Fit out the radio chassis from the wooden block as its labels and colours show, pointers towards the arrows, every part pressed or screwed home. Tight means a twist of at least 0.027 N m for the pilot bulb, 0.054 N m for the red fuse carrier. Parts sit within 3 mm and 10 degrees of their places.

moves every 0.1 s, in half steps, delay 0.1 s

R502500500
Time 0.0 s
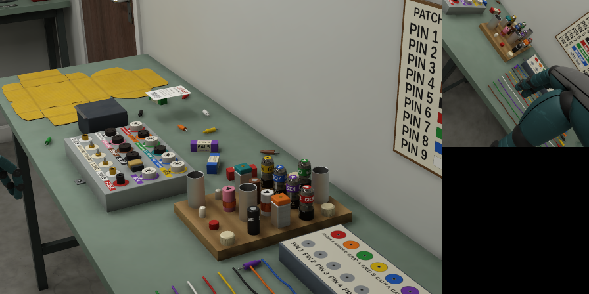C525 R411623475500600500580500560081t513490603i518589604m503590605e333579509

B504500498
B513500495
B525500489
B537500484
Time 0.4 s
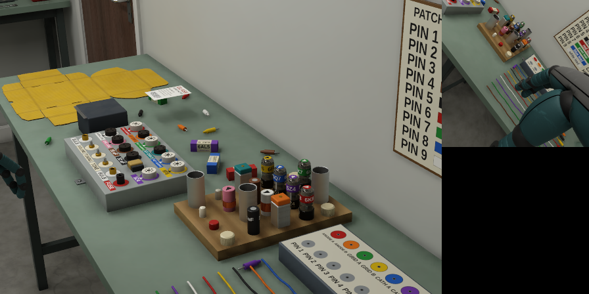C525 R413623476500600501580499560081t513490603i518589604m503590605e335579510

B548500480
B556500476
B561499473
B564499472
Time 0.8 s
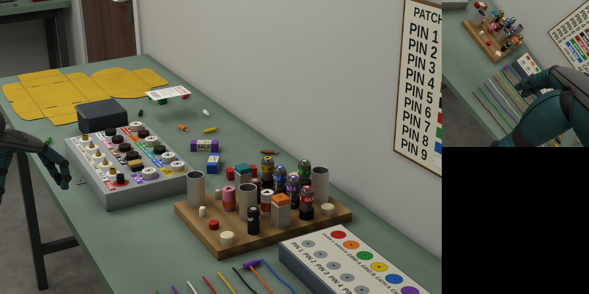C525 R429623483500600500584500554081t513490603i518589604m503590605e351579521

B564499473
B562499474
B556500476
B548500479
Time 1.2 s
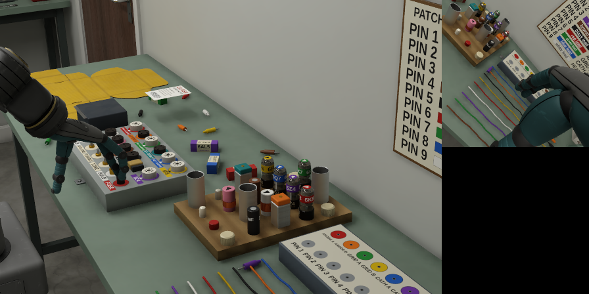C525 R449623491500600500588500547081t513490603i518589604m503590605e375579534

B539500483
B527500488
B514500494
hold
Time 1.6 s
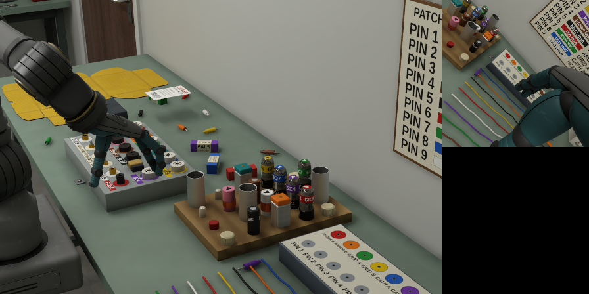C525 R461623494500600500590500543081t513490603i518589604m503590605e391579542

R496498498
hold
hold
hold
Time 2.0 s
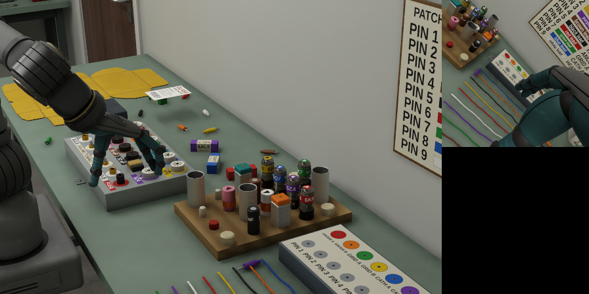C525 R460623494500600500590500543081t513490603i518589604m503590605e391579542

hold
hold
hold
Ri501500500
Rm501500500
Ri502500500m502500500
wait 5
R515506513t500505501i500492501m500494500
R530514528t500511501i500486501m500489500
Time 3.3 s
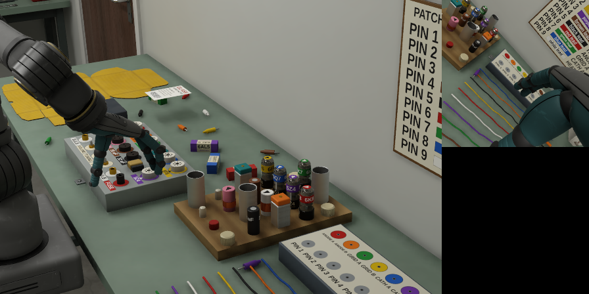C525 R460623494500600500590500543081t513490603i520589604m505590605e391579542

R551526549500502500500t500512501i500486501m500488500
R566534565t500512500i500489500m500488500
R578542578t500511500i500489500m500488500
R587546585500502500500i500500499m500492500
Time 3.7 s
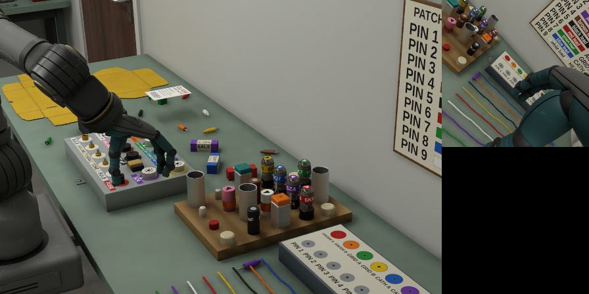C525 R467626500500600501590500543060t513502605i520573606m505577605e391579543

R591550591t500512499i500495499m500494499
R593550593500502500500t500501500i500498500m500498500
R593550593500504498500t500502500i500498500m500498500
R593548593t501518497i499490499m500490498
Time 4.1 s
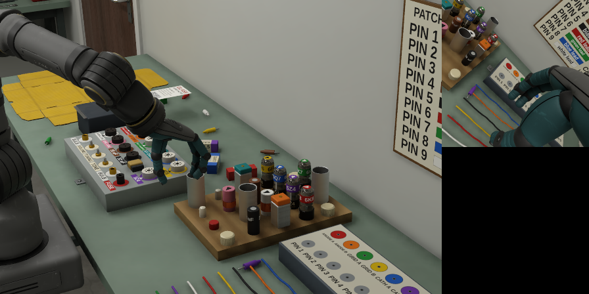C525 R481634514499600500591500542042t513513604i520567605m505568605e394579543

R593550593t500501500i500499500m500498500
R593550593498502500500t500509499i500495500m500495500
R593550593t499492501i501504501m500504501
R593550593500502500500
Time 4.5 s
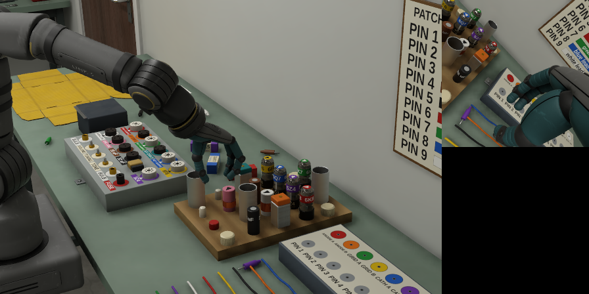C525 R496642529500600500592500540032t513519604i520563605m505563605e402580542

R593550593500504498500i500503500
R595550593m500501500
R595550593
R595548593500502498500
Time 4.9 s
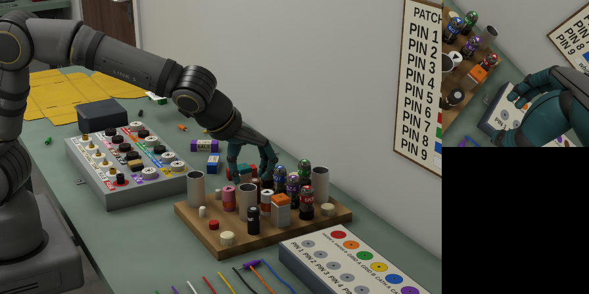C525 R511650543499600500592501539039t512514604i520566605m505566605e414583541

R593550593
R593550591500504498500
R587548585
R580542578
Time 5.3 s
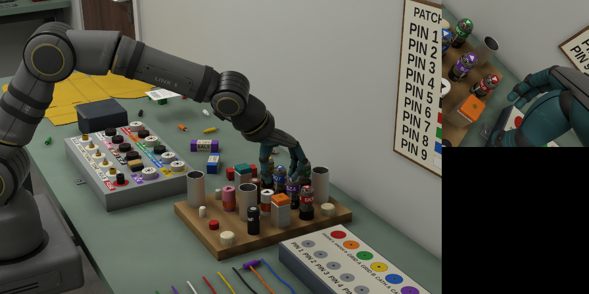C525 R526658558499600500593501538040t512514604i520566605m505566605e428590545

R566534563
R549526545
R529516526
hold
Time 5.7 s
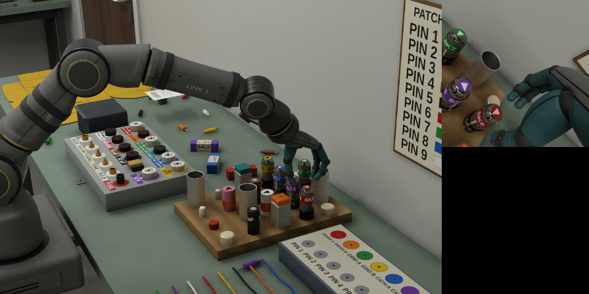C525 R538665569499600500593501536040t512514604i520566605m505566605e439599550

hold
hold
hold
R498526498502502500500t501503500i500497500m500498500
R496550498t501506500i500495500m500495500
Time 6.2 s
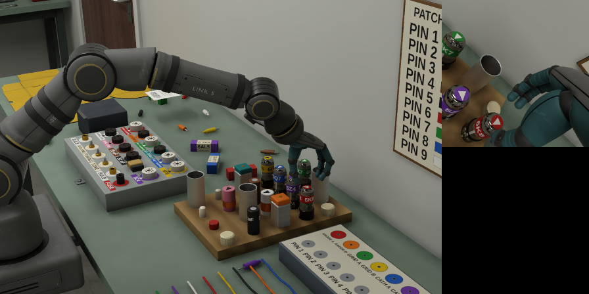C525 R539666571500600500593500536040t512514604i520566605m505566605e440601551

R496560498
R496550498t500505500i500495500m500495500
R498530498t500504500i500495500m500495500
Rt500504500i500495500
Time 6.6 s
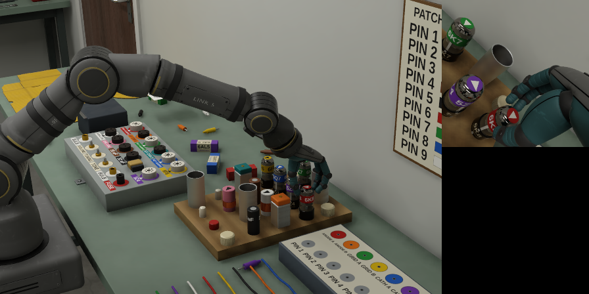C525 R539674571500600500593500536029t513519605i520561605m505561605e442602550

Rt500504500i500495500m500495500
R500498500t500500499i500499500m501500500
R500480500t500505498i500498499m500498499
R500458500t501511497i499496498m500496498
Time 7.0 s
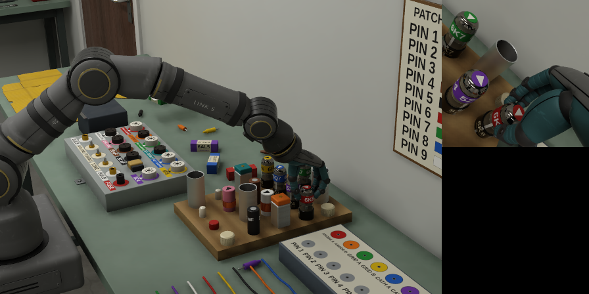C525 R539675571500600500593500536024t513520605i520557606m505557605e442602550

R498424502t501515497i499494499m499494498
R494398506t501513497i499494499
R479386523500496500500
R460388544500492500500m500494498
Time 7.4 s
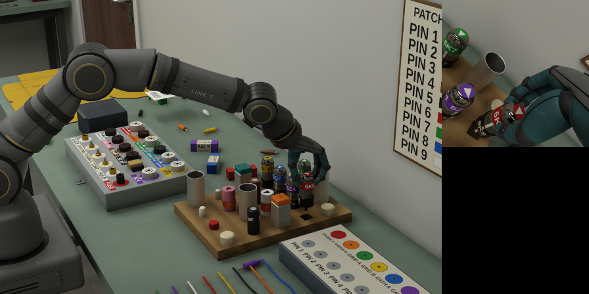C525 R539666571500600500593500536022t513523604i520557605m505557605e439600551

R436408570500488500500
R419432587500486500500
R409458599500484500500
R404478605500484500500
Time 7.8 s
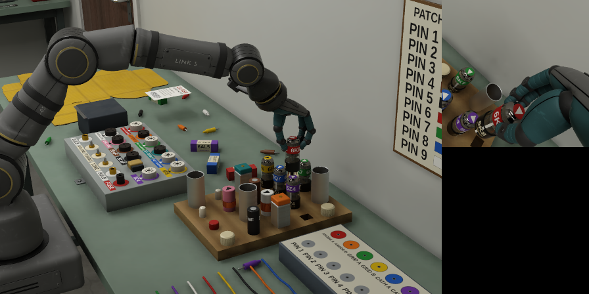C525 R530650581500600500591500541022t513523604i520557605m505557605e431592553

R402492608500482500500
R402500608500482500500
R402504610500482502500
R402506610500482502500
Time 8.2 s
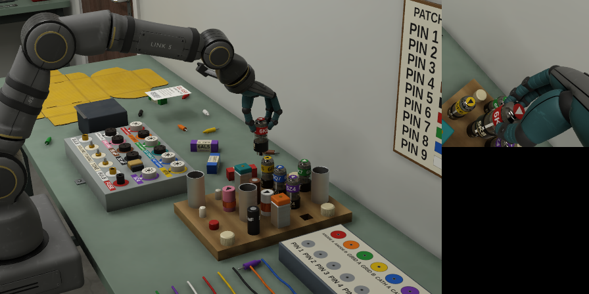C525 R515647598501600500587499549022t513523604i520557605m505557605e421587556

R400506608500482502500
R400506608500482500500
R400506608500482500500
R402506610500482502500
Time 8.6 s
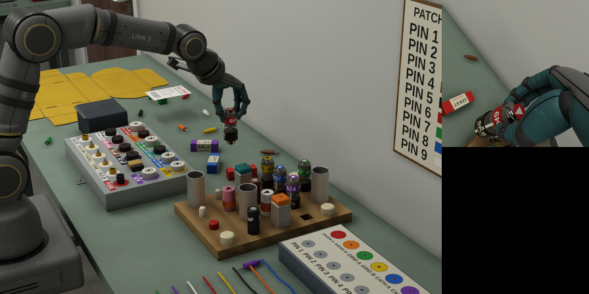C525 R499648616500600500582500557022t513523604i520557605m505557605e414584558

R402506610502482502500
R402506608502482502500
R402506608502482500500
R402506608500484500500
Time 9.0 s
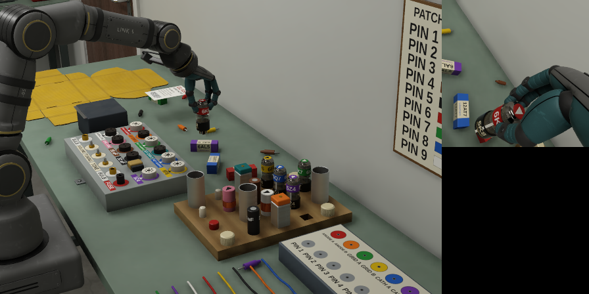C525 R485649632500600500577500564022t513523604i520557605m505557605e410584561

R402506608500484500500
R402506610500482500500
R402506610502482500500
R402508608502482500500
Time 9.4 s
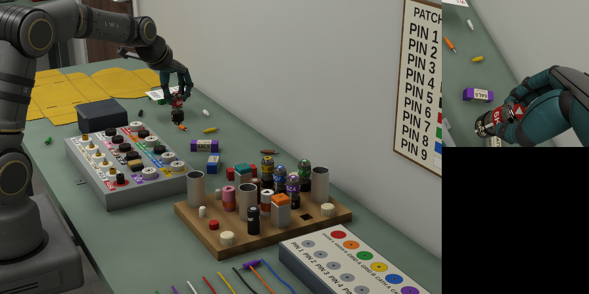C525 R467651652500600500569500572022t513523604i520557605m505557605e409585567

R402510608502482500500
R404514605500482500500
R409520599500484500500
R419528589502486500500
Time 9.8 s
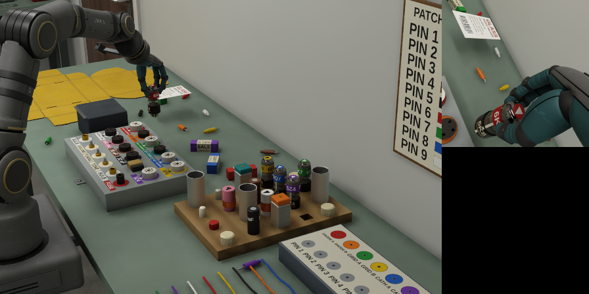C525 R453652667500600500563500578022t513523604i520557605m505557605e408589576

R441534563502490500500
R462536540
R483526519
R492516506500498502500
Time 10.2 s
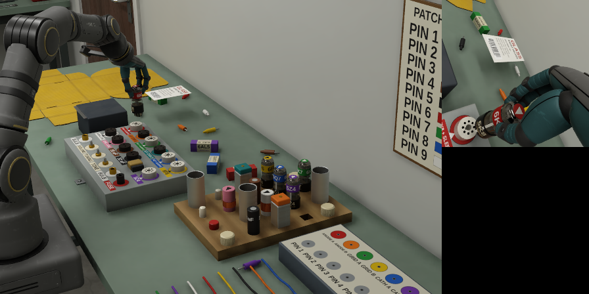C525 R440657682500600500557500582022t513523604i520557605m505557605e407594584

hold
hold
hold
R502498498
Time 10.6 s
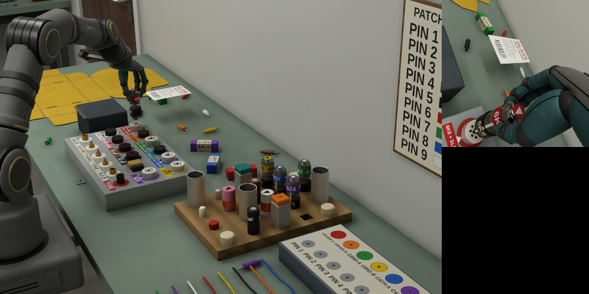C525 R439660683500600500556500583022t513523604i520557605m505557605e407595585

R502502496502502500500
R500510492504504498500
R498514492506504498500
R500510494504504498500
R500508496
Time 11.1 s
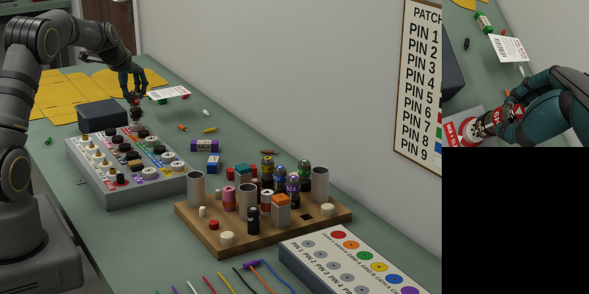C525 R439661682500600502557498582022t513523604i520557605m505557605e406595585

R502508498
R502512498
R502514498
R502512498t500511497i499493498
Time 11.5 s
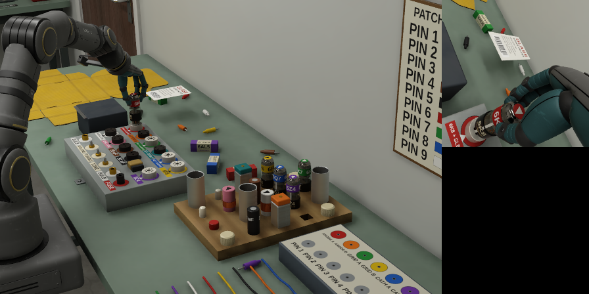C525 R439663682501600503558497581022t513523604i520557605m505557605e405595585

R502508498
hold
hold
hold
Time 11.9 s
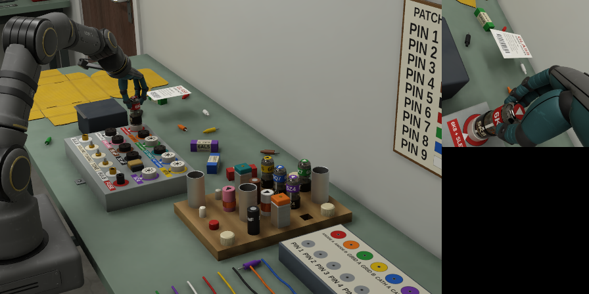C525 R439665682501600503558497581022t512523604i520556605m505557605e405595585

hold
hold
hold
R502496496
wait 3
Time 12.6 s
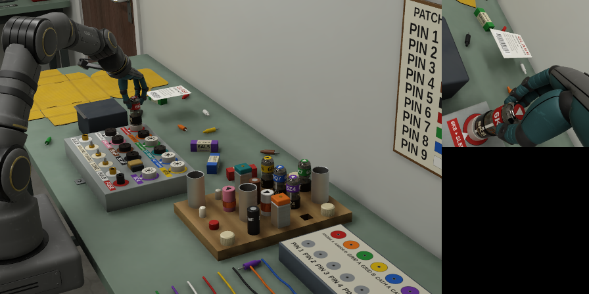C525 R439664682501600503558497581022t512523604i520556605m505557605e405595585

R502502500t502515496i499491497m500492497
R502504498t503525491i498486495m500487495
R502508498t504531487i498483494m500485493
R502512498t504532486i498483494m499484493
R502516498
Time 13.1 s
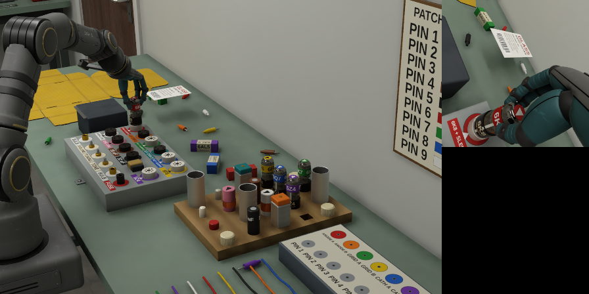C525 R439665682501600503558497581021t512523604i520555605m505556605e405595585

R502522498
R502526498
R502530498
R502532498t504532486i497484495
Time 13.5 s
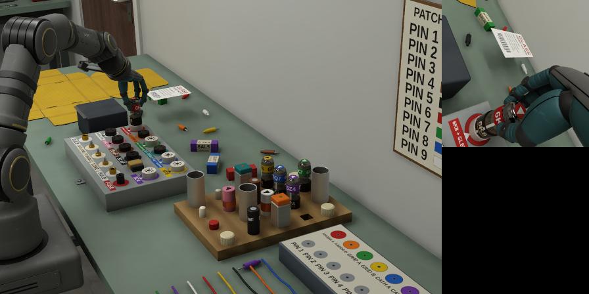C525 R439666682501600504558496581019t512524604i520555605m504556604e405595586

hold
hold
R504526498
R504518498
R504508496
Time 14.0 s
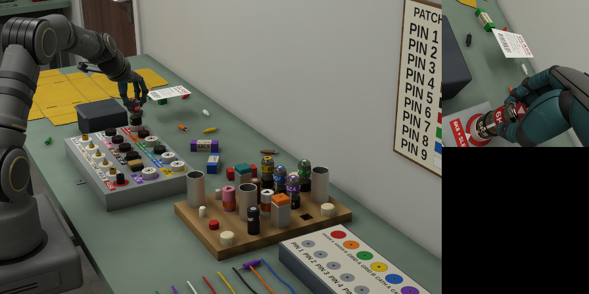C525 R439666682501600504558496582020t512524604i520556605m504556604e405595586

R504502496
R504498498
hold
hold
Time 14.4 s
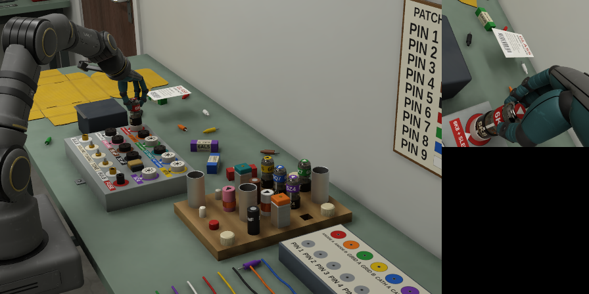C525 R439666682501600503558497582020t512524604i520556605m504557605e405595586

R504500496
hold
hold
R504496498
R504494498
R504492498
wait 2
R504496498t503525490i499487495m501488495
Rt501509498i500495499m500496499
Rt500499500i500501500m499500500
Ri499501500m499501500
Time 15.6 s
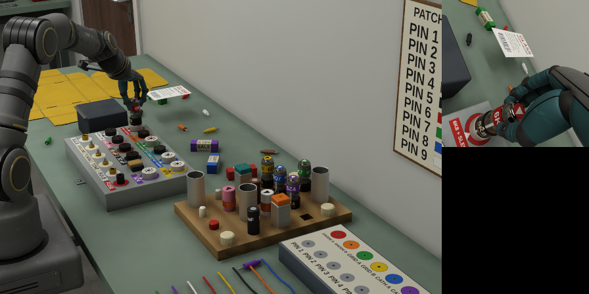C525 R439665682501600503558497582021t512523604i521557605m504557605e405595586

R502496498t500499500i499502500m500502500
R502490498t500499500i499502500m500503500
R502474498t500494500i500505500m500506500
R506454496t500490500i500508500m501508500
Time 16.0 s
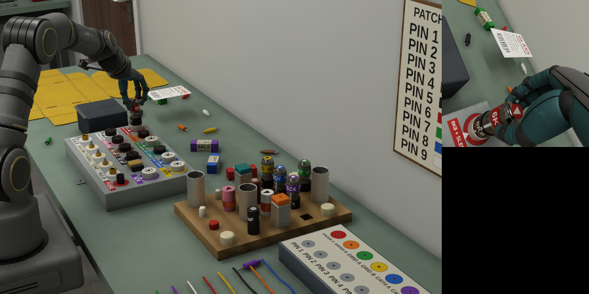C525 R439665682501600503558497581026t512521604i519560606m504560605e405595585

R525442481500502500500t500492500i500506500m501505500
R550438459500504500500t500496500i500503500
R581454437498508500500m501500500
R602472422498508500500
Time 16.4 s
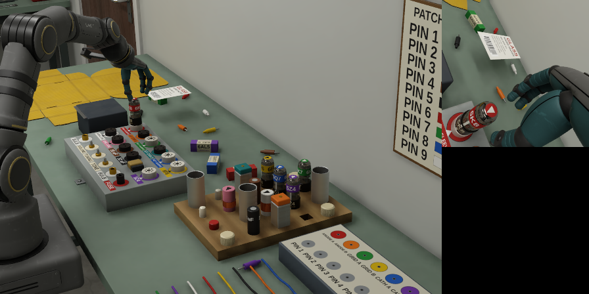C525 R444656678501600503559497581041t512513604i520566606m504566605e406593582

R613492414498510502500
R617502409498510502500
R619510405498512500500
R619512405498512500500
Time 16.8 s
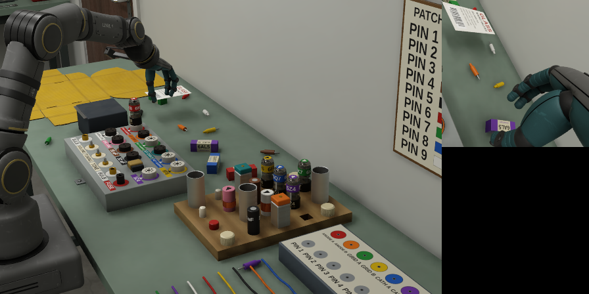C525 R461654665500600502563499577041t512513604i520566606m505566605e410589575

R619514407498510500500
R619516407498510500500
R619516407498510500500
R619516407498512500500
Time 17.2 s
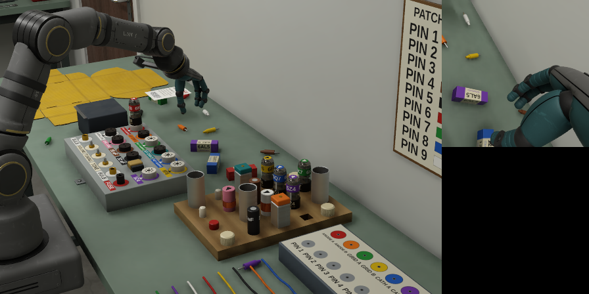C525 R480657650500600501568499574041t512513604i520566606m505566605e416589570

R619514407498512500500
R619514407500512500500
R619516407500510500500
R619516407500510500500
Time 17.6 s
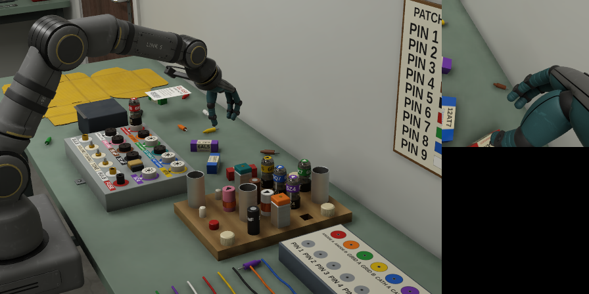C525 R499659635500600500572500569041t512513604i520566606m505566605e423591566

R619516407500510500500
R619516407500512500500
R619516407500512498500
R615516408500512498500
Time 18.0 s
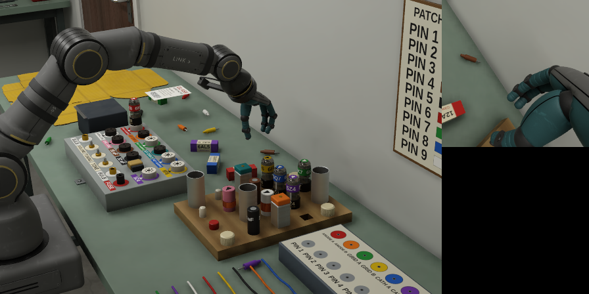C525 R518662620500600500576500565041t512513604i520566606m505566605e433597562

R609518412500510498500
R600518420500508500500
R581518438500508500500
R560516455
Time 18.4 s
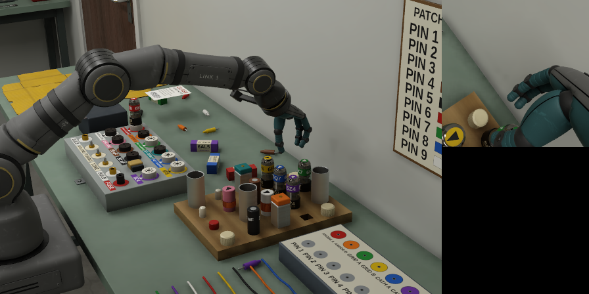C525 R536665606500600500580500561041t512513604i520566606m505566605e443606559

R535510472
hold
hold
hold
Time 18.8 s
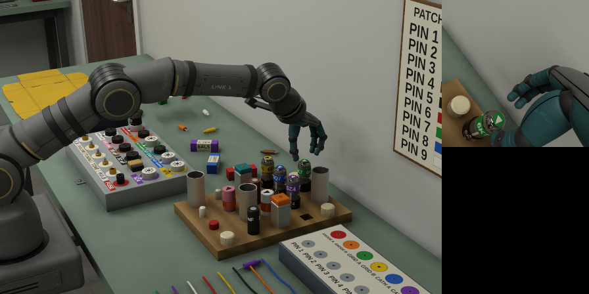C525 R541667601500600500581500559041t512513604i520566606m505566605e448613558

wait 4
R498500502
hold
hold
hold
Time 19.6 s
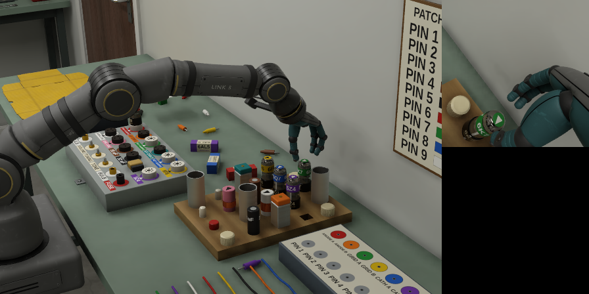C525 R541667602500600500581500559041t512513604i520566606m505566605e448613558

hold
R498522498t500505500i500494500m500495500
R496542498
R496552498t500505500i500494500m500495500
R498544500t500505500i500494500m500495500
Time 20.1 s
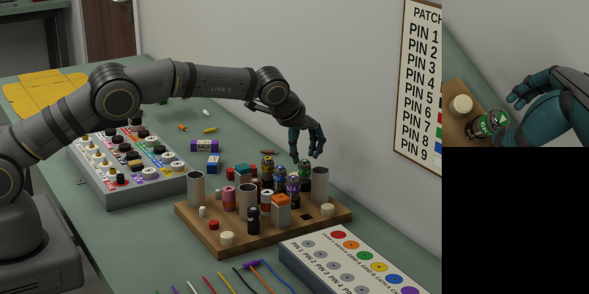C525 R541669602500600500581500559034t512516605i520562606m505562605e448613558

R500528500t500504500i500494500m500495500
R500510500t500504500i500494500m500495500
R500484500t500502500i500498500m500495500
R498458500i500498499m500499499
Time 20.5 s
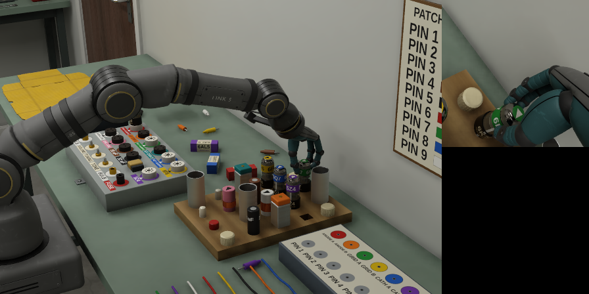C525 R541675602500600500581500559025t512519605i520556606m505557605e449614558

R494424502t501508498i500496498m500498498
R484400507t501514497i499493498m500496498
R461394522t502515496m500495498
R434400540i499493498m500494498
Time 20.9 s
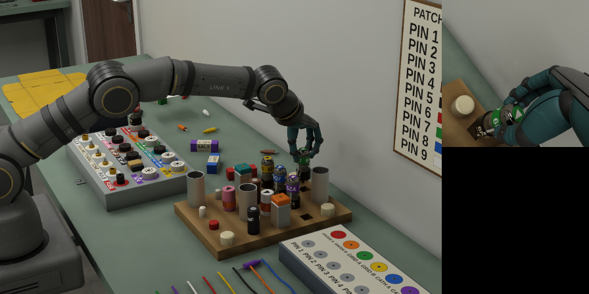C525 R540668602500600500581500559023t512520605i520555605m505556605e447611558

R407422555i499492498
R387446566m500493498
R378470571t501513497
R374488573
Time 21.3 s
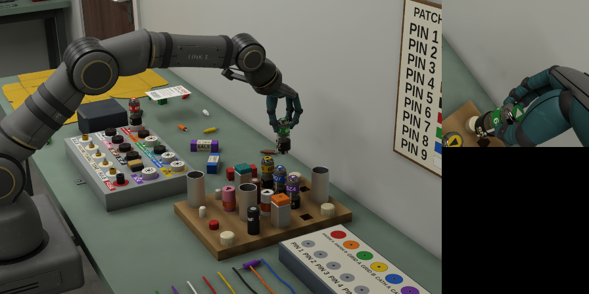C525 R527652610501600500581500559022t513521604i520555605m505556605e437599560

R374498575
R374504575
R374506575
R372506575
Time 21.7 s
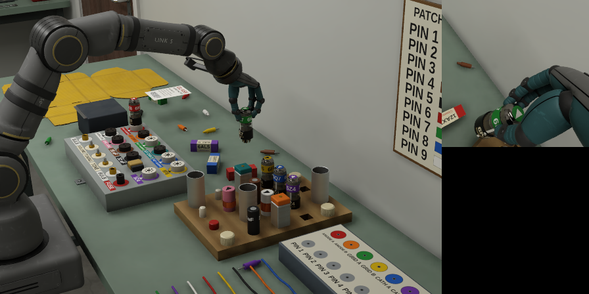C525 R507651623501600500581500559022t512521604i520555605m506556605e423590562

R372506575
R372506575502500502500
R374508575
R374508575
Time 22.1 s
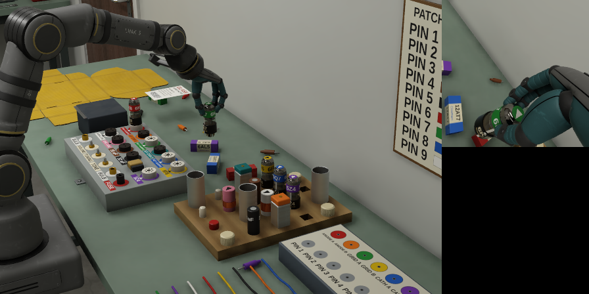C525 R489652634501600500581500559022t512521604i520555605m506556605e413586564

R376512573
R376514573
R384522568
R397530562
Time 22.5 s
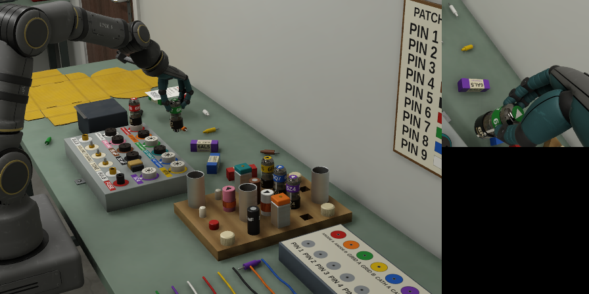C525 R466654648500600500581500559022t512521604i520554605m506556605e406584566

R424536544
R453536529
R477528513
hold
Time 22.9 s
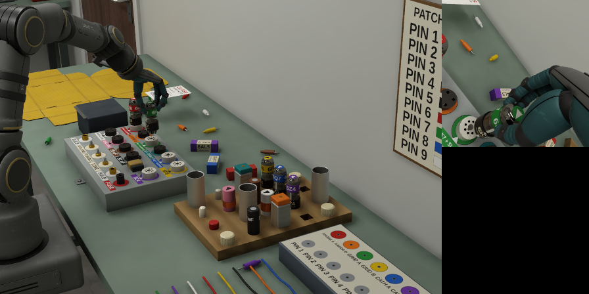C525 R452659656500600500581500559022t512521604i520554605m506556605e404585570

hold
Rt502514496m499494498
hold
hold
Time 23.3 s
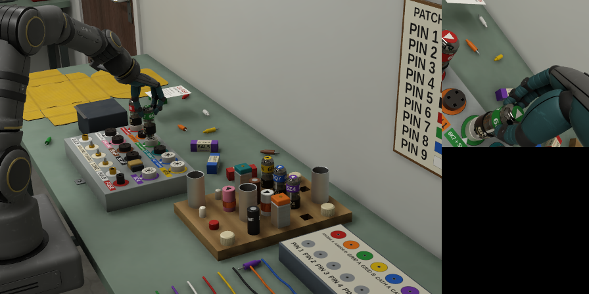C525 R451661657500600500581500559022t512521604i520555605m505556605e404586571

hold
hold
R504498496
hold
hold
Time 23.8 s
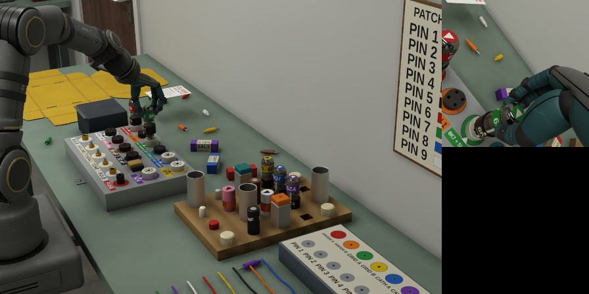C525 R451661657500600500581500559022t513521604i520555605m505556605e404586571

hold
hold
R504500500500506500500
R506500502500512500500
R504502504
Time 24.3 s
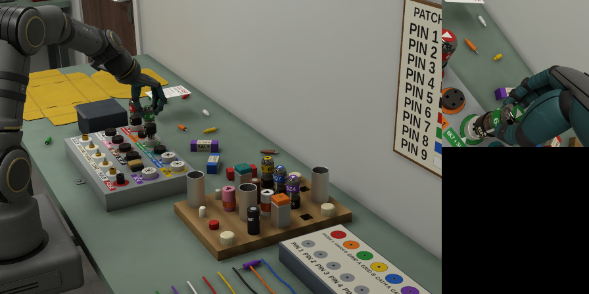C525 R451661657500600500582500557022t513521604i520555605m505556605e404586571

R502504502
R502506500
R502510498
R502514498
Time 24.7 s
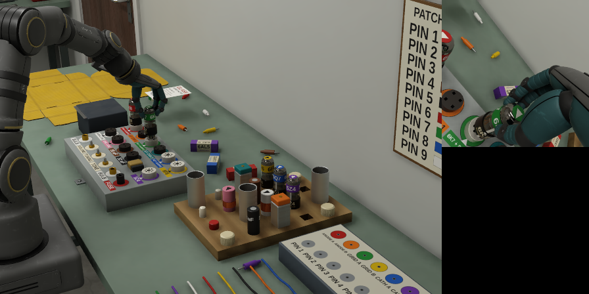C525 R452662657500600500584500554022t513521604i520555605m505556605e404586573

R502514498
R502510498
hold
hold
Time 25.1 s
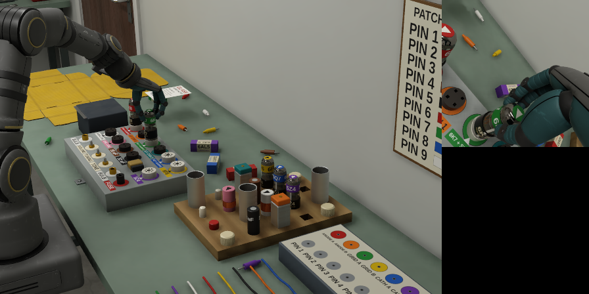C525 R452664657500600500584500554022t513521604i520555605m505556605e404587573

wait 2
R502502500t503522493i498488496m500490497
R502504500t504532486i497482493m500485493
R502508500t504533485
R502512498t504534485i497481493m500484493
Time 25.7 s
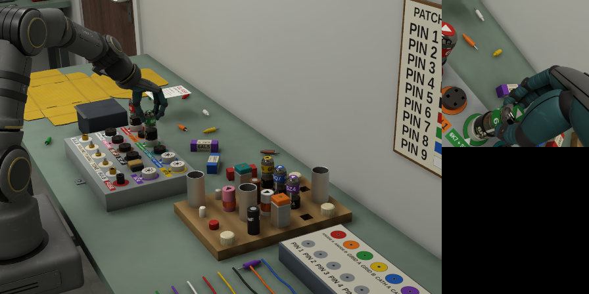C525 R452665657500600500584500554021t513522604i520554605m505555605e404587574

R502518498t504530487i498482493m500486494
R502522498t503526491i498485495m499488496
R500528498t503529488i497483494m499487494
R500532498t504532486i496482493m499485494
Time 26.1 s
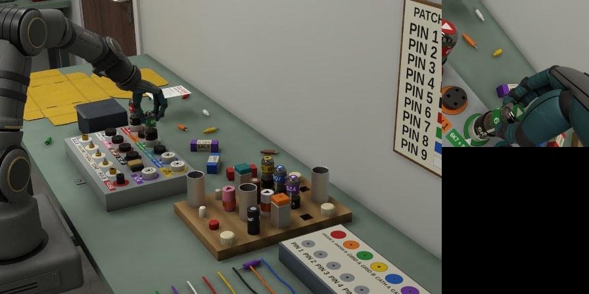C525 R452666657500600501584499554020t513522604i521554605m506555605e404587574

R502534498t504533485m499484493
hold
hold
R504528498
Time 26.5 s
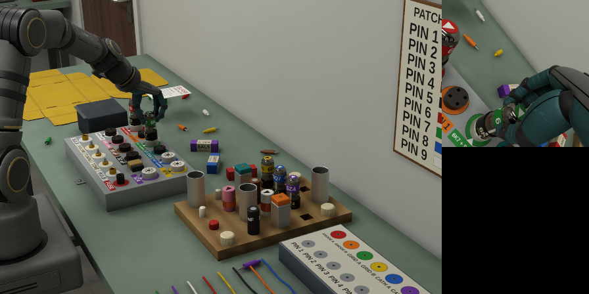C525 R451666658501600502584499555019t512522604i520554605m504555604e404587574

R504518496
R504508496
R504502496
R504500496
R504500498
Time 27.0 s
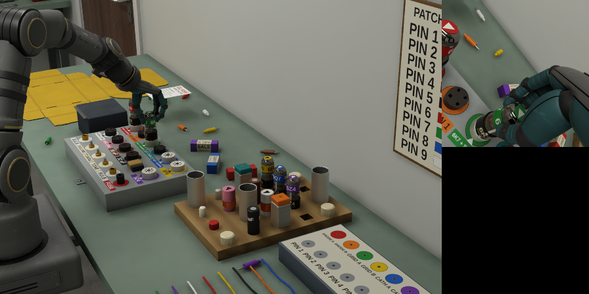C525 R451666658500600501584499555020t512522604i520554605m503555604e404587574

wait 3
R502498496
R502496496
hold
hold
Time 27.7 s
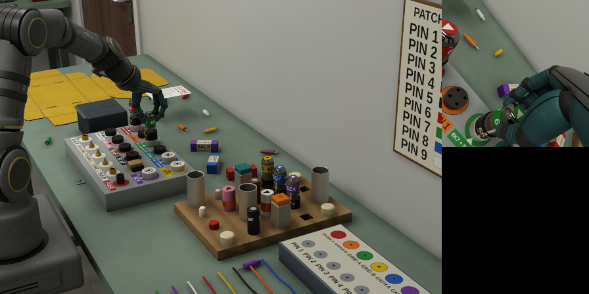C525 R451666658500600500584500554020t512522604i520554605m503555605e404587574

R504498498t503526490i498486495m501488495
R504500498t501509498i499495499m501496499
Rt500499500i500501500m500501500
R502498498t500499500i500501500m499501500
Rt500499500i500502500m499502500
R502492498t500499500i500502500m499502500
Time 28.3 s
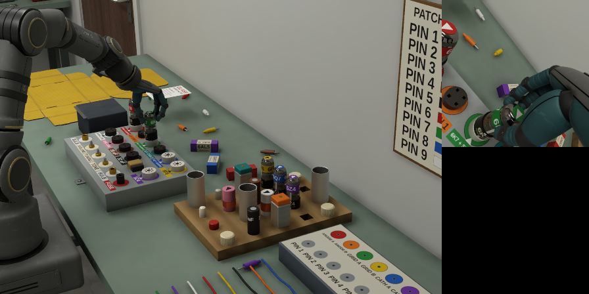C525 R452666657500600500584500554024t512519604i520556605m503556605e404587574

R502476498t500496500i500506500m500506500
R504456496t500492500i500509500m501508500
R521442483t500494500m502507500
R542436466500498500500t501497500
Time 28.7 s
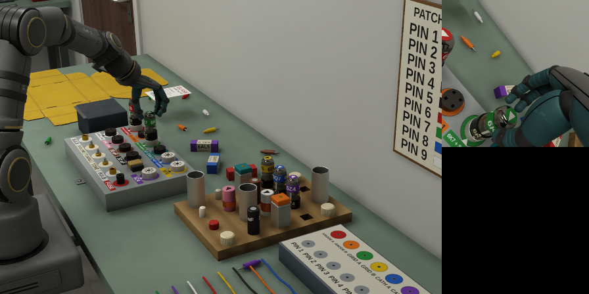C525 R452661657500600500584500554036t512514604i520563606m504563605e404587573

R569450444500494500500
R590470427500492500500
R604492416500490500500
R609506412500490500500
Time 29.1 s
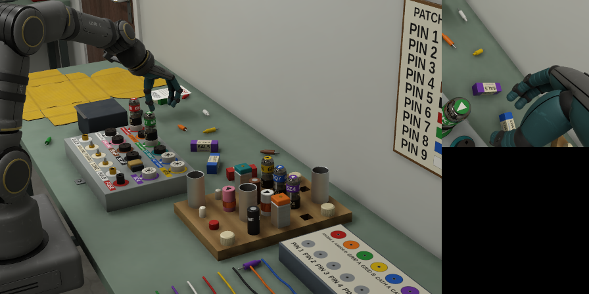C525 R462654648500600500582500557040t513513604i520565606m505565605e405584567

R609514410500492500500
R609520410500492500500
R609522410500492500500
R609524410498490500500
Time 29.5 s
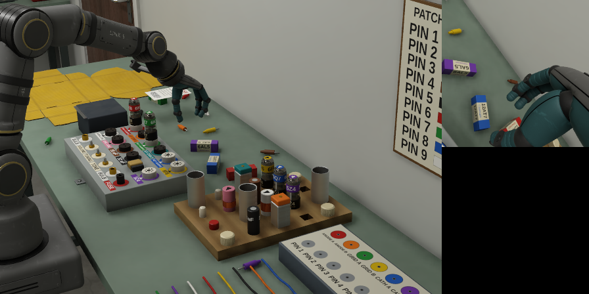C525 R480656634500600500579500561040t513513604i520565606m505565605e409584562

R609522412498490498500
R609524412498490498500
R609524412500490498500
R609522412500490500500
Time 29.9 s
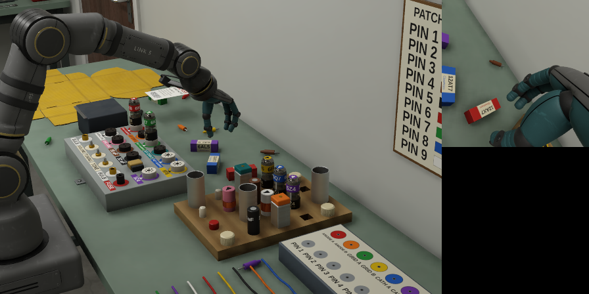C525 R497660620500600499576500565040t513513604i520565606m505565605e417586559

R609522410500490500500
R607522412500490500500
R602522416500492498500
R592520423500492498500
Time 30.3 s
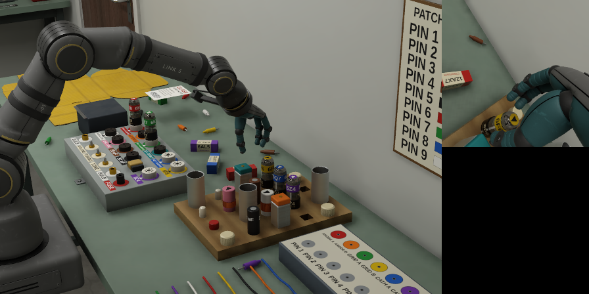C525 R514664606499600499572501569040t513513604i520565606m505565605e429591555

R573516438
R554512453500496500500
R533508472
hold
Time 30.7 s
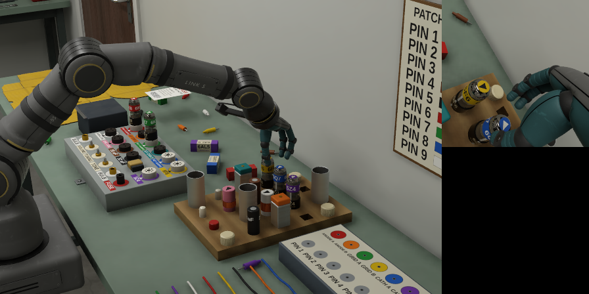C525 R526667596500600500570500572040t513513604i520565606m505565605e438598550

hold
hold
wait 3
R498498502
hold
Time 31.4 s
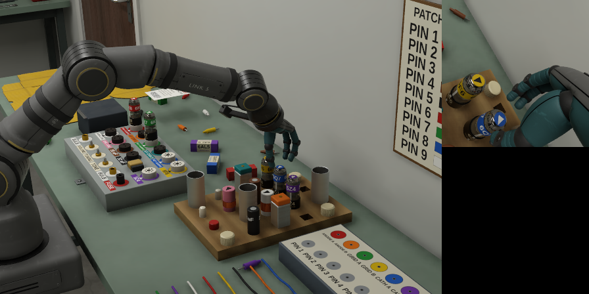C525 R527667595500600499570500572040t513513604i520565606m505565605e440600550

hold
R500500500
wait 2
R500522498502498500500t500505500i500494500m500495500
R500542498
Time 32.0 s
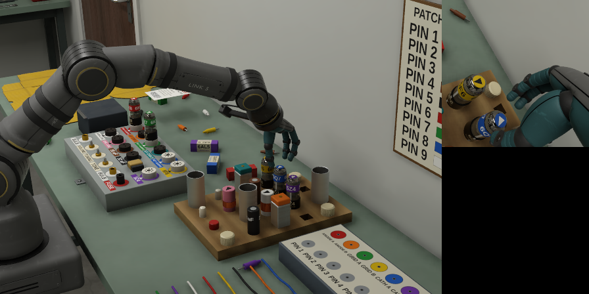C525 R527667595500600499570500572040t513513604i520565606m505565605e439599550

R500552496t500505500i500494500
R500544498t500504500i499494500m500495500
R500528498t500504500i500494500
R498510500t500504500i500494500m500495500
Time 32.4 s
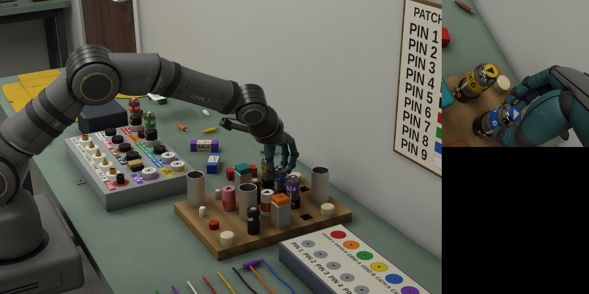C525 R527674595500600500569500572029t513518604i520558606m505560605e441601549

R500484500t500504500m500495500
R500460500t500499500i500499499
R498430502t500503499i499497499m500499499
R488408505500502500500t500509498i499495499m500498499
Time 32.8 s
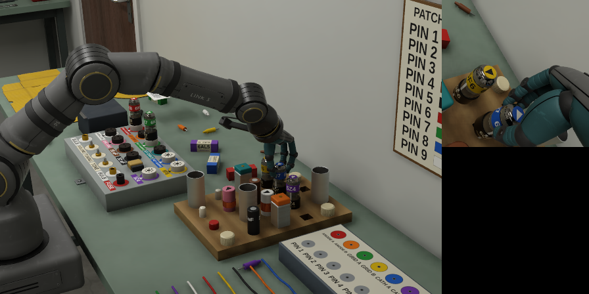C525 R527672595500600500569500572024t513518605i521555605m505555606e441601549

R467400518500506500500t501514497i499493498m500497498
R442402531500512500500
R416422547500516500500i499492498m500495498
R399444558500520500500t501513497
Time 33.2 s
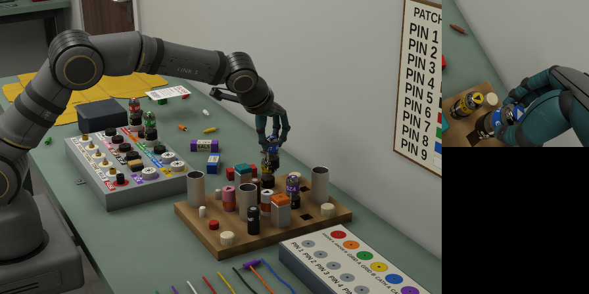C525 R521657598500600500572500570022t513520604i521554605m505556605e434595550

R389468562500522500500t501514497m500494498
R383484564500522500500
R381496565500522500500t502514497
R381504567500524502500
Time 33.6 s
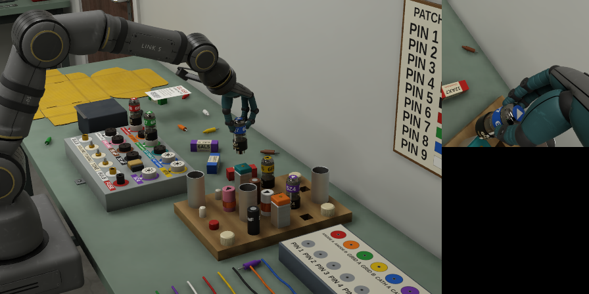C525 R506651607501600500579500562021t512520604i521554606m505555605e419586554

R381508567500524502500
R381512567502524502500
R383514566502524500500
R385518564502522500500
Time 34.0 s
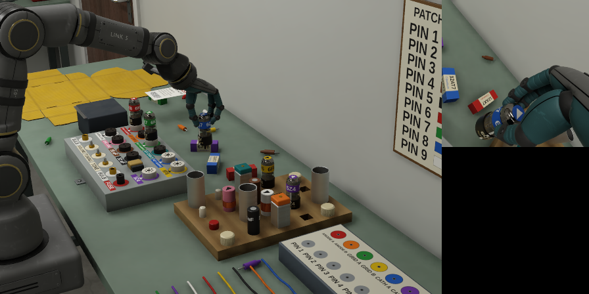C525 R484653620500600500587500549021t513521604i521554606m505555605e407582555

R393524562500522500500
R407532553500520500500
R432536540
R457536524502508502500
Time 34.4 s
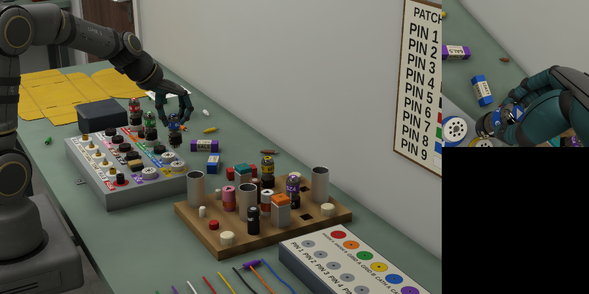C525 R469656629500600500592500540021t513521604i521554606m505555605e402581557

R479528511502504502500
hold
hold
hold
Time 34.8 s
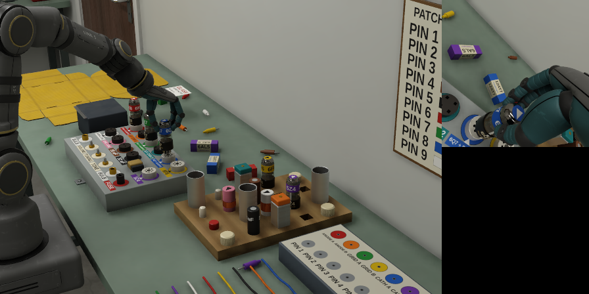C525 R463661632500600500593500537021t513521604i521554606m505555605e402581559

hold
hold
hold
R504498498
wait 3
R506500500502502502500
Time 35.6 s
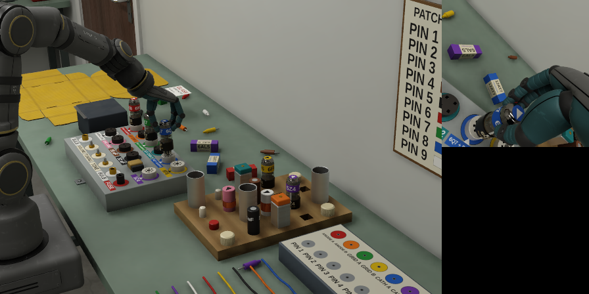C525 R463661632500600500593500537021t513521604i521554606m505555605e402582559

R508502502504502502500
R508502502504502502500
R504504500
R502506500
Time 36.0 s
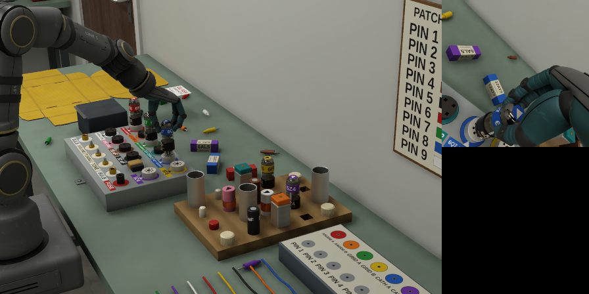C525 R464662632499600502593500536021t513521604i521554606m505555605e403582559

R502512500
R502514500
R502516498
hold
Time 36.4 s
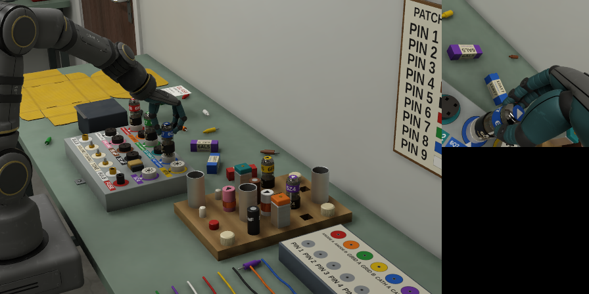C525 R464664632499600502593500536021t513521604i521554606m505555605e403582560

hold
hold
hold
R502502500t503522493i497487496m500491497
R500506500t504533486i496482493m500486494
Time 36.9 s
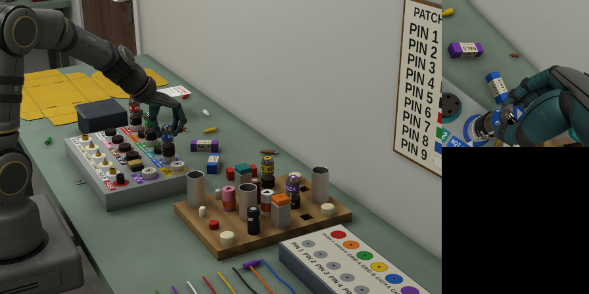C525 R464665632499600502593500536021t513521604i521554606m505555605e404582560

R500510500t504533485i497481492
R500514498t504534485i497480492m499484493
R502518498
R502524498
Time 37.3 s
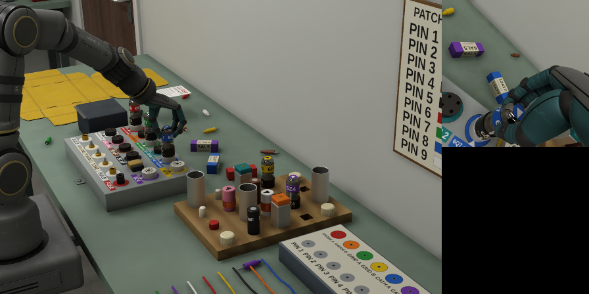C525 R464666632499600503593500536020t513522604i521553606m505555605e404582560

R502530498
R502534498
R502534498
R504534498
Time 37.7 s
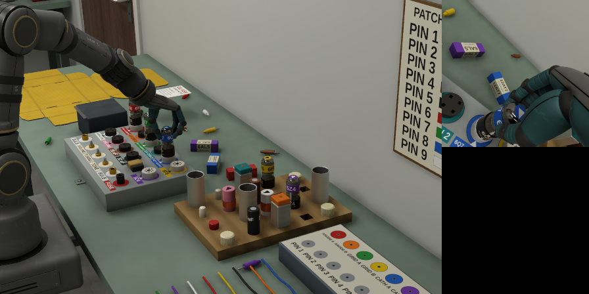C525 R464666632500600504593499536020t513522604i519553606m504554604e404582561

R504532496
R504528496
R502520496
R502510496
R502504496
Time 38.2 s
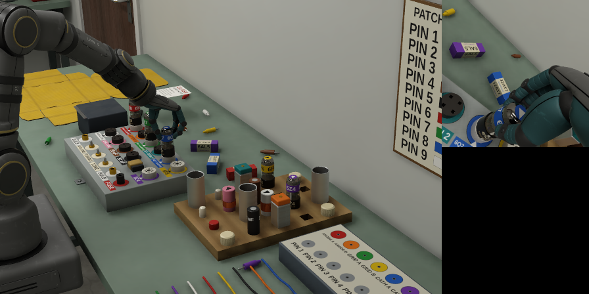C525 R464666632500600504593499536020t512521604i519553605m504554604e404582561

R502500496
hold
hold
hold
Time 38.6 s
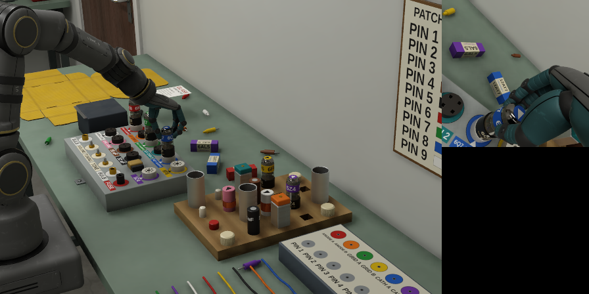C525 R464666632499600503593500536020t513521604i519553605m504554604e404582560

hold
R502498496
R502496496
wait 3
R504498496t502518495i499490497m500492497
R504500496t500499500i500499500m500499500
Ri500501500m500501500
R502500498t500499500i499502500m500502500
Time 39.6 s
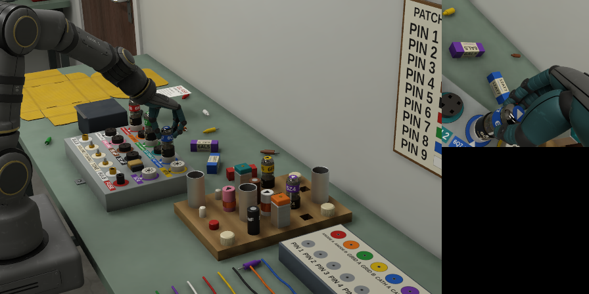C525 R464666632499600503593500536023t513519605i520554606m504555605e404582560

R502498498t500499500i499502500m500502500
R502492498t500498500i499503500m500503500
R502476498t500493499i500510499m500508500
R504456498t500494500i501511499m501508500
R522440491500498500500t500496500i501507499
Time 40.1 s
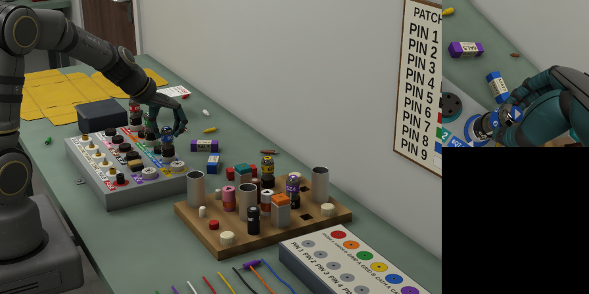C525 R464665632499600502593500535028t513517605i519557606m504558605e404582560

R545434480500494500500t500499500i501502500m501503500
R578450466500490500500
R604474454498486500500t500501500
R619500447498484498500
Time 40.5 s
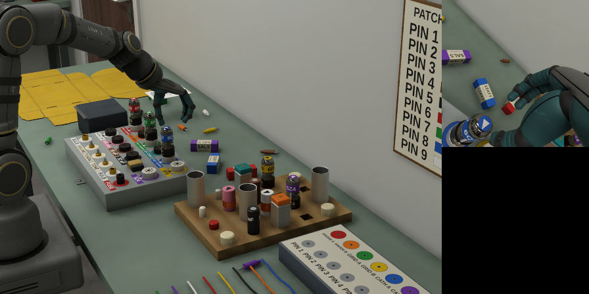C525 R470655630499600502593500538040t513512604i520566605m505565605e403581557

R627516447498484498500
R629526445498484498500
R627532445498484498500
R627534445500482498500
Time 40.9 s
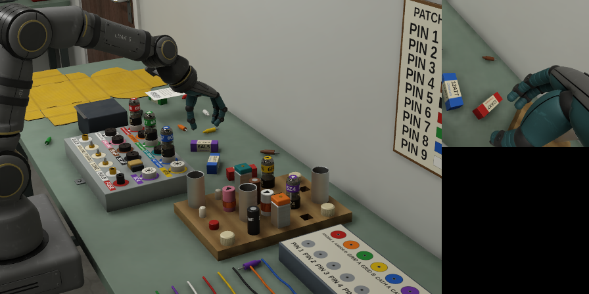C525 R489656621499600501589501546040t513513604i520566605m505565605e411584558

R625536445500482498500e593542483
R617536448500484498500e593548479
R608536452500486498500e585550477
R584530461500490498500e567544482
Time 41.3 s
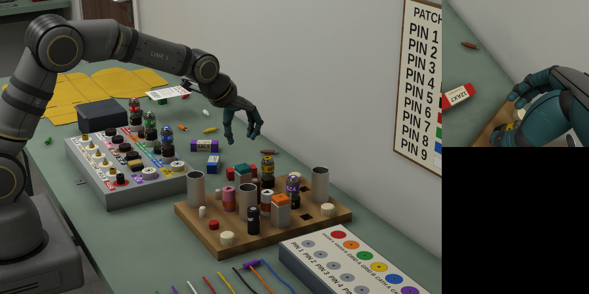C525 R509662613499600500584501554040t513513604i520566605m505565605e426590557

R562526471500492498500
R535516484
R518508491
hold
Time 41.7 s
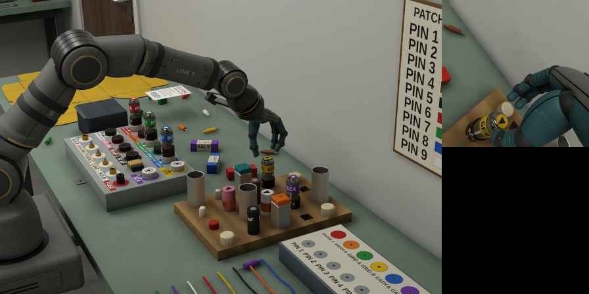C525 R521667607500600500581500558040t513513604i520566605m505565605e435596554

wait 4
R500500500
R498500500
hold
hold
hold
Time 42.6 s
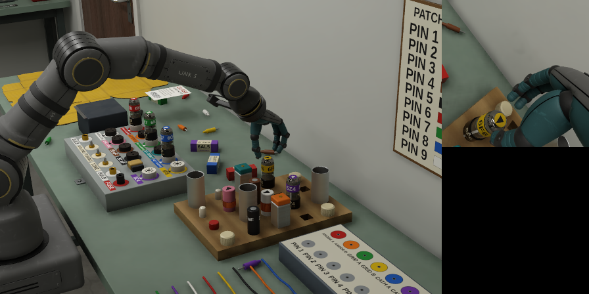C525 R521667607500600500581500559040t513513604i520566605m505565605e436596554

R500520500t500503500i500497500m500498500
R498540500t500505500i500495500m500495500
R498550498i500495500
R498544498498498500500t500504500i500495500m500495500
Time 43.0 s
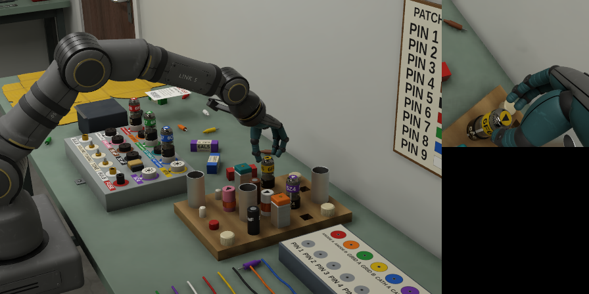C525 R521671607500600500581500559034t513516604i520562605m505562605e436597554

R498528498t500504500i500495500m500495500
R500510500t500504500i500495500m500495500
R500486500500500500500t500504500i500495500m500495500
R498462500t500499500i500495500m501500500
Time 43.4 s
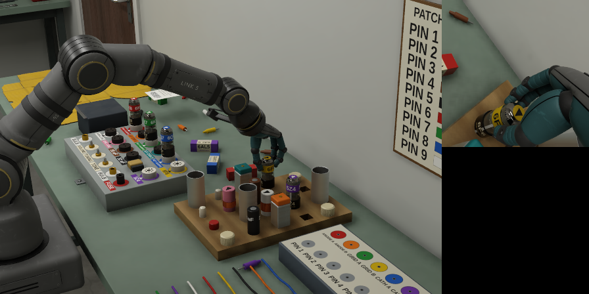C525 R521675607500600499581500559025t513520605i520557605m505557605e438598555

R490432503t500503499i500499499m500499499
R478412505500498500500t501509498i499498499m500497499
R453406511500492500500t501514497i499496499m500495499
R425414516500488500500t501510498i499496499m500496499
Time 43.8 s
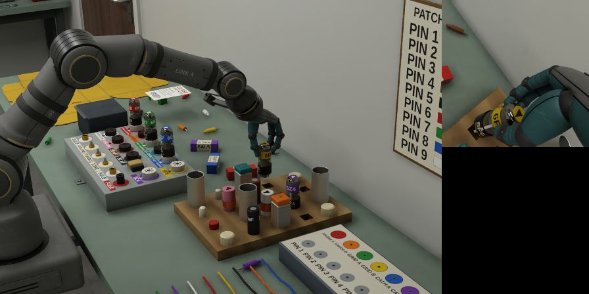C525 R519665608500600499580500560023t513521604i520556605m505556605e434595554

R399436520500486500500i500495499m500495498
R383456524500484500500t500510498i499494499m500494498
R375478527500482502500t500512497i499493498
R371492529500482502500t501513497m500493498
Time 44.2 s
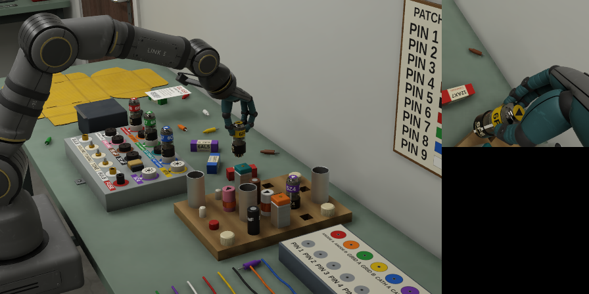C525 R503654611501600500575499566022t513521604i520556606m505556605e423587552

R371502527500480502500
R373510527500480502500
R381518525500482502500
R395528522498486502500
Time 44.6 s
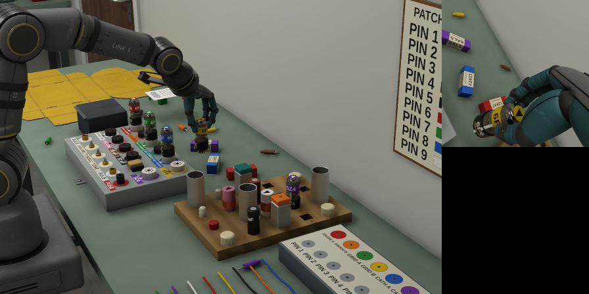C525 R485654616501600500569499573022t513521604i520555605m506556605e409582551

R425534516498490500500
R455536511500492500500
R480526503
R492514500500498502500
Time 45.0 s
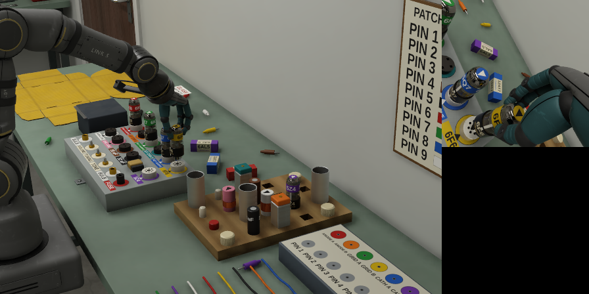C525 R470659619501600499564500577022t513521604i520555605m506556605e401580551

R498506500
hold
hold
hold
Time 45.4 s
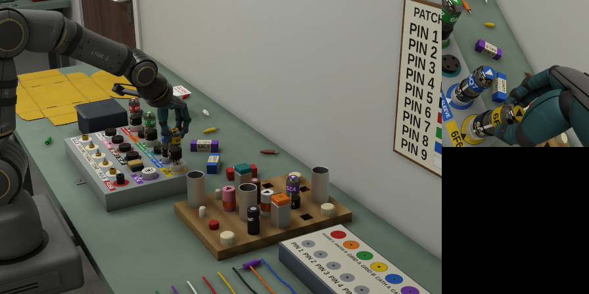C525 R469661619500600499563500578022t513521604i520555605m506556605e402580551

R504500502498500496500
R504500504498500492500
R504500504498500492500
R502502502
R502506500
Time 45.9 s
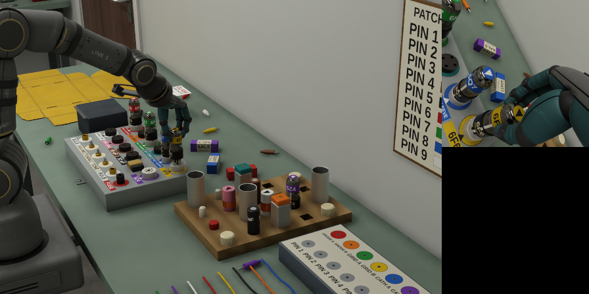C525 R470661620503600498563499578022t513521604i520555605m506556605e402580551

R502512500
R502514500
R502516500
hold
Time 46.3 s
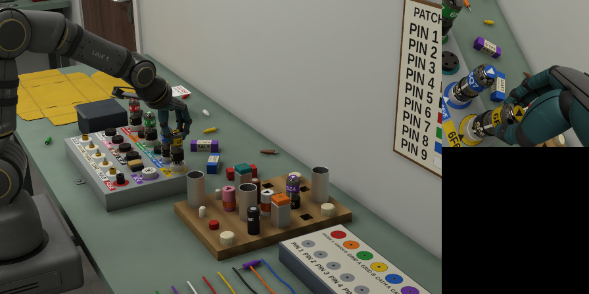C525 R470663620504600498563499578022t513521604i520555605m506556605e403580551

hold
hold
hold
hold
hold
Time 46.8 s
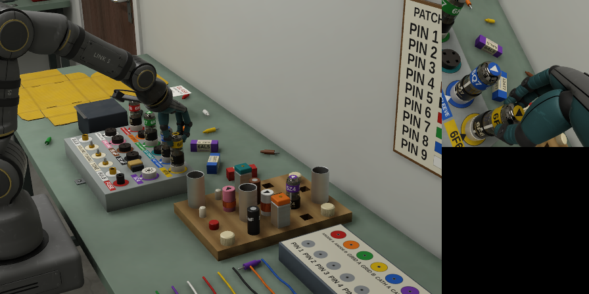C525 R470664620504600498563499578022t513521604i520555605m506556605e403581551

R500502498t502522493i499490497m499489495
R500504498t503532486i498484494m499484492
R500510498t504533486
R502514500t504533485i497483494m499483492
R502518500
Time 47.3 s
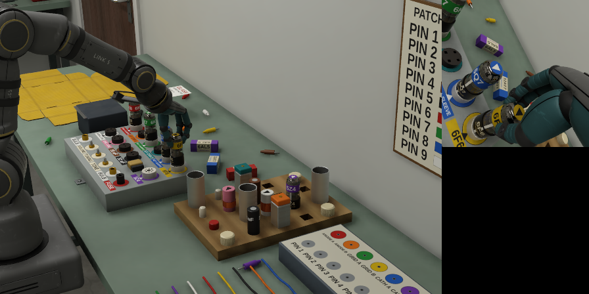C525 R470665620504600498563499578020t513522604i520555605m505555605e404581551

R502522500
R502526500
R502530500
R502532498
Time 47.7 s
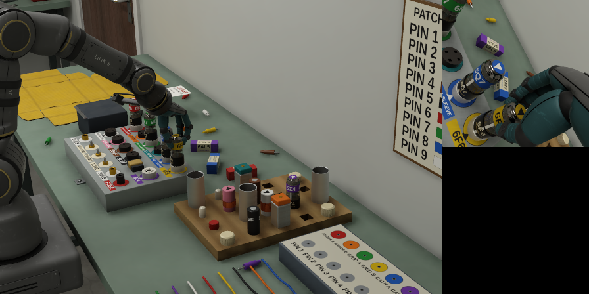C525 R470666620505600498563498578020t513522604i519554605m504554604e405581552

hold
hold
R502526500m501485494
R502516498
R500506500
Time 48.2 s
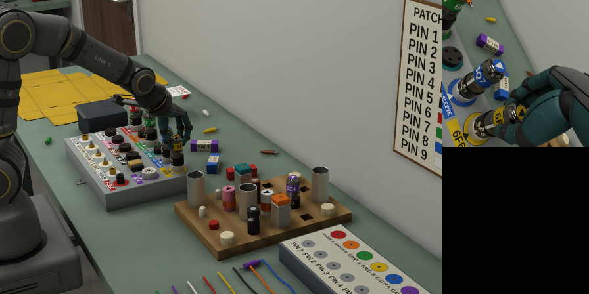C525 R470666620505600499563498578020t513521604i519553605m504554604e405581552

R500500500
R500498500
R500498500
hold
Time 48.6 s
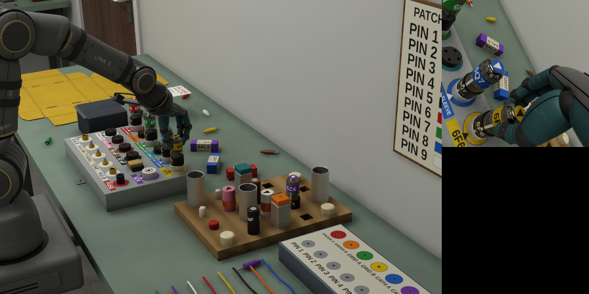C525 R470666620504600498563499578020t513521604i519554605m506555604e404581552

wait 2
R500502500t501518495i499491498m499492497
Rt500499500i500499500m500499500
Ri500501500m500501500
R500498500t500499500i500502500m501502500
R500496500t500499500i500502500m501502500
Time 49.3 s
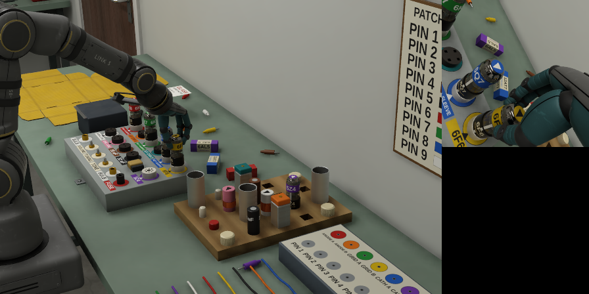C525 R470666620504600498563499578023t513519604i520555605m506555605e404581552

R502490500t500498500i500503500m500503500
R502476500t500493500i500508500m500509500
R506458496i500508500m499508500
R521442487t500496500
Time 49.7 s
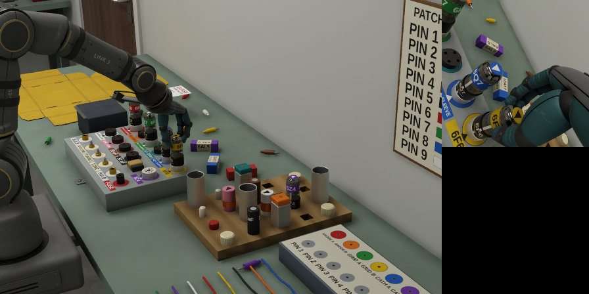C525 R470664620504600498563499578030t513517604i520559605m507560605e403581551

R543434476500498500500i500503500
R572448458500498502500
R597472445500496502500
R613496436502496502500
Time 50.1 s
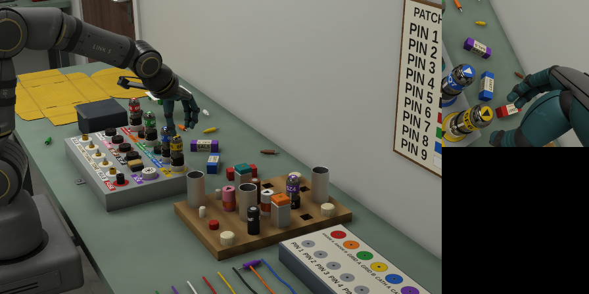C525 R475655617504600498562499578040t513513604i520565605m506566605e402580550

R618514431502494502500
R618522431
R618530431500496502500
R618532431500496502500
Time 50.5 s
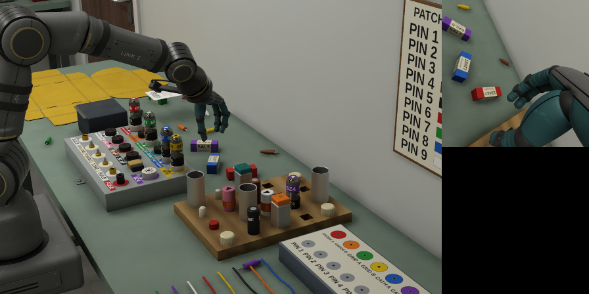C525 R491655608502600499560499580040t513512604i520565605m506566605e414583549

R618534431502496502500
R618534431502496502500
R616534432502496502500e595570473
R611532436500496502500
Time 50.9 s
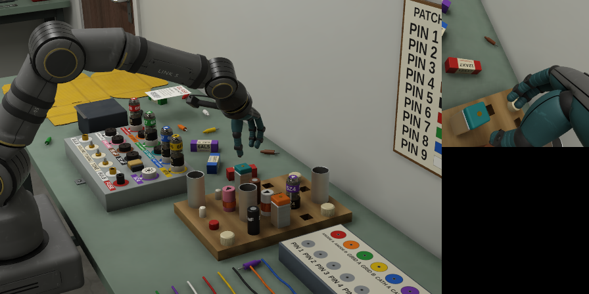C525 R512661595501600500558500581040t513512604i520565605m506566605e429591546

R599528441500496500500
R579524452
R558518465
R535510480
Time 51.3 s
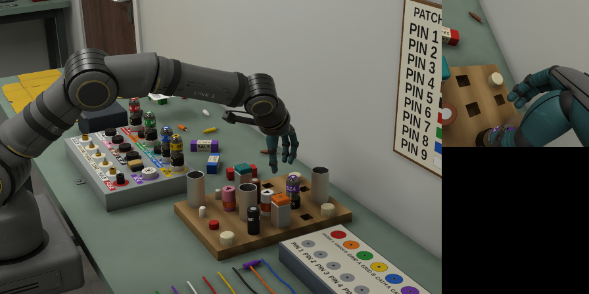C525 R529665585500600500556500583040t513512604i520565605m506566605e442603542

R518504491
hold
hold
hold
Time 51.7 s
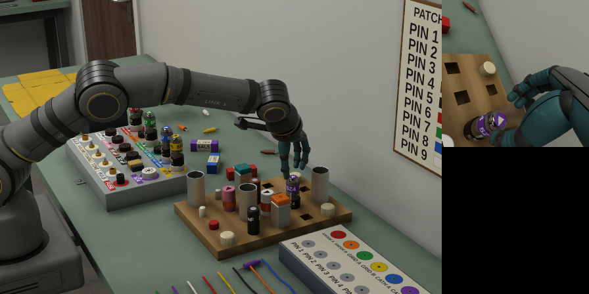C525 R533667583500600500556500583040t513512604i520565605m506566605e446607542

R500522500500498502500t500503500i500497500m500497500
R498542498t500506500i500495500m500495500
R498550498i500495500
R498542498t500505500i500495500m500495500
R500526500t500504500i500495500m500495500
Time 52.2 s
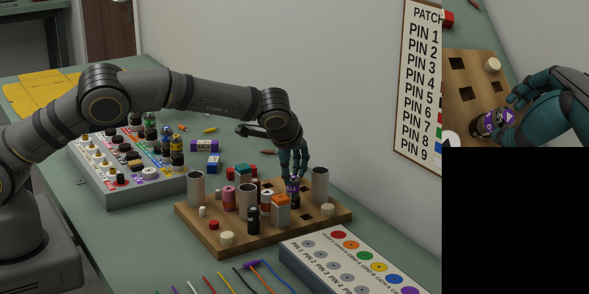C525 R533672583499600500555500583032t513517604i520561605m506562605e447608542

R500512500t500504500i500495500m500495500
R500484500t499504500i500495500m500495500
R498458500t499500500i500499500m499500500
R486428505500504500500t500505499i500498499m499498499
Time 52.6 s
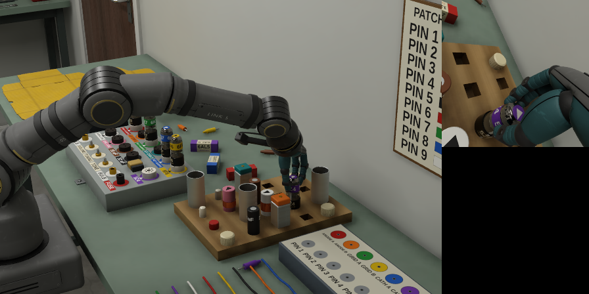C525 R533675583499600500555500583025t513520605i520556606m506557605e447609542

R469410512500508500500t501511497i499496498m500496498
R437406523500516500500t502514496i499494498m500494498
R410416533500522500500
R384438540500528500500i499493499m500493498
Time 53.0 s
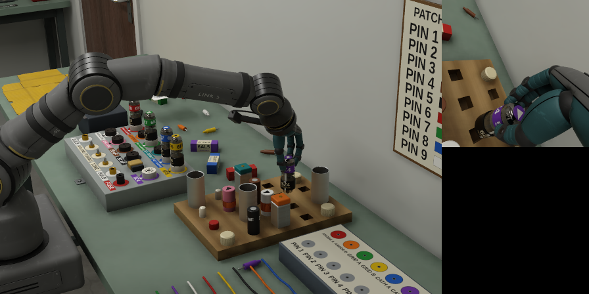C525 R529662584500600500559500581022t513521604i520556605m505557605e441601542

R372460543500532500500t501512497
R364478545500534500500
R362490546500536500500i499493498
R360498546500536500500
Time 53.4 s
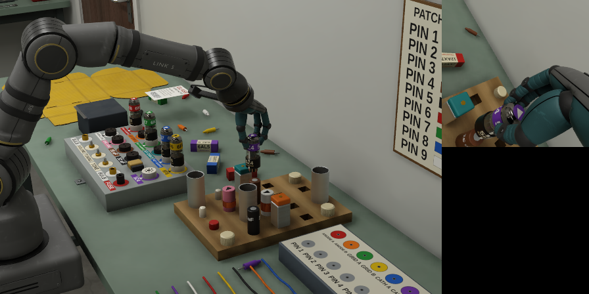C525 R509654592500600500571500570022t513522604i520556606m506557605e422586546

R362502546500534502500
R362502548502534502500
R362504548502534502500
R363506550502534502500
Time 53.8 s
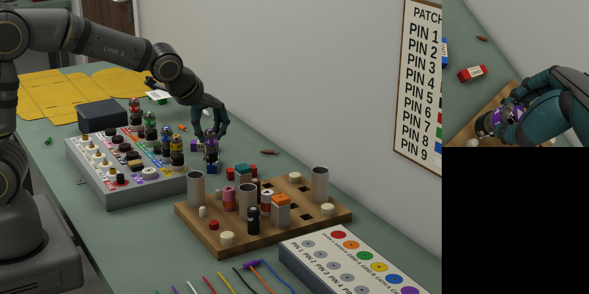C525 R487654600500600500584500555022t513521604i520555605m506556605e401580549

R364510547500534500500
R374518543500534500500
R390526538500530500500e425512514
R421532526500524502500
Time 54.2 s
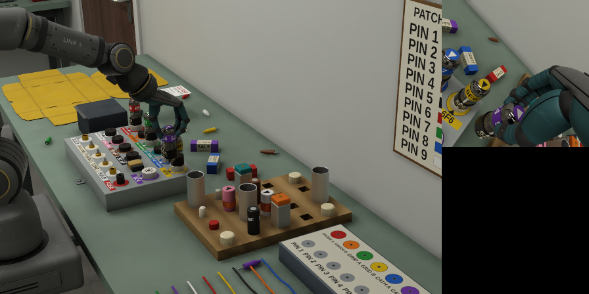C525 R465655608500600500592500538022t513521604i520555605m506556605e385580549

R451536517
R476528509
Rt500508499i500496499m500496499
hold
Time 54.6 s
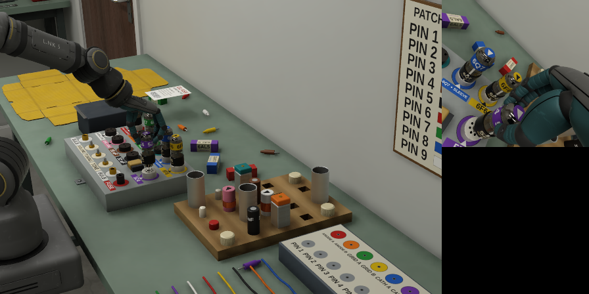C525 R454660612500600500596500529022t513521604i520555605m506556605e379581551

Rt500509498
Ri499496499
hold
hold
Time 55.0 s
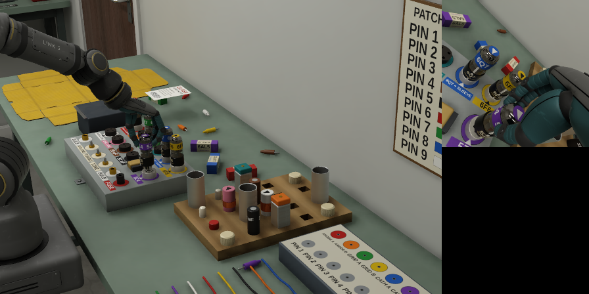C525 R454661612500600500596500528022t513521604i520555605m506557605e379581552

hold
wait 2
R506500500500504498500
R508500502498506498500
R506502502
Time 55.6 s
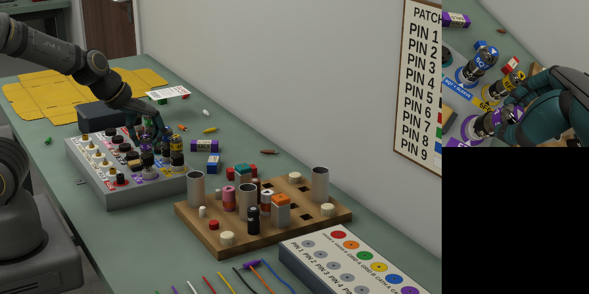C525 R454661612500600500596500528022t513521604i520555605m506557605e379581552

R504504500
R502508500
R502510498
R502514500
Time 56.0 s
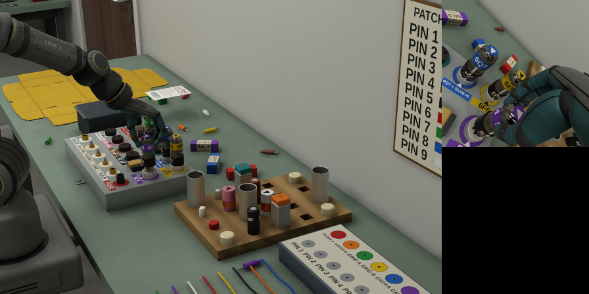C525 R454662612501600499597500526022t513521604i520555605m506557605e380581553

R502516500
hold
hold
hold
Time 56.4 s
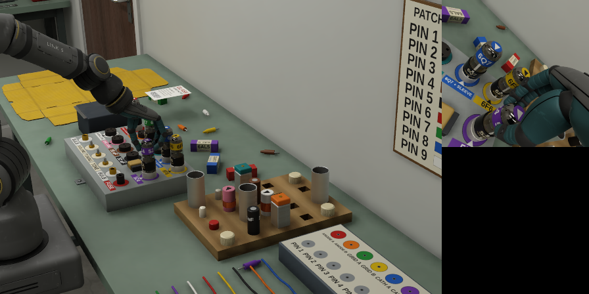C525 R454664612500600499597500526022t513521604i520555605m506557605e381581553

hold
R502502498t501511497i499494498m499494497
R502506498t502519494i499491497m499490496
R502510498t503523492i498489496m499488495
R502514500t503524491i498488496m500488495
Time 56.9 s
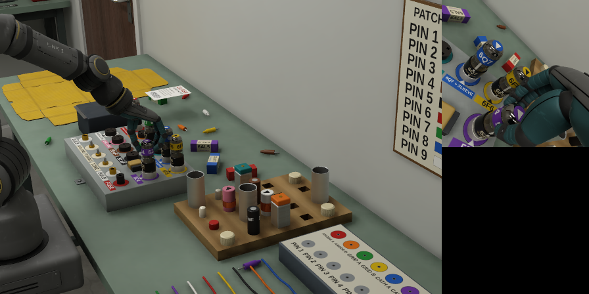C525 R454665612500600499597500526021t513521604i520555605m505556605e381581554

R502516500t502524492
R502522498t502525491i498488496m500487495
R502526498500500500500t502528489i498486495m499486494
R500530498t503532487i498484495m499485494
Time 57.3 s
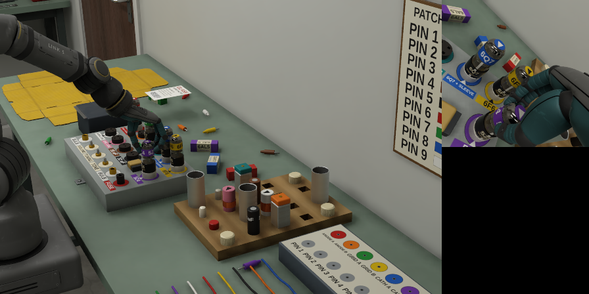C525 R454666612501600499597499526020t514522604i520554605m506555604e382581554

R502530498t503533486i498484495
R502528496
hold
R502518494
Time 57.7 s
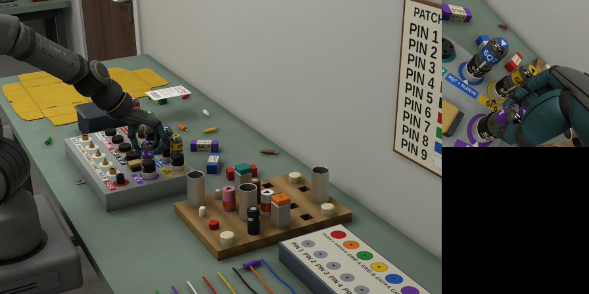C525 R454667613501600500597499526019t514521604i520551604m505554603e383581555

R502508494
R502498494
R502494494
R502490494
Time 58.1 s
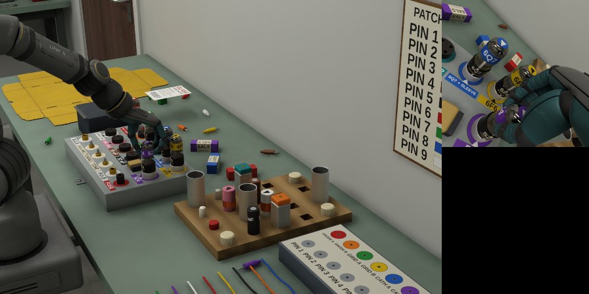C525 R454667613501600499597499526019t514521604i520552605m505555604e383581555

hold
R502492496
hold
Ri497485494m499484493
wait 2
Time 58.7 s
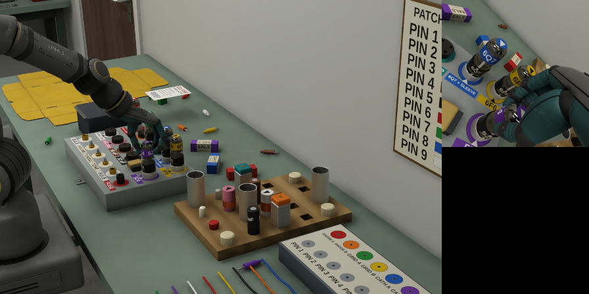C525 R454667612501600499597499526019t514522604i520553605m505555605e381581554

R504496496t501517495i499492497m501492497
R504498496t501500500i501500500m501500500
Rt500499500i501501500m501501500
Rt500499500i500502500m500502500
R502498498t499499500i499502500m500502500
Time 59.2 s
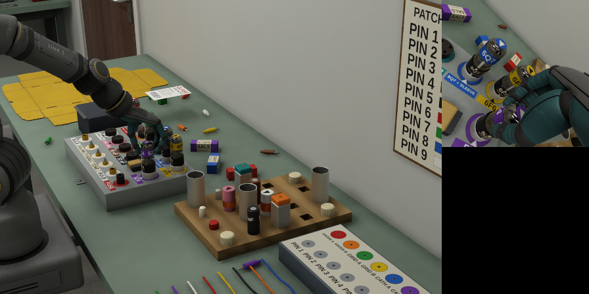C525 R454666612501600499597499526024t515519605i521555605m504557605e382581554

R502494498t500498500i499502500m500503500
R502478498t499493499i500510500m500508500
R504460496t498490499i500514499m501511500
R512438491500496500500t499492500i500510500m501508500
R521426483500488500500t499496500
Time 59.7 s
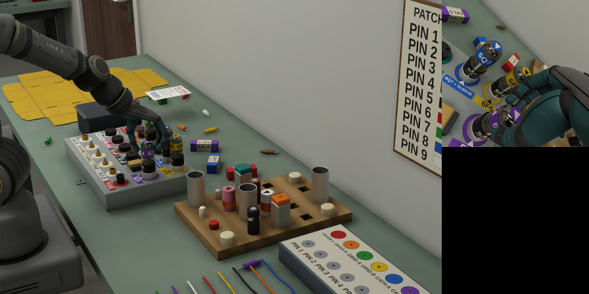C525 R455664612501600499597499526037t514514604i520564605m504564605e380581553

R540442466500478500500
R557468449500468502500t500501500
R571500438500462502500
R578522434500458502500
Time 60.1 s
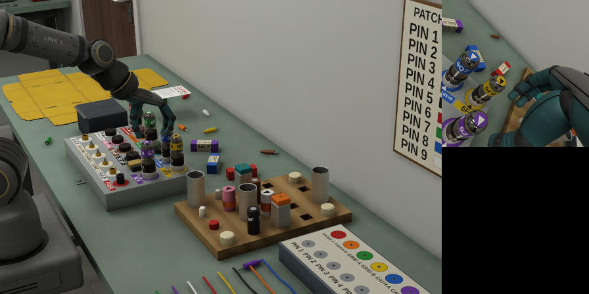C525 R459654608501600499594500535046t513510604i520568605m505568605e379581548

R580536432500458500500
R580544432500458500500
R576546434500460498500
R569544438500464498500
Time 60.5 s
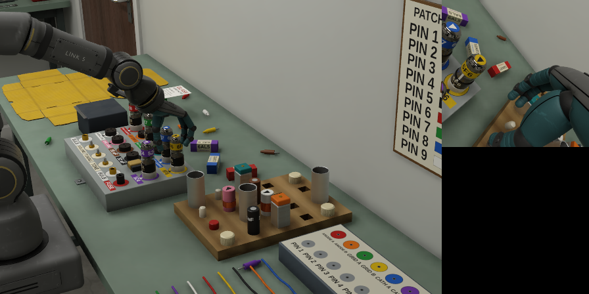C525 R471658597499600500583501556045t513511604i520568606m505568605e389579545

R555538451500472498500
R540530464500478498500
R525520479
hold
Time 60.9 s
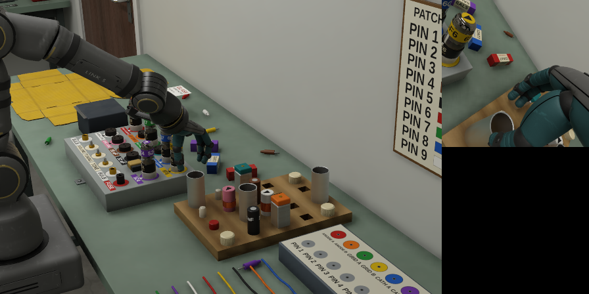C525 R481665589499600500572500570045t513511604i520568606m505568605e399580547

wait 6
R500500500
hold
hold
R498516500t500505500i500495500m500495500
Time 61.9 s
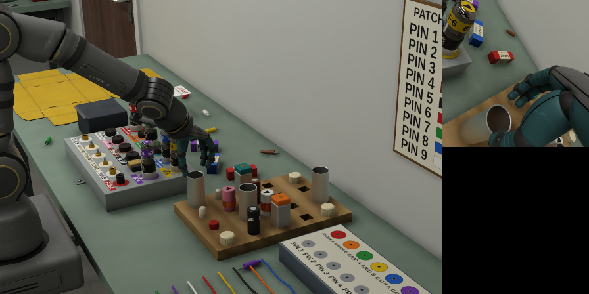C525 R482666588500600500570500572045t513511604i520568606m505568605e401580548

R496528500500498500500
R498534500i500495500m500495500
R500530498t499504500i500495500m500495500
R500520498t499504500i500494500m500495500
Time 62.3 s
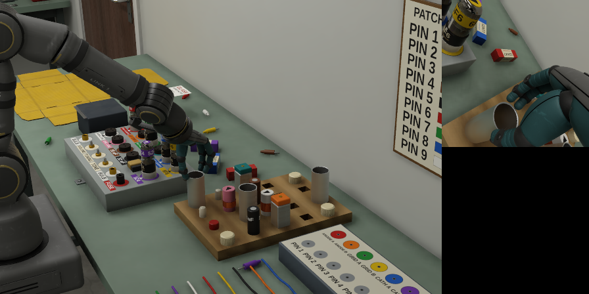C525 R481670588500600500569500572036t513515604i520564606m505564605e403580548

R500508498t500499500i500494500m500498500
R500486500t500503500i500499500
R500462500t501509499i500497499m500497499
R502430502t501515497i499496498m500495498
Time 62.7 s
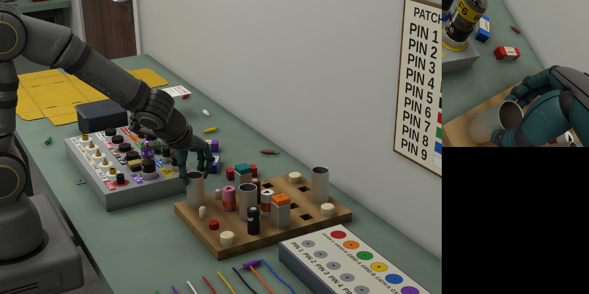C525 R481671588500600500569500572034t512514605i520560606m505561605e403580549

R498404506i499494498
R491390523500498500500t501515497i499492498m500493498
R480388543500496500500t501513497m500492498
R468402570498494500500
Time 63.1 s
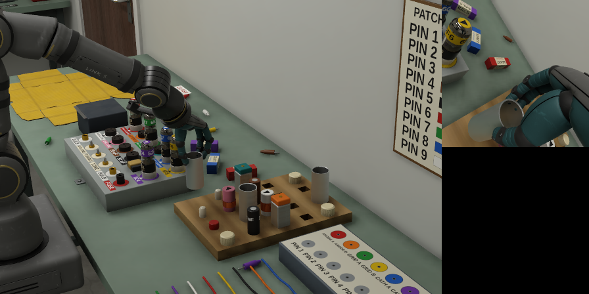C525 R481661588500600501569500572031t513517604i520561605m505561605e397580546

R459418592500494500500
R452438609500492500500
R448454617500492500500
R445470621500490500500
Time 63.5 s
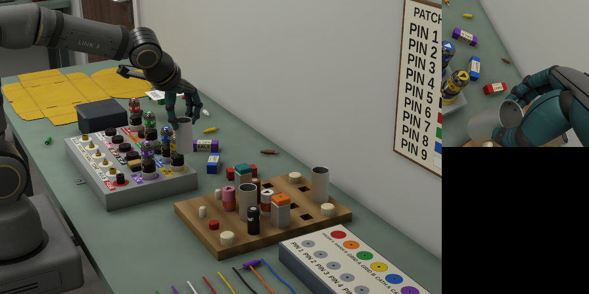C525 R475644602500600500566500575031t513517604i520560605m505560605e392579545

R443480623502490500500
R443484625502490500500
R443486625502490500500
R443488627502490500500
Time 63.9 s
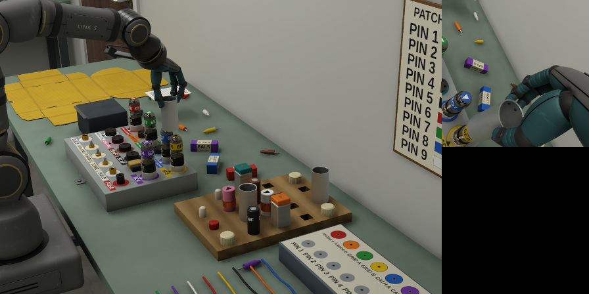C525 R466640622500600500562500578031t513517604i520560605m505560605e395579548

R443488625502490500500
R443488625502490500500
R443486625502490500500
R443488625500490500500
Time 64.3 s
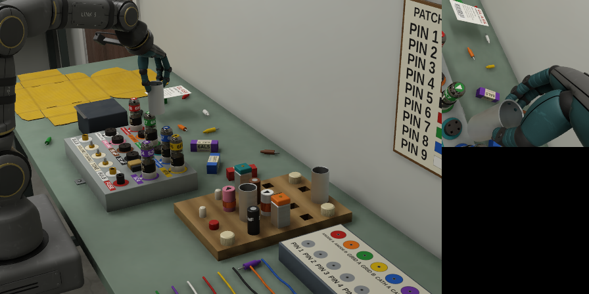C525 R457638643501600500558500582031t513517604i520560605m505560605e401581555

R443492625500490500500
R443496625502490500500
R445504623502490500500
R448516613502490500500
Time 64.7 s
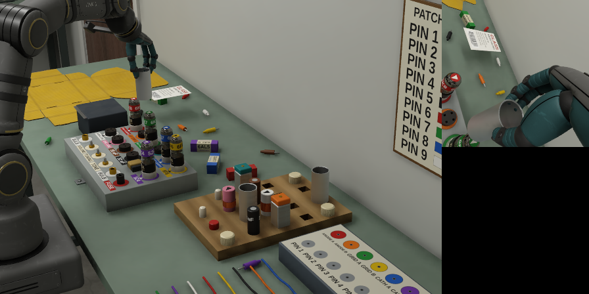C525 R448636663500600499553500585031t513517604i520560605m505560605e407585567

R455530599502492500500
R468538568502494500500
R482540541
R493528516
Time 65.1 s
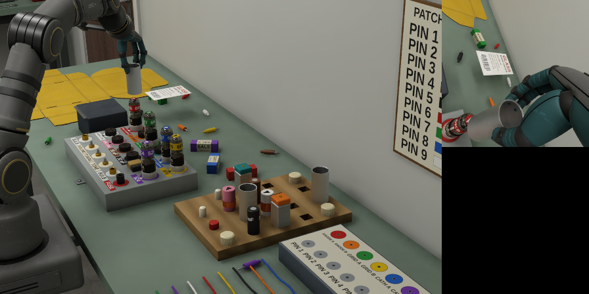C525 R440640680500600500549500587031t513517604i520560605m505560605e410592580

hold
R500506500t502515497
hold
hold
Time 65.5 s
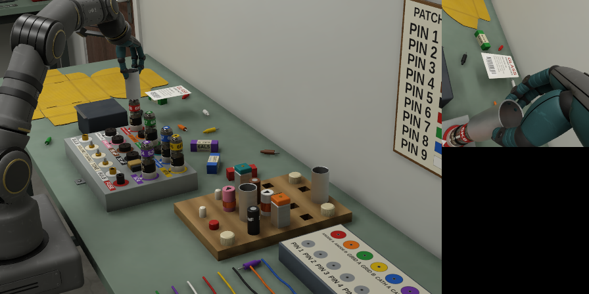C525 R439644683501600500548500588031t513517604i520560605m505560605e410594582

hold
hold
hold
R502498496
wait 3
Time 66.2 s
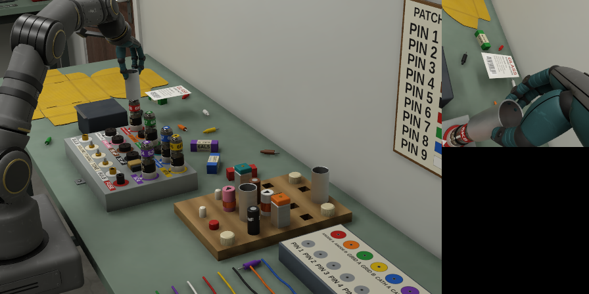C525 R439644683501600500548500588031t514517604i520560605m505560605e410594582

R502498498498500500500
R500500498
R500508498
R500522498
R502540496
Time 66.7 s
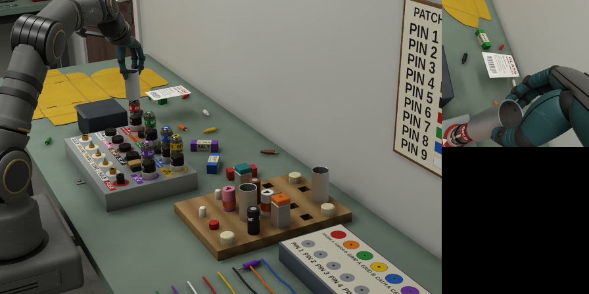C525 R439644682501600499548500588031t514517604i520560605m505560605e410594582

R502556498
R502568498
R502574498
R502568498
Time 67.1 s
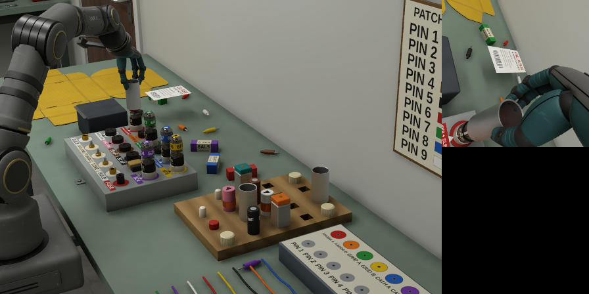C525 R439653682501600499548500588031t514517604i520560605m505560605e411594582

R500560498
R502548498t500515497i499493499m500494498
R502534498
R500520498
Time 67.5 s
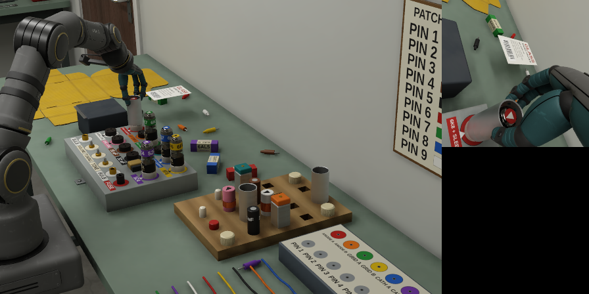C525 R439663682501600499548500587031t514517604i520560605m505560605e411596584

hold
hold
R502500498
hold
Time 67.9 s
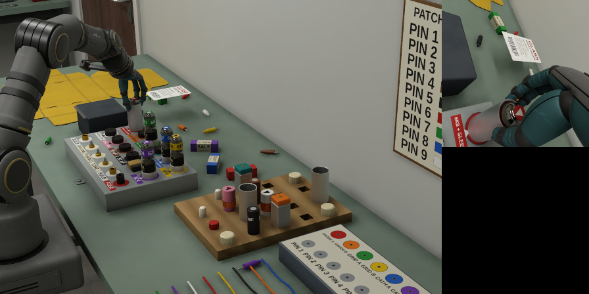C525 R439666682501600499548500588031t513517604i520560605m505561605e411596585

hold
R502500498t500507499i499496499m500496499
R502502498t501500500i500499500m500499500
R502500498t500499500i500501500m500501500
R502498498t500499500i500502500m500502500
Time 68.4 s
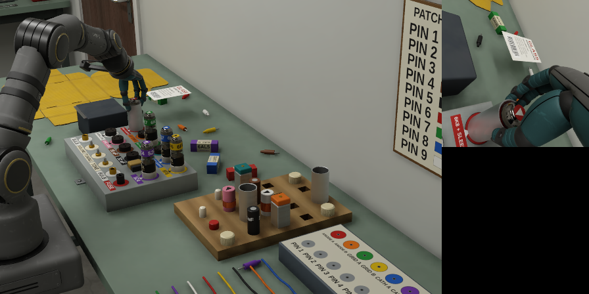C525 R439666682501600499548500588033t513515604i520561605m505561605e411596585

Rt500499500i500503500m500503500
R502494498t500498500i500503500m500503500
R502486498t500496500i500505500m500504500
R502478498t500497500
R500472496
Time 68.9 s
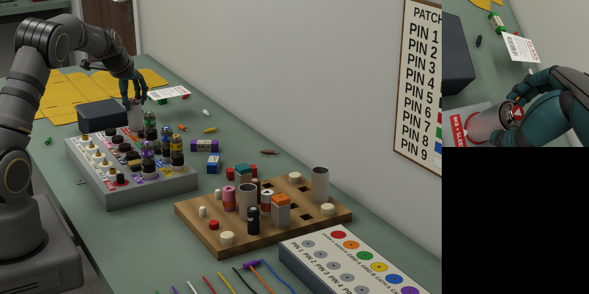C525 R439665682501600499548500588040t513513604i520566605m505566605e411596585

R500472494502500502500
R500478496
hold
hold
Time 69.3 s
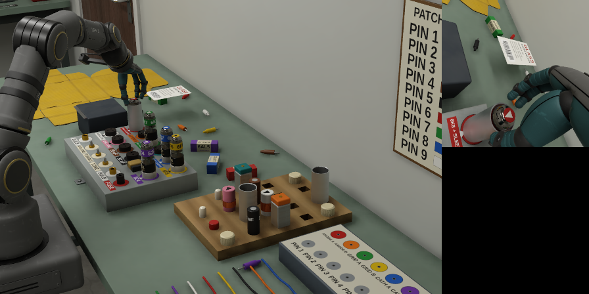C525 R439661682500600500548500588043t513512604i520567605m505567605e411595583

hold
hold
Rt500506500i500495500m500495500
hold
Ri500495500m500495500
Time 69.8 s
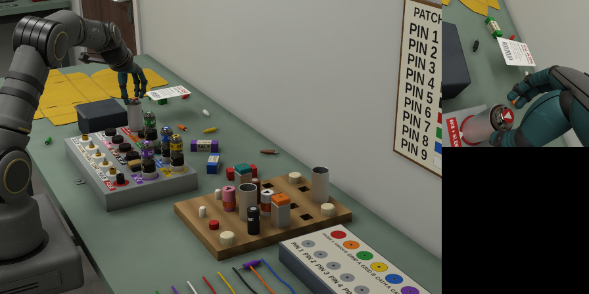C525 R439661682500600500548500588038t513514605i520565605m505565605e411595583

Rt500504500i500494500m500495500
Rt500501500i500499500m500499500
Rt501512498i499494499m500495499
Rt500501500i500498500m500498500
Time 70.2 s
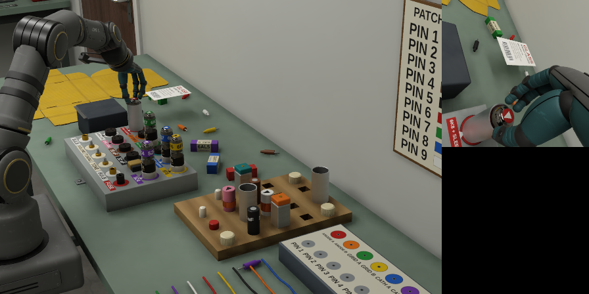C525 R439661682500600500548500588029t513518605i520560605m505560605e411595583

Rt500508498i499495499m500496499
R502502498t499497501i500501501m500500501
R500508496i500501500
R500516496
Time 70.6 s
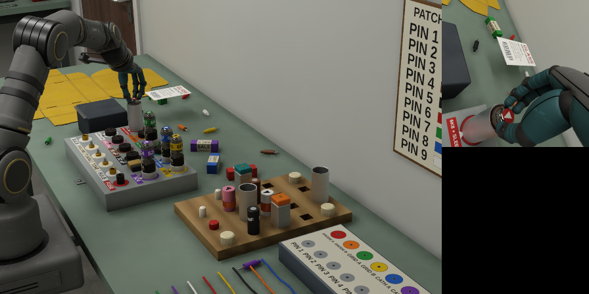C525 R439661682500600500548500588020t513524604i520556605m505557605e411595583

R500524498
R500528498
R500532496
R500534496m500501500
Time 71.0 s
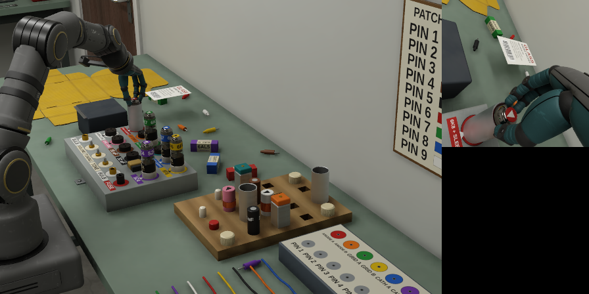C525 R439662682501600502548498588025t513521605i520558605m505558605e411595583

R500534496
hold
R500532496i500501501m501501501
R500524496m501502502
R500512496t500501499i501501502
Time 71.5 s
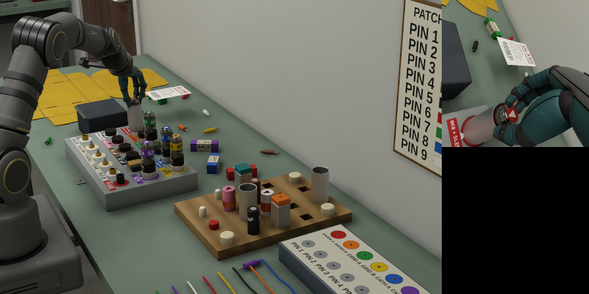C525 R439663682501600503548497587025t512520605i520558604m505557604e411595584

R500506496
R500506498
hold
R500508498m500501501
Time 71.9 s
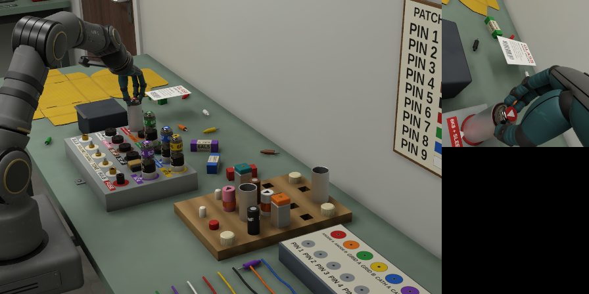C525 R439662682501600502548498587025t513521604i520558606m506558605e411595583

Rt500500501
hold
Rt500497500i500504500m500504500
R500504498t500492500i500511500m500510500
R500500498t500490500i499514500m499514500
R500492500m499514500
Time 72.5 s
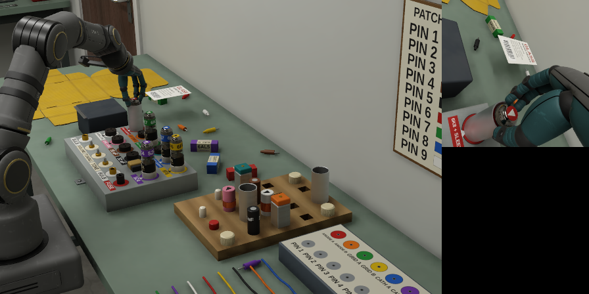C525 R439662682500600501548499587034t512516605i520564606m506561605e411595583

R502484500i500502499m500508500
R502476498m500499500
R502472498i500497500m500496500
R502478498i500499500m500496500
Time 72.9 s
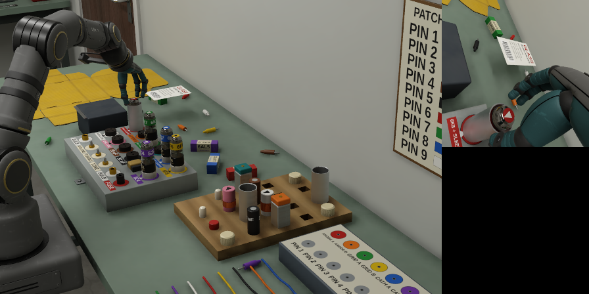C525 R439660682500600500548500588047t512510605i520569605m505571605e411595583

hold
hold
hold
hold
R509486485500502500500t500499500i500501500m500501500
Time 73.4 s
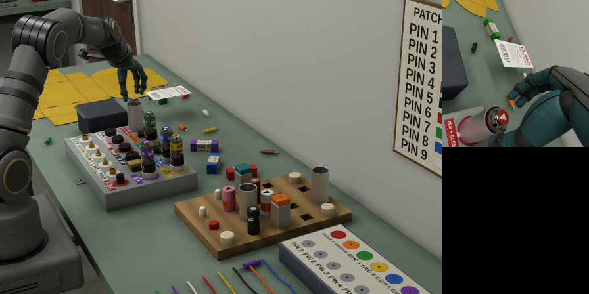C525 R439658682500600500548500588046t512510605i520568605m505569605e411594583

R518476471500504500500
R537472444500508500500
R552476419500512500500
R567486398498516500500
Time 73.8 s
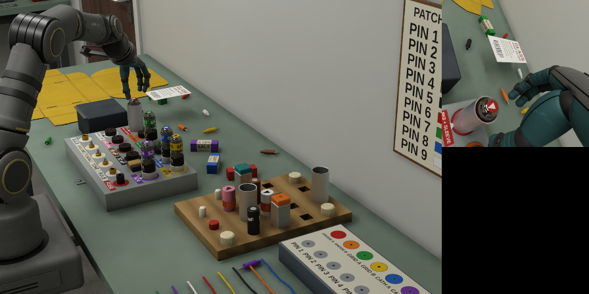C525 R442655676500600500551500586047t512510605i520569605m505569605e410592579

R574494386498518500500
R578500380498518500500
R579504377500520500500
R579506375500520500500
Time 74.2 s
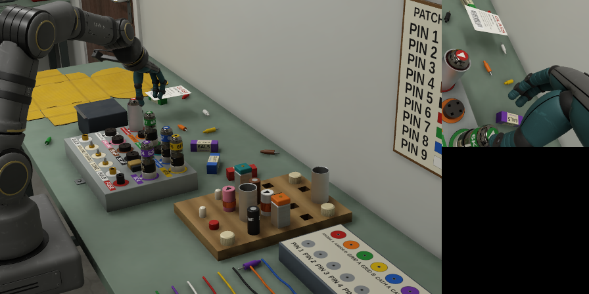C525 R453654659500600500559500581047t512510605i520569605m505569605e409586568

R579508375500520500500
R579508375498520500500
R579508377498520500500
R579508377498520500500
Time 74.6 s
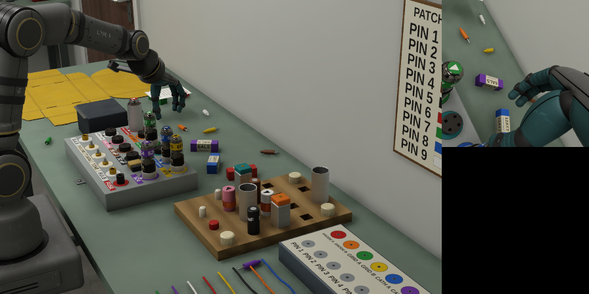C525 R464655641500600500566500575047t512510605i520569605m505569605e406582559

R579508377500520500500
R579508375500520500500
R579508377500520500500
R579510375498520500500
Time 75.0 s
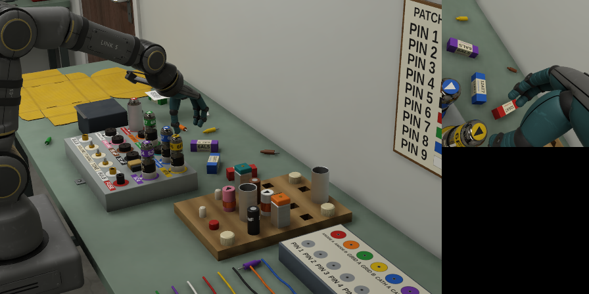C525 R477656621500600500574500567047t512510605i520569605m505569605e404581554

R579510377498518500500
R579510375500520500500
R579510377500520500500
R579512377500520500500
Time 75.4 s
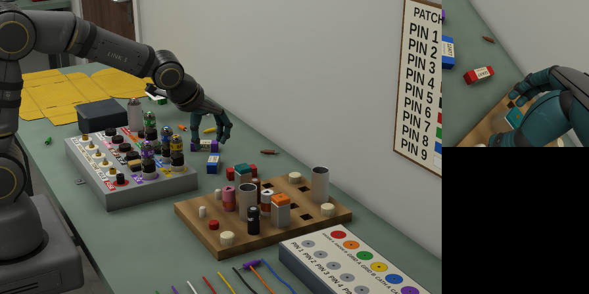C525 R491658599500600500582500557047t512510605i520569605m505569605e406581551

R578516380500520500500
R572522386500518500500
R565528398498516500500
R550532423498512500500
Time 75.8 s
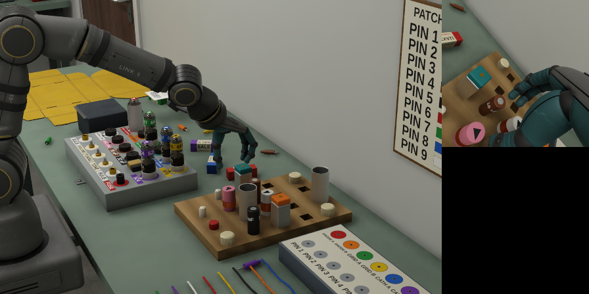C525 R503661580500600500587500548047t512510605i520569605m505569605e411582549

R533534448
R518526471
R509514485500502500500
hold
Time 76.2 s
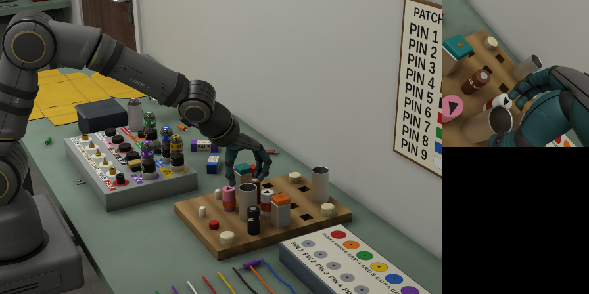C525 R508666571499600500589501545047t512510605i520569605m505569605e417584547

hold
R500500500
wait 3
R500500502
hold
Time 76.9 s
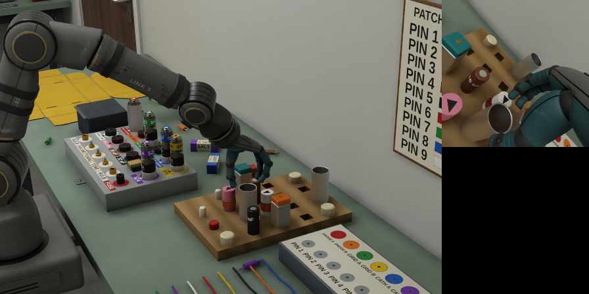C525 R508666571500600500590501544047t512510605i520569605m505569605e417584547

R500502502
hold
hold
R500500500
hold
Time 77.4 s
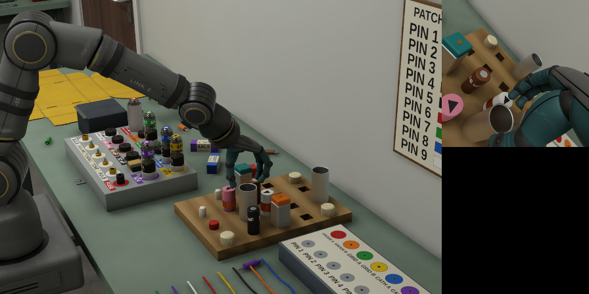C525 R508667571500600500590501545047t512510605i520569605m505569605e417584547

R502506500t500505500i500495500m500495500
R504520500500502498500
R504530500i500495500m500495500
R502532500t500504500i500495500m500495500
R502524500t500504500i500495500m500495500
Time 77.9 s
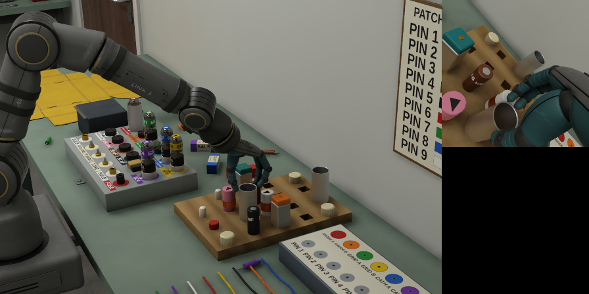C525 R509670571500600500590500544038t512514605i520564605m505564605e418585547

Rt500504500i500495500m500495500
R500496500t500501500i500499500m500499500
R500474500t501506499i500498499m500498499
R496446506500498500500t501512498i499496499m500496499
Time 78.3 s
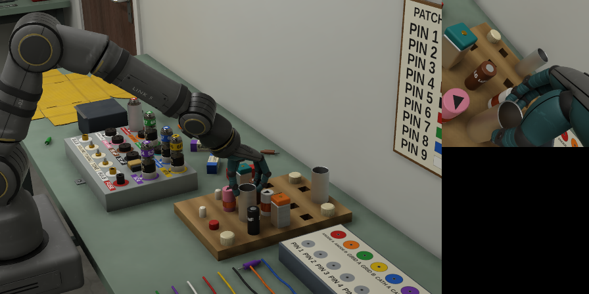C525 R509671571500600500590500544033t512515605i520561605m505561606e419585547

R489418519t501515497i499494499m500494498
R474404539500496500500t501513497
R459402560500494500500t501514497i499492499m500492498
R444412581500490500500
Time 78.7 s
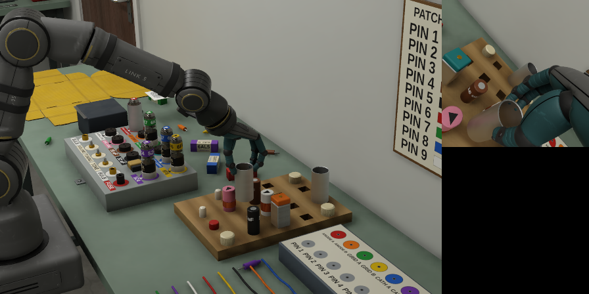C525 R506659575501600500589500545031t513517604i520561605m505561605e414583548

R433428596500488500500
R428446606500486502500
R424458612500486502500
R422468614502486502500
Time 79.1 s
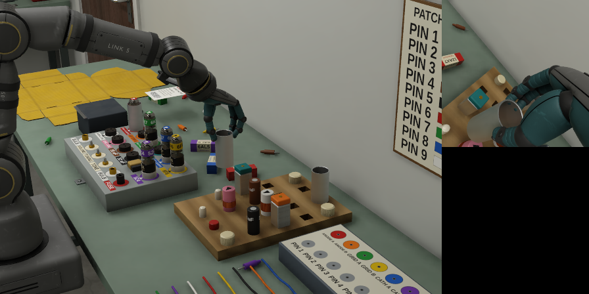C525 R496647591500600500586500551031t513517604i520560606m505561605e404581549

R420472617502486500500
R420476617502486500500
R420478617500486500500
R420476617500486500500
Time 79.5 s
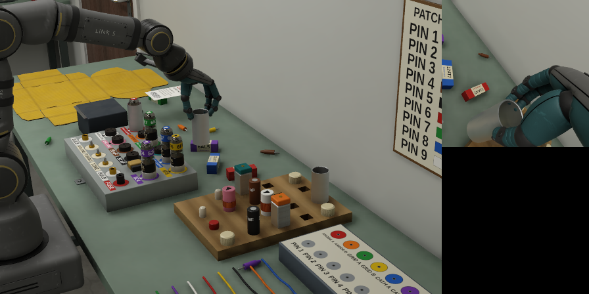C525 R483643610500600500582500557031t513517604i520560606m505561605e400580550

R420476619500486500500
R420476619502486500500
R420480619502486500500
R420482617502486502500
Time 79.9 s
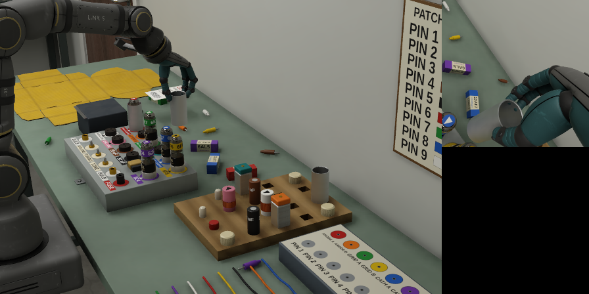C525 R470639629501600500577500564031t513517604i520560606m505561605e400580552

R418488617500486502500
R422498612500486500500
R430512604500488500500
R444526581502490500500
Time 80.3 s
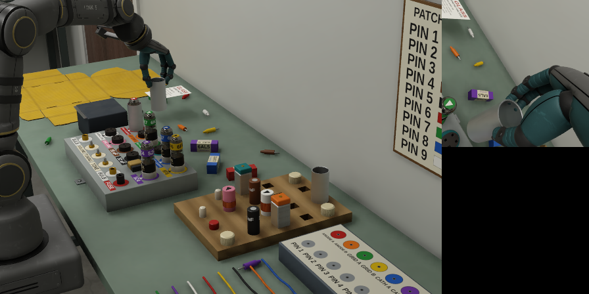C525 R457638648500600500572500569031t513517604i520560606m505561605e403582558

R463536552t500513497
R479534527502496500500
R493522510
hold
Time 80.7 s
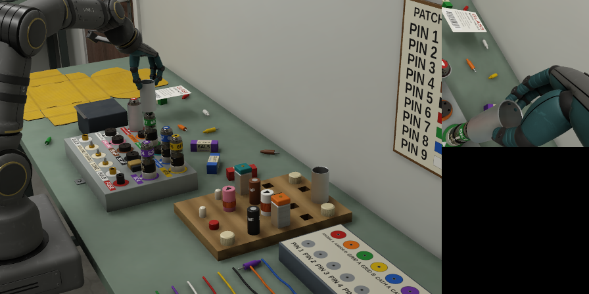C525 R451643657500600500570500572031t513517604i520560606m505560605e406584564

hold
hold
R502500498
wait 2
R504504500
R504512500
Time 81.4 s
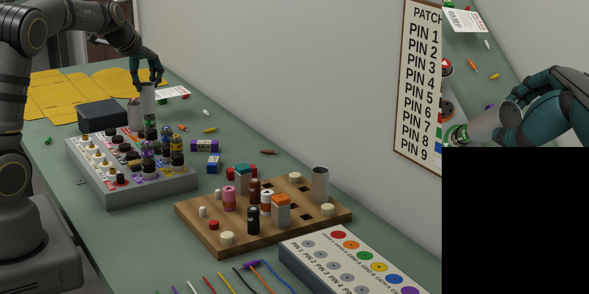C525 R451644657500600500569500572031t512517604i520560606m505560605e406584564

R504524498
R502542498
R500558498
R502570498
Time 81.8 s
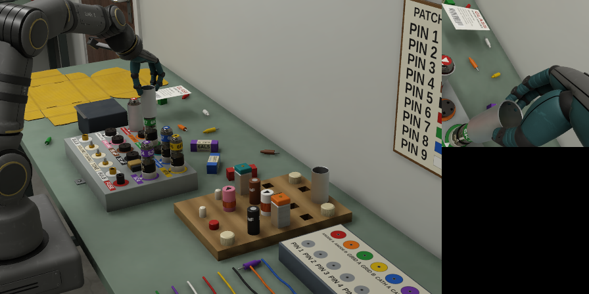C525 R451647657500600500569500572031t512517604i520560606m505560605e407584565

R502574498
R502568498502500500500
R500560498
R500548498
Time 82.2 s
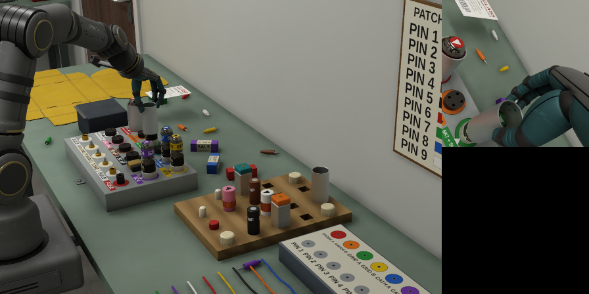C525 R451659657500600500569499572031t512517604i520560606m505560605e408585567

R500536500
hold
hold
hold
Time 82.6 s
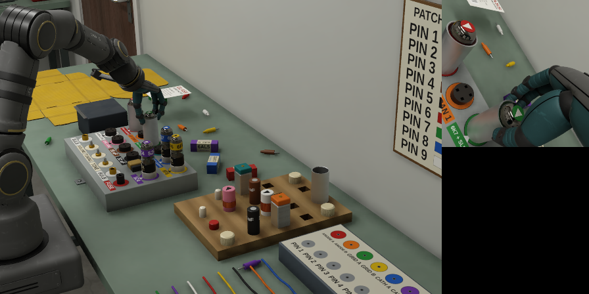C525 R451666657501600501570499572031t512517604i520560606m505560605e409586569

hold
R502504498t500507499i500496499m500497499
R502506498t501500500i500499500m500499500
R502504498t500499500i500501500m500501500
R502500498t500499500i500502500m500502500
Rt500498500i500503500m500503500
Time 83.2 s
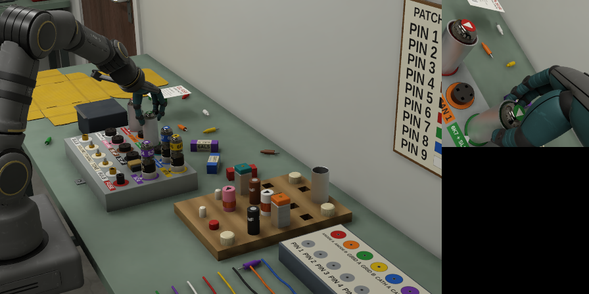C525 R452666657501600501569499572033t512515604i520560606m505561605e409587569

R500494498t500498500i500503500m500503500
R500486500t500496500i500506500m500505500
R500480498t500498500i500504500
R500474498498500500500
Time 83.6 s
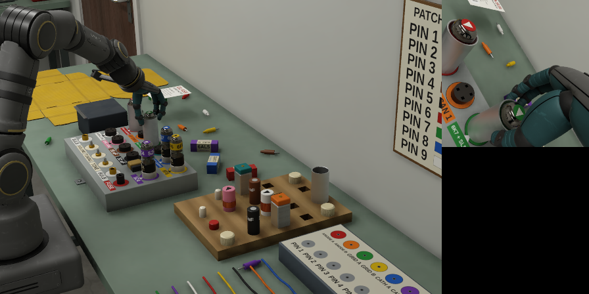C525 R451665657501600501570499572039t512513604i520564606m505565605e409586569

R498472496498500502500
hold
R500488496
hold
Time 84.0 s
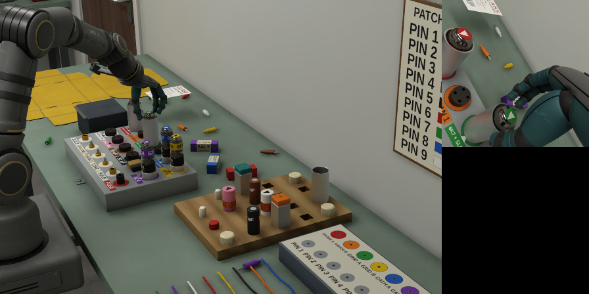C525 R451662657500600500570500572043t512512604i520567606m505567605e409586568

hold
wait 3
R502498498
R504498496
hold
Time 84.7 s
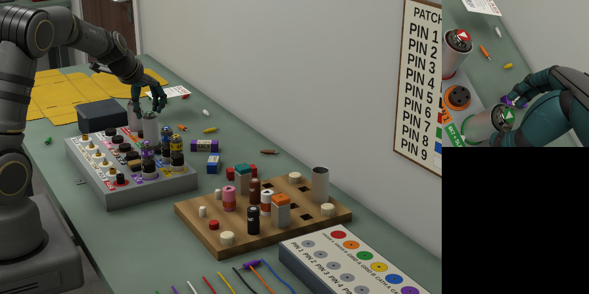C525 R451661657500600500569500572043t512512604i520567606m505567605e409586568

hold
hold
Rt500504500i500497500m500497500
Rt500506500i500495500m500495500
Ri500495500m500495500
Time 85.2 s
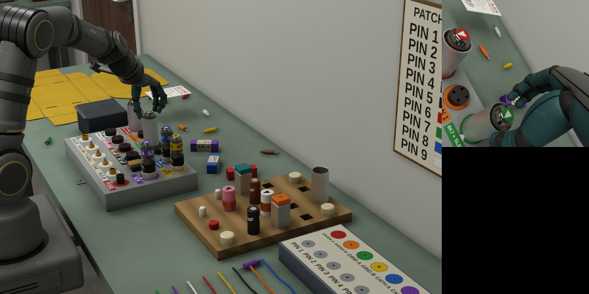C525 R451661656500600500569500572040t512513604i520566606m505566605e408585567

Rt500505500i500494500m500495500
Rt500504500m500495500
Rt501505499i500497499m500497499
Rt502517495i499491497m500492497
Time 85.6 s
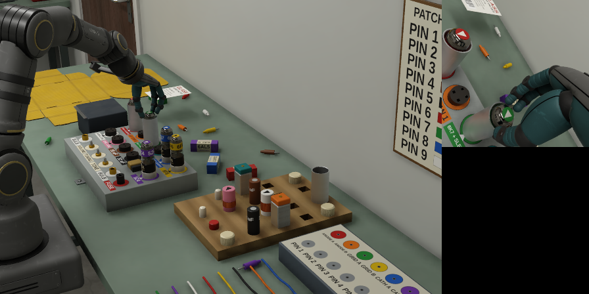C525 R451661656500600500569500572028t512519604i520559606m505560605e408585567

Rt500502500i500498500m500498500
R500500500t500508498i499495499m500496499
R500506500t499492502i500503501m500503501
R498512500m500502501
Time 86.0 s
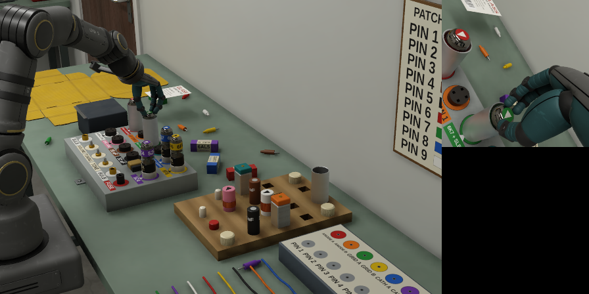C525 R451661657500600500569500572016t513527603i520555605m505556604e408585567

R498522500t499491502i501504501m500503501
R500528500t500496501e510506507
R500530498t500499501m501501501
R500534498t500501500
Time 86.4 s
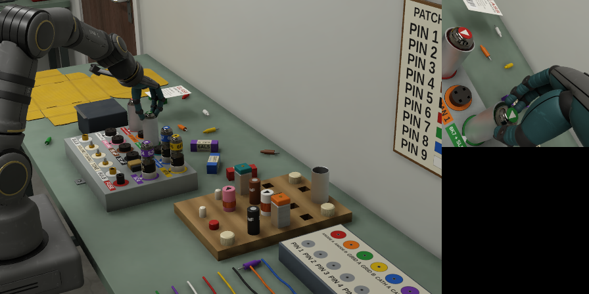C525 R451663657500600501570499572026t512519605i520558605m505558605e409586568

R500534498
R500534498
hold
R500530498t501501500i501502502
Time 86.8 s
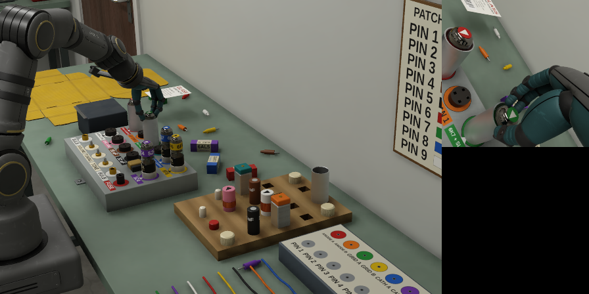C525 R451663657502600503570497572025t512519605i520557604m506557604e409586568

R500520498t501502499m500503502
R500508498
R500508498i501503502m500503502
R500508498
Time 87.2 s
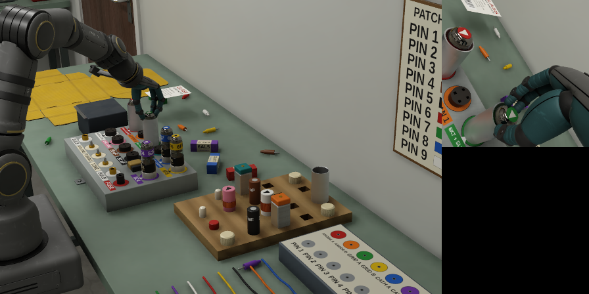C525 R451662657501600502570498572024t513521604i520558605m505558605e409586568

Rt500499500
Rt500499501
Rm500502501
hold
R500508500t500495500i500508500m500507500
R500504500t500490500i500515499m500514500
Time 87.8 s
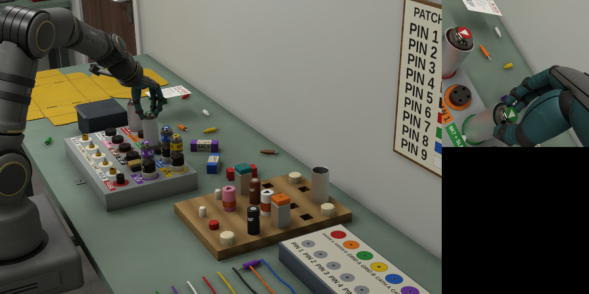C525 R451662657501600501570499572025t513520605i520558606m506559606e409586568

R502500500i500516499m500515500
R504492502i500511499m500514500
R504480500i500500499m500504500
R502472498i500496500m500497500
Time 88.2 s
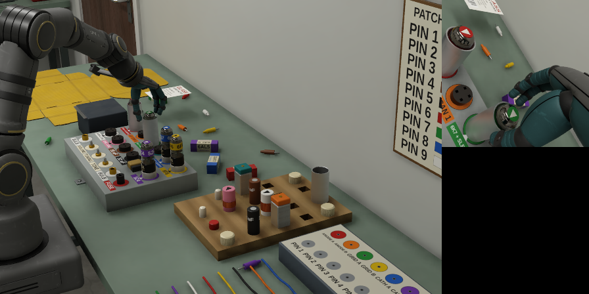C525 R451662657500600500570500572049t513511605i520573605m506573606e409586568

R500474498i500496500m500494500
hold
hold
Ri500499500
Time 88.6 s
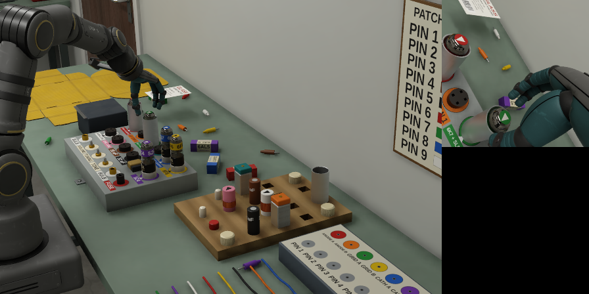C525 R451659657500600500569500572046t513510605i520569605m505569606e409585567

hold
hold
R517494489500502500500t500499500i500501500m500501500
R535488476500504500500
R562488459500508498500
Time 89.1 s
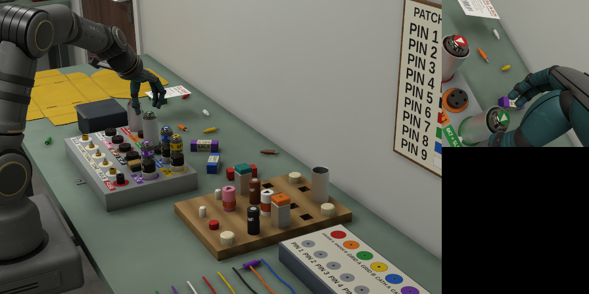C525 R451658657500600500570500572046t513510605i520568605m505568606e409585566

R581492443500512498500
R598498431500514500500
R610502424500516500500
R616506420500518500500
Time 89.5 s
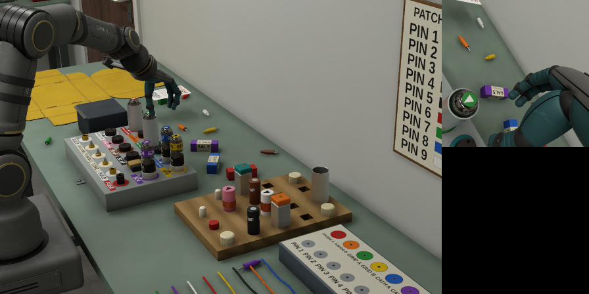C525 R462657649500600500573500568047t513510605i520569605m505569606e410585563

R618508417500518500500
R620508417500518500500
R620508417500518500500
R620508417500518500500
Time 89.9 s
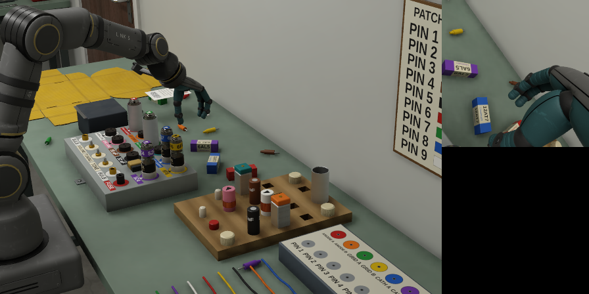C525 R478658638500600500579500561047t513510605i520569605m505569606e414585561

R618508417500518498500
R618510417500518498500
R618510419500518498500
R618510417500518500500
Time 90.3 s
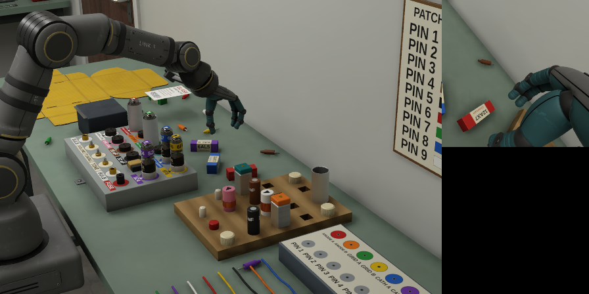C525 R500659623500600500585500552047t513510605i520569605m505569606e421588559

R618510417500518500500
R618510417500518500500
R618510419500518500500
R616510420500518498500
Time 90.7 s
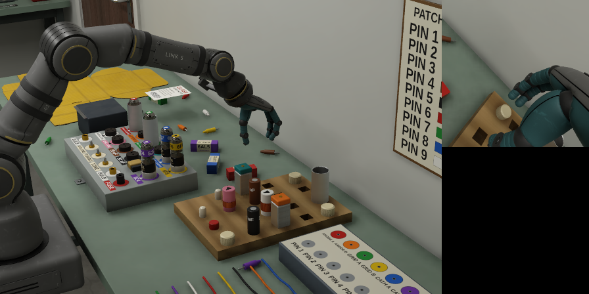C525 R519661609500600500590500543047t513510605i520569605m505569606e431593557

R616512420500518498500
R608516422500518498500
R598518431500516500500
R577520446500512500500
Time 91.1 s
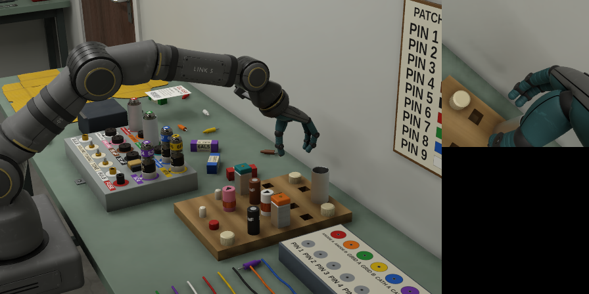C525 R537663597500600500594500534047t513510605i520569605m505569606e442603556

R556520461500508498500
R533514476500506498500
hold
hold
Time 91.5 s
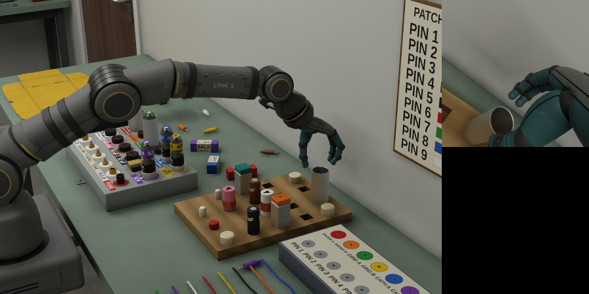C525 R548666589500600500596500529047t513510605i520569605m505569606e449613555

hold
R500500500
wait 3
R498498500
hold
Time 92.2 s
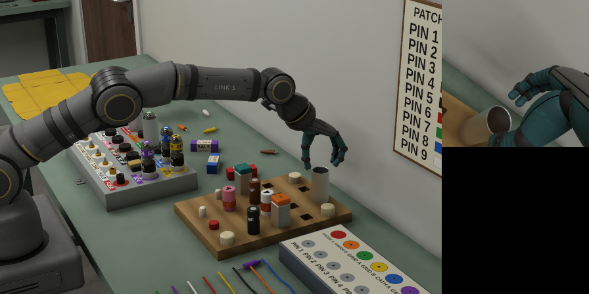C525 R548666589500600500596500528047t513510605i520569605m505569606e449614555

hold
hold
R498514500t500503500i500497500m500497500
R498528498t500505500i500495500m500495500
R498534498i500495500m500495500
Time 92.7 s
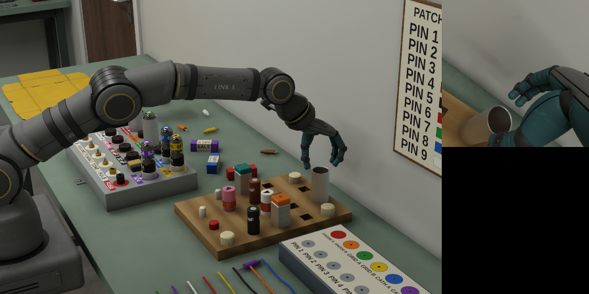C525 R548667589500600500596500528046t513510605i520569605m505569606e449613555

R498530498t500504500i500495500m500494500
R498518500t500504500i500495500m500494500
R498506500t500504500i500495500m500494500
R496484502t500499500i500496500m500499500
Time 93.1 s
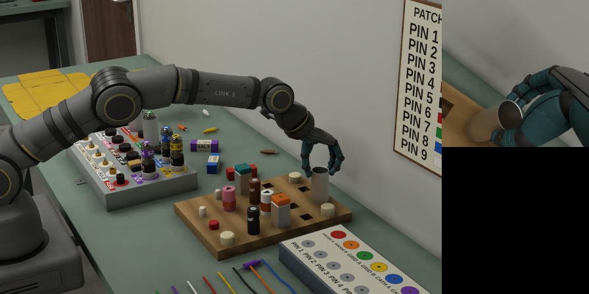C525 R548672589500600500596500528035t513515605i520562605m505562606e449614555

R492460504t500501499i500501500m500499499
R475436511500498500500t500507499i500499500m500497499
R455420522500496502500t501513498i500497499m500494498e466446492
R428416534500492502500t501515497i499494499m500492498
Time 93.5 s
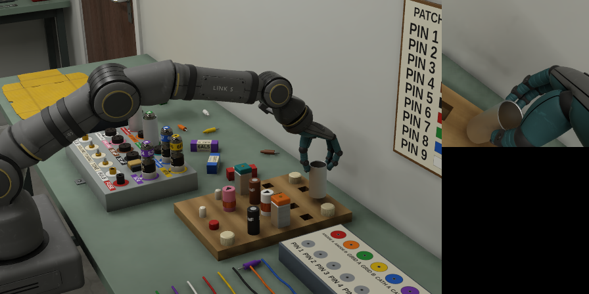C525 R546667589500600500596500528034t513515604i520561605m505561605e448611555

R408420545500492500500i499494499
R391432552500490500500i499493499m499491498
R381444559500490500500
R377454559500490502500
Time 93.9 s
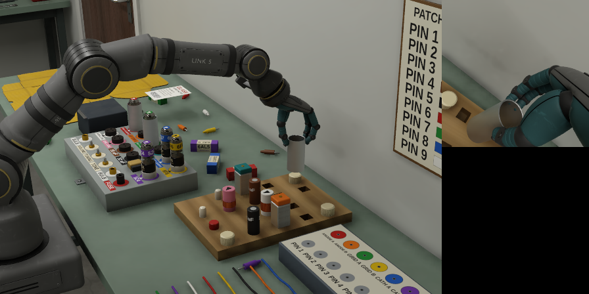C525 R533654596501600500595499532031t513517604i520560605m506561606e438598554

R377460561500488502500
R377464561500488502500
R375466561500488502500
R375466561500488502500
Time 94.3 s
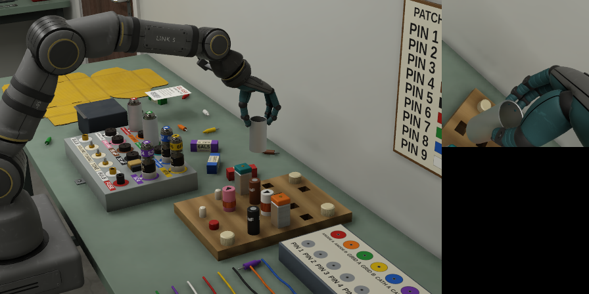C525 R516648605501600500593499537031t513516604i520560605m505560606e423588554

R375466561500488502500
R375468561500490500500
R375470561500490500500
R375474563500490500500
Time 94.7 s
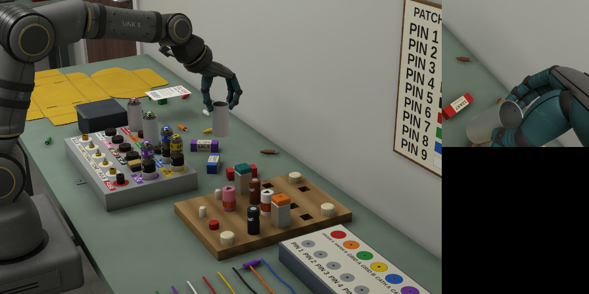C525 R496643615500600500590500543031t513516604i520560605m505560606e411582554

R377480561498488502500
R383496558500488502500
R397510550500490502500t499514497
R426526536
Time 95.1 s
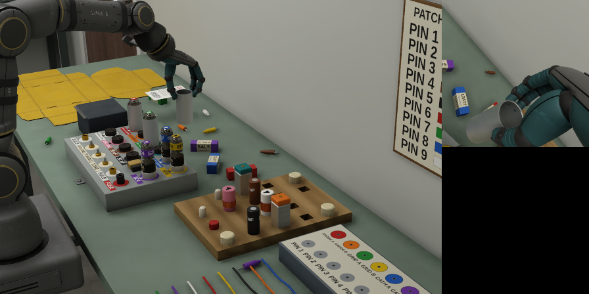C525 R473639627500600500587500549031t513516604i520560605m505560606e401580553

R455534522500496500500
R480528509
hold
hold
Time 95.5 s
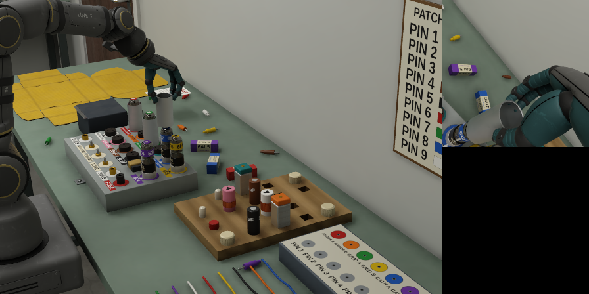C525 R464643632500600500586500552031t512516604i520560605m505560606e399580553

hold
R502500500
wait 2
R504500502500500496500
R504508504500500494500
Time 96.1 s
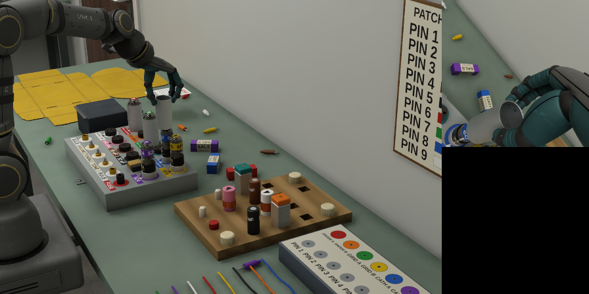C525 R463644632500600500586500552031t512516604i520560605m505560606e399580553

R502518502500500494500t502514498
R502534500
R500550498
R502564500
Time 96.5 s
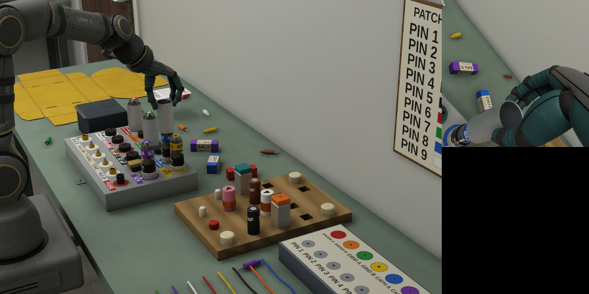C525 R464647632503600500586497552031t513516604i520560605m505560606e399580553

R502574500
R502572500
R500566498
R500554498
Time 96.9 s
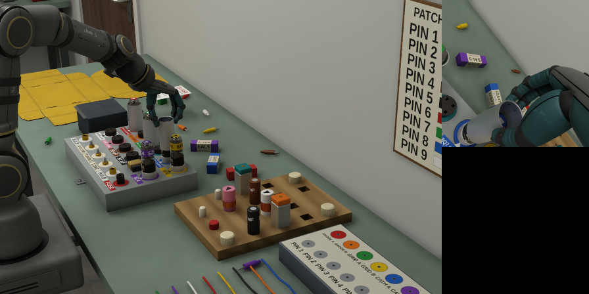C525 R464659633504600500586497552031t513516605i520560605m505560606e403581555

R500542500
R500528500
hold
hold
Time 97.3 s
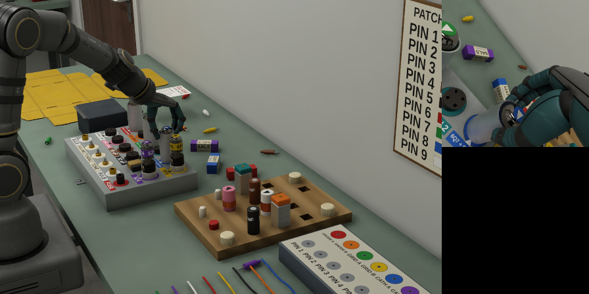C525 R464666633504600500586497552031t513516605i520560605m505560606e405582557

hold
hold
R502504498t500511498i500496499m500494498
Rt500504500i500499500m500498500
Rt500499500i500501500m500501500
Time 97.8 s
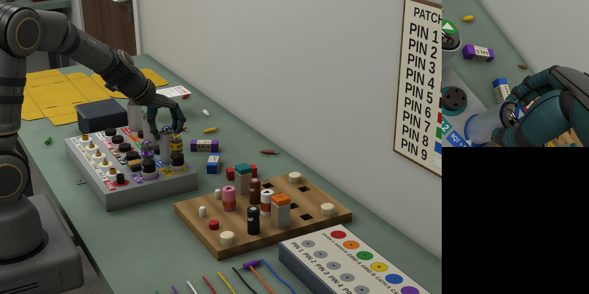C525 R464666632504600500586497552031t513516605i520560605m505560606e405582558

R502500500t500499500i500501500m500501500
Rt500498500i500502500m500502500
R500496500t500498500i500503500m500502500
R500488498t500495500i500506500m500507500
R500480498t500497500m500505500
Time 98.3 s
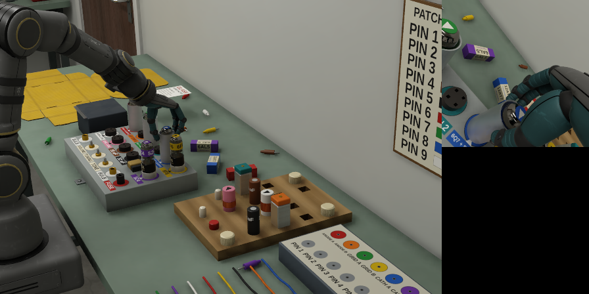C525 R464666633504600500586497552036t513513605i520562605m505563606e406582558

R502474496500500504500t500499500m500503499
R502472494500500508500
R502480494500500508500
R500488496
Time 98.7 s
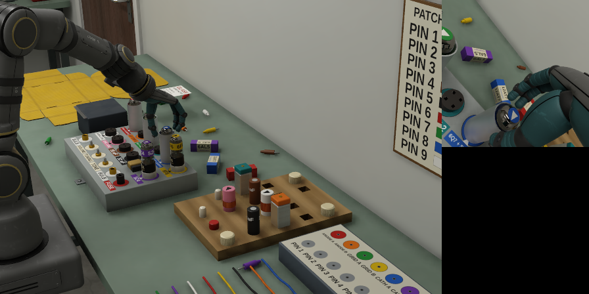C525 R463663632503600500586498552043t512511605i520567605m505567606e404581556

hold
hold
hold
hold
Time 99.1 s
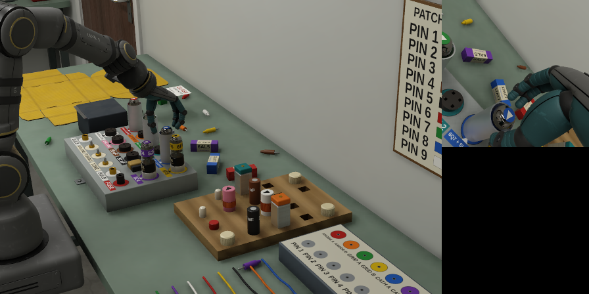C525 R463661632500600500586500552043t513511605i520567605m505567605e404581556

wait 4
Rt500506500i500495500m501495500
hold
Rt500506500i500495500m500495500
Rt500505500i500495500m500495500
Rt500505499i500498500m500498500
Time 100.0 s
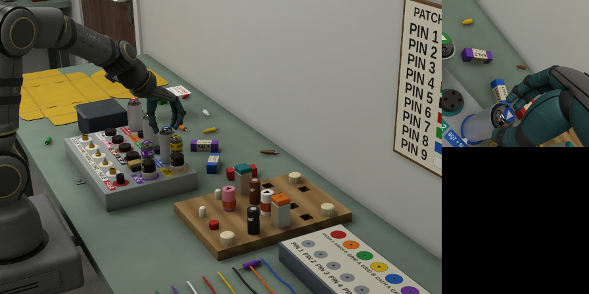C525 R463661632500600500586500552032t513517605i520562605m505562605e404581556

Rt501519495i499491498m500491497
Rt500504499i500498500m500498500
Rt501514496i499492498m500493498
R502502500t500492502i500502501m500502502
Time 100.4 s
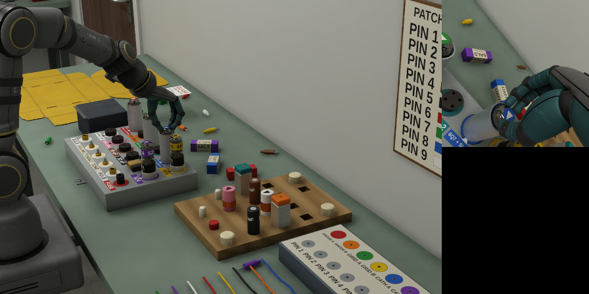C525 R463661632500600500586500552018t513526603i520557605m505557604e404581556

R502508500t500491502m500502501
R502516500t499489502i501503501
R502524498t500495500
R500528498t500501500i501500500
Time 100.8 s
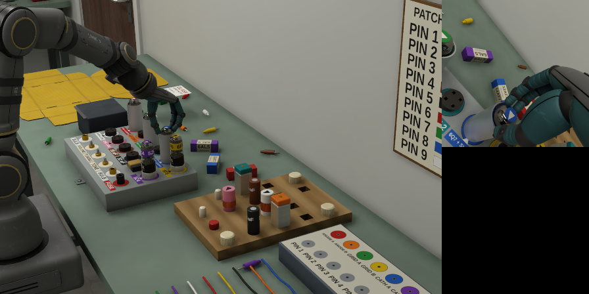C525 R463662632500600500586500552027t513519605i520558606m505558605e404581556

R500532498m500501501
R498534498i500499500
R498534498m500502502
Rm500502503
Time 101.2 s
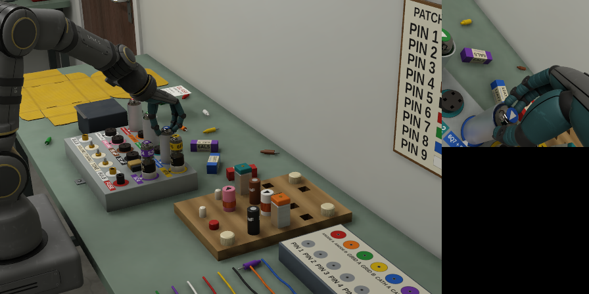C525 R464663632502600502586498552026t513519605i520557605m505557604e405581557

R498532496t500503499i500501500
R498524496i500501501
R498512496t500504499m500503504
R498506496t500507499m500501502
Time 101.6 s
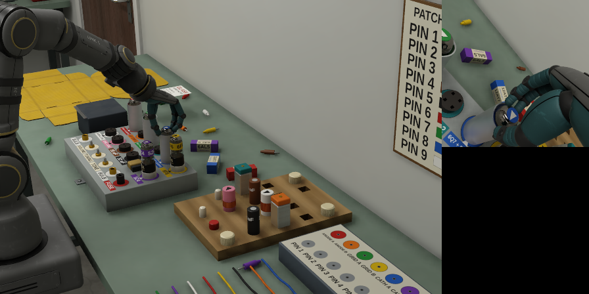C525 R464663632502600501586497552026t513519604i520558605m505558604e405581557

Rt501508499i500498500m500499501
R500508498498500504500t501508499i500497499m500497500
Ri500496499
Rt500503499i500497499m500498500
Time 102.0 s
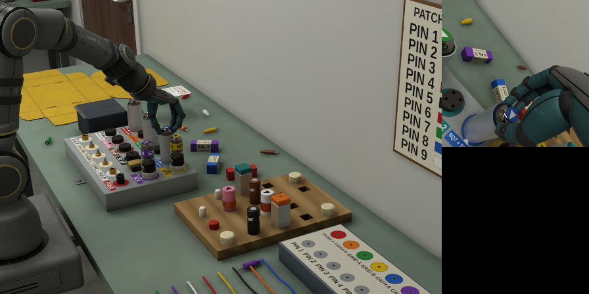C525 R463663632501600500586499552022t513523604i520558605m505558605e404581556

R500508498t500502500i500498500
Rt500501500i500499500m500499500
R500504498t500501500
R500500498t500500499i500501500m500501500
R500494498t500499500i500502500m500501500
R500486498t500498500i500502500m500502500
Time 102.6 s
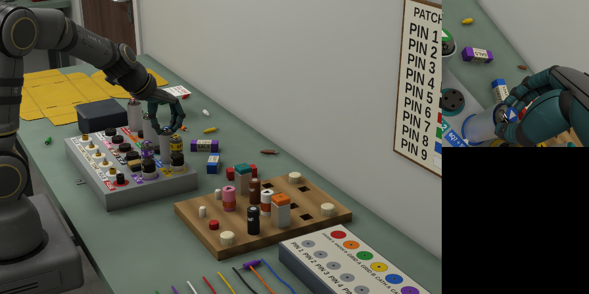C525 R463663632500600500585500552023t513523604i520558605m505558604e404581556

R502478500t500497500i500503500m500503500
R502474500t500493500i500506500m500506500
R502480498t500490500i500508500m500508500
Rm500506501
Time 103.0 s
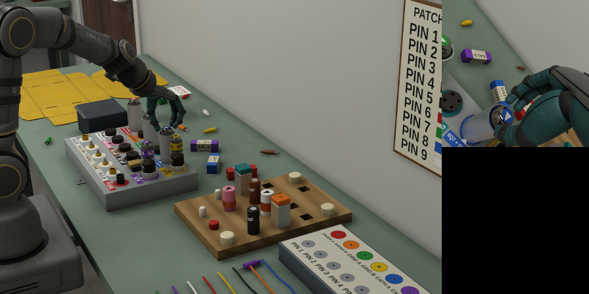C525 R463660632500600500586500552030t513519604i520562605m505562605e403581556

hold
hold
hold
R513490487t500501501i500498500m500498500
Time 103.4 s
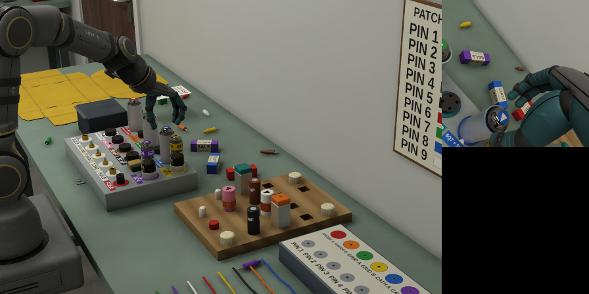C525 R463658632500600500585500552044t513511604i520568605m505568605e403581555

R527484475
R547484451500502500500t500501500
R562492432
R578502416500504500500
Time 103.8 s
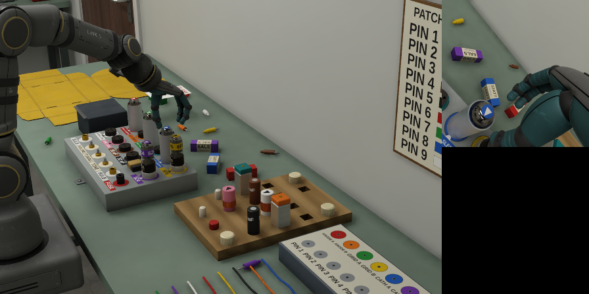C525 R466657628500600500586500552041t513512605i520566605m505566605e402581554

R587508407500504500500
R591512401500504500500
R593516399500504500500
R593516399500504500500
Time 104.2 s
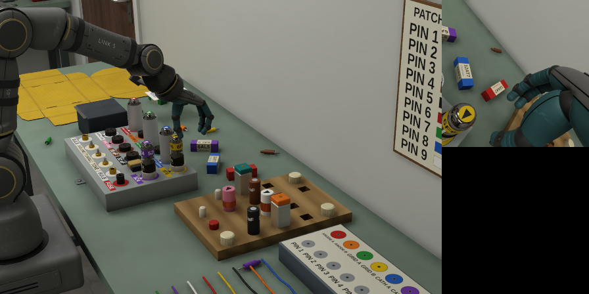C525 R481658612500600500587500550041t513512604i520566605m505566605e403580552

R595518399500504500500
R595518399500504498500
R593520399500504498500
R593520399498504498500e558518471
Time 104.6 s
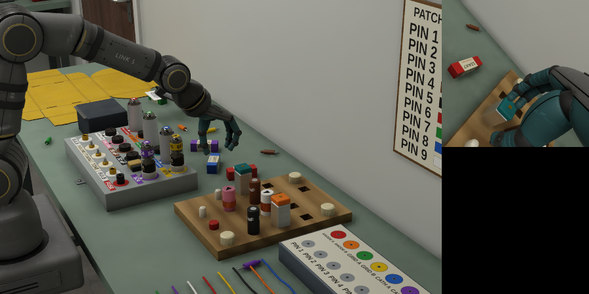C525 R496661596500600501588500548041t513512604i520566605m505566605e409582550

R593520399498504500500
R593520399500504500500
R591520401500504500500
R587520407500504498500
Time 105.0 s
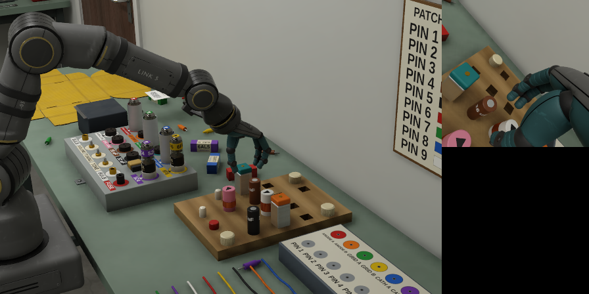C525 R511664580499600500589500546041t513512604i520566605m505566605e419585545

R578520416500504500500
R562520432
R545518449
R526512471500502498500
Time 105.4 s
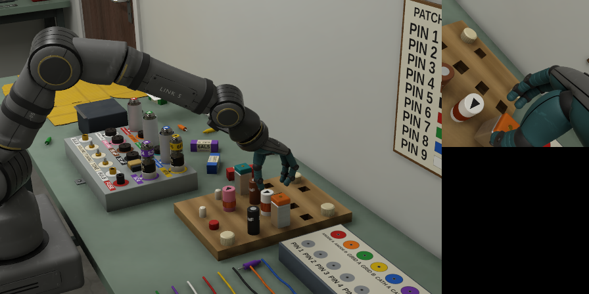C525 R522667567499600500590501544041t513512604i520566605m505566605e428590539

R513506485
hold
hold
hold
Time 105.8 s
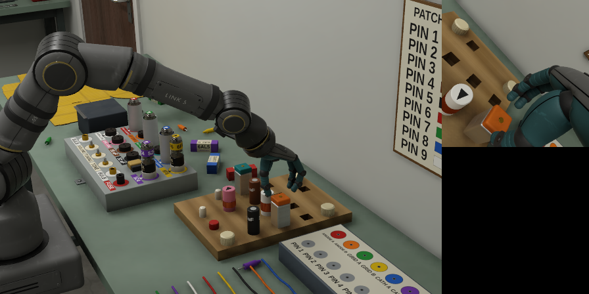C525 R525668564500600500590500544041t513512604i520566605m505566605e431592538

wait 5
R500516500t500505500i500495500m500495500
R498532500500500502500
R498540500i500495500m500495500
R500536500t500504500i500495500m500495500
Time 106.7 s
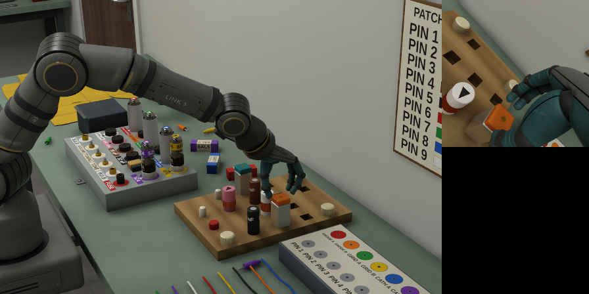C525 R525670564500600500590500544035t513515604i520562605m505563606e432593538

R500524500t500504500i500495500m500495500
Ri500495500m500495500
Rt500501500i499499500m500499500
R500500500t501506499i499497499m500497499
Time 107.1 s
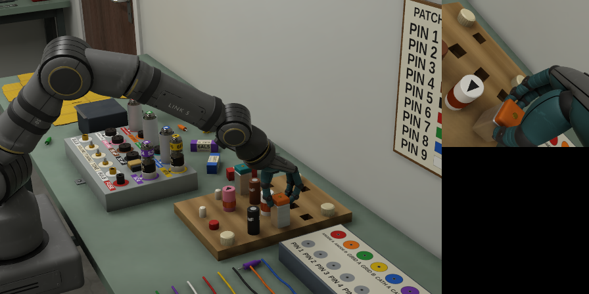C525 R525675564500600500590500544027t513518604i520558606m505558606e433594537

R500482500t501512497i499495498m500495497
R498458502t501513497i499493498m500494497
R491426513t501514497m500493498
R478406529
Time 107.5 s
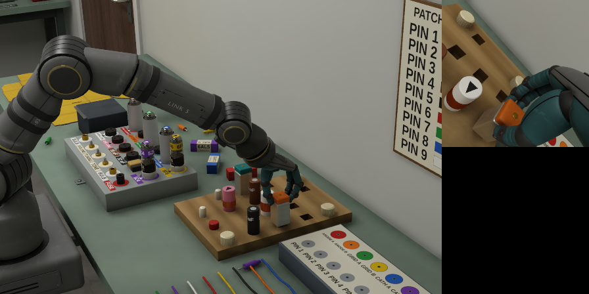C525 R525673564499600500590500544026t513519604i520558605m505558605e432593538

R459402554
R440408577i500493499
R427426594
R418442607
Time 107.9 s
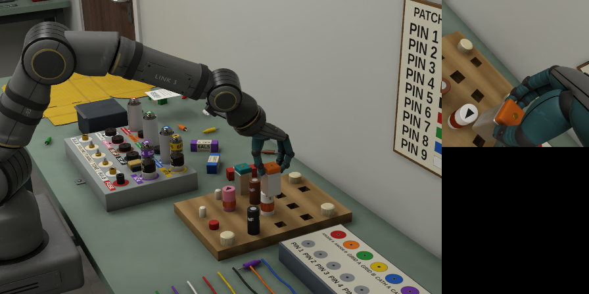C525 R519658571500600500590500544025t513520604i520558605m505557605e424588542

R414458613
R412468615
R410474615
R410478615
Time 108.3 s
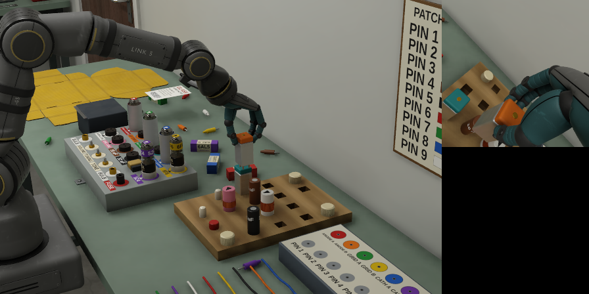C525 R506650589500600500590500544025t513519604i521557606m506557605e413583548

R410480617
R410480617
R410478617
R410478617
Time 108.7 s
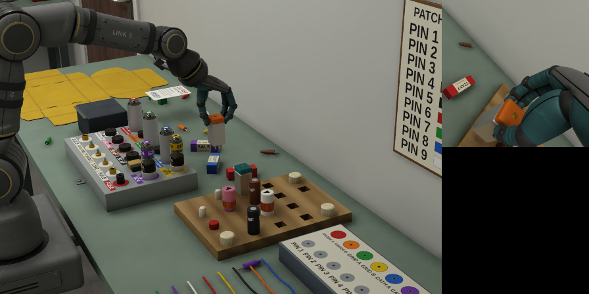C525 R491647608499600500590501544025t513519604i521557606m506557605e407581551

R410478617
R410480619
R410480617
R410480617
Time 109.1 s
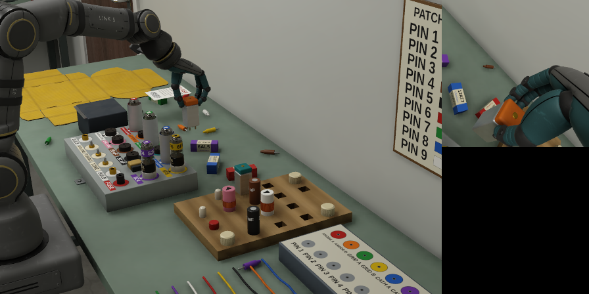C525 R479644625499600500590501544025t513519604i521557606m506557605e405581555

R410482617
R410486617
R410496617
R412510615
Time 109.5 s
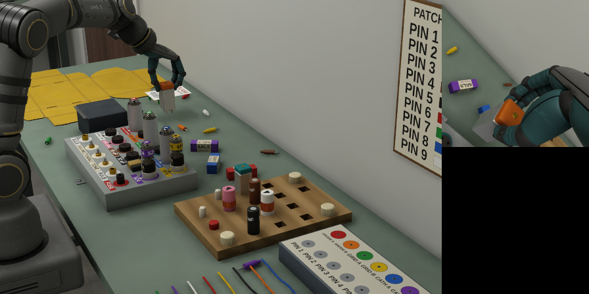C525 R462640647499600499590501544025t513519604i521557606m506557605e408584562

R418536607
R427564594502500500500
R448590567e513538561
R468602538
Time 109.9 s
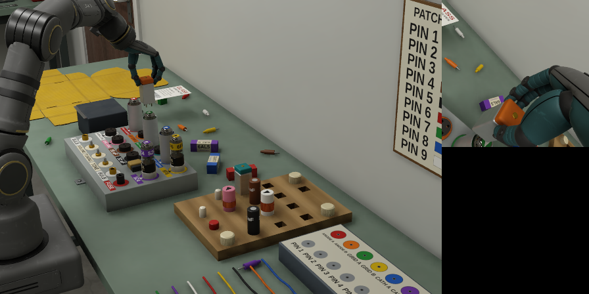C525 R449645665499600499590501543025t513519604i521557606m506557605e411589575

R487592517
R496572504
R500544500
hold
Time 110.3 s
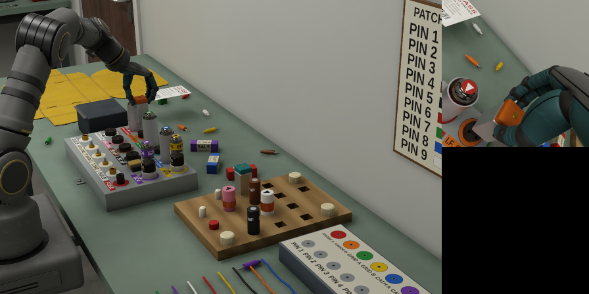C525 R445660670500600500590501543025t513519604i521557606m506557605e413594580

hold
hold
hold
hold
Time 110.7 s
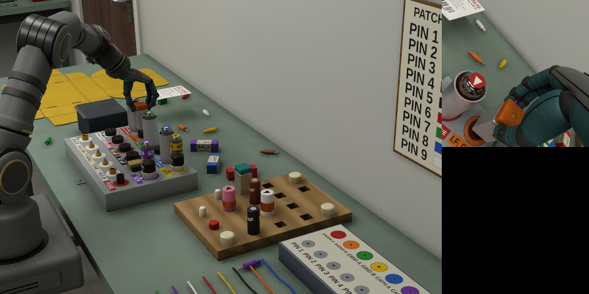C525 R445663670499600500590500543025t513519604i521557606m506557605e413594581

hold
hold
R502498496
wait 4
R504498500500502500500
R506500500498502500500
R506504500
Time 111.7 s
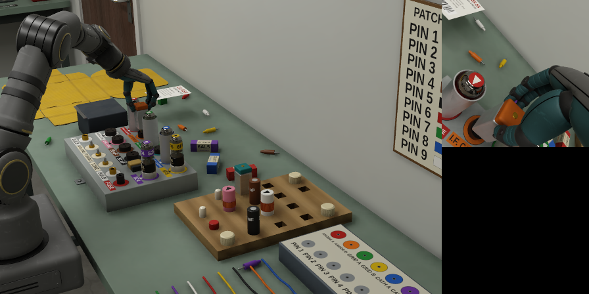C525 R445663670499600500590500543025t513519604i521557606m506557605e413594581

R504510498
R502512498
R500512498
R500510498
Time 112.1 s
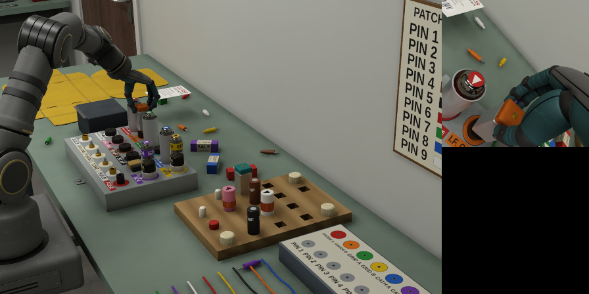C525 R446664670499600499590501543025t513519604i521557606m506557605e414595582

hold
hold
R502498498
hold
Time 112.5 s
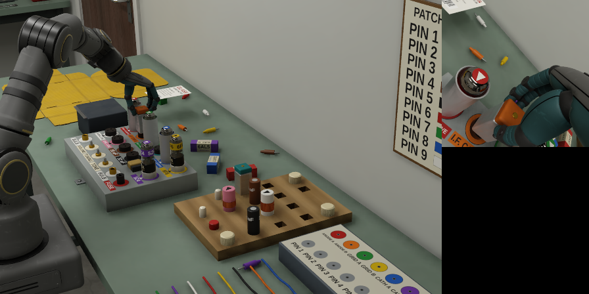C525 R445665670499600499590501543025t513519604i521557606m506557605e414595582

hold
R502500498t501507499i499496499m500497499
R502502498t499500500i500499500m500499500
Rt500499500i500501500m500501500
R502498498t500499500i500502500m500502500
Rt500499500i500503500m500503500
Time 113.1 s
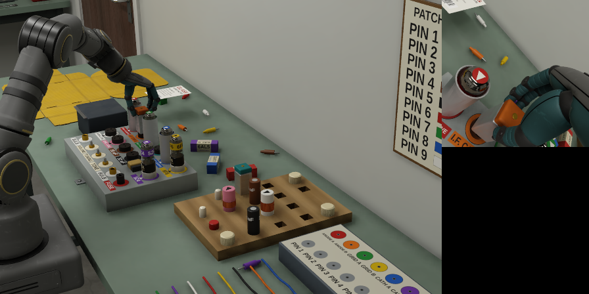C525 R446666670499600499590501543028t513518605i521558606m506558606e414595582

R502494498t500498500i500503500m500503500
R502486498t500497500i500503500m500503500
R500476498t500498500i500503500m500503500
R500468496
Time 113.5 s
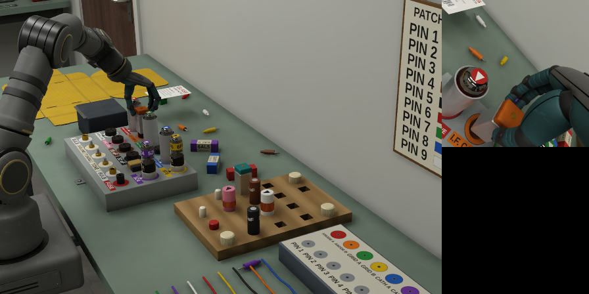C525 R446665670499600499590501543033t513516605i521561606m506562606e414595582

R500466496502500498500
R500474496
hold
Ri499500500
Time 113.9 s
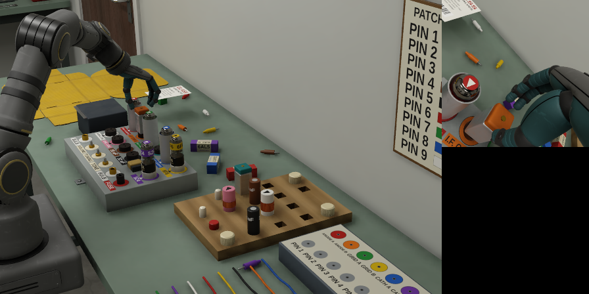C525 R445660670500600500590500543036t512515605i521563606m506564606e413594580

hold
Rt500501500
hold
R502500498t500506500i500493500m500493500
R502502498t500511500i500488500m500488500
R502502498500500502500t500512500i500488500m500487500
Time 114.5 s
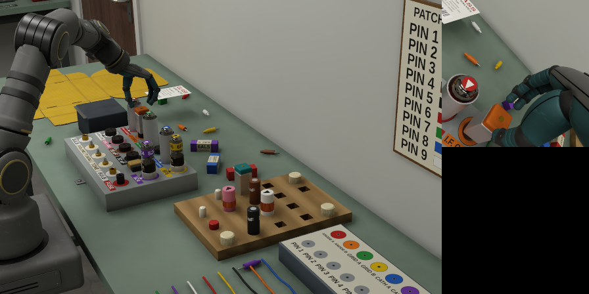C525 R445660670500600500590500543033t513517605i520562606m506562606e412593580

R502504498t500506499i500496499m499497499
Rt502519493i499489496m499490495
R500504498t500503500i500498500m500498500
R500504498t501509497i499494499m500493498
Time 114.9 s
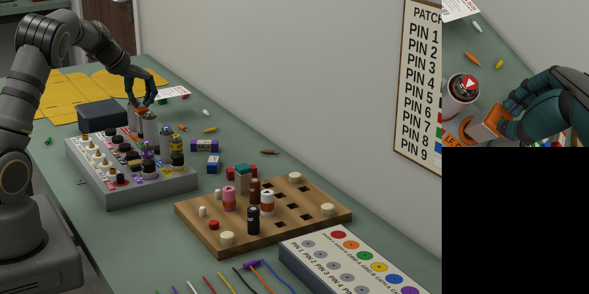C525 R445660669500600500590500543009t513529603i520550605m505551604e413593580

R502504500t502518491i498490496m499490495
R502510500t500497501i500501500m500500501
R502518498t499491504i501504502m501505503
R500524498m501506503
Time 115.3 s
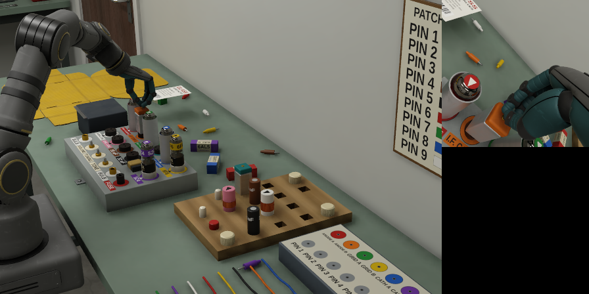C525 R445661670500600500590500543000t513539600i519546604m504543602e413594581

R500530498i501505502
R502534498t499493502m500504502
Rt499492502i502507502m500505502
R504534498t499491502
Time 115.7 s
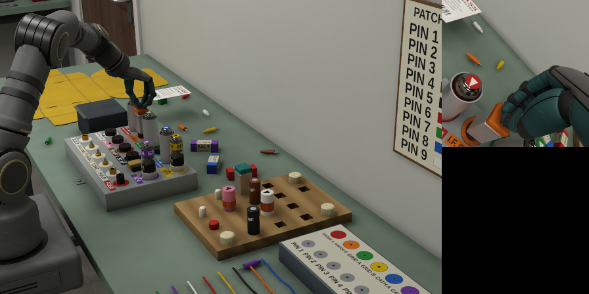C525 R445661670500600501590499543000t513535603i519545604m505547604e413594581

Rt499489503i502508502m501506502
R502520498t499488503i502509502
R502498498t499487504i502510503m501506503
R502486500t498485504m500507503
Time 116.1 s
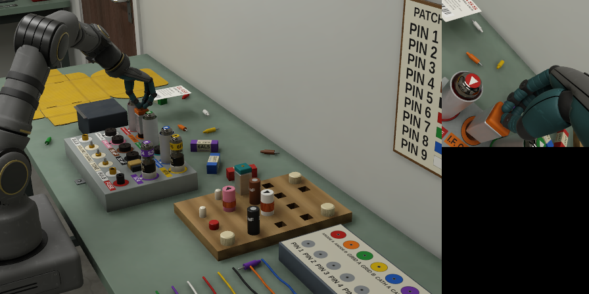C525 R445662669500600501590499543000t514535602i519546604m505548604e413594581

R502486500t498485503i502509503m500506503
Rt499489501i501505501
Rt500502499i499497499m500497499
Rt501507499i499494499
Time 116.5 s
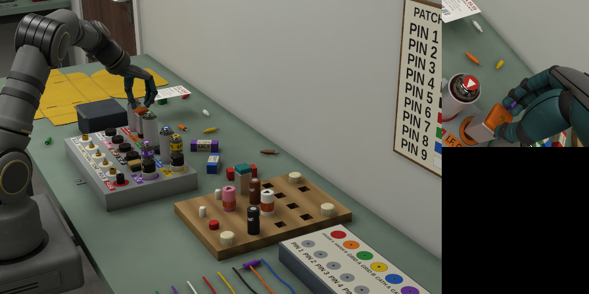C525 R445660670500600500590500543022t512520606i521556607m506554607e413594580

Rt501508499i499494499m500496499
R504496496t501502499i499501499m500502499
R511486487t500493499i500508499m500508499
R523476475t500487500i500514500m500514500
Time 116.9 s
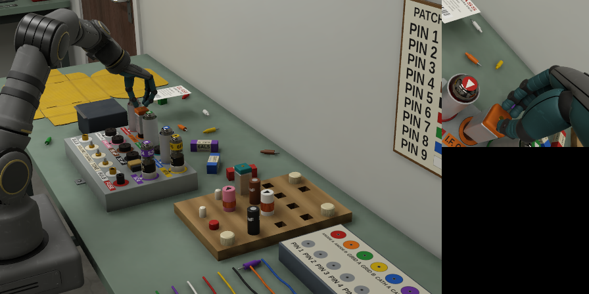C525 R445660669500600500590500543012t513527605i520551605m506552605e413593580

R543472452t500487500i500513500m500513500
R564476430
R581484411
R591492401
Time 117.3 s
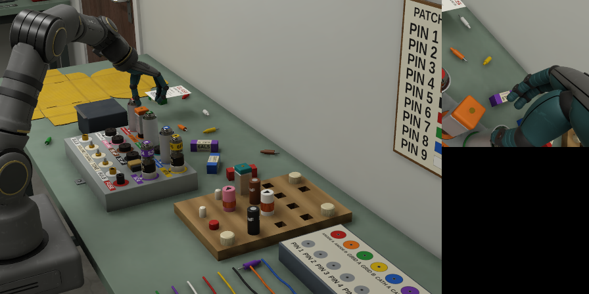C525 R452656662500600500590500543039t513514605i520565605m506565605e413590575

R596498395
R598504392
R598506390
R598508390
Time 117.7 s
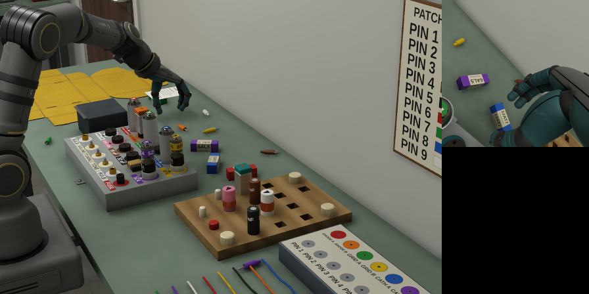C525 R467656645500600500590500543041t513513605i520566605m506566605e412586565

R596508393
R598508392500500498500
R598508392
R598510392e524502465
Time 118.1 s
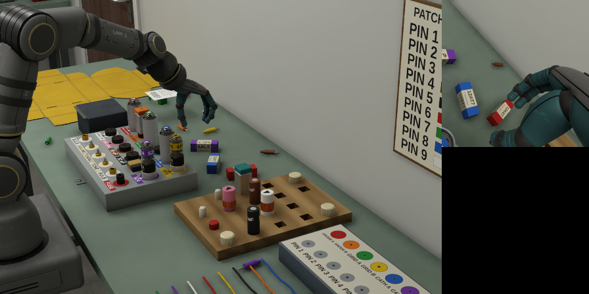C525 R483657628500600500590500543041t513513605i520566605m506566605e412584558

R596514393
R594522395500500500500
R589532403
R578540416
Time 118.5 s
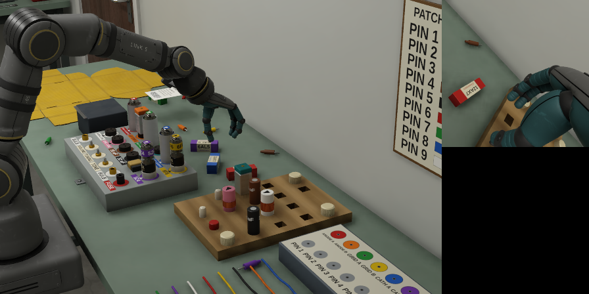C525 R498660611500600500590500543041t513513605i520566605m506566605e417584553

R557546437
R536542460
R517530481
R508516492
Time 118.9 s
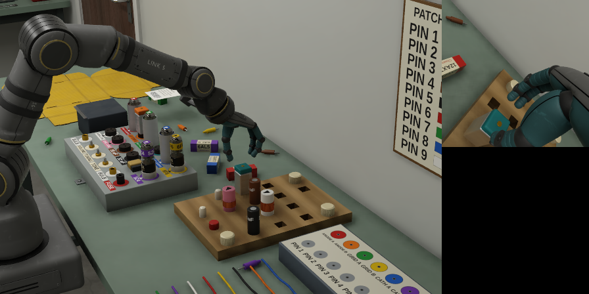C525 R507667601500600500590500543041t513513605i520566605m506566605e423587549

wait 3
R500500500
hold
R500502500
hold
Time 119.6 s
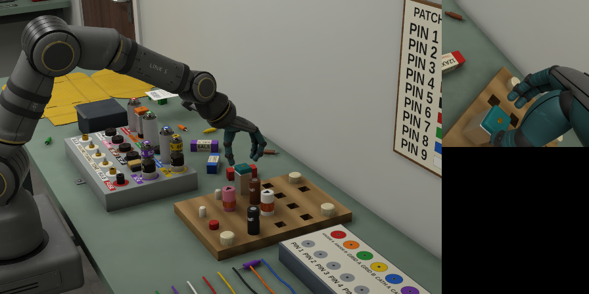C525 R507668600500600500590500543041t513513605i520566605m506566605e424588549

hold
R500500500
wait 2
R498516498t500506500i500495500m500495500
R498532498
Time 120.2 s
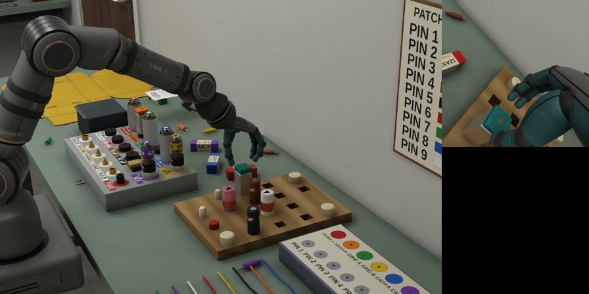C525 R507668600500600500590500543041t513513605i520566605m506566605e424588549

R498540498t500506500i500495500m500495500
R500536498t500505500i500495500m500495500
Rt500504500i500495500m500495500
R500512498t500501500i500495500m500498500
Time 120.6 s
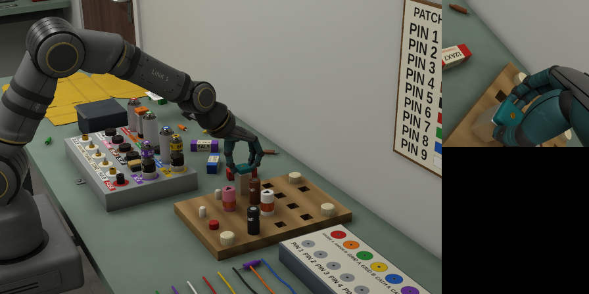C525 R507674600500600500590500543028t513519605i520560605m506560605e426589550

Rt500504499i500499499
R498500500t501510498i499497499m500497499
R498482500t501514497i499495499m499494498
R496460504i499494499
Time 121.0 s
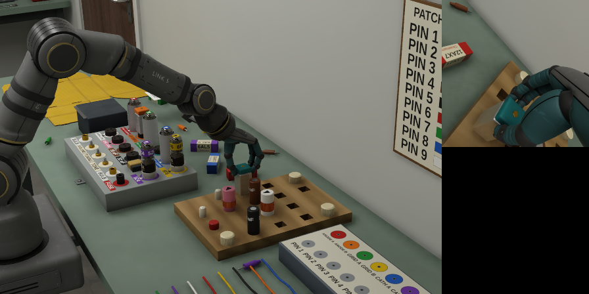C525 R507675600500600500590500543026t513521604i520559605m506560605e426589551

R483436515t501513497i499492499m500492498
R468420530
R445416549
R427418564
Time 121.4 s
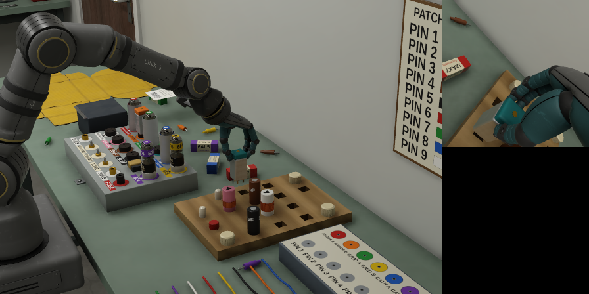C525 R504665603500600500590500543025t513521605i520559606m506559605e422587550

R416424575
R410430579
R406438581
R404444583
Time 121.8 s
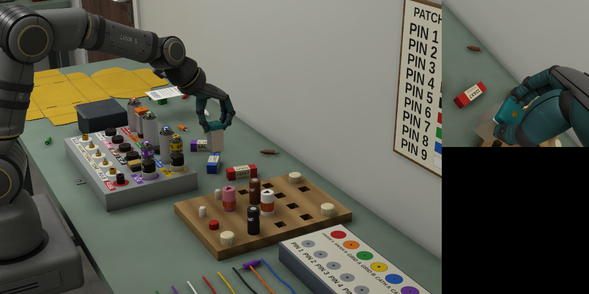C525 R490653615500600500590500543025t513521605i520559606m506559605e412583552

R402448583
R401454586
R399464588
R399480588
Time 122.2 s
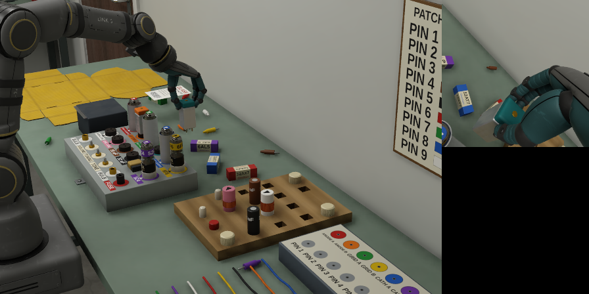C525 R474645629500600500590500543025t513521605i520559606m506559605e405581554

R406514581
R420548570
R444580547500498502500
R469594528
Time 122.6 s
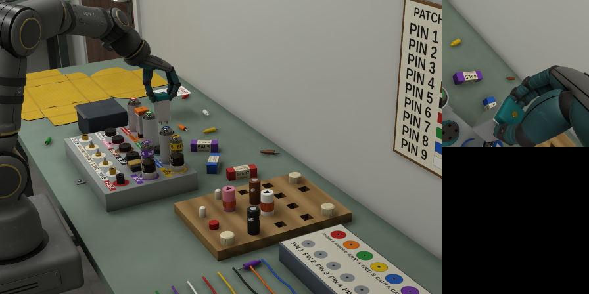C525 R460648642500600500590500543025t513521605i520559606m506559605e406582558

R489588511e529514520
R496570502
R500542498
R500520498
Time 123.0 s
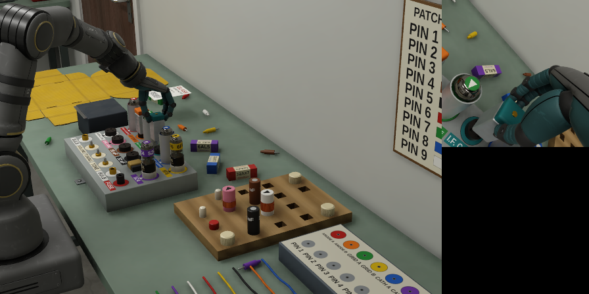C525 R457660645500600500590500543025t513521605i520559606m506559605e410584562

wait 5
R502498498
R504498498
hold
hold
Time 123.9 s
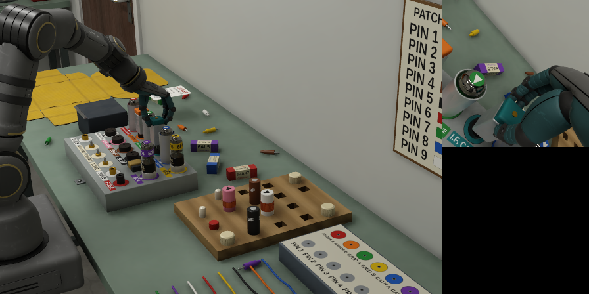C525 R457663645500600500590500544025t513521605i520559606m506559605e411585563

hold
R502498500502500500500
R502500500504500498500
hold
R502502498
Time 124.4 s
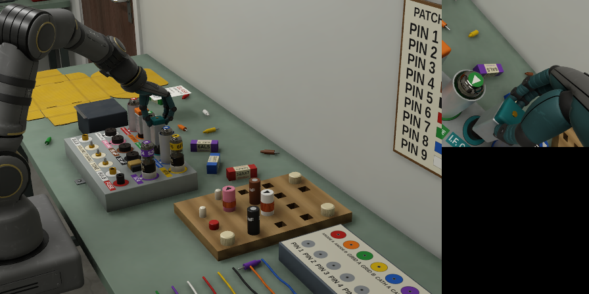C525 R457663645500600501590499544025t513521605i520559606m506559605e411584562

R504504498
R504508498
R502512498
R502514500
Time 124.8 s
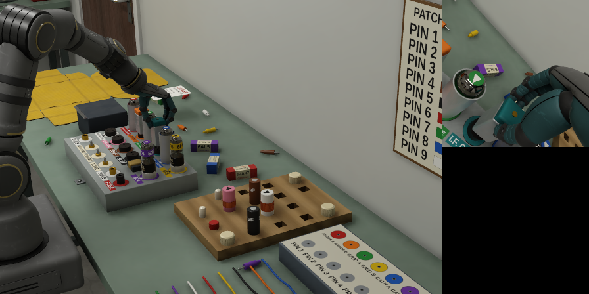C525 R458663645501600502590499544025t513521605i520559606m506559605e410584562

hold
hold
hold
R500500498
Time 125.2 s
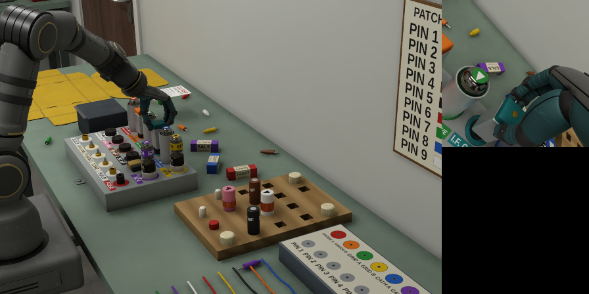C525 R458665645501600502590499544025t513521605i520559606m506559606e411585563

hold
hold
R502500498t500507499i500496499m499496499
R502502498t501500500i500499500m500499500
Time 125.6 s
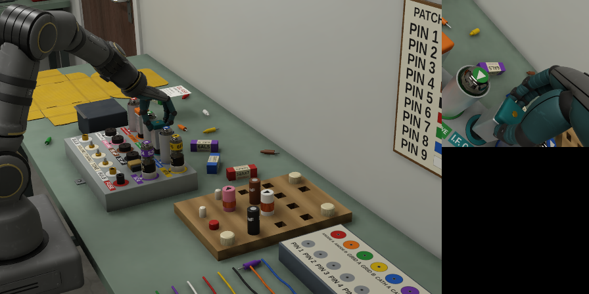C525 R458665645501600502590499544025t513521605i520559606m506559606e411585563

Rt500499500i500501500m500501500
R502498498t500499500i500502500m500502500
Rt500499500i500503500m500503500
R500494500t500498500i500503500m500503500
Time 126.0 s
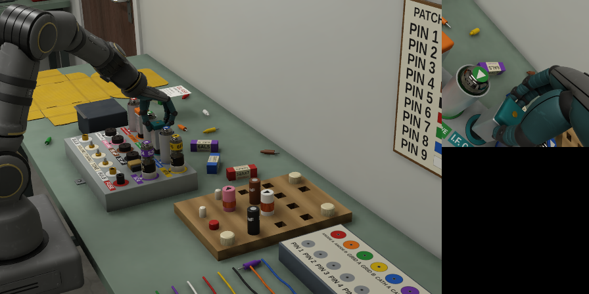C525 R458666645501600502590499544029t513519605i520560606m506560606e411585563

R500486500t500496500i500504500m500503500
R500478500t500497500i500502500
R502470498498500500500
R502468498
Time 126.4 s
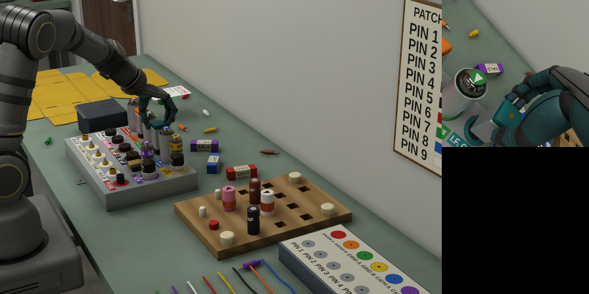C525 R457663645501600501590499544035t513516605i520564606m506564606e411585563

R502474498496500500500
hold
hold
hold
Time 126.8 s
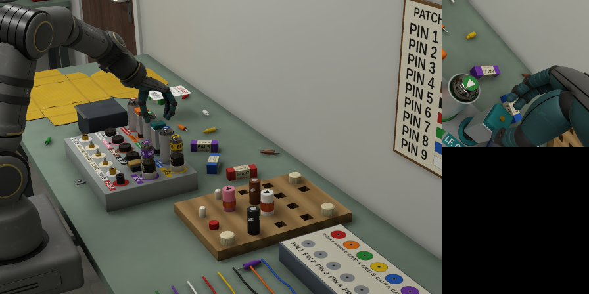C525 R457660644501600500590500544036t513515605i520564606m506564606e410584562

Ri500499500
hold
R502500498t500507500i500493500m500493500
R502502498502500502500t500513500i500488500m500488500
Ri500488499m500487499
R502504500t501512497i499493498m499494498
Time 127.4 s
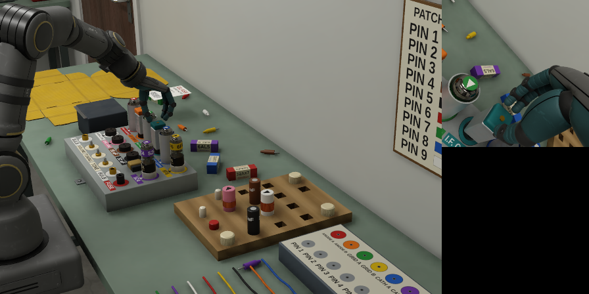C525 R457660644500600500590500544020t513523605i520555606m506556606e410584562

Rt500502499i500497499m500497499
R502504500t500507498i500497499m500496499
R502504498t502519492i499490497m499490496
R502504498t504532482i497484493m499484491
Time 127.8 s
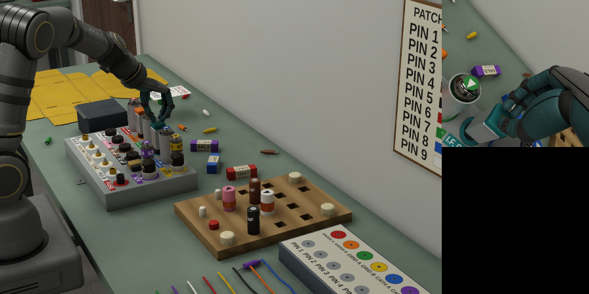C525 R458660645500600500590500544005t513531603i520549604m505549604e410584562

R502510498t499495502i500503501m500502501
R502518498t500494503i500502501m501503503
R500524498t500486506i501503502m503509505
R500530498i501503502m501505502
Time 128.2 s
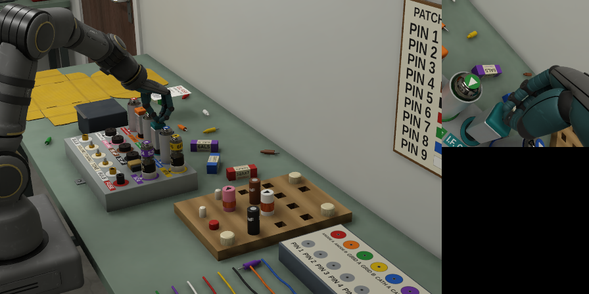C525 R458661645500600501590499544000t513537602i519547604m504546604e410584562

R500532498t500492502m501505502
R502532498t499491502i502505502m501505502
Rt499489503i502506502
Rt499489504i502507503m501505503
R500518498t499487504i502508503m501506503
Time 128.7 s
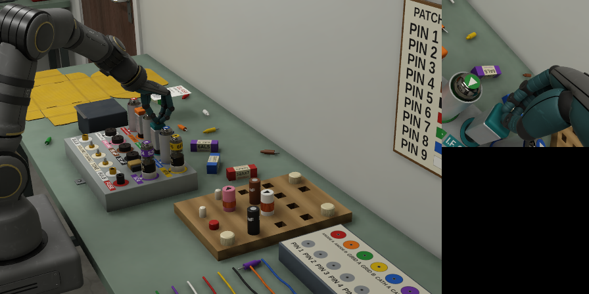C525 R458662645501600502590498543000t513535602i519546604m505547603e410584563

R500498498t499486503i502509503m500507503
R500488498t499484503i503510503m500507503
R500486498t499484503m500507503
Rt499490502
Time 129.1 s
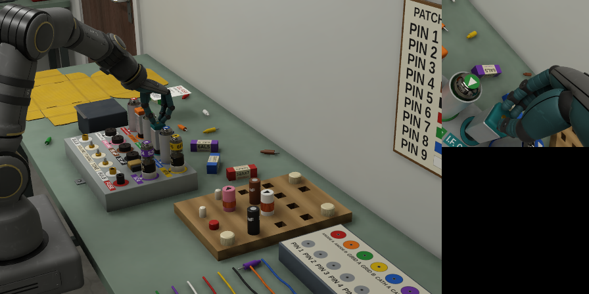C525 R458661644500600501590500543015t513525605i521552606m505552606e410584562

Rt500503499i499498499m500498499
Rt500508499i498495499m500496499
Rt500509498i498495498m500496498
R502496498t500502499i499501499m500501499
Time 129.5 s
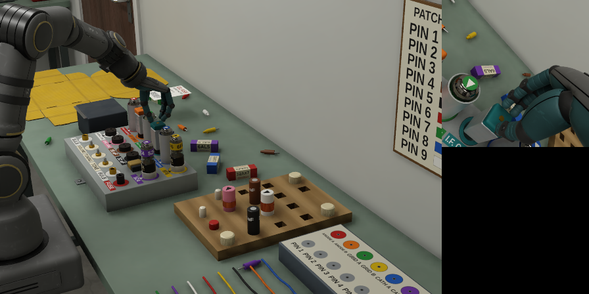C525 R458660644500600500590500544016t512524605i521553606m506552606e410584562

R508482494t500493499i500508499m500508499
R517468483500498500500t500488500i500513500m500512500
R540464462500494500500i500510500m500510500
R561470441500490500500
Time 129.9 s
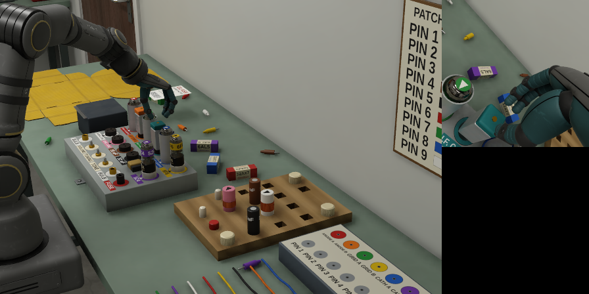C525 R459657643500600500590500544027t512519604i520560605m506559605e409584561

R580486422498486500500
R591500409498484500500
R599512404500482500500
R601520402500482500500
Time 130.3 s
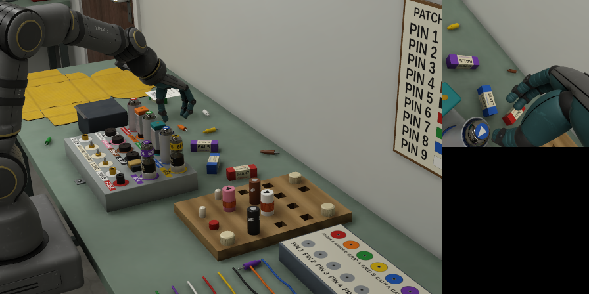C525 R471655631499600500586501551035t512516604i520563605m506563605e407582556

R601526400500482500500
R599530400500482498500
R599532400500482498500e556514461
R599532402500482498500e567522452
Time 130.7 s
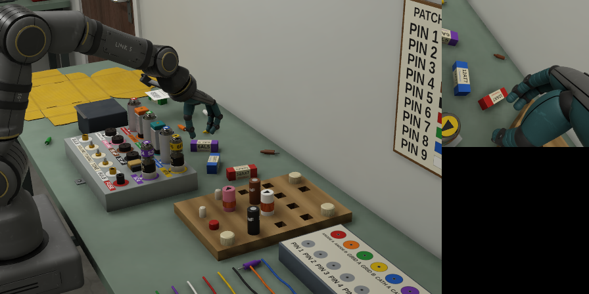C525 R487659615499600500580501559035t512516604i520563605m506563605e411582551

R599534402500482498500e575530444
R597534405500482500500
R591536409500484500500
R582536417500486500500
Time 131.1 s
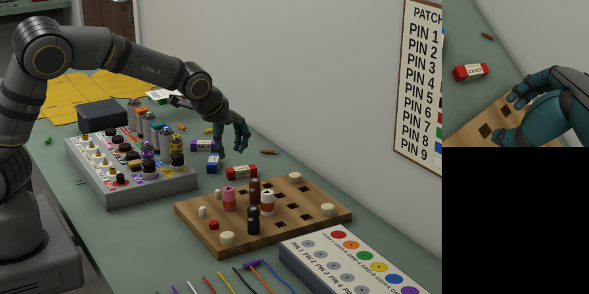C525 R502665600499600500574500567035t512516604i520563605m506563605e422587543

R565534434500488498500
R546530453
R525520475
R511510487498498500500
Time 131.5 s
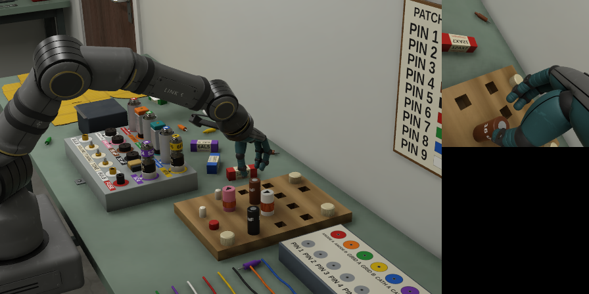C525 R512670589500600500570500572035t512516604i520563605m506563605e431593535

R504504496
hold
R500500500500500500500
hold
R500508500t500506500i500495500m500495500
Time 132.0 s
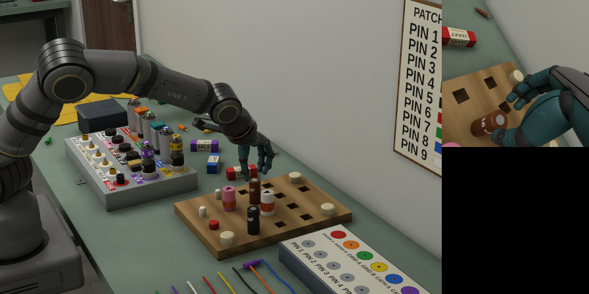C525 R513671588500600499569501572035t512516604i520563605m506563605e433594534

R498522500502500500500
R498534500m500495500
R498536498t500505500i500495500m500495500
R500528498t500504500m500495500
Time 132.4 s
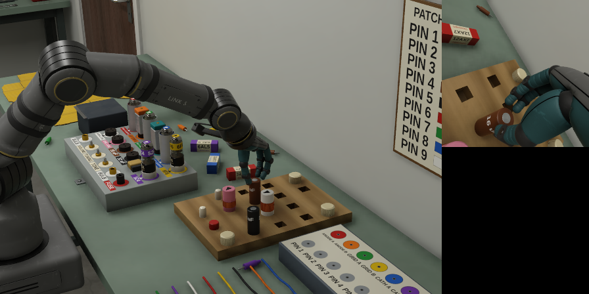C525 R513674588500600500569500572024t512521604i520558605m506558605e434595534

Rt500504500i500495500m500495500
R500496500t500499500i500495500m500501500
R500474500t500503499i500499500m500499499
R496448508t501509498i499498499m500496498
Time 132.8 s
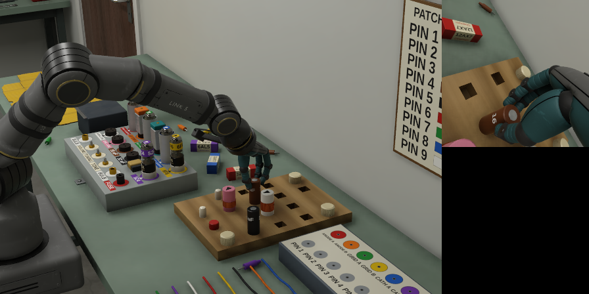C525 R513676588500600500569500572021t512521605i520554606m506556606e435596534

R487422523t501512497i499498499m500495498
R474410545i499496499
R460410570m499495499
R445420587t501509498
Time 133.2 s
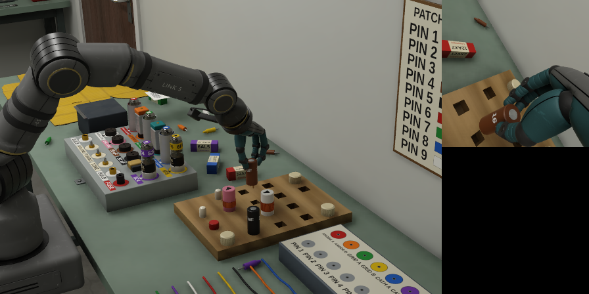C525 R511664592500600500569500572019t513524604i520555605m506556605e430592536

R433432600500500500500
R424446604
R418456605
R409464603
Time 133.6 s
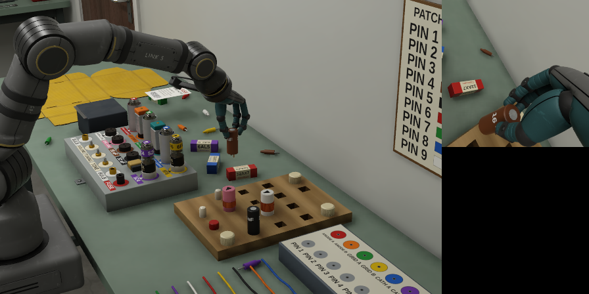C525 R500654608500600500569500572019t513524604i520555605m505555605e423587543

R405468599t500511497i499494498m500494498
R399470594t500509498i499495499
R395472588t500510497i499495498
R390472584t501512497m500493498
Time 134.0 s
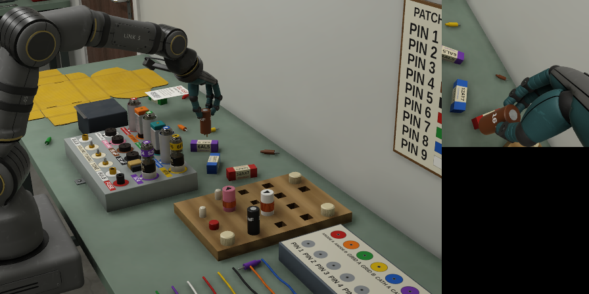C525 R487649623500600500569500572018t512524604i520555605m505555605e415584550

R386472578t501513496i499494498m500493497
R382474573
R377478565
R375486559
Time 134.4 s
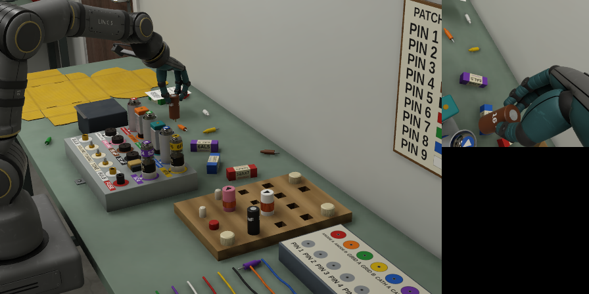C525 R466644638500600500569500572018t512524604i520554605m505555605e407582553

R373498553
R376520547
R386548538
R407574527
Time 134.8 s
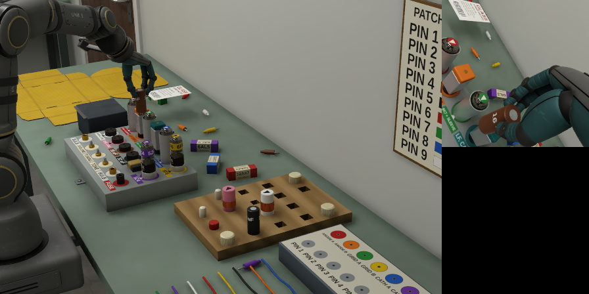C525 R446645647500600500570500572018t512524604i520554605m505555605e401581555

R441594515
R468594508
R488580503t500511497i500495499m500494498
R496556500t500508498i500496499m500495498
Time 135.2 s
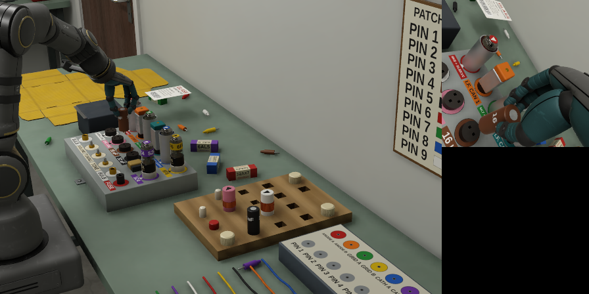C525 R436659650500600500570500572018t512524604i520554605m505555605e403581558

R500530498
hold
Rt500509498
hold
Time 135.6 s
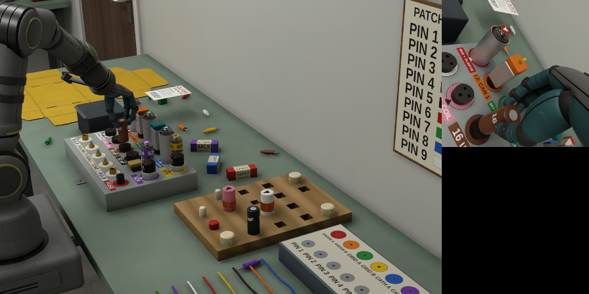C525 R435665650500600500570500572018t512524604i520554605m505555605e405582560

hold
R502500500500500498500
R504500500500500496500
R504502498
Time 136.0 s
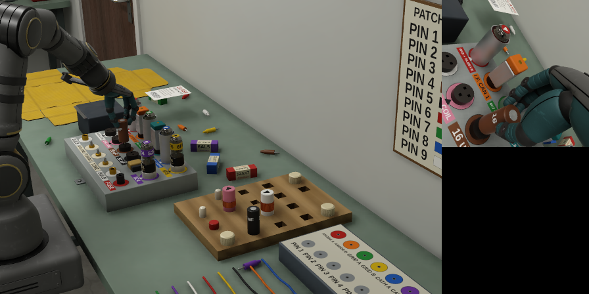C525 R435665650501600500570500572018t512523604i520554605m505555605e405582560

R504504498
R502508498
R500514498e514504505
Re514504503
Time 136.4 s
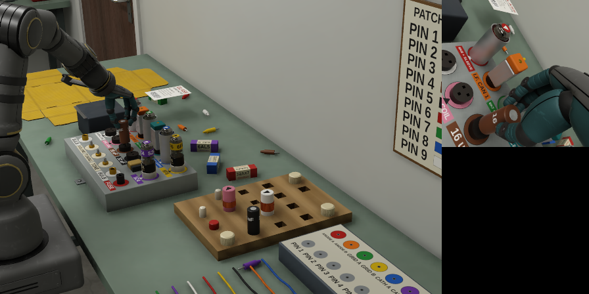C525 R436665650502600500570499572018t512523604i520554605m505555605e405583560

R502512498t500511497i499496499
Rt501512497i499495499m500494499
Rt501513496
hold
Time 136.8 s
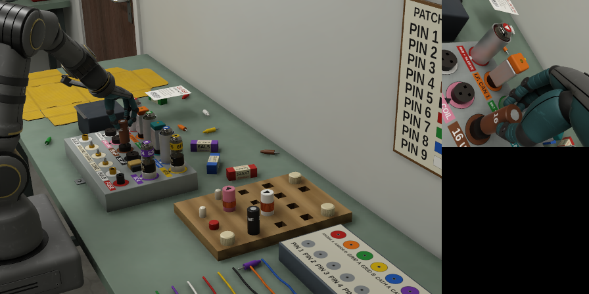C525 R436666650502600500569498572018t512524604i520554605m505555605e407583560

Rm500493498
R502504498
R502496498
R502494498
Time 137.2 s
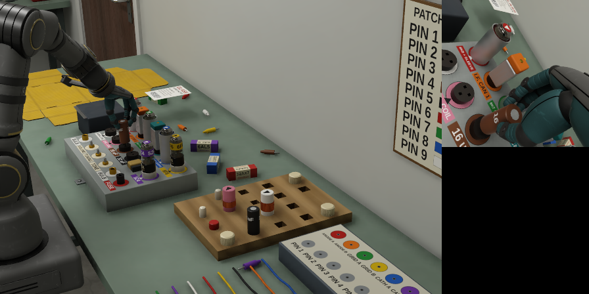C525 R436666650502600500569498572018t512524604i520554605m505555605e407583560

R502494498
hold
Rt501510498m500494498
Rt501508498i499496499
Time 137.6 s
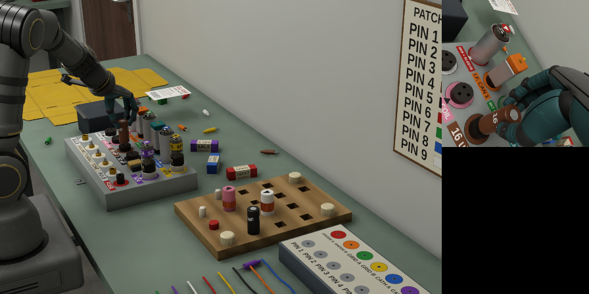C525 R436665650502600500570499572018t512524604i520554605m505555605e406583560

hold
Rt501509498m501495498
R502500500498500498500
hold
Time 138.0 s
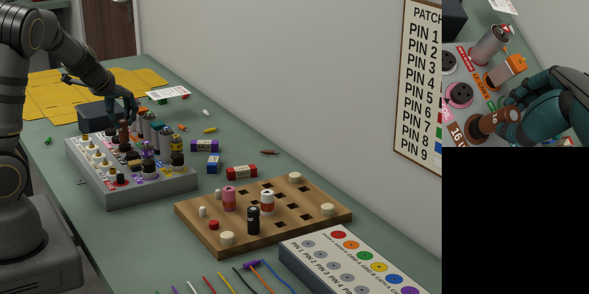C525 R436665650502600500570499572019t512523604i520554605m505555605e406583560

R502508500498500496500
R502514500
hold
hold
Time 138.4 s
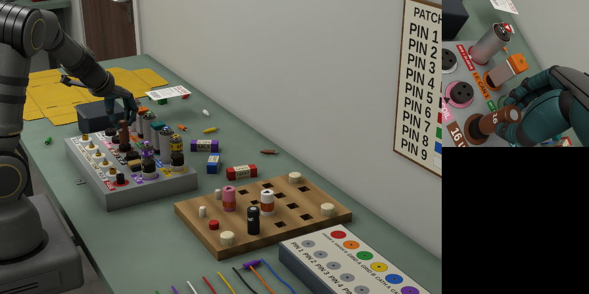C525 R436666650504600499570498572018t512523604i520554605m506555605e407583561

Rt501511497i499495498m499494498
Rt501513496i499494498
hold
hold
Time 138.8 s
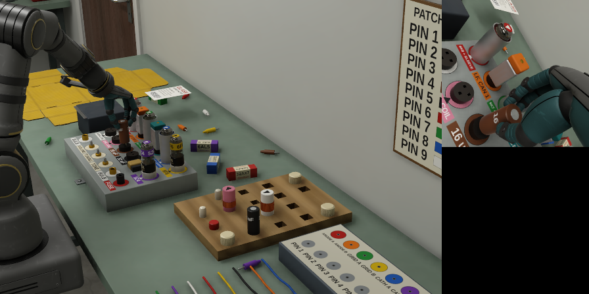C525 R436666650504600499569498572018t512524604i520554605m505555605e407583561

R504500496m500493498
R502492496
R502492498
hold
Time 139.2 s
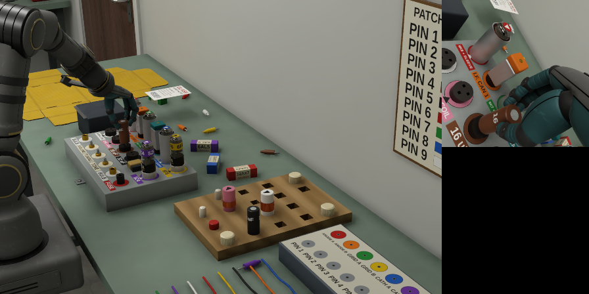C525 R436665650504600498570498572018t512524604i520554605m505555605e407583561

Rt501509498i499496499m500495498
hold
hold
hold
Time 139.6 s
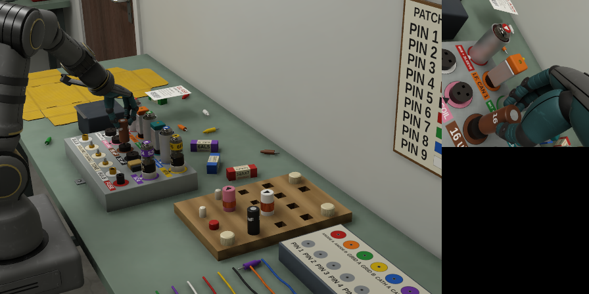C525 R436665650504600498570498572018t512523604i520554605m505555605e406583560

R502502498
R502508498
R502514498
R502514498
R502510498
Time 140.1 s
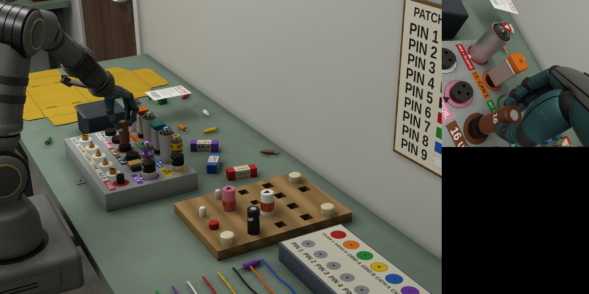C525 R436666650504600499570498572018t512523604i520554605m505555605e407583561

R502510498498500500500t502511498i499495499m500494499
Rt502513497i499494499
Rm500494498
Ri499494498m500493498
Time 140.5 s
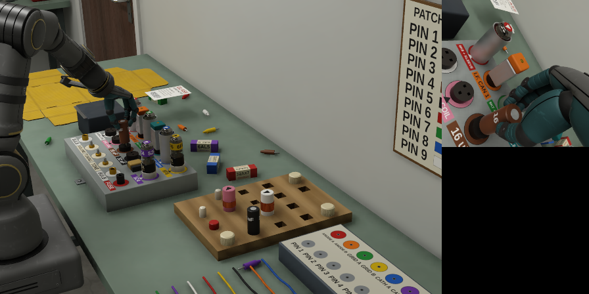C525 R436666650504600498570498572018t512524604i520554605m505555605e407583561

R502500498t500513497
R502490498
R502488498
Rt500511497i499495499m500494498
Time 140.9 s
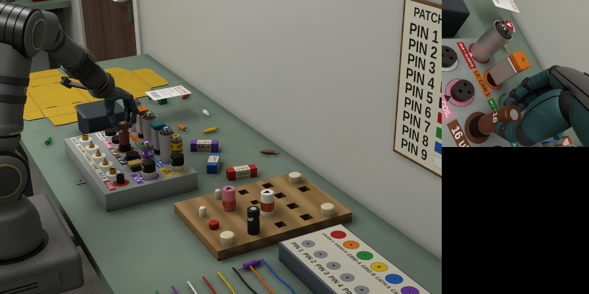C525 R436666650504600498570499572018t513524605i520554605m505555605e407583561

Rt500512496i499494498
R502496500t499509497i499496499m500495498
hold
Rt500509498
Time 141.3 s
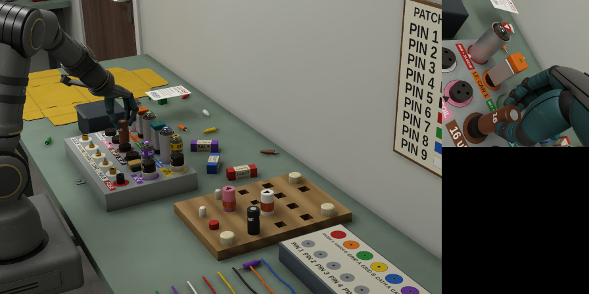C525 R436665650504600498570499572018t512523604i520554605m506555605e407583561

hold
hold
R502502500500500498500
R502508500
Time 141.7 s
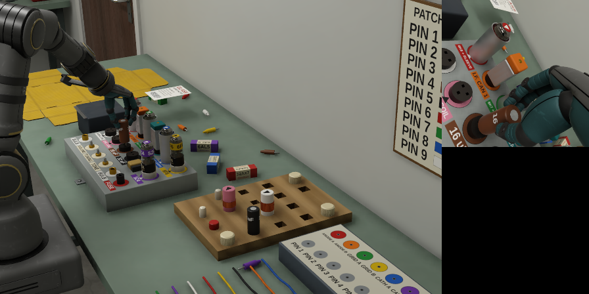C525 R436665650504600498570499572019t512523604i520554605m506555605e407583561

R502514500
R502512498
Rt501511497
R504510498t501512497i499495499m500494498
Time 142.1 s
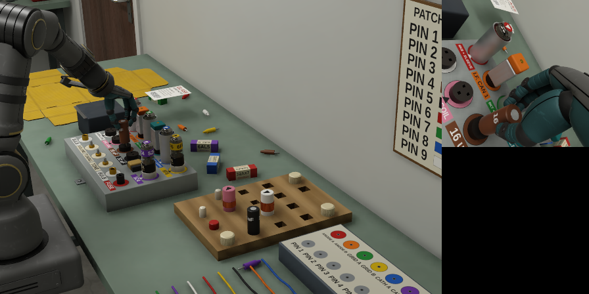C525 R436666650505600498569498572018t512523604i520554605m505555605e407583561

R504510498t501513496i499494498
Rm500493498
hold
Rt501520493i499490497m499490496
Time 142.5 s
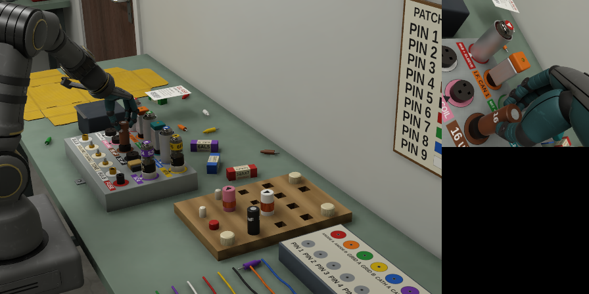C525 R436667650505600498570498572018t513524604i520554605m506555605e407583562

R502506498t502526490i498487496m499487495
R502510498t502526490
R502512498
R502516498m500487494
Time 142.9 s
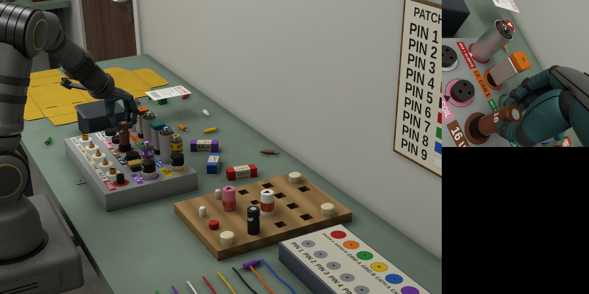C525 R436667650505600498570498572017t513525604i520553605m505554605e407583562

R502520498
R504522498
R504522498
R504520498
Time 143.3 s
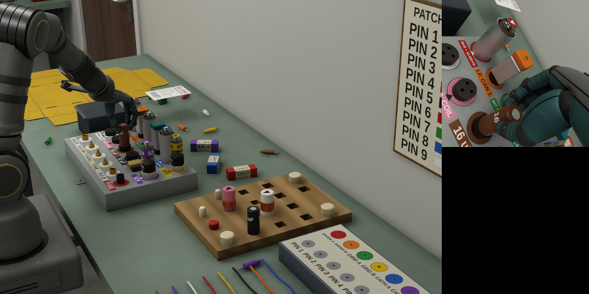C525 R436668650505600498570498572017t513524604i519553605m505554604e408584562

R504520498498500502500
Rt503527489
hold
R504514498
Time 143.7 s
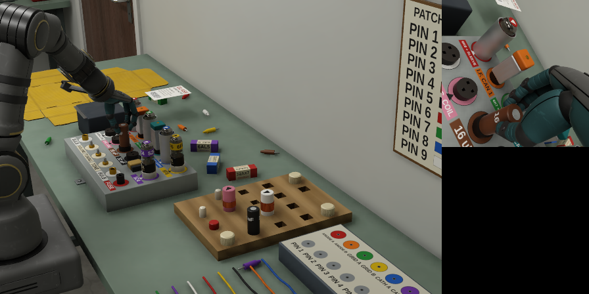C525 R436669650505600498570498572016t513524604i519553605m505554604e408584563

R504508498
R504502498
R504500498
R504498498
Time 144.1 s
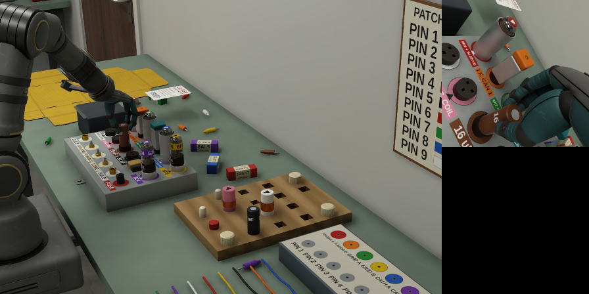C525 R436668650505600498570498572017t513524604i519553605m505554604e408584562

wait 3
R504502500t502521493i499491497m500491497
R504504500t500507498i500497499m500497499
R502502500t500499500i500501500m500501500
R502498500t500499500m500501500
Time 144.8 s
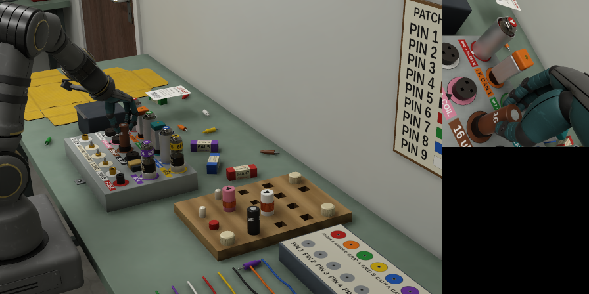C525 R436668650505600497570499572018t513523604i520553605m505554605e408584562

R502496500t500499500i499502500m500502500
R502490498t500499500i500503500m500503500
R502474498t500495500i500506500m500506500
R506456494t500493499i500507500m500507500
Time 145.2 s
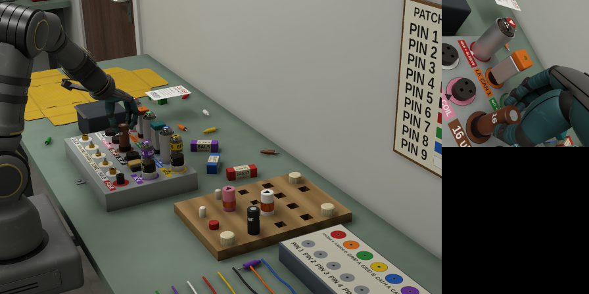C525 R436668650504600497570499572023t513521604i520556605m505557605e408583562

R521442477t500495500m500505500
R538436456500502500500i500503500
R560446429502504502500
R575462410502506502500
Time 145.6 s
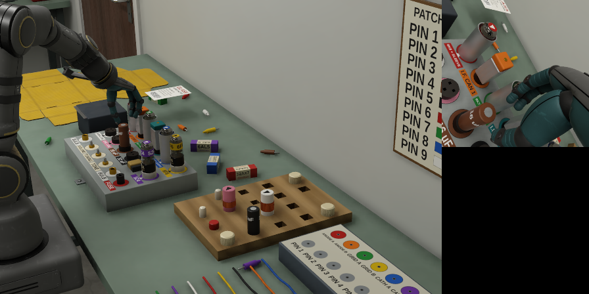C525 R440659646505600497570499571035t513515604i520562605m505563605e403581557

R587480397502506502500
R590492391502506502500
R592500389502506504500
R592504389502506504500
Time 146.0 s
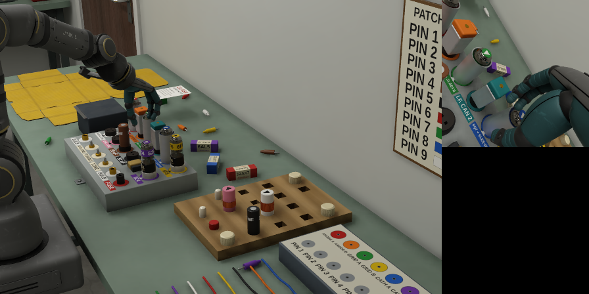C525 R453656629503600499572499569035t513515604i520563605m505563605e393580551

R592508389502506504500
R592508391500506502500
R590510389500506502500
R590510389500506502500
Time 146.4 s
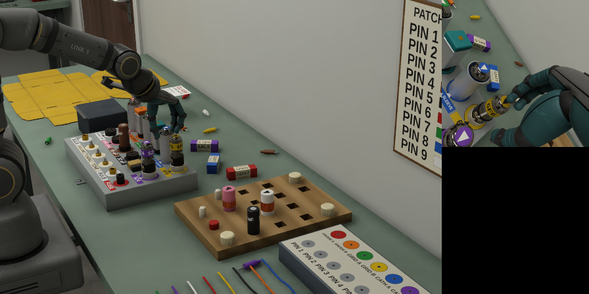C525 R467657612501600500575499567035t513515604i520563605m505563605e391579548

R590512389
R592510391500506500500
R590510391
R590510391500506500500
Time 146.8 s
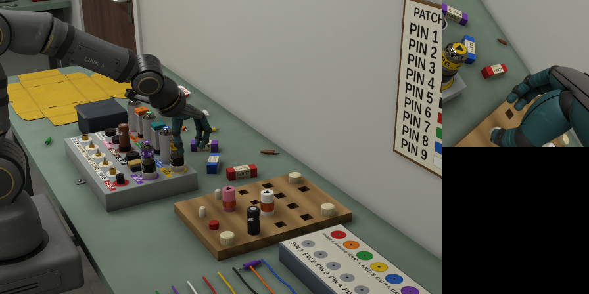C525 R481658594500600501577500564035t513515604i520563605m505563605e396579547

R590512389500506500500
R590514389498506500500
R590520391498506498500
R586526393498506498500
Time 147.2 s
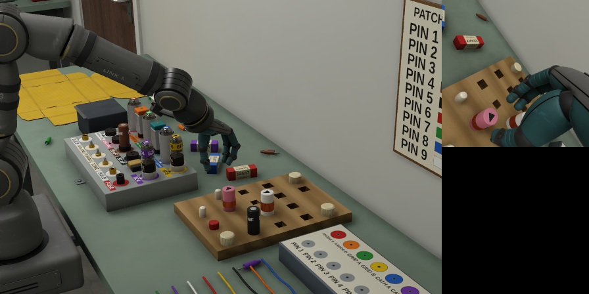C525 R494660578500600501578500562035t513515604i520563605m505563605e405581547

R581536401
R569542414500504500500
R551546439500504500500
R532544462
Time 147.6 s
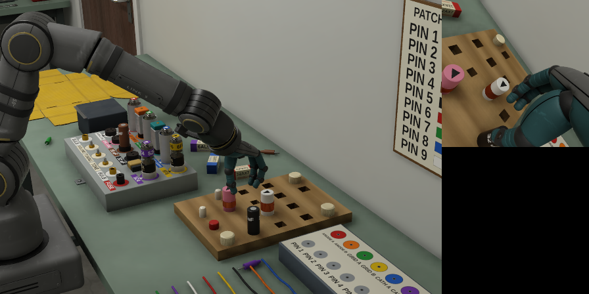C525 R508666561500600500580500560035t513515604i520563605m505563605e417584545

R517530481
R508516492
hold
hold
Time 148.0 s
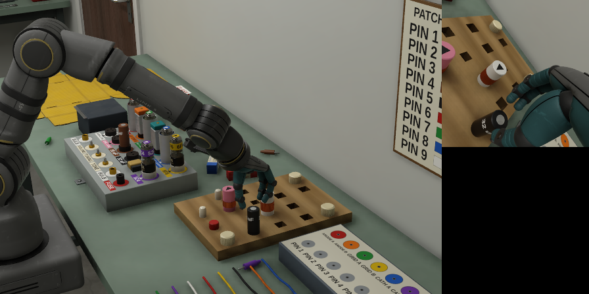C525 R511671557500600500581500559035t513515604i520563605m505563605e423587544

hold
hold
R500500500
hold
R498502502
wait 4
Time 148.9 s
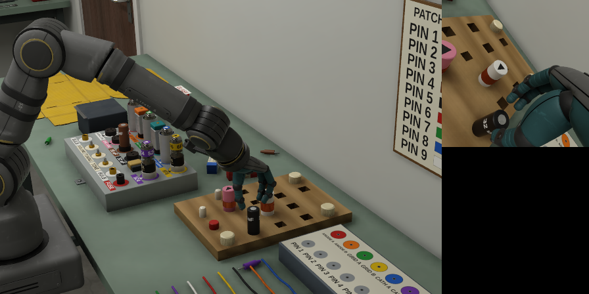C525 R511671557500600500581500559035t513515604i520563605m505563605e423587544

R502514500t500506500i500496500m500496500
R504530498
R504536498i500496500
R502532498t499505500i500496500m500496500
R500520500i500496500m500496500
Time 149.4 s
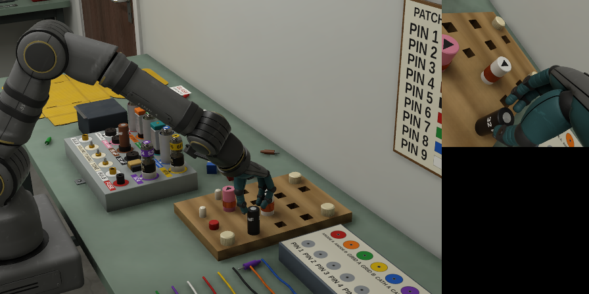C525 R511674557500600500581500559027t513520604i520559605m505559605e424588543

R500508500t500504500i500496500m500496500
R500484500t500504500i500496500m500496500
R500458504t500502499i500499500m501500500
R497426514t501508498i500498499m500498499
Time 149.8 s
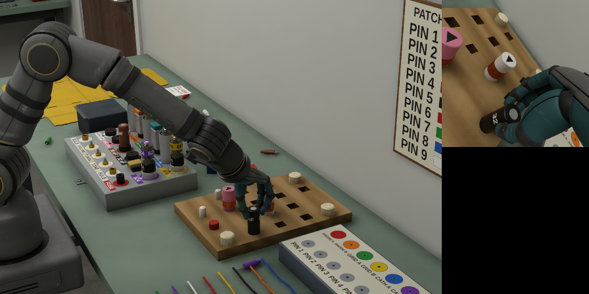C525 R511676557500600500581500559020t512523605i520556605m505556605e425588543

R490404531t501513496i499496498m500496498
R477400557t501513496i499494498m499495498
R467406586m500494498
R454422607i499493499
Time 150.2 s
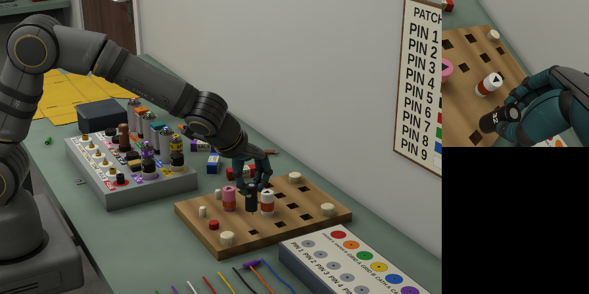C525 R510663561500600500581500559018t513525604i520556605m505556605e419585545

R446436619
R437452624
R431464624
R423472624
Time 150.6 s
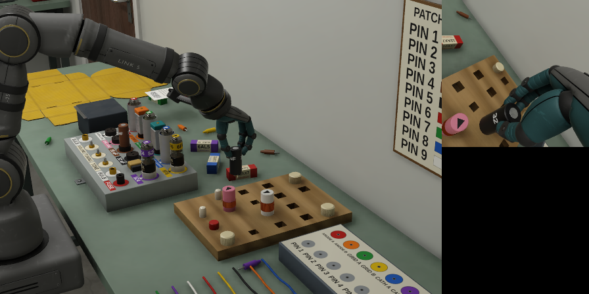C525 R502652579500600500581500559018t513525604i520555605m506556605e409581548

R416476621
R410478617
R406478613
R400478608
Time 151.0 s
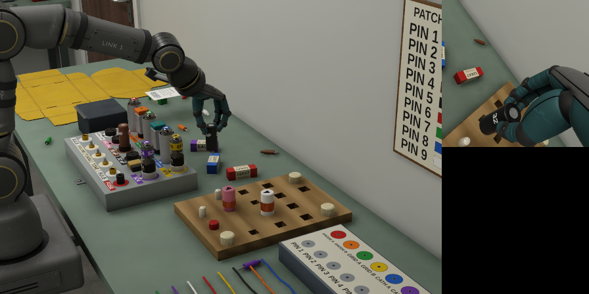C525 R491648597500600499581500559018t513525604i520555605m506556605e401580549

R396480604
R391482598
R387484592
R383494587
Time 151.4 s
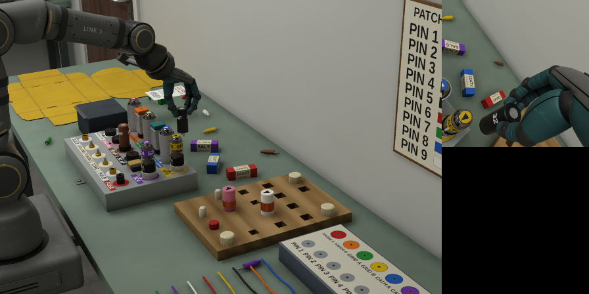C525 R472645617500600499581500559018t513525604i520555605m506556605e395579549

R378506581
R382530573
R391554562
R418580545
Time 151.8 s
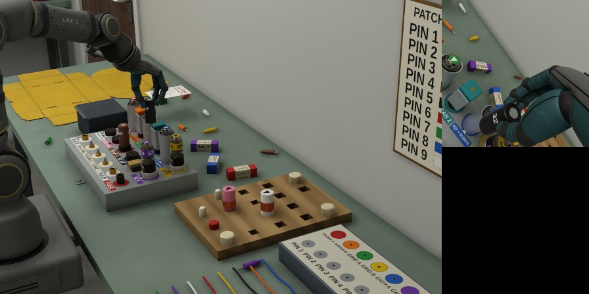C525 R453645631500600499581500559018t513525604i520555605m506556605e392579549

R448596529502500502500
R475590513
R488572505
R496544500
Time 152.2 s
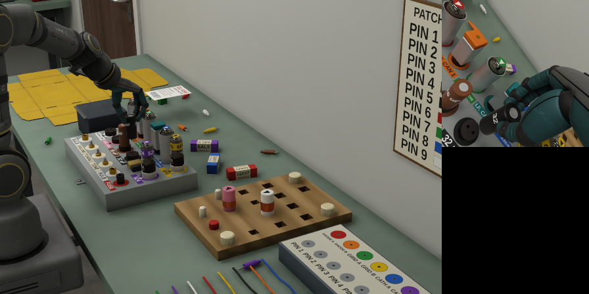C525 R443657636500600499581500559018t513525604i520555605m506556605e395580553

hold
hold
hold
hold
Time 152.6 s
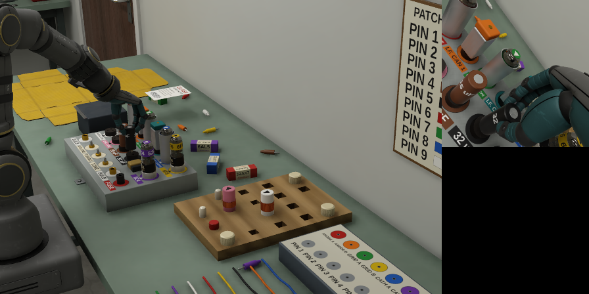C525 R441665637500600500581500559018t513525604i520555605m506556605e397580555

R502500500
hold
R502500498504500498500
R504502496508500496500
R504502496508500494500
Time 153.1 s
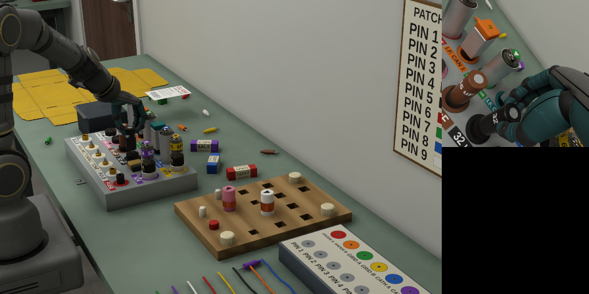C525 R442665637500600501581499559018t513525604i520555605m506556605e398580555

R502502496506500496500
R502506498
R502512498
R502514500
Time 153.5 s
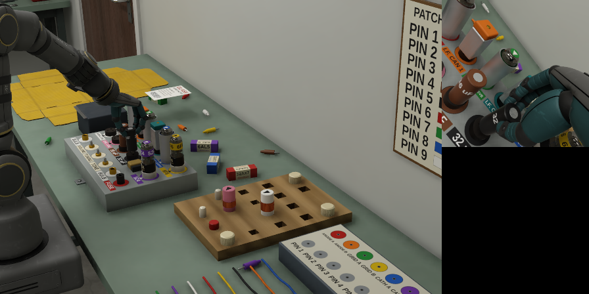C525 R442666637503600504581496559018t513525604i520555605m506556605e397580554

hold
hold
hold
hold
R502506498t502514496i499491497m499492497
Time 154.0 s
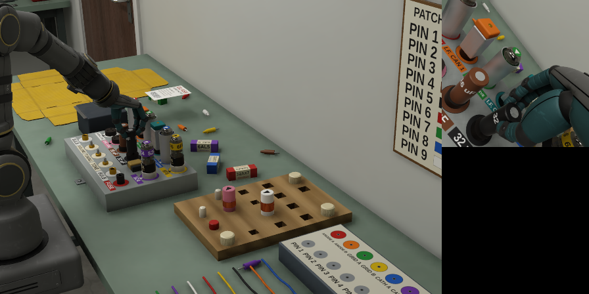C525 R442666637503600504581495559018t513525604i520555605m506556605e397580554

R502510498t503522492i499487495m499488495
R502512498t503524491i498486495m499487495
R502516498t503525490
R502518498
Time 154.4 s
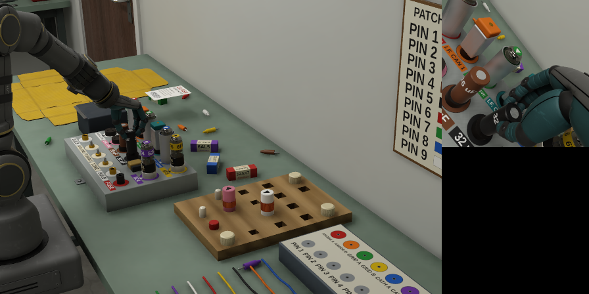C525 R442667637503600504581495559017t513525604i520554605m505554604e397580555

R502522498
R502524498
R502524498t503526490i499488496
R504524498
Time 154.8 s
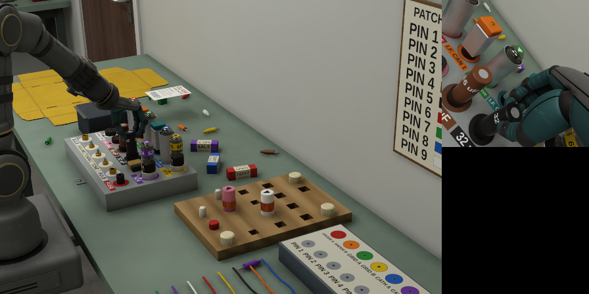C525 R442669637503600505581495559017t512525604i520554605m504555604e398580555

R502518498
hold
R502516500
R502510500
R502504500
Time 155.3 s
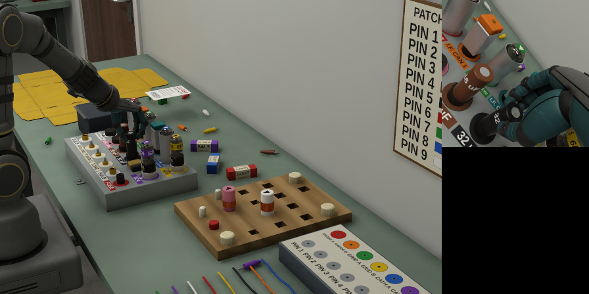C525 R442669637503600505581495559016t512525604i521554605m504554604e399580556

R502500498
R502498498
R502498498
hold
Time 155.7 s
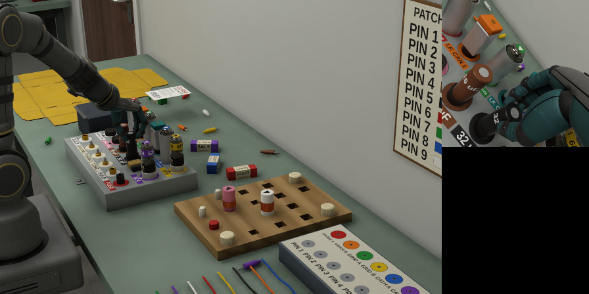C525 R442668637503600504581495559017t512525604i521554605m504555604e398580555

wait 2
R502500500
hold
Rt501514496i499494498m500494498
R502502500t500501500i500500501m500499500
Rt500499500i500501500m500501500
R502500500t500499500i500502500m500502500
R502498500t500499500m500502500
R502496498t500498500i500503500m500503500
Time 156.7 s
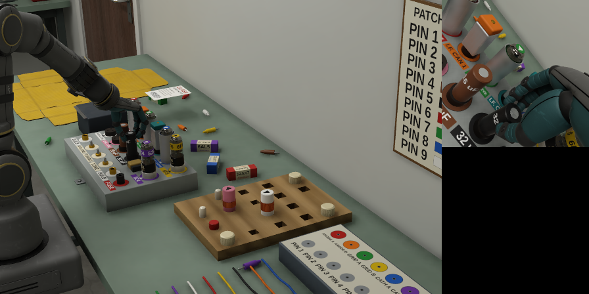C525 R442668637503600504581495559021t512523604i521556605m504556605e398580555

R502484498t500491500i500507500m500508500
R502466498t501491500m501506500
R514446491t501494500i499505500
R533430476500498500500
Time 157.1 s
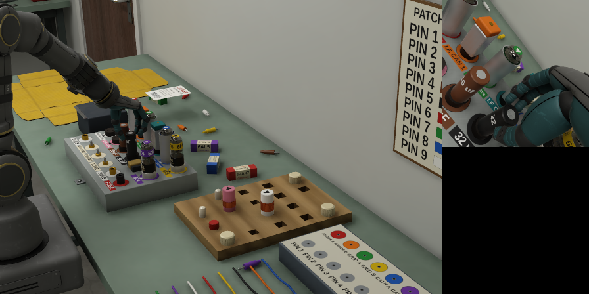C525 R442666637503600504581496559033t512517604i521562605m505563605e397580554

R560434457498496500500
R585450435498494502500
R602474422498494502500
R612492416498492500500
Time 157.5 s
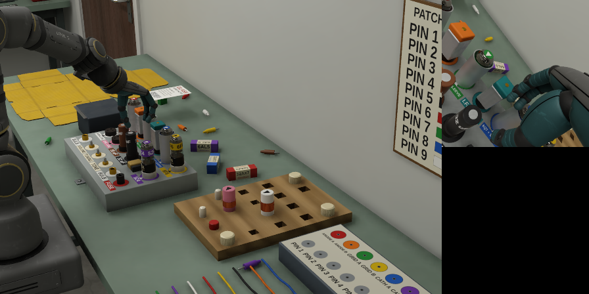C525 R449656631502600503580496560037t513514604i520564605m505564605e392579549

R613506414498492500500
R615514412496492500500
R615520412496494500500
R615524412496492500500
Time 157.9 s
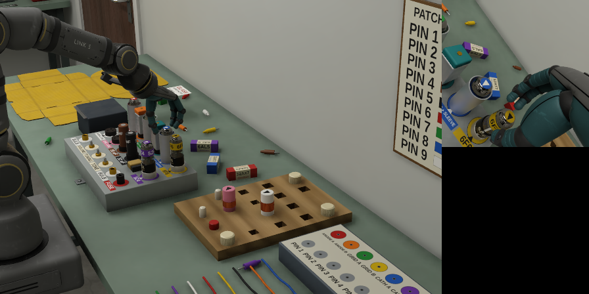C525 R467656617501600502577498563037t513514604i520564605m505564605e395579548

R613524414496492500500
R613524414498492500500
R613524414498492500500
R613526412498492498500
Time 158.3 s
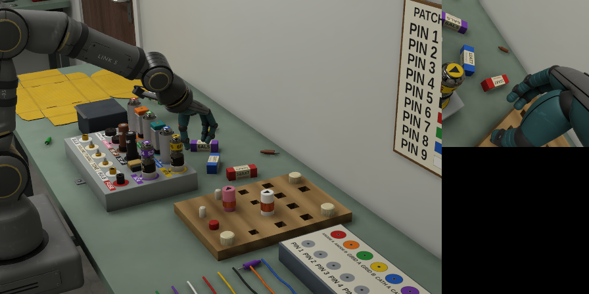C525 R485660603500600501575500566037t513514604i520564605m505564605e404581551

R611528412498492498500
R611528414500492498500
R608532416500494500500
R600534422500494500500
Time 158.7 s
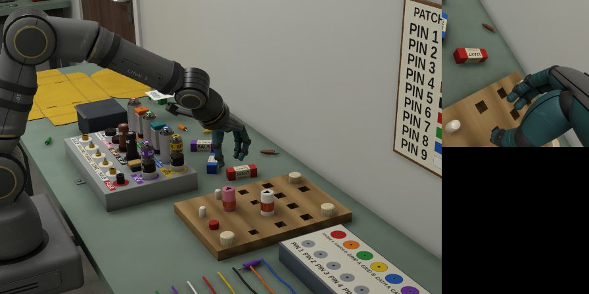C525 R503664589500600500572500569037t513514604i520564605m505564605e417584552

R583536435
R560534453500496498500
R537528472
R519518485
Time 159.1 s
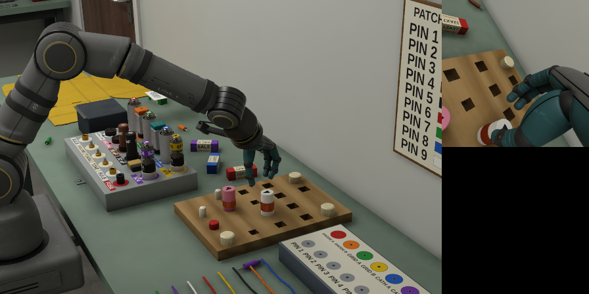C525 R517670578500600500570500571037t513514604i520564605m505564605e429591550

R508508494
hold
hold
R500516500t500503500i500497500m500498500
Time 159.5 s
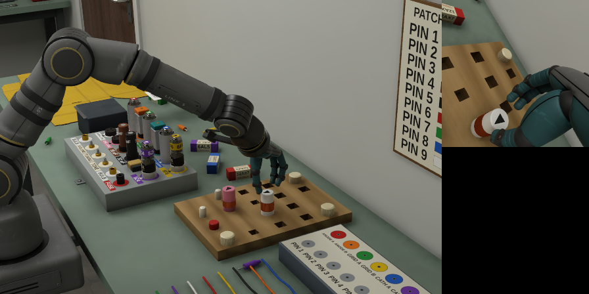C525 R519672576501600500569500572037t513514604i520564605m505564605e432593550

R500530500500500502500t500506500i500495500m500495500
R500536500
R500532500t500505500i500495500m500495500
Rt500504500i500495500m500495500
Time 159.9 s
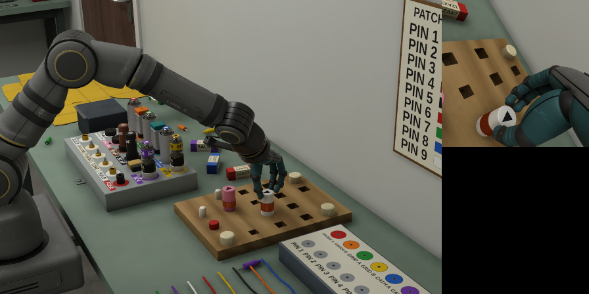C525 R519676576500600500569500572027t513519604i520560605m505559605e433594549

R500508500t500504500i500495500m500495500
R500482500t500499500i500495500m500500501
R500458500t500503499i500499499m500499499
R500424500t500509498i500498499m500497498
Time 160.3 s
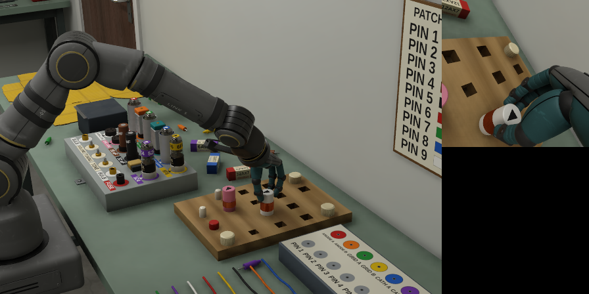C525 R519677576500600500569500572023t513520605i520555606m505557606e434594549

R498400502t501514497i499497499m500495498
R485384515t501510498m500496499
R468380534i499495499
R445396555m500495499
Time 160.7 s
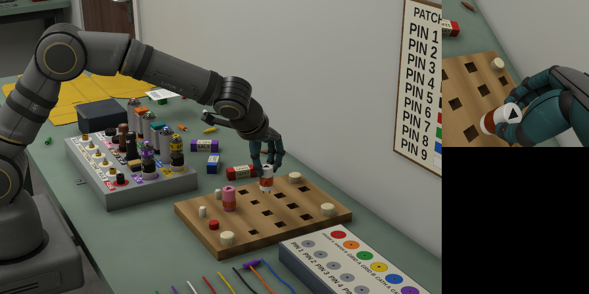C525 R518661577500600500569500572021t513523604i520556605m505557605e429591550

R424416576
R411444589m500495498
R403462597t501511497i499494498m500494497
R399478602t501512496i499493498
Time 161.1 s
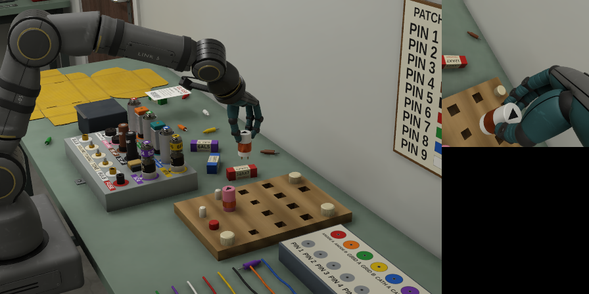C525 R506648590500600500570500572021t513523604i520556605m506556605e417585552

R398488604
R398496604t501513497
R398498604
R398498604
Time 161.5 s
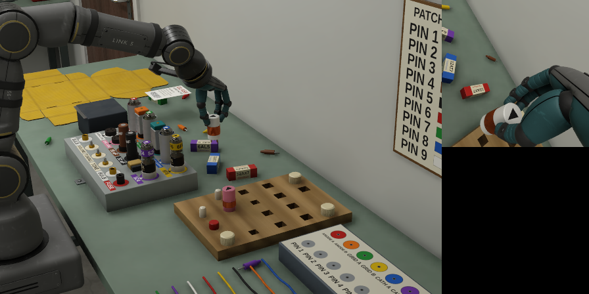C525 R490646607500600500570500572020t513523604i520555605m506556605e407581552

R398498604
R398498604
R398498604502498500500
R398496604
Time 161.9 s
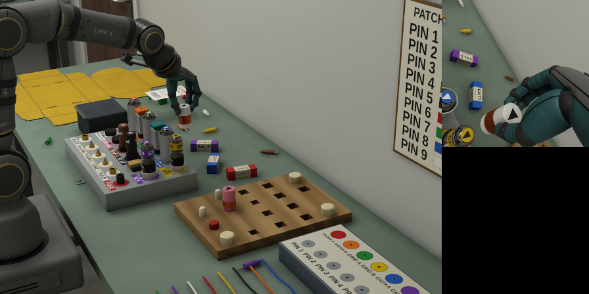C525 R475646621500600499570501572020t513523604i520555605m506556605e401580552

R398496604
R398498604
R398498604
R397500602
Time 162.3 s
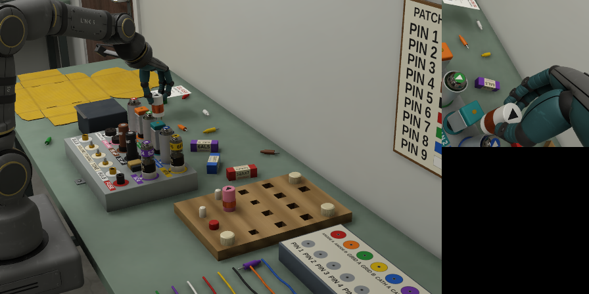C525 R457646641500600500569500572020t513523604i520555605m506556605e400580555

R400500604
R400506604
R399514602
R401532598
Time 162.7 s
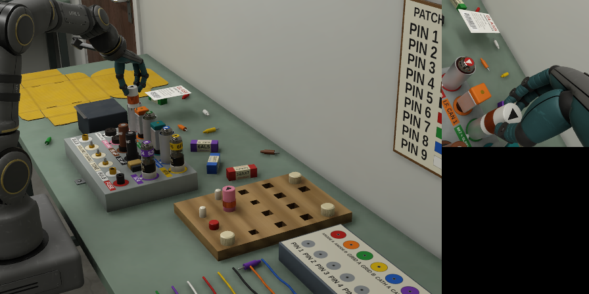C525 R442646656500600500569500572020t513523604i520555605m506556605e401582562

R409552589
R428572572
R447586553
R470582532
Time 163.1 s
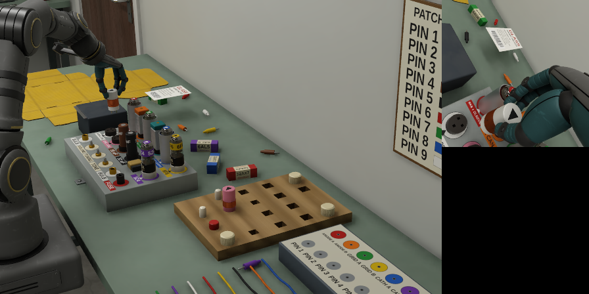C525 R426655672500600499569500572020t513523604i520555605m506556605e402587574

R485566515
R496542504
hold
hold
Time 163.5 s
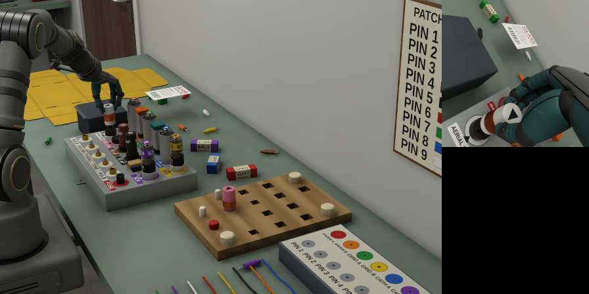C525 R423665675500600500569500572020t513523604i520555605m506556605e402591581

R502500498
Rm499495499
hold
hold
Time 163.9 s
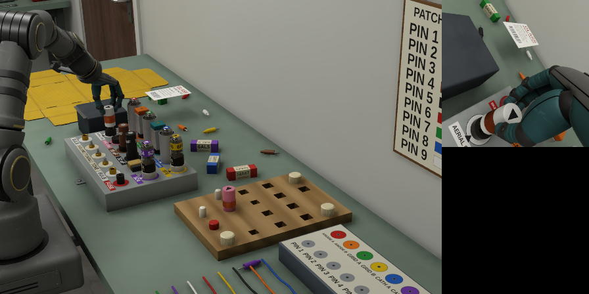C525 R423666675500600500569500572020t513523604i520555605m505556605e402591581

hold
R504496498t501511497i499495499m500495499
Rt501508498i499496499m500496499
hold
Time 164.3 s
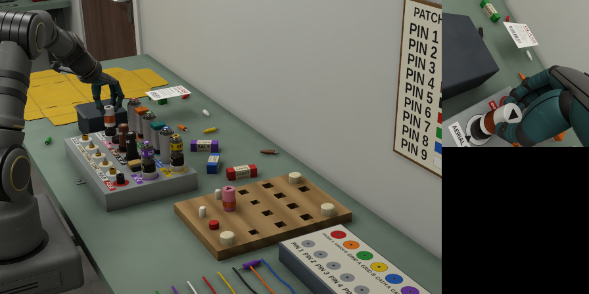C525 R423666675500600500569500572020t513523604i520556605m505556605e402591581

hold
hold
R500500496498504498500
R500502496498508496500
R500504496
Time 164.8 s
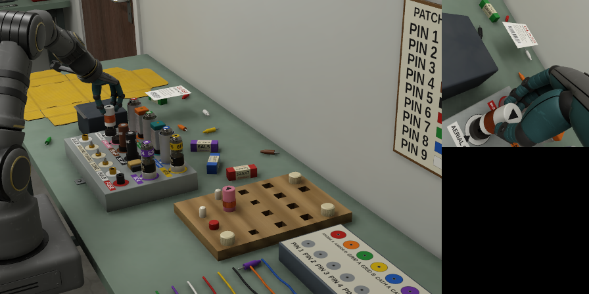C525 R424666675500600500569500572021t513523604i520556605m505556605e402591581

R500504496
R500506496
R500508498
R502512500
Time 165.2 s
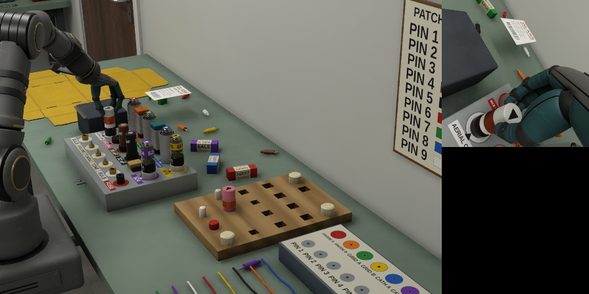C525 R423666675502600499572500570021t513523604i520556605m505556605e401591581

R502512500
R502510498
R502504498
hold
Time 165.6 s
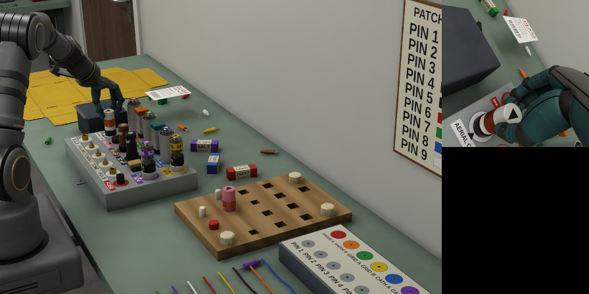C525 R423668675502600499572500570021t513523604i520556605m505556605e401591582

hold
R502502498t500506498i500496499m500497499
Rt500502500i500499500m500499500
Rt500499500i500501500m500501500
R502498498t500499500i500502500m500502500
Rt500498500i500502500m500502500
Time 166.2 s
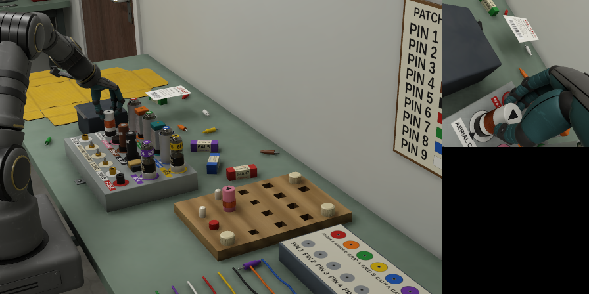C525 R423669674502600499572499570023t513521605i520557605m505557606e401591582

R502496498t500498500i500503500m500503500
R502488498t500496500i500504500m500504500
R502478498
R502470498502500502500
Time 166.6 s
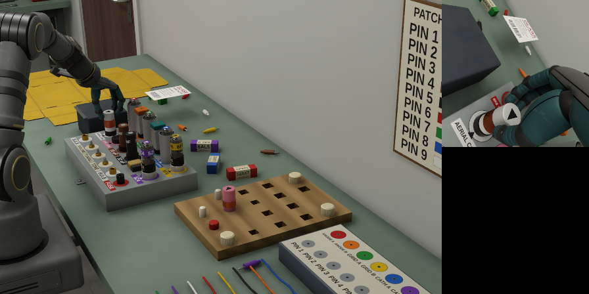C525 R423668674502600499572500570029t513518605i520561605m505561606e401591582

R502470498502500504500
R502476498
hold
R502494500
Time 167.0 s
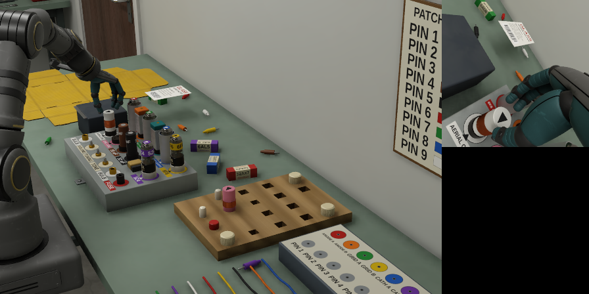C525 R423664674500600500572500570032t513517604i520562605m505562606e401590580

hold
Rm501500500
hold
R502500498t500506500i500495500m500494500
R502502498502500500500t500505500
Rt500505500i500495500m500494500
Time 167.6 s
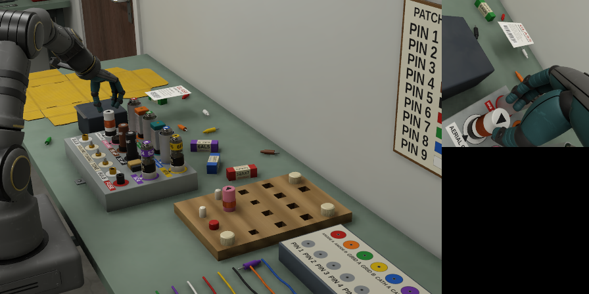C525 R423663674500600500572500570031t513518605i520561605m506561606e401590580

R502502498t500504500i500495500m500494500
R502502498t500504500i500495500m500494500
R502504498t499504500i500495500m500494500
Rt499504500i500494500m500495500
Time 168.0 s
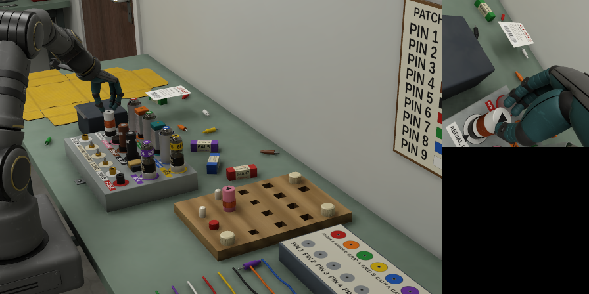C525 R423664674500600500572500570017t513524605i520554605m505553606e401590580

R502504500t500504500i500495500
R502510498t500505500
R502520498t500503499i500498499m500497499
R500528498t501506498i499496498m500495498
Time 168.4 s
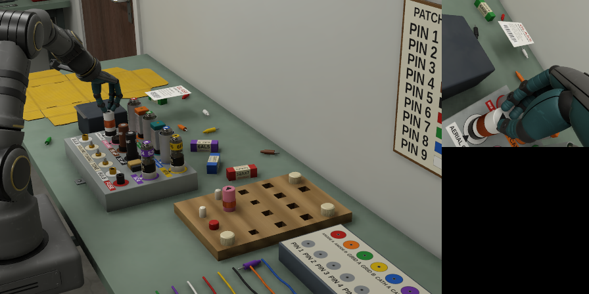C525 R424664675500600501572499570007t513528605i520548606m505548605e401590580

R502534498
R502534498498500502500t501507498
R504534498t502509498
Ri499494499
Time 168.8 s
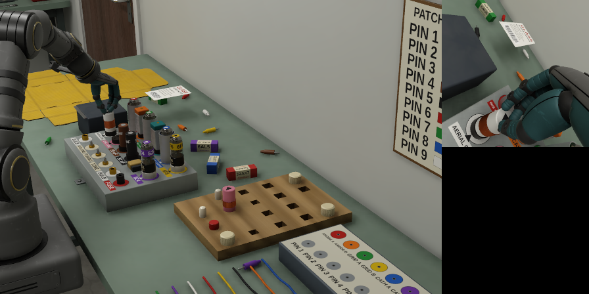C525 R423665674500600502571499570006t511527604i520549605m505542603e401590581

Rt502509498m500499501
R506518498t502510497i498492497m500499500
R506498498t502511497i498491497m500498500
R504486498t503512496
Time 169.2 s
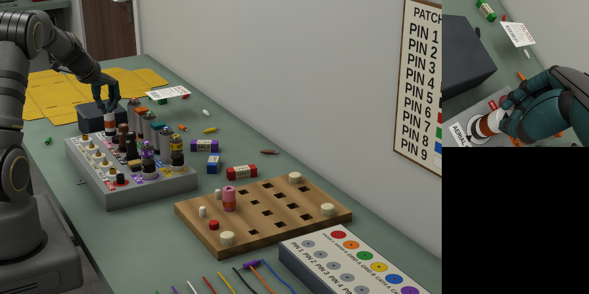C525 R423665675500600501571499570005t511529604i521551606m505542603e401591581

Rt503513496i498490497
R504486498t503514495m500498499
Rt500496502i500501500m500506502
R502496498i501504501
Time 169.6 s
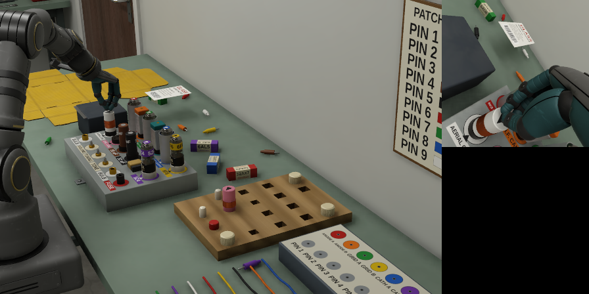C525 R423664674500600500571500570000t513536602i519544604m505542603e401590580

hold
R504496496t500494501i500505501m500505501
R509484489t500490500i500509500m500510500
R519470477500498500500t500486500i500514500m500514500
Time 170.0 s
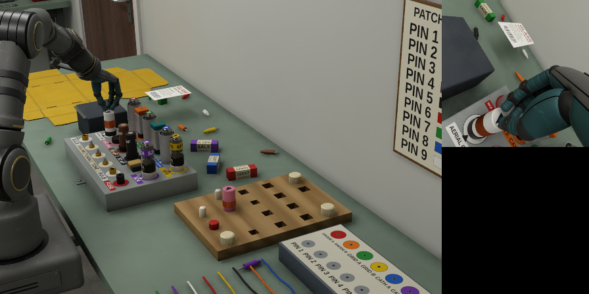C525 R424663674500600500571500570007t513530604i520549605m505549605e401590580

R538464456500496500500t500486500i500513500m500514500
R556464433500494500500t500491500i500509500
R573472414500492500500
R583480401500492500500
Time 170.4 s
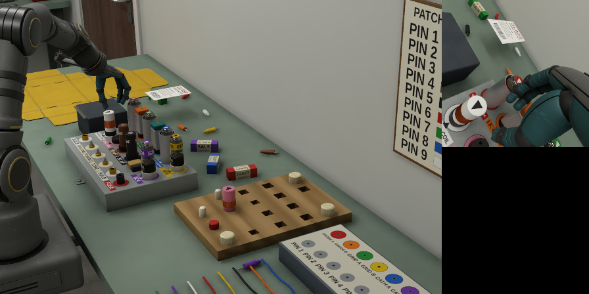C525 R430658667500600501570500572035t513516604i520563605m505564605e402587574

R588488395500490500500
R590494393498490500500
R590498391498490500500
R590500391498492500500
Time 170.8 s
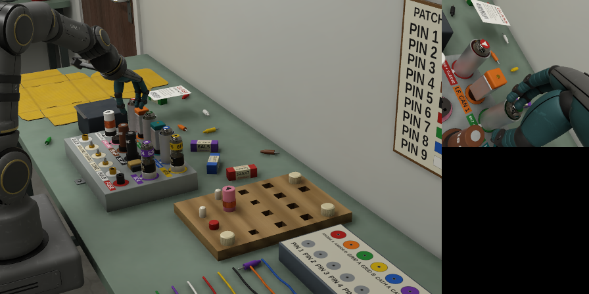C525 R443656650500600500566500575037t513515604i520564605m505564605e401582562

R590500391500492498500
R592500391500490498500
R592500391500490498500
R592500391498490500500
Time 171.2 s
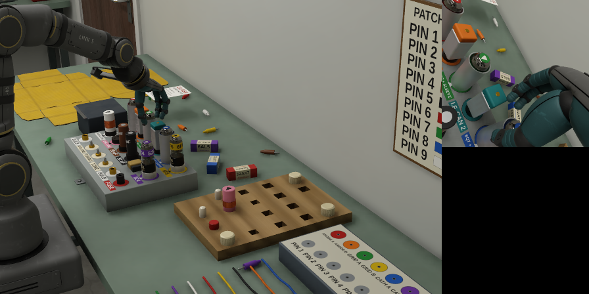C525 R457657633500600500562500579037t513515604i520564605m505564605e399580553

R590500391498490500500
R590500391498490500500
R590500391500490500500
R590500391500490500500
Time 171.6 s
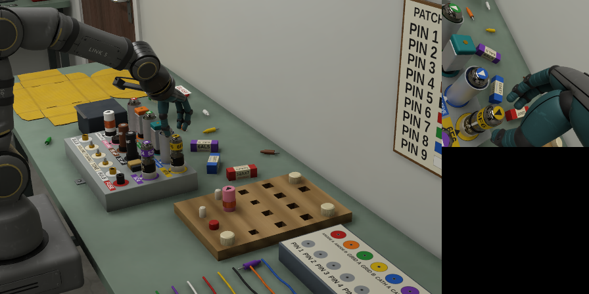C525 R472657615500600500558500582037t513515604i520564605m505564605e400580550

R590504391500490500500
R590510393500490498500
R588522393500490500500
R587534397500490500500
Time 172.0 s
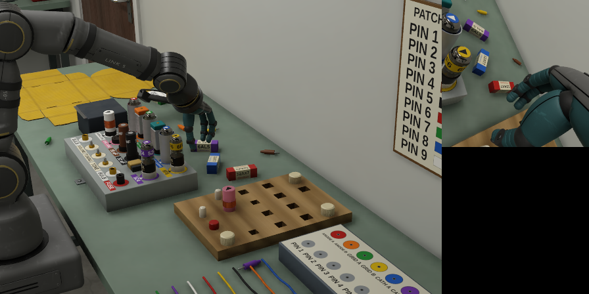C525 R484657600500600500554500584037t513515604i520564605m505564605e405581550

R575552412500492500500
R560564429500492498500
R539566452
R523556473
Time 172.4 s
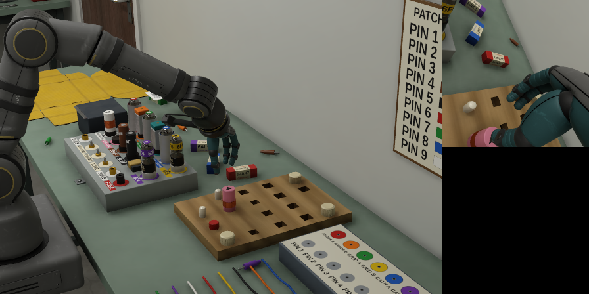C525 R498666584500600501549500587037t513515604i520564605m505564605e416584550

R509538487
hold
hold
hold
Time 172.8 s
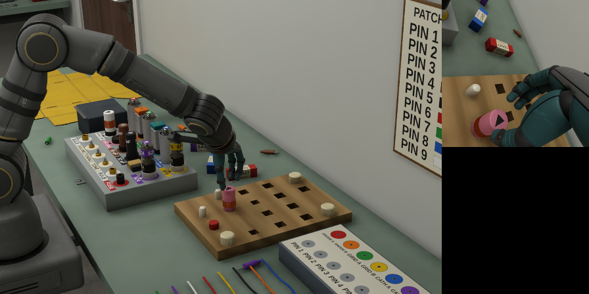C525 R499672581500600500548499588037t513515604i520564605m505564605e421586550

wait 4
R500500500
hold
hold
R500516500498500502500t500505500i500495500m500495500
R500530500
R500538500m500495500
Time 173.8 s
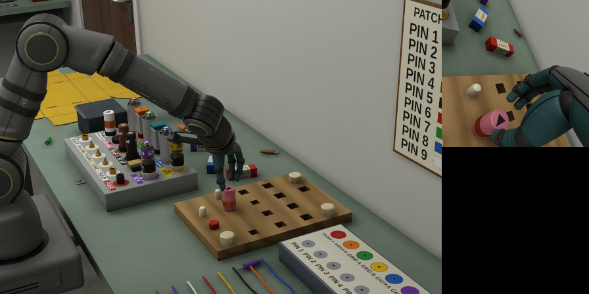C525 R499672581500600500548500588035t513516604i520563605m505564605e422586550

R500534500t500504500i500496500m500495500
R500522500t500503500i500496500m500495500
R502508500t500503500i500496500m500495500
R502484500t500499500i500496500m500499500
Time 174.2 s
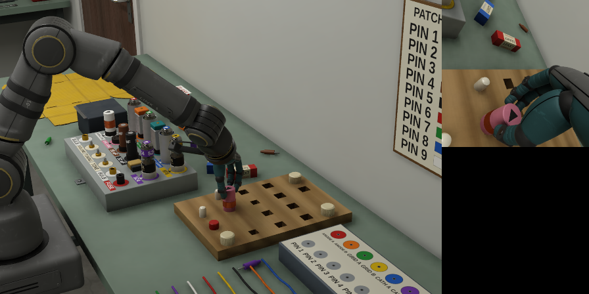C525 R499678581500600500548501588024t513521604i520557605m505557605e424588550

R500460500i500495500m500501500
R500428500t500505499i500499500m500498499
R498402502t501511498i499498499m500495498
R491386511500502500500t501510498i499499499m500496499
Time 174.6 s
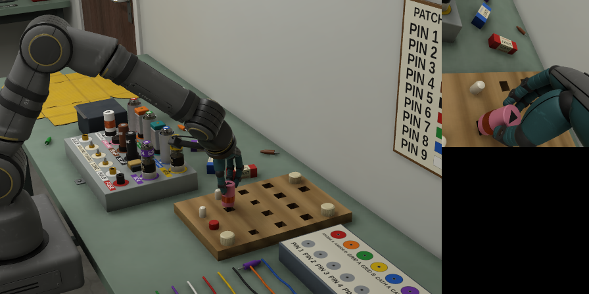C525 R499673582500600500548501588023t513519604i520554606m505556605e422587550

R479380525500504500500i499497499m500496499
R459392548500508500500t500508498m500495499
R440408569500514500500i500496499
R425434586500516500500
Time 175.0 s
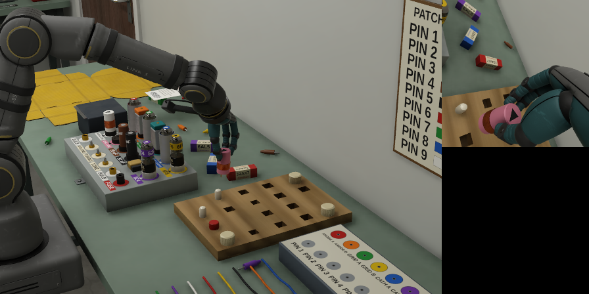C525 R496655585500600500550500587021t513522604i520556605m505556605e413583550

R415456595500518500500t500509498i499495499m500494498
R411474601502520500500t500511497
R409486603502520500500t501512497i499494498m499493497
R408494605502520500500
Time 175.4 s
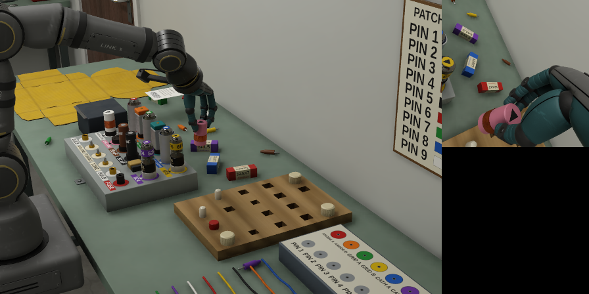C525 R483646600500600499558501581021t513522604i520555605m506555605e400580548

R408498605502520502500
R408498605502520502500m500494498
R408498607502520500500
R406498607502520500500
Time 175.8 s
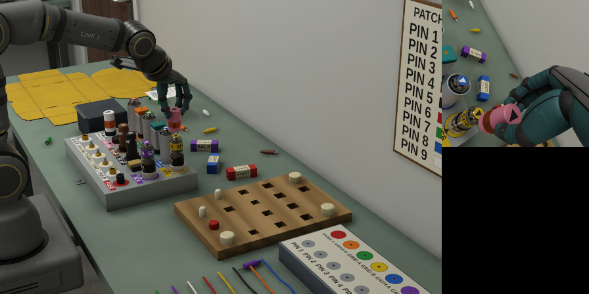C525 R469645617500600499567501574020t513522604i520555605m505555605e394579548

R408500607502520500500
R408500605502520500500
R408502605502520500500
R410508605502520500500
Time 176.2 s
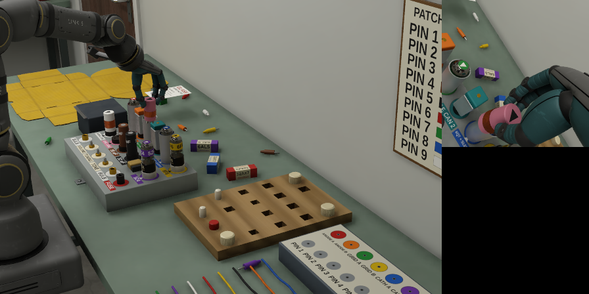C525 R453645634500600499574501567020t513522604i520555605m505555605e395580551

R409518603502520500500
R415536599502520500500
R421554590502520500500
R436574574502516500500
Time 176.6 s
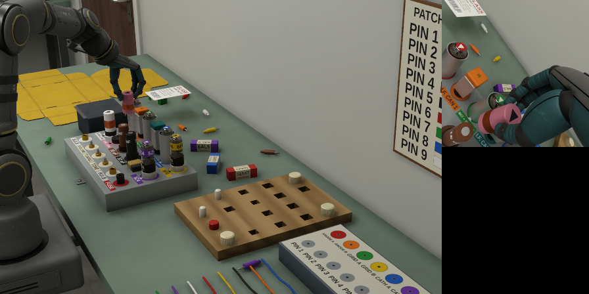C525 R439648651500600499581501558020t513522604i520555605m505555605e401582560

R455586553
R474580529502506500500
R487564513
R496540504
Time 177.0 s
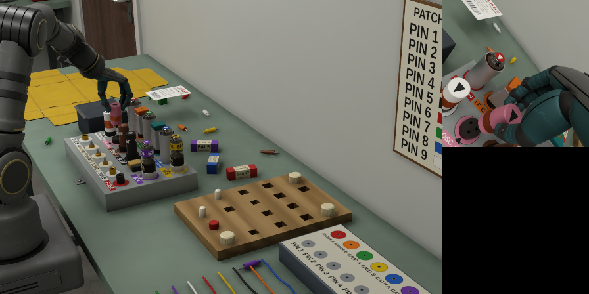C525 R430661662500600499585500552020t513522604i520555605m505555605e405587572

hold
R502506498
Rt500512497i499495499
hold
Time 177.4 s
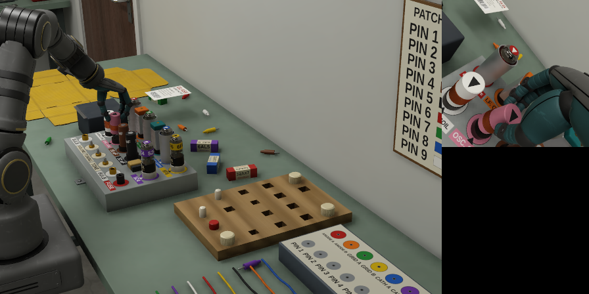C525 R429666662500600500586500552020t513522604i520555605m505555605e406588574

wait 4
R504498498
hold
hold
hold
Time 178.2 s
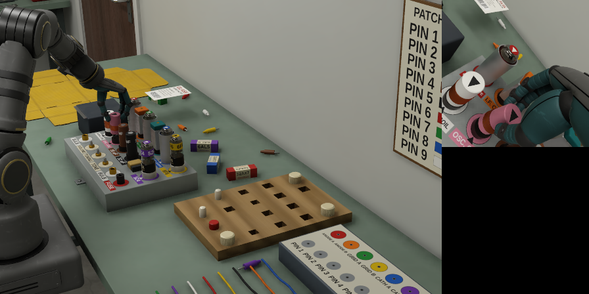C525 R430666662500600500586500552020t513522604i520555605m505555605e406588574

R500498498496494494500
R500498498489488489500
hold
R500498500494492494500
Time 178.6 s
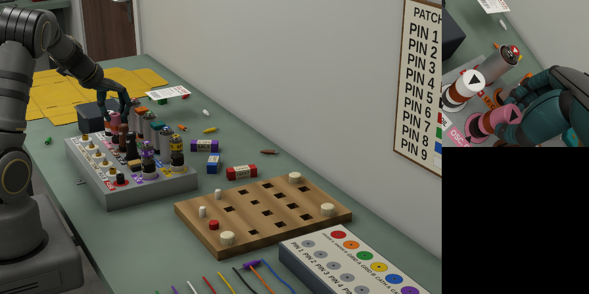C525 R429666662502600498584499554020t513522604i520555605m505555605e406588574

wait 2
R502500498
hold
R502500498500500498500
R502502498
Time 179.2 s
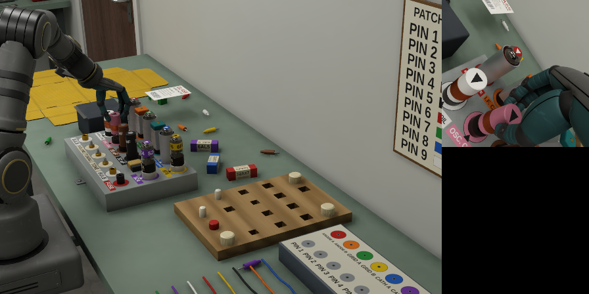C525 R429666662505600495582499557020t513522604i520555605m505555605e406588575

R502504498
R502508498500500498500
R502512498
R502514498t499512497
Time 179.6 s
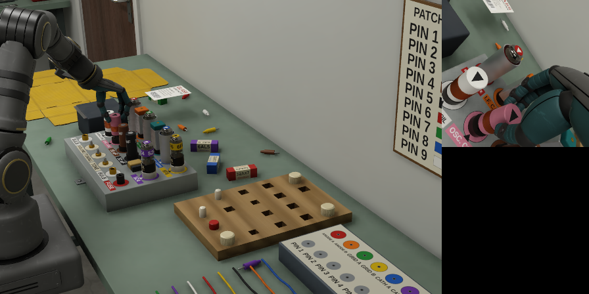C525 R429666662506600495582498557020t513522604i520555605m505555605e406588575

R502512500
hold
hold
hold
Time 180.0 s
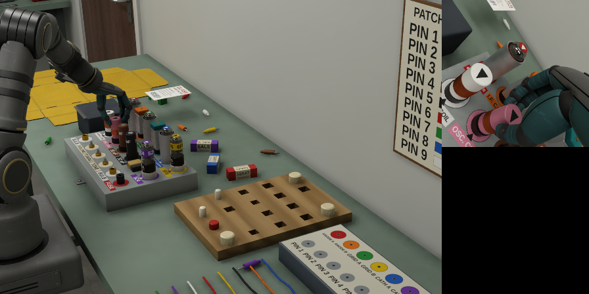C525 R430669662507600495582497557020t512522604i520555605m505555605e406589576

hold
R502500498t500506499i500497499m500497499
R500502498t501500500i500500501m500499500
Rt500499500i500501500m500501500
R502500498t500499500i500502500m500502500
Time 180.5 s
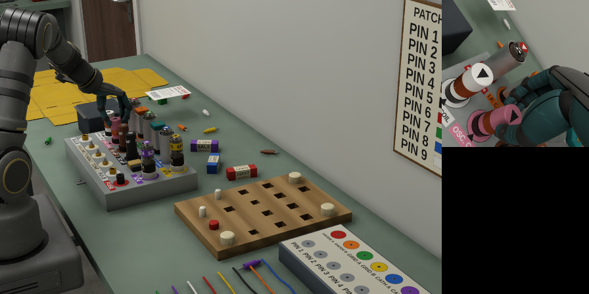C525 R430669662507600495582497557021t512521604i520555605m505556605e406589576

R502498498t500498500i500502500m500502500
R502496498t500497500i500503500m500503500
R502488498t500496500i500504500m500504500
R502478498500500502500t500498500i500504500m500504500
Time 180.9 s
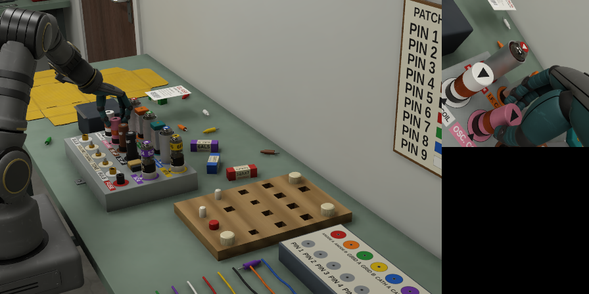C525 R429669662507600495582497557026t512519604i520558606m505558606e406589576

R504472498506500508500
R504470496511500513500
R504476496511500511500
R504486496506500508500
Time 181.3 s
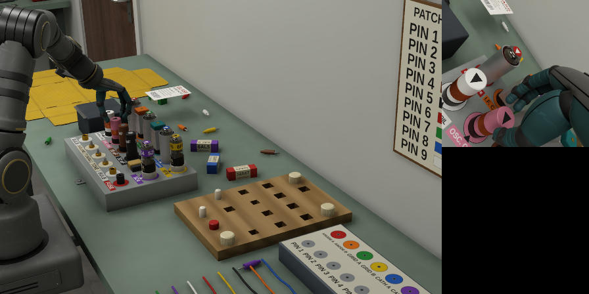C525 R429666662505600496582498557032t512517604i520561606m505562606e406587574

hold
hold
hold
R500500500t501503500i500496500m500497500
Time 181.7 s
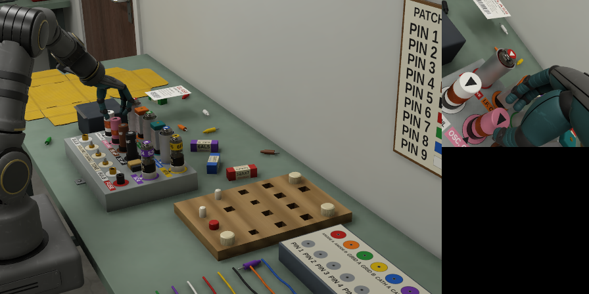C525 R430664662500600500582500557032t512517604i520561606m505562606e406587572

R500502500t501505500i500494500m500494500
Rt500505500i500494500
R500502500t500504501i500494500m500494500
R500502498t500504501i500494500m500494500
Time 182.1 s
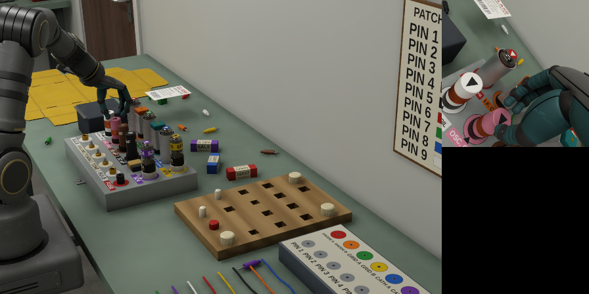C525 R430664662500600500582500557022t513522604i520556606m505557606e406587572

R502504498t500504500i500494500m500494500
R502504498t500506500i500495500m500494500
R502504498t500507499
R502514498t500504499i499497499m500498499
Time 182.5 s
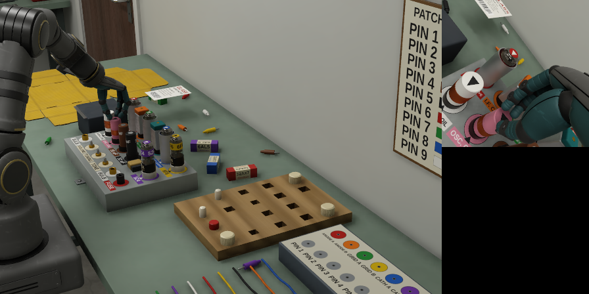C525 R429664662500600500582500557010t513527605i520549606m505550606e406587572

R500524498500498502500t501514495i499492497m500493497
R500530498t501512496
R502536498t501506498i499494498m500498499
R504534498m500501501
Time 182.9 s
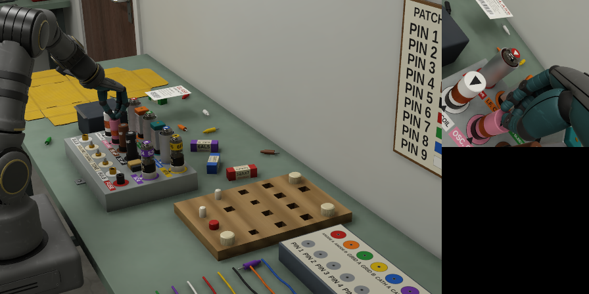C525 R429665662500600501582499557000t513535602i521548605m505544603e406587573

Rt500499501i498495499m500501501
Rt500500501i498493498m500500501
R500526496t500501501
R500506496t501502500m500499501
R500488496t501503499i498492497m500498500
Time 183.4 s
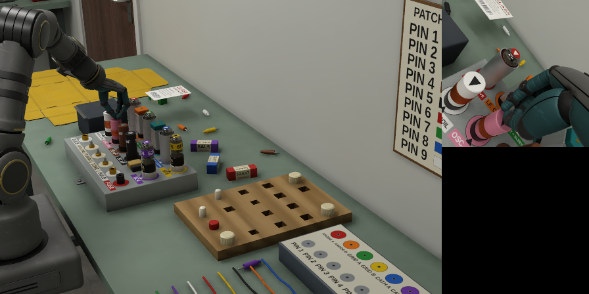C525 R430666662500600502582499557000t513538601i520548606m505544603e406587573

R500484496t501503499i498491497
Rt500505498m500497499
Rt499492503i499500500m500504502
Ri500503501
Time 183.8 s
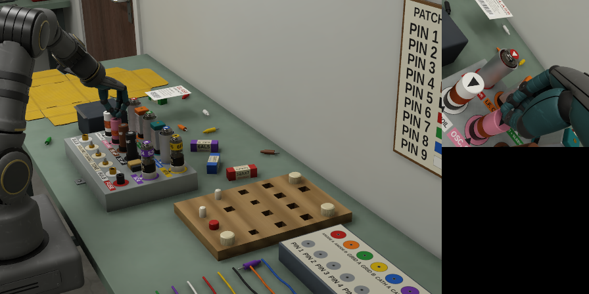C525 R429664662500600500582500557000t514538601i520545605m505543603e406587572

hold
hold
R506480496t500493501i500506500m500506500
R514462493t500488500i500512500m500511500
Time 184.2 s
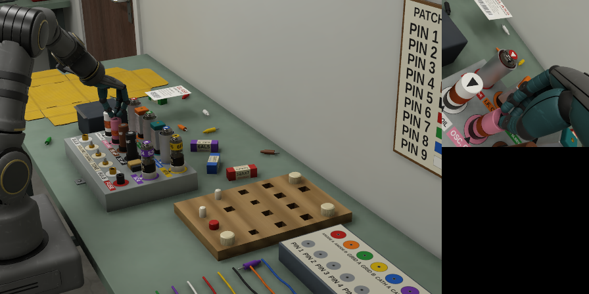C525 R429664662500600500582500557003t513531604i520547606m505547605e406587572

R537446482t500484500i500516500m500516500
R564444470
R592456457
R611474450
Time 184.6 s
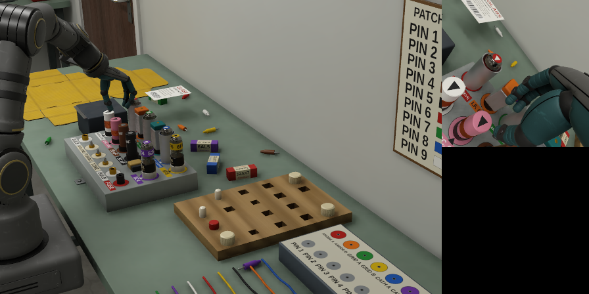C525 R434657660500600500582500557032t513517604i520562606m505562605e405585568

R621494443498500498500
R627508441
R627518441
R627524441
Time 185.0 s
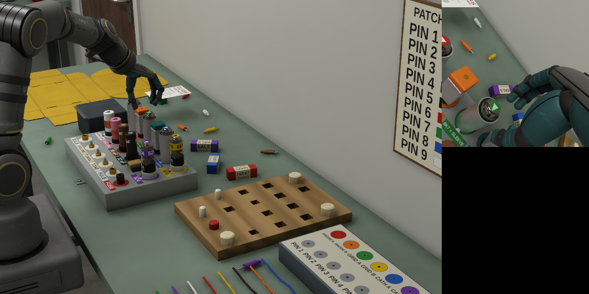C525 R452654651500600500582500557037t513514604i520564606m505564605e407584563

R627528441
R625528441e553514487
R625528441e559518487
R625528441e563524487
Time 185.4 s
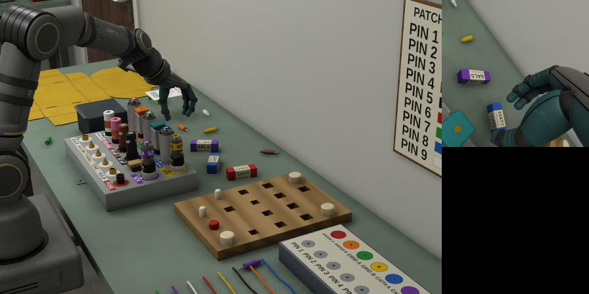C525 R472658642500600499582500558037t513514604i520564606m505564605e413585562

R625528441500498500500e563528487
R627528441
R627528441
R627528441
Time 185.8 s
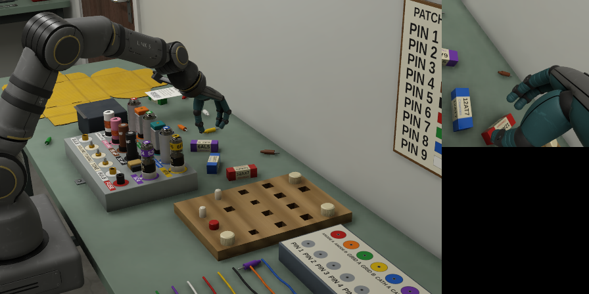C525 R492663633500600499581501558037t513514604i520564606m505564605e424589560

R625530441
R623530441
R623534441
R621536441
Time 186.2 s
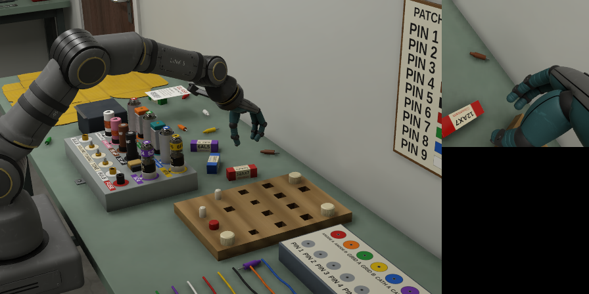C525 R512668623499600499581501558037t513514604i520564606m505564605e436598557

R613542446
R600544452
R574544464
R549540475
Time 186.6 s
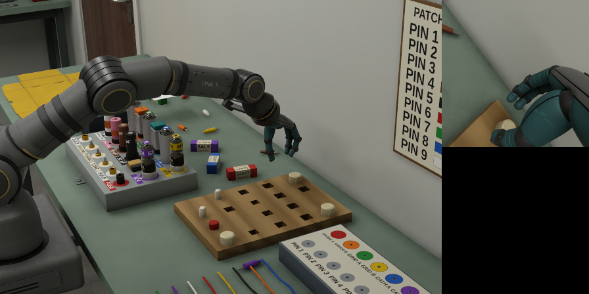C525 R531674614499600500581501558037t513514604i520564606m505564605e447610555

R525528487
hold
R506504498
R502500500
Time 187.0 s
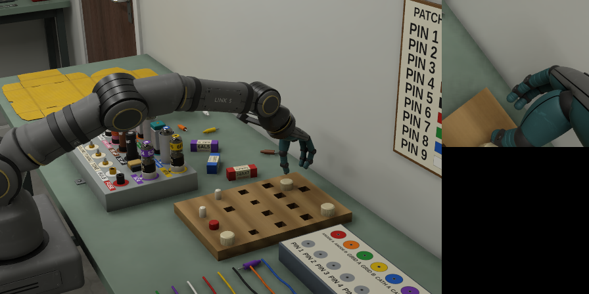C525 R537679611500600500581501558037t513514604i520564606m505564605e451617555

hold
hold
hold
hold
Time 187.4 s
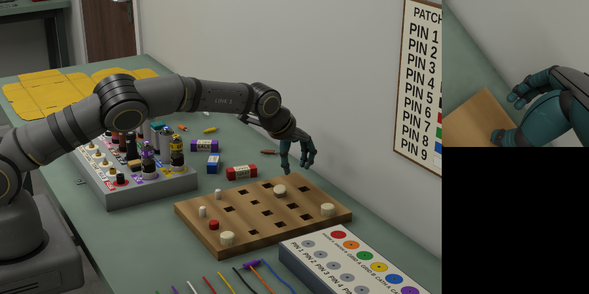C525 R537680611500600500581500558037t513514604i520564606m505564605e451617555

R498500500
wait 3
R491498488
R482496473500498500500
R471494453
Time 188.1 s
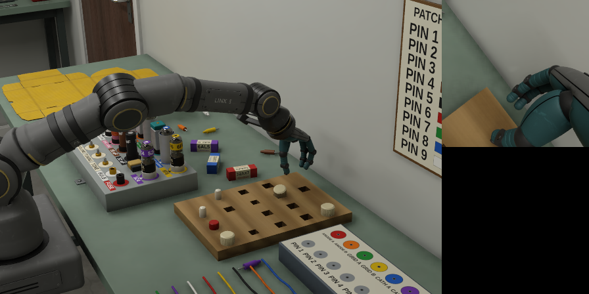C525 R537680611500600500581500558037t513514604i520564606m505564605e451617555

R463492440
R458494432
R456496430
R465502442
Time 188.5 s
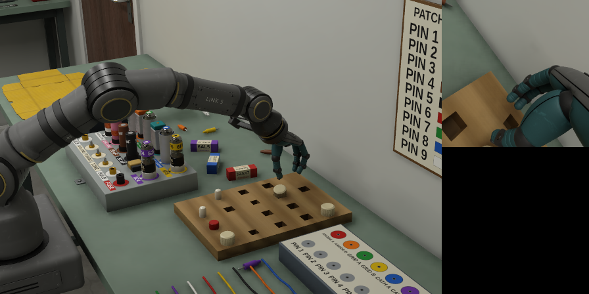C525 R532679603500600500581500559037t513514604i520564606m505564605e447609548

R474506457
R485506475
hold
R496500496502498500500
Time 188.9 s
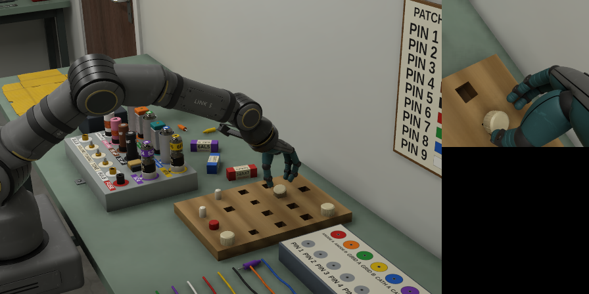C525 R527679595500600500581500559037t513514604i520564606m505564605e443604542

hold
hold
R502500500500500500500
R502500498504508500500
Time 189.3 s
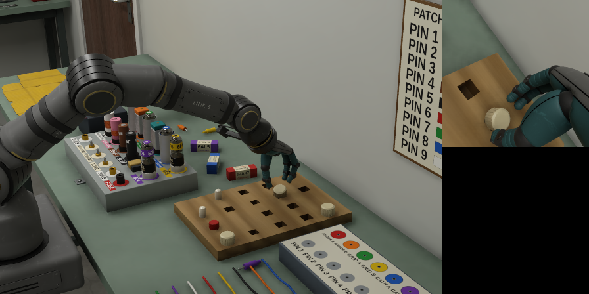C525 R526679595500600500580499560037t513514604i520564606m505564605e443603541

R502502496510520501500
R502502494518530501500
R500504494522536501500
R500504494524538499500
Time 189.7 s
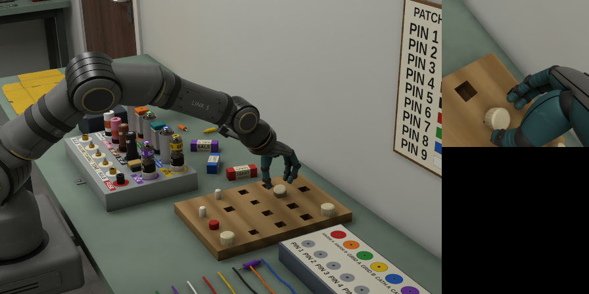C525 R526680594500600505585497553037t513514604i520564606m505564605e442602542

R500504494522538499500
R500504494522540501500
R502504494524540501500
R502504494524540501500
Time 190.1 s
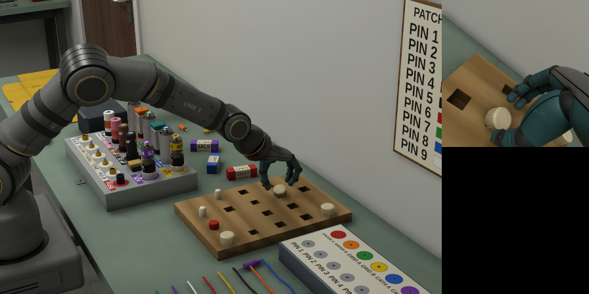C525 R526681594503598517594492532037t513514604i520564606m505564605e439599545

R500504492524540499500
R500506496520532499500
R502514500512520499500
R502520504
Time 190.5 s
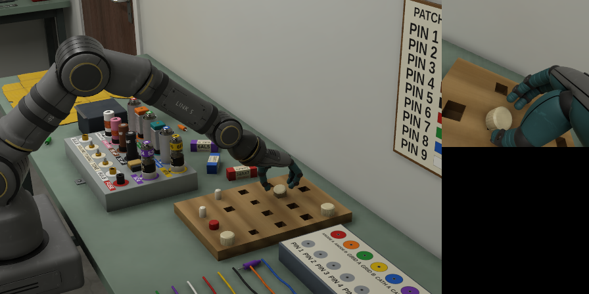C525 R526681593508595529599489510037t513514604i520564606m505564605e437597550

R502520506
R502514504
R502508502
hold
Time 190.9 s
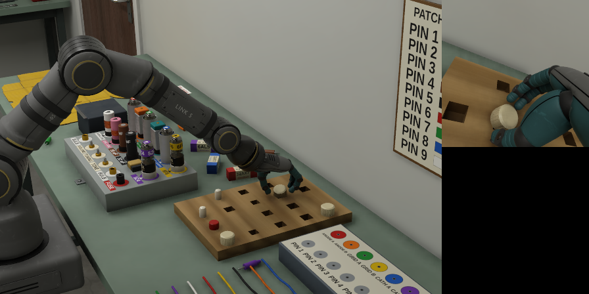C525 R527684594509595531599488506037t513514604i520564606m505564605e438598552

hold
R500500500
hold
Rt500503500i500496500m500497500
Rt500506500i500494500m500495500
Rt500505500
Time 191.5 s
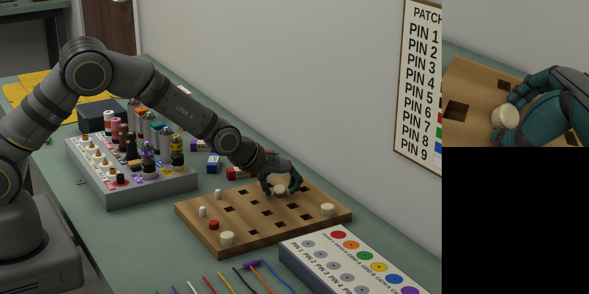C525 R527685594509595531599488506036t513515604i520563606m505564605e438598552

Rt500504500i500494500m500495500
Rt500504500i500494500m500495500
Ri500494500m500495500
Rt500499500i500499499m500495500
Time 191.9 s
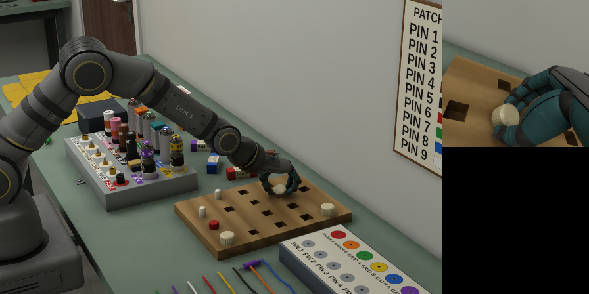C525 R527685594509595531599488506024t513520604i520557606m505558605e438598552

Rt500503499i500497499m500499499
Rt501509498i499495498m500497498
Rt501513497i499493498m500496498
R500498498t501509498i499494499m500497499
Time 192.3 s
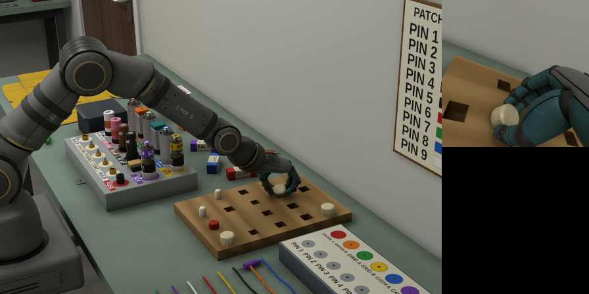C525 R527685594509595531599488506023t513520604i520555605m505556605e438598552

R500488496t500509498m500496499
R500476496
R500458496494500502500t501509498
R500444498488500503500
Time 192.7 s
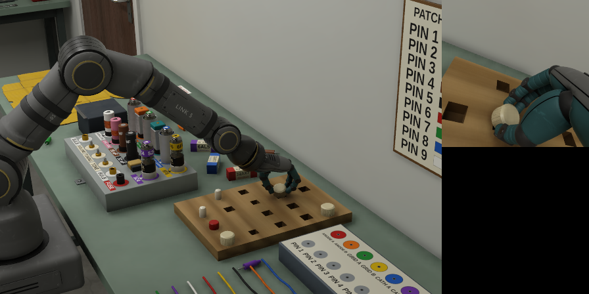C525 R527683594509595531599488506021t513521604i520555606m505556605e437598552

R496420502484500505500
R486402509482498505500e456468508
R465392520482494503500
R440396533480488503500
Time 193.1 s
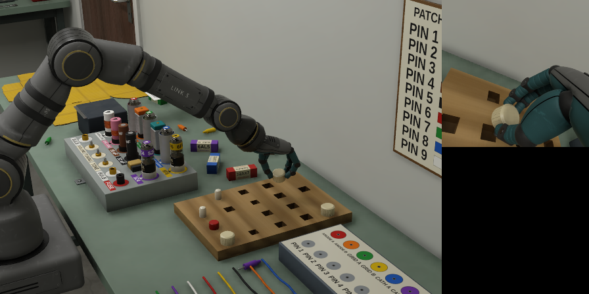C525 R526672594507597524599491507021t513521604i520555606m505556605e432594554

R413414549480480503500
R395436558480476503500t501510498i499493498
R383458564480472503500t501512497m500495498
R377474567480472503500t502513497i499492498
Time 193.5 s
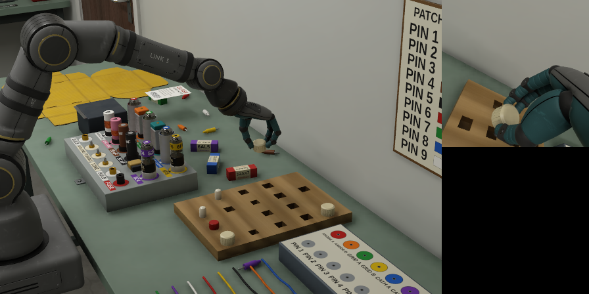C525 R514658601504599514598494517021t513521604i520555606m505556605e421587554

R375486567480470505500
R375492567482470505500m500495498
R373496567486470505500
R373498567492472502500
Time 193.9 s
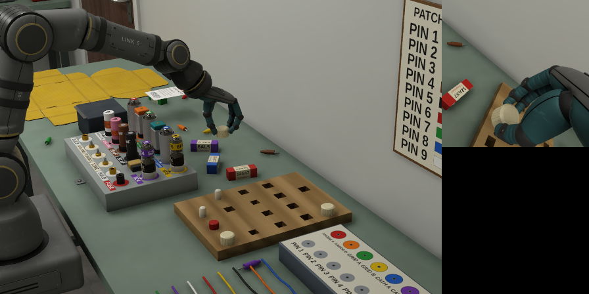C525 R494654612501600503594498533021t513522604i520555606m505556605e410583555

R373498567496472502500
R373498565500470500500
R373498565500470500500
R373498565500470500500
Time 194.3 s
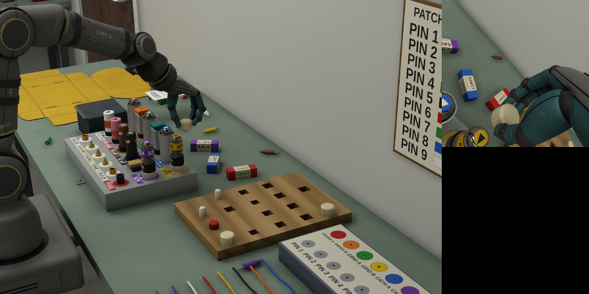C525 R476654621500600500589500546021t513522604i520555606m505556605e402581553

R373498565500470502500
R373498565500470502500
R373500567500470502500
R373502567500470502500
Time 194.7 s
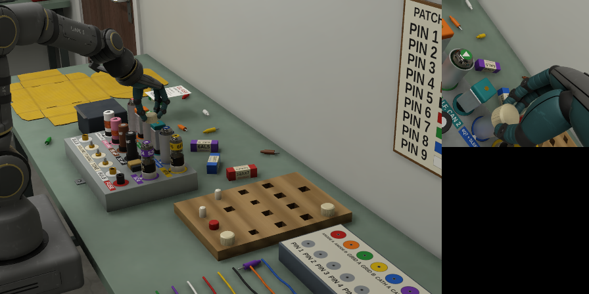C525 R453654634500600500579500562021t513522604i520555606m505556605e396580552

R375508567500472502500
R375516565500472502500
R379534563500472500500
R389552558500474500500
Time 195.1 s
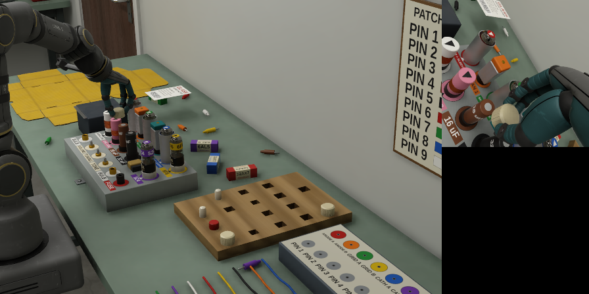C525 R432655645500600499568500574021t513522604i520555606m505556605e395580554

R410572547502478502500
R436584534502484502500
R461580518
R480566507
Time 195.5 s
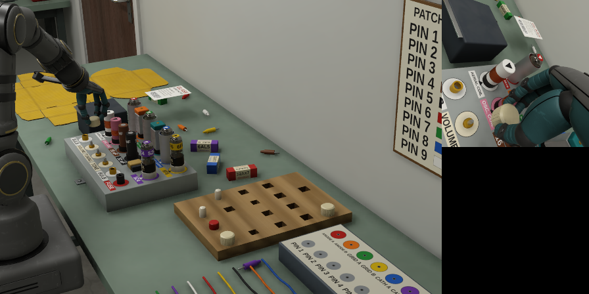C525 R417665653500600500558500582021t513522604i520555606m505556605e399582561

R492542500
R498522500
hold
hold
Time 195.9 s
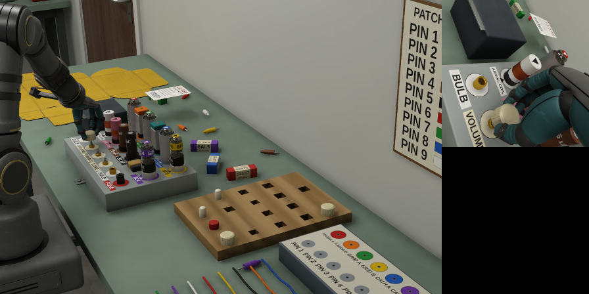C525 R414673655500600500556500583021t513522604i520555606m505556605e401583566

hold
R502498498
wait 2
R504500498
R506502498498500502500
R506508498
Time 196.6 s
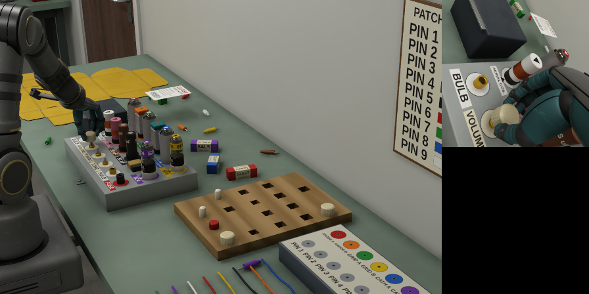C525 R414674655500600500556500583021t513522604i520555606m505556605e401584566

R504512500
R502516500
R502518500
hold
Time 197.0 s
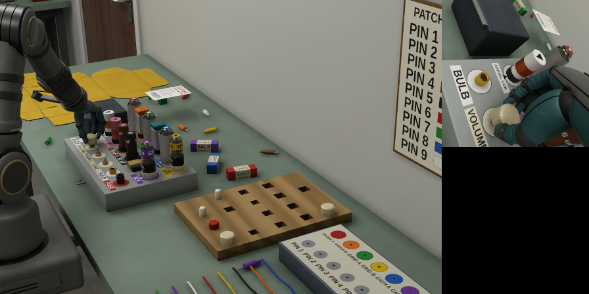C525 R415676655499600499556501583021t513522604i520555606m505556605e402584567

hold
R502502498
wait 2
R502502498t502510498i499494498m500497499
R502504498t501503500i500498500m500499500
R502502498t500499500i500501500m500501500
R502498498t500499500i500501500m500501500
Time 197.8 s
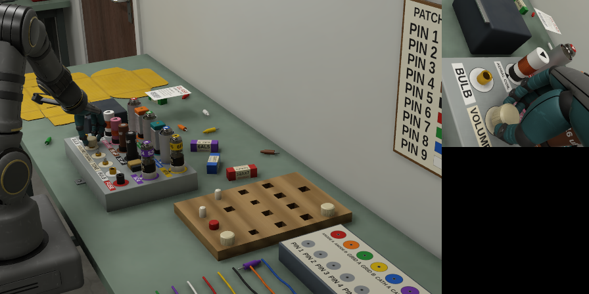C525 R415677655499600499556501583022t513521605i521555606m505556605e402584568

Rt500498500i500502500m500502500
R502494498t500498500i500502500m500503500
R502488498t500495500i499506500m500505500
R502480498t500497500
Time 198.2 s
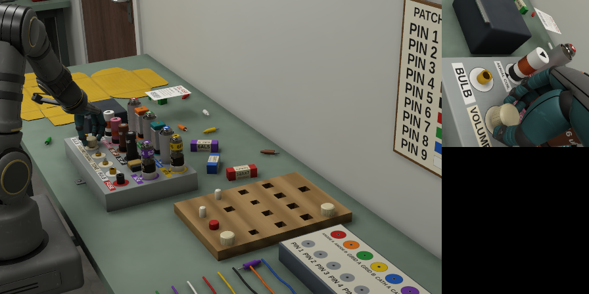C525 R415677655499600499556501583027t513519605i521558606m505559605e402584568

R500474498502498498500
R500472498
R500480498i500500499
hold
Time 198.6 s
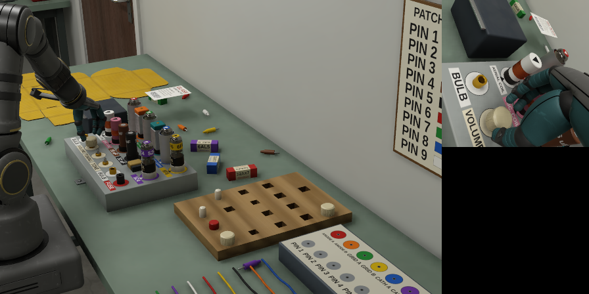C525 R414673654500600500556500583033t513516604i520562606m505562605e401583566

R502494500
hold
hold
hold
hold
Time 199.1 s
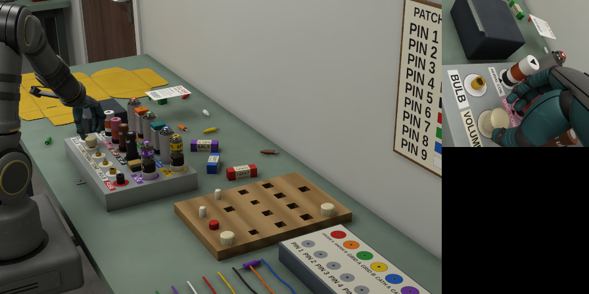C525 R414673654500600500556500583033t513516604i520562605m505562605e401583565

hold
R504500498
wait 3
R502500498500502500500t500503500i500498500m500498500
R500502500t500505500i500496500m500496500
Rt500505500
R502502500t500505500i500496500m500496500
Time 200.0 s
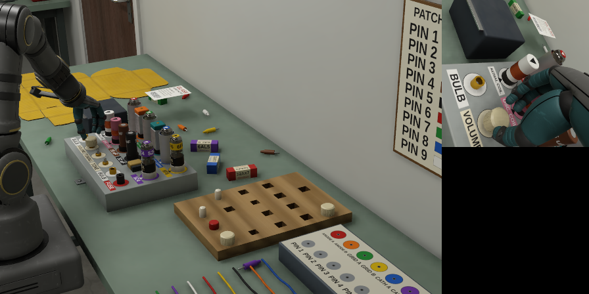C525 R415673654500600500556500583028t513519605i520559605m505560605e401583565

R502502498t500504500i500496500m500496500
R502504498t500504500i500496500m500496500
Rt500504500i500496500m500496500
R502506500t500504500i500496500m500496500
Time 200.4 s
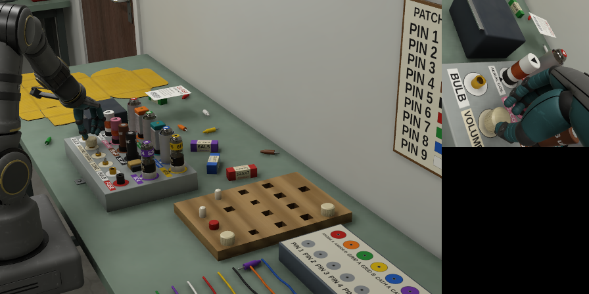C525 R415673654500600500556500583018t513524605i520555605m505555605e401583565

R502514500t500504500i500496500m500496500
R500522498t500504500i500496500m500496500
R500526498t499504500i500496500m500501500
R500530496t500507497i500498499m500498499
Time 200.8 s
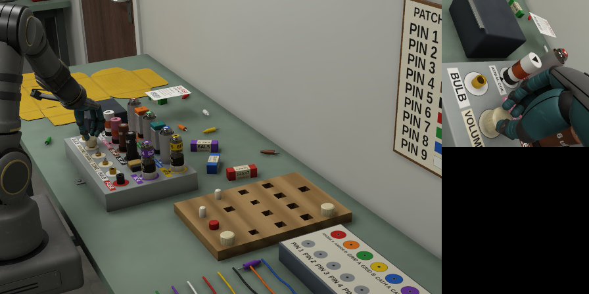C525 R415674655501600500556499583012t513526605i520550605m505552605e401584566

R500532498
R502532498t501507498
R502528498
R502524498
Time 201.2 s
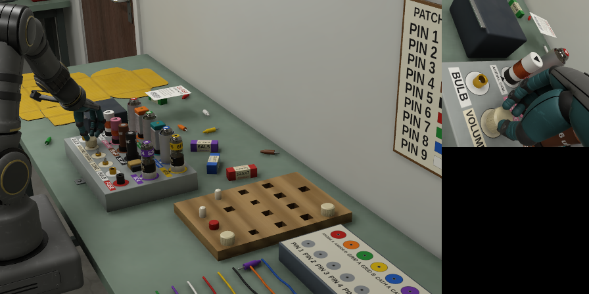C525 R415675655501600501556499583012t512527604i520551605m505553603e402584567

R502506498
R502488498
R502484498
hold
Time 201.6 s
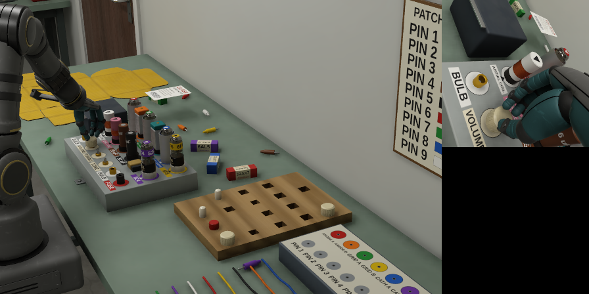C525 R415674655500600500556500583009t513529604i520550605m505552604e401584566

hold
Rt500503499i500499500m500498500
Rt499497501i500501501m500501501
Rt500498501i500501501
Rt502515494i499493497m500493497
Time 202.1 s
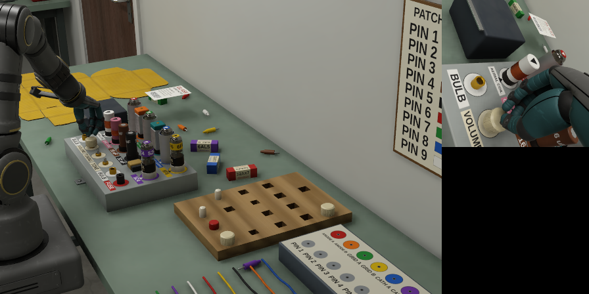C525 R414673654500600500556500583004t513533603i520549605m505550604e401583565

Rt500499501i500499500m500499501
R502488498t499488502i500508501m500507501
R504468496t499478503i501515502m500516502
R511444487502502500500t499480501i500515501m500516501
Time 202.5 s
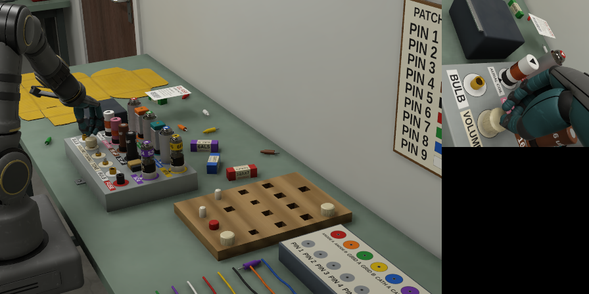C525 R414672654500600500556500583009t513530604i520552605m505552605e401583565

R524424471502506500500i500510500
R541420450500508500500t500494500
R560428425500512500500
R575446408500512500500
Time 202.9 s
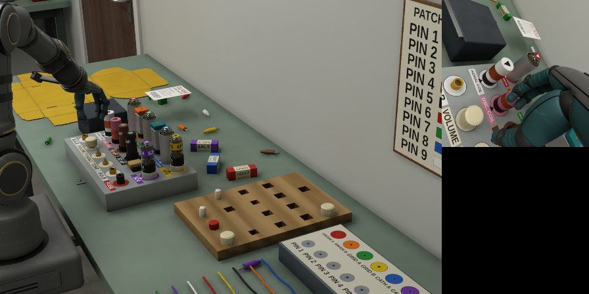C525 R419661649500600500559500581037t512515604i520564605m505565605e397581557

R584464395500514500500
R588480391500516500500
R588492389500516500500
R590500387500516500500
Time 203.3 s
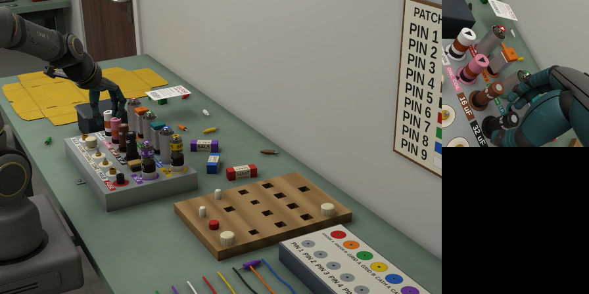C525 R432655633500600501565499576038t512514605i520564605m505565605e387580545

R590506387498516500500
R590506387498516500500
R590508387498516500500
R590508387500516500500
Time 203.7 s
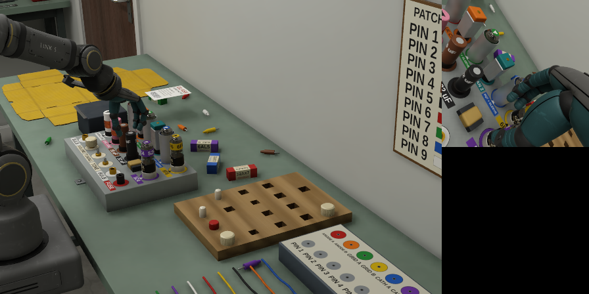C525 R446656615500600501571499570038t512514605i520564605m505565605e383581538

R590508387500516500500
R590508387500516500500
R590506387498516500500
R590506387498516500500
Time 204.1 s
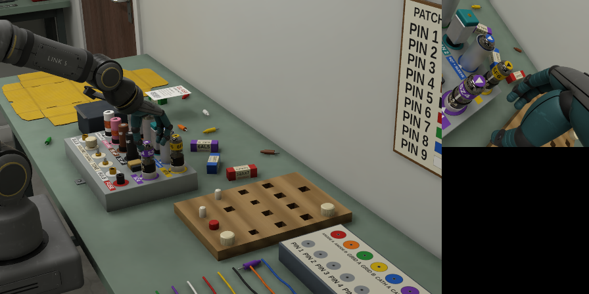C525 R460657596500600501577499563038t512514605i520564605m505565605e383581534

R590508387498516500500
R590508387498516500500
R592510387498516500500
R592514387498516498500
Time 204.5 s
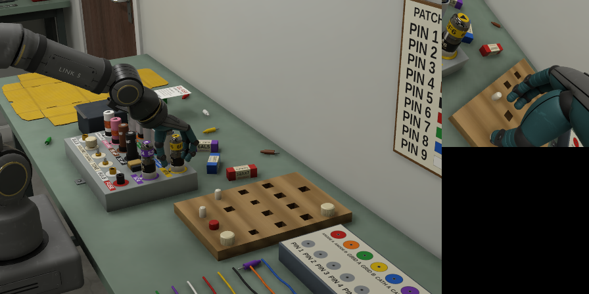C525 R474658578499600501583500556038t512514605i520564605m505565605e387581533

R590522389498516498500
R586534391498516500500
R582550395498516500500
R573564408498514498500
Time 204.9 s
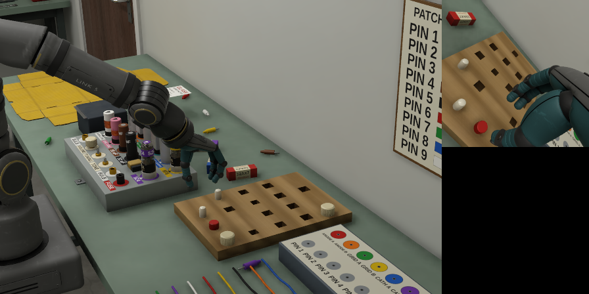C525 R488662560498600501587501549038t512514605i520564605m505565605e396580538

R560576427
R543580450500506496500
R524574471500504496500
R513556485
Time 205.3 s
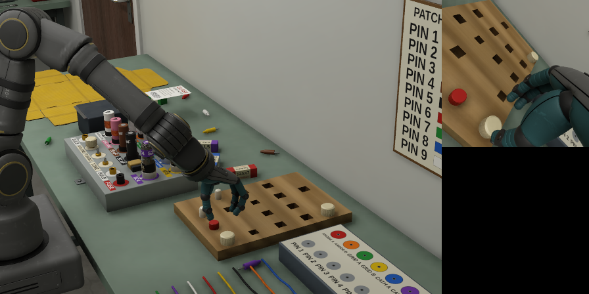C525 R497674549499600501590500545038t512514605i520565605m505565605e412583555

hold
hold
R500504500
hold
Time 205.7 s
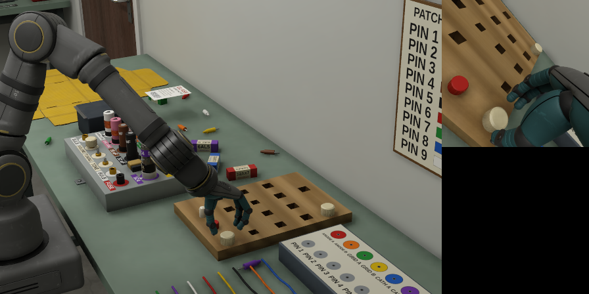C525 R498679548501600500590499544038t512514605i520565605m505565605e418586558

hold
hold
hold
R500500502
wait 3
R502514502500500502500t500504500i500497500m500497500
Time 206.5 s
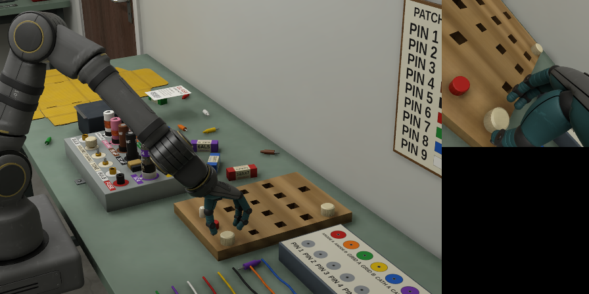C525 R498680548501600500590499544038t512514605i520565605m505565605e417586558

R502526502t500506500i500495500m500495500
R502532502t500506500i500495500m500495500
R502528500t500505500i500495500m500495500
R502518500t500505500i500495500m500495500
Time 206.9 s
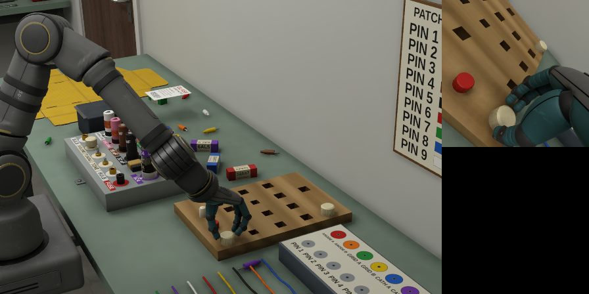C525 R498683548500600500590500544028t513520605i520560605m505560605e420587559

Rt500505500i500495500m500495500
Rt500500499i500495500m500499500
R500498500t500503499i500499499m500498499
R500482500t501509498i499497499m500496498
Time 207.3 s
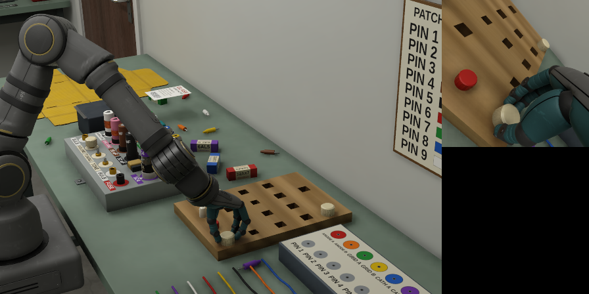C525 R498685548500600501590500544023t513521605i520556606m505557606e421588559

R498458502t501514497i499496499m500495498
R491428513500498500500t501511498i499496499m500496499
R477406527498496500500m500495499
R459402548498494500500i499495498m500495498
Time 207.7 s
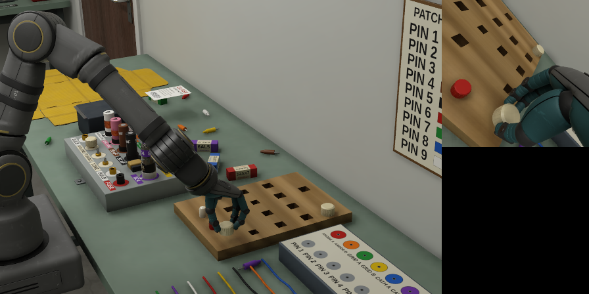C525 R497679549500600500590500544021t513523604i520556605m505557605e417586558

R440412569500492502500m500494498
R427430588502490500500t501511497i500494499e397482373
R419446599502490500500t501513496m500494498e412496391
R416456605500490498500t501514496i499494499
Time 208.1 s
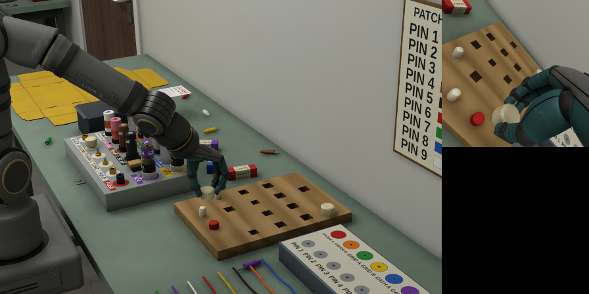C525 R487664561499600500587501548021t513523605i520556605m505557605e400580543

R410464609500488498500m500493498
R408472609500488498500i499493498
R406478611500488500500
R404480611500488500500
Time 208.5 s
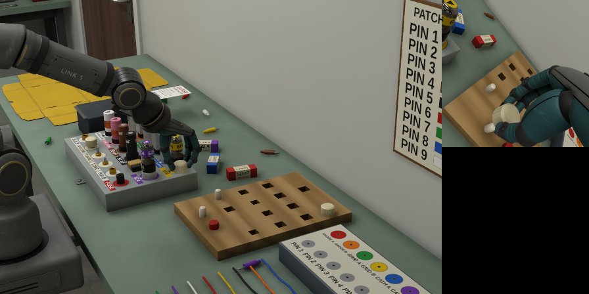C525 R473658579500600500584500554021t513523604i520556605m505557605e388580533

R404482613500488500500
R404484613500488502500
R404484613500488502500
R404482613502486502500
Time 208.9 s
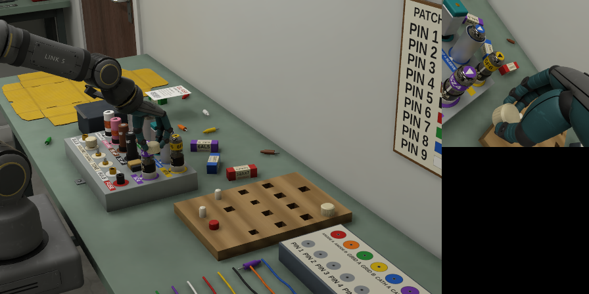C525 R457656597500600499581500559020t513523604i521556605m505557605e381581533

R404482613502486502500
R404484613502486502500
R404486613500488502500
R404494615500488502500
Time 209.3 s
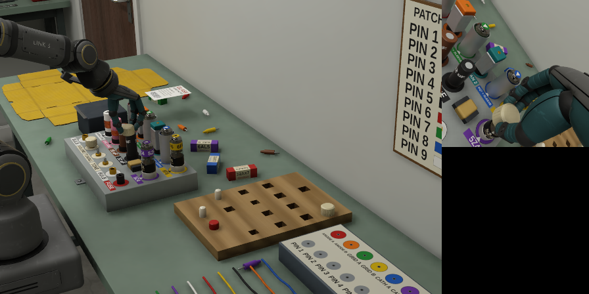C525 R442653616500600499576500565020t513523604i521556605m505557605e380581536

R404506613502488502500
R410530607502488502500
R419556597502488502500
R438582573
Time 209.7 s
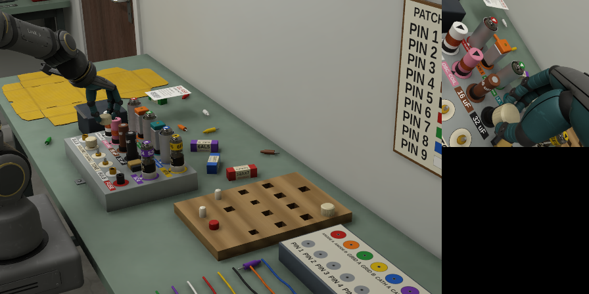C525 R429654632500600499572501569020t513523604i521556605m505557605e384580544

R459598548502494502500
R477590525
R491574511
R496546502
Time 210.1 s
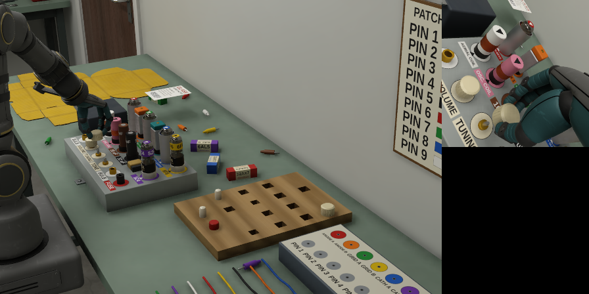C525 R420669642500600499570501572020t513523604i521556605m505557605e395580555

R500524500
hold
hold
hold
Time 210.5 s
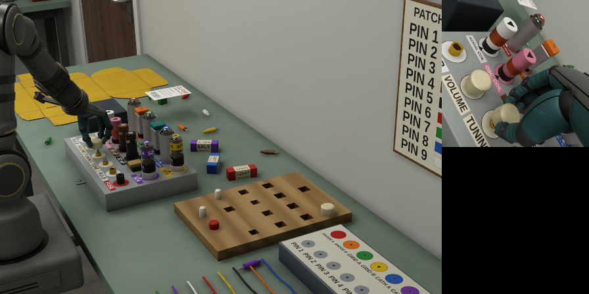C525 R420674642500600500569501572020t513523604i521556605m505557605e399581558

hold
hold
hold
R504498496
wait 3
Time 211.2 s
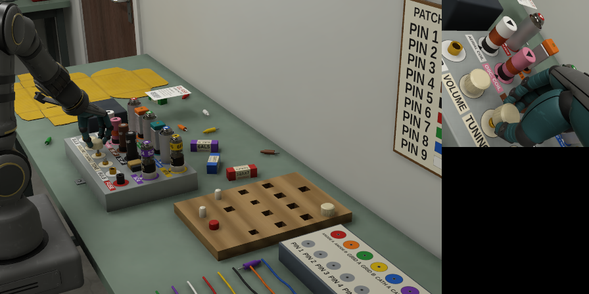C525 R420674642500600500569501572020t513523604i521556605m505557605e399581558

hold
R504502500500500498500
R504504500500500494500
R502510500
R502516498
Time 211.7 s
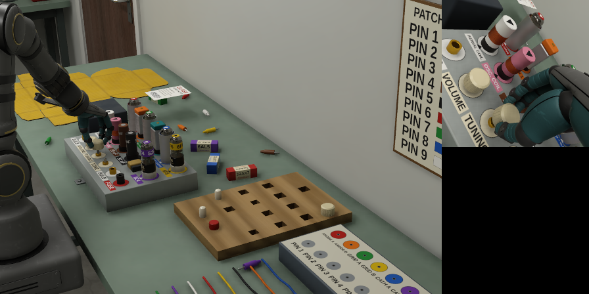C525 R421674642501600499569499572020t513523604i521556605m505557605e399581558

R500518498
R502518498
R502514500
hold
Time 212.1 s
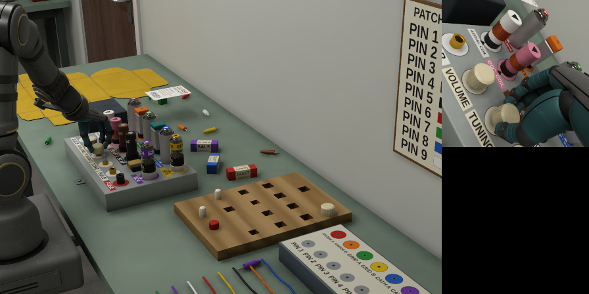C525 R420677642502600499570499572020t513523604i521556605m505557605e400581560

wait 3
Rt500506499i499497499m500497499
R502504498t500501500i500500501m500499500
Rt500499500i500501500m500501500
R502500498t500499500i500502500m500502500
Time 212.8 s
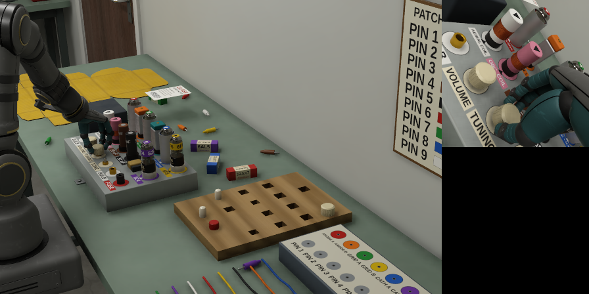C525 R420677642502600500570499572022t513522605i521556606m505557606e401582560

Rt500498500m500502500
R502494500t500497500i500503500m500503500
R502488500t500495500i500505500m500504500
R502480500t500496500i500504500
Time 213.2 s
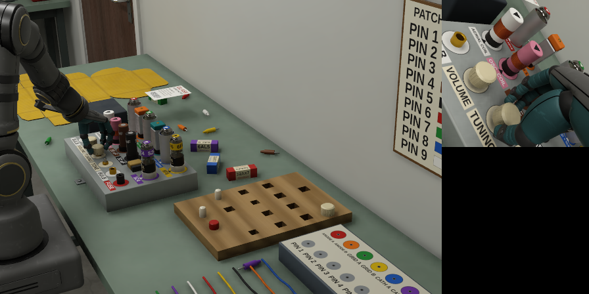C525 R421677642502600499569499572027t513519605i521559605m505560606e401582560

R502474500500500502500t500498500
R504472498502500504500
R504478498i499500500
hold
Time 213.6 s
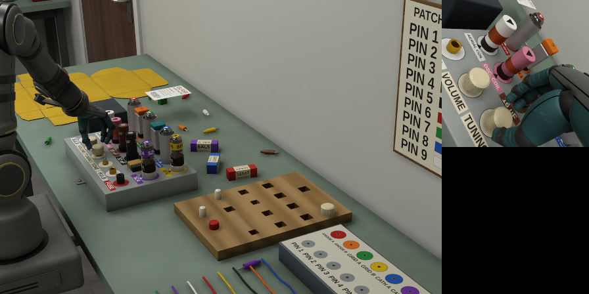C525 R421674642501600500569499572033t513517605i521562605m505563606e399581558

R502496500500500502500
R502498500
hold
hold
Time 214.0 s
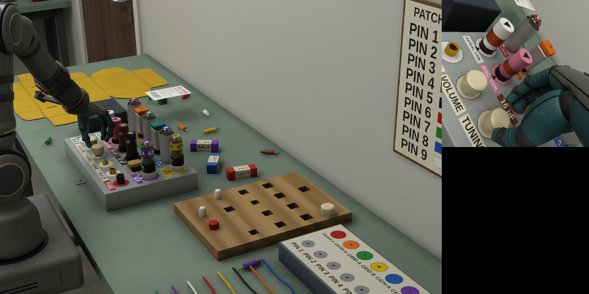C525 R421673642500600500569500572033t513517605i520562605m505563606e398581557

hold
R502500498t500505500i500495500m500494500
R502502498
R502504498t500505500i500494500m500494500
Rt500505500i500494500m500494500
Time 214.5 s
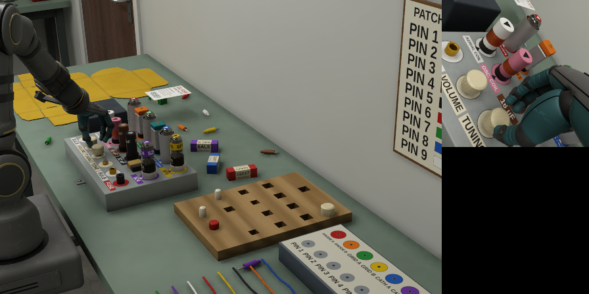C525 R421673642500600500569500572025t513520605i520558606m505558606e398581557

R502504498t500504500i500494500m500494500
R502504500t500504500i500494500m500494500
R502504500t500505500i500494500m500494500
R502506500t500505500
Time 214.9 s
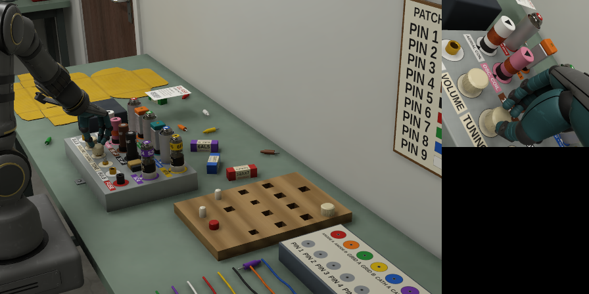C525 R421674642500600500569500572013t513525605i520551606m505551606e398581557

R502514498t500505500
R500524498t500504499i500497499m500498499
R500528498t500507498i500496499m500497499
R500534498
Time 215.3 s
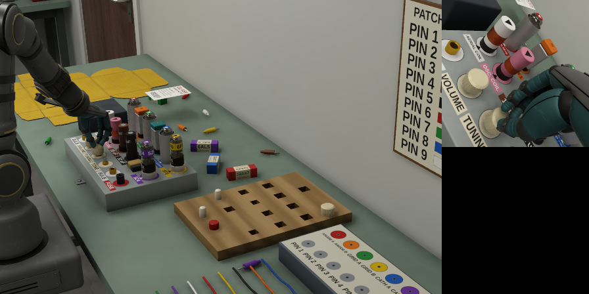C525 R421674642501600501569499572007t513528605i520548606m505546604e399581558

R502534496
R502534496i499495498
hold
R502528496
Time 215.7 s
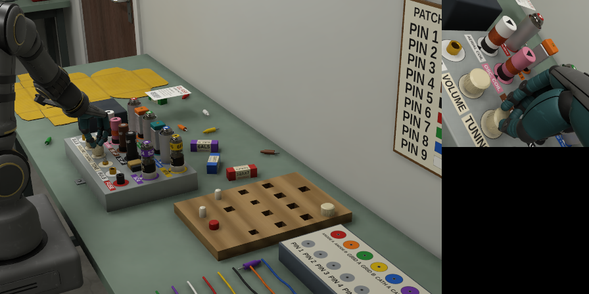C525 R420674642501600501569498572005t511529604i521549606m505544604e400581559

R504510496
R504492496
R504486496
hold
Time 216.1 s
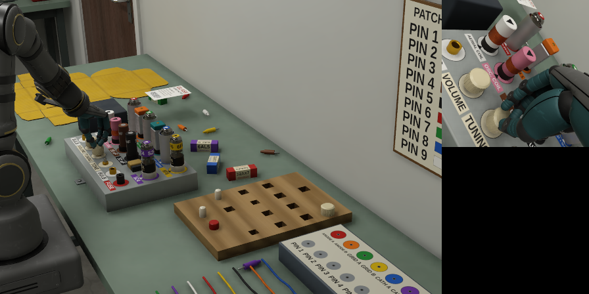C525 R421674642500600500570500572005t512529604i521549606m505544604e399581558

hold
Rt500497501i500503501m500504501
hold
hold
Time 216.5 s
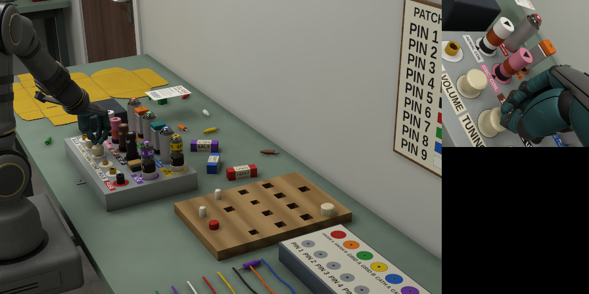C525 R421673642500600500569500572000t513533603i520546605m505546604e398581557

R502480500t500493501i500507501m500507501
R506458498t500488500i500512500m500512500
R520430491500502500500t500484500i500516500m500516500
R537416480500504500500
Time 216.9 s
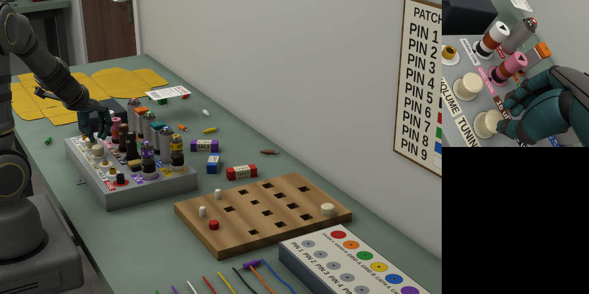C525 R421669642500600500570500572018t513524604i520555605m505555605e396580556

R566418466500508500500t500492500
R590432453500510500500
R611452444500512500500
R621472437500512500500
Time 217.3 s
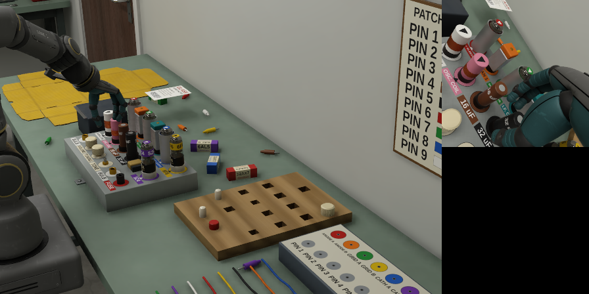C525 R431657636500600500573500569038t513514604i520565605m505565605e389579549

R625490435500514500500
R627502433500514500500
R629508433500514500500
R629510433500514500500
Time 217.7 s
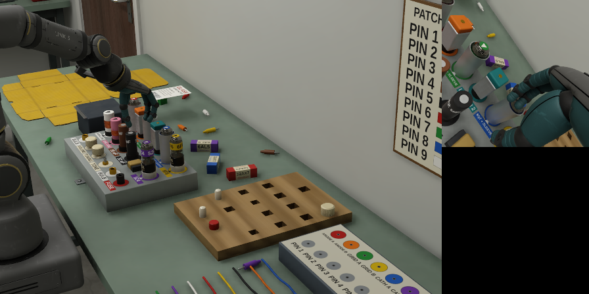C525 R451655626500600500577500563038t513514604i520565605m505565605e390579547

R628512431498516500500
R627512433498516500500
R627514433500516500500
R627512433500514498500
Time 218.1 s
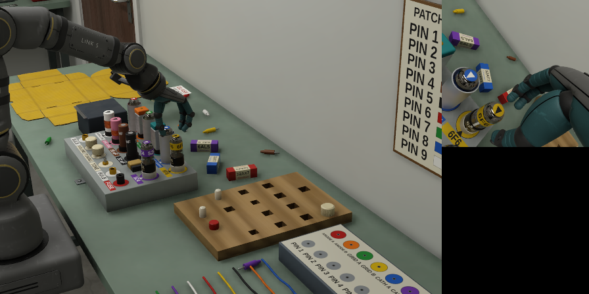C525 R471657615499600500582501557038t513514604i520565605m505565605e396580550

R629512433500514498500
R629512433500514498500
R627512433500516500500
R627514433500516500500
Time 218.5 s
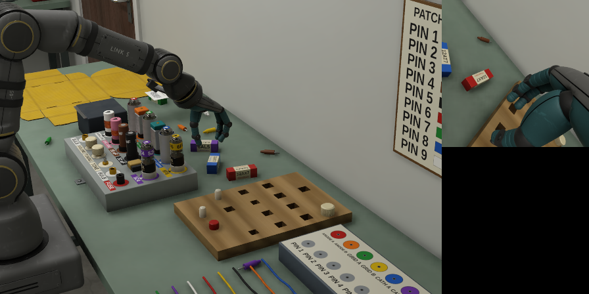C525 R489658606499600500586501551038t513514604i520565605m505565605e407581552

R627514433500514498500
R627514433500514498500
R627512433500514498500
R625512433500514500500
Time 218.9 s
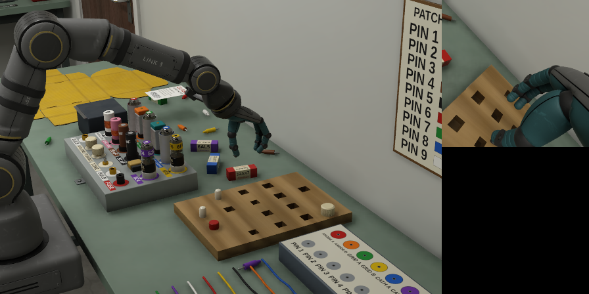C525 R512661594499600500590501543038t513514604i520565605m505565605e420586553

R625518433500514500500
R625524435500516498500
R623534437500514498500
R617544440500514498500
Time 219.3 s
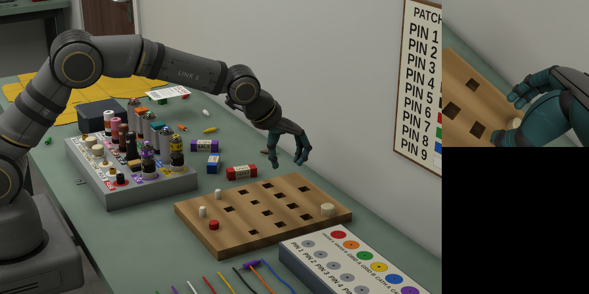C525 R532664583499600500594501535038t513514604i520565605m505565605e434595552

R599560447500512498500
R580572458500510498500
R553570473
R531558484
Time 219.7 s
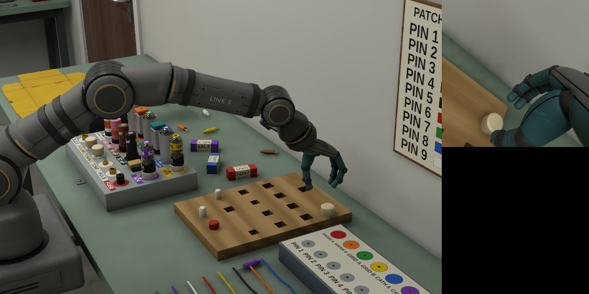C525 R547672575499600500596501530038t513514604i520565605m505565605e447609552

R514538493
hold
hold
hold
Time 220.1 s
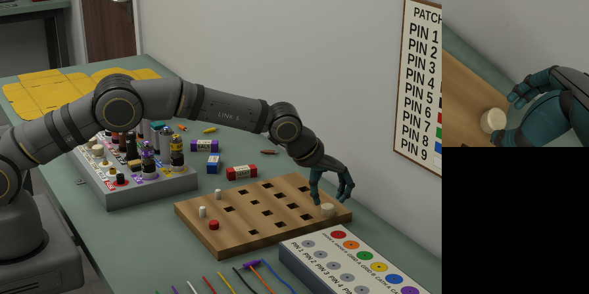C525 R551680573500600500596500528038t513514604i520565605m505565605e451616551

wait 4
R498498502
R496498502
hold
hold
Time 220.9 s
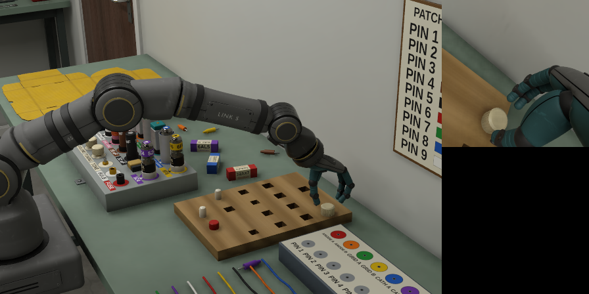C525 R550680573500600500596500528038t513514604i520565605m505565605e451615551

hold
R500514500500502500500t500504500i500497500m500497500
R500526500t500506500i500495500m500495500
R500532500i500495500
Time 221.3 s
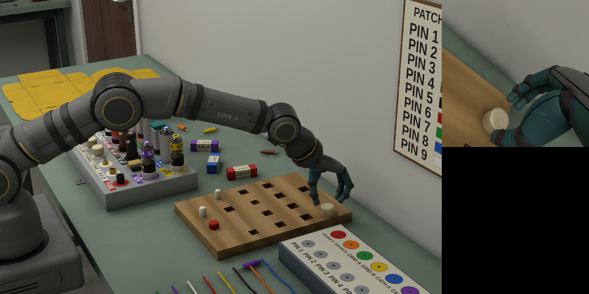C525 R550680573500600500596500528037t513514604i520564605m505564605e450615551

R500528500t500504500i500495500m500495500
R500518500t500504500i500495500m500495500
Ri500495500m500495500
Rt500504500i500495500m500495500
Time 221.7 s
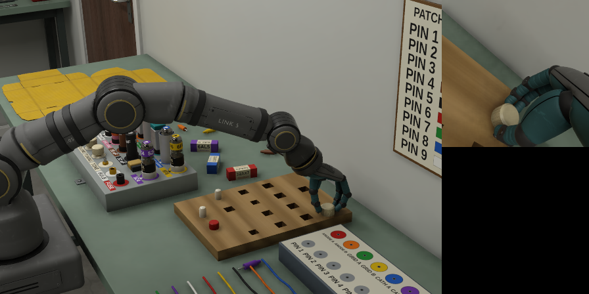C525 R550685574500600500596500528025t513520604i520558605m505558605e451617552

R498498500t500502500i500499500m500499500
R496482502t501508498i500497499m500498499
R488462505t501514496i499495498m500496498
R465440514500498500500t501514496m500495497
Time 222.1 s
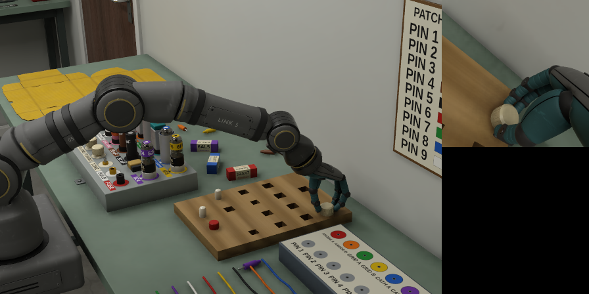C525 R550684574500600500596500528022t513521604i520556606m505556605e451616552

R439428525500496500500t501514496i499492498m500493497
R410428537500494500500t501513497
R390436546500494500500
R377448553500492502500
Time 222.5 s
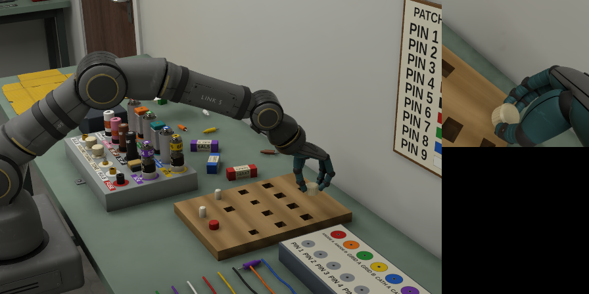C525 R540673578500600500596500530021t513522604i520556605m506556605e444605552

R371458555500492502500
R369466557500492502500
R367470557500492502500
R367472557500492502500
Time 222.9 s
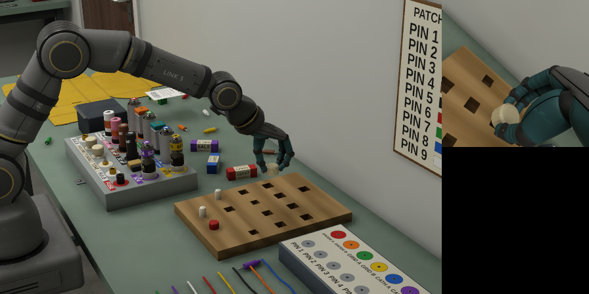C525 R520666587500600500594500534021t513522604i520555605m506556605e428591554

R367472557500492502500
R367474557500492502500
R367474557500492502500
R367474557500492502500
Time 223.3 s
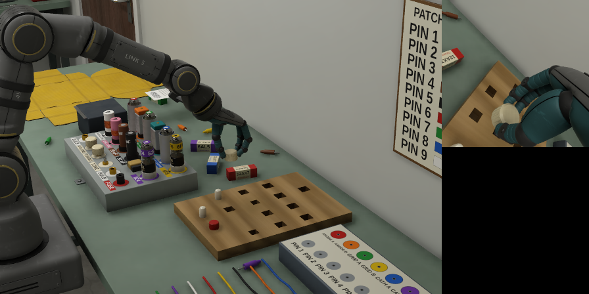C525 R498662597500600500593500538021t513522604i520555605m506556605e412583554

R367472557500492502500
R367472557500492502500
R367474557500492500500
R369474557500492500500
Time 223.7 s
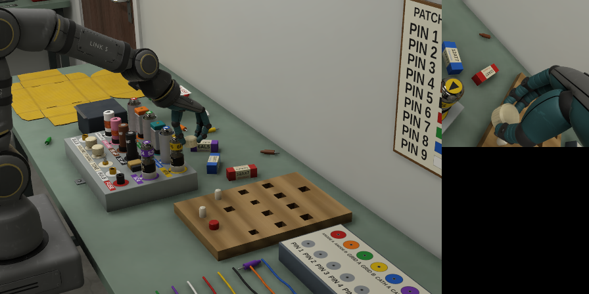C525 R476657607500600500591500542021t513522604i520555605m506556605e398580549

R369474557500492500500
R369476557500492502500
R369480557500490502500
R369490557500490502500
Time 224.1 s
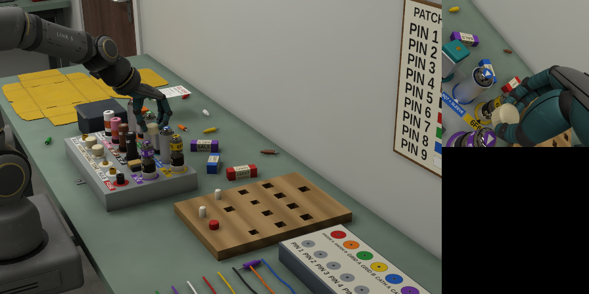C525 R455653616500600500589500546021t513522604i520555605m506556605e388579544

R371504557500492502500
R379530553500492502500
R392560546500494502500t502514496m499494498
R424586532
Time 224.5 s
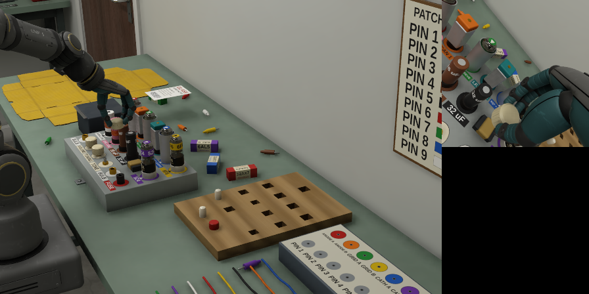C525 R434655626500600500587500550021t513522604i520555605m506556605e384580542

R455600518
R480590509500498502500
R492572502
R498544500
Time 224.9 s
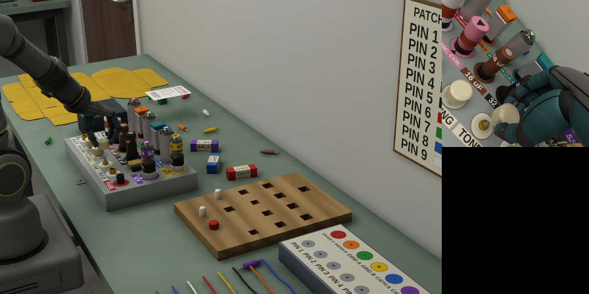C525 R427670629500600499586500551020t513522604i520555605m505556605e389579549

hold
hold
hold
hold
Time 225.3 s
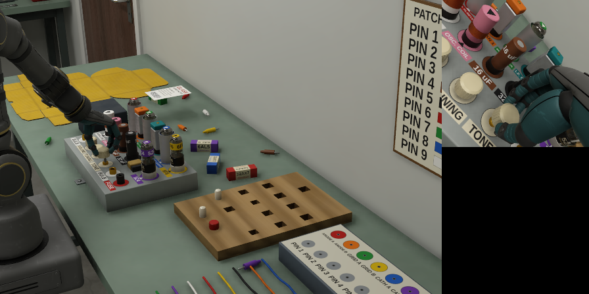C525 R426674629499600500586501551020t513522604i520555605m505556605e392580552

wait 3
R504500498
hold
hold
R504500500
hold
hold
R502500500504500500500
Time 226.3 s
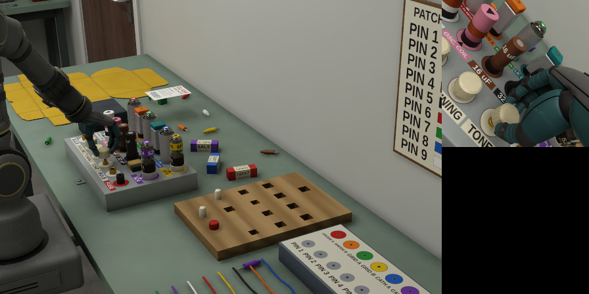C525 R426674629499600500586501551020t513522604i520555605m505556605e392580552

R502502500506500502500
R502508498
R504514498
R504518500
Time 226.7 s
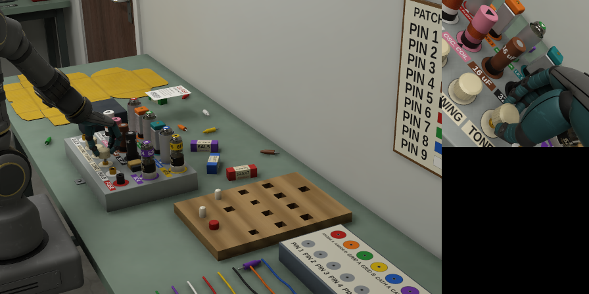C525 R427674629499600502586500551020t513522604i520555605m505556605e392580552

R502518500
R500514500
hold
hold
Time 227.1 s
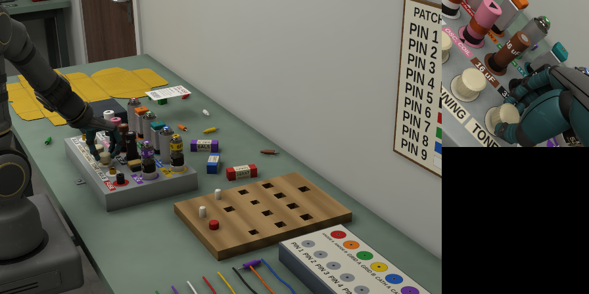C525 R427677629499600502586500551020t513522604i520555605m505556605e394580553

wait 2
R502504498t501507499i499496499m500497500
Rt500500501i500499500m500499500
R502502498t500499500i500501500m500501500
R502500498t500499500i500502500m500502500
R502498500t500498499i500503500m500503500
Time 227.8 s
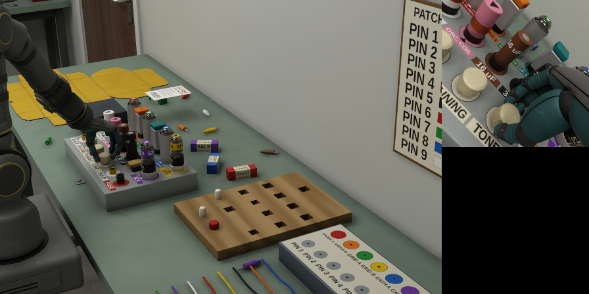C525 R427677629499600503586500551023t513521605i520556606m505556605e394580554

R502494500t500498500i500503500m500503500
R502488500t500496500i500505500m500504500
R502480500i500503500
R502474500498500498500
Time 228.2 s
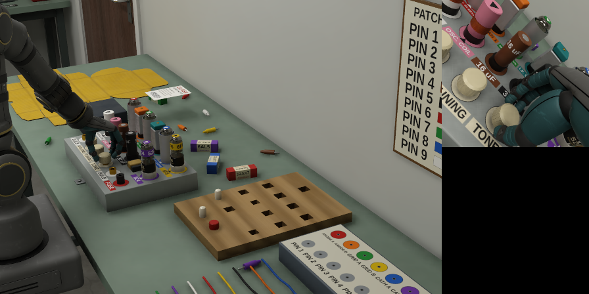C525 R427677629499600502586500551029t513519605i520560606m505560605e394580553

R502474500496500498500t500499500m501501500
R502480500496500498500
hold
hold
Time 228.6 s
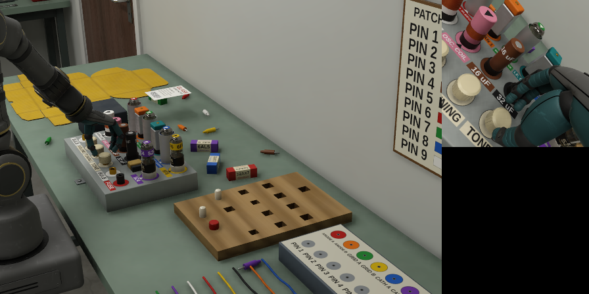C525 R427673629500600501586500551033t513517605i520562606m505562605e392580552

hold
hold
Rt500504500i500496500m500497500
R500502500t500506500i500494500m500495500
R500504500i500494500
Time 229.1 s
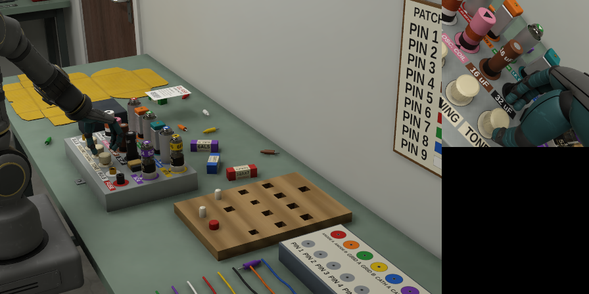C525 R427673629500600500586500551033t513517605i520562606m506562605e392580551

Rt500505500i500494500m500495500
R502504498t500505500i500494500m500495500
R502504498i500494500m500495500
R502504498t500505500i500494500m500495500
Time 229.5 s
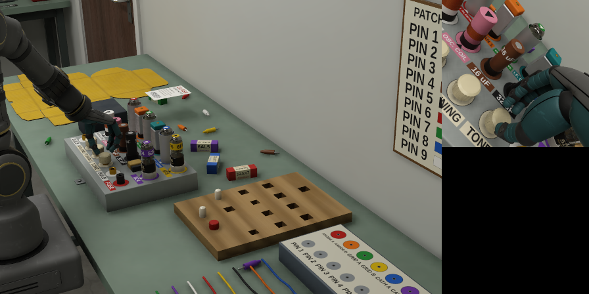C525 R427673630500600500586500551018t513524605i520553606m506555605e392580552

R502506500t500505500m500495500
R502514500t500505500m500495500
R502522500t500507498i499495498m500497499
R500528498
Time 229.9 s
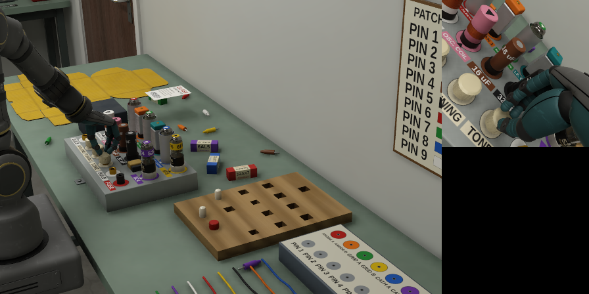C525 R427674630500600500586500551007t513528605i520548606m506549605e393580552

R500534498
hold
R502532496
hold
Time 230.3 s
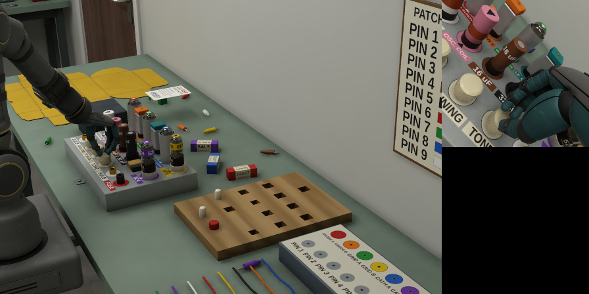C525 R427674630501600501586499551007t511529604i520548605m506547604e394580553

R502528496
R502502504500500500500
hold
hold
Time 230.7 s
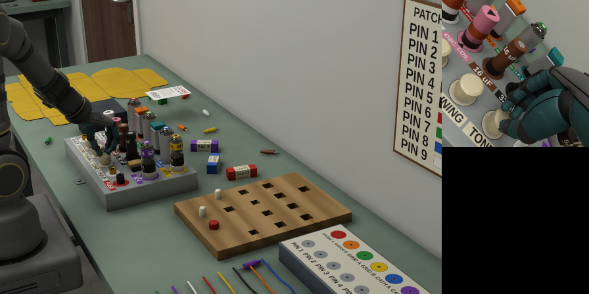C525 R427674630500600501586499551007t511528604i521548605m506547603e394580553

hold
hold
R504482500
R510460497t503503499i500501500m500504501
R525434489500496500500t502495500i500509501m500508501
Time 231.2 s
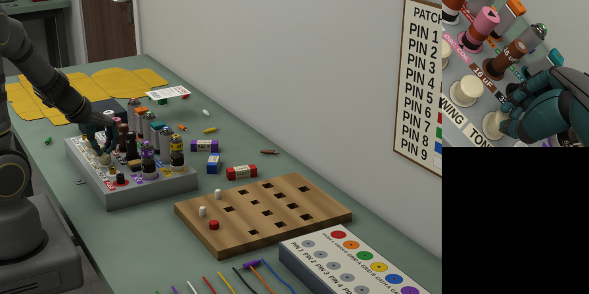C525 R426674630500600501586499551004t511530604i520545604m506547604e393580553

R545418476500494500500t501488501i500514501m500510501
R572420460500490500500t500489501
R595432449500486500500
R613452440500482500500m500502500
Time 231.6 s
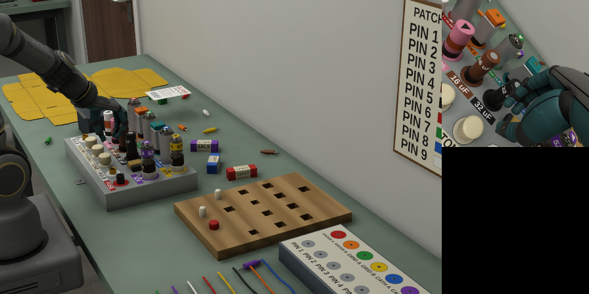C525 R432663627500600501585499553021t513523604i520556605m506557605e386580546

R623470435500480500500
R626486431498480498500
R628498429498480498500
R630504429498480498500
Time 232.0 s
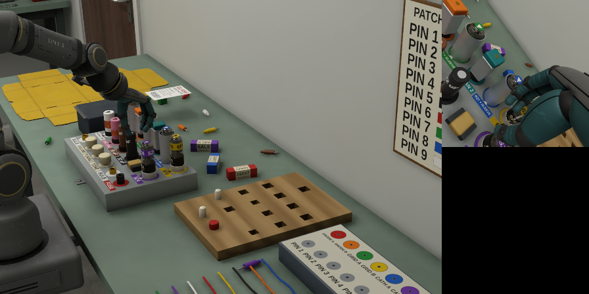C525 R448657619499600501580500561026t513520604i520559605m506559605e387580542

R630508429498480498500
R630516429498482498500
R626526429498482498500
R621544433500482498500
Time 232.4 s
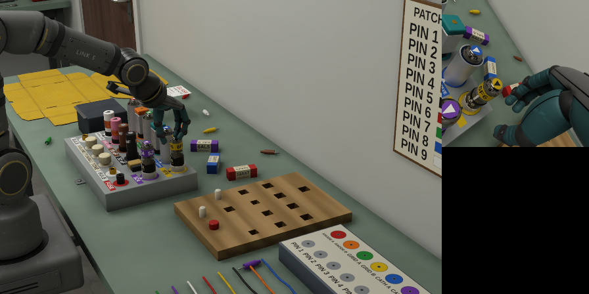C525 R471658606499600500572501570026t513520604i520559605m506559605e396579545

R611562438500482498500
R589580451500486498500
R564590466500490498500
R537582480
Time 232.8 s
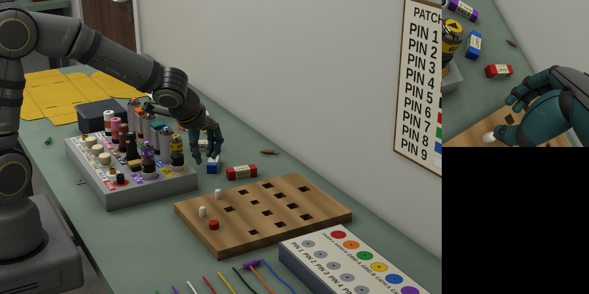C525 R489666596499600500565501576026t513520604i520559605m506559605e408582555

R517568489
R506542496
R502522498
hold
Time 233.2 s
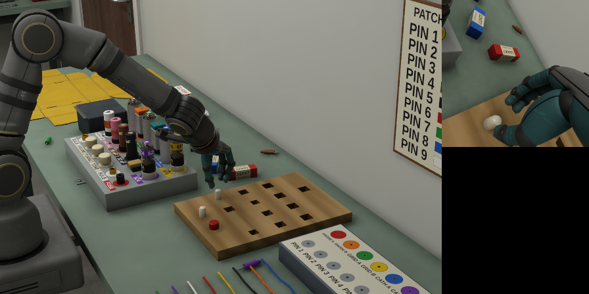C525 R493678593500600500563500578026t513520604i520559605m506559605e417586560

hold
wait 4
R498500500
hold
hold
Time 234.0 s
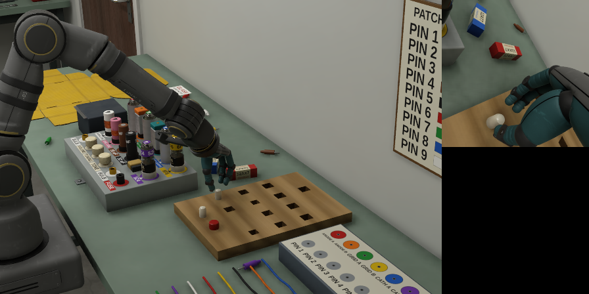C525 R493679593500600500563500578026t513520604i520559605m506559605e417586560

hold
R502512500t500503500i500498500m500497500
R502524500t500505500i500495500m500495500
R502530500t500505500
R500526498t500504500i500495500m500495500
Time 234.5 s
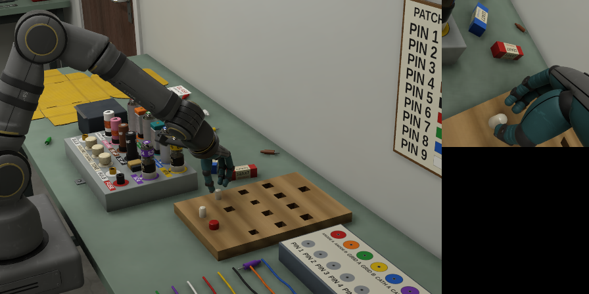C525 R493681594500600500563500578022t513522604i520557605m506556605e418586560

Rt500504500i500495500m500495500
R500508500t500504500i500495500m500495500
Rt500504500i500495500m500495500
R502498500t500499500i500495500m499500500
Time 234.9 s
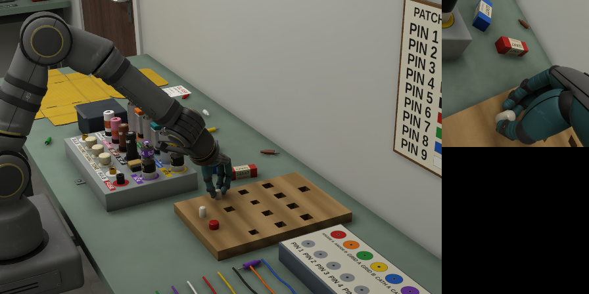C525 R493684594500600500563500578011t513527604i520551605m506551605e420587561

R500480500i500495500m500501500
R500458498t500504499i500499499m500497499
R502426500t501511497i499498498m500495498
R500402500502498500500
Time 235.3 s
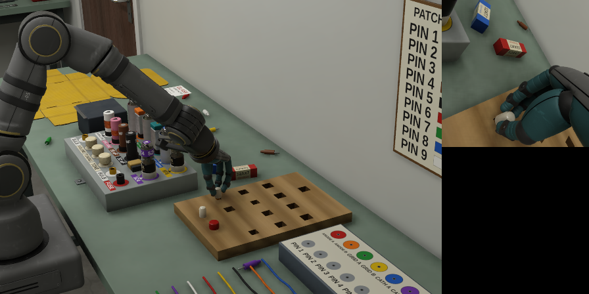C525 R493682594500600500563500578010t513525605i520547606m505550605e418587560

R494382506t501510497i499497499m499495498
R483374515500494500500i499496499
R458386534500488500500
R435406554500482500500
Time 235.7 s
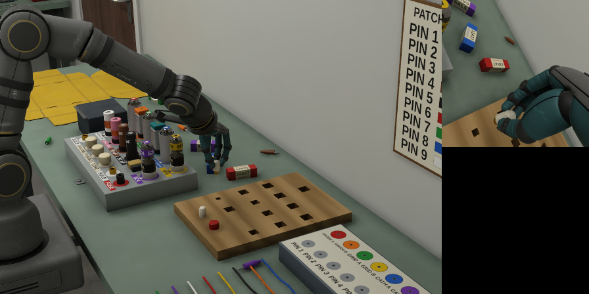C525 R492664595500600501562499579008t513528604i520548605m505549605e410583556

R414436573500478500500
R402462583500474500500
R395484588500472500500t500510497i499495498m500494497
R393500592500472502500t501512496m500493497
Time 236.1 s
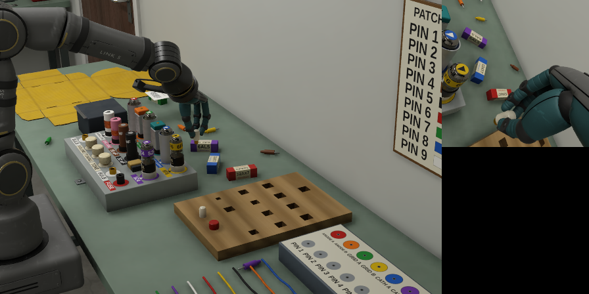C525 R480652605501600500553499585008t513528604i520548605m505549605e401580550

R393508592500472502500t501513496i499494498
R393514592500472500500
R391514592500470500500
R391514592500470500500t500510497i499495498
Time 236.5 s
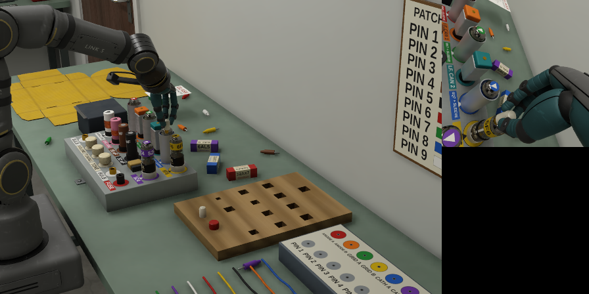C525 R463652620500600500539500592007t513529604i520547605m505549605e398580549

R391514592500470502500t500509498i499496499m500494498
R393514592500472502500t500508498
R393516590500472502500t500509497m500495498
R393516590502472500500
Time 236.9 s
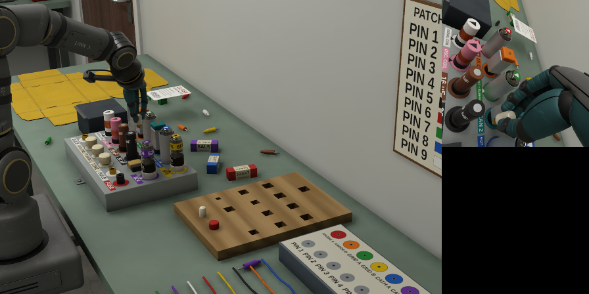C525 R445655635500600500523500597007t513528605i520547605m505549606e397580552

R393518590502470500500
R393520592502470500500
R393526590502472502500
R397534588500472502500t500510497i499496498m500494497
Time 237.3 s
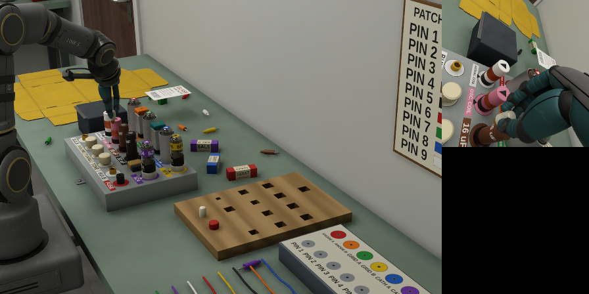C525 R428658651500600500507500600007t513528604i520547605m505549606e398581559

R406546577500476500500t500512497i499495498m500493497
R422556566502480500500t500513496e500524568
R446558543502486500500i499495498e499522556
R471552524m500493496
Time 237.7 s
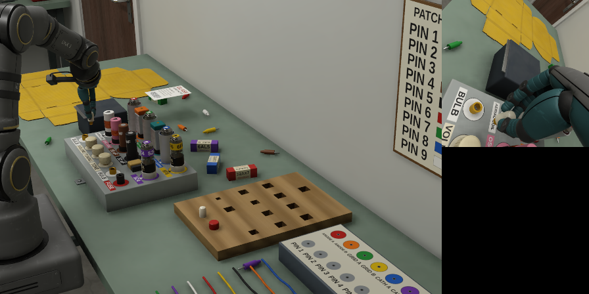C525 R414664663500600499494501600007t513528604i520547605m505549605e399584569

R489536511t500511497m500493497
Rt500509497i499497499m499494497
hold
R502500498
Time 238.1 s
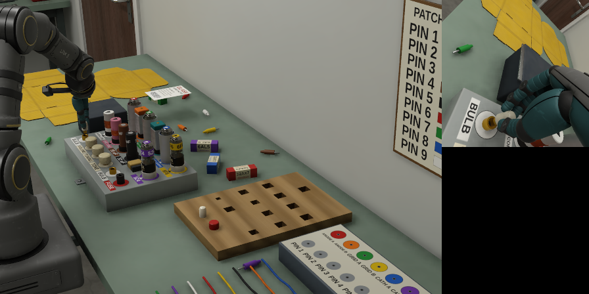C525 R408672667500600500489500599007t512528605i520547605m506549605e399587575

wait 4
R504498498
hold
hold
R502498498
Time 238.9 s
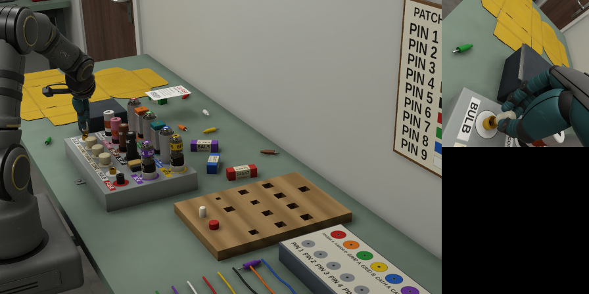C525 R408672667500600500490500599007t512528604i519547605m505549605e400587575

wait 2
R498500496502498498500
R496502496506498494500
R496502496
R498504498504500496500
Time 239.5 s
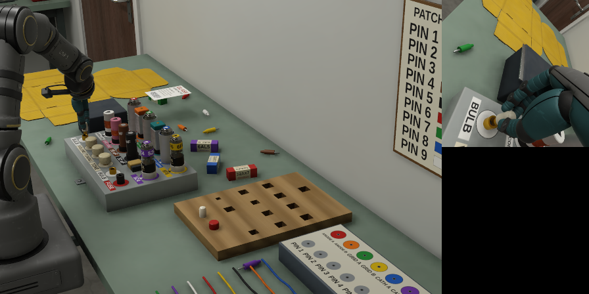C525 R408672667501600501489499599007t512528604i519547605m505549605e399586574

R500508498
R500512498
R500512498
hold
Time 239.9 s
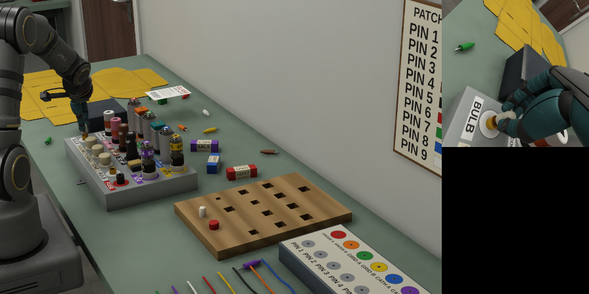C525 R408674667503600503489498599007t512528604i519547605m505549605e399586574

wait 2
Rt501511496i500496498m500493497
Rt501512496i499495498e510502499
Re516502497
R502500498500502500500i499496499e520502497
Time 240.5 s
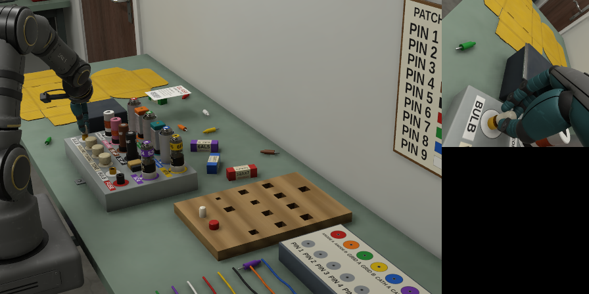C525 R408674667503600503489498599007t512528604i520547605m505549605e400586574

R502502500498522500500e492498498
R502502500498550500500
R500502500500572500500e418498506
R500502500500588500500
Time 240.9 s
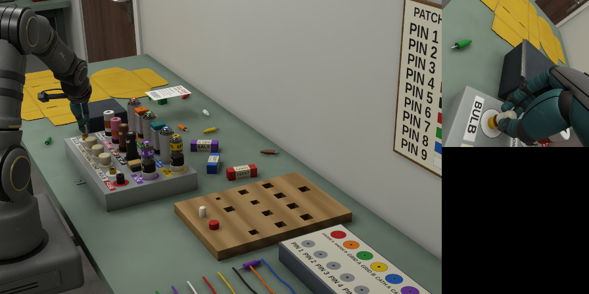C525 R408674667504600501499499600007t512529604i520547605m505549605e399586574

R500502500502598500500e391516516
R502500502502606498500
R504498502502620498500
R504498502502632496500
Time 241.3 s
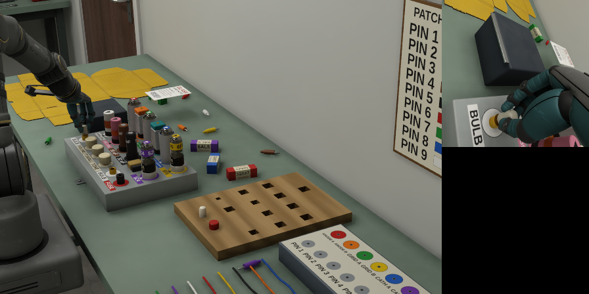C525 R408675667503600498548500588006t512529604i520547605m505550605e383588577

R506498502502642496500
R504498502502648496500
R504498500502650496500
R504500500502650498500
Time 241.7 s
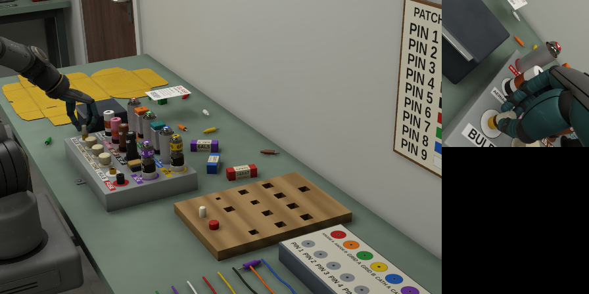C525 R408674668502600496595499531007t513528604i520547605m505549605e370599586

R504500498502638498500
R502500498500626498500
R502500498500608500500
R502500496498576500500
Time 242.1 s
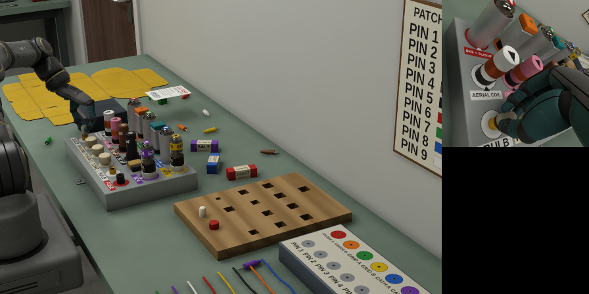C525 R408674668500600497589498455007t512529604i520546605m505549605e373617601

R502500496t501510497m500491496
hold
R502500498500506502500
hold
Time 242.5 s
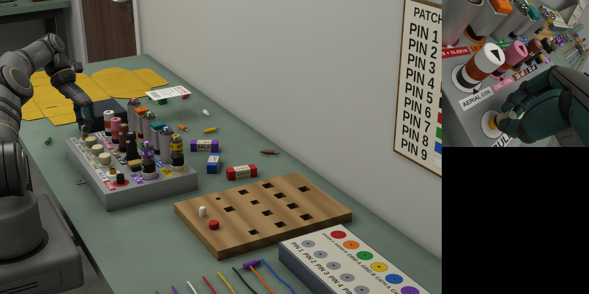C525 R408674668499600496571497429007t512529604i520547605m505550605e383628608

Rt501507498i500498499m500494497
R500500498
hold
hold
hold
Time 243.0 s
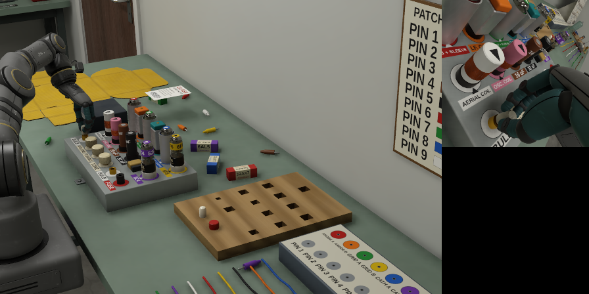C525 R408674667498600496569498428007t512528604i520547605m505550605e384629608

R502500498500504500500t500504499i499499500m500497499
R502500498500506500500t499500500i500499500m500499500
R502500498500504500500t500499500i500501500m500501500
R502500498500498500500t500498500i500502500m500502500
R500498498504496498500t500498500i500503500m500502500
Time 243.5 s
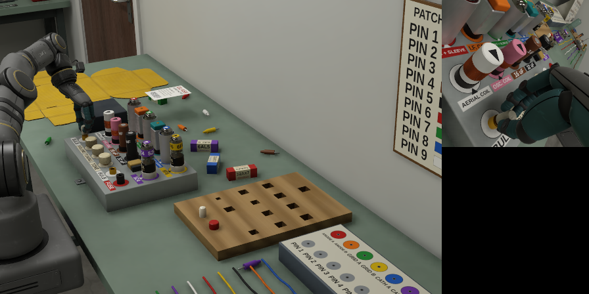C525 R408674667498600496568498427010t512527604i520548605m505551606e384630608

R500498496510490497500t500497500i500503500m500503500
R500496496510456497500t500495500i500508500m500505500
R500496494506416500500
R500496494502386500500i500505500e417392416
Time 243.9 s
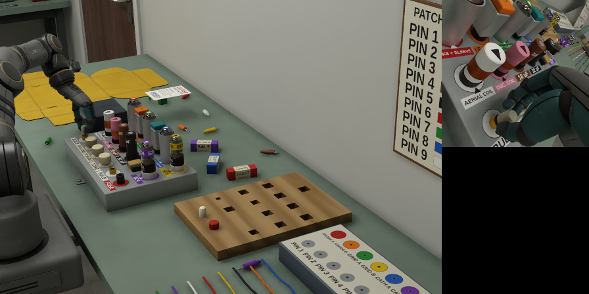C525 R408674668500600500577500436018t512523604i520553605m505555606e379623606

R500498494500370500500
R502500496500364498500
R502500496500364498500
R500500496500364498500
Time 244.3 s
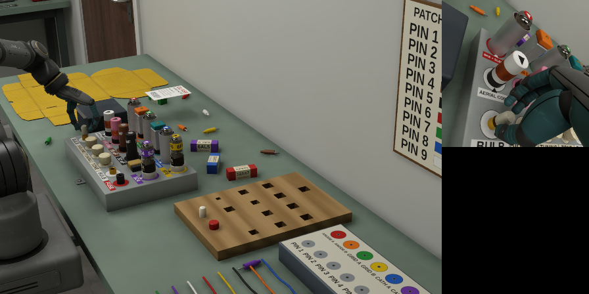C525 R408674667500600501600500501023t512522604i520557605m505557606e368606592

R498502496500364500500
R498502498500364500500
R498502498500366502500
R500498500502378500500
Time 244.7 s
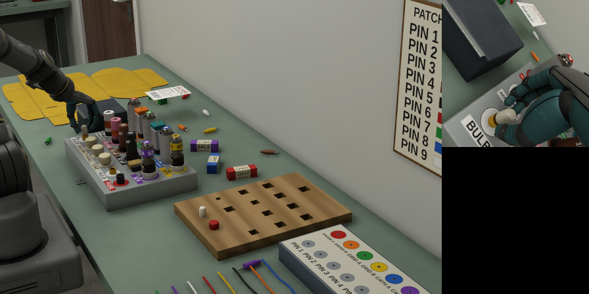C525 R408675667499600499572501569023t512521604i520557605m505557606e375592580

R502494500502390500500e613472476
R504492500504400498500
R504492502502404500500e606498490
R506494502502406502500e604510496
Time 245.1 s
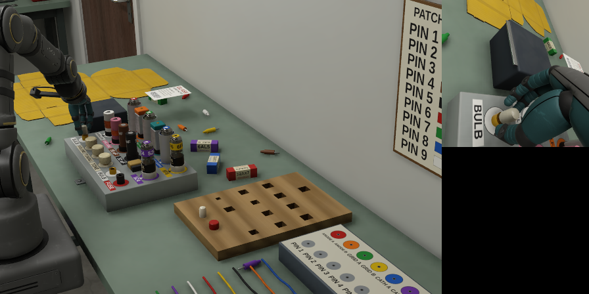C525 R408675667500600498518502598023t512521604i520557605m505557606e393587575

R504494504502400504500
R502494504502388504500
R502492504502376506500
R502492502502368506500
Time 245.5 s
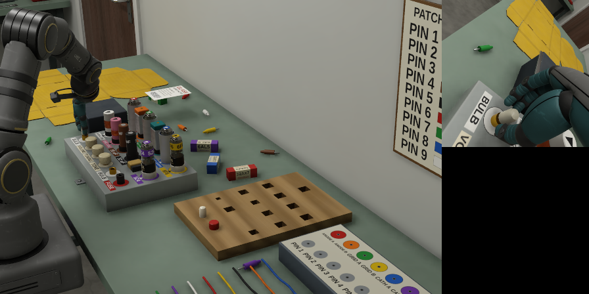C525 R408675667502600498461502592023t512521604i520557605m505557606e408589576

R504494502500366506500
R506496500500366504500
R506498498500382502500
R506500496500420502500
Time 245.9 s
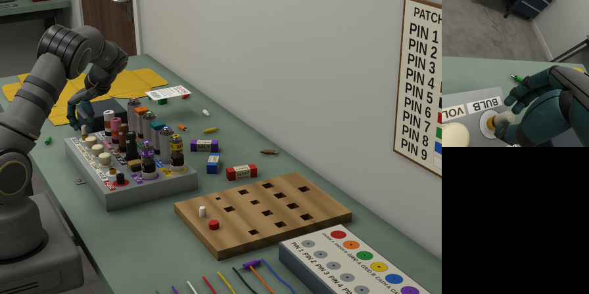C525 R408674667501600500409501541023t512521604i520557605m505557606e421601584

hold
hold
hold
hold
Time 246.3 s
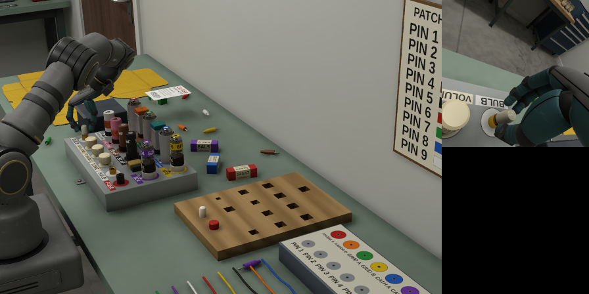C525 R408674667500600500401500517023t512521604i520557605m505557606e423609590

R500500500500496500500t501502500i500499500m500498500
R500500500500490500500t501505500i500496500m500494500
R500500500500486500500
R500500500500486500500t500504500i500496500m500494499
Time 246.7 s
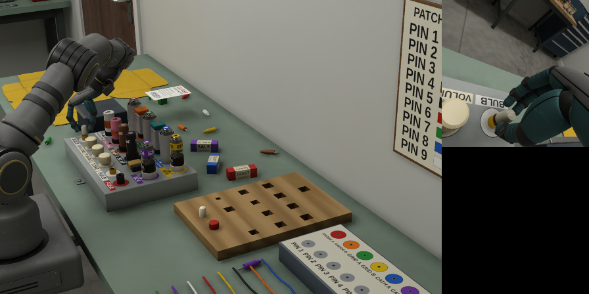C525 R408674667500600500401500514017t513524604i520555605m505554606e423610591

R502498500500492500500t500504500i500496500m500494499
R500498498500498500500t500499500i500496500m500495500
R500498498500504500500i500495500m500495500
R500498498500514500500i500495500m500501500
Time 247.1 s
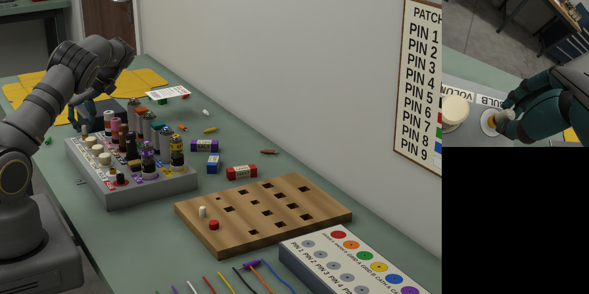C525 R408674667500600500400500509011t513525605i520550605m505548606e423611592

R502500498500548500500i500495500
R504500498500586500500t500503499i499499499m500498499
R504498498500616500500t500508498i499498498m500495498
R504498498502630500500t501511497i498497498m500493498
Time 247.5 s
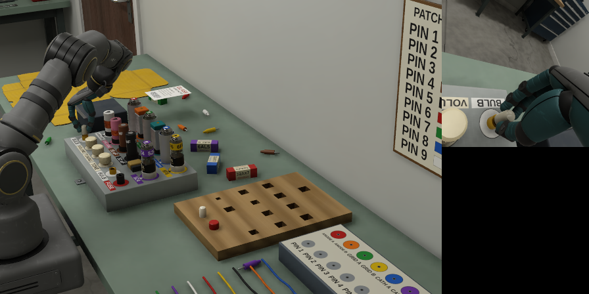C525 R408675667500600499407500538010t513525604i521547605m505547605e423606588

R504498496502636500500t501511497i499495498
R504498496502636500500t501512497
R504498496502626500500m499494497
R502498496502612500500t502511497m499493497
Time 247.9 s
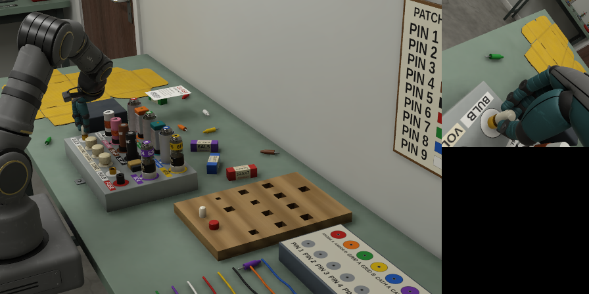C525 R408675668500600499458501591008t512527604i520547605m506547606e415592577

R502498496502602500500
R500498496502596502500
R500498498502594502500e388496504
R498498498502598500500
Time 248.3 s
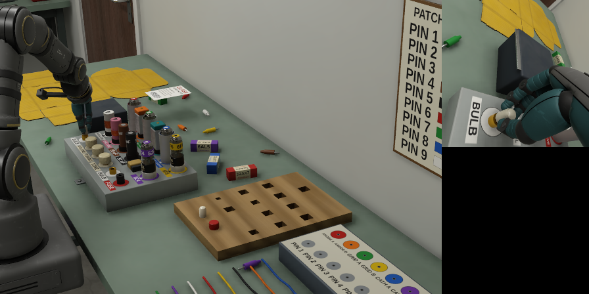C525 R408675667499600499515501599007t513528604i521548605m505547606e398587575

R500498498500608498500
R500496498500620496500
R500494500502628496500
R500494500502634494500
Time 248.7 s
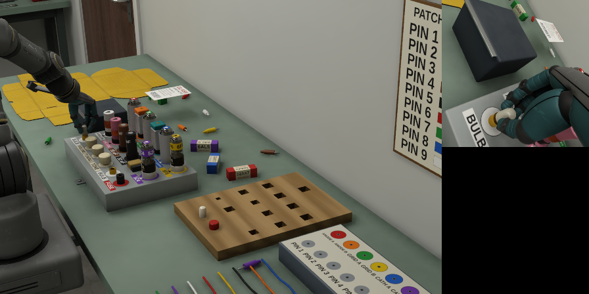C525 R409675667497600499562503578007t513528604i521548605m505547606e380590578

R500494500502636494500
R498496500500638496500
R498496500500636496500
R498496500500636498500
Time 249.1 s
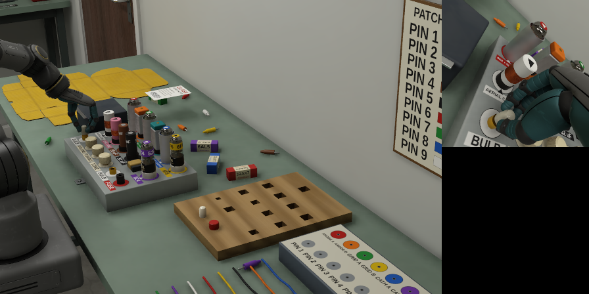C525 R409675667499600501600501505007t513527604i521547605m505546606e367602588

R498498500500636498500
R498498498500624500500
R498498498498584500500m500492496
R500498498498544500500
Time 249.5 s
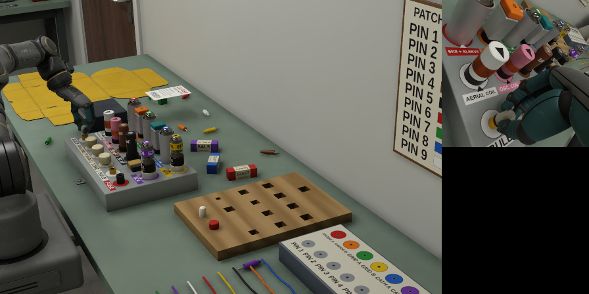C525 R408675667500600501578501437007t512527604i521547605m505547606e373619602

hold
hold
hold
R500498500500504500500t502510497i499496499
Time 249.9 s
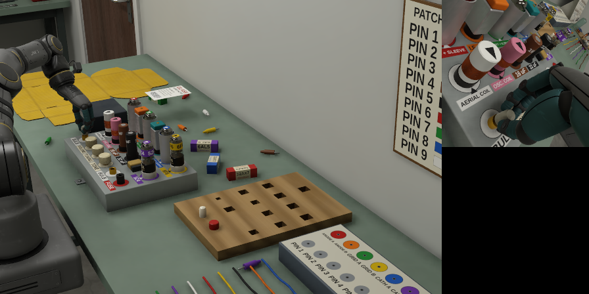C525 R408675667501600500569500428007t512527604i521547605m506547606e378624606

R500496500500506500500t501504499i499498500m499496498
R500496500500502500500t500499500i500500499m500501500
R500498500500496502500i500501500
R500498500t500498500i500502500m500502500
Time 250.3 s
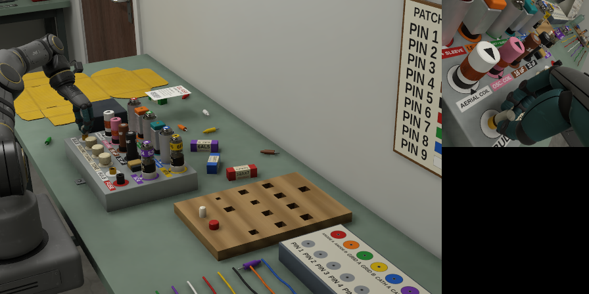C525 R408675667501600501567500426010t512526604i521548605m506548606e379625606

R500496502500488500500t500498500i500502500m500502500
R502496502500456500500t500496500i500504500m500504500
R502496500500416500500t500496500i500507500m500510499
R502498498498386500500t501498500m500510498
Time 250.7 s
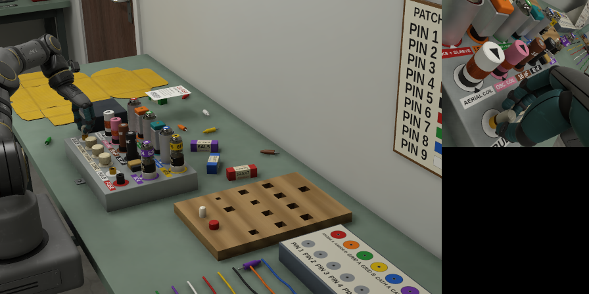C525 R408675668500600501577501436016t512523604i521552605m506552607e377623605

R500498496498370498500i499504500m500506498
R500500496498366498500m500501500
R500500496498364498500m500498500
R500502496500364500500
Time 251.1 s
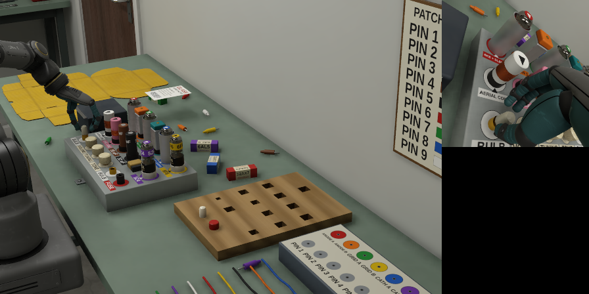C525 R408674667500600500600500500024t513522604i520557605m506559605e367607592

R498502496500364500500
R498502496500364502500
R498502498500366500500
R500498500502376500500
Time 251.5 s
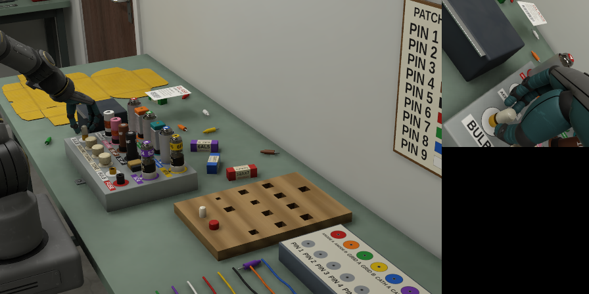C525 R408675667499600499572502569023t513522604i520557605m506558605e374593580

R502494500504388500500e621470473
R504490502504398500500e613486482
R506492502504402500500e610498490
R504492502502404500500
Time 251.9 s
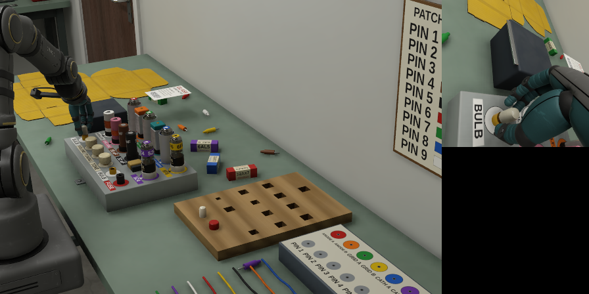C525 R408676667500600498517502598023t513522604i520557605m506558605e392587576

R504494502502398502500
R502492504502386504500
R502492504500376506500
R502492504500368506500
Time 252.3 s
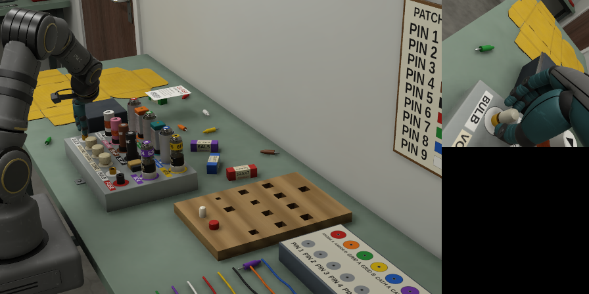C525 R408675667502600498460502592023t513522604i520557605m506558605e408589576

R504494502500366506500
R504498500500366504500
R506500498500384504500
R506500496500424502500
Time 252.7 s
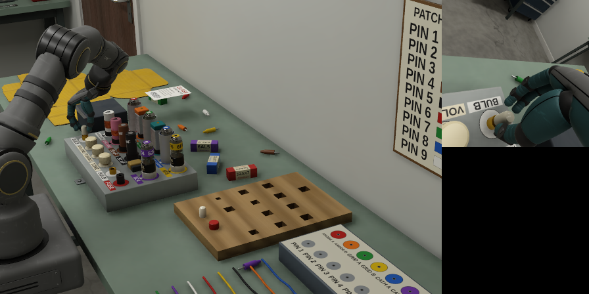C525 R408674668501600500408501540023t513522604i520557605m506558605e421601585

hold
hold
hold
hold
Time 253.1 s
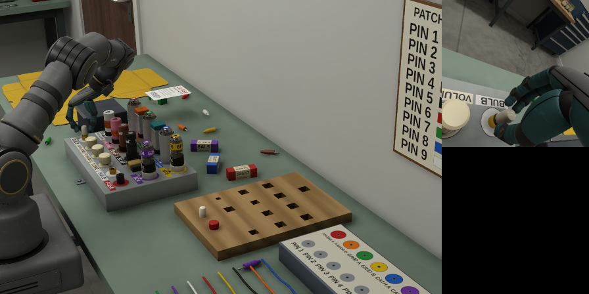C525 R408675667500600500401500517023t513522604i520557605m506558605e423609591

R500500500498496500500t500502500i500498500m500499500
R500500500500490500500t500505500i500496500m500496500
R500500500500486500500i500496500
R500500498500486500500t500504500i500495500m500496500
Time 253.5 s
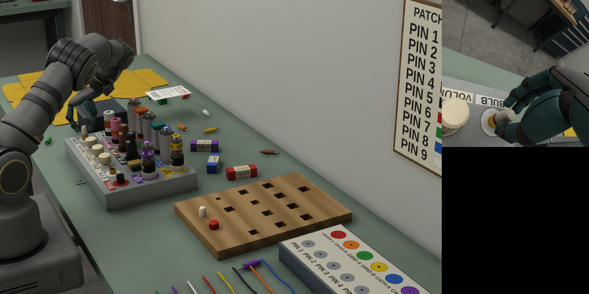C525 R408675667500600500401500514018t513524604i520554605m506555605e423610591

Rt500504500i500495500m500496500
R500498498500498500500t500504500i500495500m500496500
R502498498500504500500t500499500i500495500m500496500
R502500498500514500500i500499500m500496501
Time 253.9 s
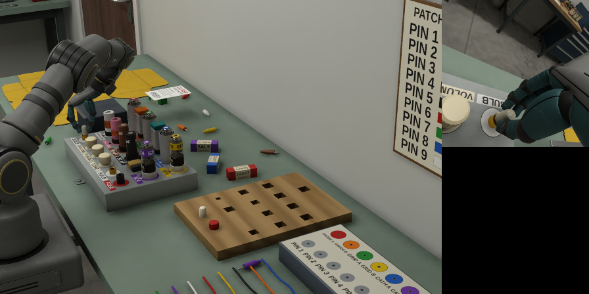C525 R408675667500600500400500509011t513527605i520550606m506551605e422611593

R502500498500548500500m500496501
R502500498500586500500m499495500
R502498498502616500500t500505499i499497499m499499499
R502498498502630500500t501510497i499494498m499497497
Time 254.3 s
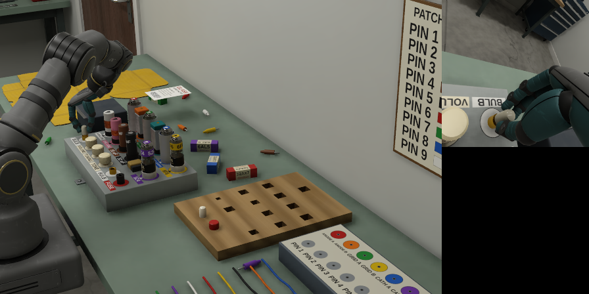C525 R408675668500600499407501537011t513525605i520549606m505547606e422606588

R504498496502636500500t501514496i499493498m500496497
R504500496502636500500t502514496
R504498496502626500500
R502498496502614502500
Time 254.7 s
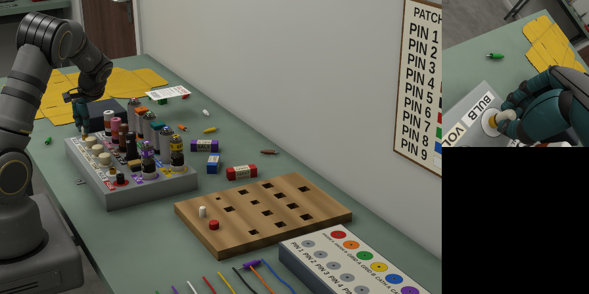C525 R408675667501600499449501586007t512527604i520547605m505547605e414592578

R502498496502602502500t502511497i498493498
R500498498502598502500m499494497
R498498498502594500500e388498504
R498498498502598500500
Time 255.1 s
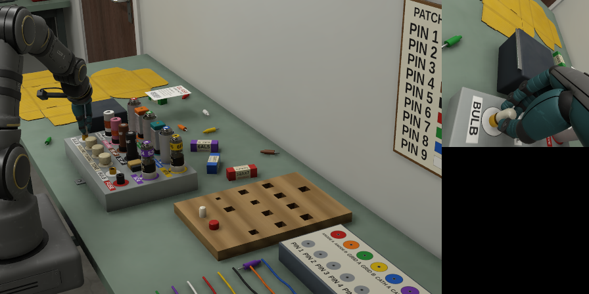C525 R408675667499600499515501599007t512528604i520549606m505548605e398587575

R500498498502608498500
R500496498502620496500e379540529
R500496500502630494500i498491496m500495498
R500494500502634494500
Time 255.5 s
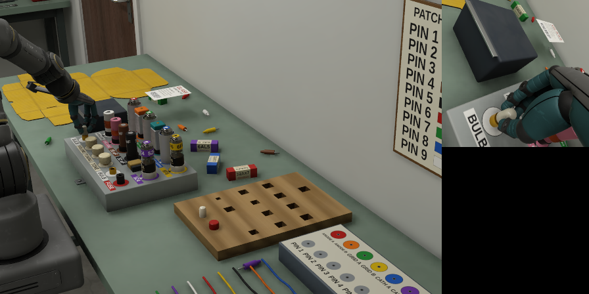C525 R408675667497600499569502573007t512528604i520549606m505548605e380589578

R500496500500636494500
R500496500500636496500
R500496498500636498500
R500496498500638498500
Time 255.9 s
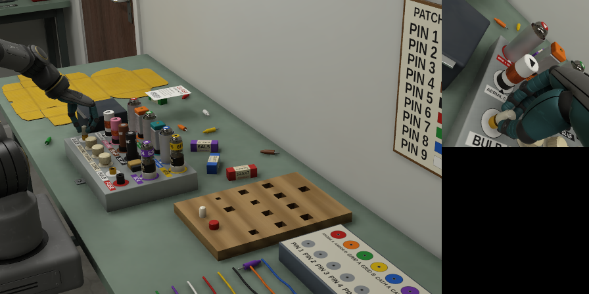C525 R408675667499600501600501505007t512527604i519547605m505547605e368601588

R500496498500638500500
R498498498500624500500
R500498498498584500500
R500498498498544500500t504512496
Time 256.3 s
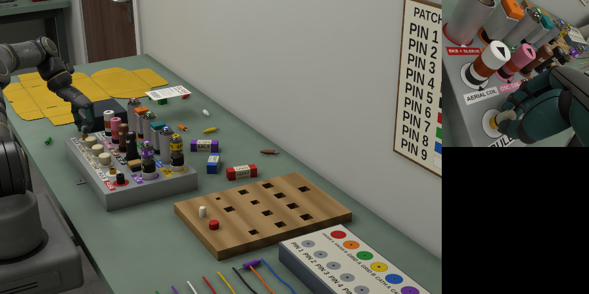C525 R408675667500600501578501437007t511528604i519548605m505548605e374618602

hold
R500496498
Rt503509498i499493498m500497499
Rt503507498i499494498m500498499
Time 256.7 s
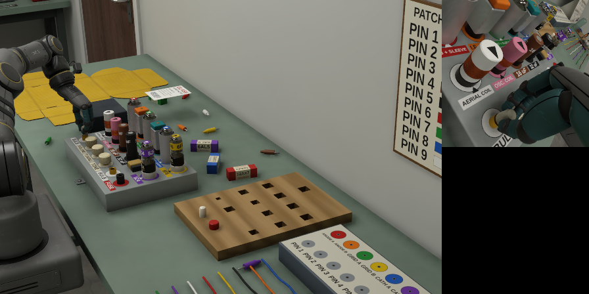C525 R408675667500600500569500428007t512528604i519548605m505548605e379624606

R502496498500502500500t501503499i500497499m500499500
R502498498500506500500t499500500i499500500m500500499
R502498500500504500500t500499500i499501500m500501500
R502498500500498500500t500499500i499502500m500502500
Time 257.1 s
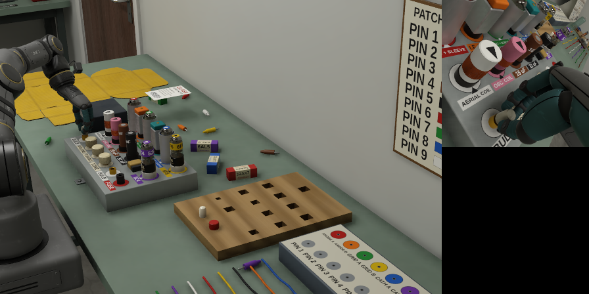C525 R408675667501600500568500427010t511526605i520549606m505549605e379625606

Rt500498500i500502500m500502500
R502496498500494500500t500496500i500504500m500504500
R502496500500468500500t501495500i500506500m500507500
R502496500500426500500t501497500
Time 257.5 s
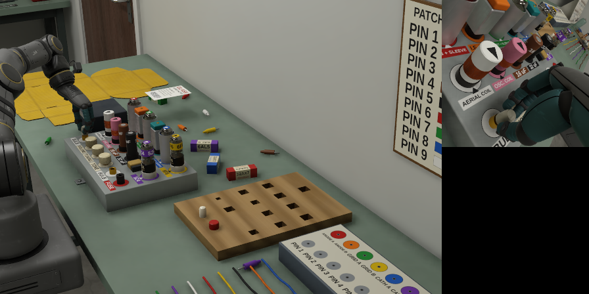C525 R408675667501600500570500429016t511524605i519552606m505552605e379625606

R500496498500390500500i501503500
R500498496500370500500
R500500494498362500500
R500502496498358500500m501500500
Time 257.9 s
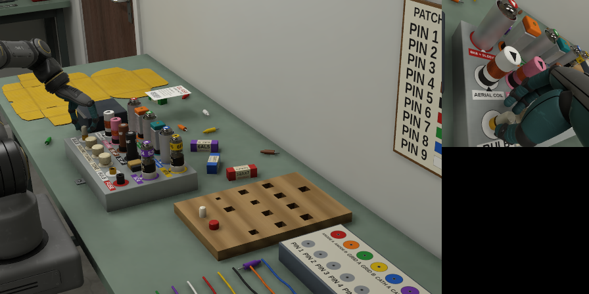C525 R408674668500600501597500478022t512522605i520556606m505557605e369611597

R498502496498358500500
R498502496500358500500
R498502496500362500500
R498500498502368500500
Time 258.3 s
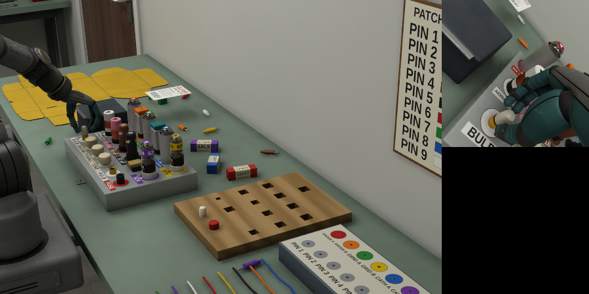C525 R408675667499600499585501553023t512521605i520556606m506557605e371595583

R498498498502378500500
R500494500502388500500e615472476
R504492502502398500500e611486482
R506492502502402500500e608498490
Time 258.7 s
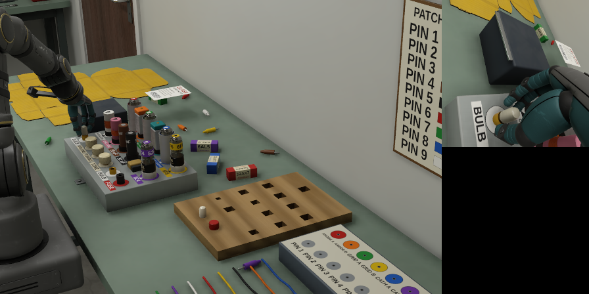C525 R407676667500600498532502595023t512521605i520556606m506557605e388587576

R506494502502400502500e608510498
R504494502502398504500
R502492504502388506500
R500492504502376506500
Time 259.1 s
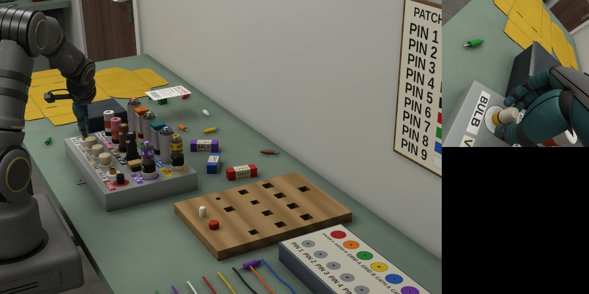C525 R408676667502600498477503597023t512521605i520556606m506557605e404588576

R502492504502366506500
R504494502502362506500
R504496500500360504500
R506500498500364504500
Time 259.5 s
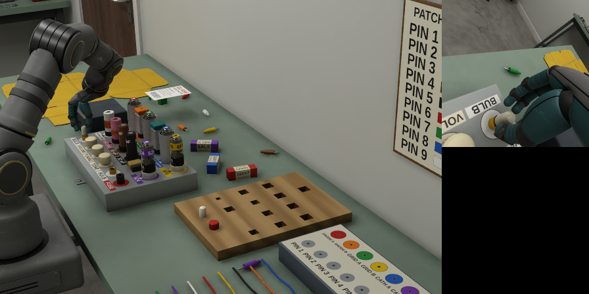C525 R408675667501600499417501556023t512521605i520556606m506557605e419597582

R506502496498396502500
R506502496
R504500496498474500500
hold
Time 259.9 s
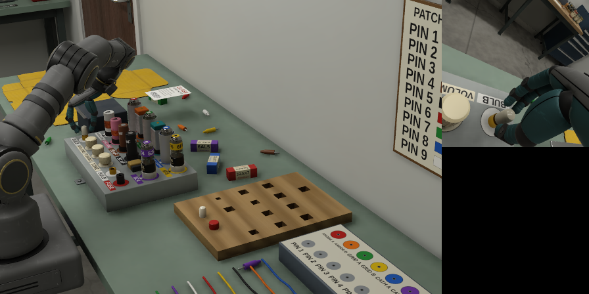C525 R408675667500600499400500505023t512521605i520556606m506557605e423612593

R500498498500498500500
hold
R500498498500498500500t500505500i500494500m500495500
R500498498500494500500i500493500
R500500500500490500500t500505500i500493500m500494500
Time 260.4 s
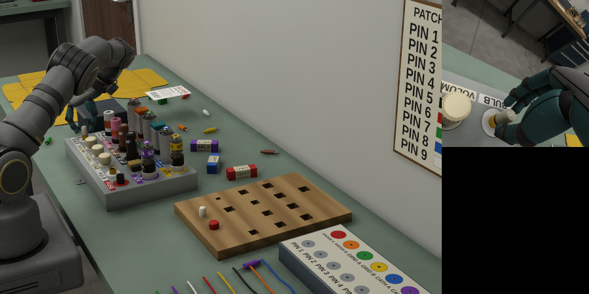C525 R408675667500600499400500503022t512522605i520556606m506557605e422613594

R500500500500486500500t500505500i500493499m500494500
Rt501500500i500493500m500494500
R502498498500498500500i500497500m500494500
R502498498500520500500i499499499m500494500
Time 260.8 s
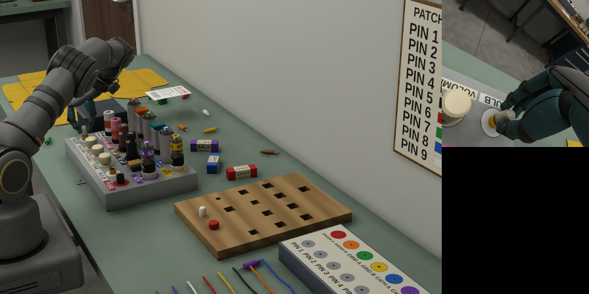C525 R408675667500600499400500497010t513526605i521548606m506549606e422615595

R502498498502562500500t500507498i499495498m499498498
R504498498502602500500t500513497i498493498m499497498e498410430
R504498498502628500500t501516495i498491497m499496496
R504498498500638500500t501514496i498493497m500496498
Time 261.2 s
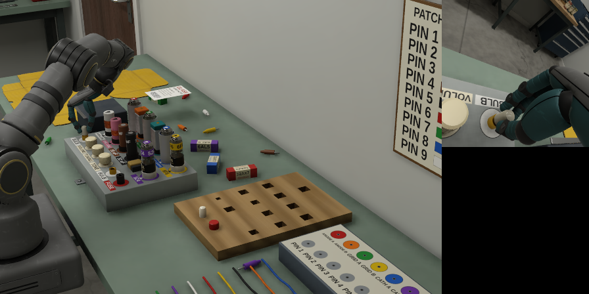C525 R408675667500600499401500514009t513525605i521547606m506547606e423608590

R504500498500640500500t502515496i498492497
R504498496502638500500t503514496
R504498496502630500500m499495498
R502500496502622500500
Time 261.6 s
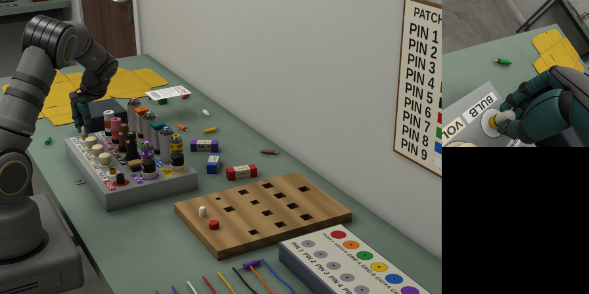C525 R408675667500600498446501584007t511527605i521546606m506547605e415593578

R502500496502612500500
R500498498504602500500
R500498498504596500500e390496504
R500498498502598500500
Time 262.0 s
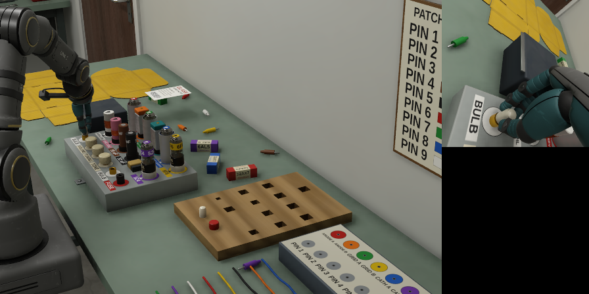C525 R408675667500600498501502600006t511528604i521547606m505547606e398587576

R500498500502604498500
R500496500500614496500i497490496m500493496e383538526
R500496500502624496500
R502496500502634494500
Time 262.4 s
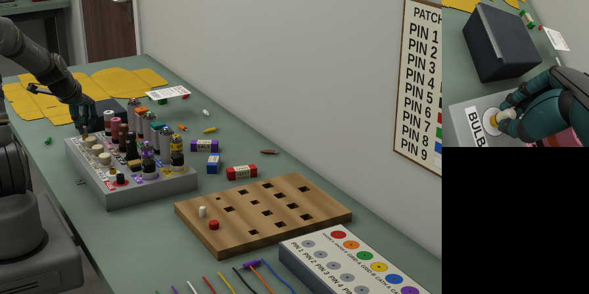C525 R408676667497600499561502579006t511529604i521547606m505547606e380589578

R500494500502640494500
R500496500500642496500t504513496m500495498
R500496500500640496500
R500496500500640498500
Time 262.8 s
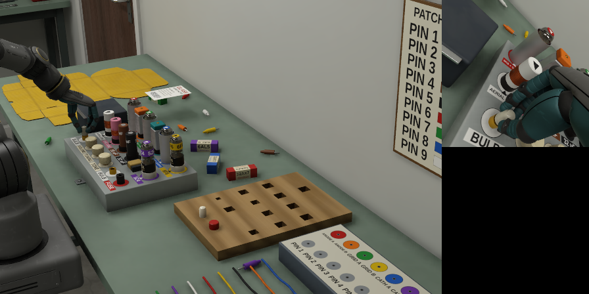C525 R408675667499600501599501515007t511527605i521546606m505546605e368601587

R500496500500640498500
R500498498498624500500
R500498498498584500500
hold
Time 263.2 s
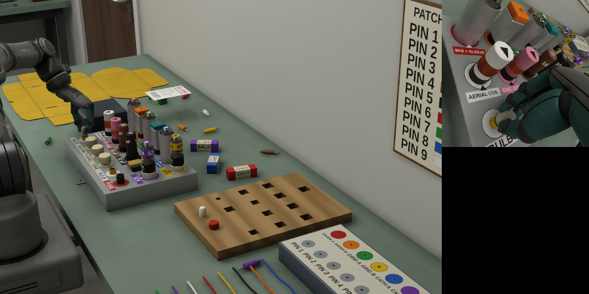C525 R408675667500600501582500442007t511528604i520546606m505548606e373619602

hold
hold
hold
R500496498500504500500t504511496i498492497
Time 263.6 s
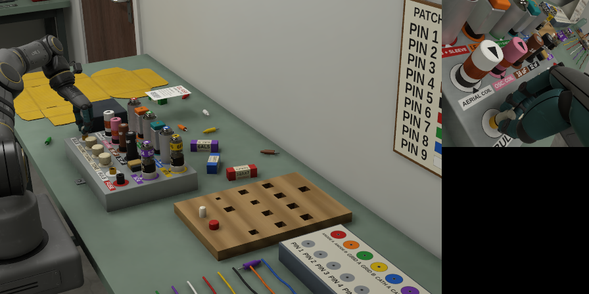C525 R408675667500600500569500428006t511528605i521546606m505547605e379624606

R500496498500506500500t502505499i499497499m500498499
R500496498500502500500t500499500i500501500m500501500
R502496500500498500500t500499500
R502498500500496500500t500498500i500501500m500502500
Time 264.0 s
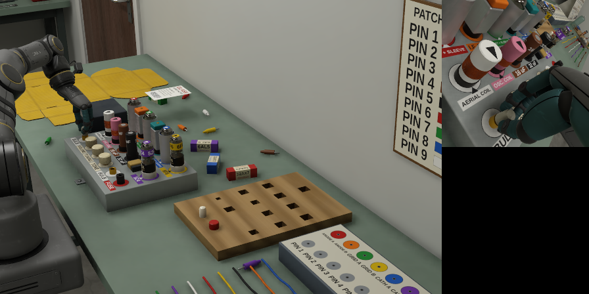C525 R408675667501600500568500427008t511527605i521547606m505548606e379625606

R502498500500490500500t500498500i499502500m500502500
R502498500500454500500t500496500i500504500m500505500
R502498500500414500500t501495500i499509499m500509499
R500498498500382500500t501497500i500507499m500509499
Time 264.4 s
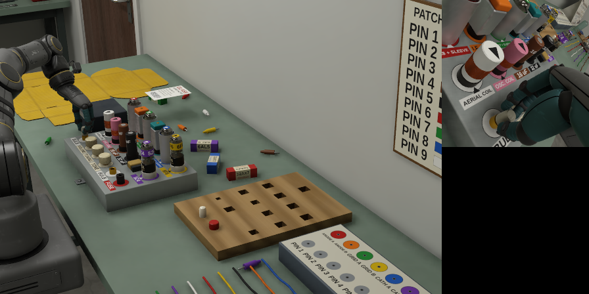C525 R408675667501600500571500429012t511525605i521550606m505550606e377623605

R500498494498366500500t501499500m501504500
R500500494498360500500t501500500m501500500
R500500494498358500500
R498502496500358500500
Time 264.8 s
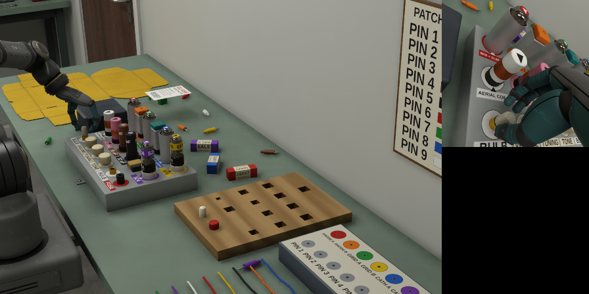C525 R408675668500600501599500483024t512522605i520557605m505559605e368606592

R498502496500360500500
R498502498500366500500
R498502498500372500500
R500498500502380500500e613460470
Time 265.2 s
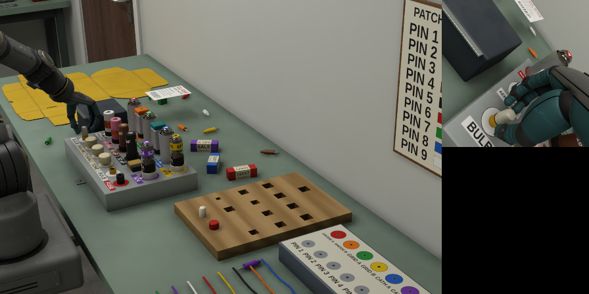C525 R408675667499600499581501558023t512521605i520557605m506557605e375592580

R502494500504390500500
R504492500504398500500e611488484
R506492502502402500500e612502490
R504492502502400502500e608514498
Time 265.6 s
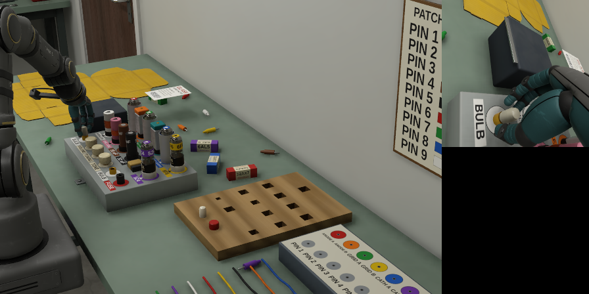C525 R408676667500600498521502598023t512521605i520557605m506557605e393587576

R504492504502396504500
R502492504502384506500
R502492504502372506500
R502494502500364506500
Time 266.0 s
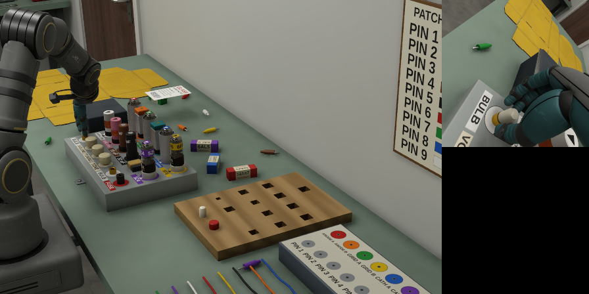C525 R408676667502600498464502593023t512521605i520557605m506557605e410590576

R504496502500362506500
R504498500500360504500
R506500498500370502500
R506500496500410502500
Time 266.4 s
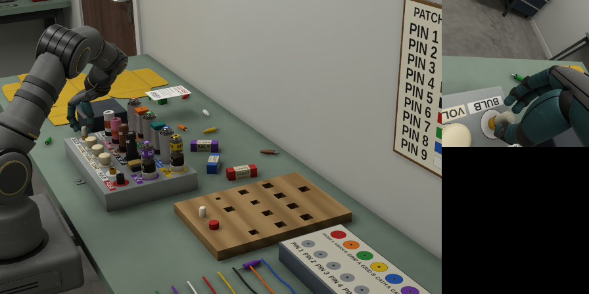C525 R408675667500600499409501542023t512521605i520557605m506557605e422603586

R506500496498452500500
hold
hold
hold
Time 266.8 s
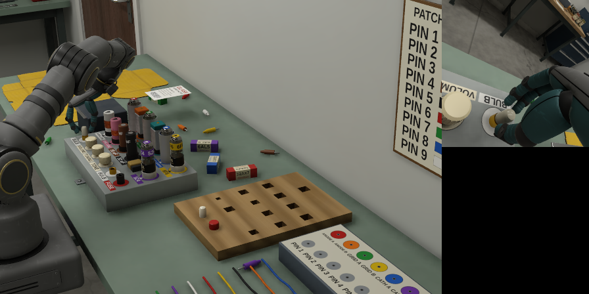C525 R408675667500600500400500504023t512521605i520557605m506557605e423613594

R500500498500498500500t500501500i500499500
R500500498500494500500t500506500i500495500m500495500
R500502498500490500500
R500500498500488500500t500505500i499495500m500495500
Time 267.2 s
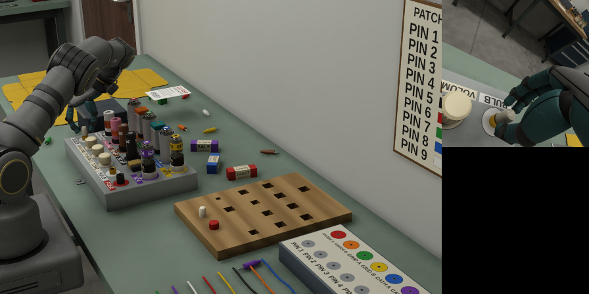C525 R408675667500600499400500503021t513523605i521556605m506556605e422613594

R500500498500486502500t500505500i499495500m500495500
R500498498500492502500t500500499i500495500m500495500
R500498500500498500500t500500499i500495500m500495500
R500498498500504500500t500502500i500499500m500499500
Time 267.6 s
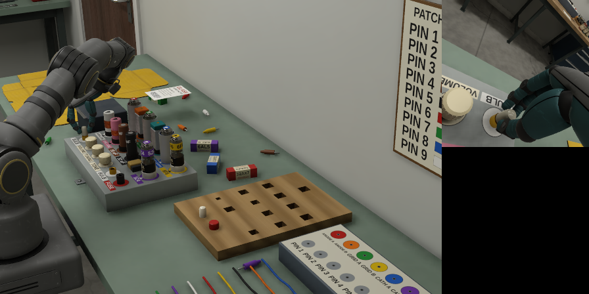C525 R408675667500600499400500496011t513527605i520550606m506551605e422615595

R502498498502514500500t501508498i499498499m500499499
R502498498502550500500t501513497i499497498m499497498
R500498500502590500500t501515495i499494497m499495497
R500498498500620500500i499494498
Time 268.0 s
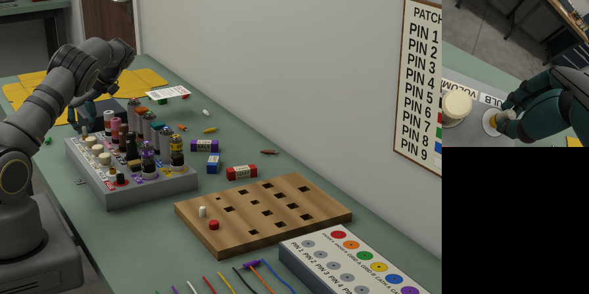C525 R408675667500600500400500504009t513527605i520549605m506549605e423612593

R500498498500634502500
R500498498500640502500t501513496m500497499e444406427
R502498498502640500500
R502498498502634500500
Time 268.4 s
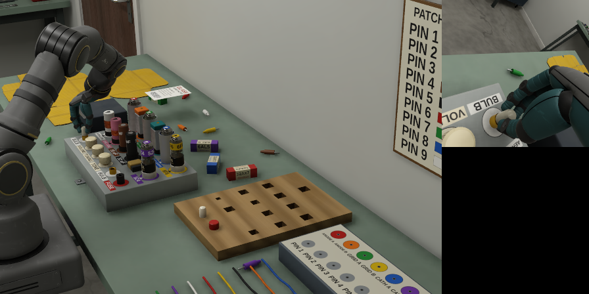C525 R408676667500600499426501567007t512528604i520548605m505548604e420597581

R502500498502626500500
R502498498502616500500
R500498498502606500500
R500498500502600500500e384494502
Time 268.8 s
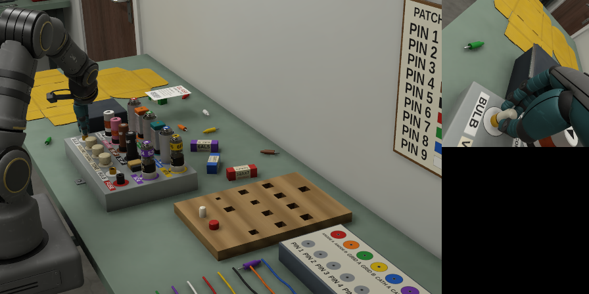C525 R408676667500600498489502599007t512529604i520548605m505549605e404588576

R500498500502602500500
R500498500502606500500e383520516
R502496500502612498500
R502496502502622496500t503511496m500494497
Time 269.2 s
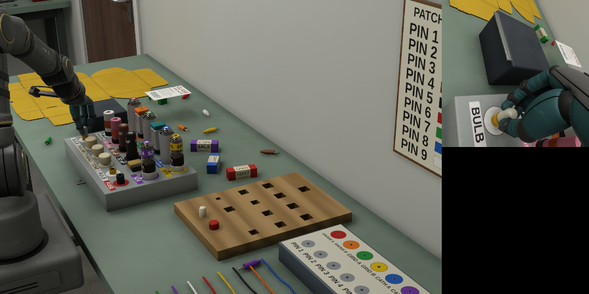C525 R408676667498600499545502589007t512529604i520549605m505550605e386588577

R502494502502632494500
R502494502502638494500
R502494500502642494500
R502496500500642496500
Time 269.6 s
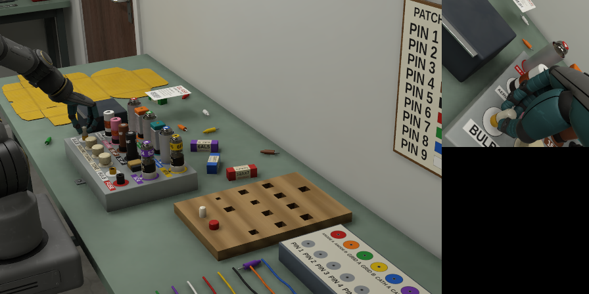C525 R408676667498600500592502539007t512528604i520548605m505548604e370597584

R500496500500642498500t503513496m500496499
R500496500500642498500
R500496498498632498500
R500498496498592498500
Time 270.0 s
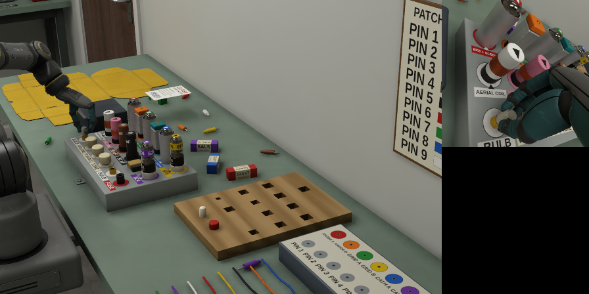C525 R408676667499600501596501471008t511528604i520548605m505549605e369613598

R502498496498550500500
R502498496498520500500
hold
R502496498
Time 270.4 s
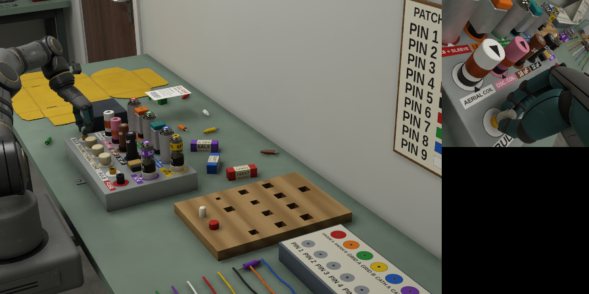C525 R408676667500600501571500429007t512528604i520548605m505549605e378624606

hold
hold
hold
R502496498500504500500t502506499i499497499m500498499
R502496498500506500500t500499500i500501500m500501500
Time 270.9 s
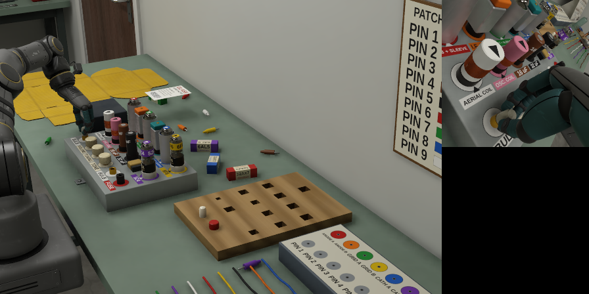C525 R408676667500600501569500428007t512528604i520548605m505549605e379624606

R502496498500502500500
R500498498498496500500t500499500i500502500m500502500
R500496500t500499500i500502500m500502500
R500496500500488500500t501497500i500504500m500504500
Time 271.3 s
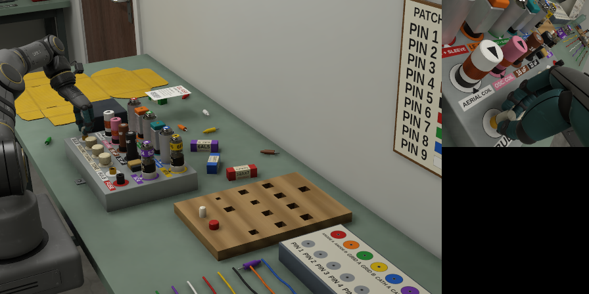C525 R408676667500600501568500427011t512526605i520549605m505550605e379625606

R500496500500454500500t501495500i500507500m500506500
R500498498500414500500t501496500
R500498496500382500500
R500498496498366498500
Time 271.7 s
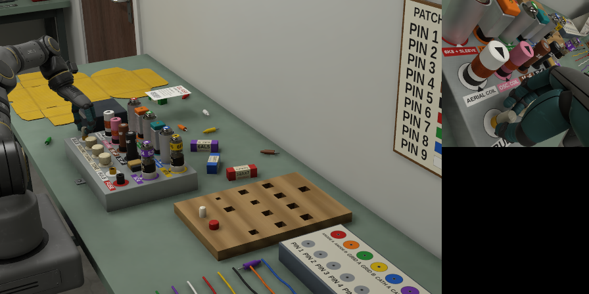C525 R408675668500600501581501442021t512522605i520556605m505556605e374619603

R500498496498360498500
R500500496500358498500
R500502496500358500500
R498502496500360500500
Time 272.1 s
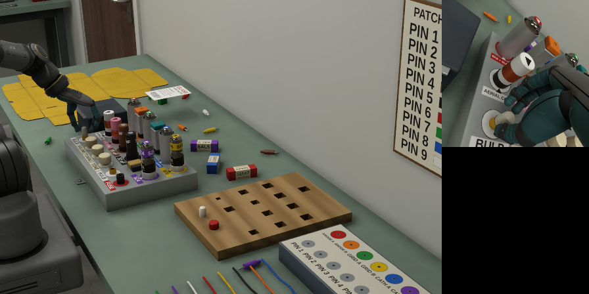C525 R409675667500600500599500513023t513521605i520557605m505557605e368602588

R498502496500366500500
R498500498500374500500
R500498500502384500500
R502494500502392500500e613476478
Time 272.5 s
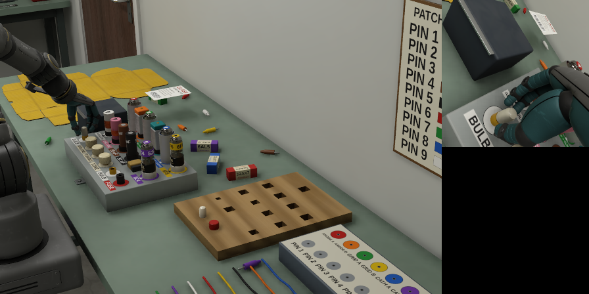C525 R408676667499600498563502578023t513521605i520557605m505557605e379590579

R504492502504400500500
R504492502502402500500e612500490
R504494502502400502500e612512498
R504494502502396504500
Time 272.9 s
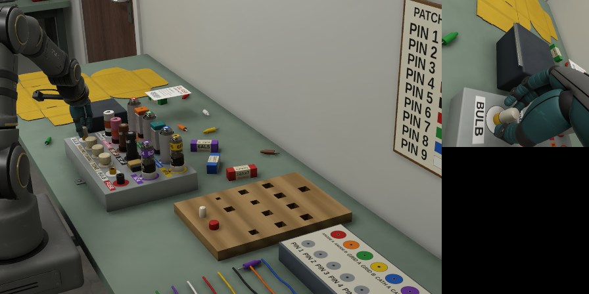C525 R408676667501600498509502600023t513521605i520557605m505557605e397587576

R502492504502384506500
R502492504502374506500
R502492504502366506500
R504494502500362506500
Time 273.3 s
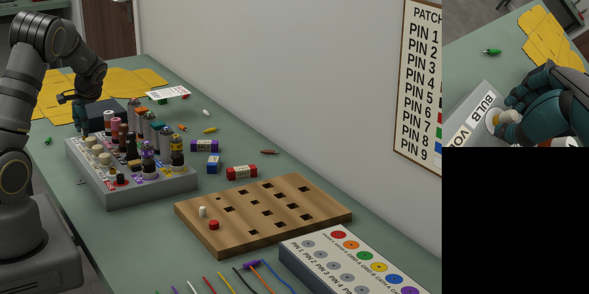C525 R408676667502600498450502586023t513521605i520557605m505557605e413592578

R504496500500360504500
R506500498498368502500
R506502496498404502500
hold
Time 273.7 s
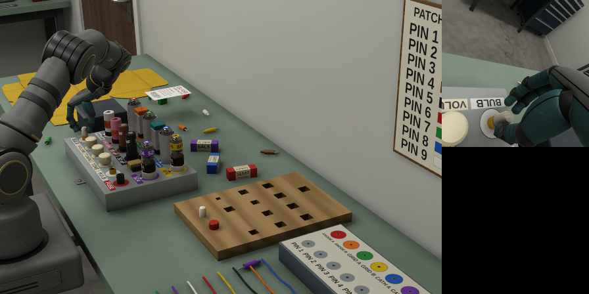C525 R408675668501600500404500526023t513521605i520557605m505557605e423607589

hold
R502498496500494500500
hold
hold
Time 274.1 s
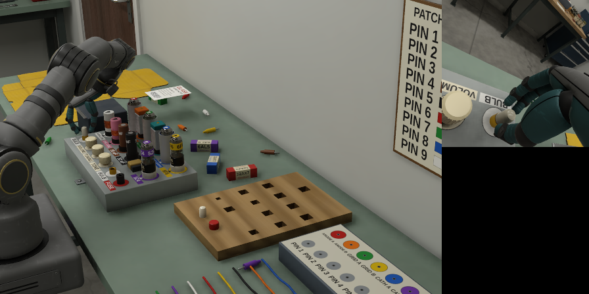C525 R408675667500600499400500504023t513521605i520557605m505557605e423613594

R500498498500496500500t500507500i500495500m500495500
R500498500500490500500
R500500500500486500500i500495500m500495500
R500500500500486500500t500506500i500494500m500494500
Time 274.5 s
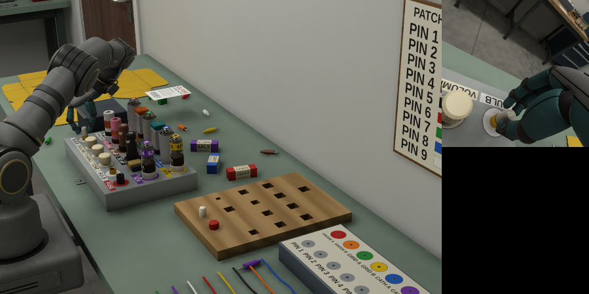C525 R408675667500600499400500500014t513526605i520553605m505553605e423614594

R500498498500494500500t500500499i500495500m500494500
R500498498500510500500i500494500m500494500
R500498498502550500500t500505498i499498499m500499499
R502498498502592500500t500512497i499498498m500498498
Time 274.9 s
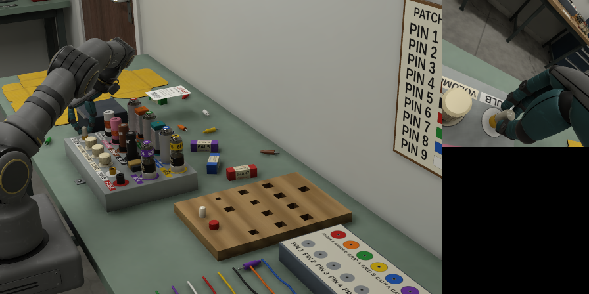C525 R408675667500600499400500497010t513526605i520549606m506548606e422615595

R502498498502622500500t501516496i499496498m499497497e490398418
R502498498500636502500t502516495i499495498m499495497
R502498498500640502500
R502498498502640500500
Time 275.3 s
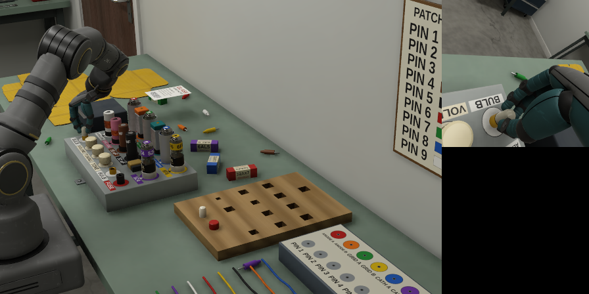C525 R408676667500600499415501552008t512528605i520548605m505548605e422601584

R502498498502632500500t502515496m500496499
R500498496502624500500
R500498498502614500500
R500498498502606500500
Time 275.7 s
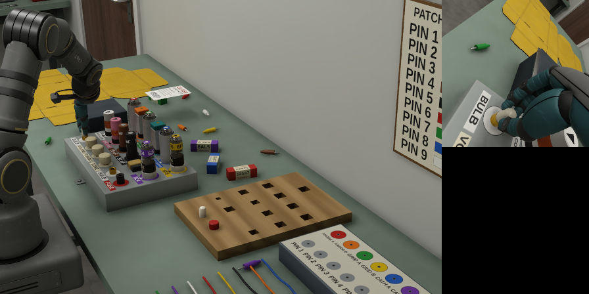C525 R408676667500600498481502598007t512530605i520549605m505549605e409589576

R498496500504600500500t503512496i498493498m500494497e384492502
R498496500504598500500
R500498502502604500500
R500496502502610498500
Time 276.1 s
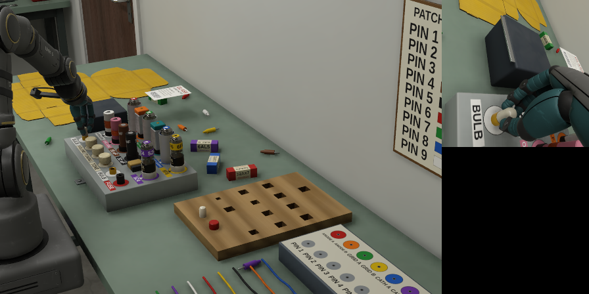C525 R408676667498600499537502593007t511530604i520550606m505549606e391587576

R502494502502622496500e386550534
R504494502502632494500t507512496
R504494500502638494500
R502494500502640496500
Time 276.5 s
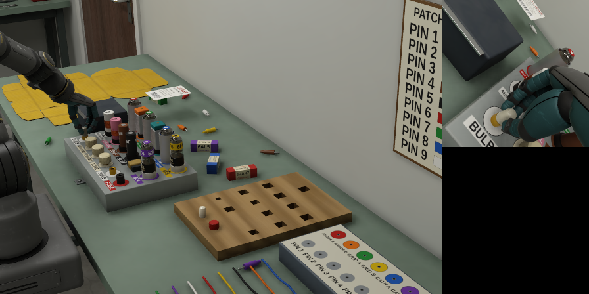C525 R408676667498600499587502549006t508530604i520549605m505548605e373593581

R500494502502642496500t510513496m500497499
R498496502500642498500
R498496504500642498500t513513496i499493497
R498496502500634500500
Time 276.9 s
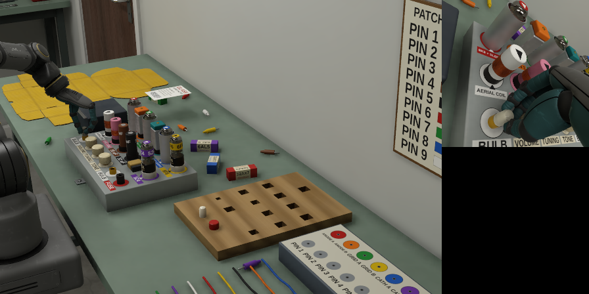C525 R408676667500600501596501473002t505531603i519548605m505545604e367608594

R498498502498596500500t509510497i499496498m500498499
R500496502498554500500
R500496502
hold
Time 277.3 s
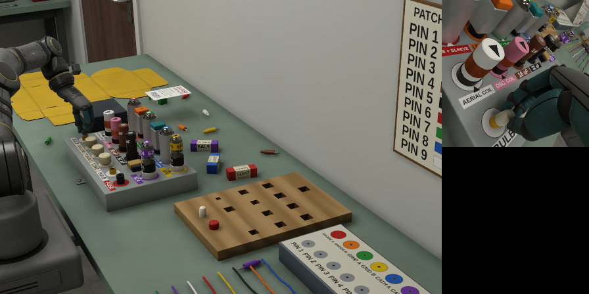C525 R408676667501600500570500429000t504536602i520548605m505547605e377623605

hold
hold
R502498502t509504500i499496499m500498499
R502500502t508495502i500502500m500504500
Rt508486502i500508500m500511500
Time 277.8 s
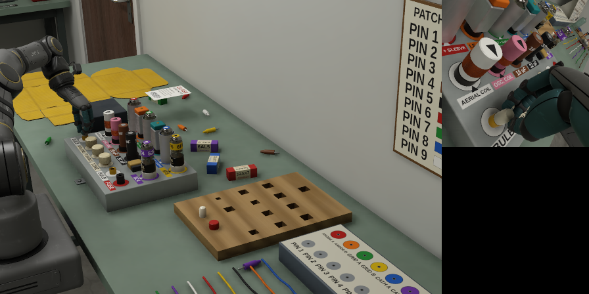C525 R408676667501600500569500428000t505536602i520549605m505547605e378624606

R502498502t508484502i500510500m500512500
Rt509485502i500509501
R502496498t504492501m500504501
R500496498t501497500i500502500
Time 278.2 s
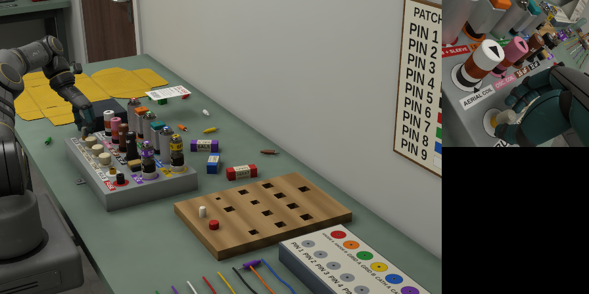C525 R408676667501600500569500428026t513520604i520559606m505559605e379625606

R500492498t499500500
R502476498
R508456494500498500500
R527436482500490500500
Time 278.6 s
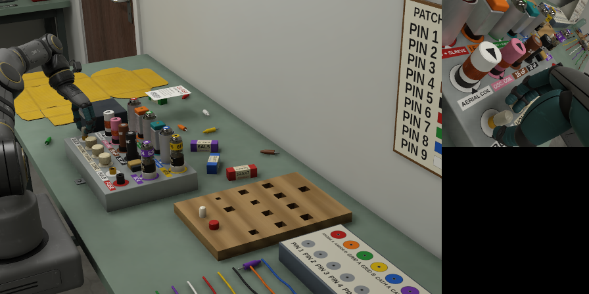C525 R408674667501600500569500428029t513518605i520560605m505559606e379624606

R548422469500480500500
R574418454500470500500
R591418443500464500500
R601424434500458500500
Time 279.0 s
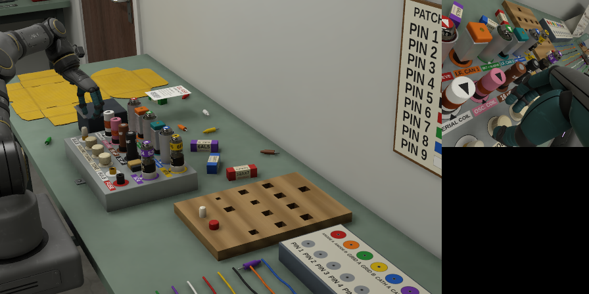C525 R416662662500600501577500436028t513519605i520560605m505559606e377614601

R606430432498456500500
R610434430498454500500
R610436430498454500500e522426425
R610438430500454500500
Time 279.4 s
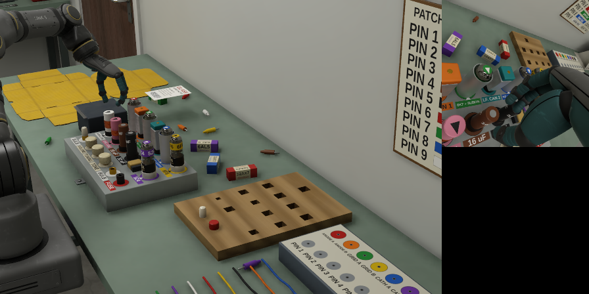C525 R433650652500600500590500457028t513519605i520560605m505559606e377598589

R608438430500456500500
R605442434500458500500
R597448439500462498500
R577458452500468498500
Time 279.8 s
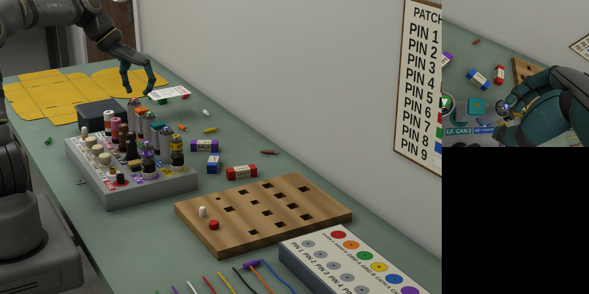C525 R450640641499600501598501480028t513519605i520560605m505559606e383588577

R558468463500476498500
R535480478500486500500
hold
R508496496
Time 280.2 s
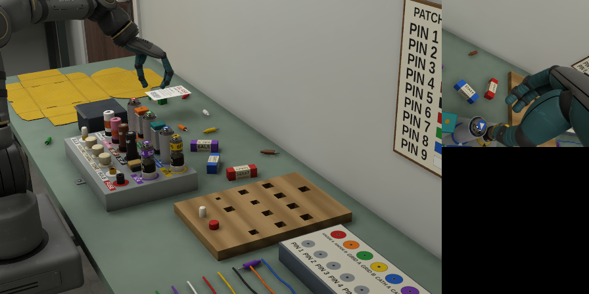C525 R459635635500600501600500493028t513519605i520560605m505559606e388584569

hold
hold
B499500500
B492496500
B479490500
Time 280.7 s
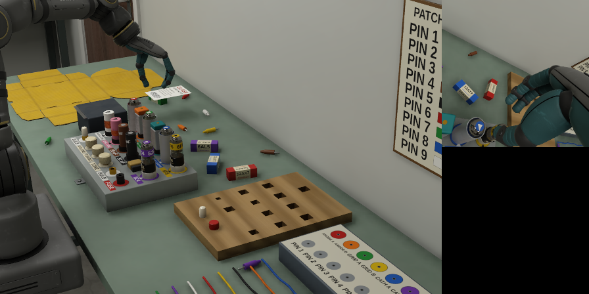C525 R459635635500600501600500494028t513519605i520560605m505559606e389583568

B466484500
B455480500
B450478500
B451478501
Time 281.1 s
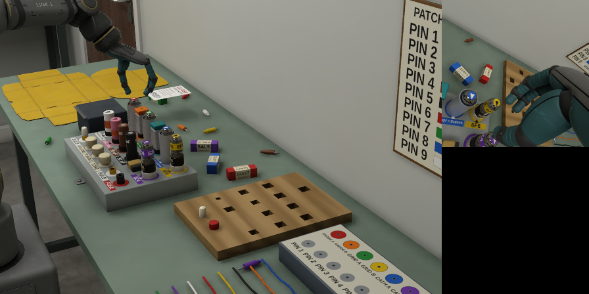C525 R448635621500600501600500494028t513519605i520560605m505559606e379583557

B456480501
B466485500
B479491500
hold
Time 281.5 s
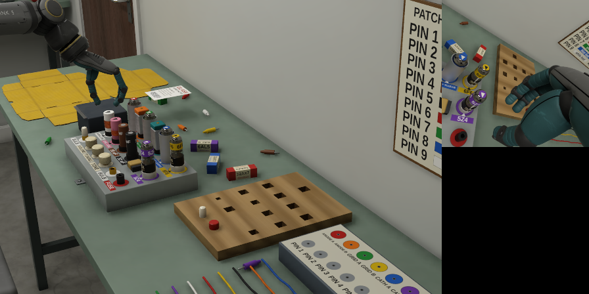C525 R435635606500600501600500494028t513519605i520560605m505559606e366583541

hold
hold
hold
hold
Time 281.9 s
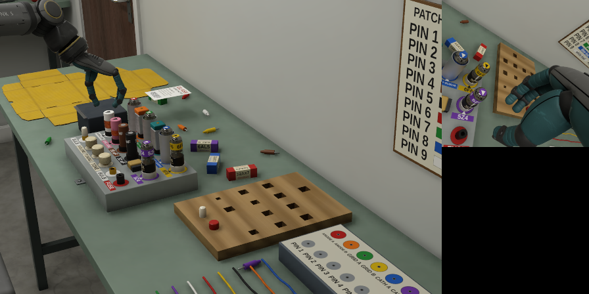C525 R435635607500600501600500494028t513519605i520560605m505559606e364584540

hold
hold
R515512489500494500500t500501500i500499500m500499500
R531524480500486500500
R552542465500476500500
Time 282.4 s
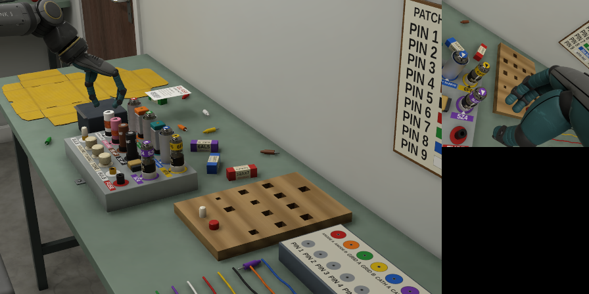C525 R436636606500600500600500495028t513519605i520560605m505559606e365583540

R570556456500466500500t500501500i500499500
R583568448500460500500
R591576441500456500500
R595580439500454500500
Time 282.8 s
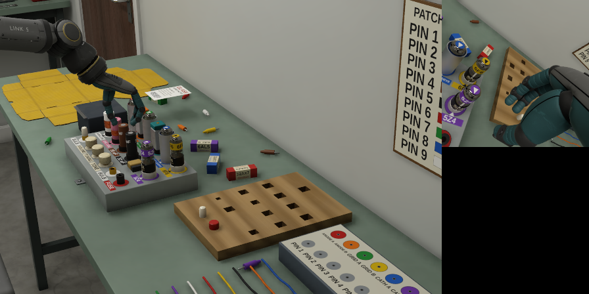C525 R446645599500600500599500514026t513520605i520559605m505558605e368582536

R597582439500452500500
R599582437500452500500
R601582435500452498500
R601580435502454498500
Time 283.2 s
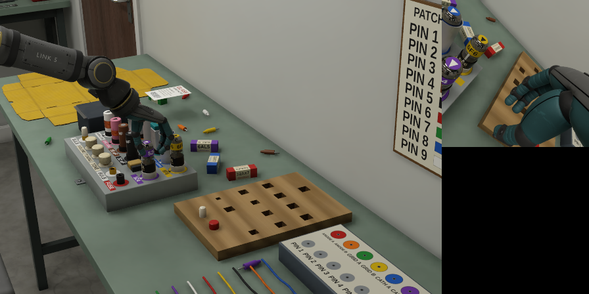C525 R461659589498600500592502540026t513520605i520558605m505558605e376583537

R601580435502454498500
R595576437502456498500
R587570443502458498500
R570556454502466498500
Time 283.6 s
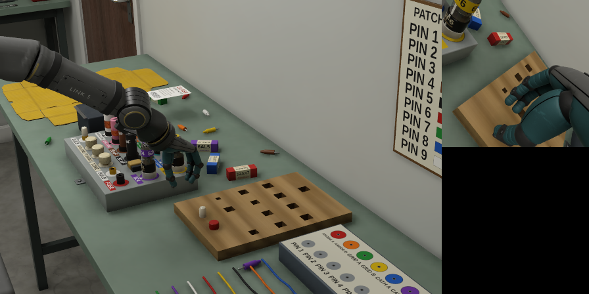C525 R477672580499600499579501561026t513520605i520558605m505558605e392587536

R552540465502474500500
R531524478
hold
hold
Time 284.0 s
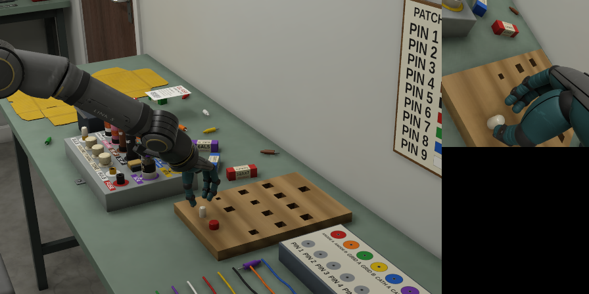C525 R485678574499600500570500572026t513520605i520558605m505558605e404592533

R502500498
hold
hold
R500514502498500498500t500505500i500495500m500494500
R500526502
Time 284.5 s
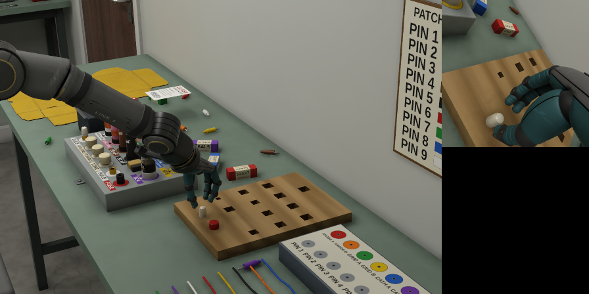C525 R485679574500600500569500572026t513520605i520558605m505558606e405592532

R500532502t500505500i500495500m500494500
R500528500t500505500i500495500m500494500
R500518500t500505500i500495500m500494500
Rt500505500i500495500m500494500
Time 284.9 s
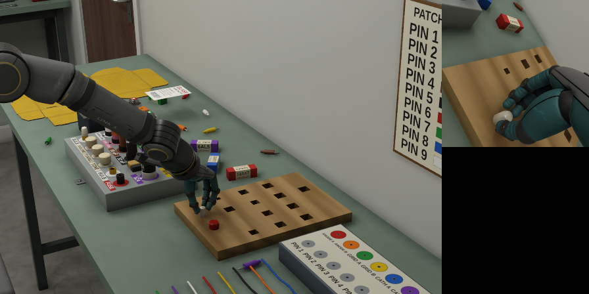C525 R485683574500600499569500572012t513526605i520552605m505551606e406594533

Rt499500500i500495500m500499500
R500498500t500502499i500499500m500498499
R500482500500498500500t500508498i499498499m500496498
R496462502500496500500t501513496i499496498m499493497
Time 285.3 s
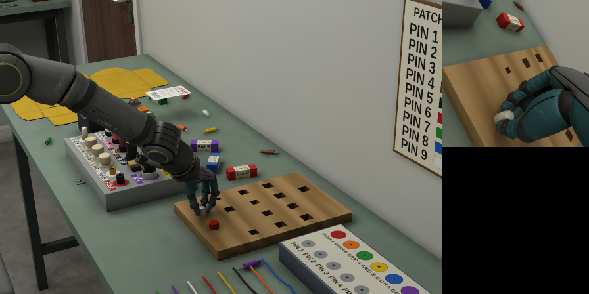C525 R485684574500600499569500572010t513527605i520549606m506549606e407594533

R487438511500486500500t501516495i499494497m499492496
R473426521500476500500t501512496
R460428532500466500500t500510497i499496498m500494497
R450438539500458500500i499496499
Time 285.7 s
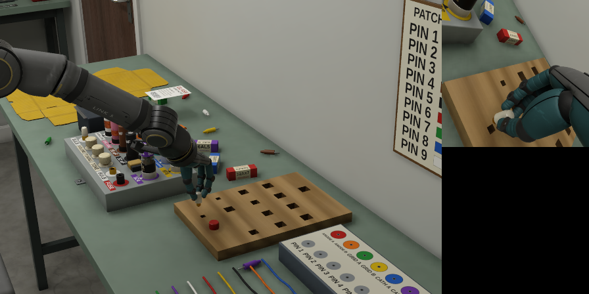C525 R483674577501600499563500578007t513528604i520548605m505548605e403591532

R446450543500454502500
R444458543500452502500
R444462543500452502500
R442468543500452500500
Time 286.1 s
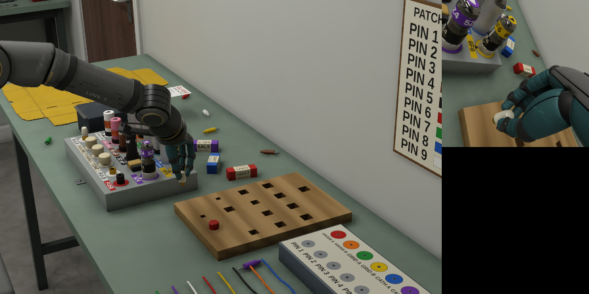C525 R474666584500600499542500591008t513528605i520549605m505548605e399589531

R442470543500452500500
R444474545500452500500
R444476545500454502500
R444478545500454502500
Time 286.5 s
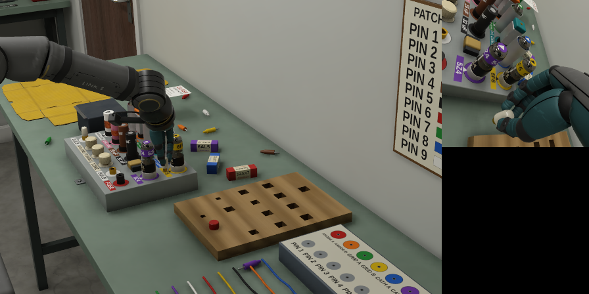C525 R465661591501600499516500599008t513528605i520549605m505548605e398588531

R444478543500452502500e497504516
R444480543500452500500
R444482543500452500500
R444484545500452500500
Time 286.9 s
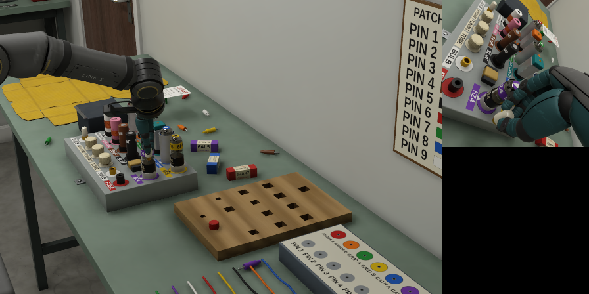C525 R455658598501600500489501599008t513528605i520549605m505548605e397588533

R444486545500452502500
R444492545500452502500
R444496543500452502500
R444502543500454500500
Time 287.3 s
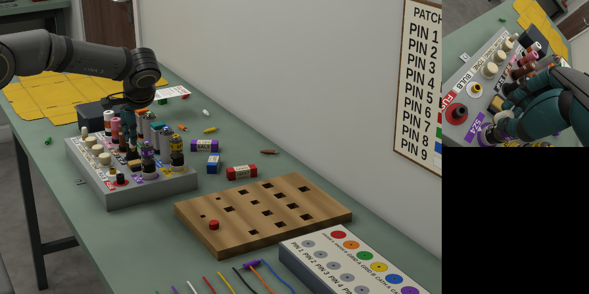C525 R447656605501600500466501594008t513528605i520549605m505548605e398590536

R444510543500454500500
R444524543502454500500
R450546539502458502500
R458564532500464502500
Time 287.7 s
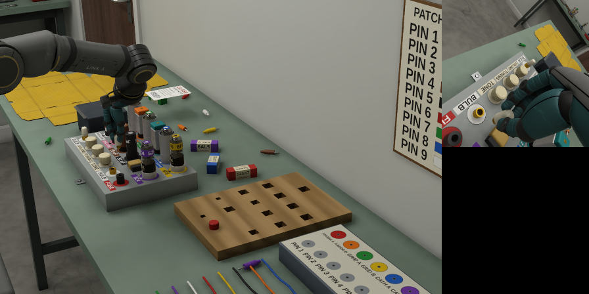C525 R437658613501600500440500580008t513528605i520549605m505548605e400593540

R473568521500476500500
R487558511
R494538502
hold
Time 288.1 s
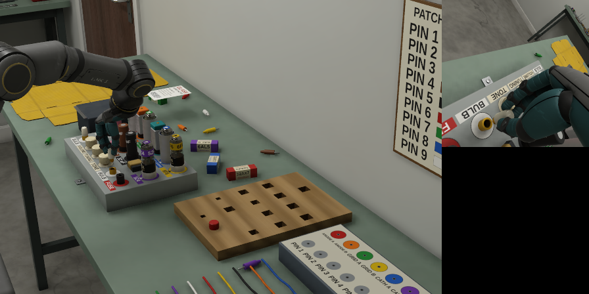C525 R433669617501600500430500572008t513528605i520549605m505548605e403597545

hold
hold
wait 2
R502506502
R502512502
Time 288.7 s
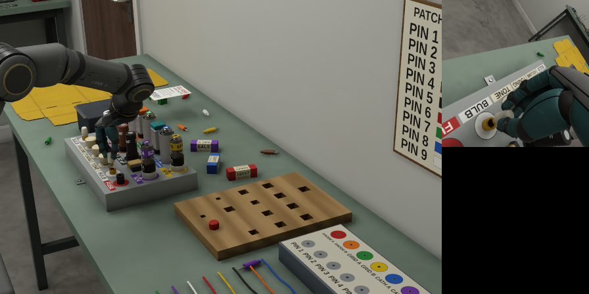C525 R433670617501600500430500572008t513528605i520549605m505548605e404597545

R502520502
R502520500
R502516500
hold
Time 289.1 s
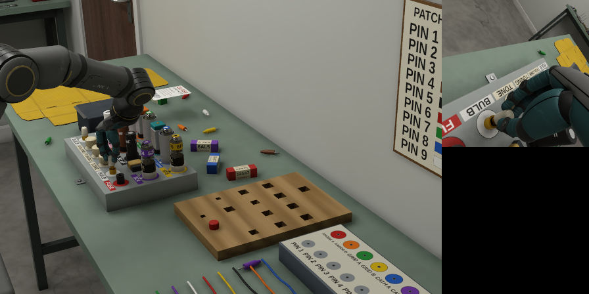C525 R433673617501600500430500572008t513528605i520549605m505548605e404598546

hold
Rt500512496i498494498m500495498
R500502500t500514495
Rm500494498
hold
R500502500500524500500
R500502502500566498500
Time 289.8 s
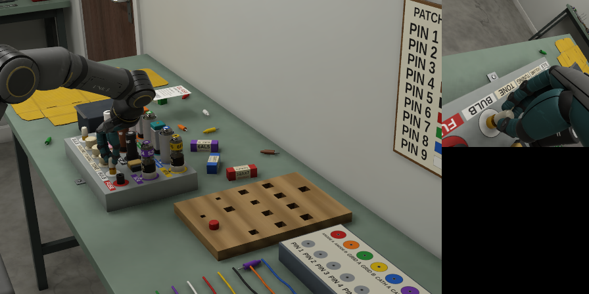C525 R433674617501600500430500572007t513528604i520548605m506548605e405599546

R502502500500606498500
R502502500500630498500
R502502498502638500500
R502502498502634500500
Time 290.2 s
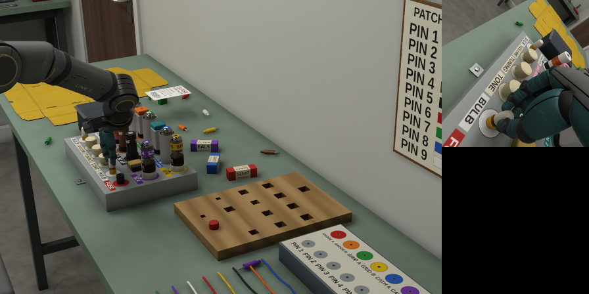C525 R433674617502600500460501592007t513527605i519548605m506547605e397591541

R502504496502626500500
R502504498502614500500
R502502498502602500500
R500502500504596500500
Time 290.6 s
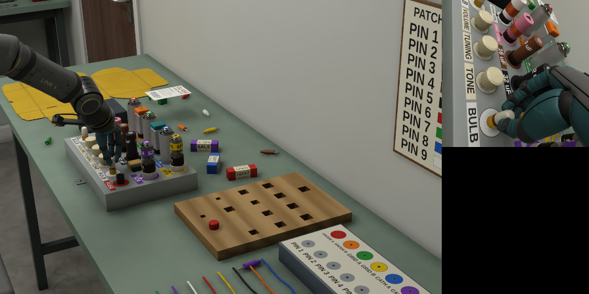C525 R433674617501600498539502592007t513528604i520548605m506548606e384586540

R500504498502600500500e393522564
R502502498502610498500
R502500498500620496500t502512496
R502498498500632496500
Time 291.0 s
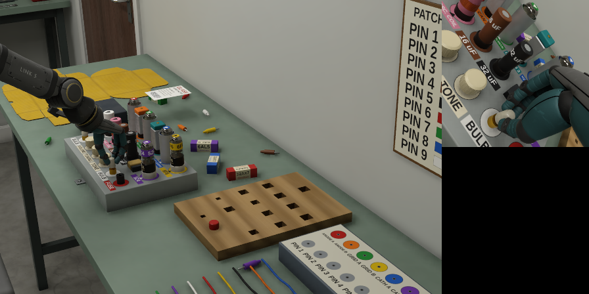C525 R433674617498600498582502558007t512529604i520548605m506549606e368588549

R502498500500640496500
R502498500500644496500
R500500500500646496500
R500500498500646496500
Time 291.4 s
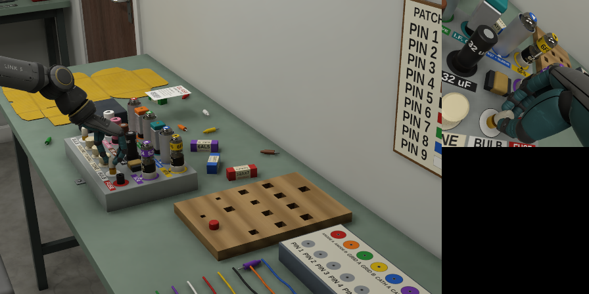C525 R433674617498600499599502487007t513528604i519548605m506548606e355602565

R500500498500646498500
R500500500500646498500
R500500498498622500500
R500500498498578500500
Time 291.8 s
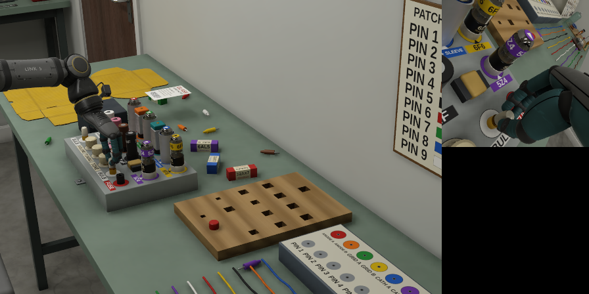C525 R433674617499600501559501419008t513528604i519548605m506548606e365618577

hold
R500500498
hold
Rt501509498i500496499m499495498
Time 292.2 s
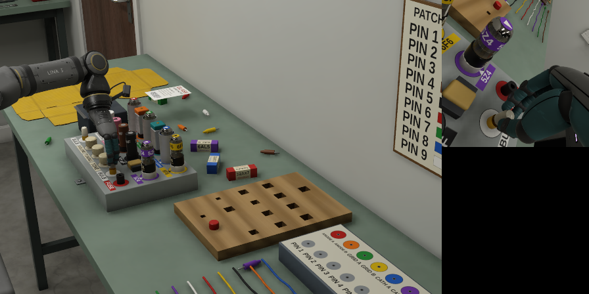C525 R433674617499600500529500404007t513528604i519548605m506548606e376625579

Rt501507498i500497499m500496498
R500500498500504500500t500502500i500499500m500499500
R500500498500506500500t500499500i499500500m500501500
R502500498500504500500t500499500i499501500m500501500
R502500500500498500500t500498500i499502500m500502500
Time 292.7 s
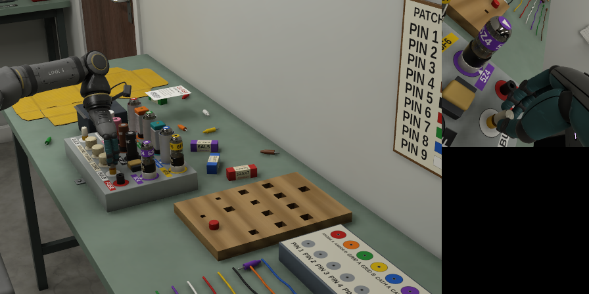C525 R433674617499600500527500404009t513527605i520549606m505549606e376625579

Rt500498500i500503500m500503500
R502500500500488498500t500494500i500506500m500508500
R502498500502454498500t500496499i500507499m500508499
R502498500502412498500t500498500i500504500m500505500
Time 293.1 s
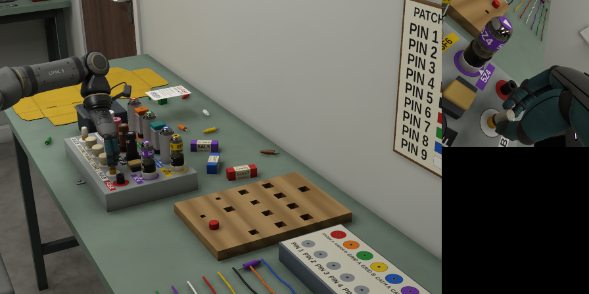C525 R433674617499600500529500404016t513524605i520553606m505553606e376625579

R500496498500380500500m500501500
R500498496498362500500
R500500496498356498500m500499499
R498500496498354498500
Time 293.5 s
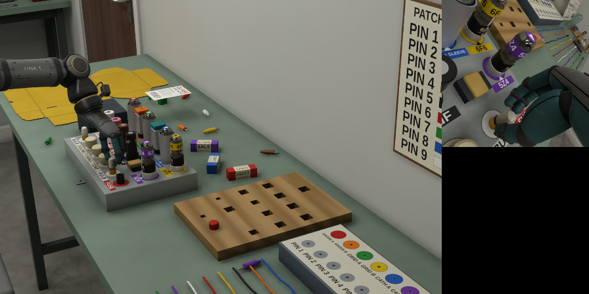C525 R433674617500600501575501434022t513522605i520557606m505557606e360614574

R498502496498354498500
R496502498500356500500
R498504498500364500500
R498502500502370500500
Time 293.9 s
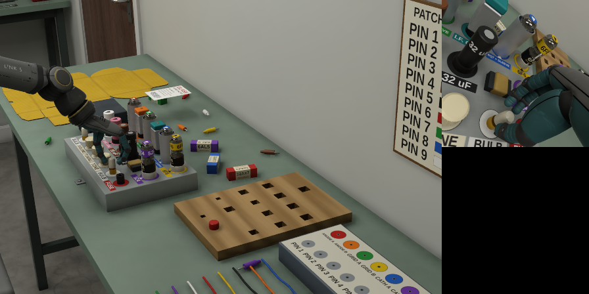C525 R433674617499600499600501508022t513522605i520557606m505557605e357597560

R500498500502382500500e612442414
R500492502504392498500
R504490500504402498500e597480437
R506490500502400498500e591494449
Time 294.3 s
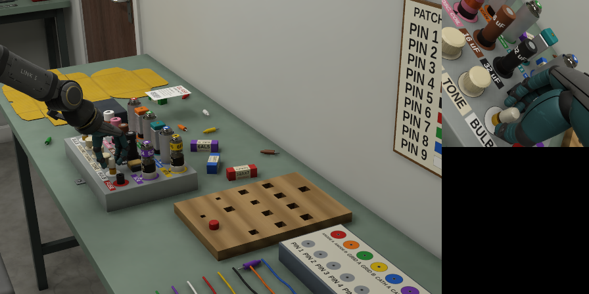C525 R432676617498600499572502570022t513522605i520557606m505557605e373586546

R504492500502392500500
R504492502504382502500
R504492504504370504500
R504494504504362504500
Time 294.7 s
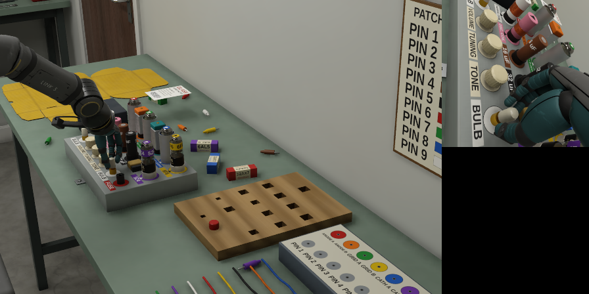C525 R432675616501600497522503598022t513522605i520557606m505557605e387586540

R502496504504358504500
R504498500502356504500
R504498498500356504500
R504500496500358502500
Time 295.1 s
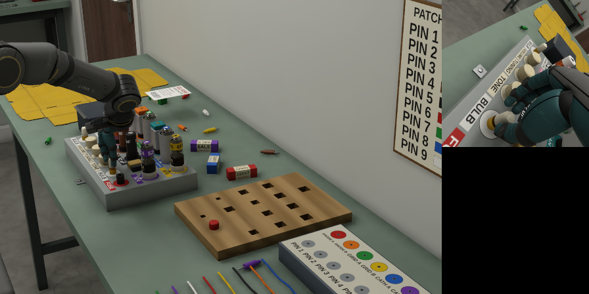C525 R432674618501600500446501584022t513522605i520557606m505557605e402595543

R504500496498358502500
R502500496498372502500
R502500496498412502500
hold
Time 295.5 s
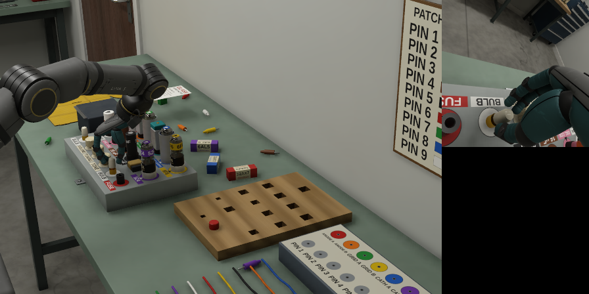C525 R433674617500600500402500521022t513522605i520557606m505557605e411613555

hold
R500498496500494500500
hold
hold
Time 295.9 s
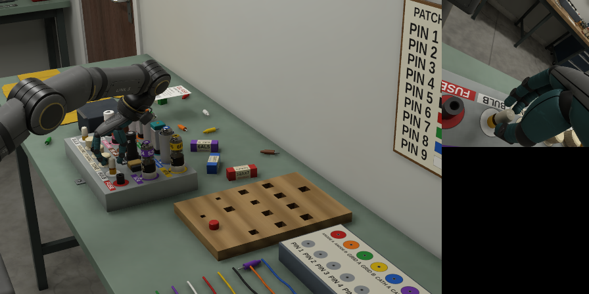C525 R433674617500600500400500501022t513522605i520557606m505557605e411619559

R500498500500496500500t500502500i500498500
R500500500500492500500t500506500i500494500m500496501
R500500500500488500500
R500500498500486500500t500505500i500494500m500495500
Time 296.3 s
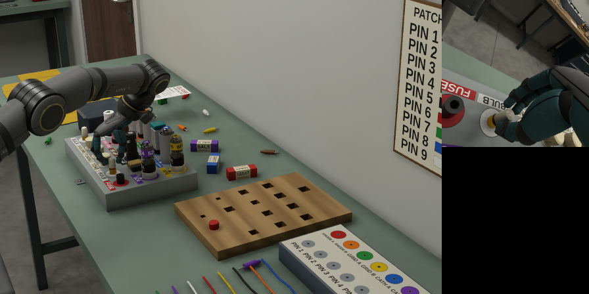C525 R433674617500600500400500498016t513525605i520553606m505555606e411620559

R500498498500494500500t500501500i500494500m500494500
R500498498500510500500i500493500m500494500
R500500500500550500500i500498499m500494499
R502500498502592500500m500494500
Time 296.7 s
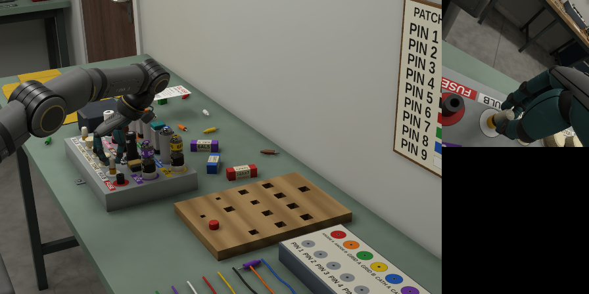C525 R432674617500600500400500498010t513526605i520549607m505548606e411621560

R502500498502624500500t500503499i500497498m500499499
R502498496502640500500t500508498i499492499m500498499e458380420
R502498496500644500500t501513496i498491498m499497497
R502498496500646500500t502516495i498491497m499495497
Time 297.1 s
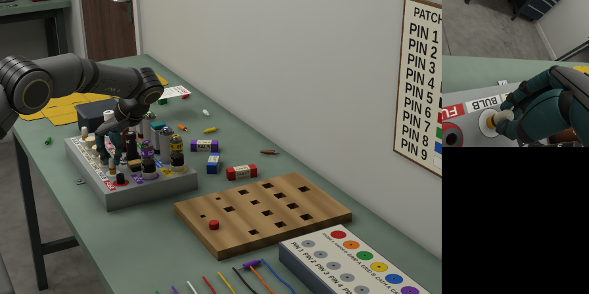C525 R433674617500600500414500551009t512526605i521548606m506546605e409605549

R502500496500646500500i498492497
R502498496502644500500
R500498496502638500500
R500500496502632500500t504514496m500496499
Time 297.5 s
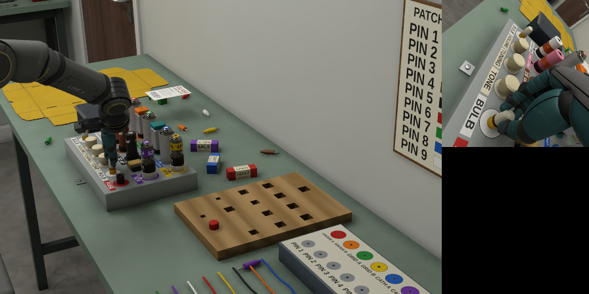C525 R433675617500600499488501599006t511527605i521546606m505546604e397591540

R500500496502620498500
R498498498502608498500
R498498500502596500500i497489496m500494497
R498500502502594500500e403512555
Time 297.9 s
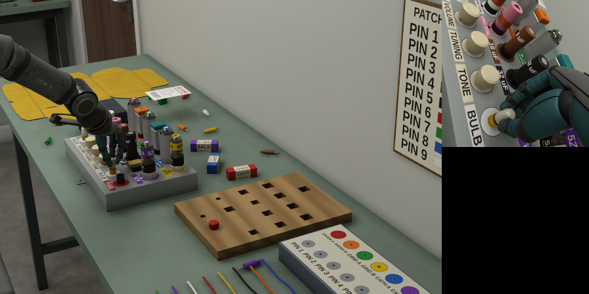C525 R433675617499600499552501585006t512529604i521548607m505547605e383585540

R498500502500600498500
R498498502498606496500e392542576
R498496502498618494500
R500496502498630494500
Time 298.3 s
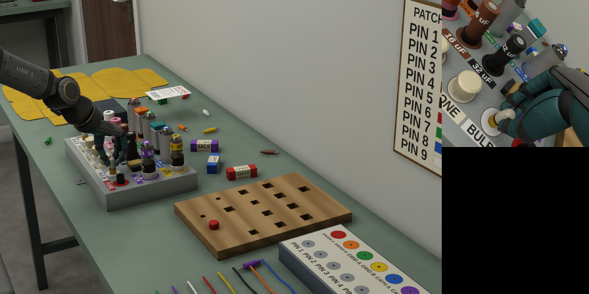C525 R433675617497600500590502544006t512528604i521548606m505546605e367588550

R500494502498640494500
R500496502498644496500
R498496502498644496500t504514495m500496498
R498496502498644496500
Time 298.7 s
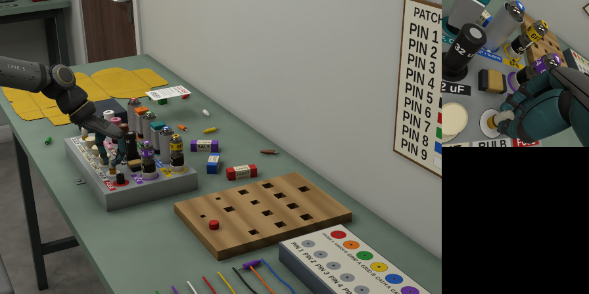C525 R433675617499600501598501478007t511527605i520547606m505546605e357602565

R498496502498644498500
R500498502498640498500
R500498502498604500500t506514495i498491496
R500498500
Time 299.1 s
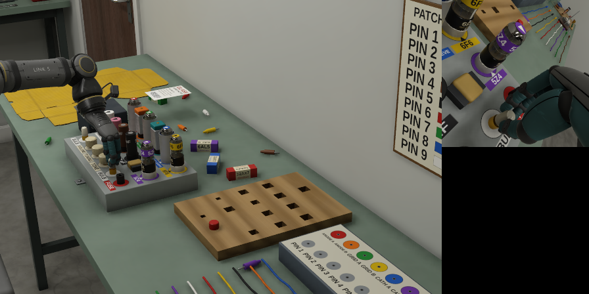C525 R433675617501600501544501410007t510528604i520547606m505548606e368618576

Rt507513496m500493496
hold
hold
R502496500498500500500
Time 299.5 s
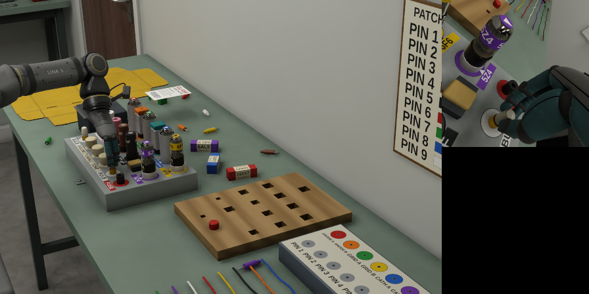C525 R433675617500600501528501404007t512528604i521547606m505548605e376623578

hold
hold
hold
R502496500498502500500t504507498i498494498m500496498
R502496500498504500500t500501500i500499500m500499500
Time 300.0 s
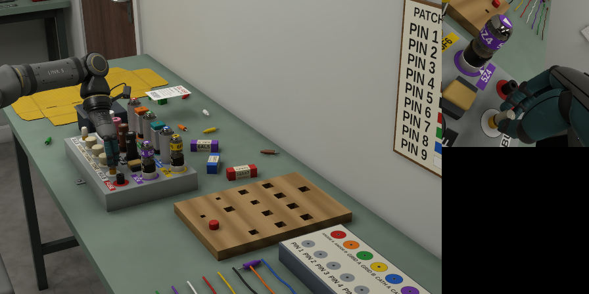C525 R433675617500600500527500404007t512528604i521547606m505548605e376624578

R502498502498502500500t500499500i500501500m500501500
R502498500498496500500t500498500i500501500m500502500
R500498500t501498500i500502500m500502500
R500498500500486500500t501497500i500503500m500502500
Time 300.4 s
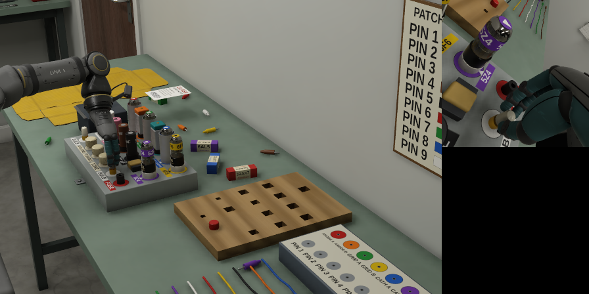C525 R433675617500600500526500404011t511526604i521549606m505550606e377624578

R500498500500452500500t501494500i499509499m500507499
R500498500500410500500t501496500m500508499
R498498498498378500500t501498500i499506499m500506499e388422462
R498498496498362500500i500502500m500501500
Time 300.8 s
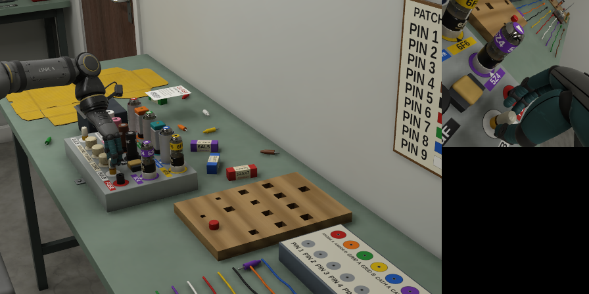C525 R433674617500600501553501415023t512521605i520556605m505557605e370620577

R498500496498358500500
R498500496498356498500
R498502498498354498500
R498502498500356498500
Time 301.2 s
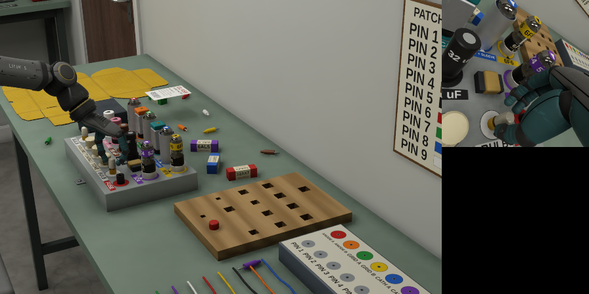C525 R433674617499600500597501478023t513521605i520557605m505557605e357605567

R498504498500362500500
R498502498500370500500
R498498500502382500500e610446414
R502492502504392498500
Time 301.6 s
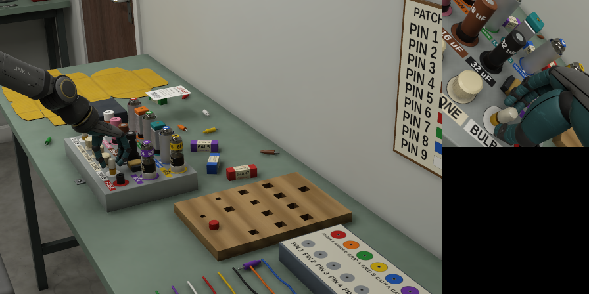C525 R432676616498600498586502551023t513521605i520557605m505557605e365590552

R504490502504402498500e597482437
R506490500502402498500e591494449
R504492500502398500500
R504492502504388502500
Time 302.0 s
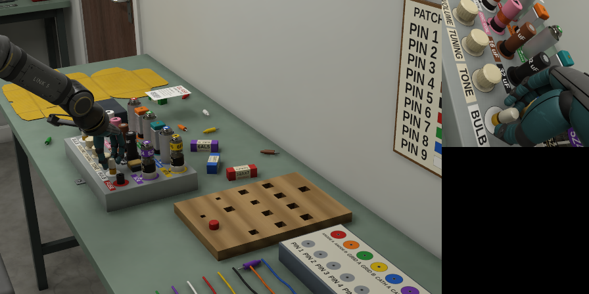C525 R432675616500600498545502589023t513521605i520557605m505557605e381585541

R504492504504378504500
R504494504504368504500
R504496504504360504500
R504498500502356504500
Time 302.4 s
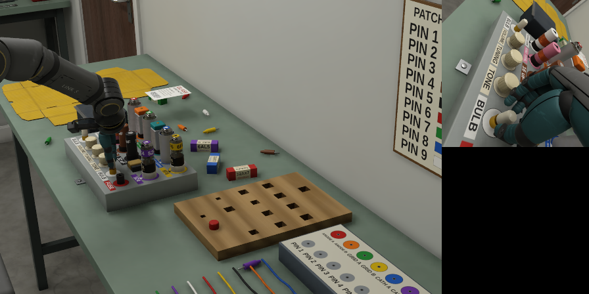C525 R432675617501600498478502598023t513521605i520557605m505557605e395589539

R504498498500356504500
R504500496500358504500
R504500498500358502500
R504500496498366502500
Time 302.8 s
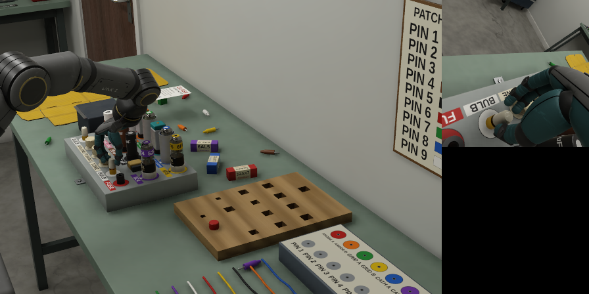C525 R433674617500600500414500552023t513521605i520557605m505557605e409602546

R502500496498402500500
hold
hold
hold
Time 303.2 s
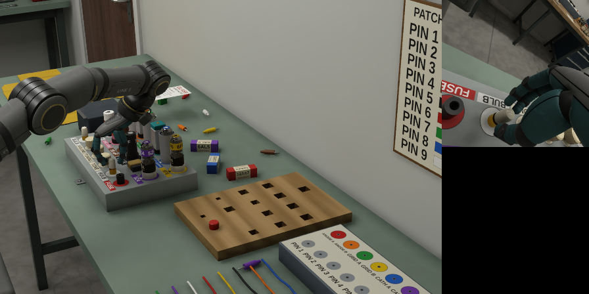C525 R433675617500600500400500502023t513521605i520557605m505557605e412618557

hold
hold
R500498498500496500500t500506500i500494500m500495500
R500500498500490500500
R500500498500486500500i500494500m500495500
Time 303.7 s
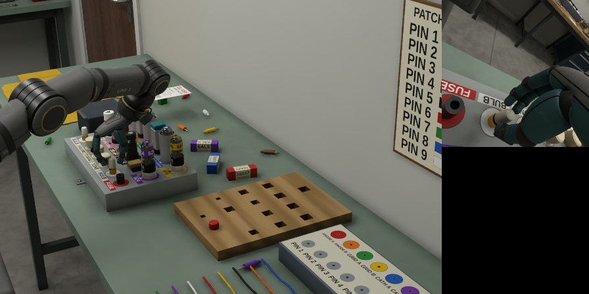C525 R433675617500600500400500501021t513522605i520556606m505556605e412619558

R500500498500486502500t500505500i500494500m500495500
Rt499500500i500494500m500495500
R500498498500498500500t500499500i500494500m500495500
R500498500500504500500i499499500m500495500
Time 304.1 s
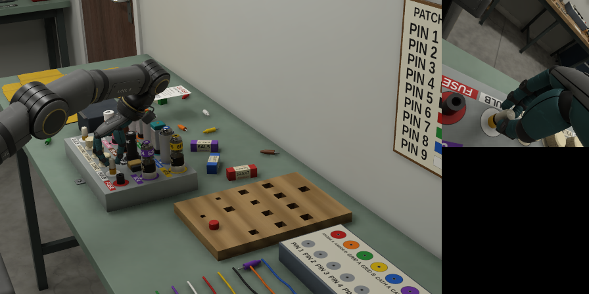C525 R433675617500600500400500494011t513527605i520550606m505550605e412622560

R502500500500514500500t500507498i499497498m500499499
R502500500500550500500t501513497i499495498m500498498
R502500498502592500500t501516495i498492497m499496497
R502498498502624500500t501512497i498493498m499496498
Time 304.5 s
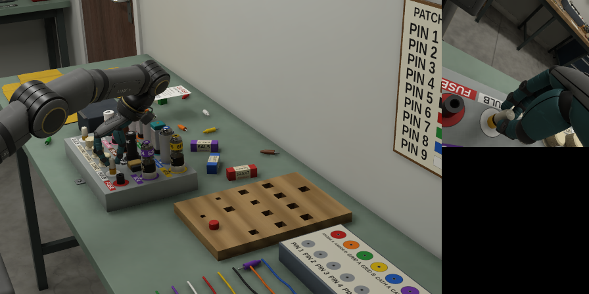C525 R433675617500600500400500502008t513527604i521549606m506548605e412619558

R500498498502638500500t501509498m500497499
R500498498500644500500t501509497m500498499
R500498498500644500500t501512496
R500500498500646500500t502514495i499493497m500497498
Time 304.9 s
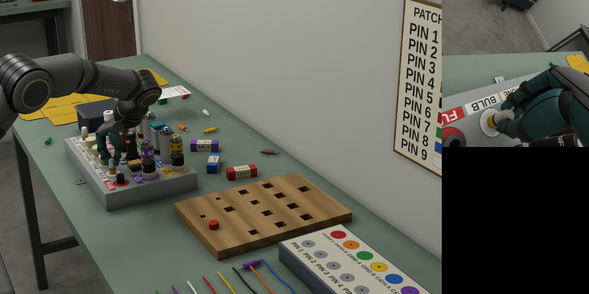C525 R433675617500600500426500567008t512527605i520548606m505547605e409601544

R500500496502644500500
R500500496502638500500m500497499
R500500496502630498500
R500500498502618498500
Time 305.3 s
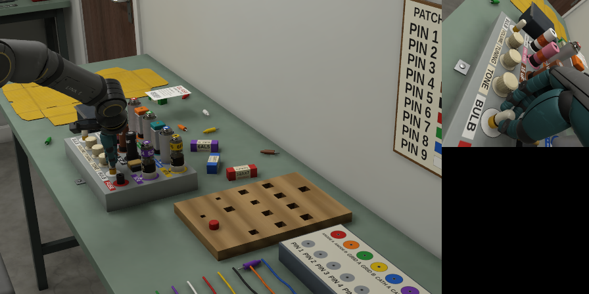C525 R433675617500600499497501600007t511528604i521547605m505548605e395589537

R498498500502606500500
R498498502502596500500
R498498502502594500500t504511497i497491497m500495497e401510555
R498498502500598498500
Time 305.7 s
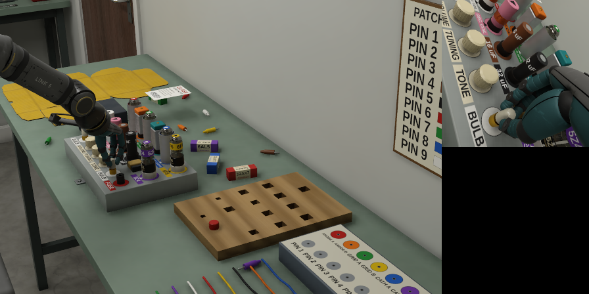C525 R433675617499600500557501582007t511529604i521548606m505548605e381585542

R500498502500604496500e396538574
R500496502498616494500
R502494502498630494500
R502494502498640494500
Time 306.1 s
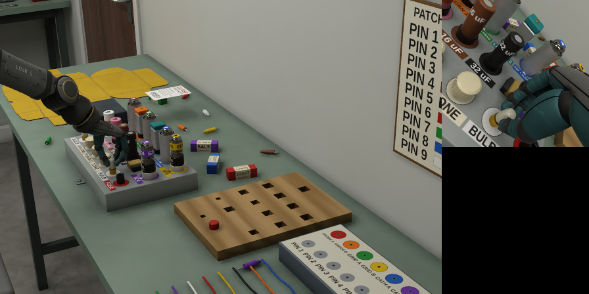C525 R433675617497600501592502538007t512529604i520549606m506548604e365590552

R500494502498644494500
R500496502498644496500
R500496502498644498500
R500498502498644498500t505514496i499493498m499496499
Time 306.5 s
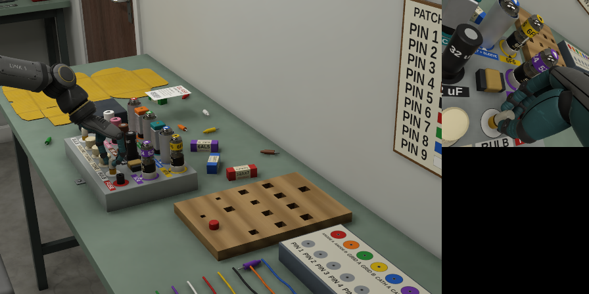C525 R433675617499600501592501461007t511527605i520547606m506548604e358605568

R500498502498640498500
R500498500496608500500
hold
hold
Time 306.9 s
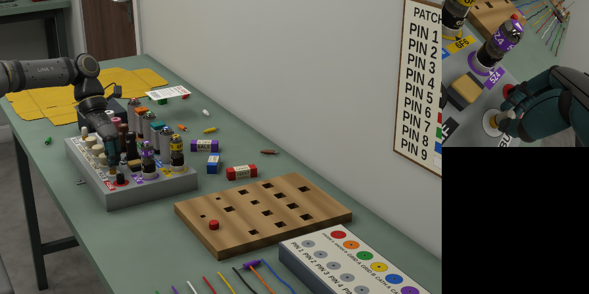C525 R433675617501600501539501408007t511529604i521548606m505549605e372620577

R500498498498508500500t505512496i498492496m500494497
hold
hold
hold
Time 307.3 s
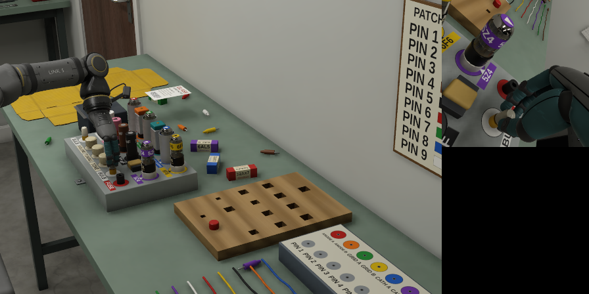C525 R433675617500600500528500404007t512528605i521548605m505548605e376623578

R502496500498502500500t502508498i498495499m500497499
R502496500498506500500t500501500i500499500m500499500
R502498500498502500500t500499500i500501500m500501500
R502498500500496500500t500499500m500502500
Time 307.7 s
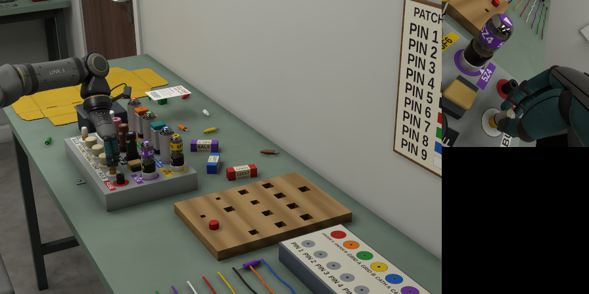C525 R433675617500600500526500403008t512528605i521549606m505548605e377623578

Rt500498500i500502500m500502500
R500498500500486500500t501497500i500503500m500503500
R500498500498452500500t501494500i500508500m500507500
R500498500498410500500t501496499m500508499
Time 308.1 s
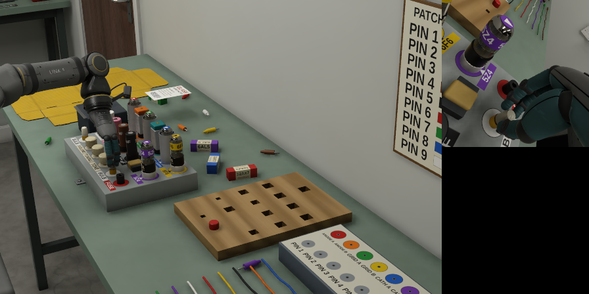C525 R433675617500600501527500404012t512526605i521550606m505551605e377623578

R500498498498378500500i499504500m501505500
R500498496498362500500t500499500m501501500
R500500496498358498500
R498500496498356498500
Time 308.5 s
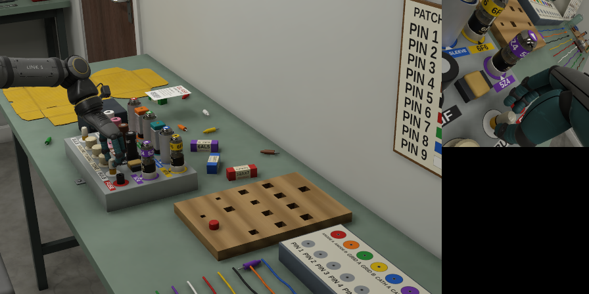C525 R433675617500600501575501434023t513522604i520557606m505558605e363611573

R496502498498354500500
R496502498500356500500
R496502498500364500500
R498502498502374500500
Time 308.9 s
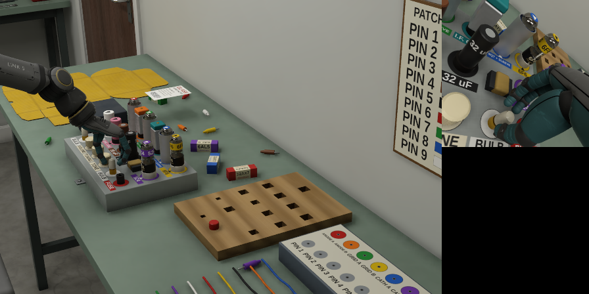C525 R433675617499600499600501508023t513521605i520557606m506557605e360595559

R498498500502384500500e598452419
R502494500502394498500
R504492500502402498500e597484437
R506492500502404498500e595496445
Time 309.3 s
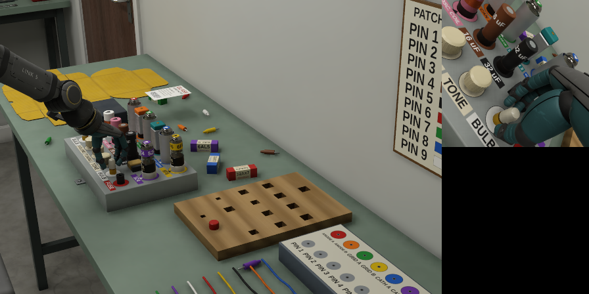C525 R432676617499600499573502569023t513521605i520557606m506557605e374586546

R506492502502400500500e592506457
R504492504504394502500e594518467
R504492504504382504500
R502494504504370506500
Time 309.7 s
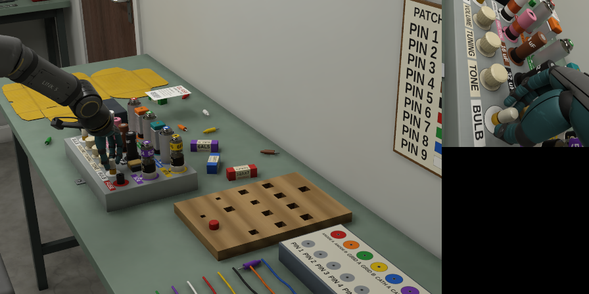C525 R432676616501600497526502597023t513521605i520557606m506557605e389586538

R504494502504362506500
R504496500502358506500
R504498498502356504500
R504500498500356502500
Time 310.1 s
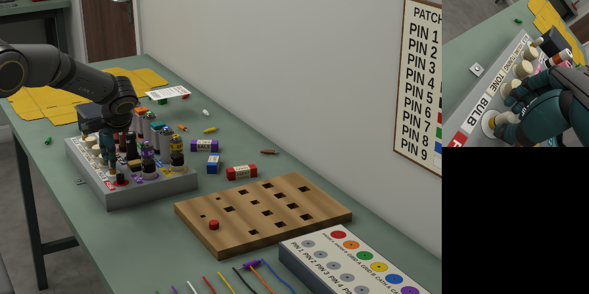C525 R432675617501600499454501589023t513521605i520557606m506557605e404595539

R504500498500358502500
R504500496498362502500
R502500494498394502500
hold
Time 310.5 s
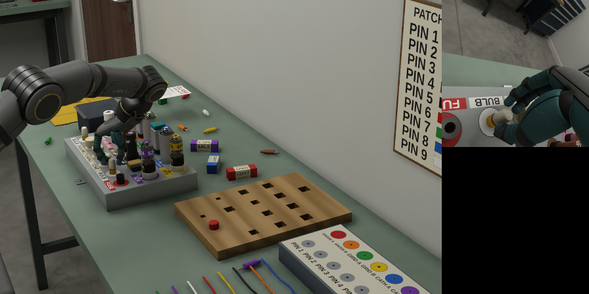C525 R433675618500600500404500528023t513521605i520557606m506557605e414612551

hold
R500498498500492500500
hold
hold
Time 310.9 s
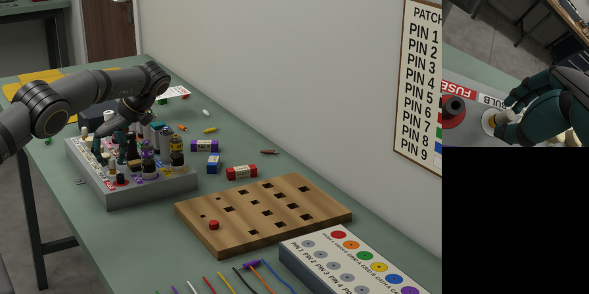C525 R433675617500600500400500501023t513521605i520557606m506557605e414620557

hold
hold
R502500498500496500500t500503500i500497500m500499500
R502500498500490500500t500506500i500493500m500495500
R500500498500486500500t500506500
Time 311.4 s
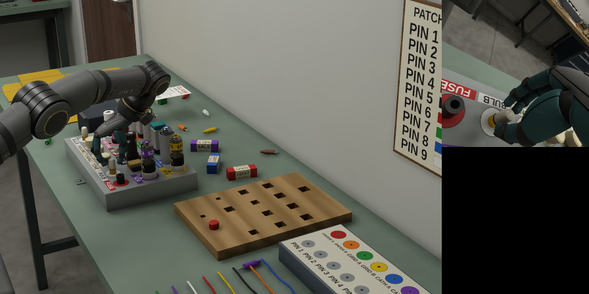C525 R433675617500600500400500500021t513522605i520555606m506556605e414620557

R500500498500486500500t500506500i500493500m500495500
R500500498500494500500t500505500i500493500m500495500
R502500498500510500500t500500499i500498499m500495500
R500500498500550500500t500500499m500495500
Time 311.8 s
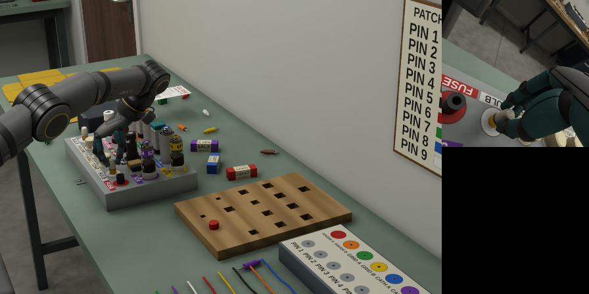C525 R433675617500600500400500494011t513527605i521549607m506551605e413622559

R502500498500592500500t500503499i499498499m500499500
R500498498502624500500t500509498i499493498m500499499e485384413
R500498498502640500500t501513497i498490498m499497498
R500498496502644500500t501514496
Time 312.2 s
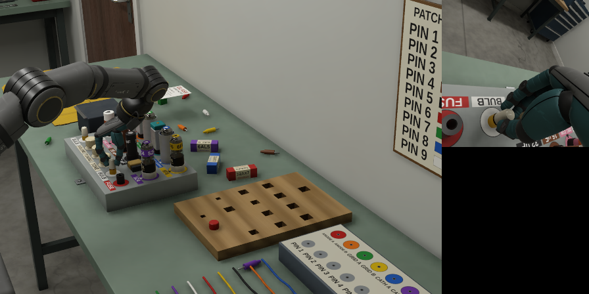C525 R433675617500600500409500542009t512527605i521548606m506548605e414611550

R500500496500646500500t502515495m499496498
R500500496500646500500t503516495i498492497
R502500498500644500500t504515495
R500500498502638500500t505515496
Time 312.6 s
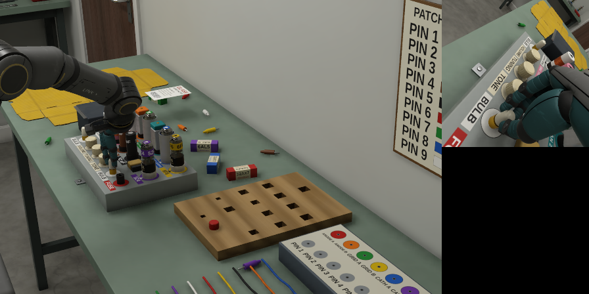C525 R433675617500600499468501595007t510527605i521546606m505547604e404594539

R500500496502630498500
R500500498502618498500
R498500500502604498500
R498498502504594500500i497489496m500495498e410494545
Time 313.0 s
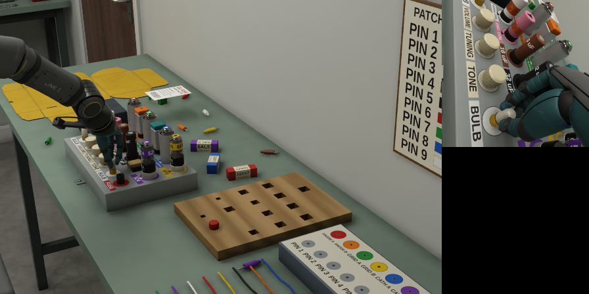C525 R433675617500600499539501592006t511529605i521548606m505548605e389586538

R498500502502590500500
R498500502500596500500e403518563
R500498502498602498500
R500498502498616494500t506513496
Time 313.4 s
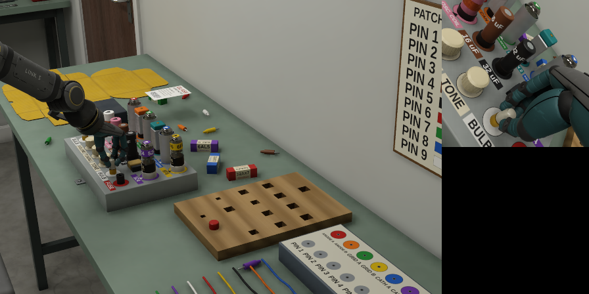C525 R433676617497600500580502560006t511529605i521548606m505548605e374586546

R502496502498628494500
R502496502498638494500
R502496504498642494500
R500496502498644496500
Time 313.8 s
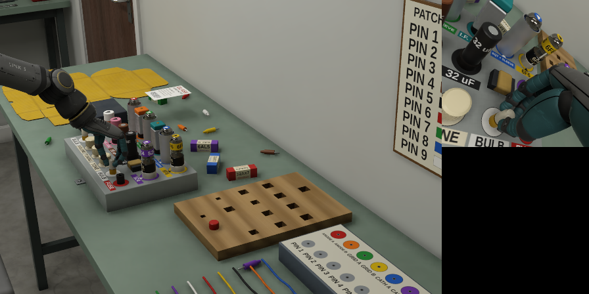C525 R433675617498600501600502493006t512528605i521547606m505547604e361595559

R500498502498644496500
R500498502498644498500
R500498502496644498500
R500498502496612500500
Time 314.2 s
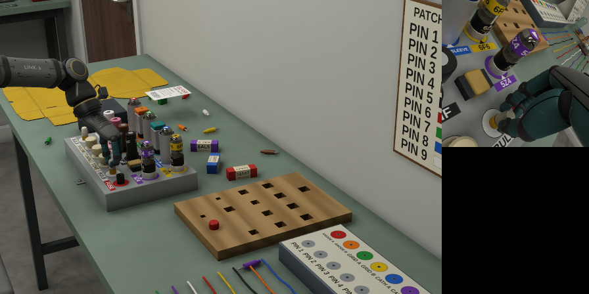C525 R433675617500600502563501423006t511528605i521546606m505548605e364611573

R500498500496568500500
hold
hold
hold
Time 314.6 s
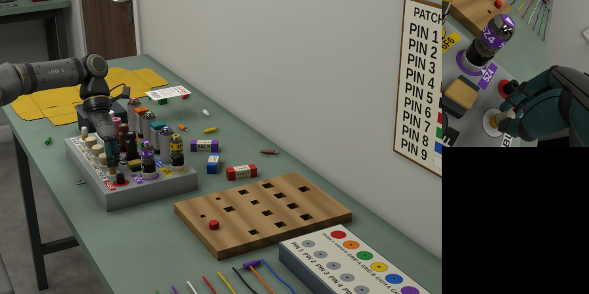C525 R433675617501600501528500404006t511528605i521546606m505548605e376622577

hold
R502498500498502500500t505510497i498494498m500497498
R502498500498504500500t501502500i500499500m500499500
R502498500498500500500t500499500i500501500m500501500
R502498500498496500500t500498500i500501500m500501500
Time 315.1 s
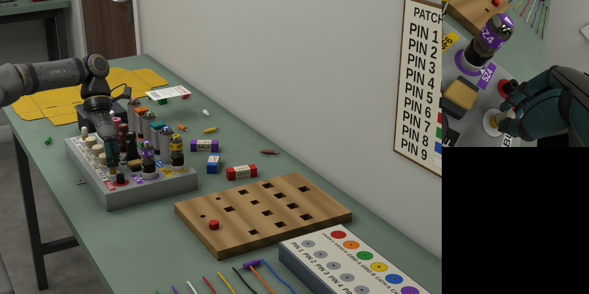C525 R433675617500600501526500403007t511528605i521547606m505548605e378623578

R500498500498494500500t500498500i500502500m500502500
R500498500498488500500t501498500i500502500m500502500
R500498500500452500500t501495499i499508499m500507499
R500498498500410500500i499509499m501509499
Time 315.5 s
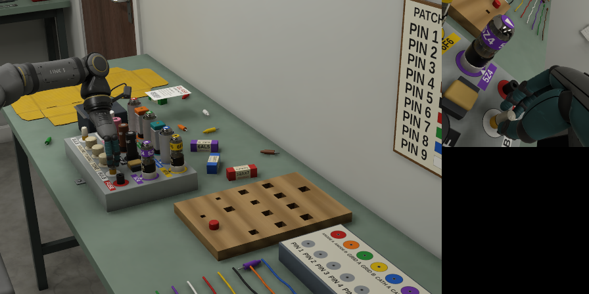C525 R433675617501600500528500404012t511526605i521549606m504551606e377623578

R498498498498378500500t501497500i499507500m501507500
R498498496498362500500i500503500m501501501
R498500496498356500500
R498500498498354500500t501500500m500498500
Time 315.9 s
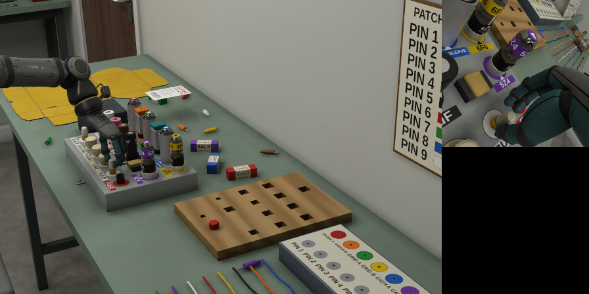C525 R433675617500600501575501433024t512522605i520557606m505559605e364610572

R496502498498354498500
R496502498500356498500
R496504498500364500500
R498502498500374500500
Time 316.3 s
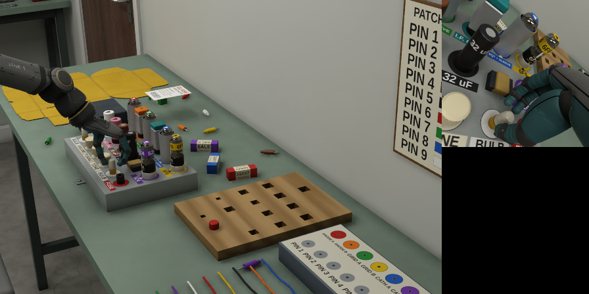C525 R433675617499600500600501508023t513522605i520557606m505557605e361595558

R500498500502384500500e596456421
R502494502502396498500
R504490500504404498500e593484439
R506492500502408498500e591496447
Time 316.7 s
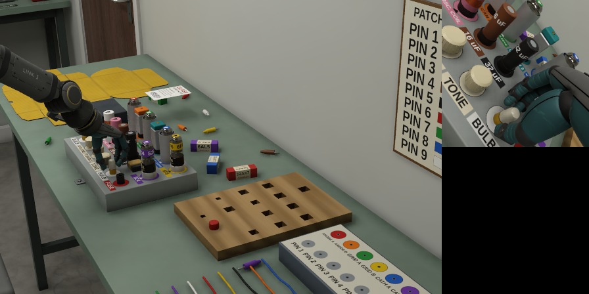C525 R432676617498600499577502563023t513522605i520557606m505557605e375586545

R506492500502402500500e592506457
R506492502502396502500
R504492504504384504500
R502494504504372504500
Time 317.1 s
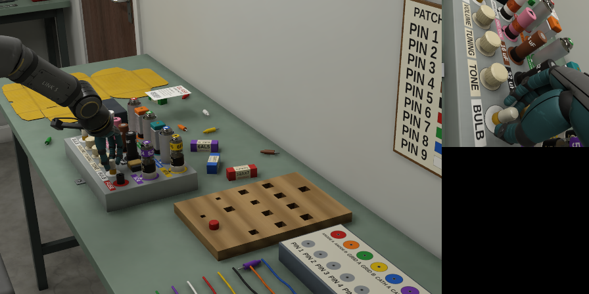C525 R432676616501600497534502594023t513522605i520557606m505557605e389586538

R502494504504362506500
R504496502502358506500
R504498500502358504500
R504500498500358502500
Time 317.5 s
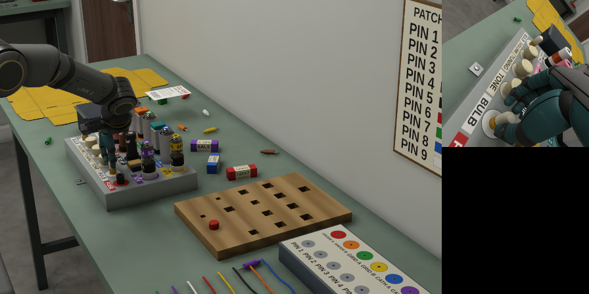C525 R432675617501600499455501589023t513522605i520557606m505557605e404594539

R504500496500358502500
R504500496498358502500
R502500496498390502500
R502500496498434502500
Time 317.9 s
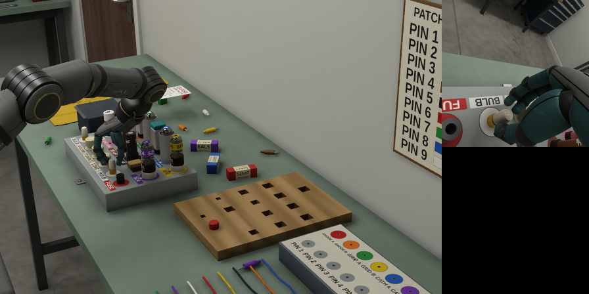C525 R433675617500600500405500530023t513522605i520557606m505557605e414612550

R500500494
hold
R500498498
hold
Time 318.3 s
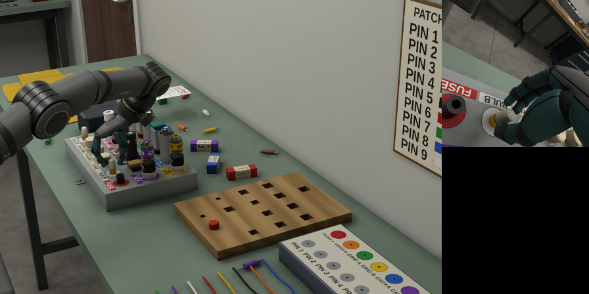C525 R433675617499600500400499502023t513522605i520557606m505557605e414620557

hold
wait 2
R500500498500494500500t500502500i500498500m500499500
R500500498500490500500t500506500i500494500m500495500
R500500498500486500500i500494500
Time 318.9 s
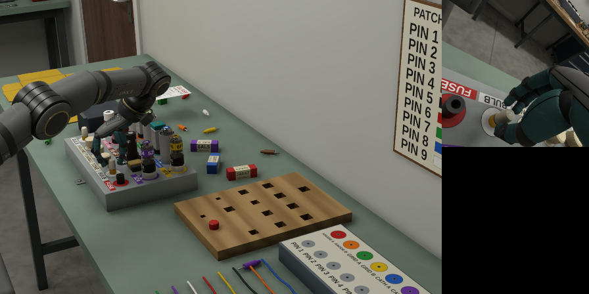C525 R433675617499600500400499500021t513522605i520556606m505556605e414621557

R500500498500486500500t500506500i500493500m500495500
R500500498500494500500t500506500i500493500m500495500
R500500498500510500500t500500499i500493500m500495500
R500500500500550500500t500500499i499498499m500495500
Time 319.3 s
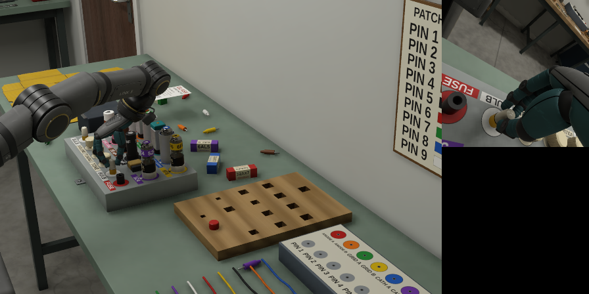C525 R433675617500600500400500494010t513527605i521549606m505550605e413623559

R500498500502592498500
R502498498502624498500t501509498i499495498m500499499e485382413
R502498498502640500500t501514497i498491498m500498498
R502498496502644502500t501515496m500498498
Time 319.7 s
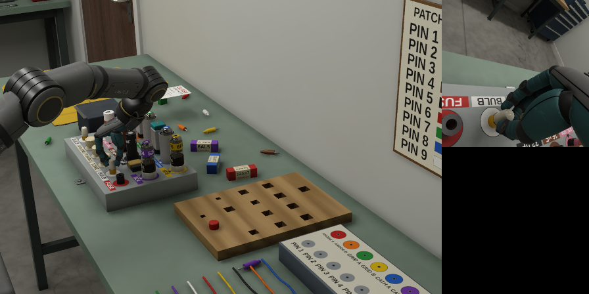C525 R433675617501600500409501542008t513526605i521548606m505547605e414611550

R500498496502646502500t502516495i498491497m500497498
R500500496500646500500
R500500496500644500500
R500500496500636500500t505515495
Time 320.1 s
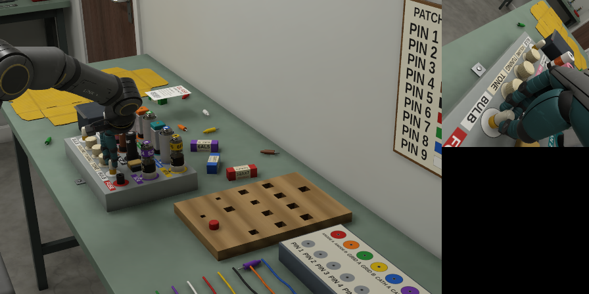C525 R433675617500600500468500595006t510528605i521546606m506547605e404594539

R500500496500626498500
R498500498502616498500m499495498
R498498500502604498500
R498498502504596500500e406494545
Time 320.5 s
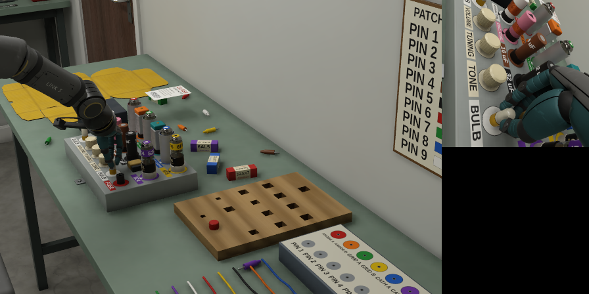C525 R433676617500600499538501593006t510529604i522548606m505548605e389586538

R498498502502592500500t506513496i497490496e405506553
R498498502500598498500
R498498502500604496500
R500496502498616494500e396554582
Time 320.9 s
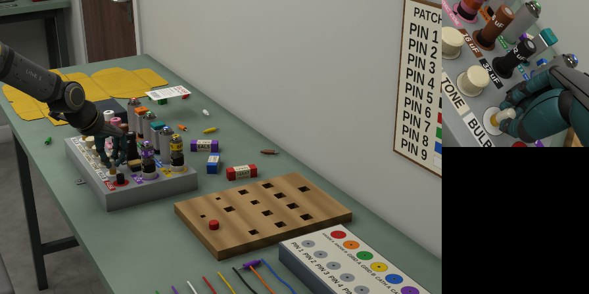C525 R433676616497600500580502560005t510529604i522547606m505548605e375586546

R500494504498628494500
R502494504498638494500t507513496i496490496
R500494504498642494500
R500496502498644496500t509514496
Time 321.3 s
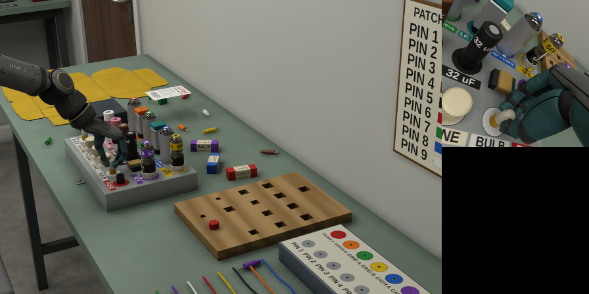C525 R433676617498600501600502493006t509529604i521546606m505547605e361596559

R500496502498644496500
R500496500498646498500
R498496502498644500500
R498498500496612500500t515514496i498493498m500493497
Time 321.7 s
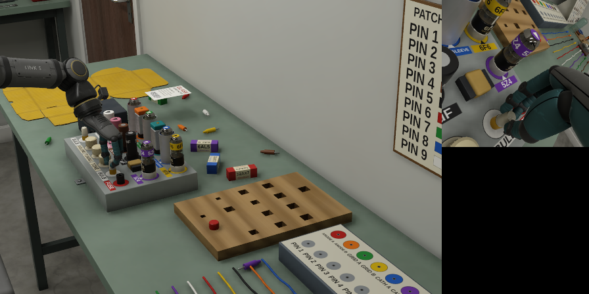C525 R433676617500600502563501423004t504530603i520544605m505549605e364612573

R498498498496568500500
Rt515512497m499489495
hold
hold
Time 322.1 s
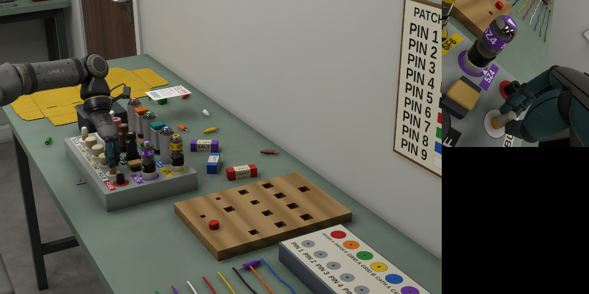C525 R433676617501600501529500404003t504531603i520544605m505550606e377622577

hold
R498500498t510508498i499496498m500494497
R498502498t502502500i500499500m500499500
R498500498t500499500i500501500m500501500
R498498498t501498500i500502500m500501500
R498496498t501497500i500503500m500502500
Rt501497500i500503500m500502500
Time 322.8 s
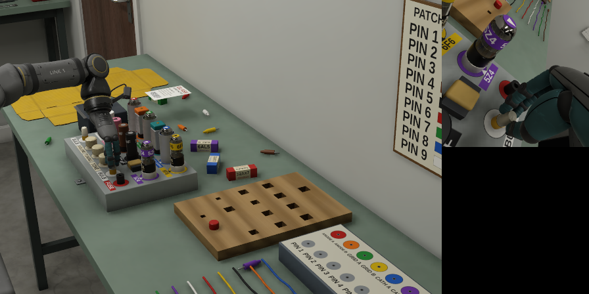C525 R433676617501600500528500404005t502530603i521544605m505551606e377623578

R498494498t504493501i500509500m500506500
R500492498t506490501i499516499m500509499
R502476496500498500500t507492501i499515499m501506499
R508458494500494500500t505496501i499507500
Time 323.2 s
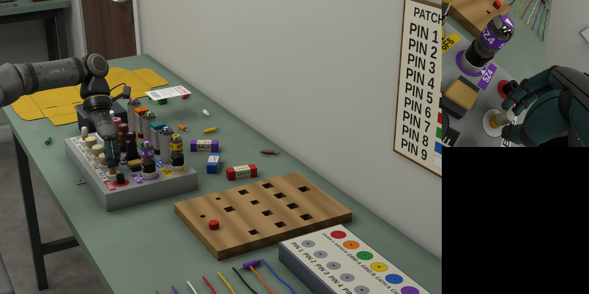C525 R433675617501600500528500404019t506523604i521553605m505557606e377623578

R517452483500484500500t504499500
R531456472500472500500i500498500
R540468460500460502500
R548480453498454500500i500499500
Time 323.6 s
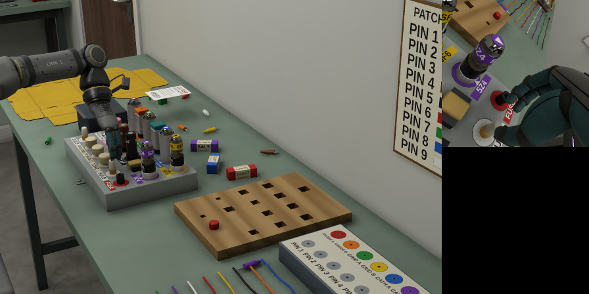C525 R434669616501600500533500406028t511519604i520561605m506559605e376618576

R550490451498450500500
R551496451498450500500
R553500451500450500500
R553504451500450500500e480458471
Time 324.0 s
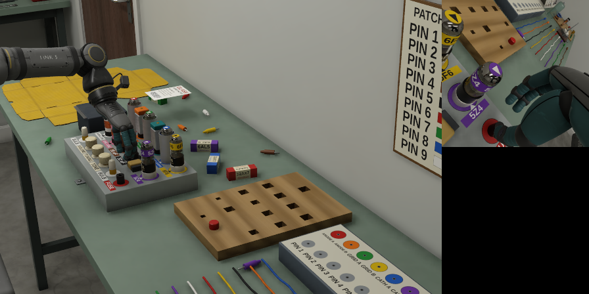C525 R443666608500600500559500419028t512519604i520560605m506559605e371609572

R551506451500450500500
R551508451500450500500
R551508451500448500500
R551510449500448500500
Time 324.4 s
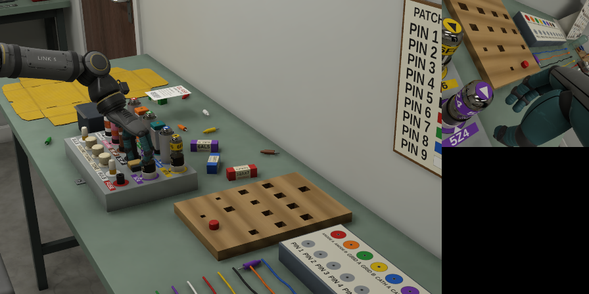C525 R451667600500600500579500438028t512519604i520560605m506559605e368602567

R551510449500450498500
R553512451500450498500
R551512451500450500500
R551512451500450500500
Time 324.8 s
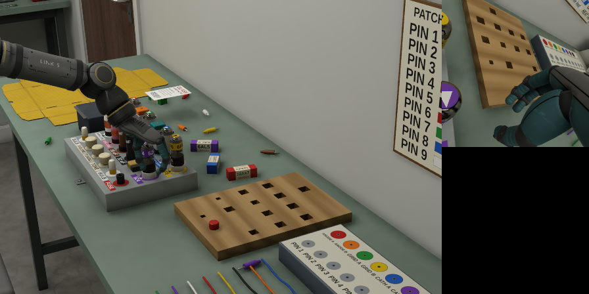C525 R459669592500600500593500463028t512519604i520560605m506559605e370596560

R551510451500450500500
R553510451502450500500
R553512451502450500500
R553512451500450500500
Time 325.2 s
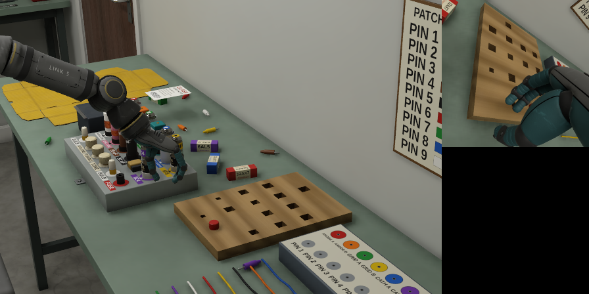C525 R467671585500600500600500491028t512519604i520560605m506559605e377591553

R551512451500448500500
R551512451500448500500
R553512451500448498500
R555512449500450498500
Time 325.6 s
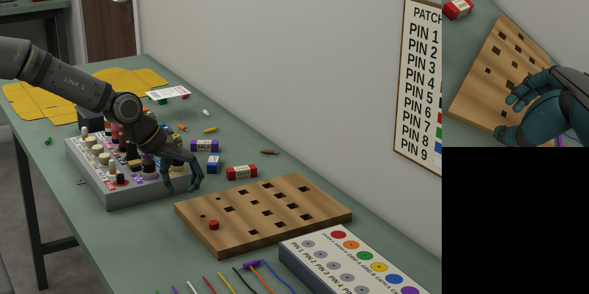C525 R475673577499600500598501519028t512519604i520560605m506559605e388588543

R555514449500450498500
R553516449502450500500
R550518453502452500500
R546518458502456500500
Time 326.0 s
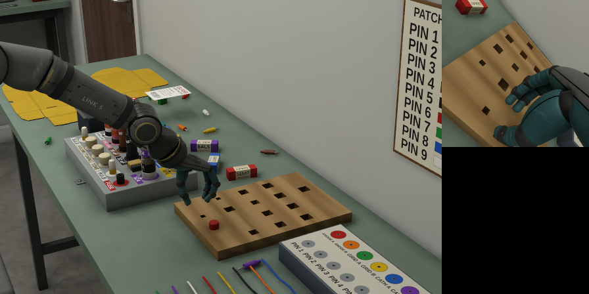C525 R484676569499600499589501546028t512519604i520560605m506559605e399589531

R538520466502464500500
R529522474502474498500
R517516483
hold
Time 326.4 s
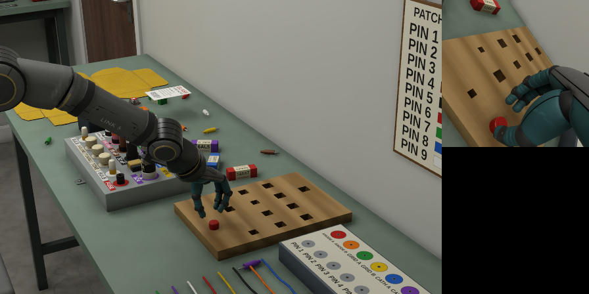C525 R490679563500600500577500564028t512519604i520560605m506559605e409593521

R502504496500498500500
R500500500
hold
hold
hold
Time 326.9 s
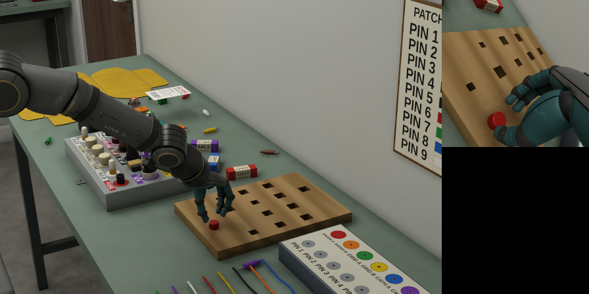C525 R491681562500600500575500566028t512519604i520560605m506559605e410594519

hold
R500500500
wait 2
R500512500t500504500i500496500m500495500
R498522500
R500526500t500504500i500495500
R500524500t500504500i500495500m500495500
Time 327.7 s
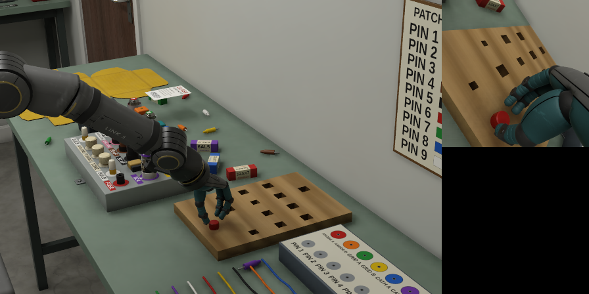C525 R491683562500600500575500566021t512522604i520556605m506555605e411595519

Ri500495500m500495500
Rt500503500i500495500m500495500
Rt500498500i500495500m500501500
R500498498t500501500i500498500m500499500
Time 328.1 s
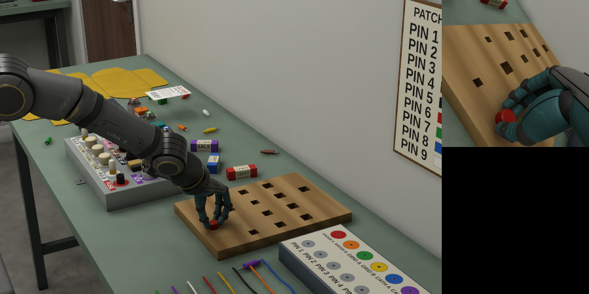C525 R491685563500600500575500566015t512524604i520552605m506552606e412596519

R500482498t501506499i500498499m500496499
R498460500500498500500t501512497i499497498m499493498
R483440513500488500500t501510497
R463434528500476500500t501510498i499496499
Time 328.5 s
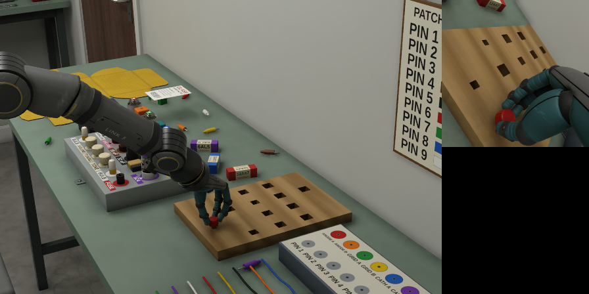C525 R491683562500600500575500566014t513525605i520550605m506552606e411595519

R446440543500464500500t501510498i499495499
R435452552500456502500
R429464556500452502500t500510497
R427472558500450502500
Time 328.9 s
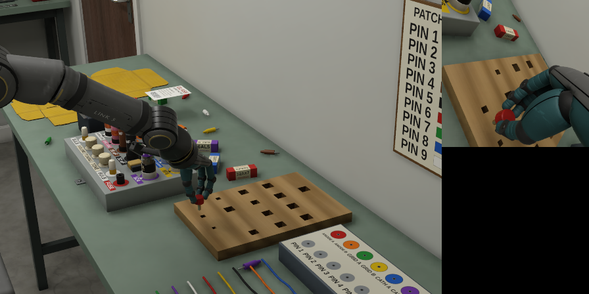C525 R484673568500600500563500577013t513525605i520550605m505552606e405591518

R427476558500450500500
R427480558500448500500
R427482558500448500500
R427482556500450502500
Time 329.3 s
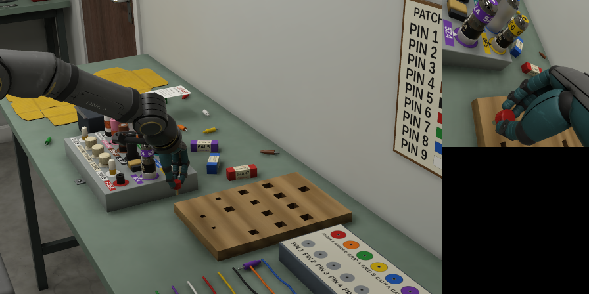C525 R472669578500600500539500592013t513525604i520550605m505552606e402589518

R425484558500450502500
R427486558500450502500
R427488558500450500500
R427490558500450500500
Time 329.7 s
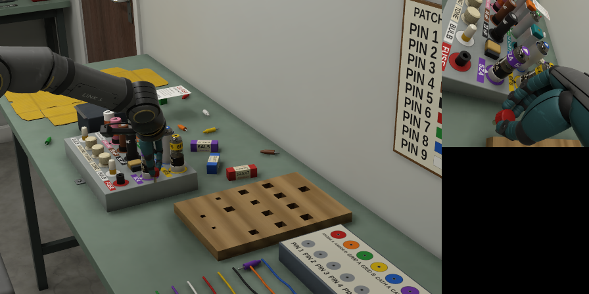C525 R460666587500600500512500599013t513525604i520550605m505552606e402588519

R427492558500450500500
R427494556500450502500
R431500554500452502500
R438508547500458500500
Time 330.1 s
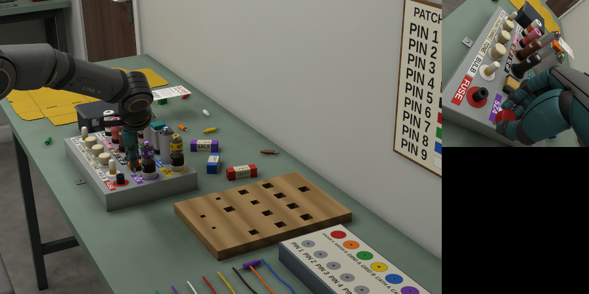C525 R447665598500600500480500598013t513525604i520550605m505552606e403589522

R454518536500468500500t499509497
R469526524500478500500
R483522513
hold
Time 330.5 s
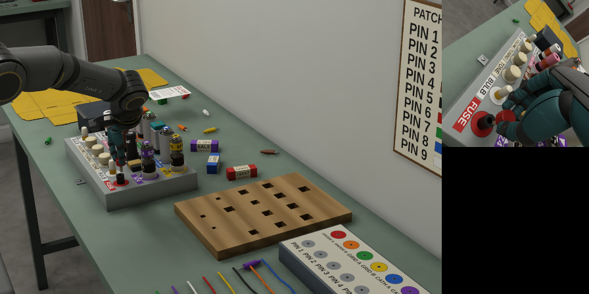C525 R439668604500600499463501593013t512525604i520550605m505552606e405591525

hold
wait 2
R502500498504500498500
R500502498506500498500
R500510496
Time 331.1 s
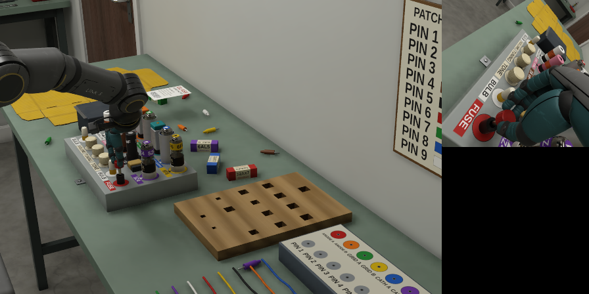C525 R438669605500600500462500593013t512525604i520550605m505552606e406592525

R500518498
R500524498
R500524500
R500518500
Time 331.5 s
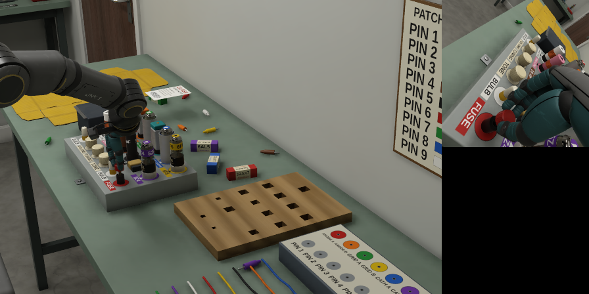C525 R438671604501600502462499593013t512525604i520550605m505552606e407592524

hold
R500504500
Rt501512497m500494498
Rt501514496m500494497
Rt501515496i499496498m500493497
R500502500500522500500t502518495i499494498m500492496
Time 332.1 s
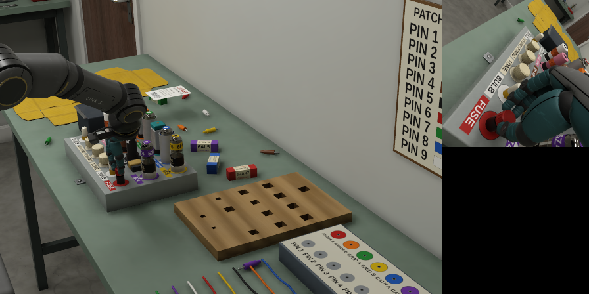C525 R438673604501600502462498593013t512525604i520549605m505551605e408593524

R500502502500562500500t502518494m500491496
R502502502500598498500
R502504502500620498500
R502504500500620498500
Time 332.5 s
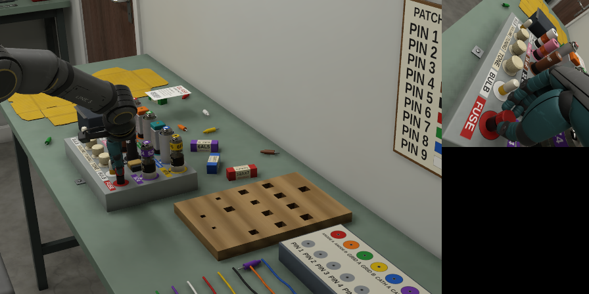C525 R438673605502600501487499599012t512525604i520549605m505550605e402589524

R502502500502604500500
R502502500504586500500
R502502500504574500500
R500502500502570500500e442496539
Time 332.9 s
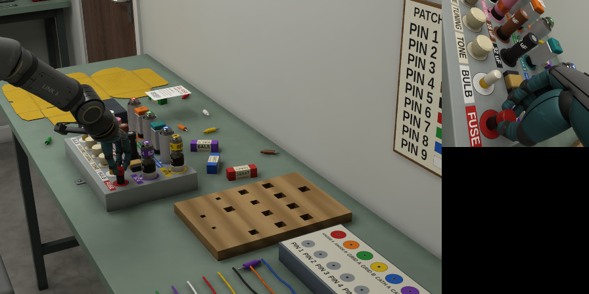C525 R439674605503600499545500589012t512526604i520549605m505551605e387583530

R500502502502572500500
R502502502502572500500
R502500500502576498500
R504500500500590498500
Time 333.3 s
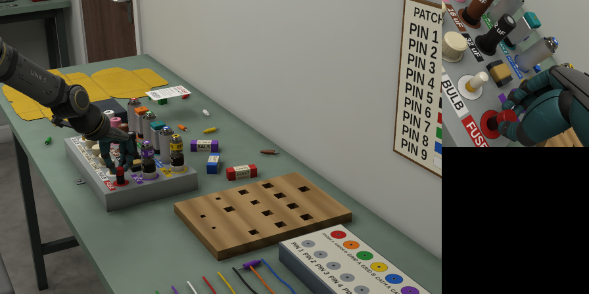C525 R439674605502600499576500565012t511526604i520549605m505552605e379583536

R504500500500610498500
R506500500500624498500t504516495i499493497
R506500498500632496500
R504500498500634496500
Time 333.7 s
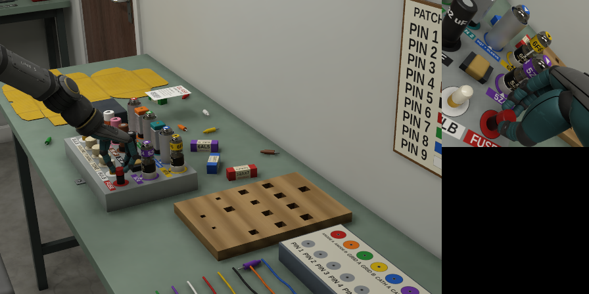C525 R439674605500600498599500516012t512526604i520549605m505551605e372586546

R502500498500636498500
R502500498500636498500
R502502498500636500500t502518494
R502502498500634500500
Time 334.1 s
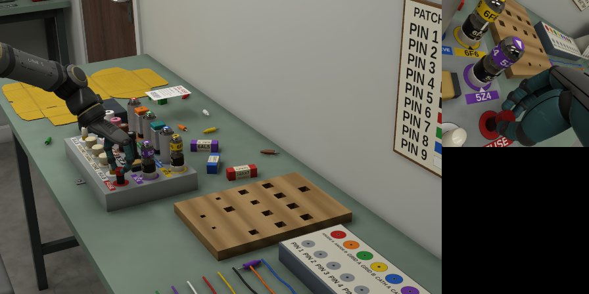C525 R439674604500600498583499444012t512525604i520548605m505551605e372596560

R500502496500630500500
R500502498500596500500
R500500498
R500500498500524502500
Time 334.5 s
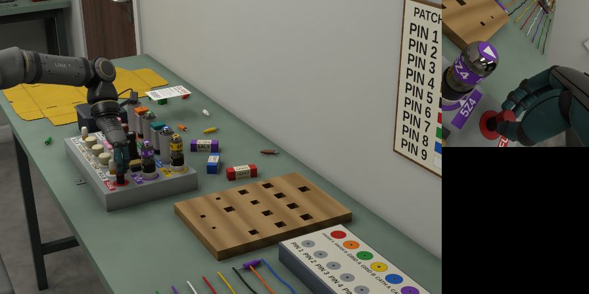C525 R439674604499600498528499404012t512525604i520549605m505551605e381610570

hold
hold
Rt502516495i498494498m500491496
R500500498500502500500t501509498i499497499m500495498
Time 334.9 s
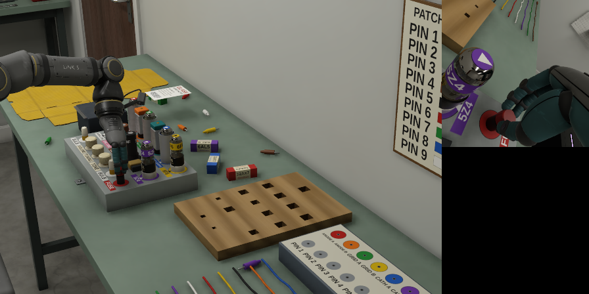C525 R439674604498600498518499402012t512525604i520549605m505551605e383612571

R500500498500506500500t500501500i500499500m500499500
Rt500499500i500501500m500501500
R502500500500500500500t500499500i500501500m500502500
R500500500500496498500t500498500i500502500m500502500
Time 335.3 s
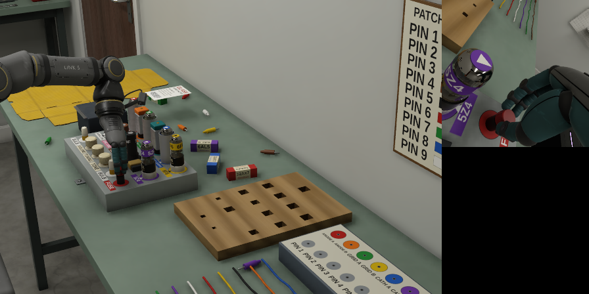C525 R439674604498600498516499401014t512524605i521550605m505552606e384612571

R498500500502496496500t500498500i500503500m500502500
R498498500504476496500t500495500i500508500m500507500
R498498498504436496500t500497500i500509500
R500498498502396498500m500504500
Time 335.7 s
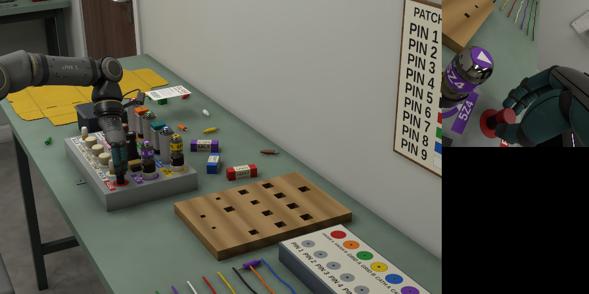C525 R439674604499600499518499402019t512522604i521553605m505554606e382611571

R500498498500370500500i500502500
R498498498498358500500
R498500498498354500500
R496502500500352500500t501500500
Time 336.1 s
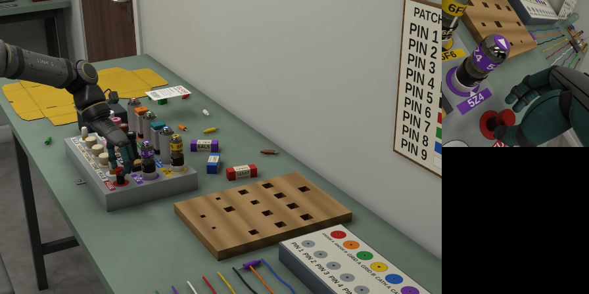C525 R439674604500600500574500432027t512520604i521560605m505560606e373598562

R496502500500352500500
R496502500500360500500
R496502498500372502500
R498500498500384502500
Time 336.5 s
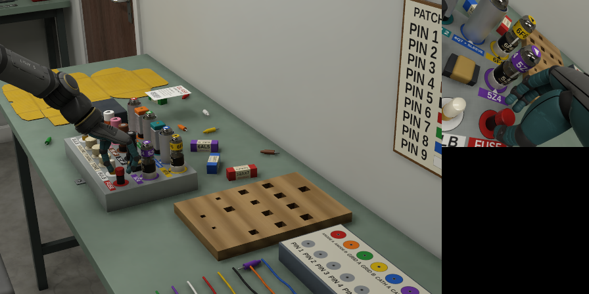C525 R439674604500600500600500508027t513520604i520559605m505560606e372586546

R500498498502398500500
R504496500504412498500
R506496500504424498500
R508496500502430498500
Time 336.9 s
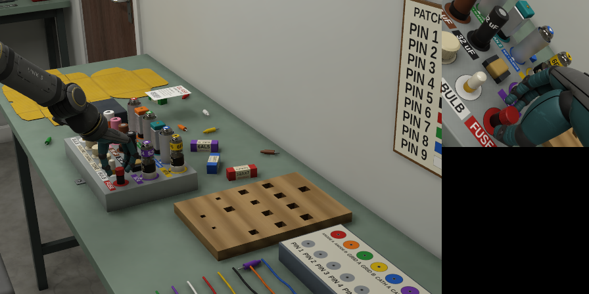C525 R438674604499600499577501563027t513520604i520559605m505560606e379583536

R506498498500426500500
R504498500500416500500e570514462
R502494502502406502500
R502494504504390502500
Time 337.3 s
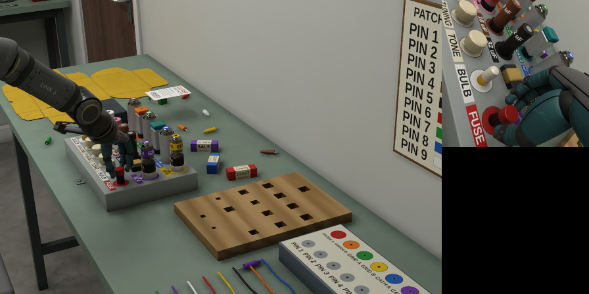C525 R439675604500600498551501586027t513520604i520559605m505560606e388584529

R502494504504374502500
R502496502504362502500
R504498500502356502500
R504500498500356502500
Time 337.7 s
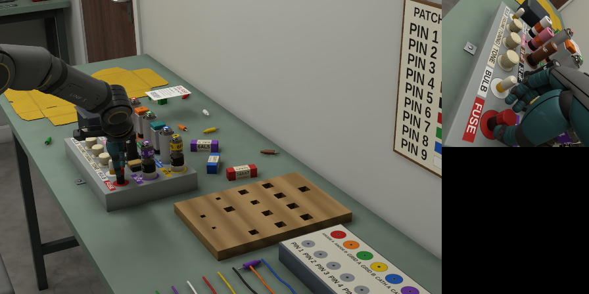C525 R438674605500600499491501600027t513520604i520559605m505560606e403590526

R504502496500356502500
R502502496498354500500
R502502496498356500500
R502500496498384500500
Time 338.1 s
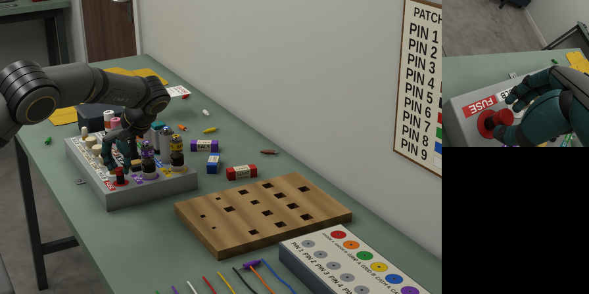C525 R439674605500600501416500554027t513520604i520559605m505560606e417605533

R502500496498428502500
hold
R500498498
hold
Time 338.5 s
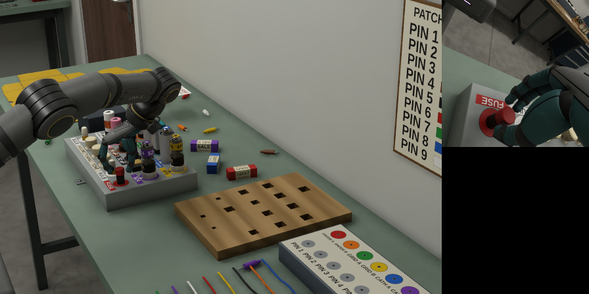C525 R439674604499600500400499506027t513520604i520559605m505560606e420615543

hold
R500500500500496500500t500503500i500498500m500496500
R500500500500490500500t500505500i500496500m500494500
R500500500500486500500
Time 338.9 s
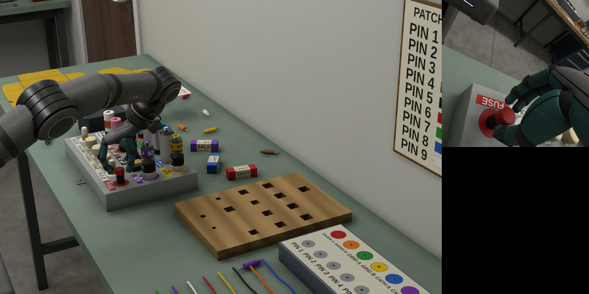C525 R439674604499600500400499505027t513520604i520559605m505559606e420616544

R500500498500486500500t500504500i499496500m500494499
Rt500504500i499496500m500494500
R498498498500498500500t500499500i500496500m500495500
R500498498500504500500i500496500m500501500
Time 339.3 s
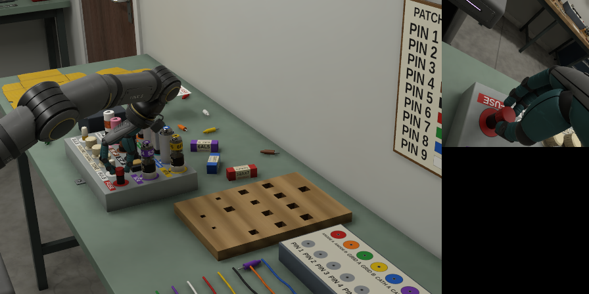C525 R439674604499600500400499497016t513524605i520554605m505552605e420617546

R500498498500514500500i500496500m500501499
R502500500500552500500t500501500i500499500m500499499
R502498500500592498500t500508498i499498499m500494498
R502498498500626500500t501514497i499495498m499492498
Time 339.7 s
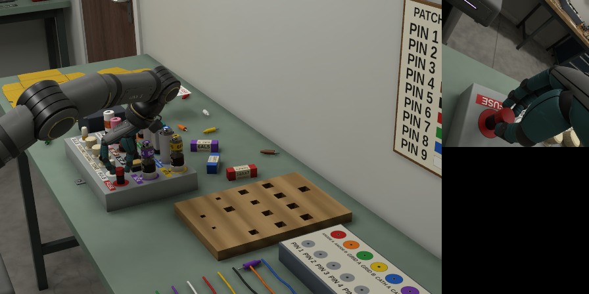C525 R439674605499600500400499506016t513523605i520552606m505552605e420615544

R500498498502640500500t501515496i499493498m499492498
R500498498502646500500t501516495i499493498m499493497
R500498498502648500500t502518494i499493497m500493496
R500500498502648500500
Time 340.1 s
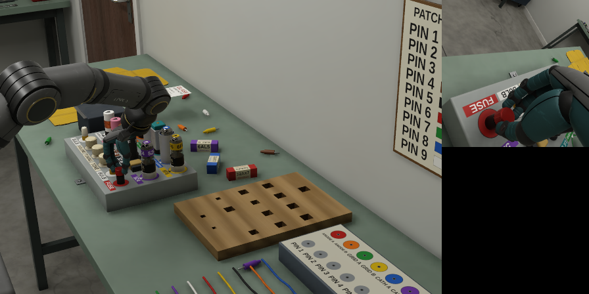C525 R439674605500600500429500571012t512524605i520550605m505548605e415601530

R500500496502646500500m500493497
R500500496500636500500
R500500496500626500500
R498500498502612500500
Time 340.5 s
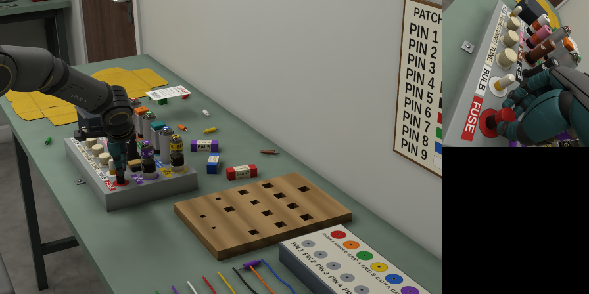C525 R439674605500600500503500600012t512525604i520551604m505549605e399588525

R498498498502596500500
R498498500504582500500
R496498502502574500500t502515495i498492498m500490496
R496498502502574500500
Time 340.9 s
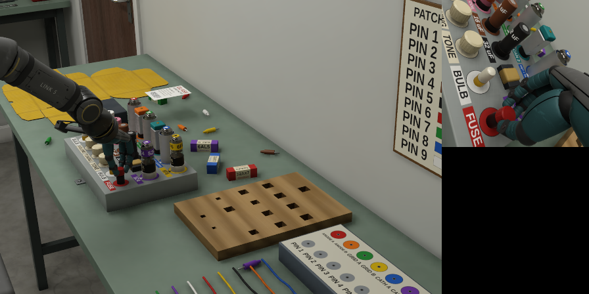C525 R439674604499600500558501582012t512526604i521552605m505550605e385583531

R496498502500582500500e444504547
R498498502498592498500
R500498502498604496500
R500496504498620494500
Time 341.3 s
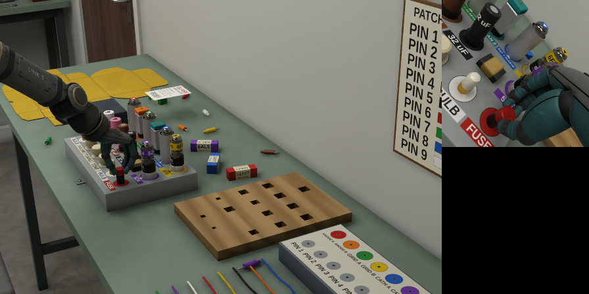C525 R439674604498600501587502549012t512527604i520552605m505551606e376583538

R500496504498634494500
R500496502498642496500
R500496502500646496500
R500496502500648498500
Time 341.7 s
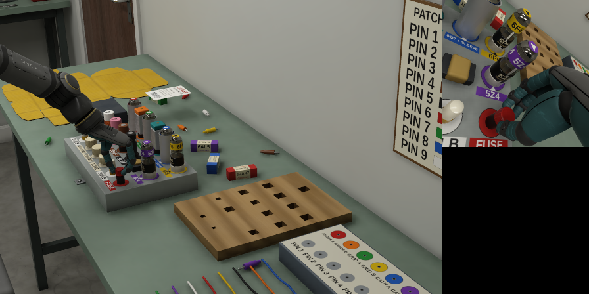C525 R439674604500600500598501480012t512525604i520551605m506549605e371589551

R500496502498648498500
R500498502498646500500t504518494m499492495
R498498502498624500500
R500498502498582500500
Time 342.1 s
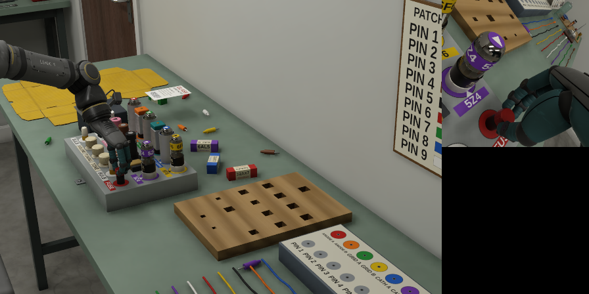C525 R439674604501600500551500414012t511525604i520550605m505549605e376603567

hold
hold
hold
hold
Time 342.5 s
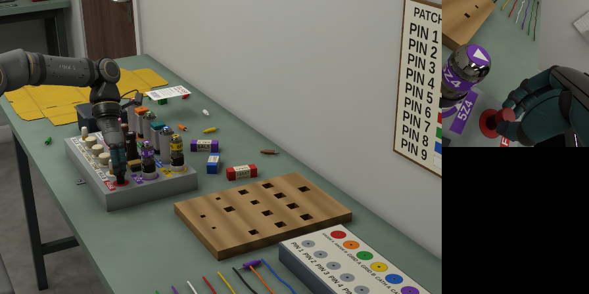C525 R439674604500600500519500402012t512525604i520551605m505549605e382610571

R502496500500502500500t503514496i499495498m500493497
R502496500500506500500t501505499i500498499m500497499
R502496500500502500500t500499500i500501500m500501500
R502496502498496500500t500499500i500501500m500501500
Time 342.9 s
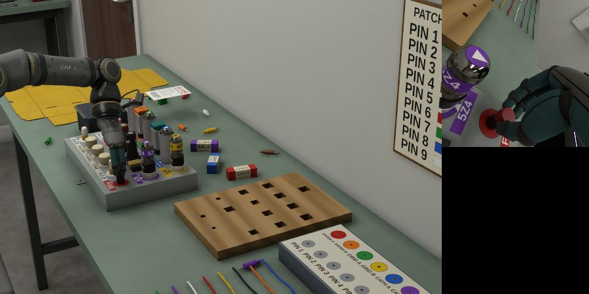C525 R439674604500600500516500401013t512525604i520551605m505549605e382611571

Rt500498500i500502500m500502500
R502498502498488500500t501498500i500502500m500502500
R502498500500452500500t501495500i500505500m500506500
R500498500500410500500t501496500i500506500m500508499
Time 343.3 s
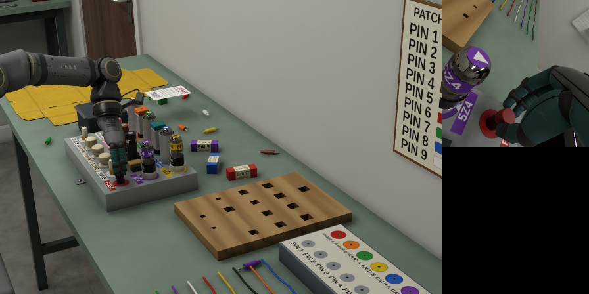C525 R439674604501600499518499402017t512523604i520553605m505552605e382611571

R500498500500376500500t500498500m501508499
R498498498498360500500m501504500
R498500498498354500500m500501500
R496500500498352500500
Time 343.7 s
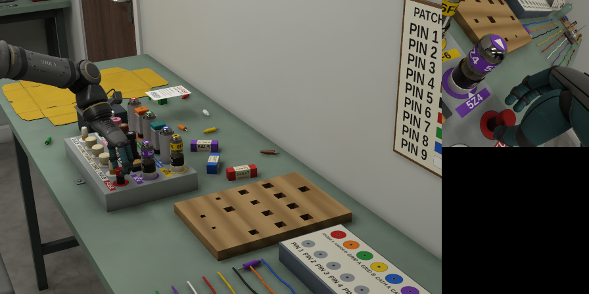C525 R439674604501600500568500427028t512519604i520559605m505560605e374599564

R496502500500354502500m500499500
R496502500500356502500
R496502500500366502500
R498500498502380500500
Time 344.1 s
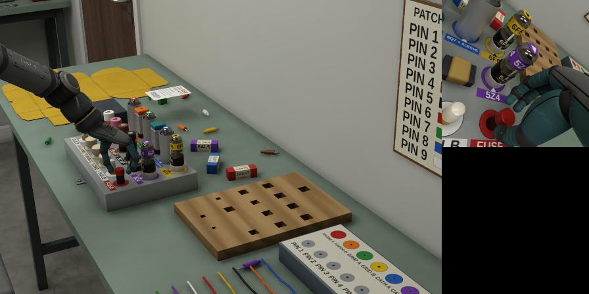C525 R439674604500600500600500500028t512519604i520559605m505560605e372587548

R498498498502392500500
R502496498502406498500
R506496498502418498500
R506496500502426498500
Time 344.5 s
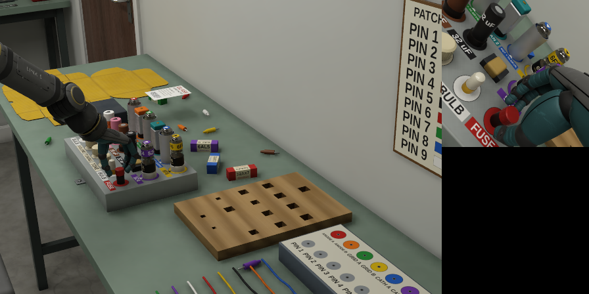C525 R438675604499600499584501554027t512519604i520559605m505560605e378583537

R506496500502428498500e558504461
R504498500500418500500
R502496502502408502500
R504496504502394502500e583528474
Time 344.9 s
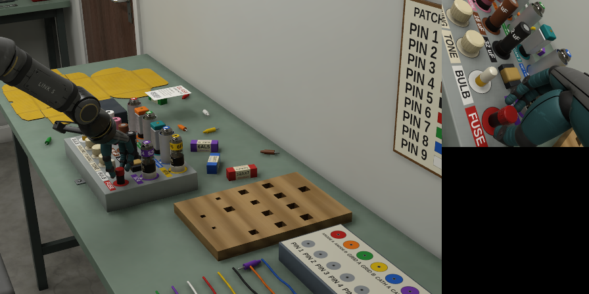C525 R438675604500600499549501587027t512519604i520559605m505560605e387583530

R504494504504378502500
R502496502504366502500
R502496500502358502500
R504498498502354502500
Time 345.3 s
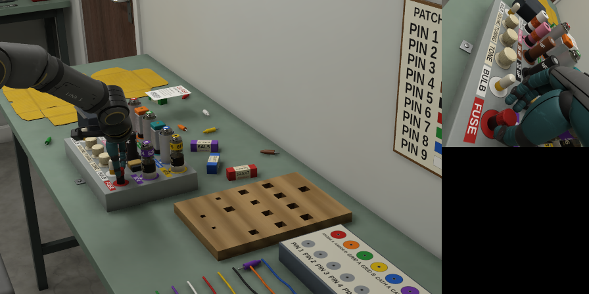C525 R439674605500600499497501600027t512519604i520559605m505560605e401589527

R504500496500354502500
R504502496500354500500
R502502496498356500500
R502502496498372500500
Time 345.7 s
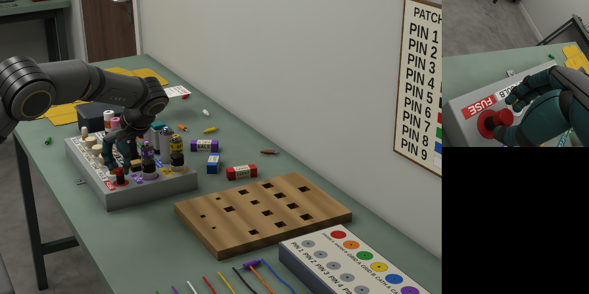C525 R439674605500600501419500559027t512519604i520559605m505560605e416603533

R500500496498414500500
R500500496
hold
hold
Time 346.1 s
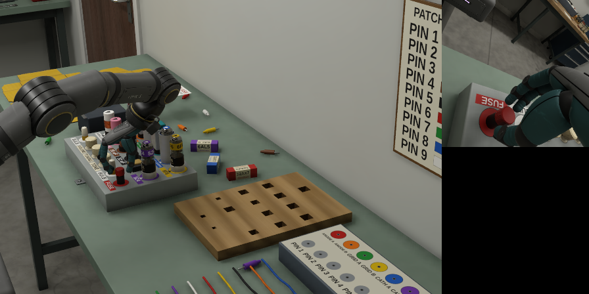C525 R439674604500600500400500506027t512519604i520559605m505560605e419614544

hold
R500500500498496500500t500502500i500499500m500499500
R500500500500490500500t500505500i500496500m500496500
R500500500500486500500
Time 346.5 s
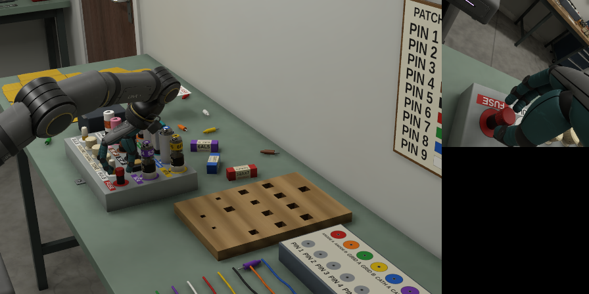C525 R439674604500600500400500504027t512520604i520559605m505559605e419614544

R500498500500486500500t500505500i500496500m500496500
Rt500504500i500496500m500496500
R500498500500498500500t500499500i500496500m500496500
R500500498500504500500i500496500m500496500
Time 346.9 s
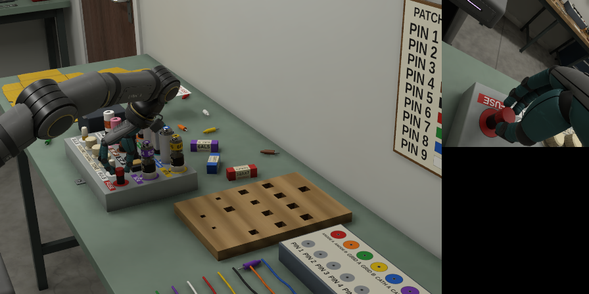C525 R439674604500600500400500497018t512524605i520554605m505555605e419616546

R500500498500514500500i499500500m500496500
R502498498500552500500i500501500m500496500
R502498498502594500500t500502500i500499500m500499500
R502498498502626500500t501508498i500496499m500498499
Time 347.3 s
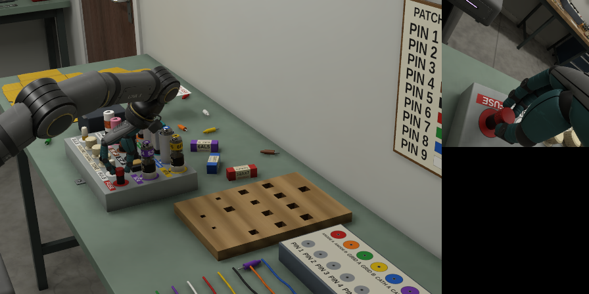C525 R439674605500600500400500506017t512522605i520553605m505551605e419614544

R502498498502640500500t501514496i499493498m500496497
R500498498500646502500t502518494i498491497m499493496
R500498496502648502500
R500498496502650500500
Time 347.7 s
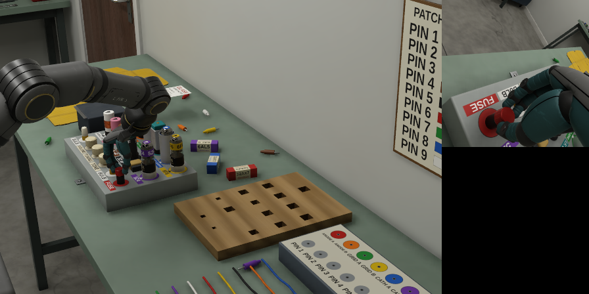C525 R439674605500600500422500562013t512525604i520551605m506550604e414600531

R500498496502648500500t504517495m500494498
R500498496500640500500
R500500496500630500500
R500500496502616500500
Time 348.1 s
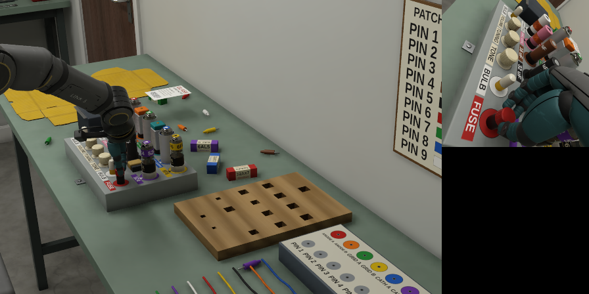C525 R439674605500600500502500600012t511525604i520551605m505550605e399587526

R498498498502598498500
R498498500504584500500
R496498502504576500500
R496498502502576500500e442500541
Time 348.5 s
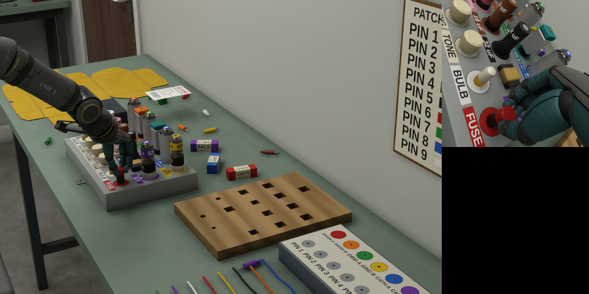C525 R439674604500600499558501582012t512526604i520552605m505550605e385583532

R496498502500582500500
R498498502500590498500t504515495i499490497m500491496
R500496502500604496500
R500496502500620496500
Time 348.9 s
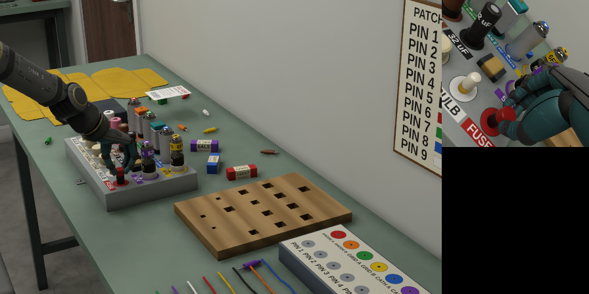C525 R439674604498600500588502548012t511527604i520552605m505551605e376583539

R500496502500634496500
R500496502500642496500
R500496502498646496500
R500496502498648498500
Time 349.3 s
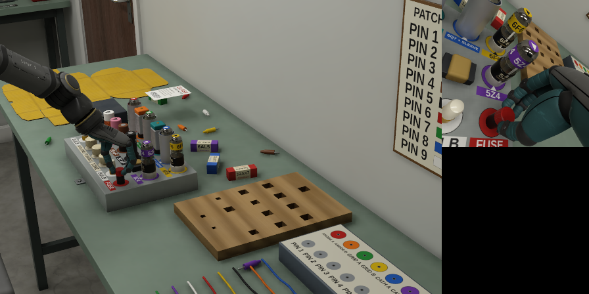C525 R439674604499600501600501490012t512526604i521551605m506550605e371589552

R500498502498648498500t504517494m499493497
R500498502500648500500
R500498502500626500500
R500498502500584500500
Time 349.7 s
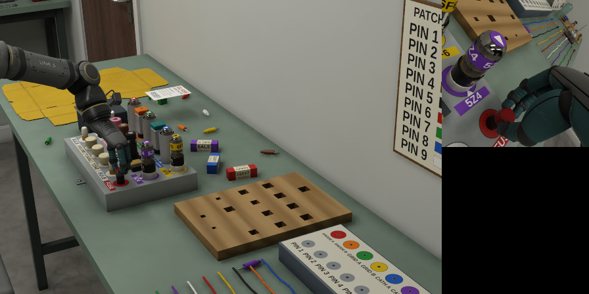C525 R439674604500600500552500415012t511525604i521550605m505550605e375603567

hold
hold
Rt506516495
hold
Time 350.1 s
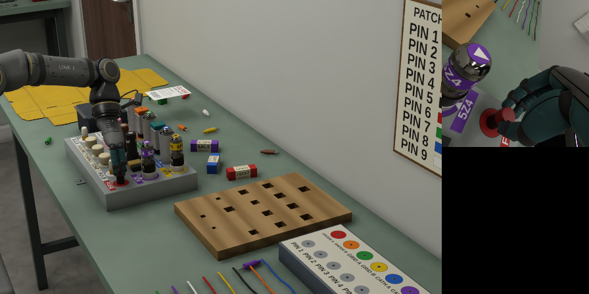C525 R439674604500600500518500402012t511526604i521551605m505550605e381611571

Rt504513496i498493497m500494497
R502496500500502500500t501505499i499497499m500498499
R502496500500506500500t499500500i500501500m500501500
R502498500500502500500t499499500m500501500
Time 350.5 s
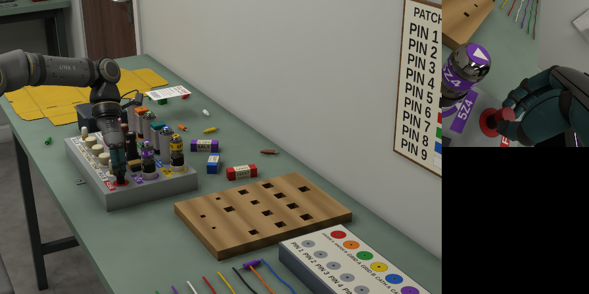C525 R439674604500600500517500402013t512525604i520552605m505550605e382611571

R502498500498498500500t500498500i500501500m500502500
R502498500498494500500t500498500i500502500m500502500
R502498500500490500500t501495500i500506500m500506500
R502498500500456500500i500506500m500508500
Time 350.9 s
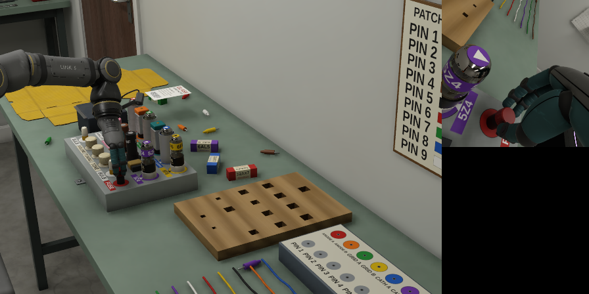C525 R439674604500600499517499401017t511523604i521553605m505553605e382611571

R502498498500416500500t501497500
R500498498500380500500t501499500m500503500
R500498498500362500500i499501500
R498498498498356500500
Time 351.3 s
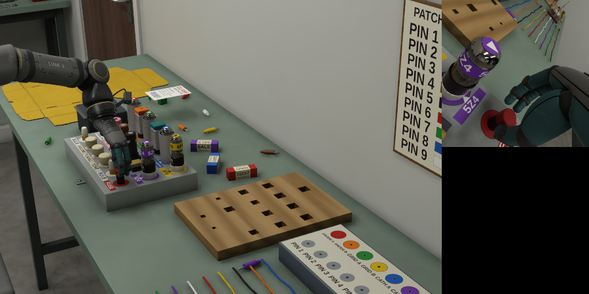C525 R439674604501600500551500414027t512519604i521559606m505560605e376604567

R498500500498354500500
R496502500498354500500
R496502500500354502500
R496502500500366502500
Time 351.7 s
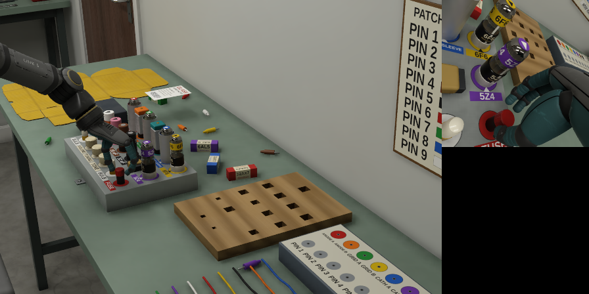C525 R439674604501600500597499477028t512519604i520560606m505560605e371590553

R496500498500378502500
R498500498502390500500
R502496498502404498500
R506496498502418498500
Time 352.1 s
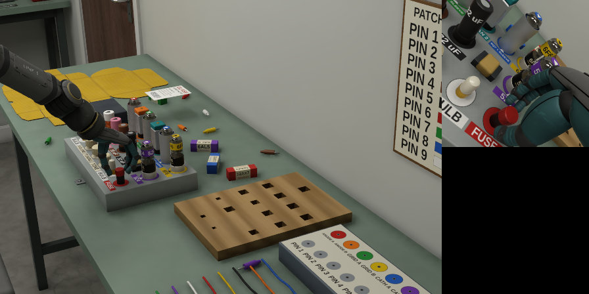C525 R438675604499600499592501540028t512519604i520560606m505560605e376584539

R508494500502426498500
R506496500502428500500e556504461
R504496500502418500500
R502496502502406502500
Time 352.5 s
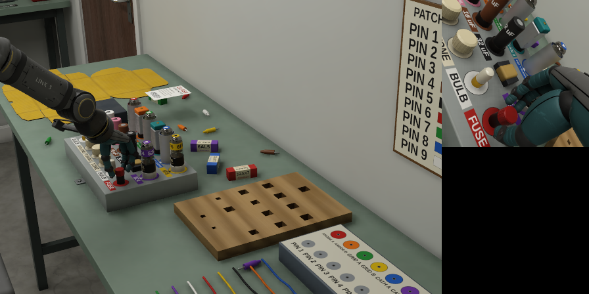C525 R439675604500600499563501578028t512519604i520560606m505560605e384583532

R504496504502392502500
R504494504504376502500
R502496502504364502500
R502496500504356502500
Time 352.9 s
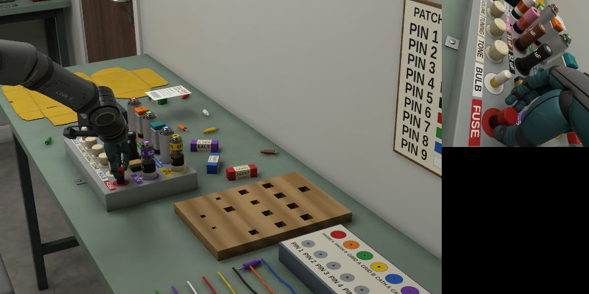C525 R438674604500600499507501600028t512519604i520560606m505560605e397587527

R504500498502354502500
R504500496500354500500
R504502496500356500500
R502502496498356500500
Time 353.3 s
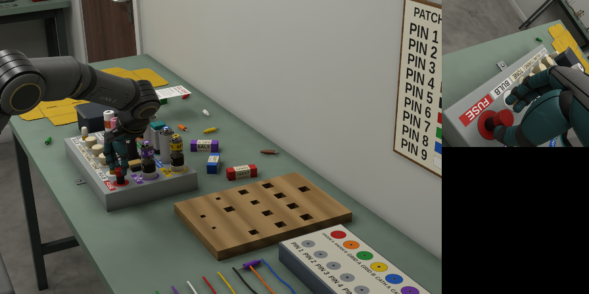C525 R439674605500600501433500574028t512519604i520560606m505560605e413599530

R502502496498372500500
R502502496498414500500
hold
R500498498498484500500
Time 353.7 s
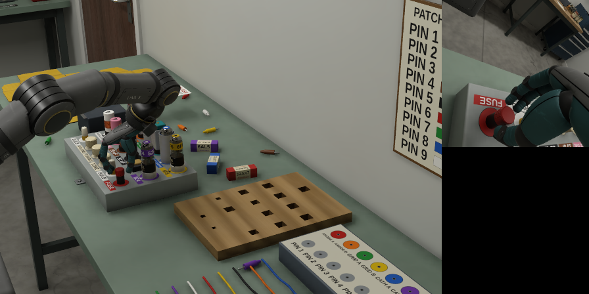C525 R439674605500600501401500512028t512519604i520560606m505560605e419613543

R500498498
hold
Rt500501500i500498500m501498500
R500498498500496500500t500505500i500494500m501495500
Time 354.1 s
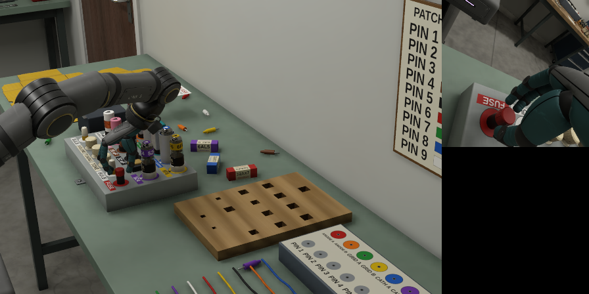C525 R439674604500600500400500504028t512519604i520560606m505560605e419615544

R500498500500492500500m500495500
R500500500500488500500t500504500i500494500m500495500
R500500500500486500500t500504500i500494500m500495500
Rt500504500i500494500m500495500
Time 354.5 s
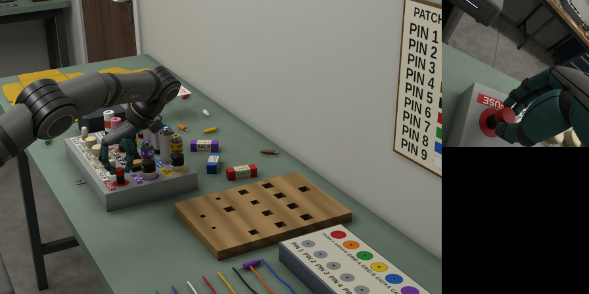C525 R439674604500600500400500500017t513524604i520553606m505554605e419615545

R500498498500496500500t500499500i500499500m500495500
R500500498500502500500t500501500i500498499m500499500
R502500498500510500500t501507498i499494498m500497498
R502500498500544500500t501514496i499492497m499495497
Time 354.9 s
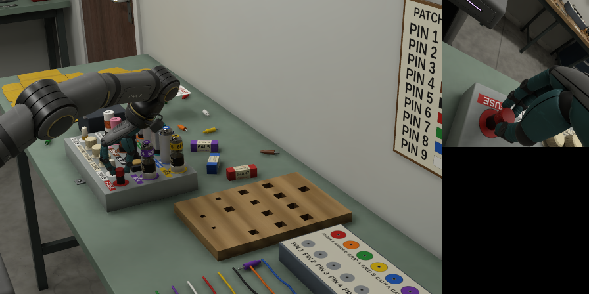C525 R439674604500600500400500498016t513523605i520551606m506551606e419616546

R502498500502586500500t501514496i499492498
R500498498502620500500e478412419
R500498498502638500500t502513496i498492497m500495498
R500498498500646502500i498492497
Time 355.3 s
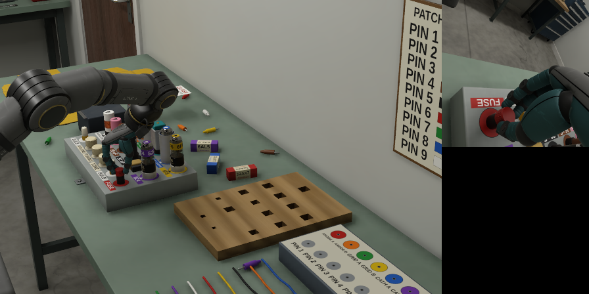C525 R439674605500600500409500542012t512525604i521550606m505550605e419609538

R500498498500648502500t503516495i498492497m500495498
R500498498502648500500t503518494i498491497m500495498
R500498498502646500500t504519494
R500498498502640498500
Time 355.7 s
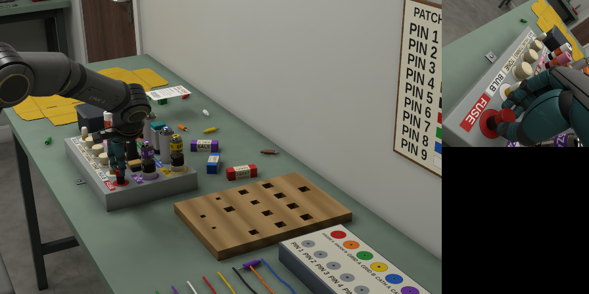C525 R439674605500600500470500595012t511525604i520549605m505550605e407593528

R500500496500630498500m500494497
R500500498500618498500
R500498498502600500500
R498498500504584500500
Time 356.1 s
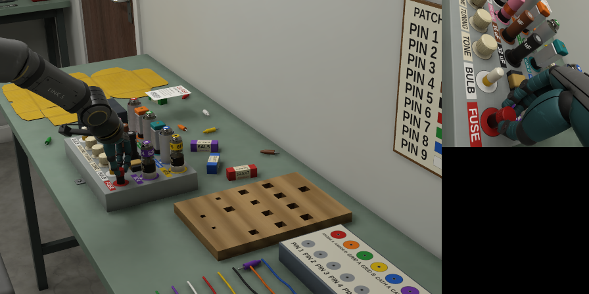C525 R439675604500600499541501591012t512527604i520551606m505551605e391584529

R498498502504574500500t504516495i498488496m500492497
R498498502502574500500e442500541
R498498502500580500500
R498498502498588498500
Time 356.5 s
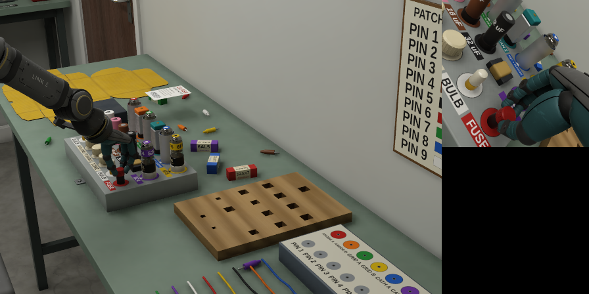C525 R439675604499600501576501565012t512527604i521551606m506551605e380583535

R500498502498598496500
R500496502498616496500
R502496502498630496500
R502496502498642496500
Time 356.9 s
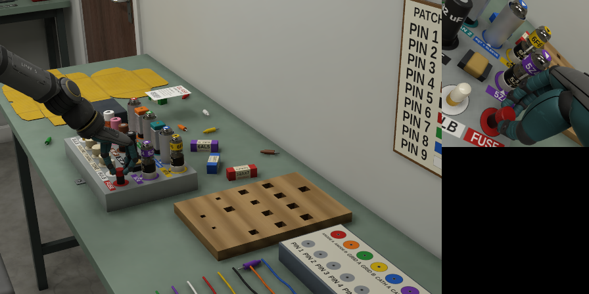C525 R439675604498600501599502513012t512526604i521551606m506551605e373585544

R500496502498646496500t505517494
R500496502498646496500
R500498502498646498500
R500498502498646500500
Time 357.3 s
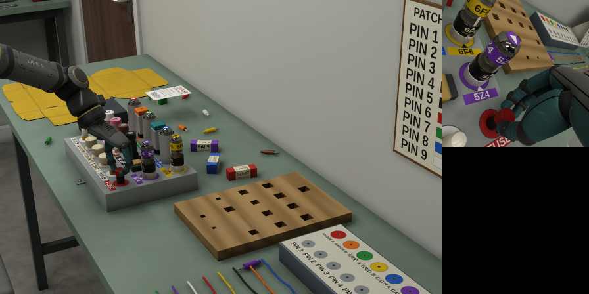C525 R439675604500600501578500437012t512525605i521549606m506550605e370595559

R500498502498632500500
R500498502496592502500
hold
R500498502498518500500t507519493
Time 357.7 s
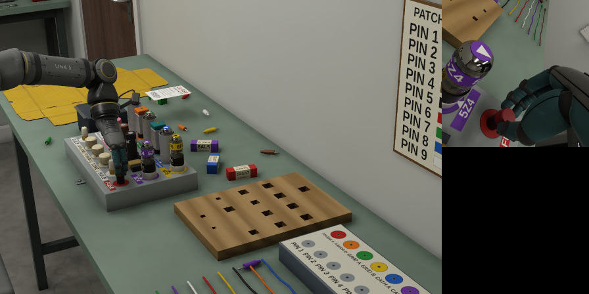C525 R439675604501600500526500403012t511525604i521549606m506550605e379609571

hold
hold
hold
R502498500500502500500t505516494i497490496m499494497
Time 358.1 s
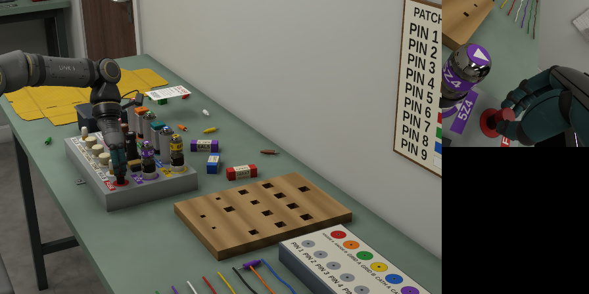C525 R439675604500600500517500401012t512526604i521550606m506550605e381611571

R502498500500504500500t502507498i499496499m500497499
R502496500498502500500t500499500i501500500m500501500
R502496502498496500500t500499500i500501500
Rt500499500i500502500m500502500
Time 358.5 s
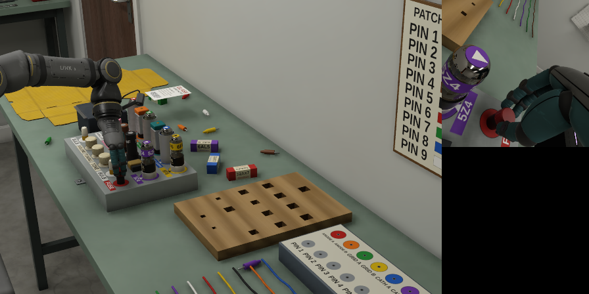C525 R439675604501600500515500401014t512524604i522551606m506551605e381611572

R502498502498486500500t500498500i500502500m500502500
R502498500500452500500t501496500i500504500m500504500
R500498500500410500500t501494500i499508499m500508499
R498498500498378500500t501497500m500508499
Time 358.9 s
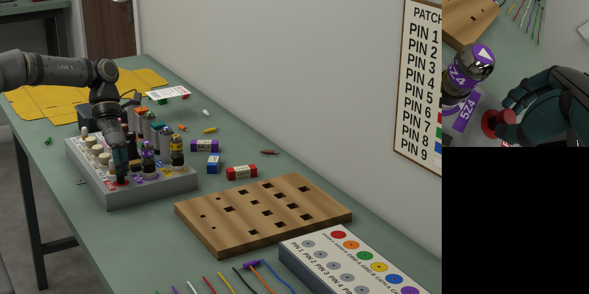C525 R439674604501600500529500404021t512521604i521554606m506555605e380610571

R498498498498362500500t500499500i499504500m500504500
R498498500498356500500
R498500500498356500500
R496502500498356500500m500499500
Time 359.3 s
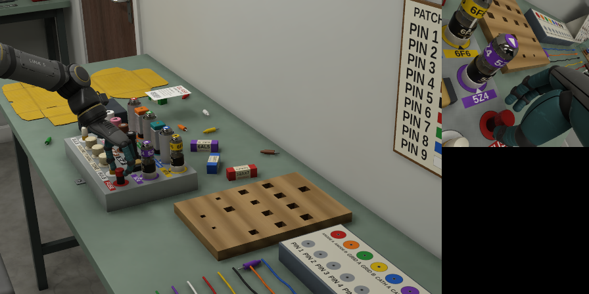C525 R439674604501600500581499441029t513519604i520560606m506560605e371596561

R496502500500358500500
R496502500500364502500
R496502498500374502500
R498500498502388500500
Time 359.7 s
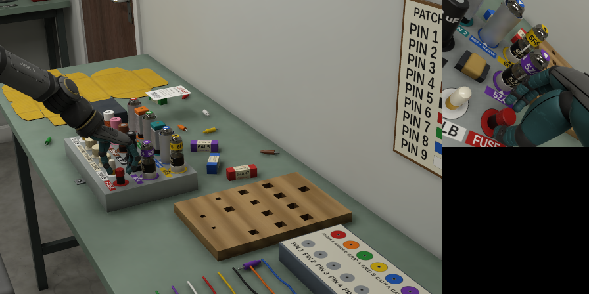C525 R439675604500600499597501525028t513519604i520560606m506560605e372586546

R502496498502404500500
R506494498502418498500
R508494500502428498500e554498457
R506496500502428500500e556504461
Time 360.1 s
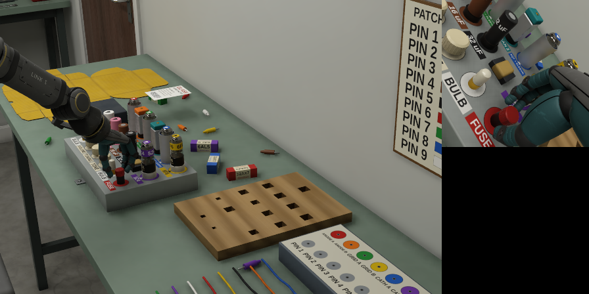C525 R438675604500600499570501572028t513519604i520560606m506560605e380583535

R504498500502420500500
R504496502502410502500
R504494504504418500500
R504492504504444500500
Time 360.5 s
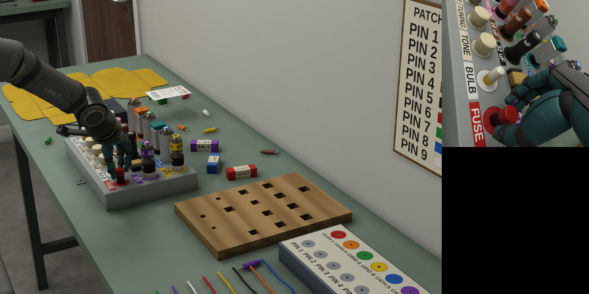C525 R439675604500600499532501595028t513519604i520560606m506560605e389584529

R502496502504472500500
hold
hold
hold
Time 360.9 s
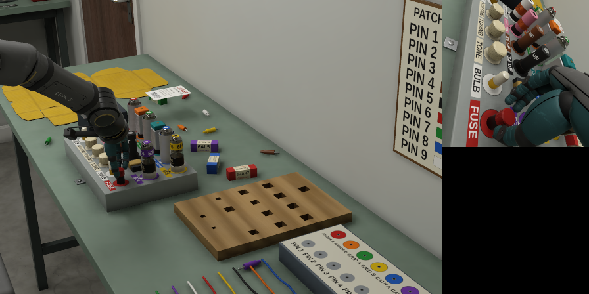C525 R439674604500600501515499599028t513519604i520560606m506560605e395586527

R502500498500494500500t500502500i500496499m500498500
R502500498500490500500t500505500i500493499m500495500
R502500498500486500500i500494500
R500500498500486502500t500504500i500496500m500495500
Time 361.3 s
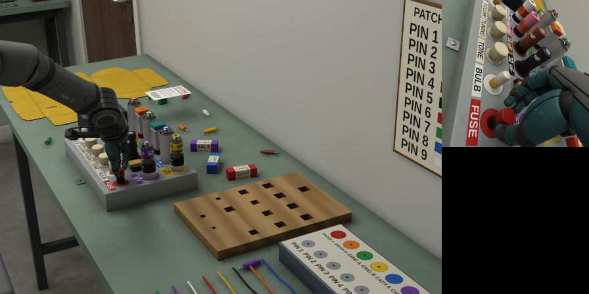C525 R439674604500600501512499599021t513522604i520555605m506557605e396586527

R500500498500492502500t500504500i500496500m500495500
R500500500500498500500t500504500i500495500m500495500
R500500500500504500500t500501500i500499500m499500500
R500500498500512500500t500506498i499497499m500498499
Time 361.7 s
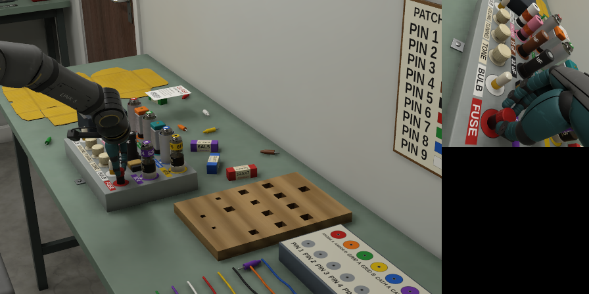C525 R439674604500600501507499600015t513524605i520552606m506553606e397587527

R502500498500540500500t501513496i498495498m500495497
R500502498498570500500t502517494i498492497m500492496
R500500498500588500500
R500498500500588500500t502516495i499491497m499491497
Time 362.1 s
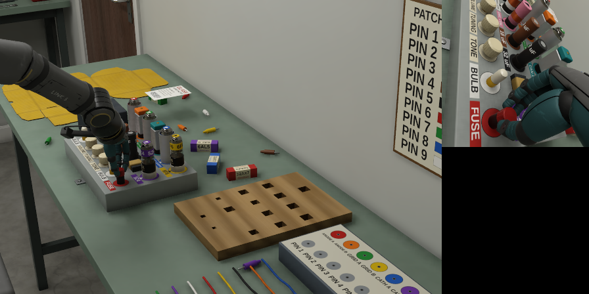C525 R439675604500600499531501595013t513527604i520552605m506553605e393585528

R500498500502580500500
R500498500502574500500
R500498500502574500500e442500541
R500498500502582498500
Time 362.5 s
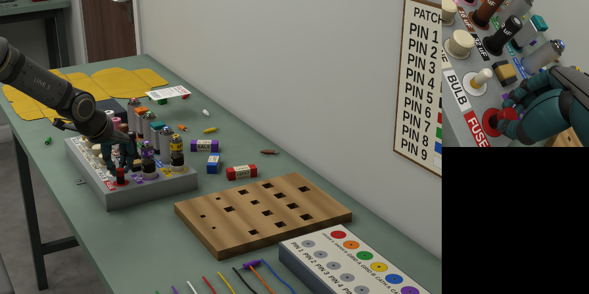C525 R439675604499600500569501572012t513527604i520551605m505553605e382583534

R502498500500592498500
R502498500500604496500
R504496500500620496500
R504496500500634496500
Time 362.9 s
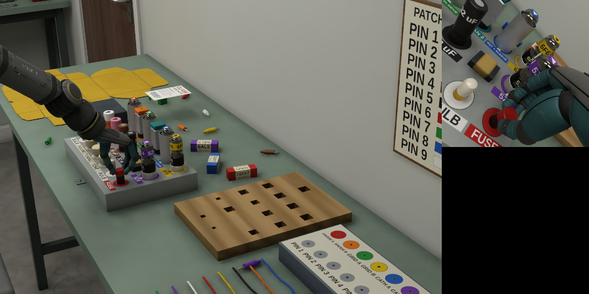C525 R439675604498600500596501528012t513527604i521551605m505553605e373584542

R502496500498642496500
R502498500498646498500
R500498498498646498500
R500498498500646498500
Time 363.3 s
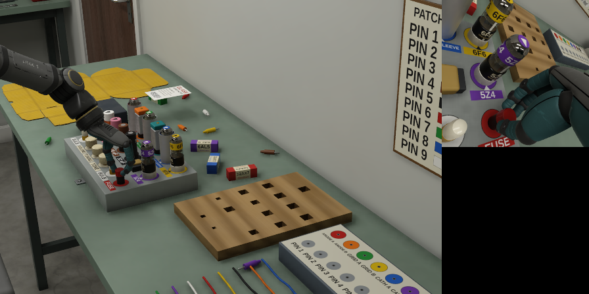C525 R439675604500600500588500452012t512526604i520550605m505552605e368593557

R500498498500646500500
R500498498500630500500
R500498498498588502500
Rt507516494
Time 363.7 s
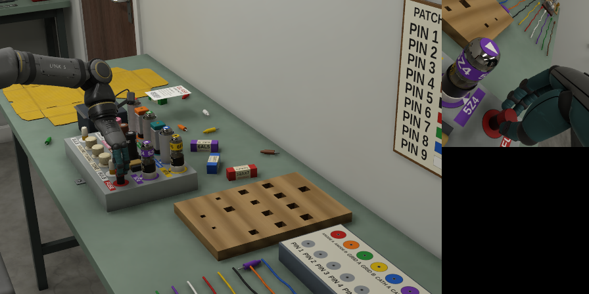C525 R439675605501600500530500405012t509527604i520549605m505553606e376608570

R498498498500516502500
Rt509516495m499489495
hold
Rt509514496i498495498m500491496
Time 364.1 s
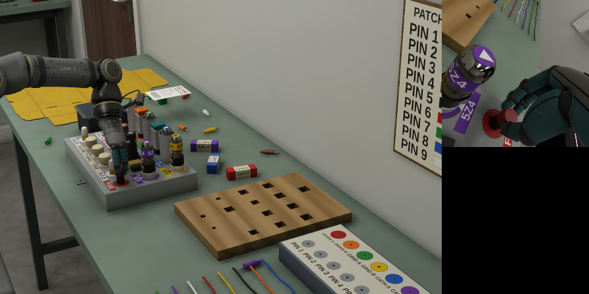C525 R439675605500600499518499402011t508527604i521549605m505553606e381613572

R498498498500502500500t504506499i499498500m500496499
R498498498500506500500t500499500i500501500m500501500
R498498498500504500500i500501500m500501500
R498498496500498502500t500498500i500502500m500502500
Rt500498500i500502500m500502500
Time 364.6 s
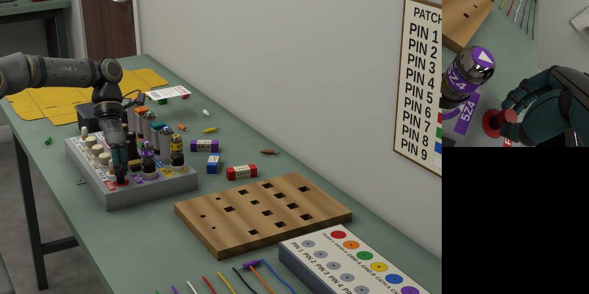C525 R439675605501600499516499401014t508526604i521550605m505555606e381613573

R498498496500492500500t500495500i500505500m500504500
R500498498502462500500t503494500i500508499m500504499
R502498498502420500500t504496500i499507499
R502498498500384500500i499504500
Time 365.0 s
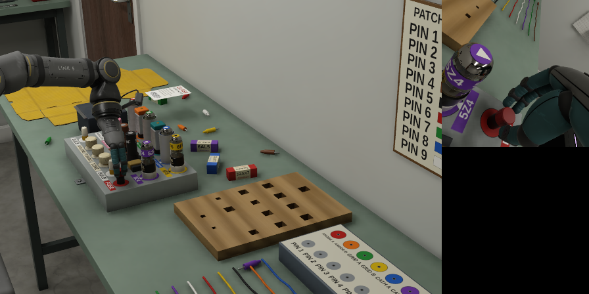C525 R439675604500600499522499402023t508521604i521556605m505558606e379611572

R500498498498364500500t502499501
R498500498498356500500t502500500
R498500500498356500500t501500500
R498500500500356500500t501500500
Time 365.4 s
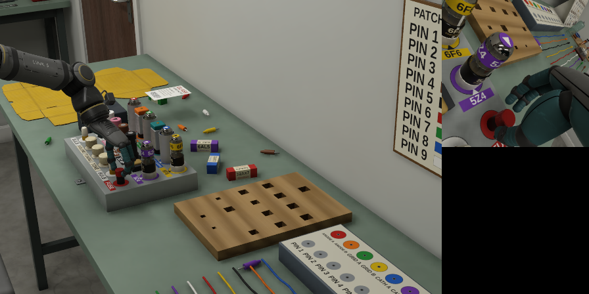C525 R439674604501600500572500430028t511519604i520560605m505560605e370598563

R496502500500356500500
R496502500500362502500
R496502498500372502500
R498500500502384500500
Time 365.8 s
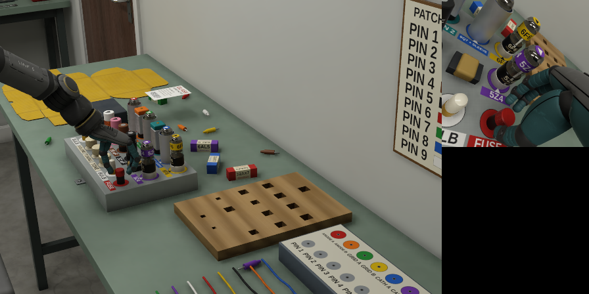C525 R439675604500600499599500513028t512519604i520560605m505560605e370587547

R502496500502402498500
R504494500502416498500
R506494498502424498500
R506496498502426500500e560502457
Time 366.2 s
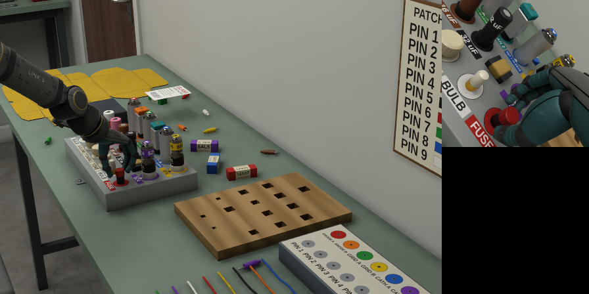C525 R438675604500600499575501567028t513519604i520560605m505560605e379583536

R506496500502420500500
R502496502502412502500
R504494504504416502500
R502492504504442502500
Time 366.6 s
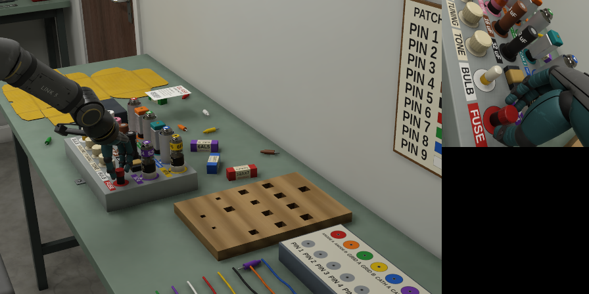C525 R439675604500600498540501592028t513519604i520560605m505560605e389584530

R502494502504468500500
hold
hold
hold
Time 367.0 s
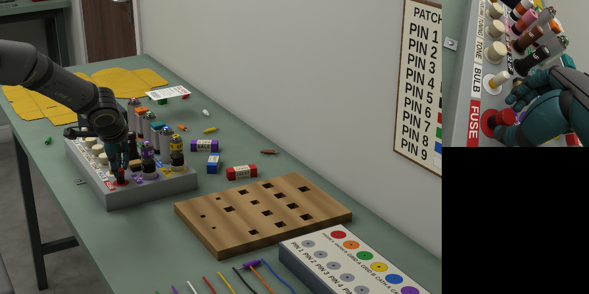C525 R439674604500600500515500599028t513519604i520560605m505560605e395586527

hold
R502502498500496500500t500501500i500499500m500499500
R502502498500490500500t500505500i500496500m500495500
R502502500500486500500i500496500
R502500500500486500500t500504500i500496500m500495500
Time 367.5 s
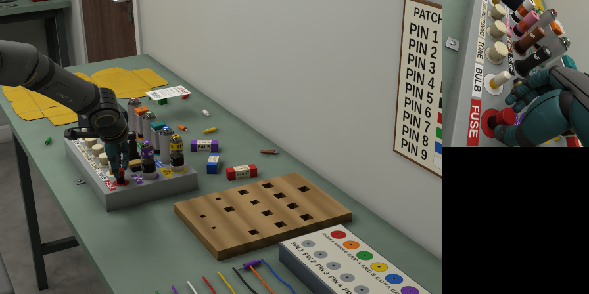C525 R439674604500600501513499599025t513520604i520558605m505558605e396586527

Rt500504500i500496500m500495500
R500500498500498500500t500504500i500496500m500495500
R500500500500504500500t500499500i500496500m500495500
R500500500500514502500i500495500m500500499
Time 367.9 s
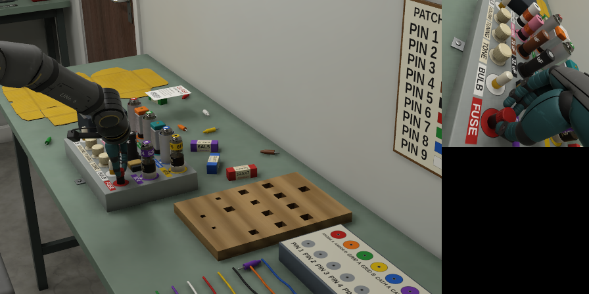C525 R439675604500600501507499600017t513524605i520554605m505553605e397587527

R500500500500540502500t500502499i499500500m500499499
R500502498498570500500t501510497i499499499m500496498
R500500496500588500500t502516496i499496498m500493498
R500498498502588498500i499495498
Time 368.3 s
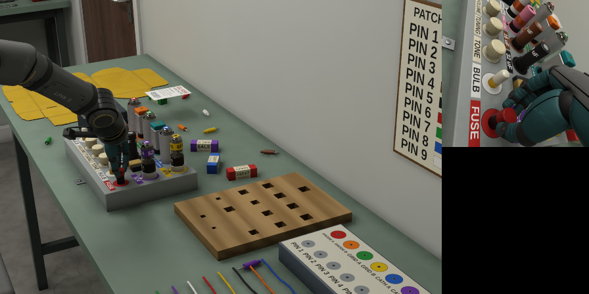C525 R439675604499600500525500597015t512525604i520552605m506553605e393585528

R502496500504580498500t503514496i499494498m499491497
R502496500502574500500t505515495i499493498m499489495e438496539
R502498500502576500500t507516495m498488495
R502498500502584500500
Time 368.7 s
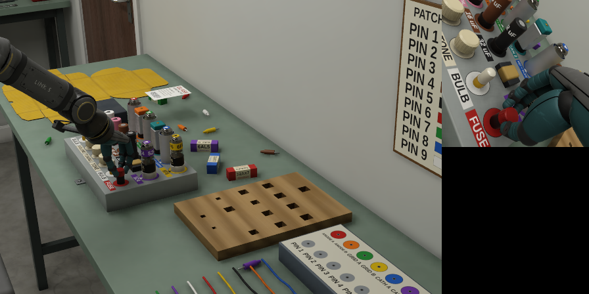C525 R438675604500600499565501576012t508527604i520551605m506554606e382583534

R502496500502594498500t510515495
R504496500500604496500e445522563
R506494498500622496500t513515495m500486494
R508494496500636496500
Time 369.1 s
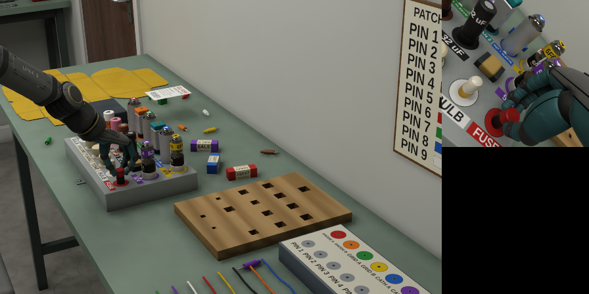C525 R438675605499600500590501543010t506529603i521549604m505554606e372585543

R508494494500644496500
R506496492500648498500
R501498490500650500500t505516494m498484493
R498498492500650502500
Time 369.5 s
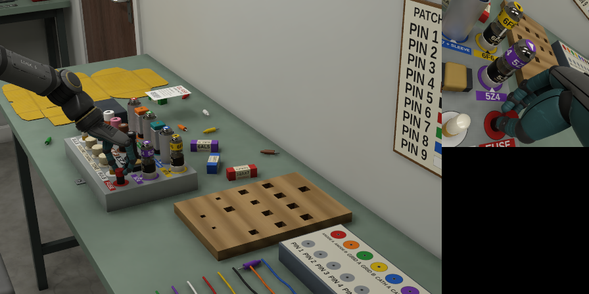C525 R439675605501600501596500473009t515529604i520546604m506554606e368593557

R494500492500648502500t496514495i499498499m499489496
R492502494498630504500
R490504497498588504500
Ri500497499
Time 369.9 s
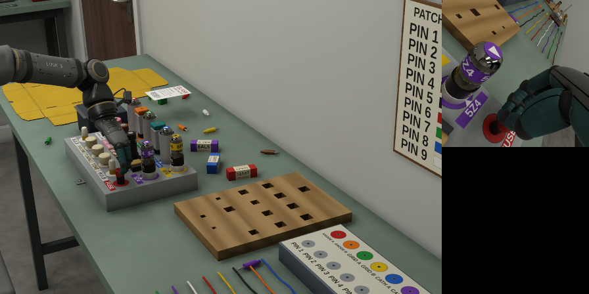C525 R440674604502600500537499407001t520535602i519545603m506551606e376608570

hold
hold
hold
R498498498m498489495
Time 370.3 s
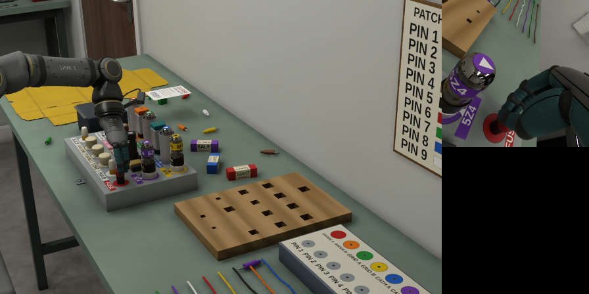C525 R441674604502600499519499402000t519536602i519545603m506552606e381612572

R504492498t495505498i499501500m499492496
R506486498t494493501i501509502m499501498
R504480500t494482503i501515502m500510499
R500466500t495480503i501514502m500512500
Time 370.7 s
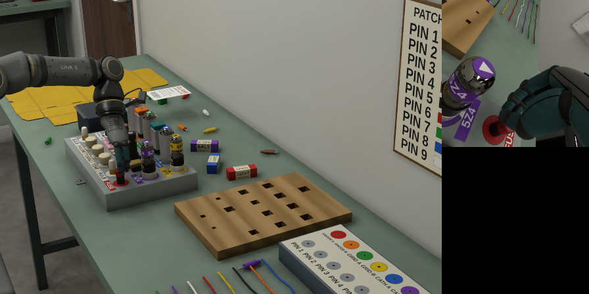C525 R441673604501600499518499402001t518536602i519548604m506551605e381613572

R500452498502496502500
R498436492502484502500m500504500
R493426488500472502500t500498500
R491426484500462502500
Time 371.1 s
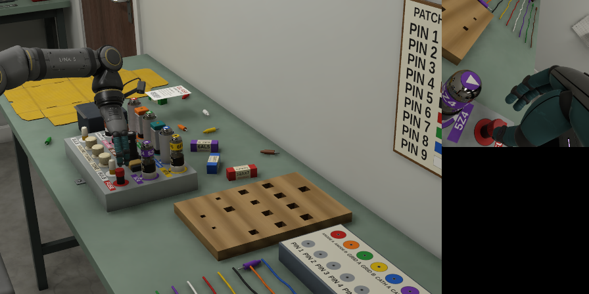C525 R441666604501600500521500402032t513517605i520561606m506562605e381610571

R489430485500456500500
R489438483500454500500
R487442483500452500500
R489446481500452500500
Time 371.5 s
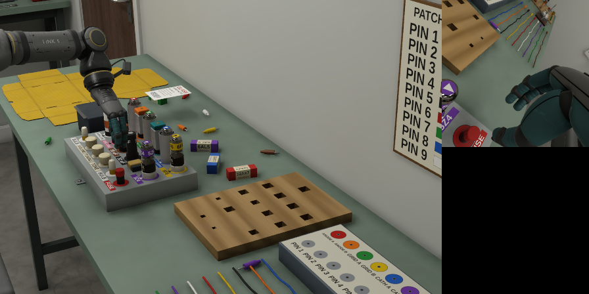C525 R439656602500600500539500408033t513517605i520562606m505562605e375600564

R489450483498452500500
R489454483498454500500
R489458485500458500500
R491466486500466500500
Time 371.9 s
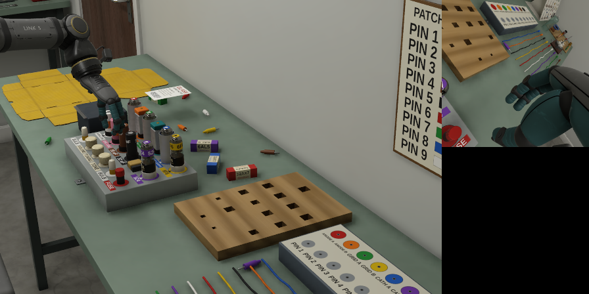C525 R437646599500600500565499424033t513517605i520562606m505562605e371592555

R495474490500474500500
hold
hold
hold
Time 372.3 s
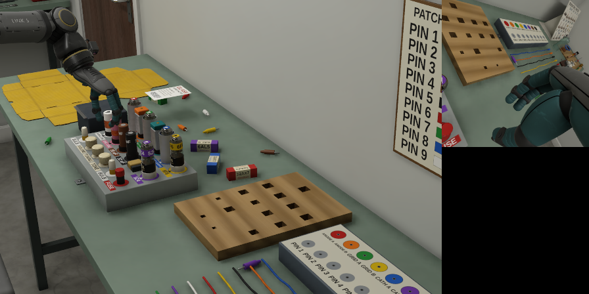C525 R436642598501600500576499436033t513517605i520562606m505562605e369587548

hold
hold
hold
R502498498
R502498496
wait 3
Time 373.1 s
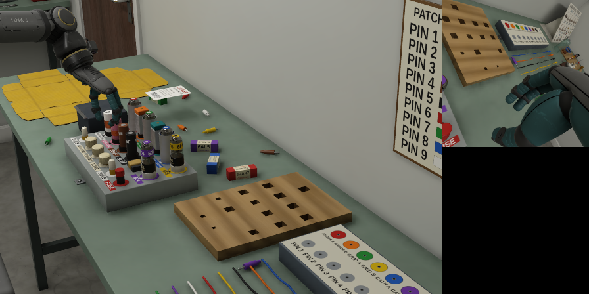C525 R436641598501600500577499436033t513517605i520562606m505562605e369587548

hold
hold
hold
hold
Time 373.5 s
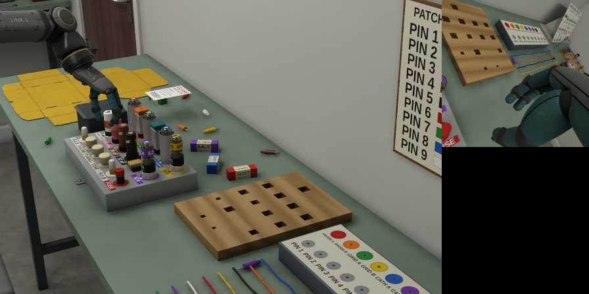C525 R436641597501600500577499436033t513517605i520562606m505562605e369587548

hold
hold
hold
hold
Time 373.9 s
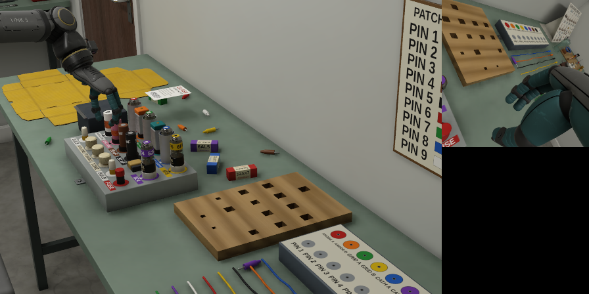C525 R436641598501600500577499436033t513517605i520562606m505562605e369587548

done
